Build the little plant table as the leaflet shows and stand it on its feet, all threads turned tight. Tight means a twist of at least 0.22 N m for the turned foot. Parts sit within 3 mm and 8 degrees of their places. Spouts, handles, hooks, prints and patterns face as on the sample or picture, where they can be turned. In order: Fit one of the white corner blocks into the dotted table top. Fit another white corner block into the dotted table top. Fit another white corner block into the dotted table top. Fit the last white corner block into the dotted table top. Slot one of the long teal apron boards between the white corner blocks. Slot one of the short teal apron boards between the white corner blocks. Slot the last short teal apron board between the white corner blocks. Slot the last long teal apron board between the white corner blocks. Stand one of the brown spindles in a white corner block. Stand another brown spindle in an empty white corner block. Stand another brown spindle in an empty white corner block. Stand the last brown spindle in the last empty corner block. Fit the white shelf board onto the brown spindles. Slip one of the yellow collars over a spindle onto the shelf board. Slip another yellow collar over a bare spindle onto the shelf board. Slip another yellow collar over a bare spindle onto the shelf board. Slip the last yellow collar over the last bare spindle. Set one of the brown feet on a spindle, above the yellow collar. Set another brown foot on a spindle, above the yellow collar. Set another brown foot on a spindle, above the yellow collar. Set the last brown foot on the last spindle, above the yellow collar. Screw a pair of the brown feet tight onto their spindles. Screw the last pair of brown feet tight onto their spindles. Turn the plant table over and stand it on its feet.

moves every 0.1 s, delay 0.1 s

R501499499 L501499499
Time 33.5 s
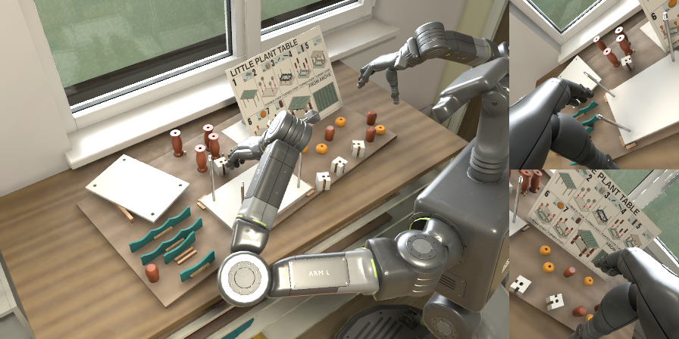C544 R584694528500600500428500570096t515488623i521606624m504606625r487607622l472604602e669677538 L497700454500600500571500430096t515512623i521394624m504394625r487393622l472396602e490684369

R501496499 L501496499
R501489499e498497499 L501489499e501499503
R502481498501500501500e497491498 L501481498501500501500e504495504
R502475498e498485497 L502475498e505489504
R502473498e496483497 L502473498e505487506
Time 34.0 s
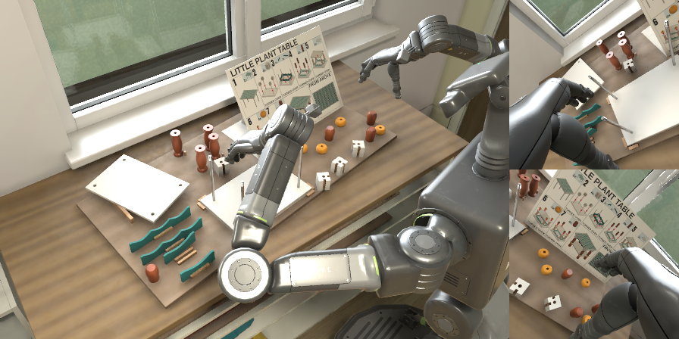C544 R584686528499600501428499570096t515488623i521606624m504606625r487607622l472604602e668673537 L498692454499600501571501430096t515512623i521394624m504394625r487393622l472396602e491681370

R500474499e497482497 L501474500e505485505
R500477500e499481496 L500477500e505484503
R500480500e500482496 L500480500e505485502
R500479500e500481496 L500479499e505484501
R500479499e501480496 L500479499e505483501
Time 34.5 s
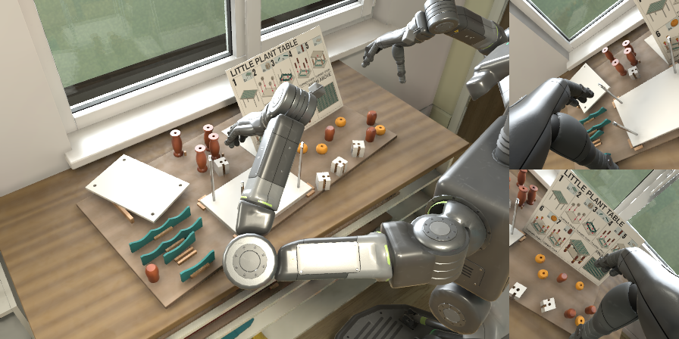C544 R584673528499600501428499570096t515488623i521606624m504606625r487607622l472604602e667663535 L498679454499600501571501430096t515512623i521394624m504394625r487393622l472396602e494672372

R500480499e500481497 L501480499e505485502
R500480500e500482497 L500480500500500500500e504486503
R500482500e499483497 L499482500e504488504
R500487500499500499500e501486498 L500488500e504492503
Re501492498 L500494500500500500500e504498503
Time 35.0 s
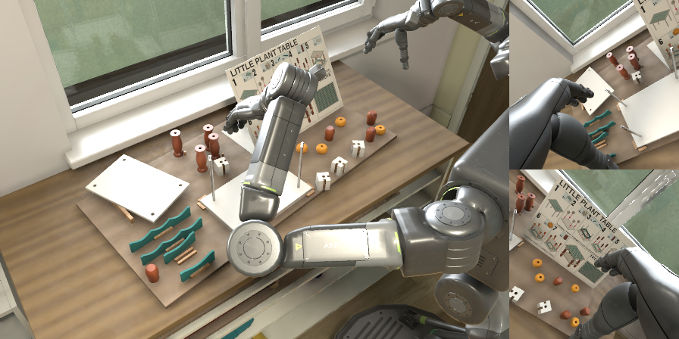C544 R584664529500600500428500570096t515488623i521606624m504606625r487607622l472604602e668653533 L497670454500600500571500430096t515512623i521394624m504394625r487393622l472396602e497665373

hold
hold
R501499499
L501498499500500500500
hold
hold
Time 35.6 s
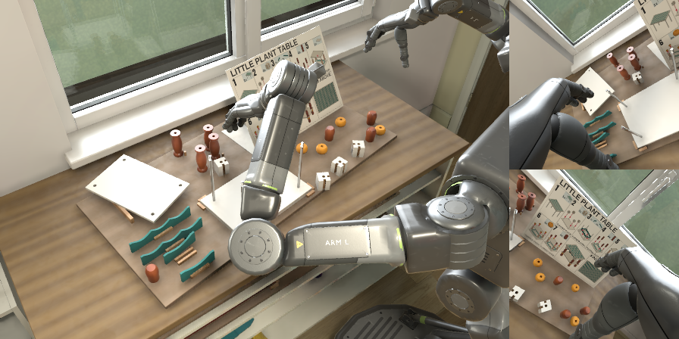C544 R584664529500600500428500570096t515488623i521606624m504606625r487607622l472604602e668653533 L497670454500600500571500430096t515512623i521394624m504394625r487393622l472396602e497666374

Ri501500500m501500500r500484501l500495502
Ri502500500r500456492l502471507
Rm502500500r502438465l506442491
Ri502500500r503452448l507441463
Rr502478457l505467455
Rl501493466
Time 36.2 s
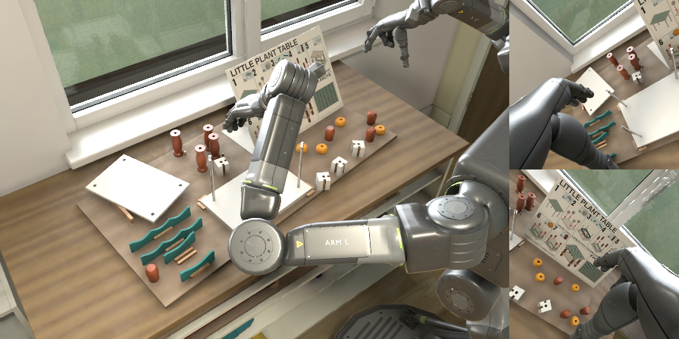C544 R584664529500600500428500570096t515488623i524605624m506606625r490540580l479539583e668653533 L497670454500600500571500430096t515512623i521394624m504394625r487393622l472396602e497666374

Rr500500495l500500489
Rr500500498l500500496
R500499498r500500498l500500498
R499500497499500501500l501500498
R497501494496501502500r500500498l501500499
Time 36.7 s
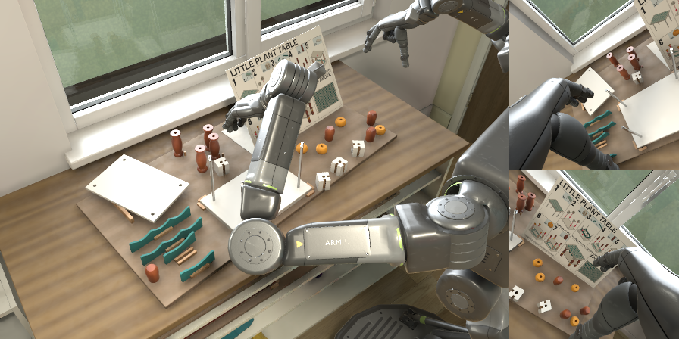C544 R583664528500600500428500570096t515488623i524605624m506606625r490539568l478539561e668653533 L497670454500600500571500430096t515512623i521394624m504394625r487393622l472396602e497666374

R496501491493502503500
R494502488491502504500r500501499
R492502485488503505500e499501500
R490503482485504506500e501500500
R490502479483505506500e500501500
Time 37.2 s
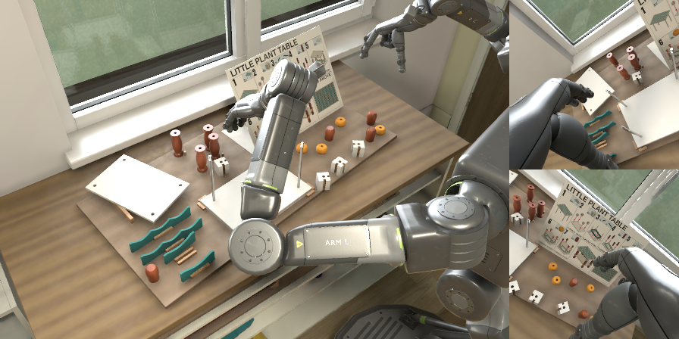C544 R579666522493598483431507572096t515488623i524605624m506606625r490540567l479539560e667654533 L497670454500600500571500430096t515512623i521394624m504394625r487393622l472396602e497666374

R489502476480506506500e499502500
R488500473476507506500e498503500
R487499471473508506500e498505500
R487496470470510505500e498506500
R487492469467511503500e498505500
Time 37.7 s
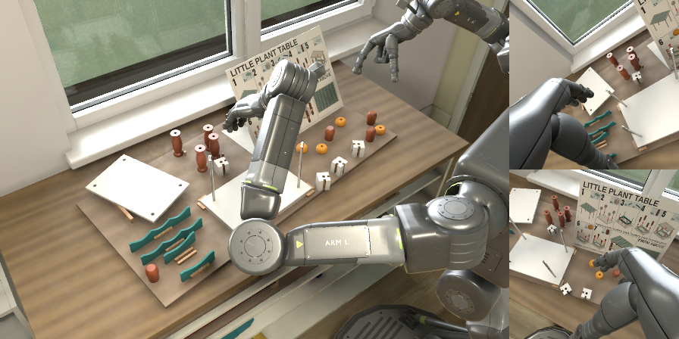C544 R572666507477580445439533572096t515488623i524605624m506606625r490540566l479539560e666656533 L497670454500600500571500430096t515512623i521394624m504394625r487393622l472396602e497666374

R488489469465513502500e499506500
R488486471462514499500e499506500
R488482472459515497500e498506500
R488478475456516494500e498506500
R488477480454515491500e498507500
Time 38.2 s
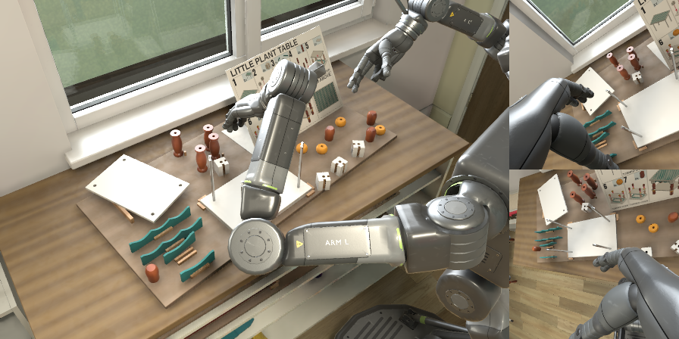C544 R564657489458527413456578546096t515488623i524605624m506606625r490540566l479539560e665659533 L497670454500600500571500430096t515512623i521394624m504394625r487393622l472396602e497666374

R488474485451516488500e497507499
R488473490449516485500e499508499
R488473496448514482500e500508500
R487476502445513479500e497509499
R485477508443512476500e498510499
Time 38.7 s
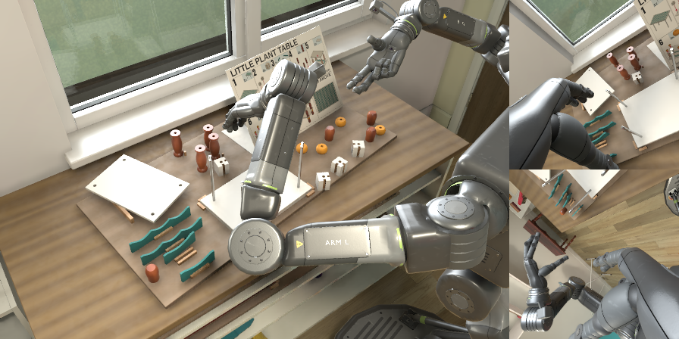C544 R555641485431465436486593465096t515488623i524605624m506606625r490540566l479539560e664664533 L497670454500600500571500430096t515512623i521394624m504394625r487393622l472396602e497666374

R486481513444509475500e498509499
R486486517442507473500
R486490521441506472500
R485493524439504472500
R485493529436504474500
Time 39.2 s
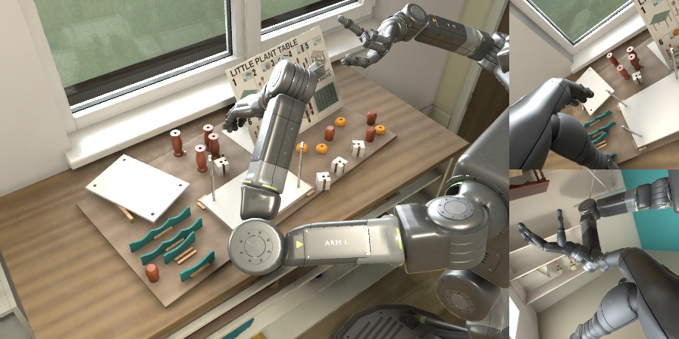C544 R546632497405469492504511401096t515488623i524605624m506606625r490540566l479539560e663668533 L497670454500600500571500430096t515512623i521394624m504394625r487393622l472396602e497666374

R486489533441508479500
R488488534448511483500
R492491532455512486500
R495498529459512487500
R497505526461512486500e500499500
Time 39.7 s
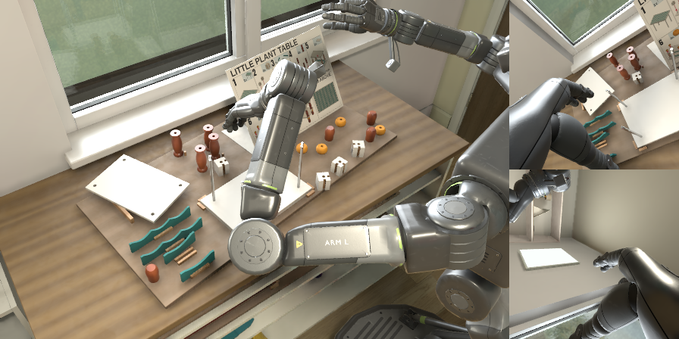C544 R539630516403513520478423440096t515488623i524605624m506606625r490540566l479539560e663668533 L497670454500600500571500430096t515512623i521394624m504394625r487393622l472396602e497666374

R499512522463512485500e499499500
R501519518464511484500
R504522513467510484500 L501499499
R507525509468510484500
R510527505470509483500
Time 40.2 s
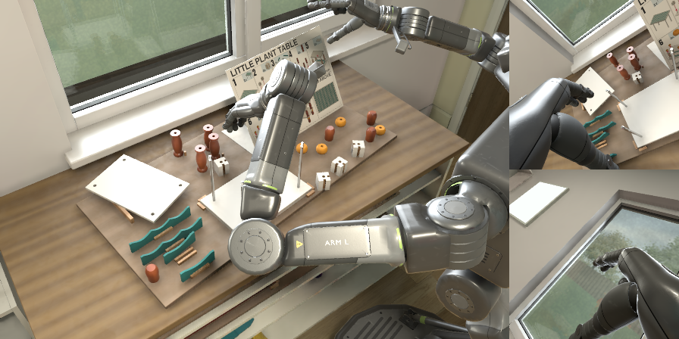C544 R539642526417553515447416506096t515488623i524605624m506606625r490540566l479539560e664666533 L497670454500600500571500430096t515512623i521394624m504394625r487393622l472396602e497666374

R512529501472509483500
R514528497475509483500e499499500
R515527494478508483500e498500500
R516525492480507484500
R518523490482507484500
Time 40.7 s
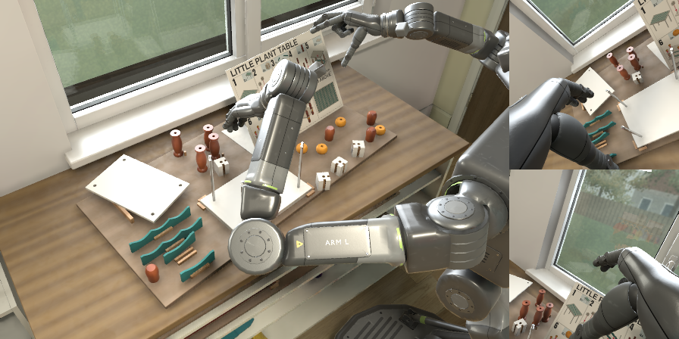C544 R547659525439579494430450551096t515488623i524605624m506606625r490540566l479539560e664665533 L497670454500600500571500430096t515512623i521394624m504394625r487393622l472396602e497666374

R518520490485506485500
R517517490487505487500
R517514490488504488500
R516512491490504489500
R513510492492503490500e499501501
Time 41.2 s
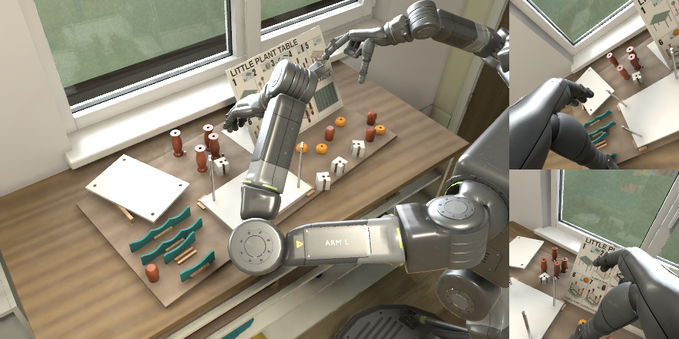C544 R557669519459588476428485568096t515488623i524605624m506606625r490540566l479539560e665663533 L497670454500600500571500430096t515512623i521394624m504394625r487393622l472396602e497666374

R511507493494502492500e497502500
R509505494496502494500
R507503496497501496500
R505502497
R502500498500500499500
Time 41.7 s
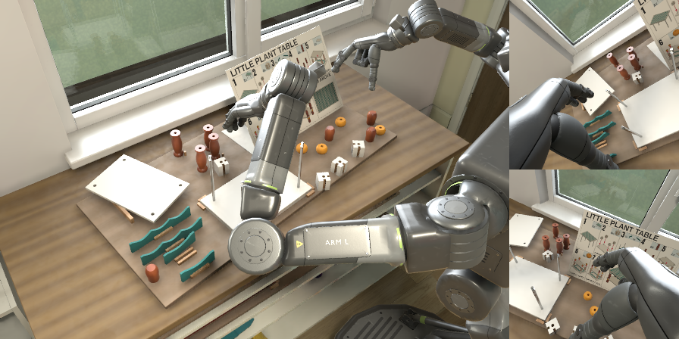C544 R562673516468590469430500571096t515488623i524605624m506606625r490540566l479539560e665664533 L497670454500600500571500430096t515512623i521394624m504394625r487393622l472396602e497666374

hold
hold
hold
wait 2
R501498499
R502497499
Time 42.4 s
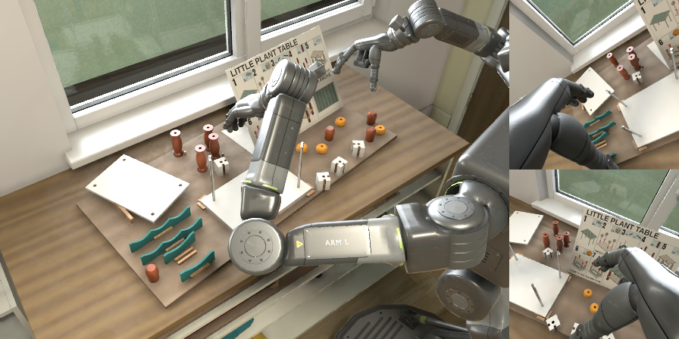C544 R562673516469590469430500571096t515488623i524605624m506606625r490540566l479539560e664664533 L497670454500600500571500430096t515512623i521394624m504394625r487393622l472396602e497666374

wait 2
R500499499
hold
R501506499t500505501i500491501m500494500
R501517499t500511501i500486501m500489500
R501532499t500511501i500486500m500488500
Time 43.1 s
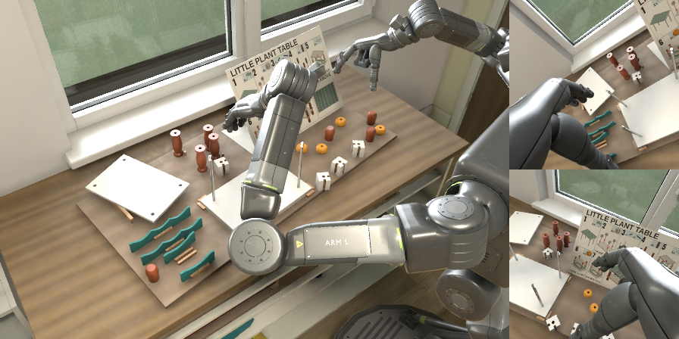C544 R562675516469590469430500571096t515491624i524600625m506603625r490540566l479539560e665665533 L497670454500600500571500430096t515512623i521394624m504394625r487393622l472396602e497666374

R501543499t500512500i500489500m500488500
R501551499t500512500i500488500m500488500
R501553499t500513500i500494500m500488500
R501553499t500506500i500495500m500494500
R501553499500501500500t500504500i500497500m500495500e508518494
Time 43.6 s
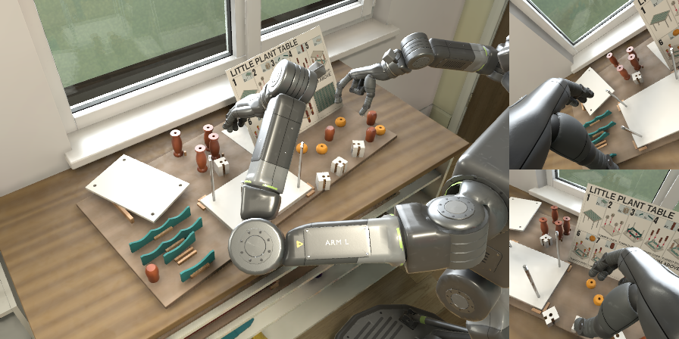C544 R562701516469590469429500571058t515510624i524582625m506584625r490540566l479539560e671677529 L497670454500600500571500430096t515512623i521394624m504394625r487393622l472396602e497666374

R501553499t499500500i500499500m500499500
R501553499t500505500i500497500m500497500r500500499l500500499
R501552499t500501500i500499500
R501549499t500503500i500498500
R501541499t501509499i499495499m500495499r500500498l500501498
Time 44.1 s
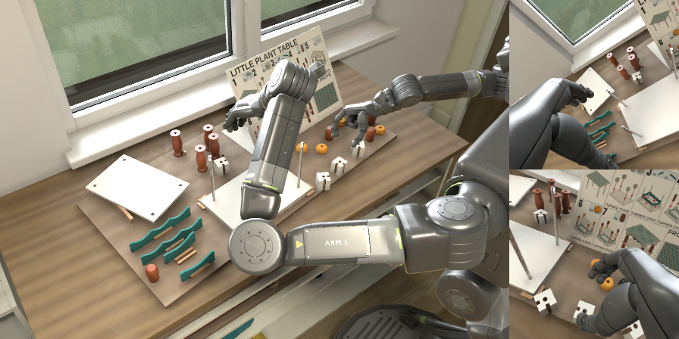C544 R562731516469590469430500571051t515513624i524579625m506580625r490540566l479539559e673688525 L497670454500600500571500430096t515512623i521394624m504394625r487393622l472396602e497666374

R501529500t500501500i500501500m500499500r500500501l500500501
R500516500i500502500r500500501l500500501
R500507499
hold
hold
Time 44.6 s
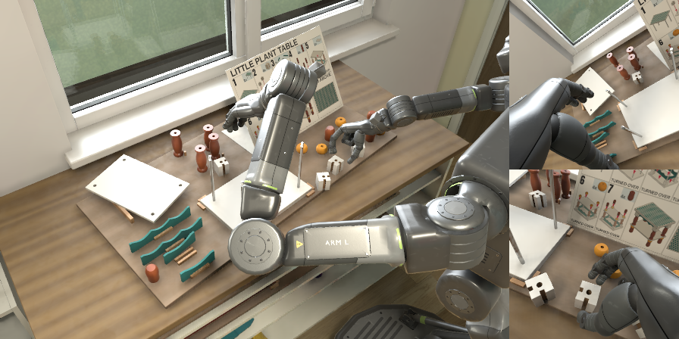C544 R562743516469590469430500571049t515515624i524579625m506579625r490540566l478539560e673692523 L497670454500600500571500430096t515512623i521394624m504394625r487393622l472396602e497666374

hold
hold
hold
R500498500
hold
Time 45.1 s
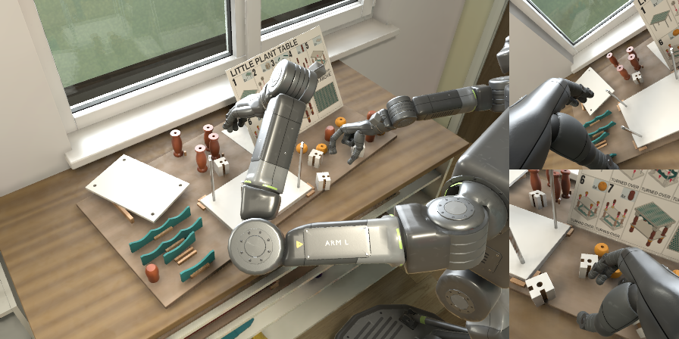C544 R562743516469590469430500572049t515515624i524580625m506579625r490540566l478539560e673692523 L497670454500600500571500430096t515512623i521394624m504394625r487393622l472396602e497666374

hold
hold
R493498504500496500500
R485497508500492500500e485492507
R476495513500488500500
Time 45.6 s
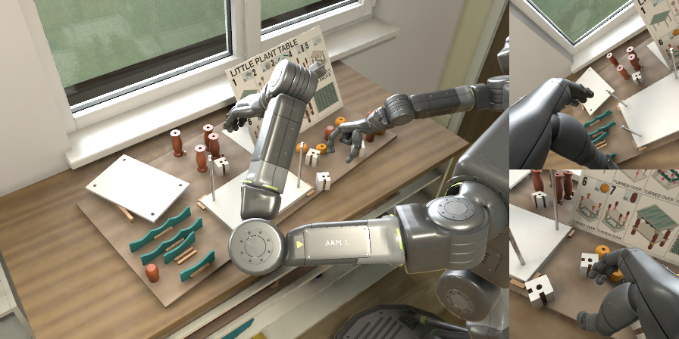C544 R559742517471590467426500567049t515515624i524580625m506579625r490540566l478539560e670690524 L497670454500600500571500430096t515512623i521394624m504394625r487393622l472396602e497666374

R469494516500485500500
R467493518500484500500
R469494517500485501500
R479500511501489501500
R489507504501494500500
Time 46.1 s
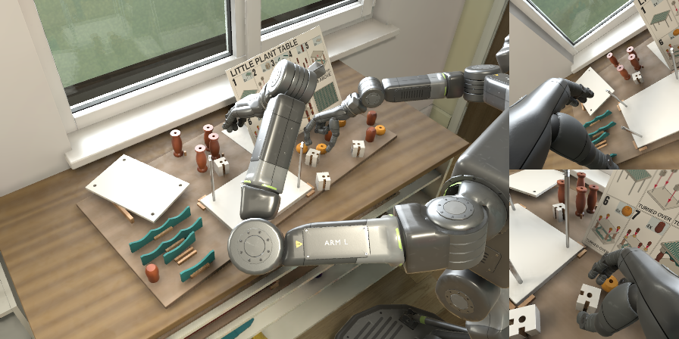C544 R543740526480590461411500545049t515515624i524580625m506579625r490540566l478539560e653686527 L497670454500600500571500430096t515512623i521394624m504394625r487393622l472396602e497666374

R497506501
hold
R501499499500500501500
R501499499
hold
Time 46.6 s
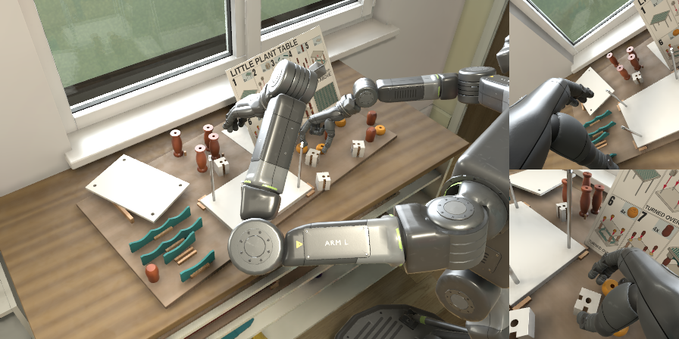C544 R542742526480590460410500544049t515515624i524580625m506579625r490540566l478539560e651687527 L497670454500600500571500430096t515512623i521394624m504394625r487393622l472396602e497666374

R501500500
R501505499
R501510499
R501513499
R501514500
R501512500
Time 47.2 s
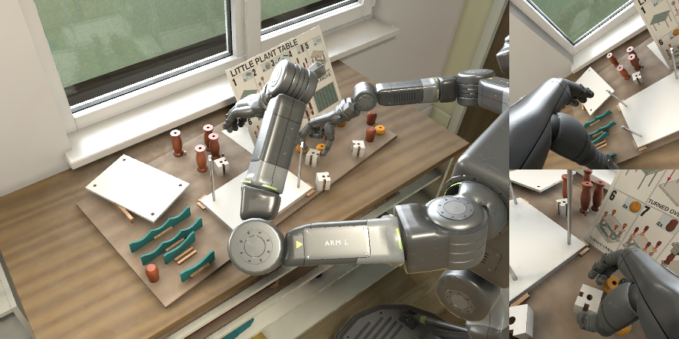C544 R543747526480590460410500544049t515515624i524580625m506579625r490540566l478539560e651690526 L497670454500600500571500430096t515512623i521394624m504394625r487393622l472396602e497666374

R501510500
R501506499
hold
hold
Rt500503500i500497500m500497500
Rt500509500i500492500m500491500
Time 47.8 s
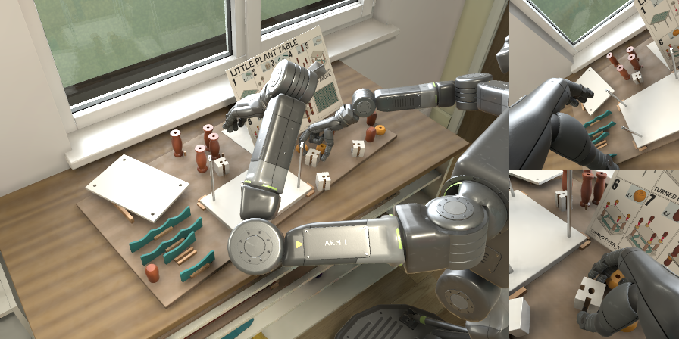C544 R543751526480590460410500544049t515515624i524579625m506578625r490540566l478539560e650691525 L497670454500600500571500430096t515512623i521394624m504394625r487393622l472396602e497666374

Rt500512500i500488500m500488500
Rt500511500i500488500m500488500
Ri500490500m500498500
Rt500506498i500500499m500498498r500500499l500500499
Rt501515496i499498498m500495497r500500497l501500497
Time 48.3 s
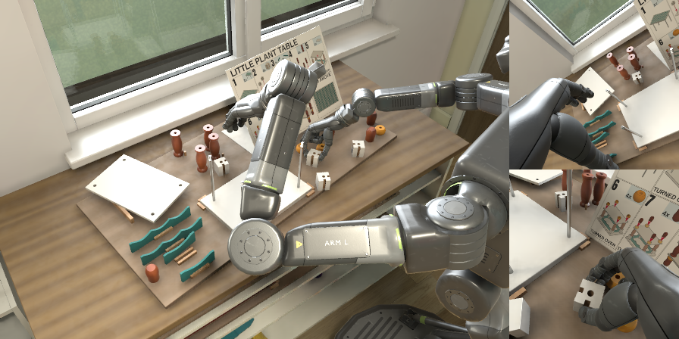C544 R543751526480590460410500544032t515522625i524569626m506569626r490540566l478539559e650691525 L497670454500600500571500430096t515512623i521394624m504394625r487393622l472396602e497666374

hold
R500498499t501514497i499493499m500491498r500500497l501501497
R500491499r500500497l501501497
R500484499r500500497e501490505
R501481500r500500497l500500498
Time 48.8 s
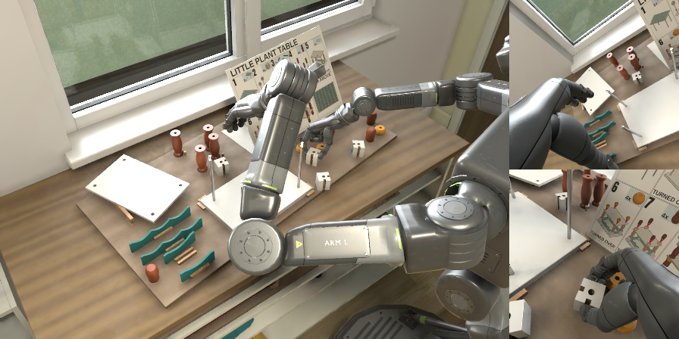C544 R542748526480590461410500544030t515524624i524569625m506569626r490540561l479540555e651689526 L497670454500600500571500430096t515512623i521394624m504394625r487393622l472396602e497666374

R501483499
R501489499r500501497l500500498
hold
hold
Rr500501498l500501499
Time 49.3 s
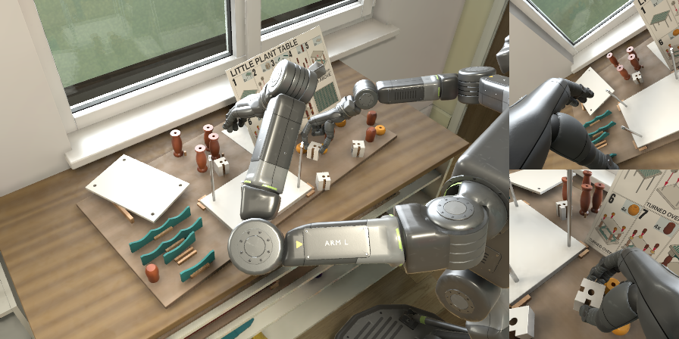C544 R543744526480590460410500544030t515524624i524569625m506569626r490541558l479540552e651687527 L497670454500600500571500430096t515512623i521394624m504394625r487393622l472396602e497666374

R500497500
R497490499501502500500
R493479498501504500500r499501499l500501499
R488467496500506500500
R483459495500508500500
R481456495501509500500
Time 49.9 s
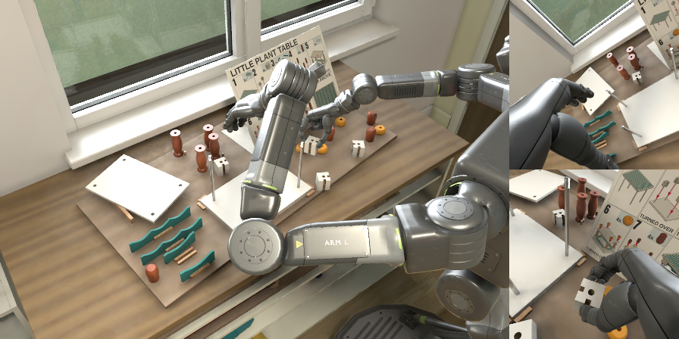C544 R538733525478590462414499550030t515524624i524569625m506569626r490542556l478542551e648683528 L497670454500600500571500430096t515512623i521394624m504394625r487393622l472396602e497666374

R479456495501509500500
R476455494500509500500e476482501
R475458494500509500500e472481500
R471460494501509500500
R468465492501508500500
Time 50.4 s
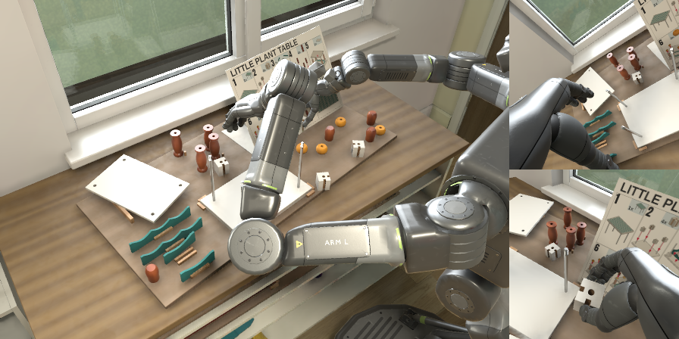C544 R525710523472590468424499565030t515524624i524569625m506569626r490542556l478542551e634674529 L497670454500600500571500430096t515512623i521394624m504394625r487393622l472396602e497666374

R465470492501508500500
R466477492500508500500
R475491494500506500500t501515497m500491497r500501500
R486505497501503500500t501514497m500492497
R495507499501502501500
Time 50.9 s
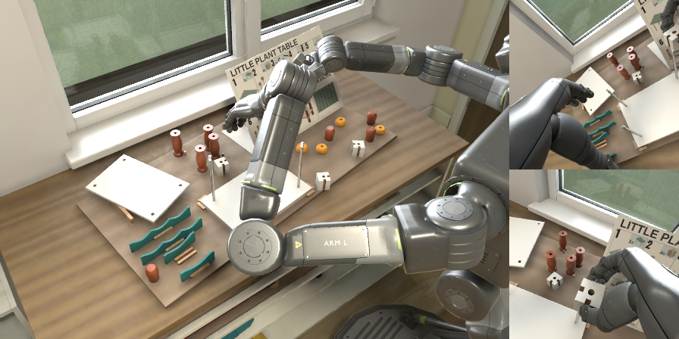C544 R508700520469591472433499574030t515524624i524569625m507569626r490542556l478542551e618670523 L497670454500600500571500430096t515512623i521394624m504394625r487393622l472396602e497666374

Rm499492497
hold
hold
hold
hold
hold
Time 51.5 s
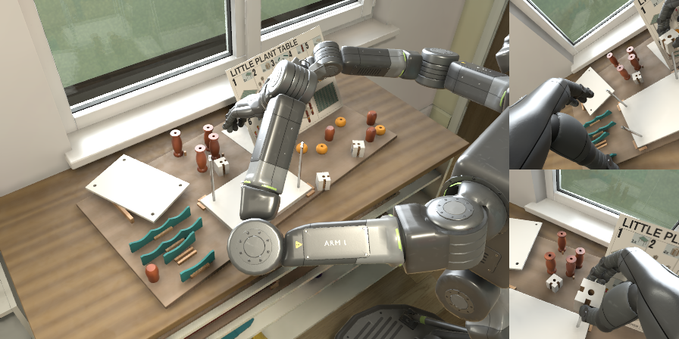C544 R507701519467591473433498575030t515524624i524569625m506569625r490543556l478542551e618671523 L497670454500600500571500430096t515512623i521394624m504394625r487393622l472396602e497666374

R502499500
hold
R502499500
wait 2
R501500500499499500500
R501502500499499501500
R501503499499499501500
R501503499
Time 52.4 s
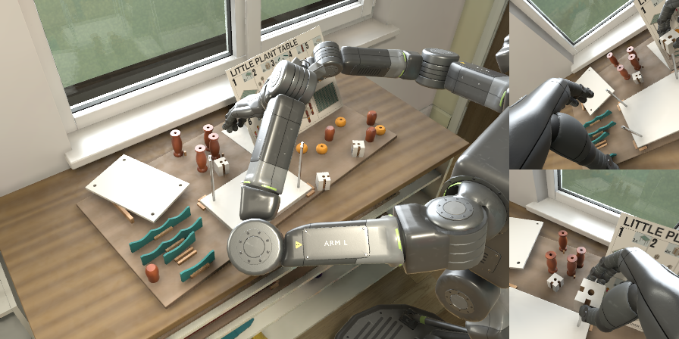C544 R507702519467590472433499574030t515524624i524569625m506569625r490543556l478542551e618672523 L497670454500600500571500430096t515512623i521394624m504394625r487393622l472396602e497666374

R501504500
R501504500
R501503500
hold
hold
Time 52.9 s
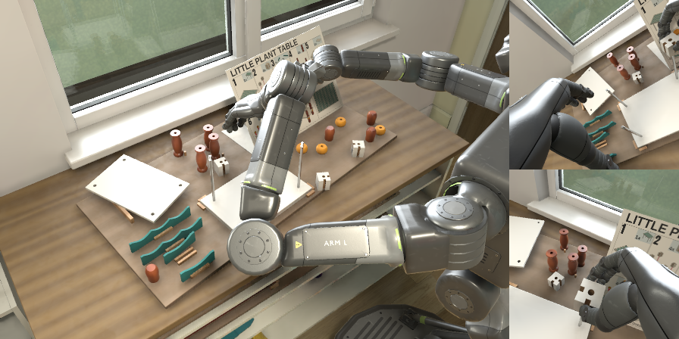C544 R507705519467590471432499574030t515524624i524569625m506569625r490543556l478542551e618673522 L497670454500600500571500430096t515512623i521394624m504394625r487393622l472396602e497666374

hold
R502509499
R502520500e500508498
R501527500e501510497
R501531500e501513496
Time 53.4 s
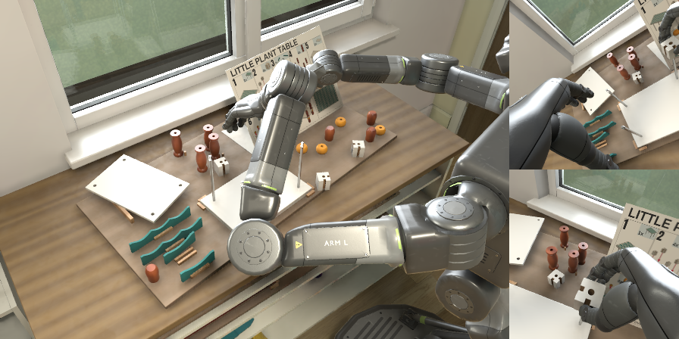C544 R507711519467590471432499574030t515524624i524569625m506569625r490543556l478542551e619676522 L497670454500600500571500430096t515512623i521394624m504394625r487393622l472396602e497666374

R501533500
R501532500
R501532499
R502532500
R502533500
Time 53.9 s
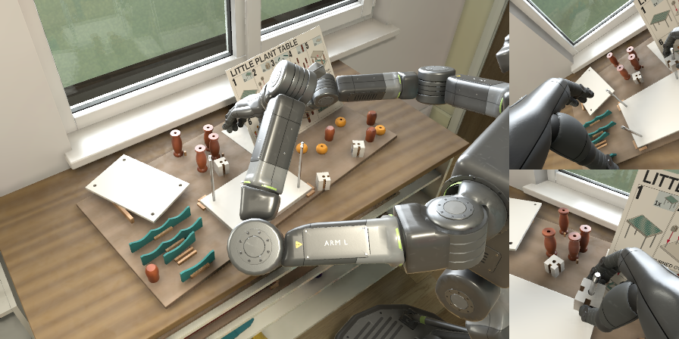C544 R507729519467590471432499574030t515524624i524569625m506569625r490543556l478542551e619685518 L497670454500600500571500430096t515512623i521394624m504394625r487393622l472396602e497666373

R502532500
R501528499e498511493
R501524499e497508494
R501517500t500516496i499493498
R502511500t500510498i500496499m500495499
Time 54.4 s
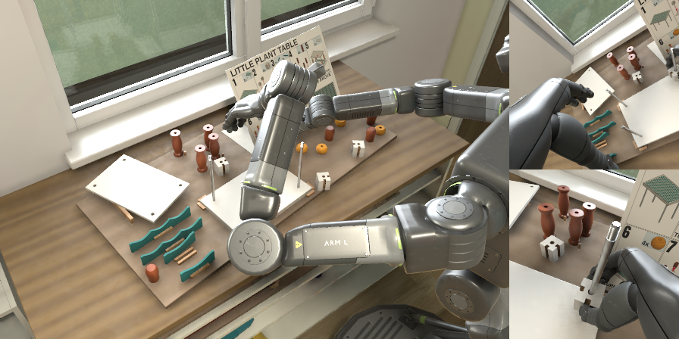C544 R507745519467590471432499574030t515524624i524569625m506569625r490543556l478542551e618691515 L497670454500600500571500430096t515512623i521394624m504394625r487393622l472396602e497666373

R502505500t500503500i500499500m500498500
Rt500499500i500501500m500501500
Rt500499500i500501500
Rt500498500i500502500m500502500
Rt500498500i500502500m500502500
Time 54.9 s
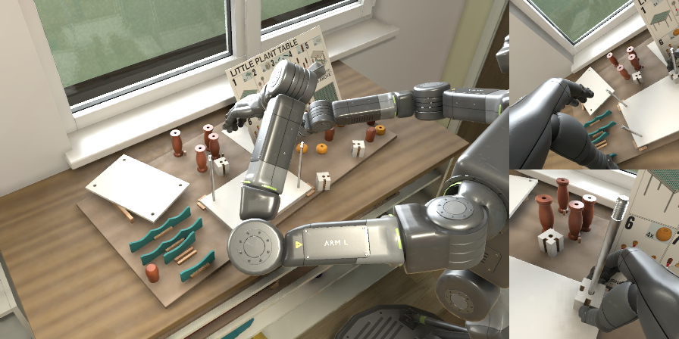C544 R507747519467590471432499574034t515522625i524571625m506571626r490543556l478542551e618691514 L497670454500600500571500430096t515512623i521394624m504394625r487393622l472396602e497666373

Rt500494500i500505500m500506500r500499501l500499501
Rt500494500i500506500m500507500r500497503
Ri500505500r500498506l501498505
Rr500499504l501499503
Rr500500503l501499503
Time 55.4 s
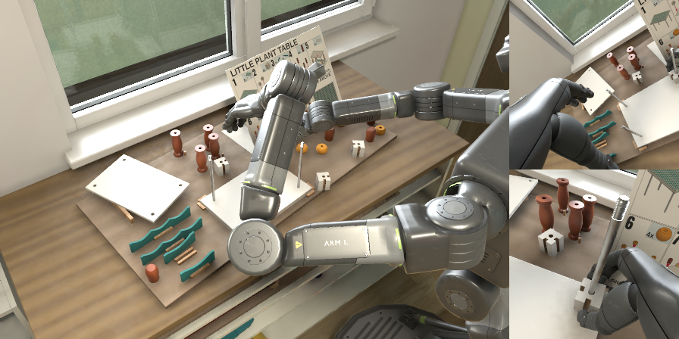C544 R507747519467590471432499574047t515516625i524578626m506578626r490540560l478540554e618691514 L497670454500600500571500430096t515512623i521394624m504394625r487393622l472396602e497666374

Rr500500502l500499504
Rr500500502
Rr500500502l500500504
Rr500500502l501500502
Rr500500502
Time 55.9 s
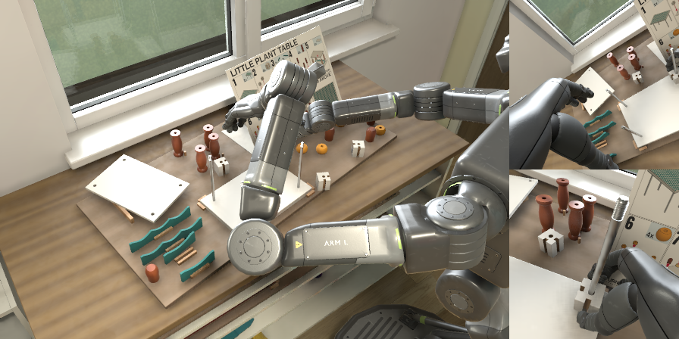C544 R507747519467590471432499574048t515515625i524578626m506579626r490540565l479539560e618691514 L497670454500600500571500430096t515512623i521394624m504394625r487393622l472396602e497666374

Rr500500502
R501497500
R502490500
R504482500500499501500t500499500i500501500m500501500
R513478503500496500500
R525479507500492500500
R537484510500488500500
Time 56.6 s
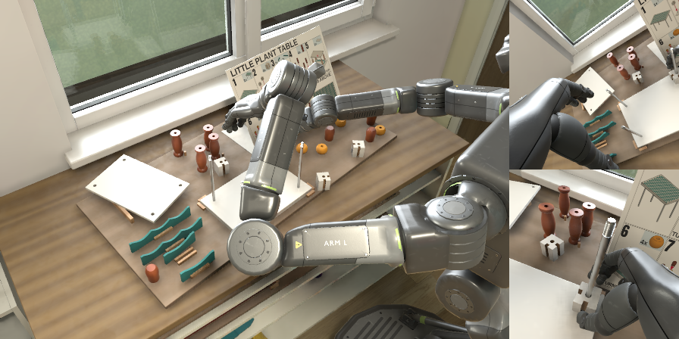C544 R510740520468590470429498571049t515515625i524579626m506579626r490540566l479539560e625688520 L497670454500600500571500430096t515512623i521394624m504394625r487393622l472396602e497666373

R546489511499486500500e542487522
R549493512499485500500e545486520
R550496512499484500500
R550499512499484500500
R549499512500484500500
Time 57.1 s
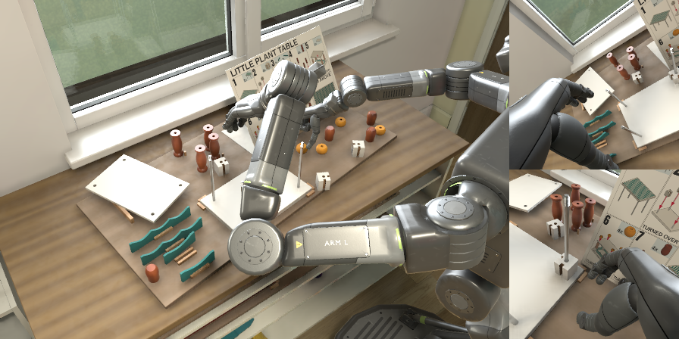C544 R536736526477590462413499549050t515514625i524579626m506579626r490540566l479539560e649682529 L497670454500600500571500430096t515512623i521394624m504394625r487393622l472396602e497666374

R550500512500484500500
R549500511499485500500
R550501511499485499500
R549502511500484499500
R546504511500485500500
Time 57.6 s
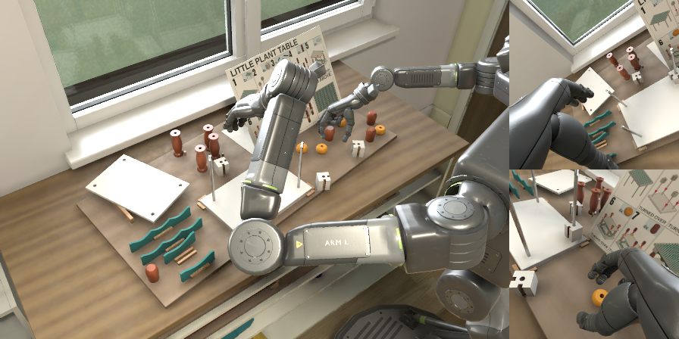C544 R563737533490590457403499523050t515514625i524579626m506579626r490540566l479539560e668681529 L497670454500600500571500430096t515512623i521394624m504394625r487393622l472396602e497666374

R541507510500487500500
R530511507500490500500
R517513503500494500500
R507509501
hold
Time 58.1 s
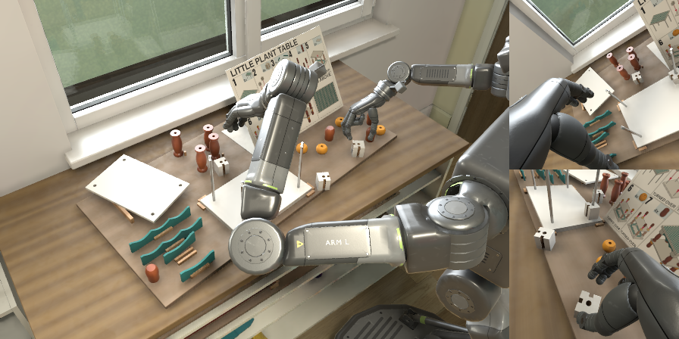C544 R580742537497590456400499505050t515514625i524579626m506579626r490540566l479539560e674683527 L497670454500600500571500430096t515512623i521394624m504394625r487393622l472396602e497666374

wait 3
R500499499
hold
hold
R499504499500499500500e496499501
R499510499500499499500
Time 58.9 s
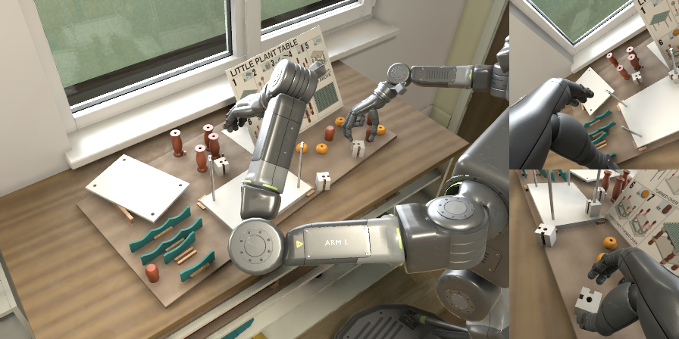C544 R580744536497590456400499504050t515514625i524579626m506579626r490540566l479539560e673683527 L497670454500600500571500430096t515512623i521394624m504394625r487393622l472396602e497666374

R499513500
R500513499
R500511499
R501510499
R500505499
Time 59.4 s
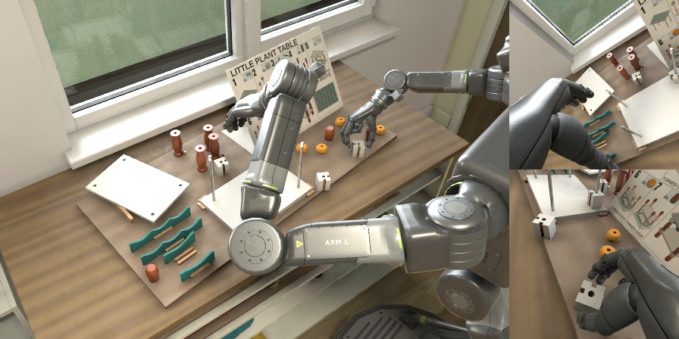C544 R580751537498590456400500504050t515514625i524579626m506579626r490540566l479539560e671686526 L497670454500600500571500430096t515512623i521394624m504394625r487393622l472396602e497666374

R500501499
hold
Rt500503500i500497500m500496500
Rt500509500i500491500m500491500
Rt500512500i500488500m500487500
Rt500512500i500487500m500487500
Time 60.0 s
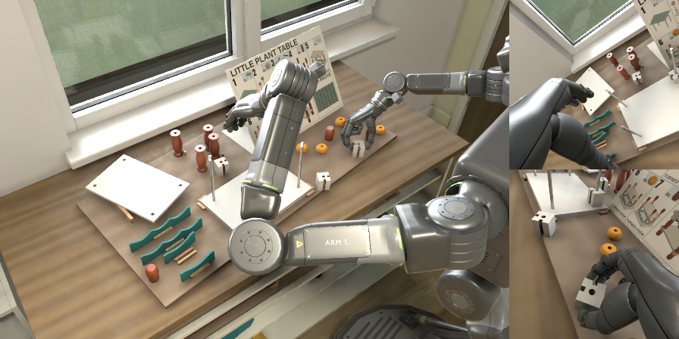C544 R579751537498590456400500504035t515522625i524571626m506571626r490540566l479539560e671686526 L497670454500600500571500430096t515512623i521394624m504394625r487393622l472396602e497666374

Rt500507500i500497500m500497499
Rt500508498i499497499m500497498r500500499l500500499
Rt501516495i499494497m500494496r500500497l500500497
Rt502521494i498490497m500490496l501500497
R500498499r500500497
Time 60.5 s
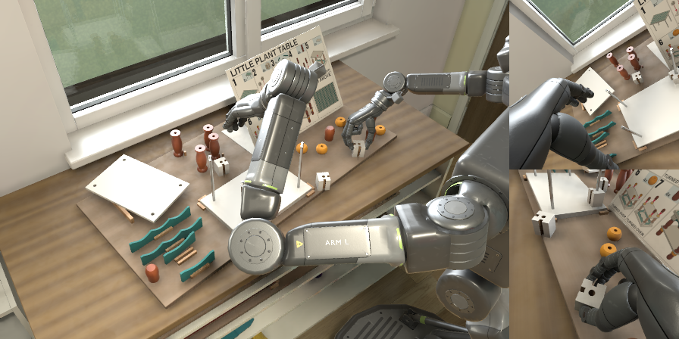C544 R580751537498590456400500504031t515523624i524569625m506569625r490540563l479539557e671686526 L497670454500600500571500430096t515512623i521394624m504394625r487393622l472396602e497666374

R500491499t502521495i499489498m500489497r500500497l501501497
R500484500
R500481500t502521494r500500497
R500483499m499489496r500501497l500500498
R501489499
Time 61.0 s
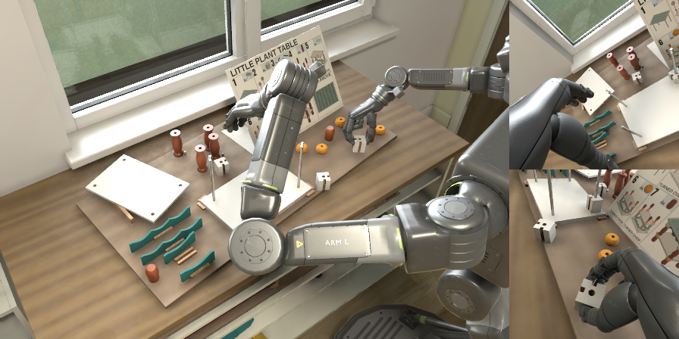C544 R579745537498590456400500504031t515523624i524569626m507569626r490540559l479540554e672683527 L497670454500600500571500430096t515512623i521394624m504394625r487393622l472396602e497666374

Rr500501498l500500498
hold
hold
R492492493500504500500r500501498l500501499
R483484485500508500500
R476477478500511500500
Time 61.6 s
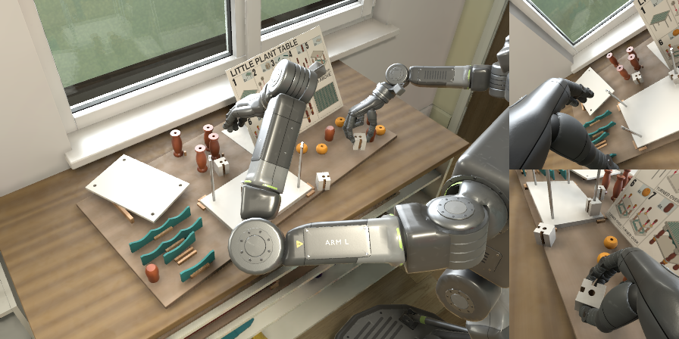C544 R577742535497590456400500508031t515523624i524569626m506569626r490542557l479540552e673682527 L497670454500600500571500430096t515512623i521394624m504394625r487393622l472396602e497666374

R471472473500514500500i498489497r499502499l500501499e496487505
R467468471500515501500e492486506
R466467471499516501500e486487506
R467468471499516500500
R467467471499516500500
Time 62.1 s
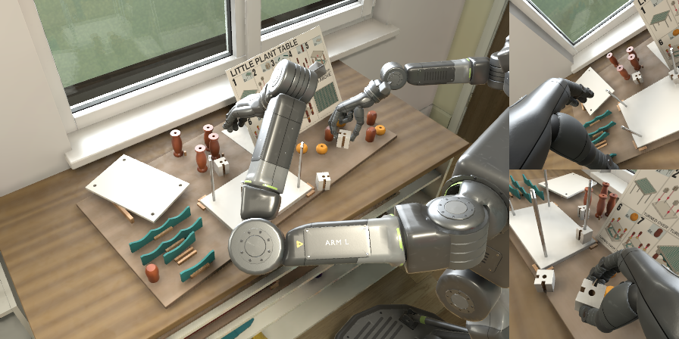C544 R560726521485590458406500534031t515523624i524569626m506569626r490543556l478542551e667675530 L497670454500600500571500430096t515512623i521394624m504394625r487393622l472396602e497666374

R468467471499516501500
R468466472499516501500
R468466471499516500500
R468466471500516500500
R468467472500516500500
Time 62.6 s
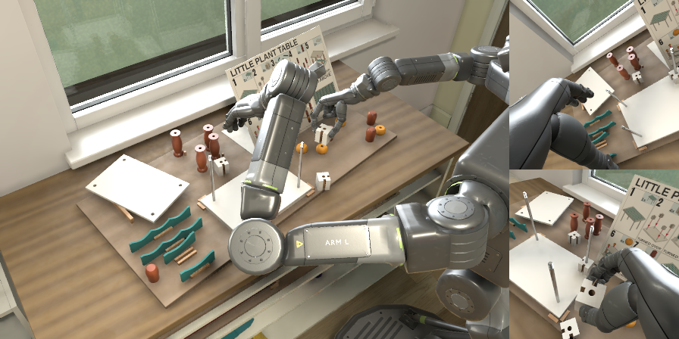C544 R541709505473589463420500560031t515523624i524569626m506569626r490543556l478542551e648674531 L497670454500600500571500430096t515512623i521394624m504394625r487393622l472396602e497666374

R470471473499515500500e451491493
R478485480499511501500e464494493
R488500489500506501500
R496504496500503500500
R500501499
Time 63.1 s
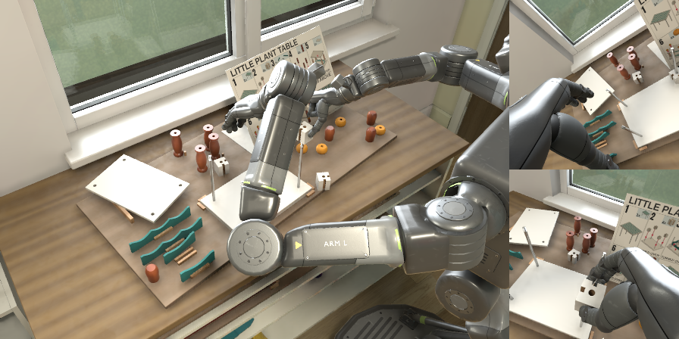C544 R529701495465589469433500575031t515523624i524569626m506569626r490543556l478542551e631673528 L497670454500600500571500430096t515512623i521394624m504394625r487393622l472396602e497666374

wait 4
R502499500
hold
R502499500
hold
hold
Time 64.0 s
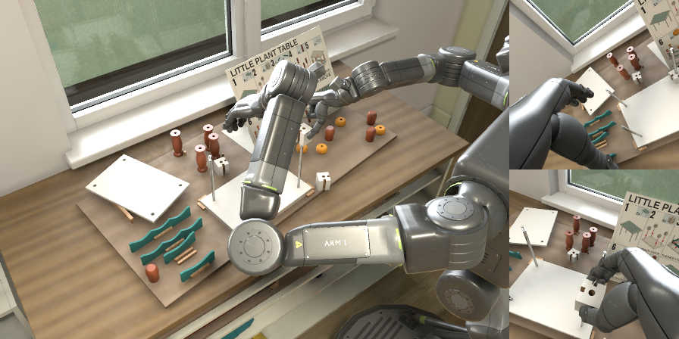C544 R529701495466589469434500575031t515523624i524569626m506569626r490543556l478542551e632673528 L497670454500600500571500430096t515512623i521394624m504394625r487393622l472396602e497666374

R501499500
R501501500
R501502499500499500500
R501503499
R501503500
R501503500
R501503500
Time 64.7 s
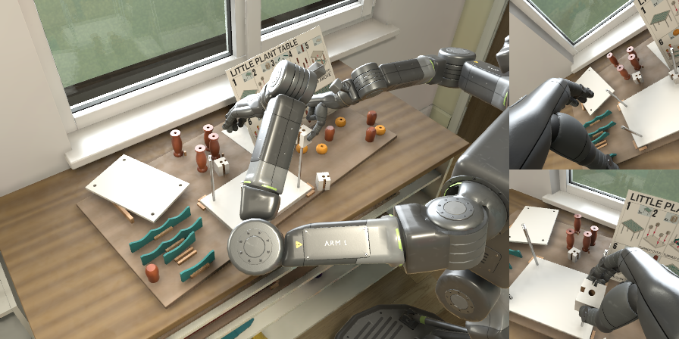C544 R529703495466589469433500574031t515523624i524569626m506569626r490543556l478542551e632674528 L497670454500600500571500430096t515512623i521394624m504394625r487393622l472396602e497666374

R501503499
R501503499
hold
R501500500
hold
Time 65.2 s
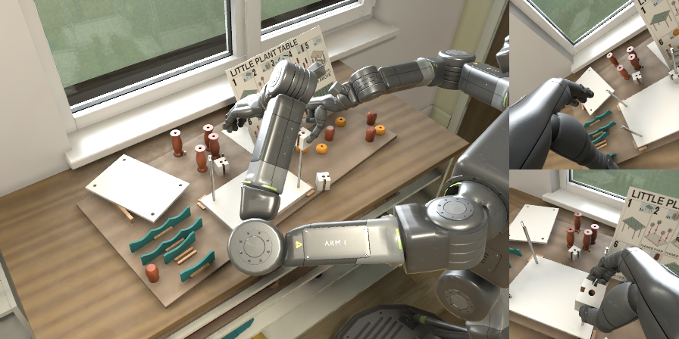C544 R529705495466589469433500574031t515523624i524569626m506569626r490543556l478542551e632675528 L497670454500600500571500430096t515512623i521394624m504394625r487393622l472396602e497666374

hold
R501509500
R501519500
R501527499
R501531500
R502533500e504514496
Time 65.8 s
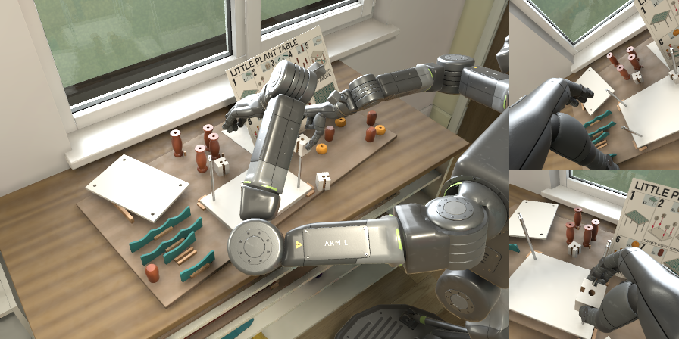C544 R528714495466589469433500574031t515523624i524569626m506569626r490543556l478542551e633681526 L497670454500600500571500430096t515512623i521394624m504394625r487393622l472396602e497666374

R502533500
R501532500
R501533500
R501533500
R501532500501500500500e502514494
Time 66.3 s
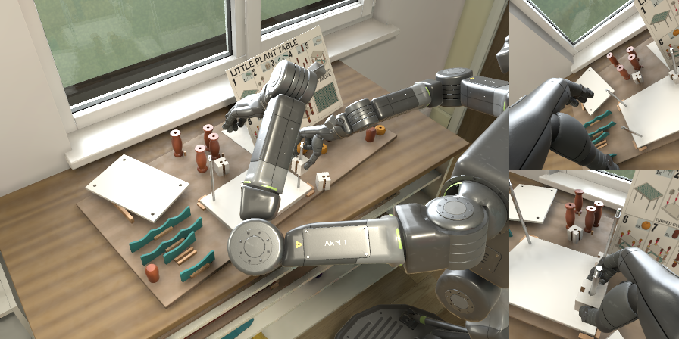C544 R528733495466589469433500574031t515523624i524569626m506569626r490543556l478542551e635690523 L497670454500600500571500430096t515512623i521394624m504394625r487393622l472396602e497666374

R501529500e501511494
R501524500e501511494
R501517499e501509495
R501511499t502516496i499492498m500493498e501506497
R501504500t501505499i500497499m500497499e501502499
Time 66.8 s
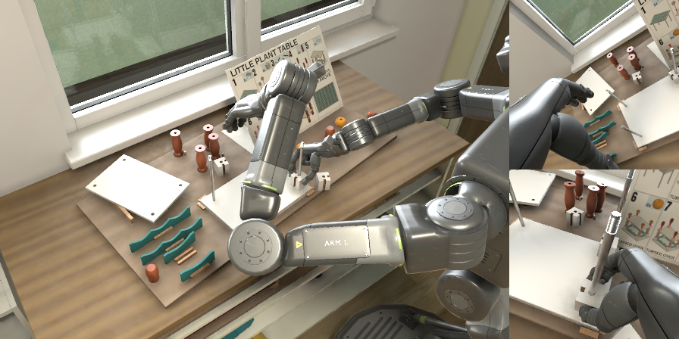C544 R528746495466589469433500574031t515523624i524569626m506569626r490543556l478542551e635695520 L497670454500600500571500430096t515512623i521394624m504394625r487393622l472396602e497666374

Rt500499500i500501500m500501500
Rt500499500i500501500
R501499500t500499500i500502500m500502500
Rt500498500i500503500m500502500
Rt500495500i500506500m500506500r500499501l500499501
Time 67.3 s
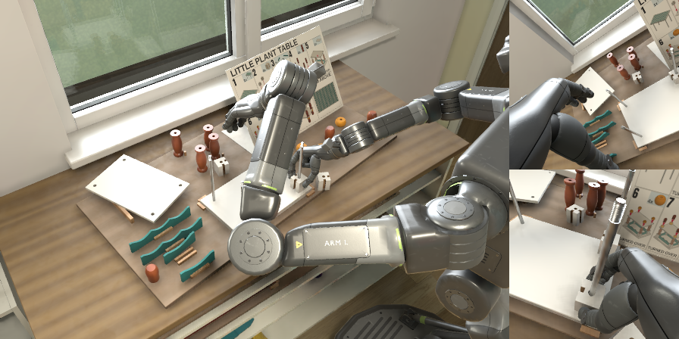C544 R528747495466589469433500574036t515520625i524571626m506571626r490543556l478542551e635695520 L497670454500600500571500430096t515512623i521394624m504394625r487393622l472396602e497666374

Rt500494500i500507500m500507500r500499502
Rt500496500r500498506l501498505
Rr500499504l501499504
Rr500498507
Rr500499505l501499503
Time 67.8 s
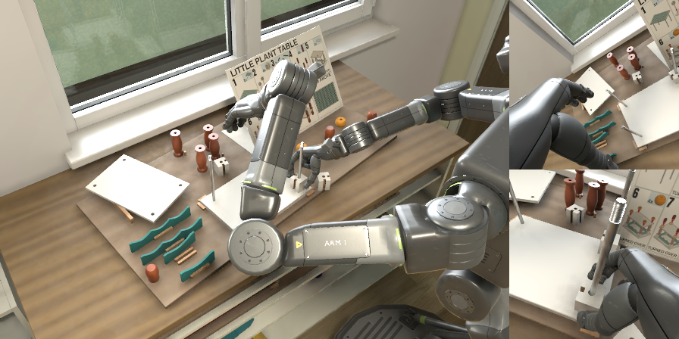C544 R528747495466589469433500574048t515515625i524578626m506578626r490541561l478540555e635695520 L497670454500600500571500430096t515512623i521394624m504394625r487393622l472396602e497666374

hold
Rr500500502l501499503
Rl500500502
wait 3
Li501500500r500508501l500501501
Li502500500m501500500r500538496l502520507
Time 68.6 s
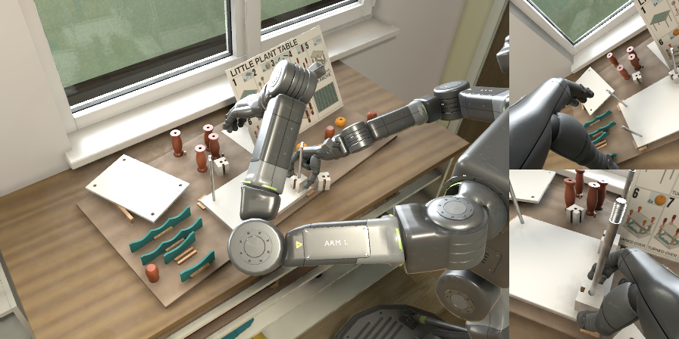C544 R528747495466589469433500574048t515515625i524578626m506578626r490540566l479539559e635695520 L497670454500600500571500430096t515512623i521394624m504394625r488395622l472396602e497666374

Li502500500m502500500r502563471l505552498
Lr502554450l507563471
Lr502527451l505542452
Lr501505472
Ll500500484
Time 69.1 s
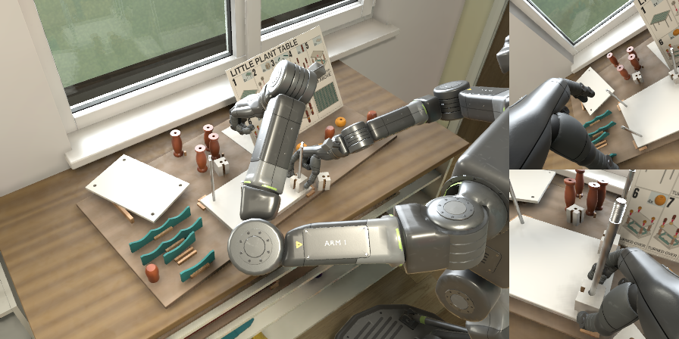C544 R528747495466589469433500574048t515515625i524578626m506578626r490540566l479539559e635695520 L497670454500600500571500430096t515512623i523394624m506394625r490460569l478462565e497666374

Ll501500498
R502494500 L500501503501498500500t500495501i501509501m500506500r500500499l501499497
R502485501500499501500 L497505510503495500500t500489501i501514501m500511500e499497499
R507477504501497501500 L493512518505492499500t500489501i500514500m500512500e500499502
R516473509501493500500 L489518524507488499500t500487500i500511500m500512500e501508507
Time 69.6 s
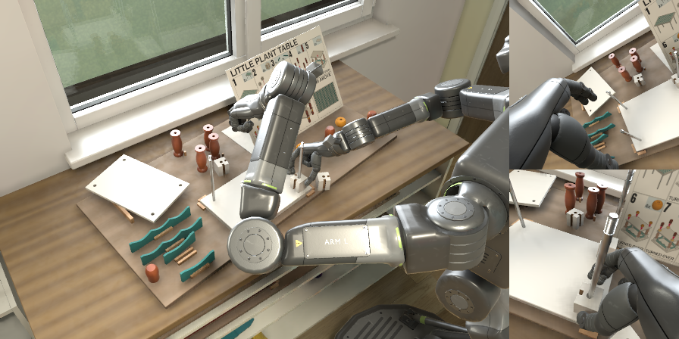C544 R530742496466589469432499573048t515515625i524578626m506578626r490540566l479539559e637693522 L495673458501600504576502435082t515503624i524408625m506404625r490460566l479461560e497665374

R526470516502488501500 L489523528509486499500t500488500i500512500m500512500
R533469520503484501500 L489525528509485499500t500487500i500506500m500512500
R537466522504483502500e543460519 L489524528510485499500t500494500i500505500m500506500
R538465523504482502500e544458515 L489526528510484500500t500496500i500503500m500505500
R538466523503482501500 L488526527509484500500t500501500i500501500m500501500
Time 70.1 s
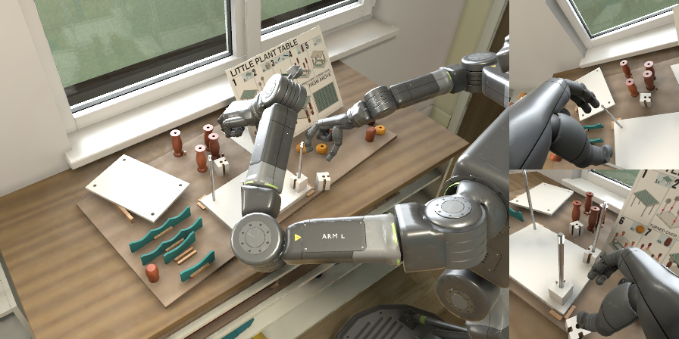C544 R547725507473590467414493551048t515515625i524578626m506578626r490540566l479539559e657674532 L488687475500598521591509460056t515489624i524419625m506418625r490460566l479461559e499674382

R537467522503482501500 L488526527509485499500t500495500i500503500m500503500r500500499l500500499
R537467523504482501500 L489526526510485499500t500499500i500501500r500499500l500501500
R537467523504482501500 L489528525510485499500t500497500i500502500
R537466523503482501500 L489530525509485499500t500491499i500505500m500505499r500499498l500500499
R537466522503482501500 L490530525509485500500t500499500i500499500m501500500r500501500l500499500
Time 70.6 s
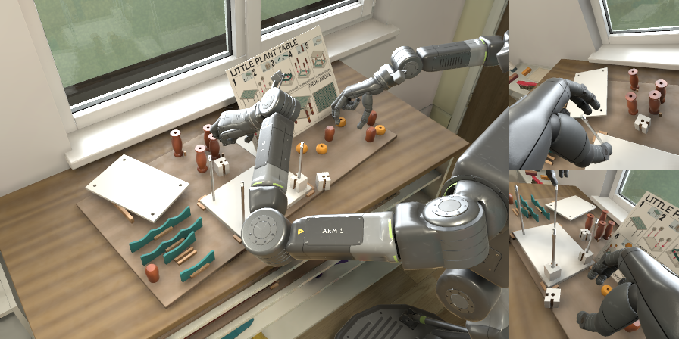C544 R568708519482592466403489520048t515515625i524578626m506578626r490540566l479539559e678661531 L482703490494593537599511489048t515485624i524422625m506421625r490459566l479461559e505684394

R537466521504482501500 L490530523510485500500i500499500r500501500
R537466521504482502500 L490532522510485499500r500500501l500500501e515514521
R536466521503482501500 L490532521510485499500e516512523
R536467521503482501500 L491533520509485499500e519512525
R532470519503484501500 L491534520509484499500e522512527
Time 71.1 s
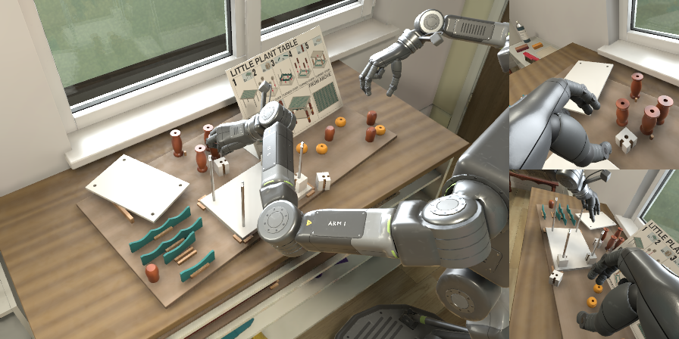C544 R588690532490594468402485486048t515515625i524578626m506578626r490540566l479539559e689657527 L476721504483586549598508519050t515485624i524421625m507420625r490460566l478461560e514692406

R524478514503488500500 L492534520510485499500e523509529
R515486508502492499500 L492533518509486499500
L492532517509486499500
R501498499 L494528513507489500500
L497522508504493500500
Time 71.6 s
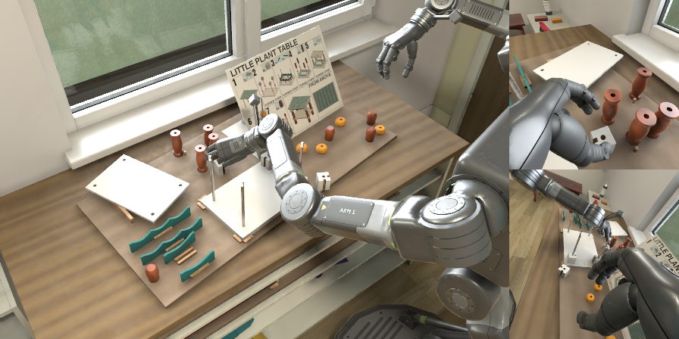C544 R595683536494595470405485473048t515515625i524578626m506578626r490540566l479539559e689655527 L471739514471578556590501544050t515485624i524421625m507420625r490460566l478461560e527695422

L498513503502496500500
L499505500
L500500498
hold
hold
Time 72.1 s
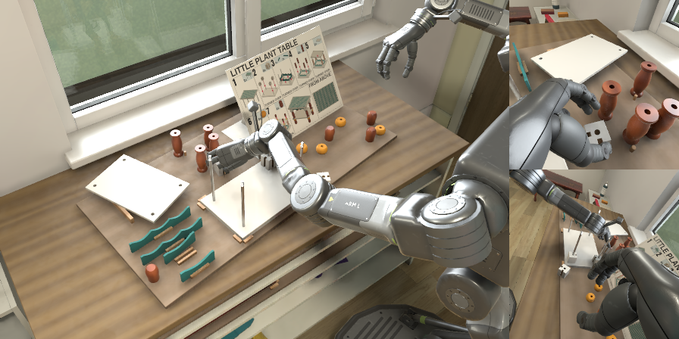C544 R596683536494595470405486473048t515515625i524578626m506578626r490540566l479539559e689655527 L471743515469577556588501547050t515485624i524421625m507420625r490460566l478461560e531694425

hold
L500498499
R499499498 L500497499
L500497498
hold
hold
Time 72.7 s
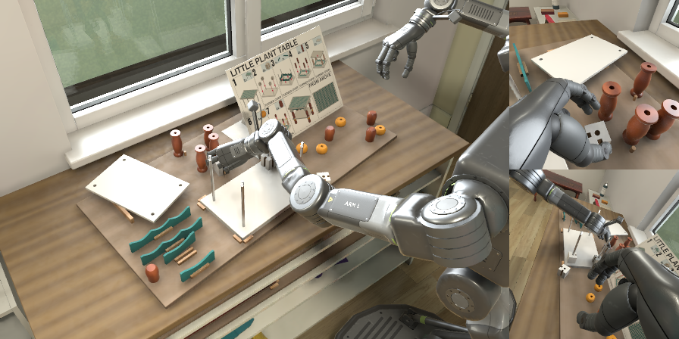C544 R595683536494595470405486473048t515515625i524578626m506578626r490540566l479539559e689656527 L471742515469577556588500547050t515485624i524421625m507420625r490460566l478461560e530694425

hold
L500506499
L501512500501500500500
L501514500e505498507
L500514499e504495508
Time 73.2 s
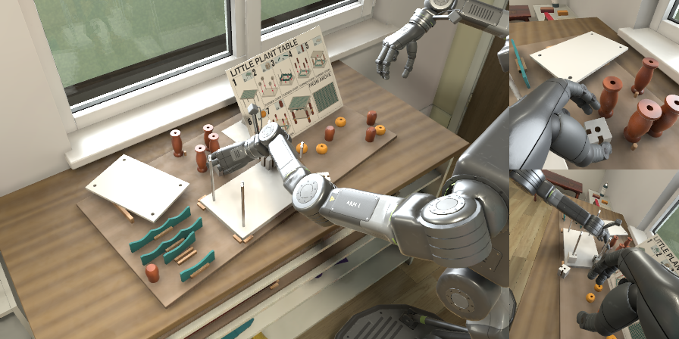C544 R595684536494595470405486473048t515515625i524578626m506578626r490540566l479539559e689656527 L471747515469576557588500547050t515485624i524421625m507420625r490460566l478461560e532694427

L500512499e506495509
L500511499e508497509
L500506498
hold
hold
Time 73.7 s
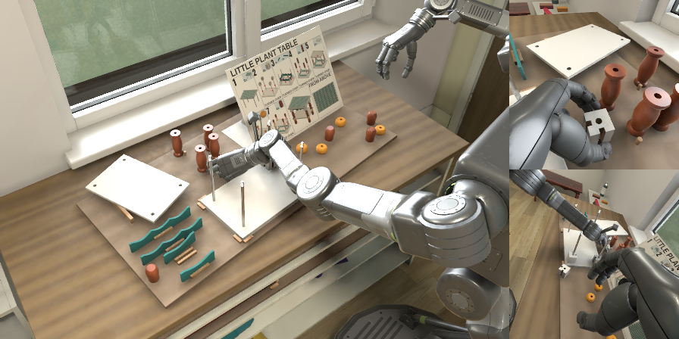C544 R595683536494595470405486473048t515515625i524578626m506578626r490540566l479539559e689656527 L471752516469576557588500547050t515485624i524421625m507420625r490460566l478461560e534693429

Lt500497500i500503500m500503500
Lt500491500i500508500m500509500
Lt500488500i500512500m500512500
Lt500489500i500512500m500512500
Lt500496500i500502500m500501500
Lt500494498i499501499m499502498r500500499l501500499
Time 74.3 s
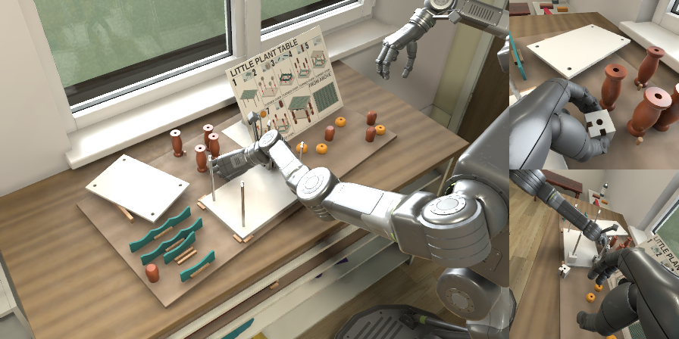C544 R595683536494595470405486473048t515515625i524578626m506578626r490540566l479539559e689656527 L471752515469576557588500547032t515478625i524431626m507431626r490460566l478461560e534693429

Lt501485496i499504498m499505497r500500497l501500497
Lt502481494i499509497m499509496
L500497499t502483495r500500497
L500491499t502482495i499511498m500511497r500500497l501500498
L500484498l501499498
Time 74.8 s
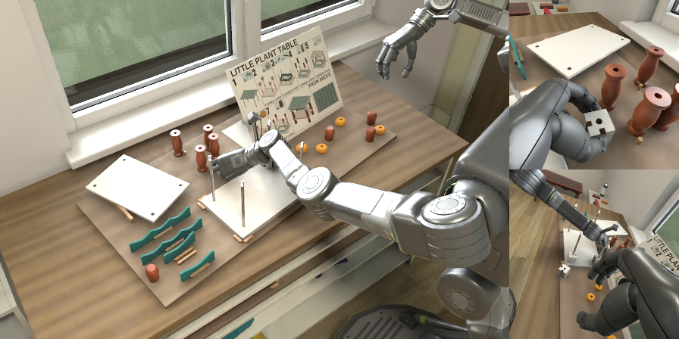C544 R595684536494595470405486473048t515515625i524578626m506578626r490540566l479539559e689656527 L471751516469576557588500547030t515475624i524430625m506430625r490460563l479461557e533693429

L500482498m500510497r500500497l501499498e488495493
L500483498t501482495r500500497l500500498e490494496
L500489499e496497498
L500496499r500499497l500500498
hold
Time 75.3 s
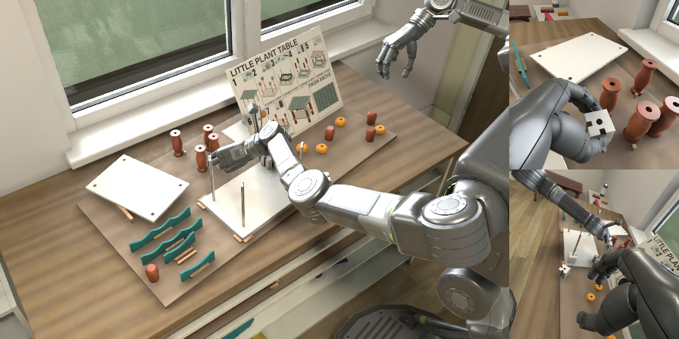C544 R595683536494595470405486473048t515515625i524578626m506578626r490540566l479539559e689656527 L471744516469576557588500547030t515475624i524431625m507431625r490460559l479460553e529692426

hold
L500489495500499500500r499499499l500499499
L500477491500497500500
L499464486501495500500
L499456484501495500500r500499499l500499499
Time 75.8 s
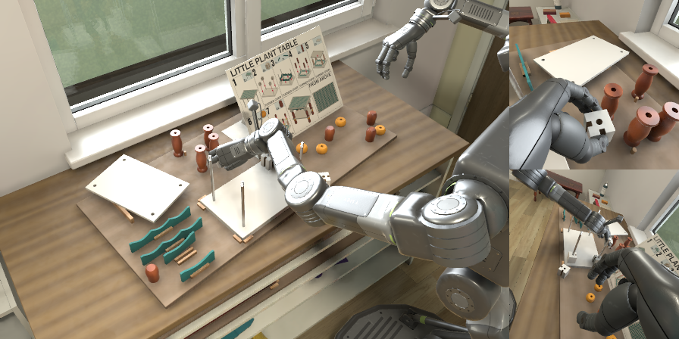C544 R595684536494595470405486473048t515515625i524578626m506578626r490540566l479539559e689656527 L471738513468576556587500550030t515475624i524431625m507431625r490458557l478459552e524691421

L498453482500495500500
L498451481500494500500e483485489
L498452480500494500500e484484490
L498453478500494500500e485486490
L497457472501493500500e485489486
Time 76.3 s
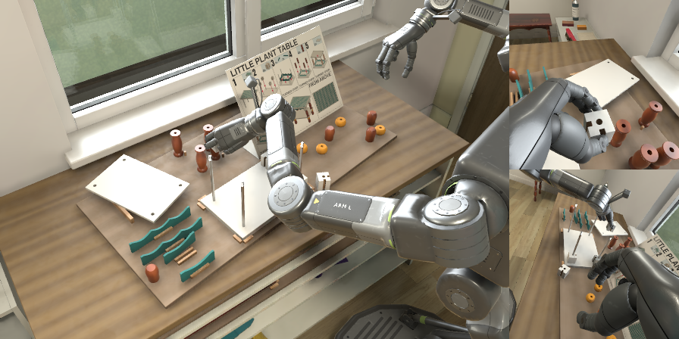C544 R595684536494595470405486473048t515515625i524578626m506578626r490540566l479539559e689656527 L470712503462576553581500559030t515475624i524431625m507431625r490458556l478458551e515685414

L496463466501494500500e484491480
L495475460500494500500
L495487458500494500500
L497500468500496500500
L498508480500498500500
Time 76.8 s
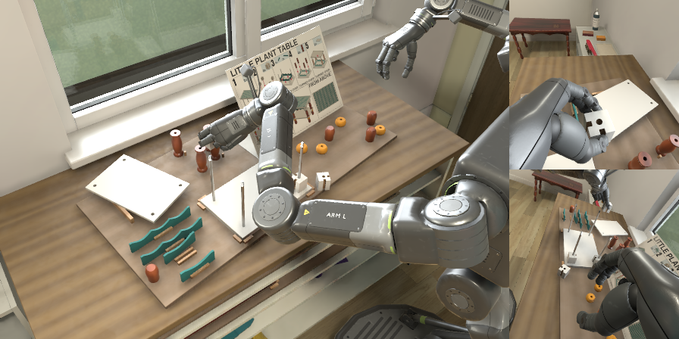C544 R595683536494595470405486473048t515515625i524578626m506578626r490540566l479539559e689656527 L467699484456575549574500567030t515475624i524431625m507431625r490458556l478458551e508684401

R500499499 L499507491
L500502497500499500500
hold
hold
hold
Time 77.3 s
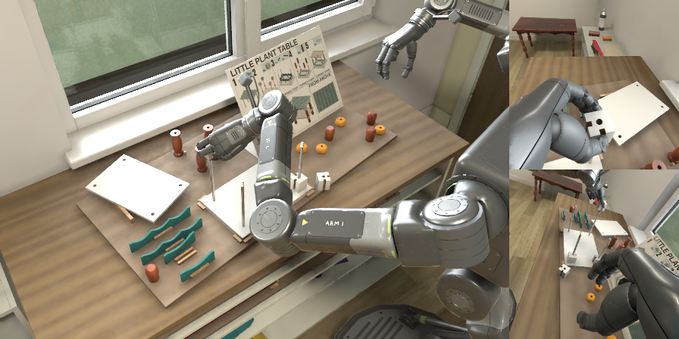C544 R595684536494595470405486473048t515515625i524578626m506578626r490540566l479539559e689656527 L467701481455575548573500569030t515475624i524431625m507431625r490458556l478458551e508686400

hold
L499499498
Lt503482495r500499500
hold
hold
L500500498
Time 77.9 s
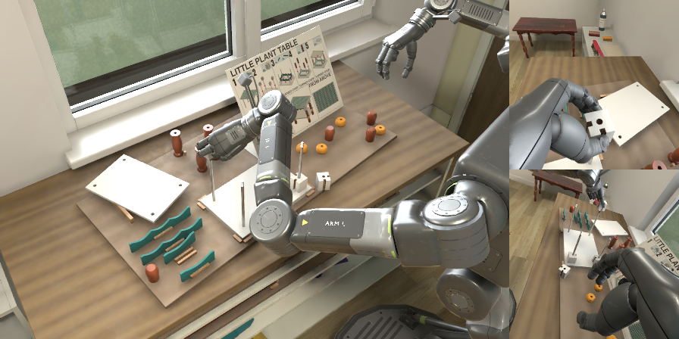C544 R595683536494595470405486473048t515515625i524578626m506578626r490540566l479539559e689656527 L467701481455575548573500569030t516475624i524431625m507431625r490457556l478458551e508686400

L500501499500500501500
L500502499
L501503500500500501500
L501504499
L501504499
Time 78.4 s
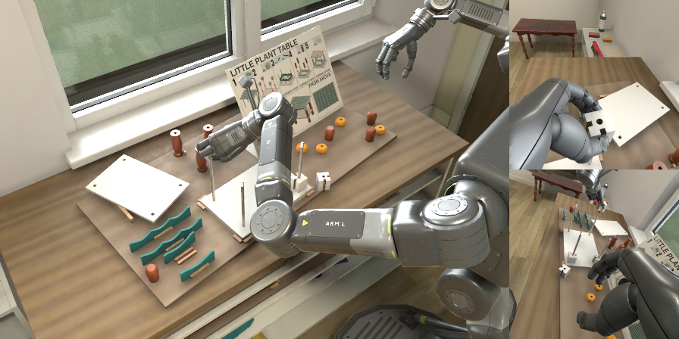C544 R595683536494595470405486473048t515515625i524578626m506578626r490540566l479539559e689656527 L467703481454575548573501569030t516475624i524431625m507431625r490457556l478458551e508687400

L500504499
L500504499
hold
L500500498
Lt501482495
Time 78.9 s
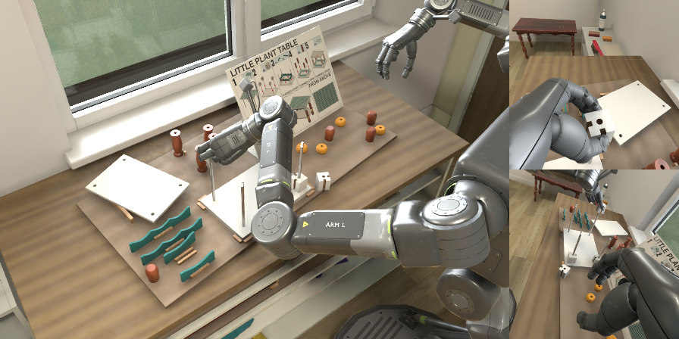C544 R595683536494595470405486473048t515515625i524578626m506578626r490540566l479539559e689656527 L467705481454575548573501569030t516475624i524431625m507431625r490457556l478458551e509688399

hold
hold
L500509499
L500520498e502506497
L500528498
L500530498
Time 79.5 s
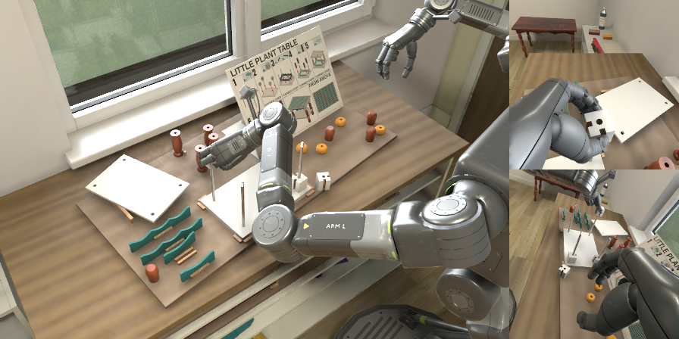C544 R595683536494595470405486473048t515515625i524578626m506578626r490540566l479539559e689656527 L467713481454575548573501569030t515476624i524431625m507431625r490457556l478458551e510690398

L501532499
L500533499
L501533499e506511499
L500532499e506509499
L500532499e507510500
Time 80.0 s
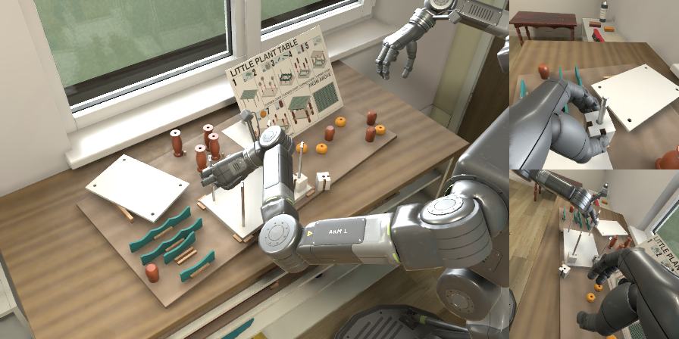C544 R595683536494595470405486473048t515515625i524578626m506578626r490540566l479539559e689656527 L467732481454575548573501569030t515475624i524431625m507431625r490457556l478458551e513697398

L500532499
L501529498500501500500
L501524499
L500518499500500500500
L500511498t501486497i499508498m499507498
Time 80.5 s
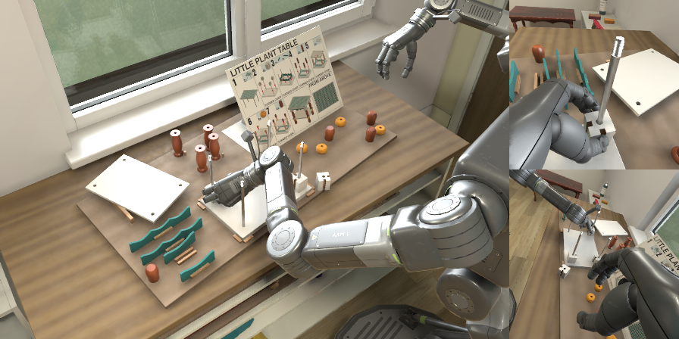C544 R595683536494595470405486473048t515515625i524578626m506578626r490540566l479539559e689656527 L467747481454575548573501568030t515475624i524431625m507431625r490457556l478458551e517702399

L500504498t500495499i500503499m500502499
Lt500501500i500499500m500499500
Lt500501500m500499500
Lt500501500i500498500m500498500
Lt500502500i500497500m500498500
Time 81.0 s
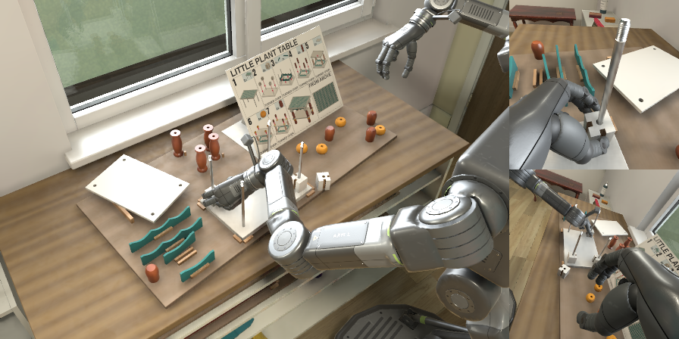C544 R595683536494595470405486473048t515515625i524578626m506578626r490540566l479539559e689656527 L467748481454575548573501568034t515478624i524429625m507429625r490457556l478458551e518703399

Lt500505500i500493500m500494500r500501501l500501501
L500499499t500507500i500493500m500494500r500501502
Lt500505500m500495500r500502506l501502505
Lr500501504l501501503
Ll500501503
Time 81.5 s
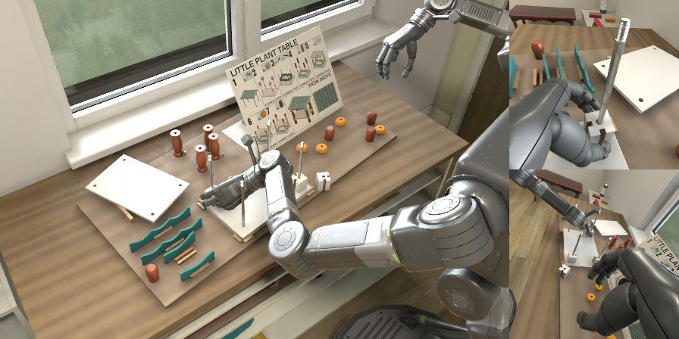C544 R595683536494595470405486473048t515515625i524578626m506578626r490540566l479539559e689656527 L467748481454575548573501568048t515484624i524421625m507422625r490459561l479460555e518703399

Lr500502503l500501504
Lr500502503
Lr500501503l501500504
Lr500500502
L500497499
L500490499r500499501
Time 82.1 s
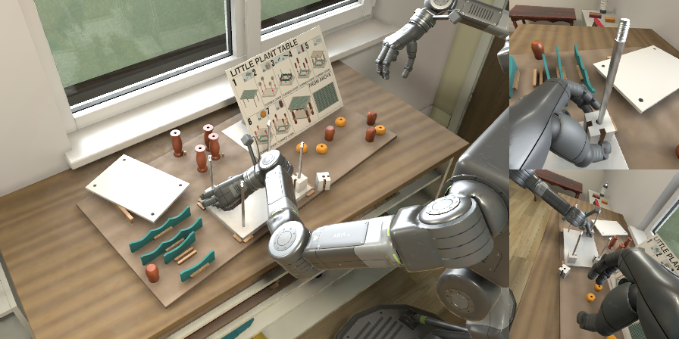C544 R595683536494595470405486473048t515515625i524578626m506578626r490540566l479539559e689656527 L467748481454575548573501568048t515484624i524421625m507422625r490461565l479461560e518703399

L500480499r500499501
L499471500499502500500e490488497
L497464501499504500500e487484497
L496455502498506500500e486481496
L496449504498507500500e486479497
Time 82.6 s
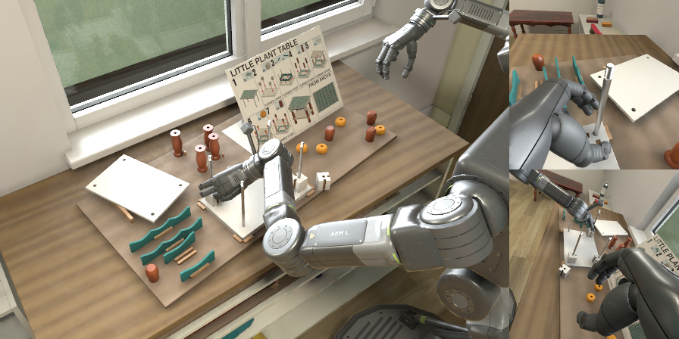C544 R595683536494595470405486473048t515515625i524578626m506578626r490540566l479539559e689656527 L466734482456576549576502565048t515484624i524421625m507422625r490460566l479461560e512696397

L495446504498508500500e486477498
L495446504497508500500e487476499
L495445503497508500500e488475501
L495447504498508500500e490475502
L495445504498508500500e491474503
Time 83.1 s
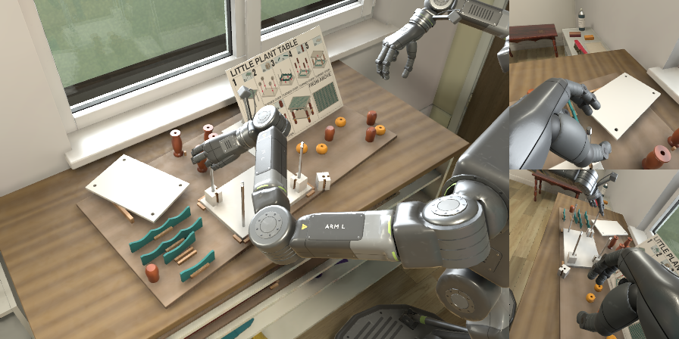C544 R595684536494595470405486473048t515515625i524578626m506578626r490540566l479539559e689656527 L464705485463578551585505553048t515485624i524421625m507422625r490460566l479461560e506683396

L496447503497508500500e492473504
L496446502497509500500e492472503
L496447500497511500500e493473500
L499454493496514500500e492477492
L502464487495516500500e492482483
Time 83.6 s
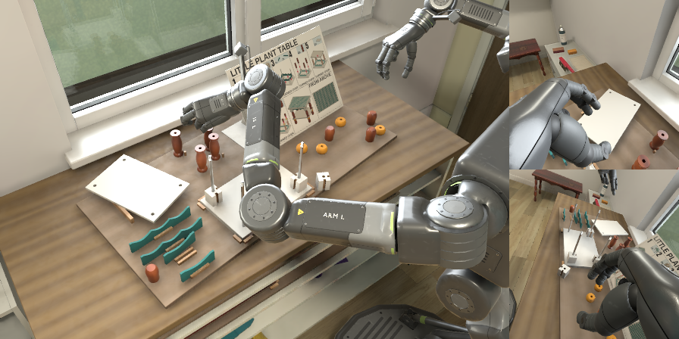C544 R595683536494595470405486473048t515515625i524578626m506578626r490540566l479539559e689656527 L462676486473581552593508536048t515485624i524421625m507422625r490460566l479461560e501669396

L505475483495517500500
L506483480495517500500
L507492478494517500500
L508496478494518500500
L509500477495518499500
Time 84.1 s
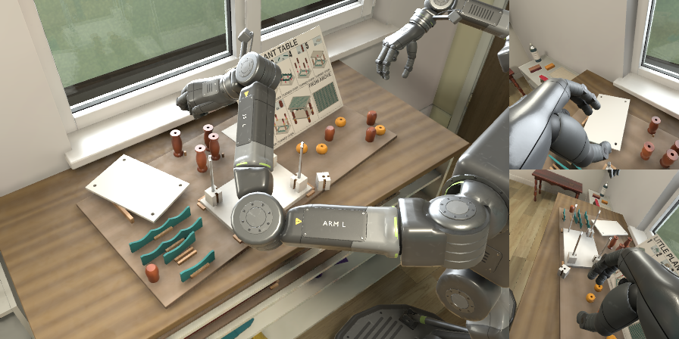C544 R595683536494595470405486473048t515515625i524578626m506578626r490540566l479539559e689655527 L466667477489587548599510504048t515485624i524421625m507422625r490460566l479461560e498665382

L509502476495517499500
L509503476494517500500
L510505476494517500500
L511506475494517499500
L512506474494518499500
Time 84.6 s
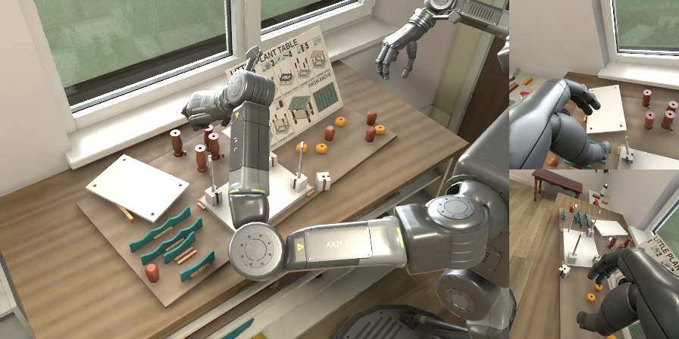C544 R595683536494595470405486473048t515515625i524578626m506578626r490540566l479539559e689655527 L472669464504592540595508470048t515485624i524421625m507422625r490460566l479461560e498666366

L513507473495518500500e504499467
L515509471495517500500e505497466
L520512467494517499500
L524514464494516499500
L527515463496513500500
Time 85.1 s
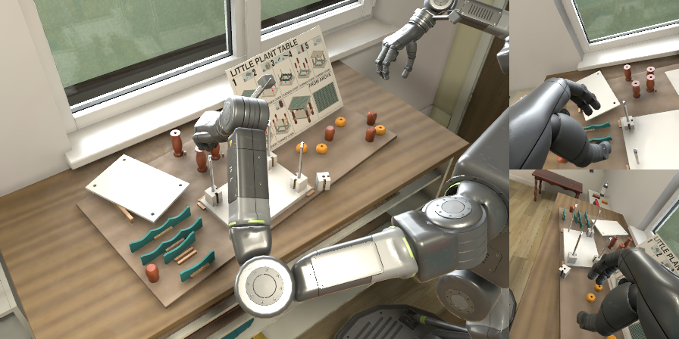C544 R595683536494595470405486473048t515515625i524578626m506578626r490540566l479539559e689656527 L481675447516595526580503440048t515485624i524421625m507422625r490460566l479461560e501665347

L528517465497510500500
L524515472498506499500
L518511480499503499500
L510505490
hold
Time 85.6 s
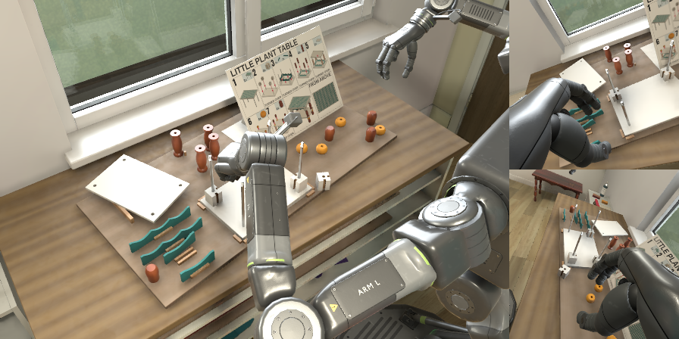C544 R595683535494595470405486473048t515515625i524578626m506578626r490540566l479539559e689656527 L493683432519596520571500430048t515485624i524421625m507422625r490460566l479461560e508662330

hold
hold
hold
hold
L500499500
L500500501
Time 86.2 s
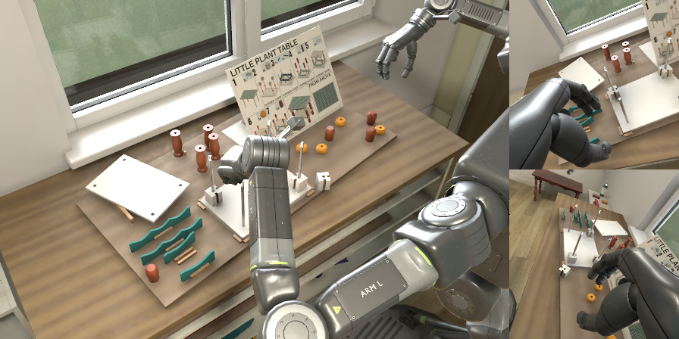C544 R595683536494595470405486473048t515515625i524578626m506578626r490540566l479539559e689656527 L494683432519596520571500430048t515485624i524421625m507422625r490460566l479461560e508662330

hold
hold
hold
B501502500
B502509499
L499499499 B505519498
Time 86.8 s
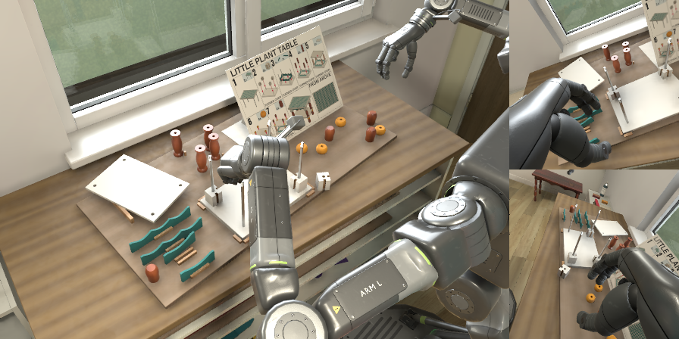C544 R595683536494595470405486473048t515515625i524578626m506578626r490540566l479539559e687656527 L493683432519596520571500430048t515485624i524421625m507422625r490460566l479461560e507662330

B508529497
B511538497
B513545496
B514552495
B516557494
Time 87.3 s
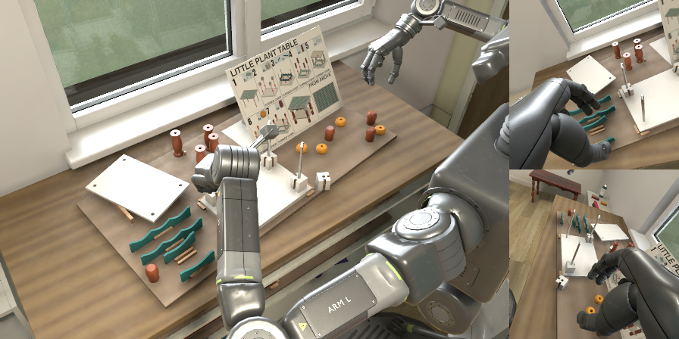C544 R579683525494595470404486474048t515515625i524578626m506578626r490540566l479539559e669656514 L476683423519596520571500429048t515485624i524421625m507422625r490460566l479461560e486662320

B517561494
B518563494
B517562494
B517562494
B517560494
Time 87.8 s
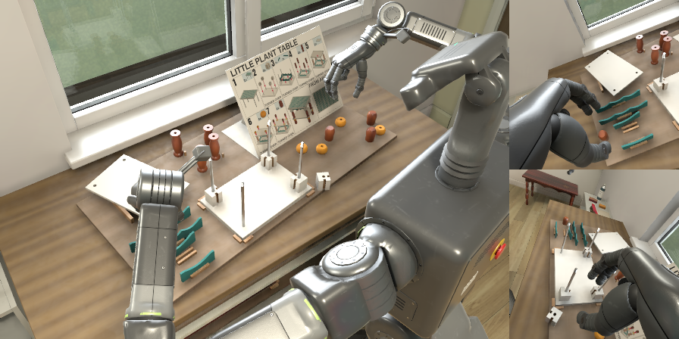C544 R551683509493595470404486477048t515515625i524578626m506578626r490540566l479539559e641656495 L445683409520596519569500427048t515485624i524421625m507422625r490460566l479461560e453662306

B516555495
B514549495
B512543496
B509535497
B507526498
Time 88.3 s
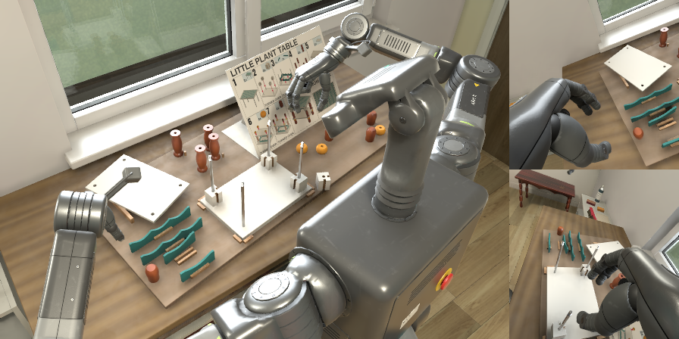C544 R527683496493595470403486478048t515515625i524578626m506578626r490540566l479539559e619656482 L420684398521596519567500426048t515485624i524421625m507422625r490460566l479461560e428662295

B505517498
B502508499
hold
hold
hold
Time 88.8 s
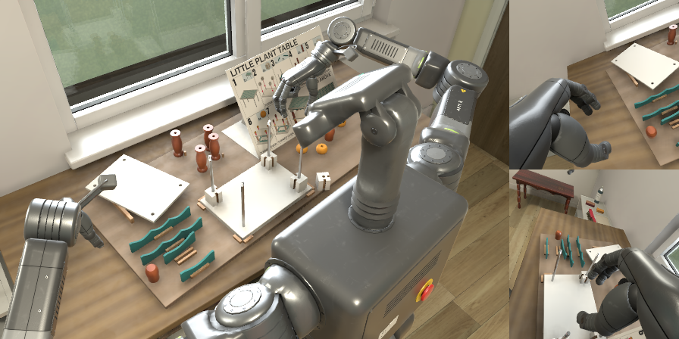C544 R523683493493595470403486479048t515515625i524578626m506578626r490540566l479539559e616656479 L415683396520596519567500426048t515485624i524421625m507422625r490460566l479461560e424662294

hold
hold
hold
hold
hold
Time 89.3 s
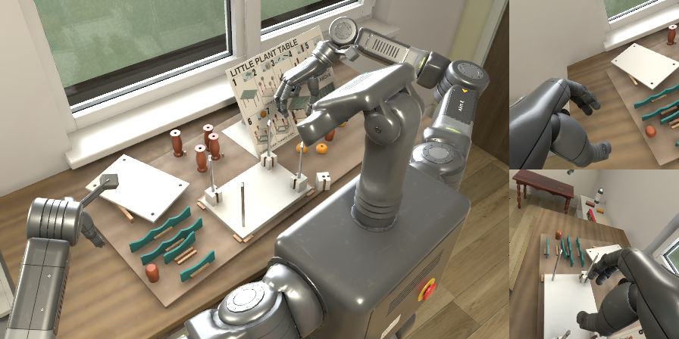C544 R523683493493595470403486479048t515515625i524578626m506578626r490540566l479539559e615656479 L415683396520596519567500426048t515485624i524421625m507422625r490460566l479461560e424662293

R504503503500504500500t500499500i500501500m500501500
R508507506499509500500
R512511509498514499500
R513514510498516499500
R513516511498518500500
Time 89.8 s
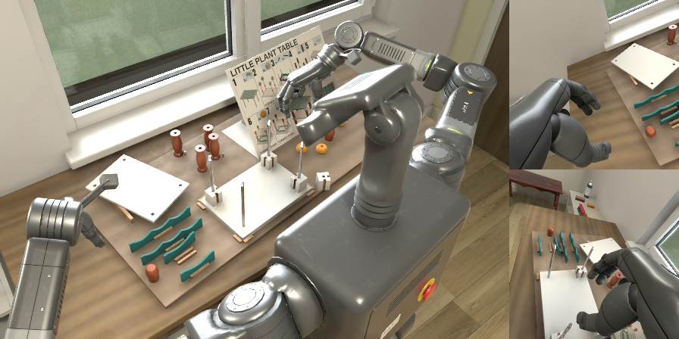C544 R526687496489595470401486494050t515514625i524579626m506579626r490540566l479539559e622656476 L415683396520596519567500426048t515485624i524421625m507422625r490460566l479461560e424662293

R512518511498519500500
R510518510499518499500
R509520509499518499500
R506521508498518499500
R505522507498519499500
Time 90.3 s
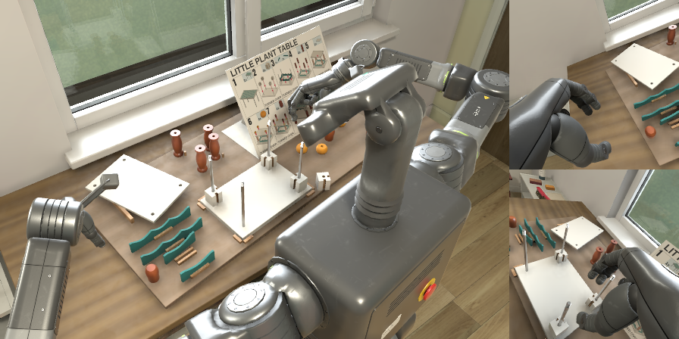C544 R532698502480594472405488529050t515514625i524579626m506579626r490540566l479539559e631656469 L415683396520596519567500426048t515485624i524421625m507422625r490460566l479461560e424662293

R505523504498519499500
R507523501498519499500
R508523499499518499500
R509522499499518499500
R510522498498518499500
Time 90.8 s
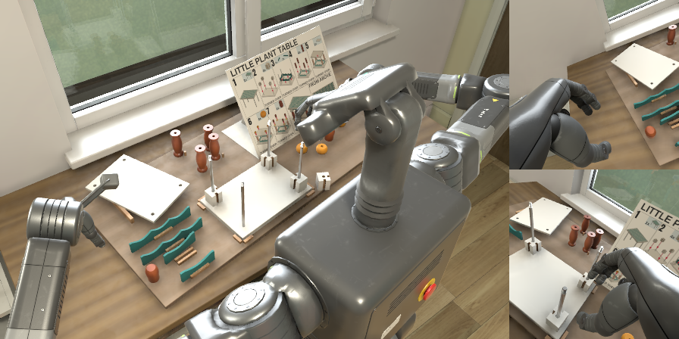C544 R535711503472593478421491561050t515514625i524579626m506579626r490540566l479539559e637655464 L415683396520596519567500426048t515485624i524421625m507422625r490460566l479461560e424662293

R510522497498519499500
R510522497498519499500
R510521496498519499500
R510521496498519499500
R511522496498519499500
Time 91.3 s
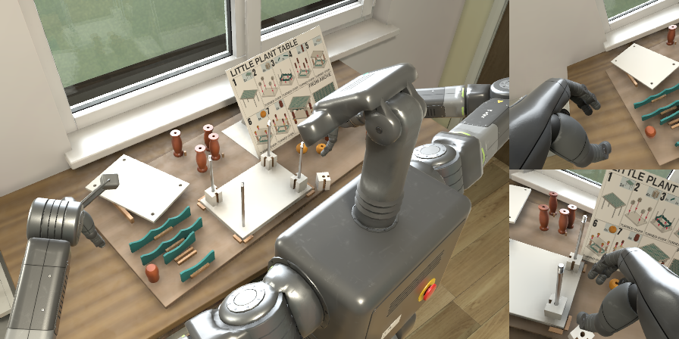C544 R540723502467593485447495584050t515514625i524579626m506579626r490540566l479539559e639655462 L415683396520596519567500426048t515485624i524421625m507422625r490460566l479461560e424662293

R511522497498519499500
R511522497498519499500
R510523496499519500500
R510523496499518500500
R507521497499513500500
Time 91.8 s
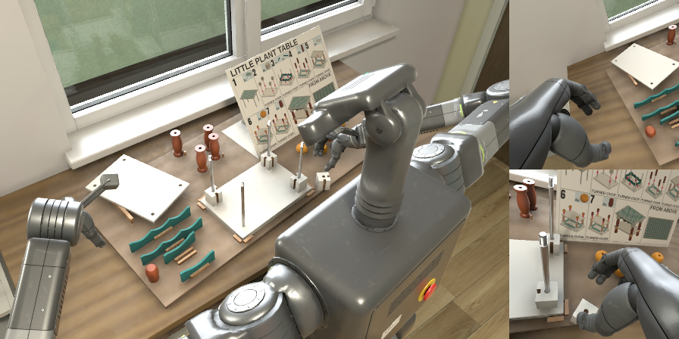C544 R546736500464593494479499598050t515514625i524579626m506579626r490540566l479539559e637657463 L415683396520596519567500426048t515485624i524421625m507422625r490460566l479461560e424662293

R504518499499508499500
R502511500499505499500
hold
hold
R500499500
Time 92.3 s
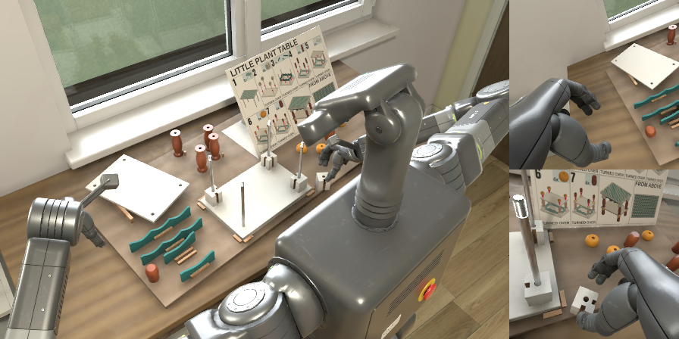C544 R548742499464593496490500600050t515514625i524579626m506579626r490540566l479539559e636659465 L415683396520596519567500426048t515485624i524421625m507422625r490460566l479461560e424662293

hold
hold
R500500501
hold
R499500501
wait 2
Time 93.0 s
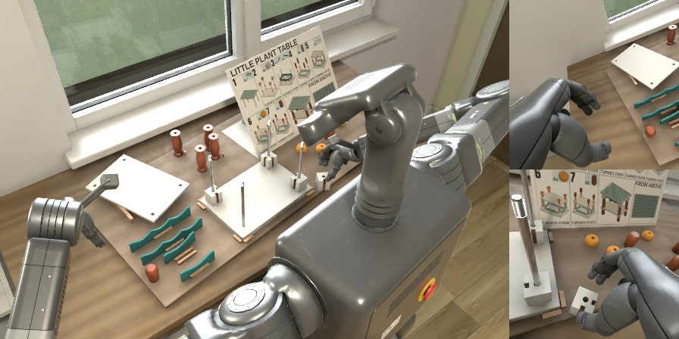C544 R548742500464593496490500600050t515514625i524579626m506579626r490540566l479539559e635659465 L415683396520596519567500426048t515485624i524421625m507422625r490460566l479461560e424662293

hold
R499505499
R498511499
R498514499
R499514500
R500513500
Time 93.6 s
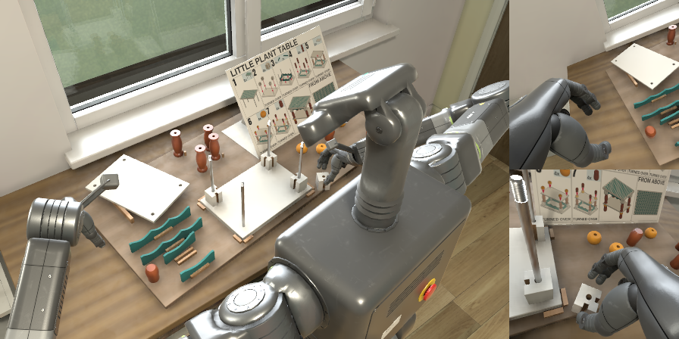C544 R548747499464593496490500600050t515514625i524579626m506579626r490540566l479539559e633661467 L415683396520596519567500426048t515485624i524421625m507422625r490460566l479461560e424662293

R500511500
R500507499
hold
R500499500
Rt500503500i500497500m500496500
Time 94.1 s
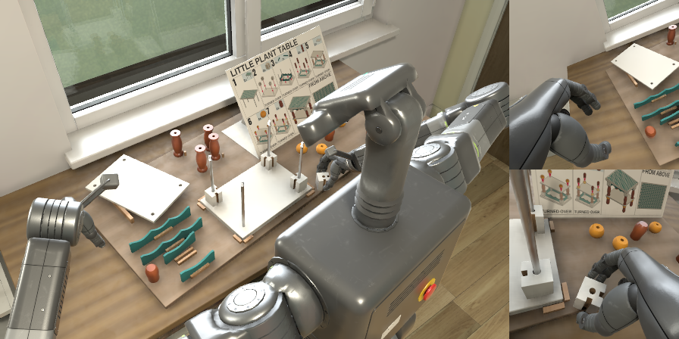C544 R548751499464593496490500600050t515514625i524579626m506579626r490540566l479539559e632663468 L415683396520596519567500426048t515485624i524421625m507422625r490460566l479461560e424662293

Rt500509500i500491500m500491500
Rt500512500i500487500m500487500
Rt500512500i500487500m500487500
Rt500510500i500494500m500494500
Rt500505499i499498499m500498498
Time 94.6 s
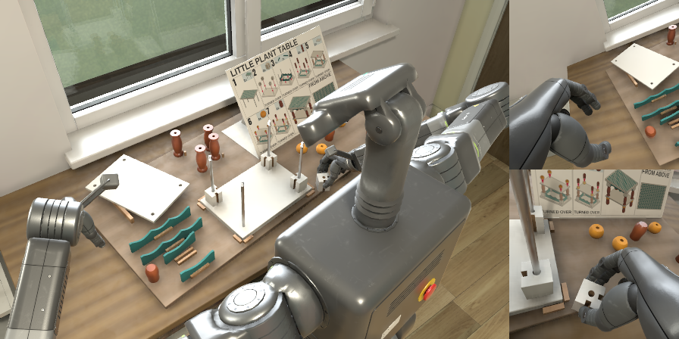C544 R548751499464593496490500600031t515522625i524568626m506568627r490540566l479539559e632662468 L415683396520596519567500426048t515485624i524421625m507422625r490460566l479461560e424662293

Rt501513497i499495498m500495497r500500498l500501498
Rt502520494i498491497m499491495r500500497l501500497
R500499501t502521494i499490497m499490496l501501497
R500492501t502522494i498487497m499487496r500500497l501501498
R500485500r500500497l501501498
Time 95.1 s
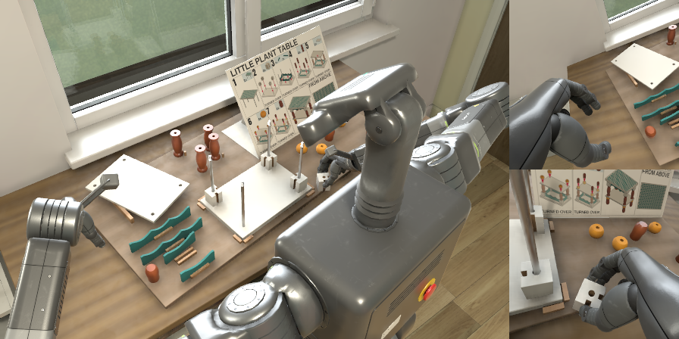C544 R548750499464593496490500600030t515524625i524568625m506568625r490540563l479540556e633662468 L415683396520596519567500426048t515485624i524421625m507422625r490460566l479461560e424662293

R500482500m500488496l500500498
R500483500i499488497r500500497l500500498
R499490500
Rr500501497l500501498
hold
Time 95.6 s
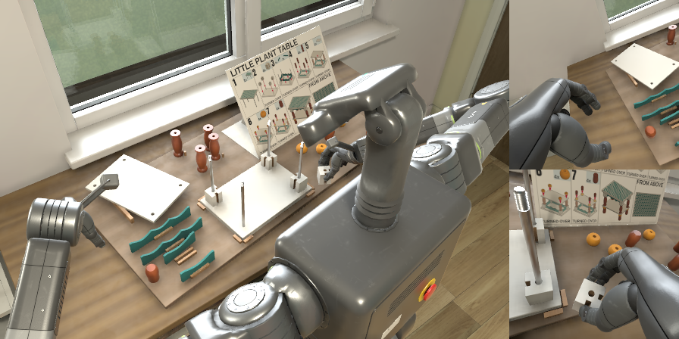C544 R548744499464593496490500600029t515523625i524568626m506568626r490541558l478541553e635659466 L415683396520596519567500426048t515485624i524421625m507422625r490460566l479461560e424662293

R500499500
R500498500r500501498l500501499
R499492499501496500500
R498484499501491500500
R497475498500487500500r499502499
R496469497499484500500
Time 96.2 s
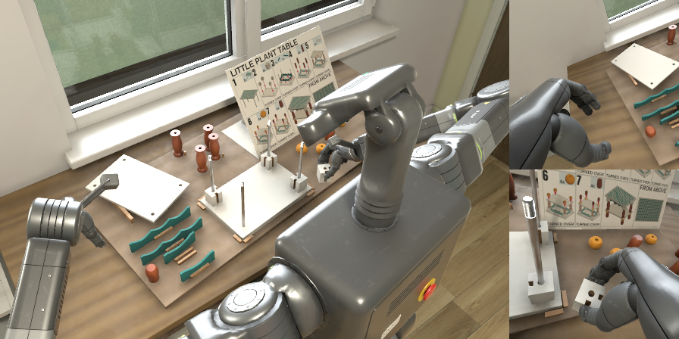C544 R547739499465593494481499598029t515523625i524568626m506568626r490542556l478542551e638656463 L415683396520596519567500426048t515485624i524421625m507422625r490460566l479461560e424662293

R495467497499482500500
R496467497500482500500e511493489
R495466497500481500500e509496489
R495466497500481500500
R495467497500481500500
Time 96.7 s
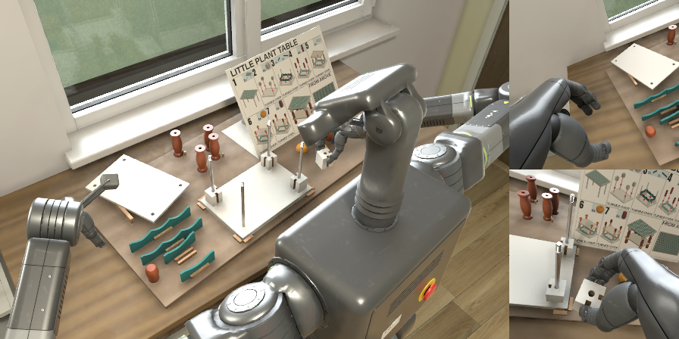C544 R545721497469593482450500587029t515523625i524568626m506568626r489543556l478542551e643652457 L415683396520596519567500426048t515485624i524421625m507422625r490460566l479461560e424662293

R494468496500481500500
R493469495499481500500
R491471494499481500500
R488474493500481500500
R486476492500481500500
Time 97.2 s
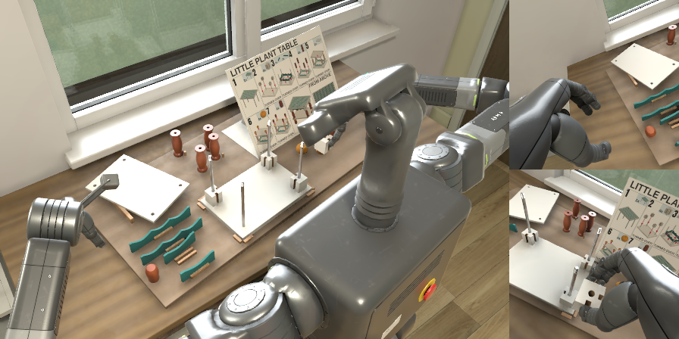C544 R542705494477593473423500564029t515523625i524568626m506568626r489543556l478542551e641653459 L415683396520596519567500426048t515485624i524421625m507422625r490460566l479461560e424662293

R484479492500481500500
R482482491499481500500
R480485490499482500500
R478488489500482500500
R476492488500482500500
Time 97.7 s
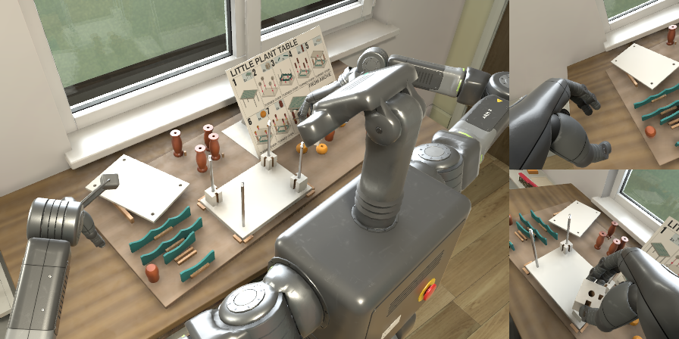C544 R533695489488593466406500533029t515523625i524568626m506568626r489543556l478542551e631656469 L415683396520596519567500426048t515485624i524421625m507422625r490460566l479461560e424662293

R473494487500482500500
R471497485500482500500
R470499485500482500500e466503520
R470500484500482500500
R470500483500482500500
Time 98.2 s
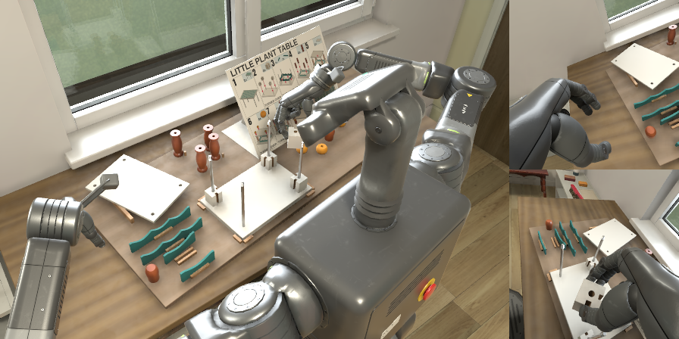C544 R518693481501593464400500499029t515523625i524568626m506568626r489543556l478542551e613658480 L415683396520596519567500426048t515485624i524421625m507422625r490460566l479461560e424662293

R471502482500482500500
R471502482500482500500
R471502481500482500500
R472503480500482500500
R474504479500482500500e459503505
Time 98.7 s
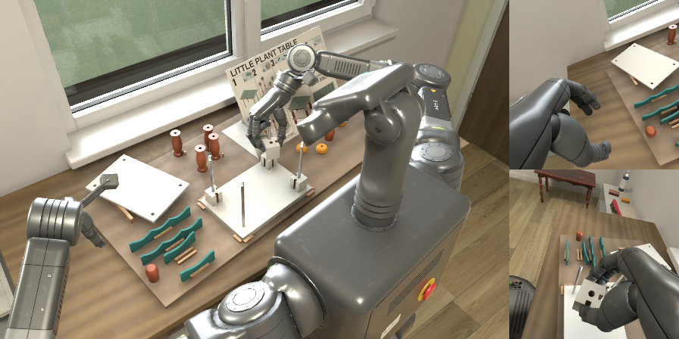C544 R502694471513593467406501465029t515523625i524568626m506568626r489543556l478542551e590662487 L415683396520596519567500426048t515485624i524421625m507422625r490460566l479461560e424662293

R475505477500481500500e458501503
R476506477500482500500
R478508478500484500500
R484510483500487500500
R491512489500492500500
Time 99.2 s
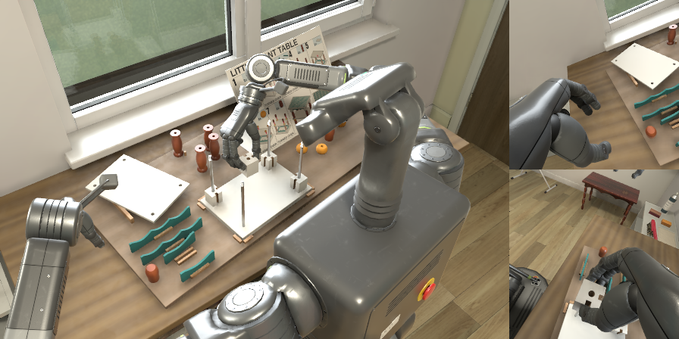C544 R489698459524593473423501436029t515523625i524568626m506568626r489543556l478542551e569664487 L415683396520596519567500426048t515485624i524421625m507422625r490460566l479461560e424662293

R496508495500496501500
hold
R502499500
R502499500500500500500
hold
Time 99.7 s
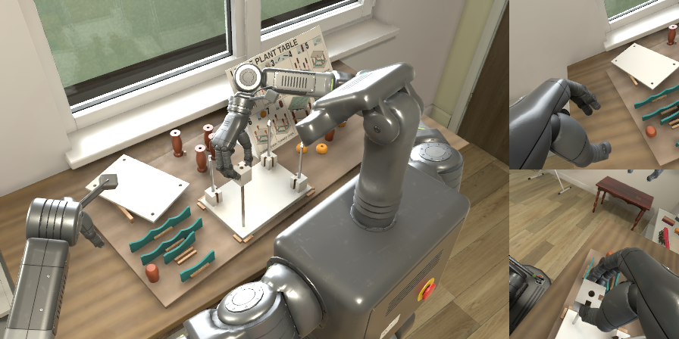C544 R487701458525593474427501432029t515523625i524568626m506568626r489543556l478542551e567666486 L415683396520596519567500426048t515485624i524421625m507422625r490460566l479461560e424662293

hold
R501501500499500501500m499489497
R502503501498501501500
R502504501
R501504500499500500500
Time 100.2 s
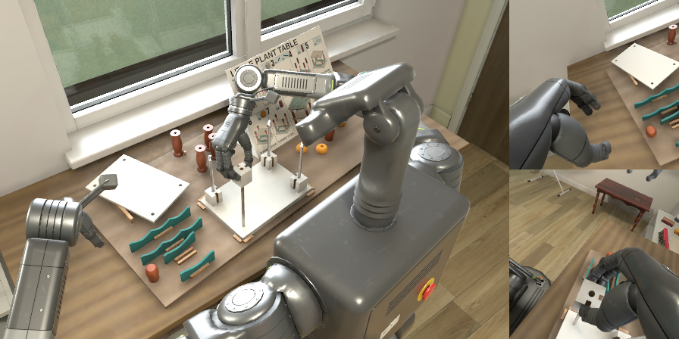C544 R487703458524593472426499432029t515523625i524568626m506568626r489543556l478542551e568667486 L415683396520596519567500426048t515485624i524421625m507422625r490460566l479461560e424662293

R501504500
R501504500
R502503500
hold
hold
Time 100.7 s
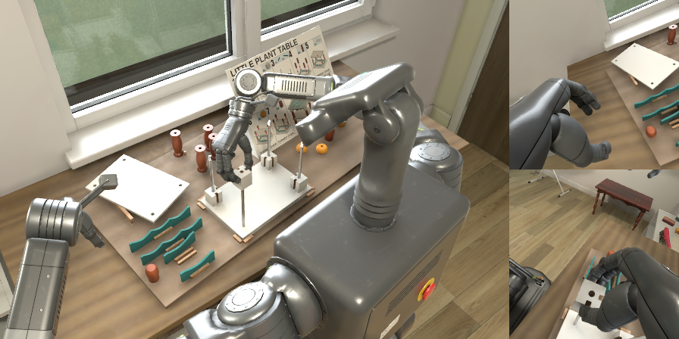C544 R487705458525593472427499432029t515523625i524568626m506568626r489543556l478542551e568668486 L415683396520596519567500426048t515485624i524421625m507422625r490460566l479461560e424662293

hold
hold
hold
R502498500
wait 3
R502509499
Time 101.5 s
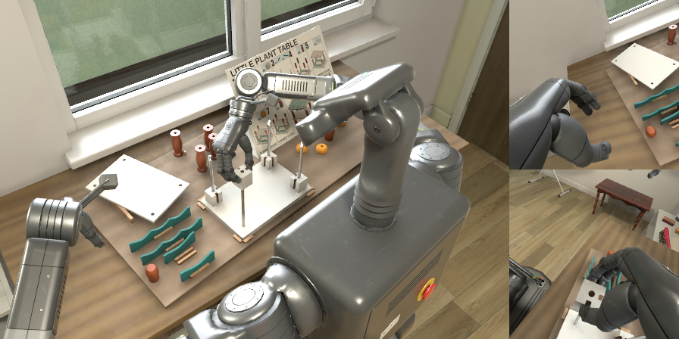C544 R487704458525593472427499432029t515523625i524568626m506568626r489543556l478542551e568668486 L415683396520596519567500426048t515485624i524421625m507422625r490460566l479461560e424662293

R502519499
R502528500e501509499
R501531500
R501533500
R501533500
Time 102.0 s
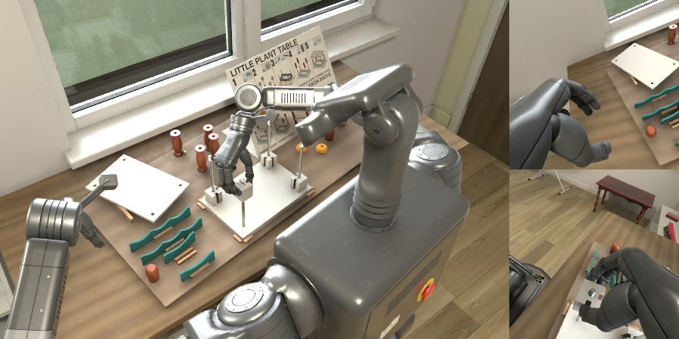C544 R487719458525593472427499432029t515523625i524568626m506568626r489543556l478542551e568674485 L415683396520596519567500426048t515485624i524421625m507422625r490460566l479461560e424662293

R502533500
R501532500
R501533500
R501533500
R502529500e498510495
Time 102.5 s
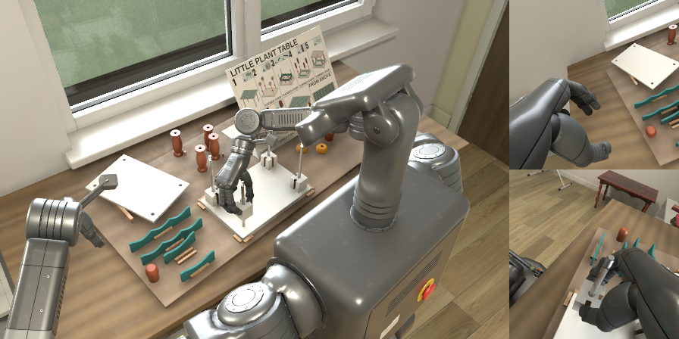C544 R487738458525593472427499432029t515523625i524568626m506568626r489543556l478542551e567683482 L415683396520596519567500426048t515485624i524421625m507422625r490460566l479461560e424662293

R502526499e497508496
R501518500
R501512500t501517496i499491498m500491497
R501504500t500506499i500497499m500497499
Rt500499500i500501500m500501500
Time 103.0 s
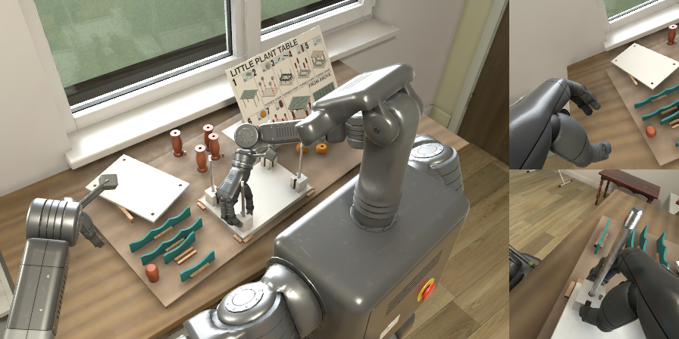C544 R487747458525593472427499432030t515523625i524568626m506568626r489543556l478542551e565686480 L415683396520596519567500426048t515485624i524421625m507422625r490460566l479461560e424662293

Rt500499500i500501500m500501500
Rt500499500i500502500m500502500
Rt500498500i500502500m500502500
Rt500495500i500506500m500507500r500499501l500499501
Rt500492499i500509499m500509499l500500503
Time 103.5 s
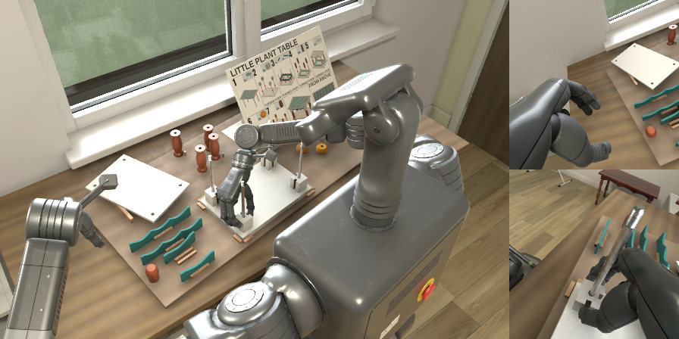C544 R487747458525593472427499432038t515519625i524572626m506572627r489543556l478542551e565686480 L415683396520596519567500426048t515485624i524421625m507422625r490460566l479461560e424662293

Rt500495500i500507500m500507499r500498506l501498505
Rm500503499r500499504l501499503
Rt500501500r501497504l501498505
Rr500499505
hold
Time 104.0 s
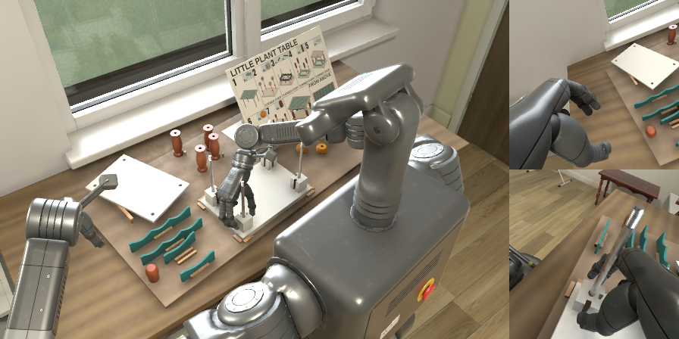C544 R487747458525593472427499432049t515515625i524579626m506579625r490539563l478539558e565686480 L415683396520596519567500426048t515485624i524421625m507422625r490460566l479461560e424662293

Rl500500502
hold
Rr500500501
hold
R501498500 L502500501t500497500i500503500m500503500
R501490500 L505507507499500501500t500492500i500509500m500508500
R501480501500502500500 L508517514498500502500t500489500i500512500m500512500
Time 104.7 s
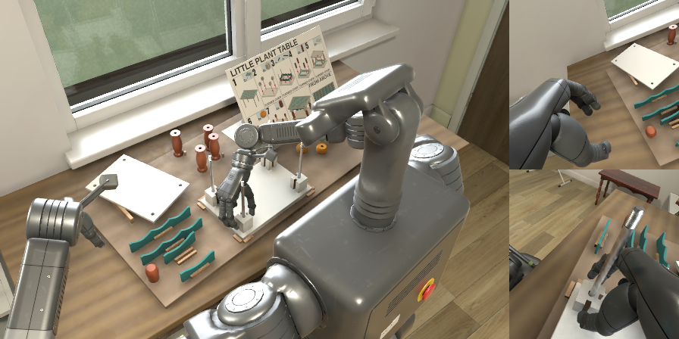C544 R487746458525593472427499432048t515515624i524579626m506579625r490540566l478539560e566686481 L415685397520596518567500426042t515482624i524425626m507425625r490460566l479461560e423663295

R501472503501506500500 L511527523496500502500t500489500i500512500m500511500
R500468504502510500500 L514535529495500503500t500492500i500506500m500505500
R499465506502515500500 L516538532495500503500t500498500i500503500m500503500
R499463507502517500500e520477509 L516539532495500503500t500502500i499501500m500501500
R500462507503518500500e520476508 L516539531495500504500t500497499i499504499m500504499r500500499l500500499
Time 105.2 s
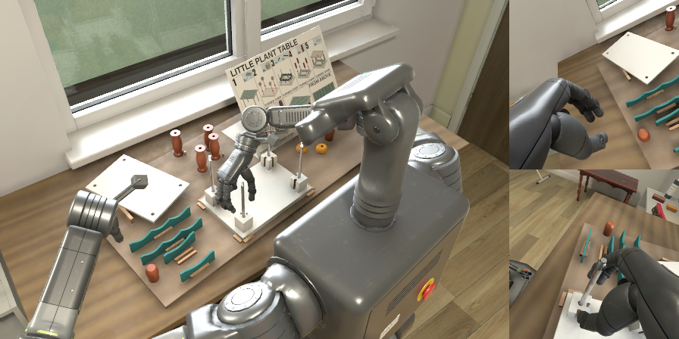C544 R486729460519594470414501449048t515515624i524579626m506579625r490540566l478539560e574677485 L422704412516598510567497426022t515472624i524436626m507435625r490460566l479461560e419675312

R501462507503519500500 L515539531495500504500t500499500i500501500m500501500r499500500
R502464509503519500500 L515538531496500504500t500498500i500501500m500501500
R504468511503518500500 L515538531496500503500t500495499i500502499m500503499r500500499l500500499
R507471512503518500500 L515539531495501503500t500501500i500499500m499500500r500500501l500500501
R511473514503518499500 L515538531495500504500t500501500m500499500e509517538
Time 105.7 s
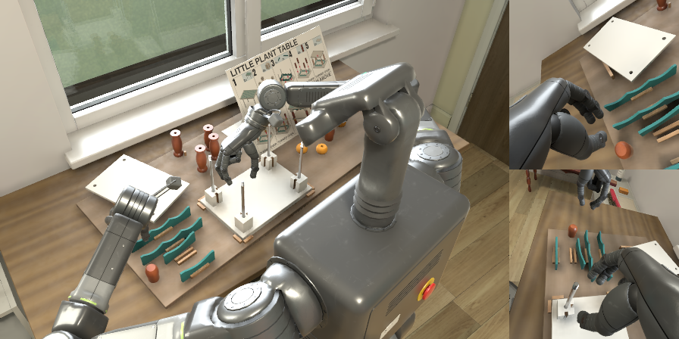C544 R487711466508595471402503482048t515515624i524579626m506579625r490540566l478539560e585666487 L429726429510600500567494426015t515468623i523438625m506439624r490460565l478461559e422688334

R514475517503519499500 L514536529496500504500t500502501r500500501
R516478518503519500500 L512533525497500503500
R519481519503518500500 L508528516498500502500
R521482521503518499500 L504520508499500501500
R523484522503518499500e527487494 L502510502
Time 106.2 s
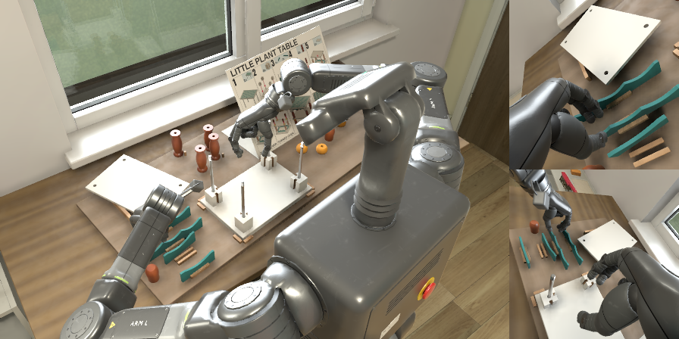C544 R496699477499597475402504518048t515515624i524579626m506579625r490540566l478539560e599659486 L435743440505600494567492426019t515470624i524436625m507437625r490460566l478461560e427695348

R524487522503518500500
R525487521503518500500
R526486520503518499500
R527484518504519499500
R527483515504519499500
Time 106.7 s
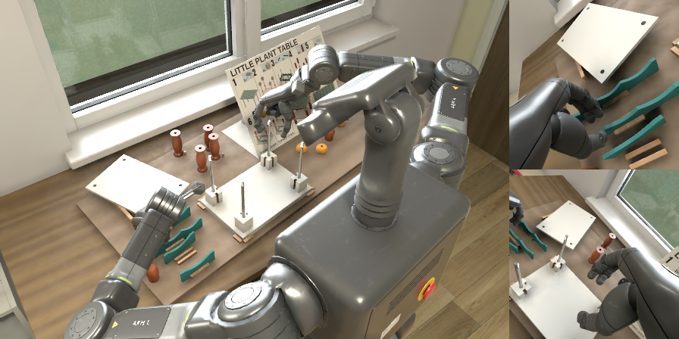C544 R510692489492598483414502551048t515515624i524579626m506579625r490540566l478539560e613655481 L435744440505600494567492426019t515470624i524436625m507437625r490460566l478461560e428696348

R527482511503518499500 L500499499
R526482507503517500500
R521483503503514500500
R515487499502509499500
R507492498501505499500
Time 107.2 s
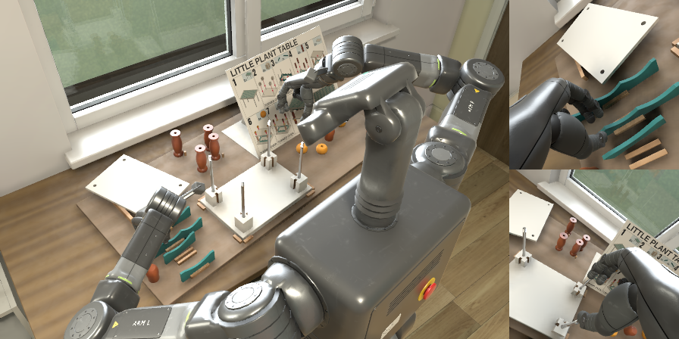C544 R523684493489599490432499573048t515515624i524579626m506579625r490540566l478539560e622653476 L435744440505600494567492426019t515470624i524436625m507437625r490460566l478461560e428696348

R502497499
hold
hold
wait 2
R499499498
R498499497
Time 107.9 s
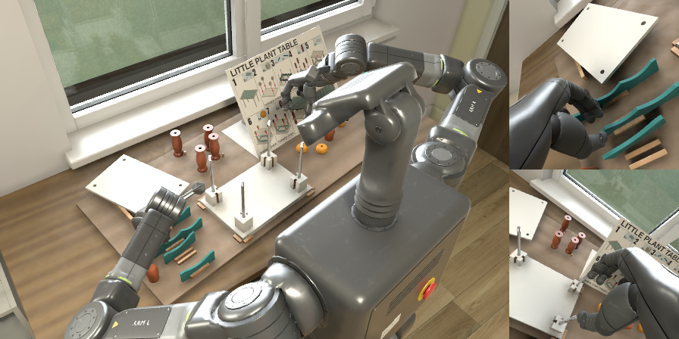C544 R523683493489599491433500574048t515515624i524579626m506579625r490540566l478539560e622653476 L435744440505600494567492426019t515470624i524436625m507437625r490460566l478461560e428696348

hold
hold
hold
L500505499
L500511498
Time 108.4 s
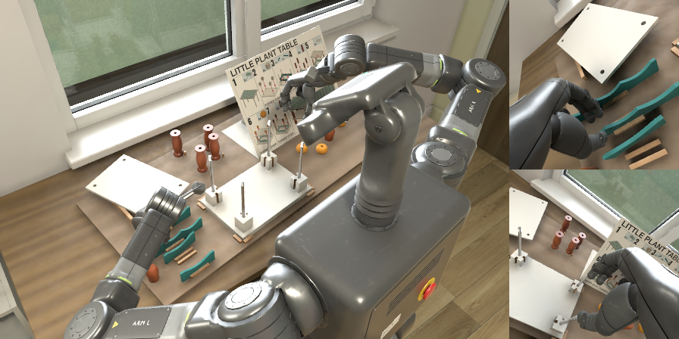C544 R523683493489599491433500574048t515515624i524579626m506579625r490540566l478539560e622653476 L435744440505600494567492426019t515470624i524436625m507437625r490460566l478461560e428696348

L500514498
L499514499
L500513499
L500511499500500501500
hold
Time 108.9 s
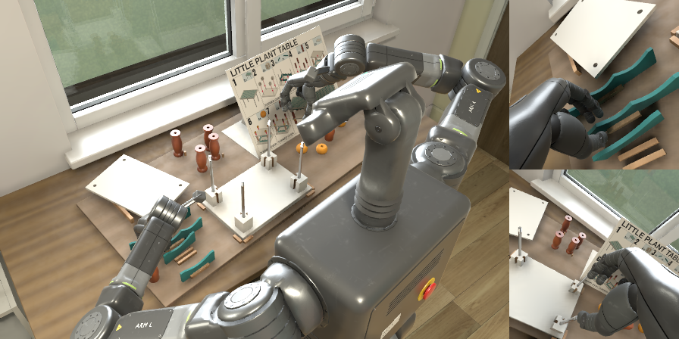C544 R523683493489599491433500574048t515515624i524579626m506579625r490540566l478539560e622653476 L435752440505600494567492426019t515470624i524436625m507437625r490460566l478461560e430699347

L500501499500500500500
hold
Lt500495500i500505500m500504500
hold
Lt500495500i500505500m500504500
Lt500495500i500505500m500505500
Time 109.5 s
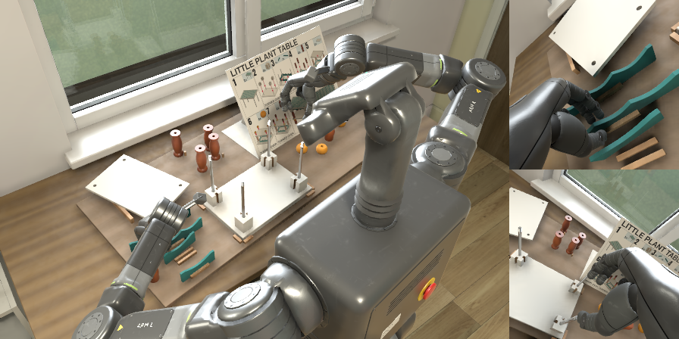C544 R523683493489599491433500574048t515515624i524579626m506579625r490540566l478539560e622653476 L435752440505600494567492426011t515466624i524440625m507440625r490460566l478461560e430700347

Lt500496500i500505500
Lt500496500i500506500m500505500
Lt499500500m500505500
Li500500499m500503500
L500500498t500492497i499504498m499502498r500500499l501500499
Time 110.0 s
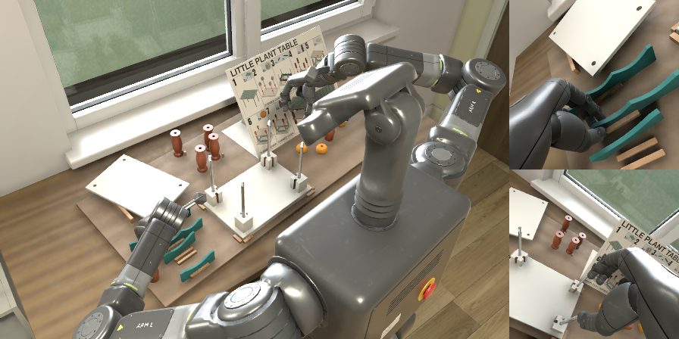C544 R523683493489599491433500574048t515515624i524579626m506579625r490540566l478539560e622653476 L435752440505600494567493426004t515464625i524446626m507446626r490460566l478461560e430699347

Lt502485495i498506498m499503498r500500497l501500497
Lt502481493i498508497m499505496
Lt502483494i498509497m500507497r500500497l501500497
L500495499t502485494r500500497l501500497
L500488499t502485495
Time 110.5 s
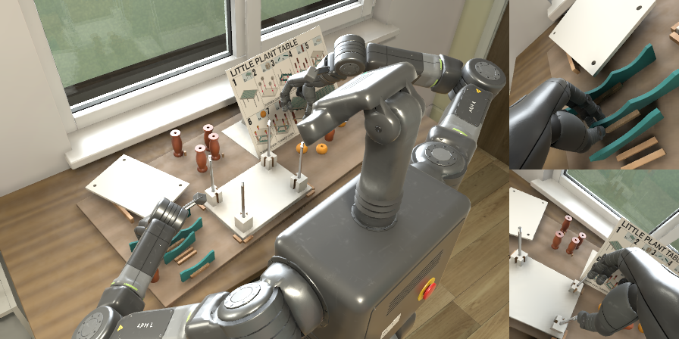C544 R523683493489599491433500574048t515515624i524579626m506579625r490540566l478539560e622653476 L435752440505600494567492426001t515461624i524445626m506445625r490460563l479461557e430699347

L500483499r500500497l500500498
L500482499r500500497l500500498e495491502
L499485499
L499492499m499507496r500499498l500499498
hold
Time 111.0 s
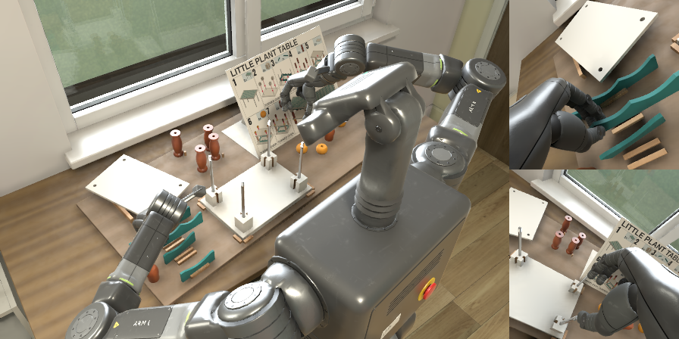C544 R523683493489599491433500574048t515515624i524579626m506579625r490540566l478539560e622653476 L435745440505600494567493426001t515462624i524446626m507445625r490460559l479460553e428696348

hold
R506498502 L500489499r500499499l500499499
R514498506 L500479496
R524498510 L499471488501500501500
R528498512 L499468478502500501500r499499499l500499499
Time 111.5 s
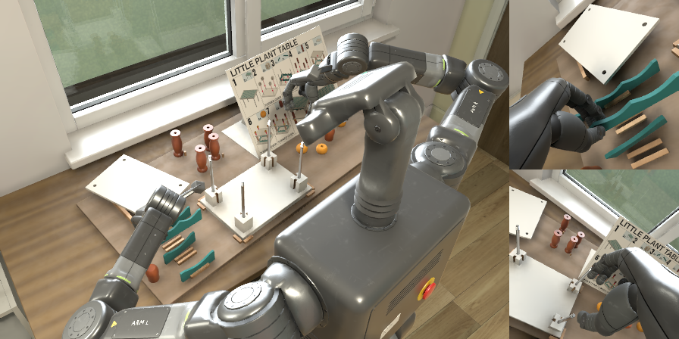C544 R527683495489599491433500574048t515515624i524579626m506579625r490540566l478539560e627653472 L435739439505600494567493426001t515462624i524446626m507445625r490459557l478459552e426694346

R524498510 L498463468503499502500
R517498506 L500461465504499502500
R508498503 L511460477504500502500e491484486
L523462494503500502500
R500499500 L532473516
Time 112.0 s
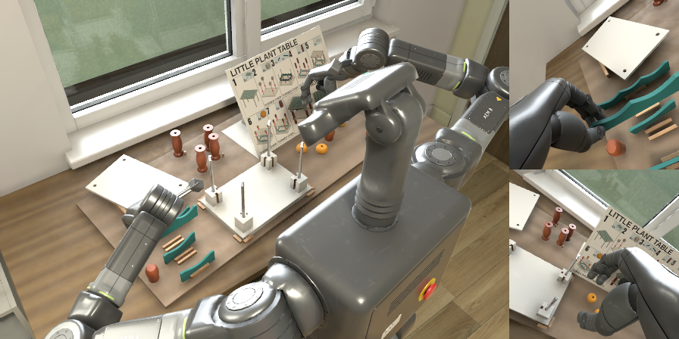C544 R536683499489599491433500574048t515515624i524579626m506579625r490540566l478539560e633653468 L438719426500600501568501427001t515462624i524446626m507445625r490458556l478458551e421687338

L538485532
L539492539
L538495541e520500556
L536496540e522497552
L536495539e526497549
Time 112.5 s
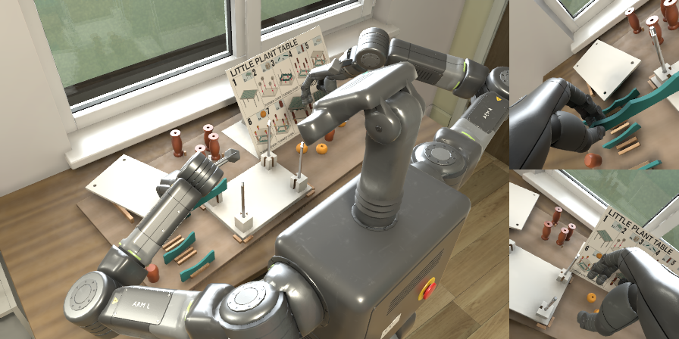C544 R536683500489599491433500574048t515515624i524579626m506579625r490540566l478539560e633653468 L458713444500600501568501427001t515462624i524446626m507445625r490458556l478458551e430687367

L537495539e526489547
L537495539e525481545
L537496538e529485542
L537497538e534489538
L539502535e534483535
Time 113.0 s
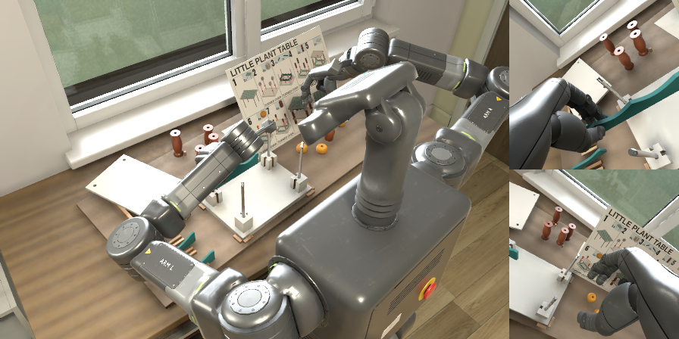C544 R536683500489599491433500574048t515515624i524579626m506579625r490540566l478539560e633653468 L478711466500600501568501427001t515462624i524446626m507445625r490458556l478458551e446680391

L540510529e531476531
L537523515e524483522
L531535500e519501511
L524542489e514519502
L518540485e511529496
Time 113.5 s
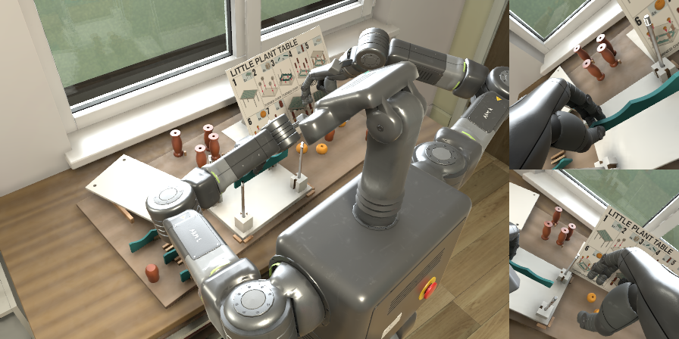C544 R536683500489599491433500574048t515515624i524579626m506579625r490540566l478539560e633653468 L498723476500600501568501427001t515462624i524446626m507445625r490458556l478458551e459677400

L511532487e508525495
L506522492e506515497
L503512497e504506499
hold
hold
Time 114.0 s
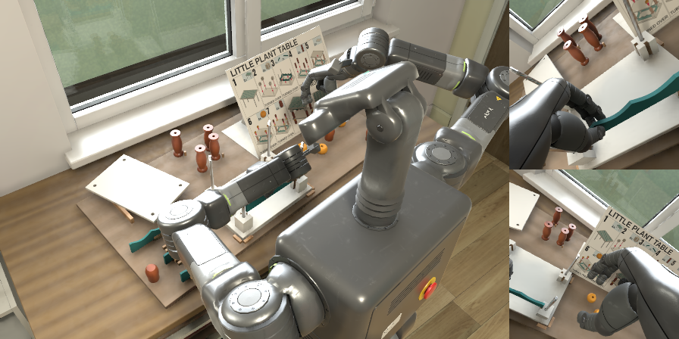C544 R536683499489599491433500574048t515515624i524579626m506579625r490540566l478539560e633653468 L503737472500600501568501427001t515462624i524446626m507445625r490458556l478458551e461685398

hold
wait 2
L499500498501499500500
L500502498501499499500
L500504498
L499504499
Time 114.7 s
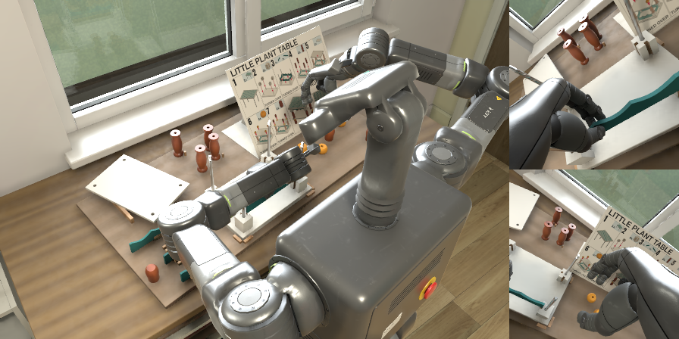C544 R536683500489599491433500574048t515515624i524579626m506579625r490540566l478539560e633653468 L503737471501600502569501427001t515462624i524446626m507445625r490458556l478458551e461686398

L499505499
L500505498501500499500
L500503498
L500501499
hold
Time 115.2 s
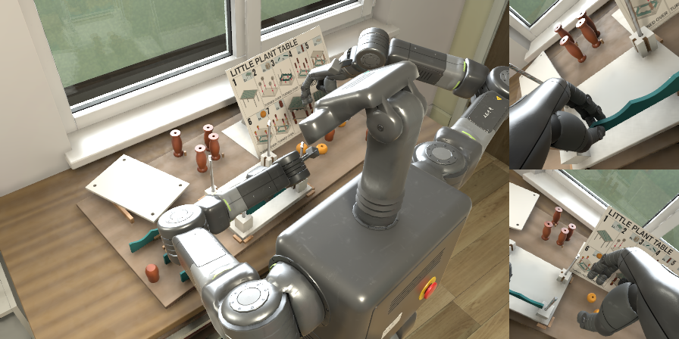C544 R536683500489599491433500574048t515515624i524579626m506579625r490540566l478539560e633653468 L503740471502600503569501427001t515462624i524446626m507445625r490458556l478458551e460687397

hold
hold
L499505499
L499512499e504510497
L499515499e506515496
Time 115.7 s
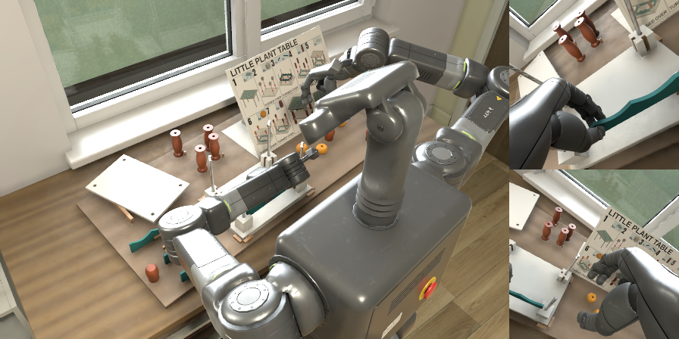C544 R536683500489599491433500574048t515515624i524579626m506579625r490540566l478539560e633653468 L503743471502600503569501427001t515462624i524446626m507445625r490458556l478458551e461689396

L500514499500501500500e506514496
L500510499
L500507499t501489496i498507497m499505497r500499500
Lt500496499i499502499m500502499
Lt500501500i500499500m500499500r500501500
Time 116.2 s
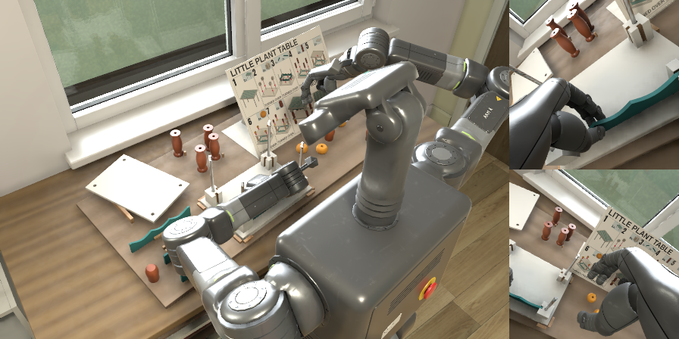C544 R536683499489599491433500574048t515515624i524579626m506579625r490540566l478539560e633653468 L503748471502600503568501427002t515462624i524445626m506445625r490457556l478458551e463694395

L499499499t500501500i500499500m500499500r500501500
Lt500502500i500498500m500498500
Lt500502500i500498500m500498500
L500499499t500506500i500493500m500495500r500500501l500501501
Lt500505500m500495500r500502503
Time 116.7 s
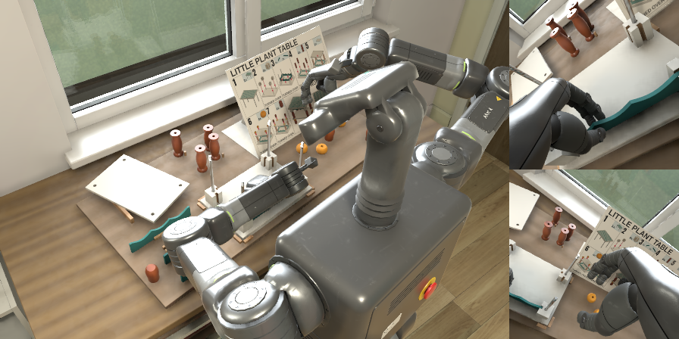C544 R536683499489599491433500574048t515515624i524579626m506579625r490540566l478539560e633653468 L503748471502600503568501427009t515466625i524442626m507442625r490458556l478458551e462694395

Lm500496500r500501506l501502505
Ll501501503
Lr500500503l501501506
Lr500500502
Lr500500502l500501504
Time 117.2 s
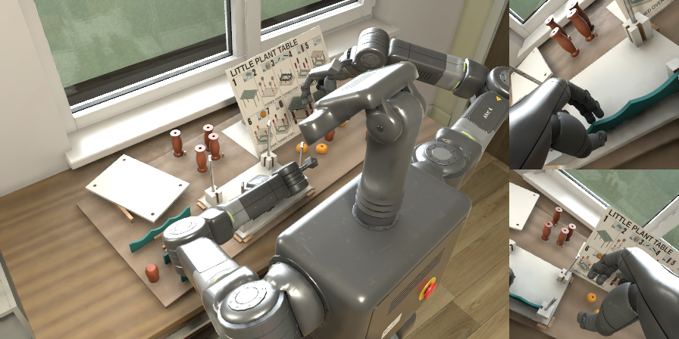C544 R536683499489599491433500574048t515515624i524579626m506579625r490540566l478539560e633653468 L503748471502600503568501427017t515469624i524437626m507438625r490460563l479460558e463694395

Lr500500502
Lr500500502
L500497499r500500502
L499489499
L498479500t500501500m500499500
L495471502
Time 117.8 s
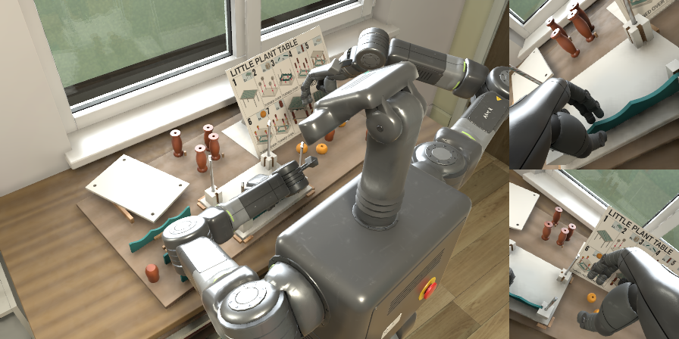C544 R536683500489599491433500574048t515515624i524579626m506579625r490540566l478539560e633653468 L502745471502600503568501427017t515469624i524437626m507438625r490460566l478461560e462692395

L492464505500500501500m500499500
L488455507e492474508
L485450508e488462510
L482449508501500501500e485454509
L479449505e484452505
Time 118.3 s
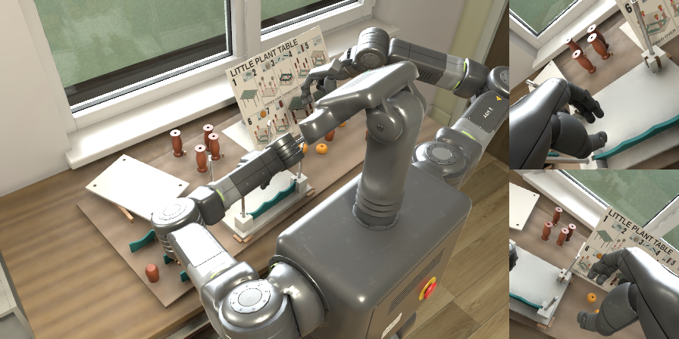C544 R536683500489599491433500574048t515515624i524579626m506579625r490540566l478539560e633653468 L497723475501600503568502427019t515470624i524437626m507437625r490460566l478461560e455675399

L472456496500500501500e478455496
L465465485e471467485
L462483473e466487475
L461498466500500501500e464499468
L462511462e466508464
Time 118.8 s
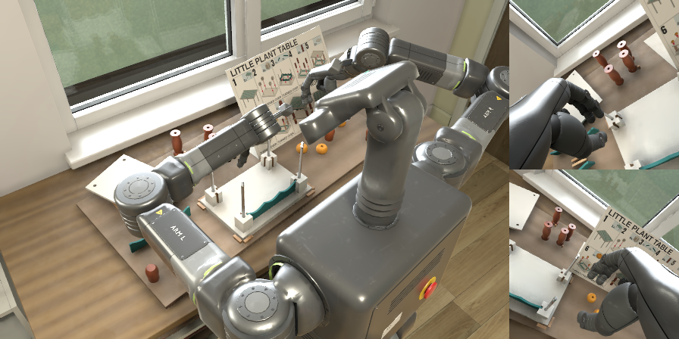C544 R536683500489599491433500574048t515515624i524579626m506579625r490540566l478539560e633653468 L479706468499600504568504427019t515470624i524437626m507436625r490460566l478461560e438662389

L465515462500500501500e469509462
L466518460
L467519460
R500499499 L470523460500500501500
L476527460
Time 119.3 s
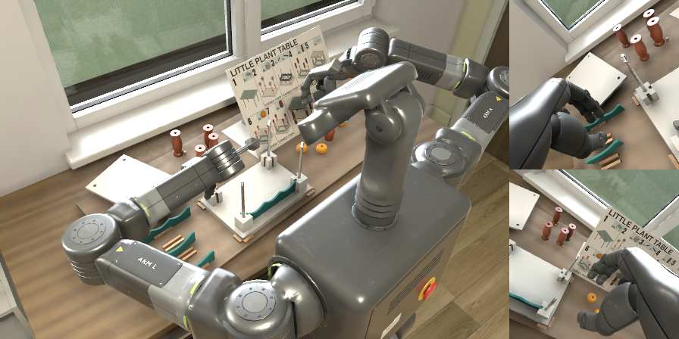C544 R536683500489599491433500574048t515515624i524579626m506579625r490540566l478539560e633653468 L460715447497600504568505427019t515470624i524437626m507436625r490460566l478461560e423668365

L489533462500500501500
L501538465
L510539472500500501500
L515538478
L512531485
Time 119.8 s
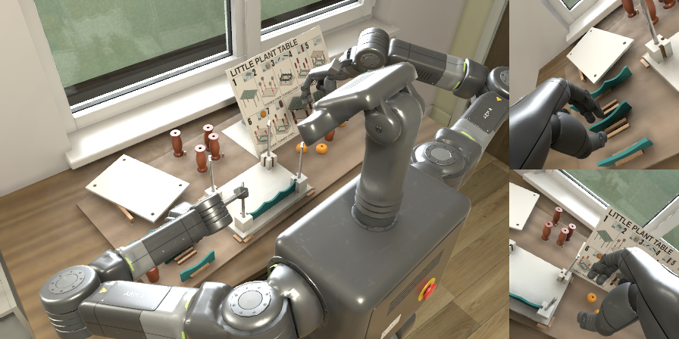C544 R536683499489599491433500574048t515515624i524579626m506579625r490540566l478539560e633653468 L458735429496600505567506426019t515470624i524437626m507436625r490460566l478461560e422681352

L507522491e504511499
L502511496
L500503499
hold
hold
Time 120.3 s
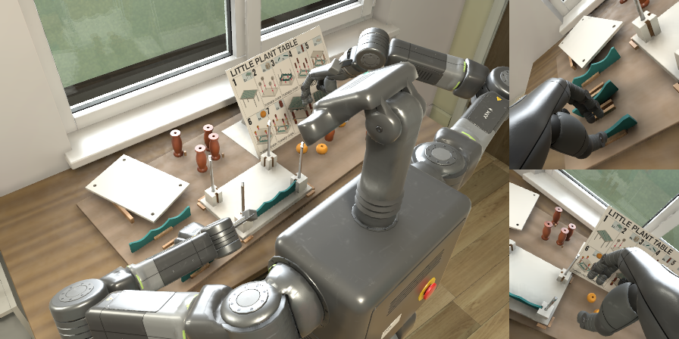C544 R536683500489599491433500574048t515515624i524579626m506579625r490540566l478539560e633653468 L461743426496600505568506427019t515470624i524437626m507436625r490460566l478461560e423684352

L500506500
L500513500
L499516500
L499515499
L500515499
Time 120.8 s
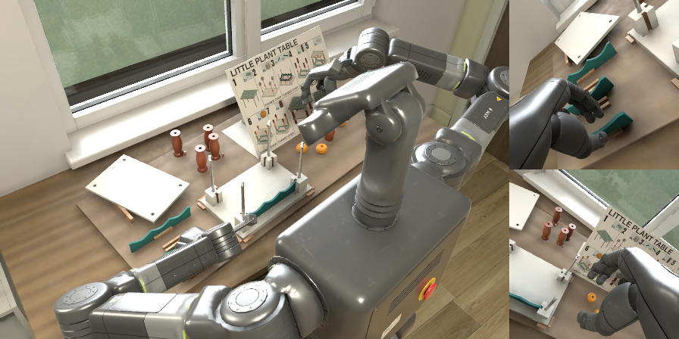C544 R536683500489599491433500574048t515515624i524579626m506579625r490540566l478539560e633653468 L461750426496600504568506427019t515470624i524437626m507436625r490460566l478461560e424687351

L500513499
L500507499
L499502500
hold
Lt500497500i500505499m500503500
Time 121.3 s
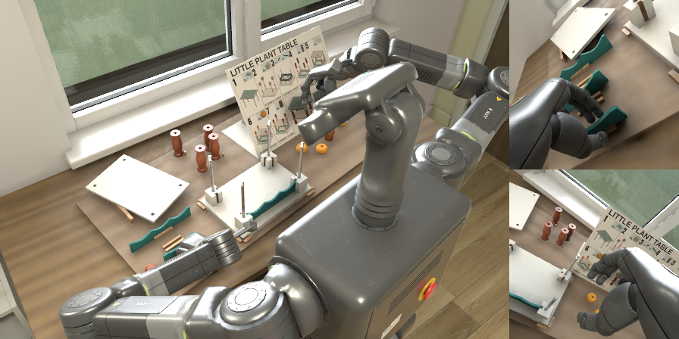C544 R536683500489599491433500574048t515515624i524579626m506579625r490540566l478539560e633653468 L461754426496600505568506427019t515470624i524437626m507436625r490460566l478461560e425689351

Lt500494500i500507499m500505500
hold
Lt500495500i500505500m500505500
Lt500495500i500504500m500505500
Lt500495500i500504500m500505500
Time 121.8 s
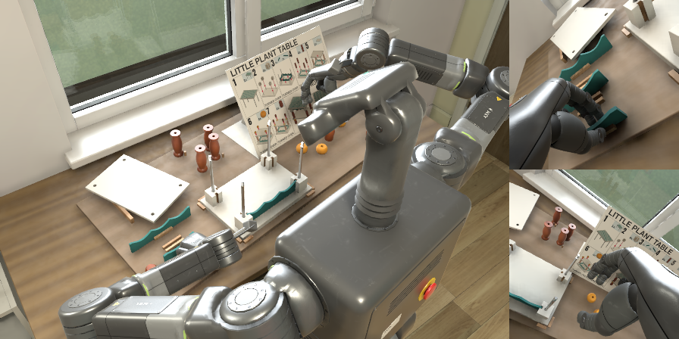C544 R536683500489599491433500574048t515515624i524579626m506579625r490540566l478539560e633653468 L461754426496600505568506427005t515464625i524445625m507443625r490460566l478461560e425689351

Lt500500499i499500500m500505500
Lt500496498i499502499m499501499
Lt501489496i498505498m499503497r500500498l501500499
Lt502483494i499507497m499505496r500500497l501500497
L500498499t502483494i498508497m500507496
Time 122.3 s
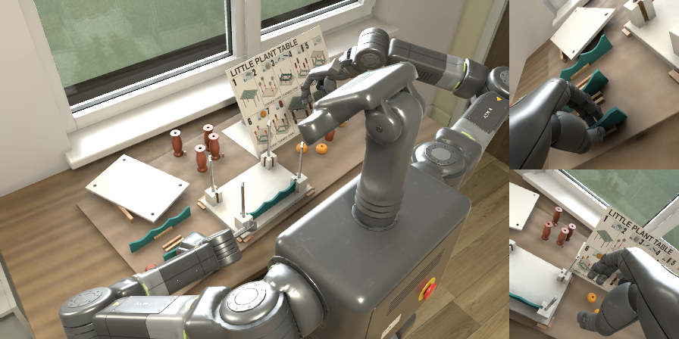C544 R536683500489599491433500574048t515515624i524579626m506579625r490540566l478539560e633653468 L461754426496600505568506427002t515462624i524445625m506445625r490460564l479461558e425689351

L500492499r500500497l501500497e498494503
L500485499t502485495r500500497l501499497
L499482499m499507497
L499483499r500500497l500500498
L500489500l500500498
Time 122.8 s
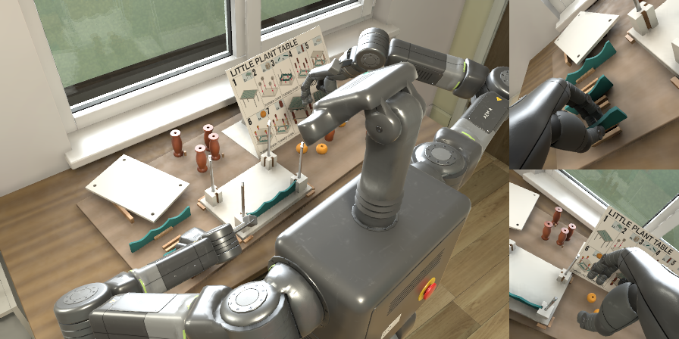C544 R536683500489599491433500574048t515515624i524579626m506579625r490540566l478539560e633653468 L461747426496600505568506427001t515461624i523445625m506445625r490460560l479460554e423686351

Lr500499497l500500498
hold
hold
L500496503500504500500t501485495r500499499l500499499
L501492507500509500500
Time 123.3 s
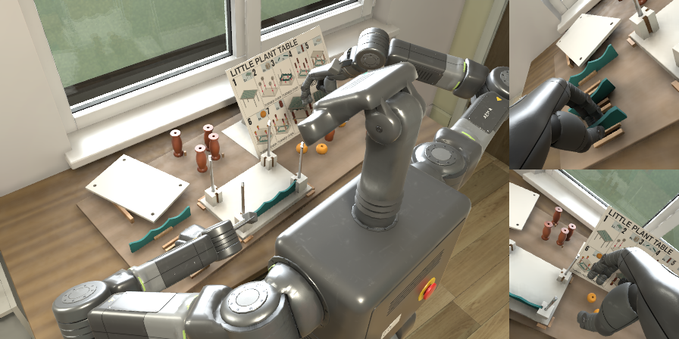C544 R536683500489599491433500574048t515515624i524579626m506579625r490540566l478539560e633653468 L461746427496600505566506425001t515461624i523445625m506445625r490459557l479460552e423685352

L501489510500513500500
L502487513500516500500r499499499l500499499e494483501
L502485515500518499500e494480501
L503485515500519499500e494481501
L503486515500519499500
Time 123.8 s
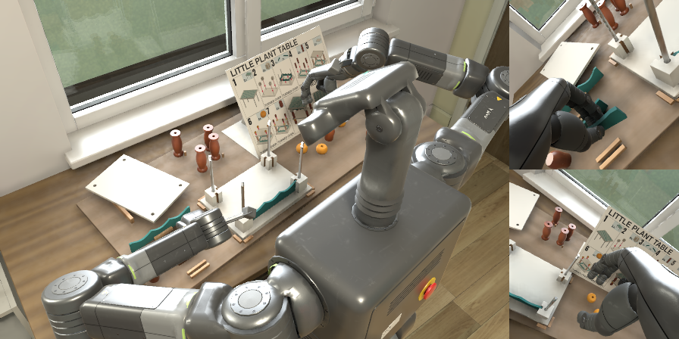C544 R536683500489599491433500574048t515515624i524579626m506579625r490540566l478539560e633653468 L463739435498600505540506408001t514461624i523445625m506445625r490458556l478458551e420676352

L502486515500519499500
L502485516500519499500
L502486516500519500500
L502489517500519500500
L502492518500519499500e501482511
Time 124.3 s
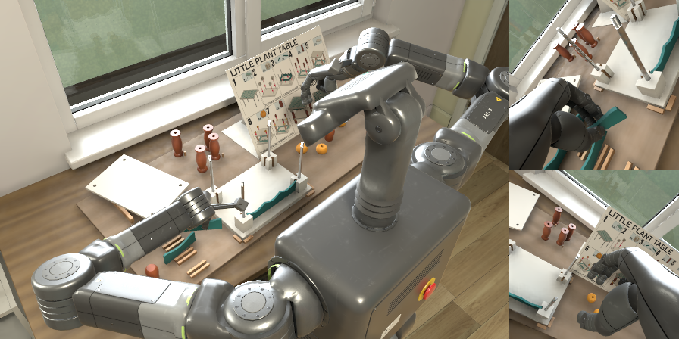C544 R536683500489599491433500574048t515515624i524579626m506579625r490540566l478539560e633653468 L465732444500600505504505400001t514461624i523445625m506445625r490458556l478458551e419667355

L504495518500518499500e503483515
L507498518500519499500e505486518
L509501517500519500500e506489519
L510501516501519500500e508490521
L511502516500519499500
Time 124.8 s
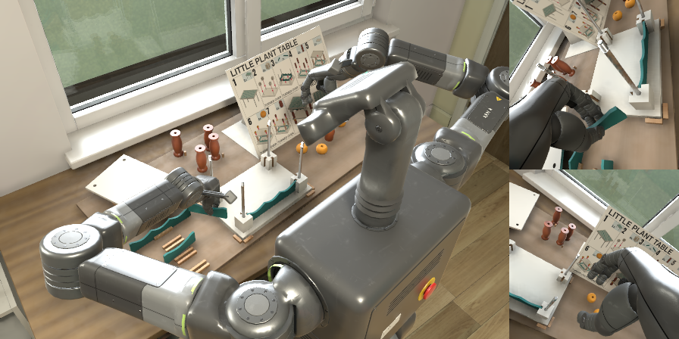C544 R536683500489599491433500574048t515515624i524579626m506579625r490540566l478539560e633653468 L469732454503600504469504405001t514461624i523445625m506445625r490458556l478458551e422659365

L512502517500519499500
L512503516500519500500
L512503516501519500500
L512504515501519499500
L512505514500518499500
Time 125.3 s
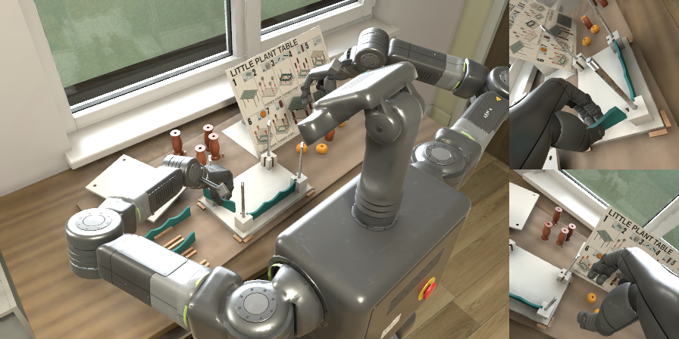C544 R536683500489599491433500574048t515515624i524579626m506579625r490540566l478539560e633653468 L475734464505600502438505422001t514461624i523445625m506445625r490458556l478458551e428666376

L511508512500514500500
L507509508501510500500
L503506503
hold
hold
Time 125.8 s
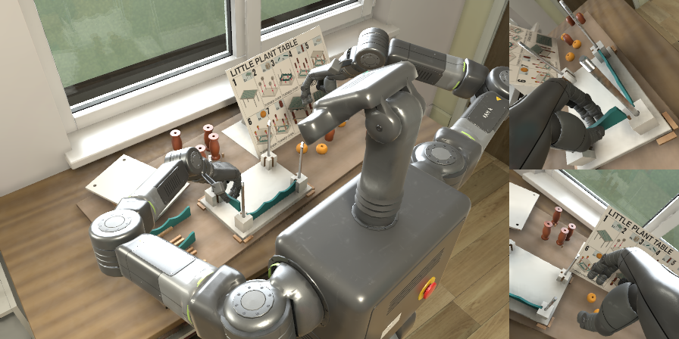C544 R536683500489599491433500574048t515515624i524579626m506579625r490540566l478539560e633653468 L479737468506600502426506432001t514461624i523445625m506445625r490458556l478458551e434673381

L500499498
hold
hold
L500500499500500501500
L500501498500499501500
L501502498500498501500
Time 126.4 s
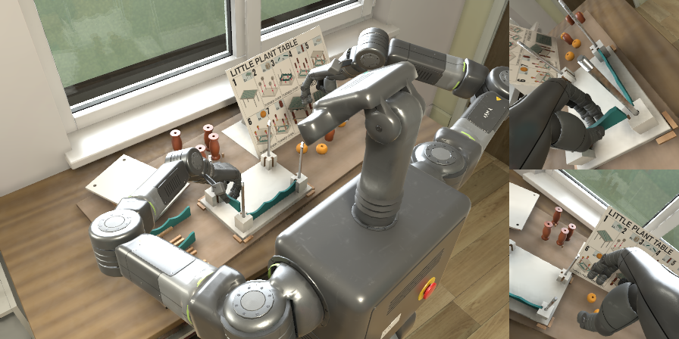C544 R536683500489599491433500574048t515515624i524579626m506579625r490540566l478539560e633653468 L479738468505600502427505432001t514461624i523445625m506445625r490458556l478458551e434672381

L500503498500498501500
L500503499500499501500
L500503499
L500504499
L500504498t500486495r500499499
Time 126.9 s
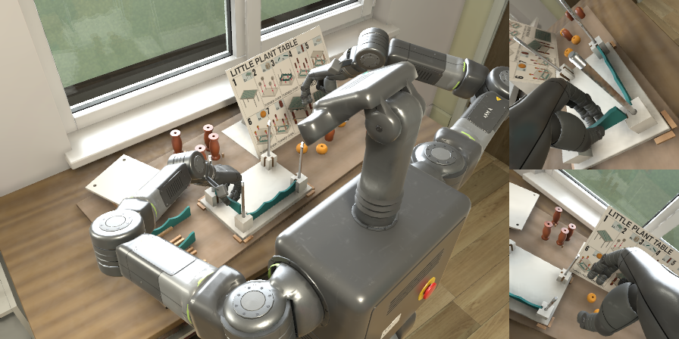C544 R536683500489599491433500574048t515515624i524579626m506579625r490540566l478539560e633653468 L479740468504600502428504431001t514461624i523445625m506445625r490458556l478458551e434673381

L500503498
hold
hold
hold
L500505499
L500512499
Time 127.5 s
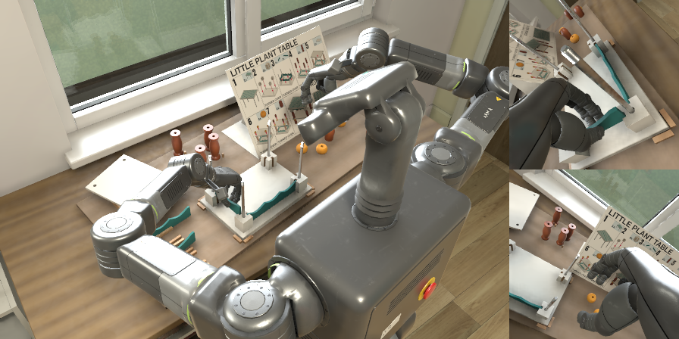C544 R536683500489599491433500574048t515515624i524579626m506579625r490540566l478539560e633653468 L479742468504600502428504431001t514461624i523445625m506445625r490457556l478458551e434674381

L500515499e504506502
L500513499501499501500
L500510499
L501507499t501490497i499506498m499506498
L500503499t500496499i500502499m500502499
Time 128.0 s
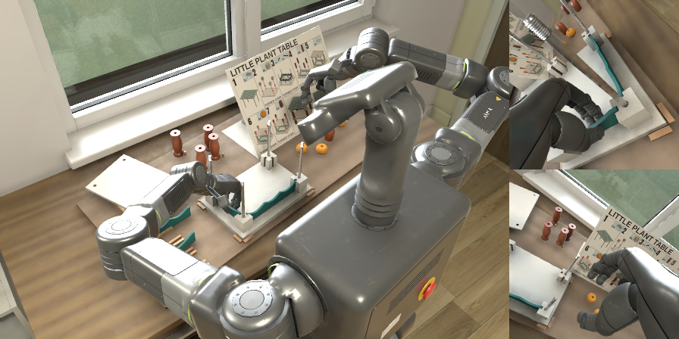C544 R536683500489599491433500574048t515515624i524579626m506579625r490540566l478539560e633653468 L479749468503600502429504430001t514461624i523445625m506445625r490457556l478458551e436677382

Lt500501500i500499500m500499500
Lt500501500i500498500
Lt500502500i500498500m500498500
Lt500502500i500498500m500498500
Lt500505500i500495500m500494500r500501501l500501501
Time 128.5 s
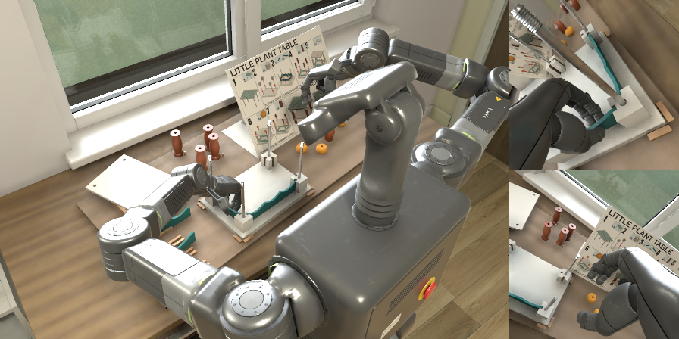C544 R536683500489599491433500574048t515515624i524579626m506579625r490540566l478539560e633653468 L479750468503600502429504430006t514464625i523443625m506443625r490457556l478458551e436678382

Lt501505500i500495500m500495500r500501502
Li500496500r500500505l501502505
Lr500501504l501501504
Lr500501507
Ll501502503
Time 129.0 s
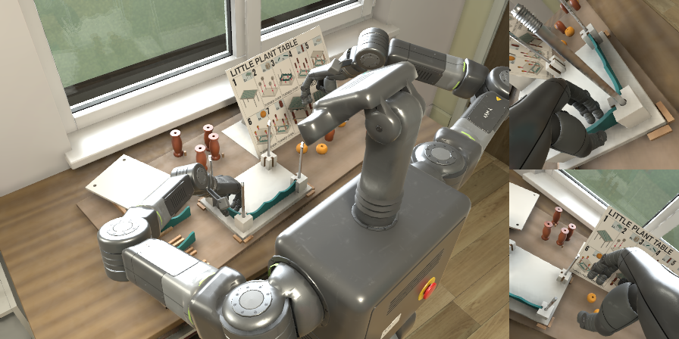C544 R536683500489599491433500574048t515515624i524579626m506579625r490540566l478539560e633653468 L479750468503600502429504430016t515469625i523438625m506437625r490459560l478460555e436678382

Lr500501505l501501503
Lr500500502
Lr500500501
R498499498t500503500i499496500m500497500 L500497499l500500501
R489503495500499499500t500508500i499490500m500491500 L500490498l500500501
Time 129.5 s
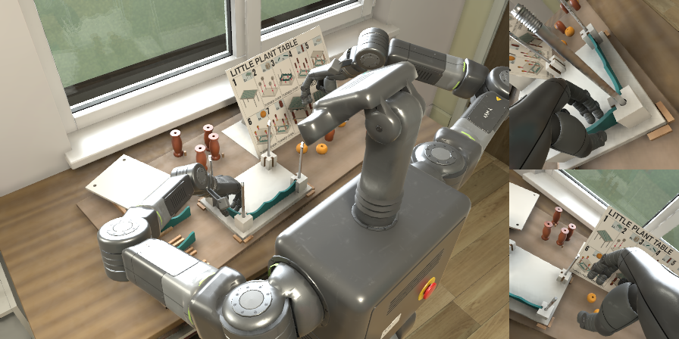C544 R536683500489599491433500574047t515516624i524578626m506578625r490540566l478539560e633653468 L479749468503600502429504430016t515469625i523438625m506437625r490460566l479461558e436677382

R478507490501499499500t500512500i500487500m500488500 L498482497
R465512485502499499500t500511500i500493500m500488500 L491477491500498499500
R456515481t500504500i500494500m500494500e465500524 L484475482499497497500
R452516478502499500500t500503500m500497500e459500524 L477473474499496496500e477483472
R452515477502498500500t501502499i500495499m500498499l501500499e456502522 L473473469499494496500e476482465
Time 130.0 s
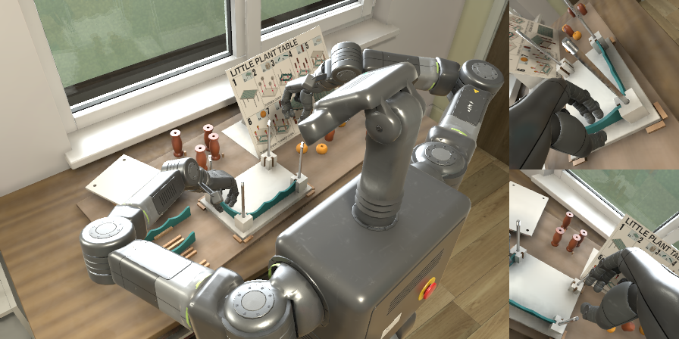C544 R517690492491599493431499573023t515527625i524565626m506565626r490540566l478539560e617654479 L473738461506600502432505427017t515469625i523438625m506437625r490460566l479461559e428670373

R453516475502498499500t501508498i500495498m500496498r500501498l501500498e452504520 L471471466500494496500e477484461
R455516475502499499500t500501500i500499500m500499500r500501500l501500500e449505517 L472472465499494496500e480486459
R455515474502499500500i500502501m500501501r500500501e448506513 L471472466499494496500e483486460
R455516472502499500500i500502501l500500501 L471472466499494496500
R457518471502499499500 L471473466499495496500
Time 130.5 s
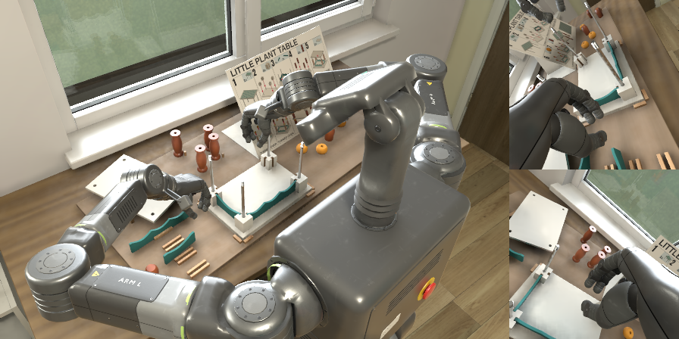C544 R491700479492600496429498571019t515530624i524563626m506563625r490540566l479539560e588657488 L457723443513599502442509419017t515469625i523438625m506437625r490460566l479461559e417662350

R460520471502499500500 L471472467499495496500
R461524469502498500500 L471472466499494496500
R464525469502498500500e451511494 L471472466498494497500e498488461
R466528469502499499500 L471472467498494497500e500488462
R469529469503499500500 L472473467499494496500e502491464
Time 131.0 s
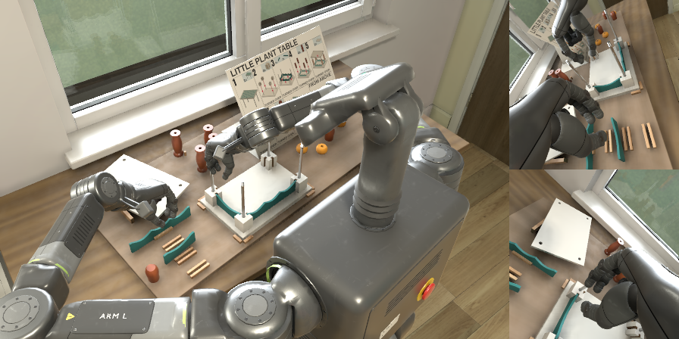C544 R470713462494600499428497569019t515530624i524563626m506564626r490540566l479539560e560663485 L441708424519598502452511413017t515469625i523438625m506437625r490460566l479461559e414657327

R471531468502499500500 L472473467499494496500e503492466
R471532468502499500500 L472472467499494496500e505493467
R471531469502499500500 L472472468499495496500
R471530469502499500500 L472472468499495496500
R473532470501499500500 L472473467499494496500
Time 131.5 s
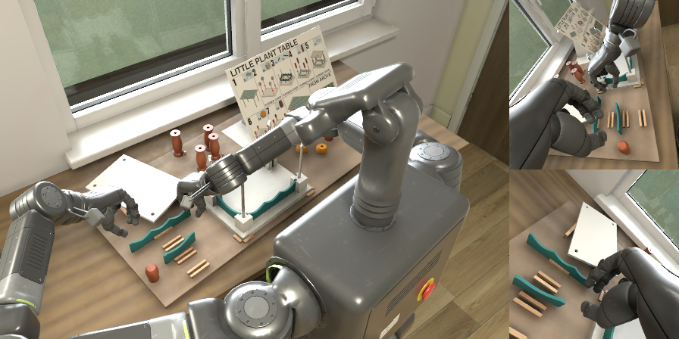C544 R453732445496600503426495567019t515530624i524563626m506564626r490540566l479539560e538675474 L424693406527596504462514408017t515469625i523438625m506437625r490460566l479461559e417653309

R476528474502499500500 L474473469499494497500
R484525481501499500500 L480478475499496498500
R492519489e488509487 L486485483499497498500
R498510497 L494491493
hold
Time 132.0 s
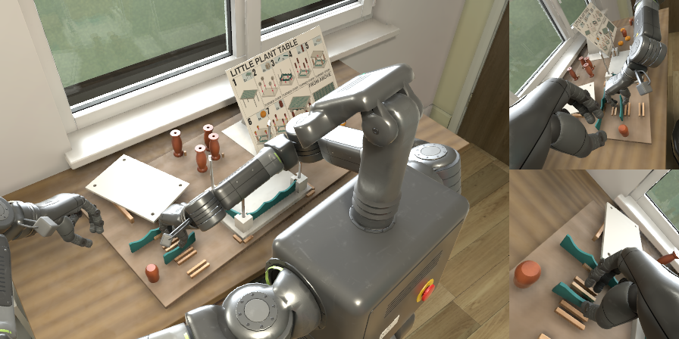C544 R445744436496600504425494566019t515530624i524563626m506564626r490540566l479539560e529682465 L414683395531595505470515406017t515469625i523438625m506437625r490460566l479461559e420652301

L502499500
hold
hold
hold
L502499501
R502498501 L503499501
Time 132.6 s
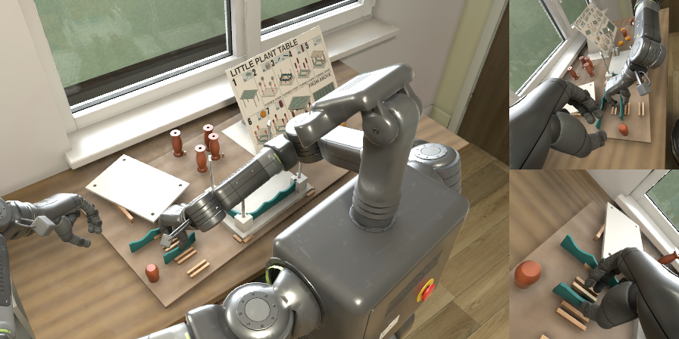C544 R445744436496600504425494566019t515530624i524563626m506564626r490540566l479539560e529682465 L414684395531595505470514406017t515469625i523438625m506437625r490460566l479461559e420652301

hold
R502499501
hold
hold
R500506500501500500500
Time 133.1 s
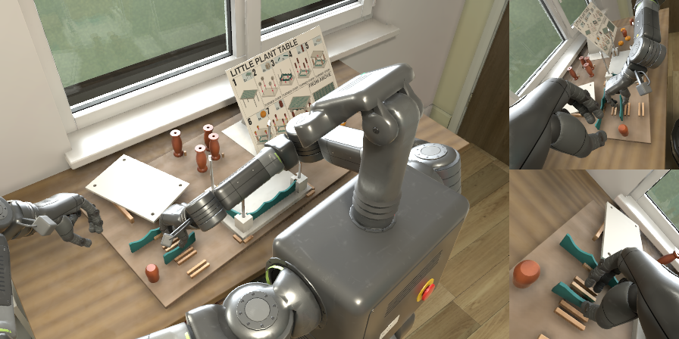C544 R445743437496600504425494566019t515530624i524563626m506564626r490540566l479539560e529682465 L415684395531595505470514406017t515469625i523438625m506437625r490460566l479461559e420652301

R499512500
R499515500
R501515500
R502514500500500501500
R501511500 L502498500
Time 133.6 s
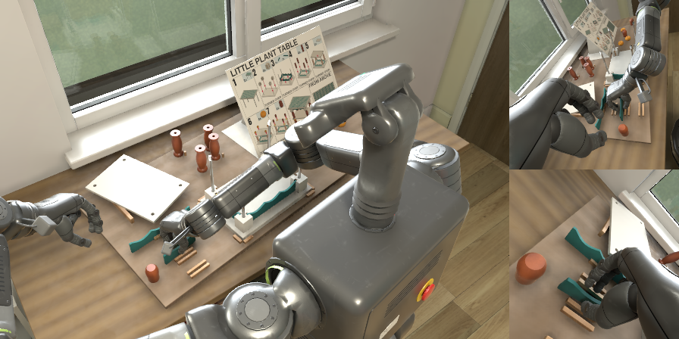C544 R444751437496600505425494566019t515530624i524563626m506564626r490540566l479539560e529686463 L415684395531595505470514406017t515469625i523438625m506437625r490460566l479461559e420652301

R501507500
hold
hold
Rt500503500i500496500m500497500
Rt500505500i500494500m500495500
Rt500505500i500493500m500494500
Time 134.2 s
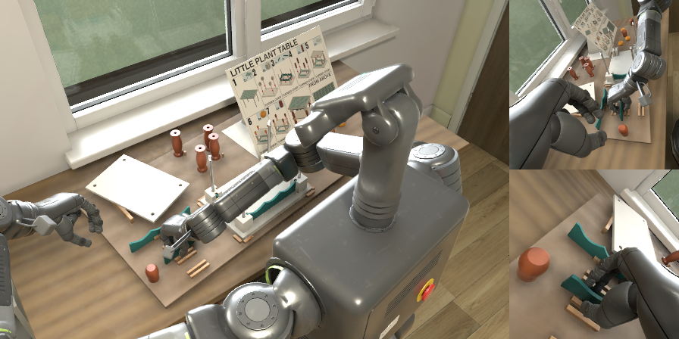C544 R444753437495600505425493566016t515531624i524562626m506562626r490540566l479539560e529687462 L415683395531595505470514406017t515469625i523438625m506437625r490460566l479461559e420652301

Rt500505500i500493500m500494500
Rt500504500i500493500m500494500
Rt500504500i500494499m500494499
Rt500501500i500497499m500497500
Rt501507498i499496498m500498498r500500499l500500499
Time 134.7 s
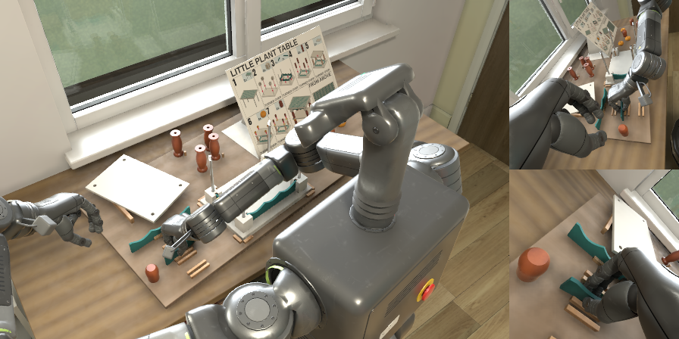C544 R444753437495600505425493566003t515535625i524553626m506554626r490540566l479539560e529687462 L415684395531595505470514406017t515469625i523438625m506437625r490460566l479461559e420652301

Rt501514495i498494497m500496497r500500497l500500497
Rt502517493i498491496m500494496l501500497
R502498500t502516494i498492497r500500497
R501491500i498491497m499493497r500500497l501501497
R501484500i497491497e497490503
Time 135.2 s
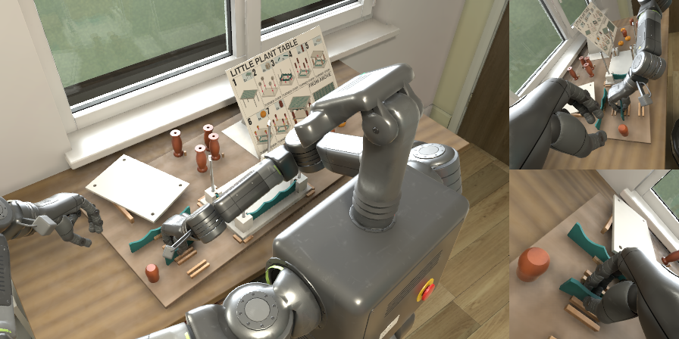C544 R444753437495600505425494566001t515537624i525553626m507554625r490540563l479539557e529687463 L415684395531595505470514406017t515469625i523438625m506437625r490460566l479461559e420652301

R501482500r500500497
R501484500r500500497l500500498
R501489500
Rr500501497l500501498
hold
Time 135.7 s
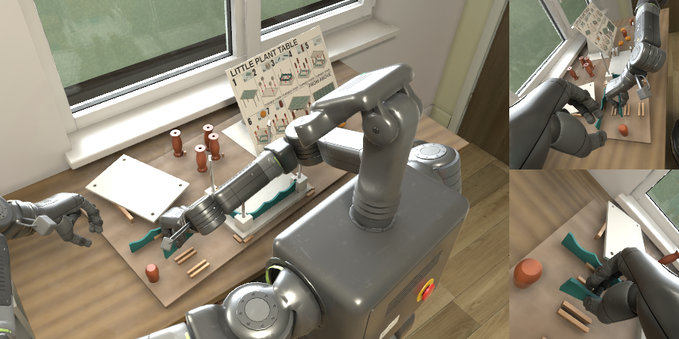C544 R444746437495600505425493566001t515537624i524552626m506554625r490540559l479540553e529683464 L415684395531595505470514406017t515469625i523438625m506437625r490460566l479461559e420652301

hold
Rr500501499l500501499
R502497500
R507490504500497500500
R512480510500493500500r499501499l500500499
R518470516500489500500
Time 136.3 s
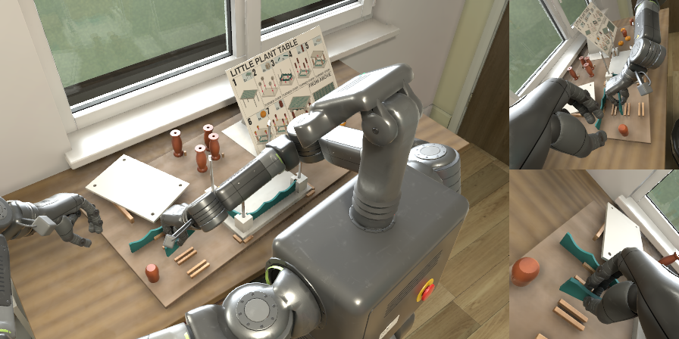C544 R447742439495600504422493562001t515537624i524552626m506554625r490542557l478542551e532681468 L414684395531595505470514406017t515469625i523438625m506437625r490460566l479461559e420652301

R522462520500486501500e531472530
R525458522499485501500e536468530
R526458521499485500500e538468526
R525459521499484500500e540470522
R525459522500484500500e542471518
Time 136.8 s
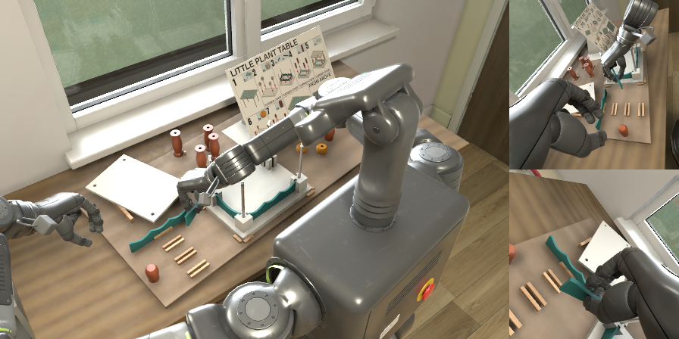C544 R459721450493600502408493538001t515537624i524552626m506554625r490542556l478542551e552665483 L415683395531595505470514406017t515469625i523438625m506437625r490460566l479461559e420652301

R527460524500484500500e545472515
R529463526499484500500e547475511
R532469528499483500500e549480507
R535475531500483501500e550485503
R538486533500484501500
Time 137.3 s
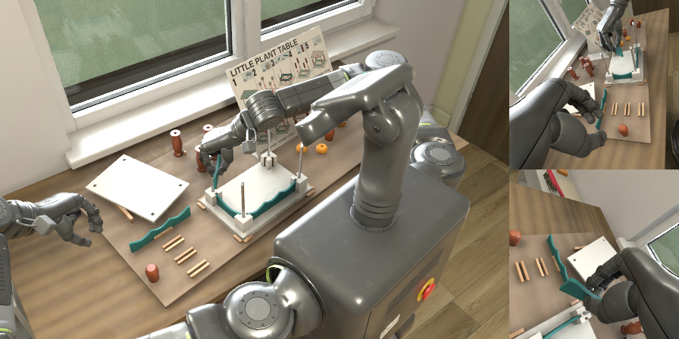C544 R475703465492600500401492509001t515537624i524552626m506554625r490542556l478542551e578652488 L415683395531595505470514406017t515469625i523438625m506437625r490460566l479461559e420652301

R539494535499483500500
R539504535499483500500
R537513533500483500500
R537521532500483500500
R534525530500483500500
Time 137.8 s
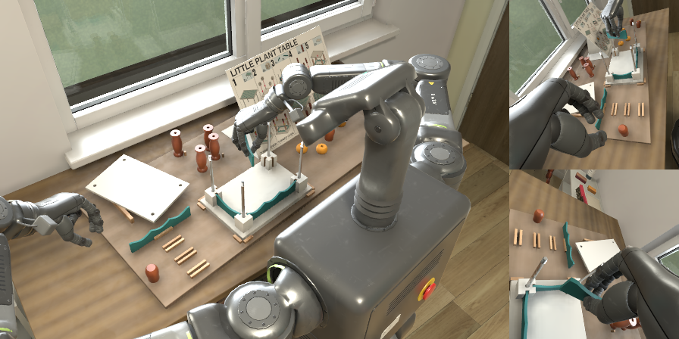C544 R496707483492600496403491478001t515537624i524552626m506554625r490542556l478542551e600657485 L415683395531595505470514406017t515469625i523438625m506437625r490460566l479461559e420652301

R532529527500484500500
R531532526500484500500
R530534526500484501500
R528534525500484501500e497512500
R526534523500485500500
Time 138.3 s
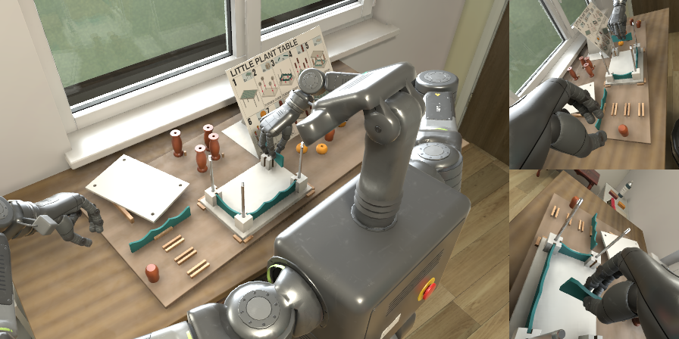C544 R512725498492599493414490451001t515537624i524552626m506554625r490542556l478542551e604665484 L415683395530595505470514406017t515469625i523438625m506437625r490460566l479461559e420652301

R522531520501487500500
R516525514501491500500
R509518507501495500500
R504509503
R502502500500499500500
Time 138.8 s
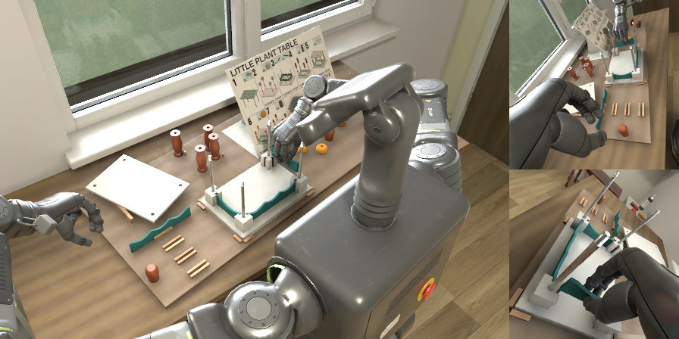C544 R520737505493599493422490439001t515537624i524552626m506554625r490542556l478542551e600670484 L415683395530595505470514406017t515469625i523438625m506437625r490460566l479461559e420653301

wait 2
R500499500
hold
R500500500t503516494i497490496r500501500
R500501500501501500500
R500502499501502501500
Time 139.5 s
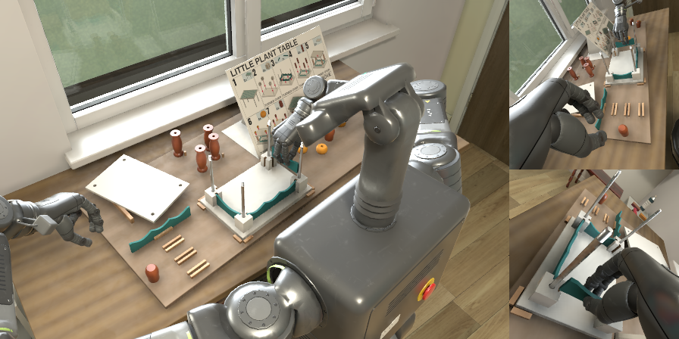C544 R519737505493599493422490438001t515537624i524552626m506554625r490543556l478542551e600671484 L415683395531595505470514406017t515469625i523438625m506437625r490460566l479461559e420653301

R500503499
R500503500
R500504500
R500504499
R501504499
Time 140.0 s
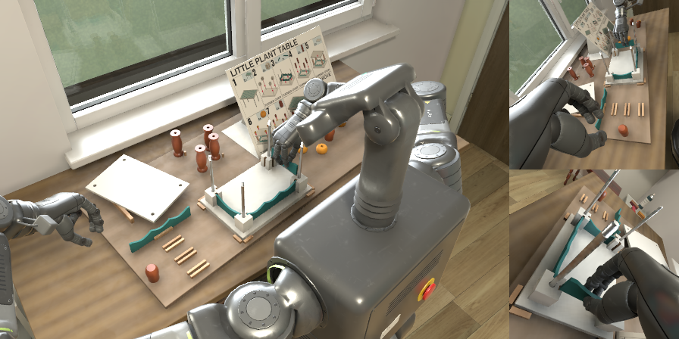C544 R519740505492599493421490439001t515537624i524552626m506554625r490543556l478542551e600672484 L415683395530595505470514406017t515469625i523438625m506437625r490460566l479461559e420653301

R501503500
hold
hold
hold
R501505499
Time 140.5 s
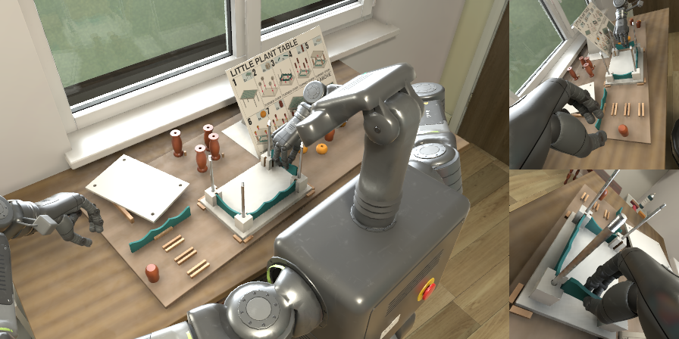C544 R519741505492599493421490440001t515537624i524552626m506554625r490543556l478542551e599672483 L415683395530595505470514406017t515469625i523438625m506437625r490460566l479461559e420653301

R501512500
R501515500500499500500
R500514500e494504500
R500510499
R501507499t503512496i498493497m500495497
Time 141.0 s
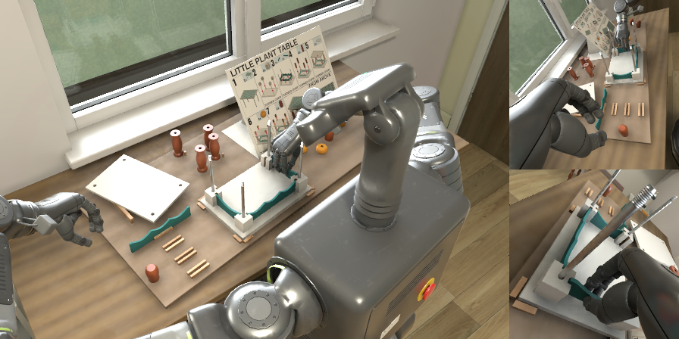C544 R519748505492599493422490439001t515537624i524552626m506554625r490543556l478542551e597675483 L415683395530595505470514406017t515469625i523438625m506437625r490460566l479461559e420652301

R501503500t501504499i499498499m500498499
Rt500499500i500501500m500501500
R500499499t500499500i500501500m500501500
Rt500498500i500502500m500502500
Rt500498500i500502500m500502500
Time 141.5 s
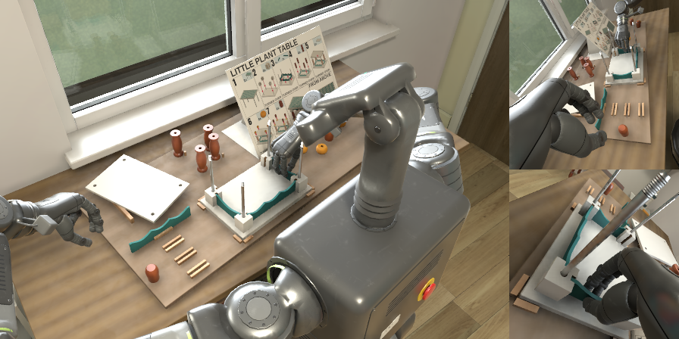C544 R519749505492599493422490439005t515535624i524554626m506556625r490543556l478542551e597676483 L415683395531595505470514406017t515469625i523438625m506437625r490460566l479461559e420652301

Rt500494500i500507500m500506500r500499501l500499501
Rt500495500i500508500m500506500r500500503
Rt500498500r500499504l500499504
Rr500498507
Rl501499506
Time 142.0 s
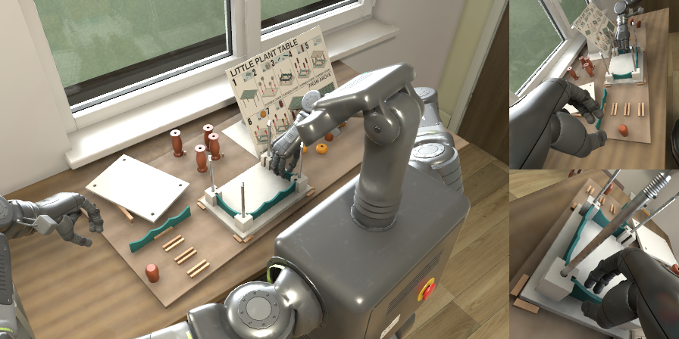C544 R519749505492599493422490439017t514531624i523563626m506563625r490541561l478540554e597676483 L415683395531595505470514406017t515469625i523438625m506437625r490460566l479461559e420652301

Rr500499504
Rr500500502l501499504
Rr500500502
hold
R501498500
R500490499
R499480498500501500500t501499500i500501499m500501500
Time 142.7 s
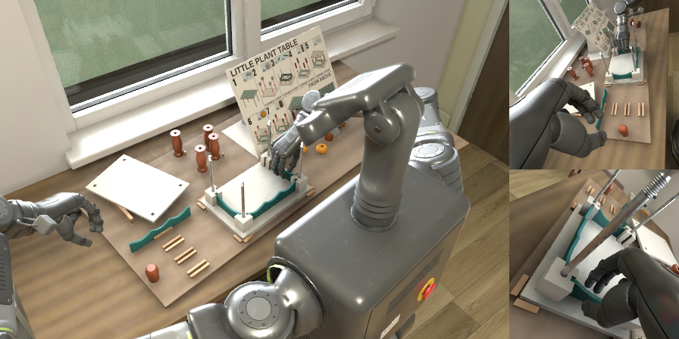C544 R519749505492599493422490439017t514531624i523563626m506563625r490540566l479539559e597675483 L415683395531595505470514406017t515469625i523438625m506437625r490460566l479461559e420652301

R492473495500504500500
R485469491500508500500
R477465485500512500500
R471462482500515499500e503479503
R469461480500516499500
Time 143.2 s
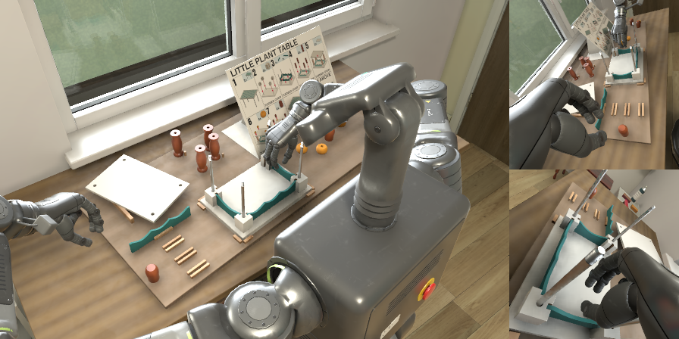C544 R511733500492600494413490451019t515530624i523564625m506564625r490540566l479539559e600667484 L415683395531595504470514406017t515469625i523438625m506437625r490460566l479461559e420652301

R469460481500517500500
R468461480500517500500
R468463480499517500500
R465465478499518500500
R463470477500518500500
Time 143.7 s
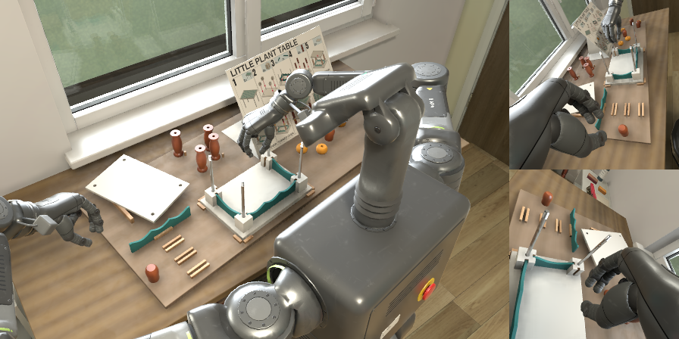C544 R493712490492600497402491480019t515530624i523564625m506564625r490540566l479539559e595657486 L415683395531595504470514406017t515469625i523438625m506437625r490460566l479461559e420652301

R460476475500517500500e467480505
R458484474499517499500e459481503 Le499495500
R455492472499518499500
R456500473500518500500
R458510474500518500500
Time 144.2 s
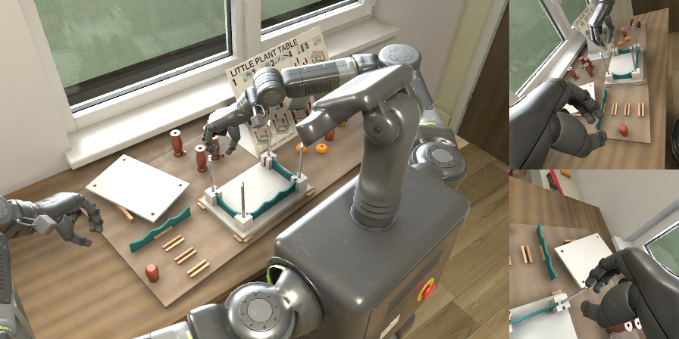C544 R469704476493600499401493512019t515530624i523564625m506564625r490540566l479539559e571649488 L415683395531595505470514406017t515469625i523438625m506437625r490460566l479461559e420651301

R459517474500518500500
R461523476500518500500
R464528478500518500500e449516483
R466533479501518500500e449519478
R468535480501517500500e451523474
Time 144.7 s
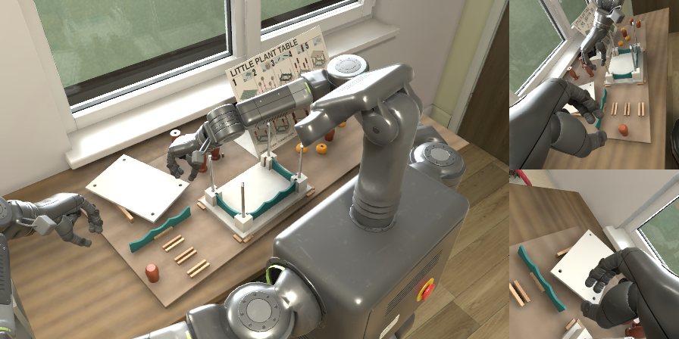C544 R447716463494600502411494544019t515530624i523564625m506564625r490540566l479539559e542657479 L415683395531595505470514406017t515469625i523438625m506437625r490460566l479461559e420651301

R469536480500516500500e455525471
R470536481500516500500e457526466
R472535482500516500500e460526462
R475532484500514500500e468528462
R483527489500509500500e479530469
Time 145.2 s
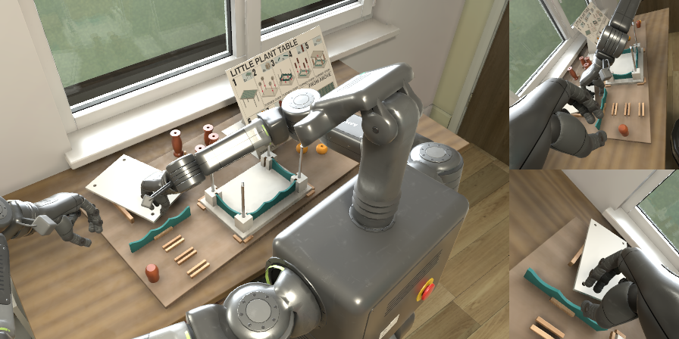C544 R429736452496600504428494569019t515530624i523564625m506564625r490540566l479539559e520671461 L415683395531595505470514406017t515469625i523438625m506437625r490460566l479461559e420651301

R492520495501505500500e491526480
R499511499
hold
hold
R501499500
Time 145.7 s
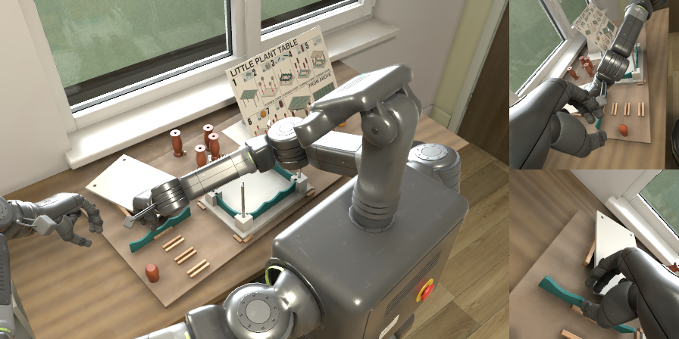C544 R426743450496600505433494574019t515530624i523564625m506564625r490540566l479539559e518678456 L415683395530595505470514406017t515469625i523438625m506437625r490460566l479461559e420651301

R501500500
R501505499500501500500e500509495
R500511499e501517491
R501514499e502520491
R501513500500500501500e503518492
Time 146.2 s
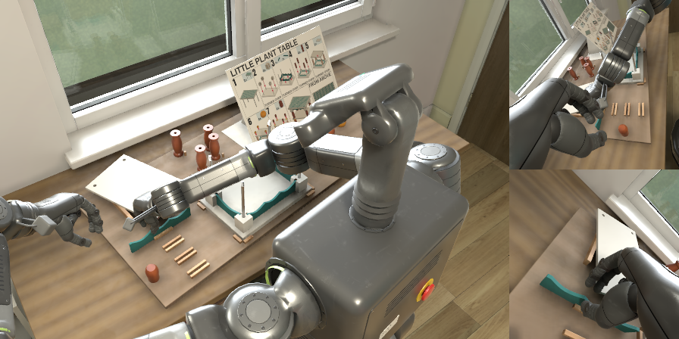C544 R425747450496600505433494574019t515530624i523564625m506564625r490540566l479539559e519684453 L415683395531595505470514406017t515469625i523438625m506437625r490460566l479461559e420651301

R501512499
R501511499
hold
R502501500
hold
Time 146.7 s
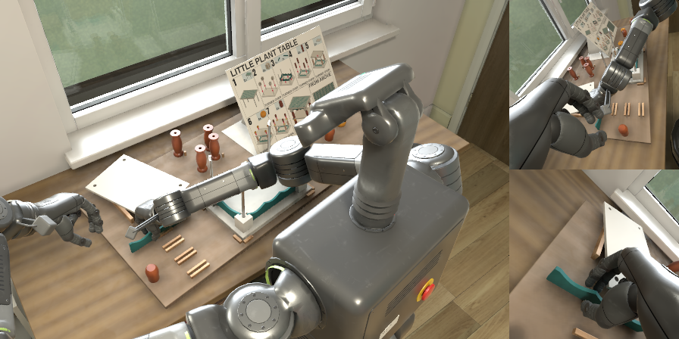C544 R425752449495600504433494574019t515530624i523564625m506564625r490540566l479539559e519688451 L415684395531595505470514406017t515469625i523438625m506437625r490460566l479461559e420651301

Rt500505500i500497500m500495500
hold
Ri500496500m500495500
Rt500504500i500496500m500495500
Rt500504500i500496500m500495500
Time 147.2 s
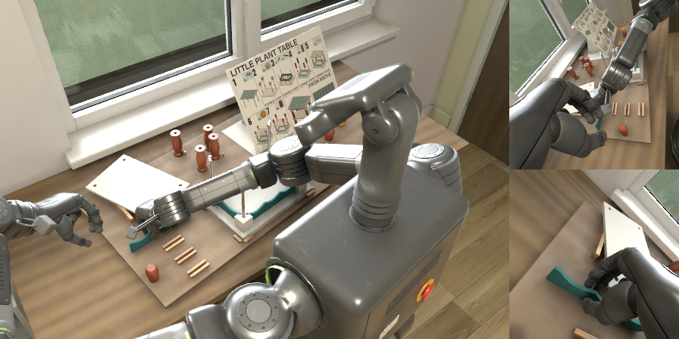C544 R425752450495600505433494574010t515535624i524560625m506558625r490540566l479539559e519688452 L415684395531595505470514406017t515469625i523438625m506437625r490460566l479461559e420651301

Ri500496500m500495500
Ri500496500m500499499
R501499500t499499500i500496500
Ri500496500
Rt500504499i500499500m500498499
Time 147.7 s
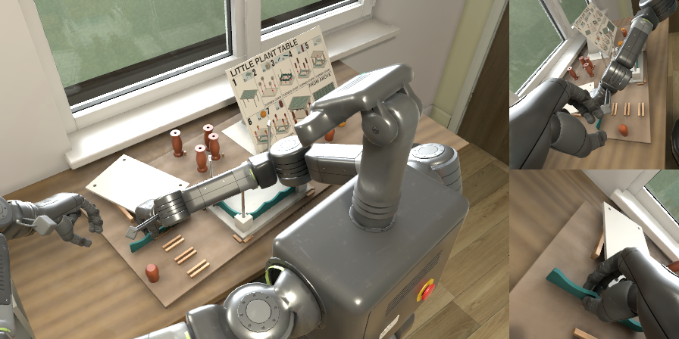C544 R425752450495600505433494574005t515536625i524555625m506556625r490540566l479539559e519688451 L415684395531595505470514406017t515469625i523438625m506437625r490460566l479461559e420651301

Rt501511497i499498499m500495499r500500498l500500499
Rt502517494i499495497m500493497r500500497l501500497
R501495500t502517494i498493497m500492496
R501487500r500500497l501501497
R501482500m499491496r500500497l501501498
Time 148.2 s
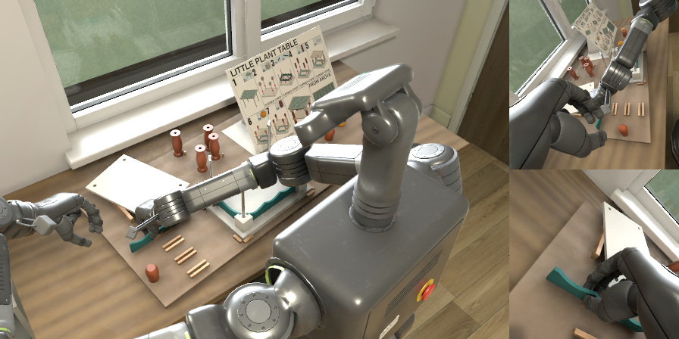C544 R425751450495600505433494574001t515539624i524555625m507555625r490540563l479539557e519687452 L415684395531595505470514406017t515469625i523438625m506437625r490460566l479461559e420651301

R502482500l500500498
R502486500t501515495m499492496r500500497l500500498
R501492500
Rr500501497l500501498
hold
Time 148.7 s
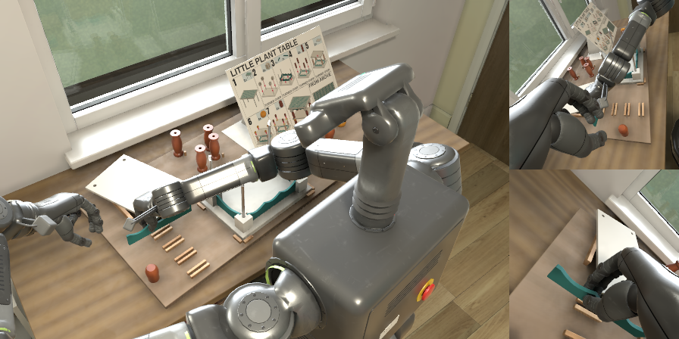C544 R425745450495600505433494574001t515539624i523555625m506554625r490540559l479540553e519685454 L415683395531595505470514406017t515469625i523438625m506437625r490460566l479461559e420651301

hold
R499488498r500501498l500501499 L498499493
R497475496 L493499485
R494462494 L488498477
R492452493r500502499l500501499e489475500 L486498473
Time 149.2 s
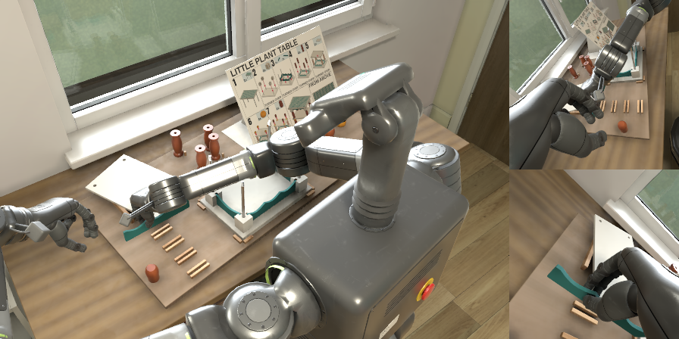C544 R423736448495600505433493574001t516539624i523555625m506554625r490542556l478541552e518681454 L411684389530595505470514406017t515469625i523438625m506437625r490460566l479461559e421652297

R491448492e488471498 L488498477
R491447492500499499500e488471495 L492498484499500500500
R491447493e488464494 L497498492
R492448493e489462493 L500499498
R494448494e492462493
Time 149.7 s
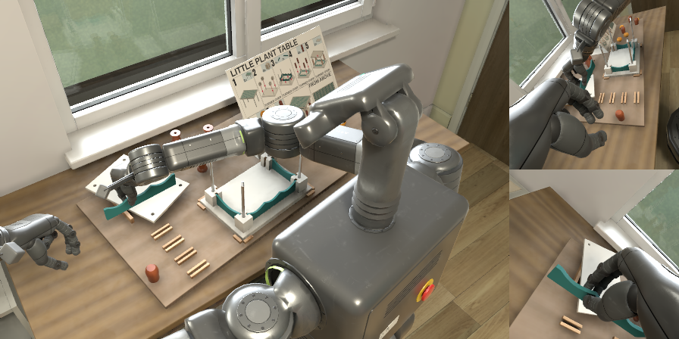C544 R418707444496600505433494574001t516539624i523555625m506554625r490543556l478542551e512663453 L407683382531595504470514406017t515469625i523438625m506437625r490460566l479461559e423652294

R499448495499499500500e495462496
R512453500
R527461506
R540478512
R548492516
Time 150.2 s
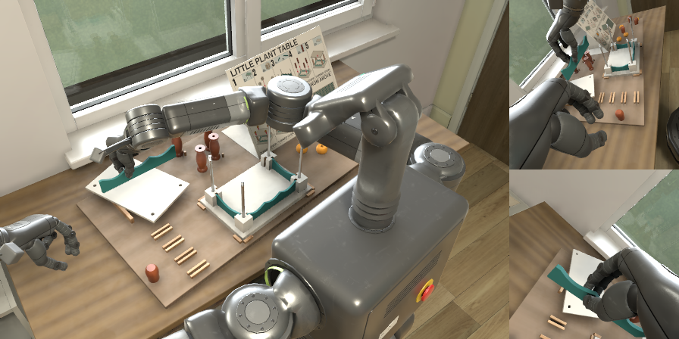C544 R427686445496600504432494573001t516539624i523555625m506554625r490543556l478542551e518650461 L407683382531595504470514406017t515469625i523438625m506437625r490460566l479461559e423652294

R550503517500499499500
R551508517
R551510517
R550510517
R550510517 L502499500
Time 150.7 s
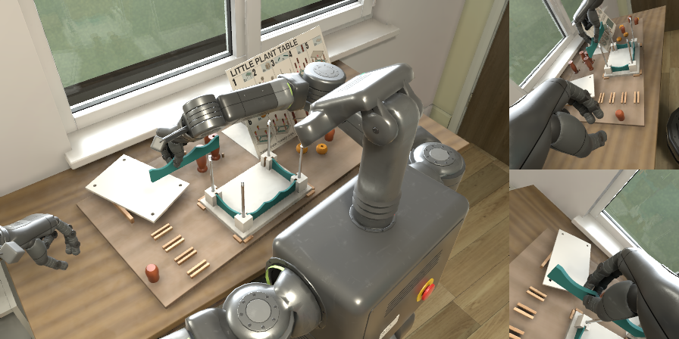C544 R454689454496600504431494572001t516539624i523555625m506554625r490543556l478542551e539654478 L407683382531595504470514406017t515469625i523438625m506437625r490460566l479461559e423652294

R551510517e547507522
R551510518e548505518
R550511518499499499500e549507514
R546514520e551509511
R542519523e551509507
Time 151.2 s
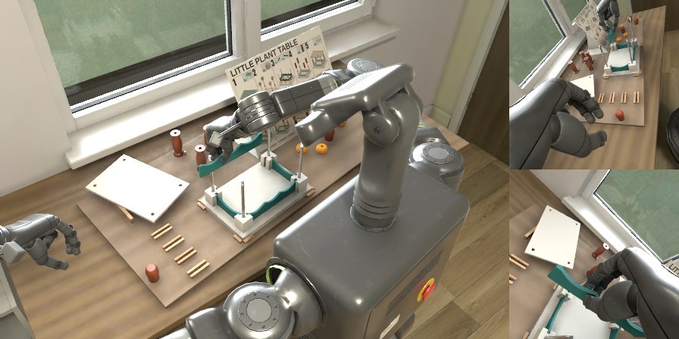C544 R480696464496600504430495572001t516539624i523555625m506554625r490543556l478542551e566659487 L407683382531595504470514406017t515469625i523438625m506437625r490460566l479461559e423652294

R533527528
R521532531500499499500
R507537533
R496539532
R489540530500499500500
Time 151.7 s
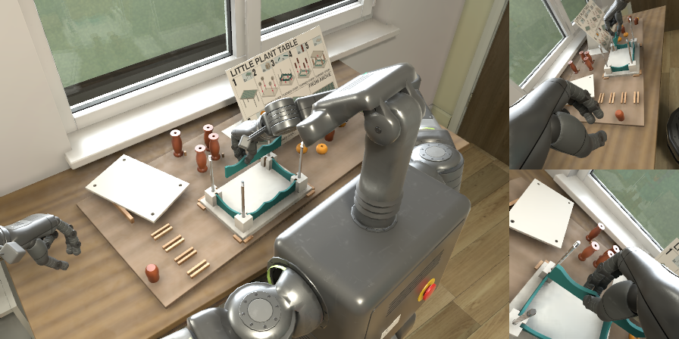C544 R489714481498600503430496571001t516539624i523555625m506554625r490543556l478542551e583667487 L407683382531595504470514406017t515469625i523438625m506437625r490460566l479461559e423652294

R485539530e493514498
R485537528500499500500e489512498
R487534524t501514494i499493497m499491495e488513497
R491528516e491512497
R495519508
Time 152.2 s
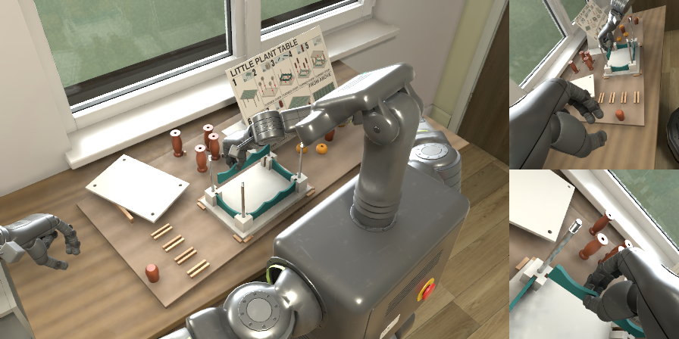C544 R481734494498600503428497570001t515538624i523555625m506554625r490543556l478542551e578674486 L407683382531595504470514406017t515469625i523438625m506437625r490460566l479461559e423652294

R499510503
hold
hold
hold
R500499499
R500501499
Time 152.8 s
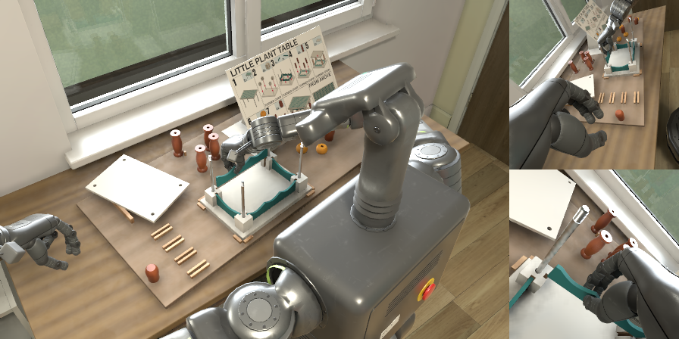C544 R481737495498600503429497570001t515538624i523555625m506554625r490543556l478542551e578676485 L407683382531595504470514406017t515469625i523438625m506437625r490460566l479461559e423652294

R500502499
R500503499501500500500
R501503499
R502504500
R501504501
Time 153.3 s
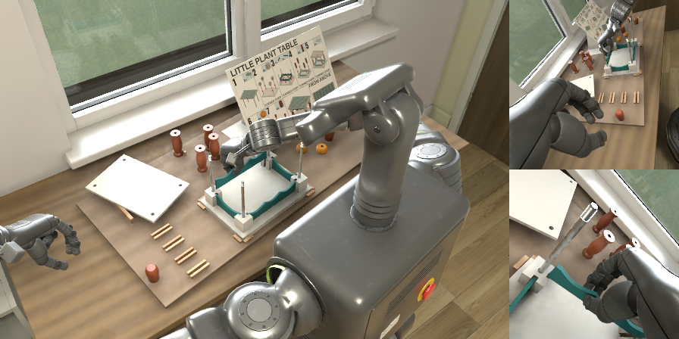C544 R480738495498600504429496570001t515538624i523555625m506554625r490543556l478542551e577677485 L407683382531595504470514406017t515469625i523438625m506437625r490460566l479461559e423652294

R501503500
R501502500
hold
hold
hold
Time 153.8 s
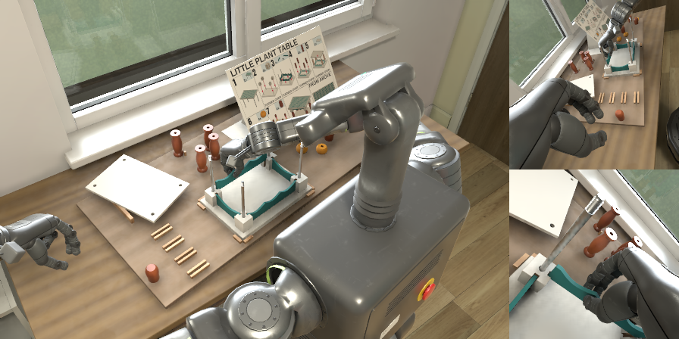C544 R480740495498600504429496570001t515538624i523555625m506554625r490543556l478542551e577678485 L407683382531595504470514406017t515469625i523438625m506437625r490460566l479461559e423652294

R501506500
R501513500500499500500
R501515500
R501513501
R501511500
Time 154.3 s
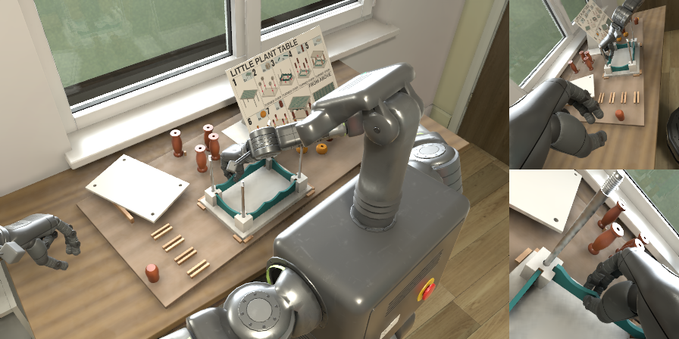C544 R480746495498600504428496569001t516538624i523555625m506554625r490543556l478542551e576680484 L407683382531595504470514406017t515469625i523438625m506437625r490460566l479461559e423652294

R501508499t501511497i499495499m500494497
R501503500t500504499i500498499m500498499
Rt500499500i500501500m500501500
Rt500499500
Rt500498500i500502500m500502500
Rt500498500i500502500m500502500
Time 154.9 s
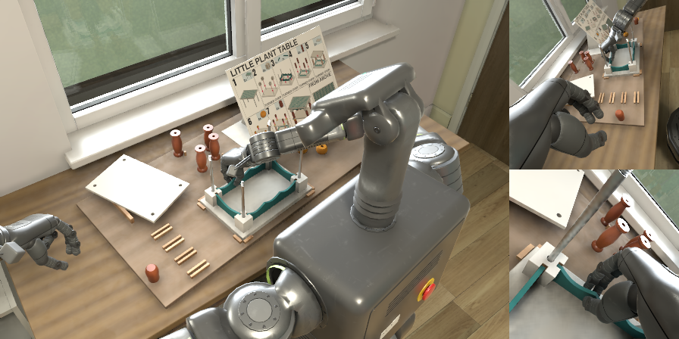C544 R480749495498600504428496569005t516536624i524557625m506556625r490543556l478542551e576682483 L407683382531595504470514406017t515469625i523438625m506437625r490460566l479461559e423652294

Rt500495500i500505500m500506500r500499501l500499501
Rm500506500r500499502l501497503
Ri500504500r500498506l501497504
Rr500499504l501499505
Rr500497504l500500504
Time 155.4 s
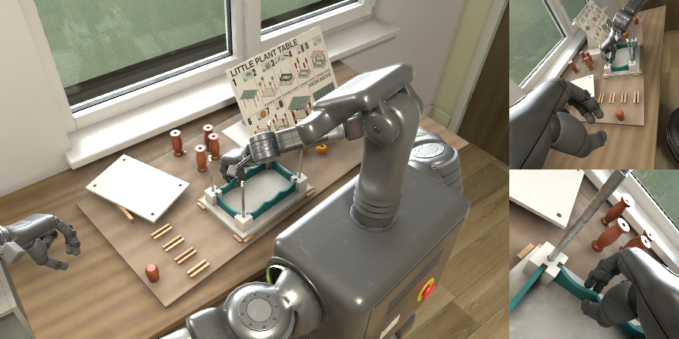C544 R480749495498600504428496569016t515531624i524562625m506562625r490541560l479539555e576682483 L407683382531595504470514406017t515469625i523438625m506437625r490460566l479461559e423652294

Rm500501500r500499505l500500502
Rl500500502
Rt499500500
Rl500500502
R501498500r500500501
R501491500
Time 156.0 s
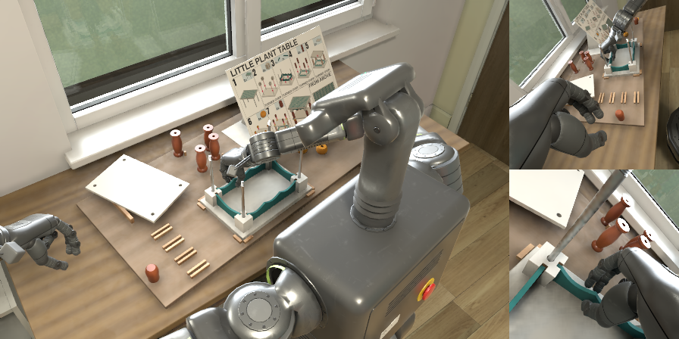C544 R480749495498600504428496569017t515531624i524562625m506563625r490540565l478539559e576682483 L407683382531595504470514406017t515469625i523438625m506437625r490460566l479461559e423652294

R500483501t500497500i500503500m500503500l501500501e501489504
R496477506499498500500t500491500i500509500m500509500
R490476510498497501500t500486500i500514500m500514500
R481476519497495501500t500487500i500513500m500512500
R473477526496493501500
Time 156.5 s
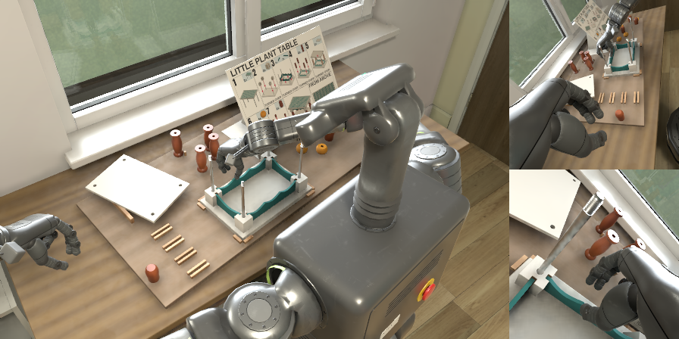C544 R477739498498600502426497567038t515521624i524573625m506574625r490540566l479539560e573675485 L407683382531595504470514406017t515469625i523438625m506437625r490460566l479461559e423652294

R469478530496493502500i500503500
R469480530497493502500
R469482530497493502500
R472486528497494502500
R482498520498496501500
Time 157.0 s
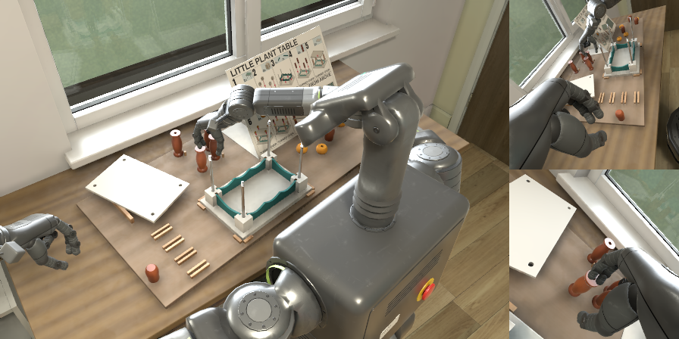C544 R459729514495600494417500556048t515515624i524578625m506578625r490540566l479539560e556672483 L407683382531595504470513406017t515469625i523438625m506437625r490460566l479461559e423652294

R490507512
R497507505500499500500
hold
R502500500
hold
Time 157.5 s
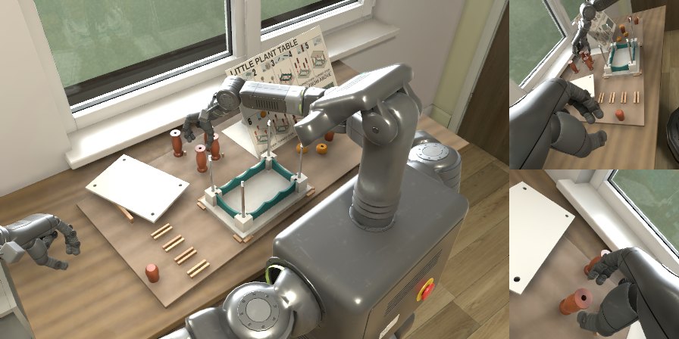C544 R454730519495600492416500554048t515515624i524578625m506578625r490540566l479539560e550673481 L407683382531595504470514406017t515469625i523438625m506437625r490460566l479461559e423652294

hold
hold
R501506500
R501513500501500501500e498504498
R501516500
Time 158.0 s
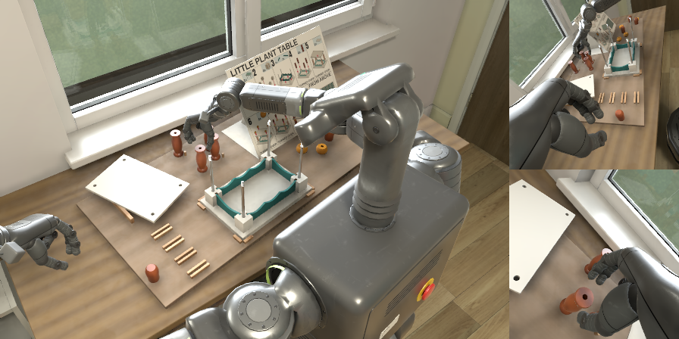C544 R455734519495600493416500554048t515515624i524578625m506578625r490540566l479539560e550674480 L407683382531595504470514406017t515469625i523438625m506437625r490460566l479461559e423652294

R501515500
R501515499
R501513500
R501508500
hold
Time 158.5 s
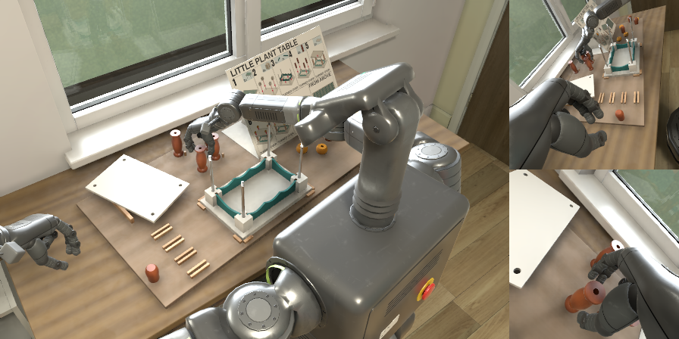C544 R454741519495600493416499554048t515515624i524578625m506578625r490540566l479539560e548678479 L407683382531595504470514406017t515469625i523438625m506437625r490460566l479461559e423652294

hold
Rt500504500i500497500m500498500
Rt500510500i500492500m500492500
Rt500513500i500488500m500488500
Rt500512500i500489500m500489500
Ri500492500m500492500
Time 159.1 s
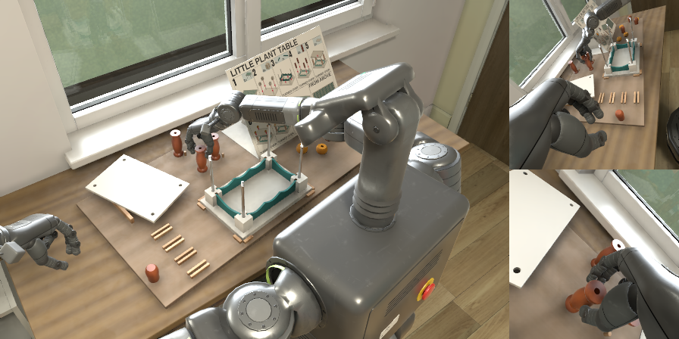C544 R454741519495600493416499554025t515527624i524567625m506567625r490540566l479539560e548678478 L407683382531595504470514406017t515469625i523438625m506437625r490460566l479461559e423652294

Rt501504499i500498500m500498500r500500499l500500499
Rt501510497i499497499m500497498r500500497l500500497
Rt502516495i499494498m500494497
R501498500r500500497
R501491500t501515495i499491497m499492497r500500497l501500498
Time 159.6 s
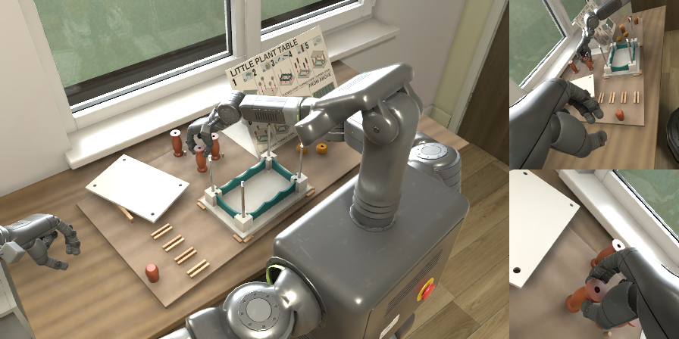C544 R454741519495600493416499554021t515530624i524566625m507566625r491540563l479539557e548678479 L407683382531595504470514406017t515469625i523438625m506437625r490460566l479461559e423652294

R501484500l501501498
R502481500t501514496r500500497l501501498
R502483500r500500497l500500498
R501489500
Ri499492498r499501497l500500498
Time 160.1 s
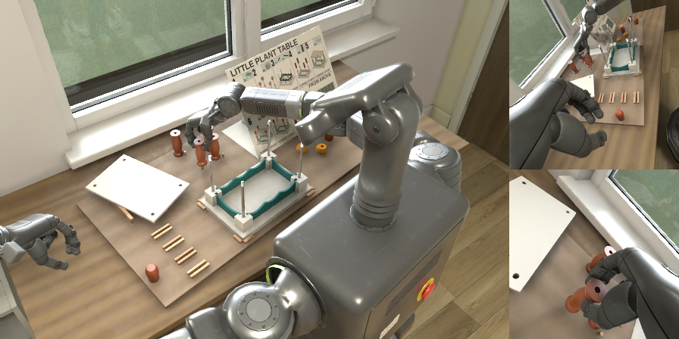C544 R454734519495600493416499554020t515530624i524565625m506565625r491540559l479540554e550674480 L407683382531595504470514406017t515469625i523438625m506437625r490460566l479461559e423652294

hold
hold
R502489499t501515496r500501499l500501499
R503480498
R507473496
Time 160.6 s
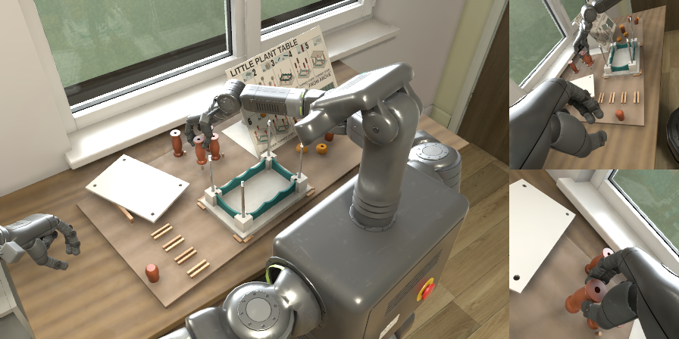C544 R455730519495600493416499554020t515530624i524565625m506565625r490541557l478541552e551672481 L407683382531595504470514406017t515469625i523438625m506437625r490460566l479461559e423652294

R512471492i498492498r500501499l500501499e519483509
R518464488
R523461482
R524462475500500501500
R524465469
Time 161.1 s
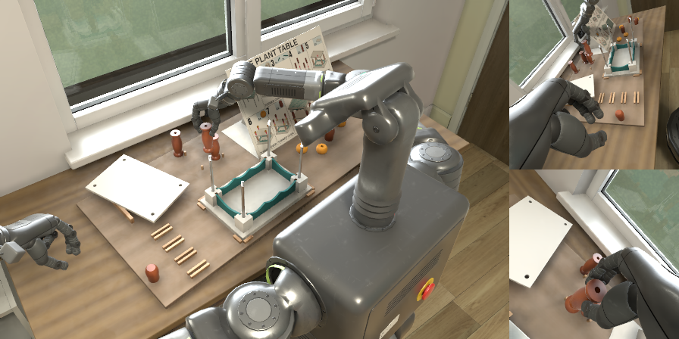C544 R464711510494600494416498554020t515530624i524565625m505565625r490542556l478542551e566663487 L407683382531595504470514406017t515469625i523438625m506437625r490460566l479461559e423652294

R523470465
R521472462500500500500e522486503
R520474461e519486502
R521476459e517488501
R521477457500500500500e513490500
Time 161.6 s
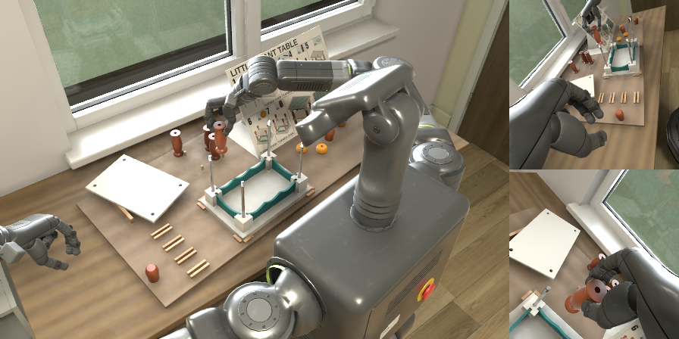C544 R475697489493600495416497554020t515530624i524565625m505565625r490542556l478542551e578656488 L407683382531595504470514406017t515469625i523438625m506437625r490460566l479461559e423652294

R520477457e509490500
R520479457e507489500
R519482456499500501500e505490500
R518489457
R516499460
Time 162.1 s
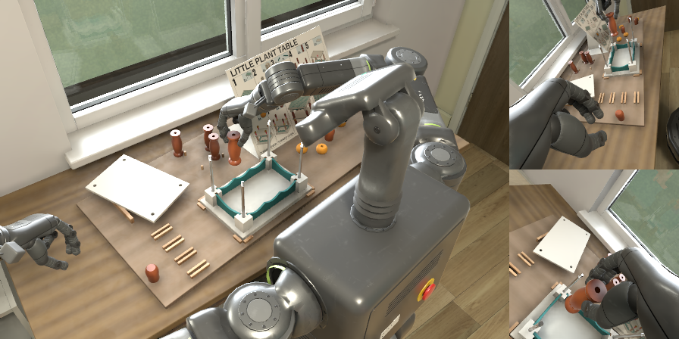C544 R485687466491600495416495555020t515530624i524565625m505565625r490542556l478542551e582652488 L407684382531595504470514406017t515469625i523438625m506437625r490460566l479461559e423652294

R510506472
R506511484
R503509493
hold
hold
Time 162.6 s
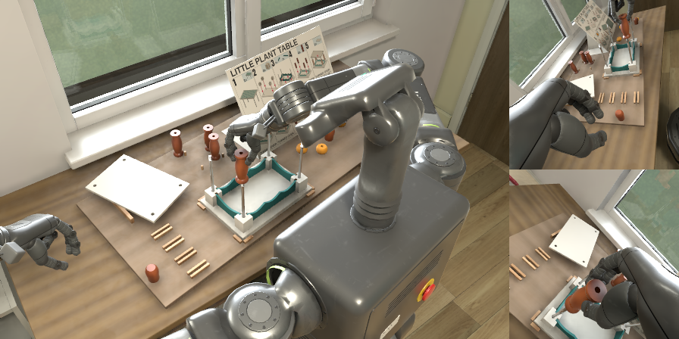C544 R488691457492600495416496555020t515530624i524565625m505565625r490542556l478542551e581653488 L407683382531595504470514406017t515469625i523438625m506437625r490460566l479461559e423652294

hold
R501500500
R502501501501500500500
R503503501t500514496m501492498r499501500
R502503500
R502503500500499501500
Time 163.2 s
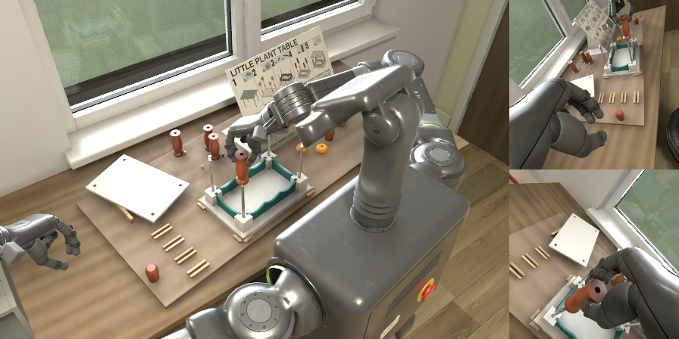C544 R488692457492600496416496555020t514530624i524565625m506565625r490543556l478542551e581654488 L407683382531595504470514406017t515469625i523438625m506437625r490460566l479461559e423652294

R502504500
R502504501
R501505501
R501499501500500500500
hold
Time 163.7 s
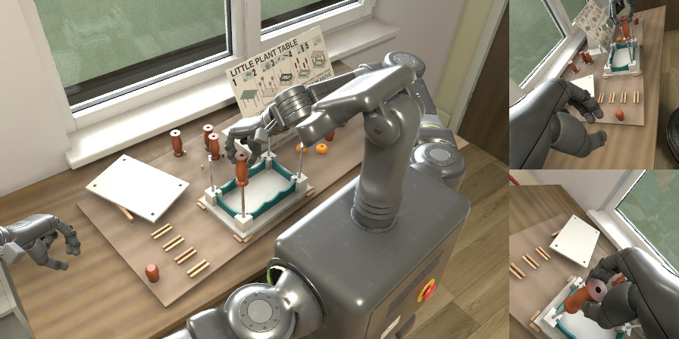C544 R488693457491599496416495554020t514530624i524565625m507565625r489543556l478542551e582655488 L407683381531595504470514406017t515469625i523438625m506437625r490460566l479461559e423652294

hold
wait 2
Rt502515496m500492497
hold
R502498500500501499500
R502496500
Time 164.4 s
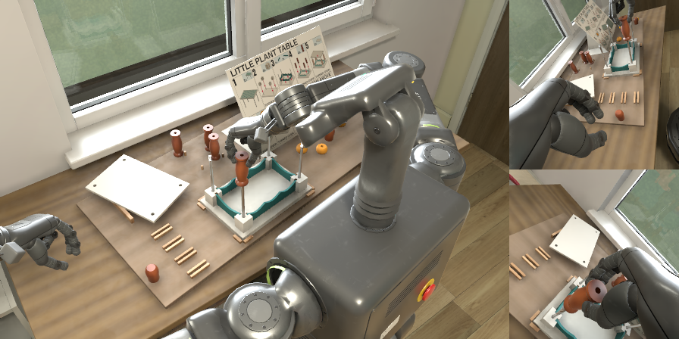C544 R489693458491600496416495554020t514530624i524565625m507565625r489543556l478542551e581654488 L407683382531595504470514406017t515469625i523438625m506437625r490460566l479461559e423652294

R501495500
hold
hold
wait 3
R502500501
Rt503515495
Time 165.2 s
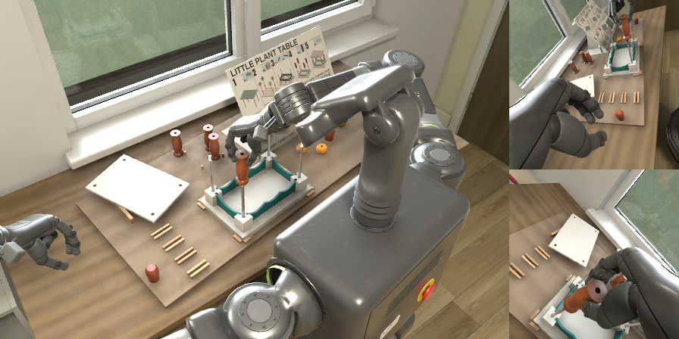C544 R489692458492600496416495554020t514530624i524565625m507565625r489543556l478542551e581654488 L407683382531595504470514406017t515469625i523438625m506437625r490460566l479461559e423652294

hold
hold
R501500500501500500500
R500501500502500499500
R500502499503500498500
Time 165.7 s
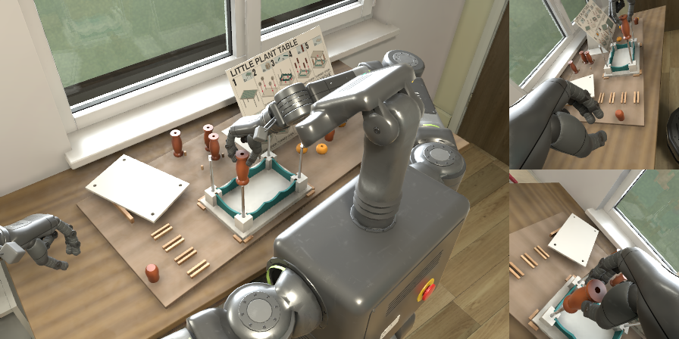C544 R489692458492600497416495554020t515530624i524565625m507565625r489543556l478542551e580654488 L407683382531595504470514406017t515469625i523438625m506437625r490460566l479461559e423652294

R501503500
R501504500501500500500
R502504500
R502504500
hold
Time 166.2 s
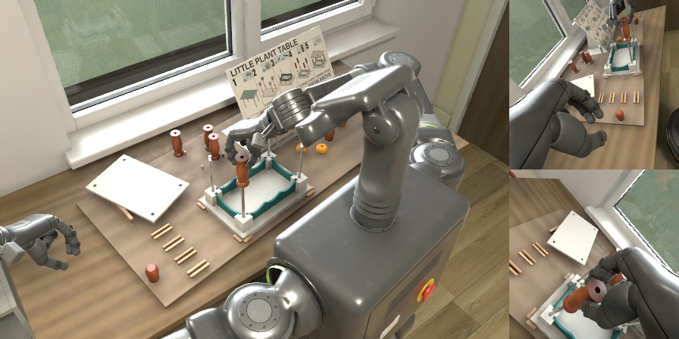C544 R489695458494600499416495554020t515530624i524565625m507565625r489543556l478542551e579655488 L407683382531595504470514406017t515469625i523438625m506437625r490460566l479461559e423652294

hold
hold
R501511500
R501523500
R502531500
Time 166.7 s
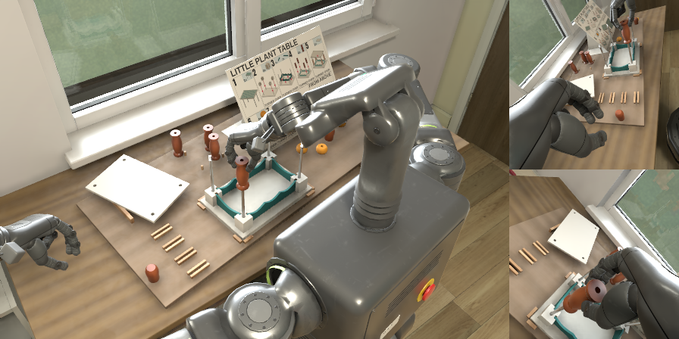C544 R488700458494600499416495554020t515530624i524565625m507565625r489543556l478542551e579658488 L407683382531595504470514406017t515469625i523438625m506437625r490460566l479461559e423652294

R502535501
R501537500e500517498
R501536500
R501534500
R502531500
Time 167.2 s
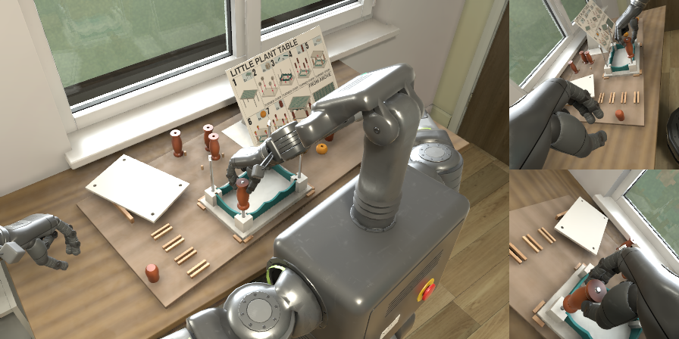C544 R488720458494600499416495554020t515530624i524565625m507565625r489543556l478542551e580668487 L407683382531595504470514406017t515469625i523438625m506437625r490460566l479461559e423652294

R502522500
R501513500t501511497i499494498m499494497
R501506500t500504499i500498499m500498499
Rt500499500i500501500m500501500
Rt500499500i500501500m501502500
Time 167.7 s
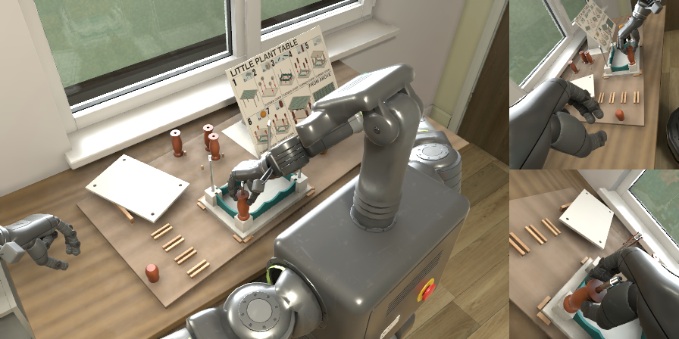C544 R488727458493600500416495554022t515529624i524566625m506566625r489543556l478542551e580672486 L407683382531595504470514406017t515469625i523438625m506437625r490460566l479461559e423652294

Rt500498500i500502500m500502500
Rt500498500i500502500m500502500
Rt500494500i500506500m500506500r500499501l500499501
Rt500489500i500510500m500510500r501497503l500500503
Rr500498506l500499504
Rr500500505l501498506
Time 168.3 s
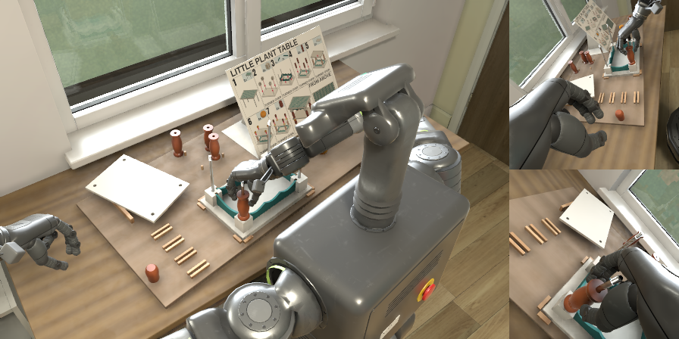C544 R489727458494600499416495554039t515520624i524574625m507575625r490541558l478542553e580672486 L407683382531595504470514406017t515469625i523438625m506437625r490460566l479461559e423652294

Rr500500503
Rr500500502l500500502
Rr500500502l500500502
Rr500500502
Rr500500502
Rr500500502
Rl501499501
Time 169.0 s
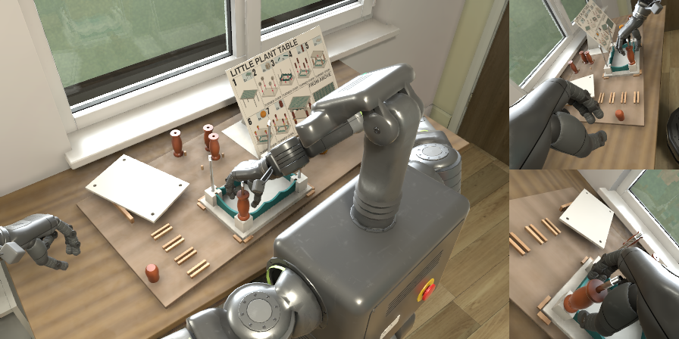C544 R488727458494600499416495554046t515516624i524577625m507578625r490540565l478539559e580672486 L407683382531595504470514406017t515469625i523438625m506437625r490460566l479461559e423652294

R501498501
R501490501
R502480503500502500500t500499500i500501500m500501500
R502476512500506502500e505486503
R502476521499511503500
R503476527498515504500
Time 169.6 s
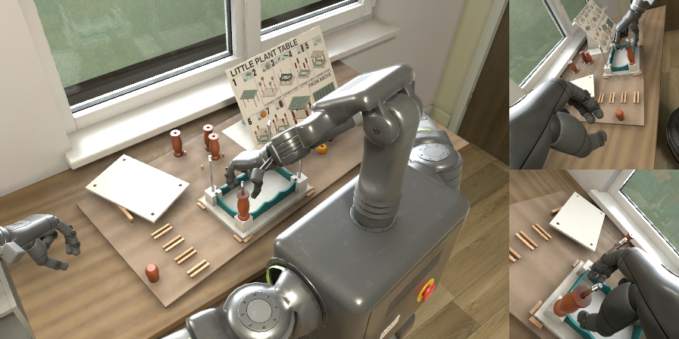C544 R489718462491600500421493561048t515516624i524578625m507578625r490540566l479539560e582667487 L407683382531595504470514406017t515469625i523438625m506437625r490460566l479461559e423652294

R504476531498518505500
R503477533498518506500
R502477533498518506500
R501479533499519505500
R499481533499519505500e497492501
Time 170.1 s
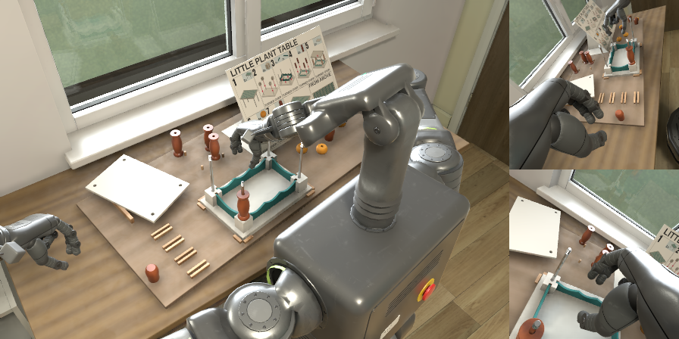C544 R489705480481598501448489585048t515516624i524578625m507578625r490540566l479539560e586664487 L407683382531595504470514406017t515469625i523438625m506437625r490460566l479461559e423652294

R495485532498518505500
R492489532498517505500
R488495533499518505500
R484501533499519505500
R483508532499519505500
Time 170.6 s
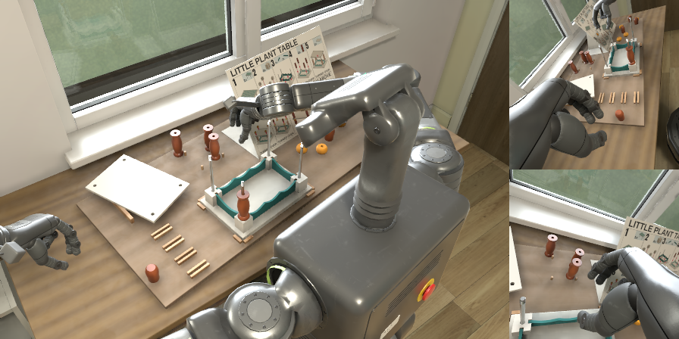C544 R483701499473596505481489598048t515516624i524578625m507578625r490540566l479539560e579664488 L407683382531595504470514406017t515469625i523438625m506437625r490460566l479461559e423652294

R484513530499518506500e477507498
R485518528499518506500e477508497
R486520528499518505500
R487522527498518505500
R488523526498518506500
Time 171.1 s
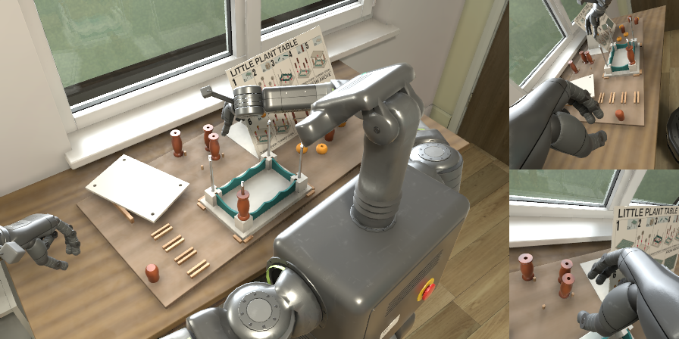C544 R474711515467593512516493598048t515516624i524578625m507579625r490540566l479539560e565669486 L407683382531595504470514406017t515469625i523438625m506437625r490460566l479461559e423652294

R488525526499518506500
R488524526499518505500
R489524525499518505500
R489524524499516505500
R493522517499512504500e475507488
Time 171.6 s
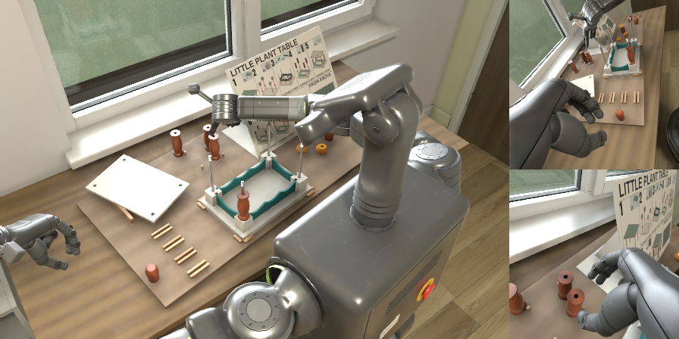C544 R466725529463591521548499588048t515516624i524578625m507579625r490540566l479539560e549677479 L407683382531595504470514406017t515469625i523438625m506437625r490460566l479461559e423652294

R496518510500507502500e483504491
R499510504501503501500
R501502501
hold
hold
hold
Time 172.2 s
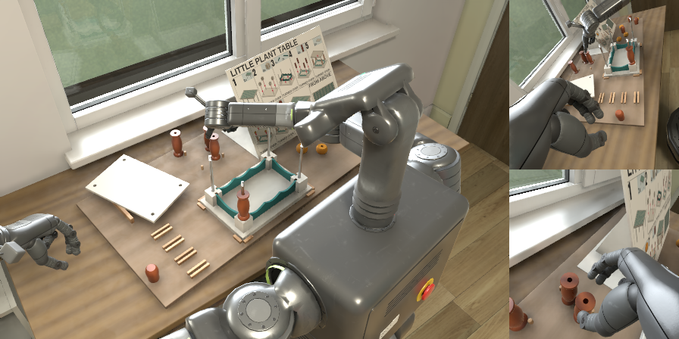C544 R465730532463590524554500584048t515516624i524578625m507579625r490540566l479539560e545678477 L407683382531595504470514406017t515469625i523438625m506437625r490460566l479461559e423652294

hold
R499507500
R497514499499501501500
R498518499
R500517500500500500500
R501516500
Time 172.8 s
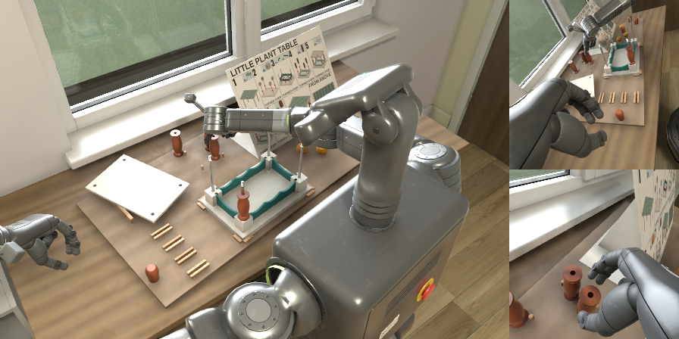C544 R464738532463590524554500584048t515516624i524578625m507579625r490540566l479539560e542681474 L407683382531595504470514406017t515469625i523438625m506437625r490460566l479461559e423652294

R502516500
R502516500
R501514500
R501509499
hold
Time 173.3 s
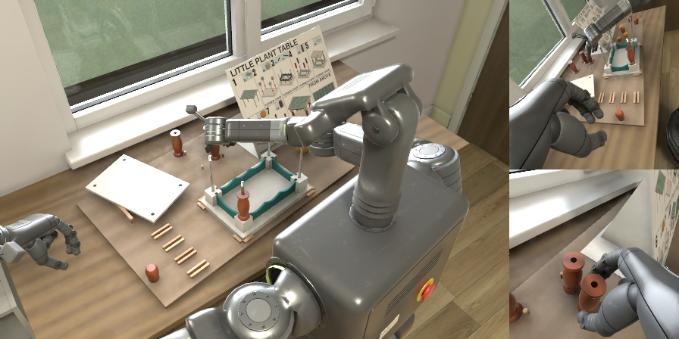C544 R464746532463590524554500584048t515516624i524578625m507579625r490540566l479539560e540685472 L407683382531595504470514406017t515469625i523438625m506437625r490460566l479461559e423652294

hold
Rt500503500i499497500m500497500
Rt500508500i499492500m500492500
Rt500512500i500488500m500488500
Rt500511500i500489500m500488500
Rt500510500i500489500m500489500
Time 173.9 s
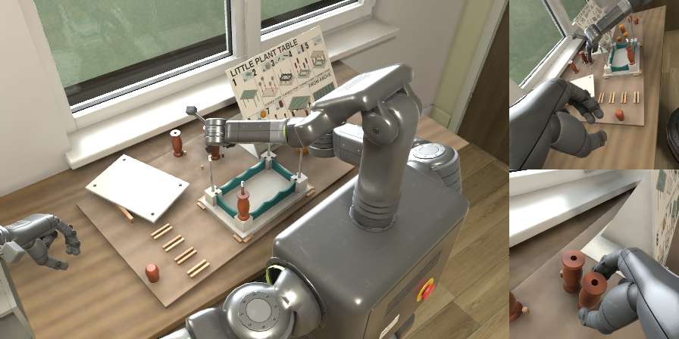C544 R464746532463590524554500584030t515524624i524569625m507569625r490540566l479539560e540685472 L407683382531595504470514406017t515469625i523438625m506437625r490460566l479461559e423652294

Rt500499500i500501500m500499500
Rt501506498i499499499m499497498r500500499l500500499
R501500500t502514496i499497498m499495497r500500497l500500497
R501498500t502518495i499493498m499492496l501500497
R501491500t501516496m500492497r500500497
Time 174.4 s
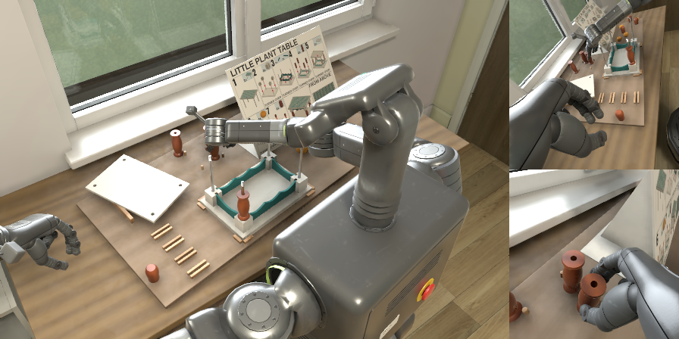C544 R464746532463590524554500584027t515526624i523567625m506567625r490540564l479539558e540685472 L407683382531595504470514406017t515469625i523438625m506437625r490460566l479461559e423652294

R502484500t501516496i499491498m500491497r500500497l501501497
R502482500
R502483500i499492498r500500497l500500498
R501490500r500501497l500500498
hold
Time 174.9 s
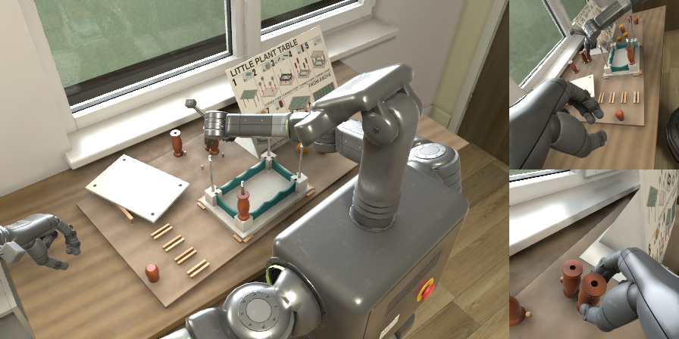C544 R464738532463590524554500584026t515526624i524566625m506567625r490540560l479539555e542682474 L407683382531595504470514406017t515469625i523438625m506437625r490460566l479461559e423652294

R501499500r500501497l500501498
hold
R501497500e500495501
R502489500t500516496r500501499l500501499
R503480499500499500500
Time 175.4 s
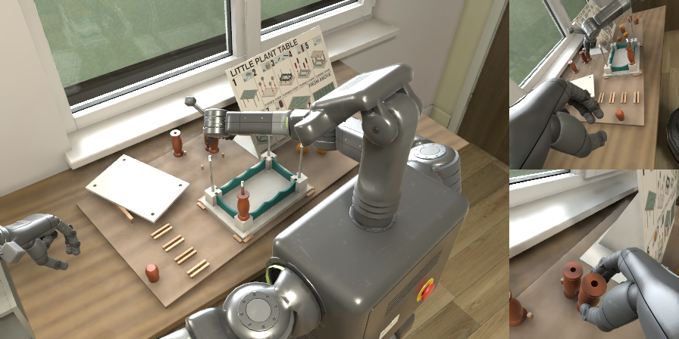C544 R464736532463590524554500584026t515526624i524566625m506567625r490541557l478541552e542680475 L407683382531595504470514406017t515469625i523438625m506437625r490460566l479461559e423652294

R509474495500495500500
R517470492500491500500
R525465489500487500500
R530461486500484500500e551484519
R533460484500483500500e553480516
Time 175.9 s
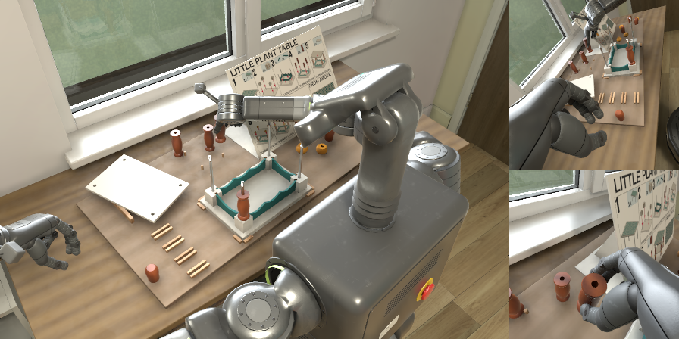C544 R473720527460590517538499593026t514526624i524566625m506567625r490542556l478541551e562674484 L407683382531595504470514406017t515469625i523438625m506437625r490460566l479461559e423652294

R533461483500482500500
R533464482499482500500
R535464482499482500500
R539468480500481499500
R541473479500481499500
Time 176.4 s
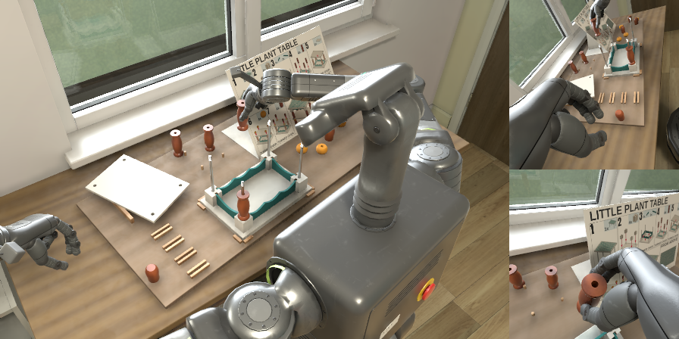C544 R492701516457590503505499600026t514526624i524566625m506567625r490542556l478541551e591665486 L407683382531595504470514406017t515469625i523438625m506437625r490460566l479461559e423652294

R543478478500482500500e558485488
R544483477500482500500e557485483
R545489475499481500500e558487477
R545493475499482500500
R544496476500483500500
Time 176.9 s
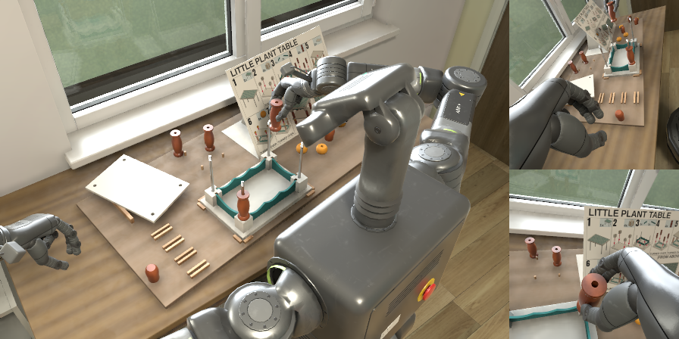C544 R516693503459590489472499596026t514526624i524566625m506567625r490542556l478541551e622658476 L407683382531595504470514406017t515469625i523438625m506437625r490460566l479461559e423652294

R540500478500484500500
R530506484500488500500
R518509491500493500500
R507507497499497499500
R501502500
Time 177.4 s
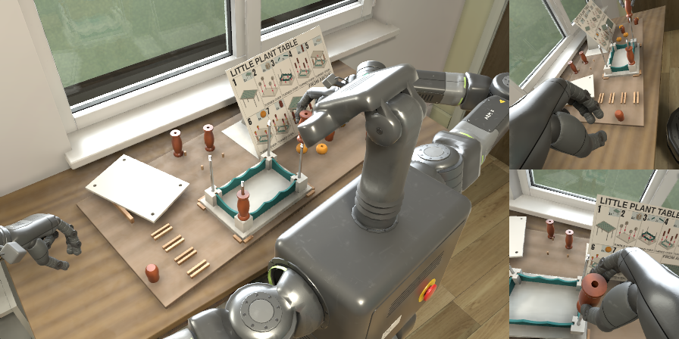C544 R530696495462591482455499589026t514526624i524566625m506567625r490542556l478541551e637654464 L407683382530595504470514406017t515469625i523438625m506437625r490460566l479461559e423652294

hold
hold
hold
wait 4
R499500500
R499501500
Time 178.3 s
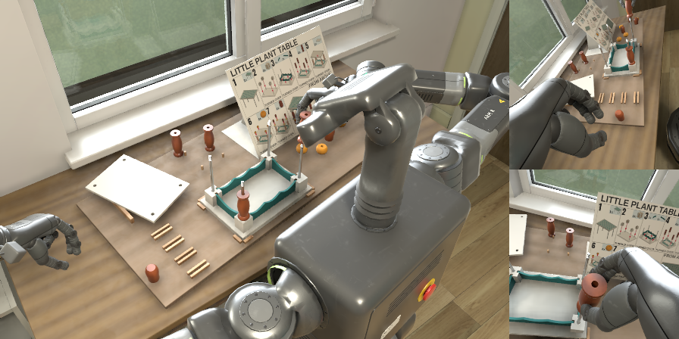C544 R529696495462591482455499589026t514526624i524566625m506567625r490542556l478541551e637654464 L407683382530595504470514406017t515469625i523438625m506437625r490460566l479461559e423652294

R499503501499500499500
R498503501
R499503500
R500504500
R500504500
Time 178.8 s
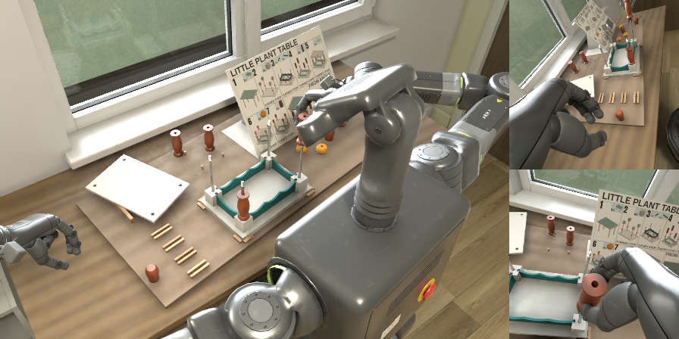C544 R529698495463591481455500589026t514526624i524566625m506567625r490542556l478541551e636655465 L407683382531595504470514406017t515469625i523438625m506437625r490460566l479461559e423652294

R500504500
R500503500
hold
hold
hold
R500511500
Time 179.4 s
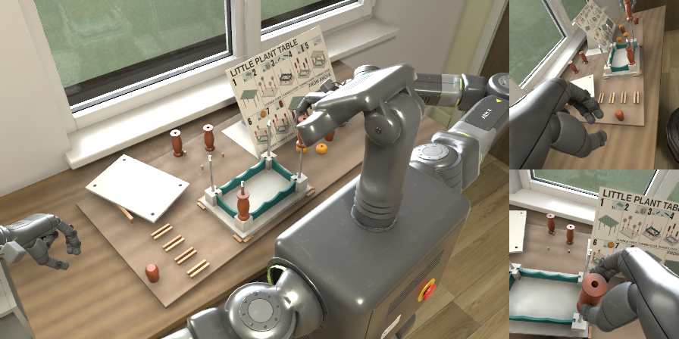C544 R529699495463591481455500589026t514526624i524566625m506567625r490542556l478541551e636655465 L407683382531595504470514406017t515469625i523438625m506437625r490460566l479461559e423652294

R500523500
R500532500
R500535501
R500537501
R500537500
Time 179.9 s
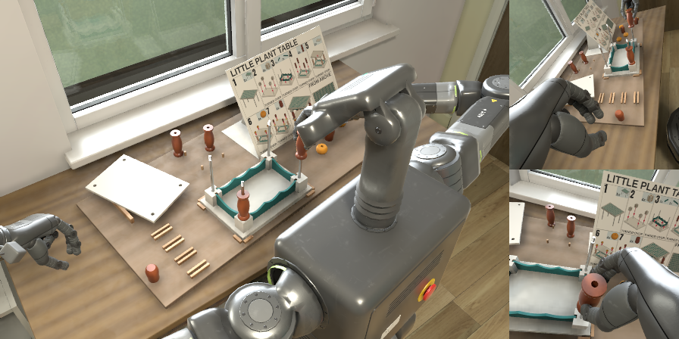C544 R529714495463591481454500589026t514526624i524566625m506567625r490542556l478541551e634657467 L407683382530595504470514406017t515469625i523438625m506437625r490460566l479461559e423652294

R500535500
R501531500
R501523500
R500514500t502512497i499494499m500493498r499501499
R500506500t501504499i500498499m500498499r500501500
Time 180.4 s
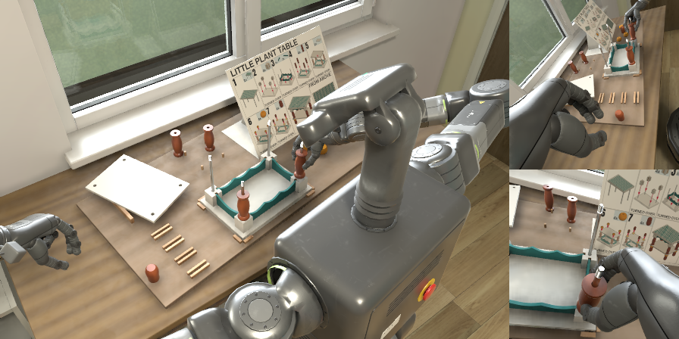C544 R529730495463591481454500589026t514526624i524566625m506567625r490542556l478541551e631661469 L407683382530595504470514406017t515469625i523438625m506437625r490460566l479461559e423652294

R500501500500499500500t500499500i500501500m500501500r500499500
Ri500501500r500499500
Rt500498500i500502500m500502500
Rt500498500i500502500m500502500
Rt500494500i500506500m500506500r500500502l500499501
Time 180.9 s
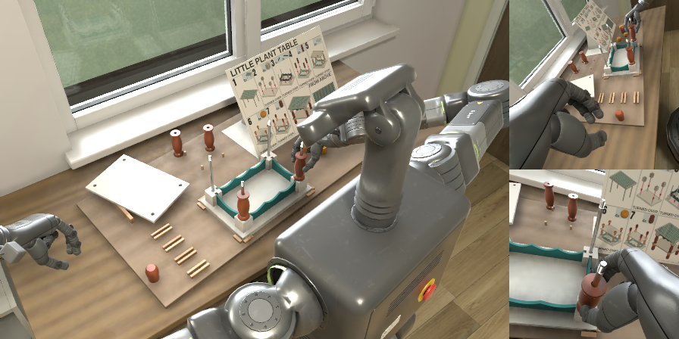C544 R529731495463591480454500589030t514523624i524568625m506569626r490542556l478541551e631661469 L407683382531595504470514406017t515469625i523438625m506437625r490460566l479461559e423652294

Rt500493500i500508500m500508500r500499504l500499504
Ri500507500l500499503
Rr500499506l501499506
Rl501499504
Rr500500504l501499504
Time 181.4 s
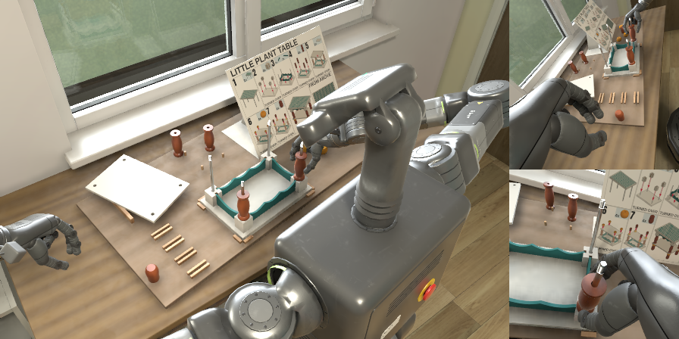C544 R529731495463591480454500589046t514516624i524577625m506577626r490540562l478539557e631661469 L407683382531595504470514406017t515469625i523438625m506437625r490460566l479461559e423652294

Rt501500500r500500502
Rr500500502
hold
hold
R501491500
R502481501500502500500t500499500i500501500m500501500
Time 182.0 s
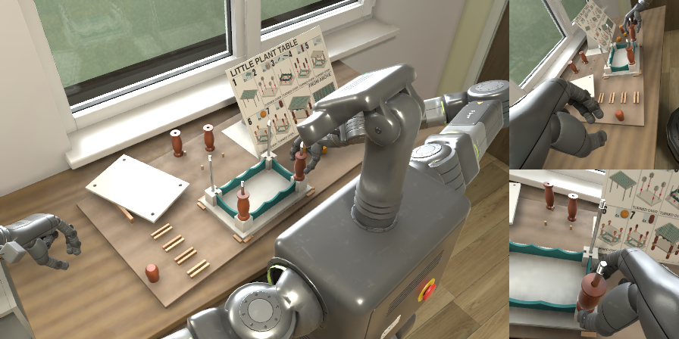C544 R529730495463591480454500589046t515516624i524577625m506577626r490540566l479539559e632661469 L407683382531595504470514406017t515469625i523438625m506437625r490460566l479461559e423652294

R508476504500506500500
R515474507500509500500i500501500
R521474510500514500500
R521475513501517500500
R513481519501518500500
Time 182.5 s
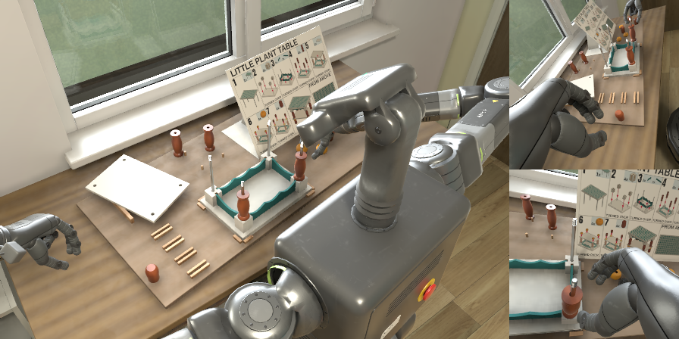C544 R537717500460591489473500596048t515515624i524578625m506578626r490540566l479539559e638655463 L407683382531595504470514406017t515469625i523438625m506437625r490460566l479461559e423652294

R502488523500518501500
R492496527500518500500
R486500530500518500500
R481503531500518500500e469514525
R478504532500518500500
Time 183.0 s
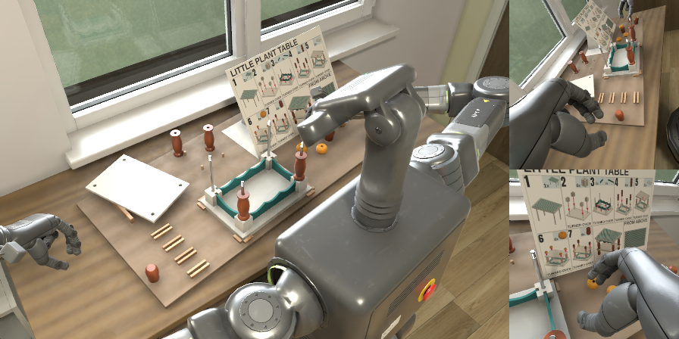C544 R533714515458591503507500600048t515515624i524578625m506578626r490540566l479539559e628660471 L407683382530595504470513406017t515469625i523438625m506437625r490460566l479461559e423652294

R475502532501518500500
R474501531500518500500
R474497531501518500500
R474495529501518500500
R474491527501517500500
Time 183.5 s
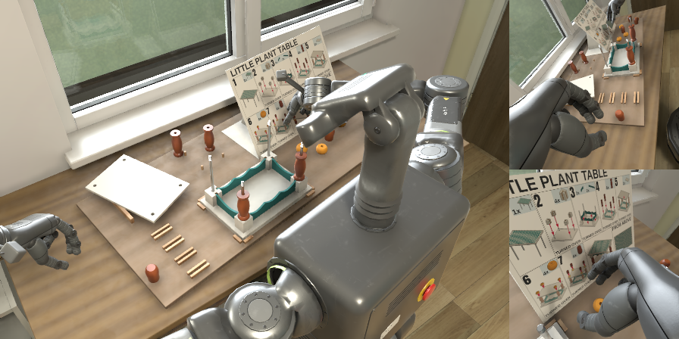C544 R519714533461590518540500591048t515515624i524578625m506578626r490540566l479539559e605667483 L407683382530595504470513406017t515469625i523438625m506437625r490460566l479461559e423652294

R475488525501517500500e454502511
R480489519500514500500e461496508
R485490513500510501500e473497504
R493494507
R499498502501501500500
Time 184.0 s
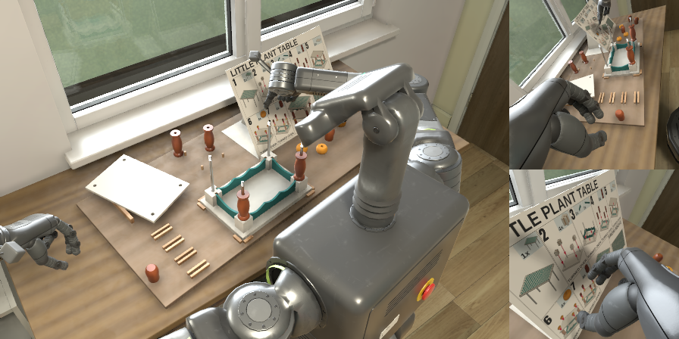C544 R509709543465590526559500580048t515515624i524578625m506578626r490540566l479539559e587667487 L407683382531595504470514406017t515469625i523438625m506437625r490460566l479461559e423652294

R502499500
R501499499500500500500
hold
B500501501
B501505511
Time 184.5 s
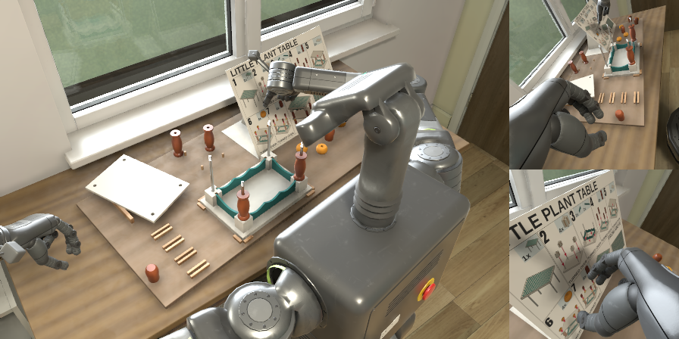C544 R509710543466590526559500580048t515515624i524578625m506578626r490540566l479539559e586667487 L407683382531595504470513405017t515469625i523438625m506437625r490460566l479461559e423652294

R501499499 B503513528
B504520544
B505524551
B504522546
B503515531
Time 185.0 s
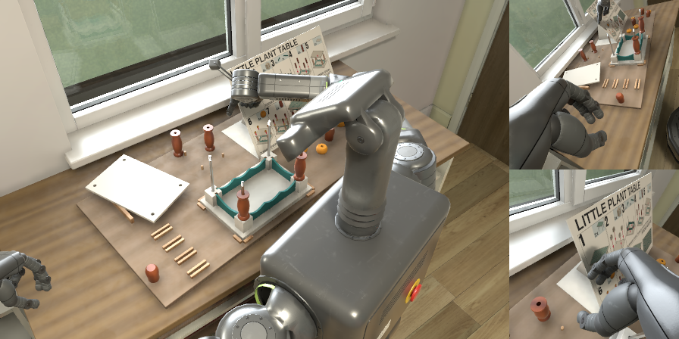C544 R473709530462590521546499589048t515515624i524578625m506578626r490540566l479539559e559667487 L396684355530595509485514402017t515469625i523438625m506437625r490460566l479461559e426652271

B501505512
hold
hold
hold
hold
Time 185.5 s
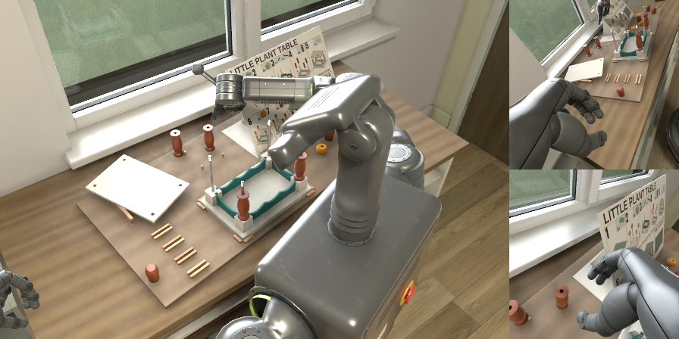C544 R470710529461590519545500589048t515515624i524578625m506578626r490540566l479539559e555667486 L397683353529595509487513402017t515469625i523438625m506437625r490460566l479461559e427652269

hold
hold
hold
hold
hold
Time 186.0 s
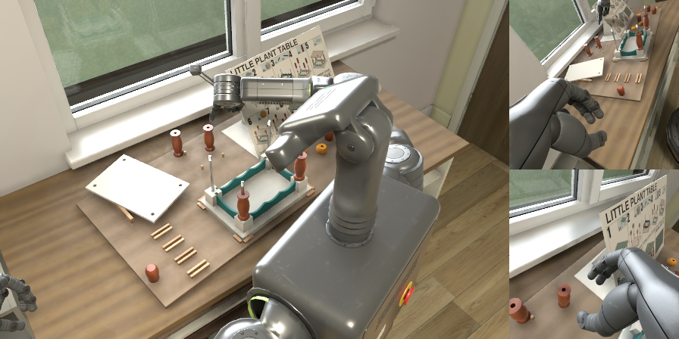C544 R469709528462590520545500589048t515515624i524578625m506578626r490540566l479539559e555667486 L396683352530595509487514402017t515469625i523438625m506437625r490460566l479461559e427652268

R501498500e500502501 L501498500e500503500
Re500505502 Le499507501
Re500509503 L501498499e498511501
Re500510503 Le498513501
Re500509503 L502498500e498513501
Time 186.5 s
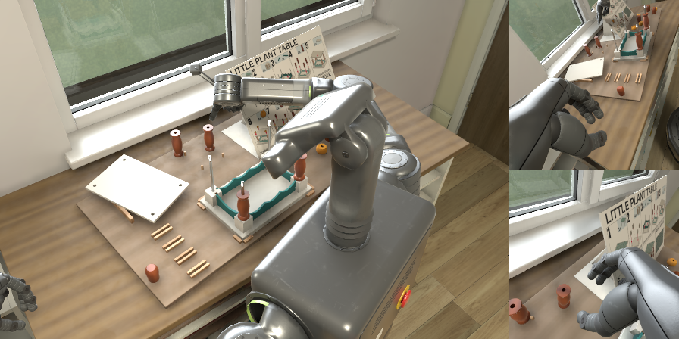C544 R469710528462590520545500589048t515515624i524578625m506578626r490540566l479539559e555671487 L396683352529595509487514402017t515469625i523438625m506437625r490460566l479461559e427656269

R501498500 L502499500e499510501
L501499500
hold
hold
hold
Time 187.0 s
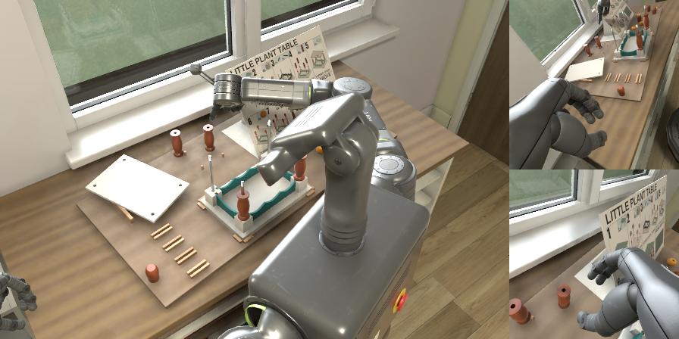C544 R469709528462590520545500589048t515515624i524578625m506578626r490540566l479539559e555672488 L396683352529595509487514402017t515469625i523438625m506437625r490460566l479461559e426659269

hold
R501501501
R498506505500504500500
R493513510500508500500
R487522516500513501500
R485528520500516501500
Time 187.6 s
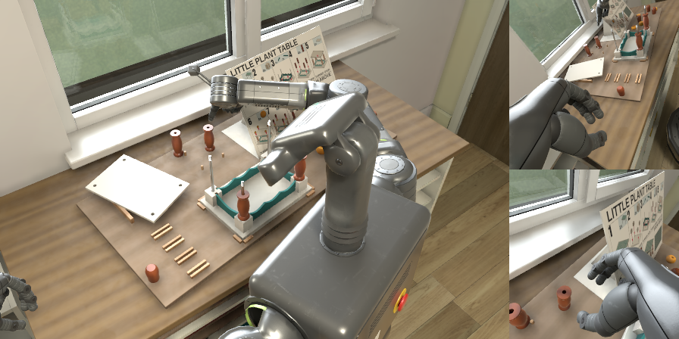C544 R467714532463590523552500585048t515515624i524578625m506578626r490540566l479539559e547675487 L396683352529595509487513402017t515469625i523438625m506437625r490460566l479461559e426659269

R484530521500517500500
R485528520501516500500
R490524514501512500500
R496519507501507501500
R500510503
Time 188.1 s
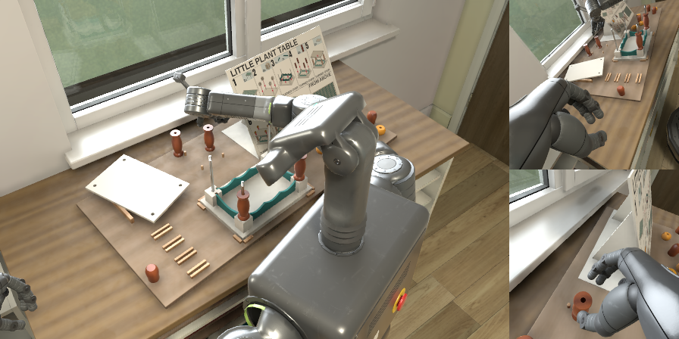C544 R459729542470590532573500569048t515515624i524578625m506578626r490540566l479539559e529681480 L396684352529595509487513402017t515469625i523438625m506437625r490460566l479461559e426659269

R501503501
R501499501500500500500
R501499500
R501500500
R500507501
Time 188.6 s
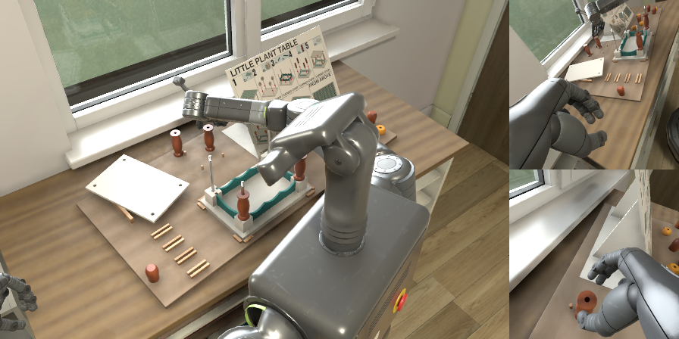C544 R459731542470590532574500568048t515515624i524578625m506578626r490540566l479539559e528681480 L396683352529595509487514402017t515469625i523438625m506437625r490460566l479461559e426659269

R500514501499501500500
R500517501
R501516501500500500500
R501516500
R502516499
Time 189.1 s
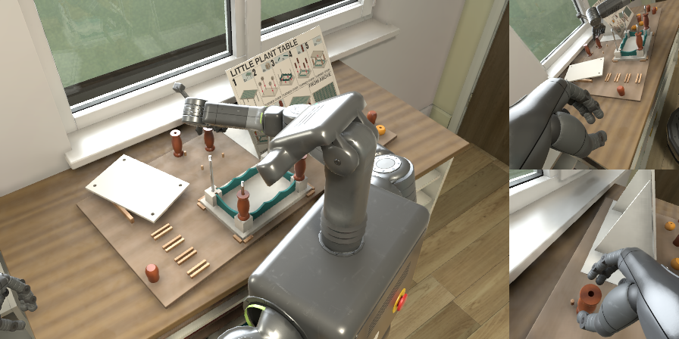C544 R459739543471590532574500567048t515515624i524578625m506578626r490540566l479539559e525685477 L396683352529595509487514402017t515469625i523438625m506437625r490460566l479461559e426659269

R501515499
R502514500
R501508500
hold
R501499500
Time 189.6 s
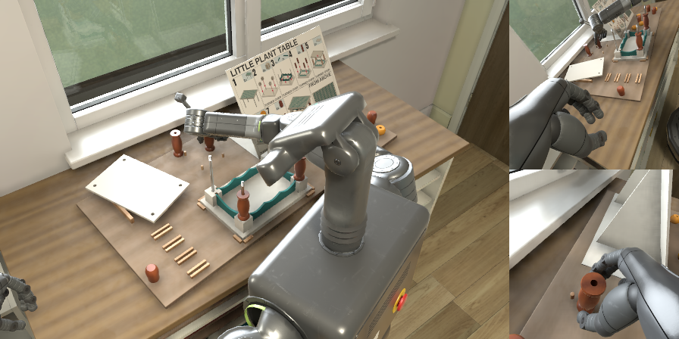C544 R459746543471590532574500567048t515515624i524578625m506578626r490540566l479539559e524688476 L396683352529595509487514402017t515469625i523438625m506437625r490460566l479461559e426659269

Rt500503500i500498500m500497500
Rt500508500i500492500m500491500
Rt500512500i500488500m500488500
Rt500511500i500488500m500487500
Rt500510500i500489500m500494499
Rt500499500i499500500m500498499
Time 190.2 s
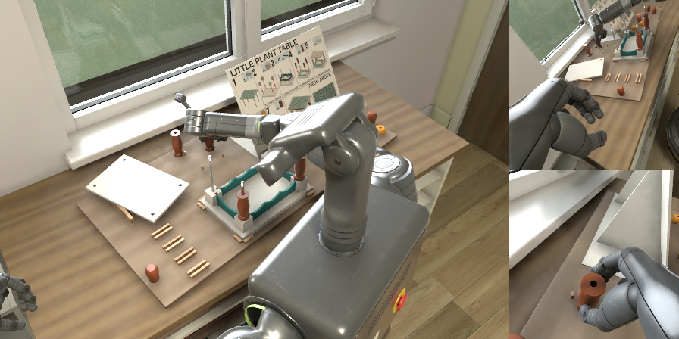C544 R459746543471590532574500567028t515524625i524567626m506567626r490540566l479539559e524688476 L396683352529595509487514402017t515469625i523438625m506437625r490460566l479461559e426659269

Rt501507498i499499499m500497498r500500499l500500499
Rt501514496i498496498m500494497r500500497l500500497
R501498500t501518495i499493498m500492497l501500497
R501491500t501516496i499492498r500500497e502494504
R501484500t501516496i499491498m500490497r500500497l501501497e503491506
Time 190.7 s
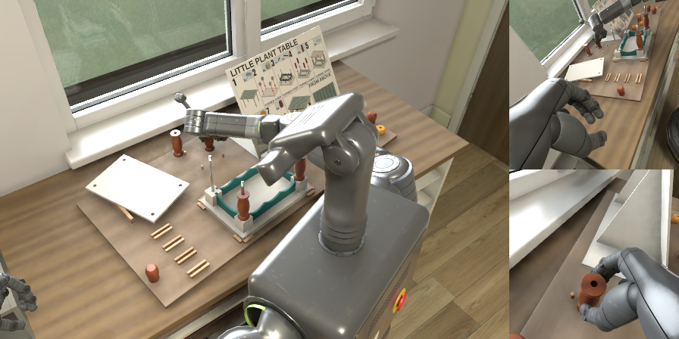C544 R459745542471590532574500567026t515526624i524567625m506567625r490540563l479539557e524687476 L396683352530595509487514402017t515469625i523438625m506437625r490460566l479461559e426659269

R502482500e503492505
R502483501r500500497
R501490500m499491497r500500497l500500498
hold
R501499500
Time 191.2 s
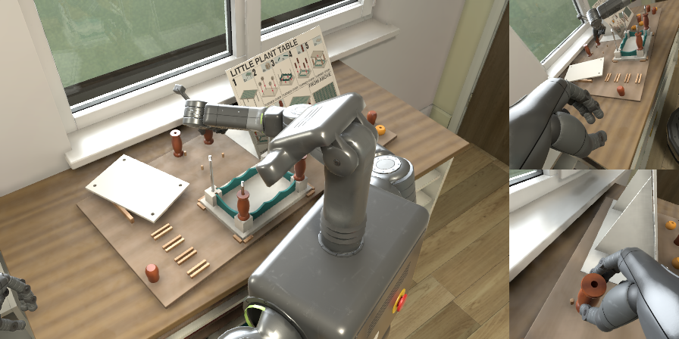C544 R459738543471590532574500567026t515526624i524566625m506566625r491540559l479540553e526684478 L396683352529595509487514402017t515469625i523438625m506437625r490460566l479461559e426659269

Rr499501498l500501499
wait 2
Rr500501499l500501499
R502499500
hold
Rr500502499
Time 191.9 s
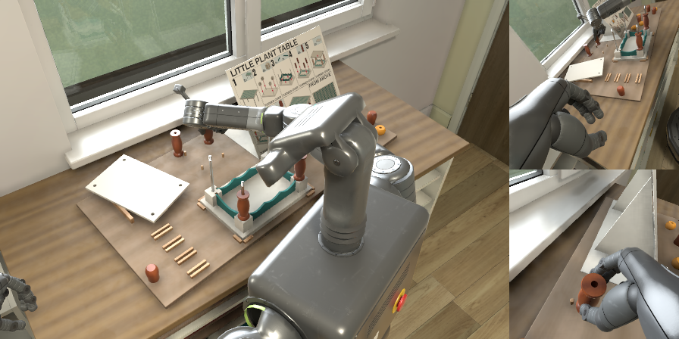C544 R459738543471590532574500567026t515526624i524566625m506566625r490542556l478541551e526684478 L396683352529595509487514402017t515469625i523438625m506437625r490460566l479461559e426659269

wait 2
R506490496500497500500
R512481492500493500500
R519470488500489500500
R523464484500486500500
R525460483500485499500e548481514
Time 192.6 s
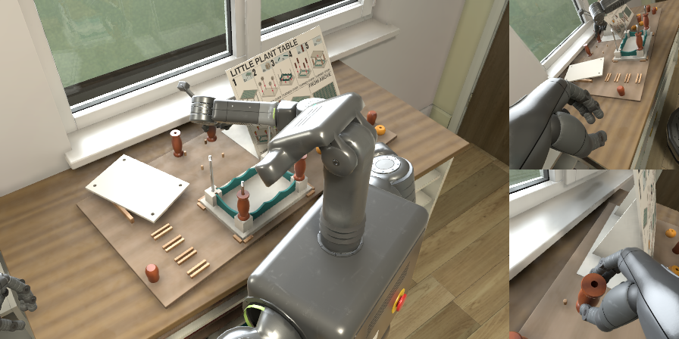C544 R464729538467590528565500576026t515526624i524566625m506566625r490543556l478541551e543680485 L396683352530595509487514402017t515469625i523438625m506437625r490460566l479461559e426659269

R526460483499485499500e545479511
R527462482499485499500
R529465481499484500500
R533466481499484500500
R537470482500484499500
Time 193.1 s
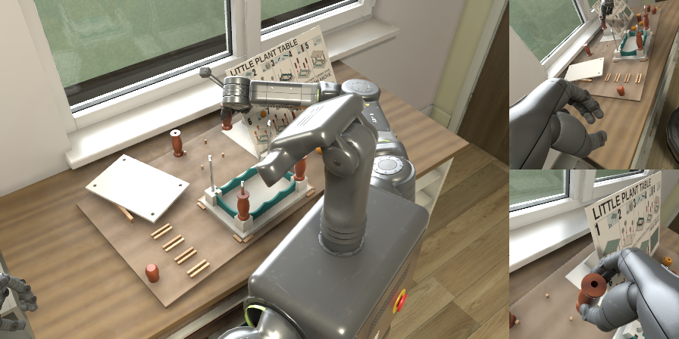C544 R479709528461591518541499591026t515526624i524566625m506566625r490543556l478541551e569671488 L396683352530595509487514402017t515469625i523438625m506437625r490460566l479461559e426659269

R539474484500484499500t500517495
R541476486499484500500
R541478489499485500500
R539482493499487499500
R530491496500490499500
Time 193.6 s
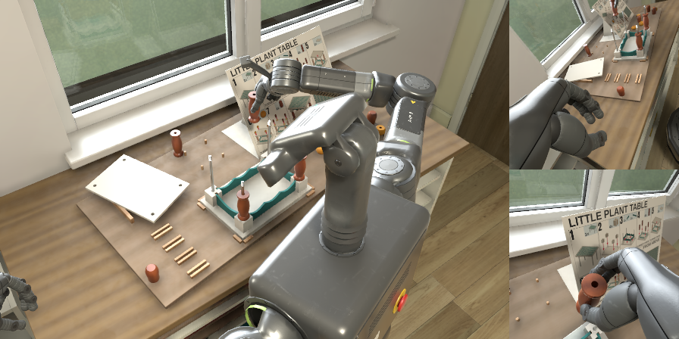C544 R500696520459591506513499599026t514526624i524566625m506566626r490543556l478541551e597664480 L397683352529595509487514402017t515469625i523438625m506437625r490460566l479461559e426659269

R519499499500493500500
R508502500
R502501500499499500500
hold
hold
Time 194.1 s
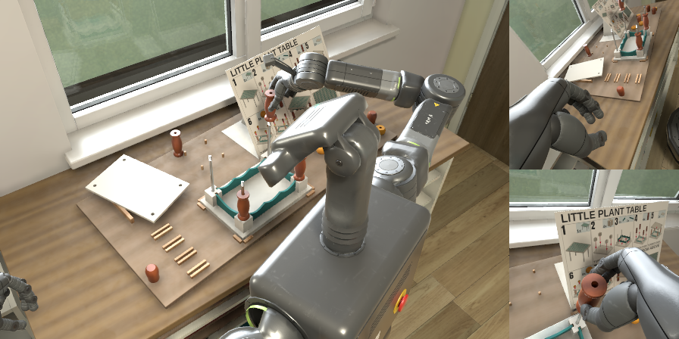C544 R507695519459591502504500600026t514526624i524566625m506566626r490543556l478541551e603663476 L396683352529595509487513402017t515469625i523438625m506437625r490460566l479461559e426659269

hold
hold
hold
R499500500
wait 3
R500500500
R500502499
R500504499
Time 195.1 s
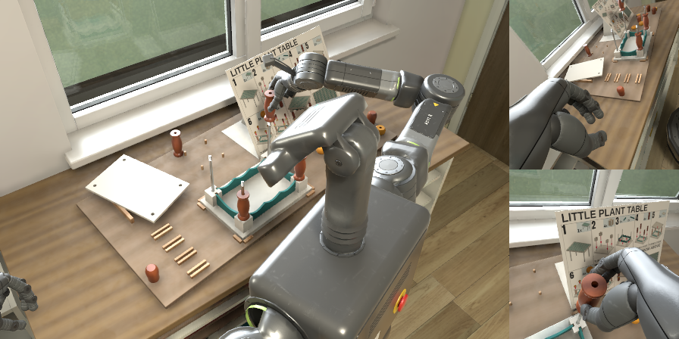C544 R507696519459591502504500600026t514526624i524566625m506566626r490543556l478541551e603663476 L396683352529595509487513402017t515469625i523438625m506437625r490460566l479461559e426659269

R500504499
R500504500
R500505500
R500504500
hold
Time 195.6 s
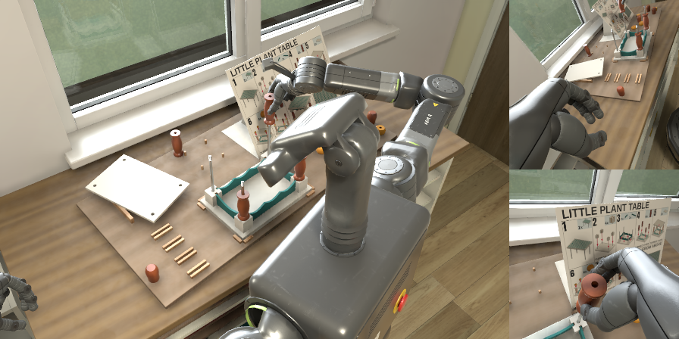C544 R507699519459591502504500600026t514526624i524566625m506566626r490543556l478541551e603663476 L396683352529595509487513402017t515469625i523438625m506437625r490460566l479461559e426659269

hold
hold
R501510500
R501523500t502517495
R500532500
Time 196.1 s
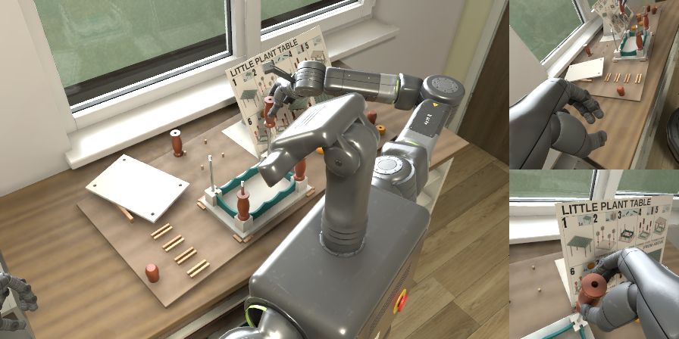C544 R507704519459591502504500600025t514526624i524566625m506566626r490543556l478541551e604664476 L396683352529595509487514402017t515469625i523438625m506437625r490460566l479461559e426659269

R500535500
R500537500
R500536500
R500535499
R501530500
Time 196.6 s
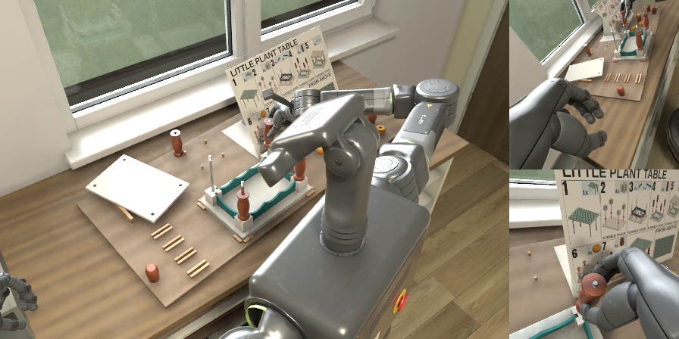C544 R507724519459591502504500600025t515526624i524566625m506566626r490543556l478541551e602666477 L396683352529595509487513402017t515469625i523438625m506437625r490460566l479461559e426659269

R500522500
R500514499t501512497i499493498m500494498
R500506500t500504499i500498499m500498499
Rt500499500i500501500m500501500
Rt500499500i500501500m500501500
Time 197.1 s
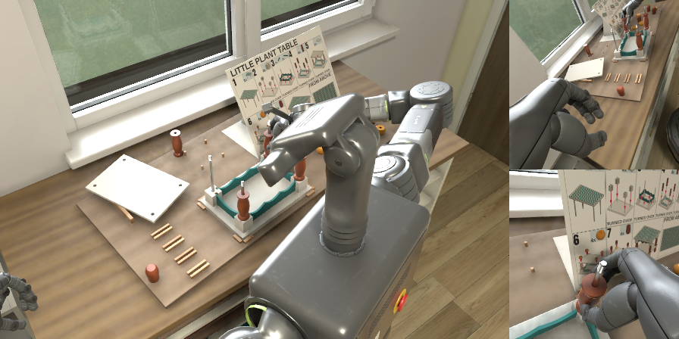C544 R507731519459591502504500600028t515524624i524567625m506568626r490543556l478541551e601668478 L396683352529595509487513402017t515469625i523438625m506437625r490460566l479461559e426659269

Rt500499500i500502500m500502500
Rt500498500i500502500m500502500
Rt500494500i500507500m500507500r500499501l500499501
Rt500492500i500509500m500508500r500499502l501498503
Rt500495500r500498506l501498505
Rr500499504l500499503
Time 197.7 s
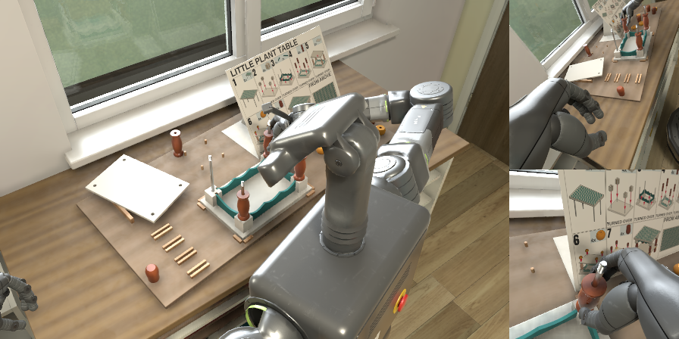C544 R507731519459591502504500600043t515518624i524575626m506575626r490542557l478540553e601668478 L396683352529595509487513402017t515469625i523438625m506437625r490460566l479461559e426659269

Rr500497504l500500502
Rr500498503l500500502
Rr500499503
Rr500500502
Rr500500502l500500502
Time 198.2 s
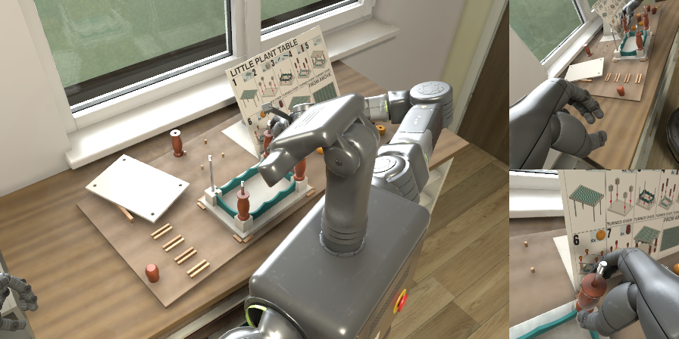C544 R507731519459591502504500600046t515517624i524577625m506577626r490539565l478539558e601668478 L396683352529595509487513402017t515469625i523438625m506437625r490460566l479461559e426659269

Rr500500502
Rr500501501
R501498499r500501501l501500501
R500490500
R499480500t500499501i500501500m500501500
R498470500
R495464501t500499500
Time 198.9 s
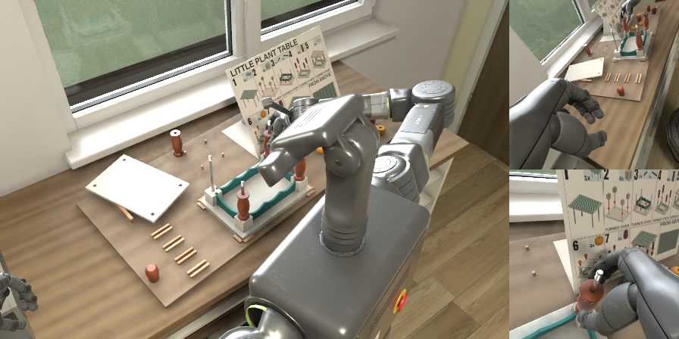C544 R507723519459591502504500600047t514516625i524578625m506578626r490540566l479539559e602666477 L396683352529595509487513402017t515469625i523438625m506437625r490460566l479461559e426659269

R484462503
R471463506e477501513
R459475510e462503518
R451486513500500501500
R447495512
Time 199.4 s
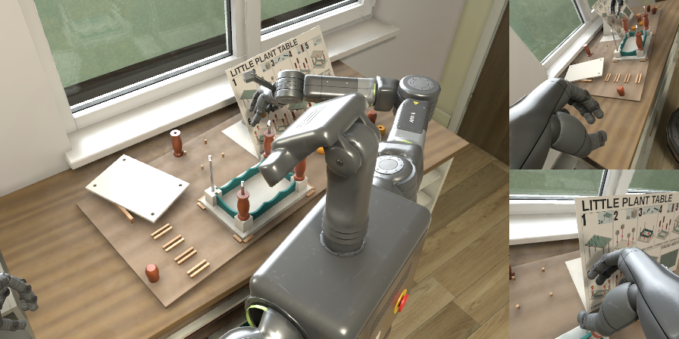C544 R489708523459591502504500600048t514516624i524578625m506578626r490540566l479539559e587668484 L396683352529595509487513402017t515469625i523438625m506437625r490460566l479461559e426659269

R448499512
R448502512
R449506513501501501500e448506505
R450511512e449506501
R451516512501500501500e449508497
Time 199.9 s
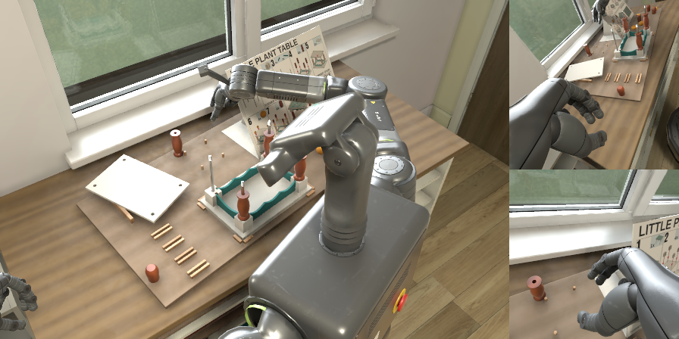C544 R461711530458591502505500600048t514516624i524578625m506578626r490540566l479539559e558672488 L396683352529595509487513402017t515469625i523438625m506437625r490460566l479461559e426659269

R454522511e452511493
R457527511501501502500e453512490
R461530510
R467530509
R477526506
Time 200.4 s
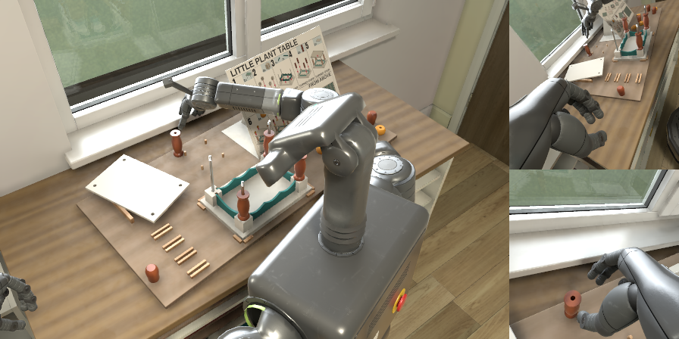C544 R437725535457590502505500600048t514516624i524578625m506578626r490540566l479539559e532678482 L396683352529595509487513402017t515469625i523438625m506437625r490460566l479461559e426659269

R488520504
R497511502
R501504501
hold
hold
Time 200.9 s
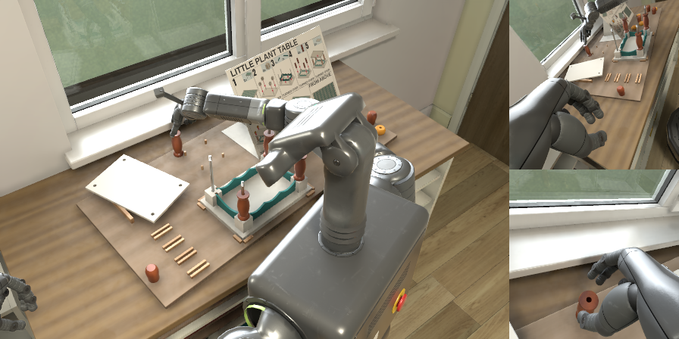C544 R434731536457590503505500600048t514516624i524578625m506578626r490540566l479539559e527681479 L396683352529595509487514402017t515469625i523438625m506437625r490460566l479461559e426659269

hold
hold
R502499500
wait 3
R502506501
R502514501499499501500
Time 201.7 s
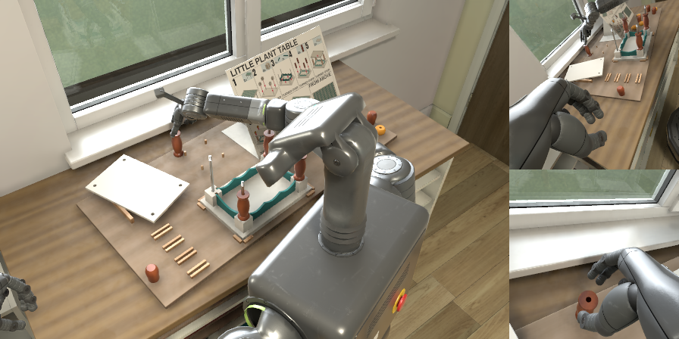C544 R434731536457590503505500600048t514516624i524578625m506578626r490540566l479539559e527681479 L396683352529595509487514402017t515469625i523438625m506437625r490460566l479461559e426659269

R502517500
R501516500
R501516500
R501516500
R502515500
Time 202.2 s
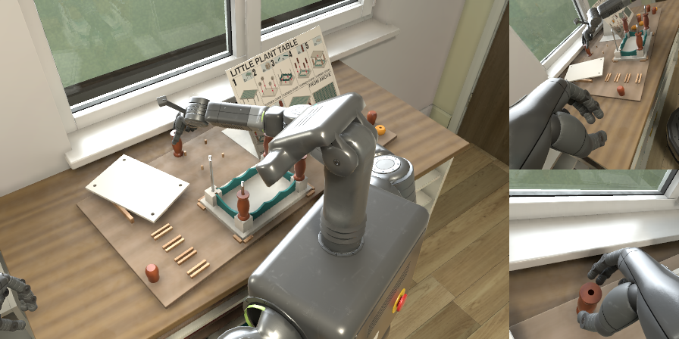C544 R434741537456590501504501600048t514516624i524578625m506578626r490540566l479539559e525686477 L396683352529595509487514402017t515469625i523438625m506437625r490460566l479461559e426659269

R501513500
R501508500
hold
R502499500
R502499500t501503500i500497500m500496499
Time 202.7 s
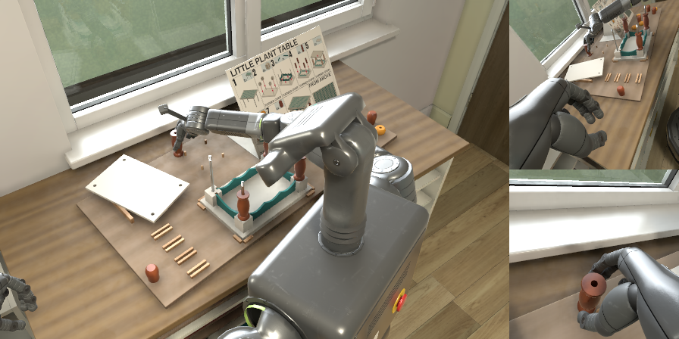C544 R434745537456590501504500600048t514516624i524578625m506578626r490540566l479539559e524688476 L396683352529595509487514402017t515469625i523438625m506437625r490460566l479461559e426659269

Rt501509500i500491500m500491499
Rt500512500i500488500m500488500
Rt500511500i500488500m500488500
Rt500510500i500494500m500490500
Rt500501499i499499499m500499499
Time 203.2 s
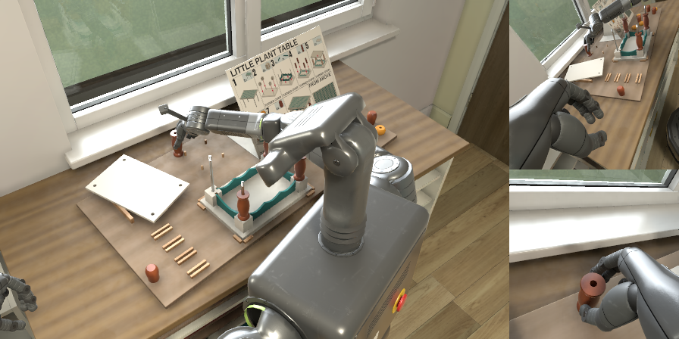C544 R434746537456590501504500600028t515524625i524567626m506567626r490540566l479539559e524688476 L396683352529595509487514402017t515469625i523438625m506437625r490460566l479461559e426659269

Rt501509498i499497499m500497498r500500498l500500499
Rt501516495i499493498m500494497r500500497l500500497
R501498500t501518495i499492498m500492497
R501491500t501518495i499490498m500491497r500500497l501500497
R501484500m500490497r500500497l501501498
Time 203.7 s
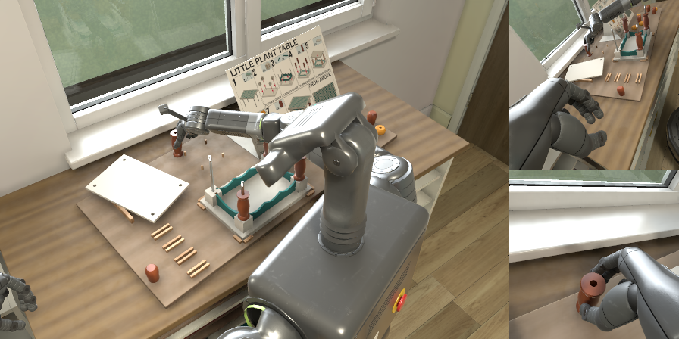C544 R434745536456590501504501600026t515526624i524567625m506567625r490540563l479539557e525687477 L396683352530595509487514402017t515469625i523438625m506437625r490460566l479461559e426659269

R501482500l501501498e503489505
R502483500r500500497l500500498
R501489500
Rr500500497l500500498
hold
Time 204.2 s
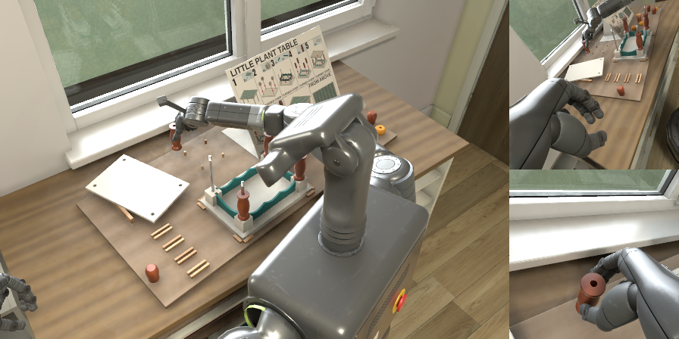C544 R434738537456590501504500600025t515526624i525566626m507566626r491540559l479540554e526684478 L396683352529595509487514402017t515469625i523438625m506437625r490460566l479461559e426659269

hold
R502489500r499501499l500501499
R503480498
R506474493500499500500
R510472485500498500500i498491497r500501499l500501499
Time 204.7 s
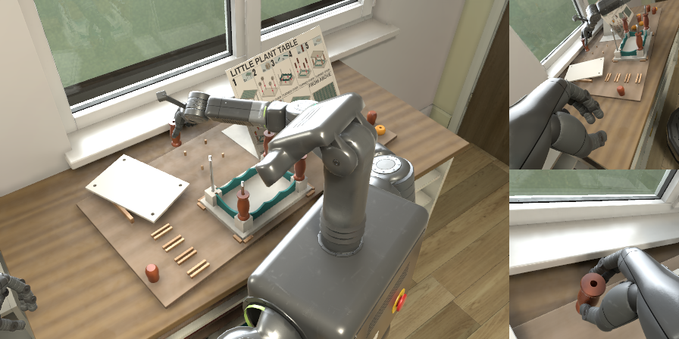C544 R435731535456590501504500600025t515526624i525566626m507566626r490541557l479541552e529681481 L396683352530595509487514402017t515469625i523438625m506437625r490460566l479461559e426659269

R515469477501496500500
R520469469501495500500
R523470465500495500500r500502499e533487511
R523472463500495499500
R523473462500494499500
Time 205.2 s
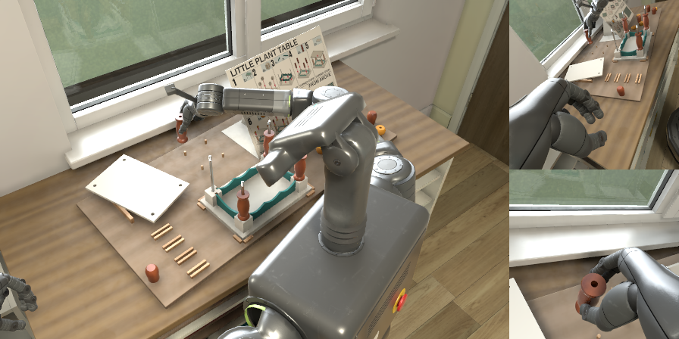C544 R445715519456590500496498600026t515526624i524566625m507566626r490543556l478542551e546675487 L396683352529595509487514402017t515469625i523438625m506437625r490460566l479461559e426659269

R523474461499494499500
R523475462499495499500
R524475462500495500500e522488503
R524475462500494500500
R524475462500494499500
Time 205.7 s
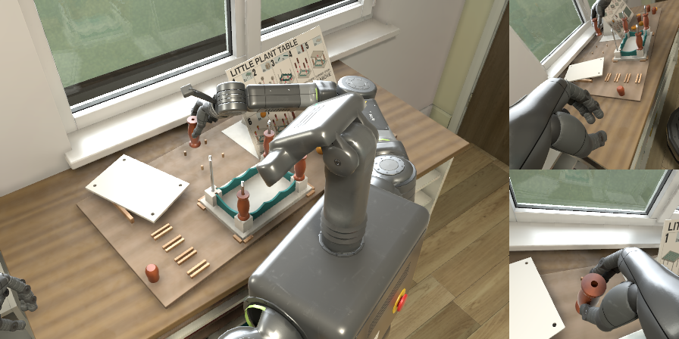C544 R457702498457590496486498599026t515526624i524566625m507566626r490543556l478542551e559670488 L396684352530595509487513402017t515469625i523438625m506437625r490460566l479461559e426659269

R523474461500495499500
R521478464500495499500
R515491475
R509504486499498500500
R504506495
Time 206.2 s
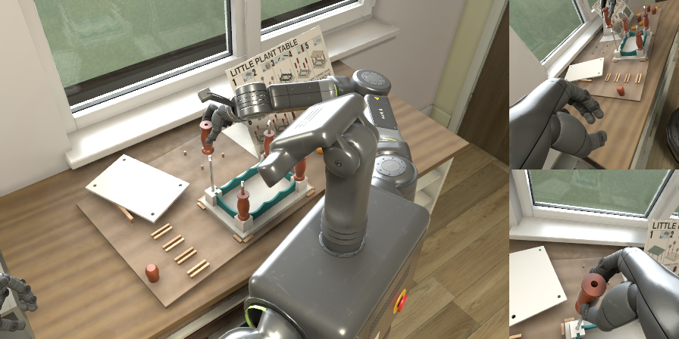C544 R467695482458591494479497598026t515526624i524566625m507566626r490543556l478542551e565668488 L396683352529595509487514402017t515469625i523438625m506437625r490460566l479461559e426659269

hold
hold
hold
hold
R501501500500500499500
R501503500500500498500
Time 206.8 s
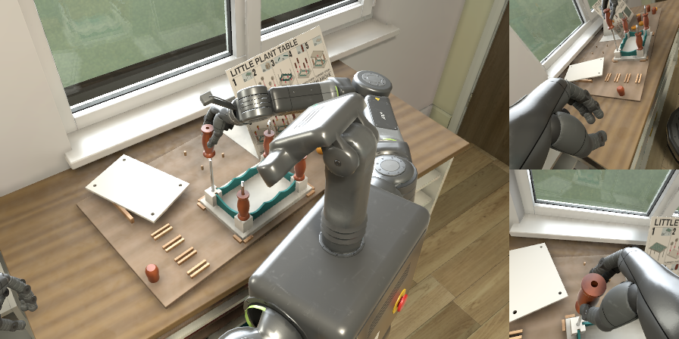C544 R467696482459591493479498598026t515526624i524566625m507566626r490543556l478542551e565668488 L396683352529595509487514402017t515469625i523438625m506437625r490460566l479461559e426659269

R501504500
R501504500
R501505500
R501505500
hold
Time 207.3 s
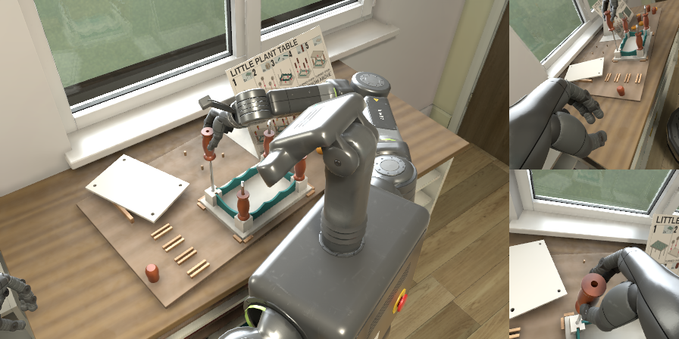C544 R467699482460591493479498598026t515526624i524566625m507566626r490543556l478542551e565669488 L396683352529595509487514402017t515469625i523438625m506437625r490460566l479461559e426659269

hold
hold
R502511500e501501499
R501523500e502505499
R501531500
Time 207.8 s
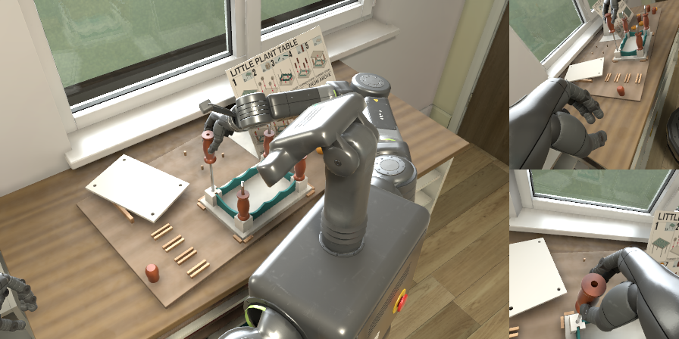C544 R467704482460591493479498598026t515526624i524566625m507566626r490543556l478542551e565670488 L396683352529595509487514402017t515469625i523438625m506437625r490460566l479461559e426659269

R501535500
R501537500
R501537500
R501534500
R501531500
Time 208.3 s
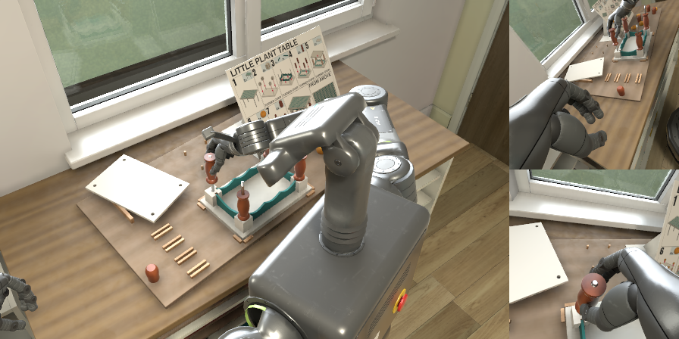C544 R467724482460591493479498598026t515526624i524566625m507566626r490543556l478542551e566678487 L396683352529595509487514402017t515469625i523438625m506437625r490460566l479461559e426659269

R502523500e500505499
R502513500t501513497i499494498m499493497e499501500
R501505500500500500500t500504499i500498499m500497499e499501500
Rt500499500i500501500m500501500e501501500
Rt500499500i500501500
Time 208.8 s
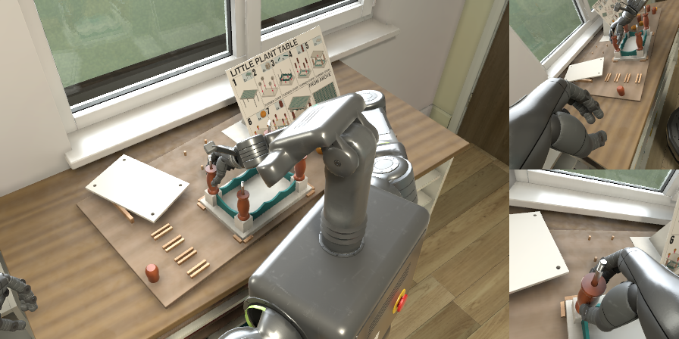C544 R467731482460591493479498598028t516525624i524567625m507567626r490543556l478542551e566680487 L396683352529595509487514402017t515469625i523438625m506437625r490460566l479461559e426659269

Rt500498500i500502500m500502500
Rt500498500i500502500m500502500
Rt500494500i500506500m500507500r500499501l500499501
Rt500492500i499509500m500509500r500499502
Rt500494500i499507500r500498506l501498505
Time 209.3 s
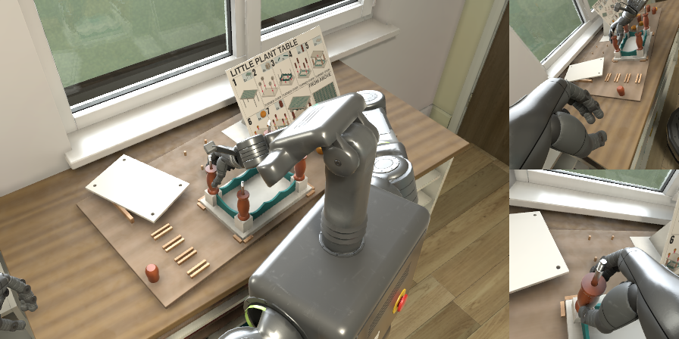C544 R467731482460591493479498598040t516519624i524574625m507574626r490542557l478541552e566680487 L396683352529595509487514402017t515469625i523438625m506437625r490460566l479461559e426659269

Rr500499504l500499504
Rr500497504l501498504
Rr500498503l501498503
Rr500499503l501499503
Rr500500502
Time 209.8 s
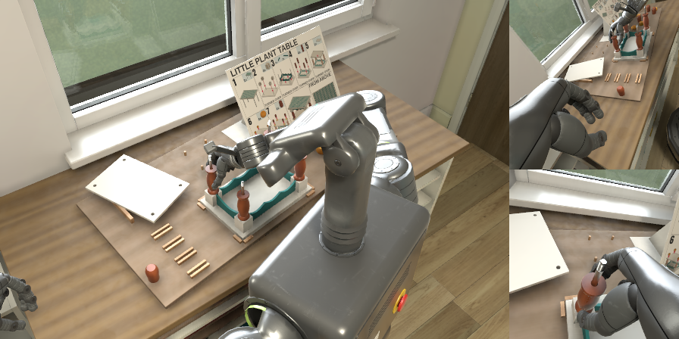C544 R467731482460591493479498598047t516516624i523577625m507578626r490539564l479538558e566680487 L396683352529595509487514402017t515469625i523438625m506437625r490460566l479461559e426659269

Rr500500502
Rr500501502l500501501
hold
R501498500 L501500502t500502500i500497500m500498500
R501490501 L502504510500497500500t500508500i500492500m500492500
R504483504500498500500t499498500i500503500m500502499 L502509520499494500500t500513500i500487500m500487500
R514489514500494499500t499492500i500509500m500508499 L502515532499490499500t500517500i500484500m500483500
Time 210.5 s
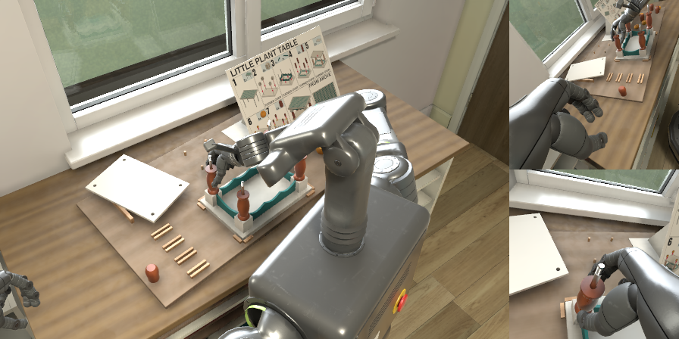C544 R467727482460591493478498597048t515515624i523578625m507578626r490540566l479539559e567679487 L396686356529595510491513401031t515476625i523430625m506430625r490460566l479461559e425660270

R520500526501489498500t500487500i500514500m500513500 L502520541499487499500t500518500i500482500m500483500
R508506536501485497500t500483500i500516500m500517500 L503522545498486499500t500518500i500482500m500482500
R490508541501483497500t501485500i500517500m500518500 L503522547498486499500t500518500i500482500m500483500
R473507541501483497500t500486499i500510500m500514500 L502523547499486500500t501516500i500483500m500482500e488499521
R463507537501484497500i500505500 L502524545499485500500t500513499i500491500e488497523
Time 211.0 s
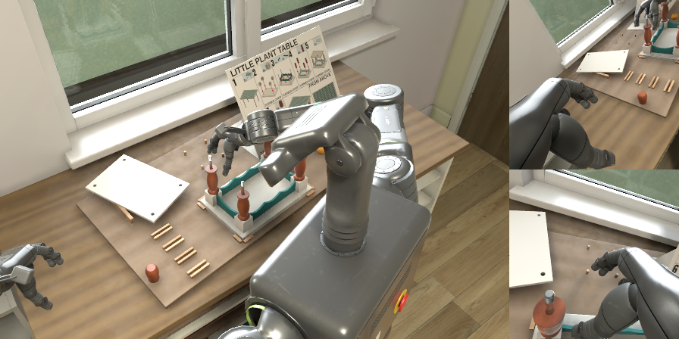C544 R467730501469594484452499588093t515494624i524602626m507602626r490540566l479539559e573676487 L398698381528595514516509402087t515504625i524401626m506402626r490460566l479461559e419660280

R457507532501484497500i500502499e455500504 L502522545499485499500
R454509527501484497500 L502522545499486499500t500503499i500498500
R450511520502483498500 L502522546499486500500
R449516511502484498500 L502523546499485500500
R452518502502485498500 L502522545499485500500
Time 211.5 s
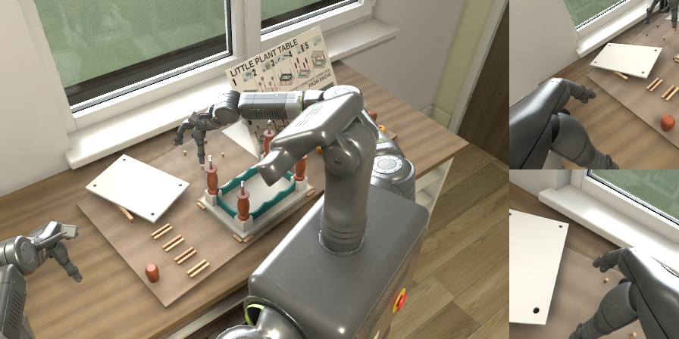C544 R442737514480595478428501569096t515489624i524604625m507604626r490540566l479539559e544678486 L398711406526595518542506409096t515510623i524397625m506396626r490460566l479461559e412660298

R457520497501487498500 L503522544499485500500
R469519495501491498500 L503522545499485500500
R482517495501494499500 L503522545499486499500e497503551
R493509497 L502522545499486499500e500506553
R498502498 L502522546498485500500e504510554
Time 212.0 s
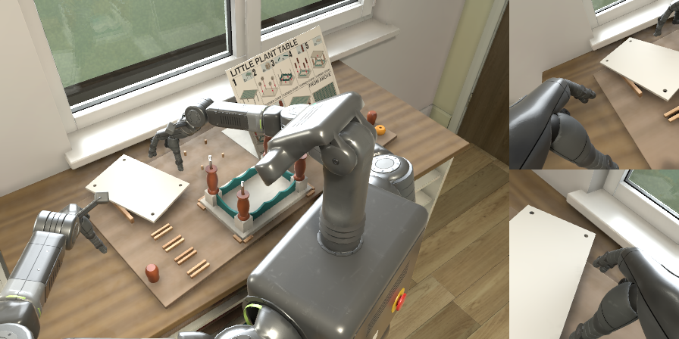C544 R427746513486596476418502557096t515489624i524604625m507604626r490540566l479539559e524685477 L399724431523595522564503423096t515511623i524397625m506396626r490460566l479461559e410661324

L503523545498485500500e508514554
L502522546499485500500e513515555
L502523546499485500500
L501522544499485500500
R501499498 L502522542499486500500
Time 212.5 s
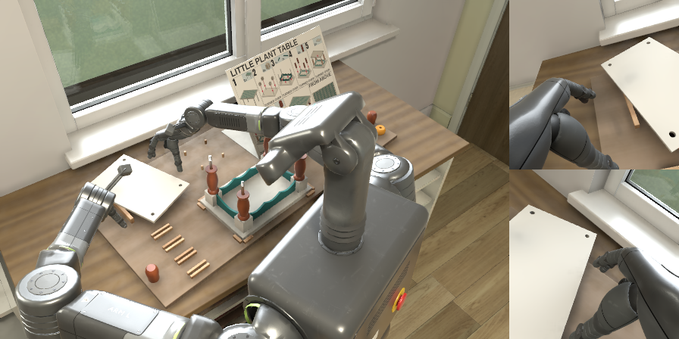C544 R427746514486596477418502557096t515489624i524604625m507604626r490540566l479539559e524685477 L400737456518595525582499443096t515511623i524397625m506396626r490460566l479461559e418670353

L502521537499488500500
L501518526499491500500
L500515513499494500500
L499509504
hold
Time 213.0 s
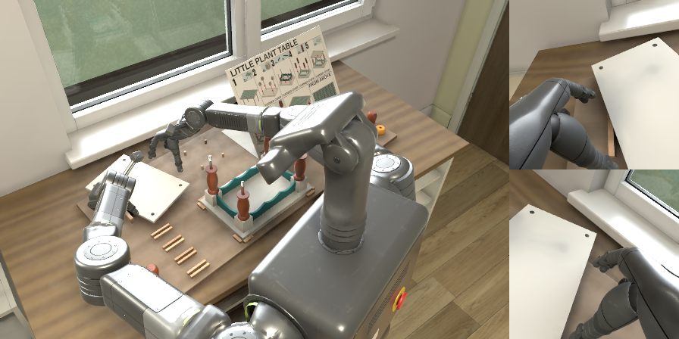C544 R428746514486596476418502557096t515489624i524604625m507604626r490540566l479539559e524685477 L401746469515596525589497455096t515511623i524397625m506396626r490460566l479461559e430678370

hold
hold
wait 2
R500498497 L500498498
hold
hold
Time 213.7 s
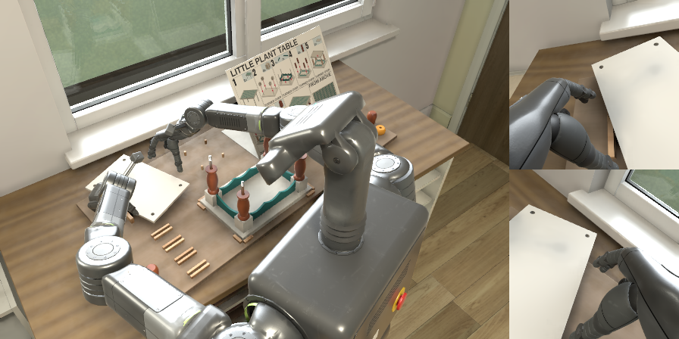C544 R427746513486596476418502557096t515489624i524604625m507604626r490540566l479539559e524685477 L401746469515596525589498455096t515511623i524397625m506396626r490460566l479461559e429678370

R501498498 L500498498
hold
hold
R501504498 L503505499
R501510498 L504511499
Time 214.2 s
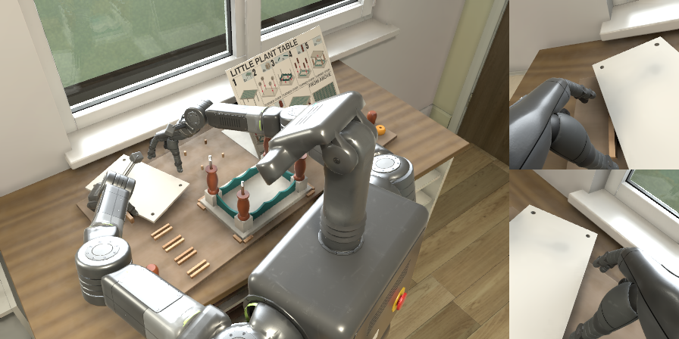C544 R428747513486596477418502557096t515489624i524604625m507604626r490540566l479539559e524685477 L401747469515596525589498455096t515511623i524397625m506396626r490460566l479461559e430679370

R501513498500500499500 L504513499
R501513498 L502512499501500501500e506506505
R500511497 L501512499e507506505
R500510497 L502511499e507508506
R499506495 L502507501e507508505
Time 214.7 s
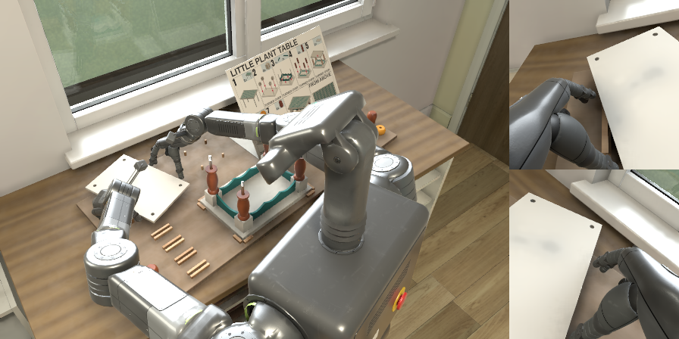C544 R428754513486596476418503557096t515489624i524604625m507604626r490540566l479539559e521688474 L402754469514596525589498455096t515511623i524397625m506396626r490460566l479461559e432682372

R498501494 L502501502e506506505
R498498494 L503498503e506506505
R497497493 L504498503e507506505
R498498494 L503499502e506506504
R498498494t502500500 Le504504503
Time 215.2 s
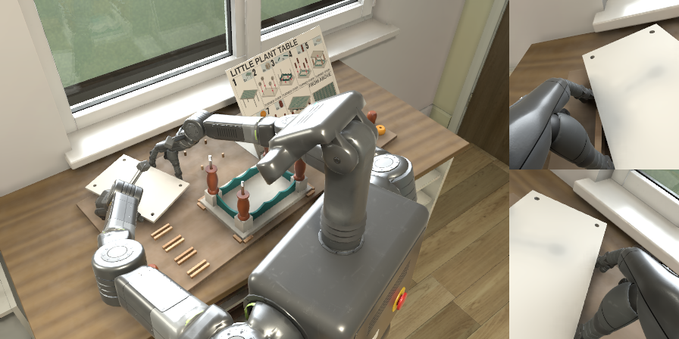C544 R426755511486596477418502557096t512490623i522604624m507604626r490540566l479539559e521689474 L403755471514596525589499455096t513511623i522397625m506396626r490460566l479461559e435685373

R498498495t503500500 L503498501t503500500
R498496496t504500500i502500500 L503497501t504500500i502498499
R499494496t505500500 L503494500t505500500e501504500
R499490495i503499500 L503490500i503497499e499503499
R498487495t506499500 L503487500t506500501e499500499
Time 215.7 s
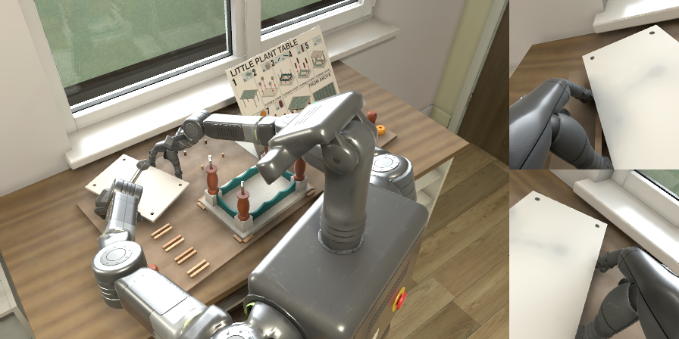C544 R426754511487596477418503557096t513490623i522604624m507604626r490540566l479539559e522688475 L402754471514596525590498456096t513511623i522398626m506396626r490460566l479461559e434686372

R498484495i503498501 L503484501i503496499e498497499
R499484495i503496502 L504485501i503496499
R498486495t506500500i502494502 L504486501t507499500
R498491495t506500500i502495501 L503490501i503497499
L503494501t507500500
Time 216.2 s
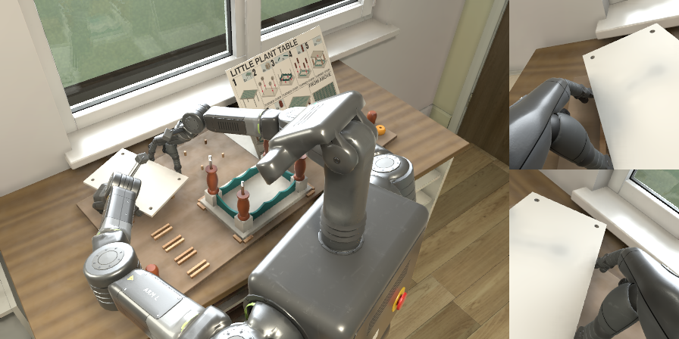C544 R426748511486596477418502558096t514489623i523600626m507604626r490540566l479539559e524685477 L402748471514596525589498455096t513510623i524395625m506396626r490460566l479461559e432684371

Rt506501500 Lt508500500
Rt506502501i503497501
Rt506504501 Lt508499500
Rt508504501i502495501 Lt508497501i502499500
Rt507504501i502494502
Rt506502500i501494501 Lt508498500i502500500
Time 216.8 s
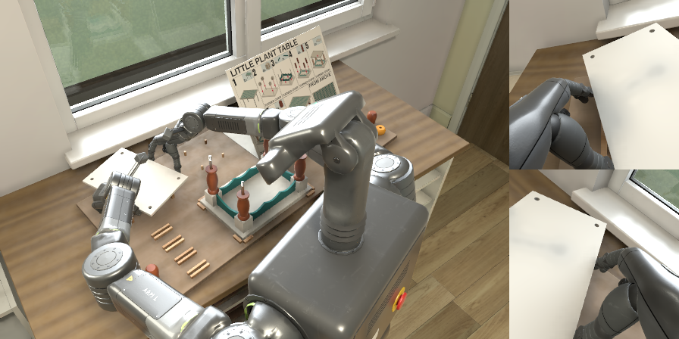C544 R427748511487596477418502557095t515492623i524598626m507604626r490540566l479539559e524685477 L402748471514596525589498455096t514508624i524394624m506396626r490460566l479461559e432684370

Li502501500
Ri502497500
Rt507501501i501497501 Lt508499501i502502501
Rt507501501 Lt509500500
Ri501496501
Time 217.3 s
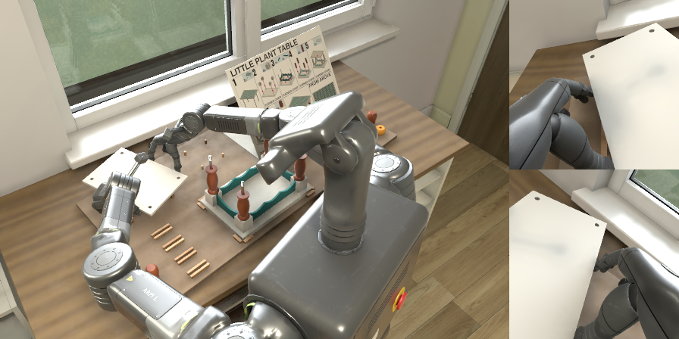C544 R427748511487596477418502557093t515492623i523595627m507604626r490540566l479539559e524685477 L402748471514596525589498455096t515508623i524395624m506396626r490460566l479461559e432684370

Rt507501500i502499500
Ri502501500 Lt508498501i501502501
Lt507498501
Ri502501500 Lt506498501
Ri501501499 Lt506498500
Rt506500500i501502499 Lt506499500
Lt505499500
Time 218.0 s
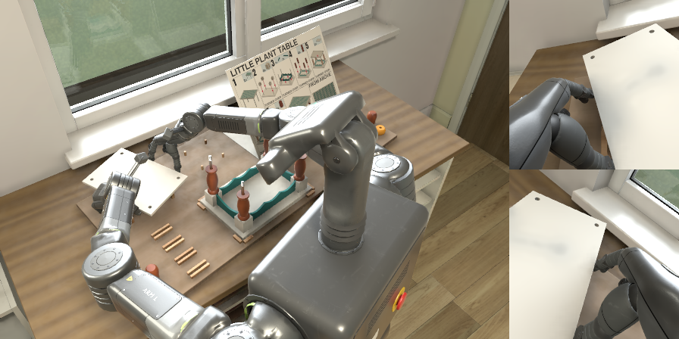C544 R427748511487596477418503557092t516493623i523596626m507604626r490540566l479539559e524685477 L402748471514596525589498455096t515508623i524397625m506396626r490460566l479461559e432684370

Lt505499500
Rt505500500 Lt505499500
Lt505500500i502500500
Rt504500500i502501500 Lt504500500
Ri502500500
hold
Rt504499500 Li502499500
Ri501500500
Ri501499500
Rt504500500
R498497495
Ri502499501
hold
Ri502498501
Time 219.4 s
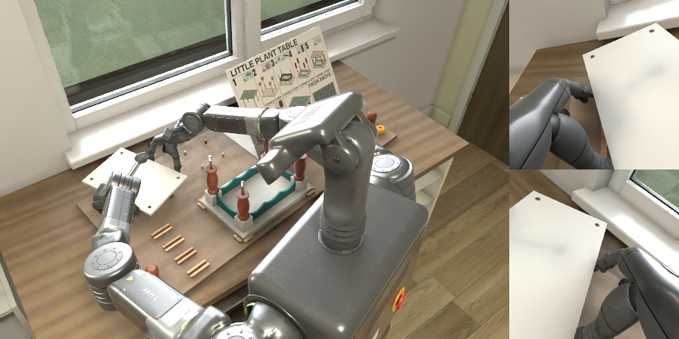C544 R427748511487596477418503557092t514494623i523597627m507604626r490540566l479539559e524685477 L402748471514596525590498456096t514507623i524396625m506396626r490460566l479461559e432684371

hold
Ri502499500
hold
Ri502501500
hold
Ri502501500
Ri502501499
Ri503502499
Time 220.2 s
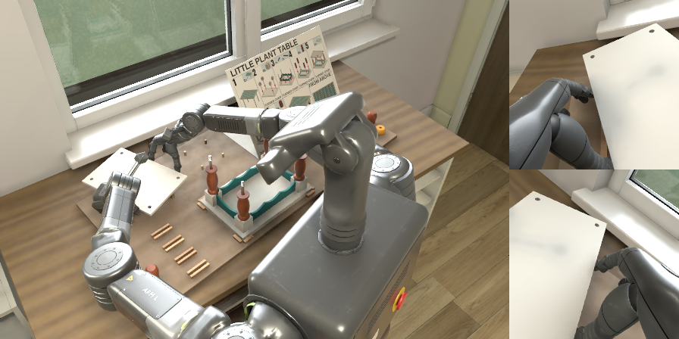C544 R426748511487596477418503557092t514494623i523598627m507604626r490540566l479539559e524685477 L402748471514596525590498456096t514507623i524396625m506396626r490460566l479461559e432684371

Ri503503499
Ri503505498
Ri503507498
Ri503507498
Ri503508497 Li502501500
Ri503507497
hold
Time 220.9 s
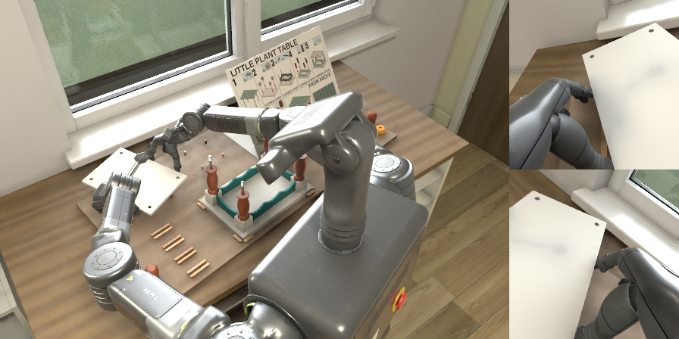C544 R427748511487596477418503557094t514494623i524602626m507604626r490540566l479539559e524685477 L402748471514596525590498456096t514506623i523396625m506396626r490460566l479461559e432684371

Ri502506498
Ri502507498
hold
Li502502501
Li502504501
Li502505501
Li502505501
Ri502503499 Li502506501
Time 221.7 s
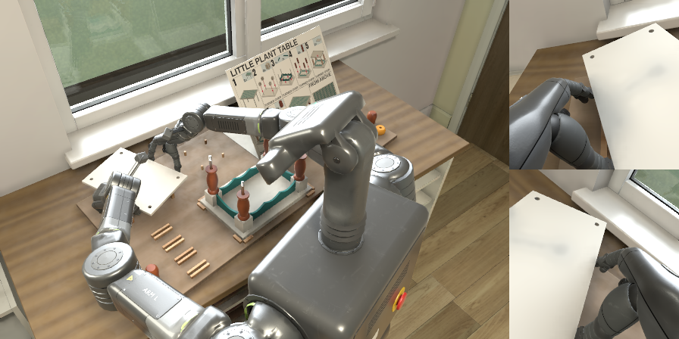C544 R427748511487596477418503557096t514494623i524606624m507604626r490540566l479539559e524685477 L402748471514596525590499456094t514507623i523400625m506396626r490460566l479461559e432684371

hold
Ri502502499 Li502506502
Li502505502
Ri502501500 Li502506502
Li502506501
Ri502500500
Li502503500
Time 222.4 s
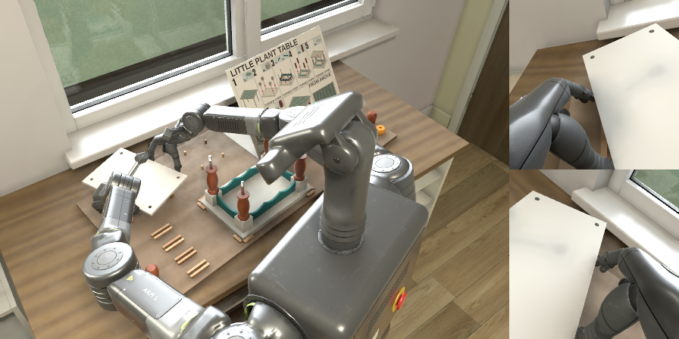C544 R427748511487596477418503557096t514494623i524605624m507604626r490540566l479539559e524685477 L402748471514596525590499456092t515507623i523405627m506396626r490460566l479461559e432684371

Ri501500500
Ri501500500
Ri501499500
Ri502498500
Ri502497501
Ri502495502
Ri502493502 Li501503501
Ri502494501
Ri502495501
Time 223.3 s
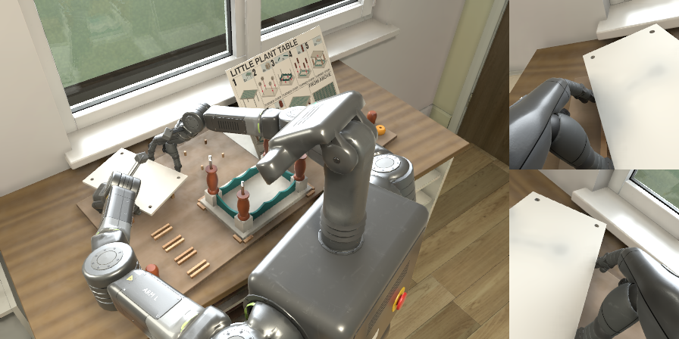C544 R426748511487596477418503557095t514492623i523600626m507604626r490540566l479539559e524685477 L402748471514596525590498456092t515507623i523406627m506396626r490460566l479461559e432684371

Ri502496501
Ri502496501
Ri502495501 Li502501500
Ri502495501 Li502500500
Ri502495501
Ri502495501 Li502499500
Ri502495501
hold
Ri502495501
hold
Li502499500
hold
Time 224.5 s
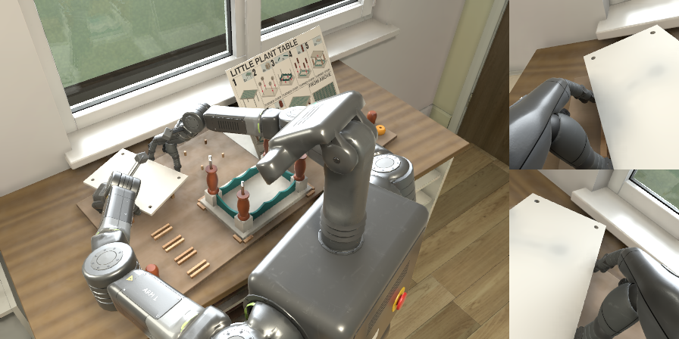C544 R426748511486596477418502558091t515493623i523594627m507604626r490540566l479539559e524685477 L403748471514596525590498455092t514507623i523405627m506396626r490460566l479461559e432684371

Li502498499
Ri503497501 Li502497499
hold
Li502500500
hold
Ri502499500
hold
Ri502500500
hold
Li502500501
Ri502500500 Li502501501
Li502500500
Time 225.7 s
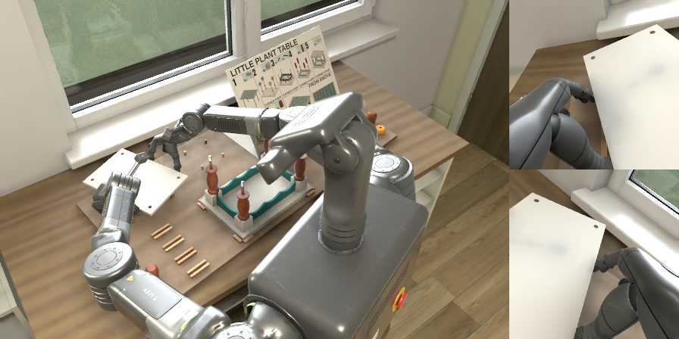C544 R426748511486596477418502558091t515494623i524595627m507604626r490540566l479539559e524685477 L402748471514596525590498456092t514507623i523404627m506396626r490460566l479461559e432684370

Ri502501500 Li502498499
Li503496498
Ri501501500 Li503495499
Ri501501499
Ri501502499
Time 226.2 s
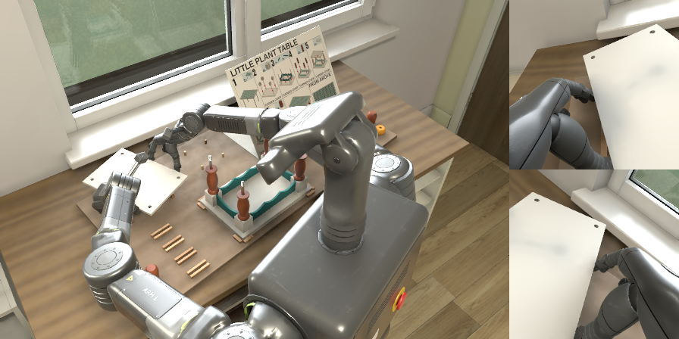C544 R426748511486596477418502558091t515494623i523597627m507604626r490540566l479539559e524685477 L402748471514596525590498456092t514506623i524402626m506396626r490460566l479461559e432684371

Li502499499
Ri502500501
Ri502499501
Ri502500500
Ri502501499 Li501499500
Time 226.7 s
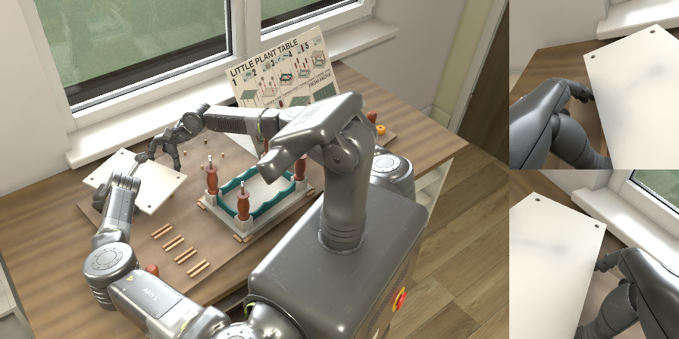C544 R426748511486596477418502558091t515495623i523597627m507604626r490540566l479539559e524685477 L402748471514596525590498456092t514506623i524402626m506396626r490460566l479461559e432684371

Ri503503499 Li501500501
Ri503502500 Li501501501
Ri503502500 Li501502501
hold
Ri502501499 Li502501500
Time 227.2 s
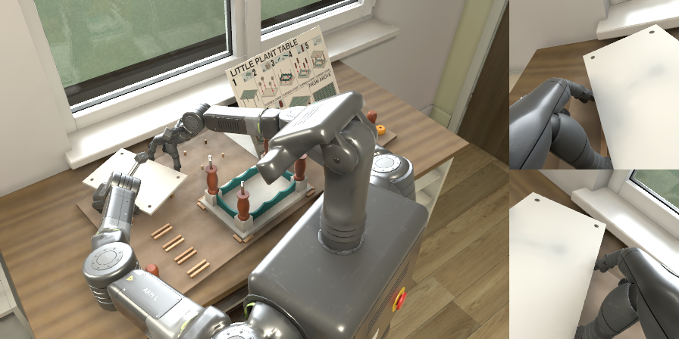C544 R427748511487596477418503558092t515494623i523598627m507604626r490540566l479539559e524685477 L402748471514596525590498456092t514506623i523403627m506396626r490460566l479461559e432684371

Ri502503499 Li502500499
Ri502505498 Li502498499
Ri502506498
Ri503507498
Ri503508497 Li502499500
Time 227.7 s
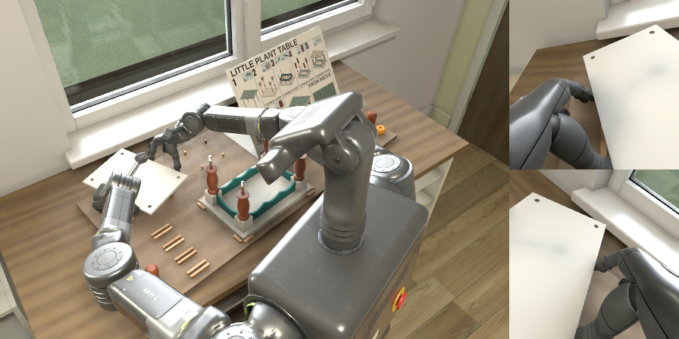C544 R426748511486596477418502558093t515494623i523599626m507604626r490540566l479539559e524685477 L403748471514596525590498456092t514506623i523402626m506396626r490460566l479461559e432684371

Ri503508497 Li502500500
Ri503507498 Li502501500
hold
Ri502506498 Li502502501
Ri502504498
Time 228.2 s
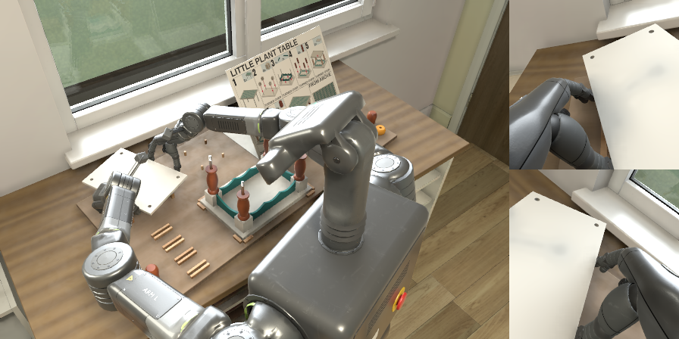C544 R427748511487596477418503557095t515495623i524606624m507604626r490540566l479539559e524685477 L402748471514596525590498456092t515506623i523403626m506396626r490460566l479461559e432684371

Li502503501
Ri502501499
Ri502502499
Li502501500
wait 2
Li503500500
hold
Ri503503499
hold
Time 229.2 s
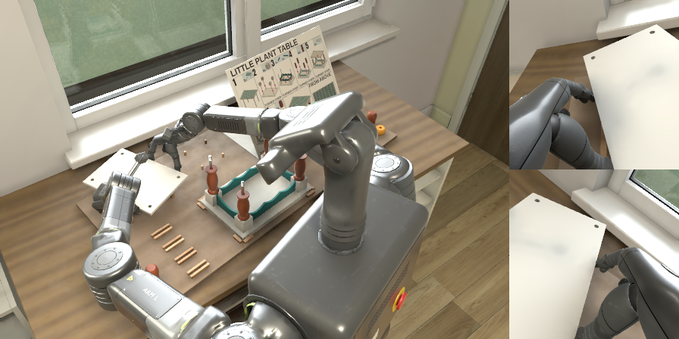C544 R426748511487596477418502558096t515493623i523604625m507604626r490540566l479539559e524685477 L402748471514596525590498456092t515507623i524404627m506396626r490460566l479461559e432684371

hold
Li502501500
hold
Ri502501500
hold
Ri502500500 Li501502501
hold
Ri502500500
Ri502500500
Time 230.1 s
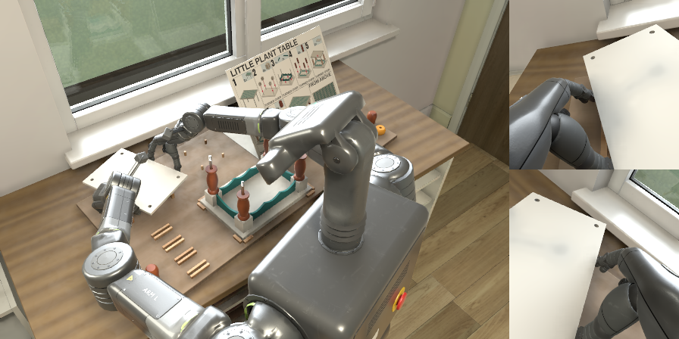C544 R427748511487596477418503557096t515494623i524605625m507604626r490540566l479539559e524685477 L402748471514596525590499456092t515507623i523404627m506396626r490460566l479461559e432684371

hold
Ri502500500 Li502501500
Ri502499500 Li502500500
hold
Li502500500
Li502500500
Ri502499500 Li502499500
hold
R498497495i502497501 L504495501
R499490495500497501500i502494502 L509488501501498500500i502499499
R501480495500494501500i502493503 L515479501501495500500
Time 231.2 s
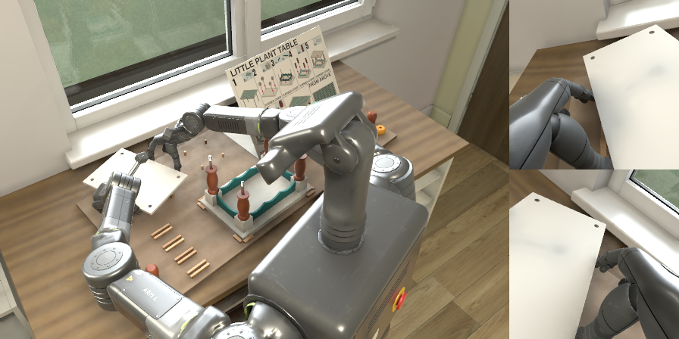C544 R427746511487596477417502556095t515493623i523603625m507604626r490540566l479539559e524685477 L403747471514596525590499457092t514507623i523403627m506396626r490460566l479461559e431683370

R503473496500492501500 L519473500500493500500i503498499
R503470495499491501500i502494501e502487505 L521470499500493500500i502500500
R503470495499491500500 L522469499501493500500
R503470495500491500500i503496501 L522468499501492500500i502501501
R504470495499490501500i503495501 L522468499501492500500i503501501
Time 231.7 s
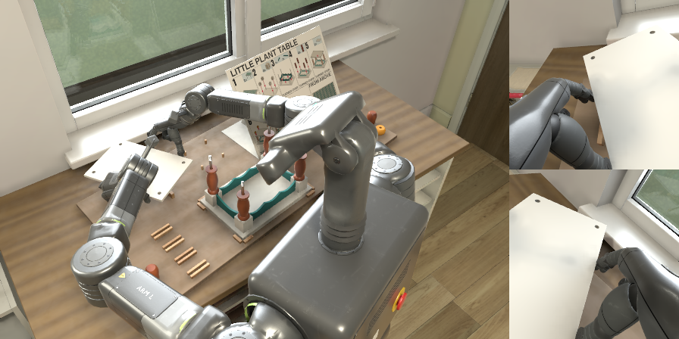C544 R430732512490596475411502545094t514493623i523599626m507604626r490540566l479539559e527678480 L412733469510596527596499470092t513506623i523403626m506396626r490460566l479461559e428677369

R505470495499490501500i503494502 L523469499501492500500e503483507
R505471494500491500500i503494501 L524471500500492500500i503499499e506482510
R506470494500490500500 L524470500500492500500i503498499
R507471493499490500500i504495501 L526471499500492500500i504497499
R507473492499490501500i504494502 L526472499501492500500i503500500
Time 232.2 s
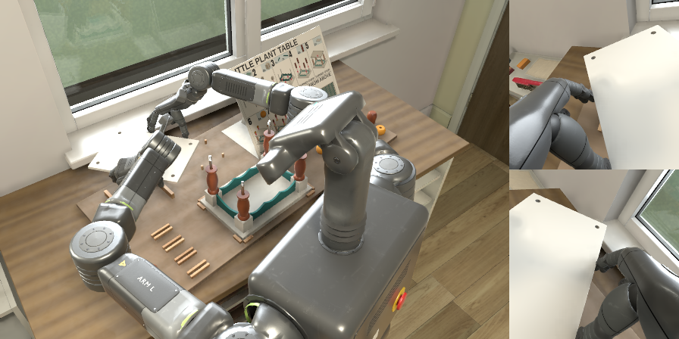C544 R434718513493596473405502530093t514493623i522598626m507604626r490540566l479539559e529673482 L424718468505596528599499486092t512507623i523403626m506396626r490460566l479461559e430669372

R508474492499490501500i504493502 L526472499501492500500
R510474492499490500500i504495501 L527473499500492500500
R511475491500489500500 L530474500500492501500i504501501
R513478490499489500500i505497500 L531477499501492501500e517486517
R514483490499489500500i505498500 L531483499501492500500i504500500
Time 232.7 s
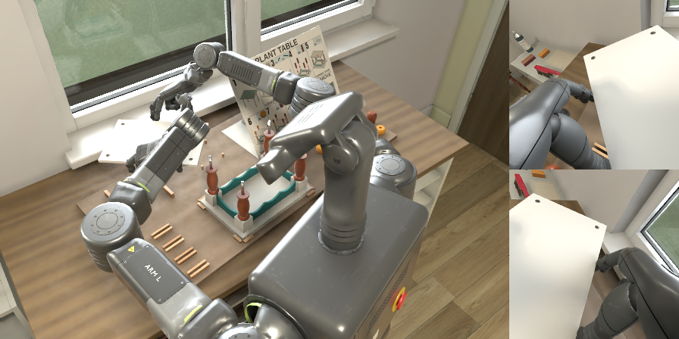C544 R441706512497596472401501515093t514493623i522597626m507604626r490540566l479539559e532668483 L438706466500596528600499502092t512507623i523403627m506396626r490460566l479461559e436662378

R514488490499490500500i505497501 L531488500501492500500i504499499e518489515
R514494489499490500500i505495502 L529494500500493500500i505497499e520488517
R514498489500491500500 L528497500500494501500i505495498e519491514
R513500489500491500500i505496501 L526500500501494501500i506494498
R512502489499492500500i506497500 L523501500501495500500i506493498
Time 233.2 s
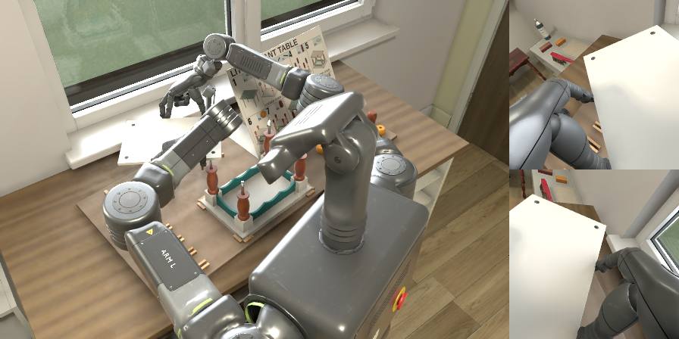C544 R449704511501596472400501500093t513493623i522598627m507604626r490540566l479539559e537668485 L453704465495596528599500516093t512507623i522403627m506396626r490460566l479461559e444658385

R507501490499494500500i506499500 L513500501501497500500i506492497
Ri507501499 L504498501i507491497
Ri507502499 L499498501i507491497
Ri507504499
Ri507504498 Li507492497
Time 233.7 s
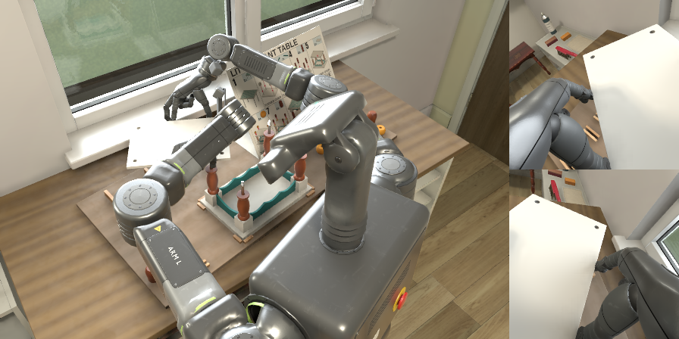C544 R450704510502596472400501497093t514494623i523599627m507604626r490540566l479539559e538669485 L456704464495596528598499519094t512505623i523397625m506396626r490460566l479461559e446659387

Ri507504498
Ri507504499
hold
Ri508505498 Li507496498
hold
hold
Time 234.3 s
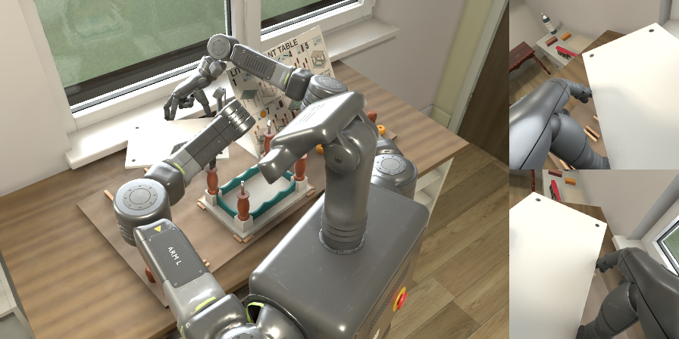C544 R451704510502596472400501497093t514495623i524603625m507604626r490540566l479539559e538669485 L456704464495596528598500520095t512505623i523395625m506396626r490460566l479461559e446659387

Li507497499
Ri507503499
hold
Ri507503499
Li507499499
hold
Li507500500
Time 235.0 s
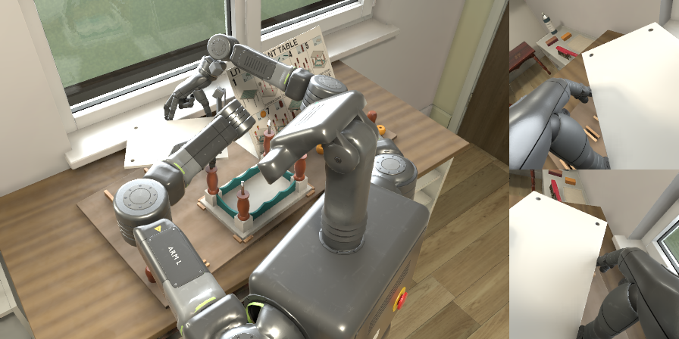C544 R451704510502596472400501497095t514496623i524606624m507604626r490540566l479539559e538669485 L456704465495596528598500520095t513505623i524394624m506396626r490460566l479461559e446659387

Ri506499500 Li507500500
hold
Li506501500
Ri506499501 Li506501500
Li506502500
Li506503501
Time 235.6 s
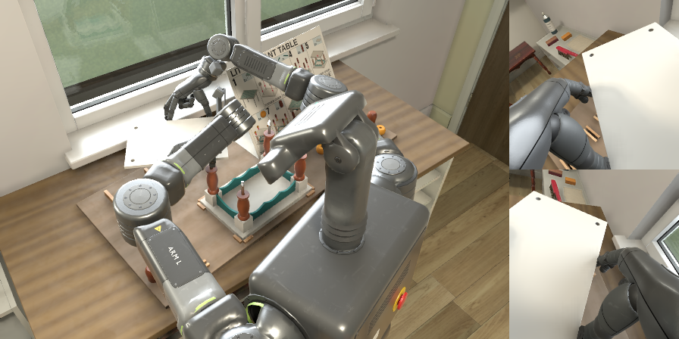C544 R451704510502596472400501497095t514495623i524606624m507604626r490540566l479539559e538669485 L456704464495596528598500520095t513505623i524395624m506396626r490460566l479461559e446659387

Ri506498500 Li506505502
Li505507502
Li505506501
hold
Ri506501499 Li505505501
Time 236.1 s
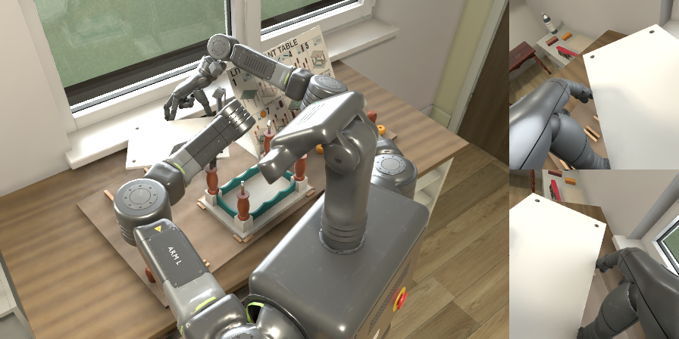C544 R451704510502596472400501497096t514493623i524602625m507604626r490540566l479539559e538669485 L456704464495596528598500520095t513507623i524399625m506396626r490460566l479461559e446659387

Ri506502499 Li505507502
Li505509503
hold
Ri506503499 Li505507501
hold
Li505503500
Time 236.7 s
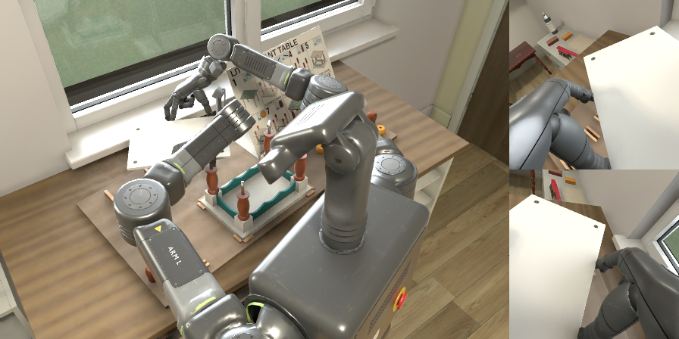C544 R451704511502596472400502497096t513493623i524602625m507604626r490540566l479539559e538669485 L456704464494596527598500520093t514507623i523404627m506396626r490460566l479461559e446659387

Ri506503499 Li506499499
Ri506503499 Li506497499
Li506495498
Ri506503499 Li507495498
Li507494498
Li507494498
Ri505503499 Li507493498
Ri505502499
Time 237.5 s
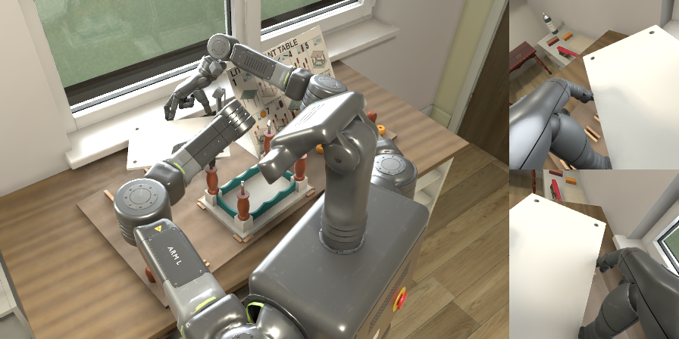C544 R451704511502596472400502497095t513495623i524605625m507604626r490540566l479539559e538669485 L456704464494596527598500520092t514505623i523400626m506396626r490460566l479461559e446659387

Li507494498
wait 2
Ri506500500
Ri506499500 Li506500500
hold
Ri506499500 Li506501500
Ri506497501
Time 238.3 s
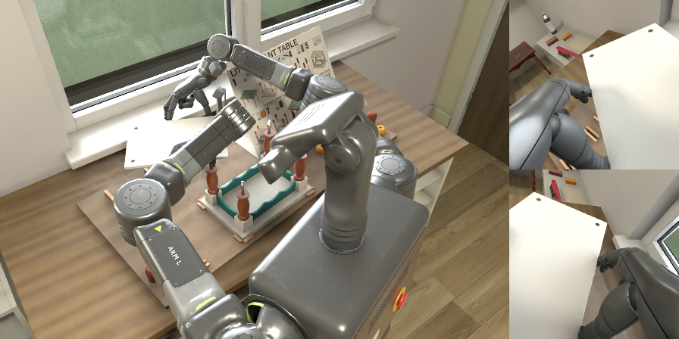C544 R451704510502596472400501497095t513495623i524605624m507604626r490540566l479539559e538669485 L456704465495596528598500520095t514505623i524394624m506396626r490460566l479461559e446659387

Li506501500
Ri505495502 Li506501500
Ri505493502
Li506501500
Ri505493502 Li506501500
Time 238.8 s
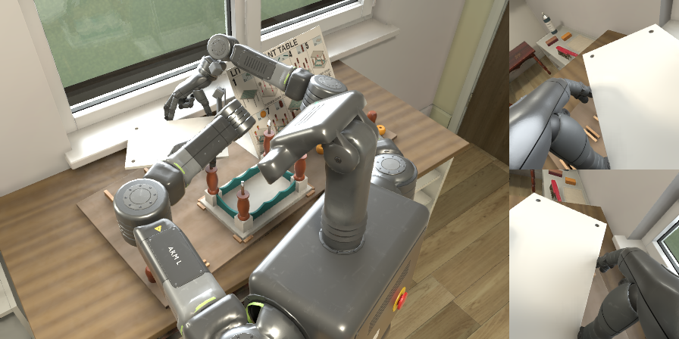C544 R451704510502596472400501497095t514493623i523602625m507604626r490540566l479539559e538669485 L456704465495596528598500520095t513506623i524396624m506396626r490460566l479461559e446659387

Ri505494501 Li506502500
Ri505493501 Li506503501
Ri505493501 Li506504501
Ri505491502 Li505505502
Ri505491503 Li505506502
Ri505490503 Li505507502
Ri505493501 Li505507501
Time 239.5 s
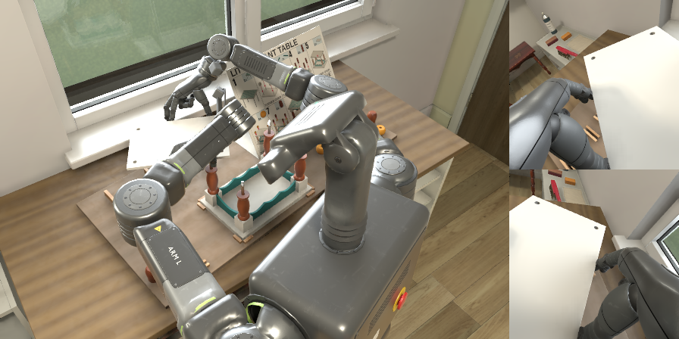C544 R451704510502596472400501498092t515493623i523596627m507604626r490540566l479539559e538669485 L456704464495596528598500520094t513507623i523401626m506396626r490460566l479461559e446659387

hold
Ri506499500 Li505504501
Ri506503499 Li505505501
Ri507506498
Ri507508498 Li505503501
Ri508509497 Li505503501
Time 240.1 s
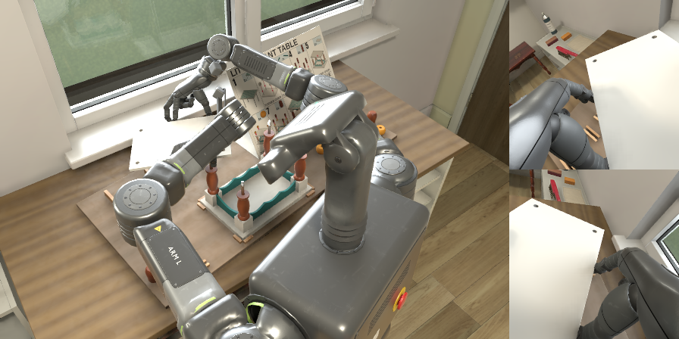C544 R451704511502596472400501498090t516494623i523594628m507604626r490540566l479539559e538669485 L456704464495596528598500520092t514507623i523406627m506396626r490460566l479461559e446659387

Ri508510497 Li505502500
Ri508509497 Li506501500
Ri508509497 Li506500500
Ri508508497 Li505502501
Ri507507497 Li506502500
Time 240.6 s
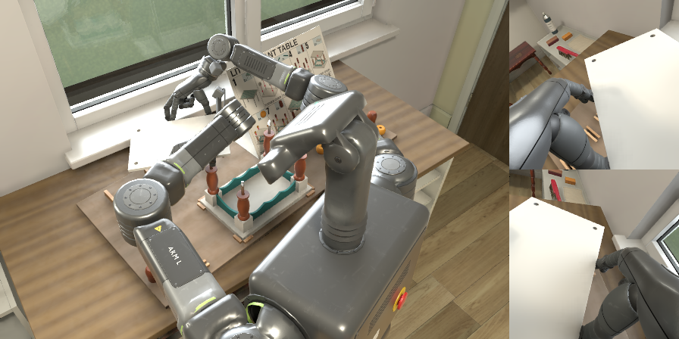C544 R451704511502596472400501497094t515495623i524603625m507604626r490540566l479539559e538669485 L456704464494596528598500520092t515506623i523403627m506396626r490460566l479461559e446659387

Li506502500
Li506501500
Li506499499
R499498491500498501500 Li506497499 B499498501
Li507496498 B498497503
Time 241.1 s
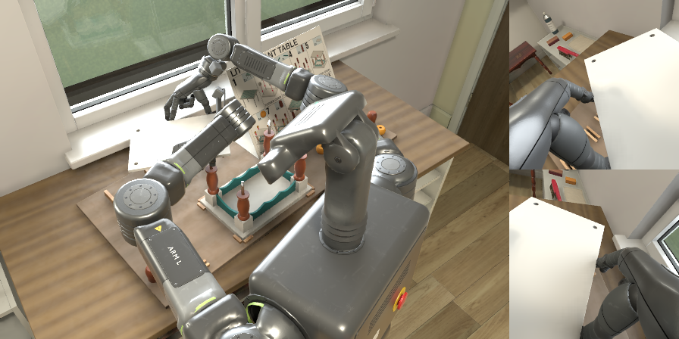C544 R451704510502596472400502497095t514495623i524604625m507604626r490540566l479539559e539669486 L456704464494596527598500521092t516507623i523403627m506396626r490460566l479461559e447659387

R499499492 Li507494498 B497496504
Li507494498 B496495504
Li507494498 B496494504
Li507494498 B496494505
Ri506505498 Li508494498 B495493505
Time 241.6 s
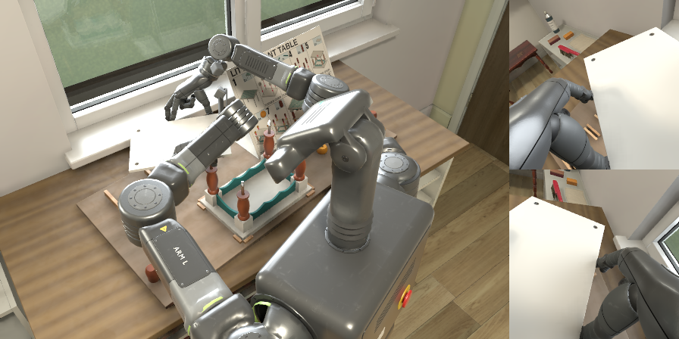C544 R452704510502596472400501496094t514495623i524604625m507604626r490540566l479539559e540669487 L458704464494596527598500522093t515505623i523399626m506396626r490460566l479461559e449659386

R499499492 Li508494498 B495493506
B494492506
B494492507
Ri506501500 B494491507
Li507500500 B494491507
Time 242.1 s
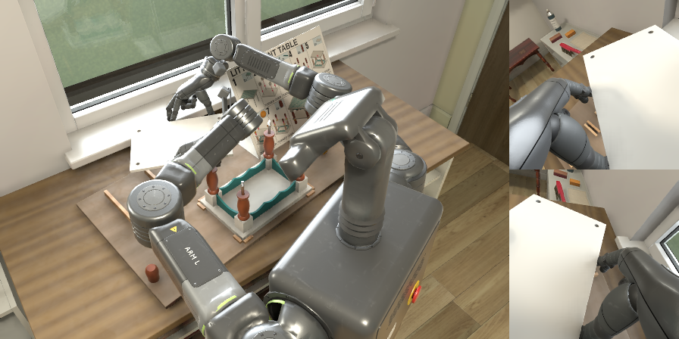C544 R453704509503596472400501493096t515495623i524607624m507604626r490540566l479539559e542669489 L460704464493596527597500524096t515505623i524393624m506396626r490460566l479461559e454659386

Ri506500500 B494492506
Ri506499500 Li506501500 B495492506
B495492506
Ri506498501 Li506501500 B495493506
Li506501500 B495494505
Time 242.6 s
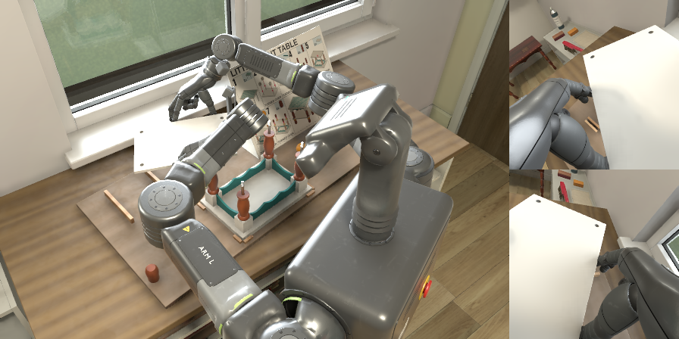C544 R454704509503596472400501491095t515495623i524606624m507604626r490540566l479539559e544669490 L463704464493596527596500526095t514505623i524394624m506396626r490460566l479461559e458659386

B496494505
Ri506498501 Li506502500 B497495504
B497496503
Ri506497501 Li506503501 B498497502
Li506504501
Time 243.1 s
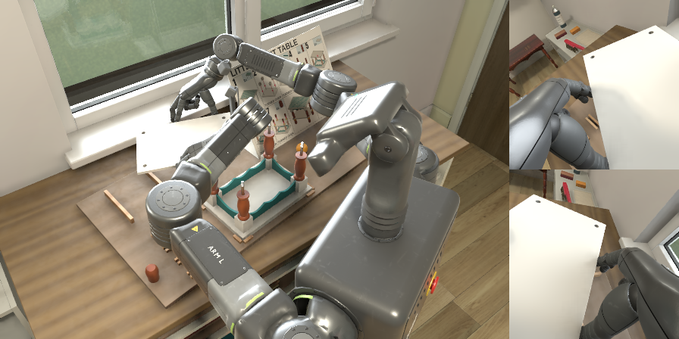C544 R455704509504596472401501490096t515494623i524605624m507604626r490540566l479539559e545669491 L464704464493596527596500528095t514506623i524396624m506396626r490460566l479461559e461659386

Li505506502
Li505507502 B499499501
Ri506498501 Li505508502
Li505508502 B498498502
Li505509502 B497496503
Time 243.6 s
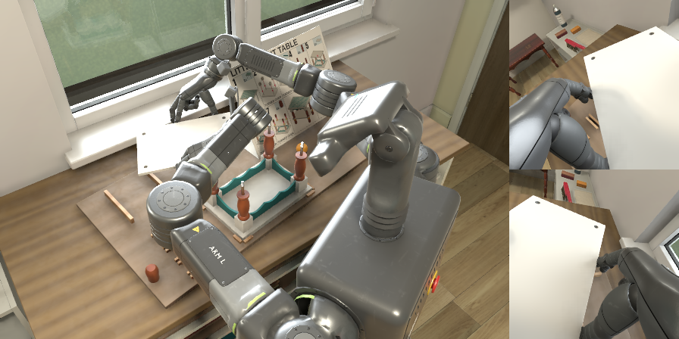C544 R455704509504596472401501489096t515493623i524604625m507604626r490540566l479539559e545669492 L464704464492596527596500528095t515507623i524399625m506396626r490460566l479461559e461659386

Li504509502 B496495504
B496494504
Li504508502 B496494505
Li505508502 B496493506
Li505509502 B495493506
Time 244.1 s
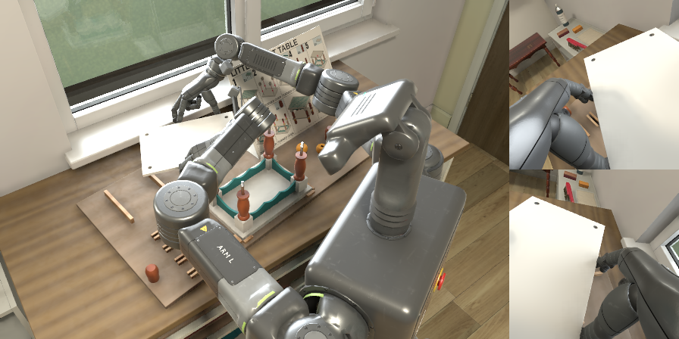C544 R457704509505596472401501487096t514493623i524603625m507604626r490540566l479539559e546669493 L466704464492596527595500530093t515507623i523402627m506396626r490460566l479461559e465659386

Li505508501 B494492506
Li505506501 B494492506
B494491507
B494491507
Li506505501 B494492507
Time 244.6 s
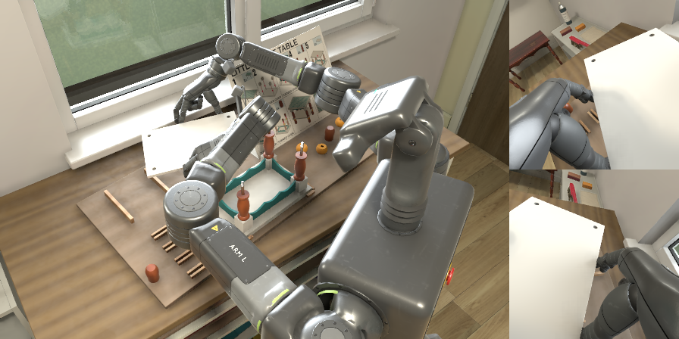C544 R458704509505596472401501485096t514493623i524603625m507604626r490540566l479539559e548669495 L469704464491596527595500532092t515507623i523404627m506396626r490460566l479461559e469659386

Ri505498500 Li506504501 B495492506
B495492506
B495493506
Ri505497501 Li506504500 B495494505
Ri505494502 Li506503500 B496494505
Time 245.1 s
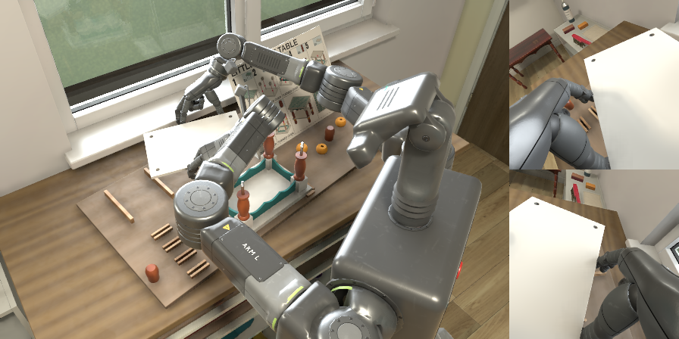C544 R460704509506596472402501482096t514493623i524602625m507604626r490540566l479539559e550669497 L471704464490596526594500535092t515507623i523403627m506396626r490460566l479461559e473659386

B496495504
Ri505495501 Li506505501 B497496503
Ri505495501 B498497502
B499497502
Ri505495501 Li506505501
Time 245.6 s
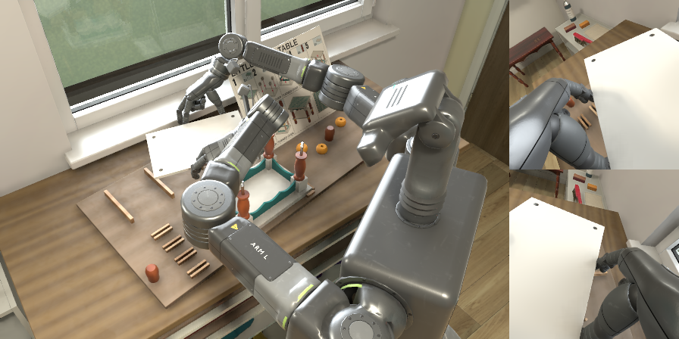C544 R460704508506596472402501481094t514493623i523599626m507604626r490540566l479539559e551669498 L473704464490596526593500536092t515507623i523404627m506396626r490460566l479461559e476659386

Ri505494501
B499499501
Ri505493502 B498498502
B497497503
B497496503
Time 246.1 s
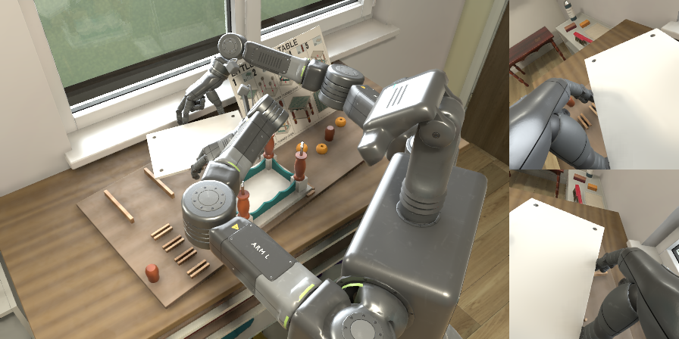C544 R460704508506596472402501481093t515493623i523597627m507604626r490540566l479539559e551669498 L473704464490596526593500536092t515507623i523405627m506396626r490460566l479461559e477659386

Ri505496500 B496495504
Ri505498500 Li506503501 B496494505
Ri505499500 B495493506
Ri505497501 Li506502500 B495492506
Ri505497501 Li507501500 B495492506
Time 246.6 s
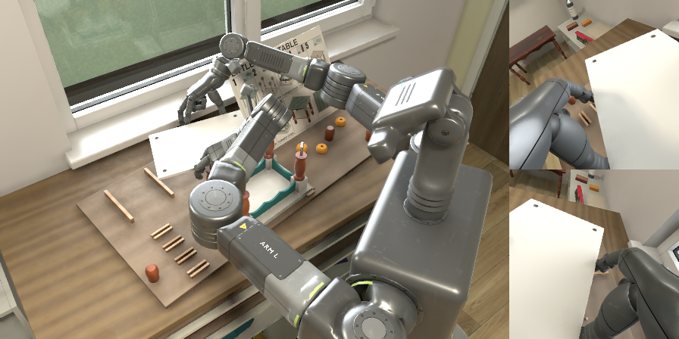C544 R461704508507596473402501479092t515494623i523596627m507604626r490540566l479539559e553669500 L475704464490596526593500538092t515507623i523405627m506396626r490460566l479461559e480659386

Ri505498500 Li507500499 B495492506
Ri506499500 Li507501500 B494492506
Ri506500500 Li506501500 B494492507
Ri505498501 Li506503501 B494492507
Ri506498500 B494492507
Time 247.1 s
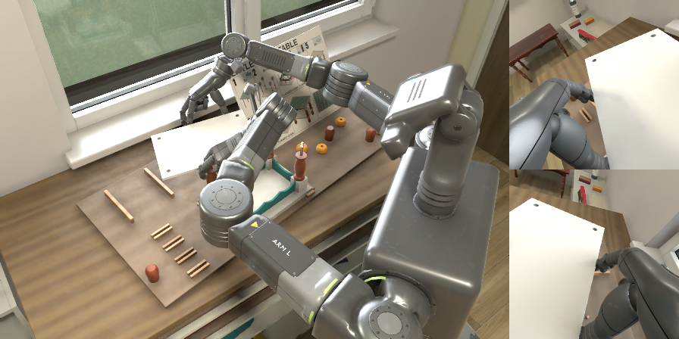C544 R463704508507596473403501477092t515494623i523597627m507604626r490540566l479539559e554669502 L478704464489596526592500540092t515506623i523404627m506396626r490460566l479461559e485659386

Ri506499500 Li506503501 B494492506
Li506501500 B495492506
Li506500500 B495493505
B496494505
Li506500500 B496495504
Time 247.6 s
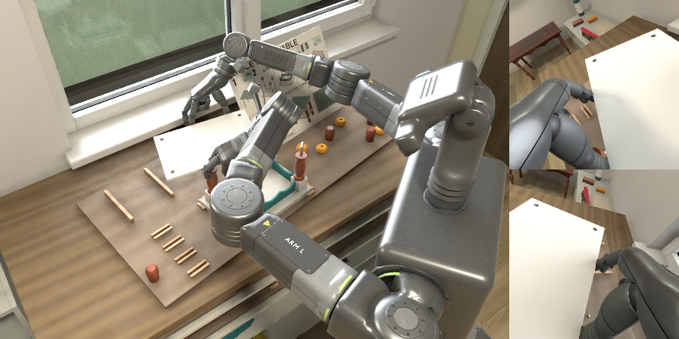C544 R465704508508596473403501475092t515494623i523597626m507604626r490540566l479539559e556669504 L480704465488596526591500542092t515506623i524403627m506396626r490460566l479461559e489659387

Li506500500 B497495504
B498496503
Li506499499 B498498502
hold
R501498491 Li506499499 B500499500
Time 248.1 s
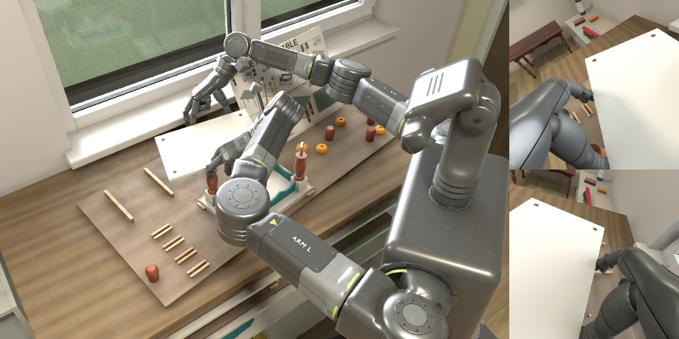C544 R465704508508596473404501474092t515494623i523598626m507604626r490540566l479539559e556669505 L481704465488596525590500543092t515506623i524403626m506396626r490460566l479461559e490659387

Li505501501 B500499501
Li505502501 B499498502
Li505503501 B498497502
Li506501500 B497496503
Li506499500 B496495504
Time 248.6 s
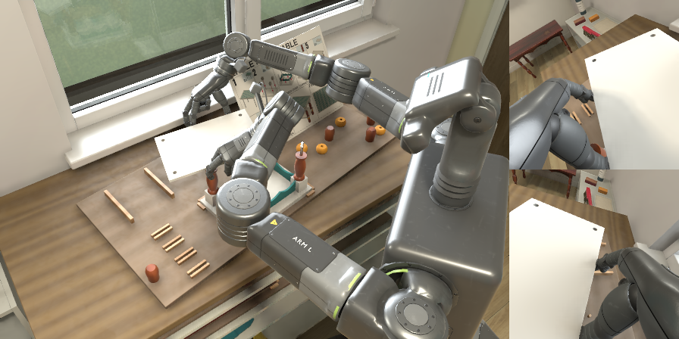C544 R465704508508596473404501473092t515494623i523598626m507604626r490540566l479539559e557669506 L482704465488596525590500544092t515506623i523403627m506396626r490460566l479461559e492659387

Li506499499 B496494505
B496493505
Li506500499 B495493505
Li506497499 B494493506
Li506495498 B494492507
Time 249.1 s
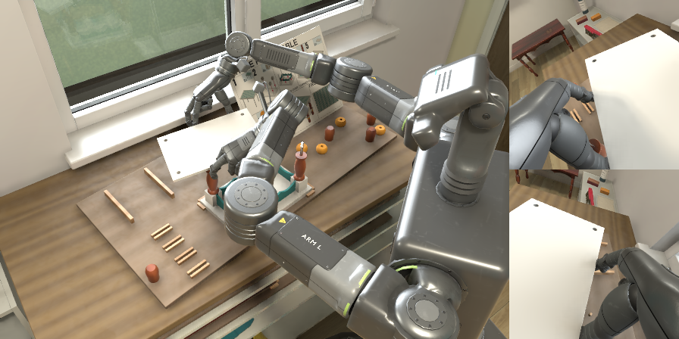C544 R467704508509596473404501471092t515494623i523597626m507604626r490540566l479539559e558669507 L484704465487596525589500545092t515507623i523403627m506396626r490460566l479461559e495659388

Li506494498 B494491507
Li506494498 B494492506
Li507493497 B494492506
Li507492497 B495492507
Ri506498500 Li507492497 B495492507
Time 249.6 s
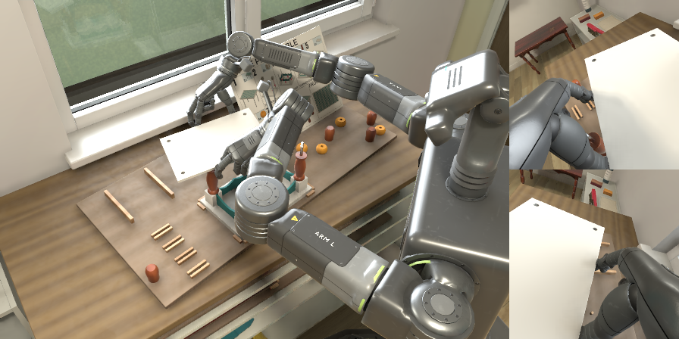C544 R468704508509596473405501469092t515494623i523598626m507604626r490540566l479539559e559669510 L487704466487596525588500547093t515506623i523400626m506396626r490460566l479461559e500659388

Li507492497 B495492506
Li507492497 B495492505
Ri506496502 Li507492497 B495493505
Ri506495502 B496495505
Li507493497 B497496504
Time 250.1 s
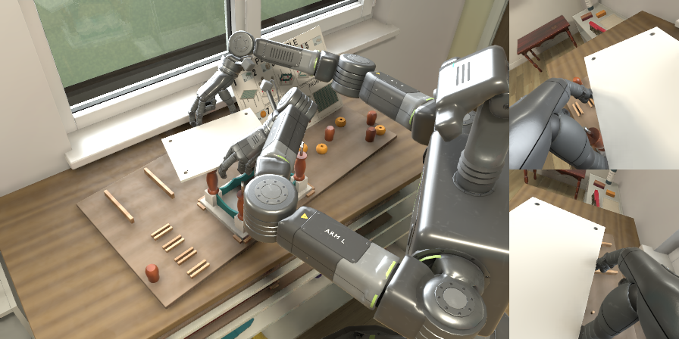C544 R469704508510596473406501467092t516495623i523599626m507604626r490540566l479539559e561669512 L489704466486596525587500549094t514505623i524396625m506396626r490460566l479461559e504659389

Ri506496501 B497496503
Ri506497500 B498497502
Ri506498500 Li507495498 B499498502
Ri507500500
Ri507502499 Li506496498 B499499500
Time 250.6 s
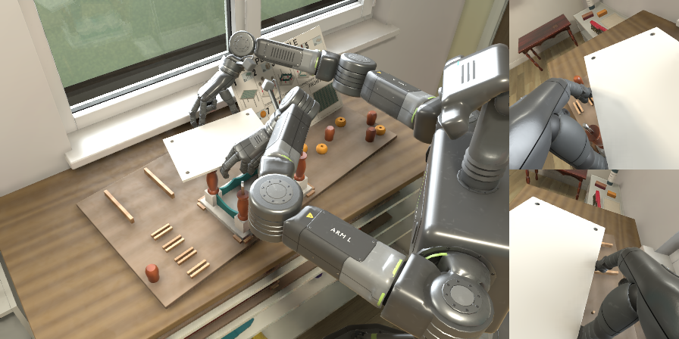C544 R470704508510596474406500466092t516494623i523597627m507604626r490540566l479539559e561669513 L490704466486596525587499550095t514505623i524394624m506396626r490460566l479461559e505659389

Ri507503499 B499499501
Ri507503499 B498498502
Li506497499 B498497503
Ri507503499 Li506499500 B497495503
Ri507503499 B496494504
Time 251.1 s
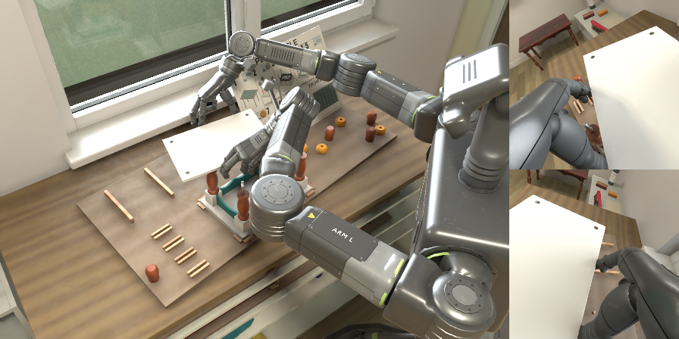C544 R470704508510596474406501465093t516495623i524601626m507604626r490540566l479539559e562669513 L490704466486596525586499550095t514505623i524393624m506396626r490460566l479461559e506659390

B495494505
Ri507502499 Li506501500 B495493506
B495493506
Li506501500 B495492506
Ri507502499 Li506501500 B494492506
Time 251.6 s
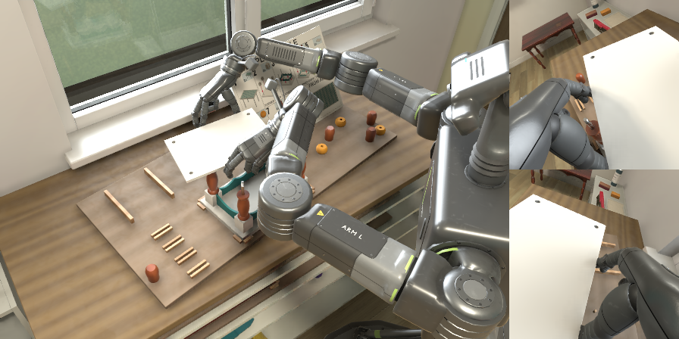C544 R472704508511596474407501463094t515495623i524603625m507604626r490540566l479539559e563669515 L493704467485596524585500552095t514505623i524394624m506396626r490460566l479461559e510659391

Li505502501 B494492507
Li505504501 B494492507
Ri507503499 Li505505501 B494491507
Li505505501 B494491506
Li505506502 B495492506
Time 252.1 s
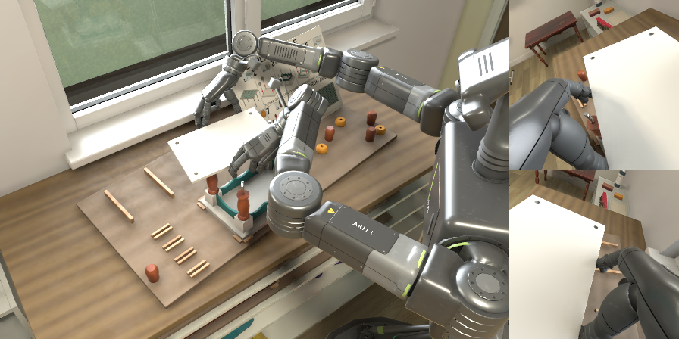C544 R473704508512596474408501461094t515495623i524603625m507604626r490540566l479539559e564669518 L495704467485596524584500555095t514506623i523397625m506396626r490460566l479461559e515659392

Li505509503 B495493506
Li505509502 B495493506
B496494505
B497495504
Li505507502 B497496503
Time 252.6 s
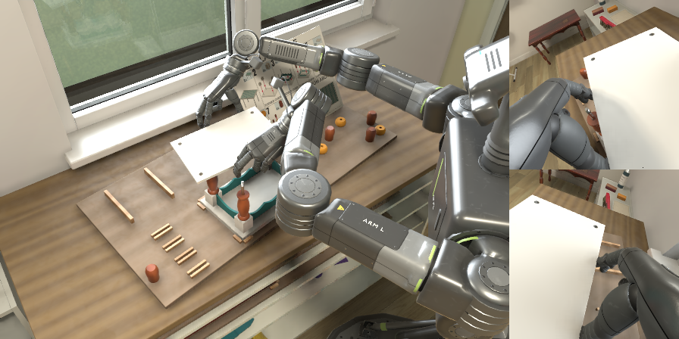C544 R475704508513596475409501459095t514495623i524604625m507604626r490540566l479539559e565669520 L497704468484596523582500557094t515507623i523400626m506396626r490460566l479461559e518659393

Li505506501 B497497503
Ri506502499 Li505507501 B498497502
Li505507501
Li504509502
Li504510502 B500500501
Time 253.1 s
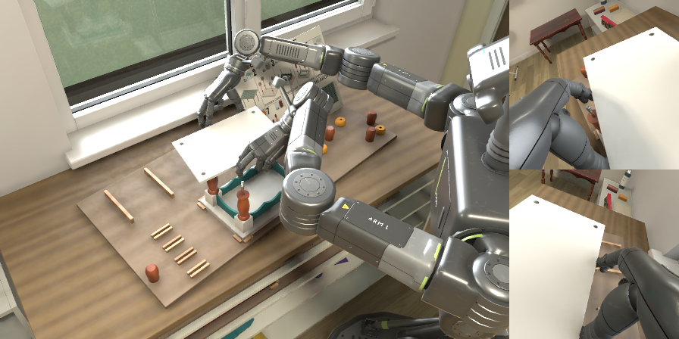C544 R475704509513596475409501458095t514494623i524603625m507604626r490540566l479539559e565669520 L498704469484596523582500557093t515507623i523402626m506396626r490460566l479461559e520659393

Li504510502 B499498502
Ri506504498 Li505509502 B498497502
B497496503
Ri506505498 Li505506501 B496495504
Li506504500 B495494505
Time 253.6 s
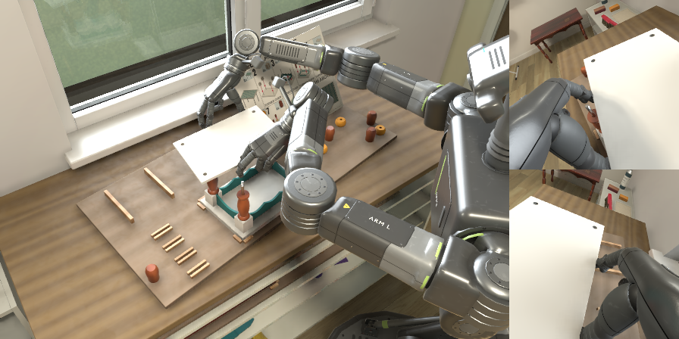C544 R475704509513596475410501457095t514493623i524602625m507604626r490540566l479539559e566669521 L498704469484596523581500558092t516507623i523406627m506396626r490460566l479461559e521659394

Li506503500 B495493505
Ri506505498 Li506504501 B495493506
Li505506502 B495493506
Li505506501 B495492506
Ri505505498 Li506504500 B494491506
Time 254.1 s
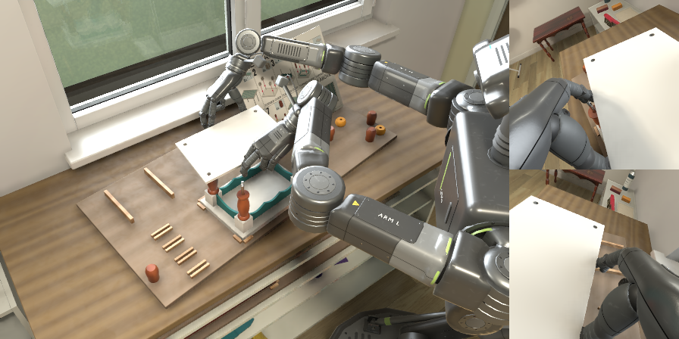C544 R477704509514596475411501455095t514494623i524604625m507604626r490540566l479539559e567669523 L501704469483596523580500560092t516507623i523404627m506396626r490460566l479461559e525659395

Li506502500 B494491507
Li507498499 B494492507
Li507496499 B494492507
Li508494498 B494492506
Li508493498 B495492506
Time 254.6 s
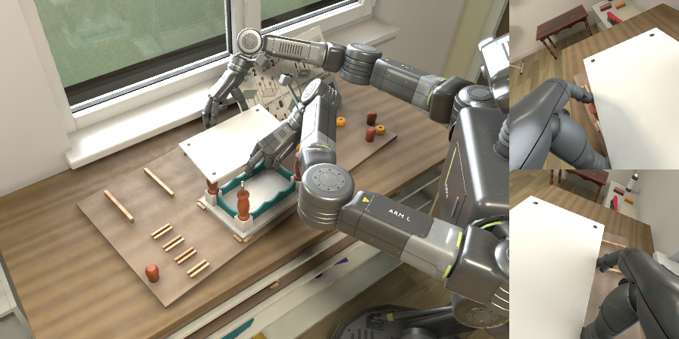C544 R478704509514596476412501453095t513494623i524604625m507604626r490540566l479539559e568669526 L503704470483596522578500562091t516506623i523404627m506396626r490460566l479461559e530659396

Li508493498 B495493506
Li507494498 B496494505
Li507495498 B496495504
B497495504
B497496503
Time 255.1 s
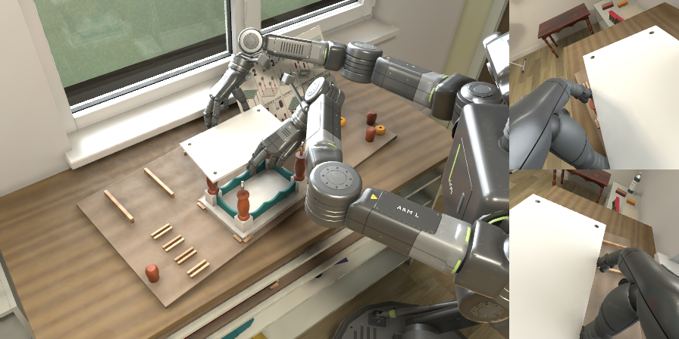C544 R479704509515596476413501451095t514495623i523605624m507604626r490540566l479539559e569669528 L505704471482596522577500563094t515506623i524397625m506396626r490460566l479461559e533659398

Ri506502499 B498497502
Li506497499
hold
B500499501
Li506498499 B499498502
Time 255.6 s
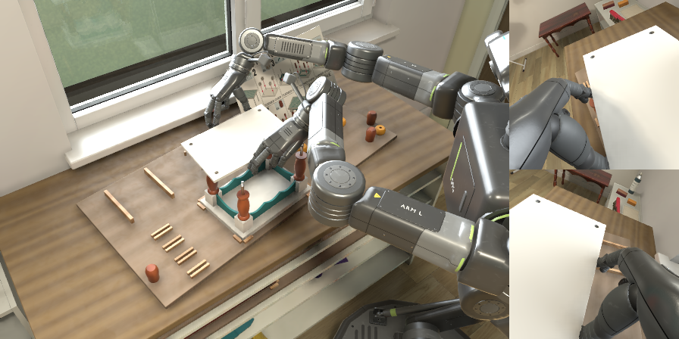C544 R480704509514596476413501451095t514495623i523605625m507604626r490540566l479539559e569669528 L506704471482596522577500563095t515505623i524395625m506396626r490460566l479461559e533659398

Ri507502500 B498497502
B497497502
Li505499499 B497496504
B496494505
Ri506500501 B495493505
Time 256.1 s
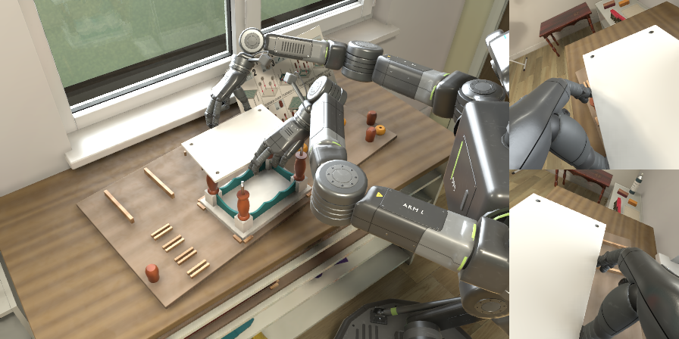C544 R480704509515596476413501450094t514495623i524605624m507604626r490540566l479539559e569669530 L507704472482596522576500564095t515506623i524396625m506396626r490460566l479461559e536659399

B495493505
Ri506500500 B495493506
B495492506
B494492507
B494492507
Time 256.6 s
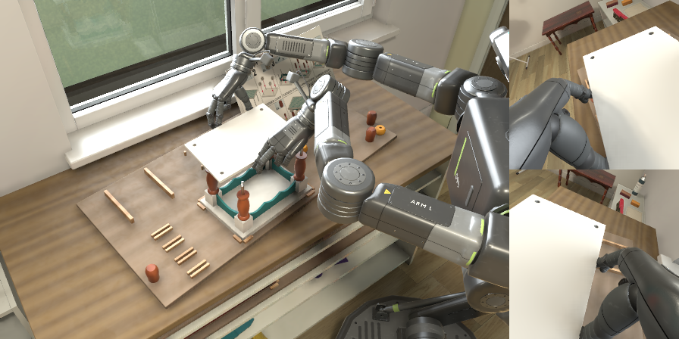C544 R482704510515596476415501448095t514494623i524604625m507604626r490540566l479539559e570669532 L509704473481596521575500566095t515507623i524397625m506396626r490460566l479461559e540659400

B494491507
Li506497499 B494491506
B494492506
Li506497499 B495493506
B495493506
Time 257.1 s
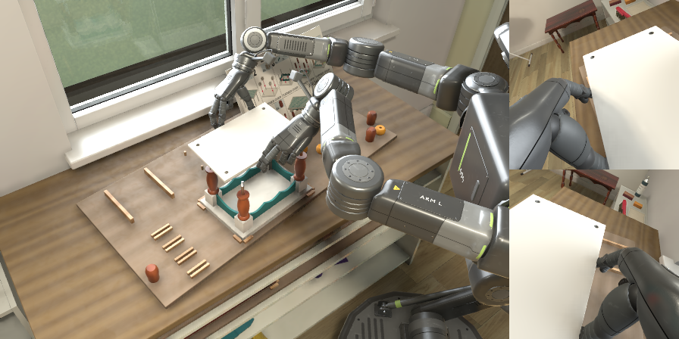C544 R483704510516596476416501446095t514494623i524604625m507604626r490540566l479539559e571669535 L512704474481596521574500568095t515506623i524395625m506396626r490460566l479461559e544659402

B495493506
Ri507500500 B496494505
B497495504
B497496503
Li506499500 B498497502
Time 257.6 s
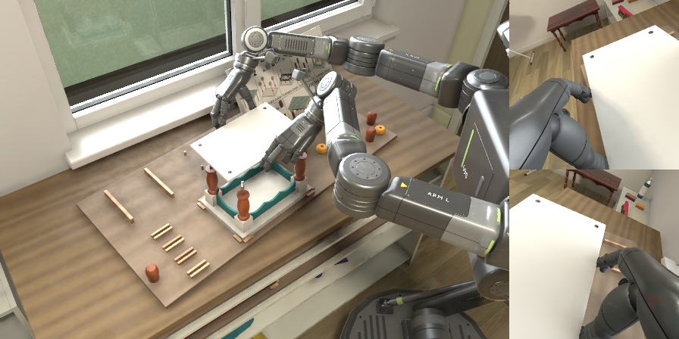C544 R484704510516596477417501444095t514495623i524605625m507604626r490540566l479539559e572669536 L513704475481596521572500569095t515505623i524395624m506396626r490460566l479461559e547659403

Ri506499500 B499498501
hold
Li505500500 B499499501
B499498502
B498497503
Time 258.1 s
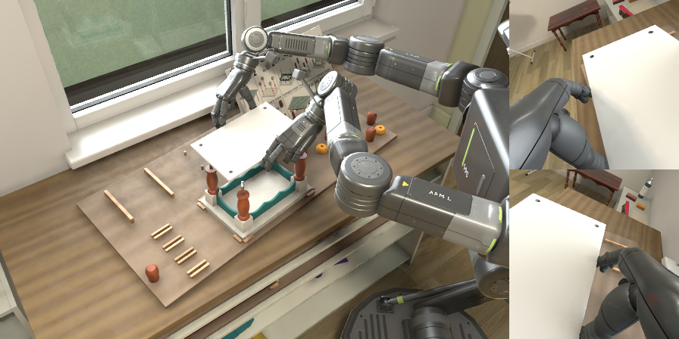C544 R484704510516596477417501444095t514495623i524604625m507604626r490540566l479539559e572669537 L514704475481596521572500569095t515505623i524395625m506396626r490460566l479461559e547659404

B496495504
B495494505
B495493505
B495492506
B495492506
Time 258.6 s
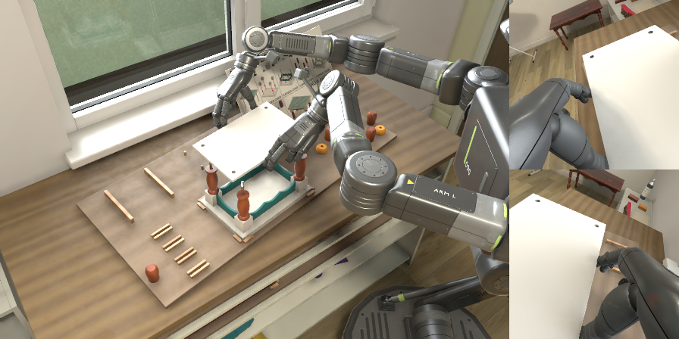C544 R486704511517596477418501443095t515495623i524604625m507604626r490540566l479539559e572669539 L516704476480596520571500571095t515505623i524395625m506396626r490460566l479461559e550659406

Ri506499500 Li506500500 B495492506
B495493506
Ri505498500 Li506501500 B495493506
Ri505496501 B495494505
Ri505494502 B496495504
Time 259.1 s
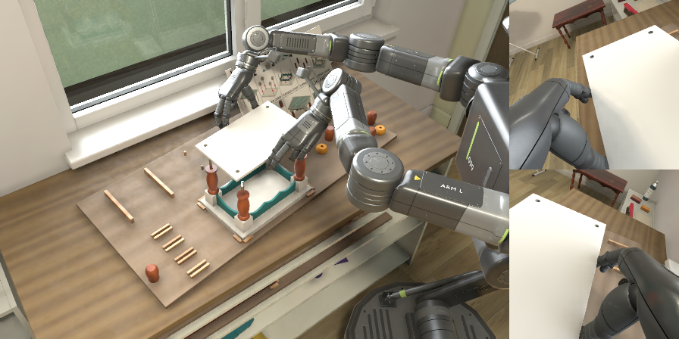C544 R487704511517596478419501441094t514495623i524603624m507604626r490540566l479539559e573669541 L517704477480596520569500572095t515505623i524396625m506396626r490460566l479461559e554659407

Ri505493503 B498497503
Ri504493502 B499498501
Ri505494501
Ri505494501
Ri505495501 Li506501500
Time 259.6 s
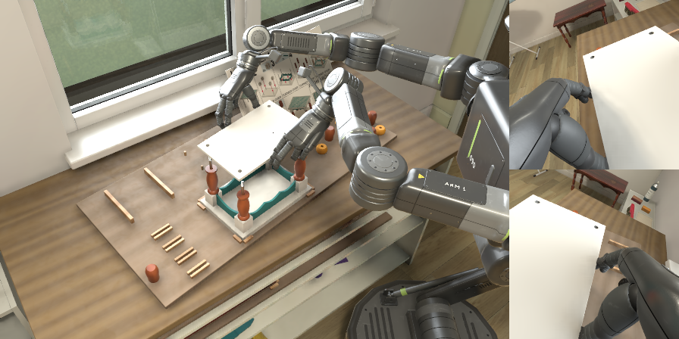C544 R487704511517596478420501440094t515493623i523600626m507604626r490540566l479539559e573669542 L518704477480596520569499573095t514506623i524397625m506396626r490460566l479461559e555659408

Ri505494501 Li505502500
Li505503501
Ri504493502 Li505505502
Ri504493502 Li505506502
Ri504492502 Li505505501
hold
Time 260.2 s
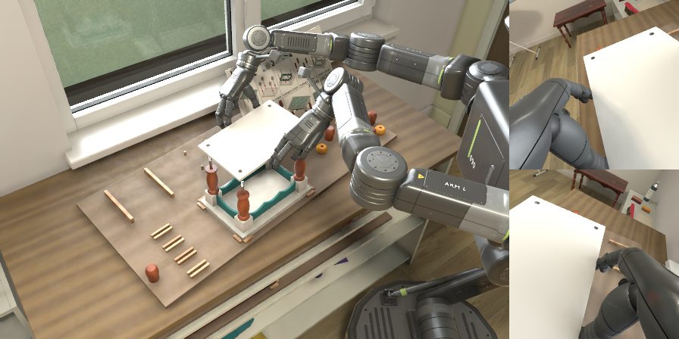C544 R487704512517596478420501440093t515493623i523598627m507604626r490540566l479539559e573669542 L518704477480596520569500573094t514507623i523400626m506396626r490460566l479461559e555659408

Li505502500
Ri505494501 Li505502500
hold
Li505503501
Li505503501
Ri505496501 Li505504501
Li505505501
hold
Li505505501
Ri506497500
hold
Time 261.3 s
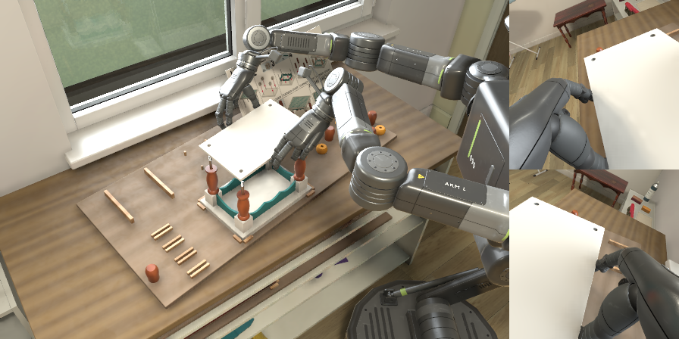C544 R487704512517596478420501440092t515493623i523596627m507604626r490540566l479539559e573669542 L518704477480596520569500573093t514507623i523403626m506396626r490460566l479461559e555659408

Ri506498500
Ri505496501 Li505505501
hold
Ri505495502
Ri505496501
Ri506498500
hold
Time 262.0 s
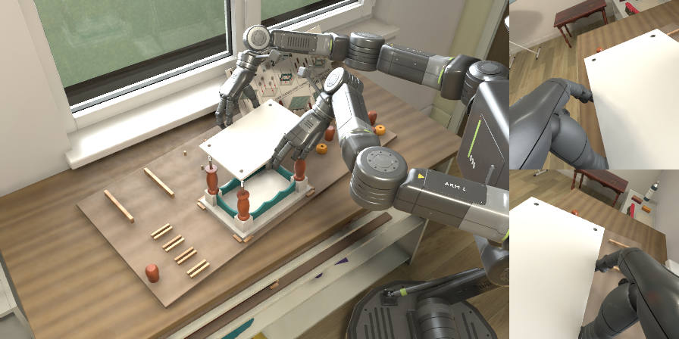C544 R487704512517596478420501440092t515493623i523596627m507604626r490540566l479539559e573669542 L518704477480596520569500573092t515507623i523405627m506396626r490460566l479461559e555659408

Ri506500500
Ri506498501
hold
Ri506499500
hold
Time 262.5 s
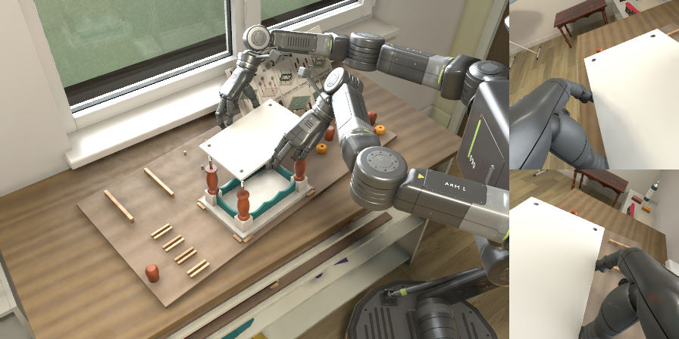C544 R487704512517596478420501440092t515494623i523597627m507604626r490540566l479539559e573669542 L518704477480596519569500573092t515507623i523405627m506396626r490460566l479461559e555659408

Ri506501499
Ri506503499
Ri507505498
Ri507506498
Ri507507498
Ri507508497 Li505503500
Ri507508497
Ri507507497
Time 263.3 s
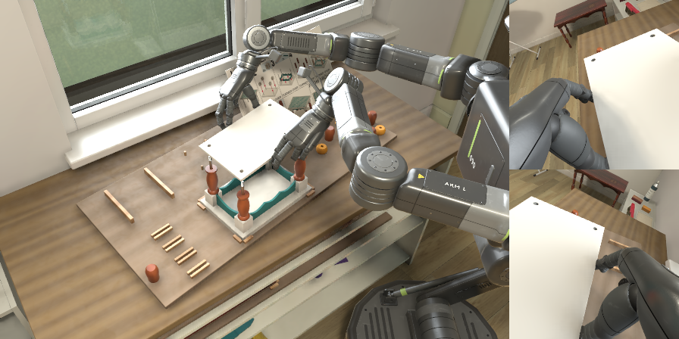C544 R487704512518596478420501440093t515495623i524601626m507604626r490540566l479539559e573669542 L518704477479596519568500573092t515507623i523405627m506396626r490460566l479461559e555659408

Ri507507497
Ri507508497
Li505504501
Ri507507497 Li505505501
hold
Li505506502
hold
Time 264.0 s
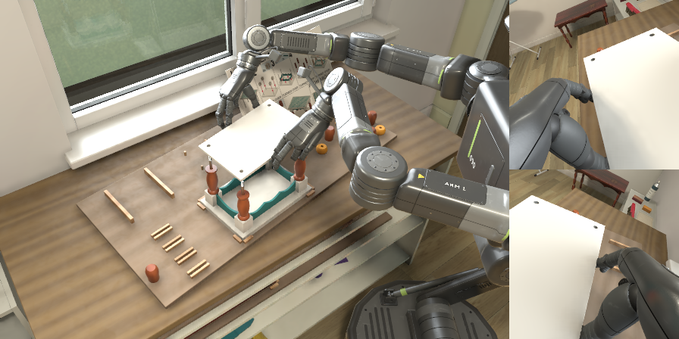C544 R487704512518596478420501440094t514495623i524604625m507604626r490540566l479539559e573669542 L518704477479596519568500573092t515507623i523404627m506396626r490460566l479461559e555659408

hold
Ri507506498 Li505506501
Li505504500
Ri506506498 Li506503500
Ri506505498 Li506501500
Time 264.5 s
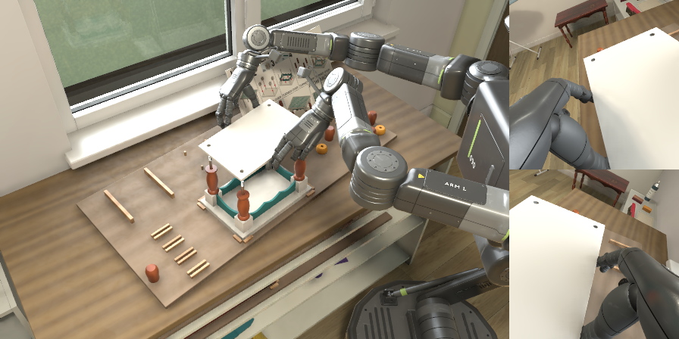C544 R487704512518596478420501440095t514495623i524606624m507604626r490540566l479539559e573669542 L518704477479596519568500573091t515507623i523405627m506396626r490460566l479461559e555659408

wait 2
Ri506503499
Ri505502499
hold
Ri505502499
hold
Ri505502499
hold
Ri505502499 Li506502500
Ri505501500
Ri505499501
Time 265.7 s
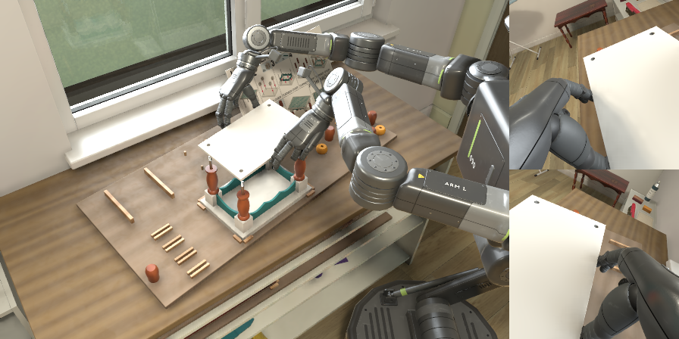C544 R487704512518596478420501440094t514495623i524605624m507604626r490540566l479539559e573669542 L518704477479596519568500573091t516506623i523403626m506396626r490460566l479461559e555659408

Ri505498501 Li505504501
hold
Ri505498500 Li505505501
Li505503501
hold
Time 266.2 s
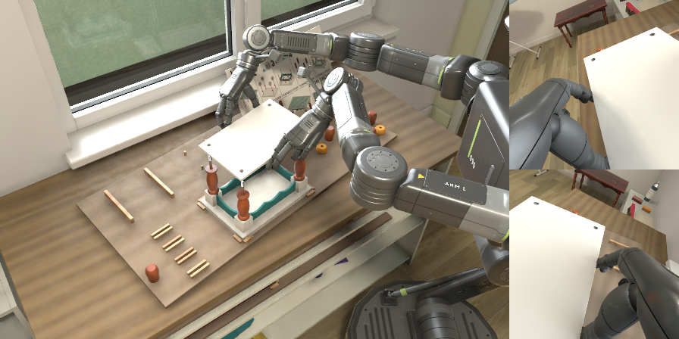C544 R487704512518596478420501440095t514493623i523602626m507604626r490540566l479539559e573669542 L518704477480596519568500573091t515507623i523405627m506396626r490460566l479461559e555659408

Li505502500
Ri506502499 Li505501500
Li505500500
Ri506503499 Li505499500
Li505500500
Ri506503499 Li505500500
Ri506503499
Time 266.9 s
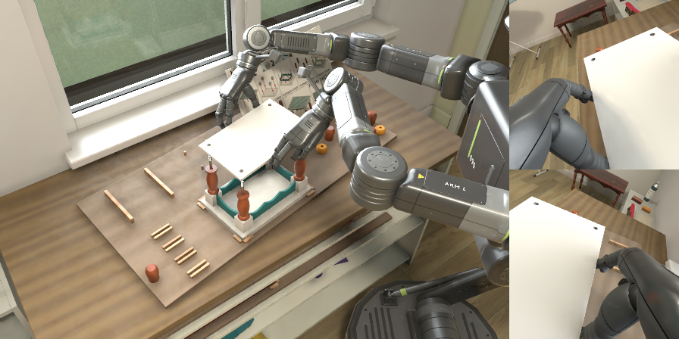C544 R487704512518596478420501440095t514494623i523603625m507604626r490540566l479539559e573669542 L518704477480596520568500573092t515506623i523403627m506396626r490460566l479461559e555659408

Li505500500
Ri506503499
Li505500500
hold
hold
hold
Li505500500
hold
Ri506501500
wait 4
Li505500500
Ri507501499
hold
Ri507500500
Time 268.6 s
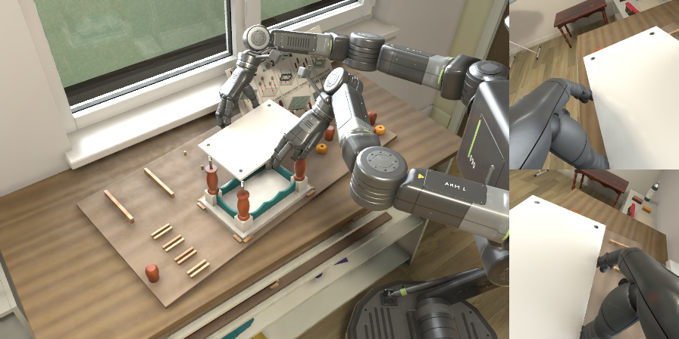C544 R487704512518596478420501440094t514495623i524604625m507604626r490540566l479539559e573669542 L518704477480596519568500573092t515505623i523401626m506396626r490460566l479461559e555659408

Ri506499500
Ri506498501
Ri505497501
Ri505496501
hold
Ri505496501
Ri505496501 Li505499500
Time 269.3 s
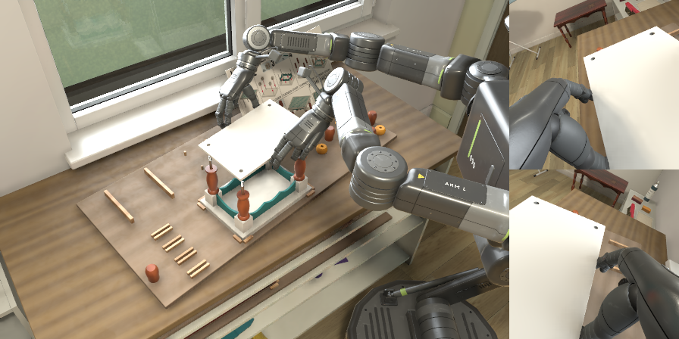C544 R487704512517596478420501440094t514494623i524601626m507604626r490540566l479539559e573669542 L518704477480596520569500573092t515506623i523401626m506396626r490460566l479461559e555659408

Ri505495501
Li505499499
Ri505495501
Ri505495501 Li505498499
Ri505494501 Li506496498
Li506495498
Ri504494502 Li506494498
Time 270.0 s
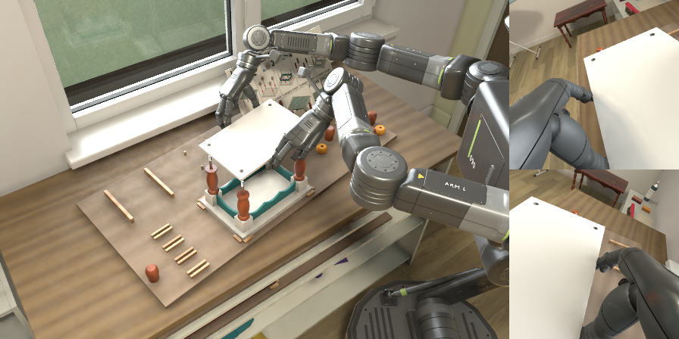C544 R487704512517596478420501440093t515494623i523598626m507604626r490540566l479539559e573669542 L518704477480596520569500573093t515507623i523401626m506396626r490460566l479461559e555659408

Ri504493502 Li506493497
Li506493497
Li506492497
hold
Li507491497
Ri505495501
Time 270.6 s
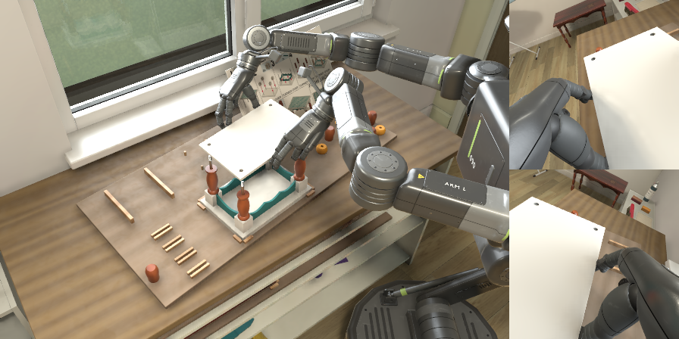C544 R487704511517596478420501440092t515493623i523597627m507604626r490540566l479539559e573669542 L518704477480596520569500573094t514506623i523399626m506396626r490460566l479461559e555659408

Li507491497
Ri505496501
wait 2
Ri505496501 Li506496498
Ri505497500
Li506497499
Ri506498500
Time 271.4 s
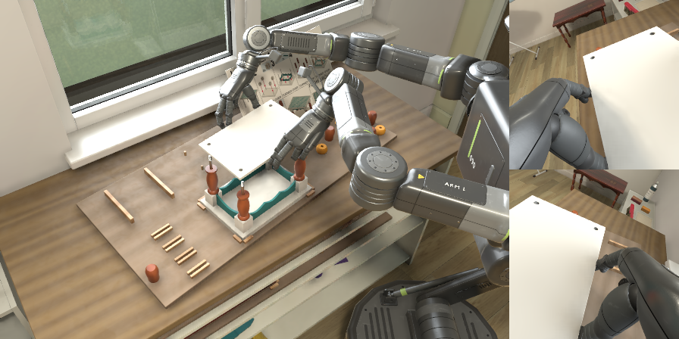C544 R487704511517596478420500440092t515494623i523597627m507604626r490540566l479539559e573669542 L518704477480596520569499572096t514506623i524395624m506396626r490460566l479461559e555659408

Ri505496501
Ri505495502 Li506497499
hold
Ri505496501 Li506498499
Ri506497500
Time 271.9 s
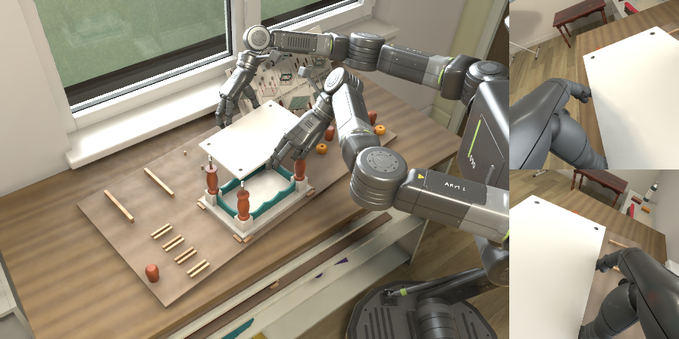C544 R487704511517596478420500440092t515494623i523598627m507604626r490540566l479539559e573669542 L518704477480596520569499572095t514505623i524394624m506396626r490460566l479461559e555659408

Ri506498500
Ri506499500 Li506498499
hold
Ri506498501
hold
R504501493499497501500i506497500 L500501501499500502500
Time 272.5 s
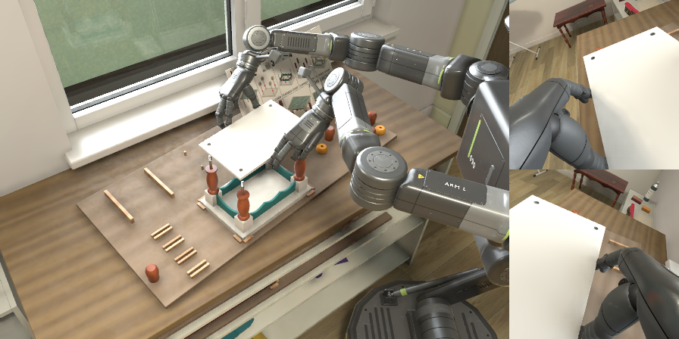C544 R487704511517596478420501440093t515494623i523599626m507604626r490540566l479539559e573669542 L518704477480596520569500573096t514506623i524396625m506396626r490460566l479461559e555659408

R503504492498496503500i506498500 L501505500498500503500
R503507492497496503500 L501507499498499504500
R503506491497496504500i505499500 L501507499498499504500
R504507492498496503500i505499500 L501507500498500504500
R504507493499497502500 L500507500498500503500
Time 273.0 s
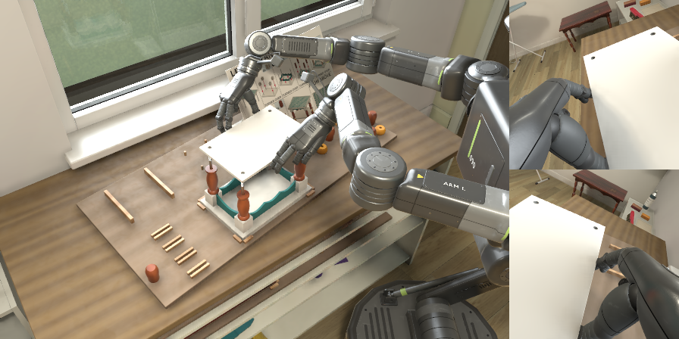C544 R487708510513596474422494438092t516494623i524598626m507604626r490540566l479539559e575673543 L519709477473595515567506574096t514507623i524396625m506396626r490460566l479461559e555661410

R504507493499497501500i504498501 L499506501
R503506493 L499506501
R503503493i504496501
L498500500
Ri504497500
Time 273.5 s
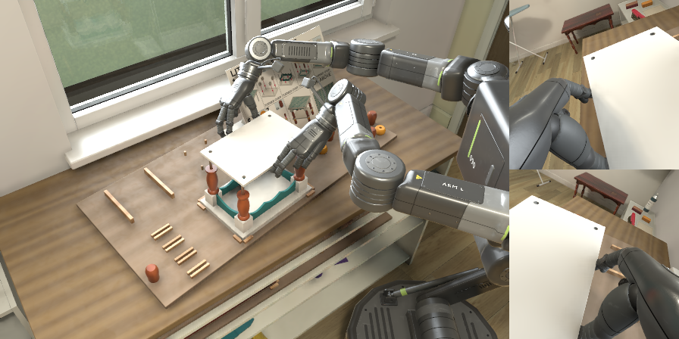C544 R487711510512596474422493437092t516494623i524598626m507604626r490540566l479539559e575674543 L519712476473595515566507575096t515507623i524396625m506396626r490460566l479461559e556663410

Ri504498500
Ri504497501 Li505496499
Ri504498501
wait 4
Ri505498500
Li504498499
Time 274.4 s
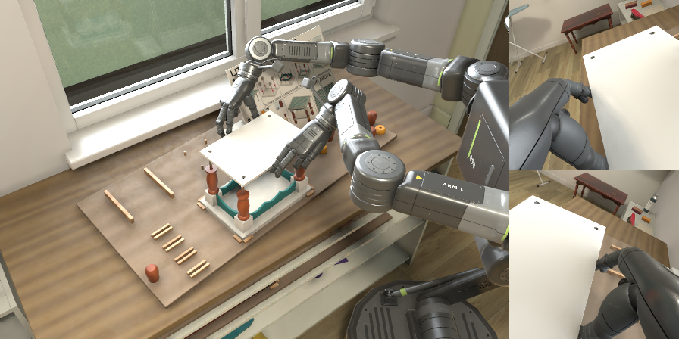C544 R487711510512596474422492437092t516494623i523598626m507604626r490540566l479539559e575674543 L519712477473595515566507575095t515506623i524395625m506396626r490460566l479461559e556663410

hold
R504499495i504497501
Ri504496501
Li504499500
Ri505497501 L499498500
Ri504497501 Li504498499
Li505499499
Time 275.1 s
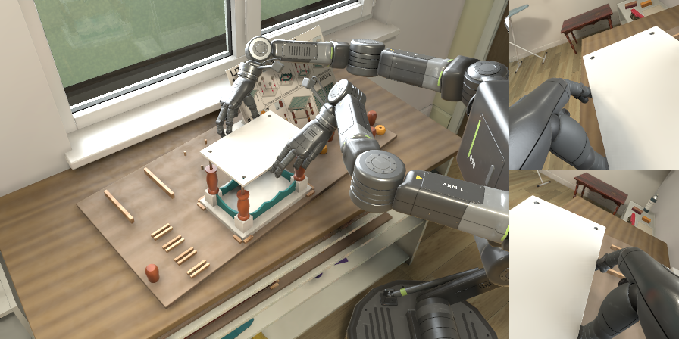C544 R487711510512596474422493437092t516494623i523598627m507604626r490540566l479539559e575674543 L519712477473595515566507575095t514506623i524396625m506396626r490460566l479461559e556663410

Ri504497500
Ri505498500 Li504501501
Li504504502
Li504504501
hold
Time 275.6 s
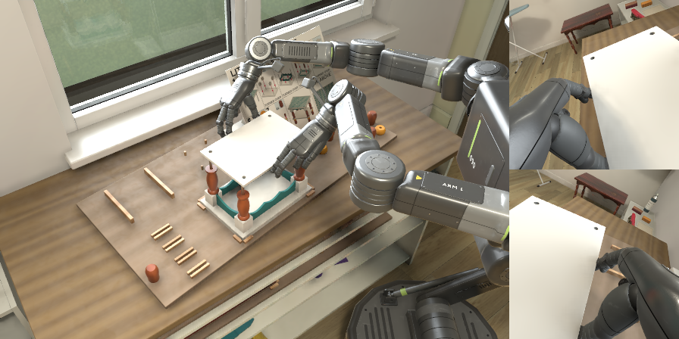C544 R487711510512596474422493437092t516494623i523598626m507604626r490540566l479539559e575674543 L519712476473595515566507575095t515507623i523398626m506396626r490460566l479461559e556663410

Li504502500
Ri504498501 Li504499499
Li505497499
Ri504497501 Li505496498
Ri504497500 Li505495498
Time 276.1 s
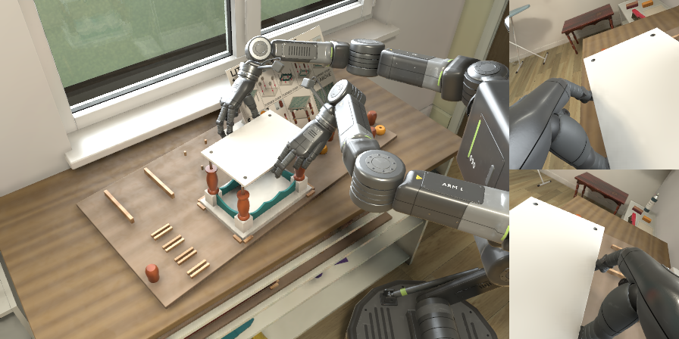C544 R487711510512596474423493437092t516494623i524598627m507604626r490540566l479539559e575674543 L519712476473595514566508575094t515507623i523401626m506396626r490460566l479461559e556663410

Ri504498500 Li505495498
Ri504499500 Li505494498
Ri504500500 Li506494498
Li506494498
Ri503498501
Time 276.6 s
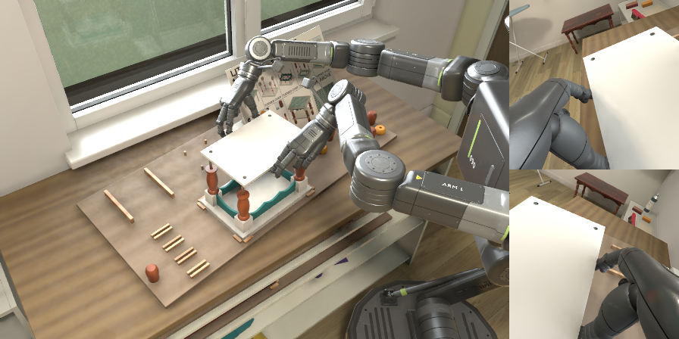C544 R487711510512596474423493437092t516494623i524598626m507604626r490540566l479539559e575674543 L519712476473595514566508575094t515506623i524397625m506396626r490460566l479461559e556663410

Li505495498
hold
Ri504498500
Ri504499500
Ri505500499
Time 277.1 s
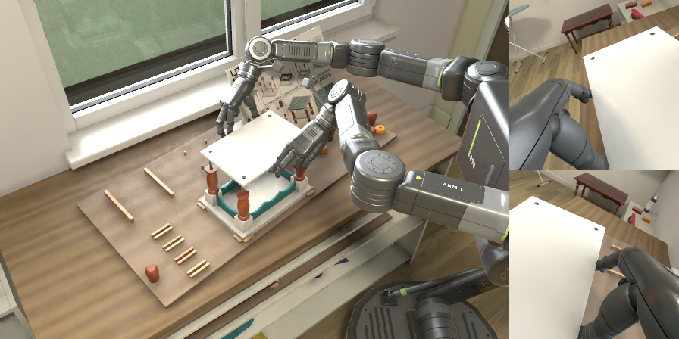C544 R487711510512596474423493437092t516494623i523597627m507604626r490540566l479539559e575674543 L519712477473595515566507575095t515506623i524396625m506396626r490460566l479461559e556663410

Ri505503499
Ri505504499
Ri505505498
Ri506505498
Ri506505498
Ri506506498 Li505497499
Ri506507498
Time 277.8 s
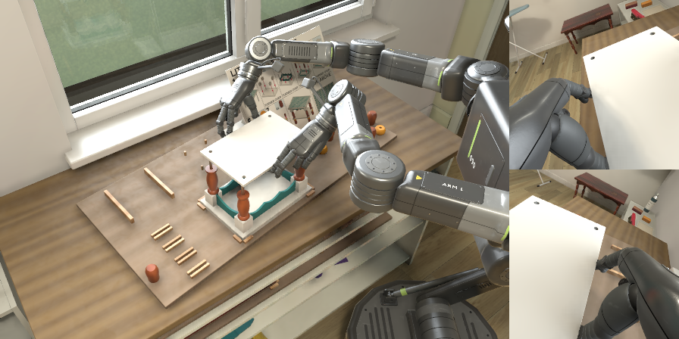C544 R487711510512596474423493437093t516495623i523601626m507604626r490540566l479539559e575674543 L519712476473595515566508575095t515506623i524396625m506396626r490460566l479461559e556663410

hold
Ri505505498
hold
Ri505502499 Li505500500
Li504501501
hold
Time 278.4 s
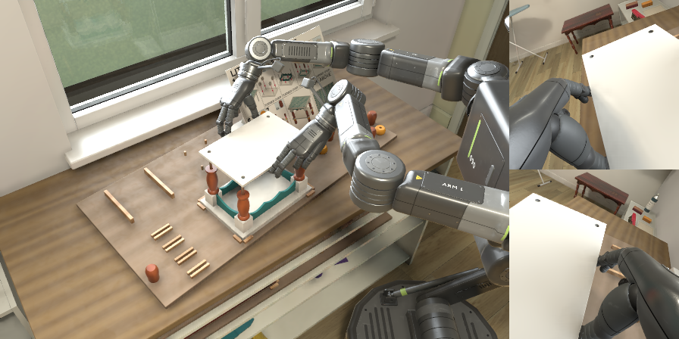C544 R487711510512596474423493437095t515495623i524606624m507604626r490540566l479539559e575674543 L519712476473595514566508575096t515505623i524393624m506396626r490460566l479461559e556663410

Ri505501500 Li504502501
Ri504499500
Ri504498501 Li504502501
Ri504497501
Ri504497501 Li504502501
Ri504496501
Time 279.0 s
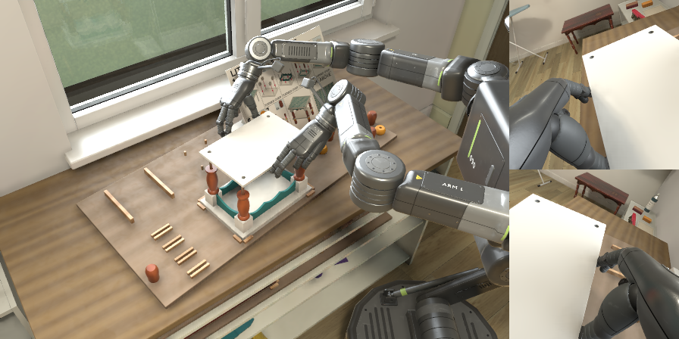C544 R487711510512596474423493437095t515494623i524603625m507604626r490540566l479539559e575674543 L519712476473595514566508575096t515506623i524395625m506396626r490460566l479461559e556663410

Li504502501
hold
Ri504497501
Ri503496501
hold
Ri503496501 Li505501500
Ri504496501
hold
Ri504496501
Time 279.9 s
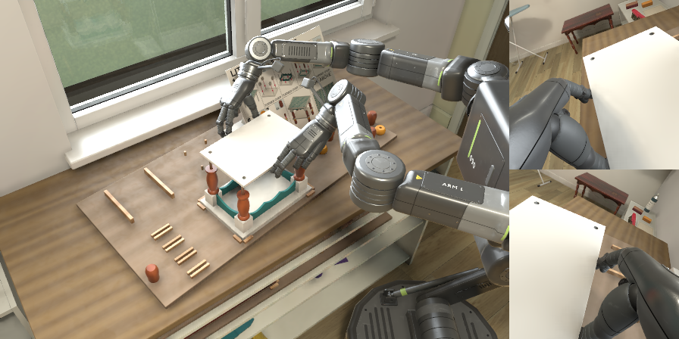C544 R487711510512596474423493437094t515493623i523599626m507604626r490540566l479539559e575674543 L519712476473595514566508575096t515508623i523398626m506396626r490460566l479461559e556663410

Li505498499
Ri504496501
Li505497499
hold
Li505496499
hold
Ri504496501
Li505497499
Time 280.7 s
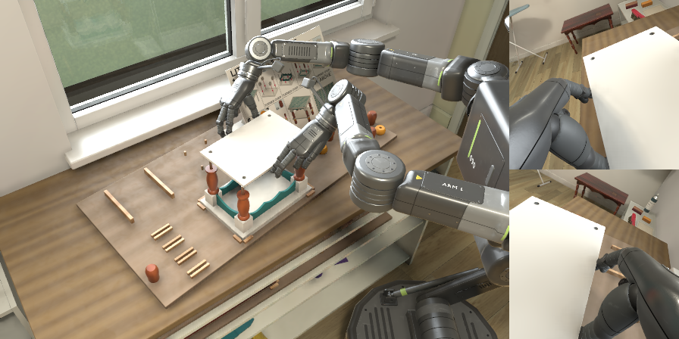C544 R487711510512596474423493437093t516493623i523598626m507604626r490540566l479539559e575674543 L519712477473595515566507575095t515506623i524396625m506396626r490460566l479461559e556663410

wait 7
Li506499500
hold
hold
Li505498499
Ri504497501
Ri504497500
hold
Ri504497500
hold
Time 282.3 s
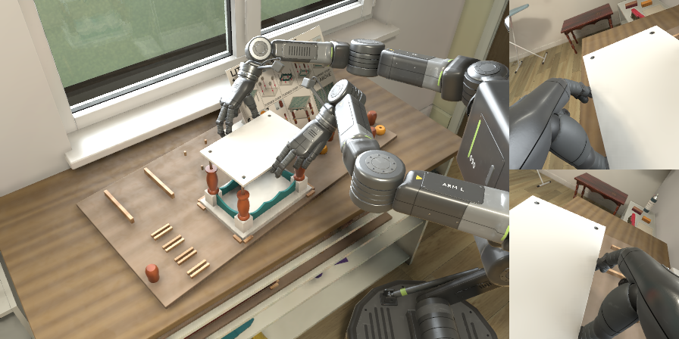C544 R487711510512596474423493437093t516494623i523598626m507604626r490540566l479539559e575674543 L519712477473595515566507575095t515506623i524396625m506396626r490460566l479461559e556663410

Ri504497501 Li504499500
Li504501500
Ri504495501 Li504502500
Ri504495501 Li504502500
Ri504495501 Li504502500
Ri504495501 Li504502501
Li504503501
Ri504495501 Li503505501
Ri504495501 Li503505501
Ri504495501 Li503505501
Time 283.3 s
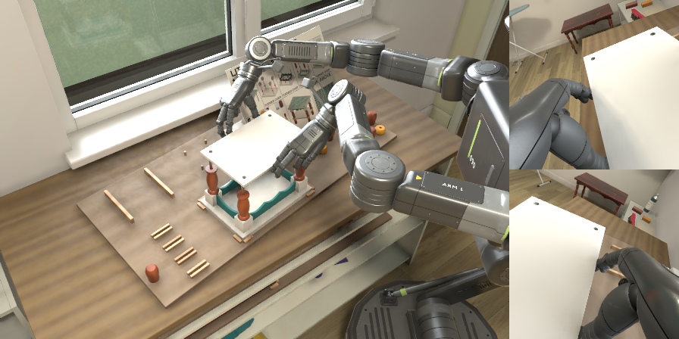C544 R487711510512596474422493437092t516494623i523596627m507604626r490540566l479539559e575674543 L519712476473595515566507575094t515507623i523401626m506396626r490460566l479461559e556663410

Li503505502
Li503506502
hold
hold
hold
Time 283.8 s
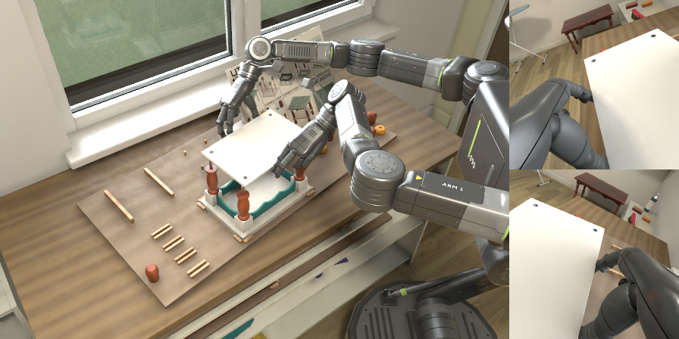C544 R487711510512596474423493437091t516493623i523594627m507604626r490540566l479539559e575674543 L519712476473595514566508575092t515507623i523404627m506396626r490460566l479461559e556663410

Li504503500
Ri504498501 Li504502500
Li504501500
Ri504498500 Li504502501
Ri504499500
R504499494i505500500 Li504501500
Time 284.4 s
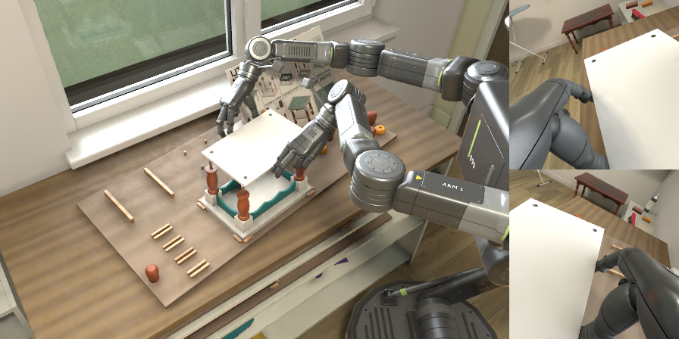C544 R487711510512596474423493437091t516493623i523594627m507604626r490540566l479539559e575674543 L519712476473595514566508575092t516507623i523404627m506396626r490460566l479461559e556663410

Ri505501500 Li504500500
Li505499499
Ri505501500
hold
Ri505501499 Li505499500
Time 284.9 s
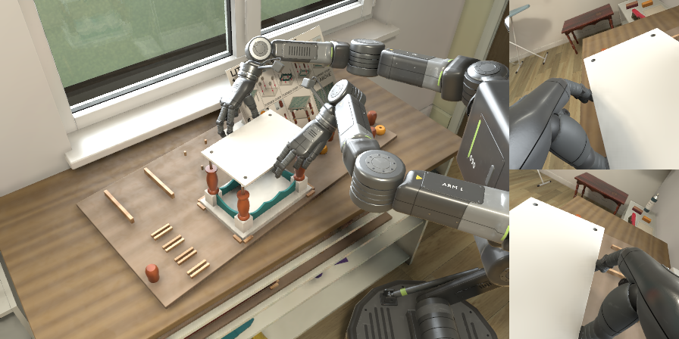C544 R487711510512596474423493437092t516494623i523597627m507604626r490540566l479539559e575674543 L519712476473595514566508575092t516506623i523403626m506396626r490460566l479461559e556663410

Ri505501499 Li505500500
Ri505503499
Ri504501500 Li505502501
hold
Ri504501500 Li504503501
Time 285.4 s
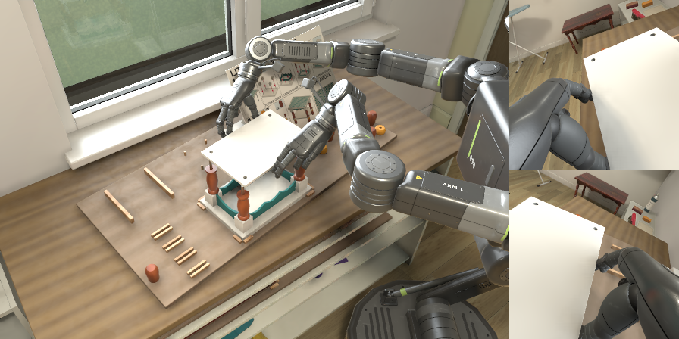C544 R487711510512596474423493437091t516495623i523597627m507604626r490540566l479539559e575674543 L519712476473595514566508575092t516506623i523402627m506396626r490460566l479461559e556663410

hold
Ri505502499 Li505502500
Li505501500
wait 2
Ri504501500
hold
Ri504500500
Ri504499500 Li504502501
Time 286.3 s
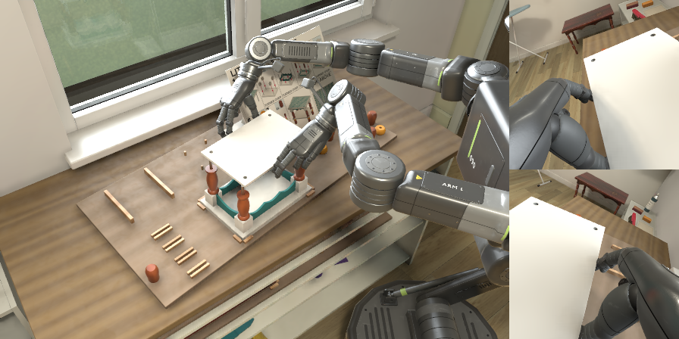C544 R487711510512596474423493437091t515495623i523597626m507604626r490540566l479539559e575674543 L519712476473595514566508575092t516506623i523403627m506396626r490460566l479461559e556663410

hold
Li505501500
Ri504499501
Li505500499
Ri504498501 Li505497499
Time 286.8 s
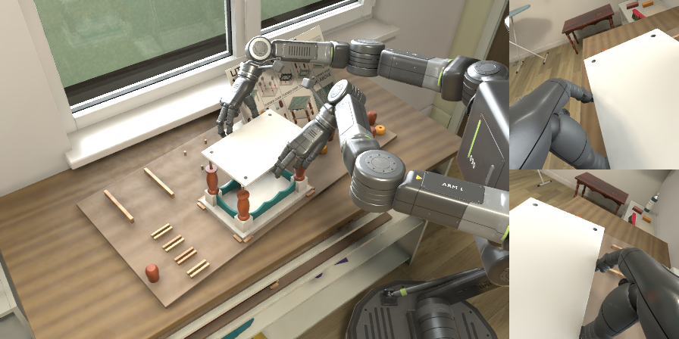C544 R487711510512596474423493437092t515494623i523596627m507604626r490540566l479539559e575674543 L519712476472595514566508575092t516507623i523404627m506396626r490460566l479461559e556663410

Ri504498500 Li505495498
Ri504499500 Li506494498
Ri504501500 Li506493498
Ri504500500 Li506492497
Ri504500500 Li506492497
Ri504500500
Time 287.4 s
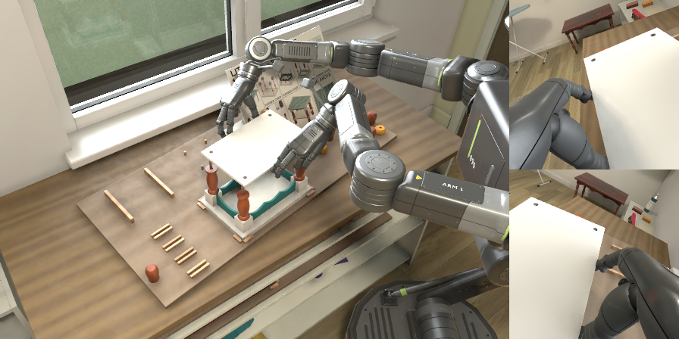C544 R487711510512596474423493437092t515494623i523597627m507604626r490540566l479539559e575674543 L519712476473595514566508575094t515506623i524399626m506396626r490460566l479461559e556663410

Ri504501500 Li506493498
Ri504501500
Ri504501500 Li506494498
Ri505500500 Li505495498
Ri505500500
Ri505501499
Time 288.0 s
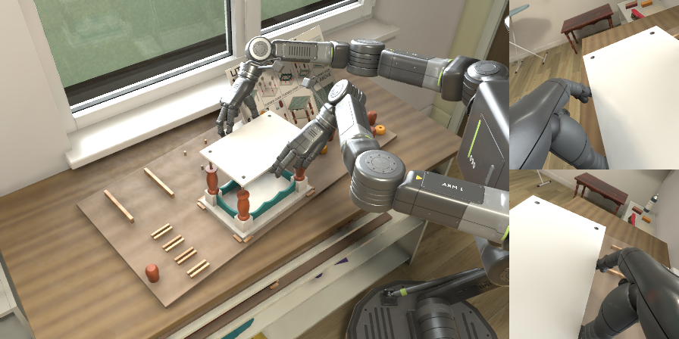C544 R487711510512596474422493437093t516495623i523600626m507604626r490540566l479539559e575675543 L519712477473595515566507575096t515505623i524394624m506396626r490460566l479461559e556663410

Li505498499
Ri505502499
Ri506503499 Li505498499
Ri506505498
Ri506505498
Ri506505498
Ri506506498
Li504497499
Ri506506498
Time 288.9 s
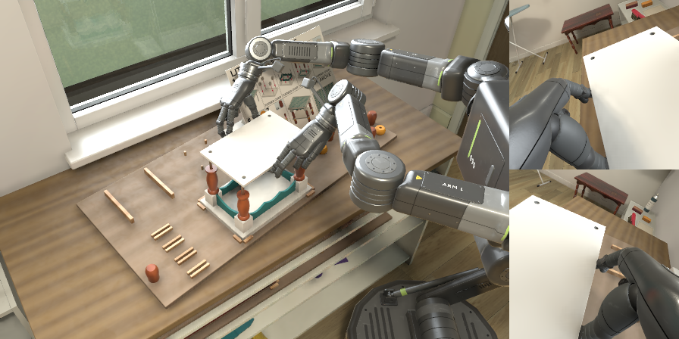C544 R487711510512596474423493437094t515495623i524604625m507604626r490540566l479539559e575675543 L519712476473595514566508575096t515506623i524395625m506396626r490460566l479461559e556663410

Li504498499
hold
Li505500500
hold
Ri505501500 Li504501501
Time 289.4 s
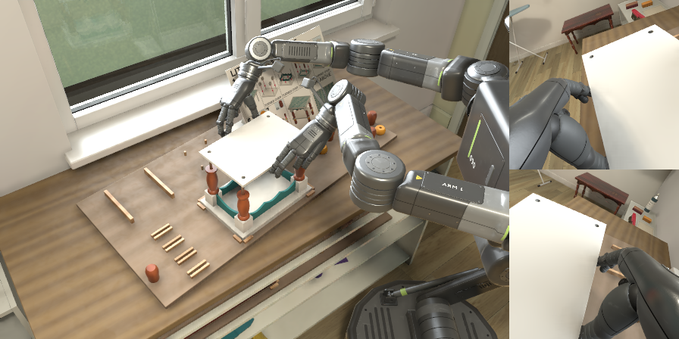C544 R487711510512596474423493437095t515495623i524606624m507604626r490540566l479539559e575674543 L519712476473595514566508575096t515505623i524393624m506396626r490460566l479461559e556663410

Ri505500500
Li504502501
Li505502500
Ri504500500
hold
Li505502501
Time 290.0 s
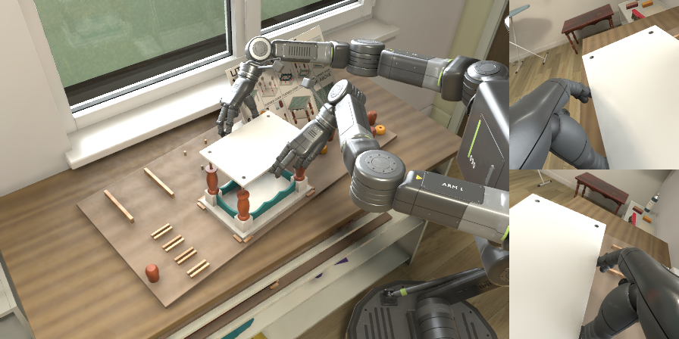C544 R487711510513596474423493437095t515495623i524605625m507604626r490540566l479539559e575674543 L519712476473595514566508575096t515506623i524396624m506396626r490460566l479461559e556663410

Ri504500500 Li505501501
Li505502501
Ri504499500 Li505504501
hold
Li505504501
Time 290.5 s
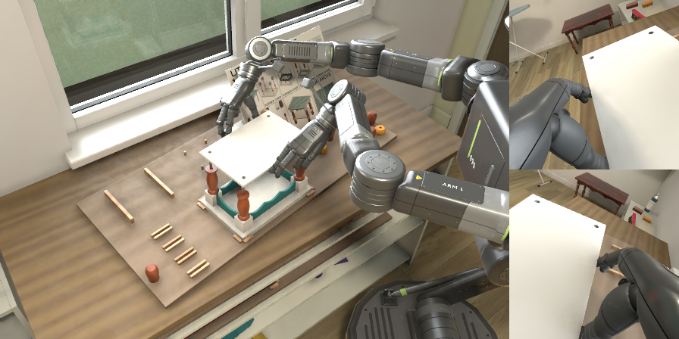C544 R487711510512596474423493437095t515494623i524604625m507604626r490540566l479539559e575674543 L519712476473595514566508575096t515507623i523397625m506396626r490460566l479461559e556663410

Li504504501
Li504505501
Ri504500500 Li504506501
Ri504499500 Li504507502
Ri504497501
Ri503496501 Li504507502
Ri503495501 Li504507501
Li504507501
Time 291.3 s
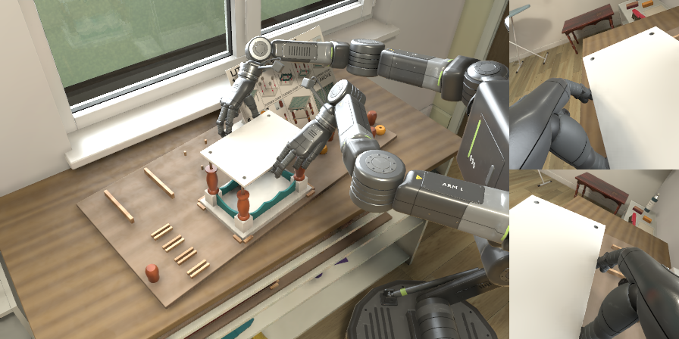C544 R487711510513596474423493437095t515493623i524601626m507604626r490540566l479539559e575674543 L519712476472595514566508575094t515507623i523401626m506396626r490460566l479461559e556663410

Ri503495501 Li504507501
Ri503495502 Li504505501
R503499495500500500500i503494502 Li504505501
R502499496499500501500i503495501 L499498500i504505501
R502500496499501501500i503498500 L499498499499501501500i504505501
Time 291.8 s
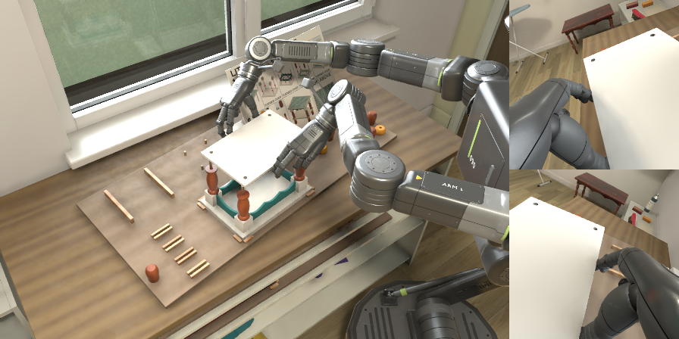C544 R487711510512596474422493438092t515493623i523596627m507604626r490540566l479539559e575675543 L519712476473595514566508575092t516507623i523405627m506396626r490460566l479461559e556663410

R501500496499501500500 L499498498
Ri503500500
R502499496
L500498500500500500500i502503501
Li501503501
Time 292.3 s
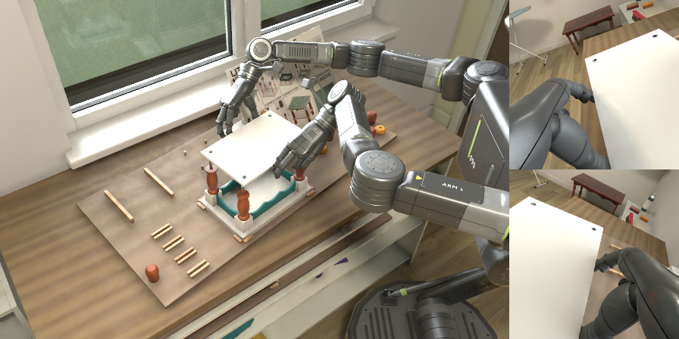C544 R486712510511595472421492439091t516493623i524595627m507604626r490540566l479539559e575675543 L519712476472595513566509575091t517507623i525407627m506396626r490460566l479461559e556663410

Ri502500500
Ri501500500
Li501501500
Li501500500
Li501499500
Ri501501500
Li501499500
Ri500501500 Li501499499
Ri500502499 Li501498499
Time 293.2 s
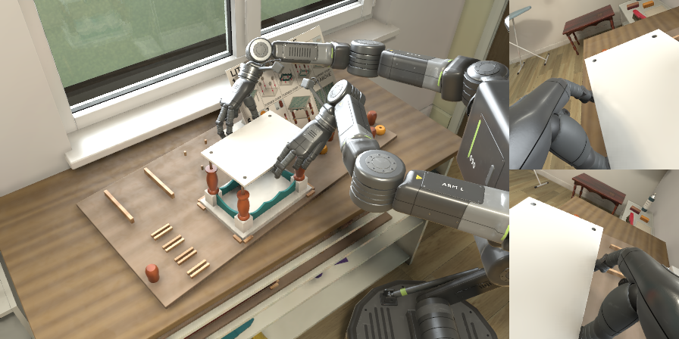C544 R486712510512595472421492439092t516494623i524596627m507604626r490540566l479539559e575675543 L519712476472595513566509575091t516507623i523405627m506396626r490460566l479461559e556663410

Li502497499
Ri501502499
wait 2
Ri501501500 Li501499500
Ri501500501
Ri501499501 Li501500500
Li501501500
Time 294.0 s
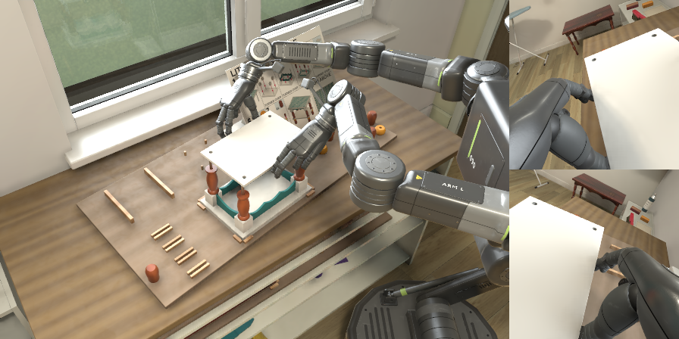C544 R486712510512595472422492439092t516494623i523598627m507604626r490540566l479539559e575675543 L519712476473595513566509575092t516506623i523403627m506396626r490460566l479461559e556663410

hold
Li501501500
Ri501501500 Li501501501
Ri501502499 Li501501501
Li501500500
Ri502502499 Li501499499
Ri502505498 Li502497499
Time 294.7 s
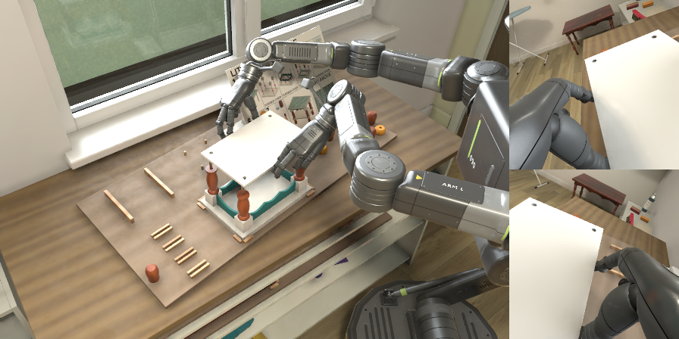C544 R486712510512595472422492439092t515494623i523596627m507604626r490540566l479539559e575675543 L519712476473595513566508575092t516507623i523405627m506396626r490460566l479461559e556663410

Ri502507498 Li502494498
Ri502508497 Li502492498
Ri502509497 Li502491497
Ri502509497 Li502491497
Ri503509497 Li502492497
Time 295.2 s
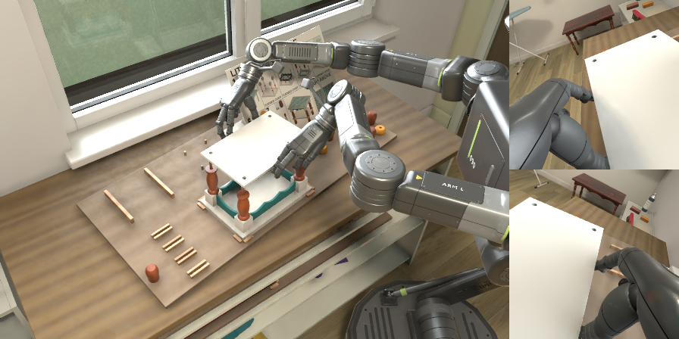C544 R486712510512595472422492439093t516494623i523600626m507604626r490540566l479539559e575675543 L519712476472595513566509575093t516506623i523400626m506396626r490460566l479461559e556663410

Ri503508497 Li503492497
Li503492497
Ri502505498 L500498499500500501500i503492497
hold
hold
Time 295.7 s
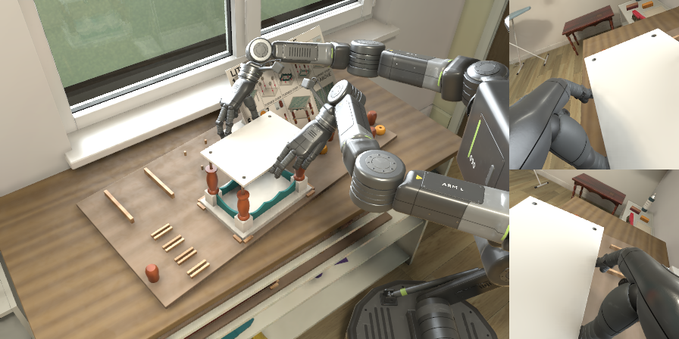C544 R486712510511595472421492439095t516495623i524605625m507604626r490540566l479539559e575675543 L519712476472595513566509575095t516506623i524396625m506396626r490460566l479461559e556663410

hold
Li502495498
Ri501503499
hold
Ri501502499 Li502497499
hold
Ri501500500 Li501498499
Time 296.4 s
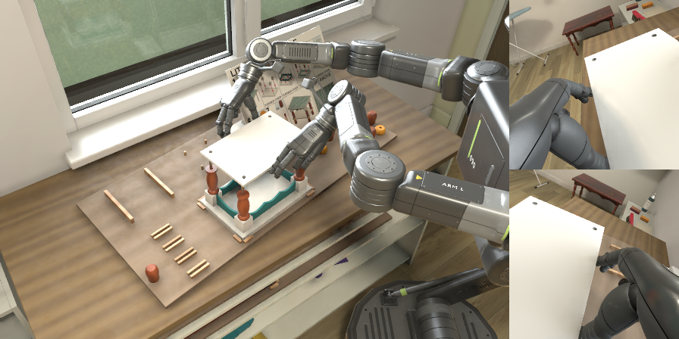C544 R486712510512595472422492439096t516494623i524606624m507604626r490540566l479539559e575675543 L519712476472595513566509575096t516506623i524393624m506396626r490460566l479461559e556663410

Li501499500
Ri502499501 Li501500500
Li501501500
hold
Ri501499500 Li501500500
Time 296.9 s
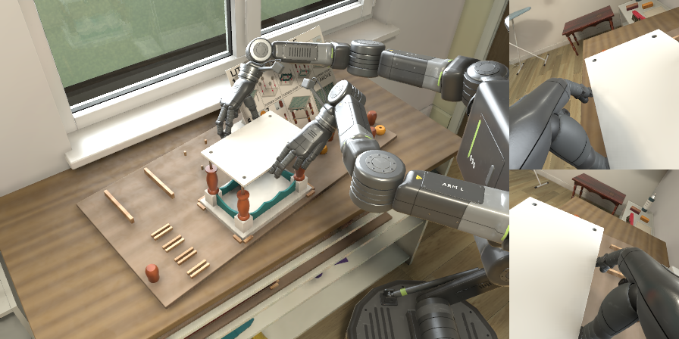C544 R486712510512595472421492439096t516493623i524605625m507604626r490540566l479539559e575675543 L519712476472595513566509575096t516507623i523396625m506396626r490460566l479461559e556663410

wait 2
Ri502502499 Li502499500
Ri502503499
Ri502504499
hold
Ri502504499
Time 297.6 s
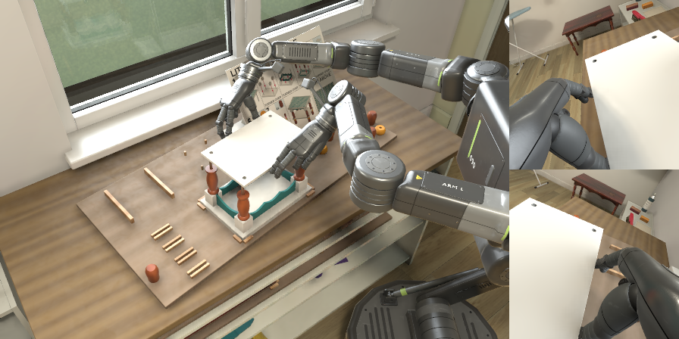C544 R486712510511595472421492439095t516494623i524603625m507604626r490540566l479539559e575675543 L519712476472595513566509575096t516507623i524395625m506396626r490460566l479461559e556663410

hold
hold
Li502501500
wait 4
Li502501500
hold
Li501503501
Li501503501
Li501505501
Li501506501
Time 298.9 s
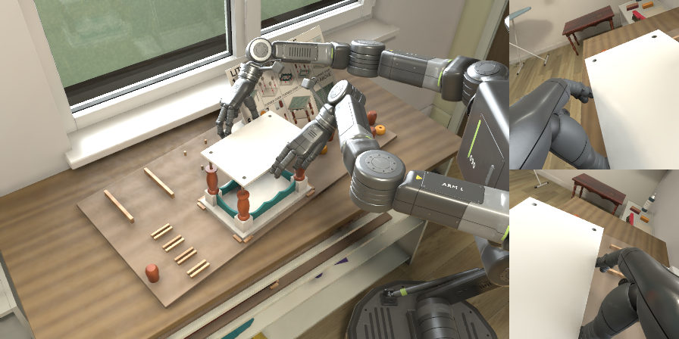C544 R486712510512595472422492439095t516494623i524604625m507604626r490540566l479539559e575675543 L519712476472595513566509575095t516507623i523399625m506396626r490460566l479461559e556663410

Li501506502
Ri502502500 Li501506502
Li501506502
Li501507501
Li501505501
hold
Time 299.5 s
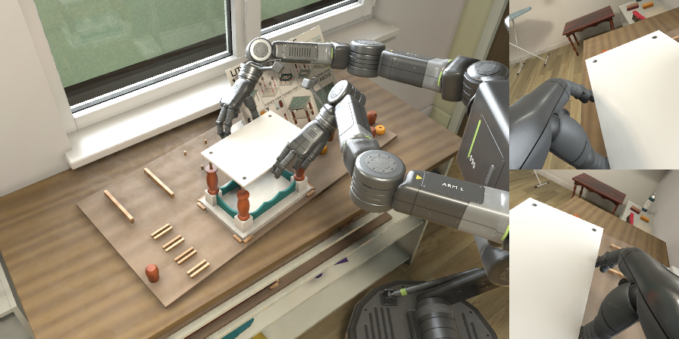C544 R486712510512595472421492439096t516494623i524604624m507604626r490540566l479539559e575675543 L519712476472595513566509575091t516507623i523406627m506396626r490460566l479461559e556663410

Ri501501500 Li502501500
hold
Li502500500
hold
R501498497500501501500 L499499499500501501500i501500500
Ri502500500 L498500498
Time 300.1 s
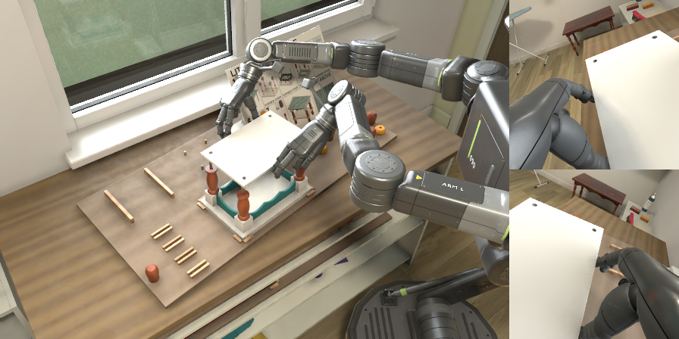C544 R486712510511595472421491439096t516494623i524605625m507604626r490540566l479539559e575675543 L518712476472595513566509574091t516507623i523405627m506396626r490460566l479461559e556663410

R502499497499501501500 L498501498500501501500
R502500496499501502500 L499501498500501501500
R502501496 L499501499
R502502497500500500500 L500501499
R502502497 L500502499
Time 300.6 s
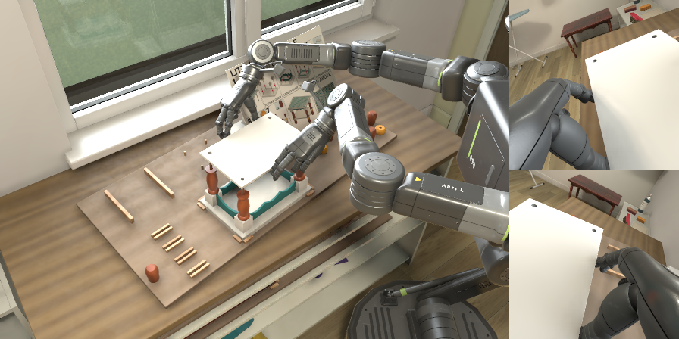C544 R486713510509595472420490440096t516494623i524604625m507604626r490540566l479539559e576676544 L518714475471595513567510574091t516507623i523405627m506396626r490460566l479461559e555664409

R502503497i502500500 L500502499
R501502497i502499500 L500502500
R501502497 L500502500
R502502497i501499500 L500502500i501501501
R502502497i501498500 L500502499
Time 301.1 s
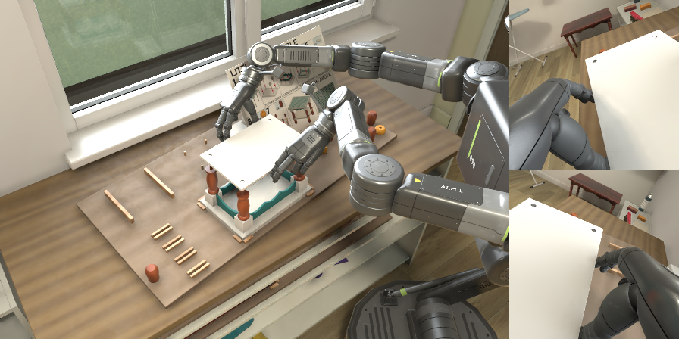C544 R486715510510595472420490440095t516494623i524603625m507604626r490540566l479539559e576677544 L518716475471595513567510574091t516507623i523405627m506396626r490460566l479461559e555665409

Ri501497501 Li501502500
Ri501497501 Li501501500
Ri501496501 L500498500i501499499
Ri501494502 Li501499500
Ri501494502
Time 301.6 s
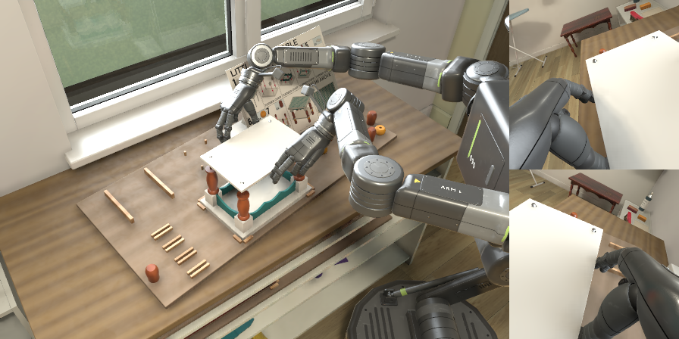C544 R486716510509595472420490440094t516493623i523600626m507604626r490540566l479539559e576678544 L518716475471595513567510574091t516507623i523405627m506396626r490460566l479461559e555666409

Ri501495501 Li501501501
Li502499500
Li502498499
Ri501497501 Li502497499
Ri501496501 Li502494498
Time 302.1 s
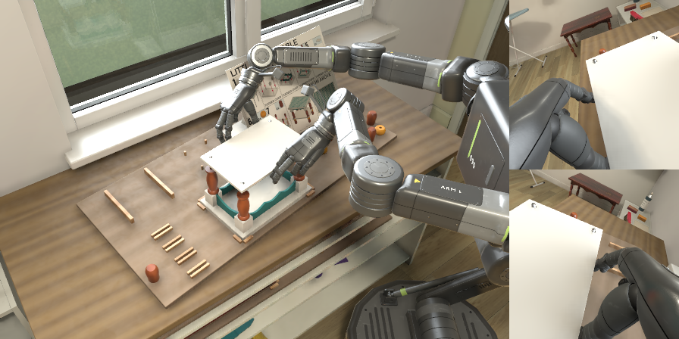C544 R486716510509595472420490440092t516493623i523596627m507604626r490540566l479539559e576678544 L518716475471595513567510574091t516507623i523405627m506396626r490460566l479461559e555666409

Ri501497501 Li502492498
Ri502499500 Li502491497
Li503491497
Ri502501500 Li503492497
Ri501499500
Ri501499500 Li502492497
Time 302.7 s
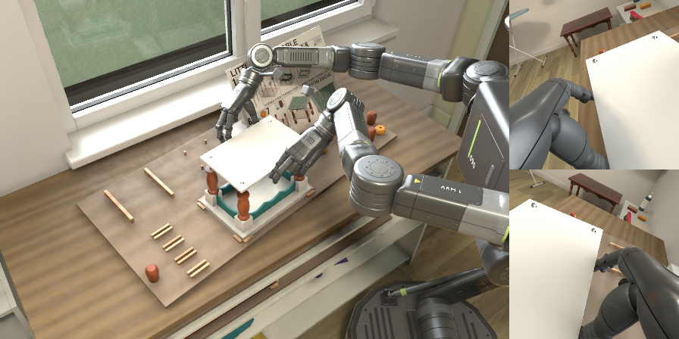C544 R486716510509595472420490440092t516494623i523596627m507604626r490540566l479539559e576678544 L518716475471595513567510574094t516506623i524399626m506396626r490460566l479461559e555666409

Ri502500500 Li502492497
Ri502499501 Li502492497
Li502492497
Ri501500500
Ri501501499
R502502497i502503499 L500502499500500501500
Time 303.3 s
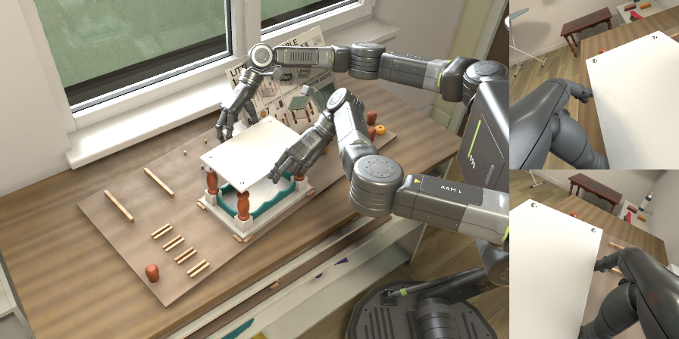C544 R486716510509595472420490440092t516494623i523596627m507604626r490540566l479539559e576678544 L518716475471595513567510574096t515506623i524394624m506396626r490460566l479461559e555666409

R502507497499499501500i502505498 L500507499499500501500i502497499
R502511497i502507498 L500511500499500501500i502498499
R502512497i502508497 L500512500499500502500i502499500e503514505
R502511497499500501500i503509497 L500511499i502500500e503517504
R502509496i503509497 L500508499i502501500e503515504
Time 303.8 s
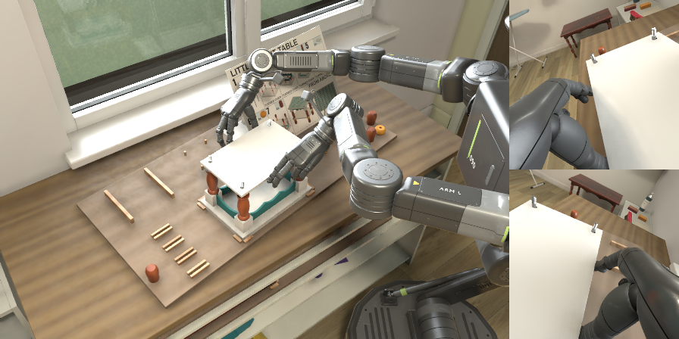C544 R486721510509595471421489440092t516494623i523598627m507604626r490540566l479539559e577681543 L518722475470594512567512573096t516506623i524392623m506396626r490460566l479461559e556671410

R502507496i503510497 L500506499i502502501e502511503
R502505496t502503502i502507498m500497500 L501505500t503497501i502503501m500503499e502509503
R500502499t503498499i502509496m500502499 L503503497t503502500i502499500m500498500e501507501
R496500503i502507497m500502500 L506500493
R494499506 L507499490t502503499
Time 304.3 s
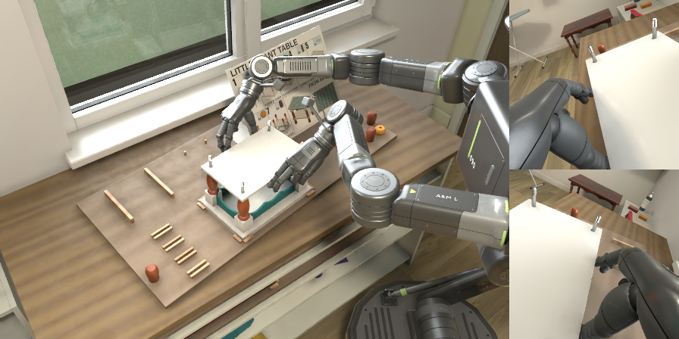C544 R485725510508595470421488440096t518494624i525608623m507604625r490540566l479539559e576682542 L518725475469594512567512573096t518506623i525394624m506396625r490460566l479461559e556676409

R494499507t498497500i499498501 L508499491t498504500i499500500
R495498505t497496501i498495502 L506499493t497504500
Rt497497501 Lt497503500
Rt498498500 Li499500500
R502498499 Lt499500500
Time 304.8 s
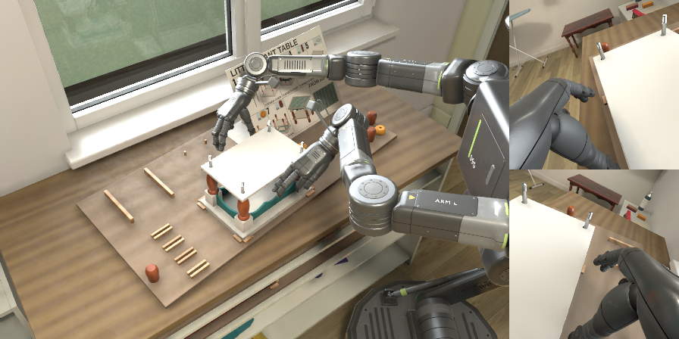C544 R483725513508595470421488440096t516489623i524606624m507606626r490540566l479539559e573681539 L521725472469594512567512573096t516512623i524394624m506394626r490460566l479461559e555676406

hold
Rt500501500i500497501
R507497503501499500500t500507502i500488502m500494500 L502496493500502500500
R515496510502499501500t500511501i500484501m500488500 L502493486499506500500
R524492519503499501500t500514501i500487501 L502490477499511500500
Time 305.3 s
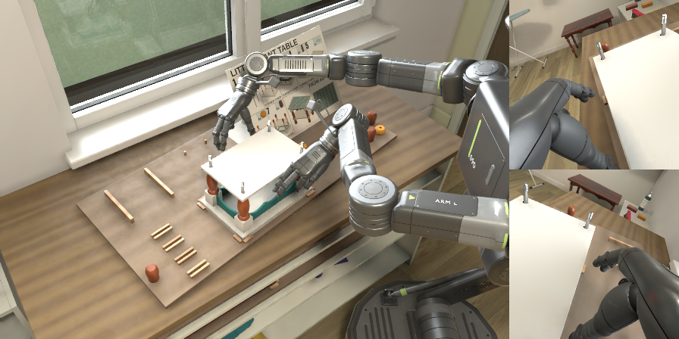C544 R484724514508595471421488439094t515492624i524598626m507603626r490540566l479539559e576681543 L521725470470594513568513572096t515512623i524395624m506394626r490460566l479461559e554676402

R531488527504499502500t500511500i500489500m500489500e529494532 L503487469500515500500
R533484532505499502500t500509500i500489500m500488500 L504486464500517500500e489486447
R531481533505499501500t500510500m500488500 L504485464500518500500e493484446
R529480533505499501500t500509500i500496500m500494500 L504485464500518500500e498485446
R530481535505499501500t500502500i500499500m500495500 L503485463500518500500e503486444
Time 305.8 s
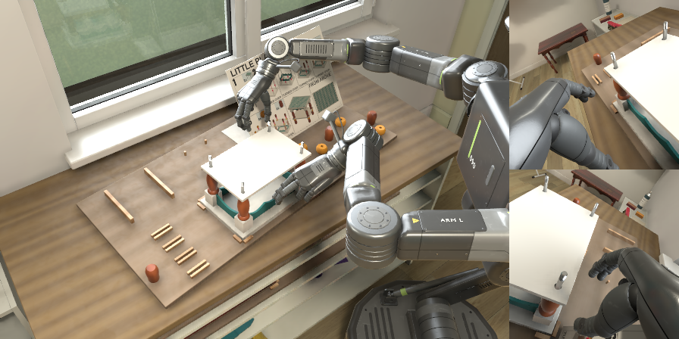C544 R500717531505598479423491437057t515510625i524581626m507584626r490540566l479539559e593677558 L523718453474594521587513548096t515512623i524395624m506394626r490460566l479461559e549668374

R534493529505498501500t500502500 L504486464499518500500e508487444
R538508521506498502500i500498500 L504485464499518500500e513487444
R537523510507498502500t500499500i500499500 L504485465500518500500e517488444
R534532501506498502500t500500499i500499500m500498500 L503486465500518500500e522489445
R532538495505499501500t500501500i500501500m500499500 L503486464500518500500e528490445
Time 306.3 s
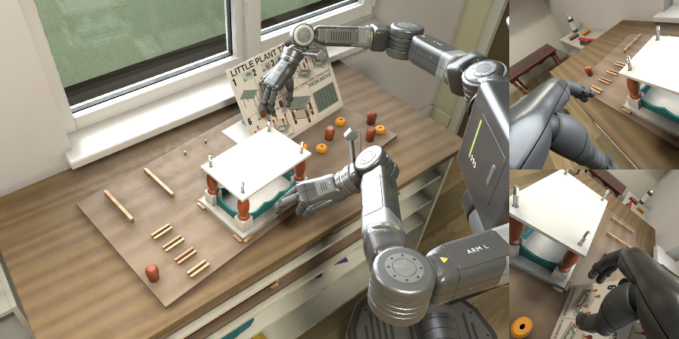C544 R519722543502600491425496434053t515512625i524579626m507580626r490540566l479539559e613675567 L525710434482595527598514516096t515512623i524395624m506394626r490460566l479461559e557662342

R530538493505499501500 L503484464500518500500
R527537492505499501500 L504486464499518500500
R524535492504499502500 L503486464499518500500
R517529494 L503485465500518500500
R510522497501499500500 L503485465500518500500
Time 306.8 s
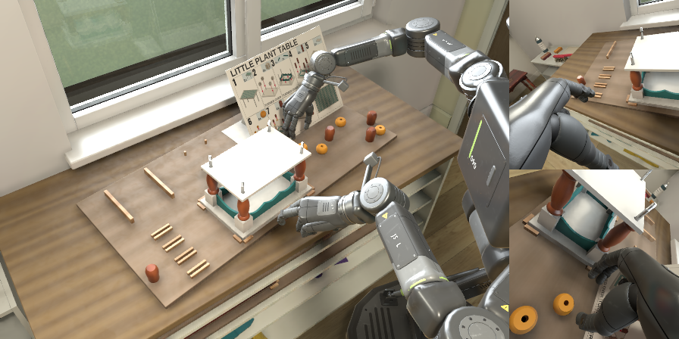C544 R533742540500600499426499433051t515513625i524580626m507579626r490540566l479539559e623674570 L526703415492595531597514482096t515512623i524395624m506394626r490460566l479461559e577658317

R505512498501499500500 L503486465500518500500
L503486464500518500500
L503485464499518500500
L503485465499518500500
R500499500 L503486465500519500500
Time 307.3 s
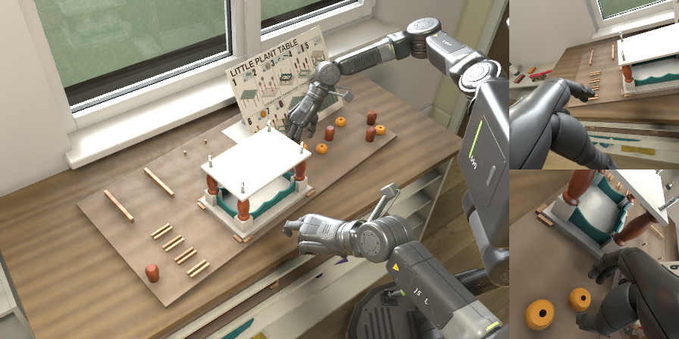C544 R535747539500600500427500432051t515513625i524580626m507579626r490540566l479539559e623675570 L528695396502595531586514451096t515512623i524395624m506394626r490460566l479461559e596658305

L503487466500519500500
L503486466499519500500e512498494
L504486467499519500500
L504485467500518500500
L504486467500518500500
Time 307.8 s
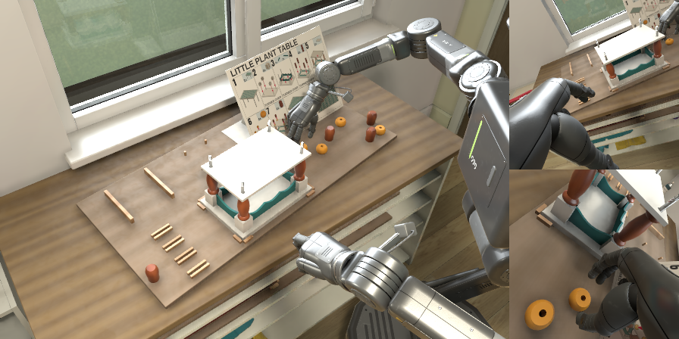C544 R535747539500600500427500432051t515513625i524580626m507579626r490540566l479539559e623675570 L530687377512595528564514424096t515512623i524395624m506394626r490460566l479461559e602658302

L503488472499515500500
L502491479499512500500
L501495489500507500500
L501498497
hold
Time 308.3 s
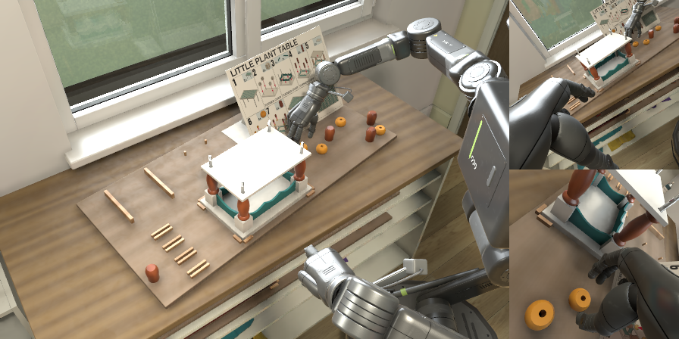C544 R535747539500600500427500432051t515513625i524580626m507579626r490540566l479539559e623675570 L531683366518595525546514413096t515512623i524395624m506394626r490460566l479461559e601658302

hold
hold
hold
L500500500
R499500500 L499501500
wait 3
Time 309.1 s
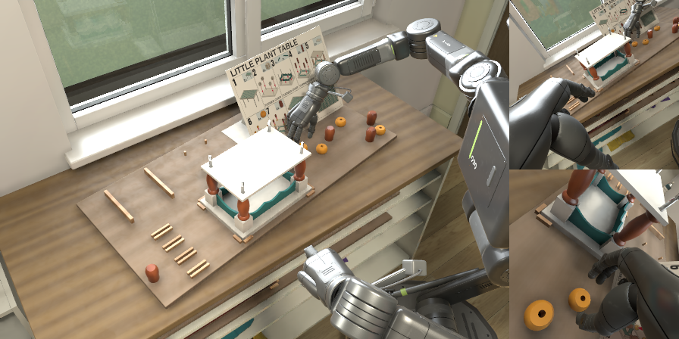C544 R534747539500600500427500432051t515513625i524580626m507579626r490540566l479539559e623675570 L531683366518595525546514413096t515512623i524395624m506394626r490460566l479461559e600658302

R501504501500501500500
R501510501
R501513501
R501512501
R501511500
R500510499
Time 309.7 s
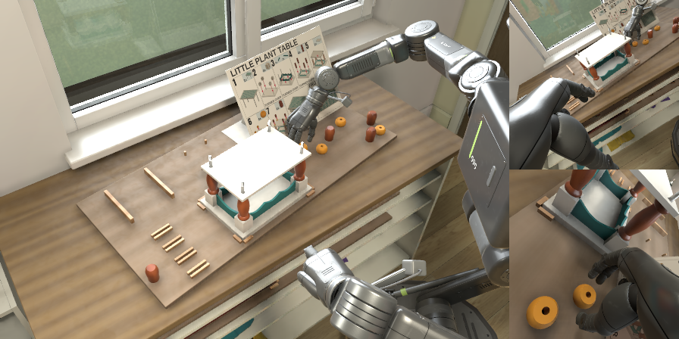C544 R535753540500600500426500433051t515513625i524580626m507579626r490540566l479539559e622677569 L531683366518595525547514413096t515512623i524395624m506394626r490460566l479461559e600658302

R500506499
hold
hold
Rt500502500i500497500m500497500
Rt500508500i500491500m500491500
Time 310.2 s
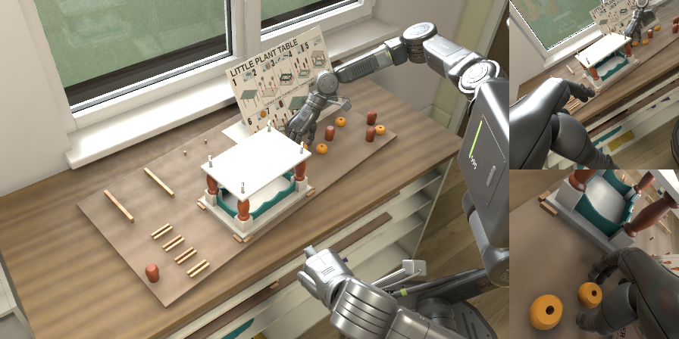C544 R535755539500600500426500433051t516514625i524580626m507579626r490540566l479539559e622678569 L531683366518595525547514413096t515512623i524395624m506394626r490460566l479461559e600658302

Rt499512500i500488500m500487500
Rt499512500i500487500m500487500
Rt500510500i500494500m500494500
Rt500504499i500498500m500497499
Rt501510497i499497498m499496497r500500499l500500499
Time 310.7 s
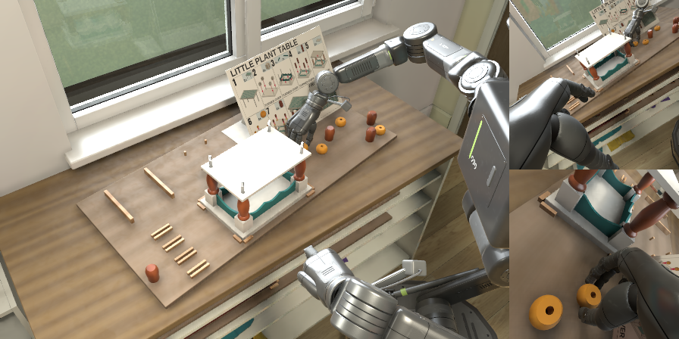C544 R535755539500600500426500433032t515521626i524569626m507569627r490540566l479539559e622678569 L531683366518595525547514413096t515512623i524395624m506394626r490460566l479461559e600658302

Rt502515496i499494498m499493497r500500497l500500497
R500498500t502517496i499493498m499492497l501500497
R500492500i499492498m500491497r500500497
R500485500r500500497l501501498
R500482500t501516496l500500498
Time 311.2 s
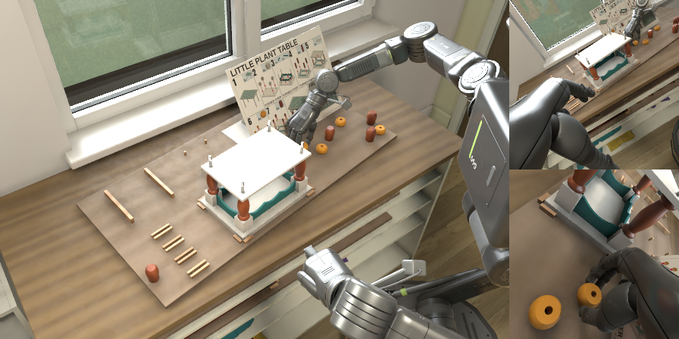C544 R535752540500600500426500433031t515523625i524568625m506568625r491540562l479539556e622677569 L531683366518595525547514413096t515512623i524395624m506394626r490460566l479461559e600658302

R500483500r500500497l500500498
R501489500r500500497l500500498
hold
Rr499501498l500501498
hold
R500498499
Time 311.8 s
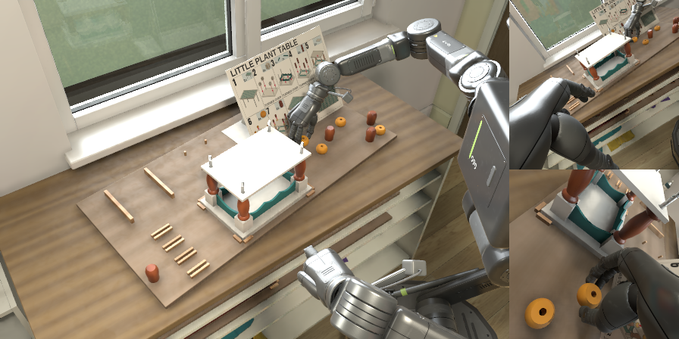C544 R535748540500600500426500433031t515523624i524568625m506568625r490541558l479540552e623675570 L531683366518595525547514413096t515512623i524395624m506394626r490460566l479461559e600658302

R497489496r500501499l500501499
R494477492
R491465487
R488456484r500501499
R487452483e490492499
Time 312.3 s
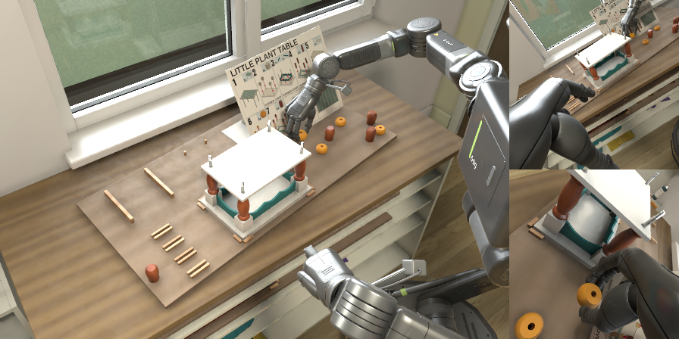C544 R531734535500600500426500433031t515523624i524568625m506568625r490542557l478541551e621673570 L531683366518595525547514413096t515512623i524395624m506394626r490460566l479461559e600658302

R487451483
R486451482
R484454482
R480455481
R475459479
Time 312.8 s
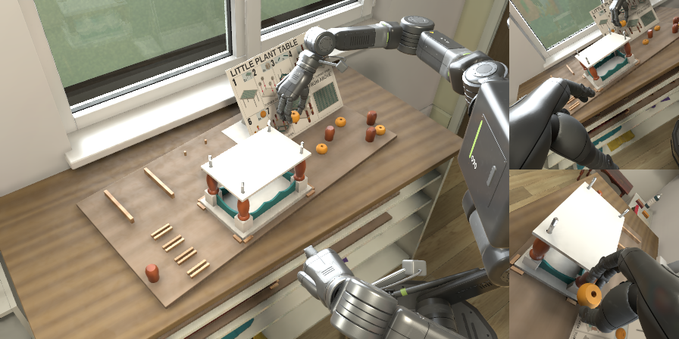C544 R522708525500600500426500433031t515523624i524568625m506568625r490542556l478541551e611671567 L531683366518595525547514413096t515512623i524395624m506394626r490460566l479461559e600658302

R469465478
R464472477500500501500
R459480476e456494476
R457486476
R456491475
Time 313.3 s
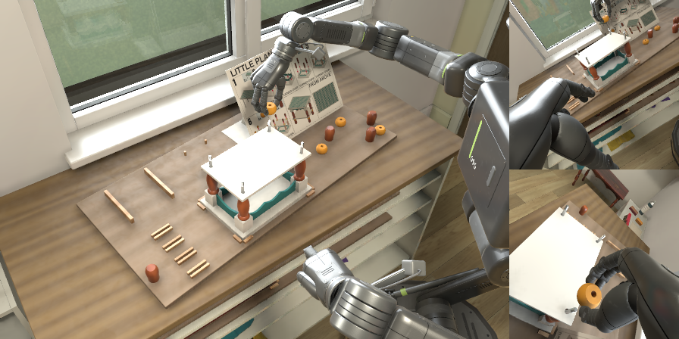C544 R501695512499600500426500433031t515523624i524568625m506568625r490542556l478541551e587669555 L531683366518595525547514413096t515512623i524395624m506394626r490460566l479461559e600658302

R456496474
R458500473
R459503470
R462508467
R466512465
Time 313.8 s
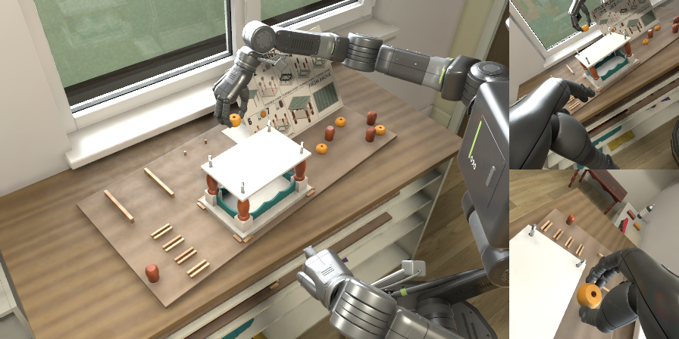C544 R478695496500600500426500433031t515523624i524568625m506568625r490542556l478541551e567667533 L531683366518595525547514413096t515512623i524395624m506394626r490460566l479461559e600658302

R470516465
R474516468500500502500
R482516478
R491515488
R497510497
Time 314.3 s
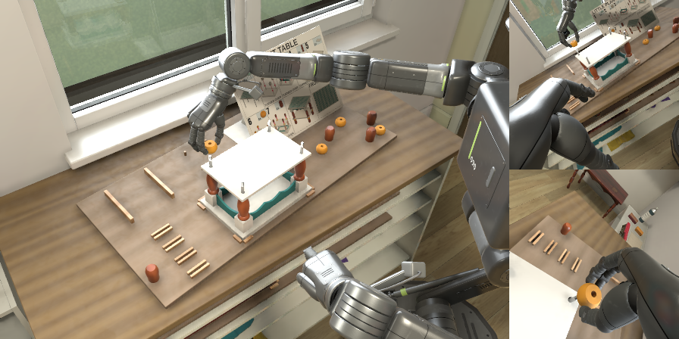C544 R466704481499600500426499433031t515523624i524568625m506568625r490542556l478541551e558667513 L531683365518595525547514413096t515512623i524395624m506394626r490460566l479461559e601658302

hold
hold
hold
hold
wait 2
R502498502
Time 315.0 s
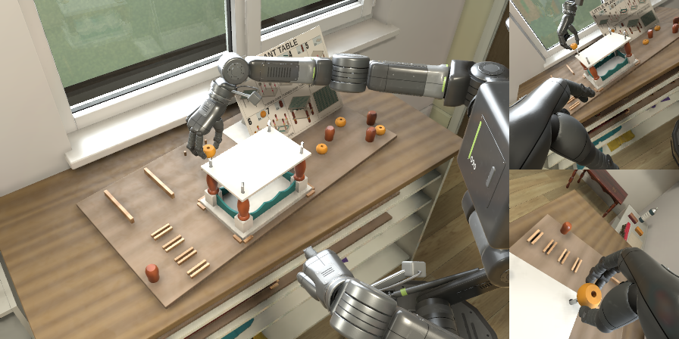C544 R465705481498600500426499433031t515523624i524568625m506568625r490542556l478541551e558667513 L531683365518595525547514413096t515512623i524395624m506394626r490460566l479461559e601658302

hold
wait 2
R502500501
R502502501
R502503501
R502503501t500515497i498491498m500492498r500501499
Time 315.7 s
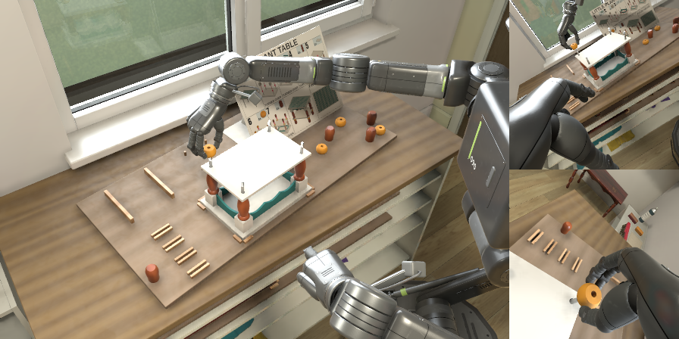C544 R466706482498600500426499433031t515523624i524568625m506568625r490542556l478541551e558668514 L531683366518595525547514413096t515512623i524395624m506394626r490460566l479461559e601658302

R502504501
R501504501
R501504501500500501500
R502504501
R502504501
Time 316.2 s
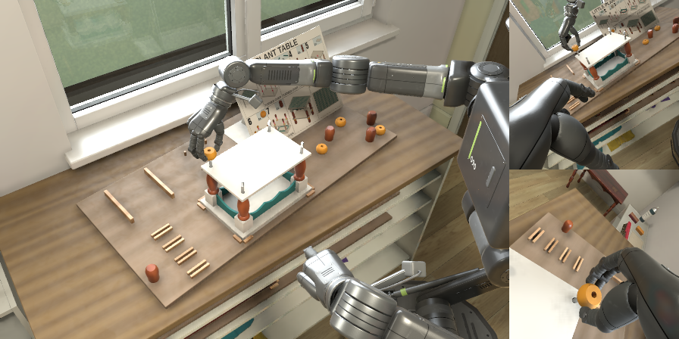C544 R466708482498600500426498433031t514522625i524568625m506568626r490543556l478541551e558670515 L531683365518595525547514413096t515512623i524395624m506394626r490460566l479461559e601658302

R501504501
R501505501
R501505501e500499499
R501504501
R501503501
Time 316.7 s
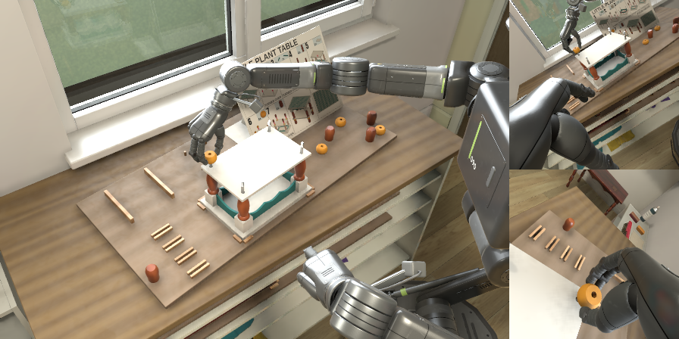C544 R466711482498600500426498433031t514522625i524568625m506568626r490543556l478541551e559670515 L531683365518595525547514413096t515512623i524395624m506394626r490460566l479461559e601658302

R502505501
R501504501
R501503501
R501504501
R502504502
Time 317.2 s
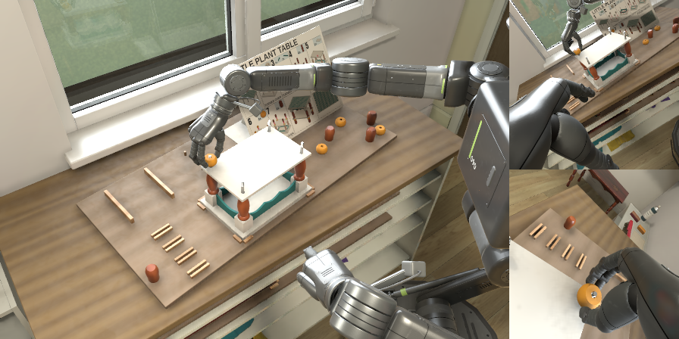C544 R466714481498600500426498433031t514522625i524568625m506568626r490543556l478541551e559672515 L531683366518595525547514413096t515512623i524395624m506394626r490460566l479461559e601658302

R502504502
R501503501t502516496i499492498m500492497
R501502501
hold
hold
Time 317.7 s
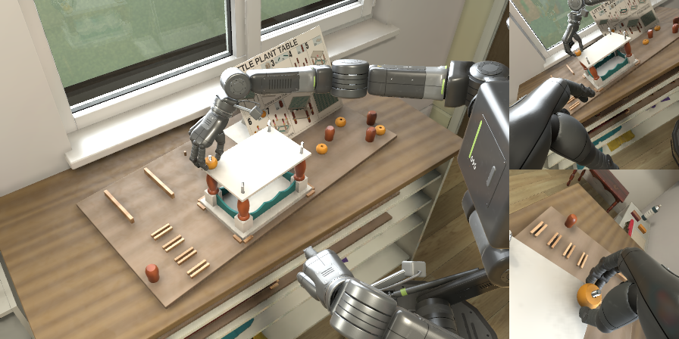C544 R466716482497600500426498433031t515522625i524568625m506568626r490543556l478541551e559673515 L531683365518595525547514413096t515512623i524395624m506394626r490460566l479461559e601658302

Rt501508499i499496499m500496499
Rt500500501i499500500m500499500
Rt500499500i500501500m500501500
Rt500499500i500502500m500502500
Rt500498500i500502500m500502500
Rt500498500i500503500m500503500
Rt500493500i500508500m500509500r500499504l500499502
Rt500495500l501498505
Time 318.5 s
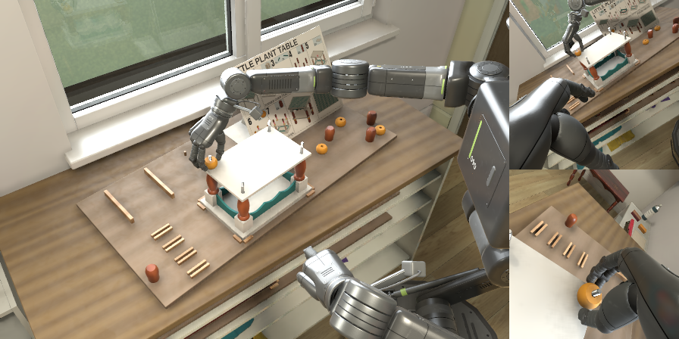C544 R466716482498600500426498433038t514519625i524572626m506572626r490543556l478541551e559673515 L531683366518595525547514413096t515512623i524395624m506394626r490460566l479461559e601658302

Rr500498507l500499504
Rl500499502
Rr500500503l500500502
Rr500500502
Rr500500502
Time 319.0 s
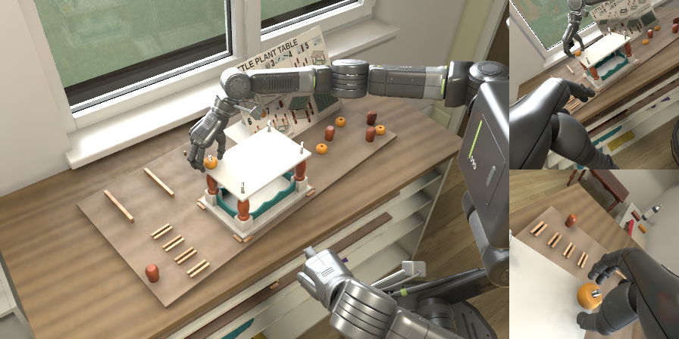C544 R466716482498600500426498433050t514514625i524578626m506579626r490541564l478540557e559673515 L531683366518595525547514413096t515512623i524395624m506394626r490460566l479461559e601658302

Rl500500502
Rr500500502
hold
Rl501500501
R502494501
R502486501
R505479504500499500500i500501500
R511475507500496500500
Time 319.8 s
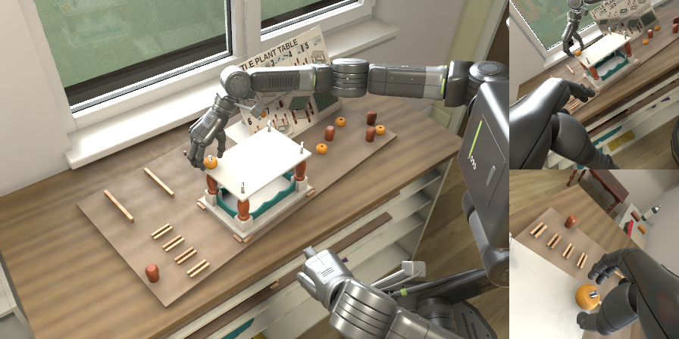C544 R466713482498600500426498432050t514514625i524578626m506579626r490541566l479540559e559671516 L531683366518595525547514413096t515512623i524395624m506394626r490460566l479461559e601658302

R521478513500493500500i500501500m500501499
R533486521500490499500
R540497526500489499500e523508544
R541504526499489499500e525510541
R537509522499490499500e523511532
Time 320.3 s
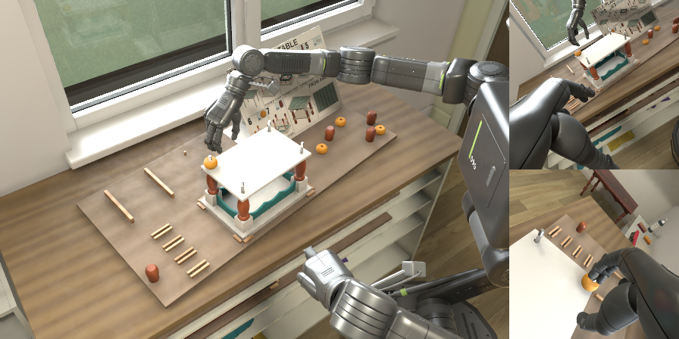C544 R481706491498600501438499422051t514514625i524579626m506580625r490541566l479540559e569673536 L531683366518595525547514413096t515512623i524395624m506394626r490460566l479461559e600658302

R527508516499492499500
R517507509500495499500
R507503504
hold
hold
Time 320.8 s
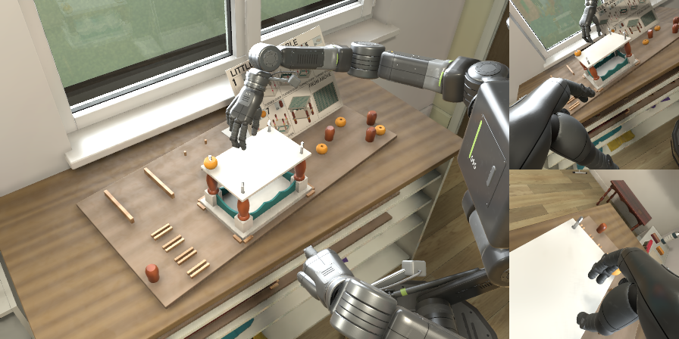C544 R491709497498600500446499416051t514514625i524579626m506580625r490541566l479540559e574676542 L531683366518595525547514413096t515512623i524395624m506394626r490460566l479461559e600658302

hold
B501501497
B503506490
B507512478
B511518467
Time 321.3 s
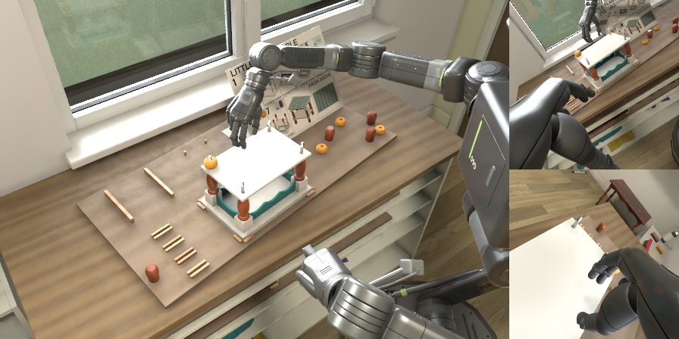C544 R492709499499600500444499417051t514514625i524579626m506580625r490541566l479540559e576676542 L529683367518595524545514412096t515512623i524395624m506394626r490460566l479461559e595658301

B515524457
B518529447
B522533438
B524536433
B525539429
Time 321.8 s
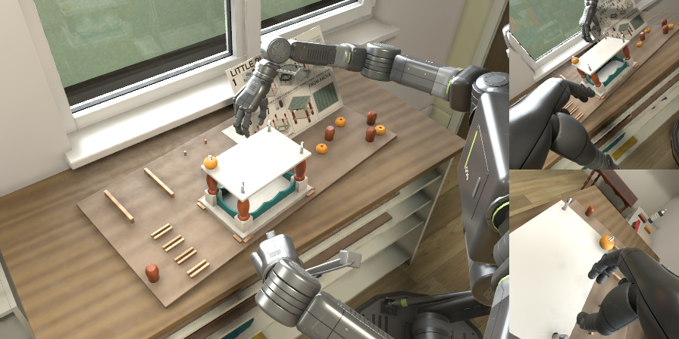C544 R496709512499600500429499430051t514514625i524579626m506580625r490541566l479540559e588676537 L507683375523595520527514405096t515512623i524395624m506394626r490460566l479461559e556658299

B526540425
B527540423
B528540423
B527540426
B525538430
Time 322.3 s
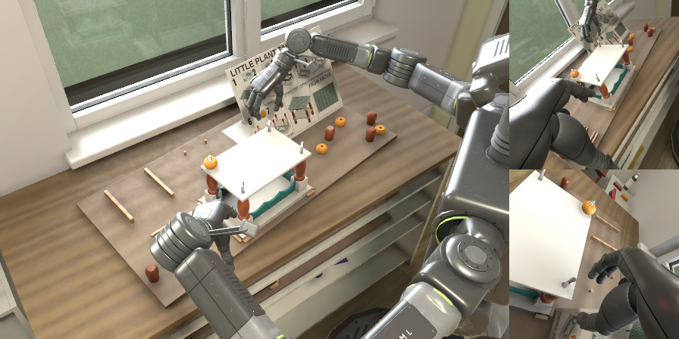C544 R507709530499600501412499453051t514514625i524579626m506580625r490541566l479540559e603676528 L478683396528595513498514401096t515512623i524395624m506394626r490460566l479461559e503658309

B523535434
B520531442
B517527449
B514522459
B510517470
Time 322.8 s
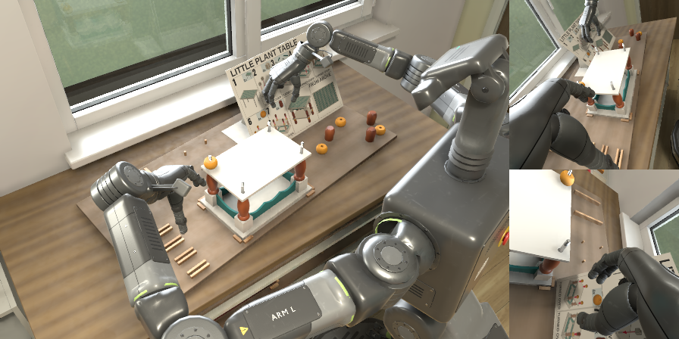C544 R519709542499600501403499474051t514514625i524579626m506580625r490541566l479540559e612676519 L460683418530595506476514404096t515512623i524395624m506394626r490460566l479461559e468658326

B506511481
B503504492
hold
hold
hold
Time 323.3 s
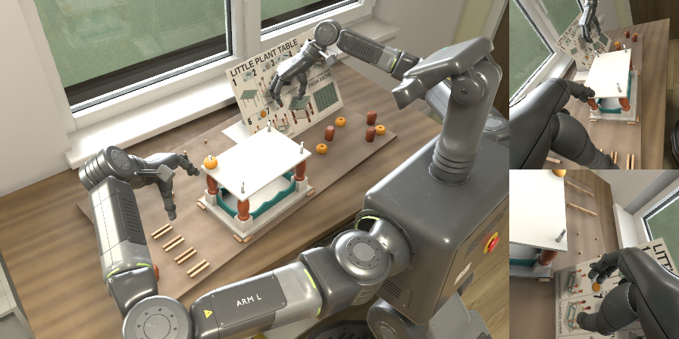C544 R522709544499600501402499479051t514514625i524579626m506580625r490541566l479540559e613676517 L458683423530595505471514405096t515512623i524395624m506394626r490460566l479461559e462658329

hold
R506506498500498500500
R514515497500497500500
R524525496500495500500 L502498500
R529530494500493500500
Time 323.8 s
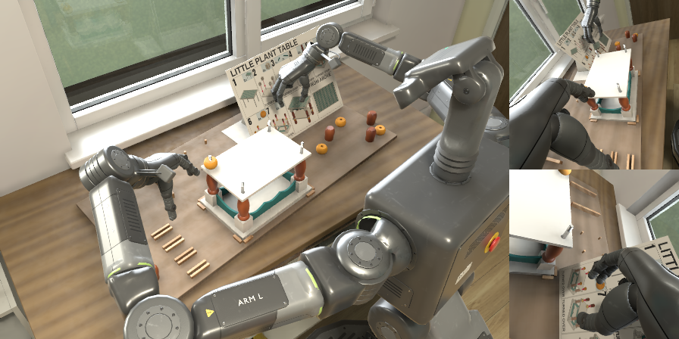C544 R526714543499600501403499476051t514514625i524579626m506580625r490541566l479540559e618679517 L457683423530595505471514405096t515512623i524395624m506394626r490460566l479461559e462658329

R531535494500492500500
R530535493499492500500
R531535493499492499500
R531534493500492499500
R529533494500493500500e520508495
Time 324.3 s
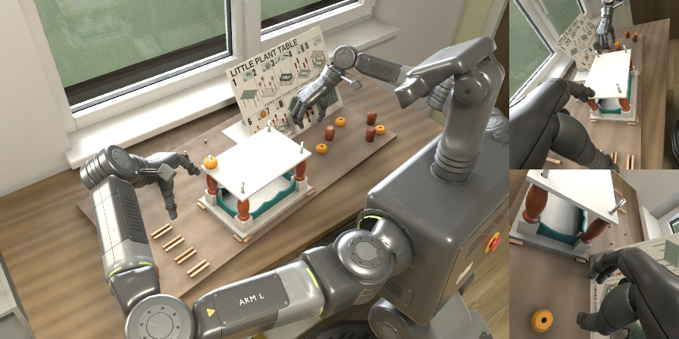C544 R542733540500600500408500462051t514514625i524579626m506580625r490541566l479540559e632687514 L458683423530595505471514405096t515512623i524395624m506394626r490460566l479461559e462658329

R524529495499494500500
R516523497
R509517498500498500500
R504509499
R501502499
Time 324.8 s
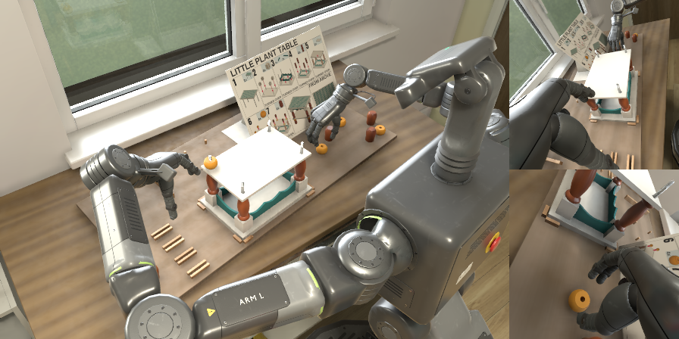C544 R552747538500600500411500454051t514514625i524579626m506580625r490541566l479540559e637690512 L458683423530595505471514405096t515512623i524395624m506394626r490460566l479461559e462658329

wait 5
R500499500
hold
R500499499
hold
hold
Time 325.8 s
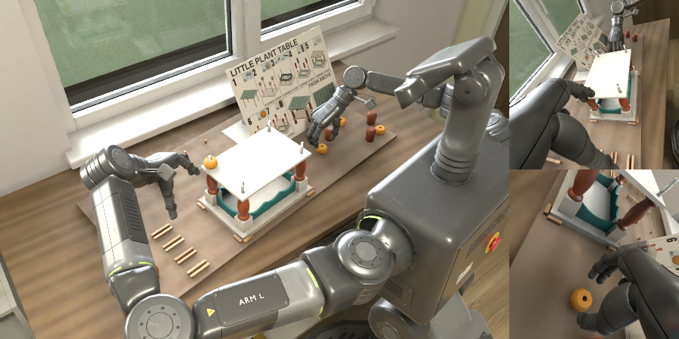C544 R551747538500600500411500454051t514514625i524579626m506580625r490541566l479540559e636691512 L458683423530595505471514405096t515512623i524395624m506394626r490460566l479461559e462658329

R500504501
R500510502
R500513502
R500512501
R500512500
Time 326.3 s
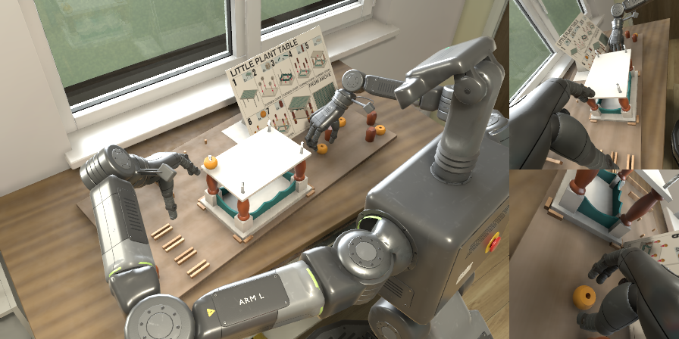C544 R551752539500600500411500454051t514514625i524579626m506580625r490541566l479540559e634693511 L458683423530595505471514405096t515512623i524395624m506394626r490460566l479461559e462658329

R501510499
R501505499
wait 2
Rt501503499i500497500m500497500
Rt501509499i500491500m500492500
R501499500t500512500i500488500m500488500
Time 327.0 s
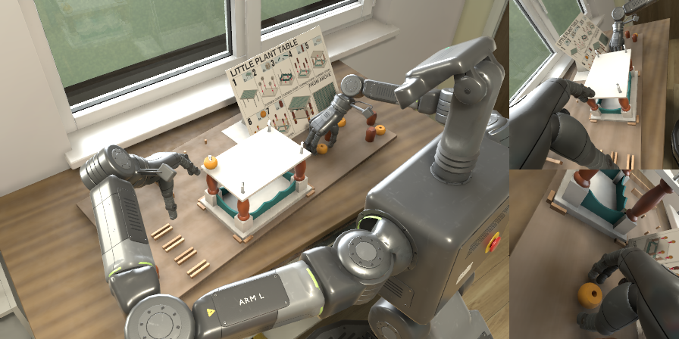C544 R551755539500600500411500454047t515516624i524578626m506579625r490541566l479540559e634694511 L458683423530595505471514405096t515512623i524395624m506394626r490460566l479461559e462658329

Rt500511500i500487500m500488500
Rt500509500i500494500m500493500
Rt500502499i499498499m500499499
Rt501509497i499496498m500498498r500500498l500500499
Rt501514496i499493498m500495498r500500497l500500497
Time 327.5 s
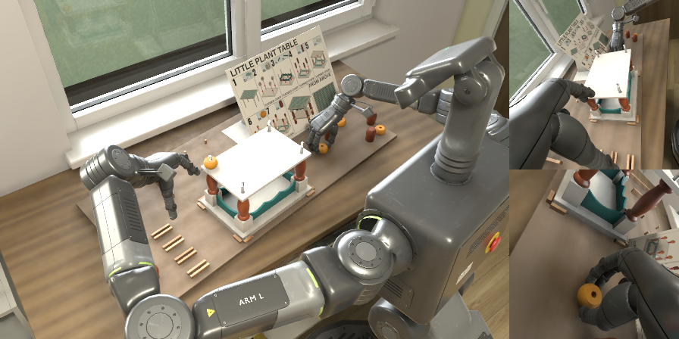C544 R551755539500600500411500454033t515522625i524569626m506570625r490541566l479540559e634694511 L458683423530595505471514405096t515512623i524395624m506394626r490460566l479461559e462658329

R501498499t501515496m500494498
R500491499i499492498m500493498r500500497
R500485500i499491498r500500497l501501498
R501482500l501501498
R501483499r499500497l500501498
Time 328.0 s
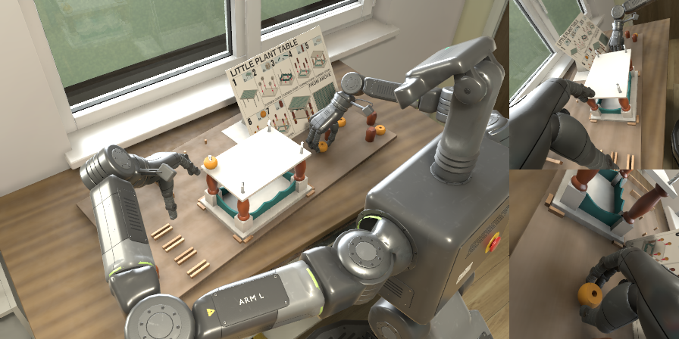C544 R551751539500600500411500454031t515524624i524569626m507570625r491541561l479540555e635692511 L458683423530595505471514405096t515512623i524395624m506394626r490460566l479461559e462658329

R501489499
Rt502514497r500500497l500500498
hold
Rr500501498l500501498
R500497499
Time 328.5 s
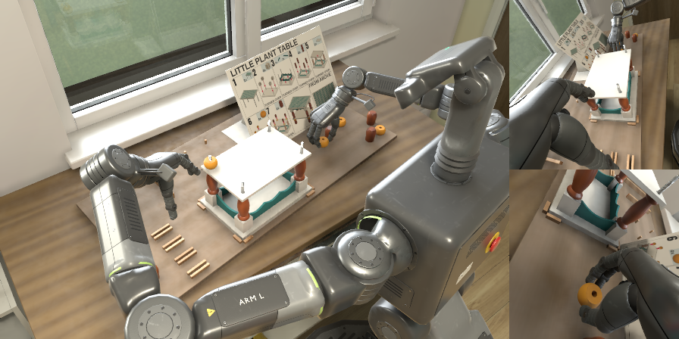C544 R551748539500600500411500454031t515523624i524569625m507569625r490541558l479541552e635691512 L458683423530595505471514405096t515512623i524395624m506394626r490460566l479461559e462658329

R496490494
R492481488r500501499l500500499e500491503
R487471482
R483463477
R482460474
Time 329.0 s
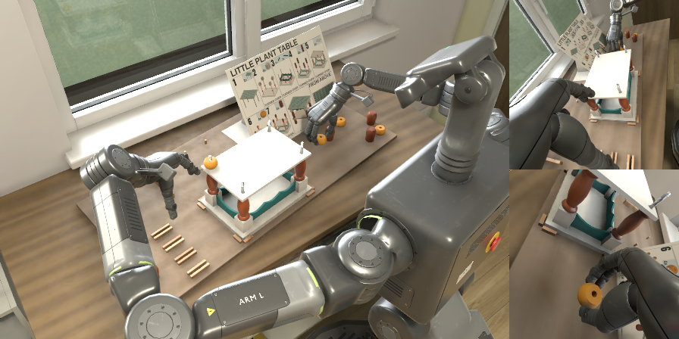C544 R546738533500600500411500454031t515523624i524569625m507569625r490542557l478542551e635687513 L458683423530595505471514405096t515512623i524395624m506394626r490460566l479461559e462658329

R481458473
R481458473
R481459474
R479461472e483487506
R478464470e481487505
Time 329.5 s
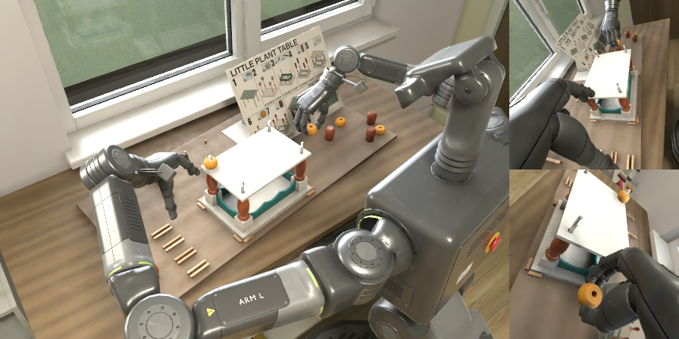C544 R535716518500600500411500454031t515523624i524569625m507569625r490542556l478542551e628681516 L458683423530595505471514405096t515512623i524395624m506394626r490460566l479461559e462658329

R476469467e476489504
R474475464
R472483461
R471490461499500501500
R470495459
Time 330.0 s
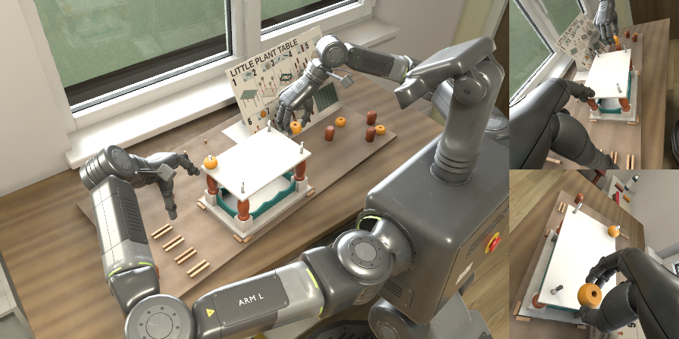C544 R520703499500600500411500454031t515523624i524569625m507569625r490542556l478542551e613677517 L457683423530595505471514405096t515512623i524395624m506394626r490460566l479461559e462658329

R470497458
R470498458e463496493
R469499458
R470499459
R471499460
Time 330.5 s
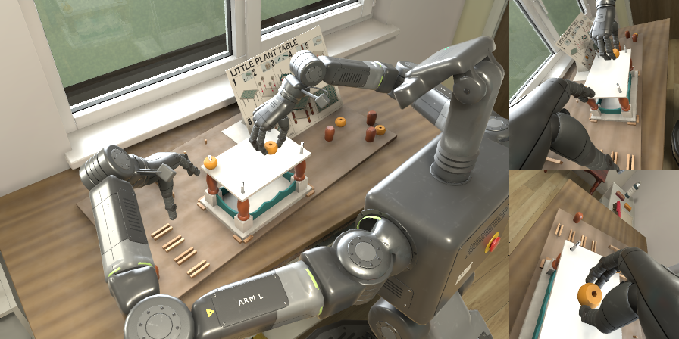C544 R503702476500600499411499454031t515523624i524569625m507569625r490542556l478542551e592676512 L457683423530595505471514405096t515512623i524395624m506394626r490460566l479461559e462658329

R472499462
R474501464
R481505473
R490508485
R497506494
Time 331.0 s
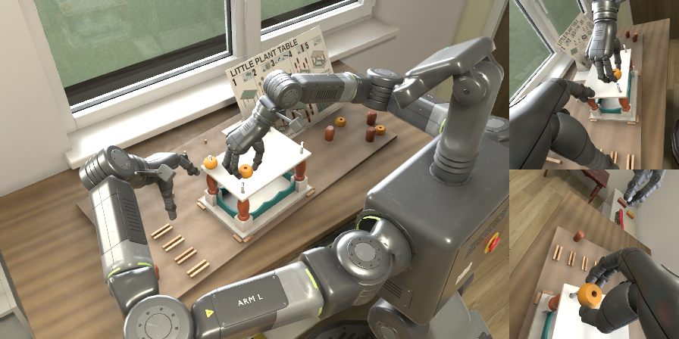C544 R489704458500600499411499454031t515523624i524569625m507569625r490542556l478542551e577677505 L457683423530595505471514405096t515512623i524395624m506394626r490460566l479461559e462658329

hold
R502499500500500501500
hold
hold
hold
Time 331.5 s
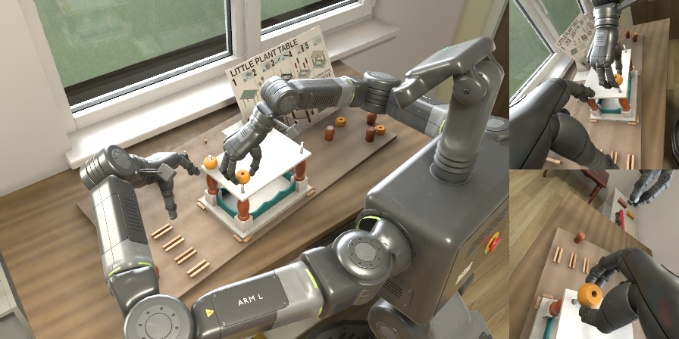C544 R488705457499600499411499454031t515523624i524569625m507569625r490542556l478542551e577677505 L457683423530595505471514405096t515512623i524395624m506394626r490460566l479461559e462658329

hold
hold
R502499501
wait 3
R501499500
R501501500
R501503500
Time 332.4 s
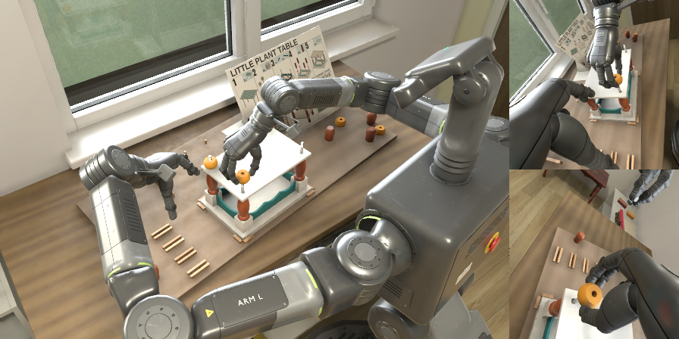C544 R488706458499600499411499454031t515523624i524569625m507569625r490542556l478542551e577677505 L457683423530595505471514405096t515512623i524395624m506394626r490460566l479461559e462658329

R501505500
R501505500
R501505500
R502504500e501499501
R502504500
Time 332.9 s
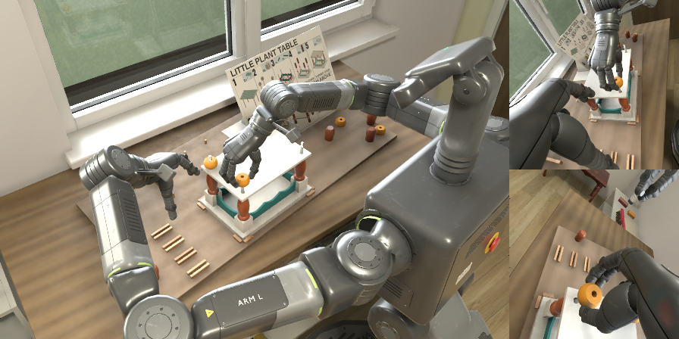C544 R488709458499600499411499454031t515523624i524569625m507569625r490542556l478542551e577679505 L457683423530595505471514405096t515512623i524395624m506394626r490460566l479461559e462658329

R502504500
R501505500
R501505500
R501504500
R502504500
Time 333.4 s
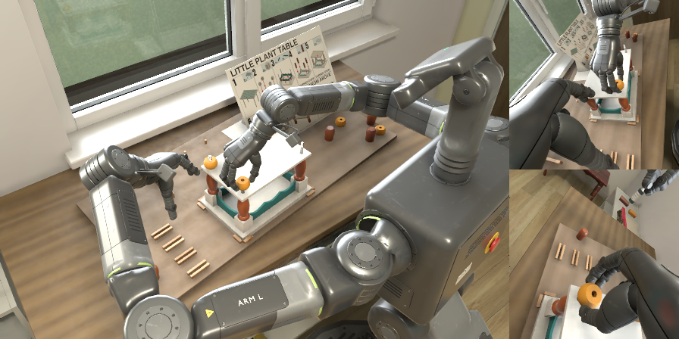C544 R488712458499600499411499454031t515523624i524569625m507569625r490542556l478542551e578680505 L457683423530595505471514405096t515512623i524395624m506394626r490460566l479461559e462658329

R502504500
R501504500
R501505500
R502505500
R502505500
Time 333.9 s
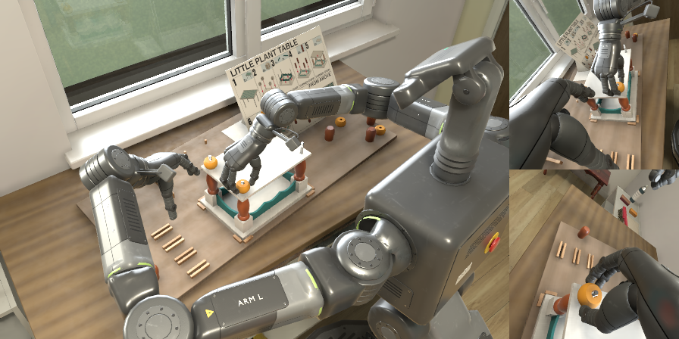C544 R488715458499600499411499454031t515523624i524569626m507569625r490542556l478542551e578682504 L457683423530595505471514405096t515512623i524395624m506394626r490460566l479461559e462658329

R501503500
hold
hold
Rt501511498i499494498m500495498r500501499
Rt500504500i500498500m500498500r500501500
Rt500499500i500501500m500501500r500499500
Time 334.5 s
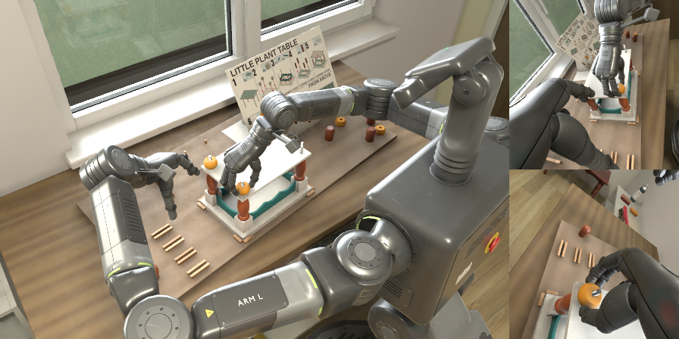C544 R488716458499600499411499454031t515523624i524569625m507569625r490543556l478542551e578682504 L457683423530595505471514405096t515512623i524395624m506394626r490460566l479461559e462658329

R502499500t500499500i500501500r500499500
Rt500498500i500502500m500502500
Rt500498500i500502500m500503500
Rt500495500i500507500m500506500r500500502l500499501
Rt500494500i499508500m500507500r500500504
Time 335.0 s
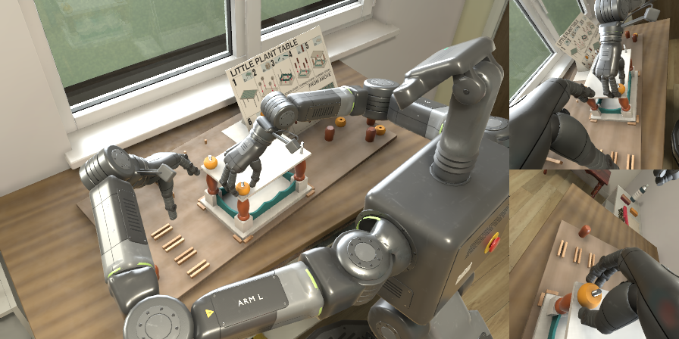C544 R488716458499600499411499454039t515519624i525573626m507574625r490542557l478541551e579682504 L457683423530595505471514405096t515512623i524395624m506394626r490460566l479461559e462658329

Rr500499503l500499504
Rr500499506
Rl501499506
Rr500499504
Rl501499504
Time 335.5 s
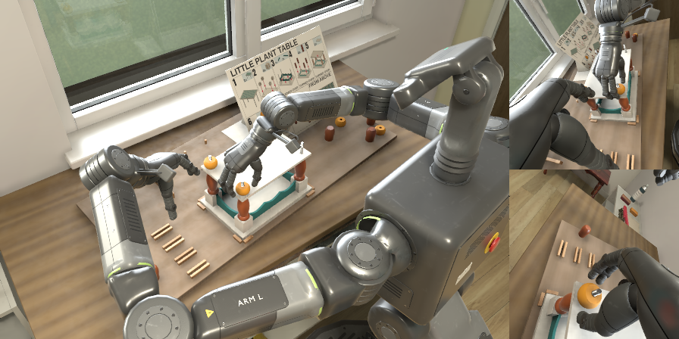C544 R488716458499600499411499454049t515515624i524579626m507579625r490540564l478539557e579682504 L457683423530595505471514405096t515512623i524395624m506394626r490460566l479461559e462658329

Rr500500502
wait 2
R502490500
R503481503t500499500i500501500m500501500
R506479515501502500500
R511483528501503500500
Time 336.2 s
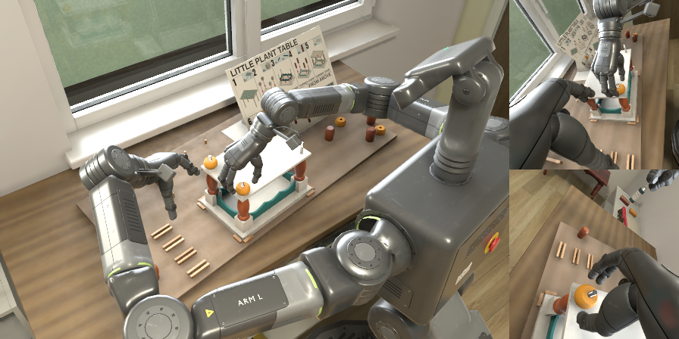C544 R489711459499600499411499455050t515514624i524579626m507579625r490540566l479539559e579679506 L457683423530595505471514405096t515512623i524395624m506394626r490460566l479461559e462658329

R516486539500503500500
R518488546499504500500
R520489548500505500500
R522490546500505500500e529493512
R526491546500505500500e532493512
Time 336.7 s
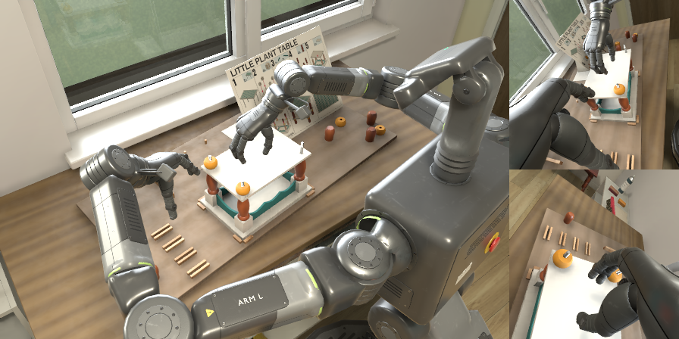C544 R497705482499600500408499462051t515514624i524580626m507580625r490540566l479539559e594677513 L458683423530595505471514405096t515512623i524395624m506394626r490460566l479461559e462658329

R530492544500504500500
R534494540500504500500
R538496536500505500500
R542498533500505500500
R544499530500505499500
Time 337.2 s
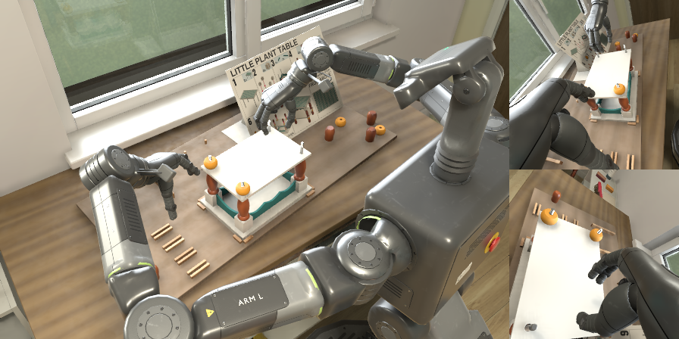C544 R515702504498600500405498470051t515514624i524580626m507580625r490540566l479539559e615676517 L457683423530595505471514405096t515512623i524395624m506394626r490460566l479461559e462658329

R545501528500505499500e544496500
R546503526500504500500
R546505526500504500500
R545508526500504499500
R544511527500505499500
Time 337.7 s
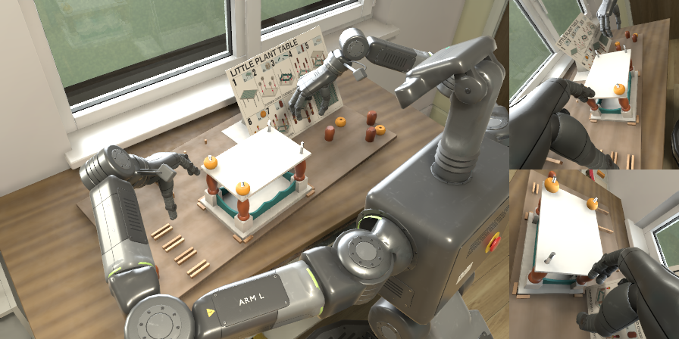C544 R540704519499600500402499479051t515514624i524580626m507580625r490540566l479539559e640675515 L458683423530595505471514405096t515512623i524395624m506394626r490460566l479461559e462658329

R542514527500505500500
R541518527500505500500
R540521526500504500500
R539524525500504500500
R539526526501505499500
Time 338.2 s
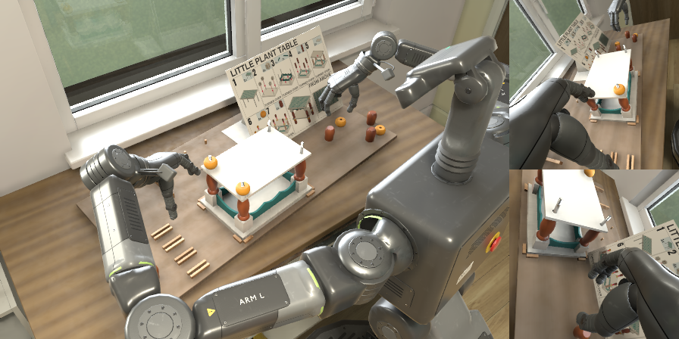C544 R562714534499600500401499487051t515514624i524580626m507580625r490540566l479539559e658675508 L458683423530595505471514405096t515512623i524395624m506394626r490460566l479461559e462658329

R538526525501505499500
R538526525500504500500
R537526525500504500500
R537527526500505500500
R537526525500505500500
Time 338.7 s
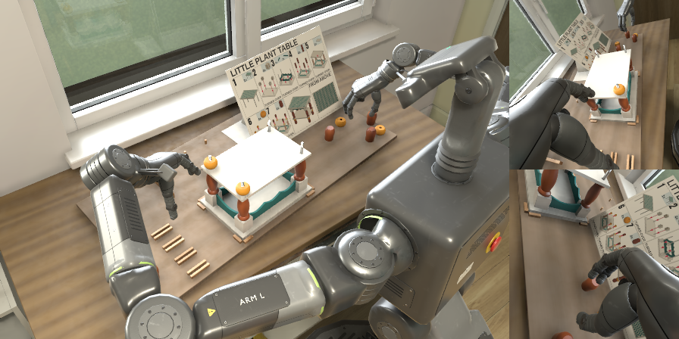C544 R583729548499600500400499496051t515514624i524580626m507580625r490540566l479539559e667673503 L458683423530595505471514405096t515512623i524395624m506394626r490460566l479461559e462658329

R536526525501504499500e505497497
R534525523501504499500e501499500
R531523522500504500500e499505500
R522521514500503500500
R512518507
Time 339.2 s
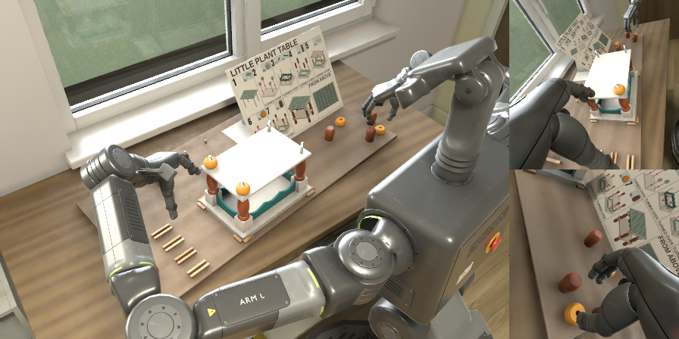C544 R602743561499600500400499504051t515514624i524580626m507580625r490540566l479539559e668675502 L458683423530595505471514405096t515512623i524395624m506394626r490460566l479461559e462658329

R504509503
hold
hold
hold
hold
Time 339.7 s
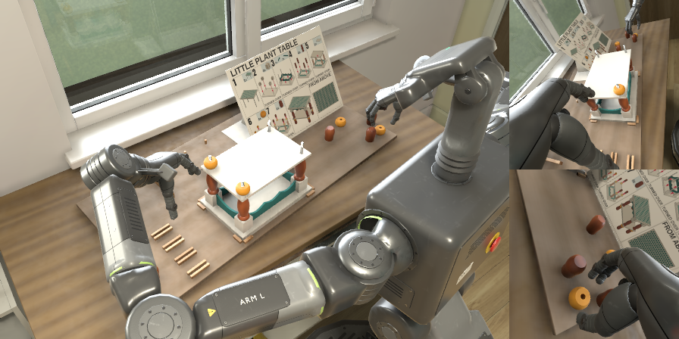C544 R603747562499600501400499504051t515514624i524580626m507580625r490540566l479539559e667676502 L458683423530595505471514405096t515512623i524395624m506394626r490460566l479461559e462658329

hold
R499499499
hold
R499499499
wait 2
R500505499
R500511500
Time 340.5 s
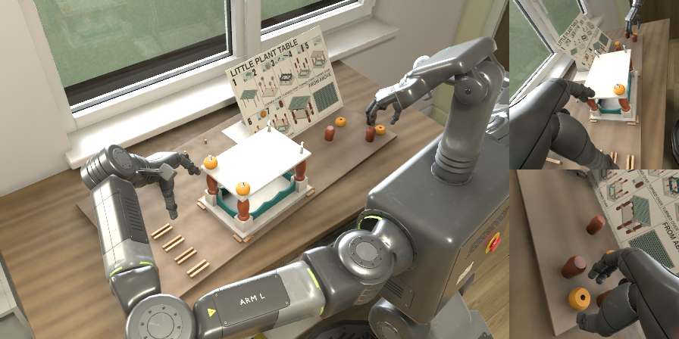C544 R603747562499600501400499504051t515514624i524580626m507580625r490540566l479539559e667676502 L458683423530595505471514405096t515512623i524395624m506394626r490460566l479461559e462658329

R500513500
R499512499
R499512499
R500510500
R500505500
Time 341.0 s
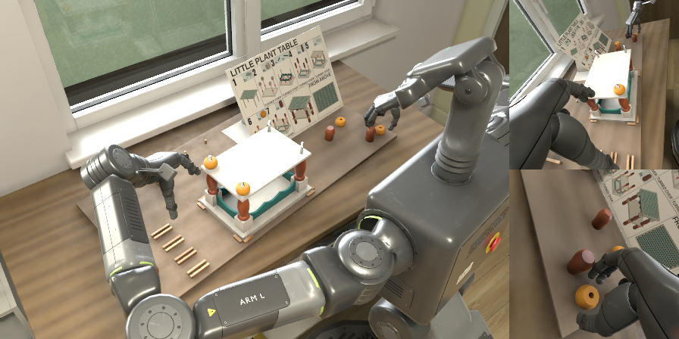C544 R603754562499600500400499504051t515514624i524580626m507580625r490540566l479539559e665679503 L458683423530595505471514405096t515512623i524395624m506394626r490460566l479461559e462658329

R500501499
hold
Rt500506500i500494500m500494500
Rt500512500i500489500m500489500
Rt500512500i500487500m500488500
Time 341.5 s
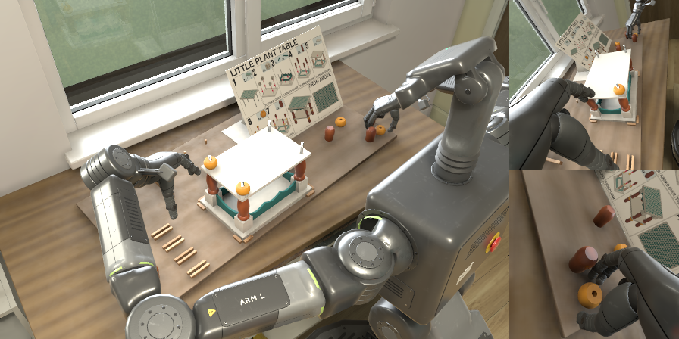C544 R603755562499600501400499504041t515519624i524574626m507574625r490540566l479539559e665680503 L458683423530595505471514405096t515512623i524395624m506394626r490460566l479461559e462658329

Rt500511500i500489500m500489500
Rt500499500i500499500m500499500
Rt501506498i499498498m499498498
R500500500499500499500t501512497i499496498m499496497r500500497l500500498
R500499500t501516496i499494498m499494497l501500497
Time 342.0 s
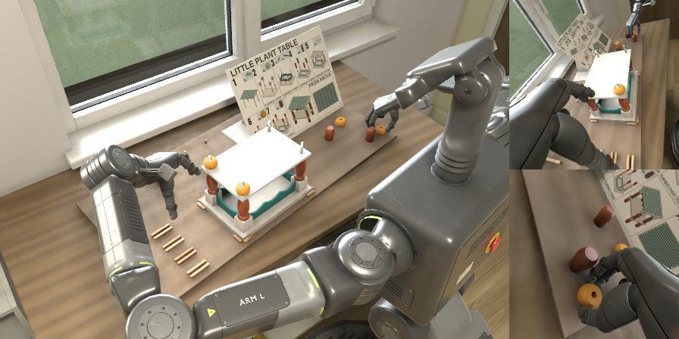C544 R603755562500600500400500504032t515523624i524569625m506570625r490540565l479539559e664680503 L458683423530595505471514405096t515512623i524395624m506394626r490460566l479461559e462658329

R500495499t501514497i499493499m500494498
R500487499t501514497i499492499m500493499r500500497l501501497
R500482500m500493498
R500481500r499500497l500500498
R500486499r499500497l500500498
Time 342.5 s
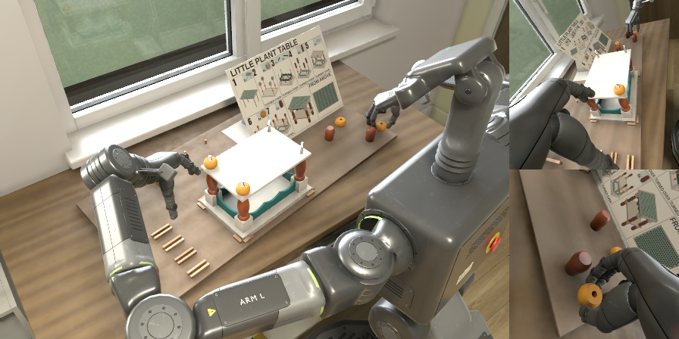C544 R603749562500600500400500504031t515523624i524569626m506569625r490540561l479540555e666677503 L458683423530595505471514405096t515512623i524395624m506394626r490460566l479461559e462658329

hold
Rm500494498r500501497l500501498
hold
R500499500
R500494499r500501499l500501499
R499484499
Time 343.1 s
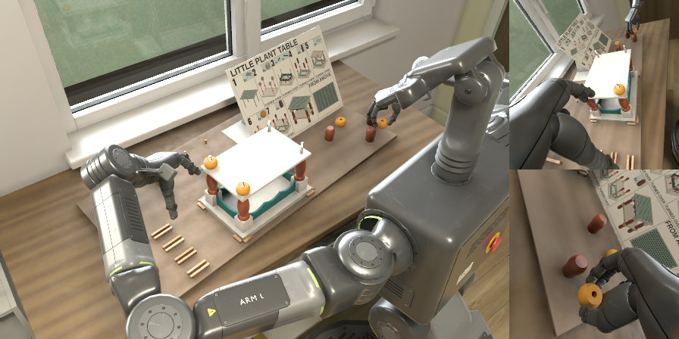C544 R603747562500600500400500504031t515523624i524569626m506569625r490541557l478541552e667676502 L458683423530595505471514405096t515512623i524395624m506394626r490460566l479461559e462658329

R494477494
R485473486t500514497r500501499
R476472478500500501500
R469472471
R465475467
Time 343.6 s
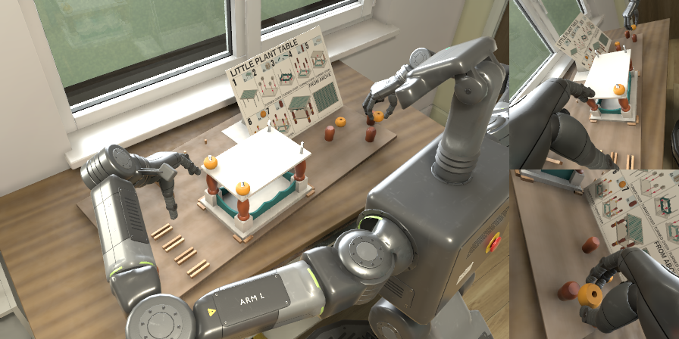C544 R593734553500600500400500504031t514523624i524568626m506569625r490542556l478541551e670671501 L458683423530595505471514405096t515512623i524395624m506394626r490460566l479461559e462658329

R462476466
R462478465
R462480465
R462480465e488503508
R461480465e485503510
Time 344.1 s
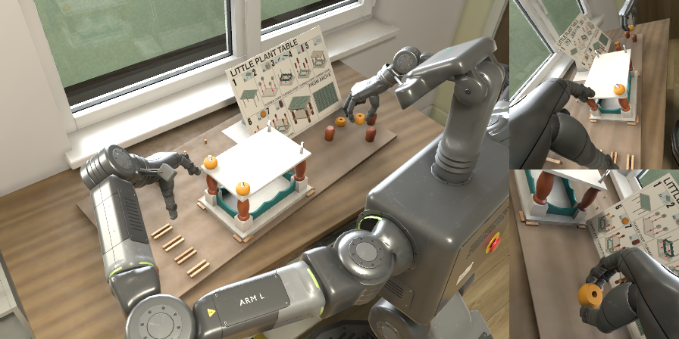C544 R572722534500600500400500504031t514523624i524568626m506569625r490542556l478541551e667672503 L458683423530595505471514405096t515512623i524395624m506394626r490460566l479461559e462658329

R462481465
R462481464499500501500
R462480465
R461480465
R462481465
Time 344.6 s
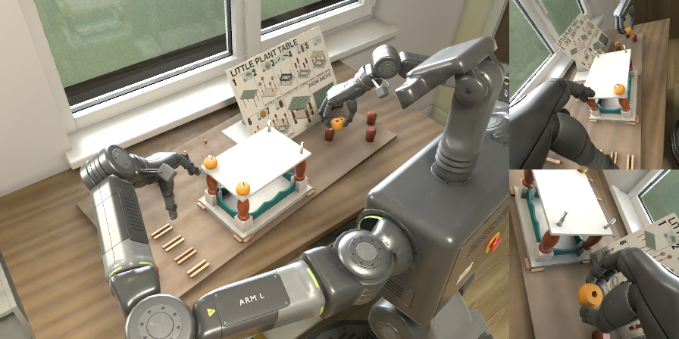C544 R551712515499600500400499504031t514523624i524568626m506569625r490542556l478541551e652676510 L458683423530595505471514405096t515512623i524395624m506394626r490460566l479461559e462658329

R462481464e458503514
R462481465e455500513
R463481466
R470489471t502514497r499501500
R480501481
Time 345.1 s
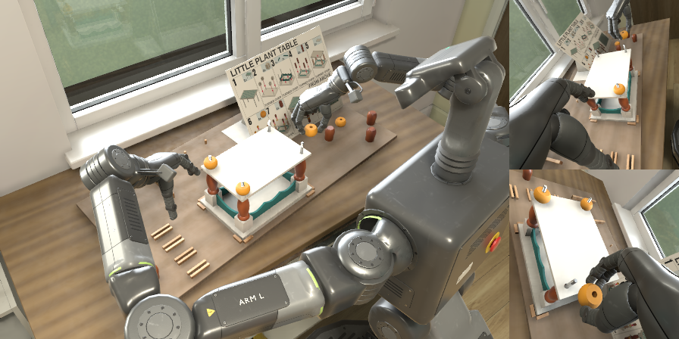C544 R531703497499600500400499504031t514523624i524568626m506569625r490542556l478541551e629677517 L457683423530595505471514405096t515512623i524395624m506394626r490460566l479461559e462658329

R491506490
R498503497
hold
hold
hold
hold
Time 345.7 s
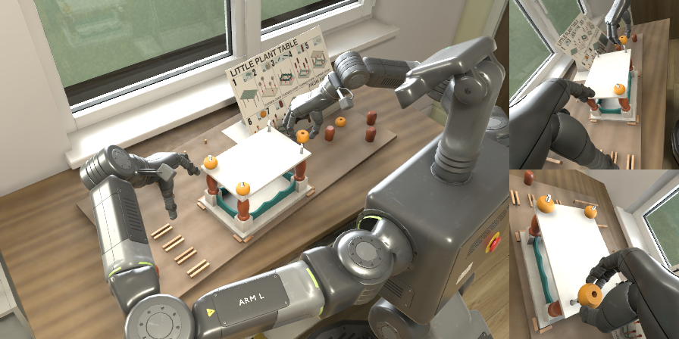C544 R528705495499600499400499504031t515523624i524568626m506569625r489543556l478541551e625678517 L457683423530595505471514405096t515512623i524395624m506394626r490460566l479461559e462658329

hold
R503500500
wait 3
R501500500
R501502499
R501503499
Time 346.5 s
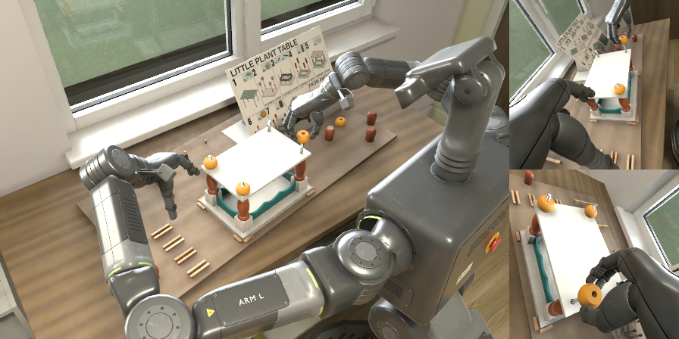C544 R528705495499600499400499504031t515523624i524568626m506569625r489543556l478541551e626678516 L457683423530595505471514405096t515512623i524395624m506394626r490460566l479461559e462658329

R501503499
R501504499
R501504500
R501504500
R501504500
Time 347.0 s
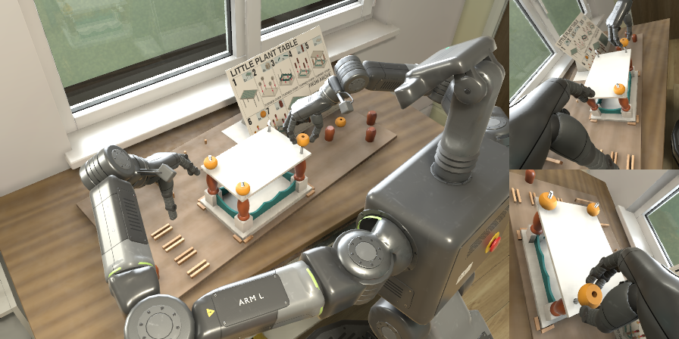C544 R528708495499600499400499504031t515523624i524568626m506569625r489543556l478541551e626680516 L457683423530595505471514405096t515512623i524395624m506394626r490460566l479461559e462658329

R501505500
R502505500
R502504500
R501504500
R501504500
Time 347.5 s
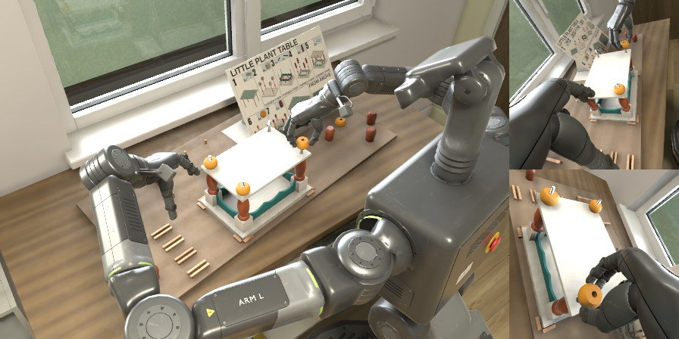C544 R528711495499600499400499504031t515523624i524568626m506569625r489543556l478541551e627681516 L457683423530595505471514405096t515512623i524395624m506394626r490460566l479461559e462658329

R501504500
R501504500
R501505500
R501505500
R501504500
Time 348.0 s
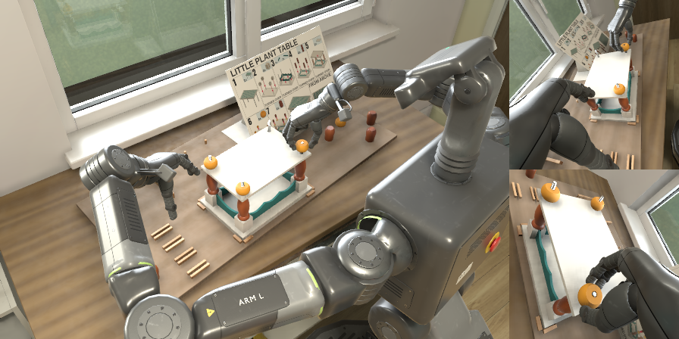C544 R528714495499600499400499504031t515523624i524568626m506569625r489543556l478541551e627682515 L457683423530595505471514405096t515512623i524395624m506394626r490460566l479461559e462658329

R501504500
R501505500
hold
R502501500
hold
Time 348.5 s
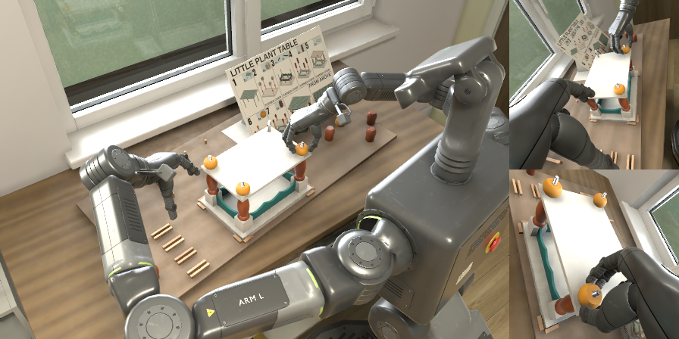C544 R528716495499600499400499504031t515523624i524568626m506569625r489543556l478541551e628683515 L457683423530595505471514405096t515512623i524395624m506394626r490460566l479461559e462658329

hold
Rt501511498i499494498m500496499
Rt500504500i500498500m500499500
Rt500499500i500501500m500501500
Rt500499500i500501500m500501500
Rt500498500i500502500m500502500
Rt500498500i500502500m500502500
Rt500494500i500507500m500505500r500499501l500499501
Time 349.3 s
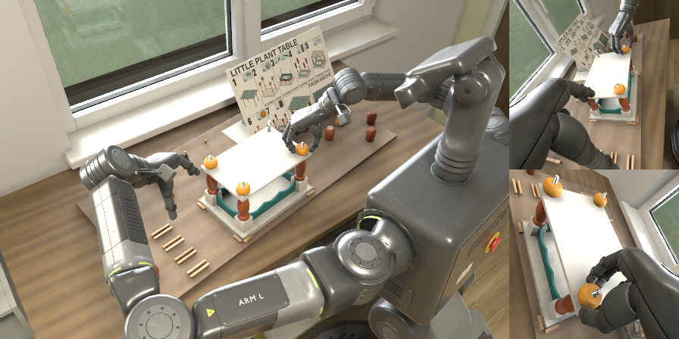C544 R528716495499600499400499504036t515521625i524571626m506572625r489543556l478541551e628683515 L457683423530595505471514405096t515512623i524395624m506394626r490460566l479461559e462658329

Rt500494500i500508500m500507500r500500503l500499504
Rr500500504l500499503
Rr500499503l501499506
Rr501497504l501499504
Rr500498504l501499504
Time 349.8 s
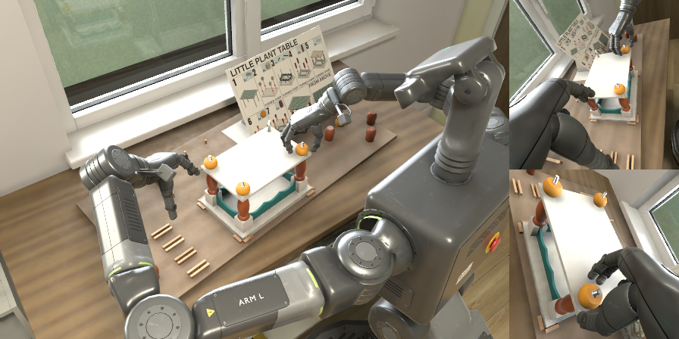C544 R528716495499600499400499504049t514515625i524579626m506579626r490541561l478540557e628683515 L457683423530595505471514405096t515512623i524395624m506394626r490460566l479461559e462658329

Rr500498503
Rr500500502
Rr500500502
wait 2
R501489500r500500501
R502481503500501500500t501499500i500501500m500501500
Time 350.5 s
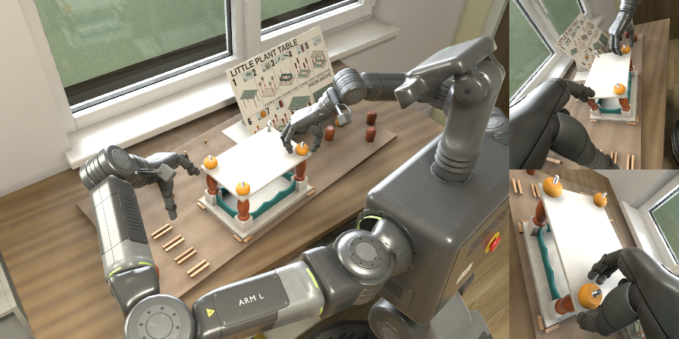C544 R528715495499600499400499504049t514515624i524579626m506579626r490540565l479539559e628683515 L457683423530595505471514405096t515512623i524395624m506394626r490460566l479461559e462658329

R509488516500503500500
R518499530500506500500t500499500
R523509539500508500500
R526514544500508500500e531495495
R527516547500508500500
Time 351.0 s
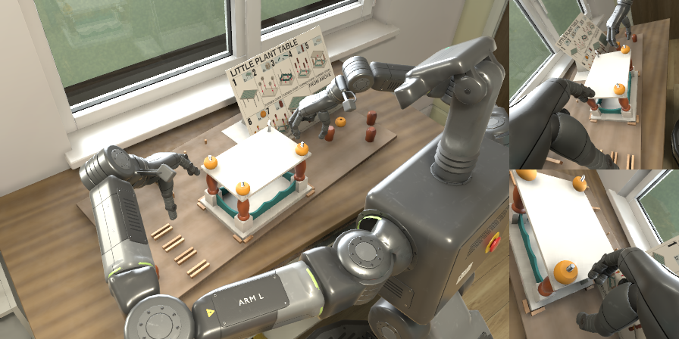C544 R537715511499600499401499515051t515514625i524580626m506580626r490540566l479539559e639680514 L458683423530595505471514405096t515512623i524395624m506394626r490460566l479461559e462658329

R526516547500509500500
R526516546500509500500
R526517546500509499500
R526517546500509499500
R526517547501509500500
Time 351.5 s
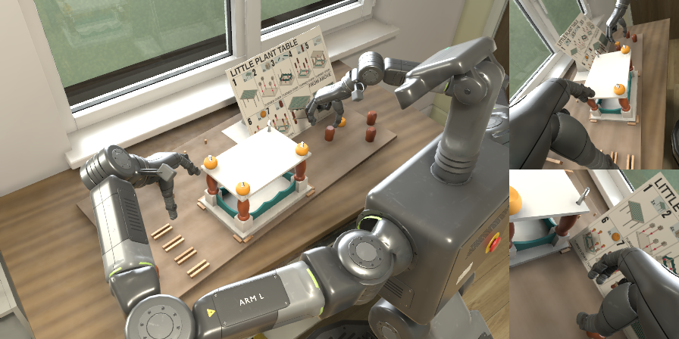C544 R551725537500600499405500532051t515514625i524580626m506580626r490540566l479539559e650679511 L458683423530595505471514405096t515512623i524395624m506394626r490460566l479461559e462658329

R526517546501508500500
R526517545501508500500
R525519545500509500500e501500499
R524521543500509500500
R522524540501508500500
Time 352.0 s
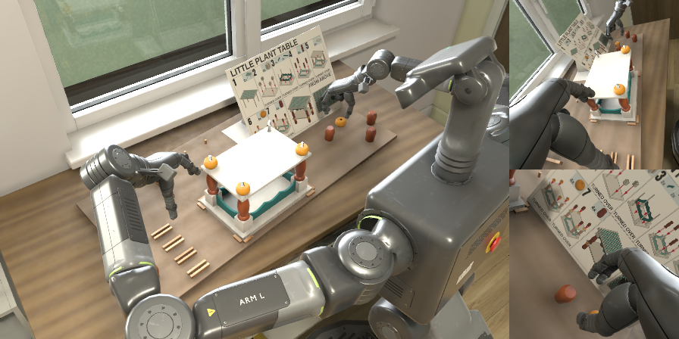C544 R565735562499600499412500547051t515514625i524580626m506580626r490540566l479539559e652680510 L458683423530595505471514405096t515512623i524395624m506394626r490460566l479461559e462657329

R519527534501507499500
R514523523501506499500
R508519512501504500500
R503510505
hold
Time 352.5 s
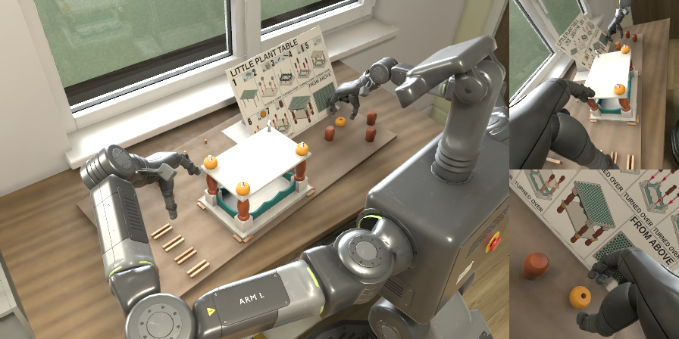C544 R571747574500600499416500554051t515514625i524580626m506580626r490540566l479539559e649685510 L458683423530595505471514405096t515512623i524395624m506394626r490460566l479461559e462658329

hold
hold
R501499499
hold
R500499498
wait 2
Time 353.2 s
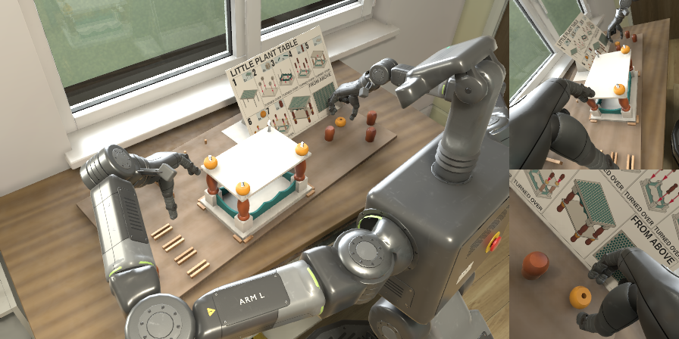C544 R571747573500600500416500554051t515514625i524580626m506580626r490540566l479539559e649685510 L458683423530595505471514405096t515512623i524395624m506394626r490460566l479461559e462658329

hold
R500504500
R499510501500499500500
R499512501
R500511501
R500511500
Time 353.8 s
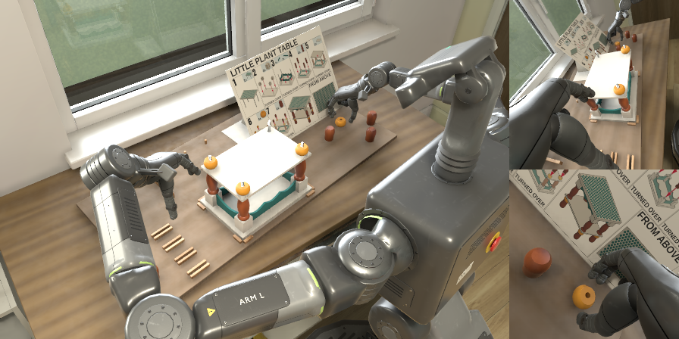C544 R571752574500600500416500554051t515514625i524580626m506580626r490540566l479539559e647687510 L458683423530595505471514405096t515512623i524395624m506394626r490460566l479461559e462658329

R500510499
hold
hold
hold
Rt500506500i500494500m500494500
Rt500512500i500488500m500488500
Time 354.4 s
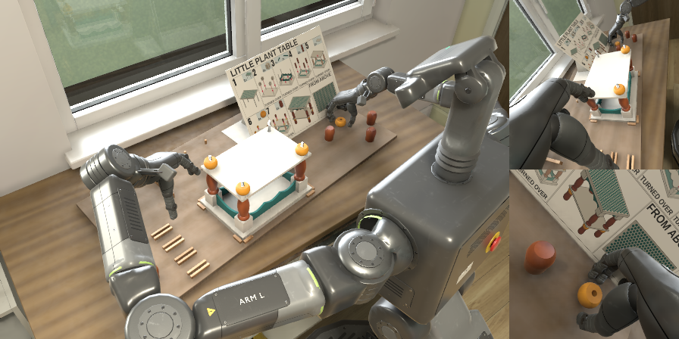C544 R571755574500600500416500554051t515514625i524579626m506580626r490540566l479539559e646688510 L458683423530595505471514405096t515512623i524395624m506394626r490460566l479461559e462658329

Rt500512500i500487500m500488500
Rt500511500i500493500m500489500
Rt500501499i500497499m500499499
R501500499t501507498i499496498m500497498r500501499l500500499
Rt501513496i499493498m500495497r500500497l501500497
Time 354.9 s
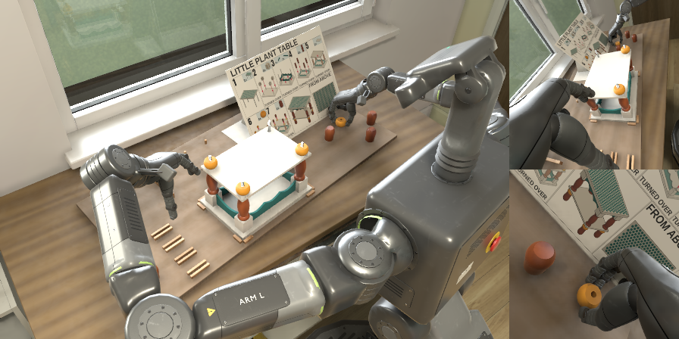C544 R571755574500600500416500554033t515521625i524569626m506569626r490540566l479539559e646688510 L458683423530595505471514405096t515512623i524395624m506394626r490460566l479461559e462658329

Rt501516496
R500495500i499492499m500493498r500500497
R500487500i499492498r500500497l501500498
R500482500t501514497l500500498
R501482499r500500497l500500498
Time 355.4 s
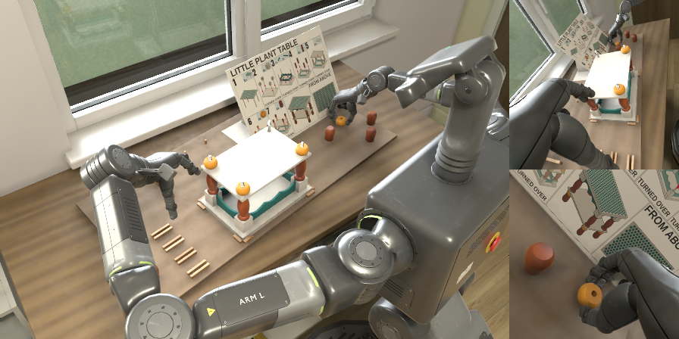C544 R571752574500600500416500554031t515523624i524569626m506569625r490540562l479539556e647687510 L458683423530595505471514405096t515512623i524395624m506394626r490460566l479461559e462658329

R501486499r500500497l500500498
R500492499
Rr500501498l500501498
hold
hold
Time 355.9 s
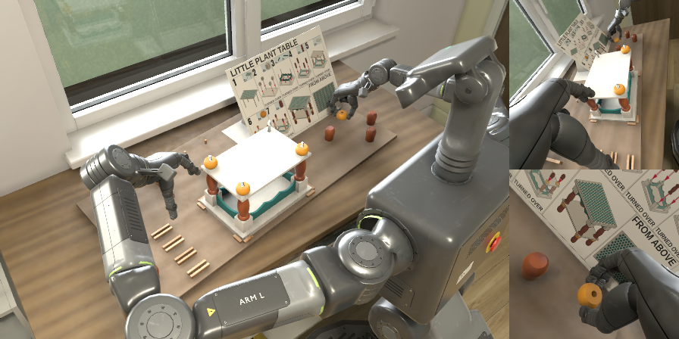C544 R571748574500600500416500554031t515523624i524569625m506569625r490540558l479540552e648686510 L458683423530595505471514405096t515512623i524395624m506394626r490460566l479461559e462658329

R493494493r500501499l500501499
R485489486
R476483479
R470478473r499501499l500501499e496493504
R467475470e493492505
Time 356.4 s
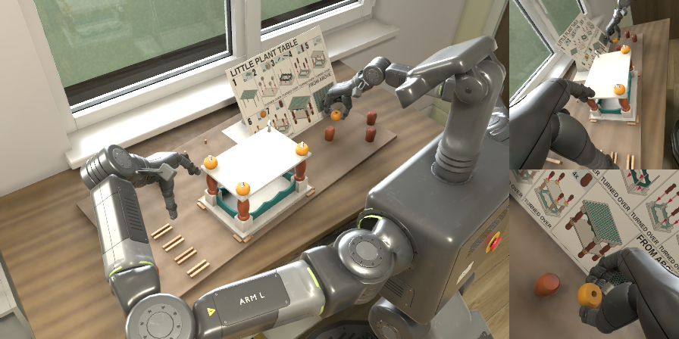C544 R561741565500600500416500554031t515523624i524569625m506569625r490541557l478541551e647684511 L458683423530595505471514405096t515512623i524395624m506394626r490460566l479461559e462658329

R467475471
R466475470
R466475470
R466474471
R467474471
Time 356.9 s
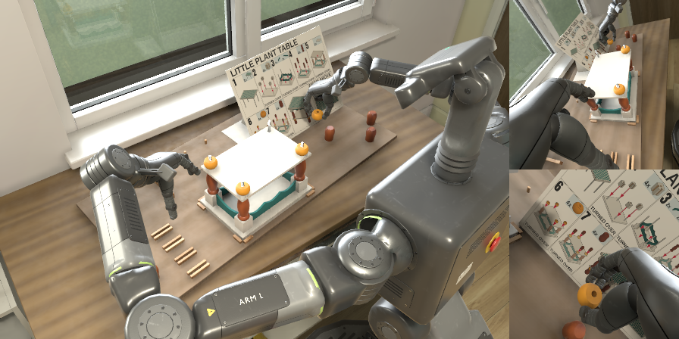C544 R542728549500600500416500554031t515523624i524569625m506569625r490542556l478542551e638682514 L458683423530595505471514405096t515512623i524395624m506394626r490460566l479461559e462658329

R467474470
R467473470
R467473471500500501500e471493505
R468473471e469491504
R468474471e466492502
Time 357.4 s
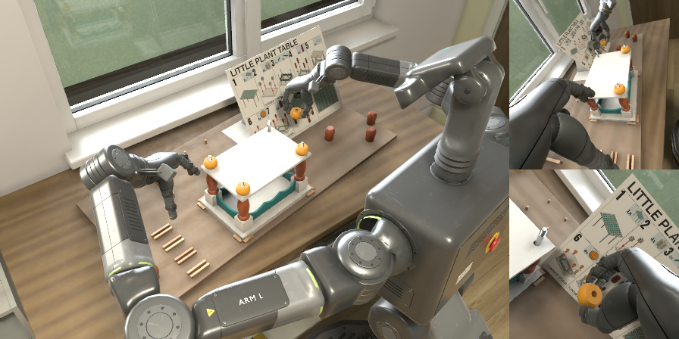C544 R524714534499600500416499554031t515523624i524569625m506569625r490542556l478542551e623680516 L457683423530595505471514405096t515512623i524395624m506394626r490460566l479461559e462658329

R469474472e464492501
R469475472e463492499
R471479474e466491498
R480491481
R490504489
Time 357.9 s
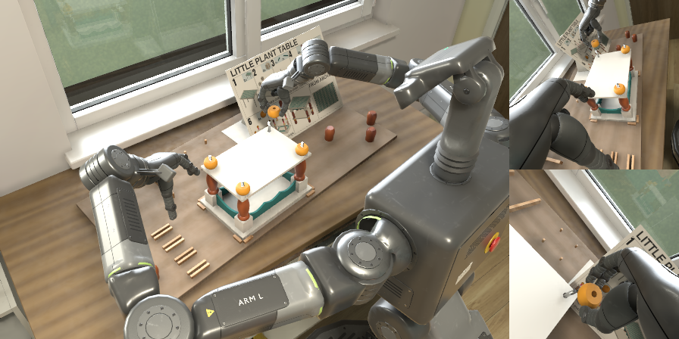C544 R508703520500600500416500554031t515523624i524569625m506569625r490542556l478542551e605676516 L457683423530595505471514405096t515512623i524395624m506394626r490460566l479461559e462658329

R497506497
hold
hold
R501499499
hold
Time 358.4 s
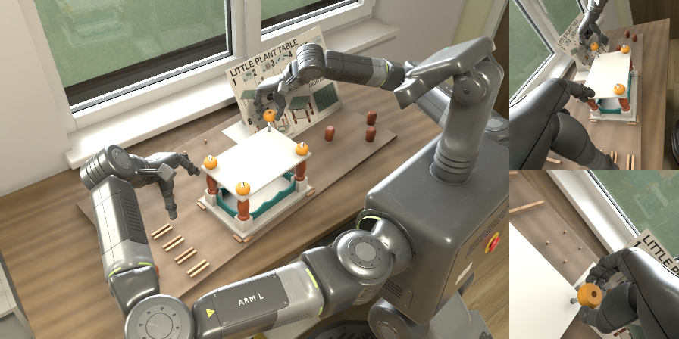C544 R506705519499600500416499554031t515523624i524569625m506569625r490542556l478542551e604677516 L457683423530595505471514405096t515512623i524395624m506394626r490460566l479461559e462658329

R501501500
R501503500
R501504500
R501504500
R501504500
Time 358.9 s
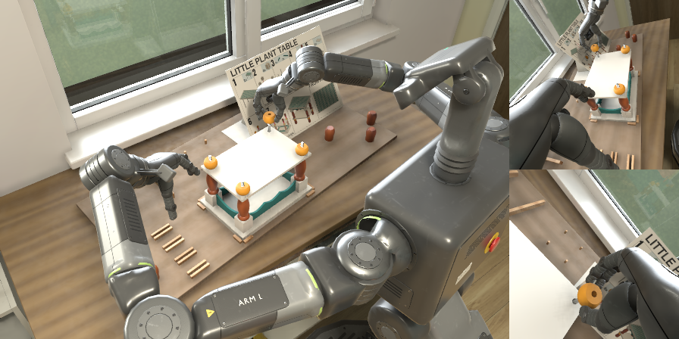C544 R506707519499600500416500554031t515523624i524569625m506569625r490542556l478542551e604678515 L457683423530595505471514405096t515512623i524395624m506394626r490460566l479461559e462658329

R502505500
R502505500
R501505500
R501504500
R501504500
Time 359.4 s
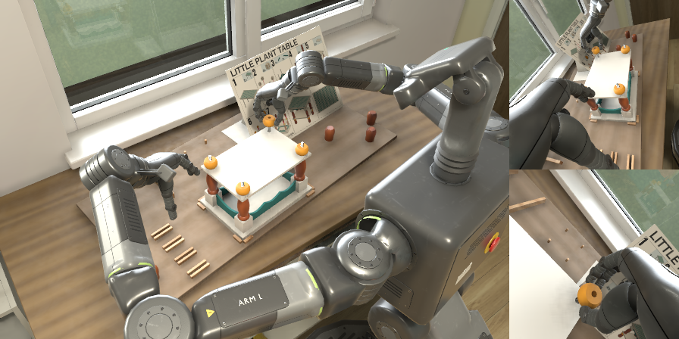C544 R506710519499600500416499554031t515523624i524569625m506569625r490542556l478542551e604679515 L457683423530595505471514405096t515512623i524395624m506394626r490460566l479461559e462658329

R502505500
R502507500
R501498501
hold
hold
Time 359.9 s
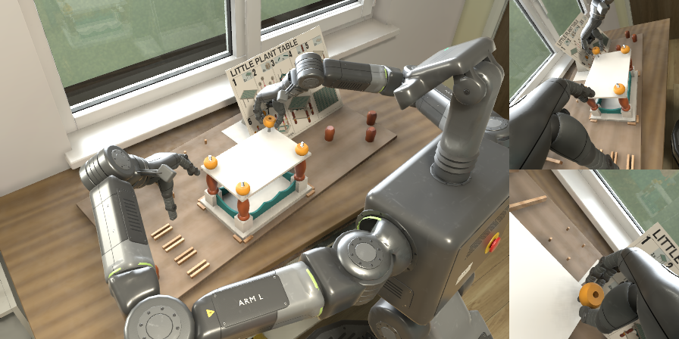C544 R506711519500600500416500554030t515523624i524567625m506568625r490542556l478542551e604680515 L457683423530595505471514405096t515512623i524395624m506394626r490460566l479461559e462658329

hold
hold
hold
R502505500
R502511500500501500500
R502513500
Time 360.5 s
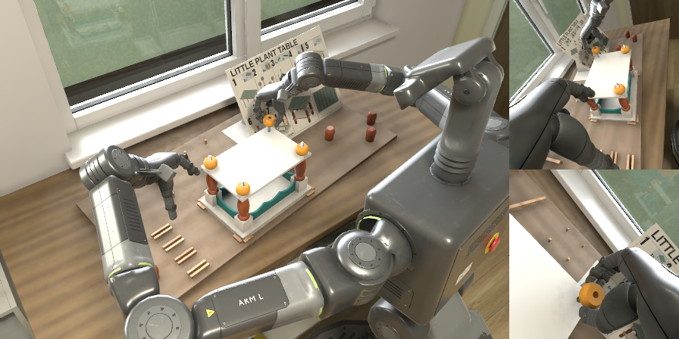C544 R506712519499600500416499554029t515523624i524567625m506568625r490542556l478542551e605681515 L457683423530595505471514405096t515512623i524395624m506394626r490460566l479461559e462658329

R502510500t501510498i499495499m500495498r500501500
R502505500t500504500i500498500m500498500
Rt500499500i500501500m500501500r500499500
Rt500499500i500501500r500499500
Rt500498500i500502500m500502500
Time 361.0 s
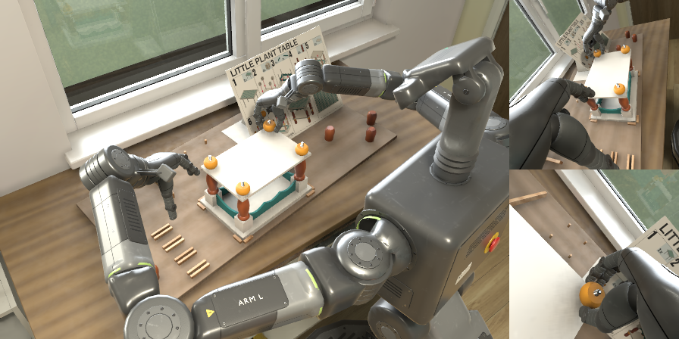C544 R506716519500600500416500555032t515522624i524569625m506569625r490542556l478542551e605682515 L457683423530595505471514405096t515512623i524395624m506394626r490460566l479461559e462658329

Rt500498500i500502500m500502500
Rt500495500i500507500m500507500r500500501l500499501
Rt500494500i500508500m500508500r500498503
Ri499507500r500499506l500499504
Rl501499503
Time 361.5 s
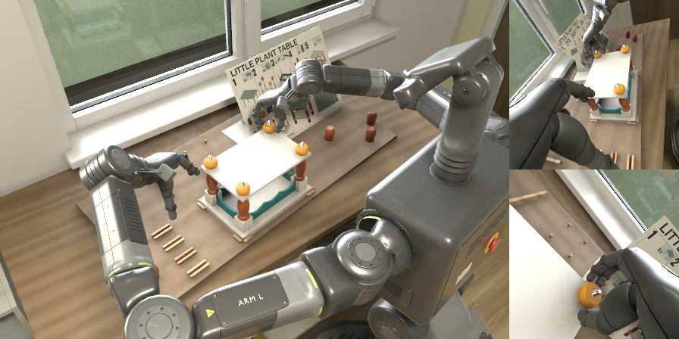C544 R507716519500600500416500555045t515517624i524576625m506577625r490540558l478541552e605682515 L457683423530595505471514405096t515512623i524395624m506394626r490460566l479461559e462658329

Rr500500503l501499506
Rr500500502l501499504
Rr500500502l501499504
Rr500500502l500500502
Rr500500502
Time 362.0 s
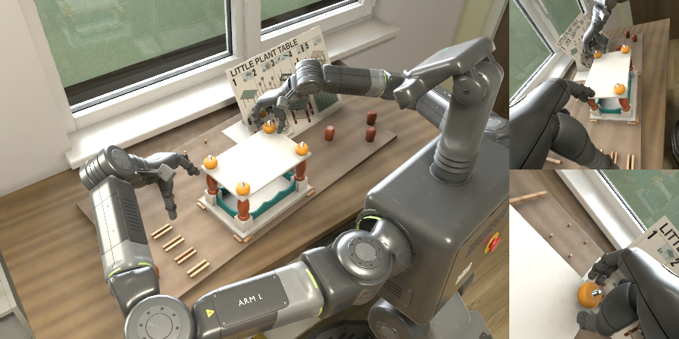C544 R507716519500600500416500555049t515515624i523579625m506578625r490540565l478539559e605682515 L457683423530595505471514405096t515512623i524395624m506394626r490460566l479461559e462658329

Rr500500502l500500501
hold
R501498500 L501500500t500498501i500503501m500503500
R502490500 L497508499500499502500t500492501i500508501m500508500
R504482500 L492519498499497503500t500489501i500512501m500511500
R512479500499499502500 L487531497498495505500t500488501i500511500m500511500
R522479501498498503500 L482539496498494507500t500488500i500510500m500511500
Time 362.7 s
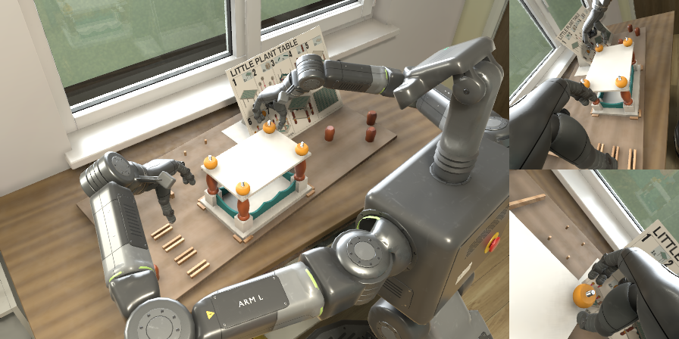C544 R508710519498600499416499554049t515515624i523579625m506578625r490540566l479539560e607680515 L453692422526596505475511404081t515501624i523407626m506405626r490460566l479461559e462660328

R535479503497498504500 L481542496498494507500t500488500i500511500m500512500
R543479503496498505500 L481543497498494507500t500488500i500511500m500512500
R547479503496498506500 L480545497498493508500t500499500i500500499m500503500
R547479503496497506500e553490497 L480543496498493508500t500494500i500501500m500502500
R546480502496497505500 L480543496498494508500t499500500i500502500m500503500
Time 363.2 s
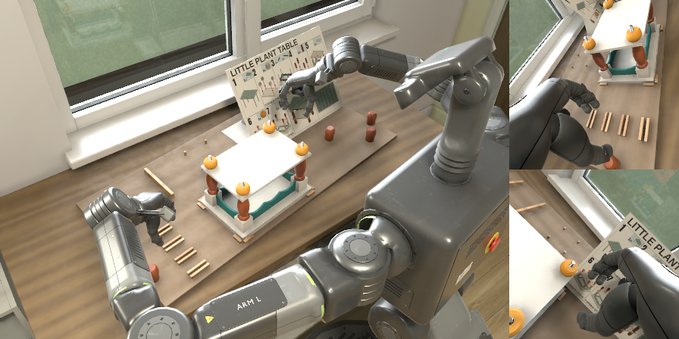C544 R530699520489599493414494551049t515515624i523579625m506578625r490540566l479539560e632677516 L441716420512599503485505401059t515490625i524416625m506417626r490460566l479461559e463664326

R547479502496497505500 L480544496498494508500t500496500i500505500m500505500e498504504
R546480503496497505500 L482541497498494507500t500497500i500505500m500504500
R546479503496498506500 L484536497498495506500t500494499i500502500m500503499
R545479503495498506500 L490529498499496504500t500499500i500502500m500501500
R543480503496497505500 L494521498500498503500t500497500i500502500m500503500
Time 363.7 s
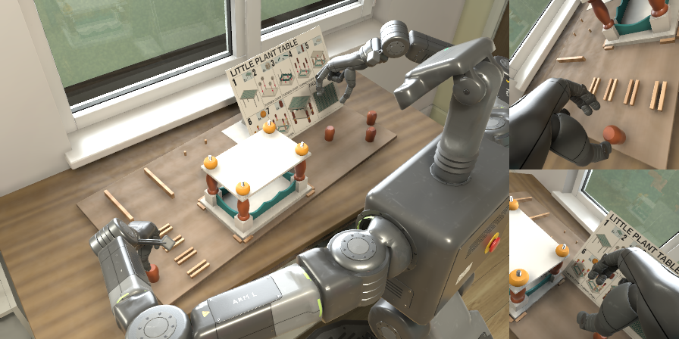C544 R555688521479597485413488547049t515515624i523579625m506578625r490540566l479539560e660670507 L431738419501600500495500400046t515483624i523422625m506422625r490460566l479461559e462668330

R534485502497498504500 L498509499t500501500i500501500m500500501
R524489501498499503500 Lm500499500
R512494501499499501500 L500499500m500499500
hold
hold
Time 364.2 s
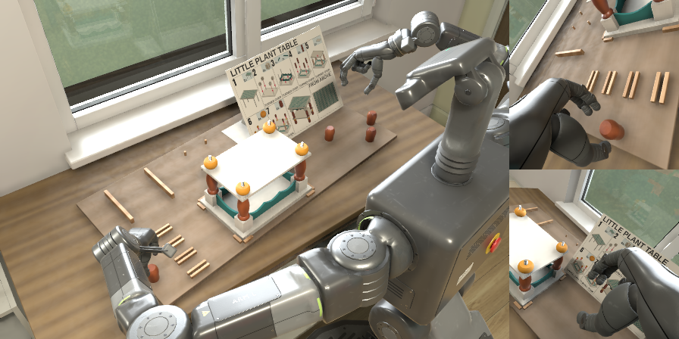C544 R565683522475595482412485545049t515515624i523579625m506578625r490540566l479539560e671665500 L431741418500600500495500400047t515484624i523423625m506422626r490460566l479461559e462669330

hold
hold
L501499500
hold
L501499500
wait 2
L500505501
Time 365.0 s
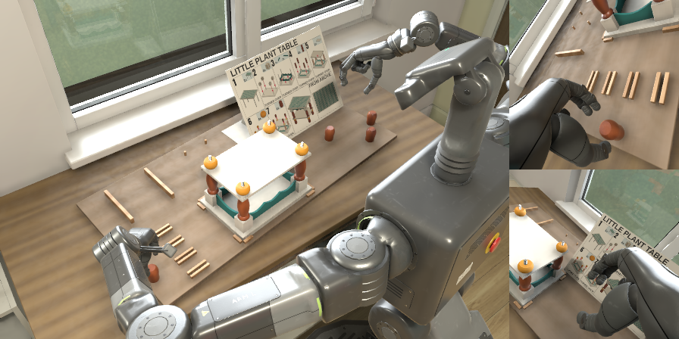C544 R565683522475595482412486545049t515515624i523579625m506578625r490540566l479539560e671665501 L431741419500600500495500400047t515484624i523423625m506422626r490460566l479461559e462669330

L500512501
L500515500
L500514500
L500513500
L501512500
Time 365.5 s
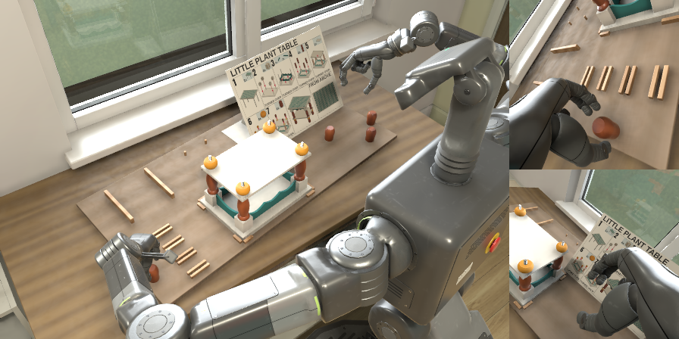C544 R565683522475595482412486545049t515515624i523579625m506578625r490540566l479539560e671665501 L431748419500600500495500400047t515484624i523423625m506422626r490460566l479461559e461671332

L501507500
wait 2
Lt500497500i500503500m500503500
Lt500492500i500508500m500509500
Lt500488500i500512500m500513500
Lt500489500i500512500m500513500
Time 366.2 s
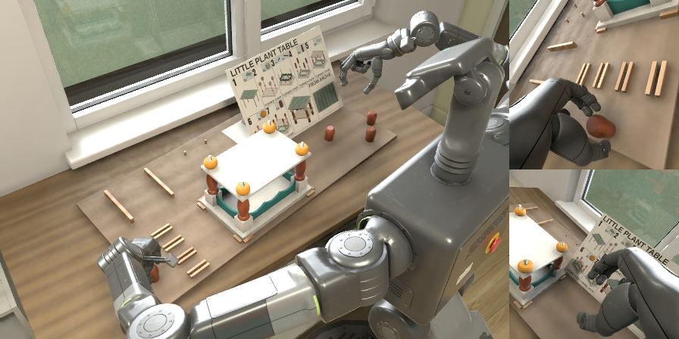C544 R565683522475595482412486545049t515515624i523579625m506578625r490540566l479539560e671665501 L431750419500600500495500400037t515480624i523428626m506428626r490460566l479461559e461672332

Lt500490500i500506500m500506500
Lt500497499i500501499m500502498
Lt501489497i499504498m500505497r500500498l500499499
Lt502482494i499508497m500509495r500500497l501500497
L500498500t502480494i499509497m499510496
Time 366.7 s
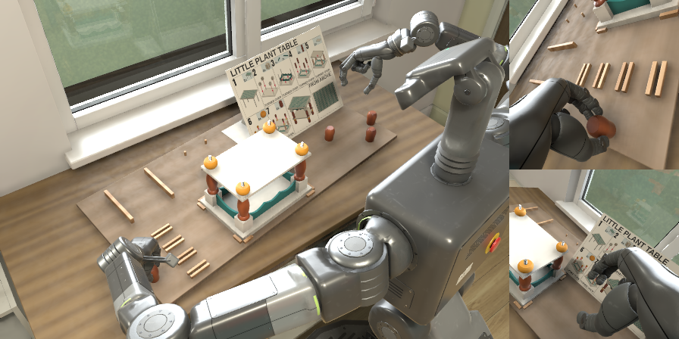C544 R565683522475595482412486545049t515515624i523579625m506578625r490540566l479539560e671665501 L431750419500600500495500400028t515476624i524433625m506433625r490460565l479461558e461672332

L500492500t501480494i499510497m499511496r500500497l501499497
L500485500r500500497l501499497
L500482500
L500482500r500500497l500500498
L500489500
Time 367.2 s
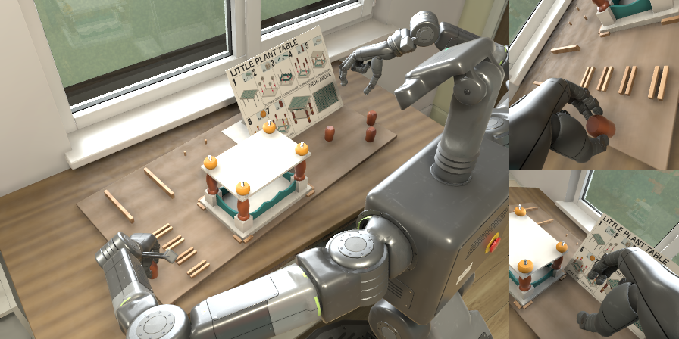C544 R565683522475595482412486545049t515515624i523579625m506578625r490540566l479539560e671665501 L431744419500600500495500400026t515475624i524434625m506434625r490460561l479460554e462670331

Lr500499497l500500498
L501499500
hold
L502498501i498510498r499499498l500499499
L507494505
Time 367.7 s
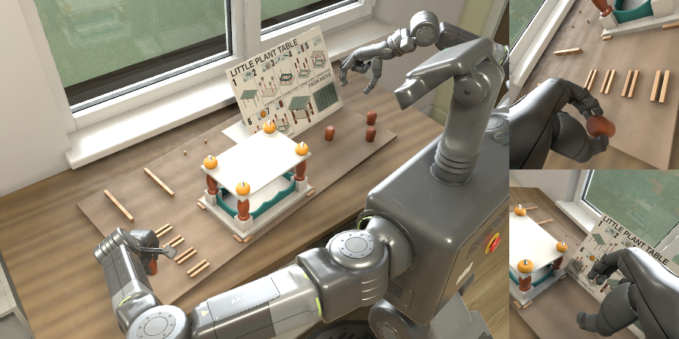C544 R565683522475595482412486545049t515515624i523579625m506578625r490540566l479539560e671665501 L431743419500600500495500400026t515475624i524434625m506434625r490459557l479460552e462670330

L515488510e499492501
L524481516499499500500m500510497r500498499l500499500
L531476521
L534473524
L534472524
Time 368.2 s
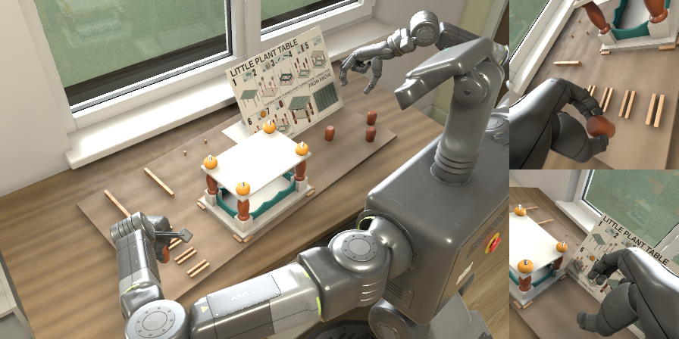C544 R565683522475595482412486545049t515515624i523579625m506578625r490540566l479539560e671665501 L443734427500600499496499400026t515475624i523434626m506434626r490457556l478459551e461665332

L534472524
L535472524499500500500
L534471523
L533471523e495487519
L533472523
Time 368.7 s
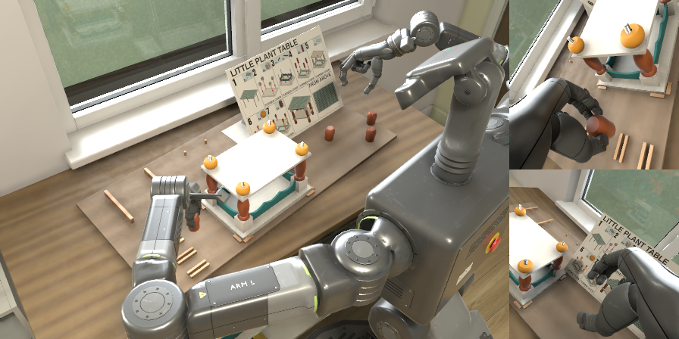C544 R565683522475595482412486545049t515515624i523579625m506578625r490540566l479539560e671665500 L461719440499600498496498400026t515475624i523434626m506434626r490457556l478458551e458661340

L533470523
R500500499 L534471523499500499500
L533471523
L533472523e498482531
L530476520e501481531
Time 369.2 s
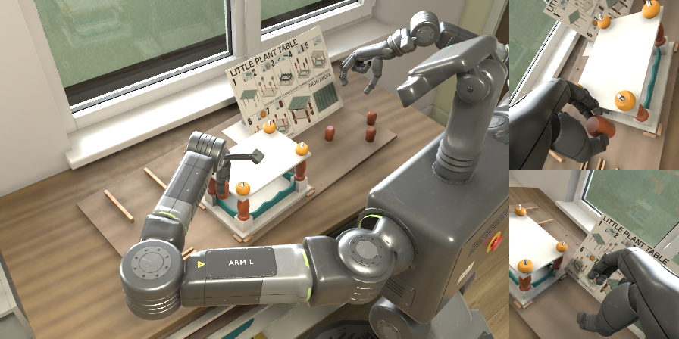C544 R565683522475595482412486545049t515515624i523579625m506578625r490540566l479539560e671665501 L480703453500600498496498400026t515475624i523434626m506434626r490457556l478458551e456653356

L522489514
L511501507500500500500
L505507501
hold
hold
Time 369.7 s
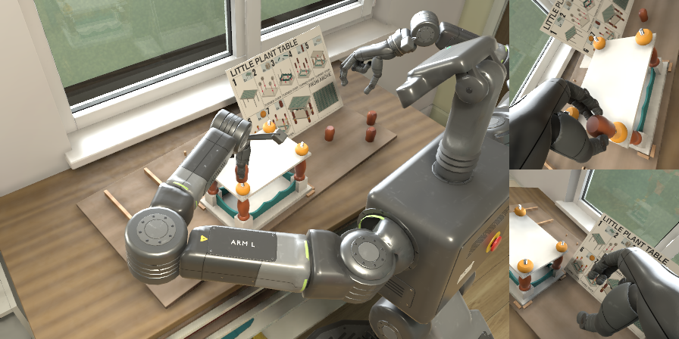C544 R565683522475595482412486545049t515515624i523579625m506578625r490540566l479539560e671665500 L488700459500600497496497400026t515475624i523434626m506434626r490457556l478458551e456651363

hold
hold
Lt500480494
L498499499
L498499498
hold
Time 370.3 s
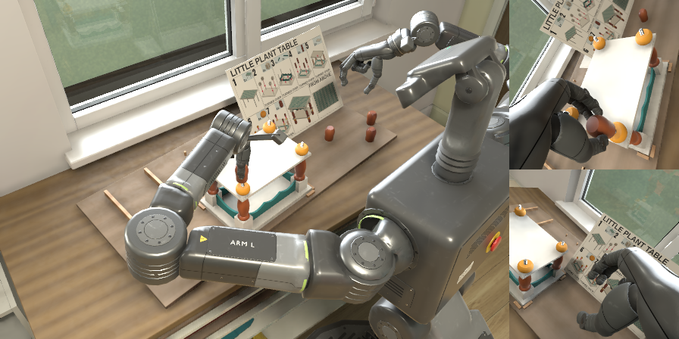C544 R565683522475595482412486545049t515515624i523579625m506578625r490540566l479539560e671665500 L488700458500600497496497400026t515475624i523434626m506433626r490457556l478458551e456651363

hold
hold
L500500499
L501501498501501500500
L502502498502501499500
L501503498
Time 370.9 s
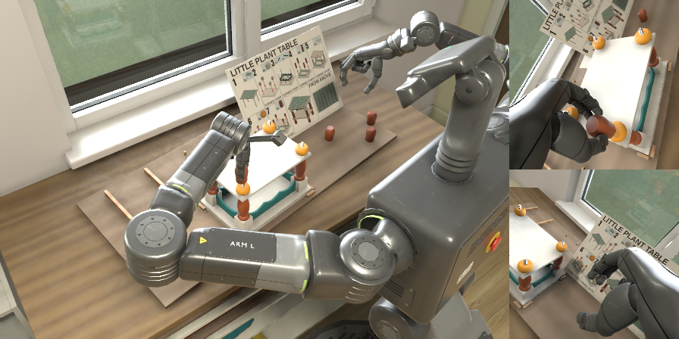C544 R565683522475595482412486545049t515515624i523579625m506578625r490540566l479539560e671665500 L488701458500600498495498400026t514475624i523434625m506433626r490457556l478458551e456651362

L500503498501500500500
L500504499
L500504499
L500504499
L500504499
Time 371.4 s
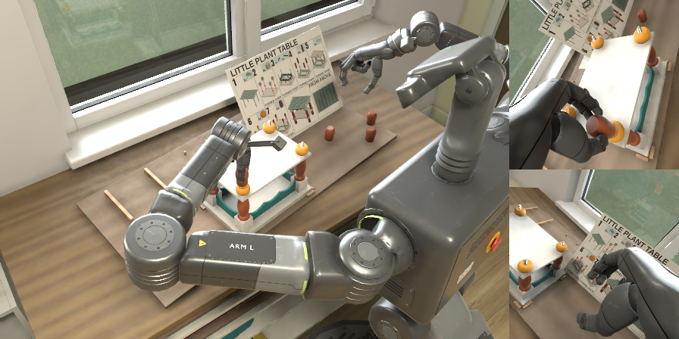C544 R565683522475595482412486545049t515515624i523579625m506578625r490540566l479539560e671665500 L488704458500600499495499400026t514475624i523434625m506433626r490457556l478458551e456653361

L500504499
L500502499
L500499499
hold
hold
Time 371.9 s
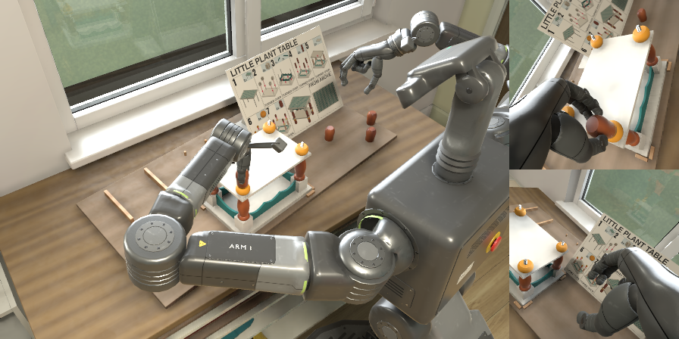C544 R565683522475595482412486545049t515515624i523579625m506578625r490540566l479539560e671665500 L488704458500600499495499400026t514475624i523434626m506433626r490457556l478458551e456653361

hold
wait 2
L499500499500517500500
L499500499500534500500
L499500499500541499500e499520509
L499500499500544499500e499532517
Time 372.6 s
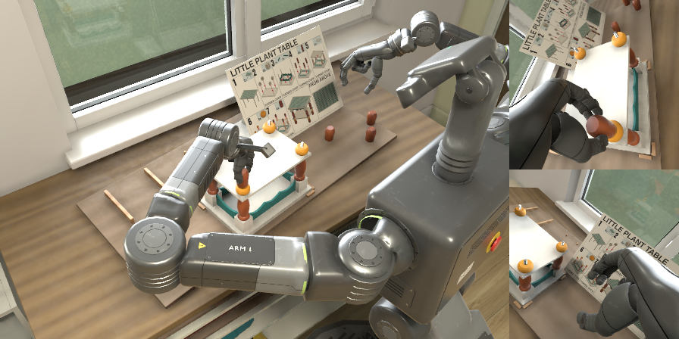C544 R565683522475595482412486545049t515515624i523579625m506578625r490540566l479539560e671665500 L488704458500600499457499410026t515475624i523434626m506433626r490457556l478458551e456658363

L499500499501544499500t501485497i499508498m500508498
L500500499501529500500t500495499i500503499m500503499
Lt500501500i500499500m500499500
L500500499500502500500t499501500i500498500m500498500
Lt499501500i500498500m500498500
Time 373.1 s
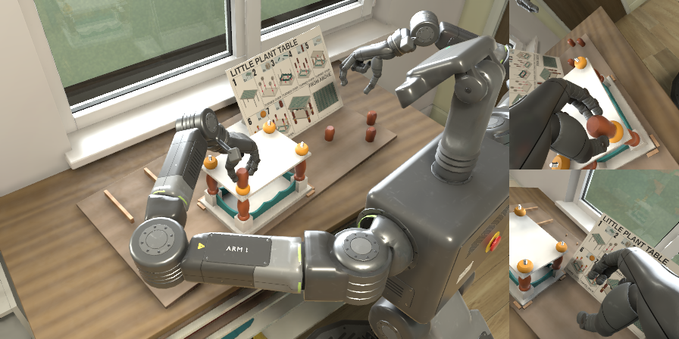C544 R565683522475595482412486545049t515515624i523579625m506578625r490540566l479539560e671665501 L488704458501600499423500436030t515477624i524432626m506432626r490457556l478458551e456665369

Lt499502500i500498500m500497500
Lt500505500i500493500m500493500r500501501l500501501
Lt500507500i500492500m500492500r500501502l501502503
Lt500505500r500502506l501502505
Lt500502500r500501504
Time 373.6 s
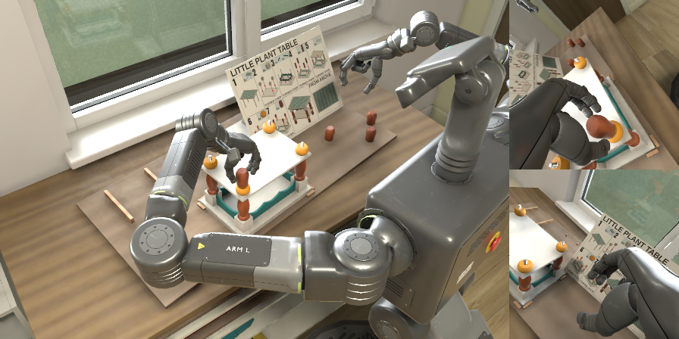C544 R565683522475595482412486545049t515515624i523579625m506578625r490540566l479539560e671665500 L488704458501600499423500436044t515483624i524424626m506424626r490458558l479460554e456665370

R501500499t500501500m500499500 L500497498r500502506
R504507503501498499500i500499500 L499489498r500501505l500500502
R508515508502496498500 L498482497500498500500r500501503
R513525514504494497500 L495479494500493499500r500500502l500500502
R517533519505493496500 L492480489501489497500
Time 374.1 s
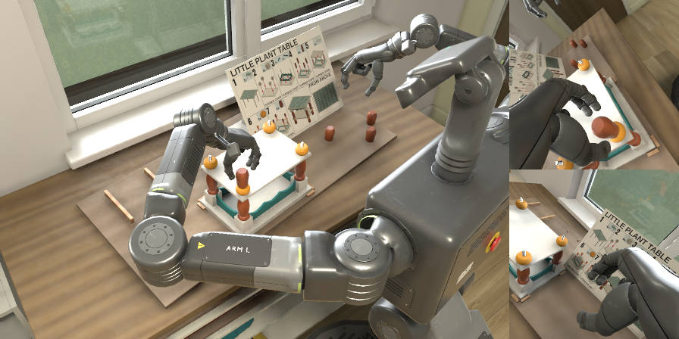C544 R569690526479596484409487540047t515515624i523578625m506578625r490540566l479539560e673664499 L487698457502600499426500432045t515483624i524423626m506423626r490460565l478461558e456662368

R519536520505492496500 L488484485502486496500r500500501l500500502
R518536520505492496500 L486488483501484496500
R519537521505492496500 L484490481501482496500l501500501
R519538521505492496500 L484491481501482495500
R519538521505492495500 L484492481501483495500
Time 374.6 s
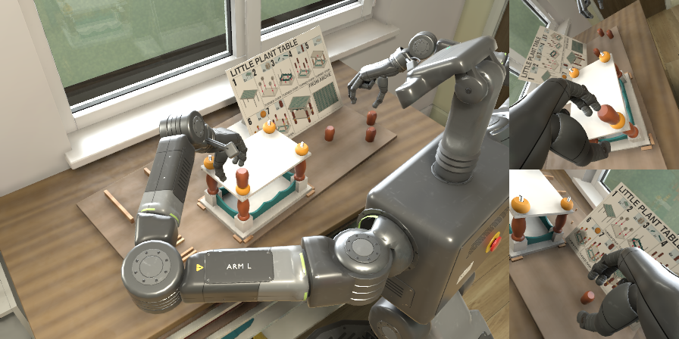C544 R579711538488599489404491525047t515515624i523578625m506578625r490540566l479539560e674665498 L480692448509600503451507413045t515483624i524423626m506423626r490460566l479461559e456661352

R519538521505491495500 L484493481501483496500
R519537520505491496500 L485494482501482496500
R519537520506492496500 L485493482501482496500e508495469
R517535519505493496500 L484493481501483495500
R514531516504494496500 L484493481502483495500
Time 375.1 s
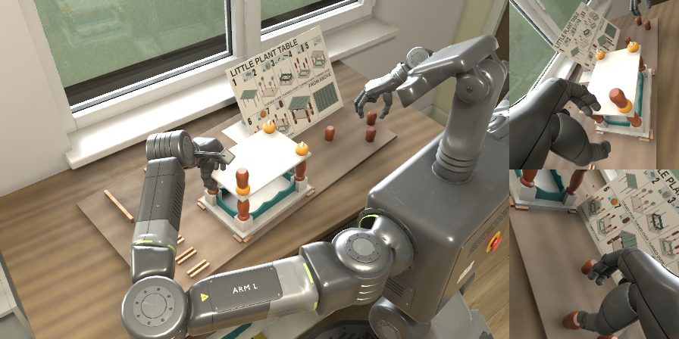C544 R590732550497600497400497509047t515515624i523578625m506578625r490540566l479539560e671670500 L472688439515598510483512402045t515483624i524423626m506423626r490460566l479461559e460660335

R509526510503495497500 L484495481501482496500
R505517505 L485494481501483496500
R502509502 L485493481501483496500
R501502500501500500500 L484493481501483496500
L484494481501483496500
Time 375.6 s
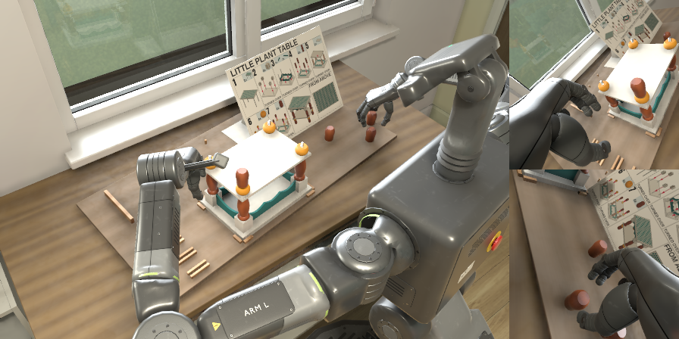C544 R593741553499600500400499505047t515515624i523578625m506578625r490540566l479539560e669673501 L463685429519597518516515402045t515483624i524423626m506423626r490460566l479461559e466660322

L485494482501483496500
L488495485501486496500
L492497490501491497500
L495499495
L498500499500499500500
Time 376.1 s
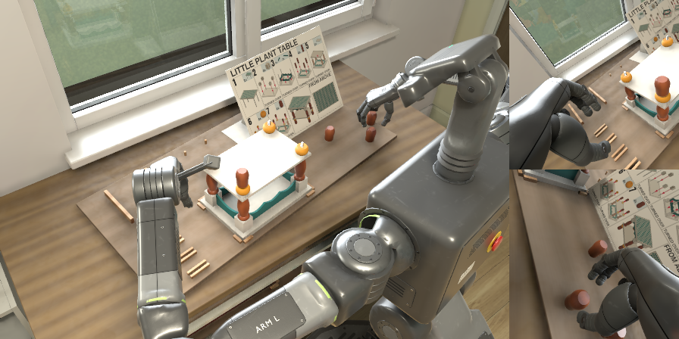C544 R593741553499600500400499505047t515515624i523578625m506578625r490540566l479539560e669673501 L458683423520595524538515409045t515483624i524423626m506423626r490460566l479461559e470660314

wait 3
L500499499
R499499500
L500499500
R499499500
hold
hold
R500506501
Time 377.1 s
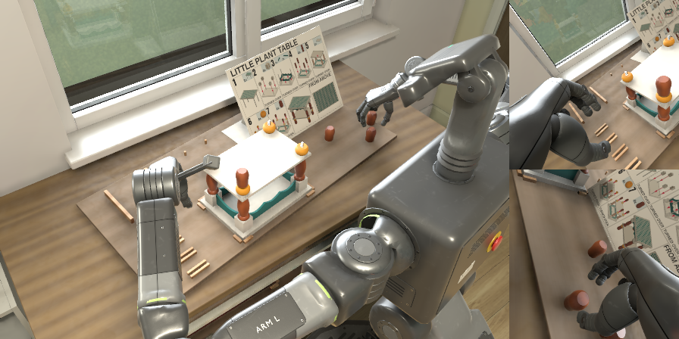C544 R593741553499600500400499505047t515515624i523578625m506578625r490540566l479539560e669673501 L458683423520595523538515409045t515483624i524423626m506423626r490460566l479461559e470660314

R500513501500499499500
R500515501
R500514501
R500513500
R500512499
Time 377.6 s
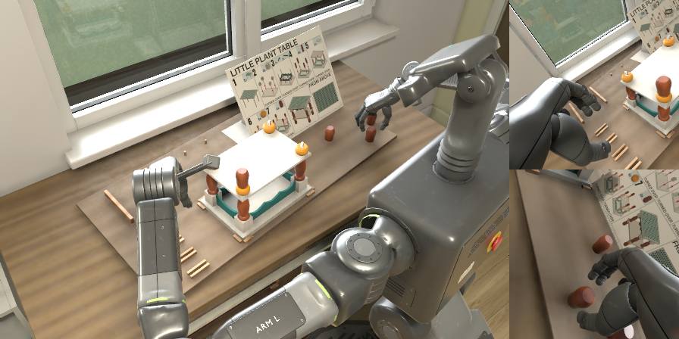C544 R593747554500600500400500504047t515515624i523578625m506578625r490540566l479539560e667677502 L458683423520595523538515409045t515483624i524423626m506423626r490460566l479461559e470660314

R500507499
hold
hold
Rt500503500i500497500m500497500
Rt500508500i500492500m500491500
Rt500512500i500488500m500488500
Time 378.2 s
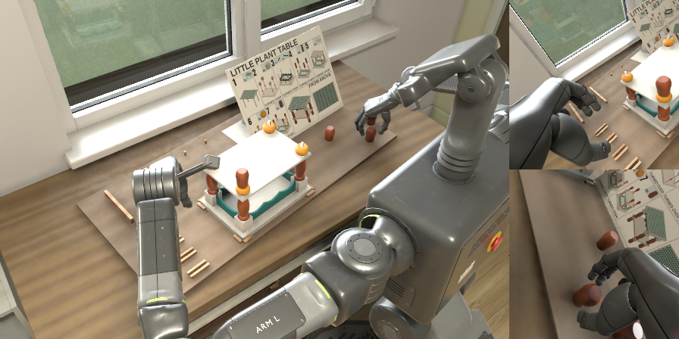C544 R593750553500600500400500504041t515518624i523575625m506574625r490540566l479539560e666678502 L458683423520595523538515409045t515483624i524423626m506423626r490460566l479461559e470660314

Rt500511500i500488500m500488500
Rt500510500i500495500m500494500
Rt500503499i500499499m500498499
Rt501511497i499496498m500495497r500500498l500500498
R500500500t502518494i499492497m500491495r500500497l501500497
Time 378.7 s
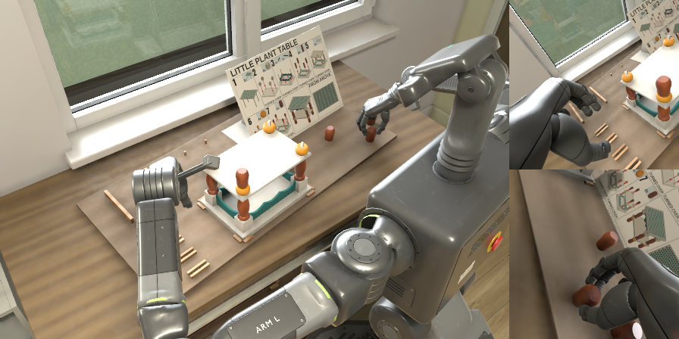C544 R593750553500600500400500504028t515524625i524567625m506567626r490540566l479539559e666677502 L458683423520595523538515409045t515483624i524423626m506423626r490460566l479461559e470660314

R500499500t502520494i499491498m500490496
R500492500t501520494i499490498m499489497r500500497l501501497
R499484500r500500497
R499481500l500500498
R500484499m500490496r500500497l500500498
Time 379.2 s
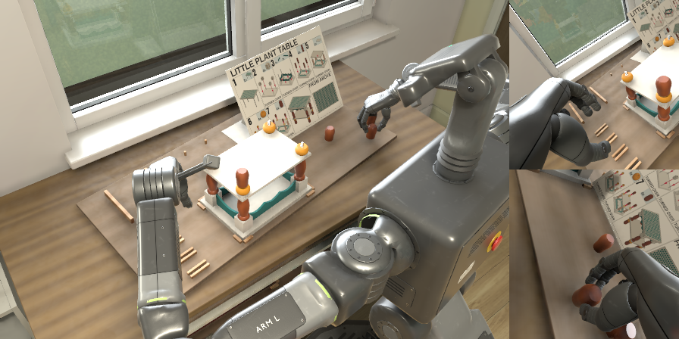C544 R593745554500600500400500504026t516525624i524567625m506566626r490540561l479540555e667676501 L458683423520595523538515409045t515483624i524423626m506423626r490460566l479461559e470660314

R500490500
Rr500501497l500501498
hold
hold
R493494493500499500500r500501498l500501498
R484488485500497500500
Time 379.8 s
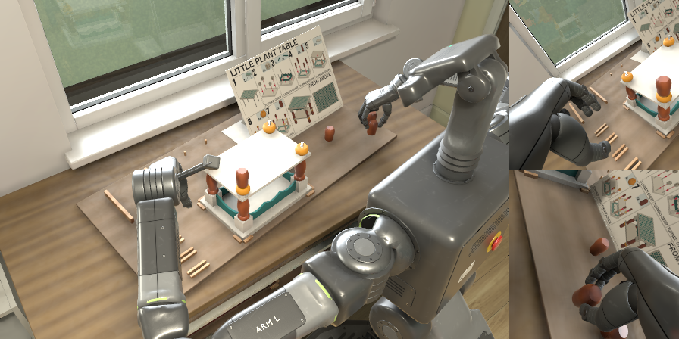C544 R593743553500600500400500504026t516525624i524567625m506566626r490541558l479541552e668675501 L458683423520595523538515409045t515483624i524423626m506423626r490460566l479461559e470660314

R475482477500495500500
R468478471500493500500r499502499
R466477469500492500500
R466476469500492500500
R466475469500492500500e487501509
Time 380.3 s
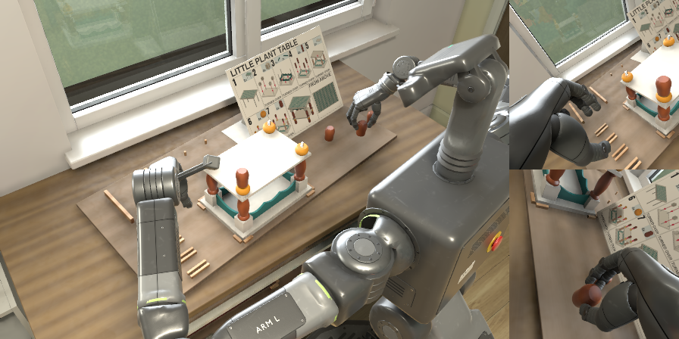C544 R577732539500600501400500492026t516525624i524567625m506566626r490543556l478542551e665675503 L458683423520595523538515409045t515483624i524423626m506423626r490460566l479461559e470660314

R466475470499492500500
R466475469499492500500
R466474469500492500500
R467474469500492500500
R467473469500492500500
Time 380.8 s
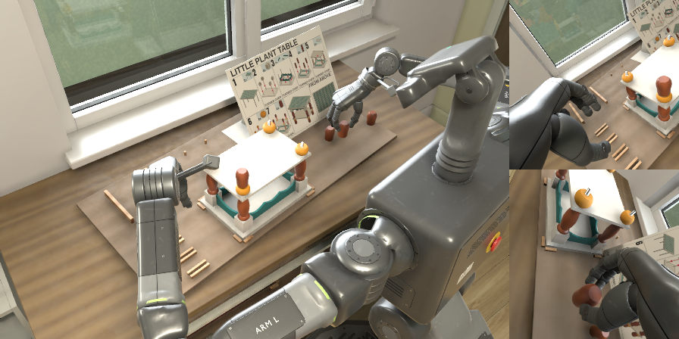C544 R559719522501600501403501477026t516525624i524567625m506566626r490543556l478542551e653677510 L458683423520595524538515409045t515483624i524423626m506423626r490460566l479461559e470661314

R467473470500493500500
R466473470499492500500e465498513
R467474470499492500500
R467474469500492501500
R468474470500492501500
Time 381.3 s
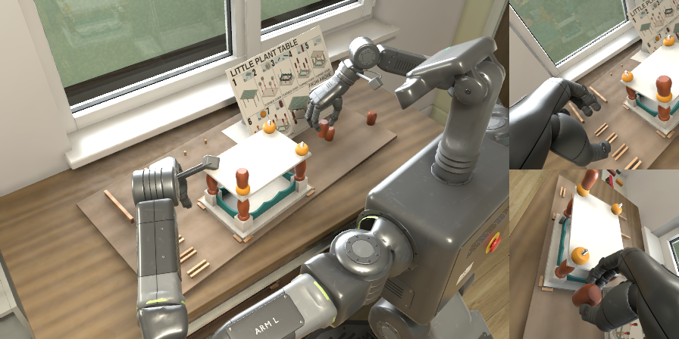C544 R540704506501600500407501463026t516525624i524567625m506566626r490543556l478542551e633677516 L458683423520595523538515409045t515483624i524423626m506423626r490460566l479461559e470661315

R470478472500493500500
R479491480500495500500
R488504488
R496506495
hold
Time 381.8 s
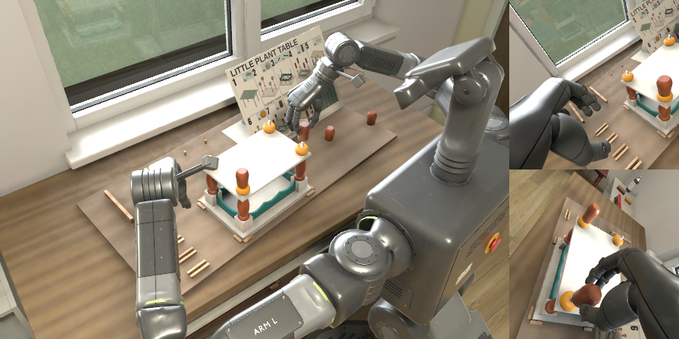C544 R528699495501600501411501455026t516525624i524567625m506566626r490543556l478542551e620677517 L457683423520595524538515409045t515483624i524423626m506423626r490460566l479461559e470661315

hold
hold
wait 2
R502499501
R503499501
hold
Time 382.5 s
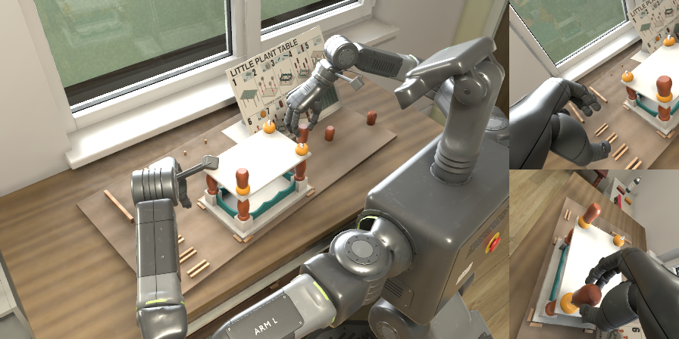C544 R528699495501600501411501455026t516525624i524567625m506566626r490543556l478542551e621677517 L457683423520595524538515409045t515483624i524423626m506423626r490460566l479461559e470661315

hold
hold
R501500500
R501502500500499499500
R501504500
R501504500
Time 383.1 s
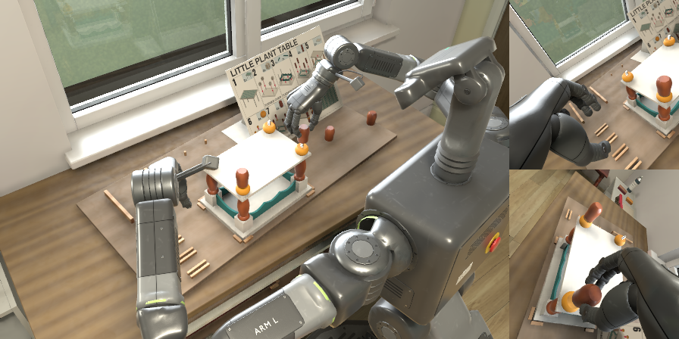C544 R528701495502600501411502454026t516525624i524567625m506566626r490543556l478542551e621677517 L457683423520595524538515409045t515483624i524423626m506423626r490460566l479461559e470661315

R501503500
R501504500
R501504500t500520495i498490497
R501504500
R501504500
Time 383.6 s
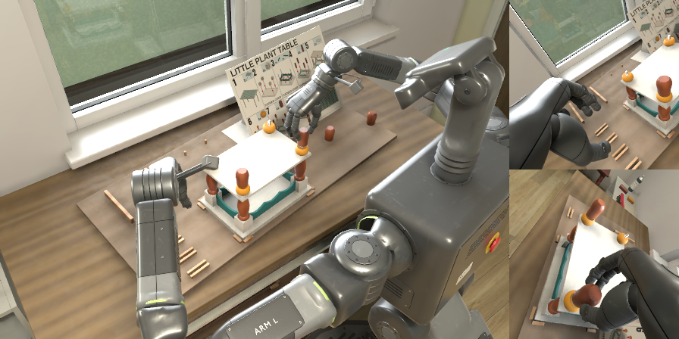C544 R528703495501600501411502454026t515525624i523566625m506566626r490543556l478542551e621678517 L457683423520595524538515409045t515483624i524423626m506423626r490460566l479461559e470661315

R501504500
R501503500
R501499500
hold
hold
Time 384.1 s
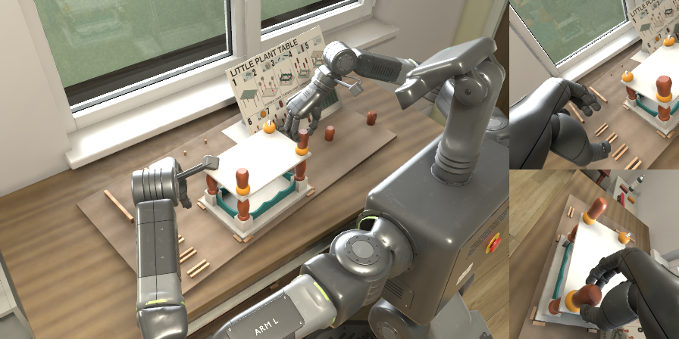C544 R528704495502600501411502454026t515525624i523566625m506566625r490543556l478542551e621679517 L457683423520595524538515409045t515483624i524423626m506423626r490460566l479461559e470661315

hold
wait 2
R501499501500503500500
R501500501501520500500
R501500501501539501500
R502500501501548501500
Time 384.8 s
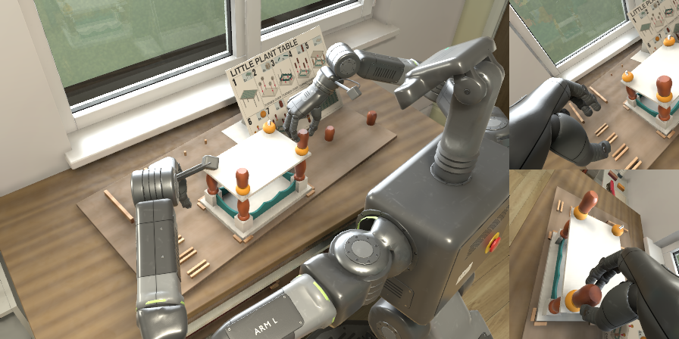C544 R528704495502600501402502482026t515525624i523566625m506566625r490543556l478542551e624678517 L457683423520595524538515409045t515483624i524423626m506423626r490460566l479461559e470661315

R501500500500549501500
R501500501500549501500
R501500501501549500500
R501500500501549500500
R501500500501546501500t501515496i499492498m500491497e461488498
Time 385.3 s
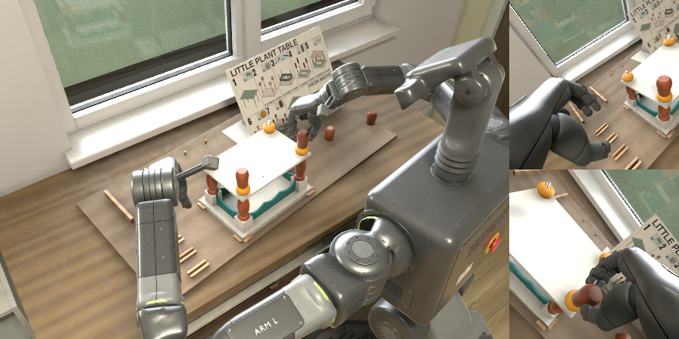C544 R528704495502600501426501568026t514526624i524567625m506567626r490543556l478542551e612677517 L457683423520595524538515409045t515483624i524423626m506423626r490460566l479461559e470661315

R501500501501529501500t501505499i500497499m500497499e476482499
R501499501500511500500t501500500i500501500m500501500
Rt501499500i500502500
Rt501499500i500502500m500502500
R501500500500500500500t500498500i500503500m500502500
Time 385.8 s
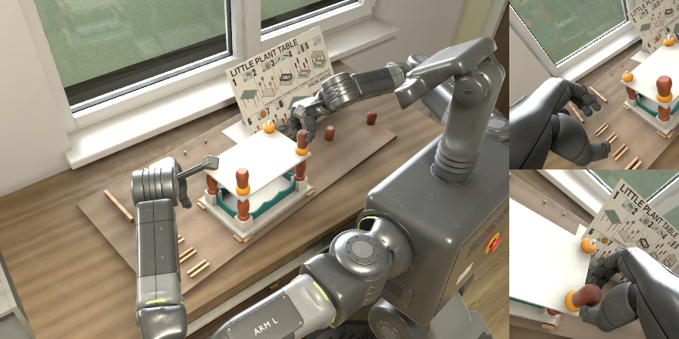C544 R528704495501600501446500584031t514523625i524569625m506569626r490543556l478542551e606673516 L458683423520595523538515409045t515483624i524423626m506423626r490460566l479461559e470661315

Rt500495500i500506500m500506500r500499501l500499501e500496501
Rt500493500i500507500m500508500r500499502
Rt501495500r500498506l501498505
Ri500503500r500499504l501499504
R502497500r501498504
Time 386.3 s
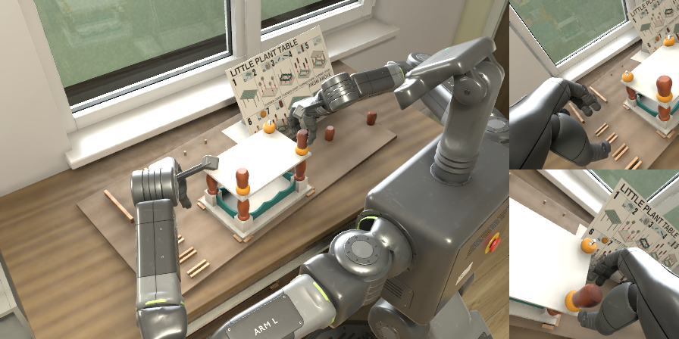C544 R528704495501600501447500585045t515517625i524576625m506577626r490541560l478540555e606672517 L457683423520595524538515409045t515483624i524423626m506423626r490460566l479461559e470661315

R502490500r500499505l500500502e500489501
R502483502500499500500t500499500i500501500e502480502
R506488511500495500500l500500502e516486503
R512499520500490500500r500500502e532498504
R516509528500485500500l501500502e544505503
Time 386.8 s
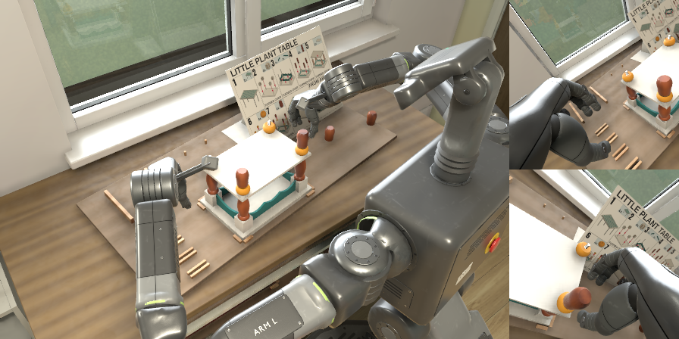C544 R530700499501600501440500580046t515516625i524577625m506577626r490540565l478540557e613666518 L457683422520595524538515409045t515483624i524423626m506423626r490460566l479461559e470661315

R518516532499482500500
R518518533499482501500
R517518531500482501500l500500501
R517518532500482501500
R516517531500482501500
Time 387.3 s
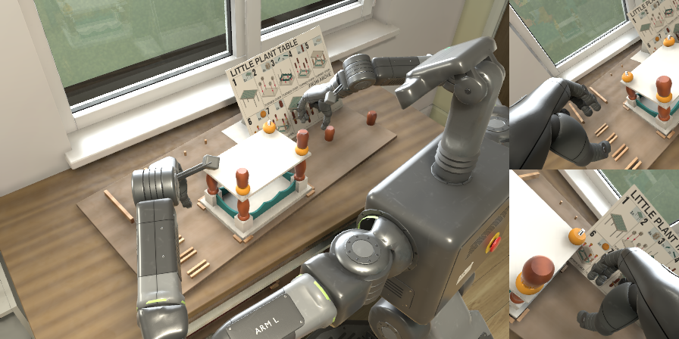C544 R540710517501600501417500555046t515516625i524577625m506577626r490540566l479539559e638671516 L458683423520595524538515409045t515483624i524423626m506423626r490460566l479461559e470661315

R517518531500482500500
R517519532500482500500
R517519532500482500500
R517519532500481501500
R516519531500481501500
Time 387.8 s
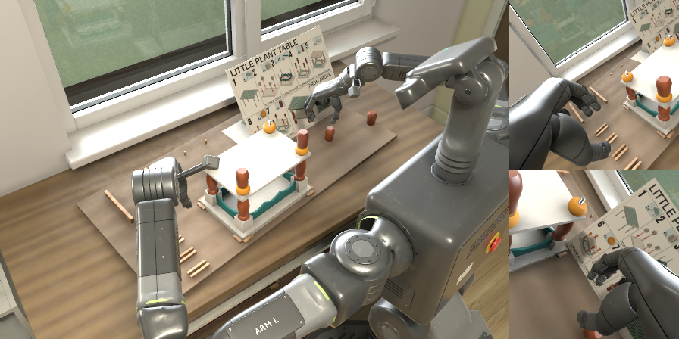C544 R548720534500600500403500524046t515516625i524577625m506577626r490540566l478539559e648673513 L458683423520595524538515409045t515483624i524423626m506423626r490460566l479461559e470661315

R516519531501482500500
R516520530501482500500
R516522530500481500500e490507502
R514524526500482500500
R512524522500484500500
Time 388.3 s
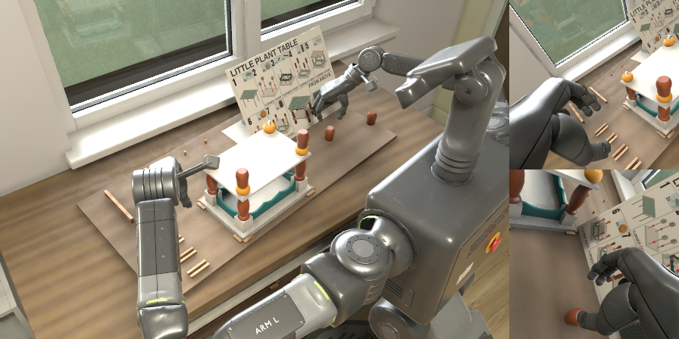C544 R557733550500600500400500490046t515516625i524577625m506577626r490540566l478539559e644677513 L458683423520595524538515409045t515483624i524423626m506423626r490460566l479461559e470661314

R508522515500489500500
R505518509501494500500
R503510504501497500500
hold
hold
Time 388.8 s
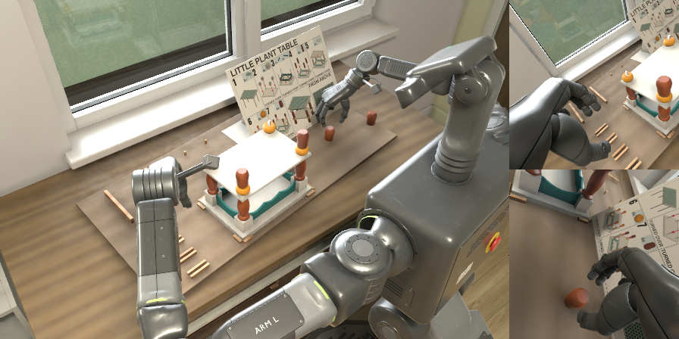C544 R559741555500600500402500479046t515516625i524577625m506577626r490540566l478539559e640681514 L458683423520595523538515409045t515483624i524423626m506423626r490460566l479461559e470661314

R500499499
hold
hold
R499499499
hold
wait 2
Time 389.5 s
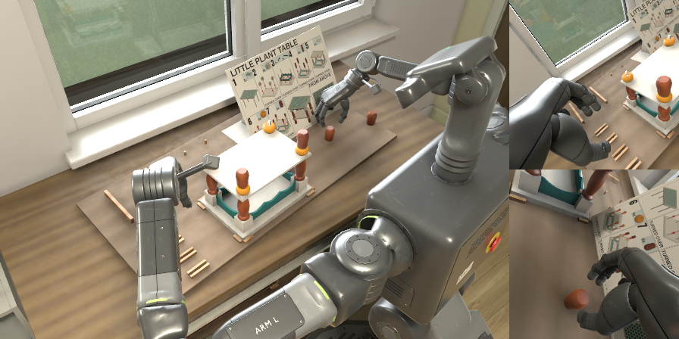C544 R559741555500600500402500479046t515516625i524577625m506577626r490540566l478539559e640681514 L458683423520595523538515409045t515483624i524423626m506423626r490460566l479461559e470661314

R501506500
R500512500
R500514500500499500500
R500513500
R501513499
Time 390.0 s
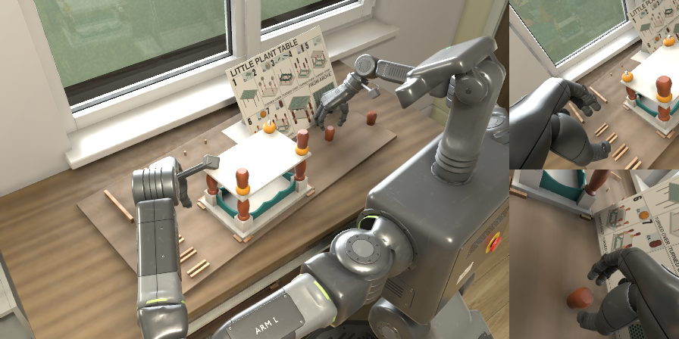C544 R559746555500600500402500478046t515516625i524577625m506577626r490540566l478539559e638684513 L458683423520595523538515409045t515483624i524423626m506423626r490460566l479461559e470661314

R501512499
R500507499
hold
hold
Rt500503500i500497500m500496499
R501499500t500509500i500492500m500491499
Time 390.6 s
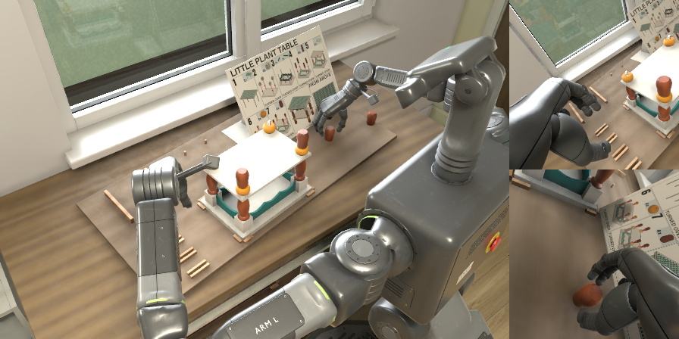C544 R559750555500600500402500478046t515516625i524577625m506577626r490540566l478539559e637686513 L458683423520595523538515409045t515483624i524423626m506423626r490460566l479461559e470661314

Rt500512500i500488500m500487500
Rt500512500i500488500m500488500
Rt500501500i500499500m500499500
Rt501508498i499499499m500498498r500501498l500500499
Rt502517495i498496498m500495497r500500497l501500497
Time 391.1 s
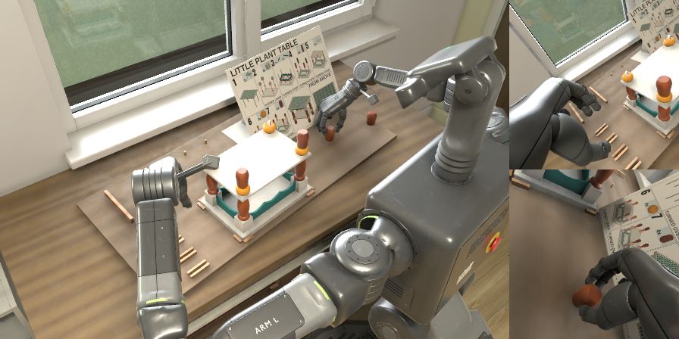C544 R559750555500600500402500478029t515523625i524568626m506568626r490540566l478539559e637686513 L458683423520595523538515409045t515483624i524423626m506423626r490460566l479461559e470661314

Rt502520494i498492498m500492497
R500497500t501514496i499493498m500493497r500500497
R500491500t500512497i499491498m500491497r500500497l501500498
R500485500r500500497l500500498
R500482499t500513497i499492499m500492498r500500497l500500498
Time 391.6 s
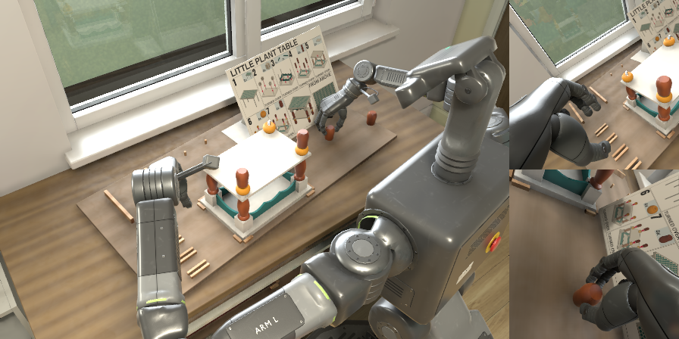C544 R559748555500600500402500478027t516526624i524568625m506568625r490540562l479540556e638684513 L458683423520595523538515409045t515483624i524423626m506423626r490460566l479461559e470661314

R500483499r500500497l500500498e504490502
R501489500
Rr500501498l500501498
hold
hold
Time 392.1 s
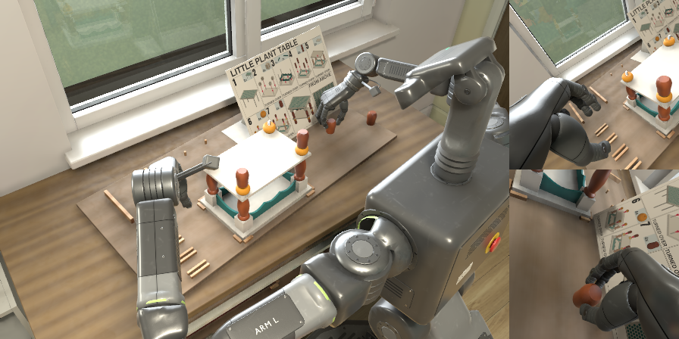C544 R559743555500600500402500478027t515526624i524567626m506567625r490540558l479540552e639682514 L458683423520595523538515409045t515483624i524423626m506423626r490460566l479461559e470661315

R492492494r500501499l500501499
R483485487
R474477481
R469472477r499501499l500501499
R465469475499500501500
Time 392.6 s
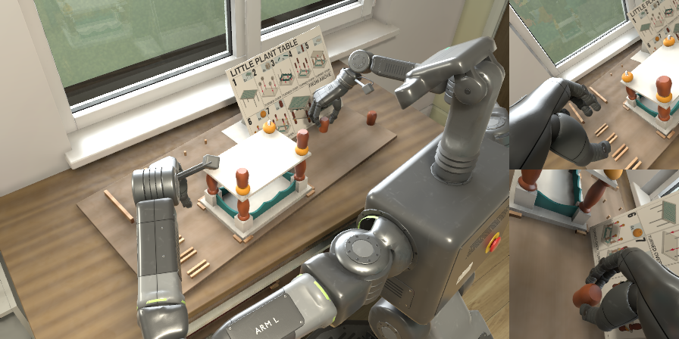C544 R548734548500600500402500478027t515526624i524567626m506567625r490541557l478542551e636679515 L458683423520595523538515409045t515483624i524423626m506423626r490460566l479461559e470661315

R465468475
R465467475e481487505
R465466475
R466466476499501500500
R466467475
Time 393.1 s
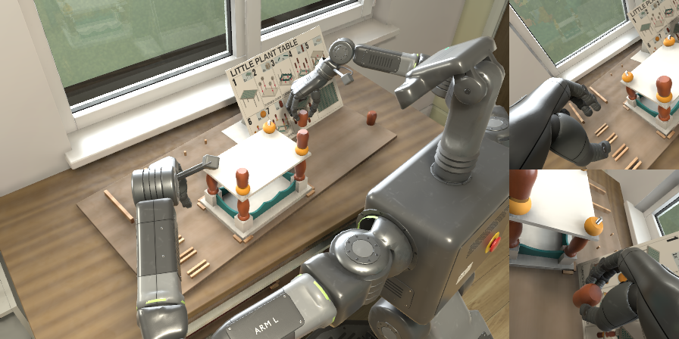C544 R529716534499600499402499479027t515526624i524567626m506567625r490542556l478542551e625674517 L458683423520595523538515409045t515483624i524423626m506423626r490460566l479461559e470661315

R466467476
R466466476500500501500
R467467476e472484499
R469471477499500501500e471483498
R479486484
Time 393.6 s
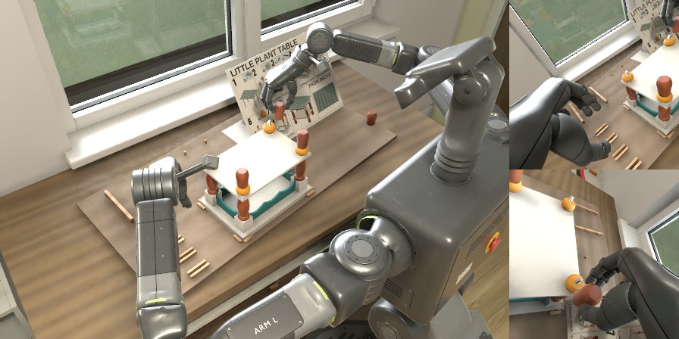C544 R510699521499600498402498479027t515526624i524567626m506567625r490542556l478542551e609666517 L457683423520595523538515409045t515483624i524423626m506423626r490460566l479461559e470661315

R489500491
R496504496
hold
hold
hold
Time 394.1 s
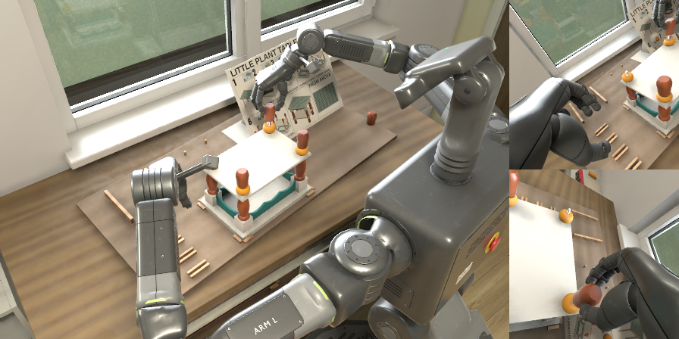C544 R507700519499600497402498479027t515526624i524567626m506567625r490542556l478542551e606666517 L457683423520595523538515409045t515483624i524423626m506423626r490460566l479461559e470661315

hold
hold
R502499500
R503499501
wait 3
R501500499
R501501499t499514497i500494498r500501499
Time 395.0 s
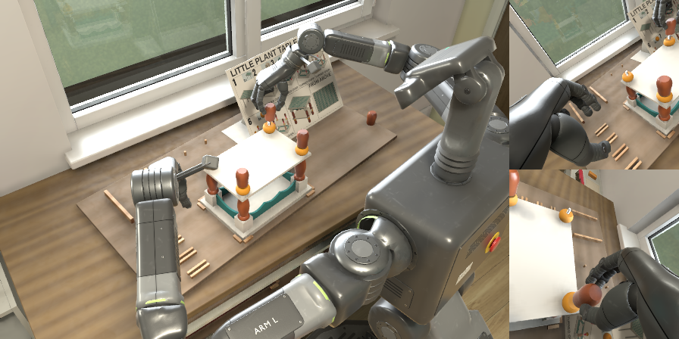C544 R507700519499600497402498479027t515526624i524567626m506567625r490542556l478542551e606666517 L457683423520595523538515409045t515483624i524423626m506423626r490460566l479461559e470661315

R500502500
R500503500
R501503500
R502503499
R502504499
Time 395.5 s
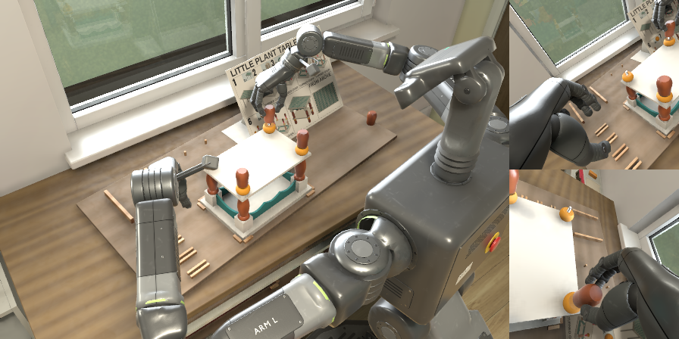C544 R506702519499600497402498479027t514525624i524567625m507567625r490543556l478542551e606667517 L457683423520595523538515409045t515483624i524423626m506423626r490460566l479461559e470661315

R502504500t502514497m499492497
R501504500
R501504500
hold
R501499500t502515496
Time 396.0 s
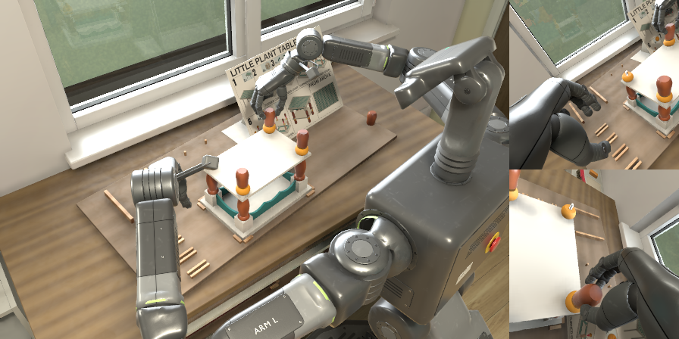C544 R506704519499600497402498479026t514525625i524567625m506567625r490543556l478542551e606668517 L457683423520595524538515409045t515483624i524423626m506423626r490460566l479461559e470661315

Rt502516496i499493498m500492497
hold
R502499500500500500500
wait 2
R502499500500518499500t502514497i499494499
R502499500500536499500
R502499500500543499500t502515496e506496501
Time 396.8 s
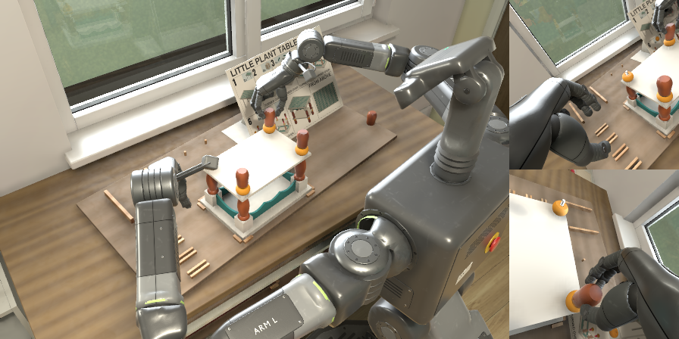C544 R507704519500600498400500505026t515526624i525567625m506567625r490543556l478542551e609666517 L457683423520595523538515409045t515483624i524423626m506423626r490460566l479461559e470661314

R501500500499545499500i498493498e495508499
R501500500499547499500t502517495i498491497m500490496e485509497
R501499500500550499500t502519494m500489496
R501499500500546499500t501513497i499494499m500493498
R501499500500528499500t500503500i500499500m500499500
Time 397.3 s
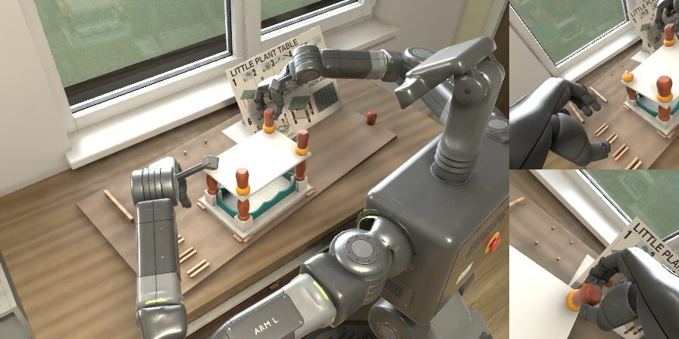C544 R506704519499600498439501580026t515526624i524567625m506567625r490543556l478542551e600668516 L457683423520595524538515409045t515483624i524423626m506423626r490460566l479461559e470661315

R502499500500510500500t500499500i500501500m500501500
R502499500t501499500i500502500m500502500
Rt501499500i500502500m500502500
Rt500498500i500503500m500503500
Rt500493500i500507500m500506500r500499502l500499501
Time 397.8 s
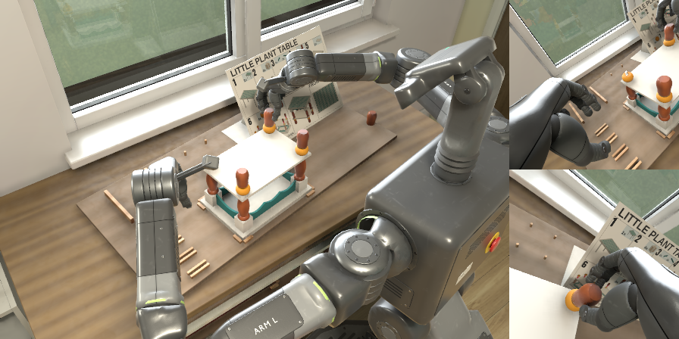C544 R507704519499600498447501585032t515523625i525570625m506570625r490543556l478542551e598667515 L458683423520595523538515409045t515483624i524423626m506423626r490460566l479461559e470661315

Ri499507500m500507500r500498506l501497503
Rr500498506l501498506
Rr500498504l501499504
Rr500500504l500500502
R502492500r500500504l500500502
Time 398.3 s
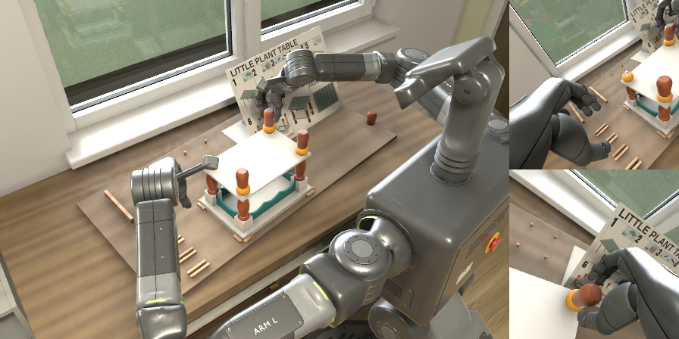C544 R507704519499600498447501585045t515517625i524577625m507577625r490540562l478540556e598667515 L457683423520595523538515409045t515483624i524423626m506423626r490460566l479461559e470661315

R502483501
R511484506t500499500i500501500m500501500r500500502
R524495514500501499500l500500502
R536505521e535502507
R542512525500501500500e542504506
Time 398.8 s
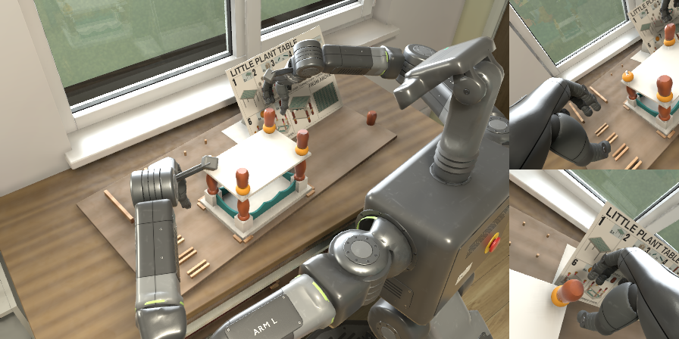C544 R515701524499600498447502585047t515516625i524577625m507578625r490540566l478540559e606666517 L457683423520595524538515409045t515483624i524423626m506423626r490460566l479461559e470661315

R545515527e547507504
R544516527500501500500l501499501e546509501
R544517526500501500500e545507499
R544516526500501500500e544504496
R544516527500501500500e541503494
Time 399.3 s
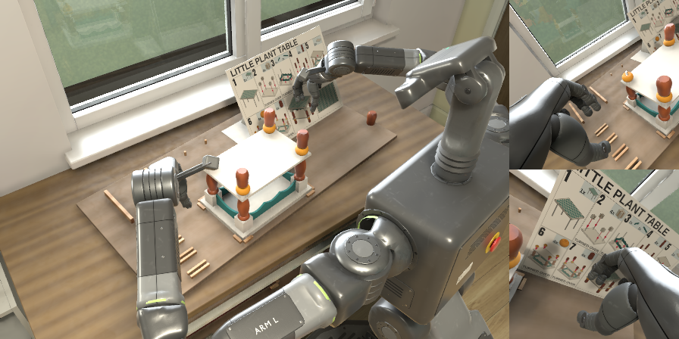C544 R539710539500600498449502586047t515516625i524578625m507578625r490540566l479539560e632670517 L457683423520595523538514409045t515483624i524423626m506423626r490460566l479461559e470661315

R543515527501501500500e538501492
R544517526
R544516526500502500500
R543516526500502500500
R543516526
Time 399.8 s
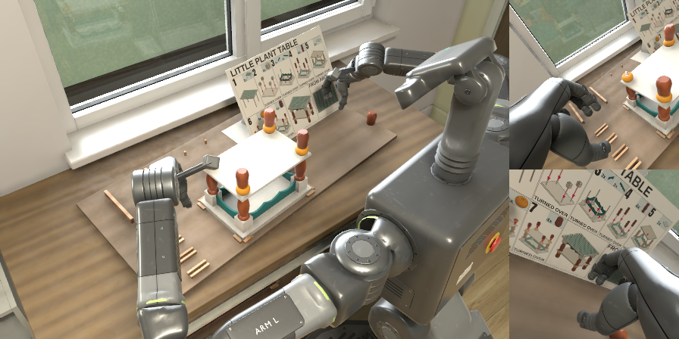C544 R563719554500600498451501587047t515516625i524578625m507578625r490540566l479539560e652670511 L458683423520595524538515409045t515483624i524423626m506423626r490460566l479461559e470661315

R543517527501501500500
R543518526
R542519525500501500500
R542520526500502500500
R539522525501502499500
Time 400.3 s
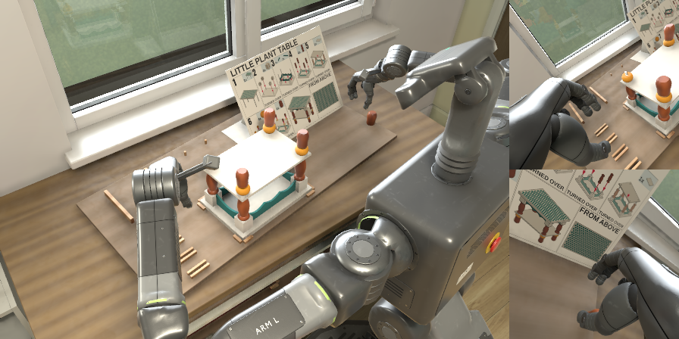C544 R586730568499600499453501588047t515516625i524578625m507578625r490540566l479539560e664670505 L458683423520595524538515409045t515483624i524423626m506423626r490460566l479461559e470661315

R535524522
R526522515
R515518509
R507512504
hold
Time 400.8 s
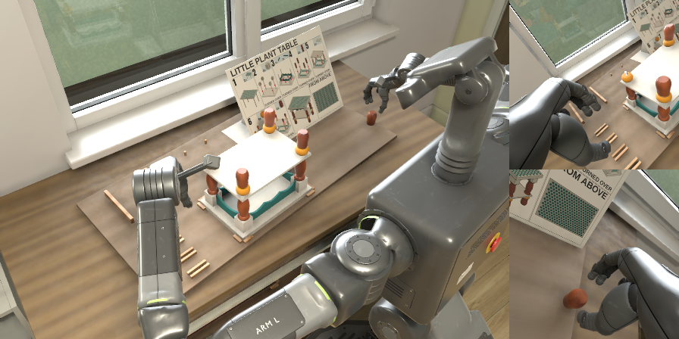C544 R598741576500600499454501589047t515516625i524578625m507578625r490540566l479539560e666671503 L458683423520595523538515409045t515483624i524423626m506423626r490460566l479461559e470661315

hold
hold
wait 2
R498499499
hold
hold
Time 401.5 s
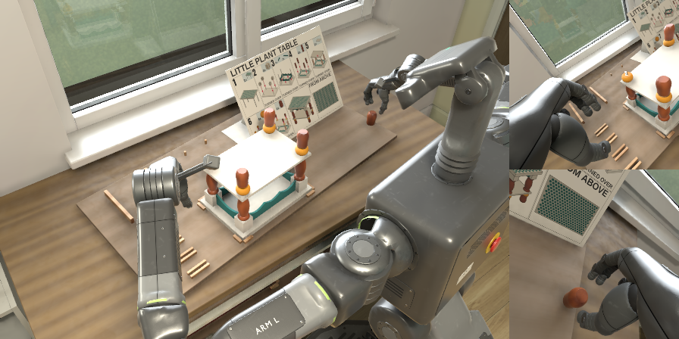C544 R598741575500600500454500589047t515516625i524578625m507578625r490540566l479539560e666671504 L458683423520595523538515409045t515483624i524423626m506423626r490460566l479461559e470661315

R499500500
R499506500
R499512501501501501500e497499502
R499514501e496501502
R499512501
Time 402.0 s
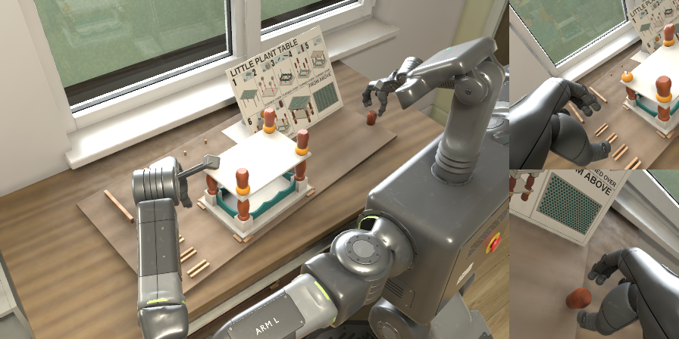C544 R597744576499600500454499589047t515516625i524578625m507578625r490540566l479539560e665672504 L458683423520595523538515409045t515483624i524423626m506423626r490460566l479461559e470661315

R500514499
R500512499
R500506500
hold
hold
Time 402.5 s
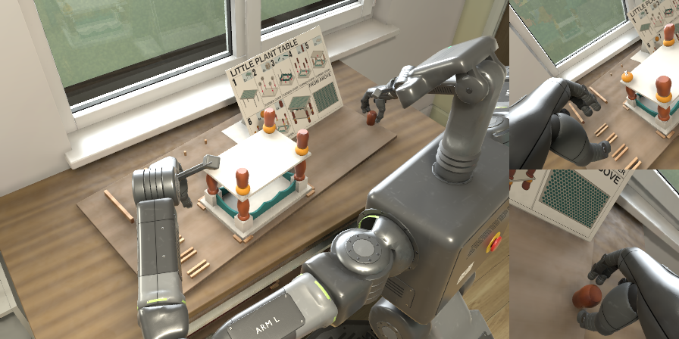C544 R597750576499600500454499589047t515516625i524578625m507578625r490540566l479539560e663673505 L458683423520595523538515409045t515483624i524423626m506423626r490460566l479461559e470661314

Rt500503500i500497500m500497500
Rt500509500i500492500m500492500
Rt500512500i500488500m500488500
Rt500512500i500488500m500488500
Rt500502500i500499500m500499500
Rt501509497i499498499m500498498r500500498l500501498
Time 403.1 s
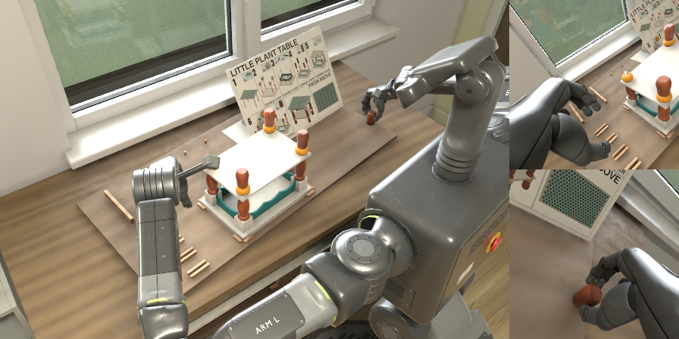C544 R597750576499600501454499589028t515524625i524567626m507568626r490540566l479539560e663673505 L458683423520595523538515409045t515483624i524423626m506423626r490460566l479461559e470661314

Rt502518495i499495498m499495497r500500497l501500497
Rt502520494i499491498m499491497l501500497
R500498499t501517495r500500497l501500497
R500492499t501518495i499489497m500489497r500500497
R500485500l500500498
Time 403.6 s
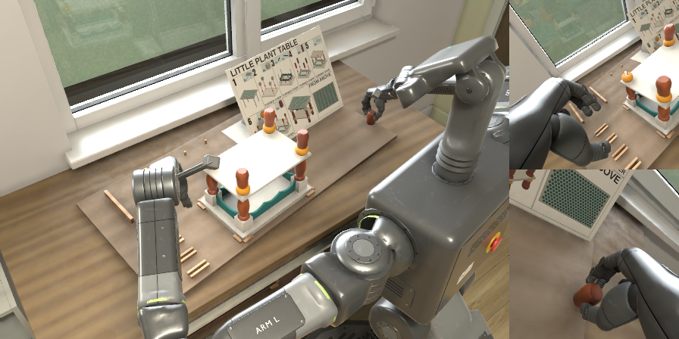C544 R597750575499600500454499589026t515527624i524568626m506569625r490540562l479539556e664673505 L458683423520595523538515409045t515483624i524423626m506423626r490460566l479461559e470661314

R500482500r500500497l500500498
R499482500
R499489500t502519494r500501497l500501498
hold
hold
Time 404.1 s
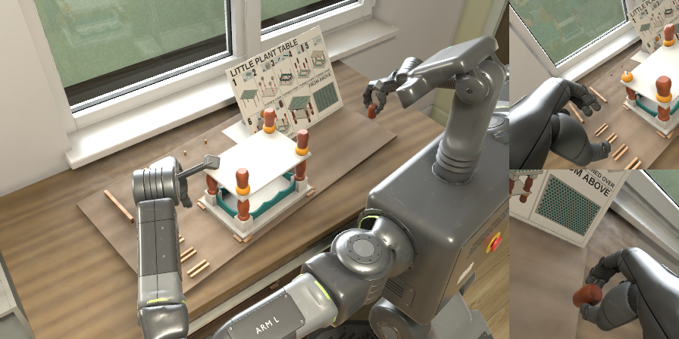C544 R597743576499600501454499589026t515527624i524567625m506568625r490540558l479540553e665671504 L458683423520595523538515409045t515483624i524423626m506423626r490460566l479461559e470661314

R500499500r500501498l500501498
hold
R496496495500499500500
R488492488500496500500r499502499l500501499
R478486480500493500500
R469481472500491500500
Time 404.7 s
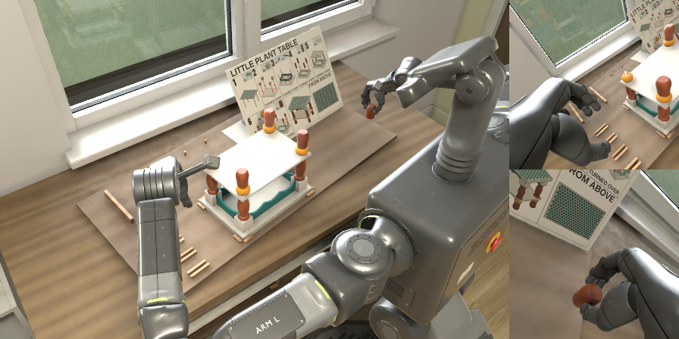C544 R592740571499600500449499586026t515527624i524567625m506568625r490543556l478542551e666671504 L458683423520595523538515409045t515483624i524423626m506423626r490460566l479461559e470661314

R464479467500489500500
R463479466500488500500
R463478466500488500500
R464478466499488501500e489498507
R463478466499488501500e488496508
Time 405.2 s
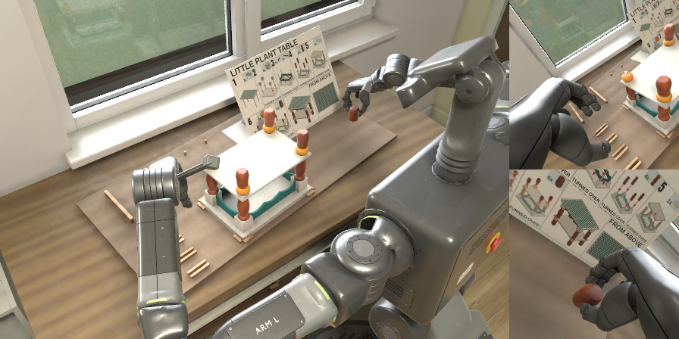C544 R572728553499600500432499573026t515527624i524567625m506568625r490543556l478542550e663670506 L458683423520595523538515409045t515483624i524423626m506423626r490460566l479461559e470661315

R463478466500488500500
R463478466500489500500
R463478466500489501500
R464479467500489500500
R463479467500488500500
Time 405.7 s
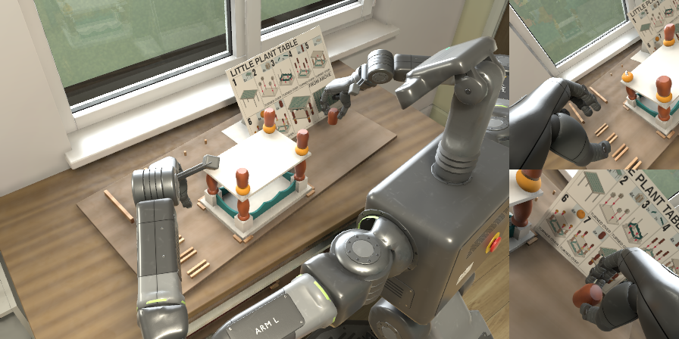C544 R552717534498600501418498557026t515527624i524567625m506568625r490543556l478542550e652670512 L458683423520595523538515409045t515483624i524423626m506423626r490460566l479461559e470661315

R462479467499488501500
R462479467499489501500
R463480467500489500500e464493510
R463479467500488500500
R462479467500488501500
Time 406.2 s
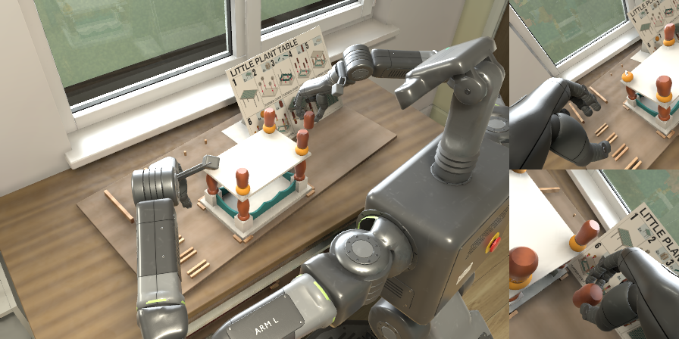C544 R531705516498600500407498537026t515527624i524567625m506568625r490543556l478542550e632668517 L458683423520595523538515409045t515483624i524423626m506423626r490460566l479461559e470661315

R463480467500489501500
R462479467500488501500
R463479467500488501500
R462481469500489501500
R460483469500488501500e454489493
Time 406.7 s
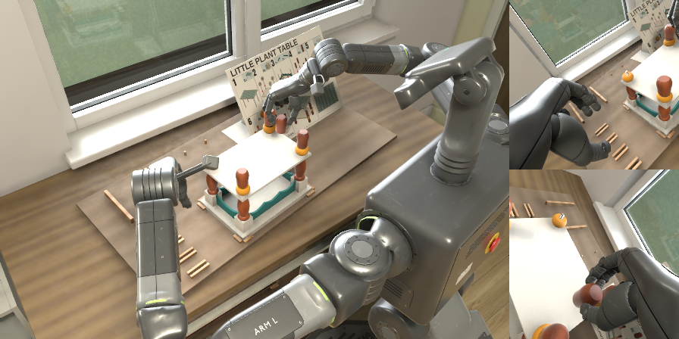C544 R510695498497600500401497516026t515527624i524567625m506568625r490543556l478542550e609665518 L457683423520595523538515409045t515483624i524423626m506423626r490460566l479461559e470661315

R457487471500488501500
R456491475500488501500
R453497478500488501500
R452503484500488501500
R453509488500488501500
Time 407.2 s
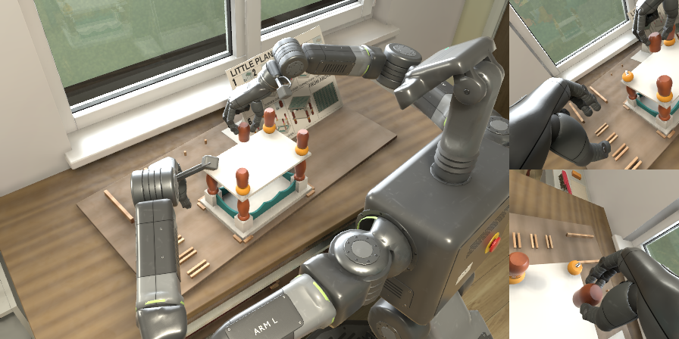C544 R484692485497600499400497492026t515527624i524567625m506568625r490543556l478542550e583663509 L457683423520595523538515409045t515483624i524423626m506423626r490460566l479461559e470661315

R454512491500489501500t501519495i498490497m500490496
R463514493501492501500
R476515496501495501500
R489512499500497501500
hold
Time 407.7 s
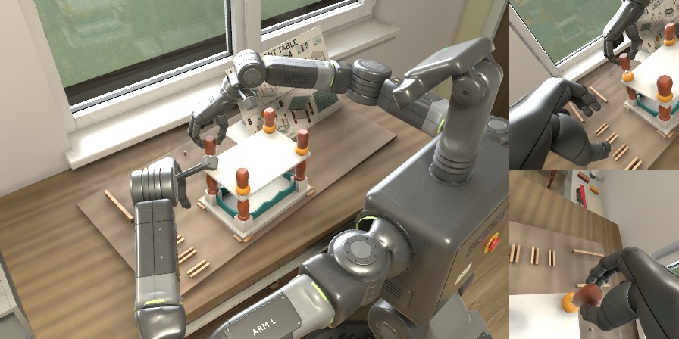C544 R466700481497600499402497478026t515526624i523567625m507568625r490543556l478542550e567667499 L457683423520595524538515409045t515483624i524423626m506423626r490460566l479461559e470661315

R501500501
hold
hold
hold
R502499500
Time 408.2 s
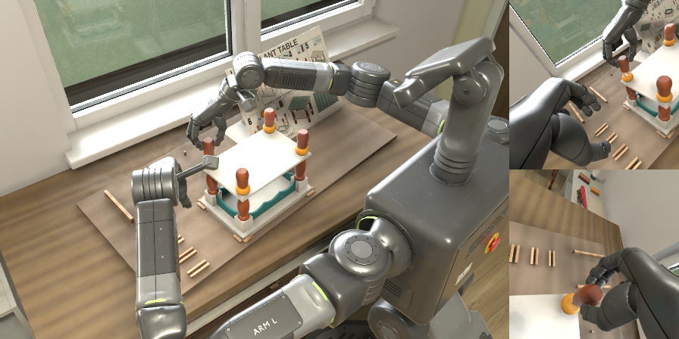C544 R466700482497600499402497478026t515526624i523567625m507568625r490543556l478542550e567667499 L457683423520595524538515409045t515483624i524423626m506423626r490460566l479461559e470661315

R503499500
hold
hold
R502498500
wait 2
R502500500
R501502500501500499500
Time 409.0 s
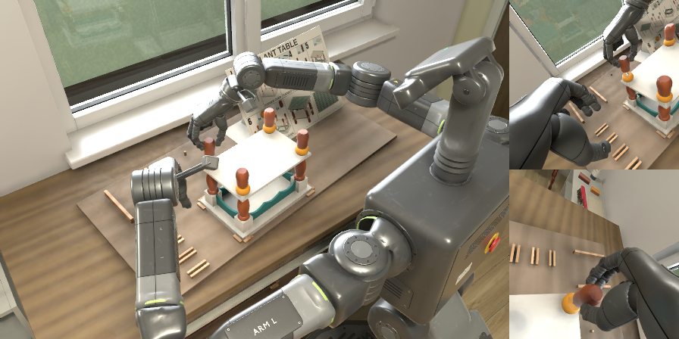C544 R466700482497600499402497478026t515526624i523567625m507568625r490543556l478542550e567667499 L457683423520595524538515409045t515483624i524423626m506423626r490460566l479461559e470661315

R501503500e498497498
R501503500
R501503500
R502504500
R502503500
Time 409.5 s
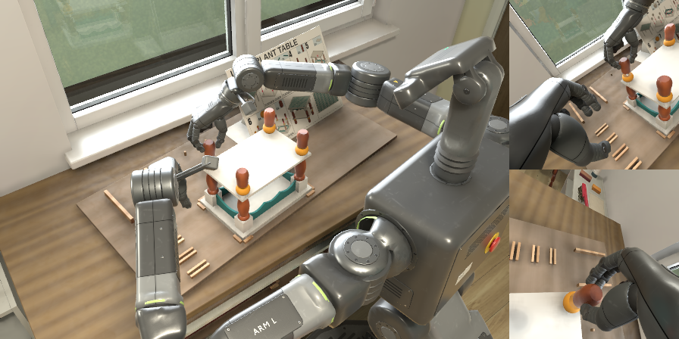C544 R466702482498600500402498478026t515526624i523567625m507568625r490543556l478542550e567667499 L457683423520595524538515409045t515483624i524423626m506423626r490460566l479461559e470661315

R502503500
R501504500
R501503500
hold
R502499500
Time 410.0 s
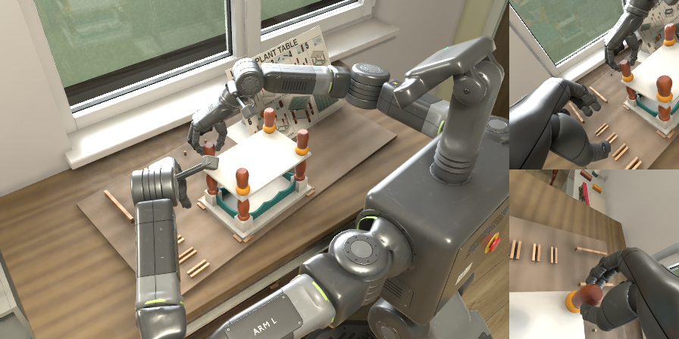C544 R466704482498600500402498478026t515526624i523567625m507568625r490543556l478542550e567668499 L457683423520595524538515409045t515483624i524423626m506423626r490460566l479461559e470661315

hold
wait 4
R502499501500518500500
R502499501499536500500e500496501
R502499501499545500500
R502499500499547500500
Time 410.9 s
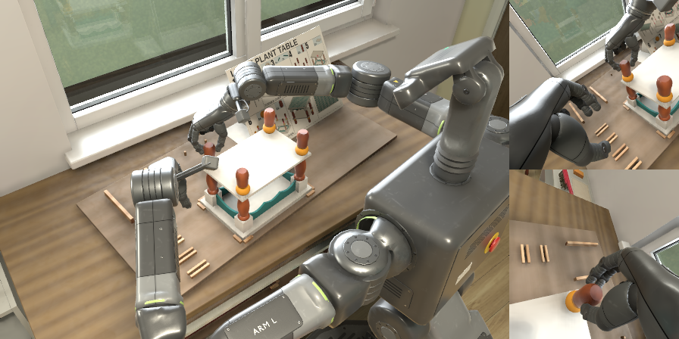C544 R466704481498600499401498513026t515527624i524567625m507568625r490543556l478542550e567666499 L457683423520595524538515409045t515483624i524423626m506423626r490460566l479461559e470661315

R502499500499549500500
R502499500499552499500e473486473
R502499501499546499500t501511497i499494499m500494498
R502499501500525500500t500502500i500499500m500499500
R502499500500508500500t500499500i500501500m500501500
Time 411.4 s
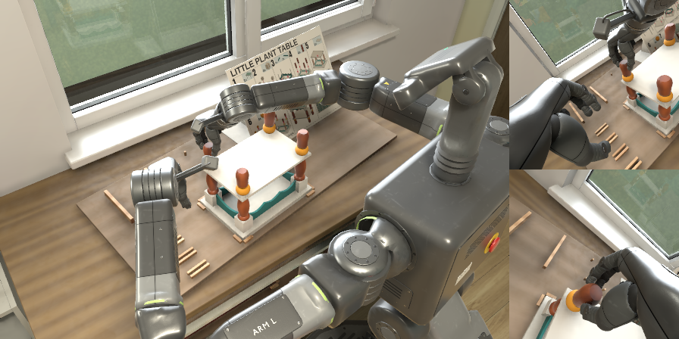C544 R466704481498600499445499583027t515526624i524568625m507568625r490543556l478542550e556662488 L457683422520595524538515409045t515483624i524423626m506423626r490460566l479461559e470661315

Rt500499500i500502500m500502500
R502499500t500499500i500502500m500502500
Rt500498500i500502500m500503500
Rt500492500i500507500m500507500r500498502l500499502
Rr500499504l500499503
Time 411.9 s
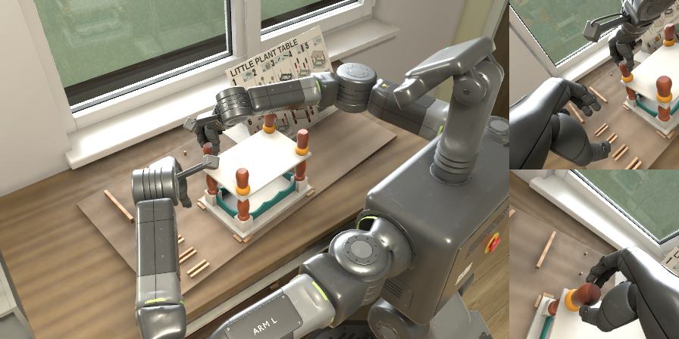C544 R466704482498600500447499585033t515523625i524571625m507571625r490543556l478542550e556662488 L457683423520595523538515409045t515483624i524423626m506423626r490460566l479461559e470661315

Rt500495500r501497505l501498506
Rr500499506l501499503
Rm499500500
Rr500500504l501499503
Rr500500502
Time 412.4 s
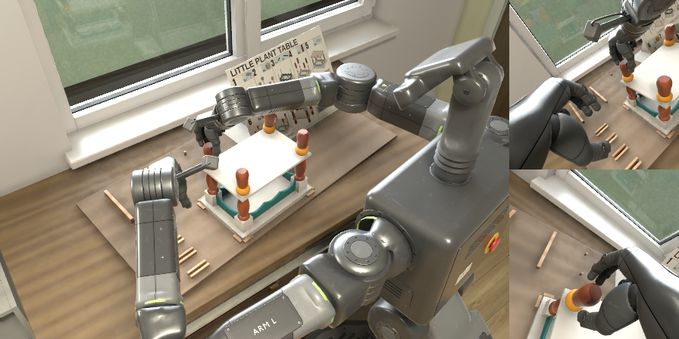C544 R466704482498600499447499585045t515517625i524577625m506577625r490540563l478540555e556662488 L457683423520595523538515409045t515483624i524423626m506423626r490460566l479461559e470661315

Rr500500502
R501498499l500500502 L502499501t500501500i500499500m500499499
R502492500r500500501 L503500510499500501500i500498500
R503483501t500499500i500501500m500502500 L505502523498501502500
R508478507500497500500e507484507 L507504537496501504500
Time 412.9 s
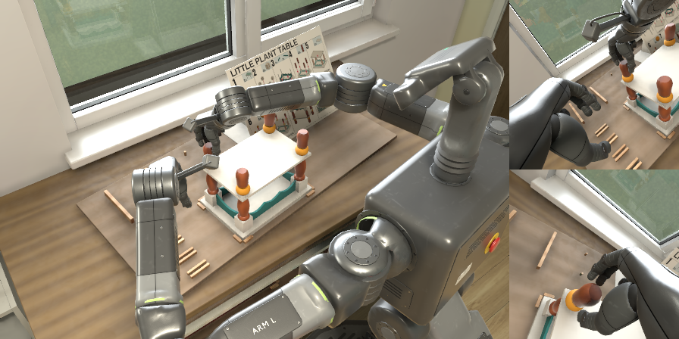C544 R466702481498600500447499585045t515517625i524577625m506577625r490540566l479539559e556660488 L458684426519595523538514408047t515484624i524422626m506422625r490460566l479461559e467661319

R515477513500493500500i500501500e516481517 L509506549495501505500
R525482522500489500500e528488528 L511507555494502506500
R534489530500486500500e537498535 L511508555494502506500
R538492533500485500500e545502536 L510507555495501506500
R538497533500484500500e546504532 L510508553495501506500
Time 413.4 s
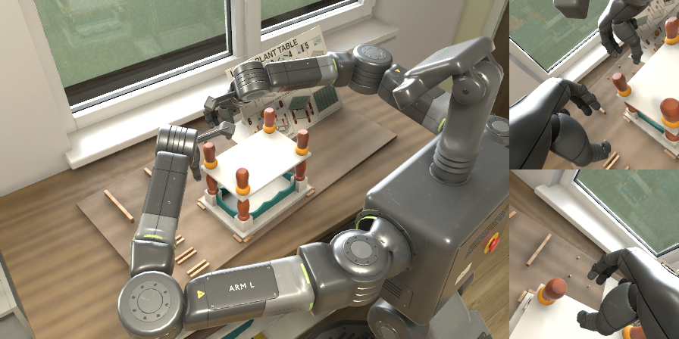C544 R478693493498600500432499574047t515516625i524578625m506579625r490540566l479539560e573656503 L462688453511599512533507406047t515484624i524422626m506422625r490460566l479461559e456659351

R538498533500484500500 L509509553495502506500
R538501533500485499500 L509511552495502506500
R538502533500485499500 L508517544495501505500
R537505532500484499500 L506523530496501504500e506503535
R531511526500486500500 L503525516498501503500e504506519
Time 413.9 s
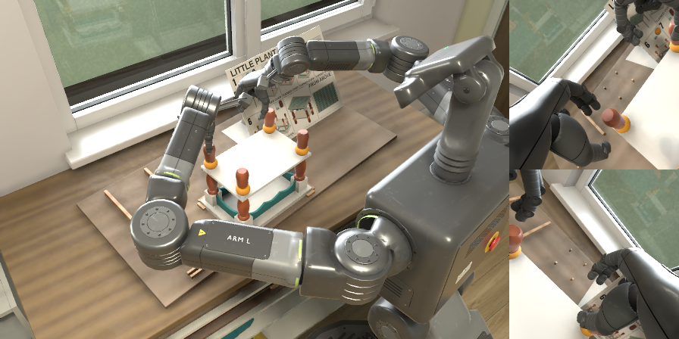C544 R499694511499600500414500551047t515516625i524578625m506579625r490540566l479539560e599660516 L466696479502600501530500405047t515484624i524422626m506422625r490460566l479461559e458658379

R522517519500490500500 L501522505e501508506
R512520510500495500500 L500513499
R505519503500498500500
R502512501 L500499498
hold
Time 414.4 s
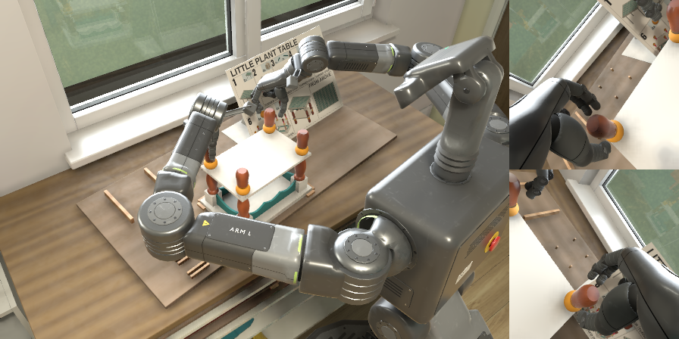C544 R507704519499600500408499539047t515516625i524578625m506579625r490540566l479539560e608666517 L466704482500600500530500404047t515484624i524422626m506422625r490460566l479461559e458661381

L501499499
hold
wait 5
Rt500505500i500496500m500496500 Lt500495500i500505500m500504500
R500499499501502499500t500511500i500490500m500490500 L502498500500501500500t500490500i500511500m500509500
R499498498501503499500t500512500i500488500m500488500 L502498500500503500500t500488500i500512500m500511500
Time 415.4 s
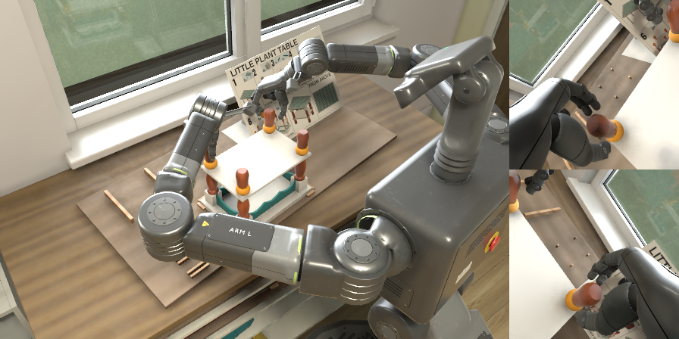C544 R507704519499600500408500539043t515518625i524576625m506577625r490540566l479539560e608666517 L466704482500600500530500404043t515482624i524424626m506424625r490460566l479461559e458661381

R500498499500503500500t500512500i500488500m500488500 L501499499500504500500t500489500i500513500m500511500
R501499499500510500500t500505500i500491500m500488500e496495499 L500499499500510500500t500502500i500506500m500511500
R501499499500528500500t501506498i499498499m500499499 L500500499500525500500t500497499i499502499m500501499
R501500499500543500500t502512496i498496498m500497497r500500497l500500498 L500500498500537500500t500490497i499504498m500502498r500500498l500500498
R501500498500548500500t503519494i498493497m500494496l501500497 L501500498500541500500t501482495i499507497m500503497r500500497
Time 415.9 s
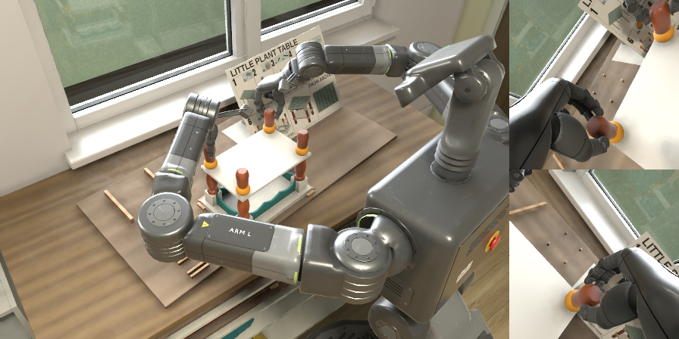C544 R506704519500600500424500565028t514525625i525567626m506568626r490540566l479539559e602664516 L466704482500600500502500400029t515477625i524433626m506433626r490460566l479461559e458663380

R501499499501550500500t503517495m500493497r500500497e461494489 L501499499500543500500t501482495i499510497m500506497l501500497
R501498500501551500500t503517496i498490498m500490497r500500497l501501497 L501499499500544500500i498511497m500508497r500500497
R501498500500552499500r500500497e454495481 L501499499500545500500r500500497l501500498
R501499499500552499500i498490497r500500497l500500498e457483478 L502499500500545500500t501484496l500500498
R501499499500550500500t502518495m499492497r500500497l500500498e459472475 L502499500500544501500r500500497l500500498
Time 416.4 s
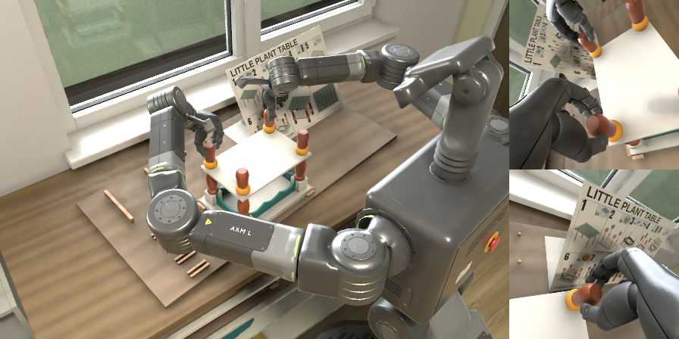C544 R506704519500600500509500600026t515527624i524567626m506568625r490540561l479540555e580659508 L466704482500600499429500430026t515474624i524433625m506433625r490460561l479461556e463667395

R502499499500546500500e464474474 L501499499500540501500
R502499499500542500500r500501497l500501498e466480473 L501499499500537501500m500507498r500499497l500499498
R502498499501531500500t501509498i499495499m500496499r500500499l500500499e474487478 L502499499500528501500t500491498i500505499m500503499r500500499l500500499
R502498499501516500500t499500500i500499500m501500500r500500501l500500501 L502498499500514501500t499500500i500501500m500501500r500500501l500500501
Rt500499500i500501500m501501500 L502498499500504501500t500501500i500499500m500499500
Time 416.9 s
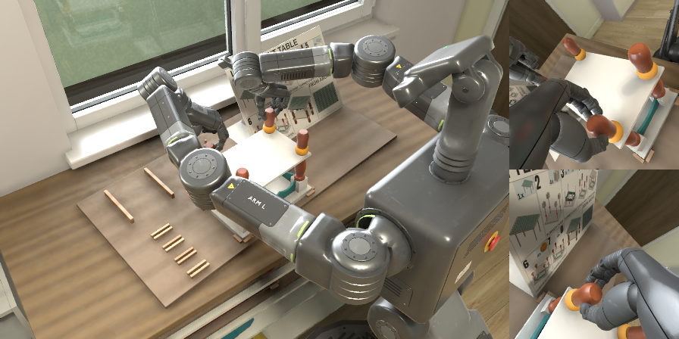C544 R506704519500600501573500568027t515526624i524568625m506568625r490540558l479540552e566650497 L466704482500600500401500486027t515475624i524433626m506433625r491460558l479460553e476662415

R502498499500501500500t500499500i500502500m500502500 L501499499500501501500t500501500i499498500m500498500
Rt500499500i500502500m500502500 L501499498500501501500t500501500i500497500m500497500
R501499500500501500500t500498500i500502500m500503500 Lt500502500i500497500m500497500
Rt500493500i500506500m500506500r500500502l500500502e498497497 L501499499500501500500t500506500i500494500m500494500r500500502l500500502
Rt500493500i500505500m500505500r500500504l500500503 Lt500505500l500501503
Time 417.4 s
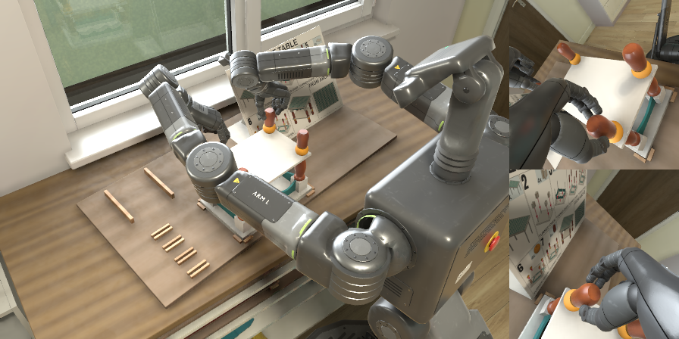C544 R507704519500600501575499566033t515523625i524571626m506571626r490540559l478540554e566649496 L466704482500600500401500489034t515478624i524429626m506430625r491460560l479460555e477662416

Rt500496500r500500504l500500503 Lt500503500l500501504
R501499499r500501503 Lr500500502
Rr500500502l500500502
Ri499500500r500500502 Lr500500502
Lr500500502l501500501
Rl501499501 L502499498
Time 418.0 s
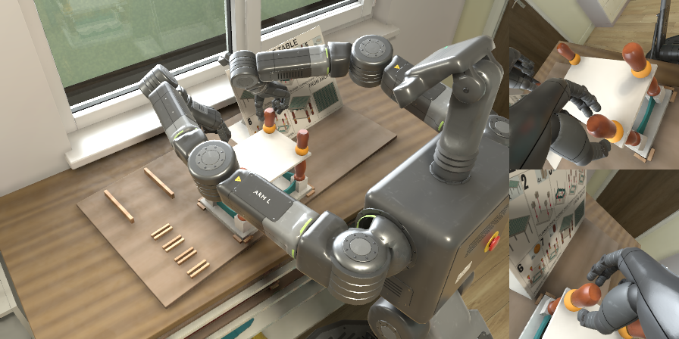C544 R507704519500600501575499566043t515518625i524576626m506576626r490540565l478540558e566649496 L466704482500600500401500489042t515482624i524425626m506425625r491460564l478461559e477662416

Rl501499501 Lr500500502
Rr500500501
hold
hold
R501499499500493500500e504496502 L502499499500492500500
R501499499500480500500e513486507 L502499499500479500500
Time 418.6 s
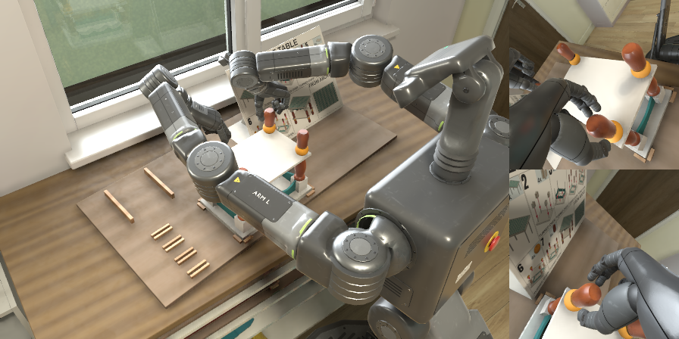C544 R506704519500600501574499567043t515518625i523576626m506576626r490540566l479539559e566648497 L466704482500600500401500488042t515482624i524425626m506425625r491460566l479461560e475663414

R501498499500471500500 L501499498500470500500
R501498499500465500500 L501498498500464500500
R502500500499457500500 L501499499500455500500
R502499501499452500500 L501499500501450500500e478503451
R502499500500454501500 L502498499501452500500
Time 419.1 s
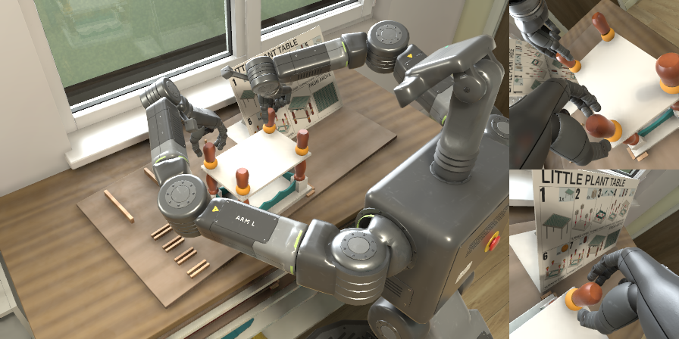C544 R506704519501600500518500598043t515518625i523576626m506576626r490540566l479539559e582642506 L466704482500600499430499428042t515482624i524425626m506425625r491460566l479461560e461667390

R501498500500456501500 L502498499501454500500
R501498500500458500500 L502498500501456500500
R501499500500460500500e533504512 L502499500501457500500e497494492
R501500500499459500500 L501499500500457500500e499490497
R501499500499458500500 L501499500500456500500
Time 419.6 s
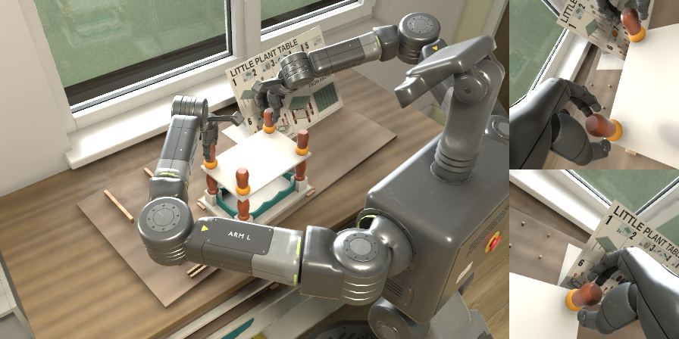C544 R507704518501600501440500580043t515518625i523576626m506576626r490540566l479539559e601644514 L467705482499600500508500400042t515482624i524425626m506425625r491460566l479461560e458662380

R501499500500457501500 L501498501501455500500
R502499500500458501500 L501499500501455500500
R501499501500460500500e509514504 L501498500500458500500
R500499500500462500500 L500499500500460500500
R500499499500462500500 L500500499500459500500e514495533
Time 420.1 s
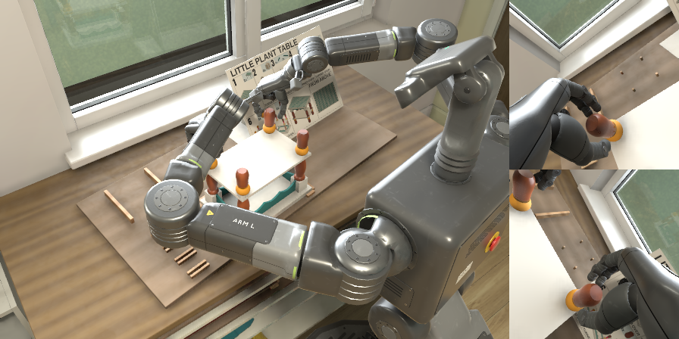C544 R507704519501600501401500515043t515518625i523576626m506576626r490540566l479539559e609651517 L467704482500600500577500436042t515482624i524425626m506425625r491460566l479461560e462659392

R501499499500461500500e488534501 L501500499500459500500
R501499499500459500500 L501498499500458500500
R501501500500455500500 L501500499499454499500e523494537
R500499499500451500500 L501500499499451499500e529480539
R500499498500452500500 L500498498500451500500e532476538
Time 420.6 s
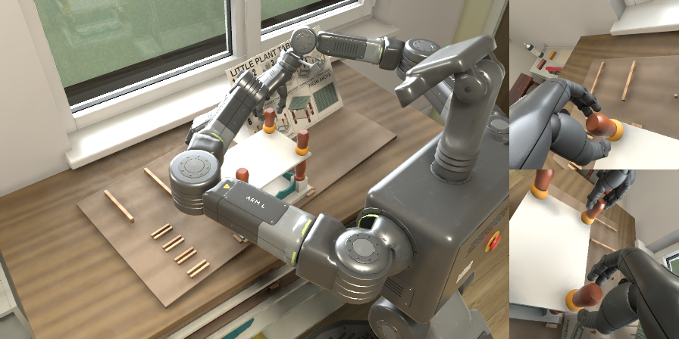C544 R507704519500600500420500440043t515518625i523576626m506576626r490540566l479539559e595663514 L467705482500600500599500514042t515482624i524425626m506425625r491460566l479461560e473654411

R500498498501455501500t500502500i500498500m500498500 L500497498500453501500t500499500i500502500e534481534
R500498498501470500500t500508500i500493500m500493500 L501498498500469500500t500493500i500508500m501506501
R501498498t500513500i500488500m500487500 Lt500488500i500513500m501511501e510496509
R501499499501500500500t500513500i500487500m500487500 L501500498500501500500t500488500i500513500m500512500
R501498499500504500500t500502499i500496499m500497499 L501498499500505500500t500489500i500500499m500511499
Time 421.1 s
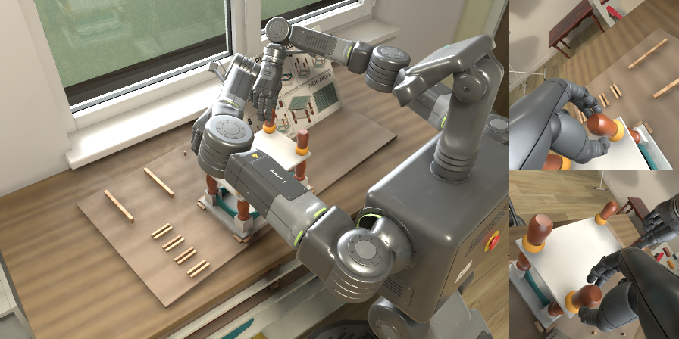C544 R507704519500600500462500408028t515524625i523567626m506568626r490540566l479539559e581662508 L466704482500600500577500564029t515476625i524432626m507432626r491460566l479461560e482648420

R501499499500517500500t501507498i500499499r500500499l500500499 L501499500500517500500t500496498i499505498m500502498
R501500500501534500500t502515495i499497497m500496496r500500497l500500497 L501500500500534500500t500489496i498509497m500504497r499500497l500499498
R502499500501545500500t503520494i499495498m500494497 L501499499500545500500t500489496m500505497l501500497
R501498499500549500500t502517495i499493498r500500497 L501498499500549500500r500500497l501500497e475490465
R500498498499548501500t502516496i499490498m499490497r500500497l501501498e537490510 L501498499500548500500r500500497l501500497
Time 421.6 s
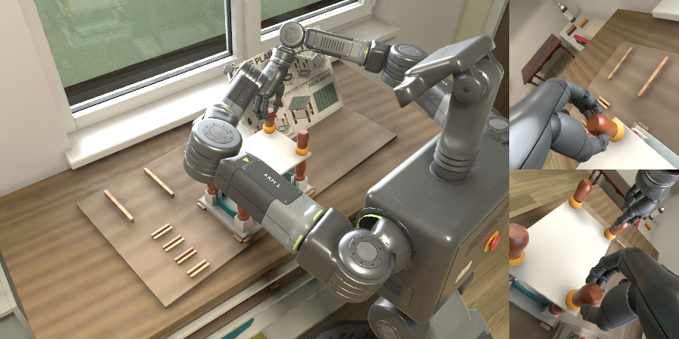C544 R507705519500600501420501440026t515527624i524568625m507568625r491540563l479539557e600664516 L466705482500600499599501516027t515474624i524432626m507433626r490460564l479461558e472644407

R500498498500545501500l501501498 L501498499500545499500m500506498r500500497
R501498498500542500500r500500497l501501498e512491503 L501498499500543499500t501487497i499510497m499507497r500500497l500500498e482500466
R501498499500541500500t503517495m500492497r499500497l500500498e509482500 L502498499501542499500t501485496i499511497m499508497r500500497l500500498
R501498499500541501500 L502498499501540500500l500500498
R501498499500541501500i498492498r500501497l500500498e494489498 L502498499500540500500r500499498l500499498
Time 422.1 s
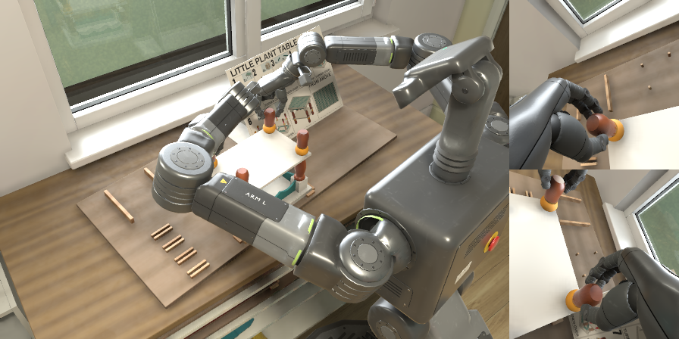C544 R507704519500600500401500517026t515526624i524567625m506567625r490540559l479540554e609655517 L466705482500600500578500437026t515474624i524433626m506433625r490461559l479461554e463644389

R501498499499542500500 L502499500500541499500i498511497r500499498l500499498e490509476
R500498499499542500500 L502499500500542499500e493507482
R500498499500541500500r499501499l500501499 L501499499500541499500
R501498499500540500500 L502498499500539499500m501508497r499499499l500499499
R501498499500539500500e466493489 L502498500500539499500
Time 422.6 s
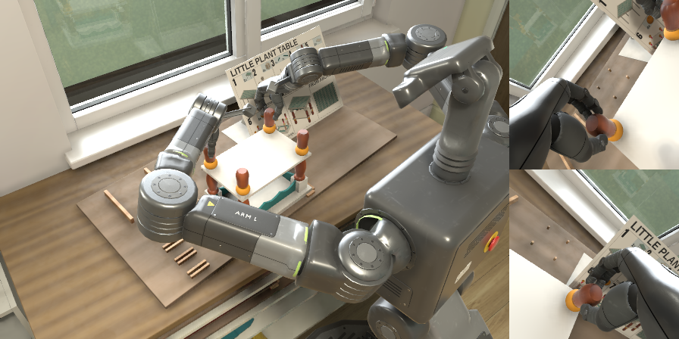C544 R507705519499600500441500581026t515526624i524567625m506567625r490541557l479541552e599652515 L466705482499600500511500401026t515474624i524433626m505433625r490460557l479460552e459650380

R501498499500540499500r500502499l500501499 L502498500500540499500e499535510
R501498499500541499500 L502498499500541499500r500498499l500499500e502538519
R501498500499545499500 L502499499500545500500
R501498500499549500500e458502478 L502499499499549500500
R502498499500549499500e459497474 L502498499499549500500
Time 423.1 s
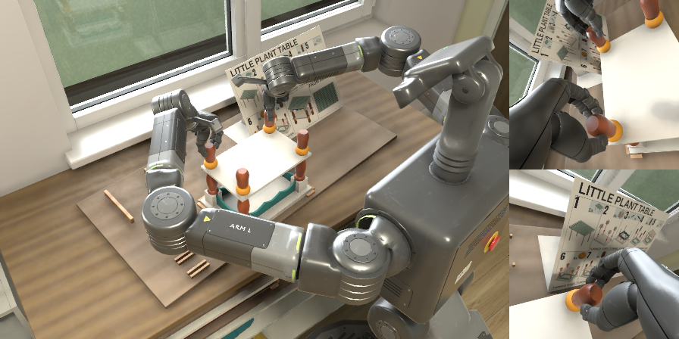C544 R506705519499600500516500599026t514526624i524567625m506567625r490543556l478542551e579651506 L466705482499600500437500422026t515474624i524433625m506433625r490457556l478458551e461663392

R502499498500547499500e460492471 L502498499500547500500
R502498499499538500500t502511498i499495499m500495499e469495476 L502498499500539500500t501490498i499506499m500504499
R502497499499521500500t500502500i500499500m500499500 L503498498500522500500t500498500i500501500m500501500
R502498499500508500500t500499500i500501500m500501500 L503498498500508501500t500501500i500499500m500499500
R502498498500502500500t500499500m500502500 Lt500501500i500498500m500498500
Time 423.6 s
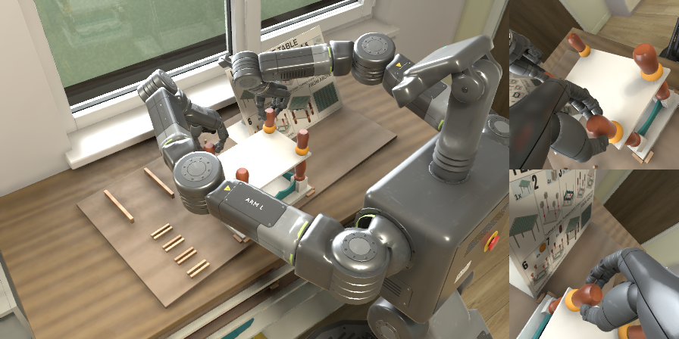C544 R506704519500600500572500569028t514525625i524567625m506568625r490543556l478542551e567649497 L467705482501600500403501476028t515477625i524434626m506433625r490457556l478458551e471662409

Rt500498500i500502500 Li500497500m500497500
Rt500498500i500502500m500502500 Lt500501500i500497500m500497500
Rt500494500i500506500m500505500r500498502l500499502 Lt500505500i500493500m500493500r500501502l500501502
Rm500505500r500499504l500499503 Lt500506500r500501504
Rt501497500m500504500r500497504l501498506 Lt500504500r500503505l501502505
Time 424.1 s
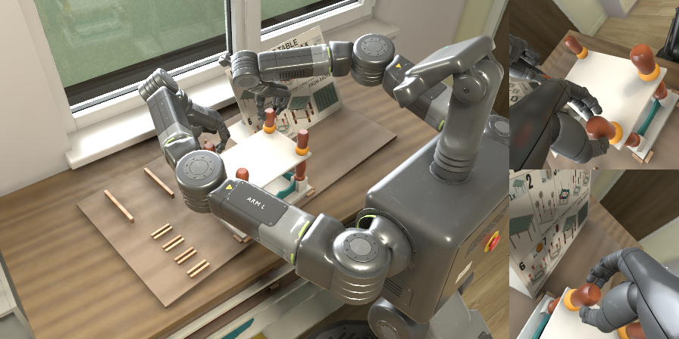C544 R507704519500600500573500569037t514520625i524573626m506572625r490542557l478541552e567649497 L467705482500600500403500476038t514480625i524427626m506427625r490458557l478459552e471662409

R501500500r500499506l500499504 Lt501500500r500501506l501501503
Rr500499503
Rr500500502l500500502 Lr500500504l501501503
Rr500500502
Lr500500502
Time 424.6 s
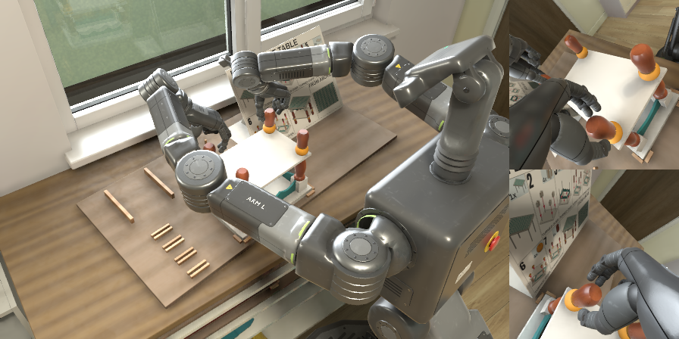C544 R507705519500600500573500569042t515519624i524575626m506575625r490540563l478540557e567649497 L467705482500600500403500476042t515482625i524425626m506425625r490460564l479461557e471662409

R501499500500499500500r500500502l501500501 L501499499500499500500l500500502
R501499500500485500500r500500502l501500501 L501499499500486500500r500500501
R502499500500468500500e523487515 L501499499500468500500
R502498499500458500500l500499501 L501498499500457500500
R501498498500453501500 L501498498501451500500
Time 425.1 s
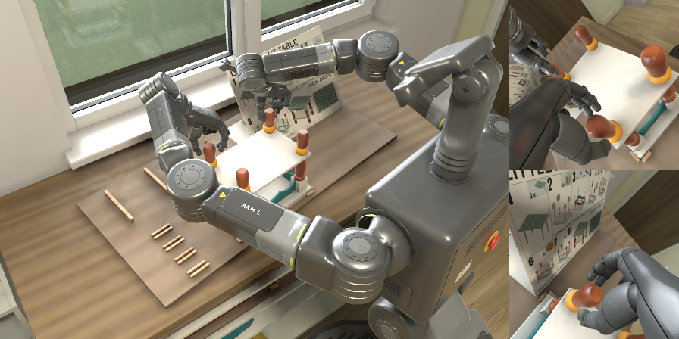C544 R507705519500600500547500588042t515519624i524575626m506575625r490540566l479540559e575645503 L466705482500600499415499447042t515482625i524425626m506424625r490460566l479461560e464663396

R501499499500452501500 L502499499501451500500e483490457
R502498500500456500500 L502499500501455500500
R502499501500459500500e534497516 L502499500501458500500e494481478
R501499500500461501500 L501499500501460500500
R501499500500461501500 L501498500501460500500e501478495
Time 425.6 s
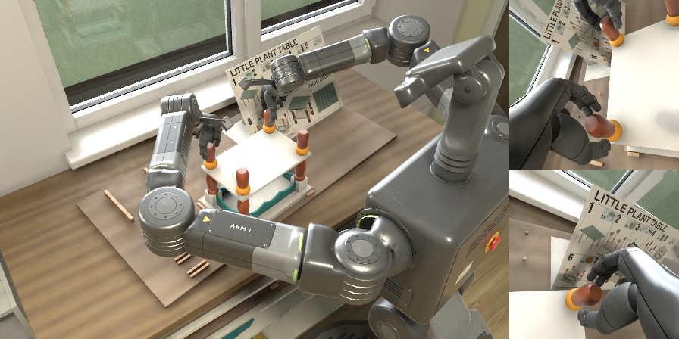C544 R507705519500600500465500594042t515519624i524575626m506575625r490540566l478539559e595643512 L467705482499600500484500401042t515482625i524425626m506424625r490460566l479461560e458655380

R501499500500461500500 L502498500500460499500e504476503
R501499500500460500500 L502498500500459499500
R502500500499460500500e523509507 L501499500500458500500
R501499500499460501500e517507505 L500499500500458501500e510488522
R500498500500461501500 L500499500500460500500
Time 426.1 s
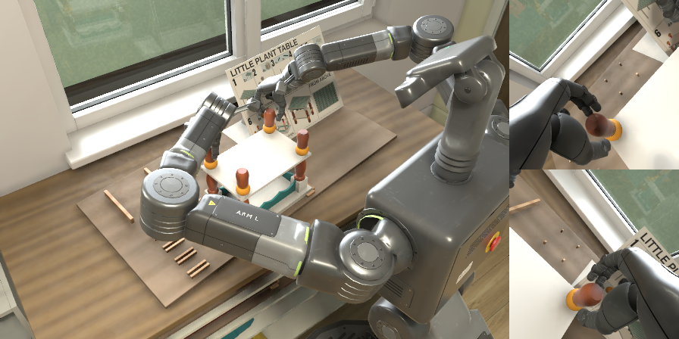C544 R507705519501600500410501544042t515519624i524575626m506575625r490540566l478539559e608647516 L467705482500600500557500418042t515482625i524425626m506424625r490460566l479461560e461646386

R500497500500462501500 L501497500501462500500
R501500500500462500500e498528503 L501500499500461500500e515495532
R500499499501460500500e489538501 L501499499500459500500
R500500499501459500500e477540498 L501499500500458500500
R501500499500454500500 L500500499500454500500
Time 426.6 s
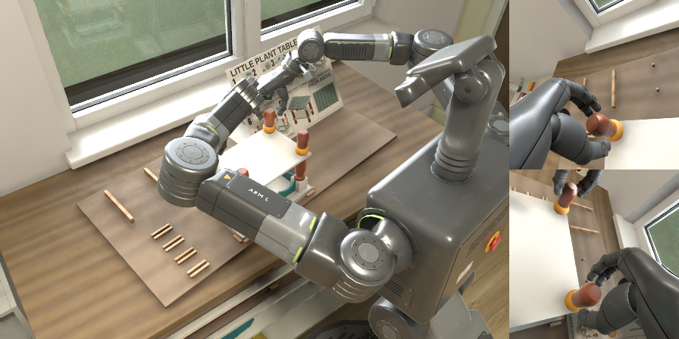C544 R507704519500600500404500473042t515519624i524575626m506575625r490540566l478539559e604663517 L467704482500600501598501479042t515482625i524425626m506424625r490460566l479461560e470644403

R501500499500450500500 L500499499500450500500e526508539
R500498498501450501500 L501498499500450500500
R500499498501454500500t500502500i500498500m500498500 L501499498500454499500t500498500i500503500m500502500e528510535
R500497498501470500500t500508500i500492500m500493500 L501499498500470499500t500492500i500508500m500507500
Rt500512500i500487500m500488500 L499498498500491500500t500488500i500513500m500512500
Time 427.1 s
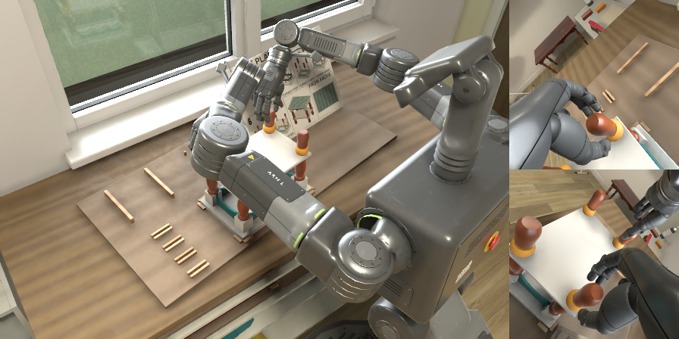C544 R507705519499600499458499409040t515519625i524574626m506574625r490540566l478539559e581664508 L467704482500600500579500561040t515481625i524426626m506426625r490460566l479461560e482648420

R502498498501501499500t500512500i500487500m500488500 L500499498500502500500t500488500i500513500m500512500
R502498499501505499500t500501500i500496500m500497500 L501499499500505500500t500496500i500502500m500506500
R501499500501519500500t502508497i499498498m500498497r500500499l501500499 L501500499500520500500t500492497i499504498m500501498r500500499l500500499
R501500500500537500500t503516495i498496497m500495496r500500497l501500497e543504519 L501500500500538500500t500485495i498507497m500504497r500500497l501500497e481488476
R502499500500547500500t503519494i498494497m500494496 L501499499500547500500
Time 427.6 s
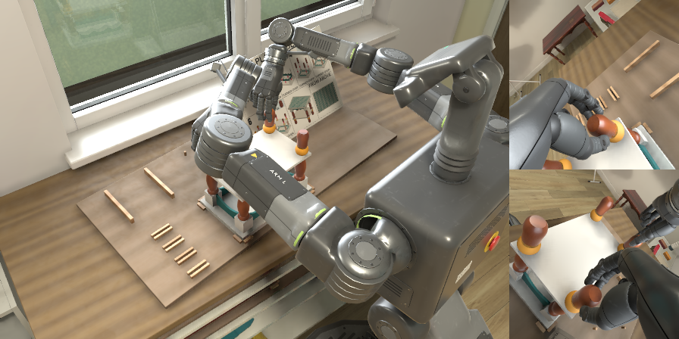C544 R507705519500600500443500418028t514525625i524567626m506568625r490540565l479539559e591665513 L466705482500600500589500546027t516475625i524433626m506433626r490460566l479461559e478645414

R501498499500550500500t502516496i498492498m500492498r500500497l501500497 L500498499500549500500t500489497i499507498m500504498r500500497
R500497499500549501500i499490498m500490497r500500497l501501497 L500498499501548500500r500500497l501500497
R500497499500545501500t503515496e528485505 L500498499501545500500e481496464
R500498499500542501500r500500497l500500498 L500498499500542500500r500500497
R501498499501541500500t503516496m499491497r500500497l500500498 L501498499500541500500r500500497l500500498
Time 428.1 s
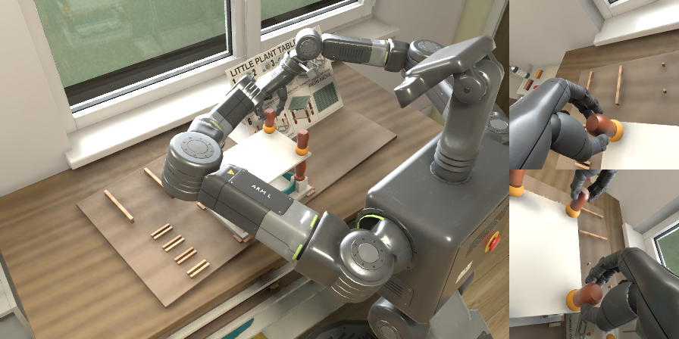C544 R507705519500600500400500491026t515526624i525567625m507568625r490540561l479540554e609660517 L466705482500600500592500460027t515474624i524433626m506432625r490460561l480461555e466642395

R501498499501541500500e500491500 L501498499500540500500t501487497i499508498m500505498l500500498e485506470
R501498499500542500500 L501498499500541500500t501486497m500506498r500499497l500499498
R501498499500542500500r500501498l500501499e493497499 L501498499500542499500t501486496e491506476
R501498499500541500500e478491495 L501498499500542499500t501484496i498510497m500507498l500499499
R501498499500540500500 L501498499501540500500r499499499l500499499
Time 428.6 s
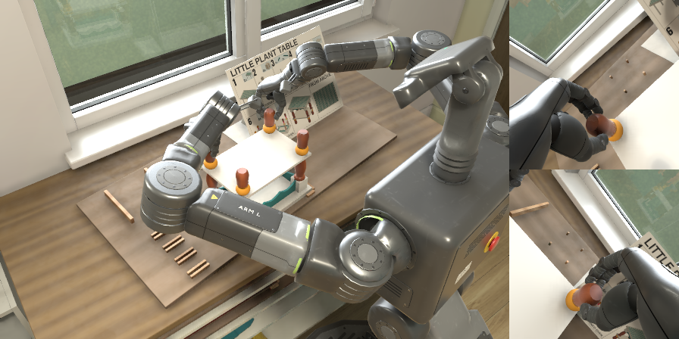C544 R507705519499600500422500563026t515527624i525567626m506568625r491540557l479540552e604656516 L466705482500600499537499407026t515474624i524433626m506432625r491459557l479460552e460646381

R501498500500538500500r499501499l500501499 L501498499501538500500
R501498500500538500500 L501498500500538500500r499499499l500499499
R501498500500539500500e465495487 L501498500500540500500t501486496i499509498m500506498r500499499e499535511
R501498500500540500500r500502499 L502498499500541500500t501487497i499508498m500505498r500498499e503536519
R501498499500545499500 L501499499500545500500t501486496i499509498
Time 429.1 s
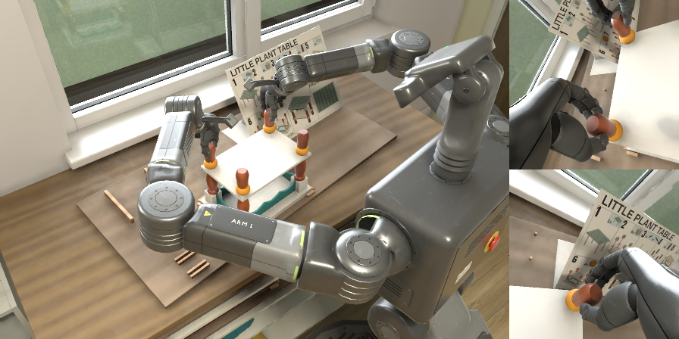C544 R507705519499600500484500599026t516526624i525567625m506567625r490541556l478541551e587653511 L466705482500600500466500406026t516474624i524433626m506432625r490458556l478459551e459660384

R502499499500549499500e457492476 L502499499500550501500t500490497i499507498m500504498
R502498499500548500500e460487474 L502498499500550501500t500489497i499508498m500505498
R502498499500545500500e463486472 L502498499500546500500t500490498i499507498m500504499
R502498499500535500500t501510498i499495499m500496499 L502498499500536500500t500494499i499504499m500502500
R502498499500519500500t500501500i500499500m500499500e485500487 L502498498500520501500t500499500i500501500m500501500
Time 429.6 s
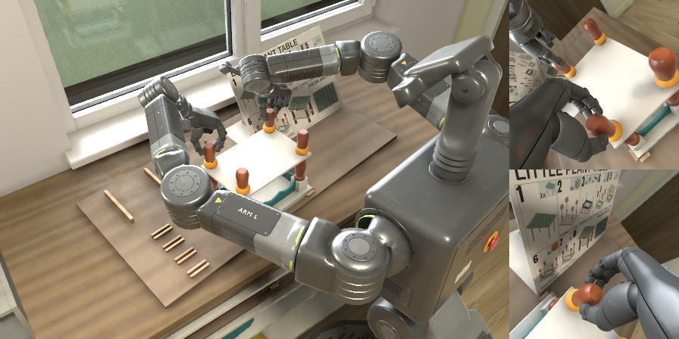C544 R506705519500600500565500576026t515526624i525567626m506567625r490543556l478541551e568649498 L466705482501600500406501465027t515475624i524433625m506432625r490457556l478459551e470663407

R502498499500507500500t500499500i500501500m500501500 L502498498500508501500t501500500i500499500m500499500
Rt500499500i500502500m500502500 Lt500501500i500498500m500498500
Rt500498500i500502500m500502500 Lt500501500i500497500m500497500
Rt500498500i500502500m500503500 Lt500502500i500496500m500497500
Rt500494500i499507500m500506500r500499502l500499502 Lt500505500i500493500m500494500r500501502l500501502
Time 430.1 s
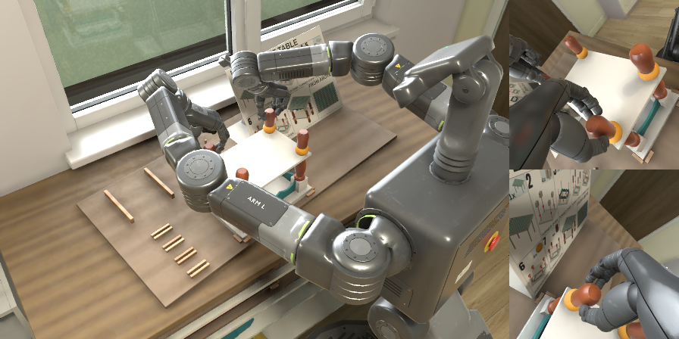C544 R507704519500600500573500569032t515523625i525570626m506570625r490543556l478541551e566649497 L466705482500600500403500477032t515477624i524430626m506430625r490457556l478459551e472662410

Rt500495500i499506500r500498506l500498505 Li500495500m500496500r500502506l500502505
Rr500499505l500499504 Lm500497500r500501504
Rr500499503 L501499500r500503504
Rr500500502l500500502 Lr500502504l501501503
Rr500500502
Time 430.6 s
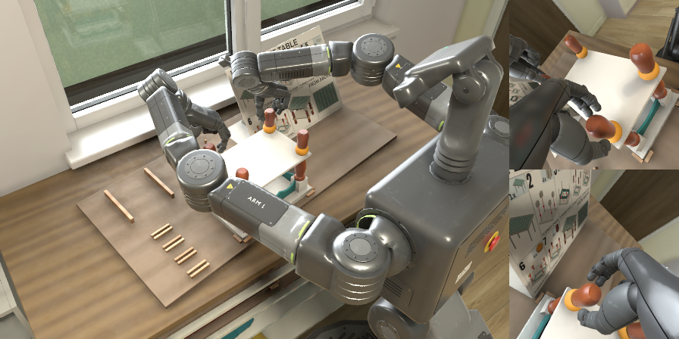C544 R507705519500600500573500569042t515518625i524576626m506575625r490541561l478540555e566649497 L466705482500600500403500477042t515482624i524425626m506425625r490460561l478461556e472662410

Rr500500502 Ll501501502
Rr500500502l501500502 Lr500500502l500500502
R501499500500499500500r500500502 L501499499500498501500r500499501
R501499500500485500500r500500502 L501499499500484501500r500499501
R501498499500468501500l500500501 L501499499500468500500r500499501
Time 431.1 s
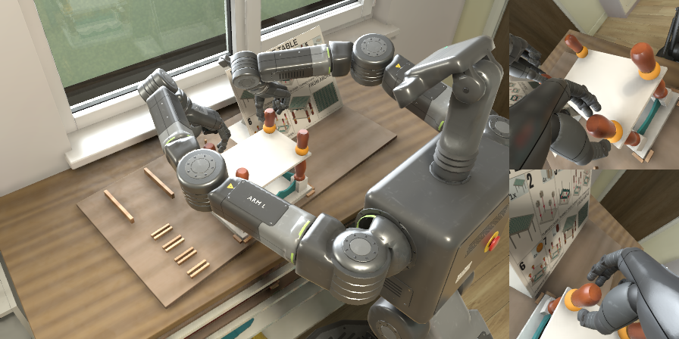C544 R506705519500600500570500571043t515518625i524576626m506575625r490541564l479540558e568648498 L466705482499600500404499473042t515482624i524425626m506425625r490460565l478462559e469663407

R502498499500458501500r500499501e531487520 L501498498500457500500e474502452
R502498499500453500500r500499501 L502498498501452500500
R502499499500452500500l500499501 L502498499501452500500e484489457
R501499500500455500500 L501499500501454499500
R501499501500459501500 L501499501501457500500e494481478
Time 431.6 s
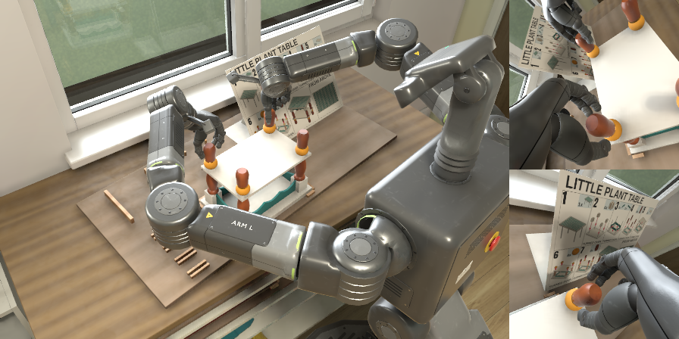C544 R507704518500600500496500600043t515518625i524576626m506575625r490540566l478539559e587643509 L466705482499600499454499411042t515482624i524425626m506425625r490460566l478461559e459659384

R501500500500461501500e533502514 L502500500501459500500
R502499500500461500500 L502498500501460500500
R502498500500461500500 L502497500501460500500e504476504
R502501499499460500500e528510509 L502500500500459499500
R501499500500459501500e523504506 L500498500500458500500
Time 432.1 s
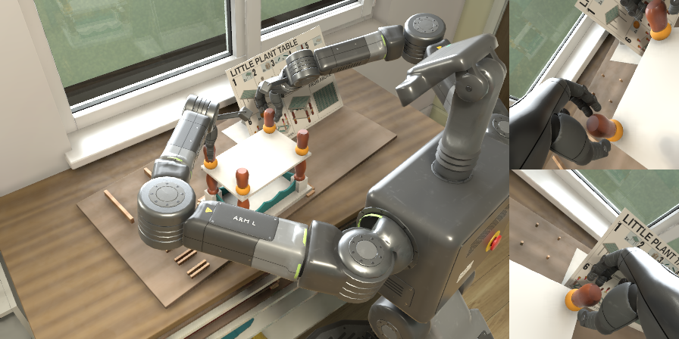C544 R507705518501600500429500570043t515518625i524576626m506575625r490540566l478539560e604646515 L466705482499600500528500404042t515482624i524425626m506425625r490460566l478461559e460647382

R500497501500460501500 L500497500500458500500
R501499500500461500500 L501499499500460500500
R500499500500462500500 L501499500500461500500e513492528
R500499500500462500500 L500499500500461500500
R500498499500461501500e489533502 L501499500500461500500
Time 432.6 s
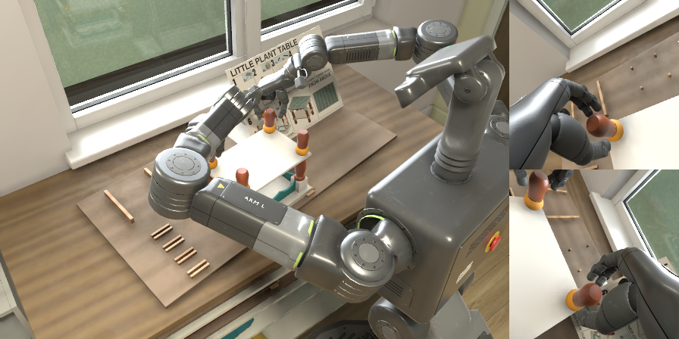C544 R507704519500600500400500504043t515518625i524576626m506575625r490540566l478539560e608653517 L466705482500600500586500450042t515482624i524425626m506425625r490460566l478461559e466642396

R500499498500459500500e480540499 L501500499500459500500
R501500499500456500500 L501499499500456500500
R501499499500452500500 L501498499500452500500e525507537
R500499499501452500500 L501499498500452500500
R500499498501454501500t500501500i500498500m500499500 L500499498500454500500t500499500i500501500
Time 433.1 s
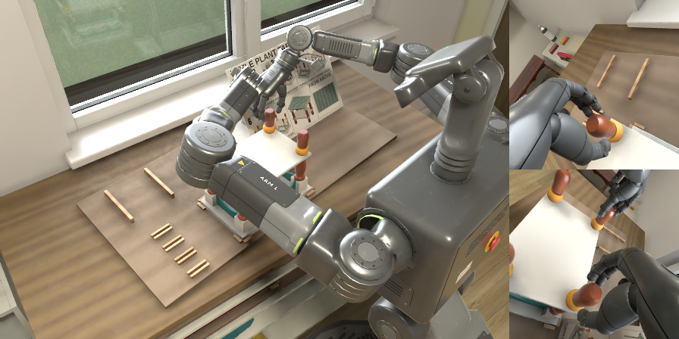C544 R507705519500600499429500429043t515518625i524576626m506575625r490540566l478539560e591664513 L466705482500600500595500530042t515482624i524425626m506425625r490460566l478461559e478646414

R500499497501467500500t500507500i500492500m500494500e458492480 L500500498500467500500t500494500i500507500m500506500
R500498498501487500500t500512500i500487500m500488500 Lt500488500i500512500m500511500
R501497499501499500500t500512500i500486500m500488500 L501498498500500500500t500488500i500513500m500512500
R502499499501503499500t500503500i500492500m500489500 L501498498500504500500m500512500
R501499499501516499500t501506498i499496498m500499498 L501499499500516500500t500495498i499503498m500501498r500500499
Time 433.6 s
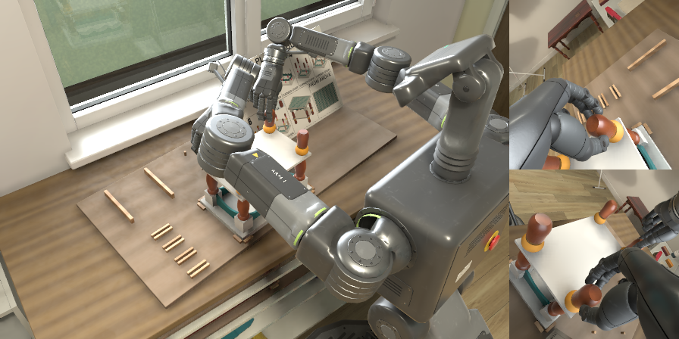C544 R507704519499600499459499409027t515524625i525566627m506567627r490540566l478539560e582663509 L466705482500600500578500562028t516475625i525433627m506433626r490460566l478461559e482648419

R501500500501534500500t502513496i498495497m500497497r500500498l501501498e540502519 L501499499500534500500t500487496i498505497m500503497r500500497l501499498e483487478
R502499501500546500500t503521494i498493497m500495496r500500497 L501499499500546500500t500481494i498507497m499504496
R502498500500550501500i498491497m500493497l501501497 L501498499500550500500t500483495r500500497l501499497
R501498499500548501500t503516496i498489497r500500497e540486509 L500498499501547500500t499483495i499511497m500508497r500500497e477493464
R501498499500544501500m500491497r500500497l500500498 L500498498501543500500l500500498
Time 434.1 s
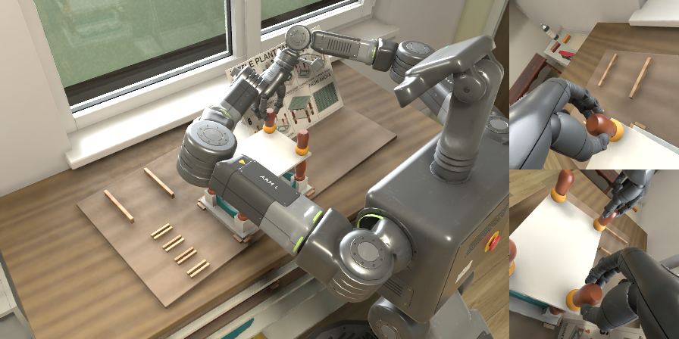C544 R507705519500600500410500456026t514526624i524567626m506568625r490540563l479540557e604660517 L466705482500600499600500496026t516474624i524433625m506432625r490460563l479460557e470643403

R501498499500541501500r500500497l500500498 L500498498500540500500r500500497l500500498
R501498499500540501500e509478500 L500498499500540500500e484503469
R500498499500540500500r500500497l500501498 L500498499500540500500r500500497l500499498
R501498499500540500500e493478496 L500498499500539500500
R501498499500540500500r500501497l500501498 L500498499500540499500r500499498l500499498e490507475
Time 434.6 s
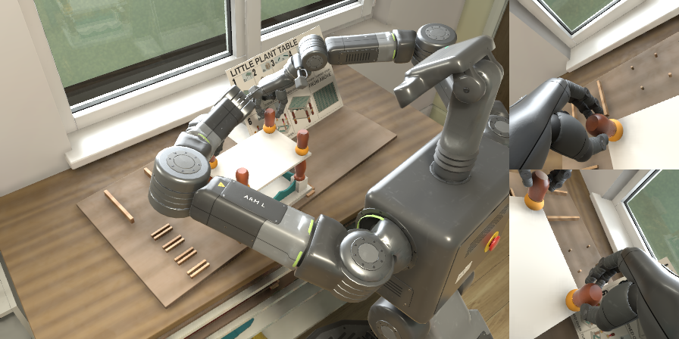C544 R507705519500600500405500531026t515526624i524567626m506567625r490540559l479540554e608649516 L466705482499600499569500427026t516474624i525433625m507432625r490460559l479460553e462645387

R501498499500541500500 L500498499500541499500e493504480
R501498499500541500500l500501498 L500498499501540500500
R501498499500539500500r499501499 L500498499501539500500r499499499l500499499
R501498499500539500500 L501498499500539499500
R501498499500539500500e466496487 L501498500500539499500e498533508
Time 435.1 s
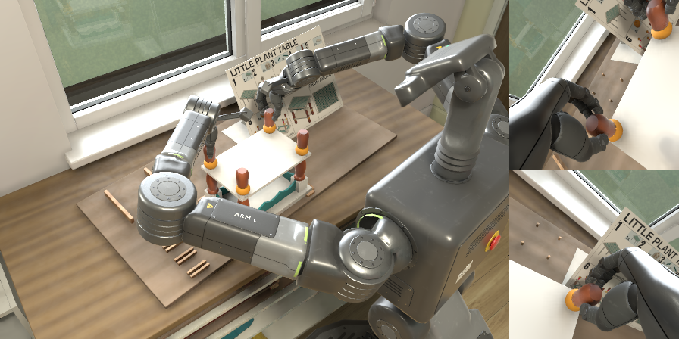C544 R507705519500600500452500588026t515526624i524567626m506567625r490541557l478542552e595644512 L466705482499600500500500400026t515474624i525433625m507432625r490458557l478459552e459651380

R501498499500541500500m499493497r500502499 L501498500500541500500t501484496r500499499e501542517
R501498499500543500500 L501498499500544500500e507536528
R501498499500547500500 L501498499499548500500
R501498499500549500500 L501498499500550500500
R502498499500545500500 L501498499500546500500
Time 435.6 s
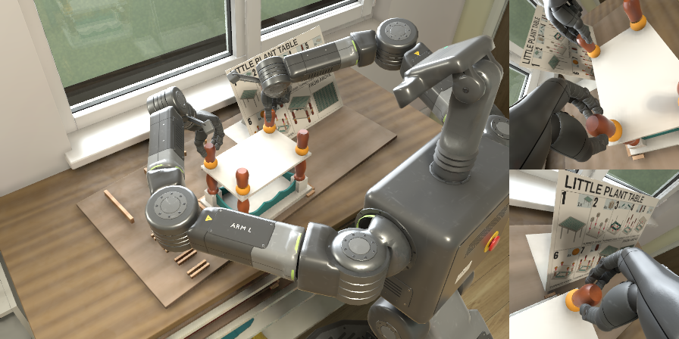C544 R506705519499600500532500595026t515526624i524567626m505567625r490543556l478542551e575646503 L466705482500600499426500432026t515474624i525433625m507433625r490458556l478458551e463665396

R502498499500540500500t502512497i499493498m500495498e469510479 L501498499500541501500t501488497i498507498m500506498
R502498499500524499500t500503499i500498499m500498499 L502498499500525501500t500497500i500502500m500502500
R502498499500509499500t500499500i500501500m500501500 L502498498500510501500t500501500i500499500m500499500
Rt500499500i500501500m500501500 Lt499501500i500498500m500498500
Rt500498500i500502500m500502500 Lt499501500i500498500m500498500
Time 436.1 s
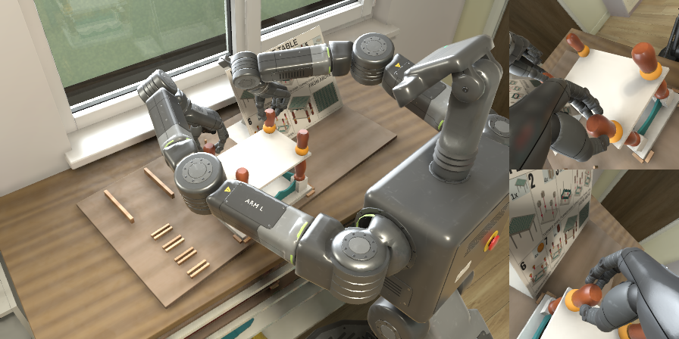C544 R507705519500600500573500569029t515524624i524568626m505568625r490543556l478542551e566648497 L466705482500600500403500476029t516476625i525432626m507432625r490458556l478458551e471663410

R501499499500500501500t500498500i500502500m500503500 Lt500502500i500497500m500497500
Rt500494500i499507500m500506500r500499502l500499501 Lt500506500i500493500m500494500r500501502l500501501
R501499500500500500500t500495500i499507500r500498504l500498503 Lt500505500m500494500r500501504l501502503
Ri499505500m501504500r500497505l501498506 Li499496500m500497500l501502506
Rt500499500i500501500r500499506l500500504 Lm500499500r500501506l500500504
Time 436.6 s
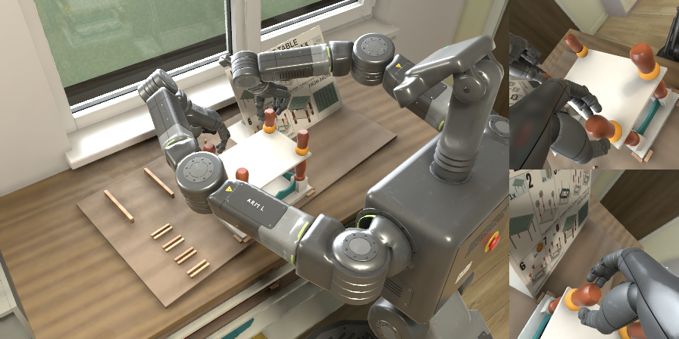C544 R507705519500600500573500569041t515519624i524576626m506574625r490541558l478540553e566649497 L466705482500600500403500476041t515481625i525425625m507425625r490459559l478460553e472663410

R501499499500496500500l500500503 L501499499500496500500l500500502
R501499500500480500500r500500504l500500502 L501499499500480500500r500501505l500500502
R502499500500464500500r500500502 L501499499500464500500r500500502e474505458
R502498499500455501500r500500502 L501498498501455500500r500500502
R501498499500452501500l501500501e537488521 L502498498501451500500l500500501
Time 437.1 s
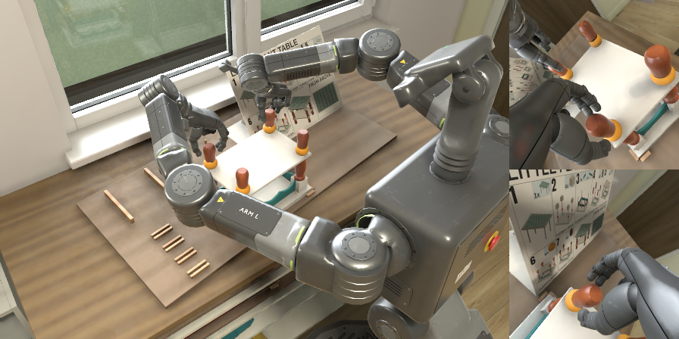C544 R507705519500600500542500591043t515518624i524576626m506575625r490540565l478540558e577645504 L466705482499600499419499442042t515482625i524425625m507425625r490460565l478460558e463665394

R501498499500454500500r500500501 L502498499501452500500
R502499500501456500500 L501498500501454500500
R501500501500458501500l500499501 L501499501501457500500
R501499501500459501500e535502513 L502499501501458499500l501501501e498493493
R502499500500460500500 L502498500500459499500e500487498
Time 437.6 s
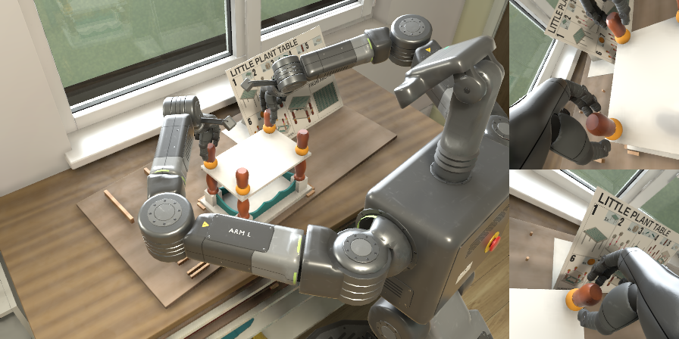C544 R506705519500600500460500592043t515518624i524576626m506575625r490540566l479539559e596644512 L466705482499600500490500400043t515482625i524425625m507425625r490460566l478460559e458661380

R502499500500459500500 L501498499500458500500
R501499500500458500500e526509508 L501498499500457500500
R501499500500458500500e520505505 L501499500501456500500
R501499500499460501500 L501499501501459500500
R501499500499462501500 L500499500500461500500
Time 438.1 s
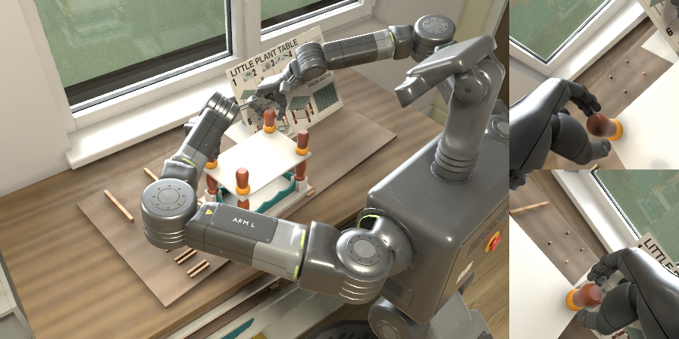C544 R507705519500600501407500537043t515518624i524576626m506575625r490540566l478539560e609648516 L466705482500600500564501424043t515482625i524425625m507425625r490460566l479461560e460654387

R500499500500462500500 L500499499500461500500
R499499499500461500500e492529502 L501499499500461500500
R500499499500461500500e485538500 L501499499500461500500
R501500499501458500500 L501499499500457500500
R501499500501454500500 L501499499499453500500e526493538
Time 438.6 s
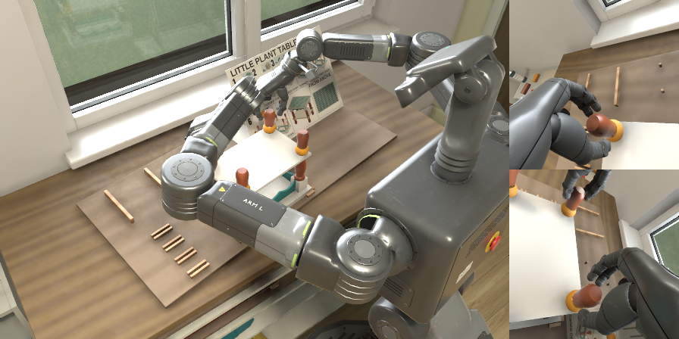C544 R507705519500600500406500466043t515518624i524576626m506575625r490540566l478539560e603662516 L466705482499600501599501487043t515482625i524425625m507425625r490460566l479461560e468654404

R500499499500451500500 L501500499499451499500e531485539
R500499498500452500500 L500498499500452500500e533484536
R500499498501460500500t500504500i500494499m500496500 L500498498500460500500t500495500i500504500m500504500e529491529
R500498498501478500500t500510500i500489499m500491500 L501498498500479500500t500490500i500510500m500509500
R501498498501495500500t500512500i500487500m500488500 L501498498501497500500t500487500i500512500m500512500
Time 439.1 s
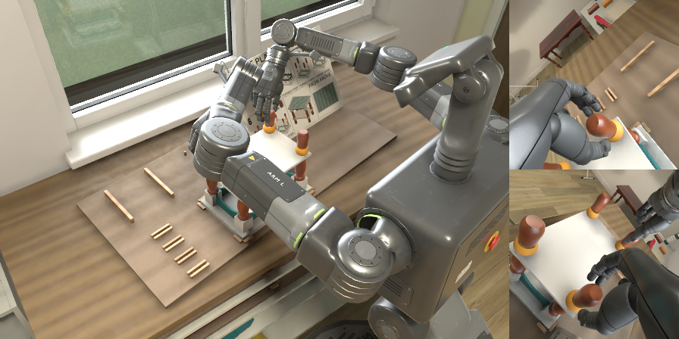C544 R506705519499600499459499409038t515520624i524572625m506573625r490540566l478539560e581663508 L466705482500600500578500563038t515480625i524427625m507427625r490460566l479461560e482649420

R502498498501503500500t500511500i500489500m500488500 L501499498500503500500t500488500i500513500m500512500
R501499499501510500500t501503499i499500499m500500499 L500499499500510500500t500496498i500502499m500500499
R501500500501526499500t502511497i499499498m500498498r500500498l501501498e531501513 L500499500500527500500t500489497i499504498m499502498r500500498l500500498
R501500500500542499500t503516495i498496498m499496497r500500497 L501500500500542500500t501482494i498506497m499505496r500500497l501500497
R501498499500548500500t503516495i499493498m499493497l501500497 L501499499500549500500t501482495i498508497
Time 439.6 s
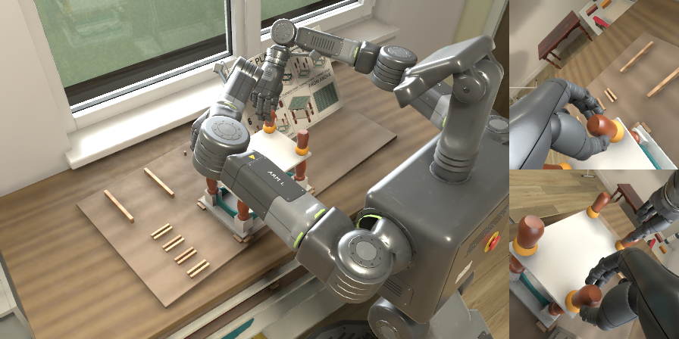C544 R507705519500600501437501422028t514526624i524568625m507568625r490540565l479539559e593663514 L466705482500600500592500540027t516475625i524433626m506432625r490460565l479461558e476646413

R501498499500549501500i499492498r500500497l500500497e542490512 L500498498500549500500t501482495i499510497m500508497r500500497l501499497e476491463
R500498499500546501500t502514496i499491498m500492497r500500497e532481507 L500498498500545500500m500509497r500500497
R500498499500542501500r500500497l500500498 L500498499500542500500l500500498
R500498499500540501500r500500497l501501498 L500498499501540500500t500483495r500500497l500500498
R501498499500540501500e504476498 L500498499501540500500e484504469
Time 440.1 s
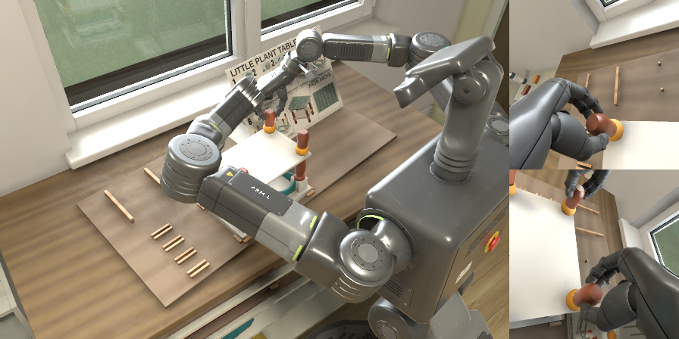C544 R507705519500600500400500496026t515526624i524568625m506568625r490540560l479540555e609655517 L466705482499600499590500456026t516473624i524433625m506433625r490460561l479460555e465644394

R500498499500540500500r500501497l500501498 L500498499500540500500r500499497l500499498
R500498499500541500500e487480495 L500498499500540499500
R501498499500543500500 L501498499500542499500e492505478
R501498499500542500500r499501499l500501498 L501498499500542500500r500499498l500499499
R501498499500540500500 L501498499501540500500
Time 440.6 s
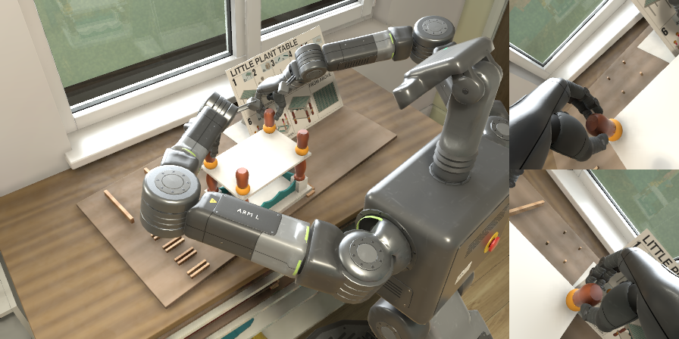C544 R507705519500600500425500566027t515526624i524567625m506568625r490541557l479541552e602645514 L466705482500600499534499406026t516473624i524433625m506433625r490459558l479459552e459647381

R501498499500539500500 L501498499501539500500
R501498499500539500500r500501499e466494487 L501498500500540501500r499499499l500499499e498528505
R501498500500540500500 L501498500500541501500e501535515
R501498500500542500500 L501498499500543500500
R501498500500546500500 L501499499500547500500
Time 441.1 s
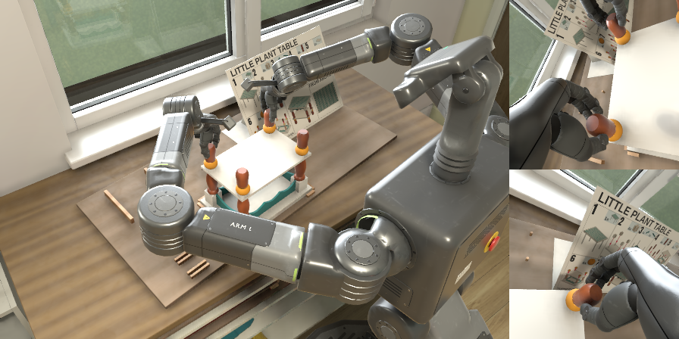C544 R507705519500600500491500600027t515526624i524567625m506568625r490542556l478542551e585643508 L466705482500600500460500408026t516474624i524433625m506433625r490458556l478458551e459662385

R502498499500548500500 L502499499500549501500
R502498499500547500500e463511478 L502498499500548501500
R502498499500543500500t502513497i499493498m500495498 L502498499499544500500t500485496i498509498m500507498r500499500
R502498499500529500500t501505499i499497499m500498499 L502498499499530500500t500494498i499504499m500503499
R502498499500514500500t500499500i500501500m500501500 L502498499500514501500t500501500i500499500m500499500r500501500
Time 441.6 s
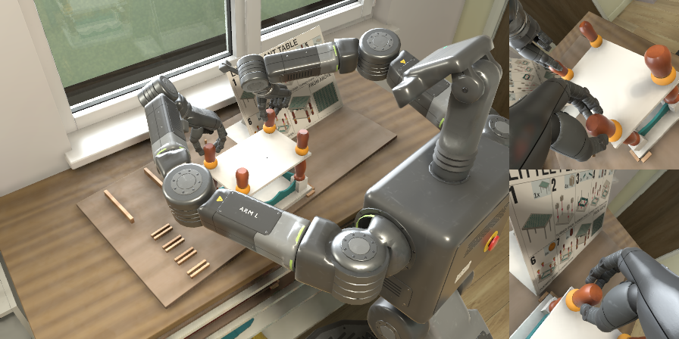C544 R506705519500600500568500573027t515526624i524567625m506568625r490542556l478542551e567649498 L466705482501600500405501469026t515474624i524433625m506433625r490457556l478458551e471663408

Rt500499500i500501500 L502498498500505501500r500501500
Rt500498500i500502500m500502500 L501498498500501501500t500501500i500498500m500497500
Rt500498500i500502500m500502500 Lt500501500i500497500m500497500
Rt500496500i500504500m500504500 Lt500504500i500495500m500495500
Rt500495500i500506500m500505500r500498503l500499501 Lt500505500i500494500m500495500r500502503l500501501
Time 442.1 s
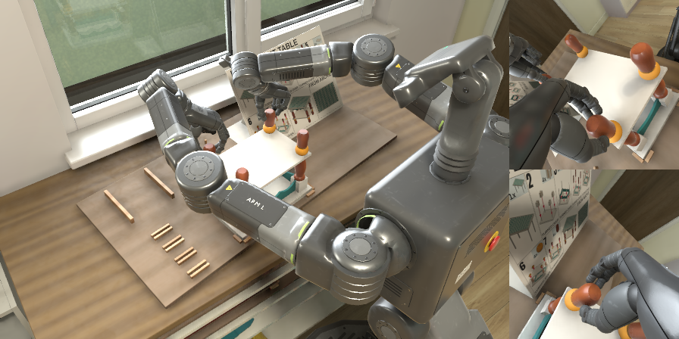C544 R507705519500600500573500569033t515523624i524571625m506571625r490542556l478542551e567649497 L466705482500600500403500476033t516477624i524430625m506429625r490458556l478458551e472663410

Ri500504500r500498506l501498505 Lr500501506l500502503
Rr500498505l500498504 Lr500501505l501502506
R501499500500499500500l501498504 L501499499500499500500l501501504
R501499500500485500500r500500502l500499505 L501499499500485500500r500500502l501502503
R501499500500468500500r500500502e522488515 L501499499500468500500r500500502l501501503e476505460
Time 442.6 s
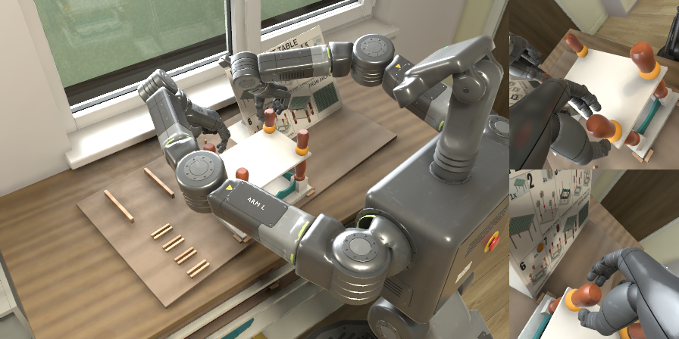C544 R506705519500600500570500571042t515518624i524575625m506575625r490540562l479539556e568648498 L466705482500600500404500473042t515482624i524425625m506425625r490460562l478460556e469663407

R502498499500458500500r500500502 L501499498500457500500r500500502
R502498498500453500500r500500502 L502499498500452500500r500500502
R502499499500453500500r500500502e537492520 L502498499501451500500r500500502l500500501e483489457
R501498500500456501500r500500502 L502498500502454500500r500500502l500500501
R501499501500459501500 L501499500501457500500e494480476
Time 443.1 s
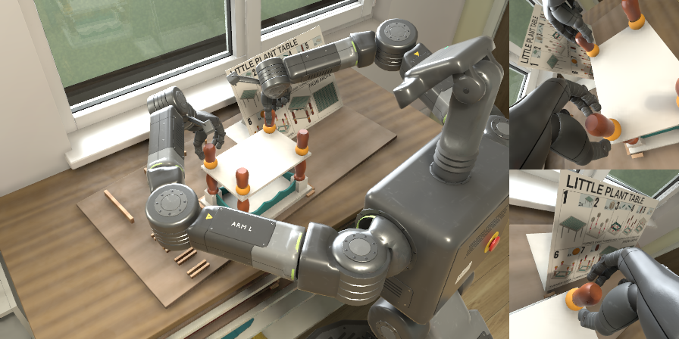C544 R507705519500600501496499600042t515518624i524575625m506575625r490540565l478539559e587643509 L466705482499600499455499411042t516482624i524425625m506425625r490460565l479461559e459660383

R501499501500460500500e534502513 L501499500501460499500
R501499500500461500500 L502498500501461499500
R501498499500462500500 L502498500500460500500e504478505
R502500499499461500500e528510509 L502500500500459500500
R501499501499459500500e523504506 L500498500500458500500
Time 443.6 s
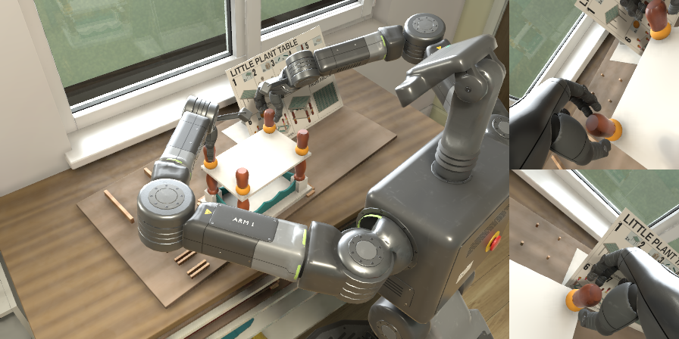C544 R507705518500600501429500570042t515518624i524575625m506575625r490540566l478539559e604646515 L466706482500600500529500404042t516482624i524425625m506425625r490460566l479461559e459648382

R501499501500460501500 L500497500500459500500
R501499500500462501500 L501499500500460500500
R501499499500463500500 L501499500501461500500e512493529
R500498500500462500500 L500499500501461500500
R500499499500461500500e489533502 L500499499500461500500
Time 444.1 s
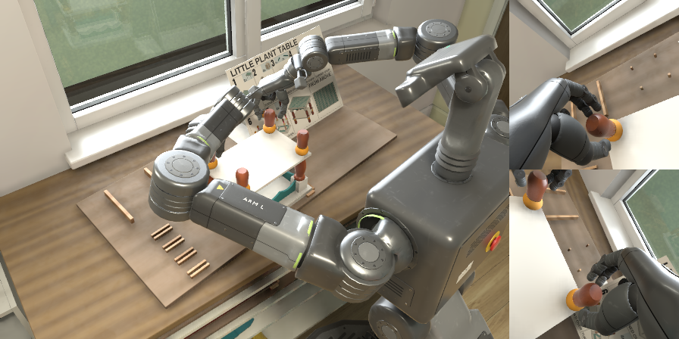C544 R507705519500600500400500504042t515518624i524575625m506575625r490540566l478539559e609653517 L466705482500600501587501450042t516482624i524425625m506425625r490460566l479461559e465644395

R500499499500460500500e480538499 L501499499499460500500
R501500499501456500500 L501499499500456500500
R501499499501452501500 L501499499500452500500e526506539
R500500498500452500500 L501500498500452499500
R500499498500454500500i500499500 L501499498500454500500t499499500
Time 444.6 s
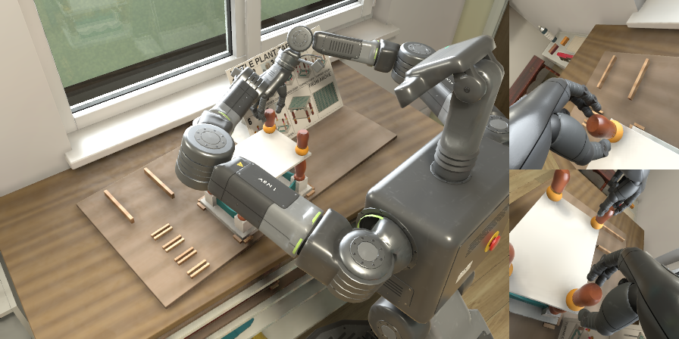C544 R507705519500600500429500430042t515518624i524575625m506575625r490540566l478539559e591664513 L466705482499600500595501530042t516482624i524425625m506425625r490460566l479461559e477646414

R500499498501467500500t500506500i500494500m500494500 L501500498500467500500t499494500i499506500m500506500
R500498498501486500500t500511500i500488500m500489500 Lt500488500i499512500m500511500
R501498499501499500500t500511500i500488500m500489500 L500498498500500500500t500488500i500512500m500512500
R501498499501503500500t500510500i499489500m500489500 L501498498500504500500t500489500i500512500m500511500
R501499499501516499500t501503499i499499499m500499499 L501499499500516500500t500496498i500501499m500500499
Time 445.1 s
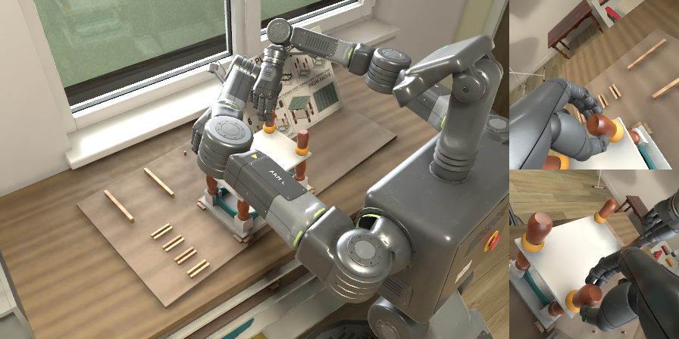C544 R507705519499600499459499409028t514524625i525566626m506567626r490540566l478539559e582664509 L466705482500600500578500562027t515475625i524433626m506433626r490460566l479461559e481649419

R501500500500535499500t502511497i498497498m500497497r500501498l501501498e540503518 L500500500500534500500t500489496i498504498m500502497r500500497l500499498e483488478
R502500500500546500500t503518494i498494497m499495496r500500497 L501500500500546500500t501482494i498507497m500505496l501500497
R502498500500548500500t502516495l501501497 L501498499500549500500r500500497l501500497
R500498499500547500500t503516496i499489497m500490497r500500497 L500498498500548500500i499510497m500509497r500500497l501500497e476493463
R500498499500545501500r500500497l500500498 L500498499500544500500r500500497
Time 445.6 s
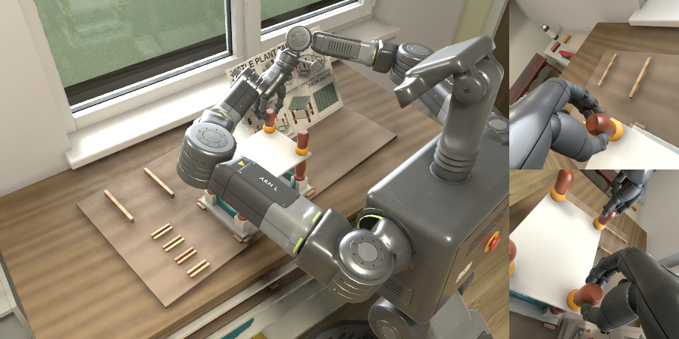C544 R507705519501600500410501456026t514527624i524568626m506568625r490540563l479540557e604663517 L466706482500600500600500496026t516474624i524432626m506433625r490460563l479461557e470644403

R501498499500543501500l500500498 L500498499500542500500l500500498
R501498499500541501500t502516496r500500497l500500498 L500498499500541499500t500483496m500508498r500499497l500500498e483503467
R501498499500541500500 L501498499500541499500
R501498499500542500500m499491497r500501497l500501498 L501498499500542500500r500499497l500499498
R501498499501542500500 L501499499500542500500e491505476
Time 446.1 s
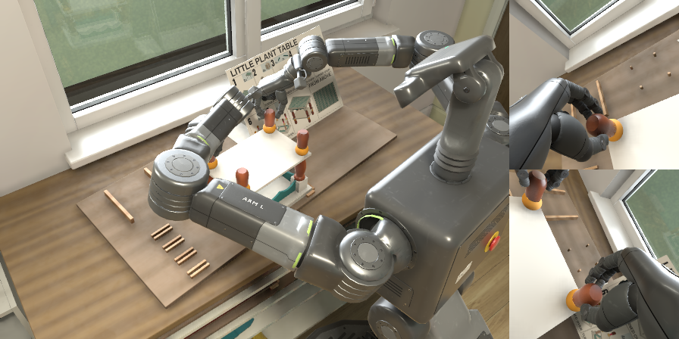C544 R507705519500600499406500534026t515526624i525567625m507567625r490540559l479540554e608655517 L466705482500600499567500426026t515474624i524433625m506433625r490459559l479461553e461646386

R501498499501542500500 L501499499500542500500
R501498499500541500500r500501498l500501498 L501498499500540499500m500508497r500499499l500499499
R501498499499539500500 L501499499500539499500
R501498499500539500500 L501499499500539500500
R501498499500540500500r499502499 L502498499500540500500r499499499l500499499e499533509
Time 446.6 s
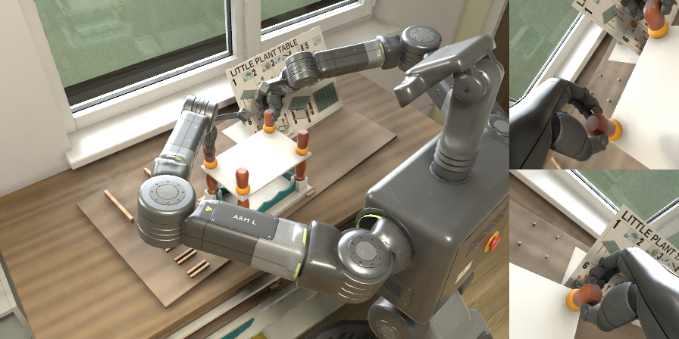C544 R507705519499600500456500590026t515526624i525567625m506567625r490542556l478542551e595652514 L466706482500600499497499400026t515474624i524433625m506433625r490458557l478459552e458653380

R501498499500541500500e463497485 L502498499500542500500e503541519
R501498500500544499500 L501499499500546500500
R501498499500548499500e458499477 L501499499500550500500
R502499499500548500500e459492474 L502499499500549500500
R502499499500545500500e463487472 L502499499500546500500
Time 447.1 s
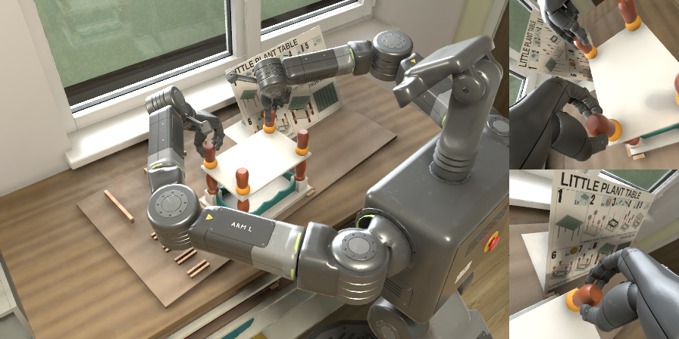C544 R507705519500600500537500593026t515525624i524566625m506567625r490543556l478542551e574650503 L466706482500600500423500436026t515474624i524433625m506433625r490457556l478458551e464665397

R502498499500535500500t501510498i499495499m500496499e472493477 L502498499500536500500t500491498i499505499m500505499
R501498499500519500500t500501500i500499500m500499500 L502498498500520501500t500499500i500501500m500501500
R501498499500507500500t500499500i500501500m500501500 L502498498500507501500t500501500i500499500m500499500
Rt500498500i500502500m500501500 Lt500501500i500498500m500498500
Ri500502500m500502500 Lt500501500i500497500m500497500
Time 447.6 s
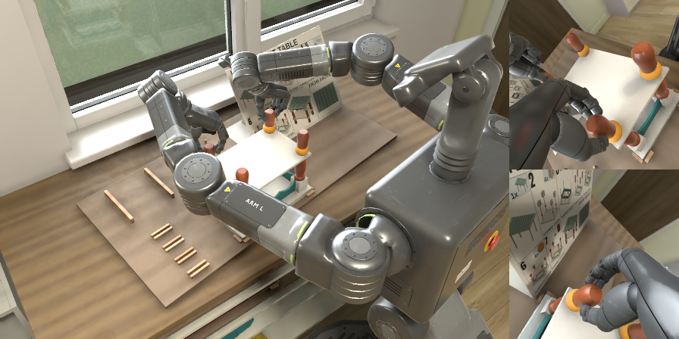C544 R507705519500600500573500569030t514524624i525568626m506569626r490543556l478542551e566649497 L466705482500600500403501475030t515476625i524432625m506432626r490457556l478458551e471663409

Rt500498500i500502500m500502500 Lt500501500i500497500m500497500
Rt501495500i499507500m500506500r500499502l500499501 Lt501506500i500494500m500493500r500502502l500501501
Rr500498506l500500503 Lm500495500r500502506l501502505
Ri499504500r500499504l500499504 Lt500504500r500500505l500502504
Rr500497504l501498506 Lr500500503l501502504
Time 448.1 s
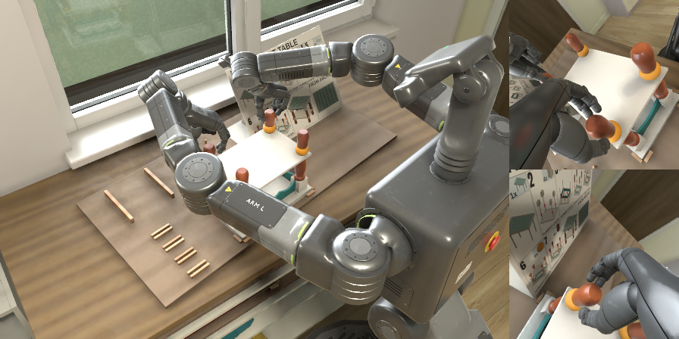C544 R506705519500600500572500569041t515519624i524575626m506575626r490542559l478541553e566649497 L466705482500600500403500474042t515482625i524425625m506425626r490459560l478460554e471663409

R502499500500492500500r500498504 L501499499500492501500r500500502l501501504
R502499500500475500500l500500502 L501499499500475501500r500500502l501500504
R501498499500461501500l500500502e529487519 L501499499500461500500r500500502
R501498498500454501500r500500502 L501498499500454500500r500500502l500500502
R502498499500452500500 L502499499501451500500r500500502
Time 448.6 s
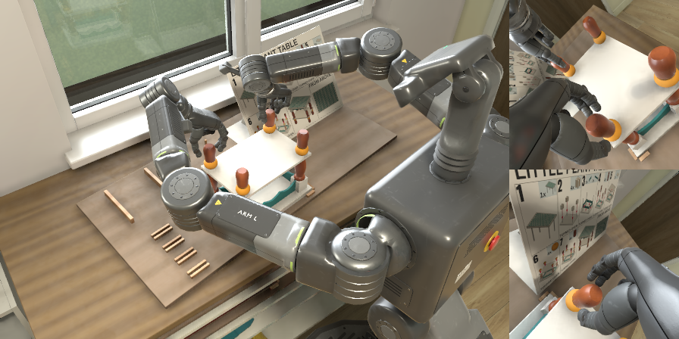C544 R506705519500600500537500593042t515518624i524575626m506575626r490539564l478540558e577645504 L466706482499600499422499437043t515482625i524425625m506425626r490459563l479461559e462666393

R502499500500454500500e537494518 L502499500501453500500r500500502e487492463
R502500500500457501500r500501501 L502499500501455500500
R501499500500459501500 L501498500501457500500r500501501
R501499500500459500500e533504513 L501498500501458500500
R501499500500460500500 L501498500501459499500e501490501
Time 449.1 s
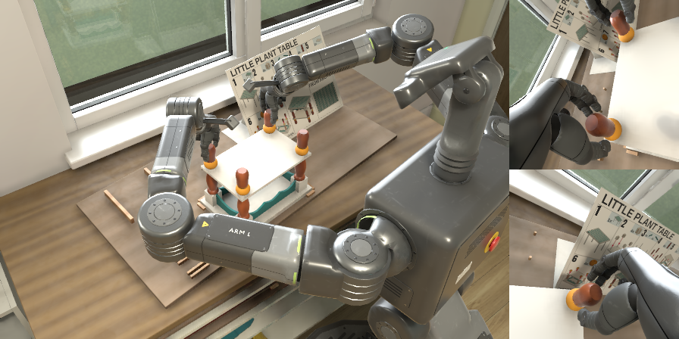C544 R507705519500600500456500590042t515518624i524575626m506575626r490540566l478539559e597644513 L466706482499600499496499400043t515482625i524425625m506425626r490460566l478461560e458659380

R501499500500459501500 L501498500501458500500
R501500500499458500500e525507507 L501500499500456500500e502497508
R501499501500458500500 L501498500500457500500
R501498501500460501500e512510504 L501499500500459500500
R501499500500462501500 L500498500500461500500
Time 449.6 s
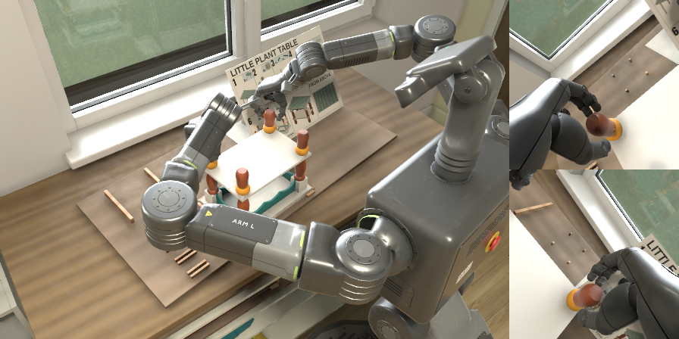C544 R507705519500600500406500533042t515518624i524575626m506575626r490540566l478539559e609648516 L467706482500600500568500426043t515482625i524425625m506425626r490460566l478461560e460656388

R500499500500463501500 L500498499500461500500e513495531
R500500499500462500500e491533502 L501499499500461500500
R500499499500460500500e483540499 L501499500499460500500
R501499499501457500500 L500500499499457500500
R501500499501453500500 L501500499500453500500e526492537
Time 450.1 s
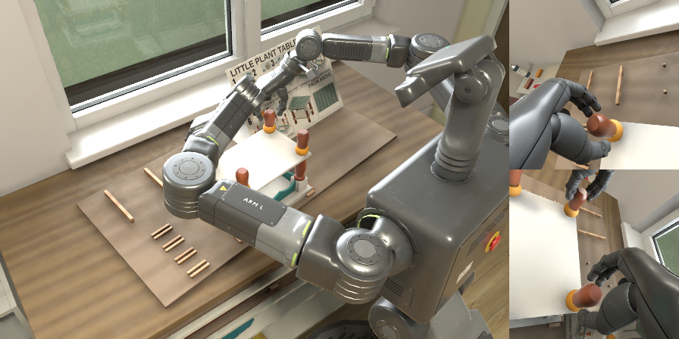C544 R507705519500600499408500462042t515518624i524575626m506575626r490540566l478539559e602663516 L466705482500600500600500492043t515482625i524425625m506425626r490460566l478461560e469655406

R500499498500452500500 L501500498500452500500e531480537
R500499498500453500500 L500497498500453500500e533483535
R500497498501465501500t500506500i500493500m500494500 L500497498500465500500t500493500i500506500m501506500e526493526
Rt500511500i500487500m500488500 Lt500487500i500511500m501512500
R502499498501499499500t500512500i500486500m500487500 L500499499500500501500t500487500i500512500m500513500
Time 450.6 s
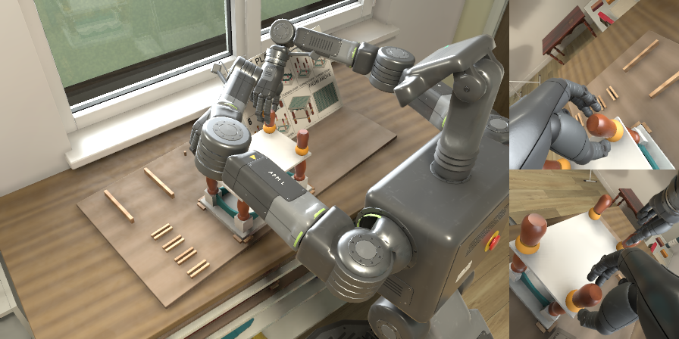C544 R506705519499600499459499409036t515521624i524572626m506572626r490540566l478539559e582663509 L466706482500600500577500563036t515479625i524428625m506428626r490460566l478461560e482649420

R502499499501503499500i500493499m500489499 L501499499500504501500t500490500i500509500
R501499500501514500500t501506498i499497498m500498498l501500500 L501499499500514500500t501493498i499501499m500501498r500500499l500500499
R501500500501532500500t503513496i499495497m500496496r500500497l501500498 L500499499500532499500t501486495i498504497m500504496r500500497l501500497e483489480
R501500500500545500500t503519494i498492497m500493495 L501499499500545500500t501481493i498506497m500506496
R501499500500549500500t502517496r500500497l501500497 L500499499500549500500t501483495r500500497l501499497
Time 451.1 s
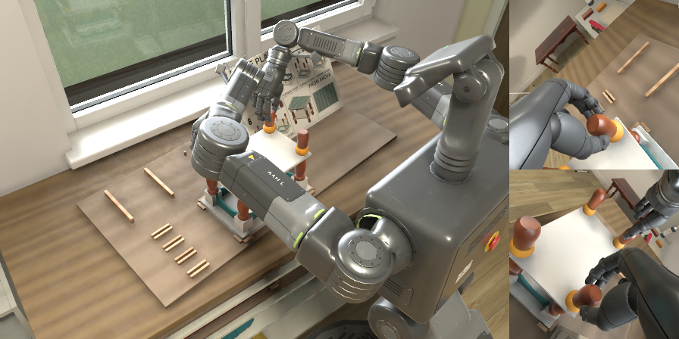C544 R507705519500600500432500427027t515525624i524567625m506568625r490540565l479539558e596664514 L466706482500600500594500534027t516474625i523432625m506433625r490460564l479461558e475645412

R501498499500548500500t502515496i498490498r500500497 L500498499500548500500t500482495i499510498m500509497r500500497l501499497e476492465
R501498499500545501500m499491497l501500498 L500498499500544500500
R501498499500542501500r500500497l500500498e519482503 L500498499500541500500r500500497l500500498
R501498499500541501500 L500498499500541499500r500499497l500500498
R501498499500542500500r500501497l500500498e504490500 L500498499500541499500e485505468
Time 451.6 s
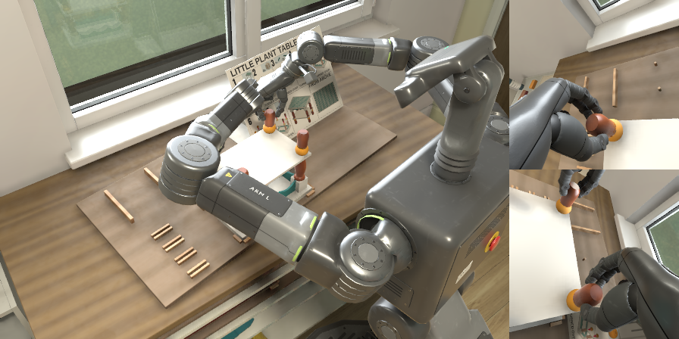C544 R507705519500600500400500502026t515526624i524567626m506568625r490540561l479540555e609657517 L466706482499600499587500451026t515474624i524433625m506433625r490460560l479460554e464644393

R501498499500542500500 L501498499500541500500r500499498l500499498
R501498500500542500500r500501497l500501498 L501498499500542500500e490506475
R501498500501542500500 L501498499500542499500e493504480
R501498499501541500500 L501498499500541500500t500482495r500499499l500499499
R501498499500539500500r500501499l500501499e472492492 L501498499500539500500
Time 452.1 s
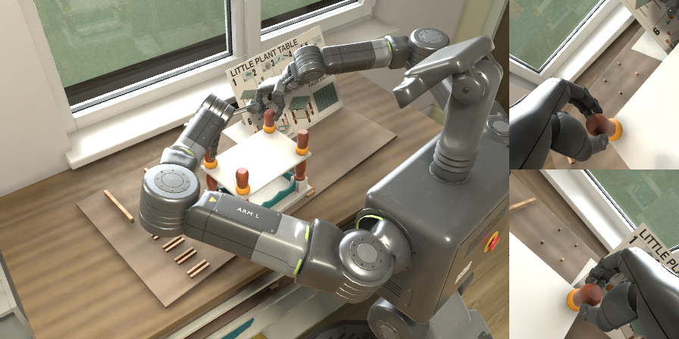C544 R507705519500600500431500572026t516526624i524567626m506567625r490541557l478541552e601654516 L466706482499600499527500404026t515474624i524432625m507433625r490459557l478459552e459647381

R501498500500539500500 L501498499500539500500
R501498499500539500500 L501498500500539500500r500499499e498536509
R501498499500540500500m500493498r499502499 L502498500499541500500e502545519
R501498499500543499500 L501498499499545500500
R502499499500548499500e458496477 L501499499499549500500
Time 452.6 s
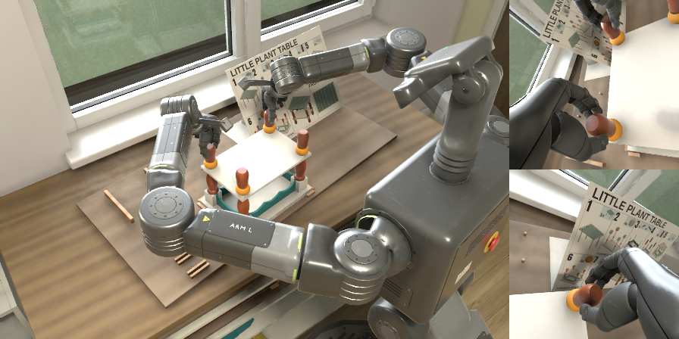C544 R506705519499600500498500600026t515525624i524567626m506567625r490543556l478541551e583653509 L466706482499600500454499411026t515474624i524433625m507433625r490458556l478458551e460664387

R502499499500549500500e460490474 L502499499500550500500
R502499499500545500500e464489473 L502499499500547500500
R502498499500536500500t501509498i499495499m500496499e471494477 L502498499500537500500t500490498i500505499m500505499
R502498499500521500500t500501500i500499500m500499500 L502498499499521501500t500499500i500501500m500501500
Rt500499500i500501500m500501500 L502498498499508501500t500501500i500499500m500499500
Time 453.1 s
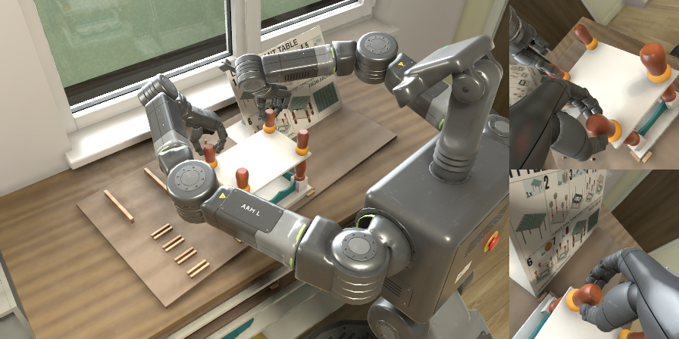C544 R506705519500600500570500571027t515525624i524567626m506567625r490543556l478541551e567649498 L466706482501600500404501470027t515475625i524433625m507433625r490457556l478458551e471663408

R501499499500501500500t500499500i500502500m500502500 L502498498500502501500t500501500i500498500m500498500
R501499499t500498500i500502500m500502500 L501499498t500501500i500497500m500497500
Rt500498500i500502500m500503500 Lt500501500i500497500m500497500
Rt500494500i499508499m500506500r500499502l500499502 Lt501506500i500494500m500494500r500502502l500501502
Rt500496500r500498506l500499503 Lt500505500r500502506l500501503
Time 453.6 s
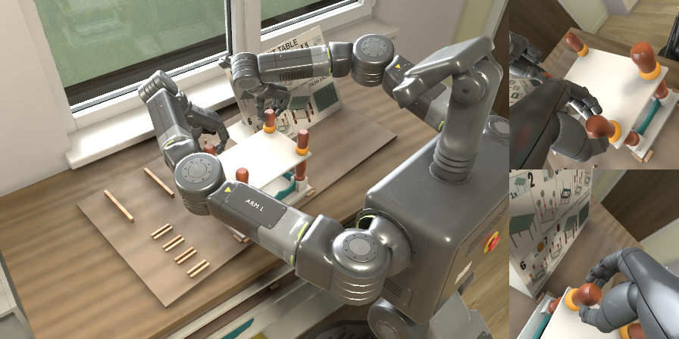C544 R507705519500600500572500569034t515522624i524570626m506571626r490543556l478541551e567649497 L466706482500600500403500474033t515477625i524429626m507429626r490458556l478458551e471663409

Ri500505500r500499504l501497504 Lr500500505l501503504
Ri500501500r501497504l501499505 Lr500500503l501501505
R501499499500492500500i500499500r501498504 L501499499500492501500r500500502l500500503
R501499499500475500500l501500503 L501499499500474501500r500500502l500500503
R502498500500462501500i500499500r500500502l500500502e527486518 L501499499500461500500r500500502
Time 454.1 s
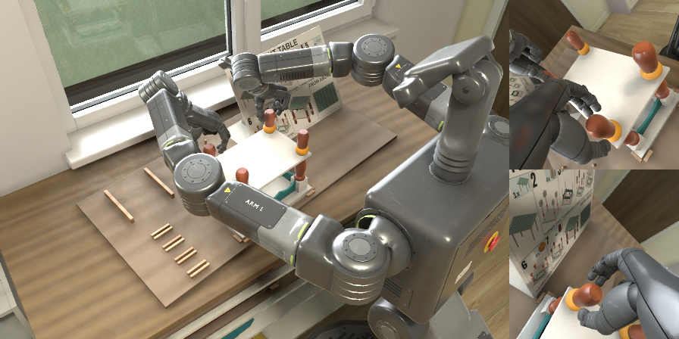C544 R506706519500600500565500576042t515518624i523576625m506575626r491539563l479539558e570648500 L466706482499600500407499464042t515482625i524425626m507425626r490459562l478460557e467664403

R502498499500455501500r500500502 L501498499501455500500r500500502
R502498499500452500500l500500501 L502497499501451500500r500500502l501500501
R502500500500455500500r499501501 L502499499501453500500
R501499501500458500500r499501501e535497516 L502498500501456500500r500501502l500500501e492487474
R501499500500459500500 L502499501501458499500
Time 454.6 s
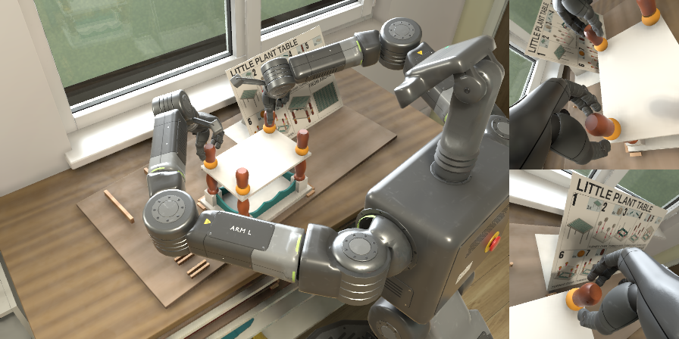C544 R507705519500600500486500599042t515518624i523575625m506575626r490540565l479539559e589643510 L466706482498600499466499406042t515482625i524425626m507425626r490459565l479461559e458662382

R501498500500460501500 L501499500501459499500
R501498500500461501500e531505511 L501498499501459500500
R501499500500458500500 L501498500501457500500e503491510
R501499500500456500500e525506507 L501498500500455500500
R501500500499458500500 L500499500500456500500
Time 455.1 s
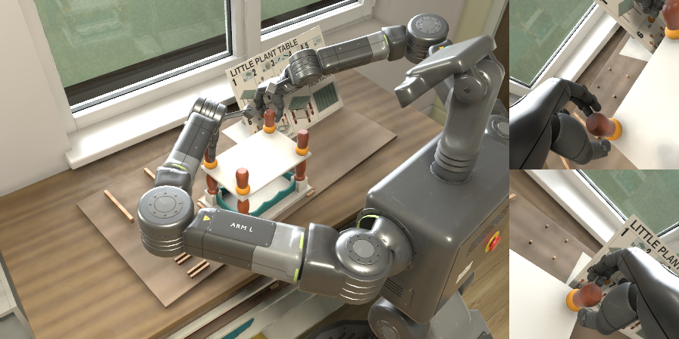C544 R507705519500600501420500560042t515518624i523575625m506575626r490540566l479539559e606646515 L466706482500600500542500409042t515482625i524425626m507425626r490460566l478461560e459656383

R501499501500461501500 L501498500501459501500
R501499500500463501500 L501499500500461500500
R501499500500463500500 L500499499500461500500
R500499499500462500500e490530501 L500499499500461500500e515497532
R500499498500460500500e481539499 L501499499500460500500
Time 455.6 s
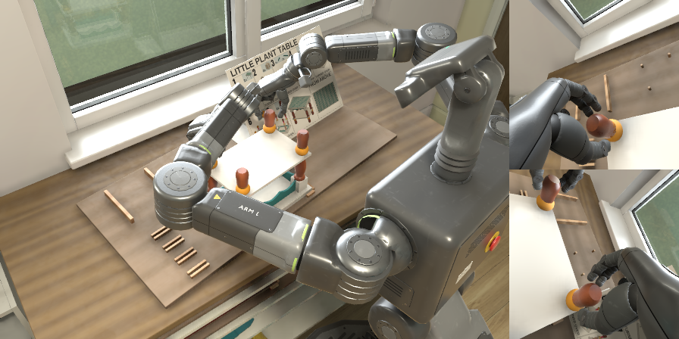C544 R507705519500600500400500492042t515518624i523575625m506575626r490540566l479539559e608657517 L466706482499600500593501464042t515482625i524425626m507425626r490460566l478461560e465654399

R501500499501455500500 L501499499500455500500e523499538
R501500500501450500500 L501500499500450500500e529492541
R500499499500450500500 L501500499499449500500e534485539
R500499497500452500500t500502500i500498500m500497500 L500498499500452500500t500496500i500503500m500503500e535487537
R500498497501470501500t500508500i500492500m500492500 L500497498501471500500t500490500i500508500m500509500
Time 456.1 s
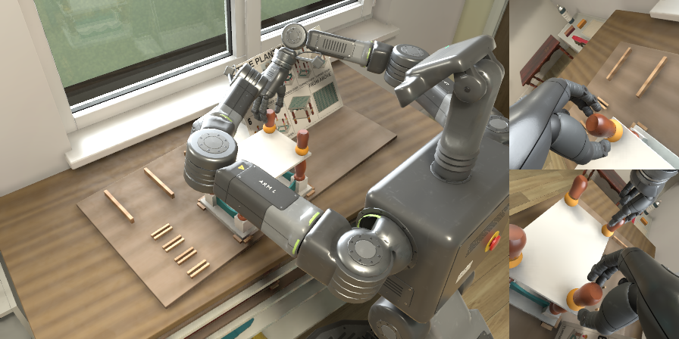C544 R507706519500600499442499419042t515518624i523575625m506575626r490540566l479539559e586664511 L466706482499600499587501549042t515482625i524425626m507425626r490460566l478461560e480650418

R500497498501491500500t500512500i500488500m500487500 L500498498t500486500i500513500m500513500
R501498499501501499500t500511500i500487500m500487500 L500499498500501500500t500487500i500513500m500513500
R501498499501505500500t500503499i500497499m500498499 L501499499500506500500t501494498i499501499m500502498
R501499500501518500500t502516495i499495497m500494496r500500498l500500498 L501500499500519500500t502482493i498506497m499506495r500500498l501500498
R501500500500532500500t503529489i498490495m500489493r500500497l501500497 L501500499500533500500t502470488i497511495m499511493r500500497e482490478
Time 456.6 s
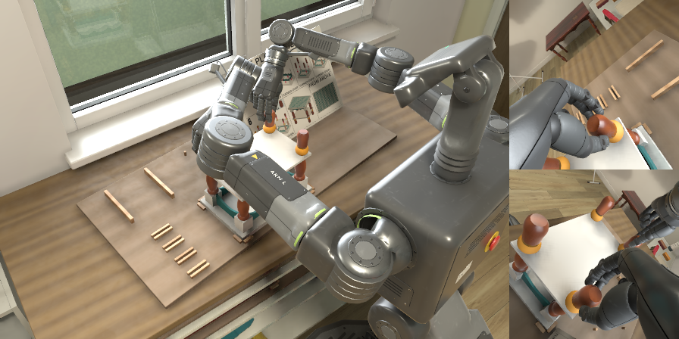C544 R507705519499600500451500413028t515523625i524566626m506567626r490540566l479539559e587664511 L466706482500600500582500557028t516475626i524433626m507433626r490460566l478461560e480649417

R501498500500539500500t504532488i498486495m500486493 L500498499500540500500t502468487i498515495m499514494l501500497
R501497499500541500500i498484495m500483493r500500497l501501497 L500498498500542500500i498516495m500515494r500500497l501500497
R500497498500541500500i497483495r500500497 L499498498500541500500t502469488r500500497e480493470
R500497498500541500500l500500498 L499498499500541500500l500500498
R501497499500540501500r500500497l500500498 L500498499500541500500r500500497l500500498
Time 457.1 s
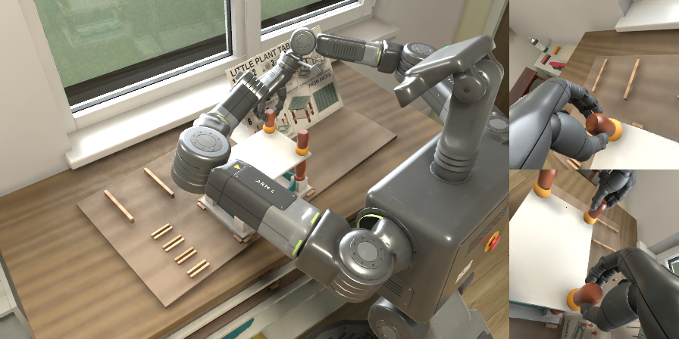C544 R507706519500600500405500468026t515527624i524567625m507568625r490540561l479540555e606663517 L466706482499600500599501486025t516473624i524433625m506433625r491460562l480461555e468644401

R500497499500538501500 L500498499500539500500e484500469
R500497499500525500500r500501497l500501498 L500498499500525500500r499500497l500499498
R500497499500510500500 L500498499500509500500
hold
Rt505531488r500501498l500501498 Lt501469488r500499499l500499498
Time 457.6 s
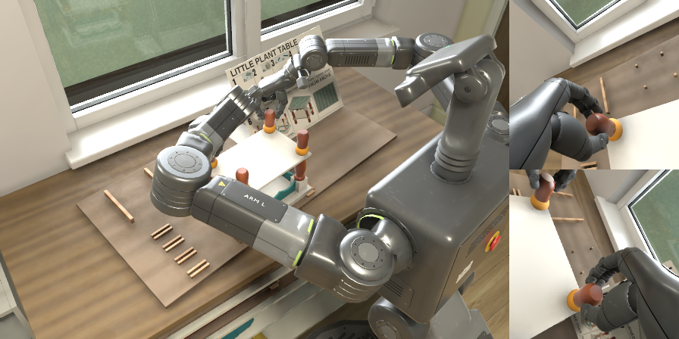C544 R507706519499600499401500513026t514527624i524567625m507568625r490541558l478541552e610659517 L466706482499600499582500443025t516473624i524433625m507433625r490460558l479460553e464644392

L500498499501500500500
hold
Rr500502499 Lr500499499l500499499
R500496499
hold
Lr500498499
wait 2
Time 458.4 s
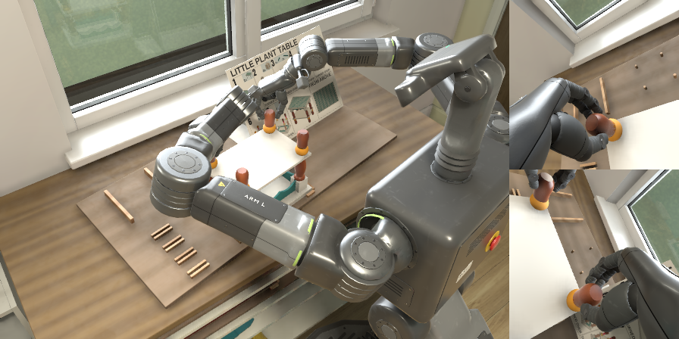C544 R507706519500600499401500512026t515526624i524567625m507567625r490543556l478542551e609659517 L466706482499600500582501443025t515473624i524433625m507433625r490457556l478458550e464644392

R500496499501503500500t506531488 L500498499500503500500
R500496499501510500500 L500498499500511500500
R500496498500516500500 L500498499500518500500
R500496498500519500500 L500498499500520500500
R500496498500516500500 L500498499500517500500
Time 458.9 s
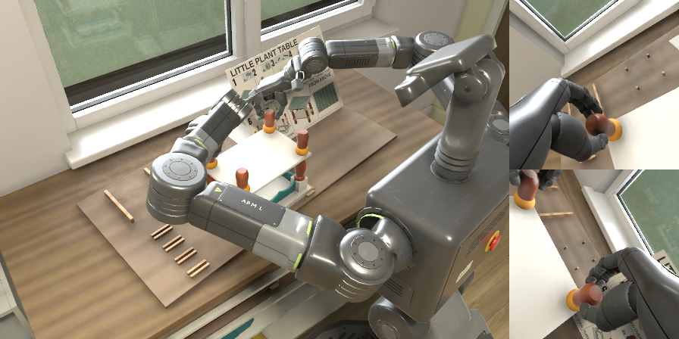C544 R507705519500600500405500532026t516526624i524567625m507567625r490543556l478542551e609657517 L466706482499600500568500426025t515473624i524433625m507433625r490457556l478458550e462646387

R500496498500509500500 L500498499500510500500
R500496499
hold
hold
R501496499500502500500 L501498499500503500500
R501496499500507500500 L501498499500510500500
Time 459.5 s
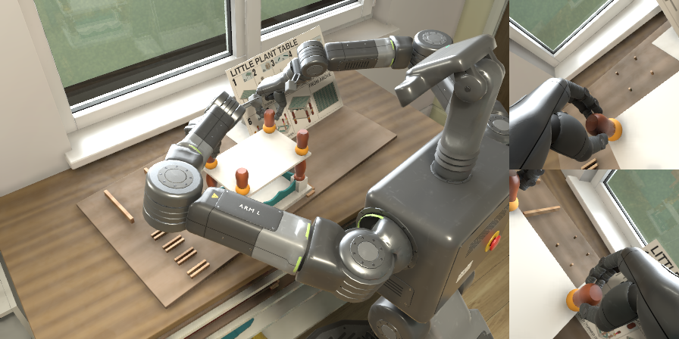C544 R507705519500600500408500540026t516526624i524567625m507567625r490543556l478542551e608657517 L466706482499600500560500420025t515473624i524433625m507433625r490457556l478458550e461647385

R500496498500509500500 L500498499500516500500e497501491
R500496498501506501500 L500498499500518500500
L500497499500515500500
L501497499501508500500
Lt500469488m499515495
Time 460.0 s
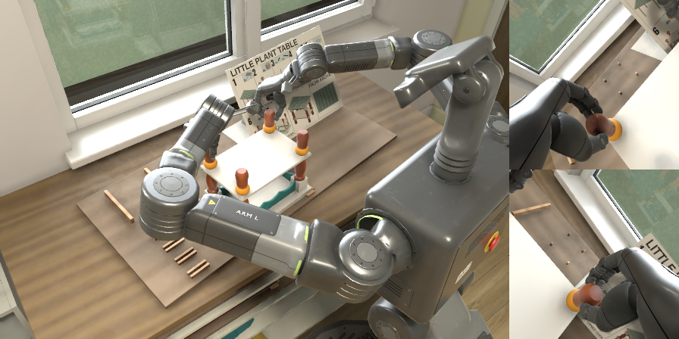C544 R507705519499600500412499548026t516526624i524567625m507567625r490543556l478542551e608657517 L466706482499600500538500407025t515473624i524433625m507433625r490457556l478458550e459648382

L501498500500500500500
hold
hold
R500496499500504500500e497495499 L500498499500502500500
R500496499500512500500e492493498 L500498499500508500500
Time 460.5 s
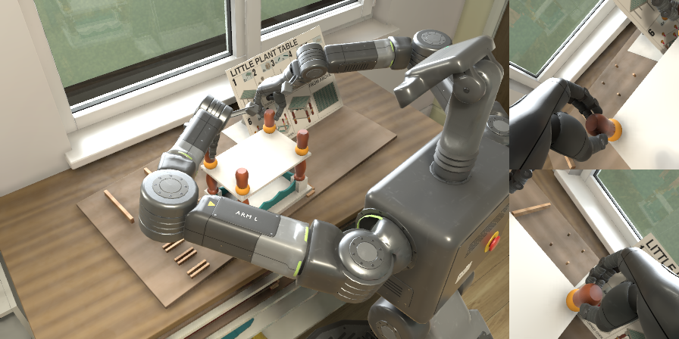C544 R507705519499600500413499549026t516526624i524567625m507567625r490543556l478542551e607656517 L466706482499600500537500407025t515473624i524433625m506433625r490457556l478458550e459648382

R500496499500516500500 L500498499500511500500
R500496499500510500500
hold
hold
R501496499500502500500 L501498499500503500500
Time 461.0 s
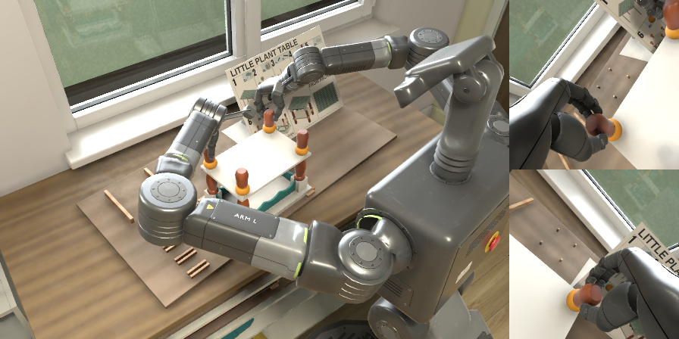C544 R506705519499600500422500562026t515526624i524566625m507567625r490543556l478542551e605655517 L466706482499600500527500404025t515473624i524433625m506433625r490457556l478458550e459649381

R501496499500505500500 L501498499500511500500
R501496499500507500500 L500498499500514500500
hold
hold
hold
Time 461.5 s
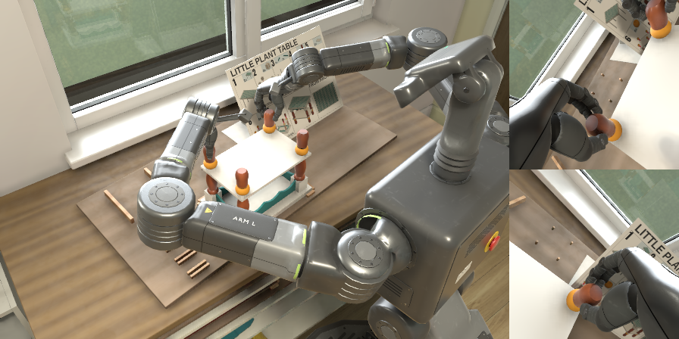C544 R507705519500600500426500567026t515526624i524567625m507567625r490543556l478542551e604655516 L466706482499600500513500401025t515473624i524433625m506433625r490457556l478458550e459651380

R501496499500504500500 L501498499499503500500
R500497499500512500500 L501498499499510500500
R500497499500518500500 L501498499500516500500
R500496499500521500500 L500498499500518500500
R501496499500521500500t508532488i498485496m498483493e481493494 L500498499500518500500
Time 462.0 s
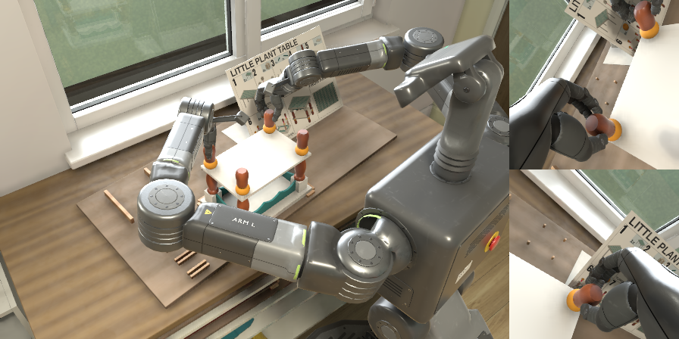C544 R506706519499600499440500580026t515526624i524566625m507567625r490543556l478542551e599654515 L466706482499600500497500400025t515473624i524433625m506433625r490457556l478458550e458654380

R501496499501521500500 L501498499500518500500
R501496499501519500500 L501498499500519500500t498469488m500514494
R501497500500511500500 L501498499500519500500
R501497500t505520494i498491497m500490496 L501498499500516500500e502504510
R501496499500496500500t501503500i499499500m500498500 L501498499499510500500
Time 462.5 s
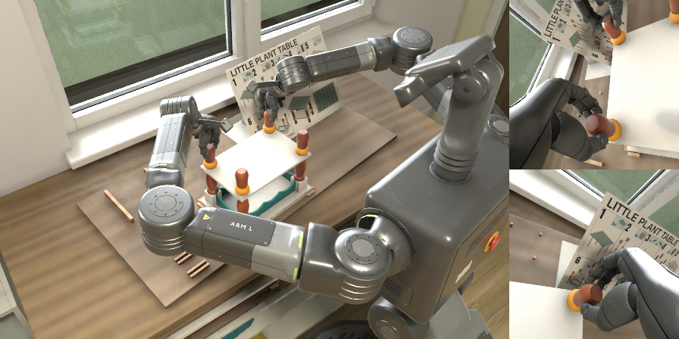C544 R506705519499600500465500594025t515526624i525566625m505567625r490543556l478542551e594653513 L466706482500600500464500407025t516473624i523433625m506433625r490457556l478458550e459658383

R501496499500492500500t500499500i500501500m500501500 L501498499499503501500t498481494i499510497m500509497
Rt500499500i500502500m500502500 L501498499500495500500t499497500i500502500m500502500
Rt500499499m500502499 L501498499500492500500t500501500i500499500m500499500
Rt500498500i500503500m500502500 Lt500501500i500498500m500498500
Rt500494500i500506500m501507500r500498502l500499502 L501499499500499500500t500501500i500498500m500498500
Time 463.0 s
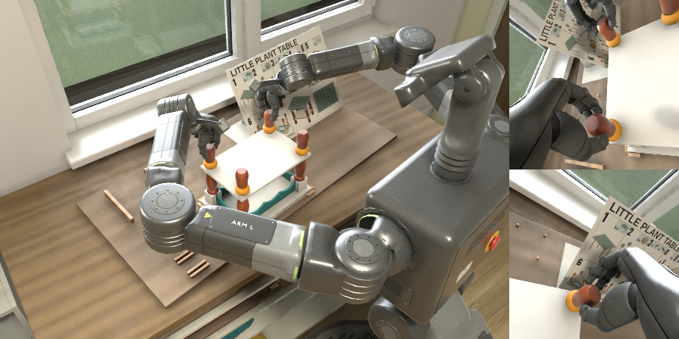C544 R506704519499600500459499591030t515524624i525568626m504569625r490543556l478542551e595653514 L466706482499600500466500406029t515475625i524431625m506432626r490457556l478458550e459657383

Rt500491500i499509500m501509500r500499504l500499503 Lt500502500i500498500m500498500
Rt500493500m501507500r500498507l501498506 Lt500508499i500493500m500493499r500501502l500501502
Rt500497500m501503500r500499506l500500504 Lt500509500i500491500m500492500r500501504l500501503
Rr500500504l500500502 Lt500507500i500494500r500503505l501502506
R502500500r500500502l500500502 Lt500503500r500501506l501501504
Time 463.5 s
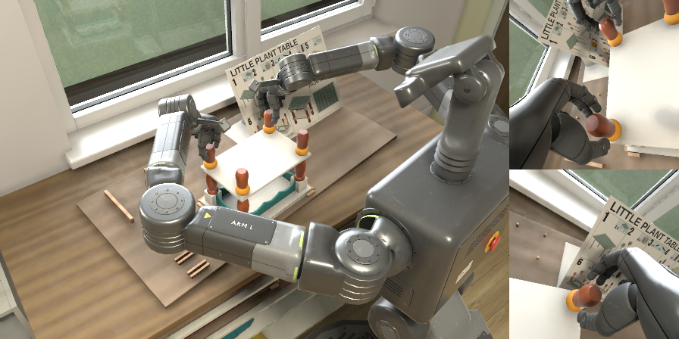C544 R506705518499600500459500591047t515516624i524578626m506578625r490541563l478540556e595653514 L466706482500600500467500406045t515483624i524423625m506424625r490458559l478459553e459657382

R502501500r500500502 Ll500500502
Lr500500504l500500502
R501499499r500500502l501500501
Rr500499501l501500501
R501498499 L501498499r500500501l500500502
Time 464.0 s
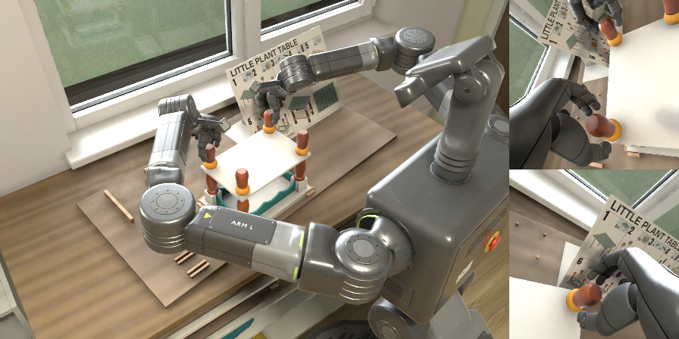C544 R507705519499600500459500591047t515516624i524578626m506578625r490541566l479540558e595653514 L466706482500600500467500406047t515485624i524422625m506422626r490460565l478460558e459657382

R501491499500499500500l500499501 L501491499
R502483498t500499500i500501500m500501500 L502482498500499500500m500499500
R506480494500495500500 L507478493500494500500l501501501
R511481489500490500500 L513480486500489500500
R515484484500486500500 L519484480500486500500
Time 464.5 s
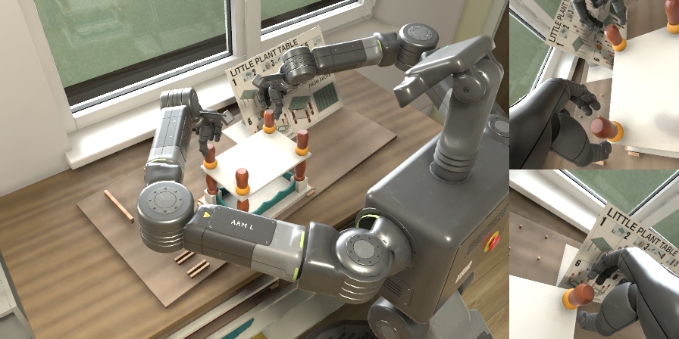C544 R509698516499600500452500588048t515515624i524578626m506579625r490540566l479539559e599650515 L469698479500600500475500403048t515485624i524422625m506422626r490460566l479461560e458652378

R518487481500483500500e523493504 L522487477500483500500e498480477
R520491480500482500500 L524491476500481500500
R520494480500482500500 L524495475501481500500
R519496480500482500500 L524499475500481500500
R520498479500482499500 L523501475500481499500
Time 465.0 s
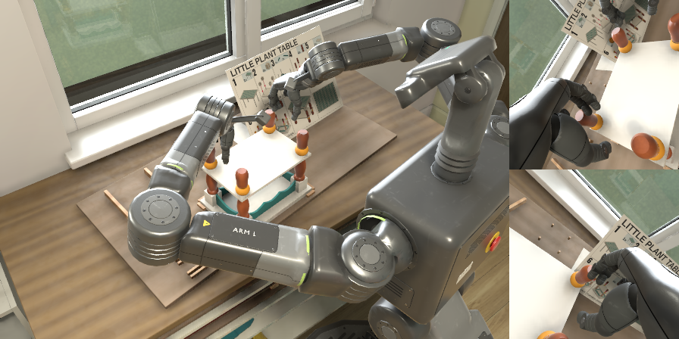C544 R519694505499600500426499567049t515515624i524578626m506579625r490540566l479539559e612649517 L481695466499600500508501400048t515485624i524422625m506422626r491460566l479461560e458644366

R520501479500482499500 L520508478500483499500
R519503479500483500500 L517515482500486500500
R516509482499485500500 L511519489499491500500e500501503
R513516486499487500500e517507501 L505519495499496499500
R509519492500491500500 L502512499
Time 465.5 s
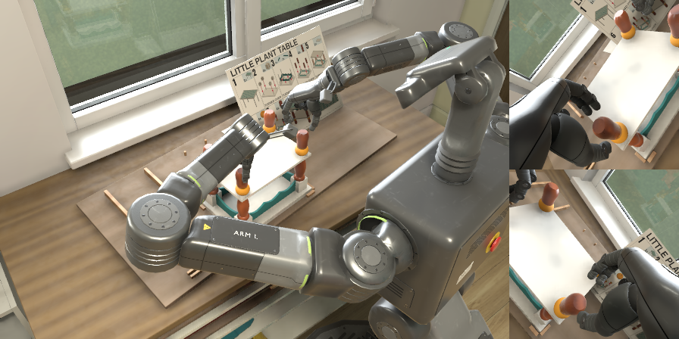C544 R528699495500600500409500542049t515515624i524578626m506579625r490540566l479539559e623652518 L488703458500600500530500404048t515485624i524422625m506422626r491460566l479461560e458644365

R504518496500496500500 L501504499500499500500
R502512498 L501500499
R501504499
R500499499500500500500
hold
hold
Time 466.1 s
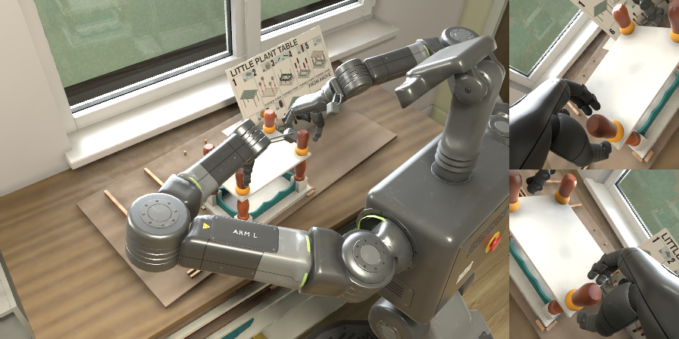C544 R529704495500600500408500538049t515515624i524578626m506579625r490540566l479539559e624655518 L488704458500600500530500405048t515485624i524422625m506422626r491460566l479461560e458645365

R501499500
Rt500505500i500495500m500495500 L500499499500501500500t500495500i500505500m500505500
R500499499500502500500t500510500i500489500m500490500 L500499499500502500500t500490500i500510500m500511500
R500499499500503500500t500512500i500487500m500488500 L501499500500503500500t500488500i500512500m500513500
R500499499500503500500t500511500i500487500m500487500 L501499500501504500500t500489500i500512500m500513499
R501499499500507500500t500510500i500496500m500488500 L500499499500509500500t500496500i500509500m500505499
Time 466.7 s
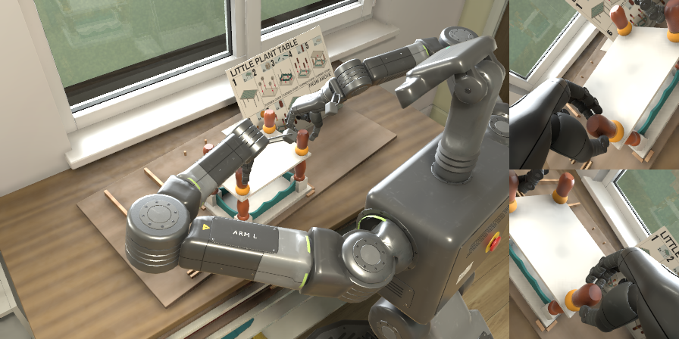C544 R528704495500600500409500541028t515524625i525568626m506568626r490540566l479539559e623655518 L488704458500600500526500403028t515476625i524433626m506433626r491460566l479461560e457645364

R501499499501516500500t501503499i499496499m500498499 L501500498500522500500t500495498i499501499m500502498l500500499e500499489
R501500499501523500500t502510497i498494498m500496497r500501498l500501498 L501500498500533500500t500488496i499503497m500504497r500500497l500500498
R501500499500525500500t503517495i498491497m500493495r500500497l501500497 L500499498500537500500t501483495i498506497m500507497l500500497
R501499499500525500500l501501497 L500499499500537500500t500485496i499508498l501500497e499508500
R501499499500525500500t503518495i498488497m499490496r500500497l501501498 L501499500500538500500i499510498m500510497r500500497
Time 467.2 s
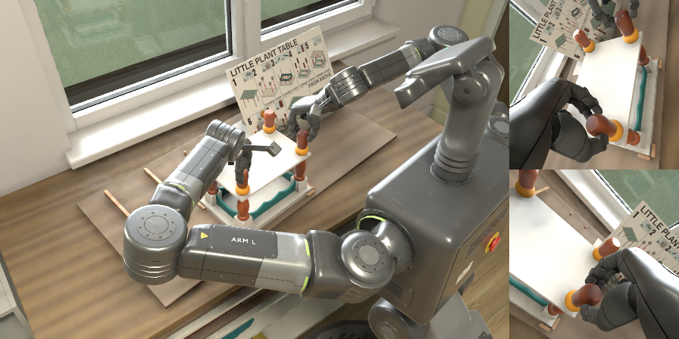C544 R529704495500600500432500573026t514526624i524567626m507567626r490540563l479539557e614653518 L488705458500600500470500404027t516474624i524432625m506433625r491460563l479461557e457647361

R501499499500527500500r500500497l501501498 L501498500500540500500l501499497
R501499499500529500500l500500498e470496495 L501499499500542500500t500485496i499509498m500509497r499500497
R501499499500530500500r500500497l500500498e470491494 L501499499501545500500r499500497l500500498e501513528
R501499499500531500500e470482490 L501498499500548500500l500500498
R501499499500533499500r500501497l500501498e469471486 L501499499500550501500r500499497
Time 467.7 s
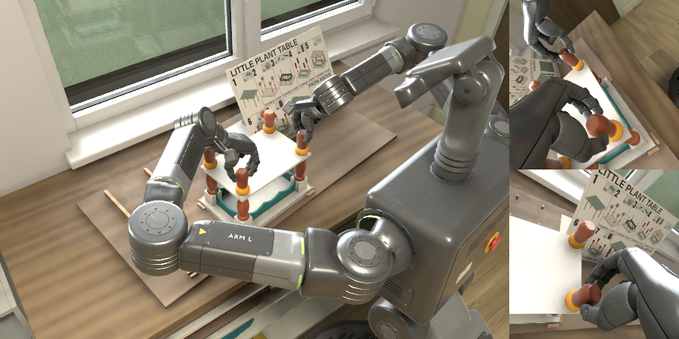C544 R529704495499600500481500598026t515526624i524567626m506567625r491540559l479540554e599649514 L488704458500600500410500456026t516474624i524433625m506433625r490460559l479461553e457655374

R501499499500533499500e471468483 L501499499500549500500
R501499499501534500500e473468481 L501499499500550500500l500499499
R501499499500534500500r499501499l500501498e475473480 L501499499500550501500
R501499499500534500500e476474478 L501499499500550501500
R501499499500533500500t502516496i498490497m500492497e479476478 L501499499500549501500t500486497i498507498m500507498r500499499l500499499e519492538
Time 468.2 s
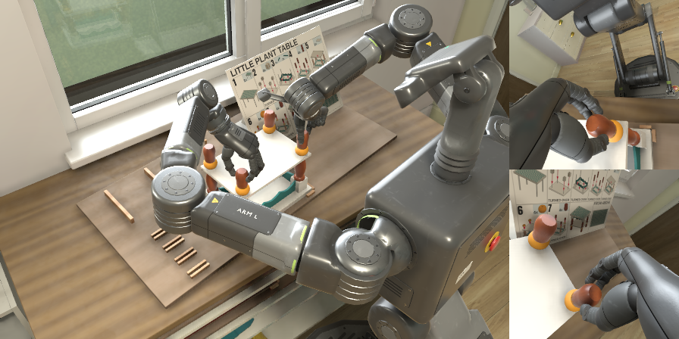C544 R529704495500600500543500590026t515525624i524566626m506566625r490541557l478542551e584632504 L488705458500600501412500547026t516474624i524433625m506433625r490459557l479459552e464656397

R501499499500524500500t501507499i499495499m500497499l500500501e485485484 L501498499500535501500t500494499i499503499m500503499e515487525
R501499499500512500500t501500500i500501500m500501500r501499501 L501498499499517501500t500501500i501500500m500499500r500501500l500501500
Rt500499500l500499501 L501499499500505500500i501499500r500501501l500501501e503494504
R501499499500501500500t500499500i500502500m500502500 L501499499500501500500t500501500i500498500m500498500
Rt500498500i500502500m500502500 Lt500501500i500498500m500498500
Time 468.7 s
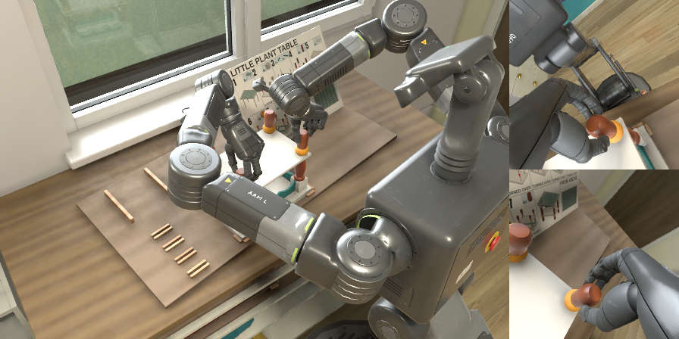C544 R529704495500600500563500578030t515523625i524568626m506568626r491541558l478541552e581629500 L488704458500600500432500573030t516477624i525432625m506432625r490460557l478460552e468652403

Rt500496500i500504500m500504500 Lt500503500i500496500m500496500
Rt500493500i500508500m500506500r500499502l501499503 Lt499506500i500494500m500494500r500500502l501501503
Rt500496500i499506499r499501505 Lr500499505
Rr499501505l500499503 Lt499502500i499497500r500500505
R501499500500499500500r500499503l501498503 Ll500500502
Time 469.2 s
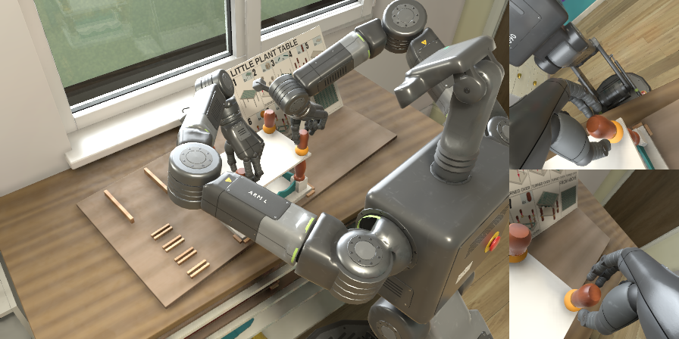C544 R529704495500600500563500578042t514518625i524576625m506575626r490541562l479540555e581629500 L488704458500600500432500573042t515482624i524425625m506425626r490459561l479461555e468652403

R501499500500484500500t501500500i500499500m501501500r500499503l501498503 L500499499500484500500r500500502
R501499499500464500500i500499500r500500502e518492506 L501499499500462500500m501499500r500500502l500500502
R501499499500453500500r500500502 L501499499501450500500e482500464
R501498499500450500500r500500502l500501501 L501498499501447500500r500500502l500500502
R501498499500449500500 L501498499501446500500e484495454
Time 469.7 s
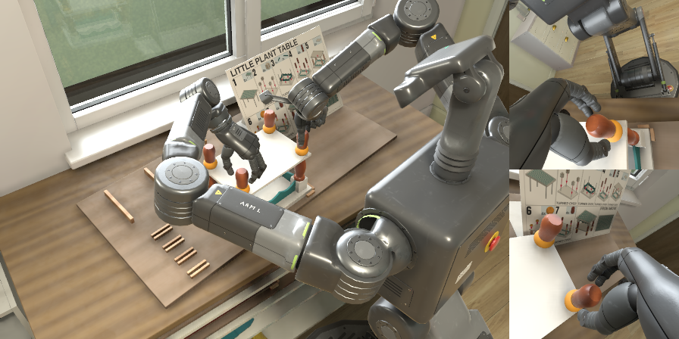C544 R528704495500600500504500600042t515518624i523575625m507576626r490540565l479538558e592626504 L488704458499600500401499515042t515482624i524425625m507424626r490459564l478461557e461652389

R501499499500450500500e544503516 L501499500501446499500r500500502l500500502
R501499500500451501500l500500501 L501499500501447499500
R501499500500450501500l500500501e550512515 L501499499500446500500l501500501e496486457
R502499500500453500500 L501498500501450500500
R502499500500459500500 L501497500502457500500e504475476
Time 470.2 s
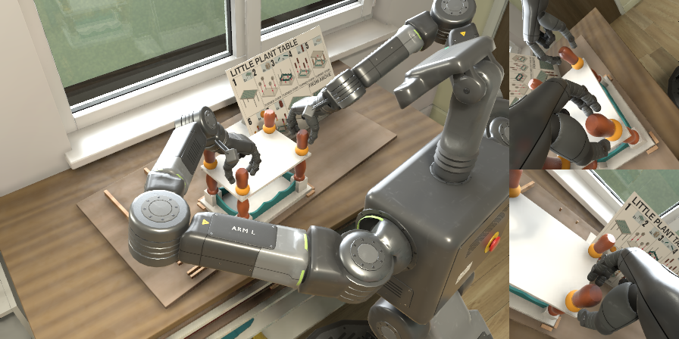C544 R529704494500600501422500562042t515518624i523575625m507576626r490540566l479539559e616630511 L488705458499600500433499426042t515482624i524425625m507424626r490459566l479461559e457646366

R501500501499464500500e526505503 L501499499501462499500e509468486
R500500501499468500500 L501499499500466499500
R500499500500470500500e513503501 L501499500500468500500
R501499500500471501500 L501498500500469500500e511473504
R501498500500471501500e509520507 L502499499500469500500e504492504
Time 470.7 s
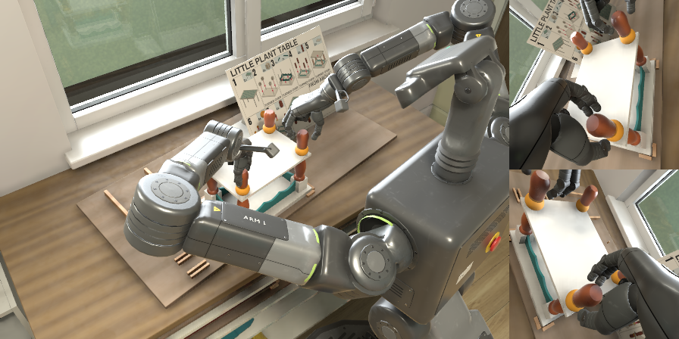C544 R529704495500600500400500506042t515518624i523575625m507576626r490540566l479539559e626633513 L488704458500600500491500400042t515482624i524425625m507424626r490459566l479461559e463629364

R501499499500469500500e506535511 L501500499500467500500e498504506
R501499499500467500500 L500498500501465500500
R501500500500465500500 L500498500501462500500
R501500500500460500500 L500498500500458500500
R501499499500456500500 L501499500500454500500e514486541
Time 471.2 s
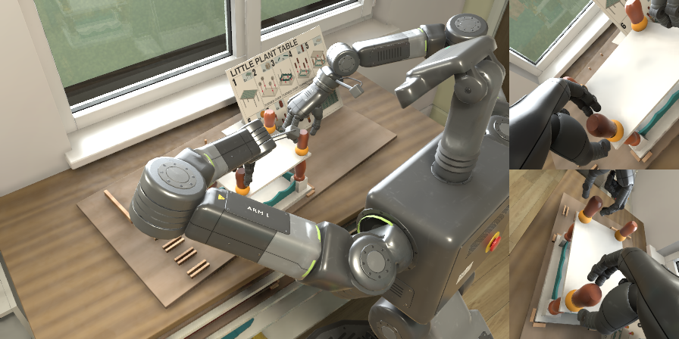C544 R529704495501600500417501445042t515518624i523575625m507576626r490540566l479539559e624649517 L488704458500600500556500417042t515482624i524425625m507424626r490459566l479461559e464628373

R500499499500453500500 L501500500500450500500
R500499499500451501500 L500499500500448500500e521490548
R500499498500449501500e455507496 L501499499500446500500
R500499498501449500500 L501499498500447500500
R500499498501449500500 L501499498500446499500
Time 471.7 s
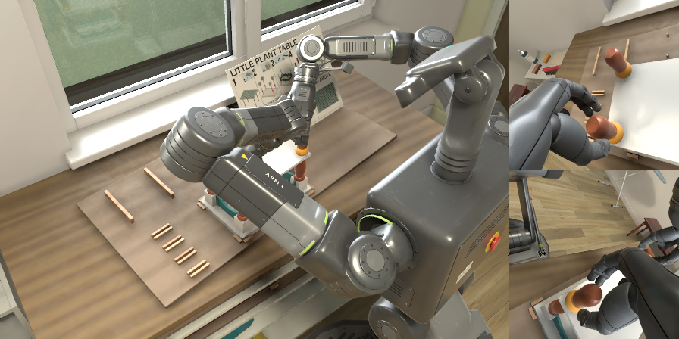C544 R529704495499600500494500400042t515518624i523575625m507576626r490540566l479539559e603655516 L488704458499600501600501500042t515482624i524425625m507424626r490459566l479461559e475624397

R501500499501453500500t500503500i500498500m500497500e458500488 L501500498500450499500t500497500i500503500m500503500e516508531
R500499499501471500500t500509500i500492500m500491500 L501499499500470500500t500492500i500509500m500509500
R501498499501492499500t500512500i500488500m500487500 L501499499500492500500t500488500i500512500m500513500
R501498499501502500500t500512500i500488500m500487500 L501499498500502500500t500489500i500513500m500513500
R501499499501507500500t500501499i500497500m500499499 L501499499500507500500t500499499i500501499m499501499
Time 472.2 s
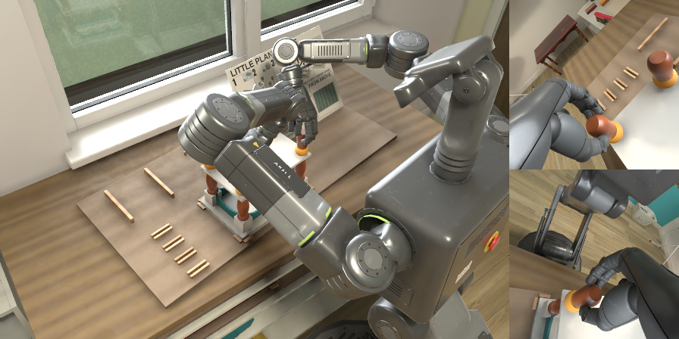C544 R529704495500600500536500407028t515524625i524567626m507567627r490540566l479539559e592655513 L488704458499600501590500543028t516476625i524434626m507433627r490459566l479461559e479626405

R501500500500525500500t501508497i499500499m499497497r500500499l500500499 L501500499499524500500t500492497i499503498m499503497r500500498l500500499
R501500500500544500500t502516495i499497498m499494496r500500497l500500497e538500511 L501500500499544500500t500485495i498506497m499505496r500500497l500500497
R501499500500552500500t503519495i499494498m499491497l501500497 L501498499500552500500t500483496i499507498m500506497
R501498499500554500500t503517496i499493498m500491497r500500497e549493507 L501498499501554500500i499509498m500507498r499500497l501500497e480498458
R501498499500554500500i499492498m500490497r500500497l501501497 L500498499500553500500r499500497l501499498
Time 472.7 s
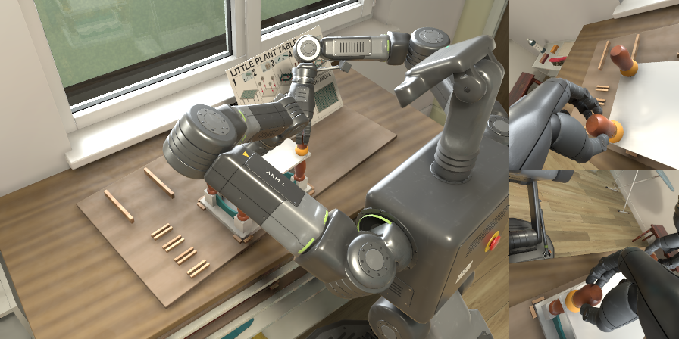C544 R529704495500600500463500407027t515526624i524568625m506568626r491540563l479539557e611654517 L488705458500600500596500470026t516474624i524433625m506433625r490459563l479461556e471624391

R501498499500554500500e543485500 L500498499500552500500l501499498e479508452
R500498499500548501500r500500497 L500498499500546500500m500508497r500500497l500500498
R500498499500542501500r500500497l500500498e523475495 L500498499500541500500e487511463
R501498499500538501500 L500499499501538500500t500484496r500499497l500500498
R501498499500535501500r499501497l500501498 L500499499501535500500e496503476
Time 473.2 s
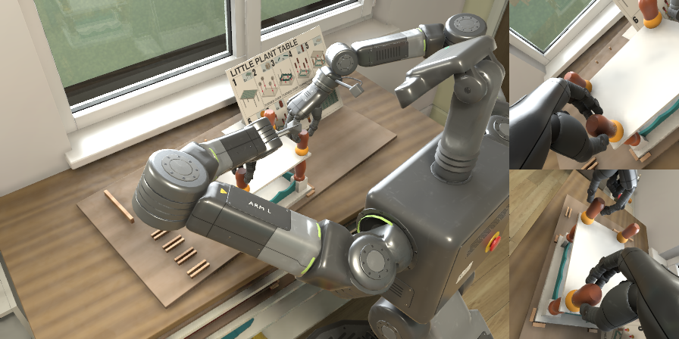C544 R529704495500600500405500468027t516526624i524568625m506568626r491540559l479540553e627643516 L488705458499600500540500408026t516474624i524433625m506433625r490459559l479460553e463629369

R501498499500535500500 L500499499500534500500
R501499499500533499500e496489497 L501499499499532500500t499484496r500499498l500499499
R501499499500533499500e494504502 L500499499500532500500e494515490
R501498499500533500500r500501499l500501499 L500498500500532500500e489529493
R500498499500533501500 L500498500500532500500e487539497
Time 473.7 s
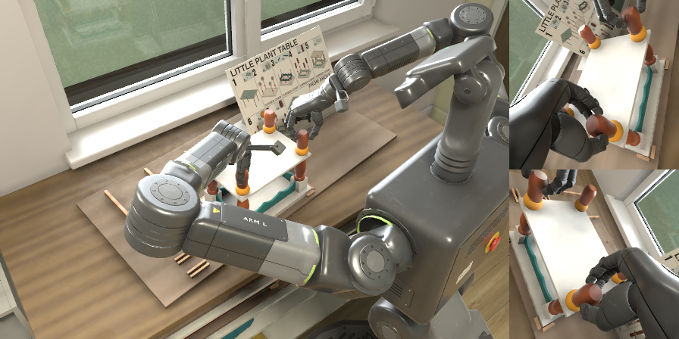C544 R529704495500600500405500530027t516526624i524568625m506568626r490541557l479541552e625638514 L488705458500600500480500402026t515475624i524434625m506433625r490458557l478459552e460636362

R500499499500535500500 L500499499500534500500r500499499l500499499e487547502
R501499500500539500500 L500499499500539500500e491547511
R501499500500543500500t501516496r500502499 L500499499500543500500
R500499499500548499500 L500499499500548500500
R501499499500552499500 L501499499500553501500
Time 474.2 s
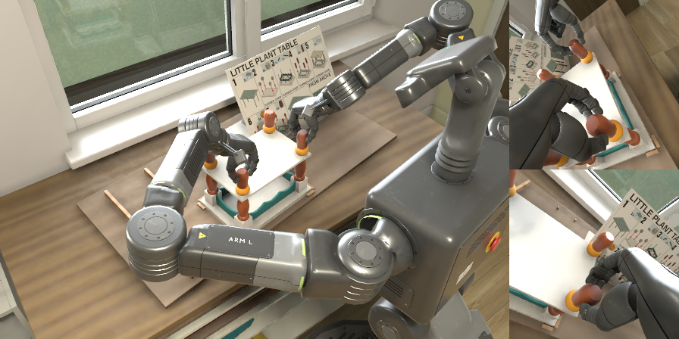C544 R529704495500600500452500588027t516526624i524568625m506567626r490543556l478542551e606633512 L488705458500600500418500443026t515474624i524433626m506433625r490457556l478458551e456655370

R501499500500553500500e451497485 L501499500500554501500
R501499500500555500500 L501499500499554501500
R501499499500555499500e459494480 L501499499499554501500e516496550
R502499499500548500500t501512497i499495498m500493497e468486478 L501499500499549501500t500489497i499506498m500505498
R502498499500530500500t500503499i500498499m500498499 L501498499499531501500t500497500i500502500m500502500
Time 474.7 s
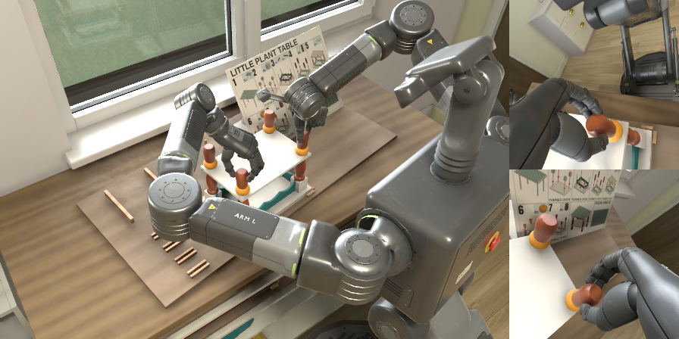C544 R528705495500600500547500588027t515526624i524567625m506567626r490543556l478542551e584630502 L488705458501600501406500535026t515474624i524433626m506433625r490457556l478458551e463657394

R501498499500512500500t500499500i500501500m500501500 L502498499499513501500t500501500i500499500m500499500
R501498499500503500500t500499500i500501500m500501500 Lt500501500i500499500m500499500
Rt500498500i500502500m500502500 L501499499t500502500i500498500m500498500
Rt500498500i500502500m500502500 Lt500502500i500497500m500497500
Rt500494500i500506500m500507500r500499502l500499501 Lt500506500i500493500m500494500r500501502l500501501
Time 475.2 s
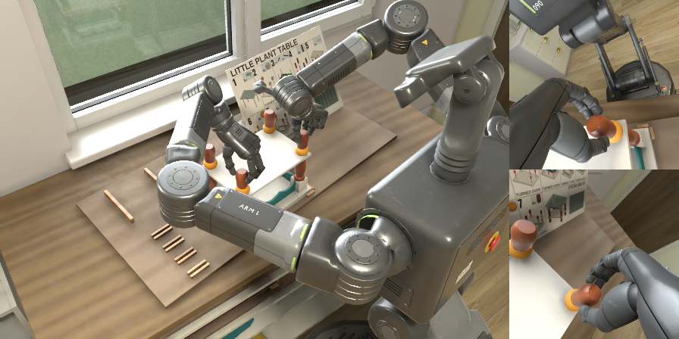C544 R529704495500600500556500583033t515523624i524570625m507570626r490543556l478542551e582630501 L488705458500600500411500546032t516477625i524430626m506430626r490457556l478458551e464657397

R501500500t500495500i499506500m500506500r500498504l500499504 Lr500500504l500502504
Ri499504500r500499503l500499503 Lt499503500r500501503l501503504
Rt500499500m500501499r500499506l501499505 Lr500502506l501501505
R501499500500495500500l500500503 L501499499500495500500
R501499500500475500500r500500504l500500503e513494504 L501499499500476500500r500500504l500500503e492499481
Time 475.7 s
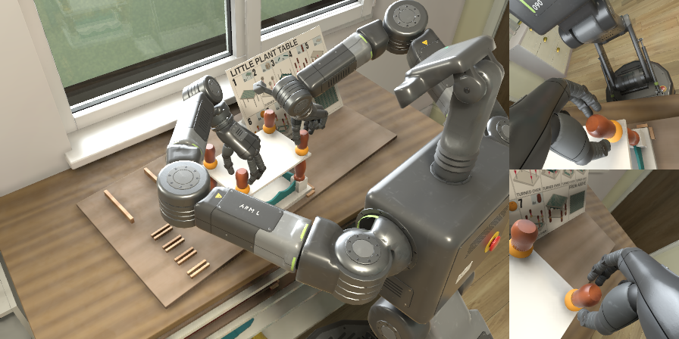C544 R528705495500600500554500584043t515518624i523576625m507576625r490541562l479540556e582630502 L488705458500600500410500543042t515482625i524424626m506425626r490460563l479460556e464657396

R501498499500455500500r500500502l500500502 L501499499500456500500i499500500r500500502
R502498499500447501500r500500502e537494514 L501498499501447500500r500500502l500500502e484497454
R501499499500447501500 L501498499501446500500
R501499500500446500500l500500501e547505517 L501498500501446500500
R501499500500446500500r500499501 L501499500501446500500r500500501l501500501
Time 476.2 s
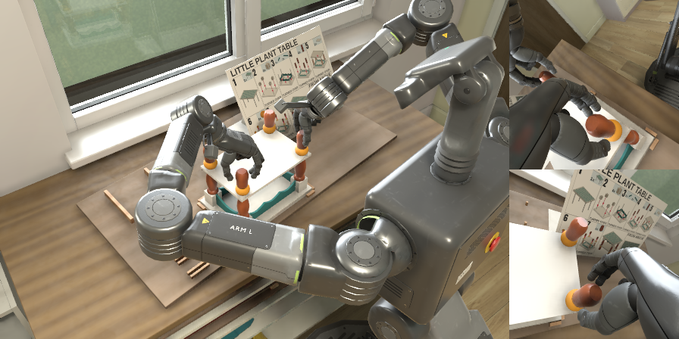C544 R528704495500600500463500593043t515518624i523576625m507576625r490541565l478540558e602628509 L488705458499600500412499453042t515482625i523424626m506425626r490460565l478460559e457655373

R502499500500452501500e547510512 L502498500501452499500e499480466
R502499500500458501500l501499501 L502498500501458499500
R501499501500460501500 L501498500501460500500e504474483
R501499501500463500500e526506502 L501499499501463500500
R501499500499465500500 L501498499500464500500
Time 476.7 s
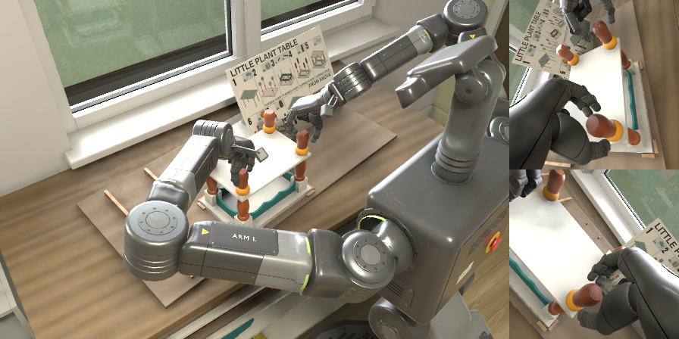C544 R529705495500600500407500537043t515518624i523576625m507576625r490540566l479539560e623633513 L488705458499600500472500404042t515482625i523424626m506425626r490460566l479461560e458643361

R500499500499465500500e514505501 L501499499500465499500e502492503
R500499500500466501500 L501499500500465500500
R500498500501467501500e508526508 L500499500501466500500
R501499500501466500500e502539511 L500498500501467500500
R502500501500464500500 L500498500500464500500
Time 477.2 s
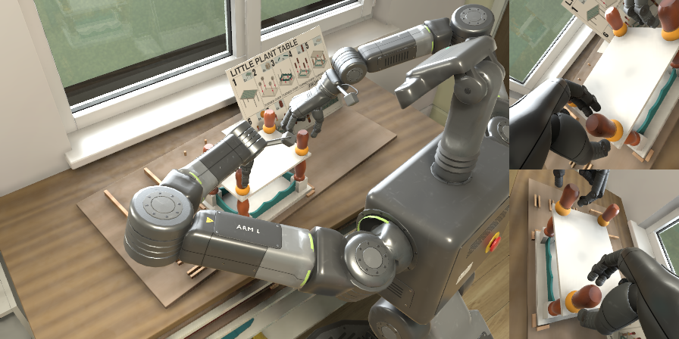C544 R529704495500600500403500474043t515518624i523576625m507576625r490540566l479539560e627644516 L488705458500600500535500406042t515482625i523424626m506425626r490460566l479461560e459639366

R501500500500460500500 L501498500500460500500
R500499499500457500500 L501499500500458500500
R500499498500452500500e467515502 L501500499500453500500
R501499498500447501500 L501500499500447499500
R500499499500445501500e453508496 L501499499500446499500e520496548
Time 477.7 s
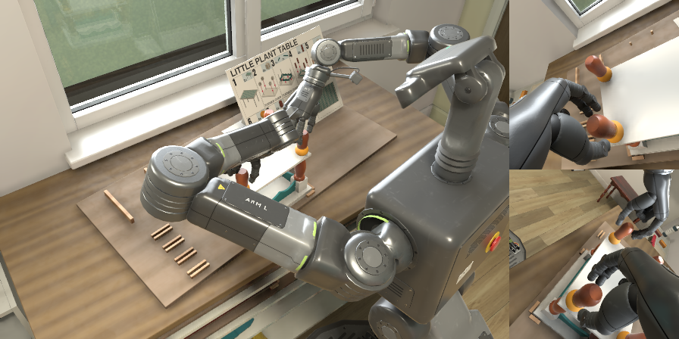C544 R529704495500600500456500410043t515518624i523576625m507576625r490540566l479539560e613655518 L488705458500600501594500465042t515482625i523424626m506425626r490460566l479461560e465635388

R500500499500445500500 L501500499499446500500e523493544
R500498498501446500500 L501499499499446500500e529484540
R501498498501454500500t500505500i500496500m500496500 L501498498500454500500t500495500i500505500m500505500e529479530
Rt500510500i500491500m500491500 L501498498500476500500t500489500i500511500m500511500
R501500499t500512500i500489500m500489500 L501499499500496500500t500487500i500513500m500512500
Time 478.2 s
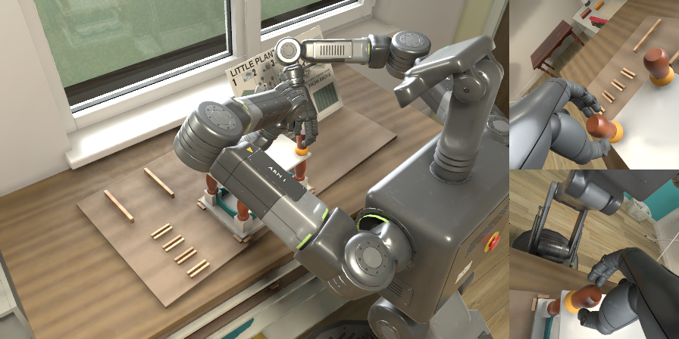C544 R529704495499600499536499407035t515522624i523572625m507572625r490540566l479539560e592656513 L488705458499600500590500544033t515477625i523429626m506430626r490460566l479461560e477628405

R501500500501502500500t500508500i500489500m500489500 L501499499500503500500t500488500i500513500m500512500
R500499499501511500500t500502499i500499500m499500500 L501499499500512500500t501495498i500502499m500502498r500500499
R500500499501531500500t501509497i500499499m499498498r500500498l500500499 L501500500500531499500t501488496i499504497m500504496r500500497l500500497e492495484
R500500500500547500500t502516495i499496498m499495497r500500497l500500497 L501500500499547500500t501482493i498506496m500506495
R501499500500553500500t503518495i499493498m500493497l501500497e548496510 L501499499500552500500t501483495r500500497e483495464
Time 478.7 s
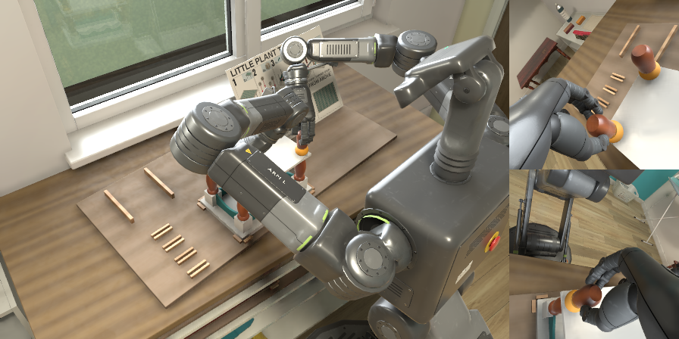C544 R528705495500600500496500400027t514526624i524568625m506568625r490540565l479539558e602656516 L488705458500600500600500503027t516474624i524433625m506433625r490460564l479460557e474627398

R501499499500555500500t503517496i499491498m500492498r500500497 L500498499500553500500t501483495i499509498m500509497r500500497l501500498
R501498499500554500500m500491497r500500497l501501497e548490503 L500498499500553500500i499510498l501499498
R501498499500552501500 L500498499500551500500t500483496r500500497l501500498e481509453
R501499499500546501500r500500497l500500498 L500498499501545500500r500500497l500500498
R501498499500541501500m500492497r500500497l500500498e521473494 L501498499501540500500
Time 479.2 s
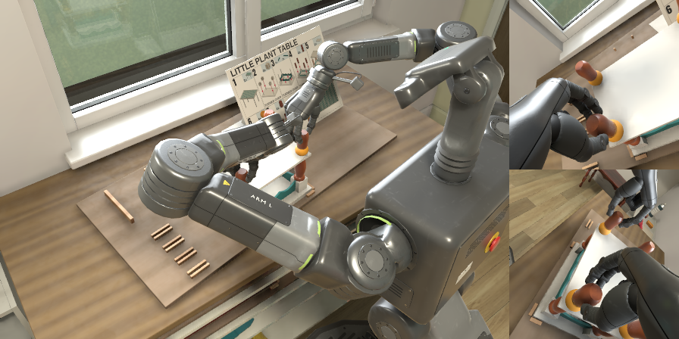C544 R529705495500600500416500446026t514526624i524567625m506568625r491540560l479540554e624649517 L488705458500600500561500421026t516474624i524433625m506433625r491460560l479460554e464630374

R501498499500538501500 L501499499500537500500i499509498r499499497l500500498e493507471
R501498499500535501500 L501499499500535500500e498501479
R501499499500534500500i498491497r499501498l500501498e500482495 L501499499500534500500
R501499499500534499500e496498500 L501499499500533500500r500499499l500499499
R501499499500534500500e492508503 L501498500500534500500e492521491
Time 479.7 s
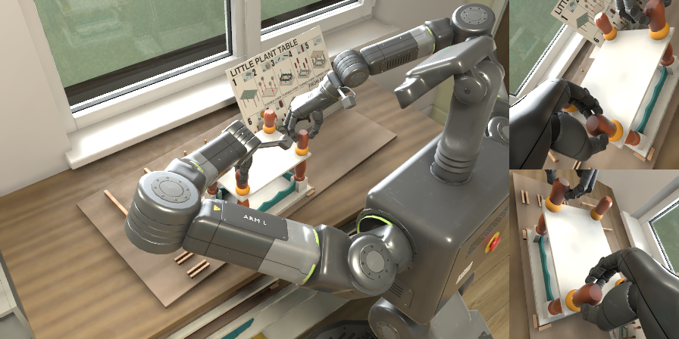C544 R529705495501600500400501510026t514527624i524568625m506568625r490540557l479541552e627639515 L488705458500600500500500400026t515474624i524433626m506433625r490459557l479460552e461632363

R501498499500534501500t503516496r500502499l500501499 L501498500500534500500e488535494
R500498499500535500500 L501499499500535500500r500499499l500499499
R500498499500537500500 L501499499500536500500
R501499500500539500500 L501499499500539500500
R501499500500543500500 L501499499500543500500
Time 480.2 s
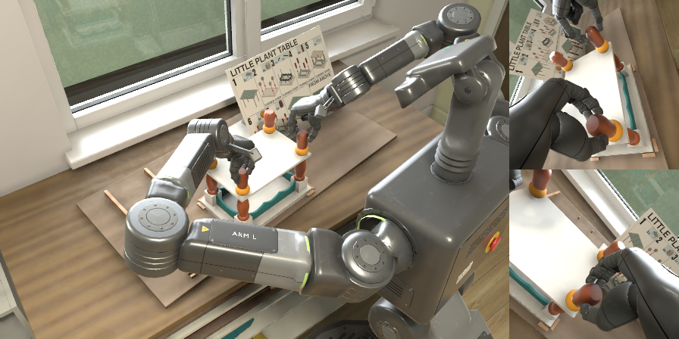C544 R529705495500600500428500570026t515526624i524568625m506568625r490542556l478542551e615638514 L488705458500600499438499422026t515474625i524433626m506433625r490458556l478458551e457648365

R500499500500549500500e453489490 L501499499500548500500
R500499500500553500500 L501499499500552500500
R501498500500553500500e452496485 L501499499500553500500e508509546
R501499499500554500500e455493481 L501499499500554501500
R501499499500553499500e461483476 L502499499500553501500
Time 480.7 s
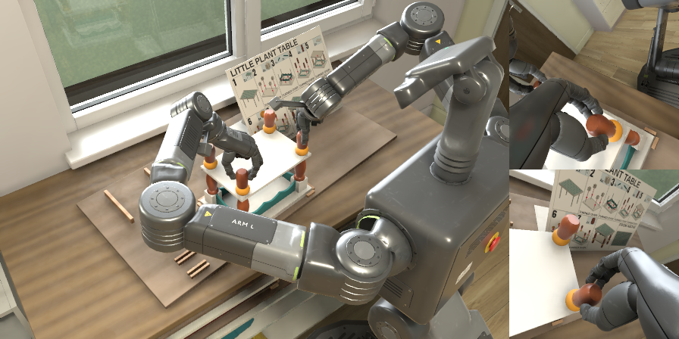C544 R528705495499600500517500599026t515526624i524567625m506567625r490542556l478542551e590634507 L488705458500600500400500506026t515474624i524433626m506433625r490458556l478458551e460655387

R501498499500544499500t501509498i499495499m500496499e471479476 L502499499500544500500t500490498i499505499m500505499
R501498500500525500500t500501500i500499500m500499500 L501499499499524500500t500499500i500501500m500501500
R501498500500509500500t500499500i500501500m500501500 L501499499500509501500t500501500i500499500m500499500
Rt501498500i500502500m500501500 Lt500501500i500498500m500498500
R501499499t501499500i500502500m500502500 L501499499t500501500i500498500m500497500
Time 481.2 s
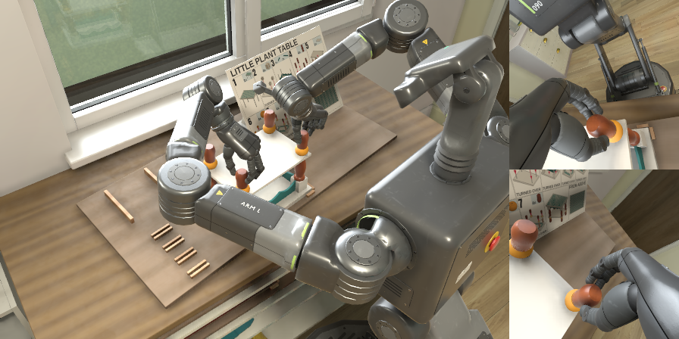C544 R529705495500600500556500583030t514523625i524569625m506569625r490542556l478542551e582629501 L488705458500600500412500547030t515477625i524432626m506432625r490458556l478458551e464655397

Rt501498500i500503500m500503500 Lt500502500i500497500m500497500
Rt500495500i500506500m500506500r500499502l500499501 Lt500506500i500493500m500494500r500501502l500501501
Ri500505500r500498506l501498505 Lr500502506l500501503
Rl500499504 Lt500503500l500501503
Rl500499503 Ll501502506
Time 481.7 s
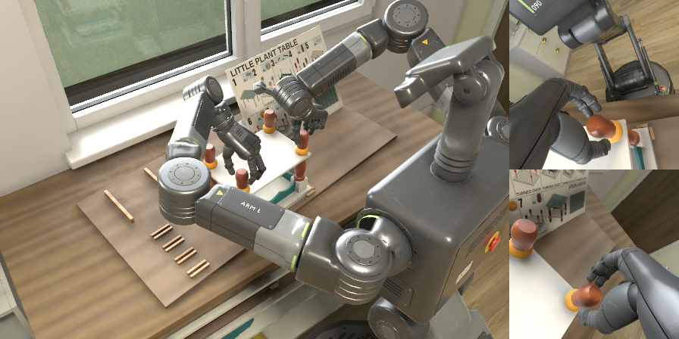C544 R529705495500600500556500583041t515519625i524575625m506575625r490540561l479540555e582629501 L488705458500600500411500546042t515482625i524425626m506425626r490460561l478459554e464655397

R501499499500490501500r500500502l500500502 L501499499500490500500r500500502l500501503
R501499500500468501500r500500502e517492505 L501499499500468500500r500500502l500500503e489499475
R501499500500452500500r500500502l500500502 L501499499500452500500r500500502l500500502
R502498499501446500500r500500502 L501498499500446500500r500500502e485497452
R502498499500446501500r500500502l500500502e544500516 L501498499501445500500r500500502
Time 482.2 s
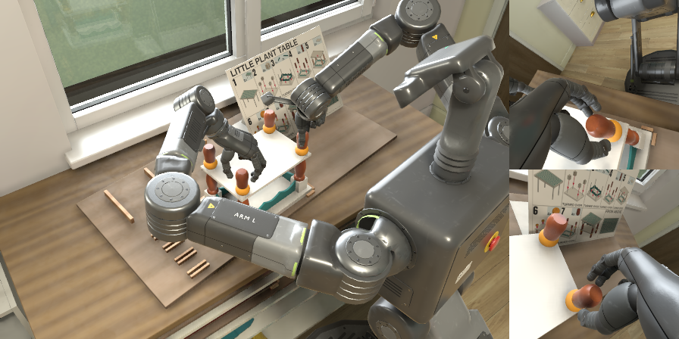C544 R528705495500600500496500600042t515518625i524575625m506575625r490540564l478540557e593627505 L488705458499600499401499486042t515482625i524424626m506425626r490460564l478461558e459654382

R501499500500447500500r500500502 L501498500501446500500r500500502l501500501
R501499500500449500500e548509515 L501498500501449500500
R502500500500454500500l501500501 L501499500501454500500
R501499501500460501500 L501498500501460500500e504473479
R501500501500463501500e532508505 L501499500501462499500
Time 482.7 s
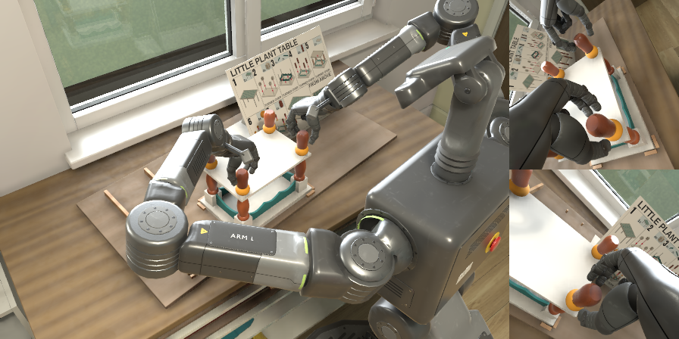C544 R529705495500600500419500559042t515518625i524575625m506575625r490540566l479540559e617631512 L488705458499600500450499413042t515482625i524424626m506425626r490460566l479461559e457645363

R501500500500466501500l500499501e524501501 L501499500501465499500
R501499499500466500500 L501499499500467500500e506480500
R501499500500467500500 L501499499499467500500e501496503
R500499501500468500500e510514505 L501499499500467500500e499505507
R500499500500468500500e507527509 L500499500501468500500
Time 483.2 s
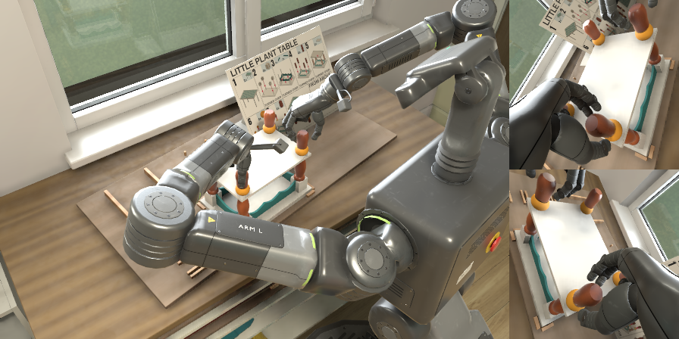C544 R529705495500600500400500500042t515518625i524575625m506575625r490540566l479539560e626634513 L488705457500600499511499401042t515482625i524424626m506425626r490460566l479461559e459638363

R500499500500467501500e505537511 L500498501501467500500
R501499500500465501500 L501498500500464500500
R502499500500462500500 L501499500500462500500
R501499499501459500500 L501499499500460500500
R500499498501453500500 L501499499500454500500
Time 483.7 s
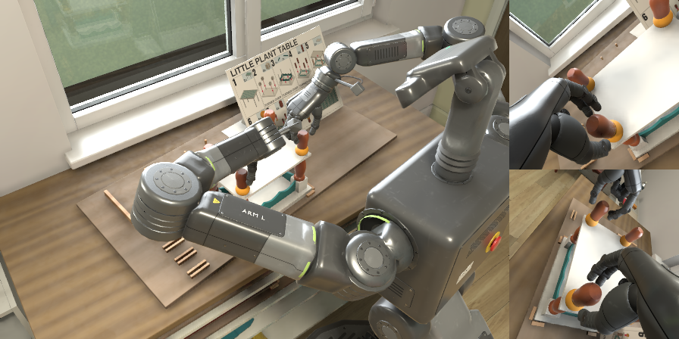C544 R529705495500600500422500437042t515518625i524575625m506575625r490540566l479539560e622650517 L488705458500600500571500429042t515482625i524424626m506425626r490460566l479461559e462635377

R500499498500448500500e460514500 L500499499500448500500e519491550
R500499499500445500500 L500499500500446500500
R500499499500445500500e450505493 L501499499500445500500e521498545
R501500498500445500500 L502500498499445500500e525492540
R501499498501451500500t500504500i500497500m500497500 L501499498499451500500t500495500i500505500m500504500e529483533
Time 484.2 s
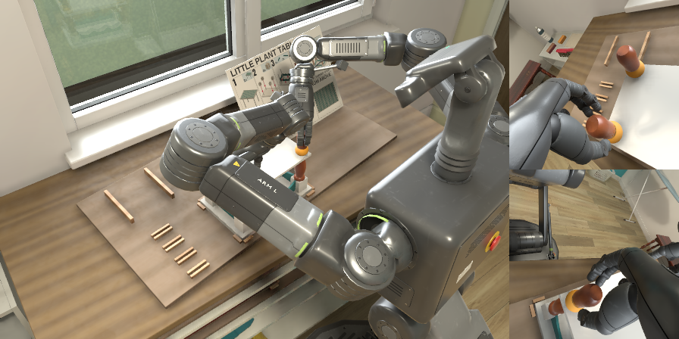C544 R529705495499600499512499401042t515518625i524575625m506575625r490540566l479539560e598655515 L488705458500600500598500521042t515482625i524424626m506425626r490460566l479461559e473632401

R500498498501472500500t500509500i500491500m500491500 L501498499500472500500t500490500i500511500m500509500
Rt500512500i500488500m500488500 L501498499500493500500t500487500i500514500m500512500
R501499499501502500500t500512500i500488500m500488500 L501499498500502500500t500487500i499513500m500513500
R501499499501509500500t500503499i499500500m500500499 L501499499500509500500t500495498i499502498m500501498
R501500500501527500500t501510497i499499499m500498498r500500498l500501498 L501500499500527499500t500488496i498504497m500503497r500500498l500500498e494494486
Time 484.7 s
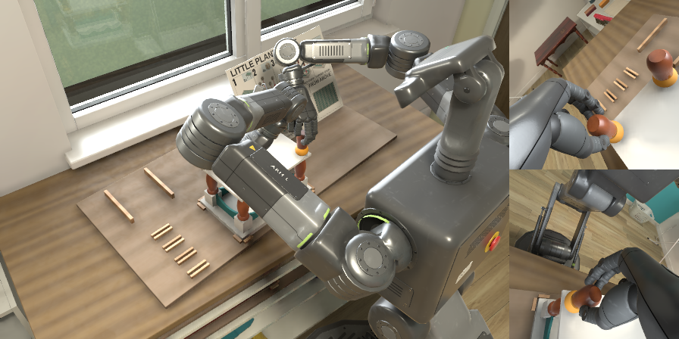C544 R529704495499600500530500405028t514524626i525566626m506567626r490540566l479539560e594655514 L488705458499600500592501540028t516476626i525433627m506433627r490460566l479461559e477628404

R501500500500544500500t503517494i498496497m499495496r500500497l501500497 L501500500500544499500t500481493i498508496m500506495r500500497
R501499499500553500500t503518495i499493498m499493497l501501497e547496510 L501499499500552500500m500507497l501500497
R501499499500554500500t504517496i499491498m500490497r500500497l501501497 L500498499500553500500t500482495i499510498m500508498r500500497
R501498499500554500500r500500497e547489503 L500498499500553500500r500500497l501500498e479503454
R501498499500552500500r500500497l500500498 L500498499500551500500r500500497l500500498
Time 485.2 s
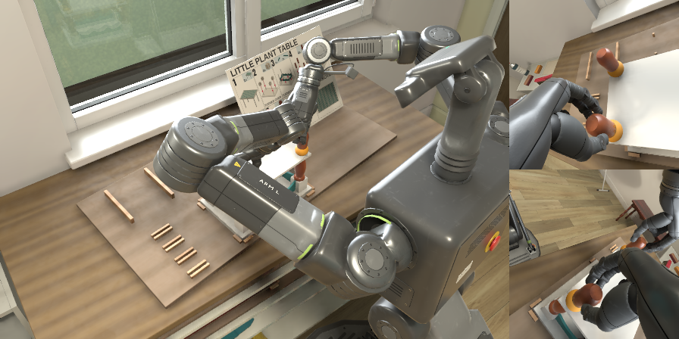C544 R529705495500600501442501419026t514526624i524567625m506568625r490540562l479540556e617652518 L488705458500600499587500450026t516474624i524433626m506432625r490460562l479461556e468627385

R501498499500547501500r500500497l500500498 L500498499500546500500m500508497r500500497l500500498
R501499499500541501500e522473494 L500499499500540500500e488510463
R501498499500539501500m499491497r500501497l500501498 L500499499500538500500r500499497l500499498
R501498499500536501500 L500498499500535500500e496503476
R501499499500534501500 L500499499500533499500
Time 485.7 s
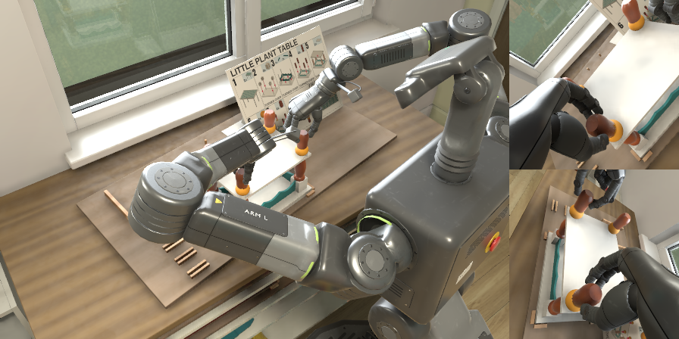C544 R529705495500600500401500483026t515526624i524567625m506567625r490541558l479541553e627640515 L488705458499600499528500404026t516474624i524433626m506433625r491460558l479460553e462632367

R501499499500532500500i498491497r499501499l500501498e493474492 L501499499500532499500r499499499l500499498e498503487
R501499499500533499500 L501498499500532500500e495512490
R501499499500534500500 L501498500500533500500e490529494
R501498499500535501500r500501499 L501499500500534500500r500499499e488541498
R501498499499537500500 L501499499500537500500
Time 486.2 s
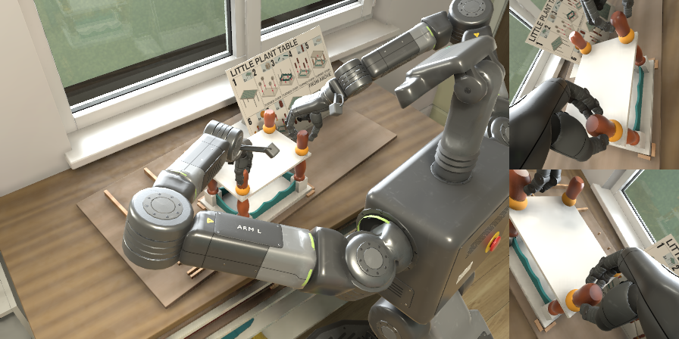C544 R529705495500600501410499544026t515526624i524567625m506567625r490542557l478542551e621630512 L488705458500600499468499405026t516474625i524434626m506433625r490459557l478459551e458643362

R501499499499541500500e465489493 L501498499500541500500e493545513
R500499499500544500500 L501499499500544500500
R500499499500549500500e451488486 L500499499500549500500
R501499499500552500500 L501499500500552501500
R501499499500553500500e452497483 L501499500500553500500
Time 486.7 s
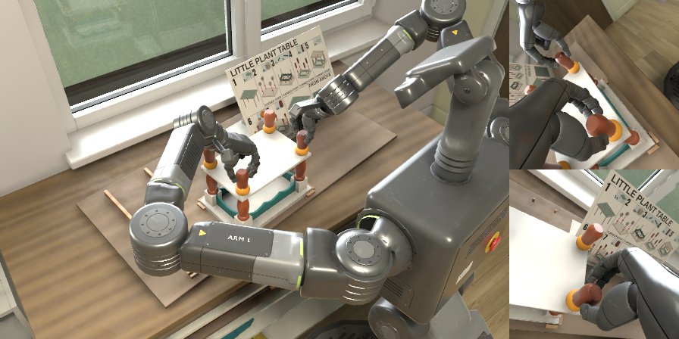C544 R529705495499600500474500597026t515526624i524567625m506567625r490542556l478542551e599625506 L488705458500600500407500462026t516474625i524433626m506432625r490458556l478459551e457658376

R501499500499554500500 L501499499500554500500
R501499500499554500500e462505485 L502499499500554501500e516495549
R501498499500547500500t501511498i499495499m500495499 L502499499499546501500t500489498i499506499m500505499r500499500
R501498499500527500500t500502500i500499500m500499500 L501498499499527501500t500498500i500501500m500501500r500499500
R501499499499510500500t500499500i500501500m500501500 L501498499500510501500t500501500i500499500m500499500r500501500
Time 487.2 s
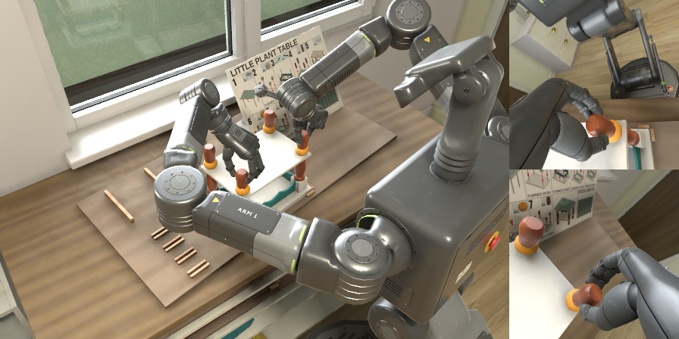C544 R528705495499600501555500584027t515525625i524568625m506567626r490542556l478542551e582627500 L488705458500600500410500544027t516475625i524433626m506432625r490457556l478459551e464658396

Rt501499500i500502500m500502500 Lt500501500i500498500m500498500r500501500
R501499499t501499500i500502500m500502500 L501499499t500501500i500498500m500498500
R501499499500500500500t500498500i500502500m500502500 Lt500502500i500497500m500497500
R501499500t500494500i500507500m500506500r500499502l500499502 Lt500506500i500493500m500493500r500501502l500501501
Ri500506500r500499504l500499503 Lt500506499m500495499r500501504l500501503
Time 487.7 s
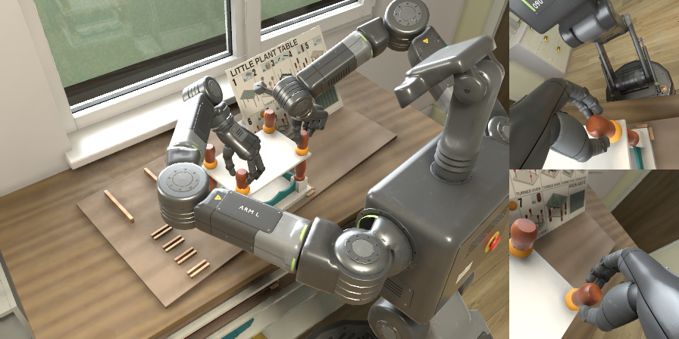C544 R529705495500600500556500583035t515522625i524572625m506571626r490542556l478542551e582627500 L488705458500600500411500545036t516479625i524429626m506428625r490459557l478459551e464658397

Ri500503500l501498506 Lt500504500m500497500l500502506
Rr500499506l500499504 Lt500501499r500500506
R501499499500491500500l500500503 L501499499500492500500
R501499500500470500500r500499505l500500502 L501499499500471500500i499500499r500500504l500500503e490498477
R501499500500453500500r500500502e528492510 L501499499500453500500l501500502
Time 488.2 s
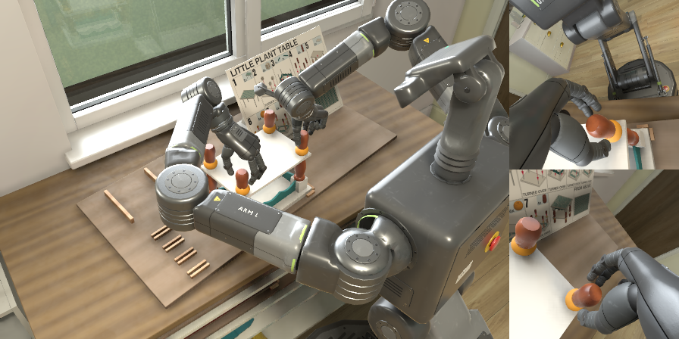C544 R528705495500600500538500592042t515518625i524575625m506575626r490540564l478540557e585626501 L488705458499600500404500527043t516482624i524424626m506425625r490459564l478461557e462658392

R501498499501447501500r500500502 L501498499501447500500r500500502
R501498498501447501500l501500501e543499516 L501499499501446500500l501500501e489496452
R502499499500446500500 L501499500501445500500l500500501
R502500501500448500500e550508516 L501498500501447500500
R502499501500453501500l500499501 L502498500501453500500e499480467
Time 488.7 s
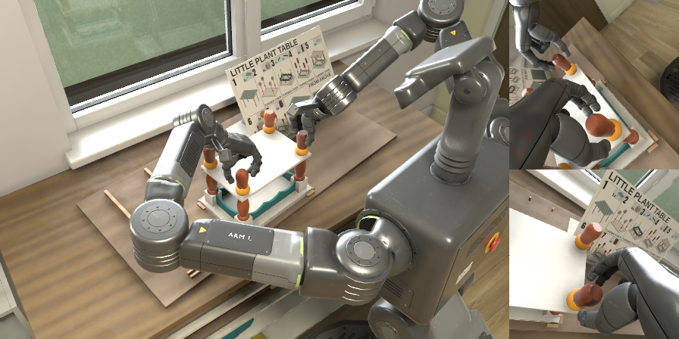C544 R529705494500600500442500582042t515518625i524575625m506575626r490540566l479540559e608627509 L488705458499600499426499433043t516482624i523424625m506425625r490459566l479461560e456654368

R501499500500459501500 L502498500501459500500
R501500500500461500500e531509506 L501499499501461499500e504477486
R500499501500464500500e523500501 L500498500501463499500
R501499500500465500500 L501499499500465500500
R501499500500466500500 L501501499499466500500e501495505
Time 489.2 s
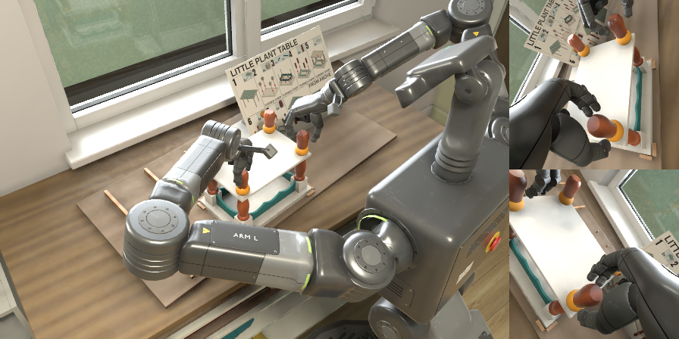C544 R529705494500600500403500522042t515518625i524575625m506575626r490540566l479539559e624630512 L488705457500600499489499401043t516482624i523424625m506425625r490459566l479461560e458642361

R500498501500468501500e510520507 L501498500500467500500
R500499501500468501500e509536512 L500498500501468500500
R501500500500467501500e505541512 L500499500501468501500
R502499500501464500500e496538510 L501499500500465500500
R502500499501460500500 L501499500500460500500
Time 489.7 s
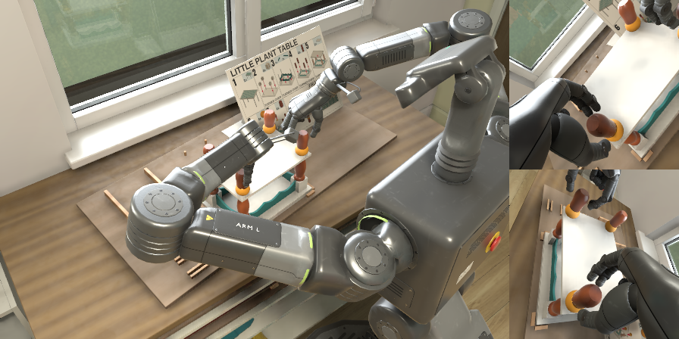C544 R529705495500600500408500461042t515518625i524575625m506575626r490540566l479539559e626647516 L488705458500600500549500413043t516482624i523424625m506425625r490459566l479461560e459640370

R501499499500456500500 L501498500500456500500
R500499499500450500500e466515502 L501499499500451500500
R500499498500446500500 L501500499500446500500
R500499498501446501500e452507496 L501499499500446500500e519499548
R500499499501445501500 L501500499499446500500e526487544
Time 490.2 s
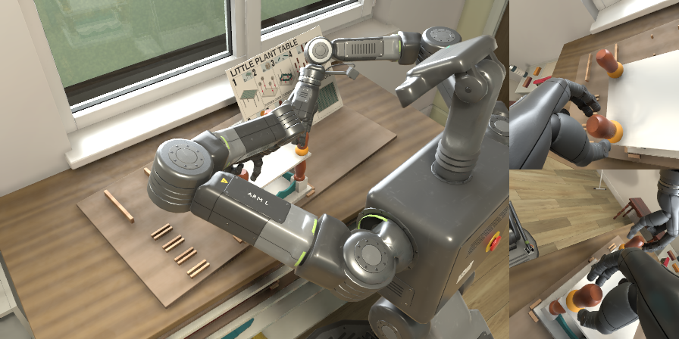C544 R529705495499600500477500403042t515518625i524575625m506575626r490540566l479539559e608655517 L488705458500600501599500487043t516482624i523424625m506425625r490459566l479461560e467637394

R500499499501446500500 L501500498499446500500e532475538
R501499498501456499500t500506500i500495500m500494500 L501498498500456500500t499496501i500504501m500505500e529476528
R501499498501478499500t500512500i500489500m500489500 L501497499500479500500t499490501i500510501m500511500
R501499499501497499500t500513500i500488500m500487500 L501498499500497500500t500489500i500512500m500512500
R500499499501503500500t500507500i500488500m500488500 L501499499500503500500t500488500i500514500m500512500
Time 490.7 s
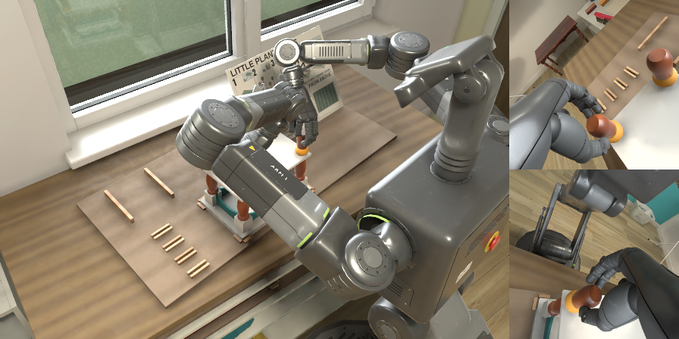C544 R529705495500600499534500406028t515524625i524567626m506567626r490540566l479539559e593656513 L488705458499600500590501544029t515476625i524432626m506432626r490459566l479461560e477629405

R500499499501513500500t501507498i499500499m500498498r500500499 L501500499500513500500t500497499i500503499m500502499
R500500500501533500500t501514495i498498498m500497496r500500497l501501498e526498508 L501500500500533499500t501490497i499505498m500504497r500500498l500500499
R501500501500548500500t502520493i498496497m500495495 L501500500500548499500t501483495i498507497m499507496r500500497l501500497
R501499499500554500500t502518495i499493498m500493497r500500497l501500497 L501499499500553500500t501481495i499509497m499509496e481496462
R501498498500553501500t503517496i499490498m500490497r500500497l500500498 L501498499500552500500i499510497r500500497l501499497
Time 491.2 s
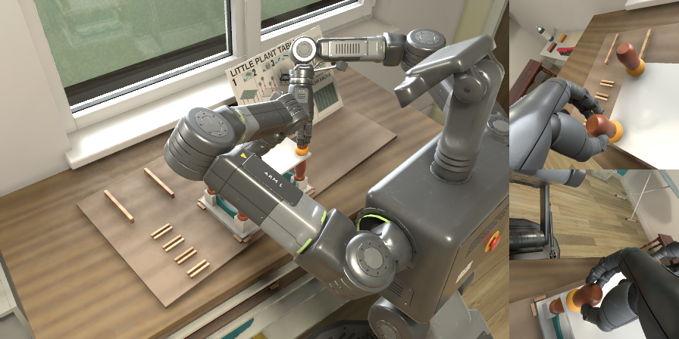C544 R529705495501600501472501404026t514527624i524568625m506568625r490540563l479540557e608655517 L488705458500600499598500482026t515474624i524433626m506433625r490460563l479461557e471627394

R501498499500554501500r500500497l500500498e546488502 L501498499500553500500r500500497l501500497e479505453
R500498499500551501500r500500497l500500498 L501498499501550500500
R501498499500545501500e528476496 L501498499501544500500r499500497l500500498e486510459
R501498499500540501500r500501497l500501498 L500498499500540500500
R501498499500537501500 L500498499500537500500t500482495r500499497l500500498e493507470
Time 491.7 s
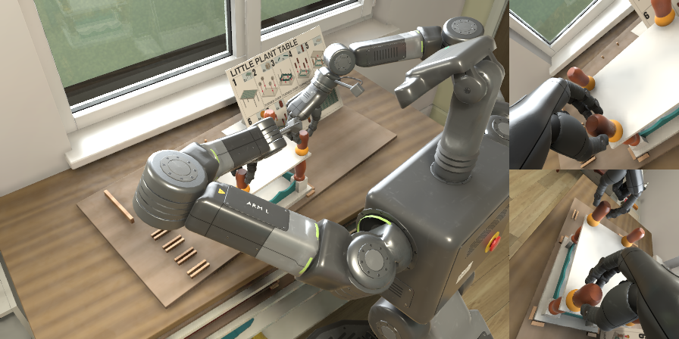C544 R529705495500600501407500462026t514526624i524567626m506567625r490540559l479540554e626645516 L488705458499600499548500412026t516474624i524433626m505433625r490460559l479460554e462632371

R501498499500535500500t504517495r500501498l500501498 L501499499500534499500e497502478
R501498499499534500500e498483495 L501499499500533499500r500499498l500499498
R501499499499533500500r500501498l500501498e496499500 L501499499500533500500
R501498499500533500500e491508503 L501498499500533500500e494516492
R501498499500534500500 L501498500500533500500m501509497r500499499l500499499e490531496
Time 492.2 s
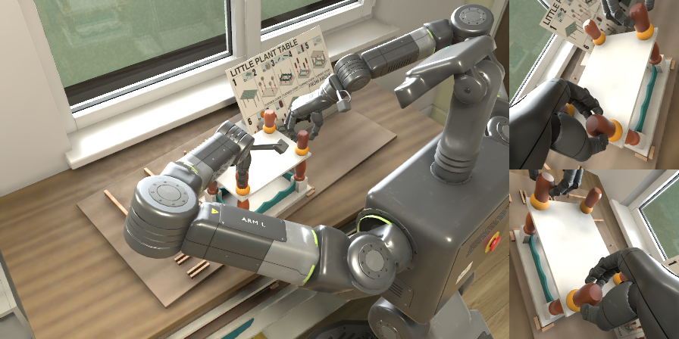C544 R529705495500600500403500524026t515526624i524567626m506567626r490541556l478541551e626640515 L488705458500600499486499401026t515474624i524434625m505433625r490459557l478460552e460635363

R500498499500535500500r499502499 L500498499500534500500e489539499
R500498499500537500500 L500498499500536500500
R500498499500539500500 L501499499500539500500
R501498499500543499500e458489493 L501499499500543500500
R501498499500549499500 L501499499500548500500
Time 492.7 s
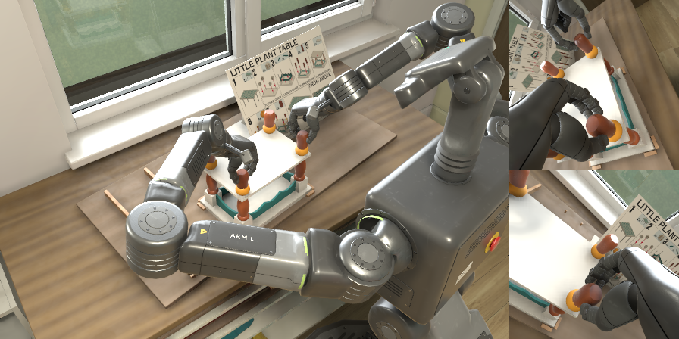C544 R529705495499600500443500582026t516526624i524567626m506567625r490543556l478542551e610637513 L488705458500600499426499433026t515474624i524434625m507433625r490458556l478459551e457651368

R500499499500553499500e448493486 L501499499500552500500e505513541
R500498499500554500500 L501499499500554500500
R501498499500554500500e456493481 L501499499500554500500e513503549
R501499499500553499500e461482475 L501499499500553500500
R501498499500542499500t501509498i499496499m500496499e471480476 L501498499500541500500t500491498i499505499m500505499
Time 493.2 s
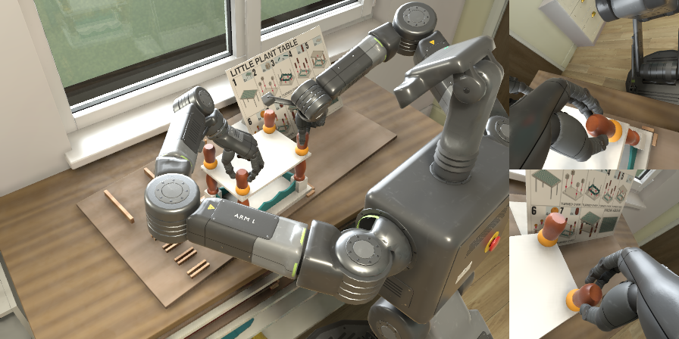C544 R529705495499600500538500592026t515526624i524567626m506567625r490543556l478542551e585632504 L488706458500600500404500526026t515474624i524434625m507433625r490458556l478459551e462656392

R501498499500522500500t499500500i500501500m500500501 L501498499499521501500t499500500i500500501m500501500
R501498499499508500500t500499500m500501500 L501498499499508501500t500501500i500499500m500499500
Rt501499500i500502500m500501499 L501499499500502501500t500501500i500499500m500498500
Rt501498500i500502500m500502499 Lt500501499i500498499m500498499
Rt500498500i500503500m500503500 Lt500502500i500497500m500497500
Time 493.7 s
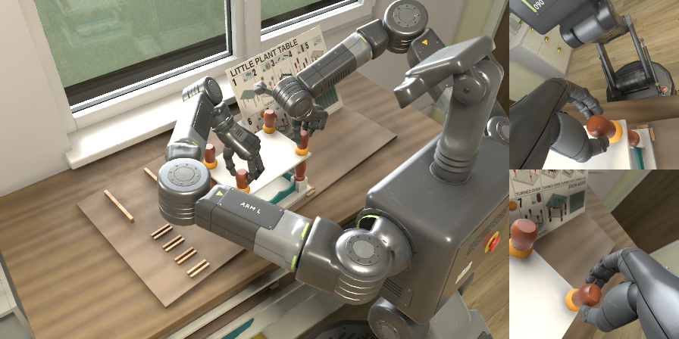C544 R529705495500600500556500583031t515523624i525569626m506569625r490543556l478542551e582629501 L488705458500600500411500545031t515477625i524432626m507431626r490458556l478459551e464656397

Rt500494500i500507500m500507500r500498504l501498502 Lt500507500i500493500m500493500r500500503l500500502
Rt500495500i499505500r500499504l501497503 Lt500505500m500494500r500501504l500501503
Rt500497500m500504500r500498507l500499504 Lt500503500i499496500r500503505l501502506
Rm500501500r500500504l500499503 Lr500501506l500501504
R501499500500488500500r500500504 L501499500500488500500l500500503
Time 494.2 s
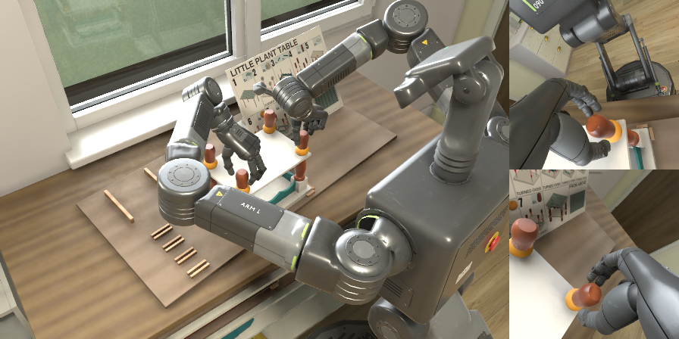C544 R529705495500600500556500583042t515518624i524575626m506576625r490541562l478539555e582629501 L488705458500600500411500545043t515482624i524425626m507424625r490460562l479461556e464656397

R501499500500466500500r500500502l501500502e518492506 L501499500500466501500r500499503l500500502
R501499499500451501500r500500502l501500502 L501499498500451501500r500500502
R502498499501446501500r500500502 L501498498501446500500l500500502e485496451
R502499499501446500500l500500502e544501517 L501498499501445500500
R501499500500446500500r500499501e548504516 L501498500501446500500l501500501
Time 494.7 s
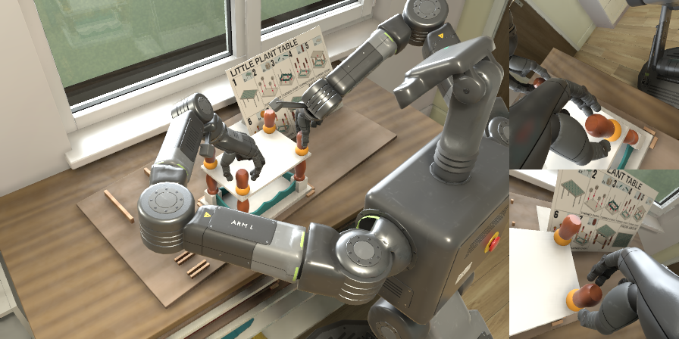C544 R529705494500600500475500597042t515518624i524575626m506576625r490541565l479539558e599627507 L488706458499600499407499463043t515482625i523425626m507424625r490460566l478460559e457654376

R501499501500450500500r500499501l500500502 L502498500501450499500l501501501
R502499501500456501500 L502499500501456499500
R501500500500461501500e538511508 L501499500501460500500e504473482
R501500500500464500500e529505503 L501499500501463500500
R501499500500465500500e522501500 L501498499500465500500
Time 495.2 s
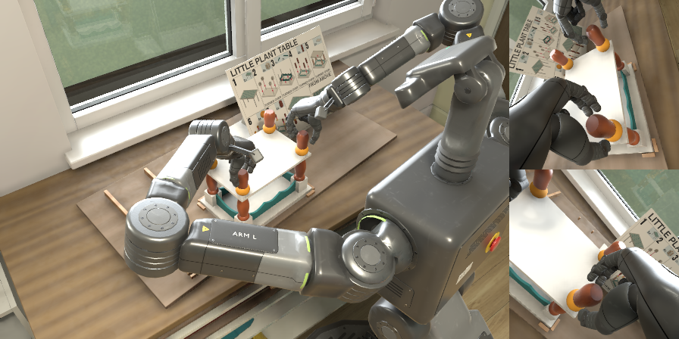C544 R529705495500600501412500547042t515518624i524575626m506576625r490540566l478539560e620632512 L488706458499600500464500407043t515482625i523425626m507424625r490460566l479461560e458642362

R501499500499467500500 L501498499500467500500e505484501
R501499501500468500500 L501499499500467500500e500500503
R500499500500468500500e510514505 L501500500500468500500e497508507
R499498500500468501500e507528509 L500498500501468500500
R500499500500468501500e504538511 L500498500501468500500
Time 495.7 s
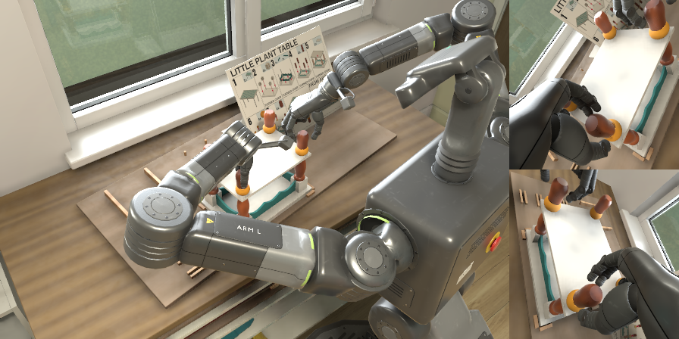C544 R528705495500600500401500487042t515518624i524575626m506576625r490540566l478539560e627638514 L488706458500600500525500403043t515482625i523425626m507424625r490460566l479461560e459639365

R502499500501465500500 L500498500500465500500
R502500500501462500500 L501499500500462500500
R501499499500459500500 L501499500500460500500
R501499498500453500500 L501499499500453500500e515489546
R500499498500448500500 L500500499499448500500
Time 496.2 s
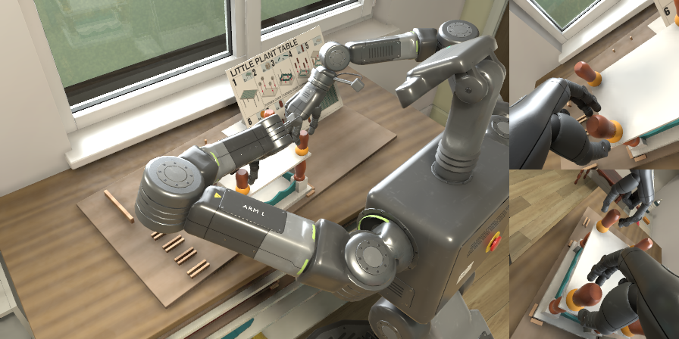C544 R529705495500600500436500424042t515518624i524575626m506576625r490540566l478539560e619652518 L488705458500600500584500445043t515482625i523425626m507424625r490460566l479461560e463635383

R500499499500445500500e453509497 L501500499499446500500e520496549
R500500499500444500500 L501500499500445500500e521500545
R500499498501445500500 L501499498500446500500e526490539
R500498498501452500500t500504500i500495500m500496500 L501499498499453500500t500496500i500505500m500504500e527483531
R501499498501474500500t500510500i500489500m500490500 L501498499500474500500t500490500i500511500m500510500
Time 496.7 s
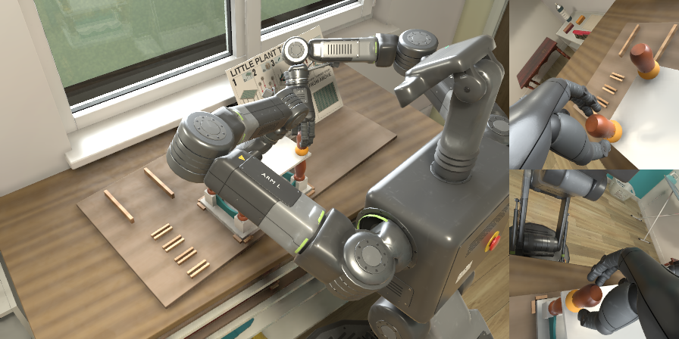C544 R528705495499600499529499404041t515519625i524574626m506575625r490540566l478539560e594655514 L488706458500600500592500539041t515482625i523426626m507425625r490460566l479461560e476630404

R501499499501495500500t500512500i500487500m500488500 L501498499500494500500t500488500i500513500m500512500
R501499499501503500500t500512500i500488500m500487500 L501499498500502500500t500488500i500512500m500513500
R501499499501510500500t501503499i500497499m500499499 L501499499500510500500t500498499i500504499m499501499
R501500500501528500500t501510497i499495498m500498498r500500498l501500498 L501500499500529500500t501491497i499506497m499503497r500500499l500499498e494493485
R501500500500545500500t503517495i498493497m499495496r500500497e539498510 L501500500500546500500t501484495i498508496m499505496r500500497l500500497
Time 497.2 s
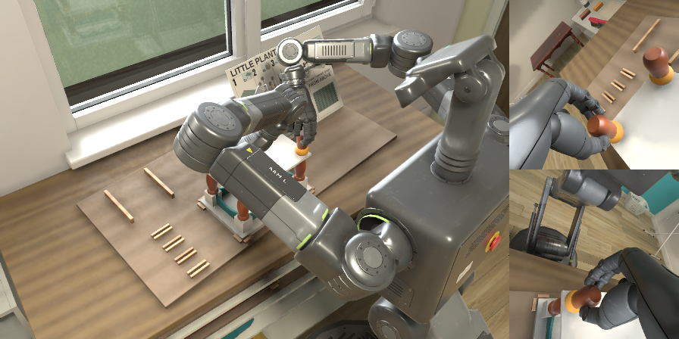C544 R529705495500600501514501401028t514524625i525566626m507567626r490540566l479539559e598655515 L488705458500600500597501525028t515476625i524434626m506433625r490460565l479461559e475628402

R501499500500553500500t503519495i498491497m499493497l501500497 L501499499500552500500t501481495i498509497m500507497l501500497
R501498500500554500500t504519495i498489497m499490497r500500497l501500497e547492506 L501498499500553500500i498510497m500507498r500500497l501500497
R500498499500554500500r500500497 L500498499500553500500r500500497
R500498499500552501500r500500497l501500498e540485500 L500498499500550500500t500483495i499511497l500500498
R501498500500546501500m500491497r500500497l500500498e530477496 L500498499500545500500r499500497l500500498e485511457
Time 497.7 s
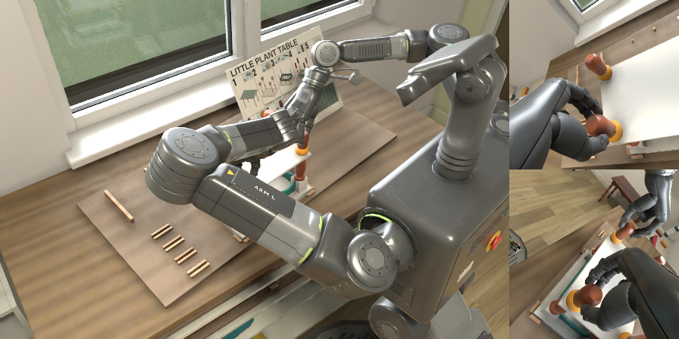C544 R529705495500600500425501434026t514525624i524566626m506566625r490540561l479539555e621650517 L488706458499600499575500434026t516474624i524434626m506433625r491460561l479461555e465630380

R501498500500540501500 L500498499500540500500
R501498500500538501500i498488497r500501497l500500498 L500498499500537499500r500499497l500499498e492508469
R501498499500535501500 L500498499500534499500e497502476
R501498499500533500500 L500499499500532500500
R501499499500532499500r500501498l500501499e495492498 L500499499500531500500r499499498l500499499
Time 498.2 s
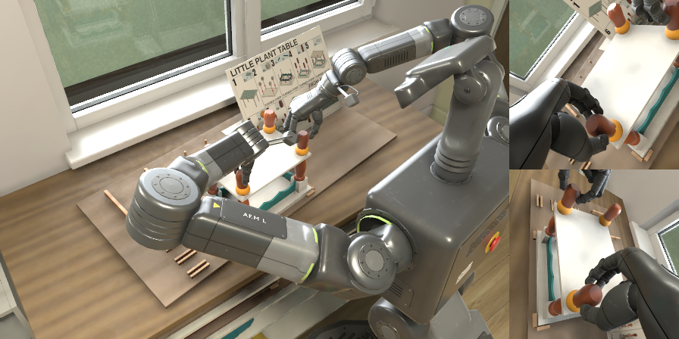C544 R529705495500600500400500497026t514526624i524566626m506567626r490541558l479539553e627637514 L488706458499600499515500401026t516474624i524434626m506433625r491459558l479460553e461633365

R501499499500533499500e493506502 L500498500500532499500e494514491
R501498499500534500500 L500498500500533499500e490529492
R501498499501534500500i498488496r499501499l500501499 L500498500500533499500t499483495r500498499l500499499e489539498
R501499499501537500500 L500499499500536500500
R501499499500541500500 L500499499500540500500e495531515
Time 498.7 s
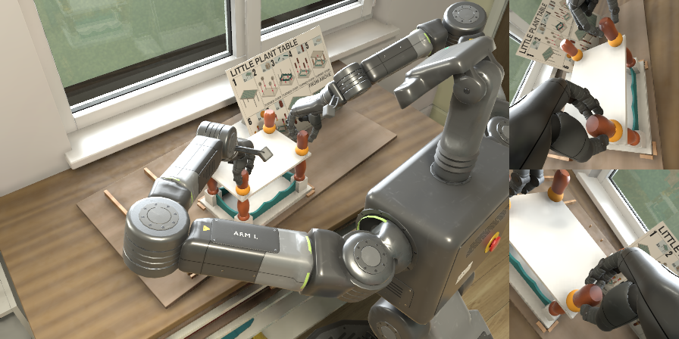C544 R528705495499600500418499557026t514526624i524566626m506567626r490542556l478541551e619637514 L488706458499600500454500411026t516474624i525434626m506433625r490457556l478458551e457647363

R501498499499545500500 L500499499499545500500
R501499499499549499500 L500499499499549500500
R501499500500552499500e449493486 L501499500499552500500e504513541
R501498499500554499500 L501499500499554500500
R501498499500554500500e457500484 L501498500499554500500e513504550
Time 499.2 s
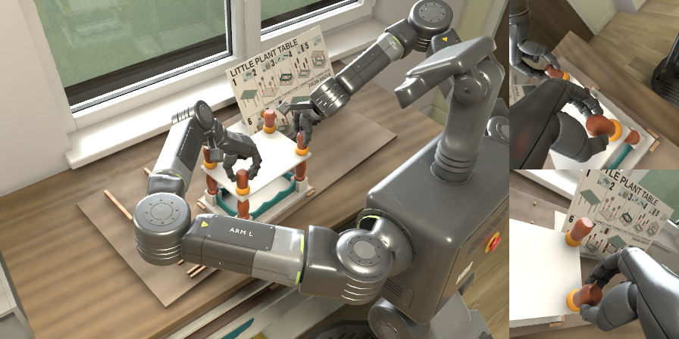C544 R528705495500600500496500600026t515525624i524566626m506566626r490542556l478541551e594633508 L488706458499600501402499482026t515474624i525434626m506433625r490457556l478458551e458657381

R501499499500554500500e461493480 L501498500499554500500
R501499499500544500500t502510498i499493499m500495499l500501500e470489480 L501498499499544500500t499491498i499506499m500504499
R501498499500524500500t500501500i500499500m500499500l500501500 L501498499499525501500t500499500i500501500m500501500
R501498499500508500500t500499500i500501500m500501500l500499500 L502498499499510501500t500501500i500499500m500499500
R501499499500502500500t500499500i500502500m500501500l500499500 Lt500501500i500498500m500499500
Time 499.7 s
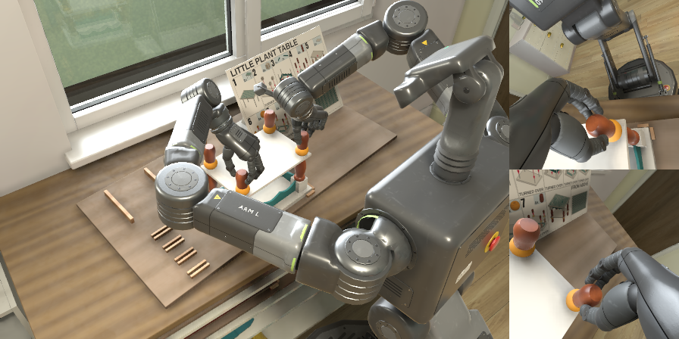C544 R529705495499600500556500583029t514524625i524567626m506568626r490542556l478541551e582631502 L488706458500600501410500543029t515476624i525433626m506432626r490457556l478458551e464657396

Rt501498500i500502500m500502500 Lt500501500i500498500m500498500
Rt501498500i500503500m500503500 Lt500502500i500497500m500497500
Rt501493499i499508499m500508499r500498502l501499502 L501499500t500507500i500493500m500494500r500501502l500501501
Rt500495499i499507499m500506499r500498506l501499505 Lt500506500i499494500r500502506l501502505
Rt500497500l501499504 Lt500503500r500501504l500501503
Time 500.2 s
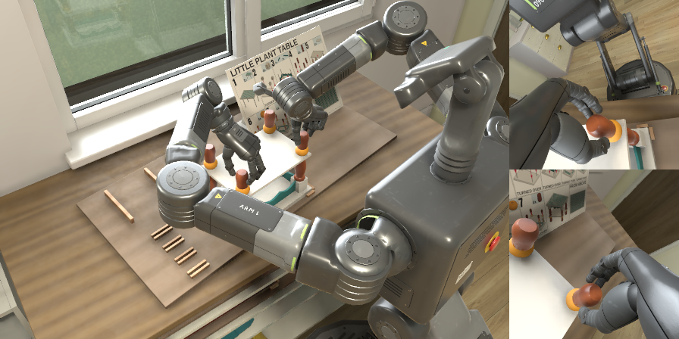C544 R528705495500600500556500583041t515518624i524575625m506575625r490540558l478540553e582631502 L488705458500600500410500544041t515482624i525426626m506426626r490458558l478459552e464657396

Ri500501500 Lr500503504l501502505
R501499500500489500500r500500502l501500502 L501499499500490500500r500502504l501501504
R501499500500468500500r500500502e517493506 L501499499500468500500l501501504
R501498499500452500500 L501499499500452500500
R502498498500448500500r500500502l500500502e537495514 L501498498500447500500r500500502e486496454
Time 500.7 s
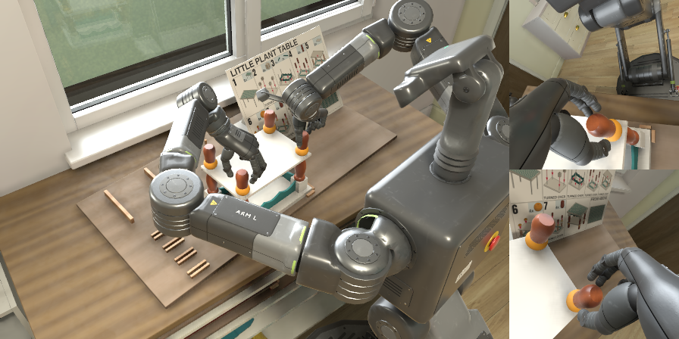C544 R528705495500600500518500598043t515518625i524576625m506576625r490540563l479539557e589629504 L488706458499600500400499505042t515482624i524425626m506425626r490461564l479461559e460657387

R501499499500446501500r500500502 L501499499501445500500l500500501
R501499500500447501500r500500502l500500502e549504516 L501498500501446500500r500499501e493489454
R501499501500449501500r500500502 L501499500501449500500r500499501
R502499501500454500500 L501498500501455500500e500477470
R502499500500459500500 L501498500501459500500
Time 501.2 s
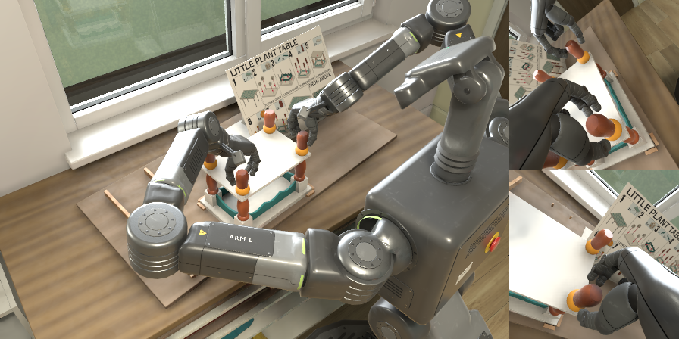C544 R529705495500600500429500570043t515518625i524576625m506576625r490540566l478539559e613631512 L488706458499600499440499420042t515482624i524425626m506425626r490460566l479461560e457650365

R501499500500462501500e531505503 L501498500501461500500
R501500500500465501500 L501499499501464499500
R500499500500466500500e518503500 L501499499500466500500e502487501
R500499501500466500500 L501499499499466500500
R500498501500466501500e511516505 L501499500500466500500
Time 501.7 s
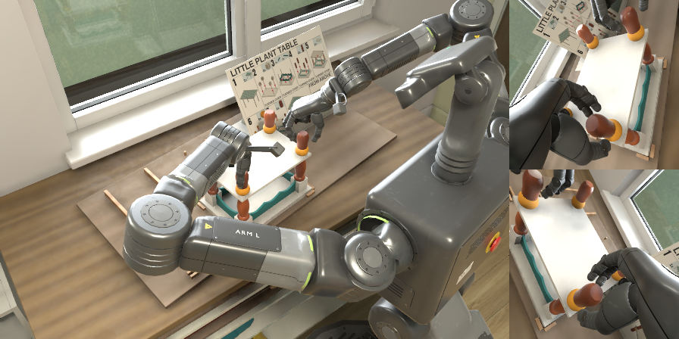C544 R529705494500600500401500510043t515518625i524576625m506576625r490540566l478539559e625634513 L488706457500600499503499400042t515482624i524425626m506425626r490460566l479461560e459640363

R500499500500467501500e507529509 L500498500501466500500e502496515
R501499500500466500500e501538510 L501498501501466500500
R501500500500462500500e494546509 L501499500500463500500
R501499499500459500500e487544508 L500499500500460500500
R501499499501455500500 L501498500500455500500
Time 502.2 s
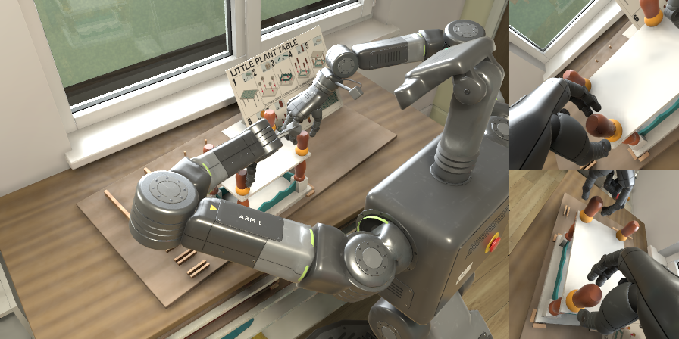C544 R528705495500600500417500445043t515518625i524576625m506576625r490540566l478539559e624654518 L488705458500600500566500425042t515482624i524425626m506425626r490460566l479461560e461637375

R501500499501450500500 L501501498500449500500e516491549
R500498499500447501500 L500499499500447501500
R500499498500446501500 L500499499499447500500e520498546
R500500498501445500500e449501491 L501500499499446499500e523495542
R500499499501446500500t500502500i500499500m500499500e451494488 L502500498500446500500t500499500i500503500m500502500e530481537
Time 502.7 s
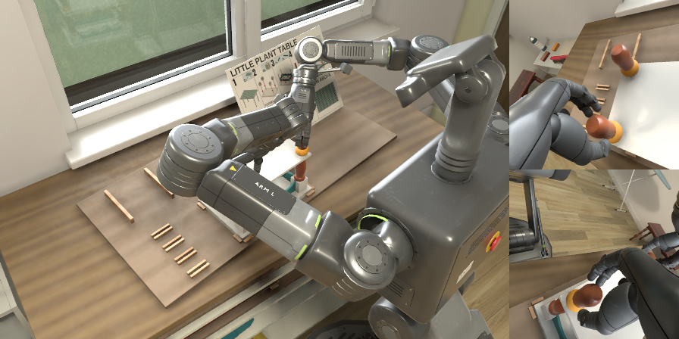C544 R529705495499600499501499400043t515518625i524576625m506576625r490540566l478539559e601660516 L488706458500600500599500513042t515482624i524425626m506425626r490460566l479461560e471634399

R501499499501463499500t500507500i500493500m500494500 L502498498500463500500t500493500i500509500m500507500e525481524
R501498499501486499500t500512500i500488500m500488500 L501497499500486500500t500488500i500514500m500513500
R501498499501500500500t500512500i500488500m500488500 L501499499500500500500t500488500i500514500m500513500
R501499499501504500500t500505500i500489500m500489500 L501499499500504500500t500494500i500504499m500502499
R501500500501517500500t501510497i499497498m500498498r500500499 L501500499500517499500t501487496i498509496m500506496r500500499l500500499
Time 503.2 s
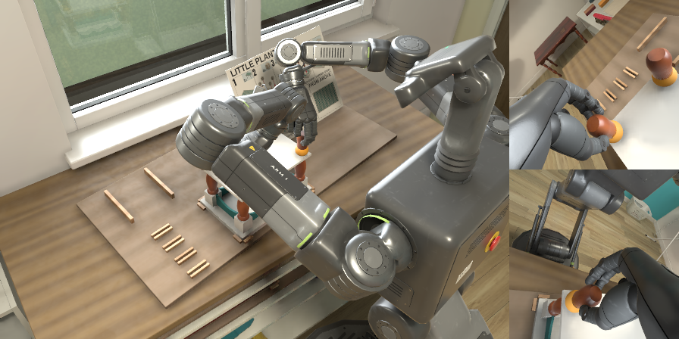C544 R529705494500600499530500405028t515524626i524566626m506567627r490540566l478539559e594658514 L488705458499600500591501542028t516476625i525434627m506433627r490460566l479461560e477628405

R500500500501535500500t502523492i498492496m500493495r500500497l501500498e529500508 L501500500500534499500t502475491i497514494m500512494r500500497l501500497e492493481
R501500500500545500500t504534487i497487495m500488493 L501499500500544500500t502468487i497518493m500515493
R501499499500547500500i498485495m500486494r500500497l501501497e543497508 L501498499500547500500i497518494r500500497
R500498499500547500500i498483495m499484494r500500497 L501498499500547500500t503468488i497519494m499516494r500500497l501500497
R500498499500548500500t506531488l501500498e541491502 L501498499500546500500t502473491i497517495m499514495e482504461
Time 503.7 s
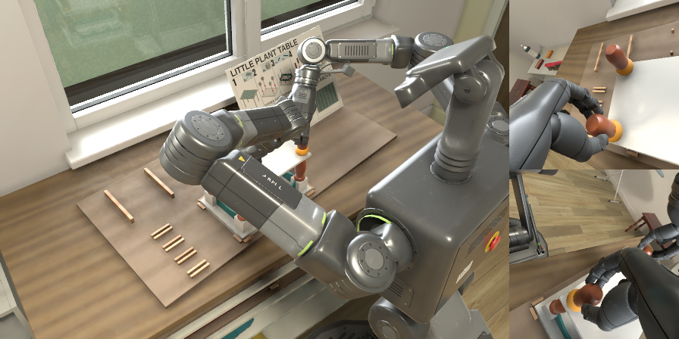C544 R529706495501600500455501411025t514527624i525567625m506568625r490540562l479540556e613658518 L488706458500600499594500467025t515474624i524434626m506433625r490460562l479461556e470627390

R501498499500547501500r500500497l500500498 L501498499500545500500t502478493i498515496m499512496r500500497
R501498499500546501500 L501499499500545500500t502475491i497516495m500513495r500500497l500500498e484509458
R500498499500543500500r500501497l500500498e522477497 L500499499500542499500t502477493i498515496m500512496l500500498
R500498500500539500500 L500499499500538499500t502475492i497515495m500512495r500499497
R500498500500534501500r500501497l500501498 L500498499501533500500t502472491i497517495m500513495l500499499e494508475
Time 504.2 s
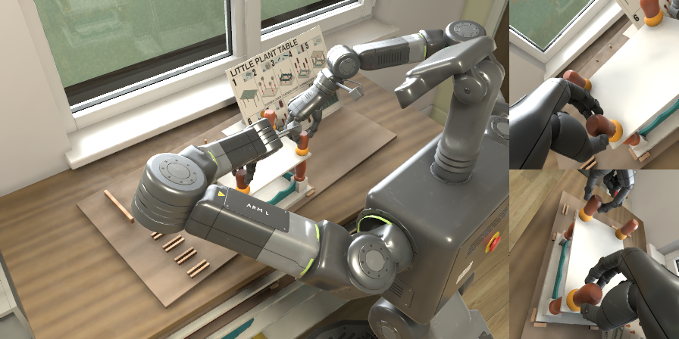C544 R529706495500600500404500473025t515527624i525567625m505567625r490541559l479540553e628648517 L488706458500600499542499409026t516474624i524434626m506434625r491460558l479461553e462632369

R500498499500521501500 L501498499501521500500t501475492i497515495m500512495l500499499
R500498499499508500500 Lt501472491i498517495m500513495r499499499
R500498500i496483494r500501499l500501499 Lt502471489i498518494m500514494l500499499
R500498500500500500500 Lr499498499
Lt501477493i497514496m500511496l500499499
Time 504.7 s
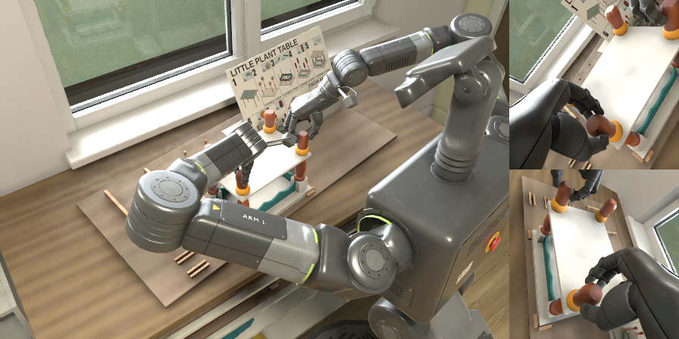C544 R529706495500600499400500491025t516527624i524567625m505566625r490542556l478542551e628646516 L488706458500600500524500403025t516474624i525435626m506434625r490458556l478459551e461633366

Rm501486494r500502499
hold
L501498499499500500500
hold
hold
R500498499500502500500 L501498498500502500500
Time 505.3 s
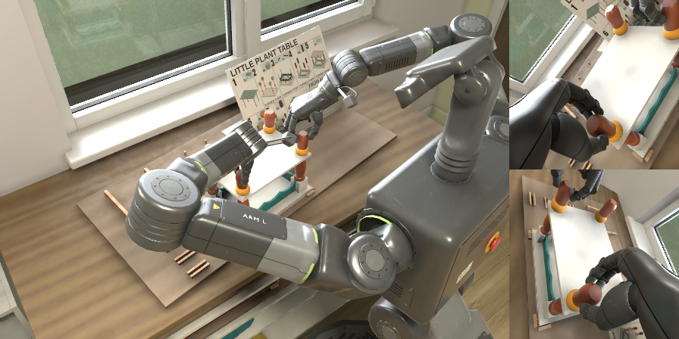C544 R529706495500600500400500491025t516527624i524567625m506566625r490543556l478542551e628646516 L488706458500600500524500403026t515475624i524435626m506434625r490457556l478459551e461633366

R500498499500510500500 L501498498500509500500
R501498499501518500500 L501498499500518500500t502475492i497515495
R501498499501522500500e495489498 L501498498500522500500t502472490i497517494m499513495
R500498499500523500500 L501498498500522500500t502473491i498516495
R500498499500523500500 L501498499500522500500t502475492i498515495m500512495
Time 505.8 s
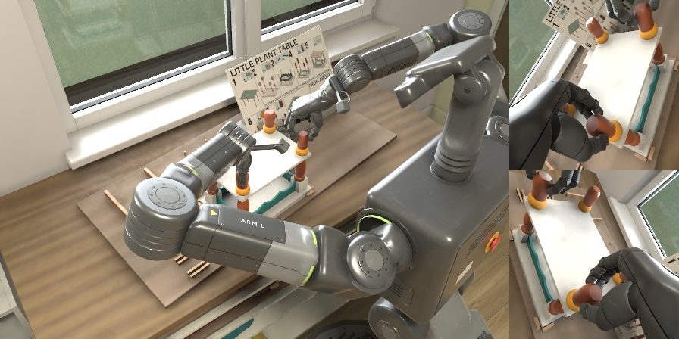C544 R529706495500600500402500522025t516527624i524567625m506566625r490544556l478542551e626642515 L488706458499600500494500400025t515474624i524434626m506434625r490457556l478459551e460635363

R500498499500522500500 L501498499500523500500t502472490i497517494m500513494
R500498499500522500500 L500498499500523499500t503470489m500514494
R501498499500523500500 L501498499500523500500t502473491i497516495m500512495
R501498499500523500500 L501498498500522500500t502472490m500513495
R500498499500523500500e479492497 L501498498500522500500e497512507
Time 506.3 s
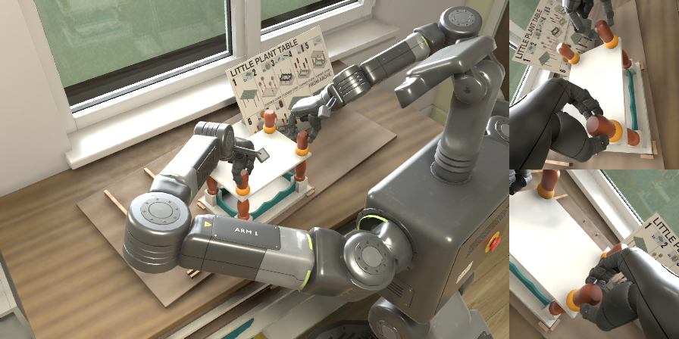C544 R529706495500600500420500560025t515527624i524567625m506567625r490544556l478542551e618640515 L488706458500600500454500411025t516474624i524434626m506434625r490457556l478459551e458643363

R500498499500523500500 L501498499500523500500
R501498499501522500500 L501498499500523500500t502469488i498519493m500514494
R501498500500523500500 L501498499500523500500t502468487m500515494
R501498500500522500500 L501498499500521501500i497519493
R501498500500517499500e482494495 L501498498500516501500t501468488
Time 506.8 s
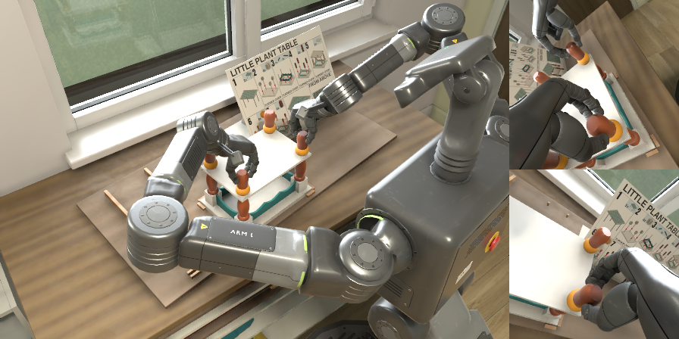C544 R528706494499600500452500587025t513527624i524566625m506567625r490544556l478542551e607638513 L488706458500600500422500437025t517474624i525434626m506434625r490457556l478459551e457650369

R501498500500511499500 L501498498499511500500
R502498500500508500500 L501498498499508500500e501499507
R502498500500508500500 L501498499500508501500
R502498500500508500500t509532488i497484495 L501498498500508501500
R502498500500508500500 L501498498500507500500
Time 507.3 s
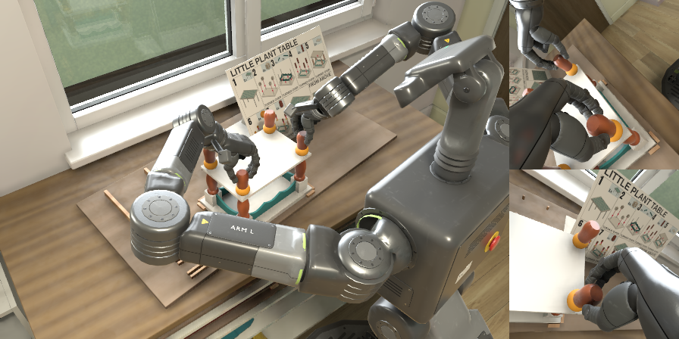C544 R528706494499600500467500594025t512527624i524566625m507567625r490544556l478542551e602636512 L488706458500600500413500451025t518474624i524434626m506434625r490457556l478459551e457651373

R501499499500497500500 L501499499500497500500
Lt498468487
R501499499500498500500
hold
R501499499t509532487m499484493
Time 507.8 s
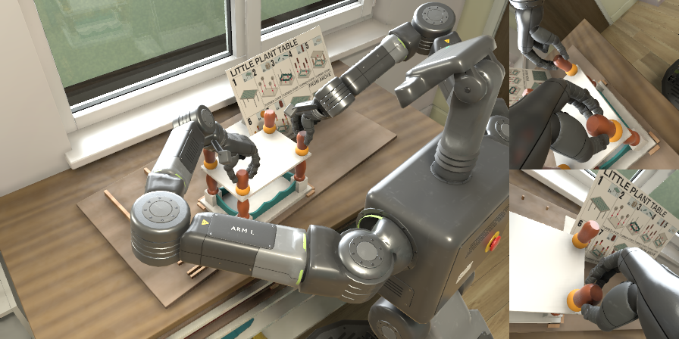C544 R528706494499600500465500594025t513527624i524566625m506567625r490544556l478542551e602637512 L488706458500600500414500449025t517474624i524434626m506434625r490457556l478459551e457651372

R501499499500503500500 L501498500500503500500
R501499499500508500500 L501498500500508500500
R501499499500511500500 L501498499500509500500
R501499499500512500500
R501499499500511500500
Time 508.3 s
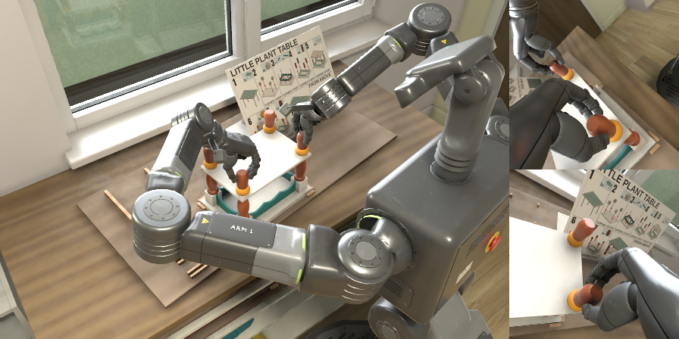C544 R528706494499600500478500598025t513527624i524566625m506567625r490544556l478542551e599637511 L488706458501600500410501457025t517474624i524434626m506435625r490457556l478459551e457652374

Rt511532487
hold
Lt497468488m499514495
hold
R501498500500503500500 L501498499500505501500
R501499500500507500500t513532487i497483494 L501499500500513501500
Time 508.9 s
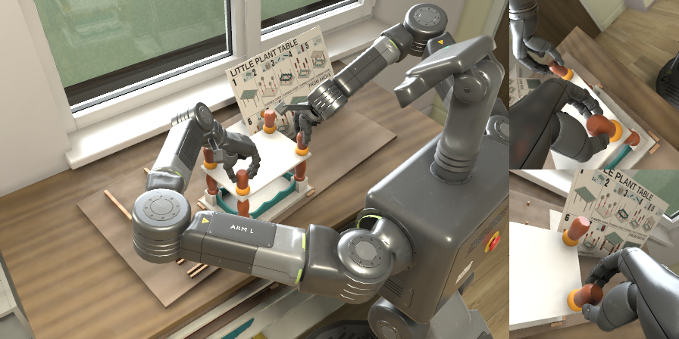C544 R528706494499600500483500598025t512527624i524566625m506568625r490544556l478542551e597637511 L488706458500600500410500457025t517474624i524434626m505435625r490457556l478459551e457652375

R501499499500509500500e492497496 L501499500500518500500e504500517
R501499499500507500500 L501499500500520500500
R501499499500501500500t507518495i498490498m500491497 L501498500500518500500
R501498499500495500500t501502500i500499500m500499500 L501498500500511500500
R501498499500493500500t500499500i500501500m500501500 L501499500500502501500t496482495i499511497m501507497
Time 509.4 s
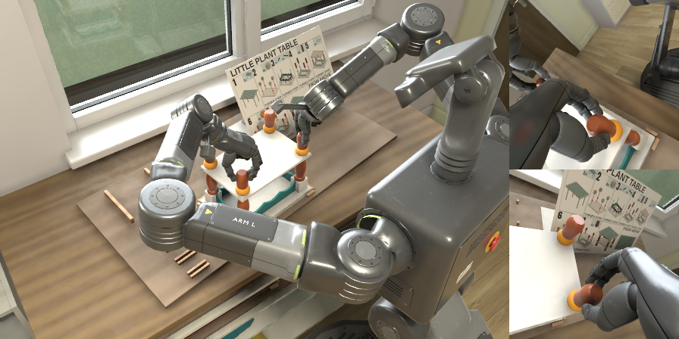C544 R528706494499600500489500599026t513527624i524567626m506568625r490544556l478542551e596636510 L488706458501600500401501486024t519474624i524434626m505436625r490457556l478459551e459653382

Rt500499500i500501500m500501500 L501499499500495501500t499498500i500501500m500501500
Rt500499500i500502500m500502500 L500498499500493500500t499501500i500499500m500499500
Rt500498500i500502500m500502500 L500499499t499501500i500498500m500498500
Rt501491499i499508499m500508499r500499502l500499501 Lt499501500i500498500m500498500
Rt501490500i499509500m500509500r500498506l501498505 Lt499502500i500498500m500498500
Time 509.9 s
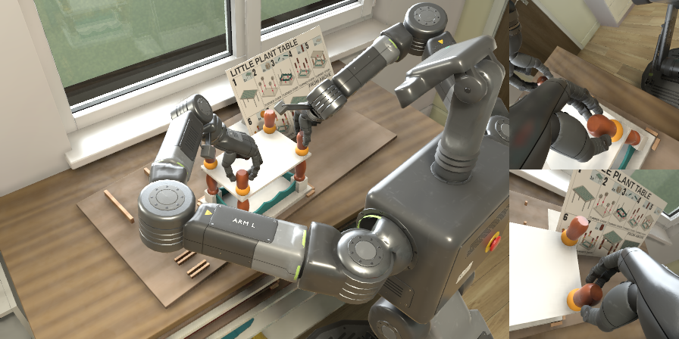C544 R528705494499600500484500599032t513524624i524570626m506571626r490543556l478542551e597636510 L488706458500600500402500480029t519477625i524432626m505433626r490457556l478459551e458653380

Rt501493500i500506500m500506500r500498504l500499504 Lt498506499i499493499m500492499r500502502l500501502
Rt501498500r500498506l501498504 Lt498508499i500491499m501489499r500502506l501502505
Rt501500500r500499505l501498503 Lt498506500m501491500r500500505l500501504
Rm500499500r500499505l501499503 L501499500t498503500r500500503l501502503
Rr500500502 Lr500500502l501501504
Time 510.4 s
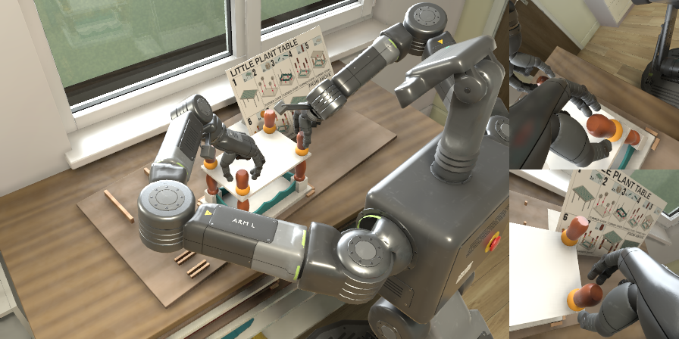C544 R528705494499600500484500599047t514516624i524578626m506578625r490540564l479538557e597636510 L488706458500600500402500480047t516484624i524422625m506422625r490459561l478460555e458653380

Rr500500501 Lr500500502
Rl500500501 Lr500500502l500499503
Lr500500502l500500501
L501499500500498500500r500500502l500500501
R501499500500498500500 L501499500500482500500
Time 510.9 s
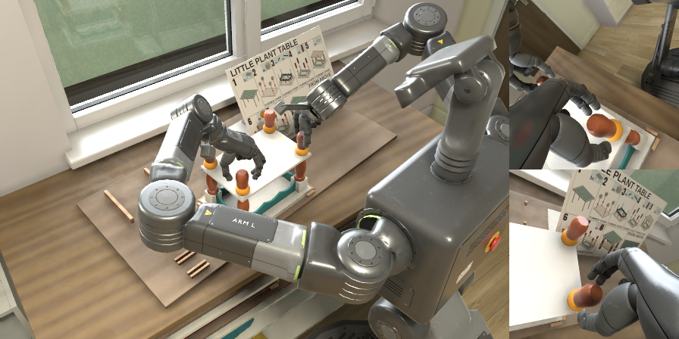C544 R528705494499600500484500599047t515516624i524578626m506578625r490540566l479539559e597636510 L488706458500600500402500479048t515485624i524422625m506422625r490459564l478461559e458653380

R501499500500497500500 L500499499500463500500r500500501e495492468
R501499499500496500500 L500499498500454500500r500501501
R501499498500496500500e502502501 L501498499500455500500e500481470
Re502501501 L502498500501471500500
hold
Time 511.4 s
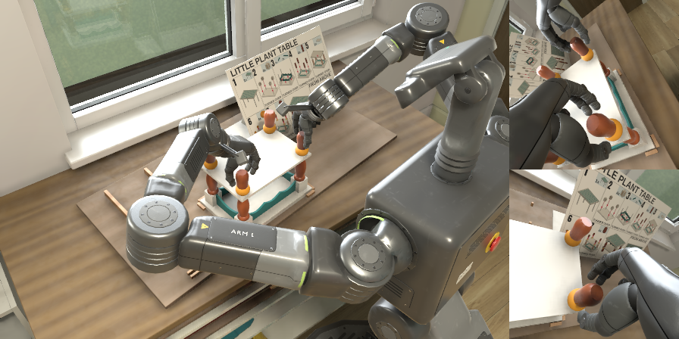C544 R528705494499600500479500598047t515516624i524578626m506578625r490540566l479539559e598636511 L488706458500600500438500421048t515485624i524422625m506422625r490460566l478461559e457646366

hold
hold
R502489500499499501500 L501490500500500499500
R503481501498498503500t500498500i500503500m500503500 L500481500499499497500t500503500i500497500m501497500
R506480505496497507500t500496500i500505500m500505500 L498479504499496492500t500504500i500496500m501496500
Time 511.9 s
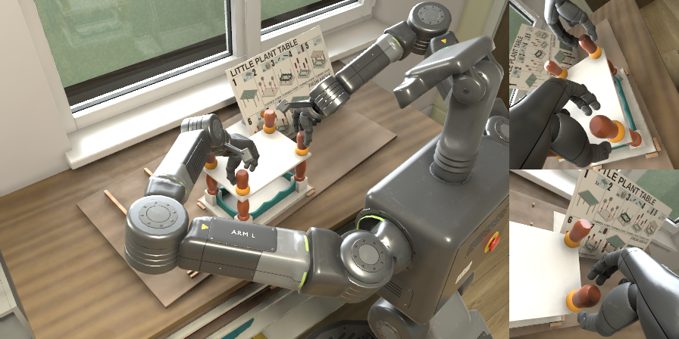C544 R528702495498600498477501597048t515515624i524578626m506578625r490540566l479539559e601635511 L488702458502600500440501420049t515485624i524421625m506421626r490460566l478461559e457645365

R509484509494495511500 L497484508499494487500
R510488512492493513500 L496489511499493484500m500498500e498508505
R510492513491493514500 L495492511499493483500e499508507
R510493513491493515500 L494493511498493483500e499510506
R510493512491493515500 L495493510498493483500e498515507
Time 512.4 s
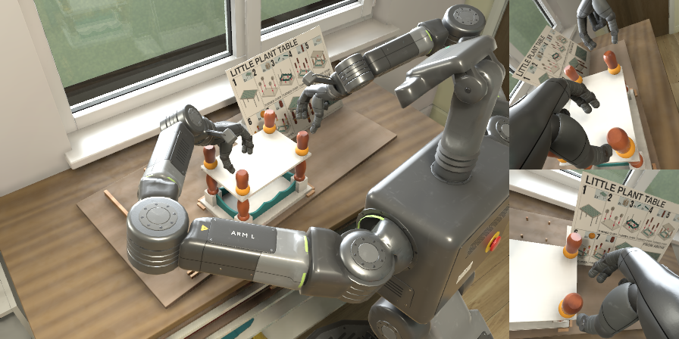C544 R532696500475595483465508593055t515512624i524582626m506582625r490540566l479539559e626641515 L486696464531595499453514413056t515488624i524418625m507418625r490460566l478461559e457650367

R510492512491493515500e549520497 L495493509499493483500e498518506
R510493511491493515500e546518494 L495493509499493483500e498522505
R510492511491493515500 L494491510499492483500e499524505
R510495511490493514500 L495496509498492483500e499529507
R509493512491493515500 L495494510499493482500e501528506
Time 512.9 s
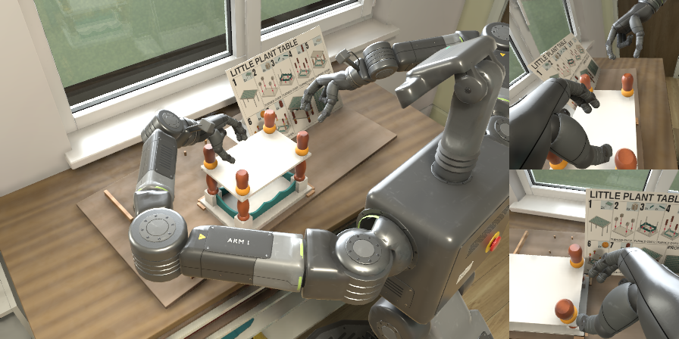C544 R537692506454580462450512586056t515512624i524582626m506582625r490540566l479539559e650652512 L484692470560580503472524407056t515488624i524418625m507418625r490460566l478461559e456662370

R509493512491493515500 L495494509499493482500e502528505
R509494511491493515500 L494494509498492483500e503527505
R509495511491493515500 L495495509498492483500e503527505
R508493512491493515500 L496494509499493483500e504525506
R508493512491493514500 L495495509499493483500e506526505
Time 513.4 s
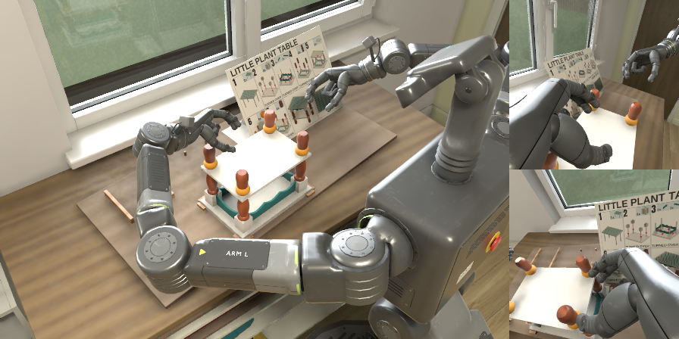C544 R541688512441557443436510576056t515512624i524582626m506582625r490540566l479539559e662659506 L482688476582557511494527404056t515488624i524418625m507418625r490460566l478461559e458677373

R508493511491493515500 L495494509499492483500e507526504
R508495510491493515500 L496495508499492482500e507527504
R508495510491493515500 L496494508499493482500e508526504
R507493510492493515500 L496494509498493483500e509524505
R505493508493494513500e496518502 L497495507499494486500e507518503
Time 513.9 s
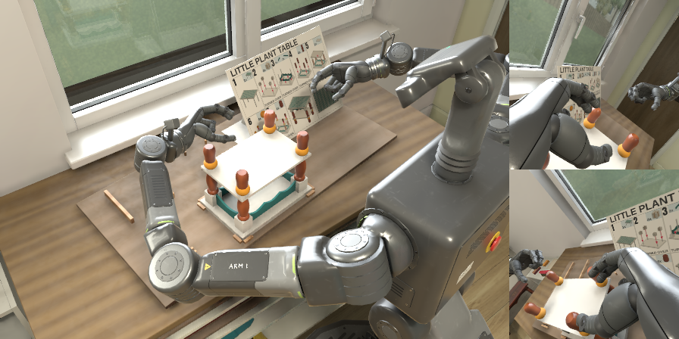C544 R545684518437529428425502566056t515512624i524582626m506582625r490540566l479539559e664665505 L480684482594528522516522404056t515488624i524418625m507418625r490460566l478461559e462691375

R503495505494495510500e495525501 L498496505500495489500e505513501
R503496504495496508500e495528500 L499496504499496490500e505512501
R504495505495495509500e493532499 L499496504499496489500e506513502
R505495507493494512500e489538498 L497496506499494487500e507514501
R506496508492494512500e487537497 L497495507499494487500e508515501
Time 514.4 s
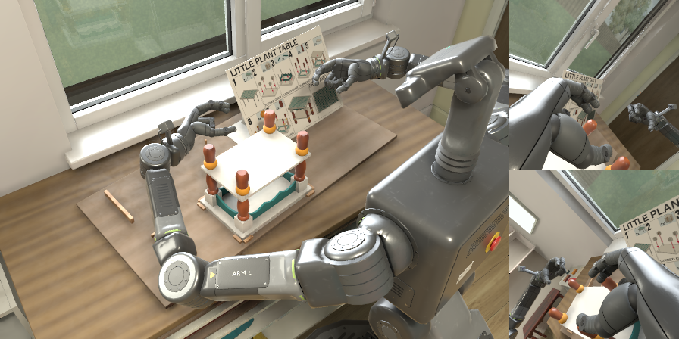C544 R547681522441509420419494558056t515512624i524582626m506582625r490540566l479539559e661681505 L478682486595507531529515406056t515488624i524418625m507418625r490460566l478461559e465698376

R505496507493495510500e487530497 L498496506499495488500e508514502
R503496504496497507500e491518498 L499497503500497492500
Re496508499 L500498500500498497500
hold
L500499498
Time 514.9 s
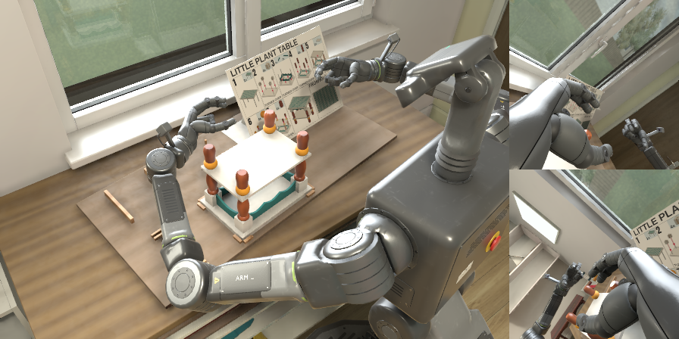C544 R549680524445497417417489555056t515512624i524582626m506582625r490540566l479539559e657690504 L478681488593496536536510407056t515488624i524418625m507418625r490460566l478461559e467702376

R500499499
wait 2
R499498498 L499498498
hold
L499499498
hold
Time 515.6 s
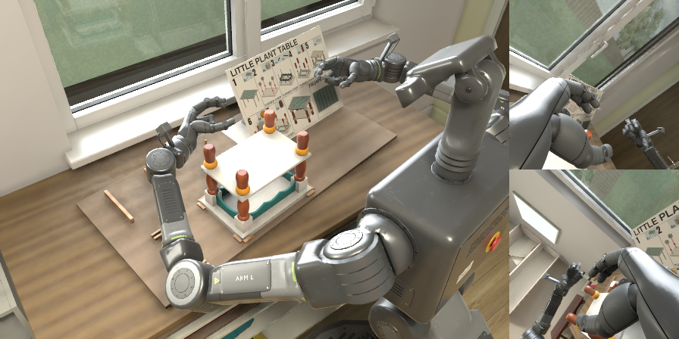C544 R549680524445497417417489555056t515512624i524582626m506582625r490540566l479539559e657690504 L478680488593496536536510407056t515488624i524418625m507418625r490460566l478461559e467701376

hold
hold
B500507496
B501519488
B503533479
R495497495 B504545473
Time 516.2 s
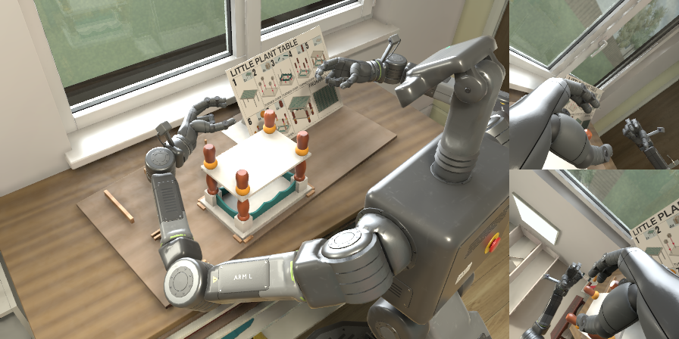C544 R549680523443497418419489557056t515512624i524582626m506582625r490540566l479539559e655690497 L477680488594497534534510406056t515488624i524418625m507418625r490460566l478461559e461702375

B505555467
B505558465
B506559464
B505556466
B504548470
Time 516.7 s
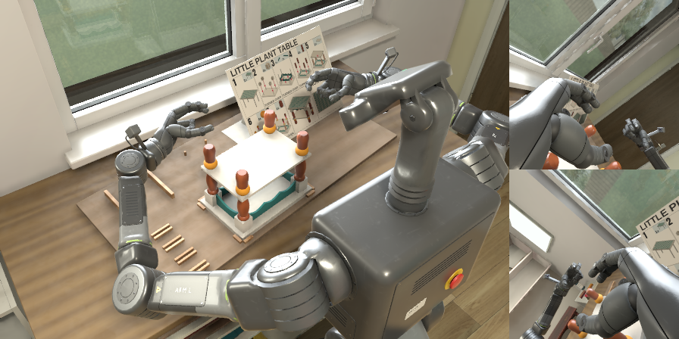C544 R539680508433498426426489567056t515512624i524582626m506582625r490540566l479539559e642690469 L463680482598496521522510403056t515488624i524418625m507418625r490460566l478461559e434702374

B503537476
L503498500500500500500 B502525484
B501511493
hold
hold
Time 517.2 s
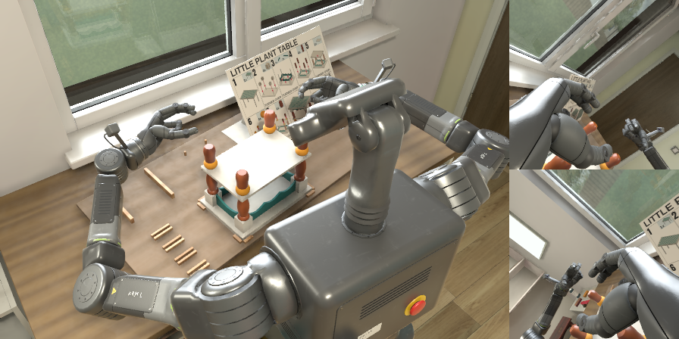C544 R534680501428498430431489571056t515512624i524582626m506582625r490540566l479539559e636690459 L457681481599496515515510402056t515488624i524418625m507418625r490460566l478461559e424702374

hold
hold
hold
hold
hold
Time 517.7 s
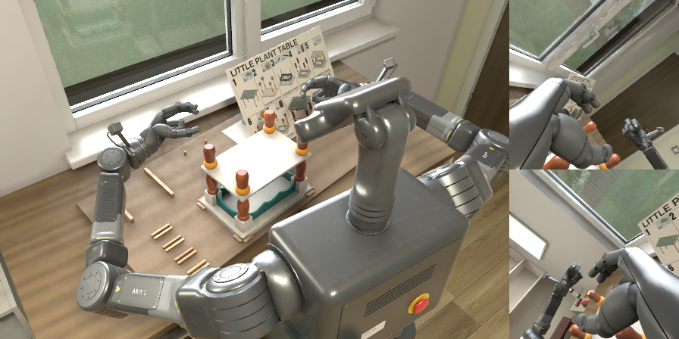C544 R535680502429497430431489571056t515512624i524582626m506582625r490540566l479539559e636690459 L458680481599496515515510402056t515488624i524418625m507418625r490460566l478461559e424702374

hold
hold
Lt500502501i500497501m500499500r500500501
Lt500509501i499489501m499493500r500502510l500500502
Lt500517501i498485501m499485501r499492536l501500523
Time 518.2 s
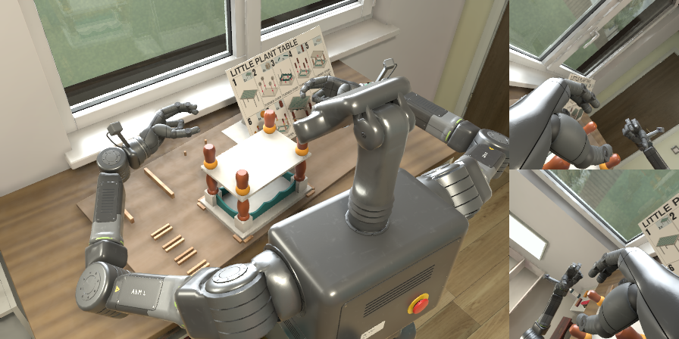C544 R535680502429497430431489571056t515512624i524582626m506582625r490540566l479539559e636690459 L458680481599496515515510402058t515490625i524416626m507417625r490460566l478461560e424702374

Lt500520498i497481498m498480500r497459554l498479545
Lt500515498m498483500r498439543l492445542
Li499493498m499490499r499447519l492440521
Lr500468501l495456498
Lr500486498l500483494
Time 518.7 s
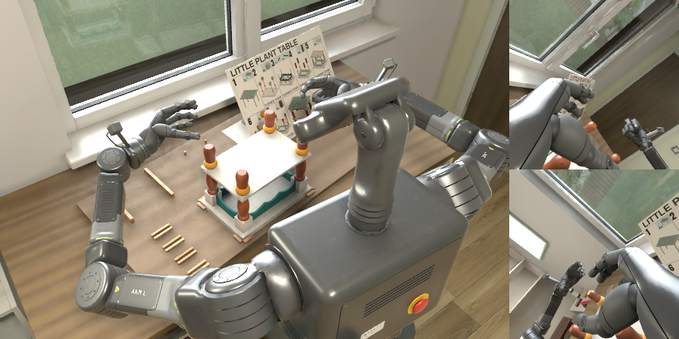C544 R535680502428497430431489571056t515512624i524582626m506582625r490540566l479539559e636690459 L458680481599496515515510402096t515512623i521395624m504394626r488403623l472408608e424702374

Lr500493499
hold
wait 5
Rt500496501i499504501m500502500r500500502
Rt500489501i499510501m500508501r500497513l501499506
Rt501482500i498517500m499516501r498514542l500503529
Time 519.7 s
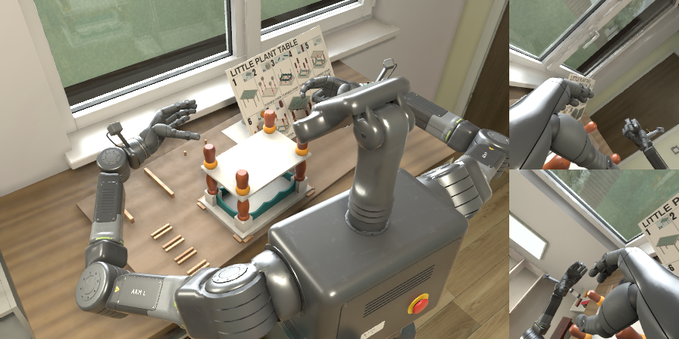C544 R535680502428497430431489571064t514507625i523587627m506585626r491539569l479538561e636690459 L458680481599496515515510402096t515512623i521395624m504394625r488393622l472398603e424702374

Rt501481499i498516499m498520500r496549553l497528547
Rt500486498i498510498m498516499r497566539l493558538
Ri499506498r499553514l493557516
Rr501521500l497535498
Rr501508499l499514495
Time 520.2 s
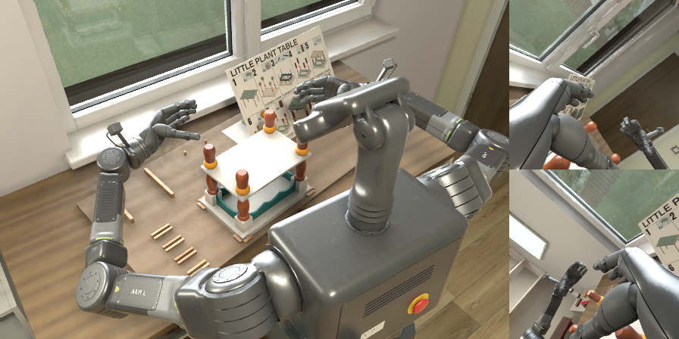C544 R535680502429497430431489571096t515488623i521602625m504606625r487603622l472596606e636690459 L458680481599496515515510402096t515512623i521395624m504394625r488393622l472398603e424702374

Rr500504499l500508496
hold
hold
hold
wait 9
R499511500t500508502i500497501m500497500r500496500l500498501e495512499 L499509498t500492501i500507501m500503500r500504500l500517506
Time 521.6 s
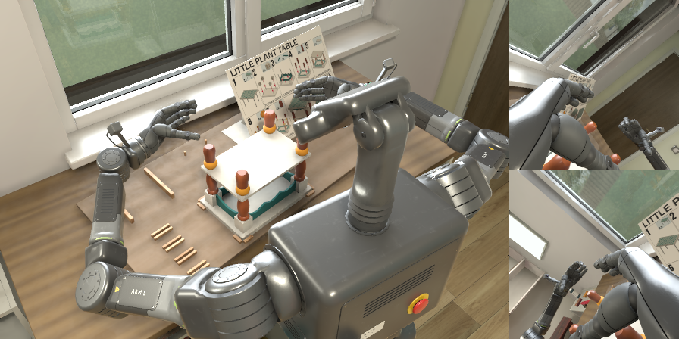C544 R535680502428497430431489571096t515488623i521604625m504606625r487607621l472604602e636690459 L458680481599496515515510402096t515512623i521395624m504394625r488393622l472398603e424702374

R498525503t500514502i500492501m500491500r500491500l500494503e488524497 L499521498t500487501i500513501m500509500r500509500
R498538507t500516501i500489500m500488500r500488500l500492504e482534495 L500533498t500485501i500515501m500512500r500512500
R500546509t500511500m500488500r500488500e476538493 L500540498t500487500i500512500m500512500r500512500
R502552511t500509499i500496498m500488500r500488500l500495502e472539492 L499547498t500489500i500511500m500512500r500512500
R506551513t500505500i500494499m500488500r500488500l500493503e468535493 L499546498t500494500i500504500m500512500r500512500
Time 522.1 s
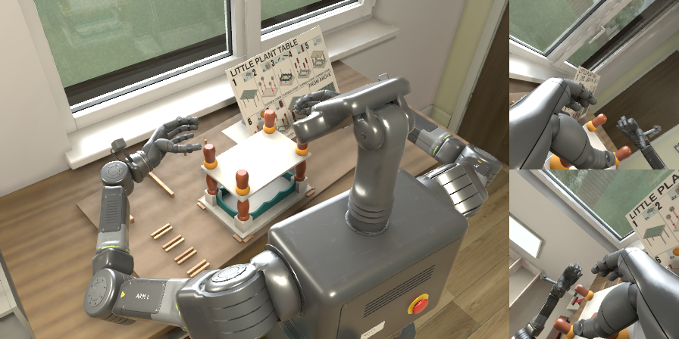C544 R535699506428497430431489571072t515505625i521591626m504593625r488593621l472596606e626708456 L458697481599496515516510402070t515495624i521412626m504407625r488407622l472415609e429709374

R509551513i500499500m500500499r500495500l500493503e470526497 L500547497t500496500i500504500m500505500r500505500
R510549509t500511500i500495501m500499500r500497500l500492502e475516500 L500546498m500505500r500504500e521519507
R503543494t500502500i500498500m500497500r500498500l500496501e487513494 L500546498t500495500i500503500m499500500
R495537479t500501500i500496500r500498500l500497500 L500544497t500499500i500501500m500502500
R490525473 L500533497m500501500
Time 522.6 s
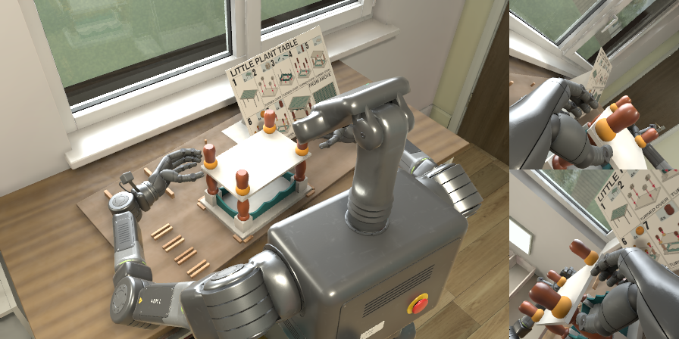C544 R538726508428497430431489571057t515513625i521586626m504585625r488583621l472586610e616719452 L458723480599496515515510402056t515488624i521418626m504416625r488417622l472415609e439718377

R490512475t500502500i500500499m500499500 L500523498
R493503485t501513499i500495500m500498500 L499511499
Rt500499500i500499500m500499500
Ri500498500 L500499500
R500499499m500501500
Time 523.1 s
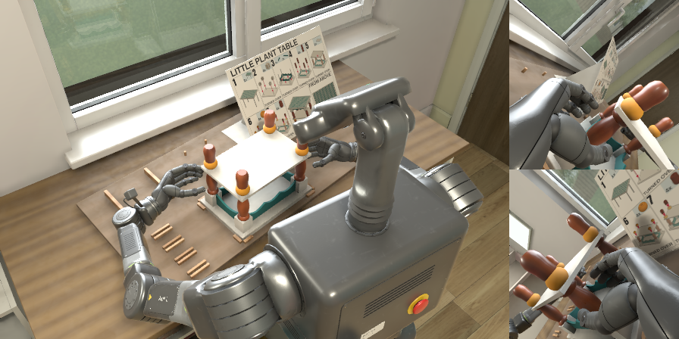C544 R535731500428497430431489571050t515517624i521582625m504582625r488583621l472585609e617722448 L457732480599496515515510402056t515488624i521418626m504417625r488417622l472415609e442719380

hold
hold
R494498493 L507498500
R488498488 L515498501
R486499486500501500500 L519498502
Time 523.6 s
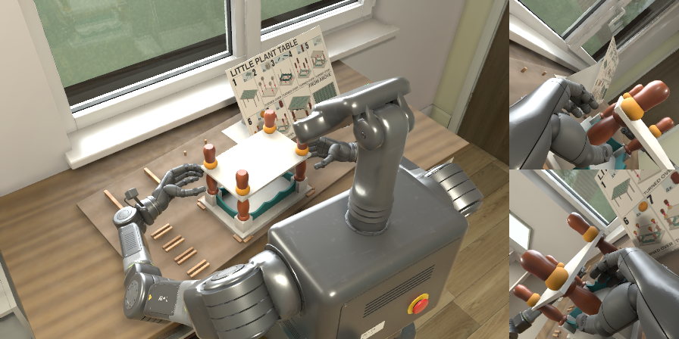C544 R533731499428497430431489571056t515511625i521582625m504583625r488583621l472585609e617723447 L460732480599496515516510402056t515488624i521418626m504417625r488417622l472415609e442720379

R487499486t500503500i500497500m500497500r500497500l500498500 L518498502501499500500t500497500i500503500m500503500r500503500l500503500
R488498487t500505500i500495500m500492500r500492500l500493500 L517498502t500495500i500505500m500509500r500508500l500506500
R490498489i500495500m500495500r500495500l500490500 L514498501i500505500m500505500r500505500
R494498494t500504500i500495500m500495500r500495500l500497500 L508499500t500496500i500505500m500505500r500505500l500505500
R498499497t500504500i500495500m500496500r500496500l500496500 Lt500496500i500505500m500504500r500504500l500505500
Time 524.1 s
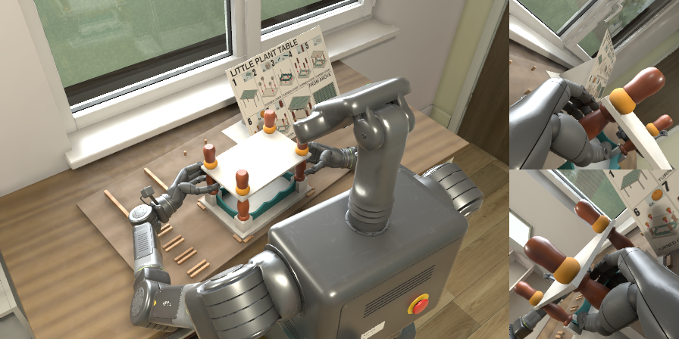C544 R527731493428497431431489572046t515516625i521577625m504577625r488577622l472577610e618725443 L469731482599496516516511402046t515484624i521423626m504424626r488423622l472421609e445723377

Rt500504500i500496500 Lt500496500
Rt500504500i500495500m500495500r500495500 Lt500496500i500505500m500505500r500505500l500505500
Rt500505500i500496500m500495500r500495500l500496500 L500498499t500496500i500506500m500505500r500505500l500506500
Rt500505500i500496500m500495500r500495500l500496500 Lt500496500i500506500m500505500r500505500
Rt500505500i500496500m500495500r500495500l500496500 Lt500496500i500506500m500506500r500505500l501505500
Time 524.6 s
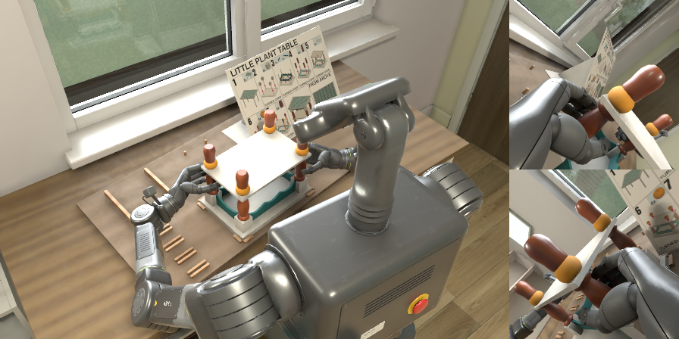C544 R527731492428497431431489572033t515522625i521570625m504570625r488570622l472573610e618725443 L469731482599496516516511402033t515479624i521431626m504431626r488430622l472429609e445723377

Rt500505500i500496500m500495500r500495500l500495500 Lt500496500i500506500m500506500r500505500l501505500
Rt500505500i500496500m500495500r500495500l500495500 Lt500496500i500506500m500506500r500505500l500505500
Rt500505500i500496500m500495500r500495500l501494500 Lt500495500i500506500m500506500r500505500l500505500
Rt500505500i500496500m500495500r500495500l501494500 Lt499495500i500506500m500506500r500505500l500505500
Rt500505500i500495500m500495500r500495500l500494500 Lt499495500i500501500m500506500r500505500l500505500
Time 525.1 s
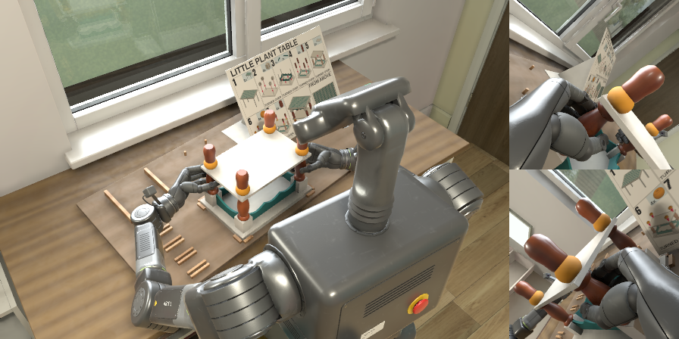C544 R527731492428497431431489572019t515529625i521564625m504562625r488562622l472565610e618725443 L469731482599496516516511402019t516472624i521439626m504439626r488437622l472436609e445723378

Rt500505500i500495500m500495500r500495500l500494500 Lt500495500i500500499m500500499r500505500l500505500
Rt500501499i500495500m500499499r500500499l500494500 Lt500499500i500505499m500502499r500507500l500506500
Rt500508498i500497499m500498499r500498499l501498499 Lt501488496i500511497m500505498r500502499l501501500
Rt502519493i500492496m500495497r500497499l501497499 Lt502477492i499517495m500509497r500504498l501502499
R500499499500500499500t503530488i499487494m500492496r500497499l501497499 Lt503470487i499519493m500509496r500506498l502503499
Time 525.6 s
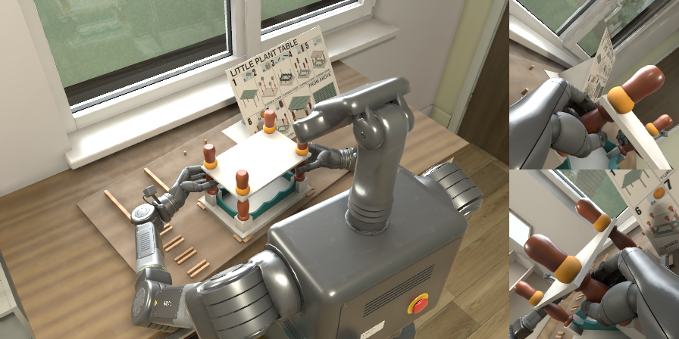C544 R526731492428497431431489572013t515532625i521560625m504559625r487560621l472560610e618725443 L469731482599496516516511402011t515468624i521441626m504443626r488442622l472441610e445723378

Rt503531486i499486494m500492496r501496499l501497499 Lr500504498l501503499
Rt502528488r501496498l502496499 Li498518493m500507497r501504498
Rt502525489r501496499 Lt502475490r501504498
Li497519492r501503499l502504499
R502498503t501524490i500488496m501495498r500497499 L495499498
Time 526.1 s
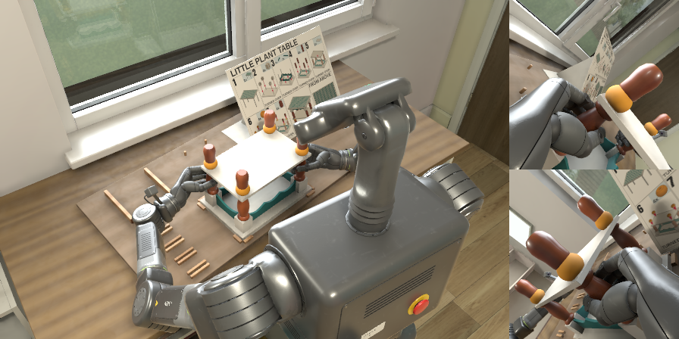C544 R526731491428498430431489572004t516538623i520558624m504556624r488557621l472560610e618725443 L470731482599496516516511402005t515464623i520442625m503446625r488444621l471441609e445723378

R502492503r500497499 L495494498
R502486503 L494489498
R502480503e508491505 L494483498m501503498
R503477503t503521491r500496499l504495498e509490506 L494479497e489493496
R505477503 L494479497t501482493i503517494m501503499r500503499l504505498e488493496
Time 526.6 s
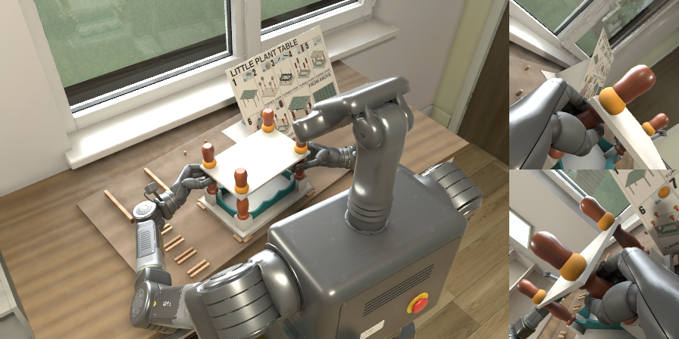C544 R525727491428497430431490571001t514540622i521558624m504554624r488557621l471560610e620723444 L470727482599496515516511402000t516458621i517446624m504450623r488446621l470440610e443722376

R505481502i499485494l505495498 L493481498
R504486503 L492486498
Rm500497499r501496498l504496499
hold
Lt500480491l505504499
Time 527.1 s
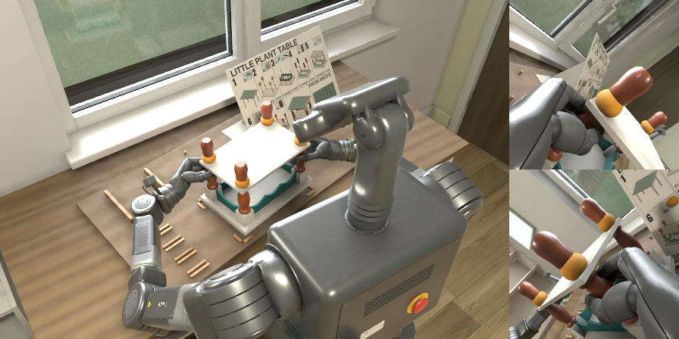C544 R525722492428497430431490571000t514541622i520558624m504554624r488555621l471561609e621722445 L471722482599495515515510402000t516460622i517447624m505451623r488447620l471441609e441721375

hold
R503493502 L491494498
R497485502499501500500 L485486498499499500500t499481492
R490477502497500499500 L478477498496498500500
R487474503493500498500t504519492i500487495m500498499l505496498 L475473497493498499500
R487475504489499497500 L476475496489497498500
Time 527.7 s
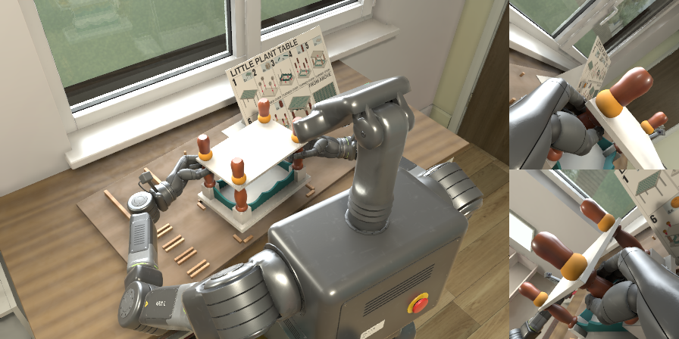C544 R521717492429495430430494571000t514541622i520558624m504554624r488555621l472561609e620720447 L467717482599495516516506401000t515460622i517447624m505451623r488447620l472441609e437718373

R490479506487499497500i500486495m500497499 L479479497487497497500
R493482506486499496500l503497499 L482482497486497497500
R495485506485499496500 L484485497485496497500
R495486506485499496500 L484486497485496497500
R496488506485498495500 L485488497484496496500e480475494
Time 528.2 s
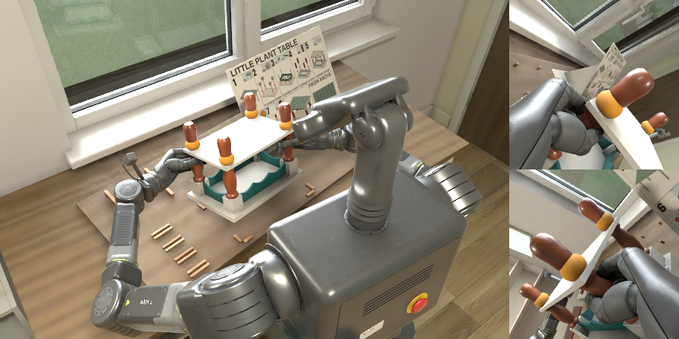C544 R515709494431480430428516567000t515542622i521558624m504553624r488555621l473562609e618717453 L460710481597493522520479404000t515460622i517447624m505451623r488447621l472440610e427710369

R497489507485498495500 L486489497484496496500t499482492l503506498
R497490507485499495500 L486490497484497496500
R497491506484499495500e501488511 L486491497484497496500
R497491506484498495500 L486490497484496496500
R498491507484498494500 L487490497483496496500
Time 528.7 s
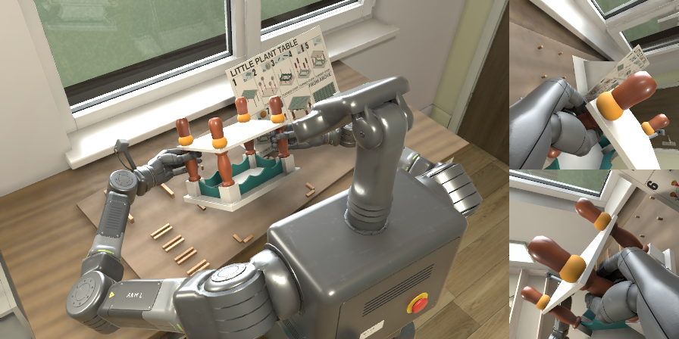C544 R510706496432466435427541555000t515542621i521558624m504553624r488555621l473563609e617713457 L457707481596492528521451415000t513460622i517448624m505452623r488446621l471439610e420699367

R498492506484498494500 L487491497483497495500
R498492506485498494500 L487492496484497495500
R498492506485498493500t503516493 L487493496484496495500
R499493506485498493500 L488493496484496495500
R499494506485498494500 L488493496484497495500t501482493i503513494r500502499
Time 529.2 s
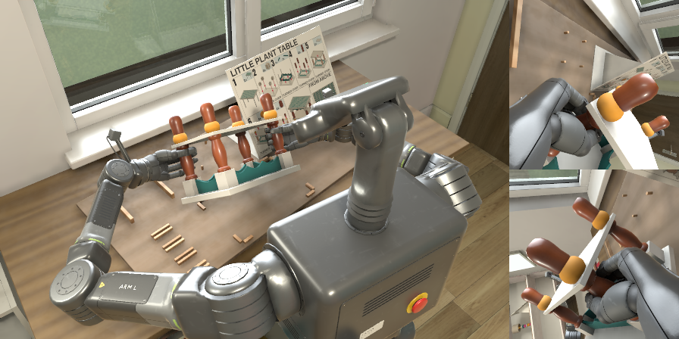C544 R507703498431455443430562536000t515543621i521557624m504553624r488556621l473564609e615709461 L454705480593492535518427435000t513461622i517448624m505451623r488446621l471438610e416690367

R499494506484498493500 L488493496483497495500e494480504
R499494505484498493500e496495506 L488494496483497494500i501511496l502509497e495481504
R500494505484498493500e496496505 L488494495484497494500i499505499
R500495505484498492500 L488495495483497494500
R500495506485498492500t504515494i499488496m500498499l501494498 L489496494483497494500t501482493i500509496m500502498
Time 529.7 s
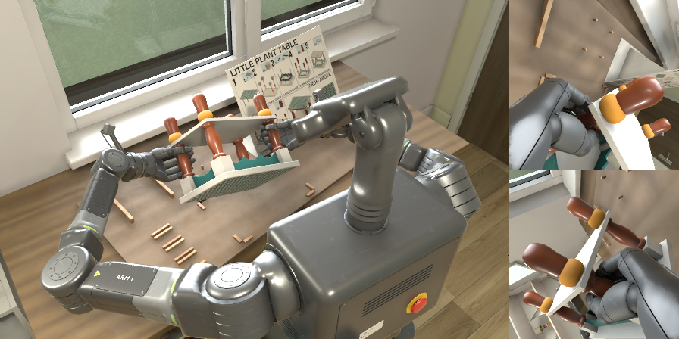C544 R503703500428447454436576513000t515543621i521556623m504553624r488556621l473565609e612707464 L452704480591492541511410459000t513461622i521447625m505451623r487445621l472436610e414683370

R500496506484498492500 L490496494483497494500
R500496505484497492500 L489496494483497494500
R501496505485497492500 L490496495484497493500t502482493i499506498
R501496505485497492500 L490497494484497493500
R501497504485497492500 L490498493484497493500
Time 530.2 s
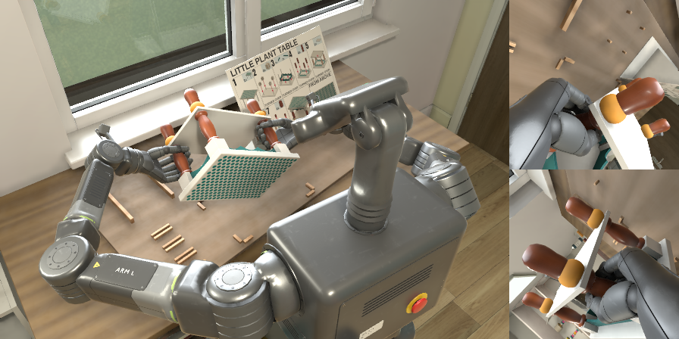C544 R500703502423446466446583487000t515543621i520557624m504553624r488557621l473565609e610704467 L450705479588494548500401486000t514460622i521448624m505451622r487445621l473436610e414680372

R501497504485497491500 L491498493483497493500t502483494i499509497m500503499l500510497
R502497505485497491500e493495505 L491498493483498492500
R502497504485497491500e492496504 L491498493484498492500i499509496
R502499504485497491500 L492499493484497492500
R502498504485497491500t503521490i500487495m500495498r500498499l500499500 L493499492483497492500m500503498
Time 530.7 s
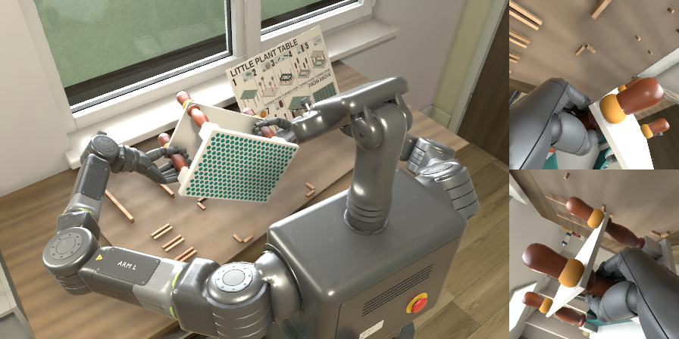C544 R498704503417449477460583462000t515543621i520557624m504553624r488557621l473565609e606703469 L449706477584496553487402513000t514461622i521448625m505451622r487445621l472436609e415678376

R502499503484497491500 L493500492483498491500t503483493
R503498504485497491500 L493500492484498491500t503482493i500509497m500504498
R503499503485497491500t503518491i499486495 L494501491484498491500e503496509
R503499503485497491500e490498504 L494501491484498491500
R503499503485497491500 L494500491484498490500
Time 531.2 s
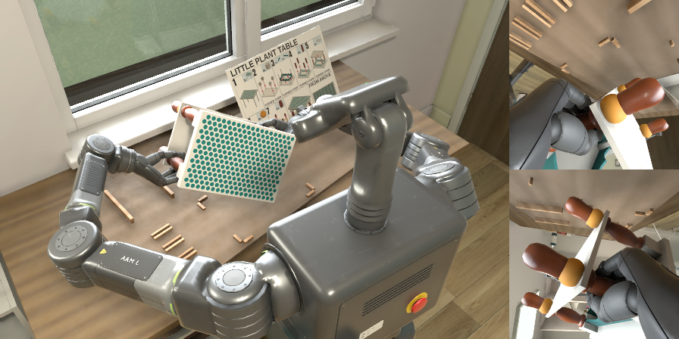C544 R496706503411457486474574438000t515545621i521558624m504554624r487558621l473568609e603701471 L449709475581498558471412538000t514460622i522448625m505452622r487445621l472436609e417677379

R504500503486497491500 L495500491485497490500
R504500503486497491500 L495501491485497490500
R504500503486497490500 L496501491485498490500e506509507
R504500502485497490500 L496502490484498490500i498508497m500504498
R505500502485497490500 L496503489484498489500
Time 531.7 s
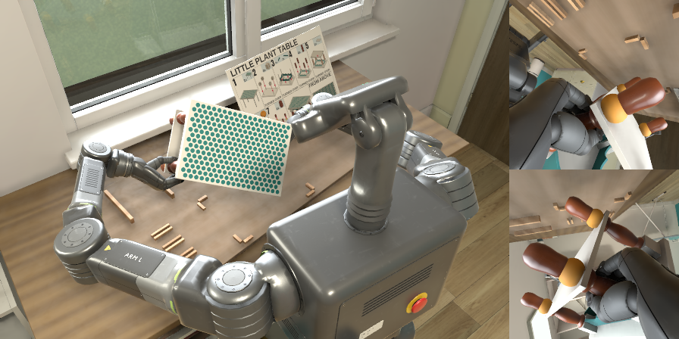C544 R495710504405470491489559420000t515545621i521558624m504554624r487558621l473568609e598700472 L449711473578501562455431557000t515461622i522448625m505452622r487445621l472436609e419681382

R505501502485497490500 L497502489485498489500
R505501502486497490500 L498502489485498489500i499510496
R506501502487497491500 L497502490486498489500
R506502501487497491500 L498504489487498489500
R507504500487497491500 L499506488487498489500
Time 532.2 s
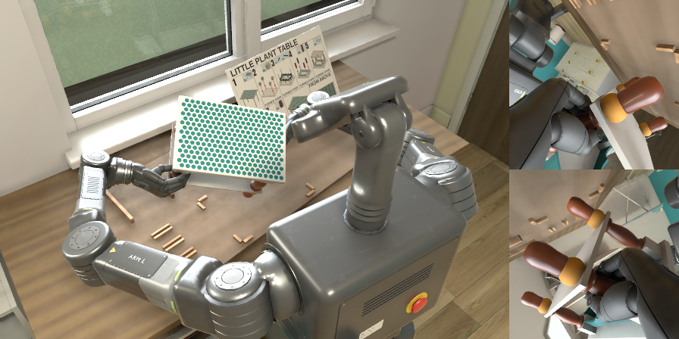C544 R494714503401485492502537407000t516545621i521558624m504554624r487558621l473567609e594698474 L450715470576503565442457569000t515461622i522448625m504452622r487446621l472437609e421685383

R507506500487498491500 L499507488487498489500
R508508499487498490500t502517492i499484494m501494497 L500509487487497489500
R509509498488497491500 L501511486488497489500e504517495
R511513497491498494500 L502514486491499492500t500483493m500504497l502509498e504517495
R512515496494499496500 L502515486495500495500e503513495
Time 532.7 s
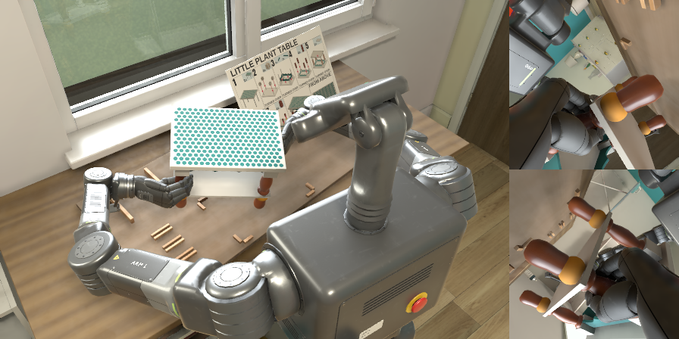C544 R495721501401500490510514402000t517545621i522558624m504553624r488557621l473566609e590699474 L452722466573505568433484573000t516461622i522447625m504452622r488446620l472438609e422692381

R511509498 L501509489497500497500e501507496
Rt499517492m500495498l501498500 L497500494t502476489i498515493m501501500l501502500
hold
R506496503
L495495495500499499500t502478490m500503499l501504499
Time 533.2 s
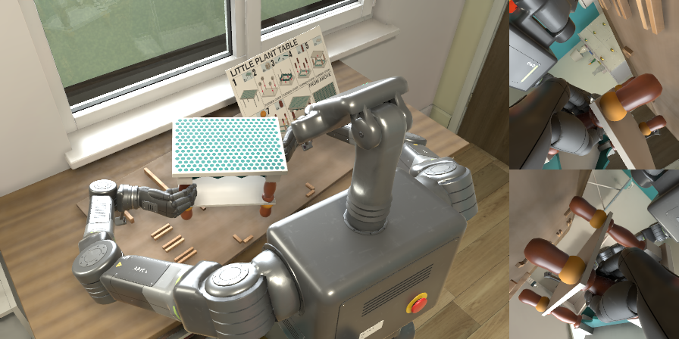C544 R497726499401503489511510401000t517545621i522558624m504553624r488557621l473566609e591701473 L454727464574506568433488574000t516460622i519448624m505452622r487446620l472437610e423694380

hold
hold
Rt498517492l502498499
hold
R507496502 L496497495
R510498500500500500500l502500500 L499500492499500499500
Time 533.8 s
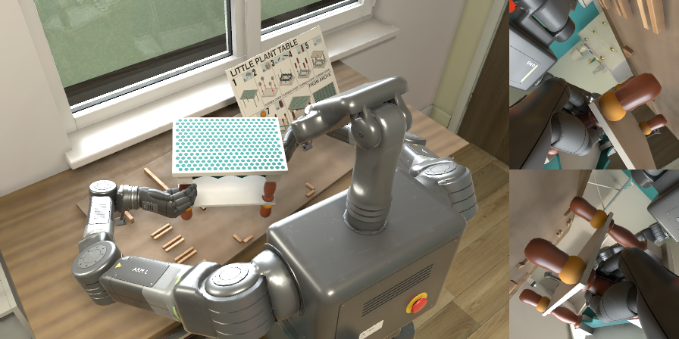C544 R497726499401503489511510401000t517545621i522558624m504553624r488557621l474566609e591701473 L454727464573506568433489573000t516460622i519448624m505452623r487446621l471437609e423695379

R512501497499500499500 L501502490498500499500m500504498
R513502497498500499500 L502503489497500499500
R511502498499500499500r501497499l499501500 L501504490497499499500
R508502501499500499500 L497504494497499499500
R504502504 L493504497
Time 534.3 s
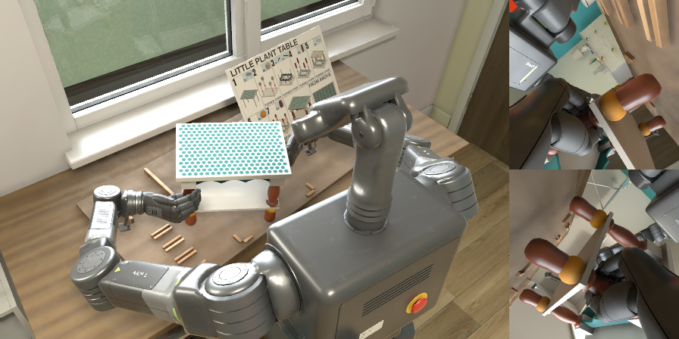C544 R499729496401505489511507401000t517545621i522558624m504553624r488557621l473567609e594702472 L457730461573508568433492573000t516460622i519448624m504452622r487446620l471438609e422696377

R502502506499500499500 L492504499498500499500
R502501506 L492503499497500499500
R502501507500500499500 L492502499
R502501506 L492502499
R503501505500500500500 L493503498499499500500
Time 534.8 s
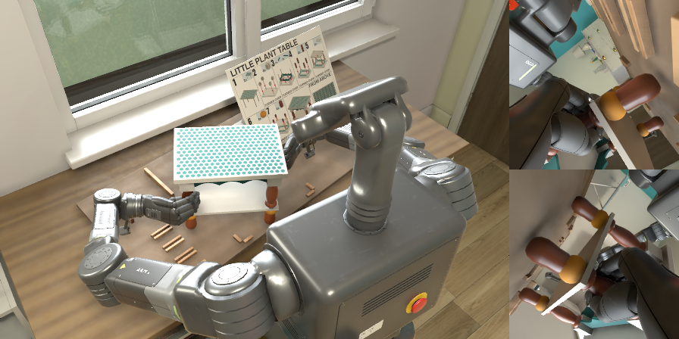C544 R498733498401507489511505401000t517545621i522558624m504553624r488556621l473567609e588703472 L455734463573509567433495574000t516459622i519447624m504452622r488447620l471439609e426698382

R504500504t498510496i499490497m500497499r500499500 L494502497t501487495i501510497m500502499r500501500l501501500
Rt500502500i500498500m500499500r500499500 L495500496499500500500t500498500i500502500m500501500r500499500l500499500
Rt500499500i500501500m500501500r500501500l500501500 L495498496t500501500i500500499m500499500l500498500
Rt500499500i500501500m500501500r500501500l500502500 Lt499501500i499500499m500498500r500498500l500498500
Rt499499499i500500499m500502499r500502499l500503500 Lt499501499i500500499m500498500r500497500l500497500
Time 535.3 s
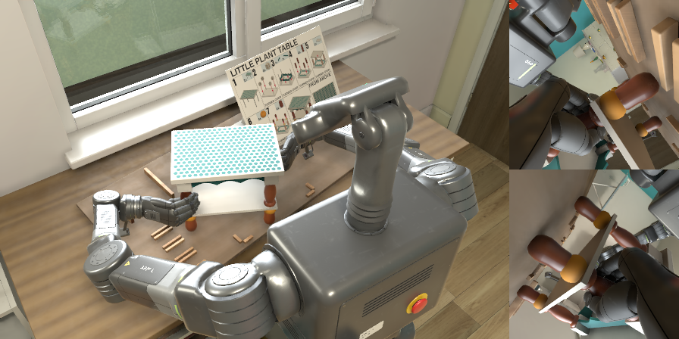C544 R497733499401506489511505401001t518542622i522561625m504555625r488558621l473568609e587703472 L454735463573510567433496574000t517462623i519444625m504451623r488446620l471438609e427698383

Rt499498499i500501499m500502499r500502499l500503500 Lt499501499i500499499m500498499r500497500l500497500
Rt499490501i500506500m500511500r500505499l500507500 Lt499508500i500492499m500493499r500495500l500494500
Rt498480502i499514500m500512499r500512500l500512500 Lt499518502i501486500m500479501r500489500l500489500
Rt499477503i499522500m501518500r500518500l500516500 Lt499523502i501479501m500471501r500482500l500486500
Rt499479502m500519501r501523499l500515500 Lt500521501i501481500m501472500r501479500l500484500
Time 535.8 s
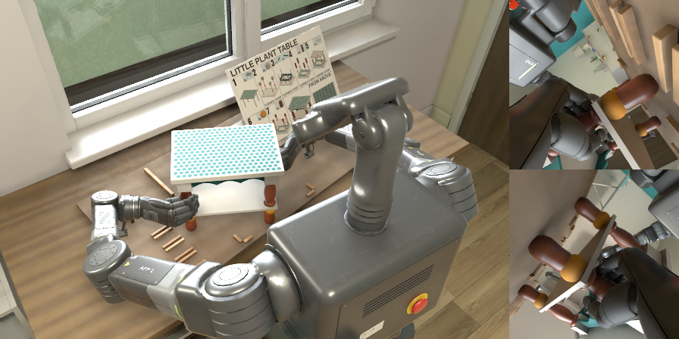C544 R498733499401507489511505401026t516529623i522572625m504567624r488569621l473579609e587703472 L453735462573510567433496574025t515474624i519433625m504435624r487436621l471428609e426698383

Ri500508500m500513501r500513500l500508500 Lt500512500i501488500m500487500r500486501l501490500
Ri500499500r500504500l500501500 Lt500504500i501495500m500497501r500492500
Rr499498501l500497500 Lm500502501
Rt500499500l499499500 Lr500499500l501500500
Rl500496500
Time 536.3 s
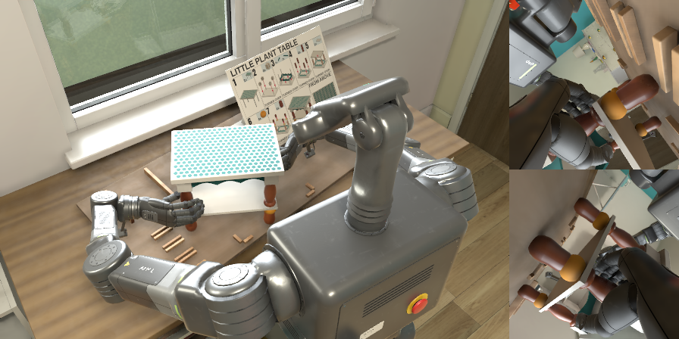C544 R498733500401506489511505401056t515512625i521582625m504583625r488584621l473585610e587703472 L453735462573510567433496574057t515489624i521418625m504417625r488417621l472415609e426698383

Rl500496500
Rl499501499
Rl499505498
Rl499506498
Rl499505498
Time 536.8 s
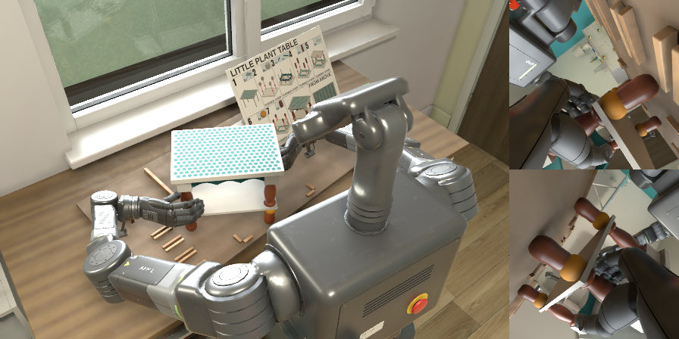C544 R498733499401506489511505401056t515512625i521582625m504583625r487583622l474581611e587703472 L453735462573510567433496574057t515489624i521418625m504417625r488417621l473415609e426698383

Rl499504498
R501499499l499504498 L502498499
Rl499504498
Rl499504498 L501499499
R501498499l499504498
Rl499503498
Rl499503498 L500499499
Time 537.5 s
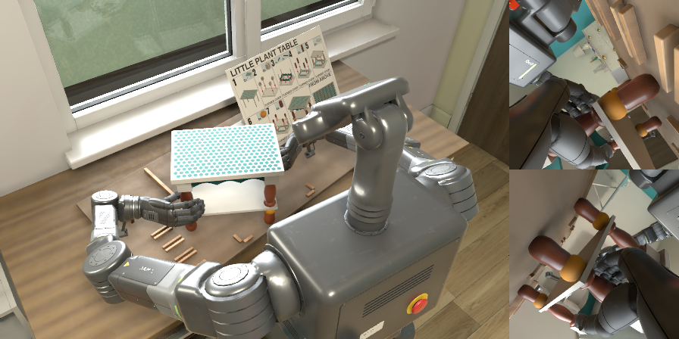C544 R499733499401506489511505401056t515512625i521582625m504583625r487583622l473582611e587703472 L454735462573510567433496574057t515489624i521418625m504417625r488417621l473415609e426698382

R507499499l499503498 L495499495
R516499498l499504498 L489498489
R522498497l499504498 L485498485
R524498496l499504498e522496499 L484498483
R527496495502499500500l499504498e527494499 L482497480501498501500
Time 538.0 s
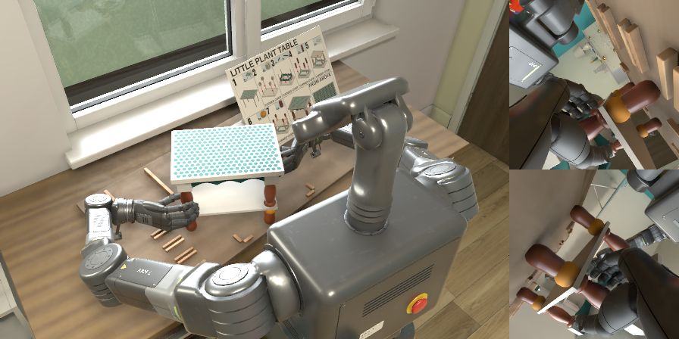C544 R506733499401507489511505401056t515512625i521582625m504583625r487583622l473581611e596702471 L449735458573510567433496574057t515489624i521418625m504417625r488417621l473415609e424697379

R531494493505499500500l499503498 L478495477501495501500
R535491489507498501500l499503498 L474493472502493502500
R539487487508498501500l499503498 L472491469503491503500e482488458
R535488488507498501500l499504498 L475492472502492502500
R526491492506499501500l499504498 L482494479501494501500
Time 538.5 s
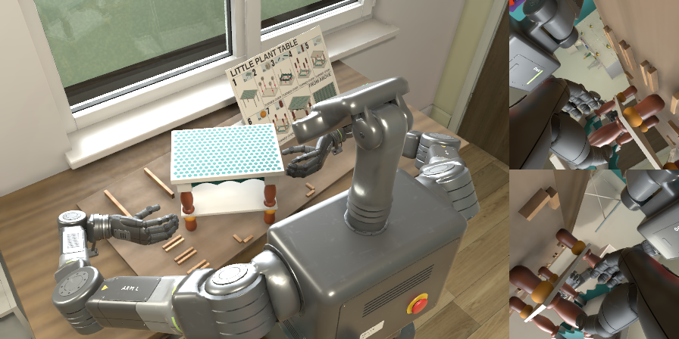C544 R524729494401507488513516402056t515512625i521582625m504583625r487583622l473581611e617697468 L435732444564510576424491565057t515489624i521418625m504417625r488417621l473415609e415693359

R514496496l499504498 L490497489
R505498499l499504498
R501499499500499500500l499504498
Rl499503498
Rl499503498
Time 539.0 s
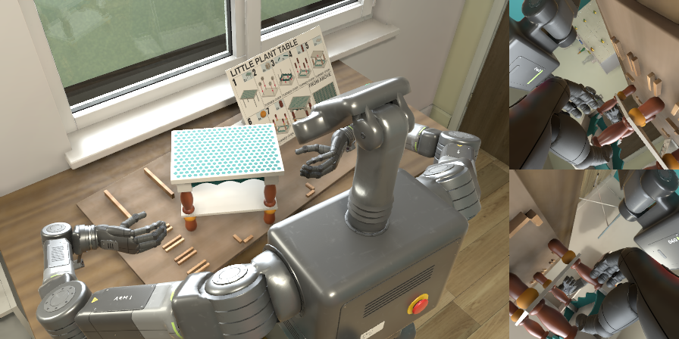C544 R529728492401507487514520403056t515512625i521582625m504583625r487583622l473582611e621696467 L431732441561510578422490562057t515489624i521418625m504417625r488417621l473415609e414692356

Rl499503498
Rl499504498
Rl499504498 L500499499
Rl499504498
Rl499503498
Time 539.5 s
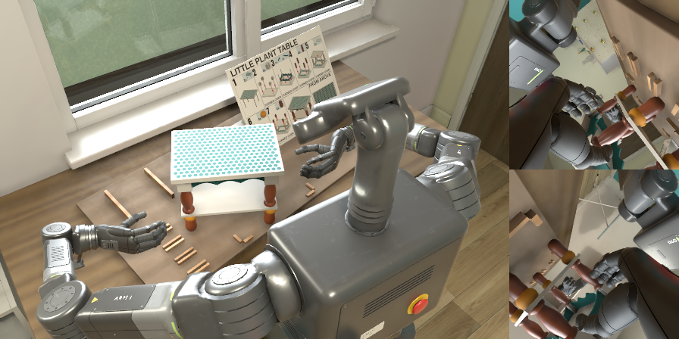C544 R529728492401507487514520403056t515512625i521582625m504583625r487583622l473582611e621696467 L431731440561510578422490562057t515489624i521418625m504417625r488417621l473415609e414692356

Rl499503498
Rl499503498
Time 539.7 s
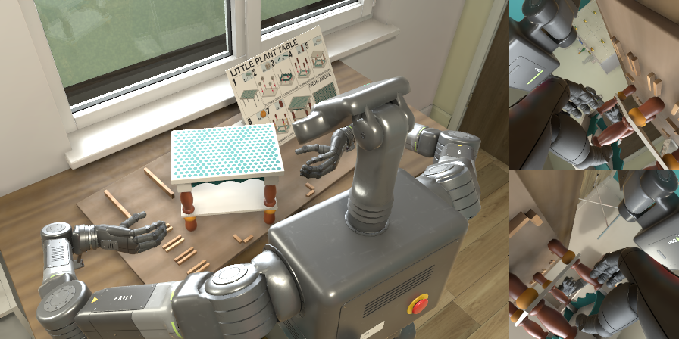C544 R529728492401507487514520403056t515512625i521582625m504583625r487583622l473581611e621696467 L431731440561510578422490562057t515489624i521418625m504417625r488417621l473415609e414692356

Rl499504498
Rl499504498
Rl499504498
Rl499504498
Rl499504498
Rl499503498
Rl499503498
Rl499503498
Rl499504498
Rl499504498
Rl499504498
Rl499503498
Rl499503498
Rl499503498
Rl499504498
Rl499504498
Rl499504498
Rl500504498
Rl500504498
Rl499503498
Rl499503498
Rl499503498
done
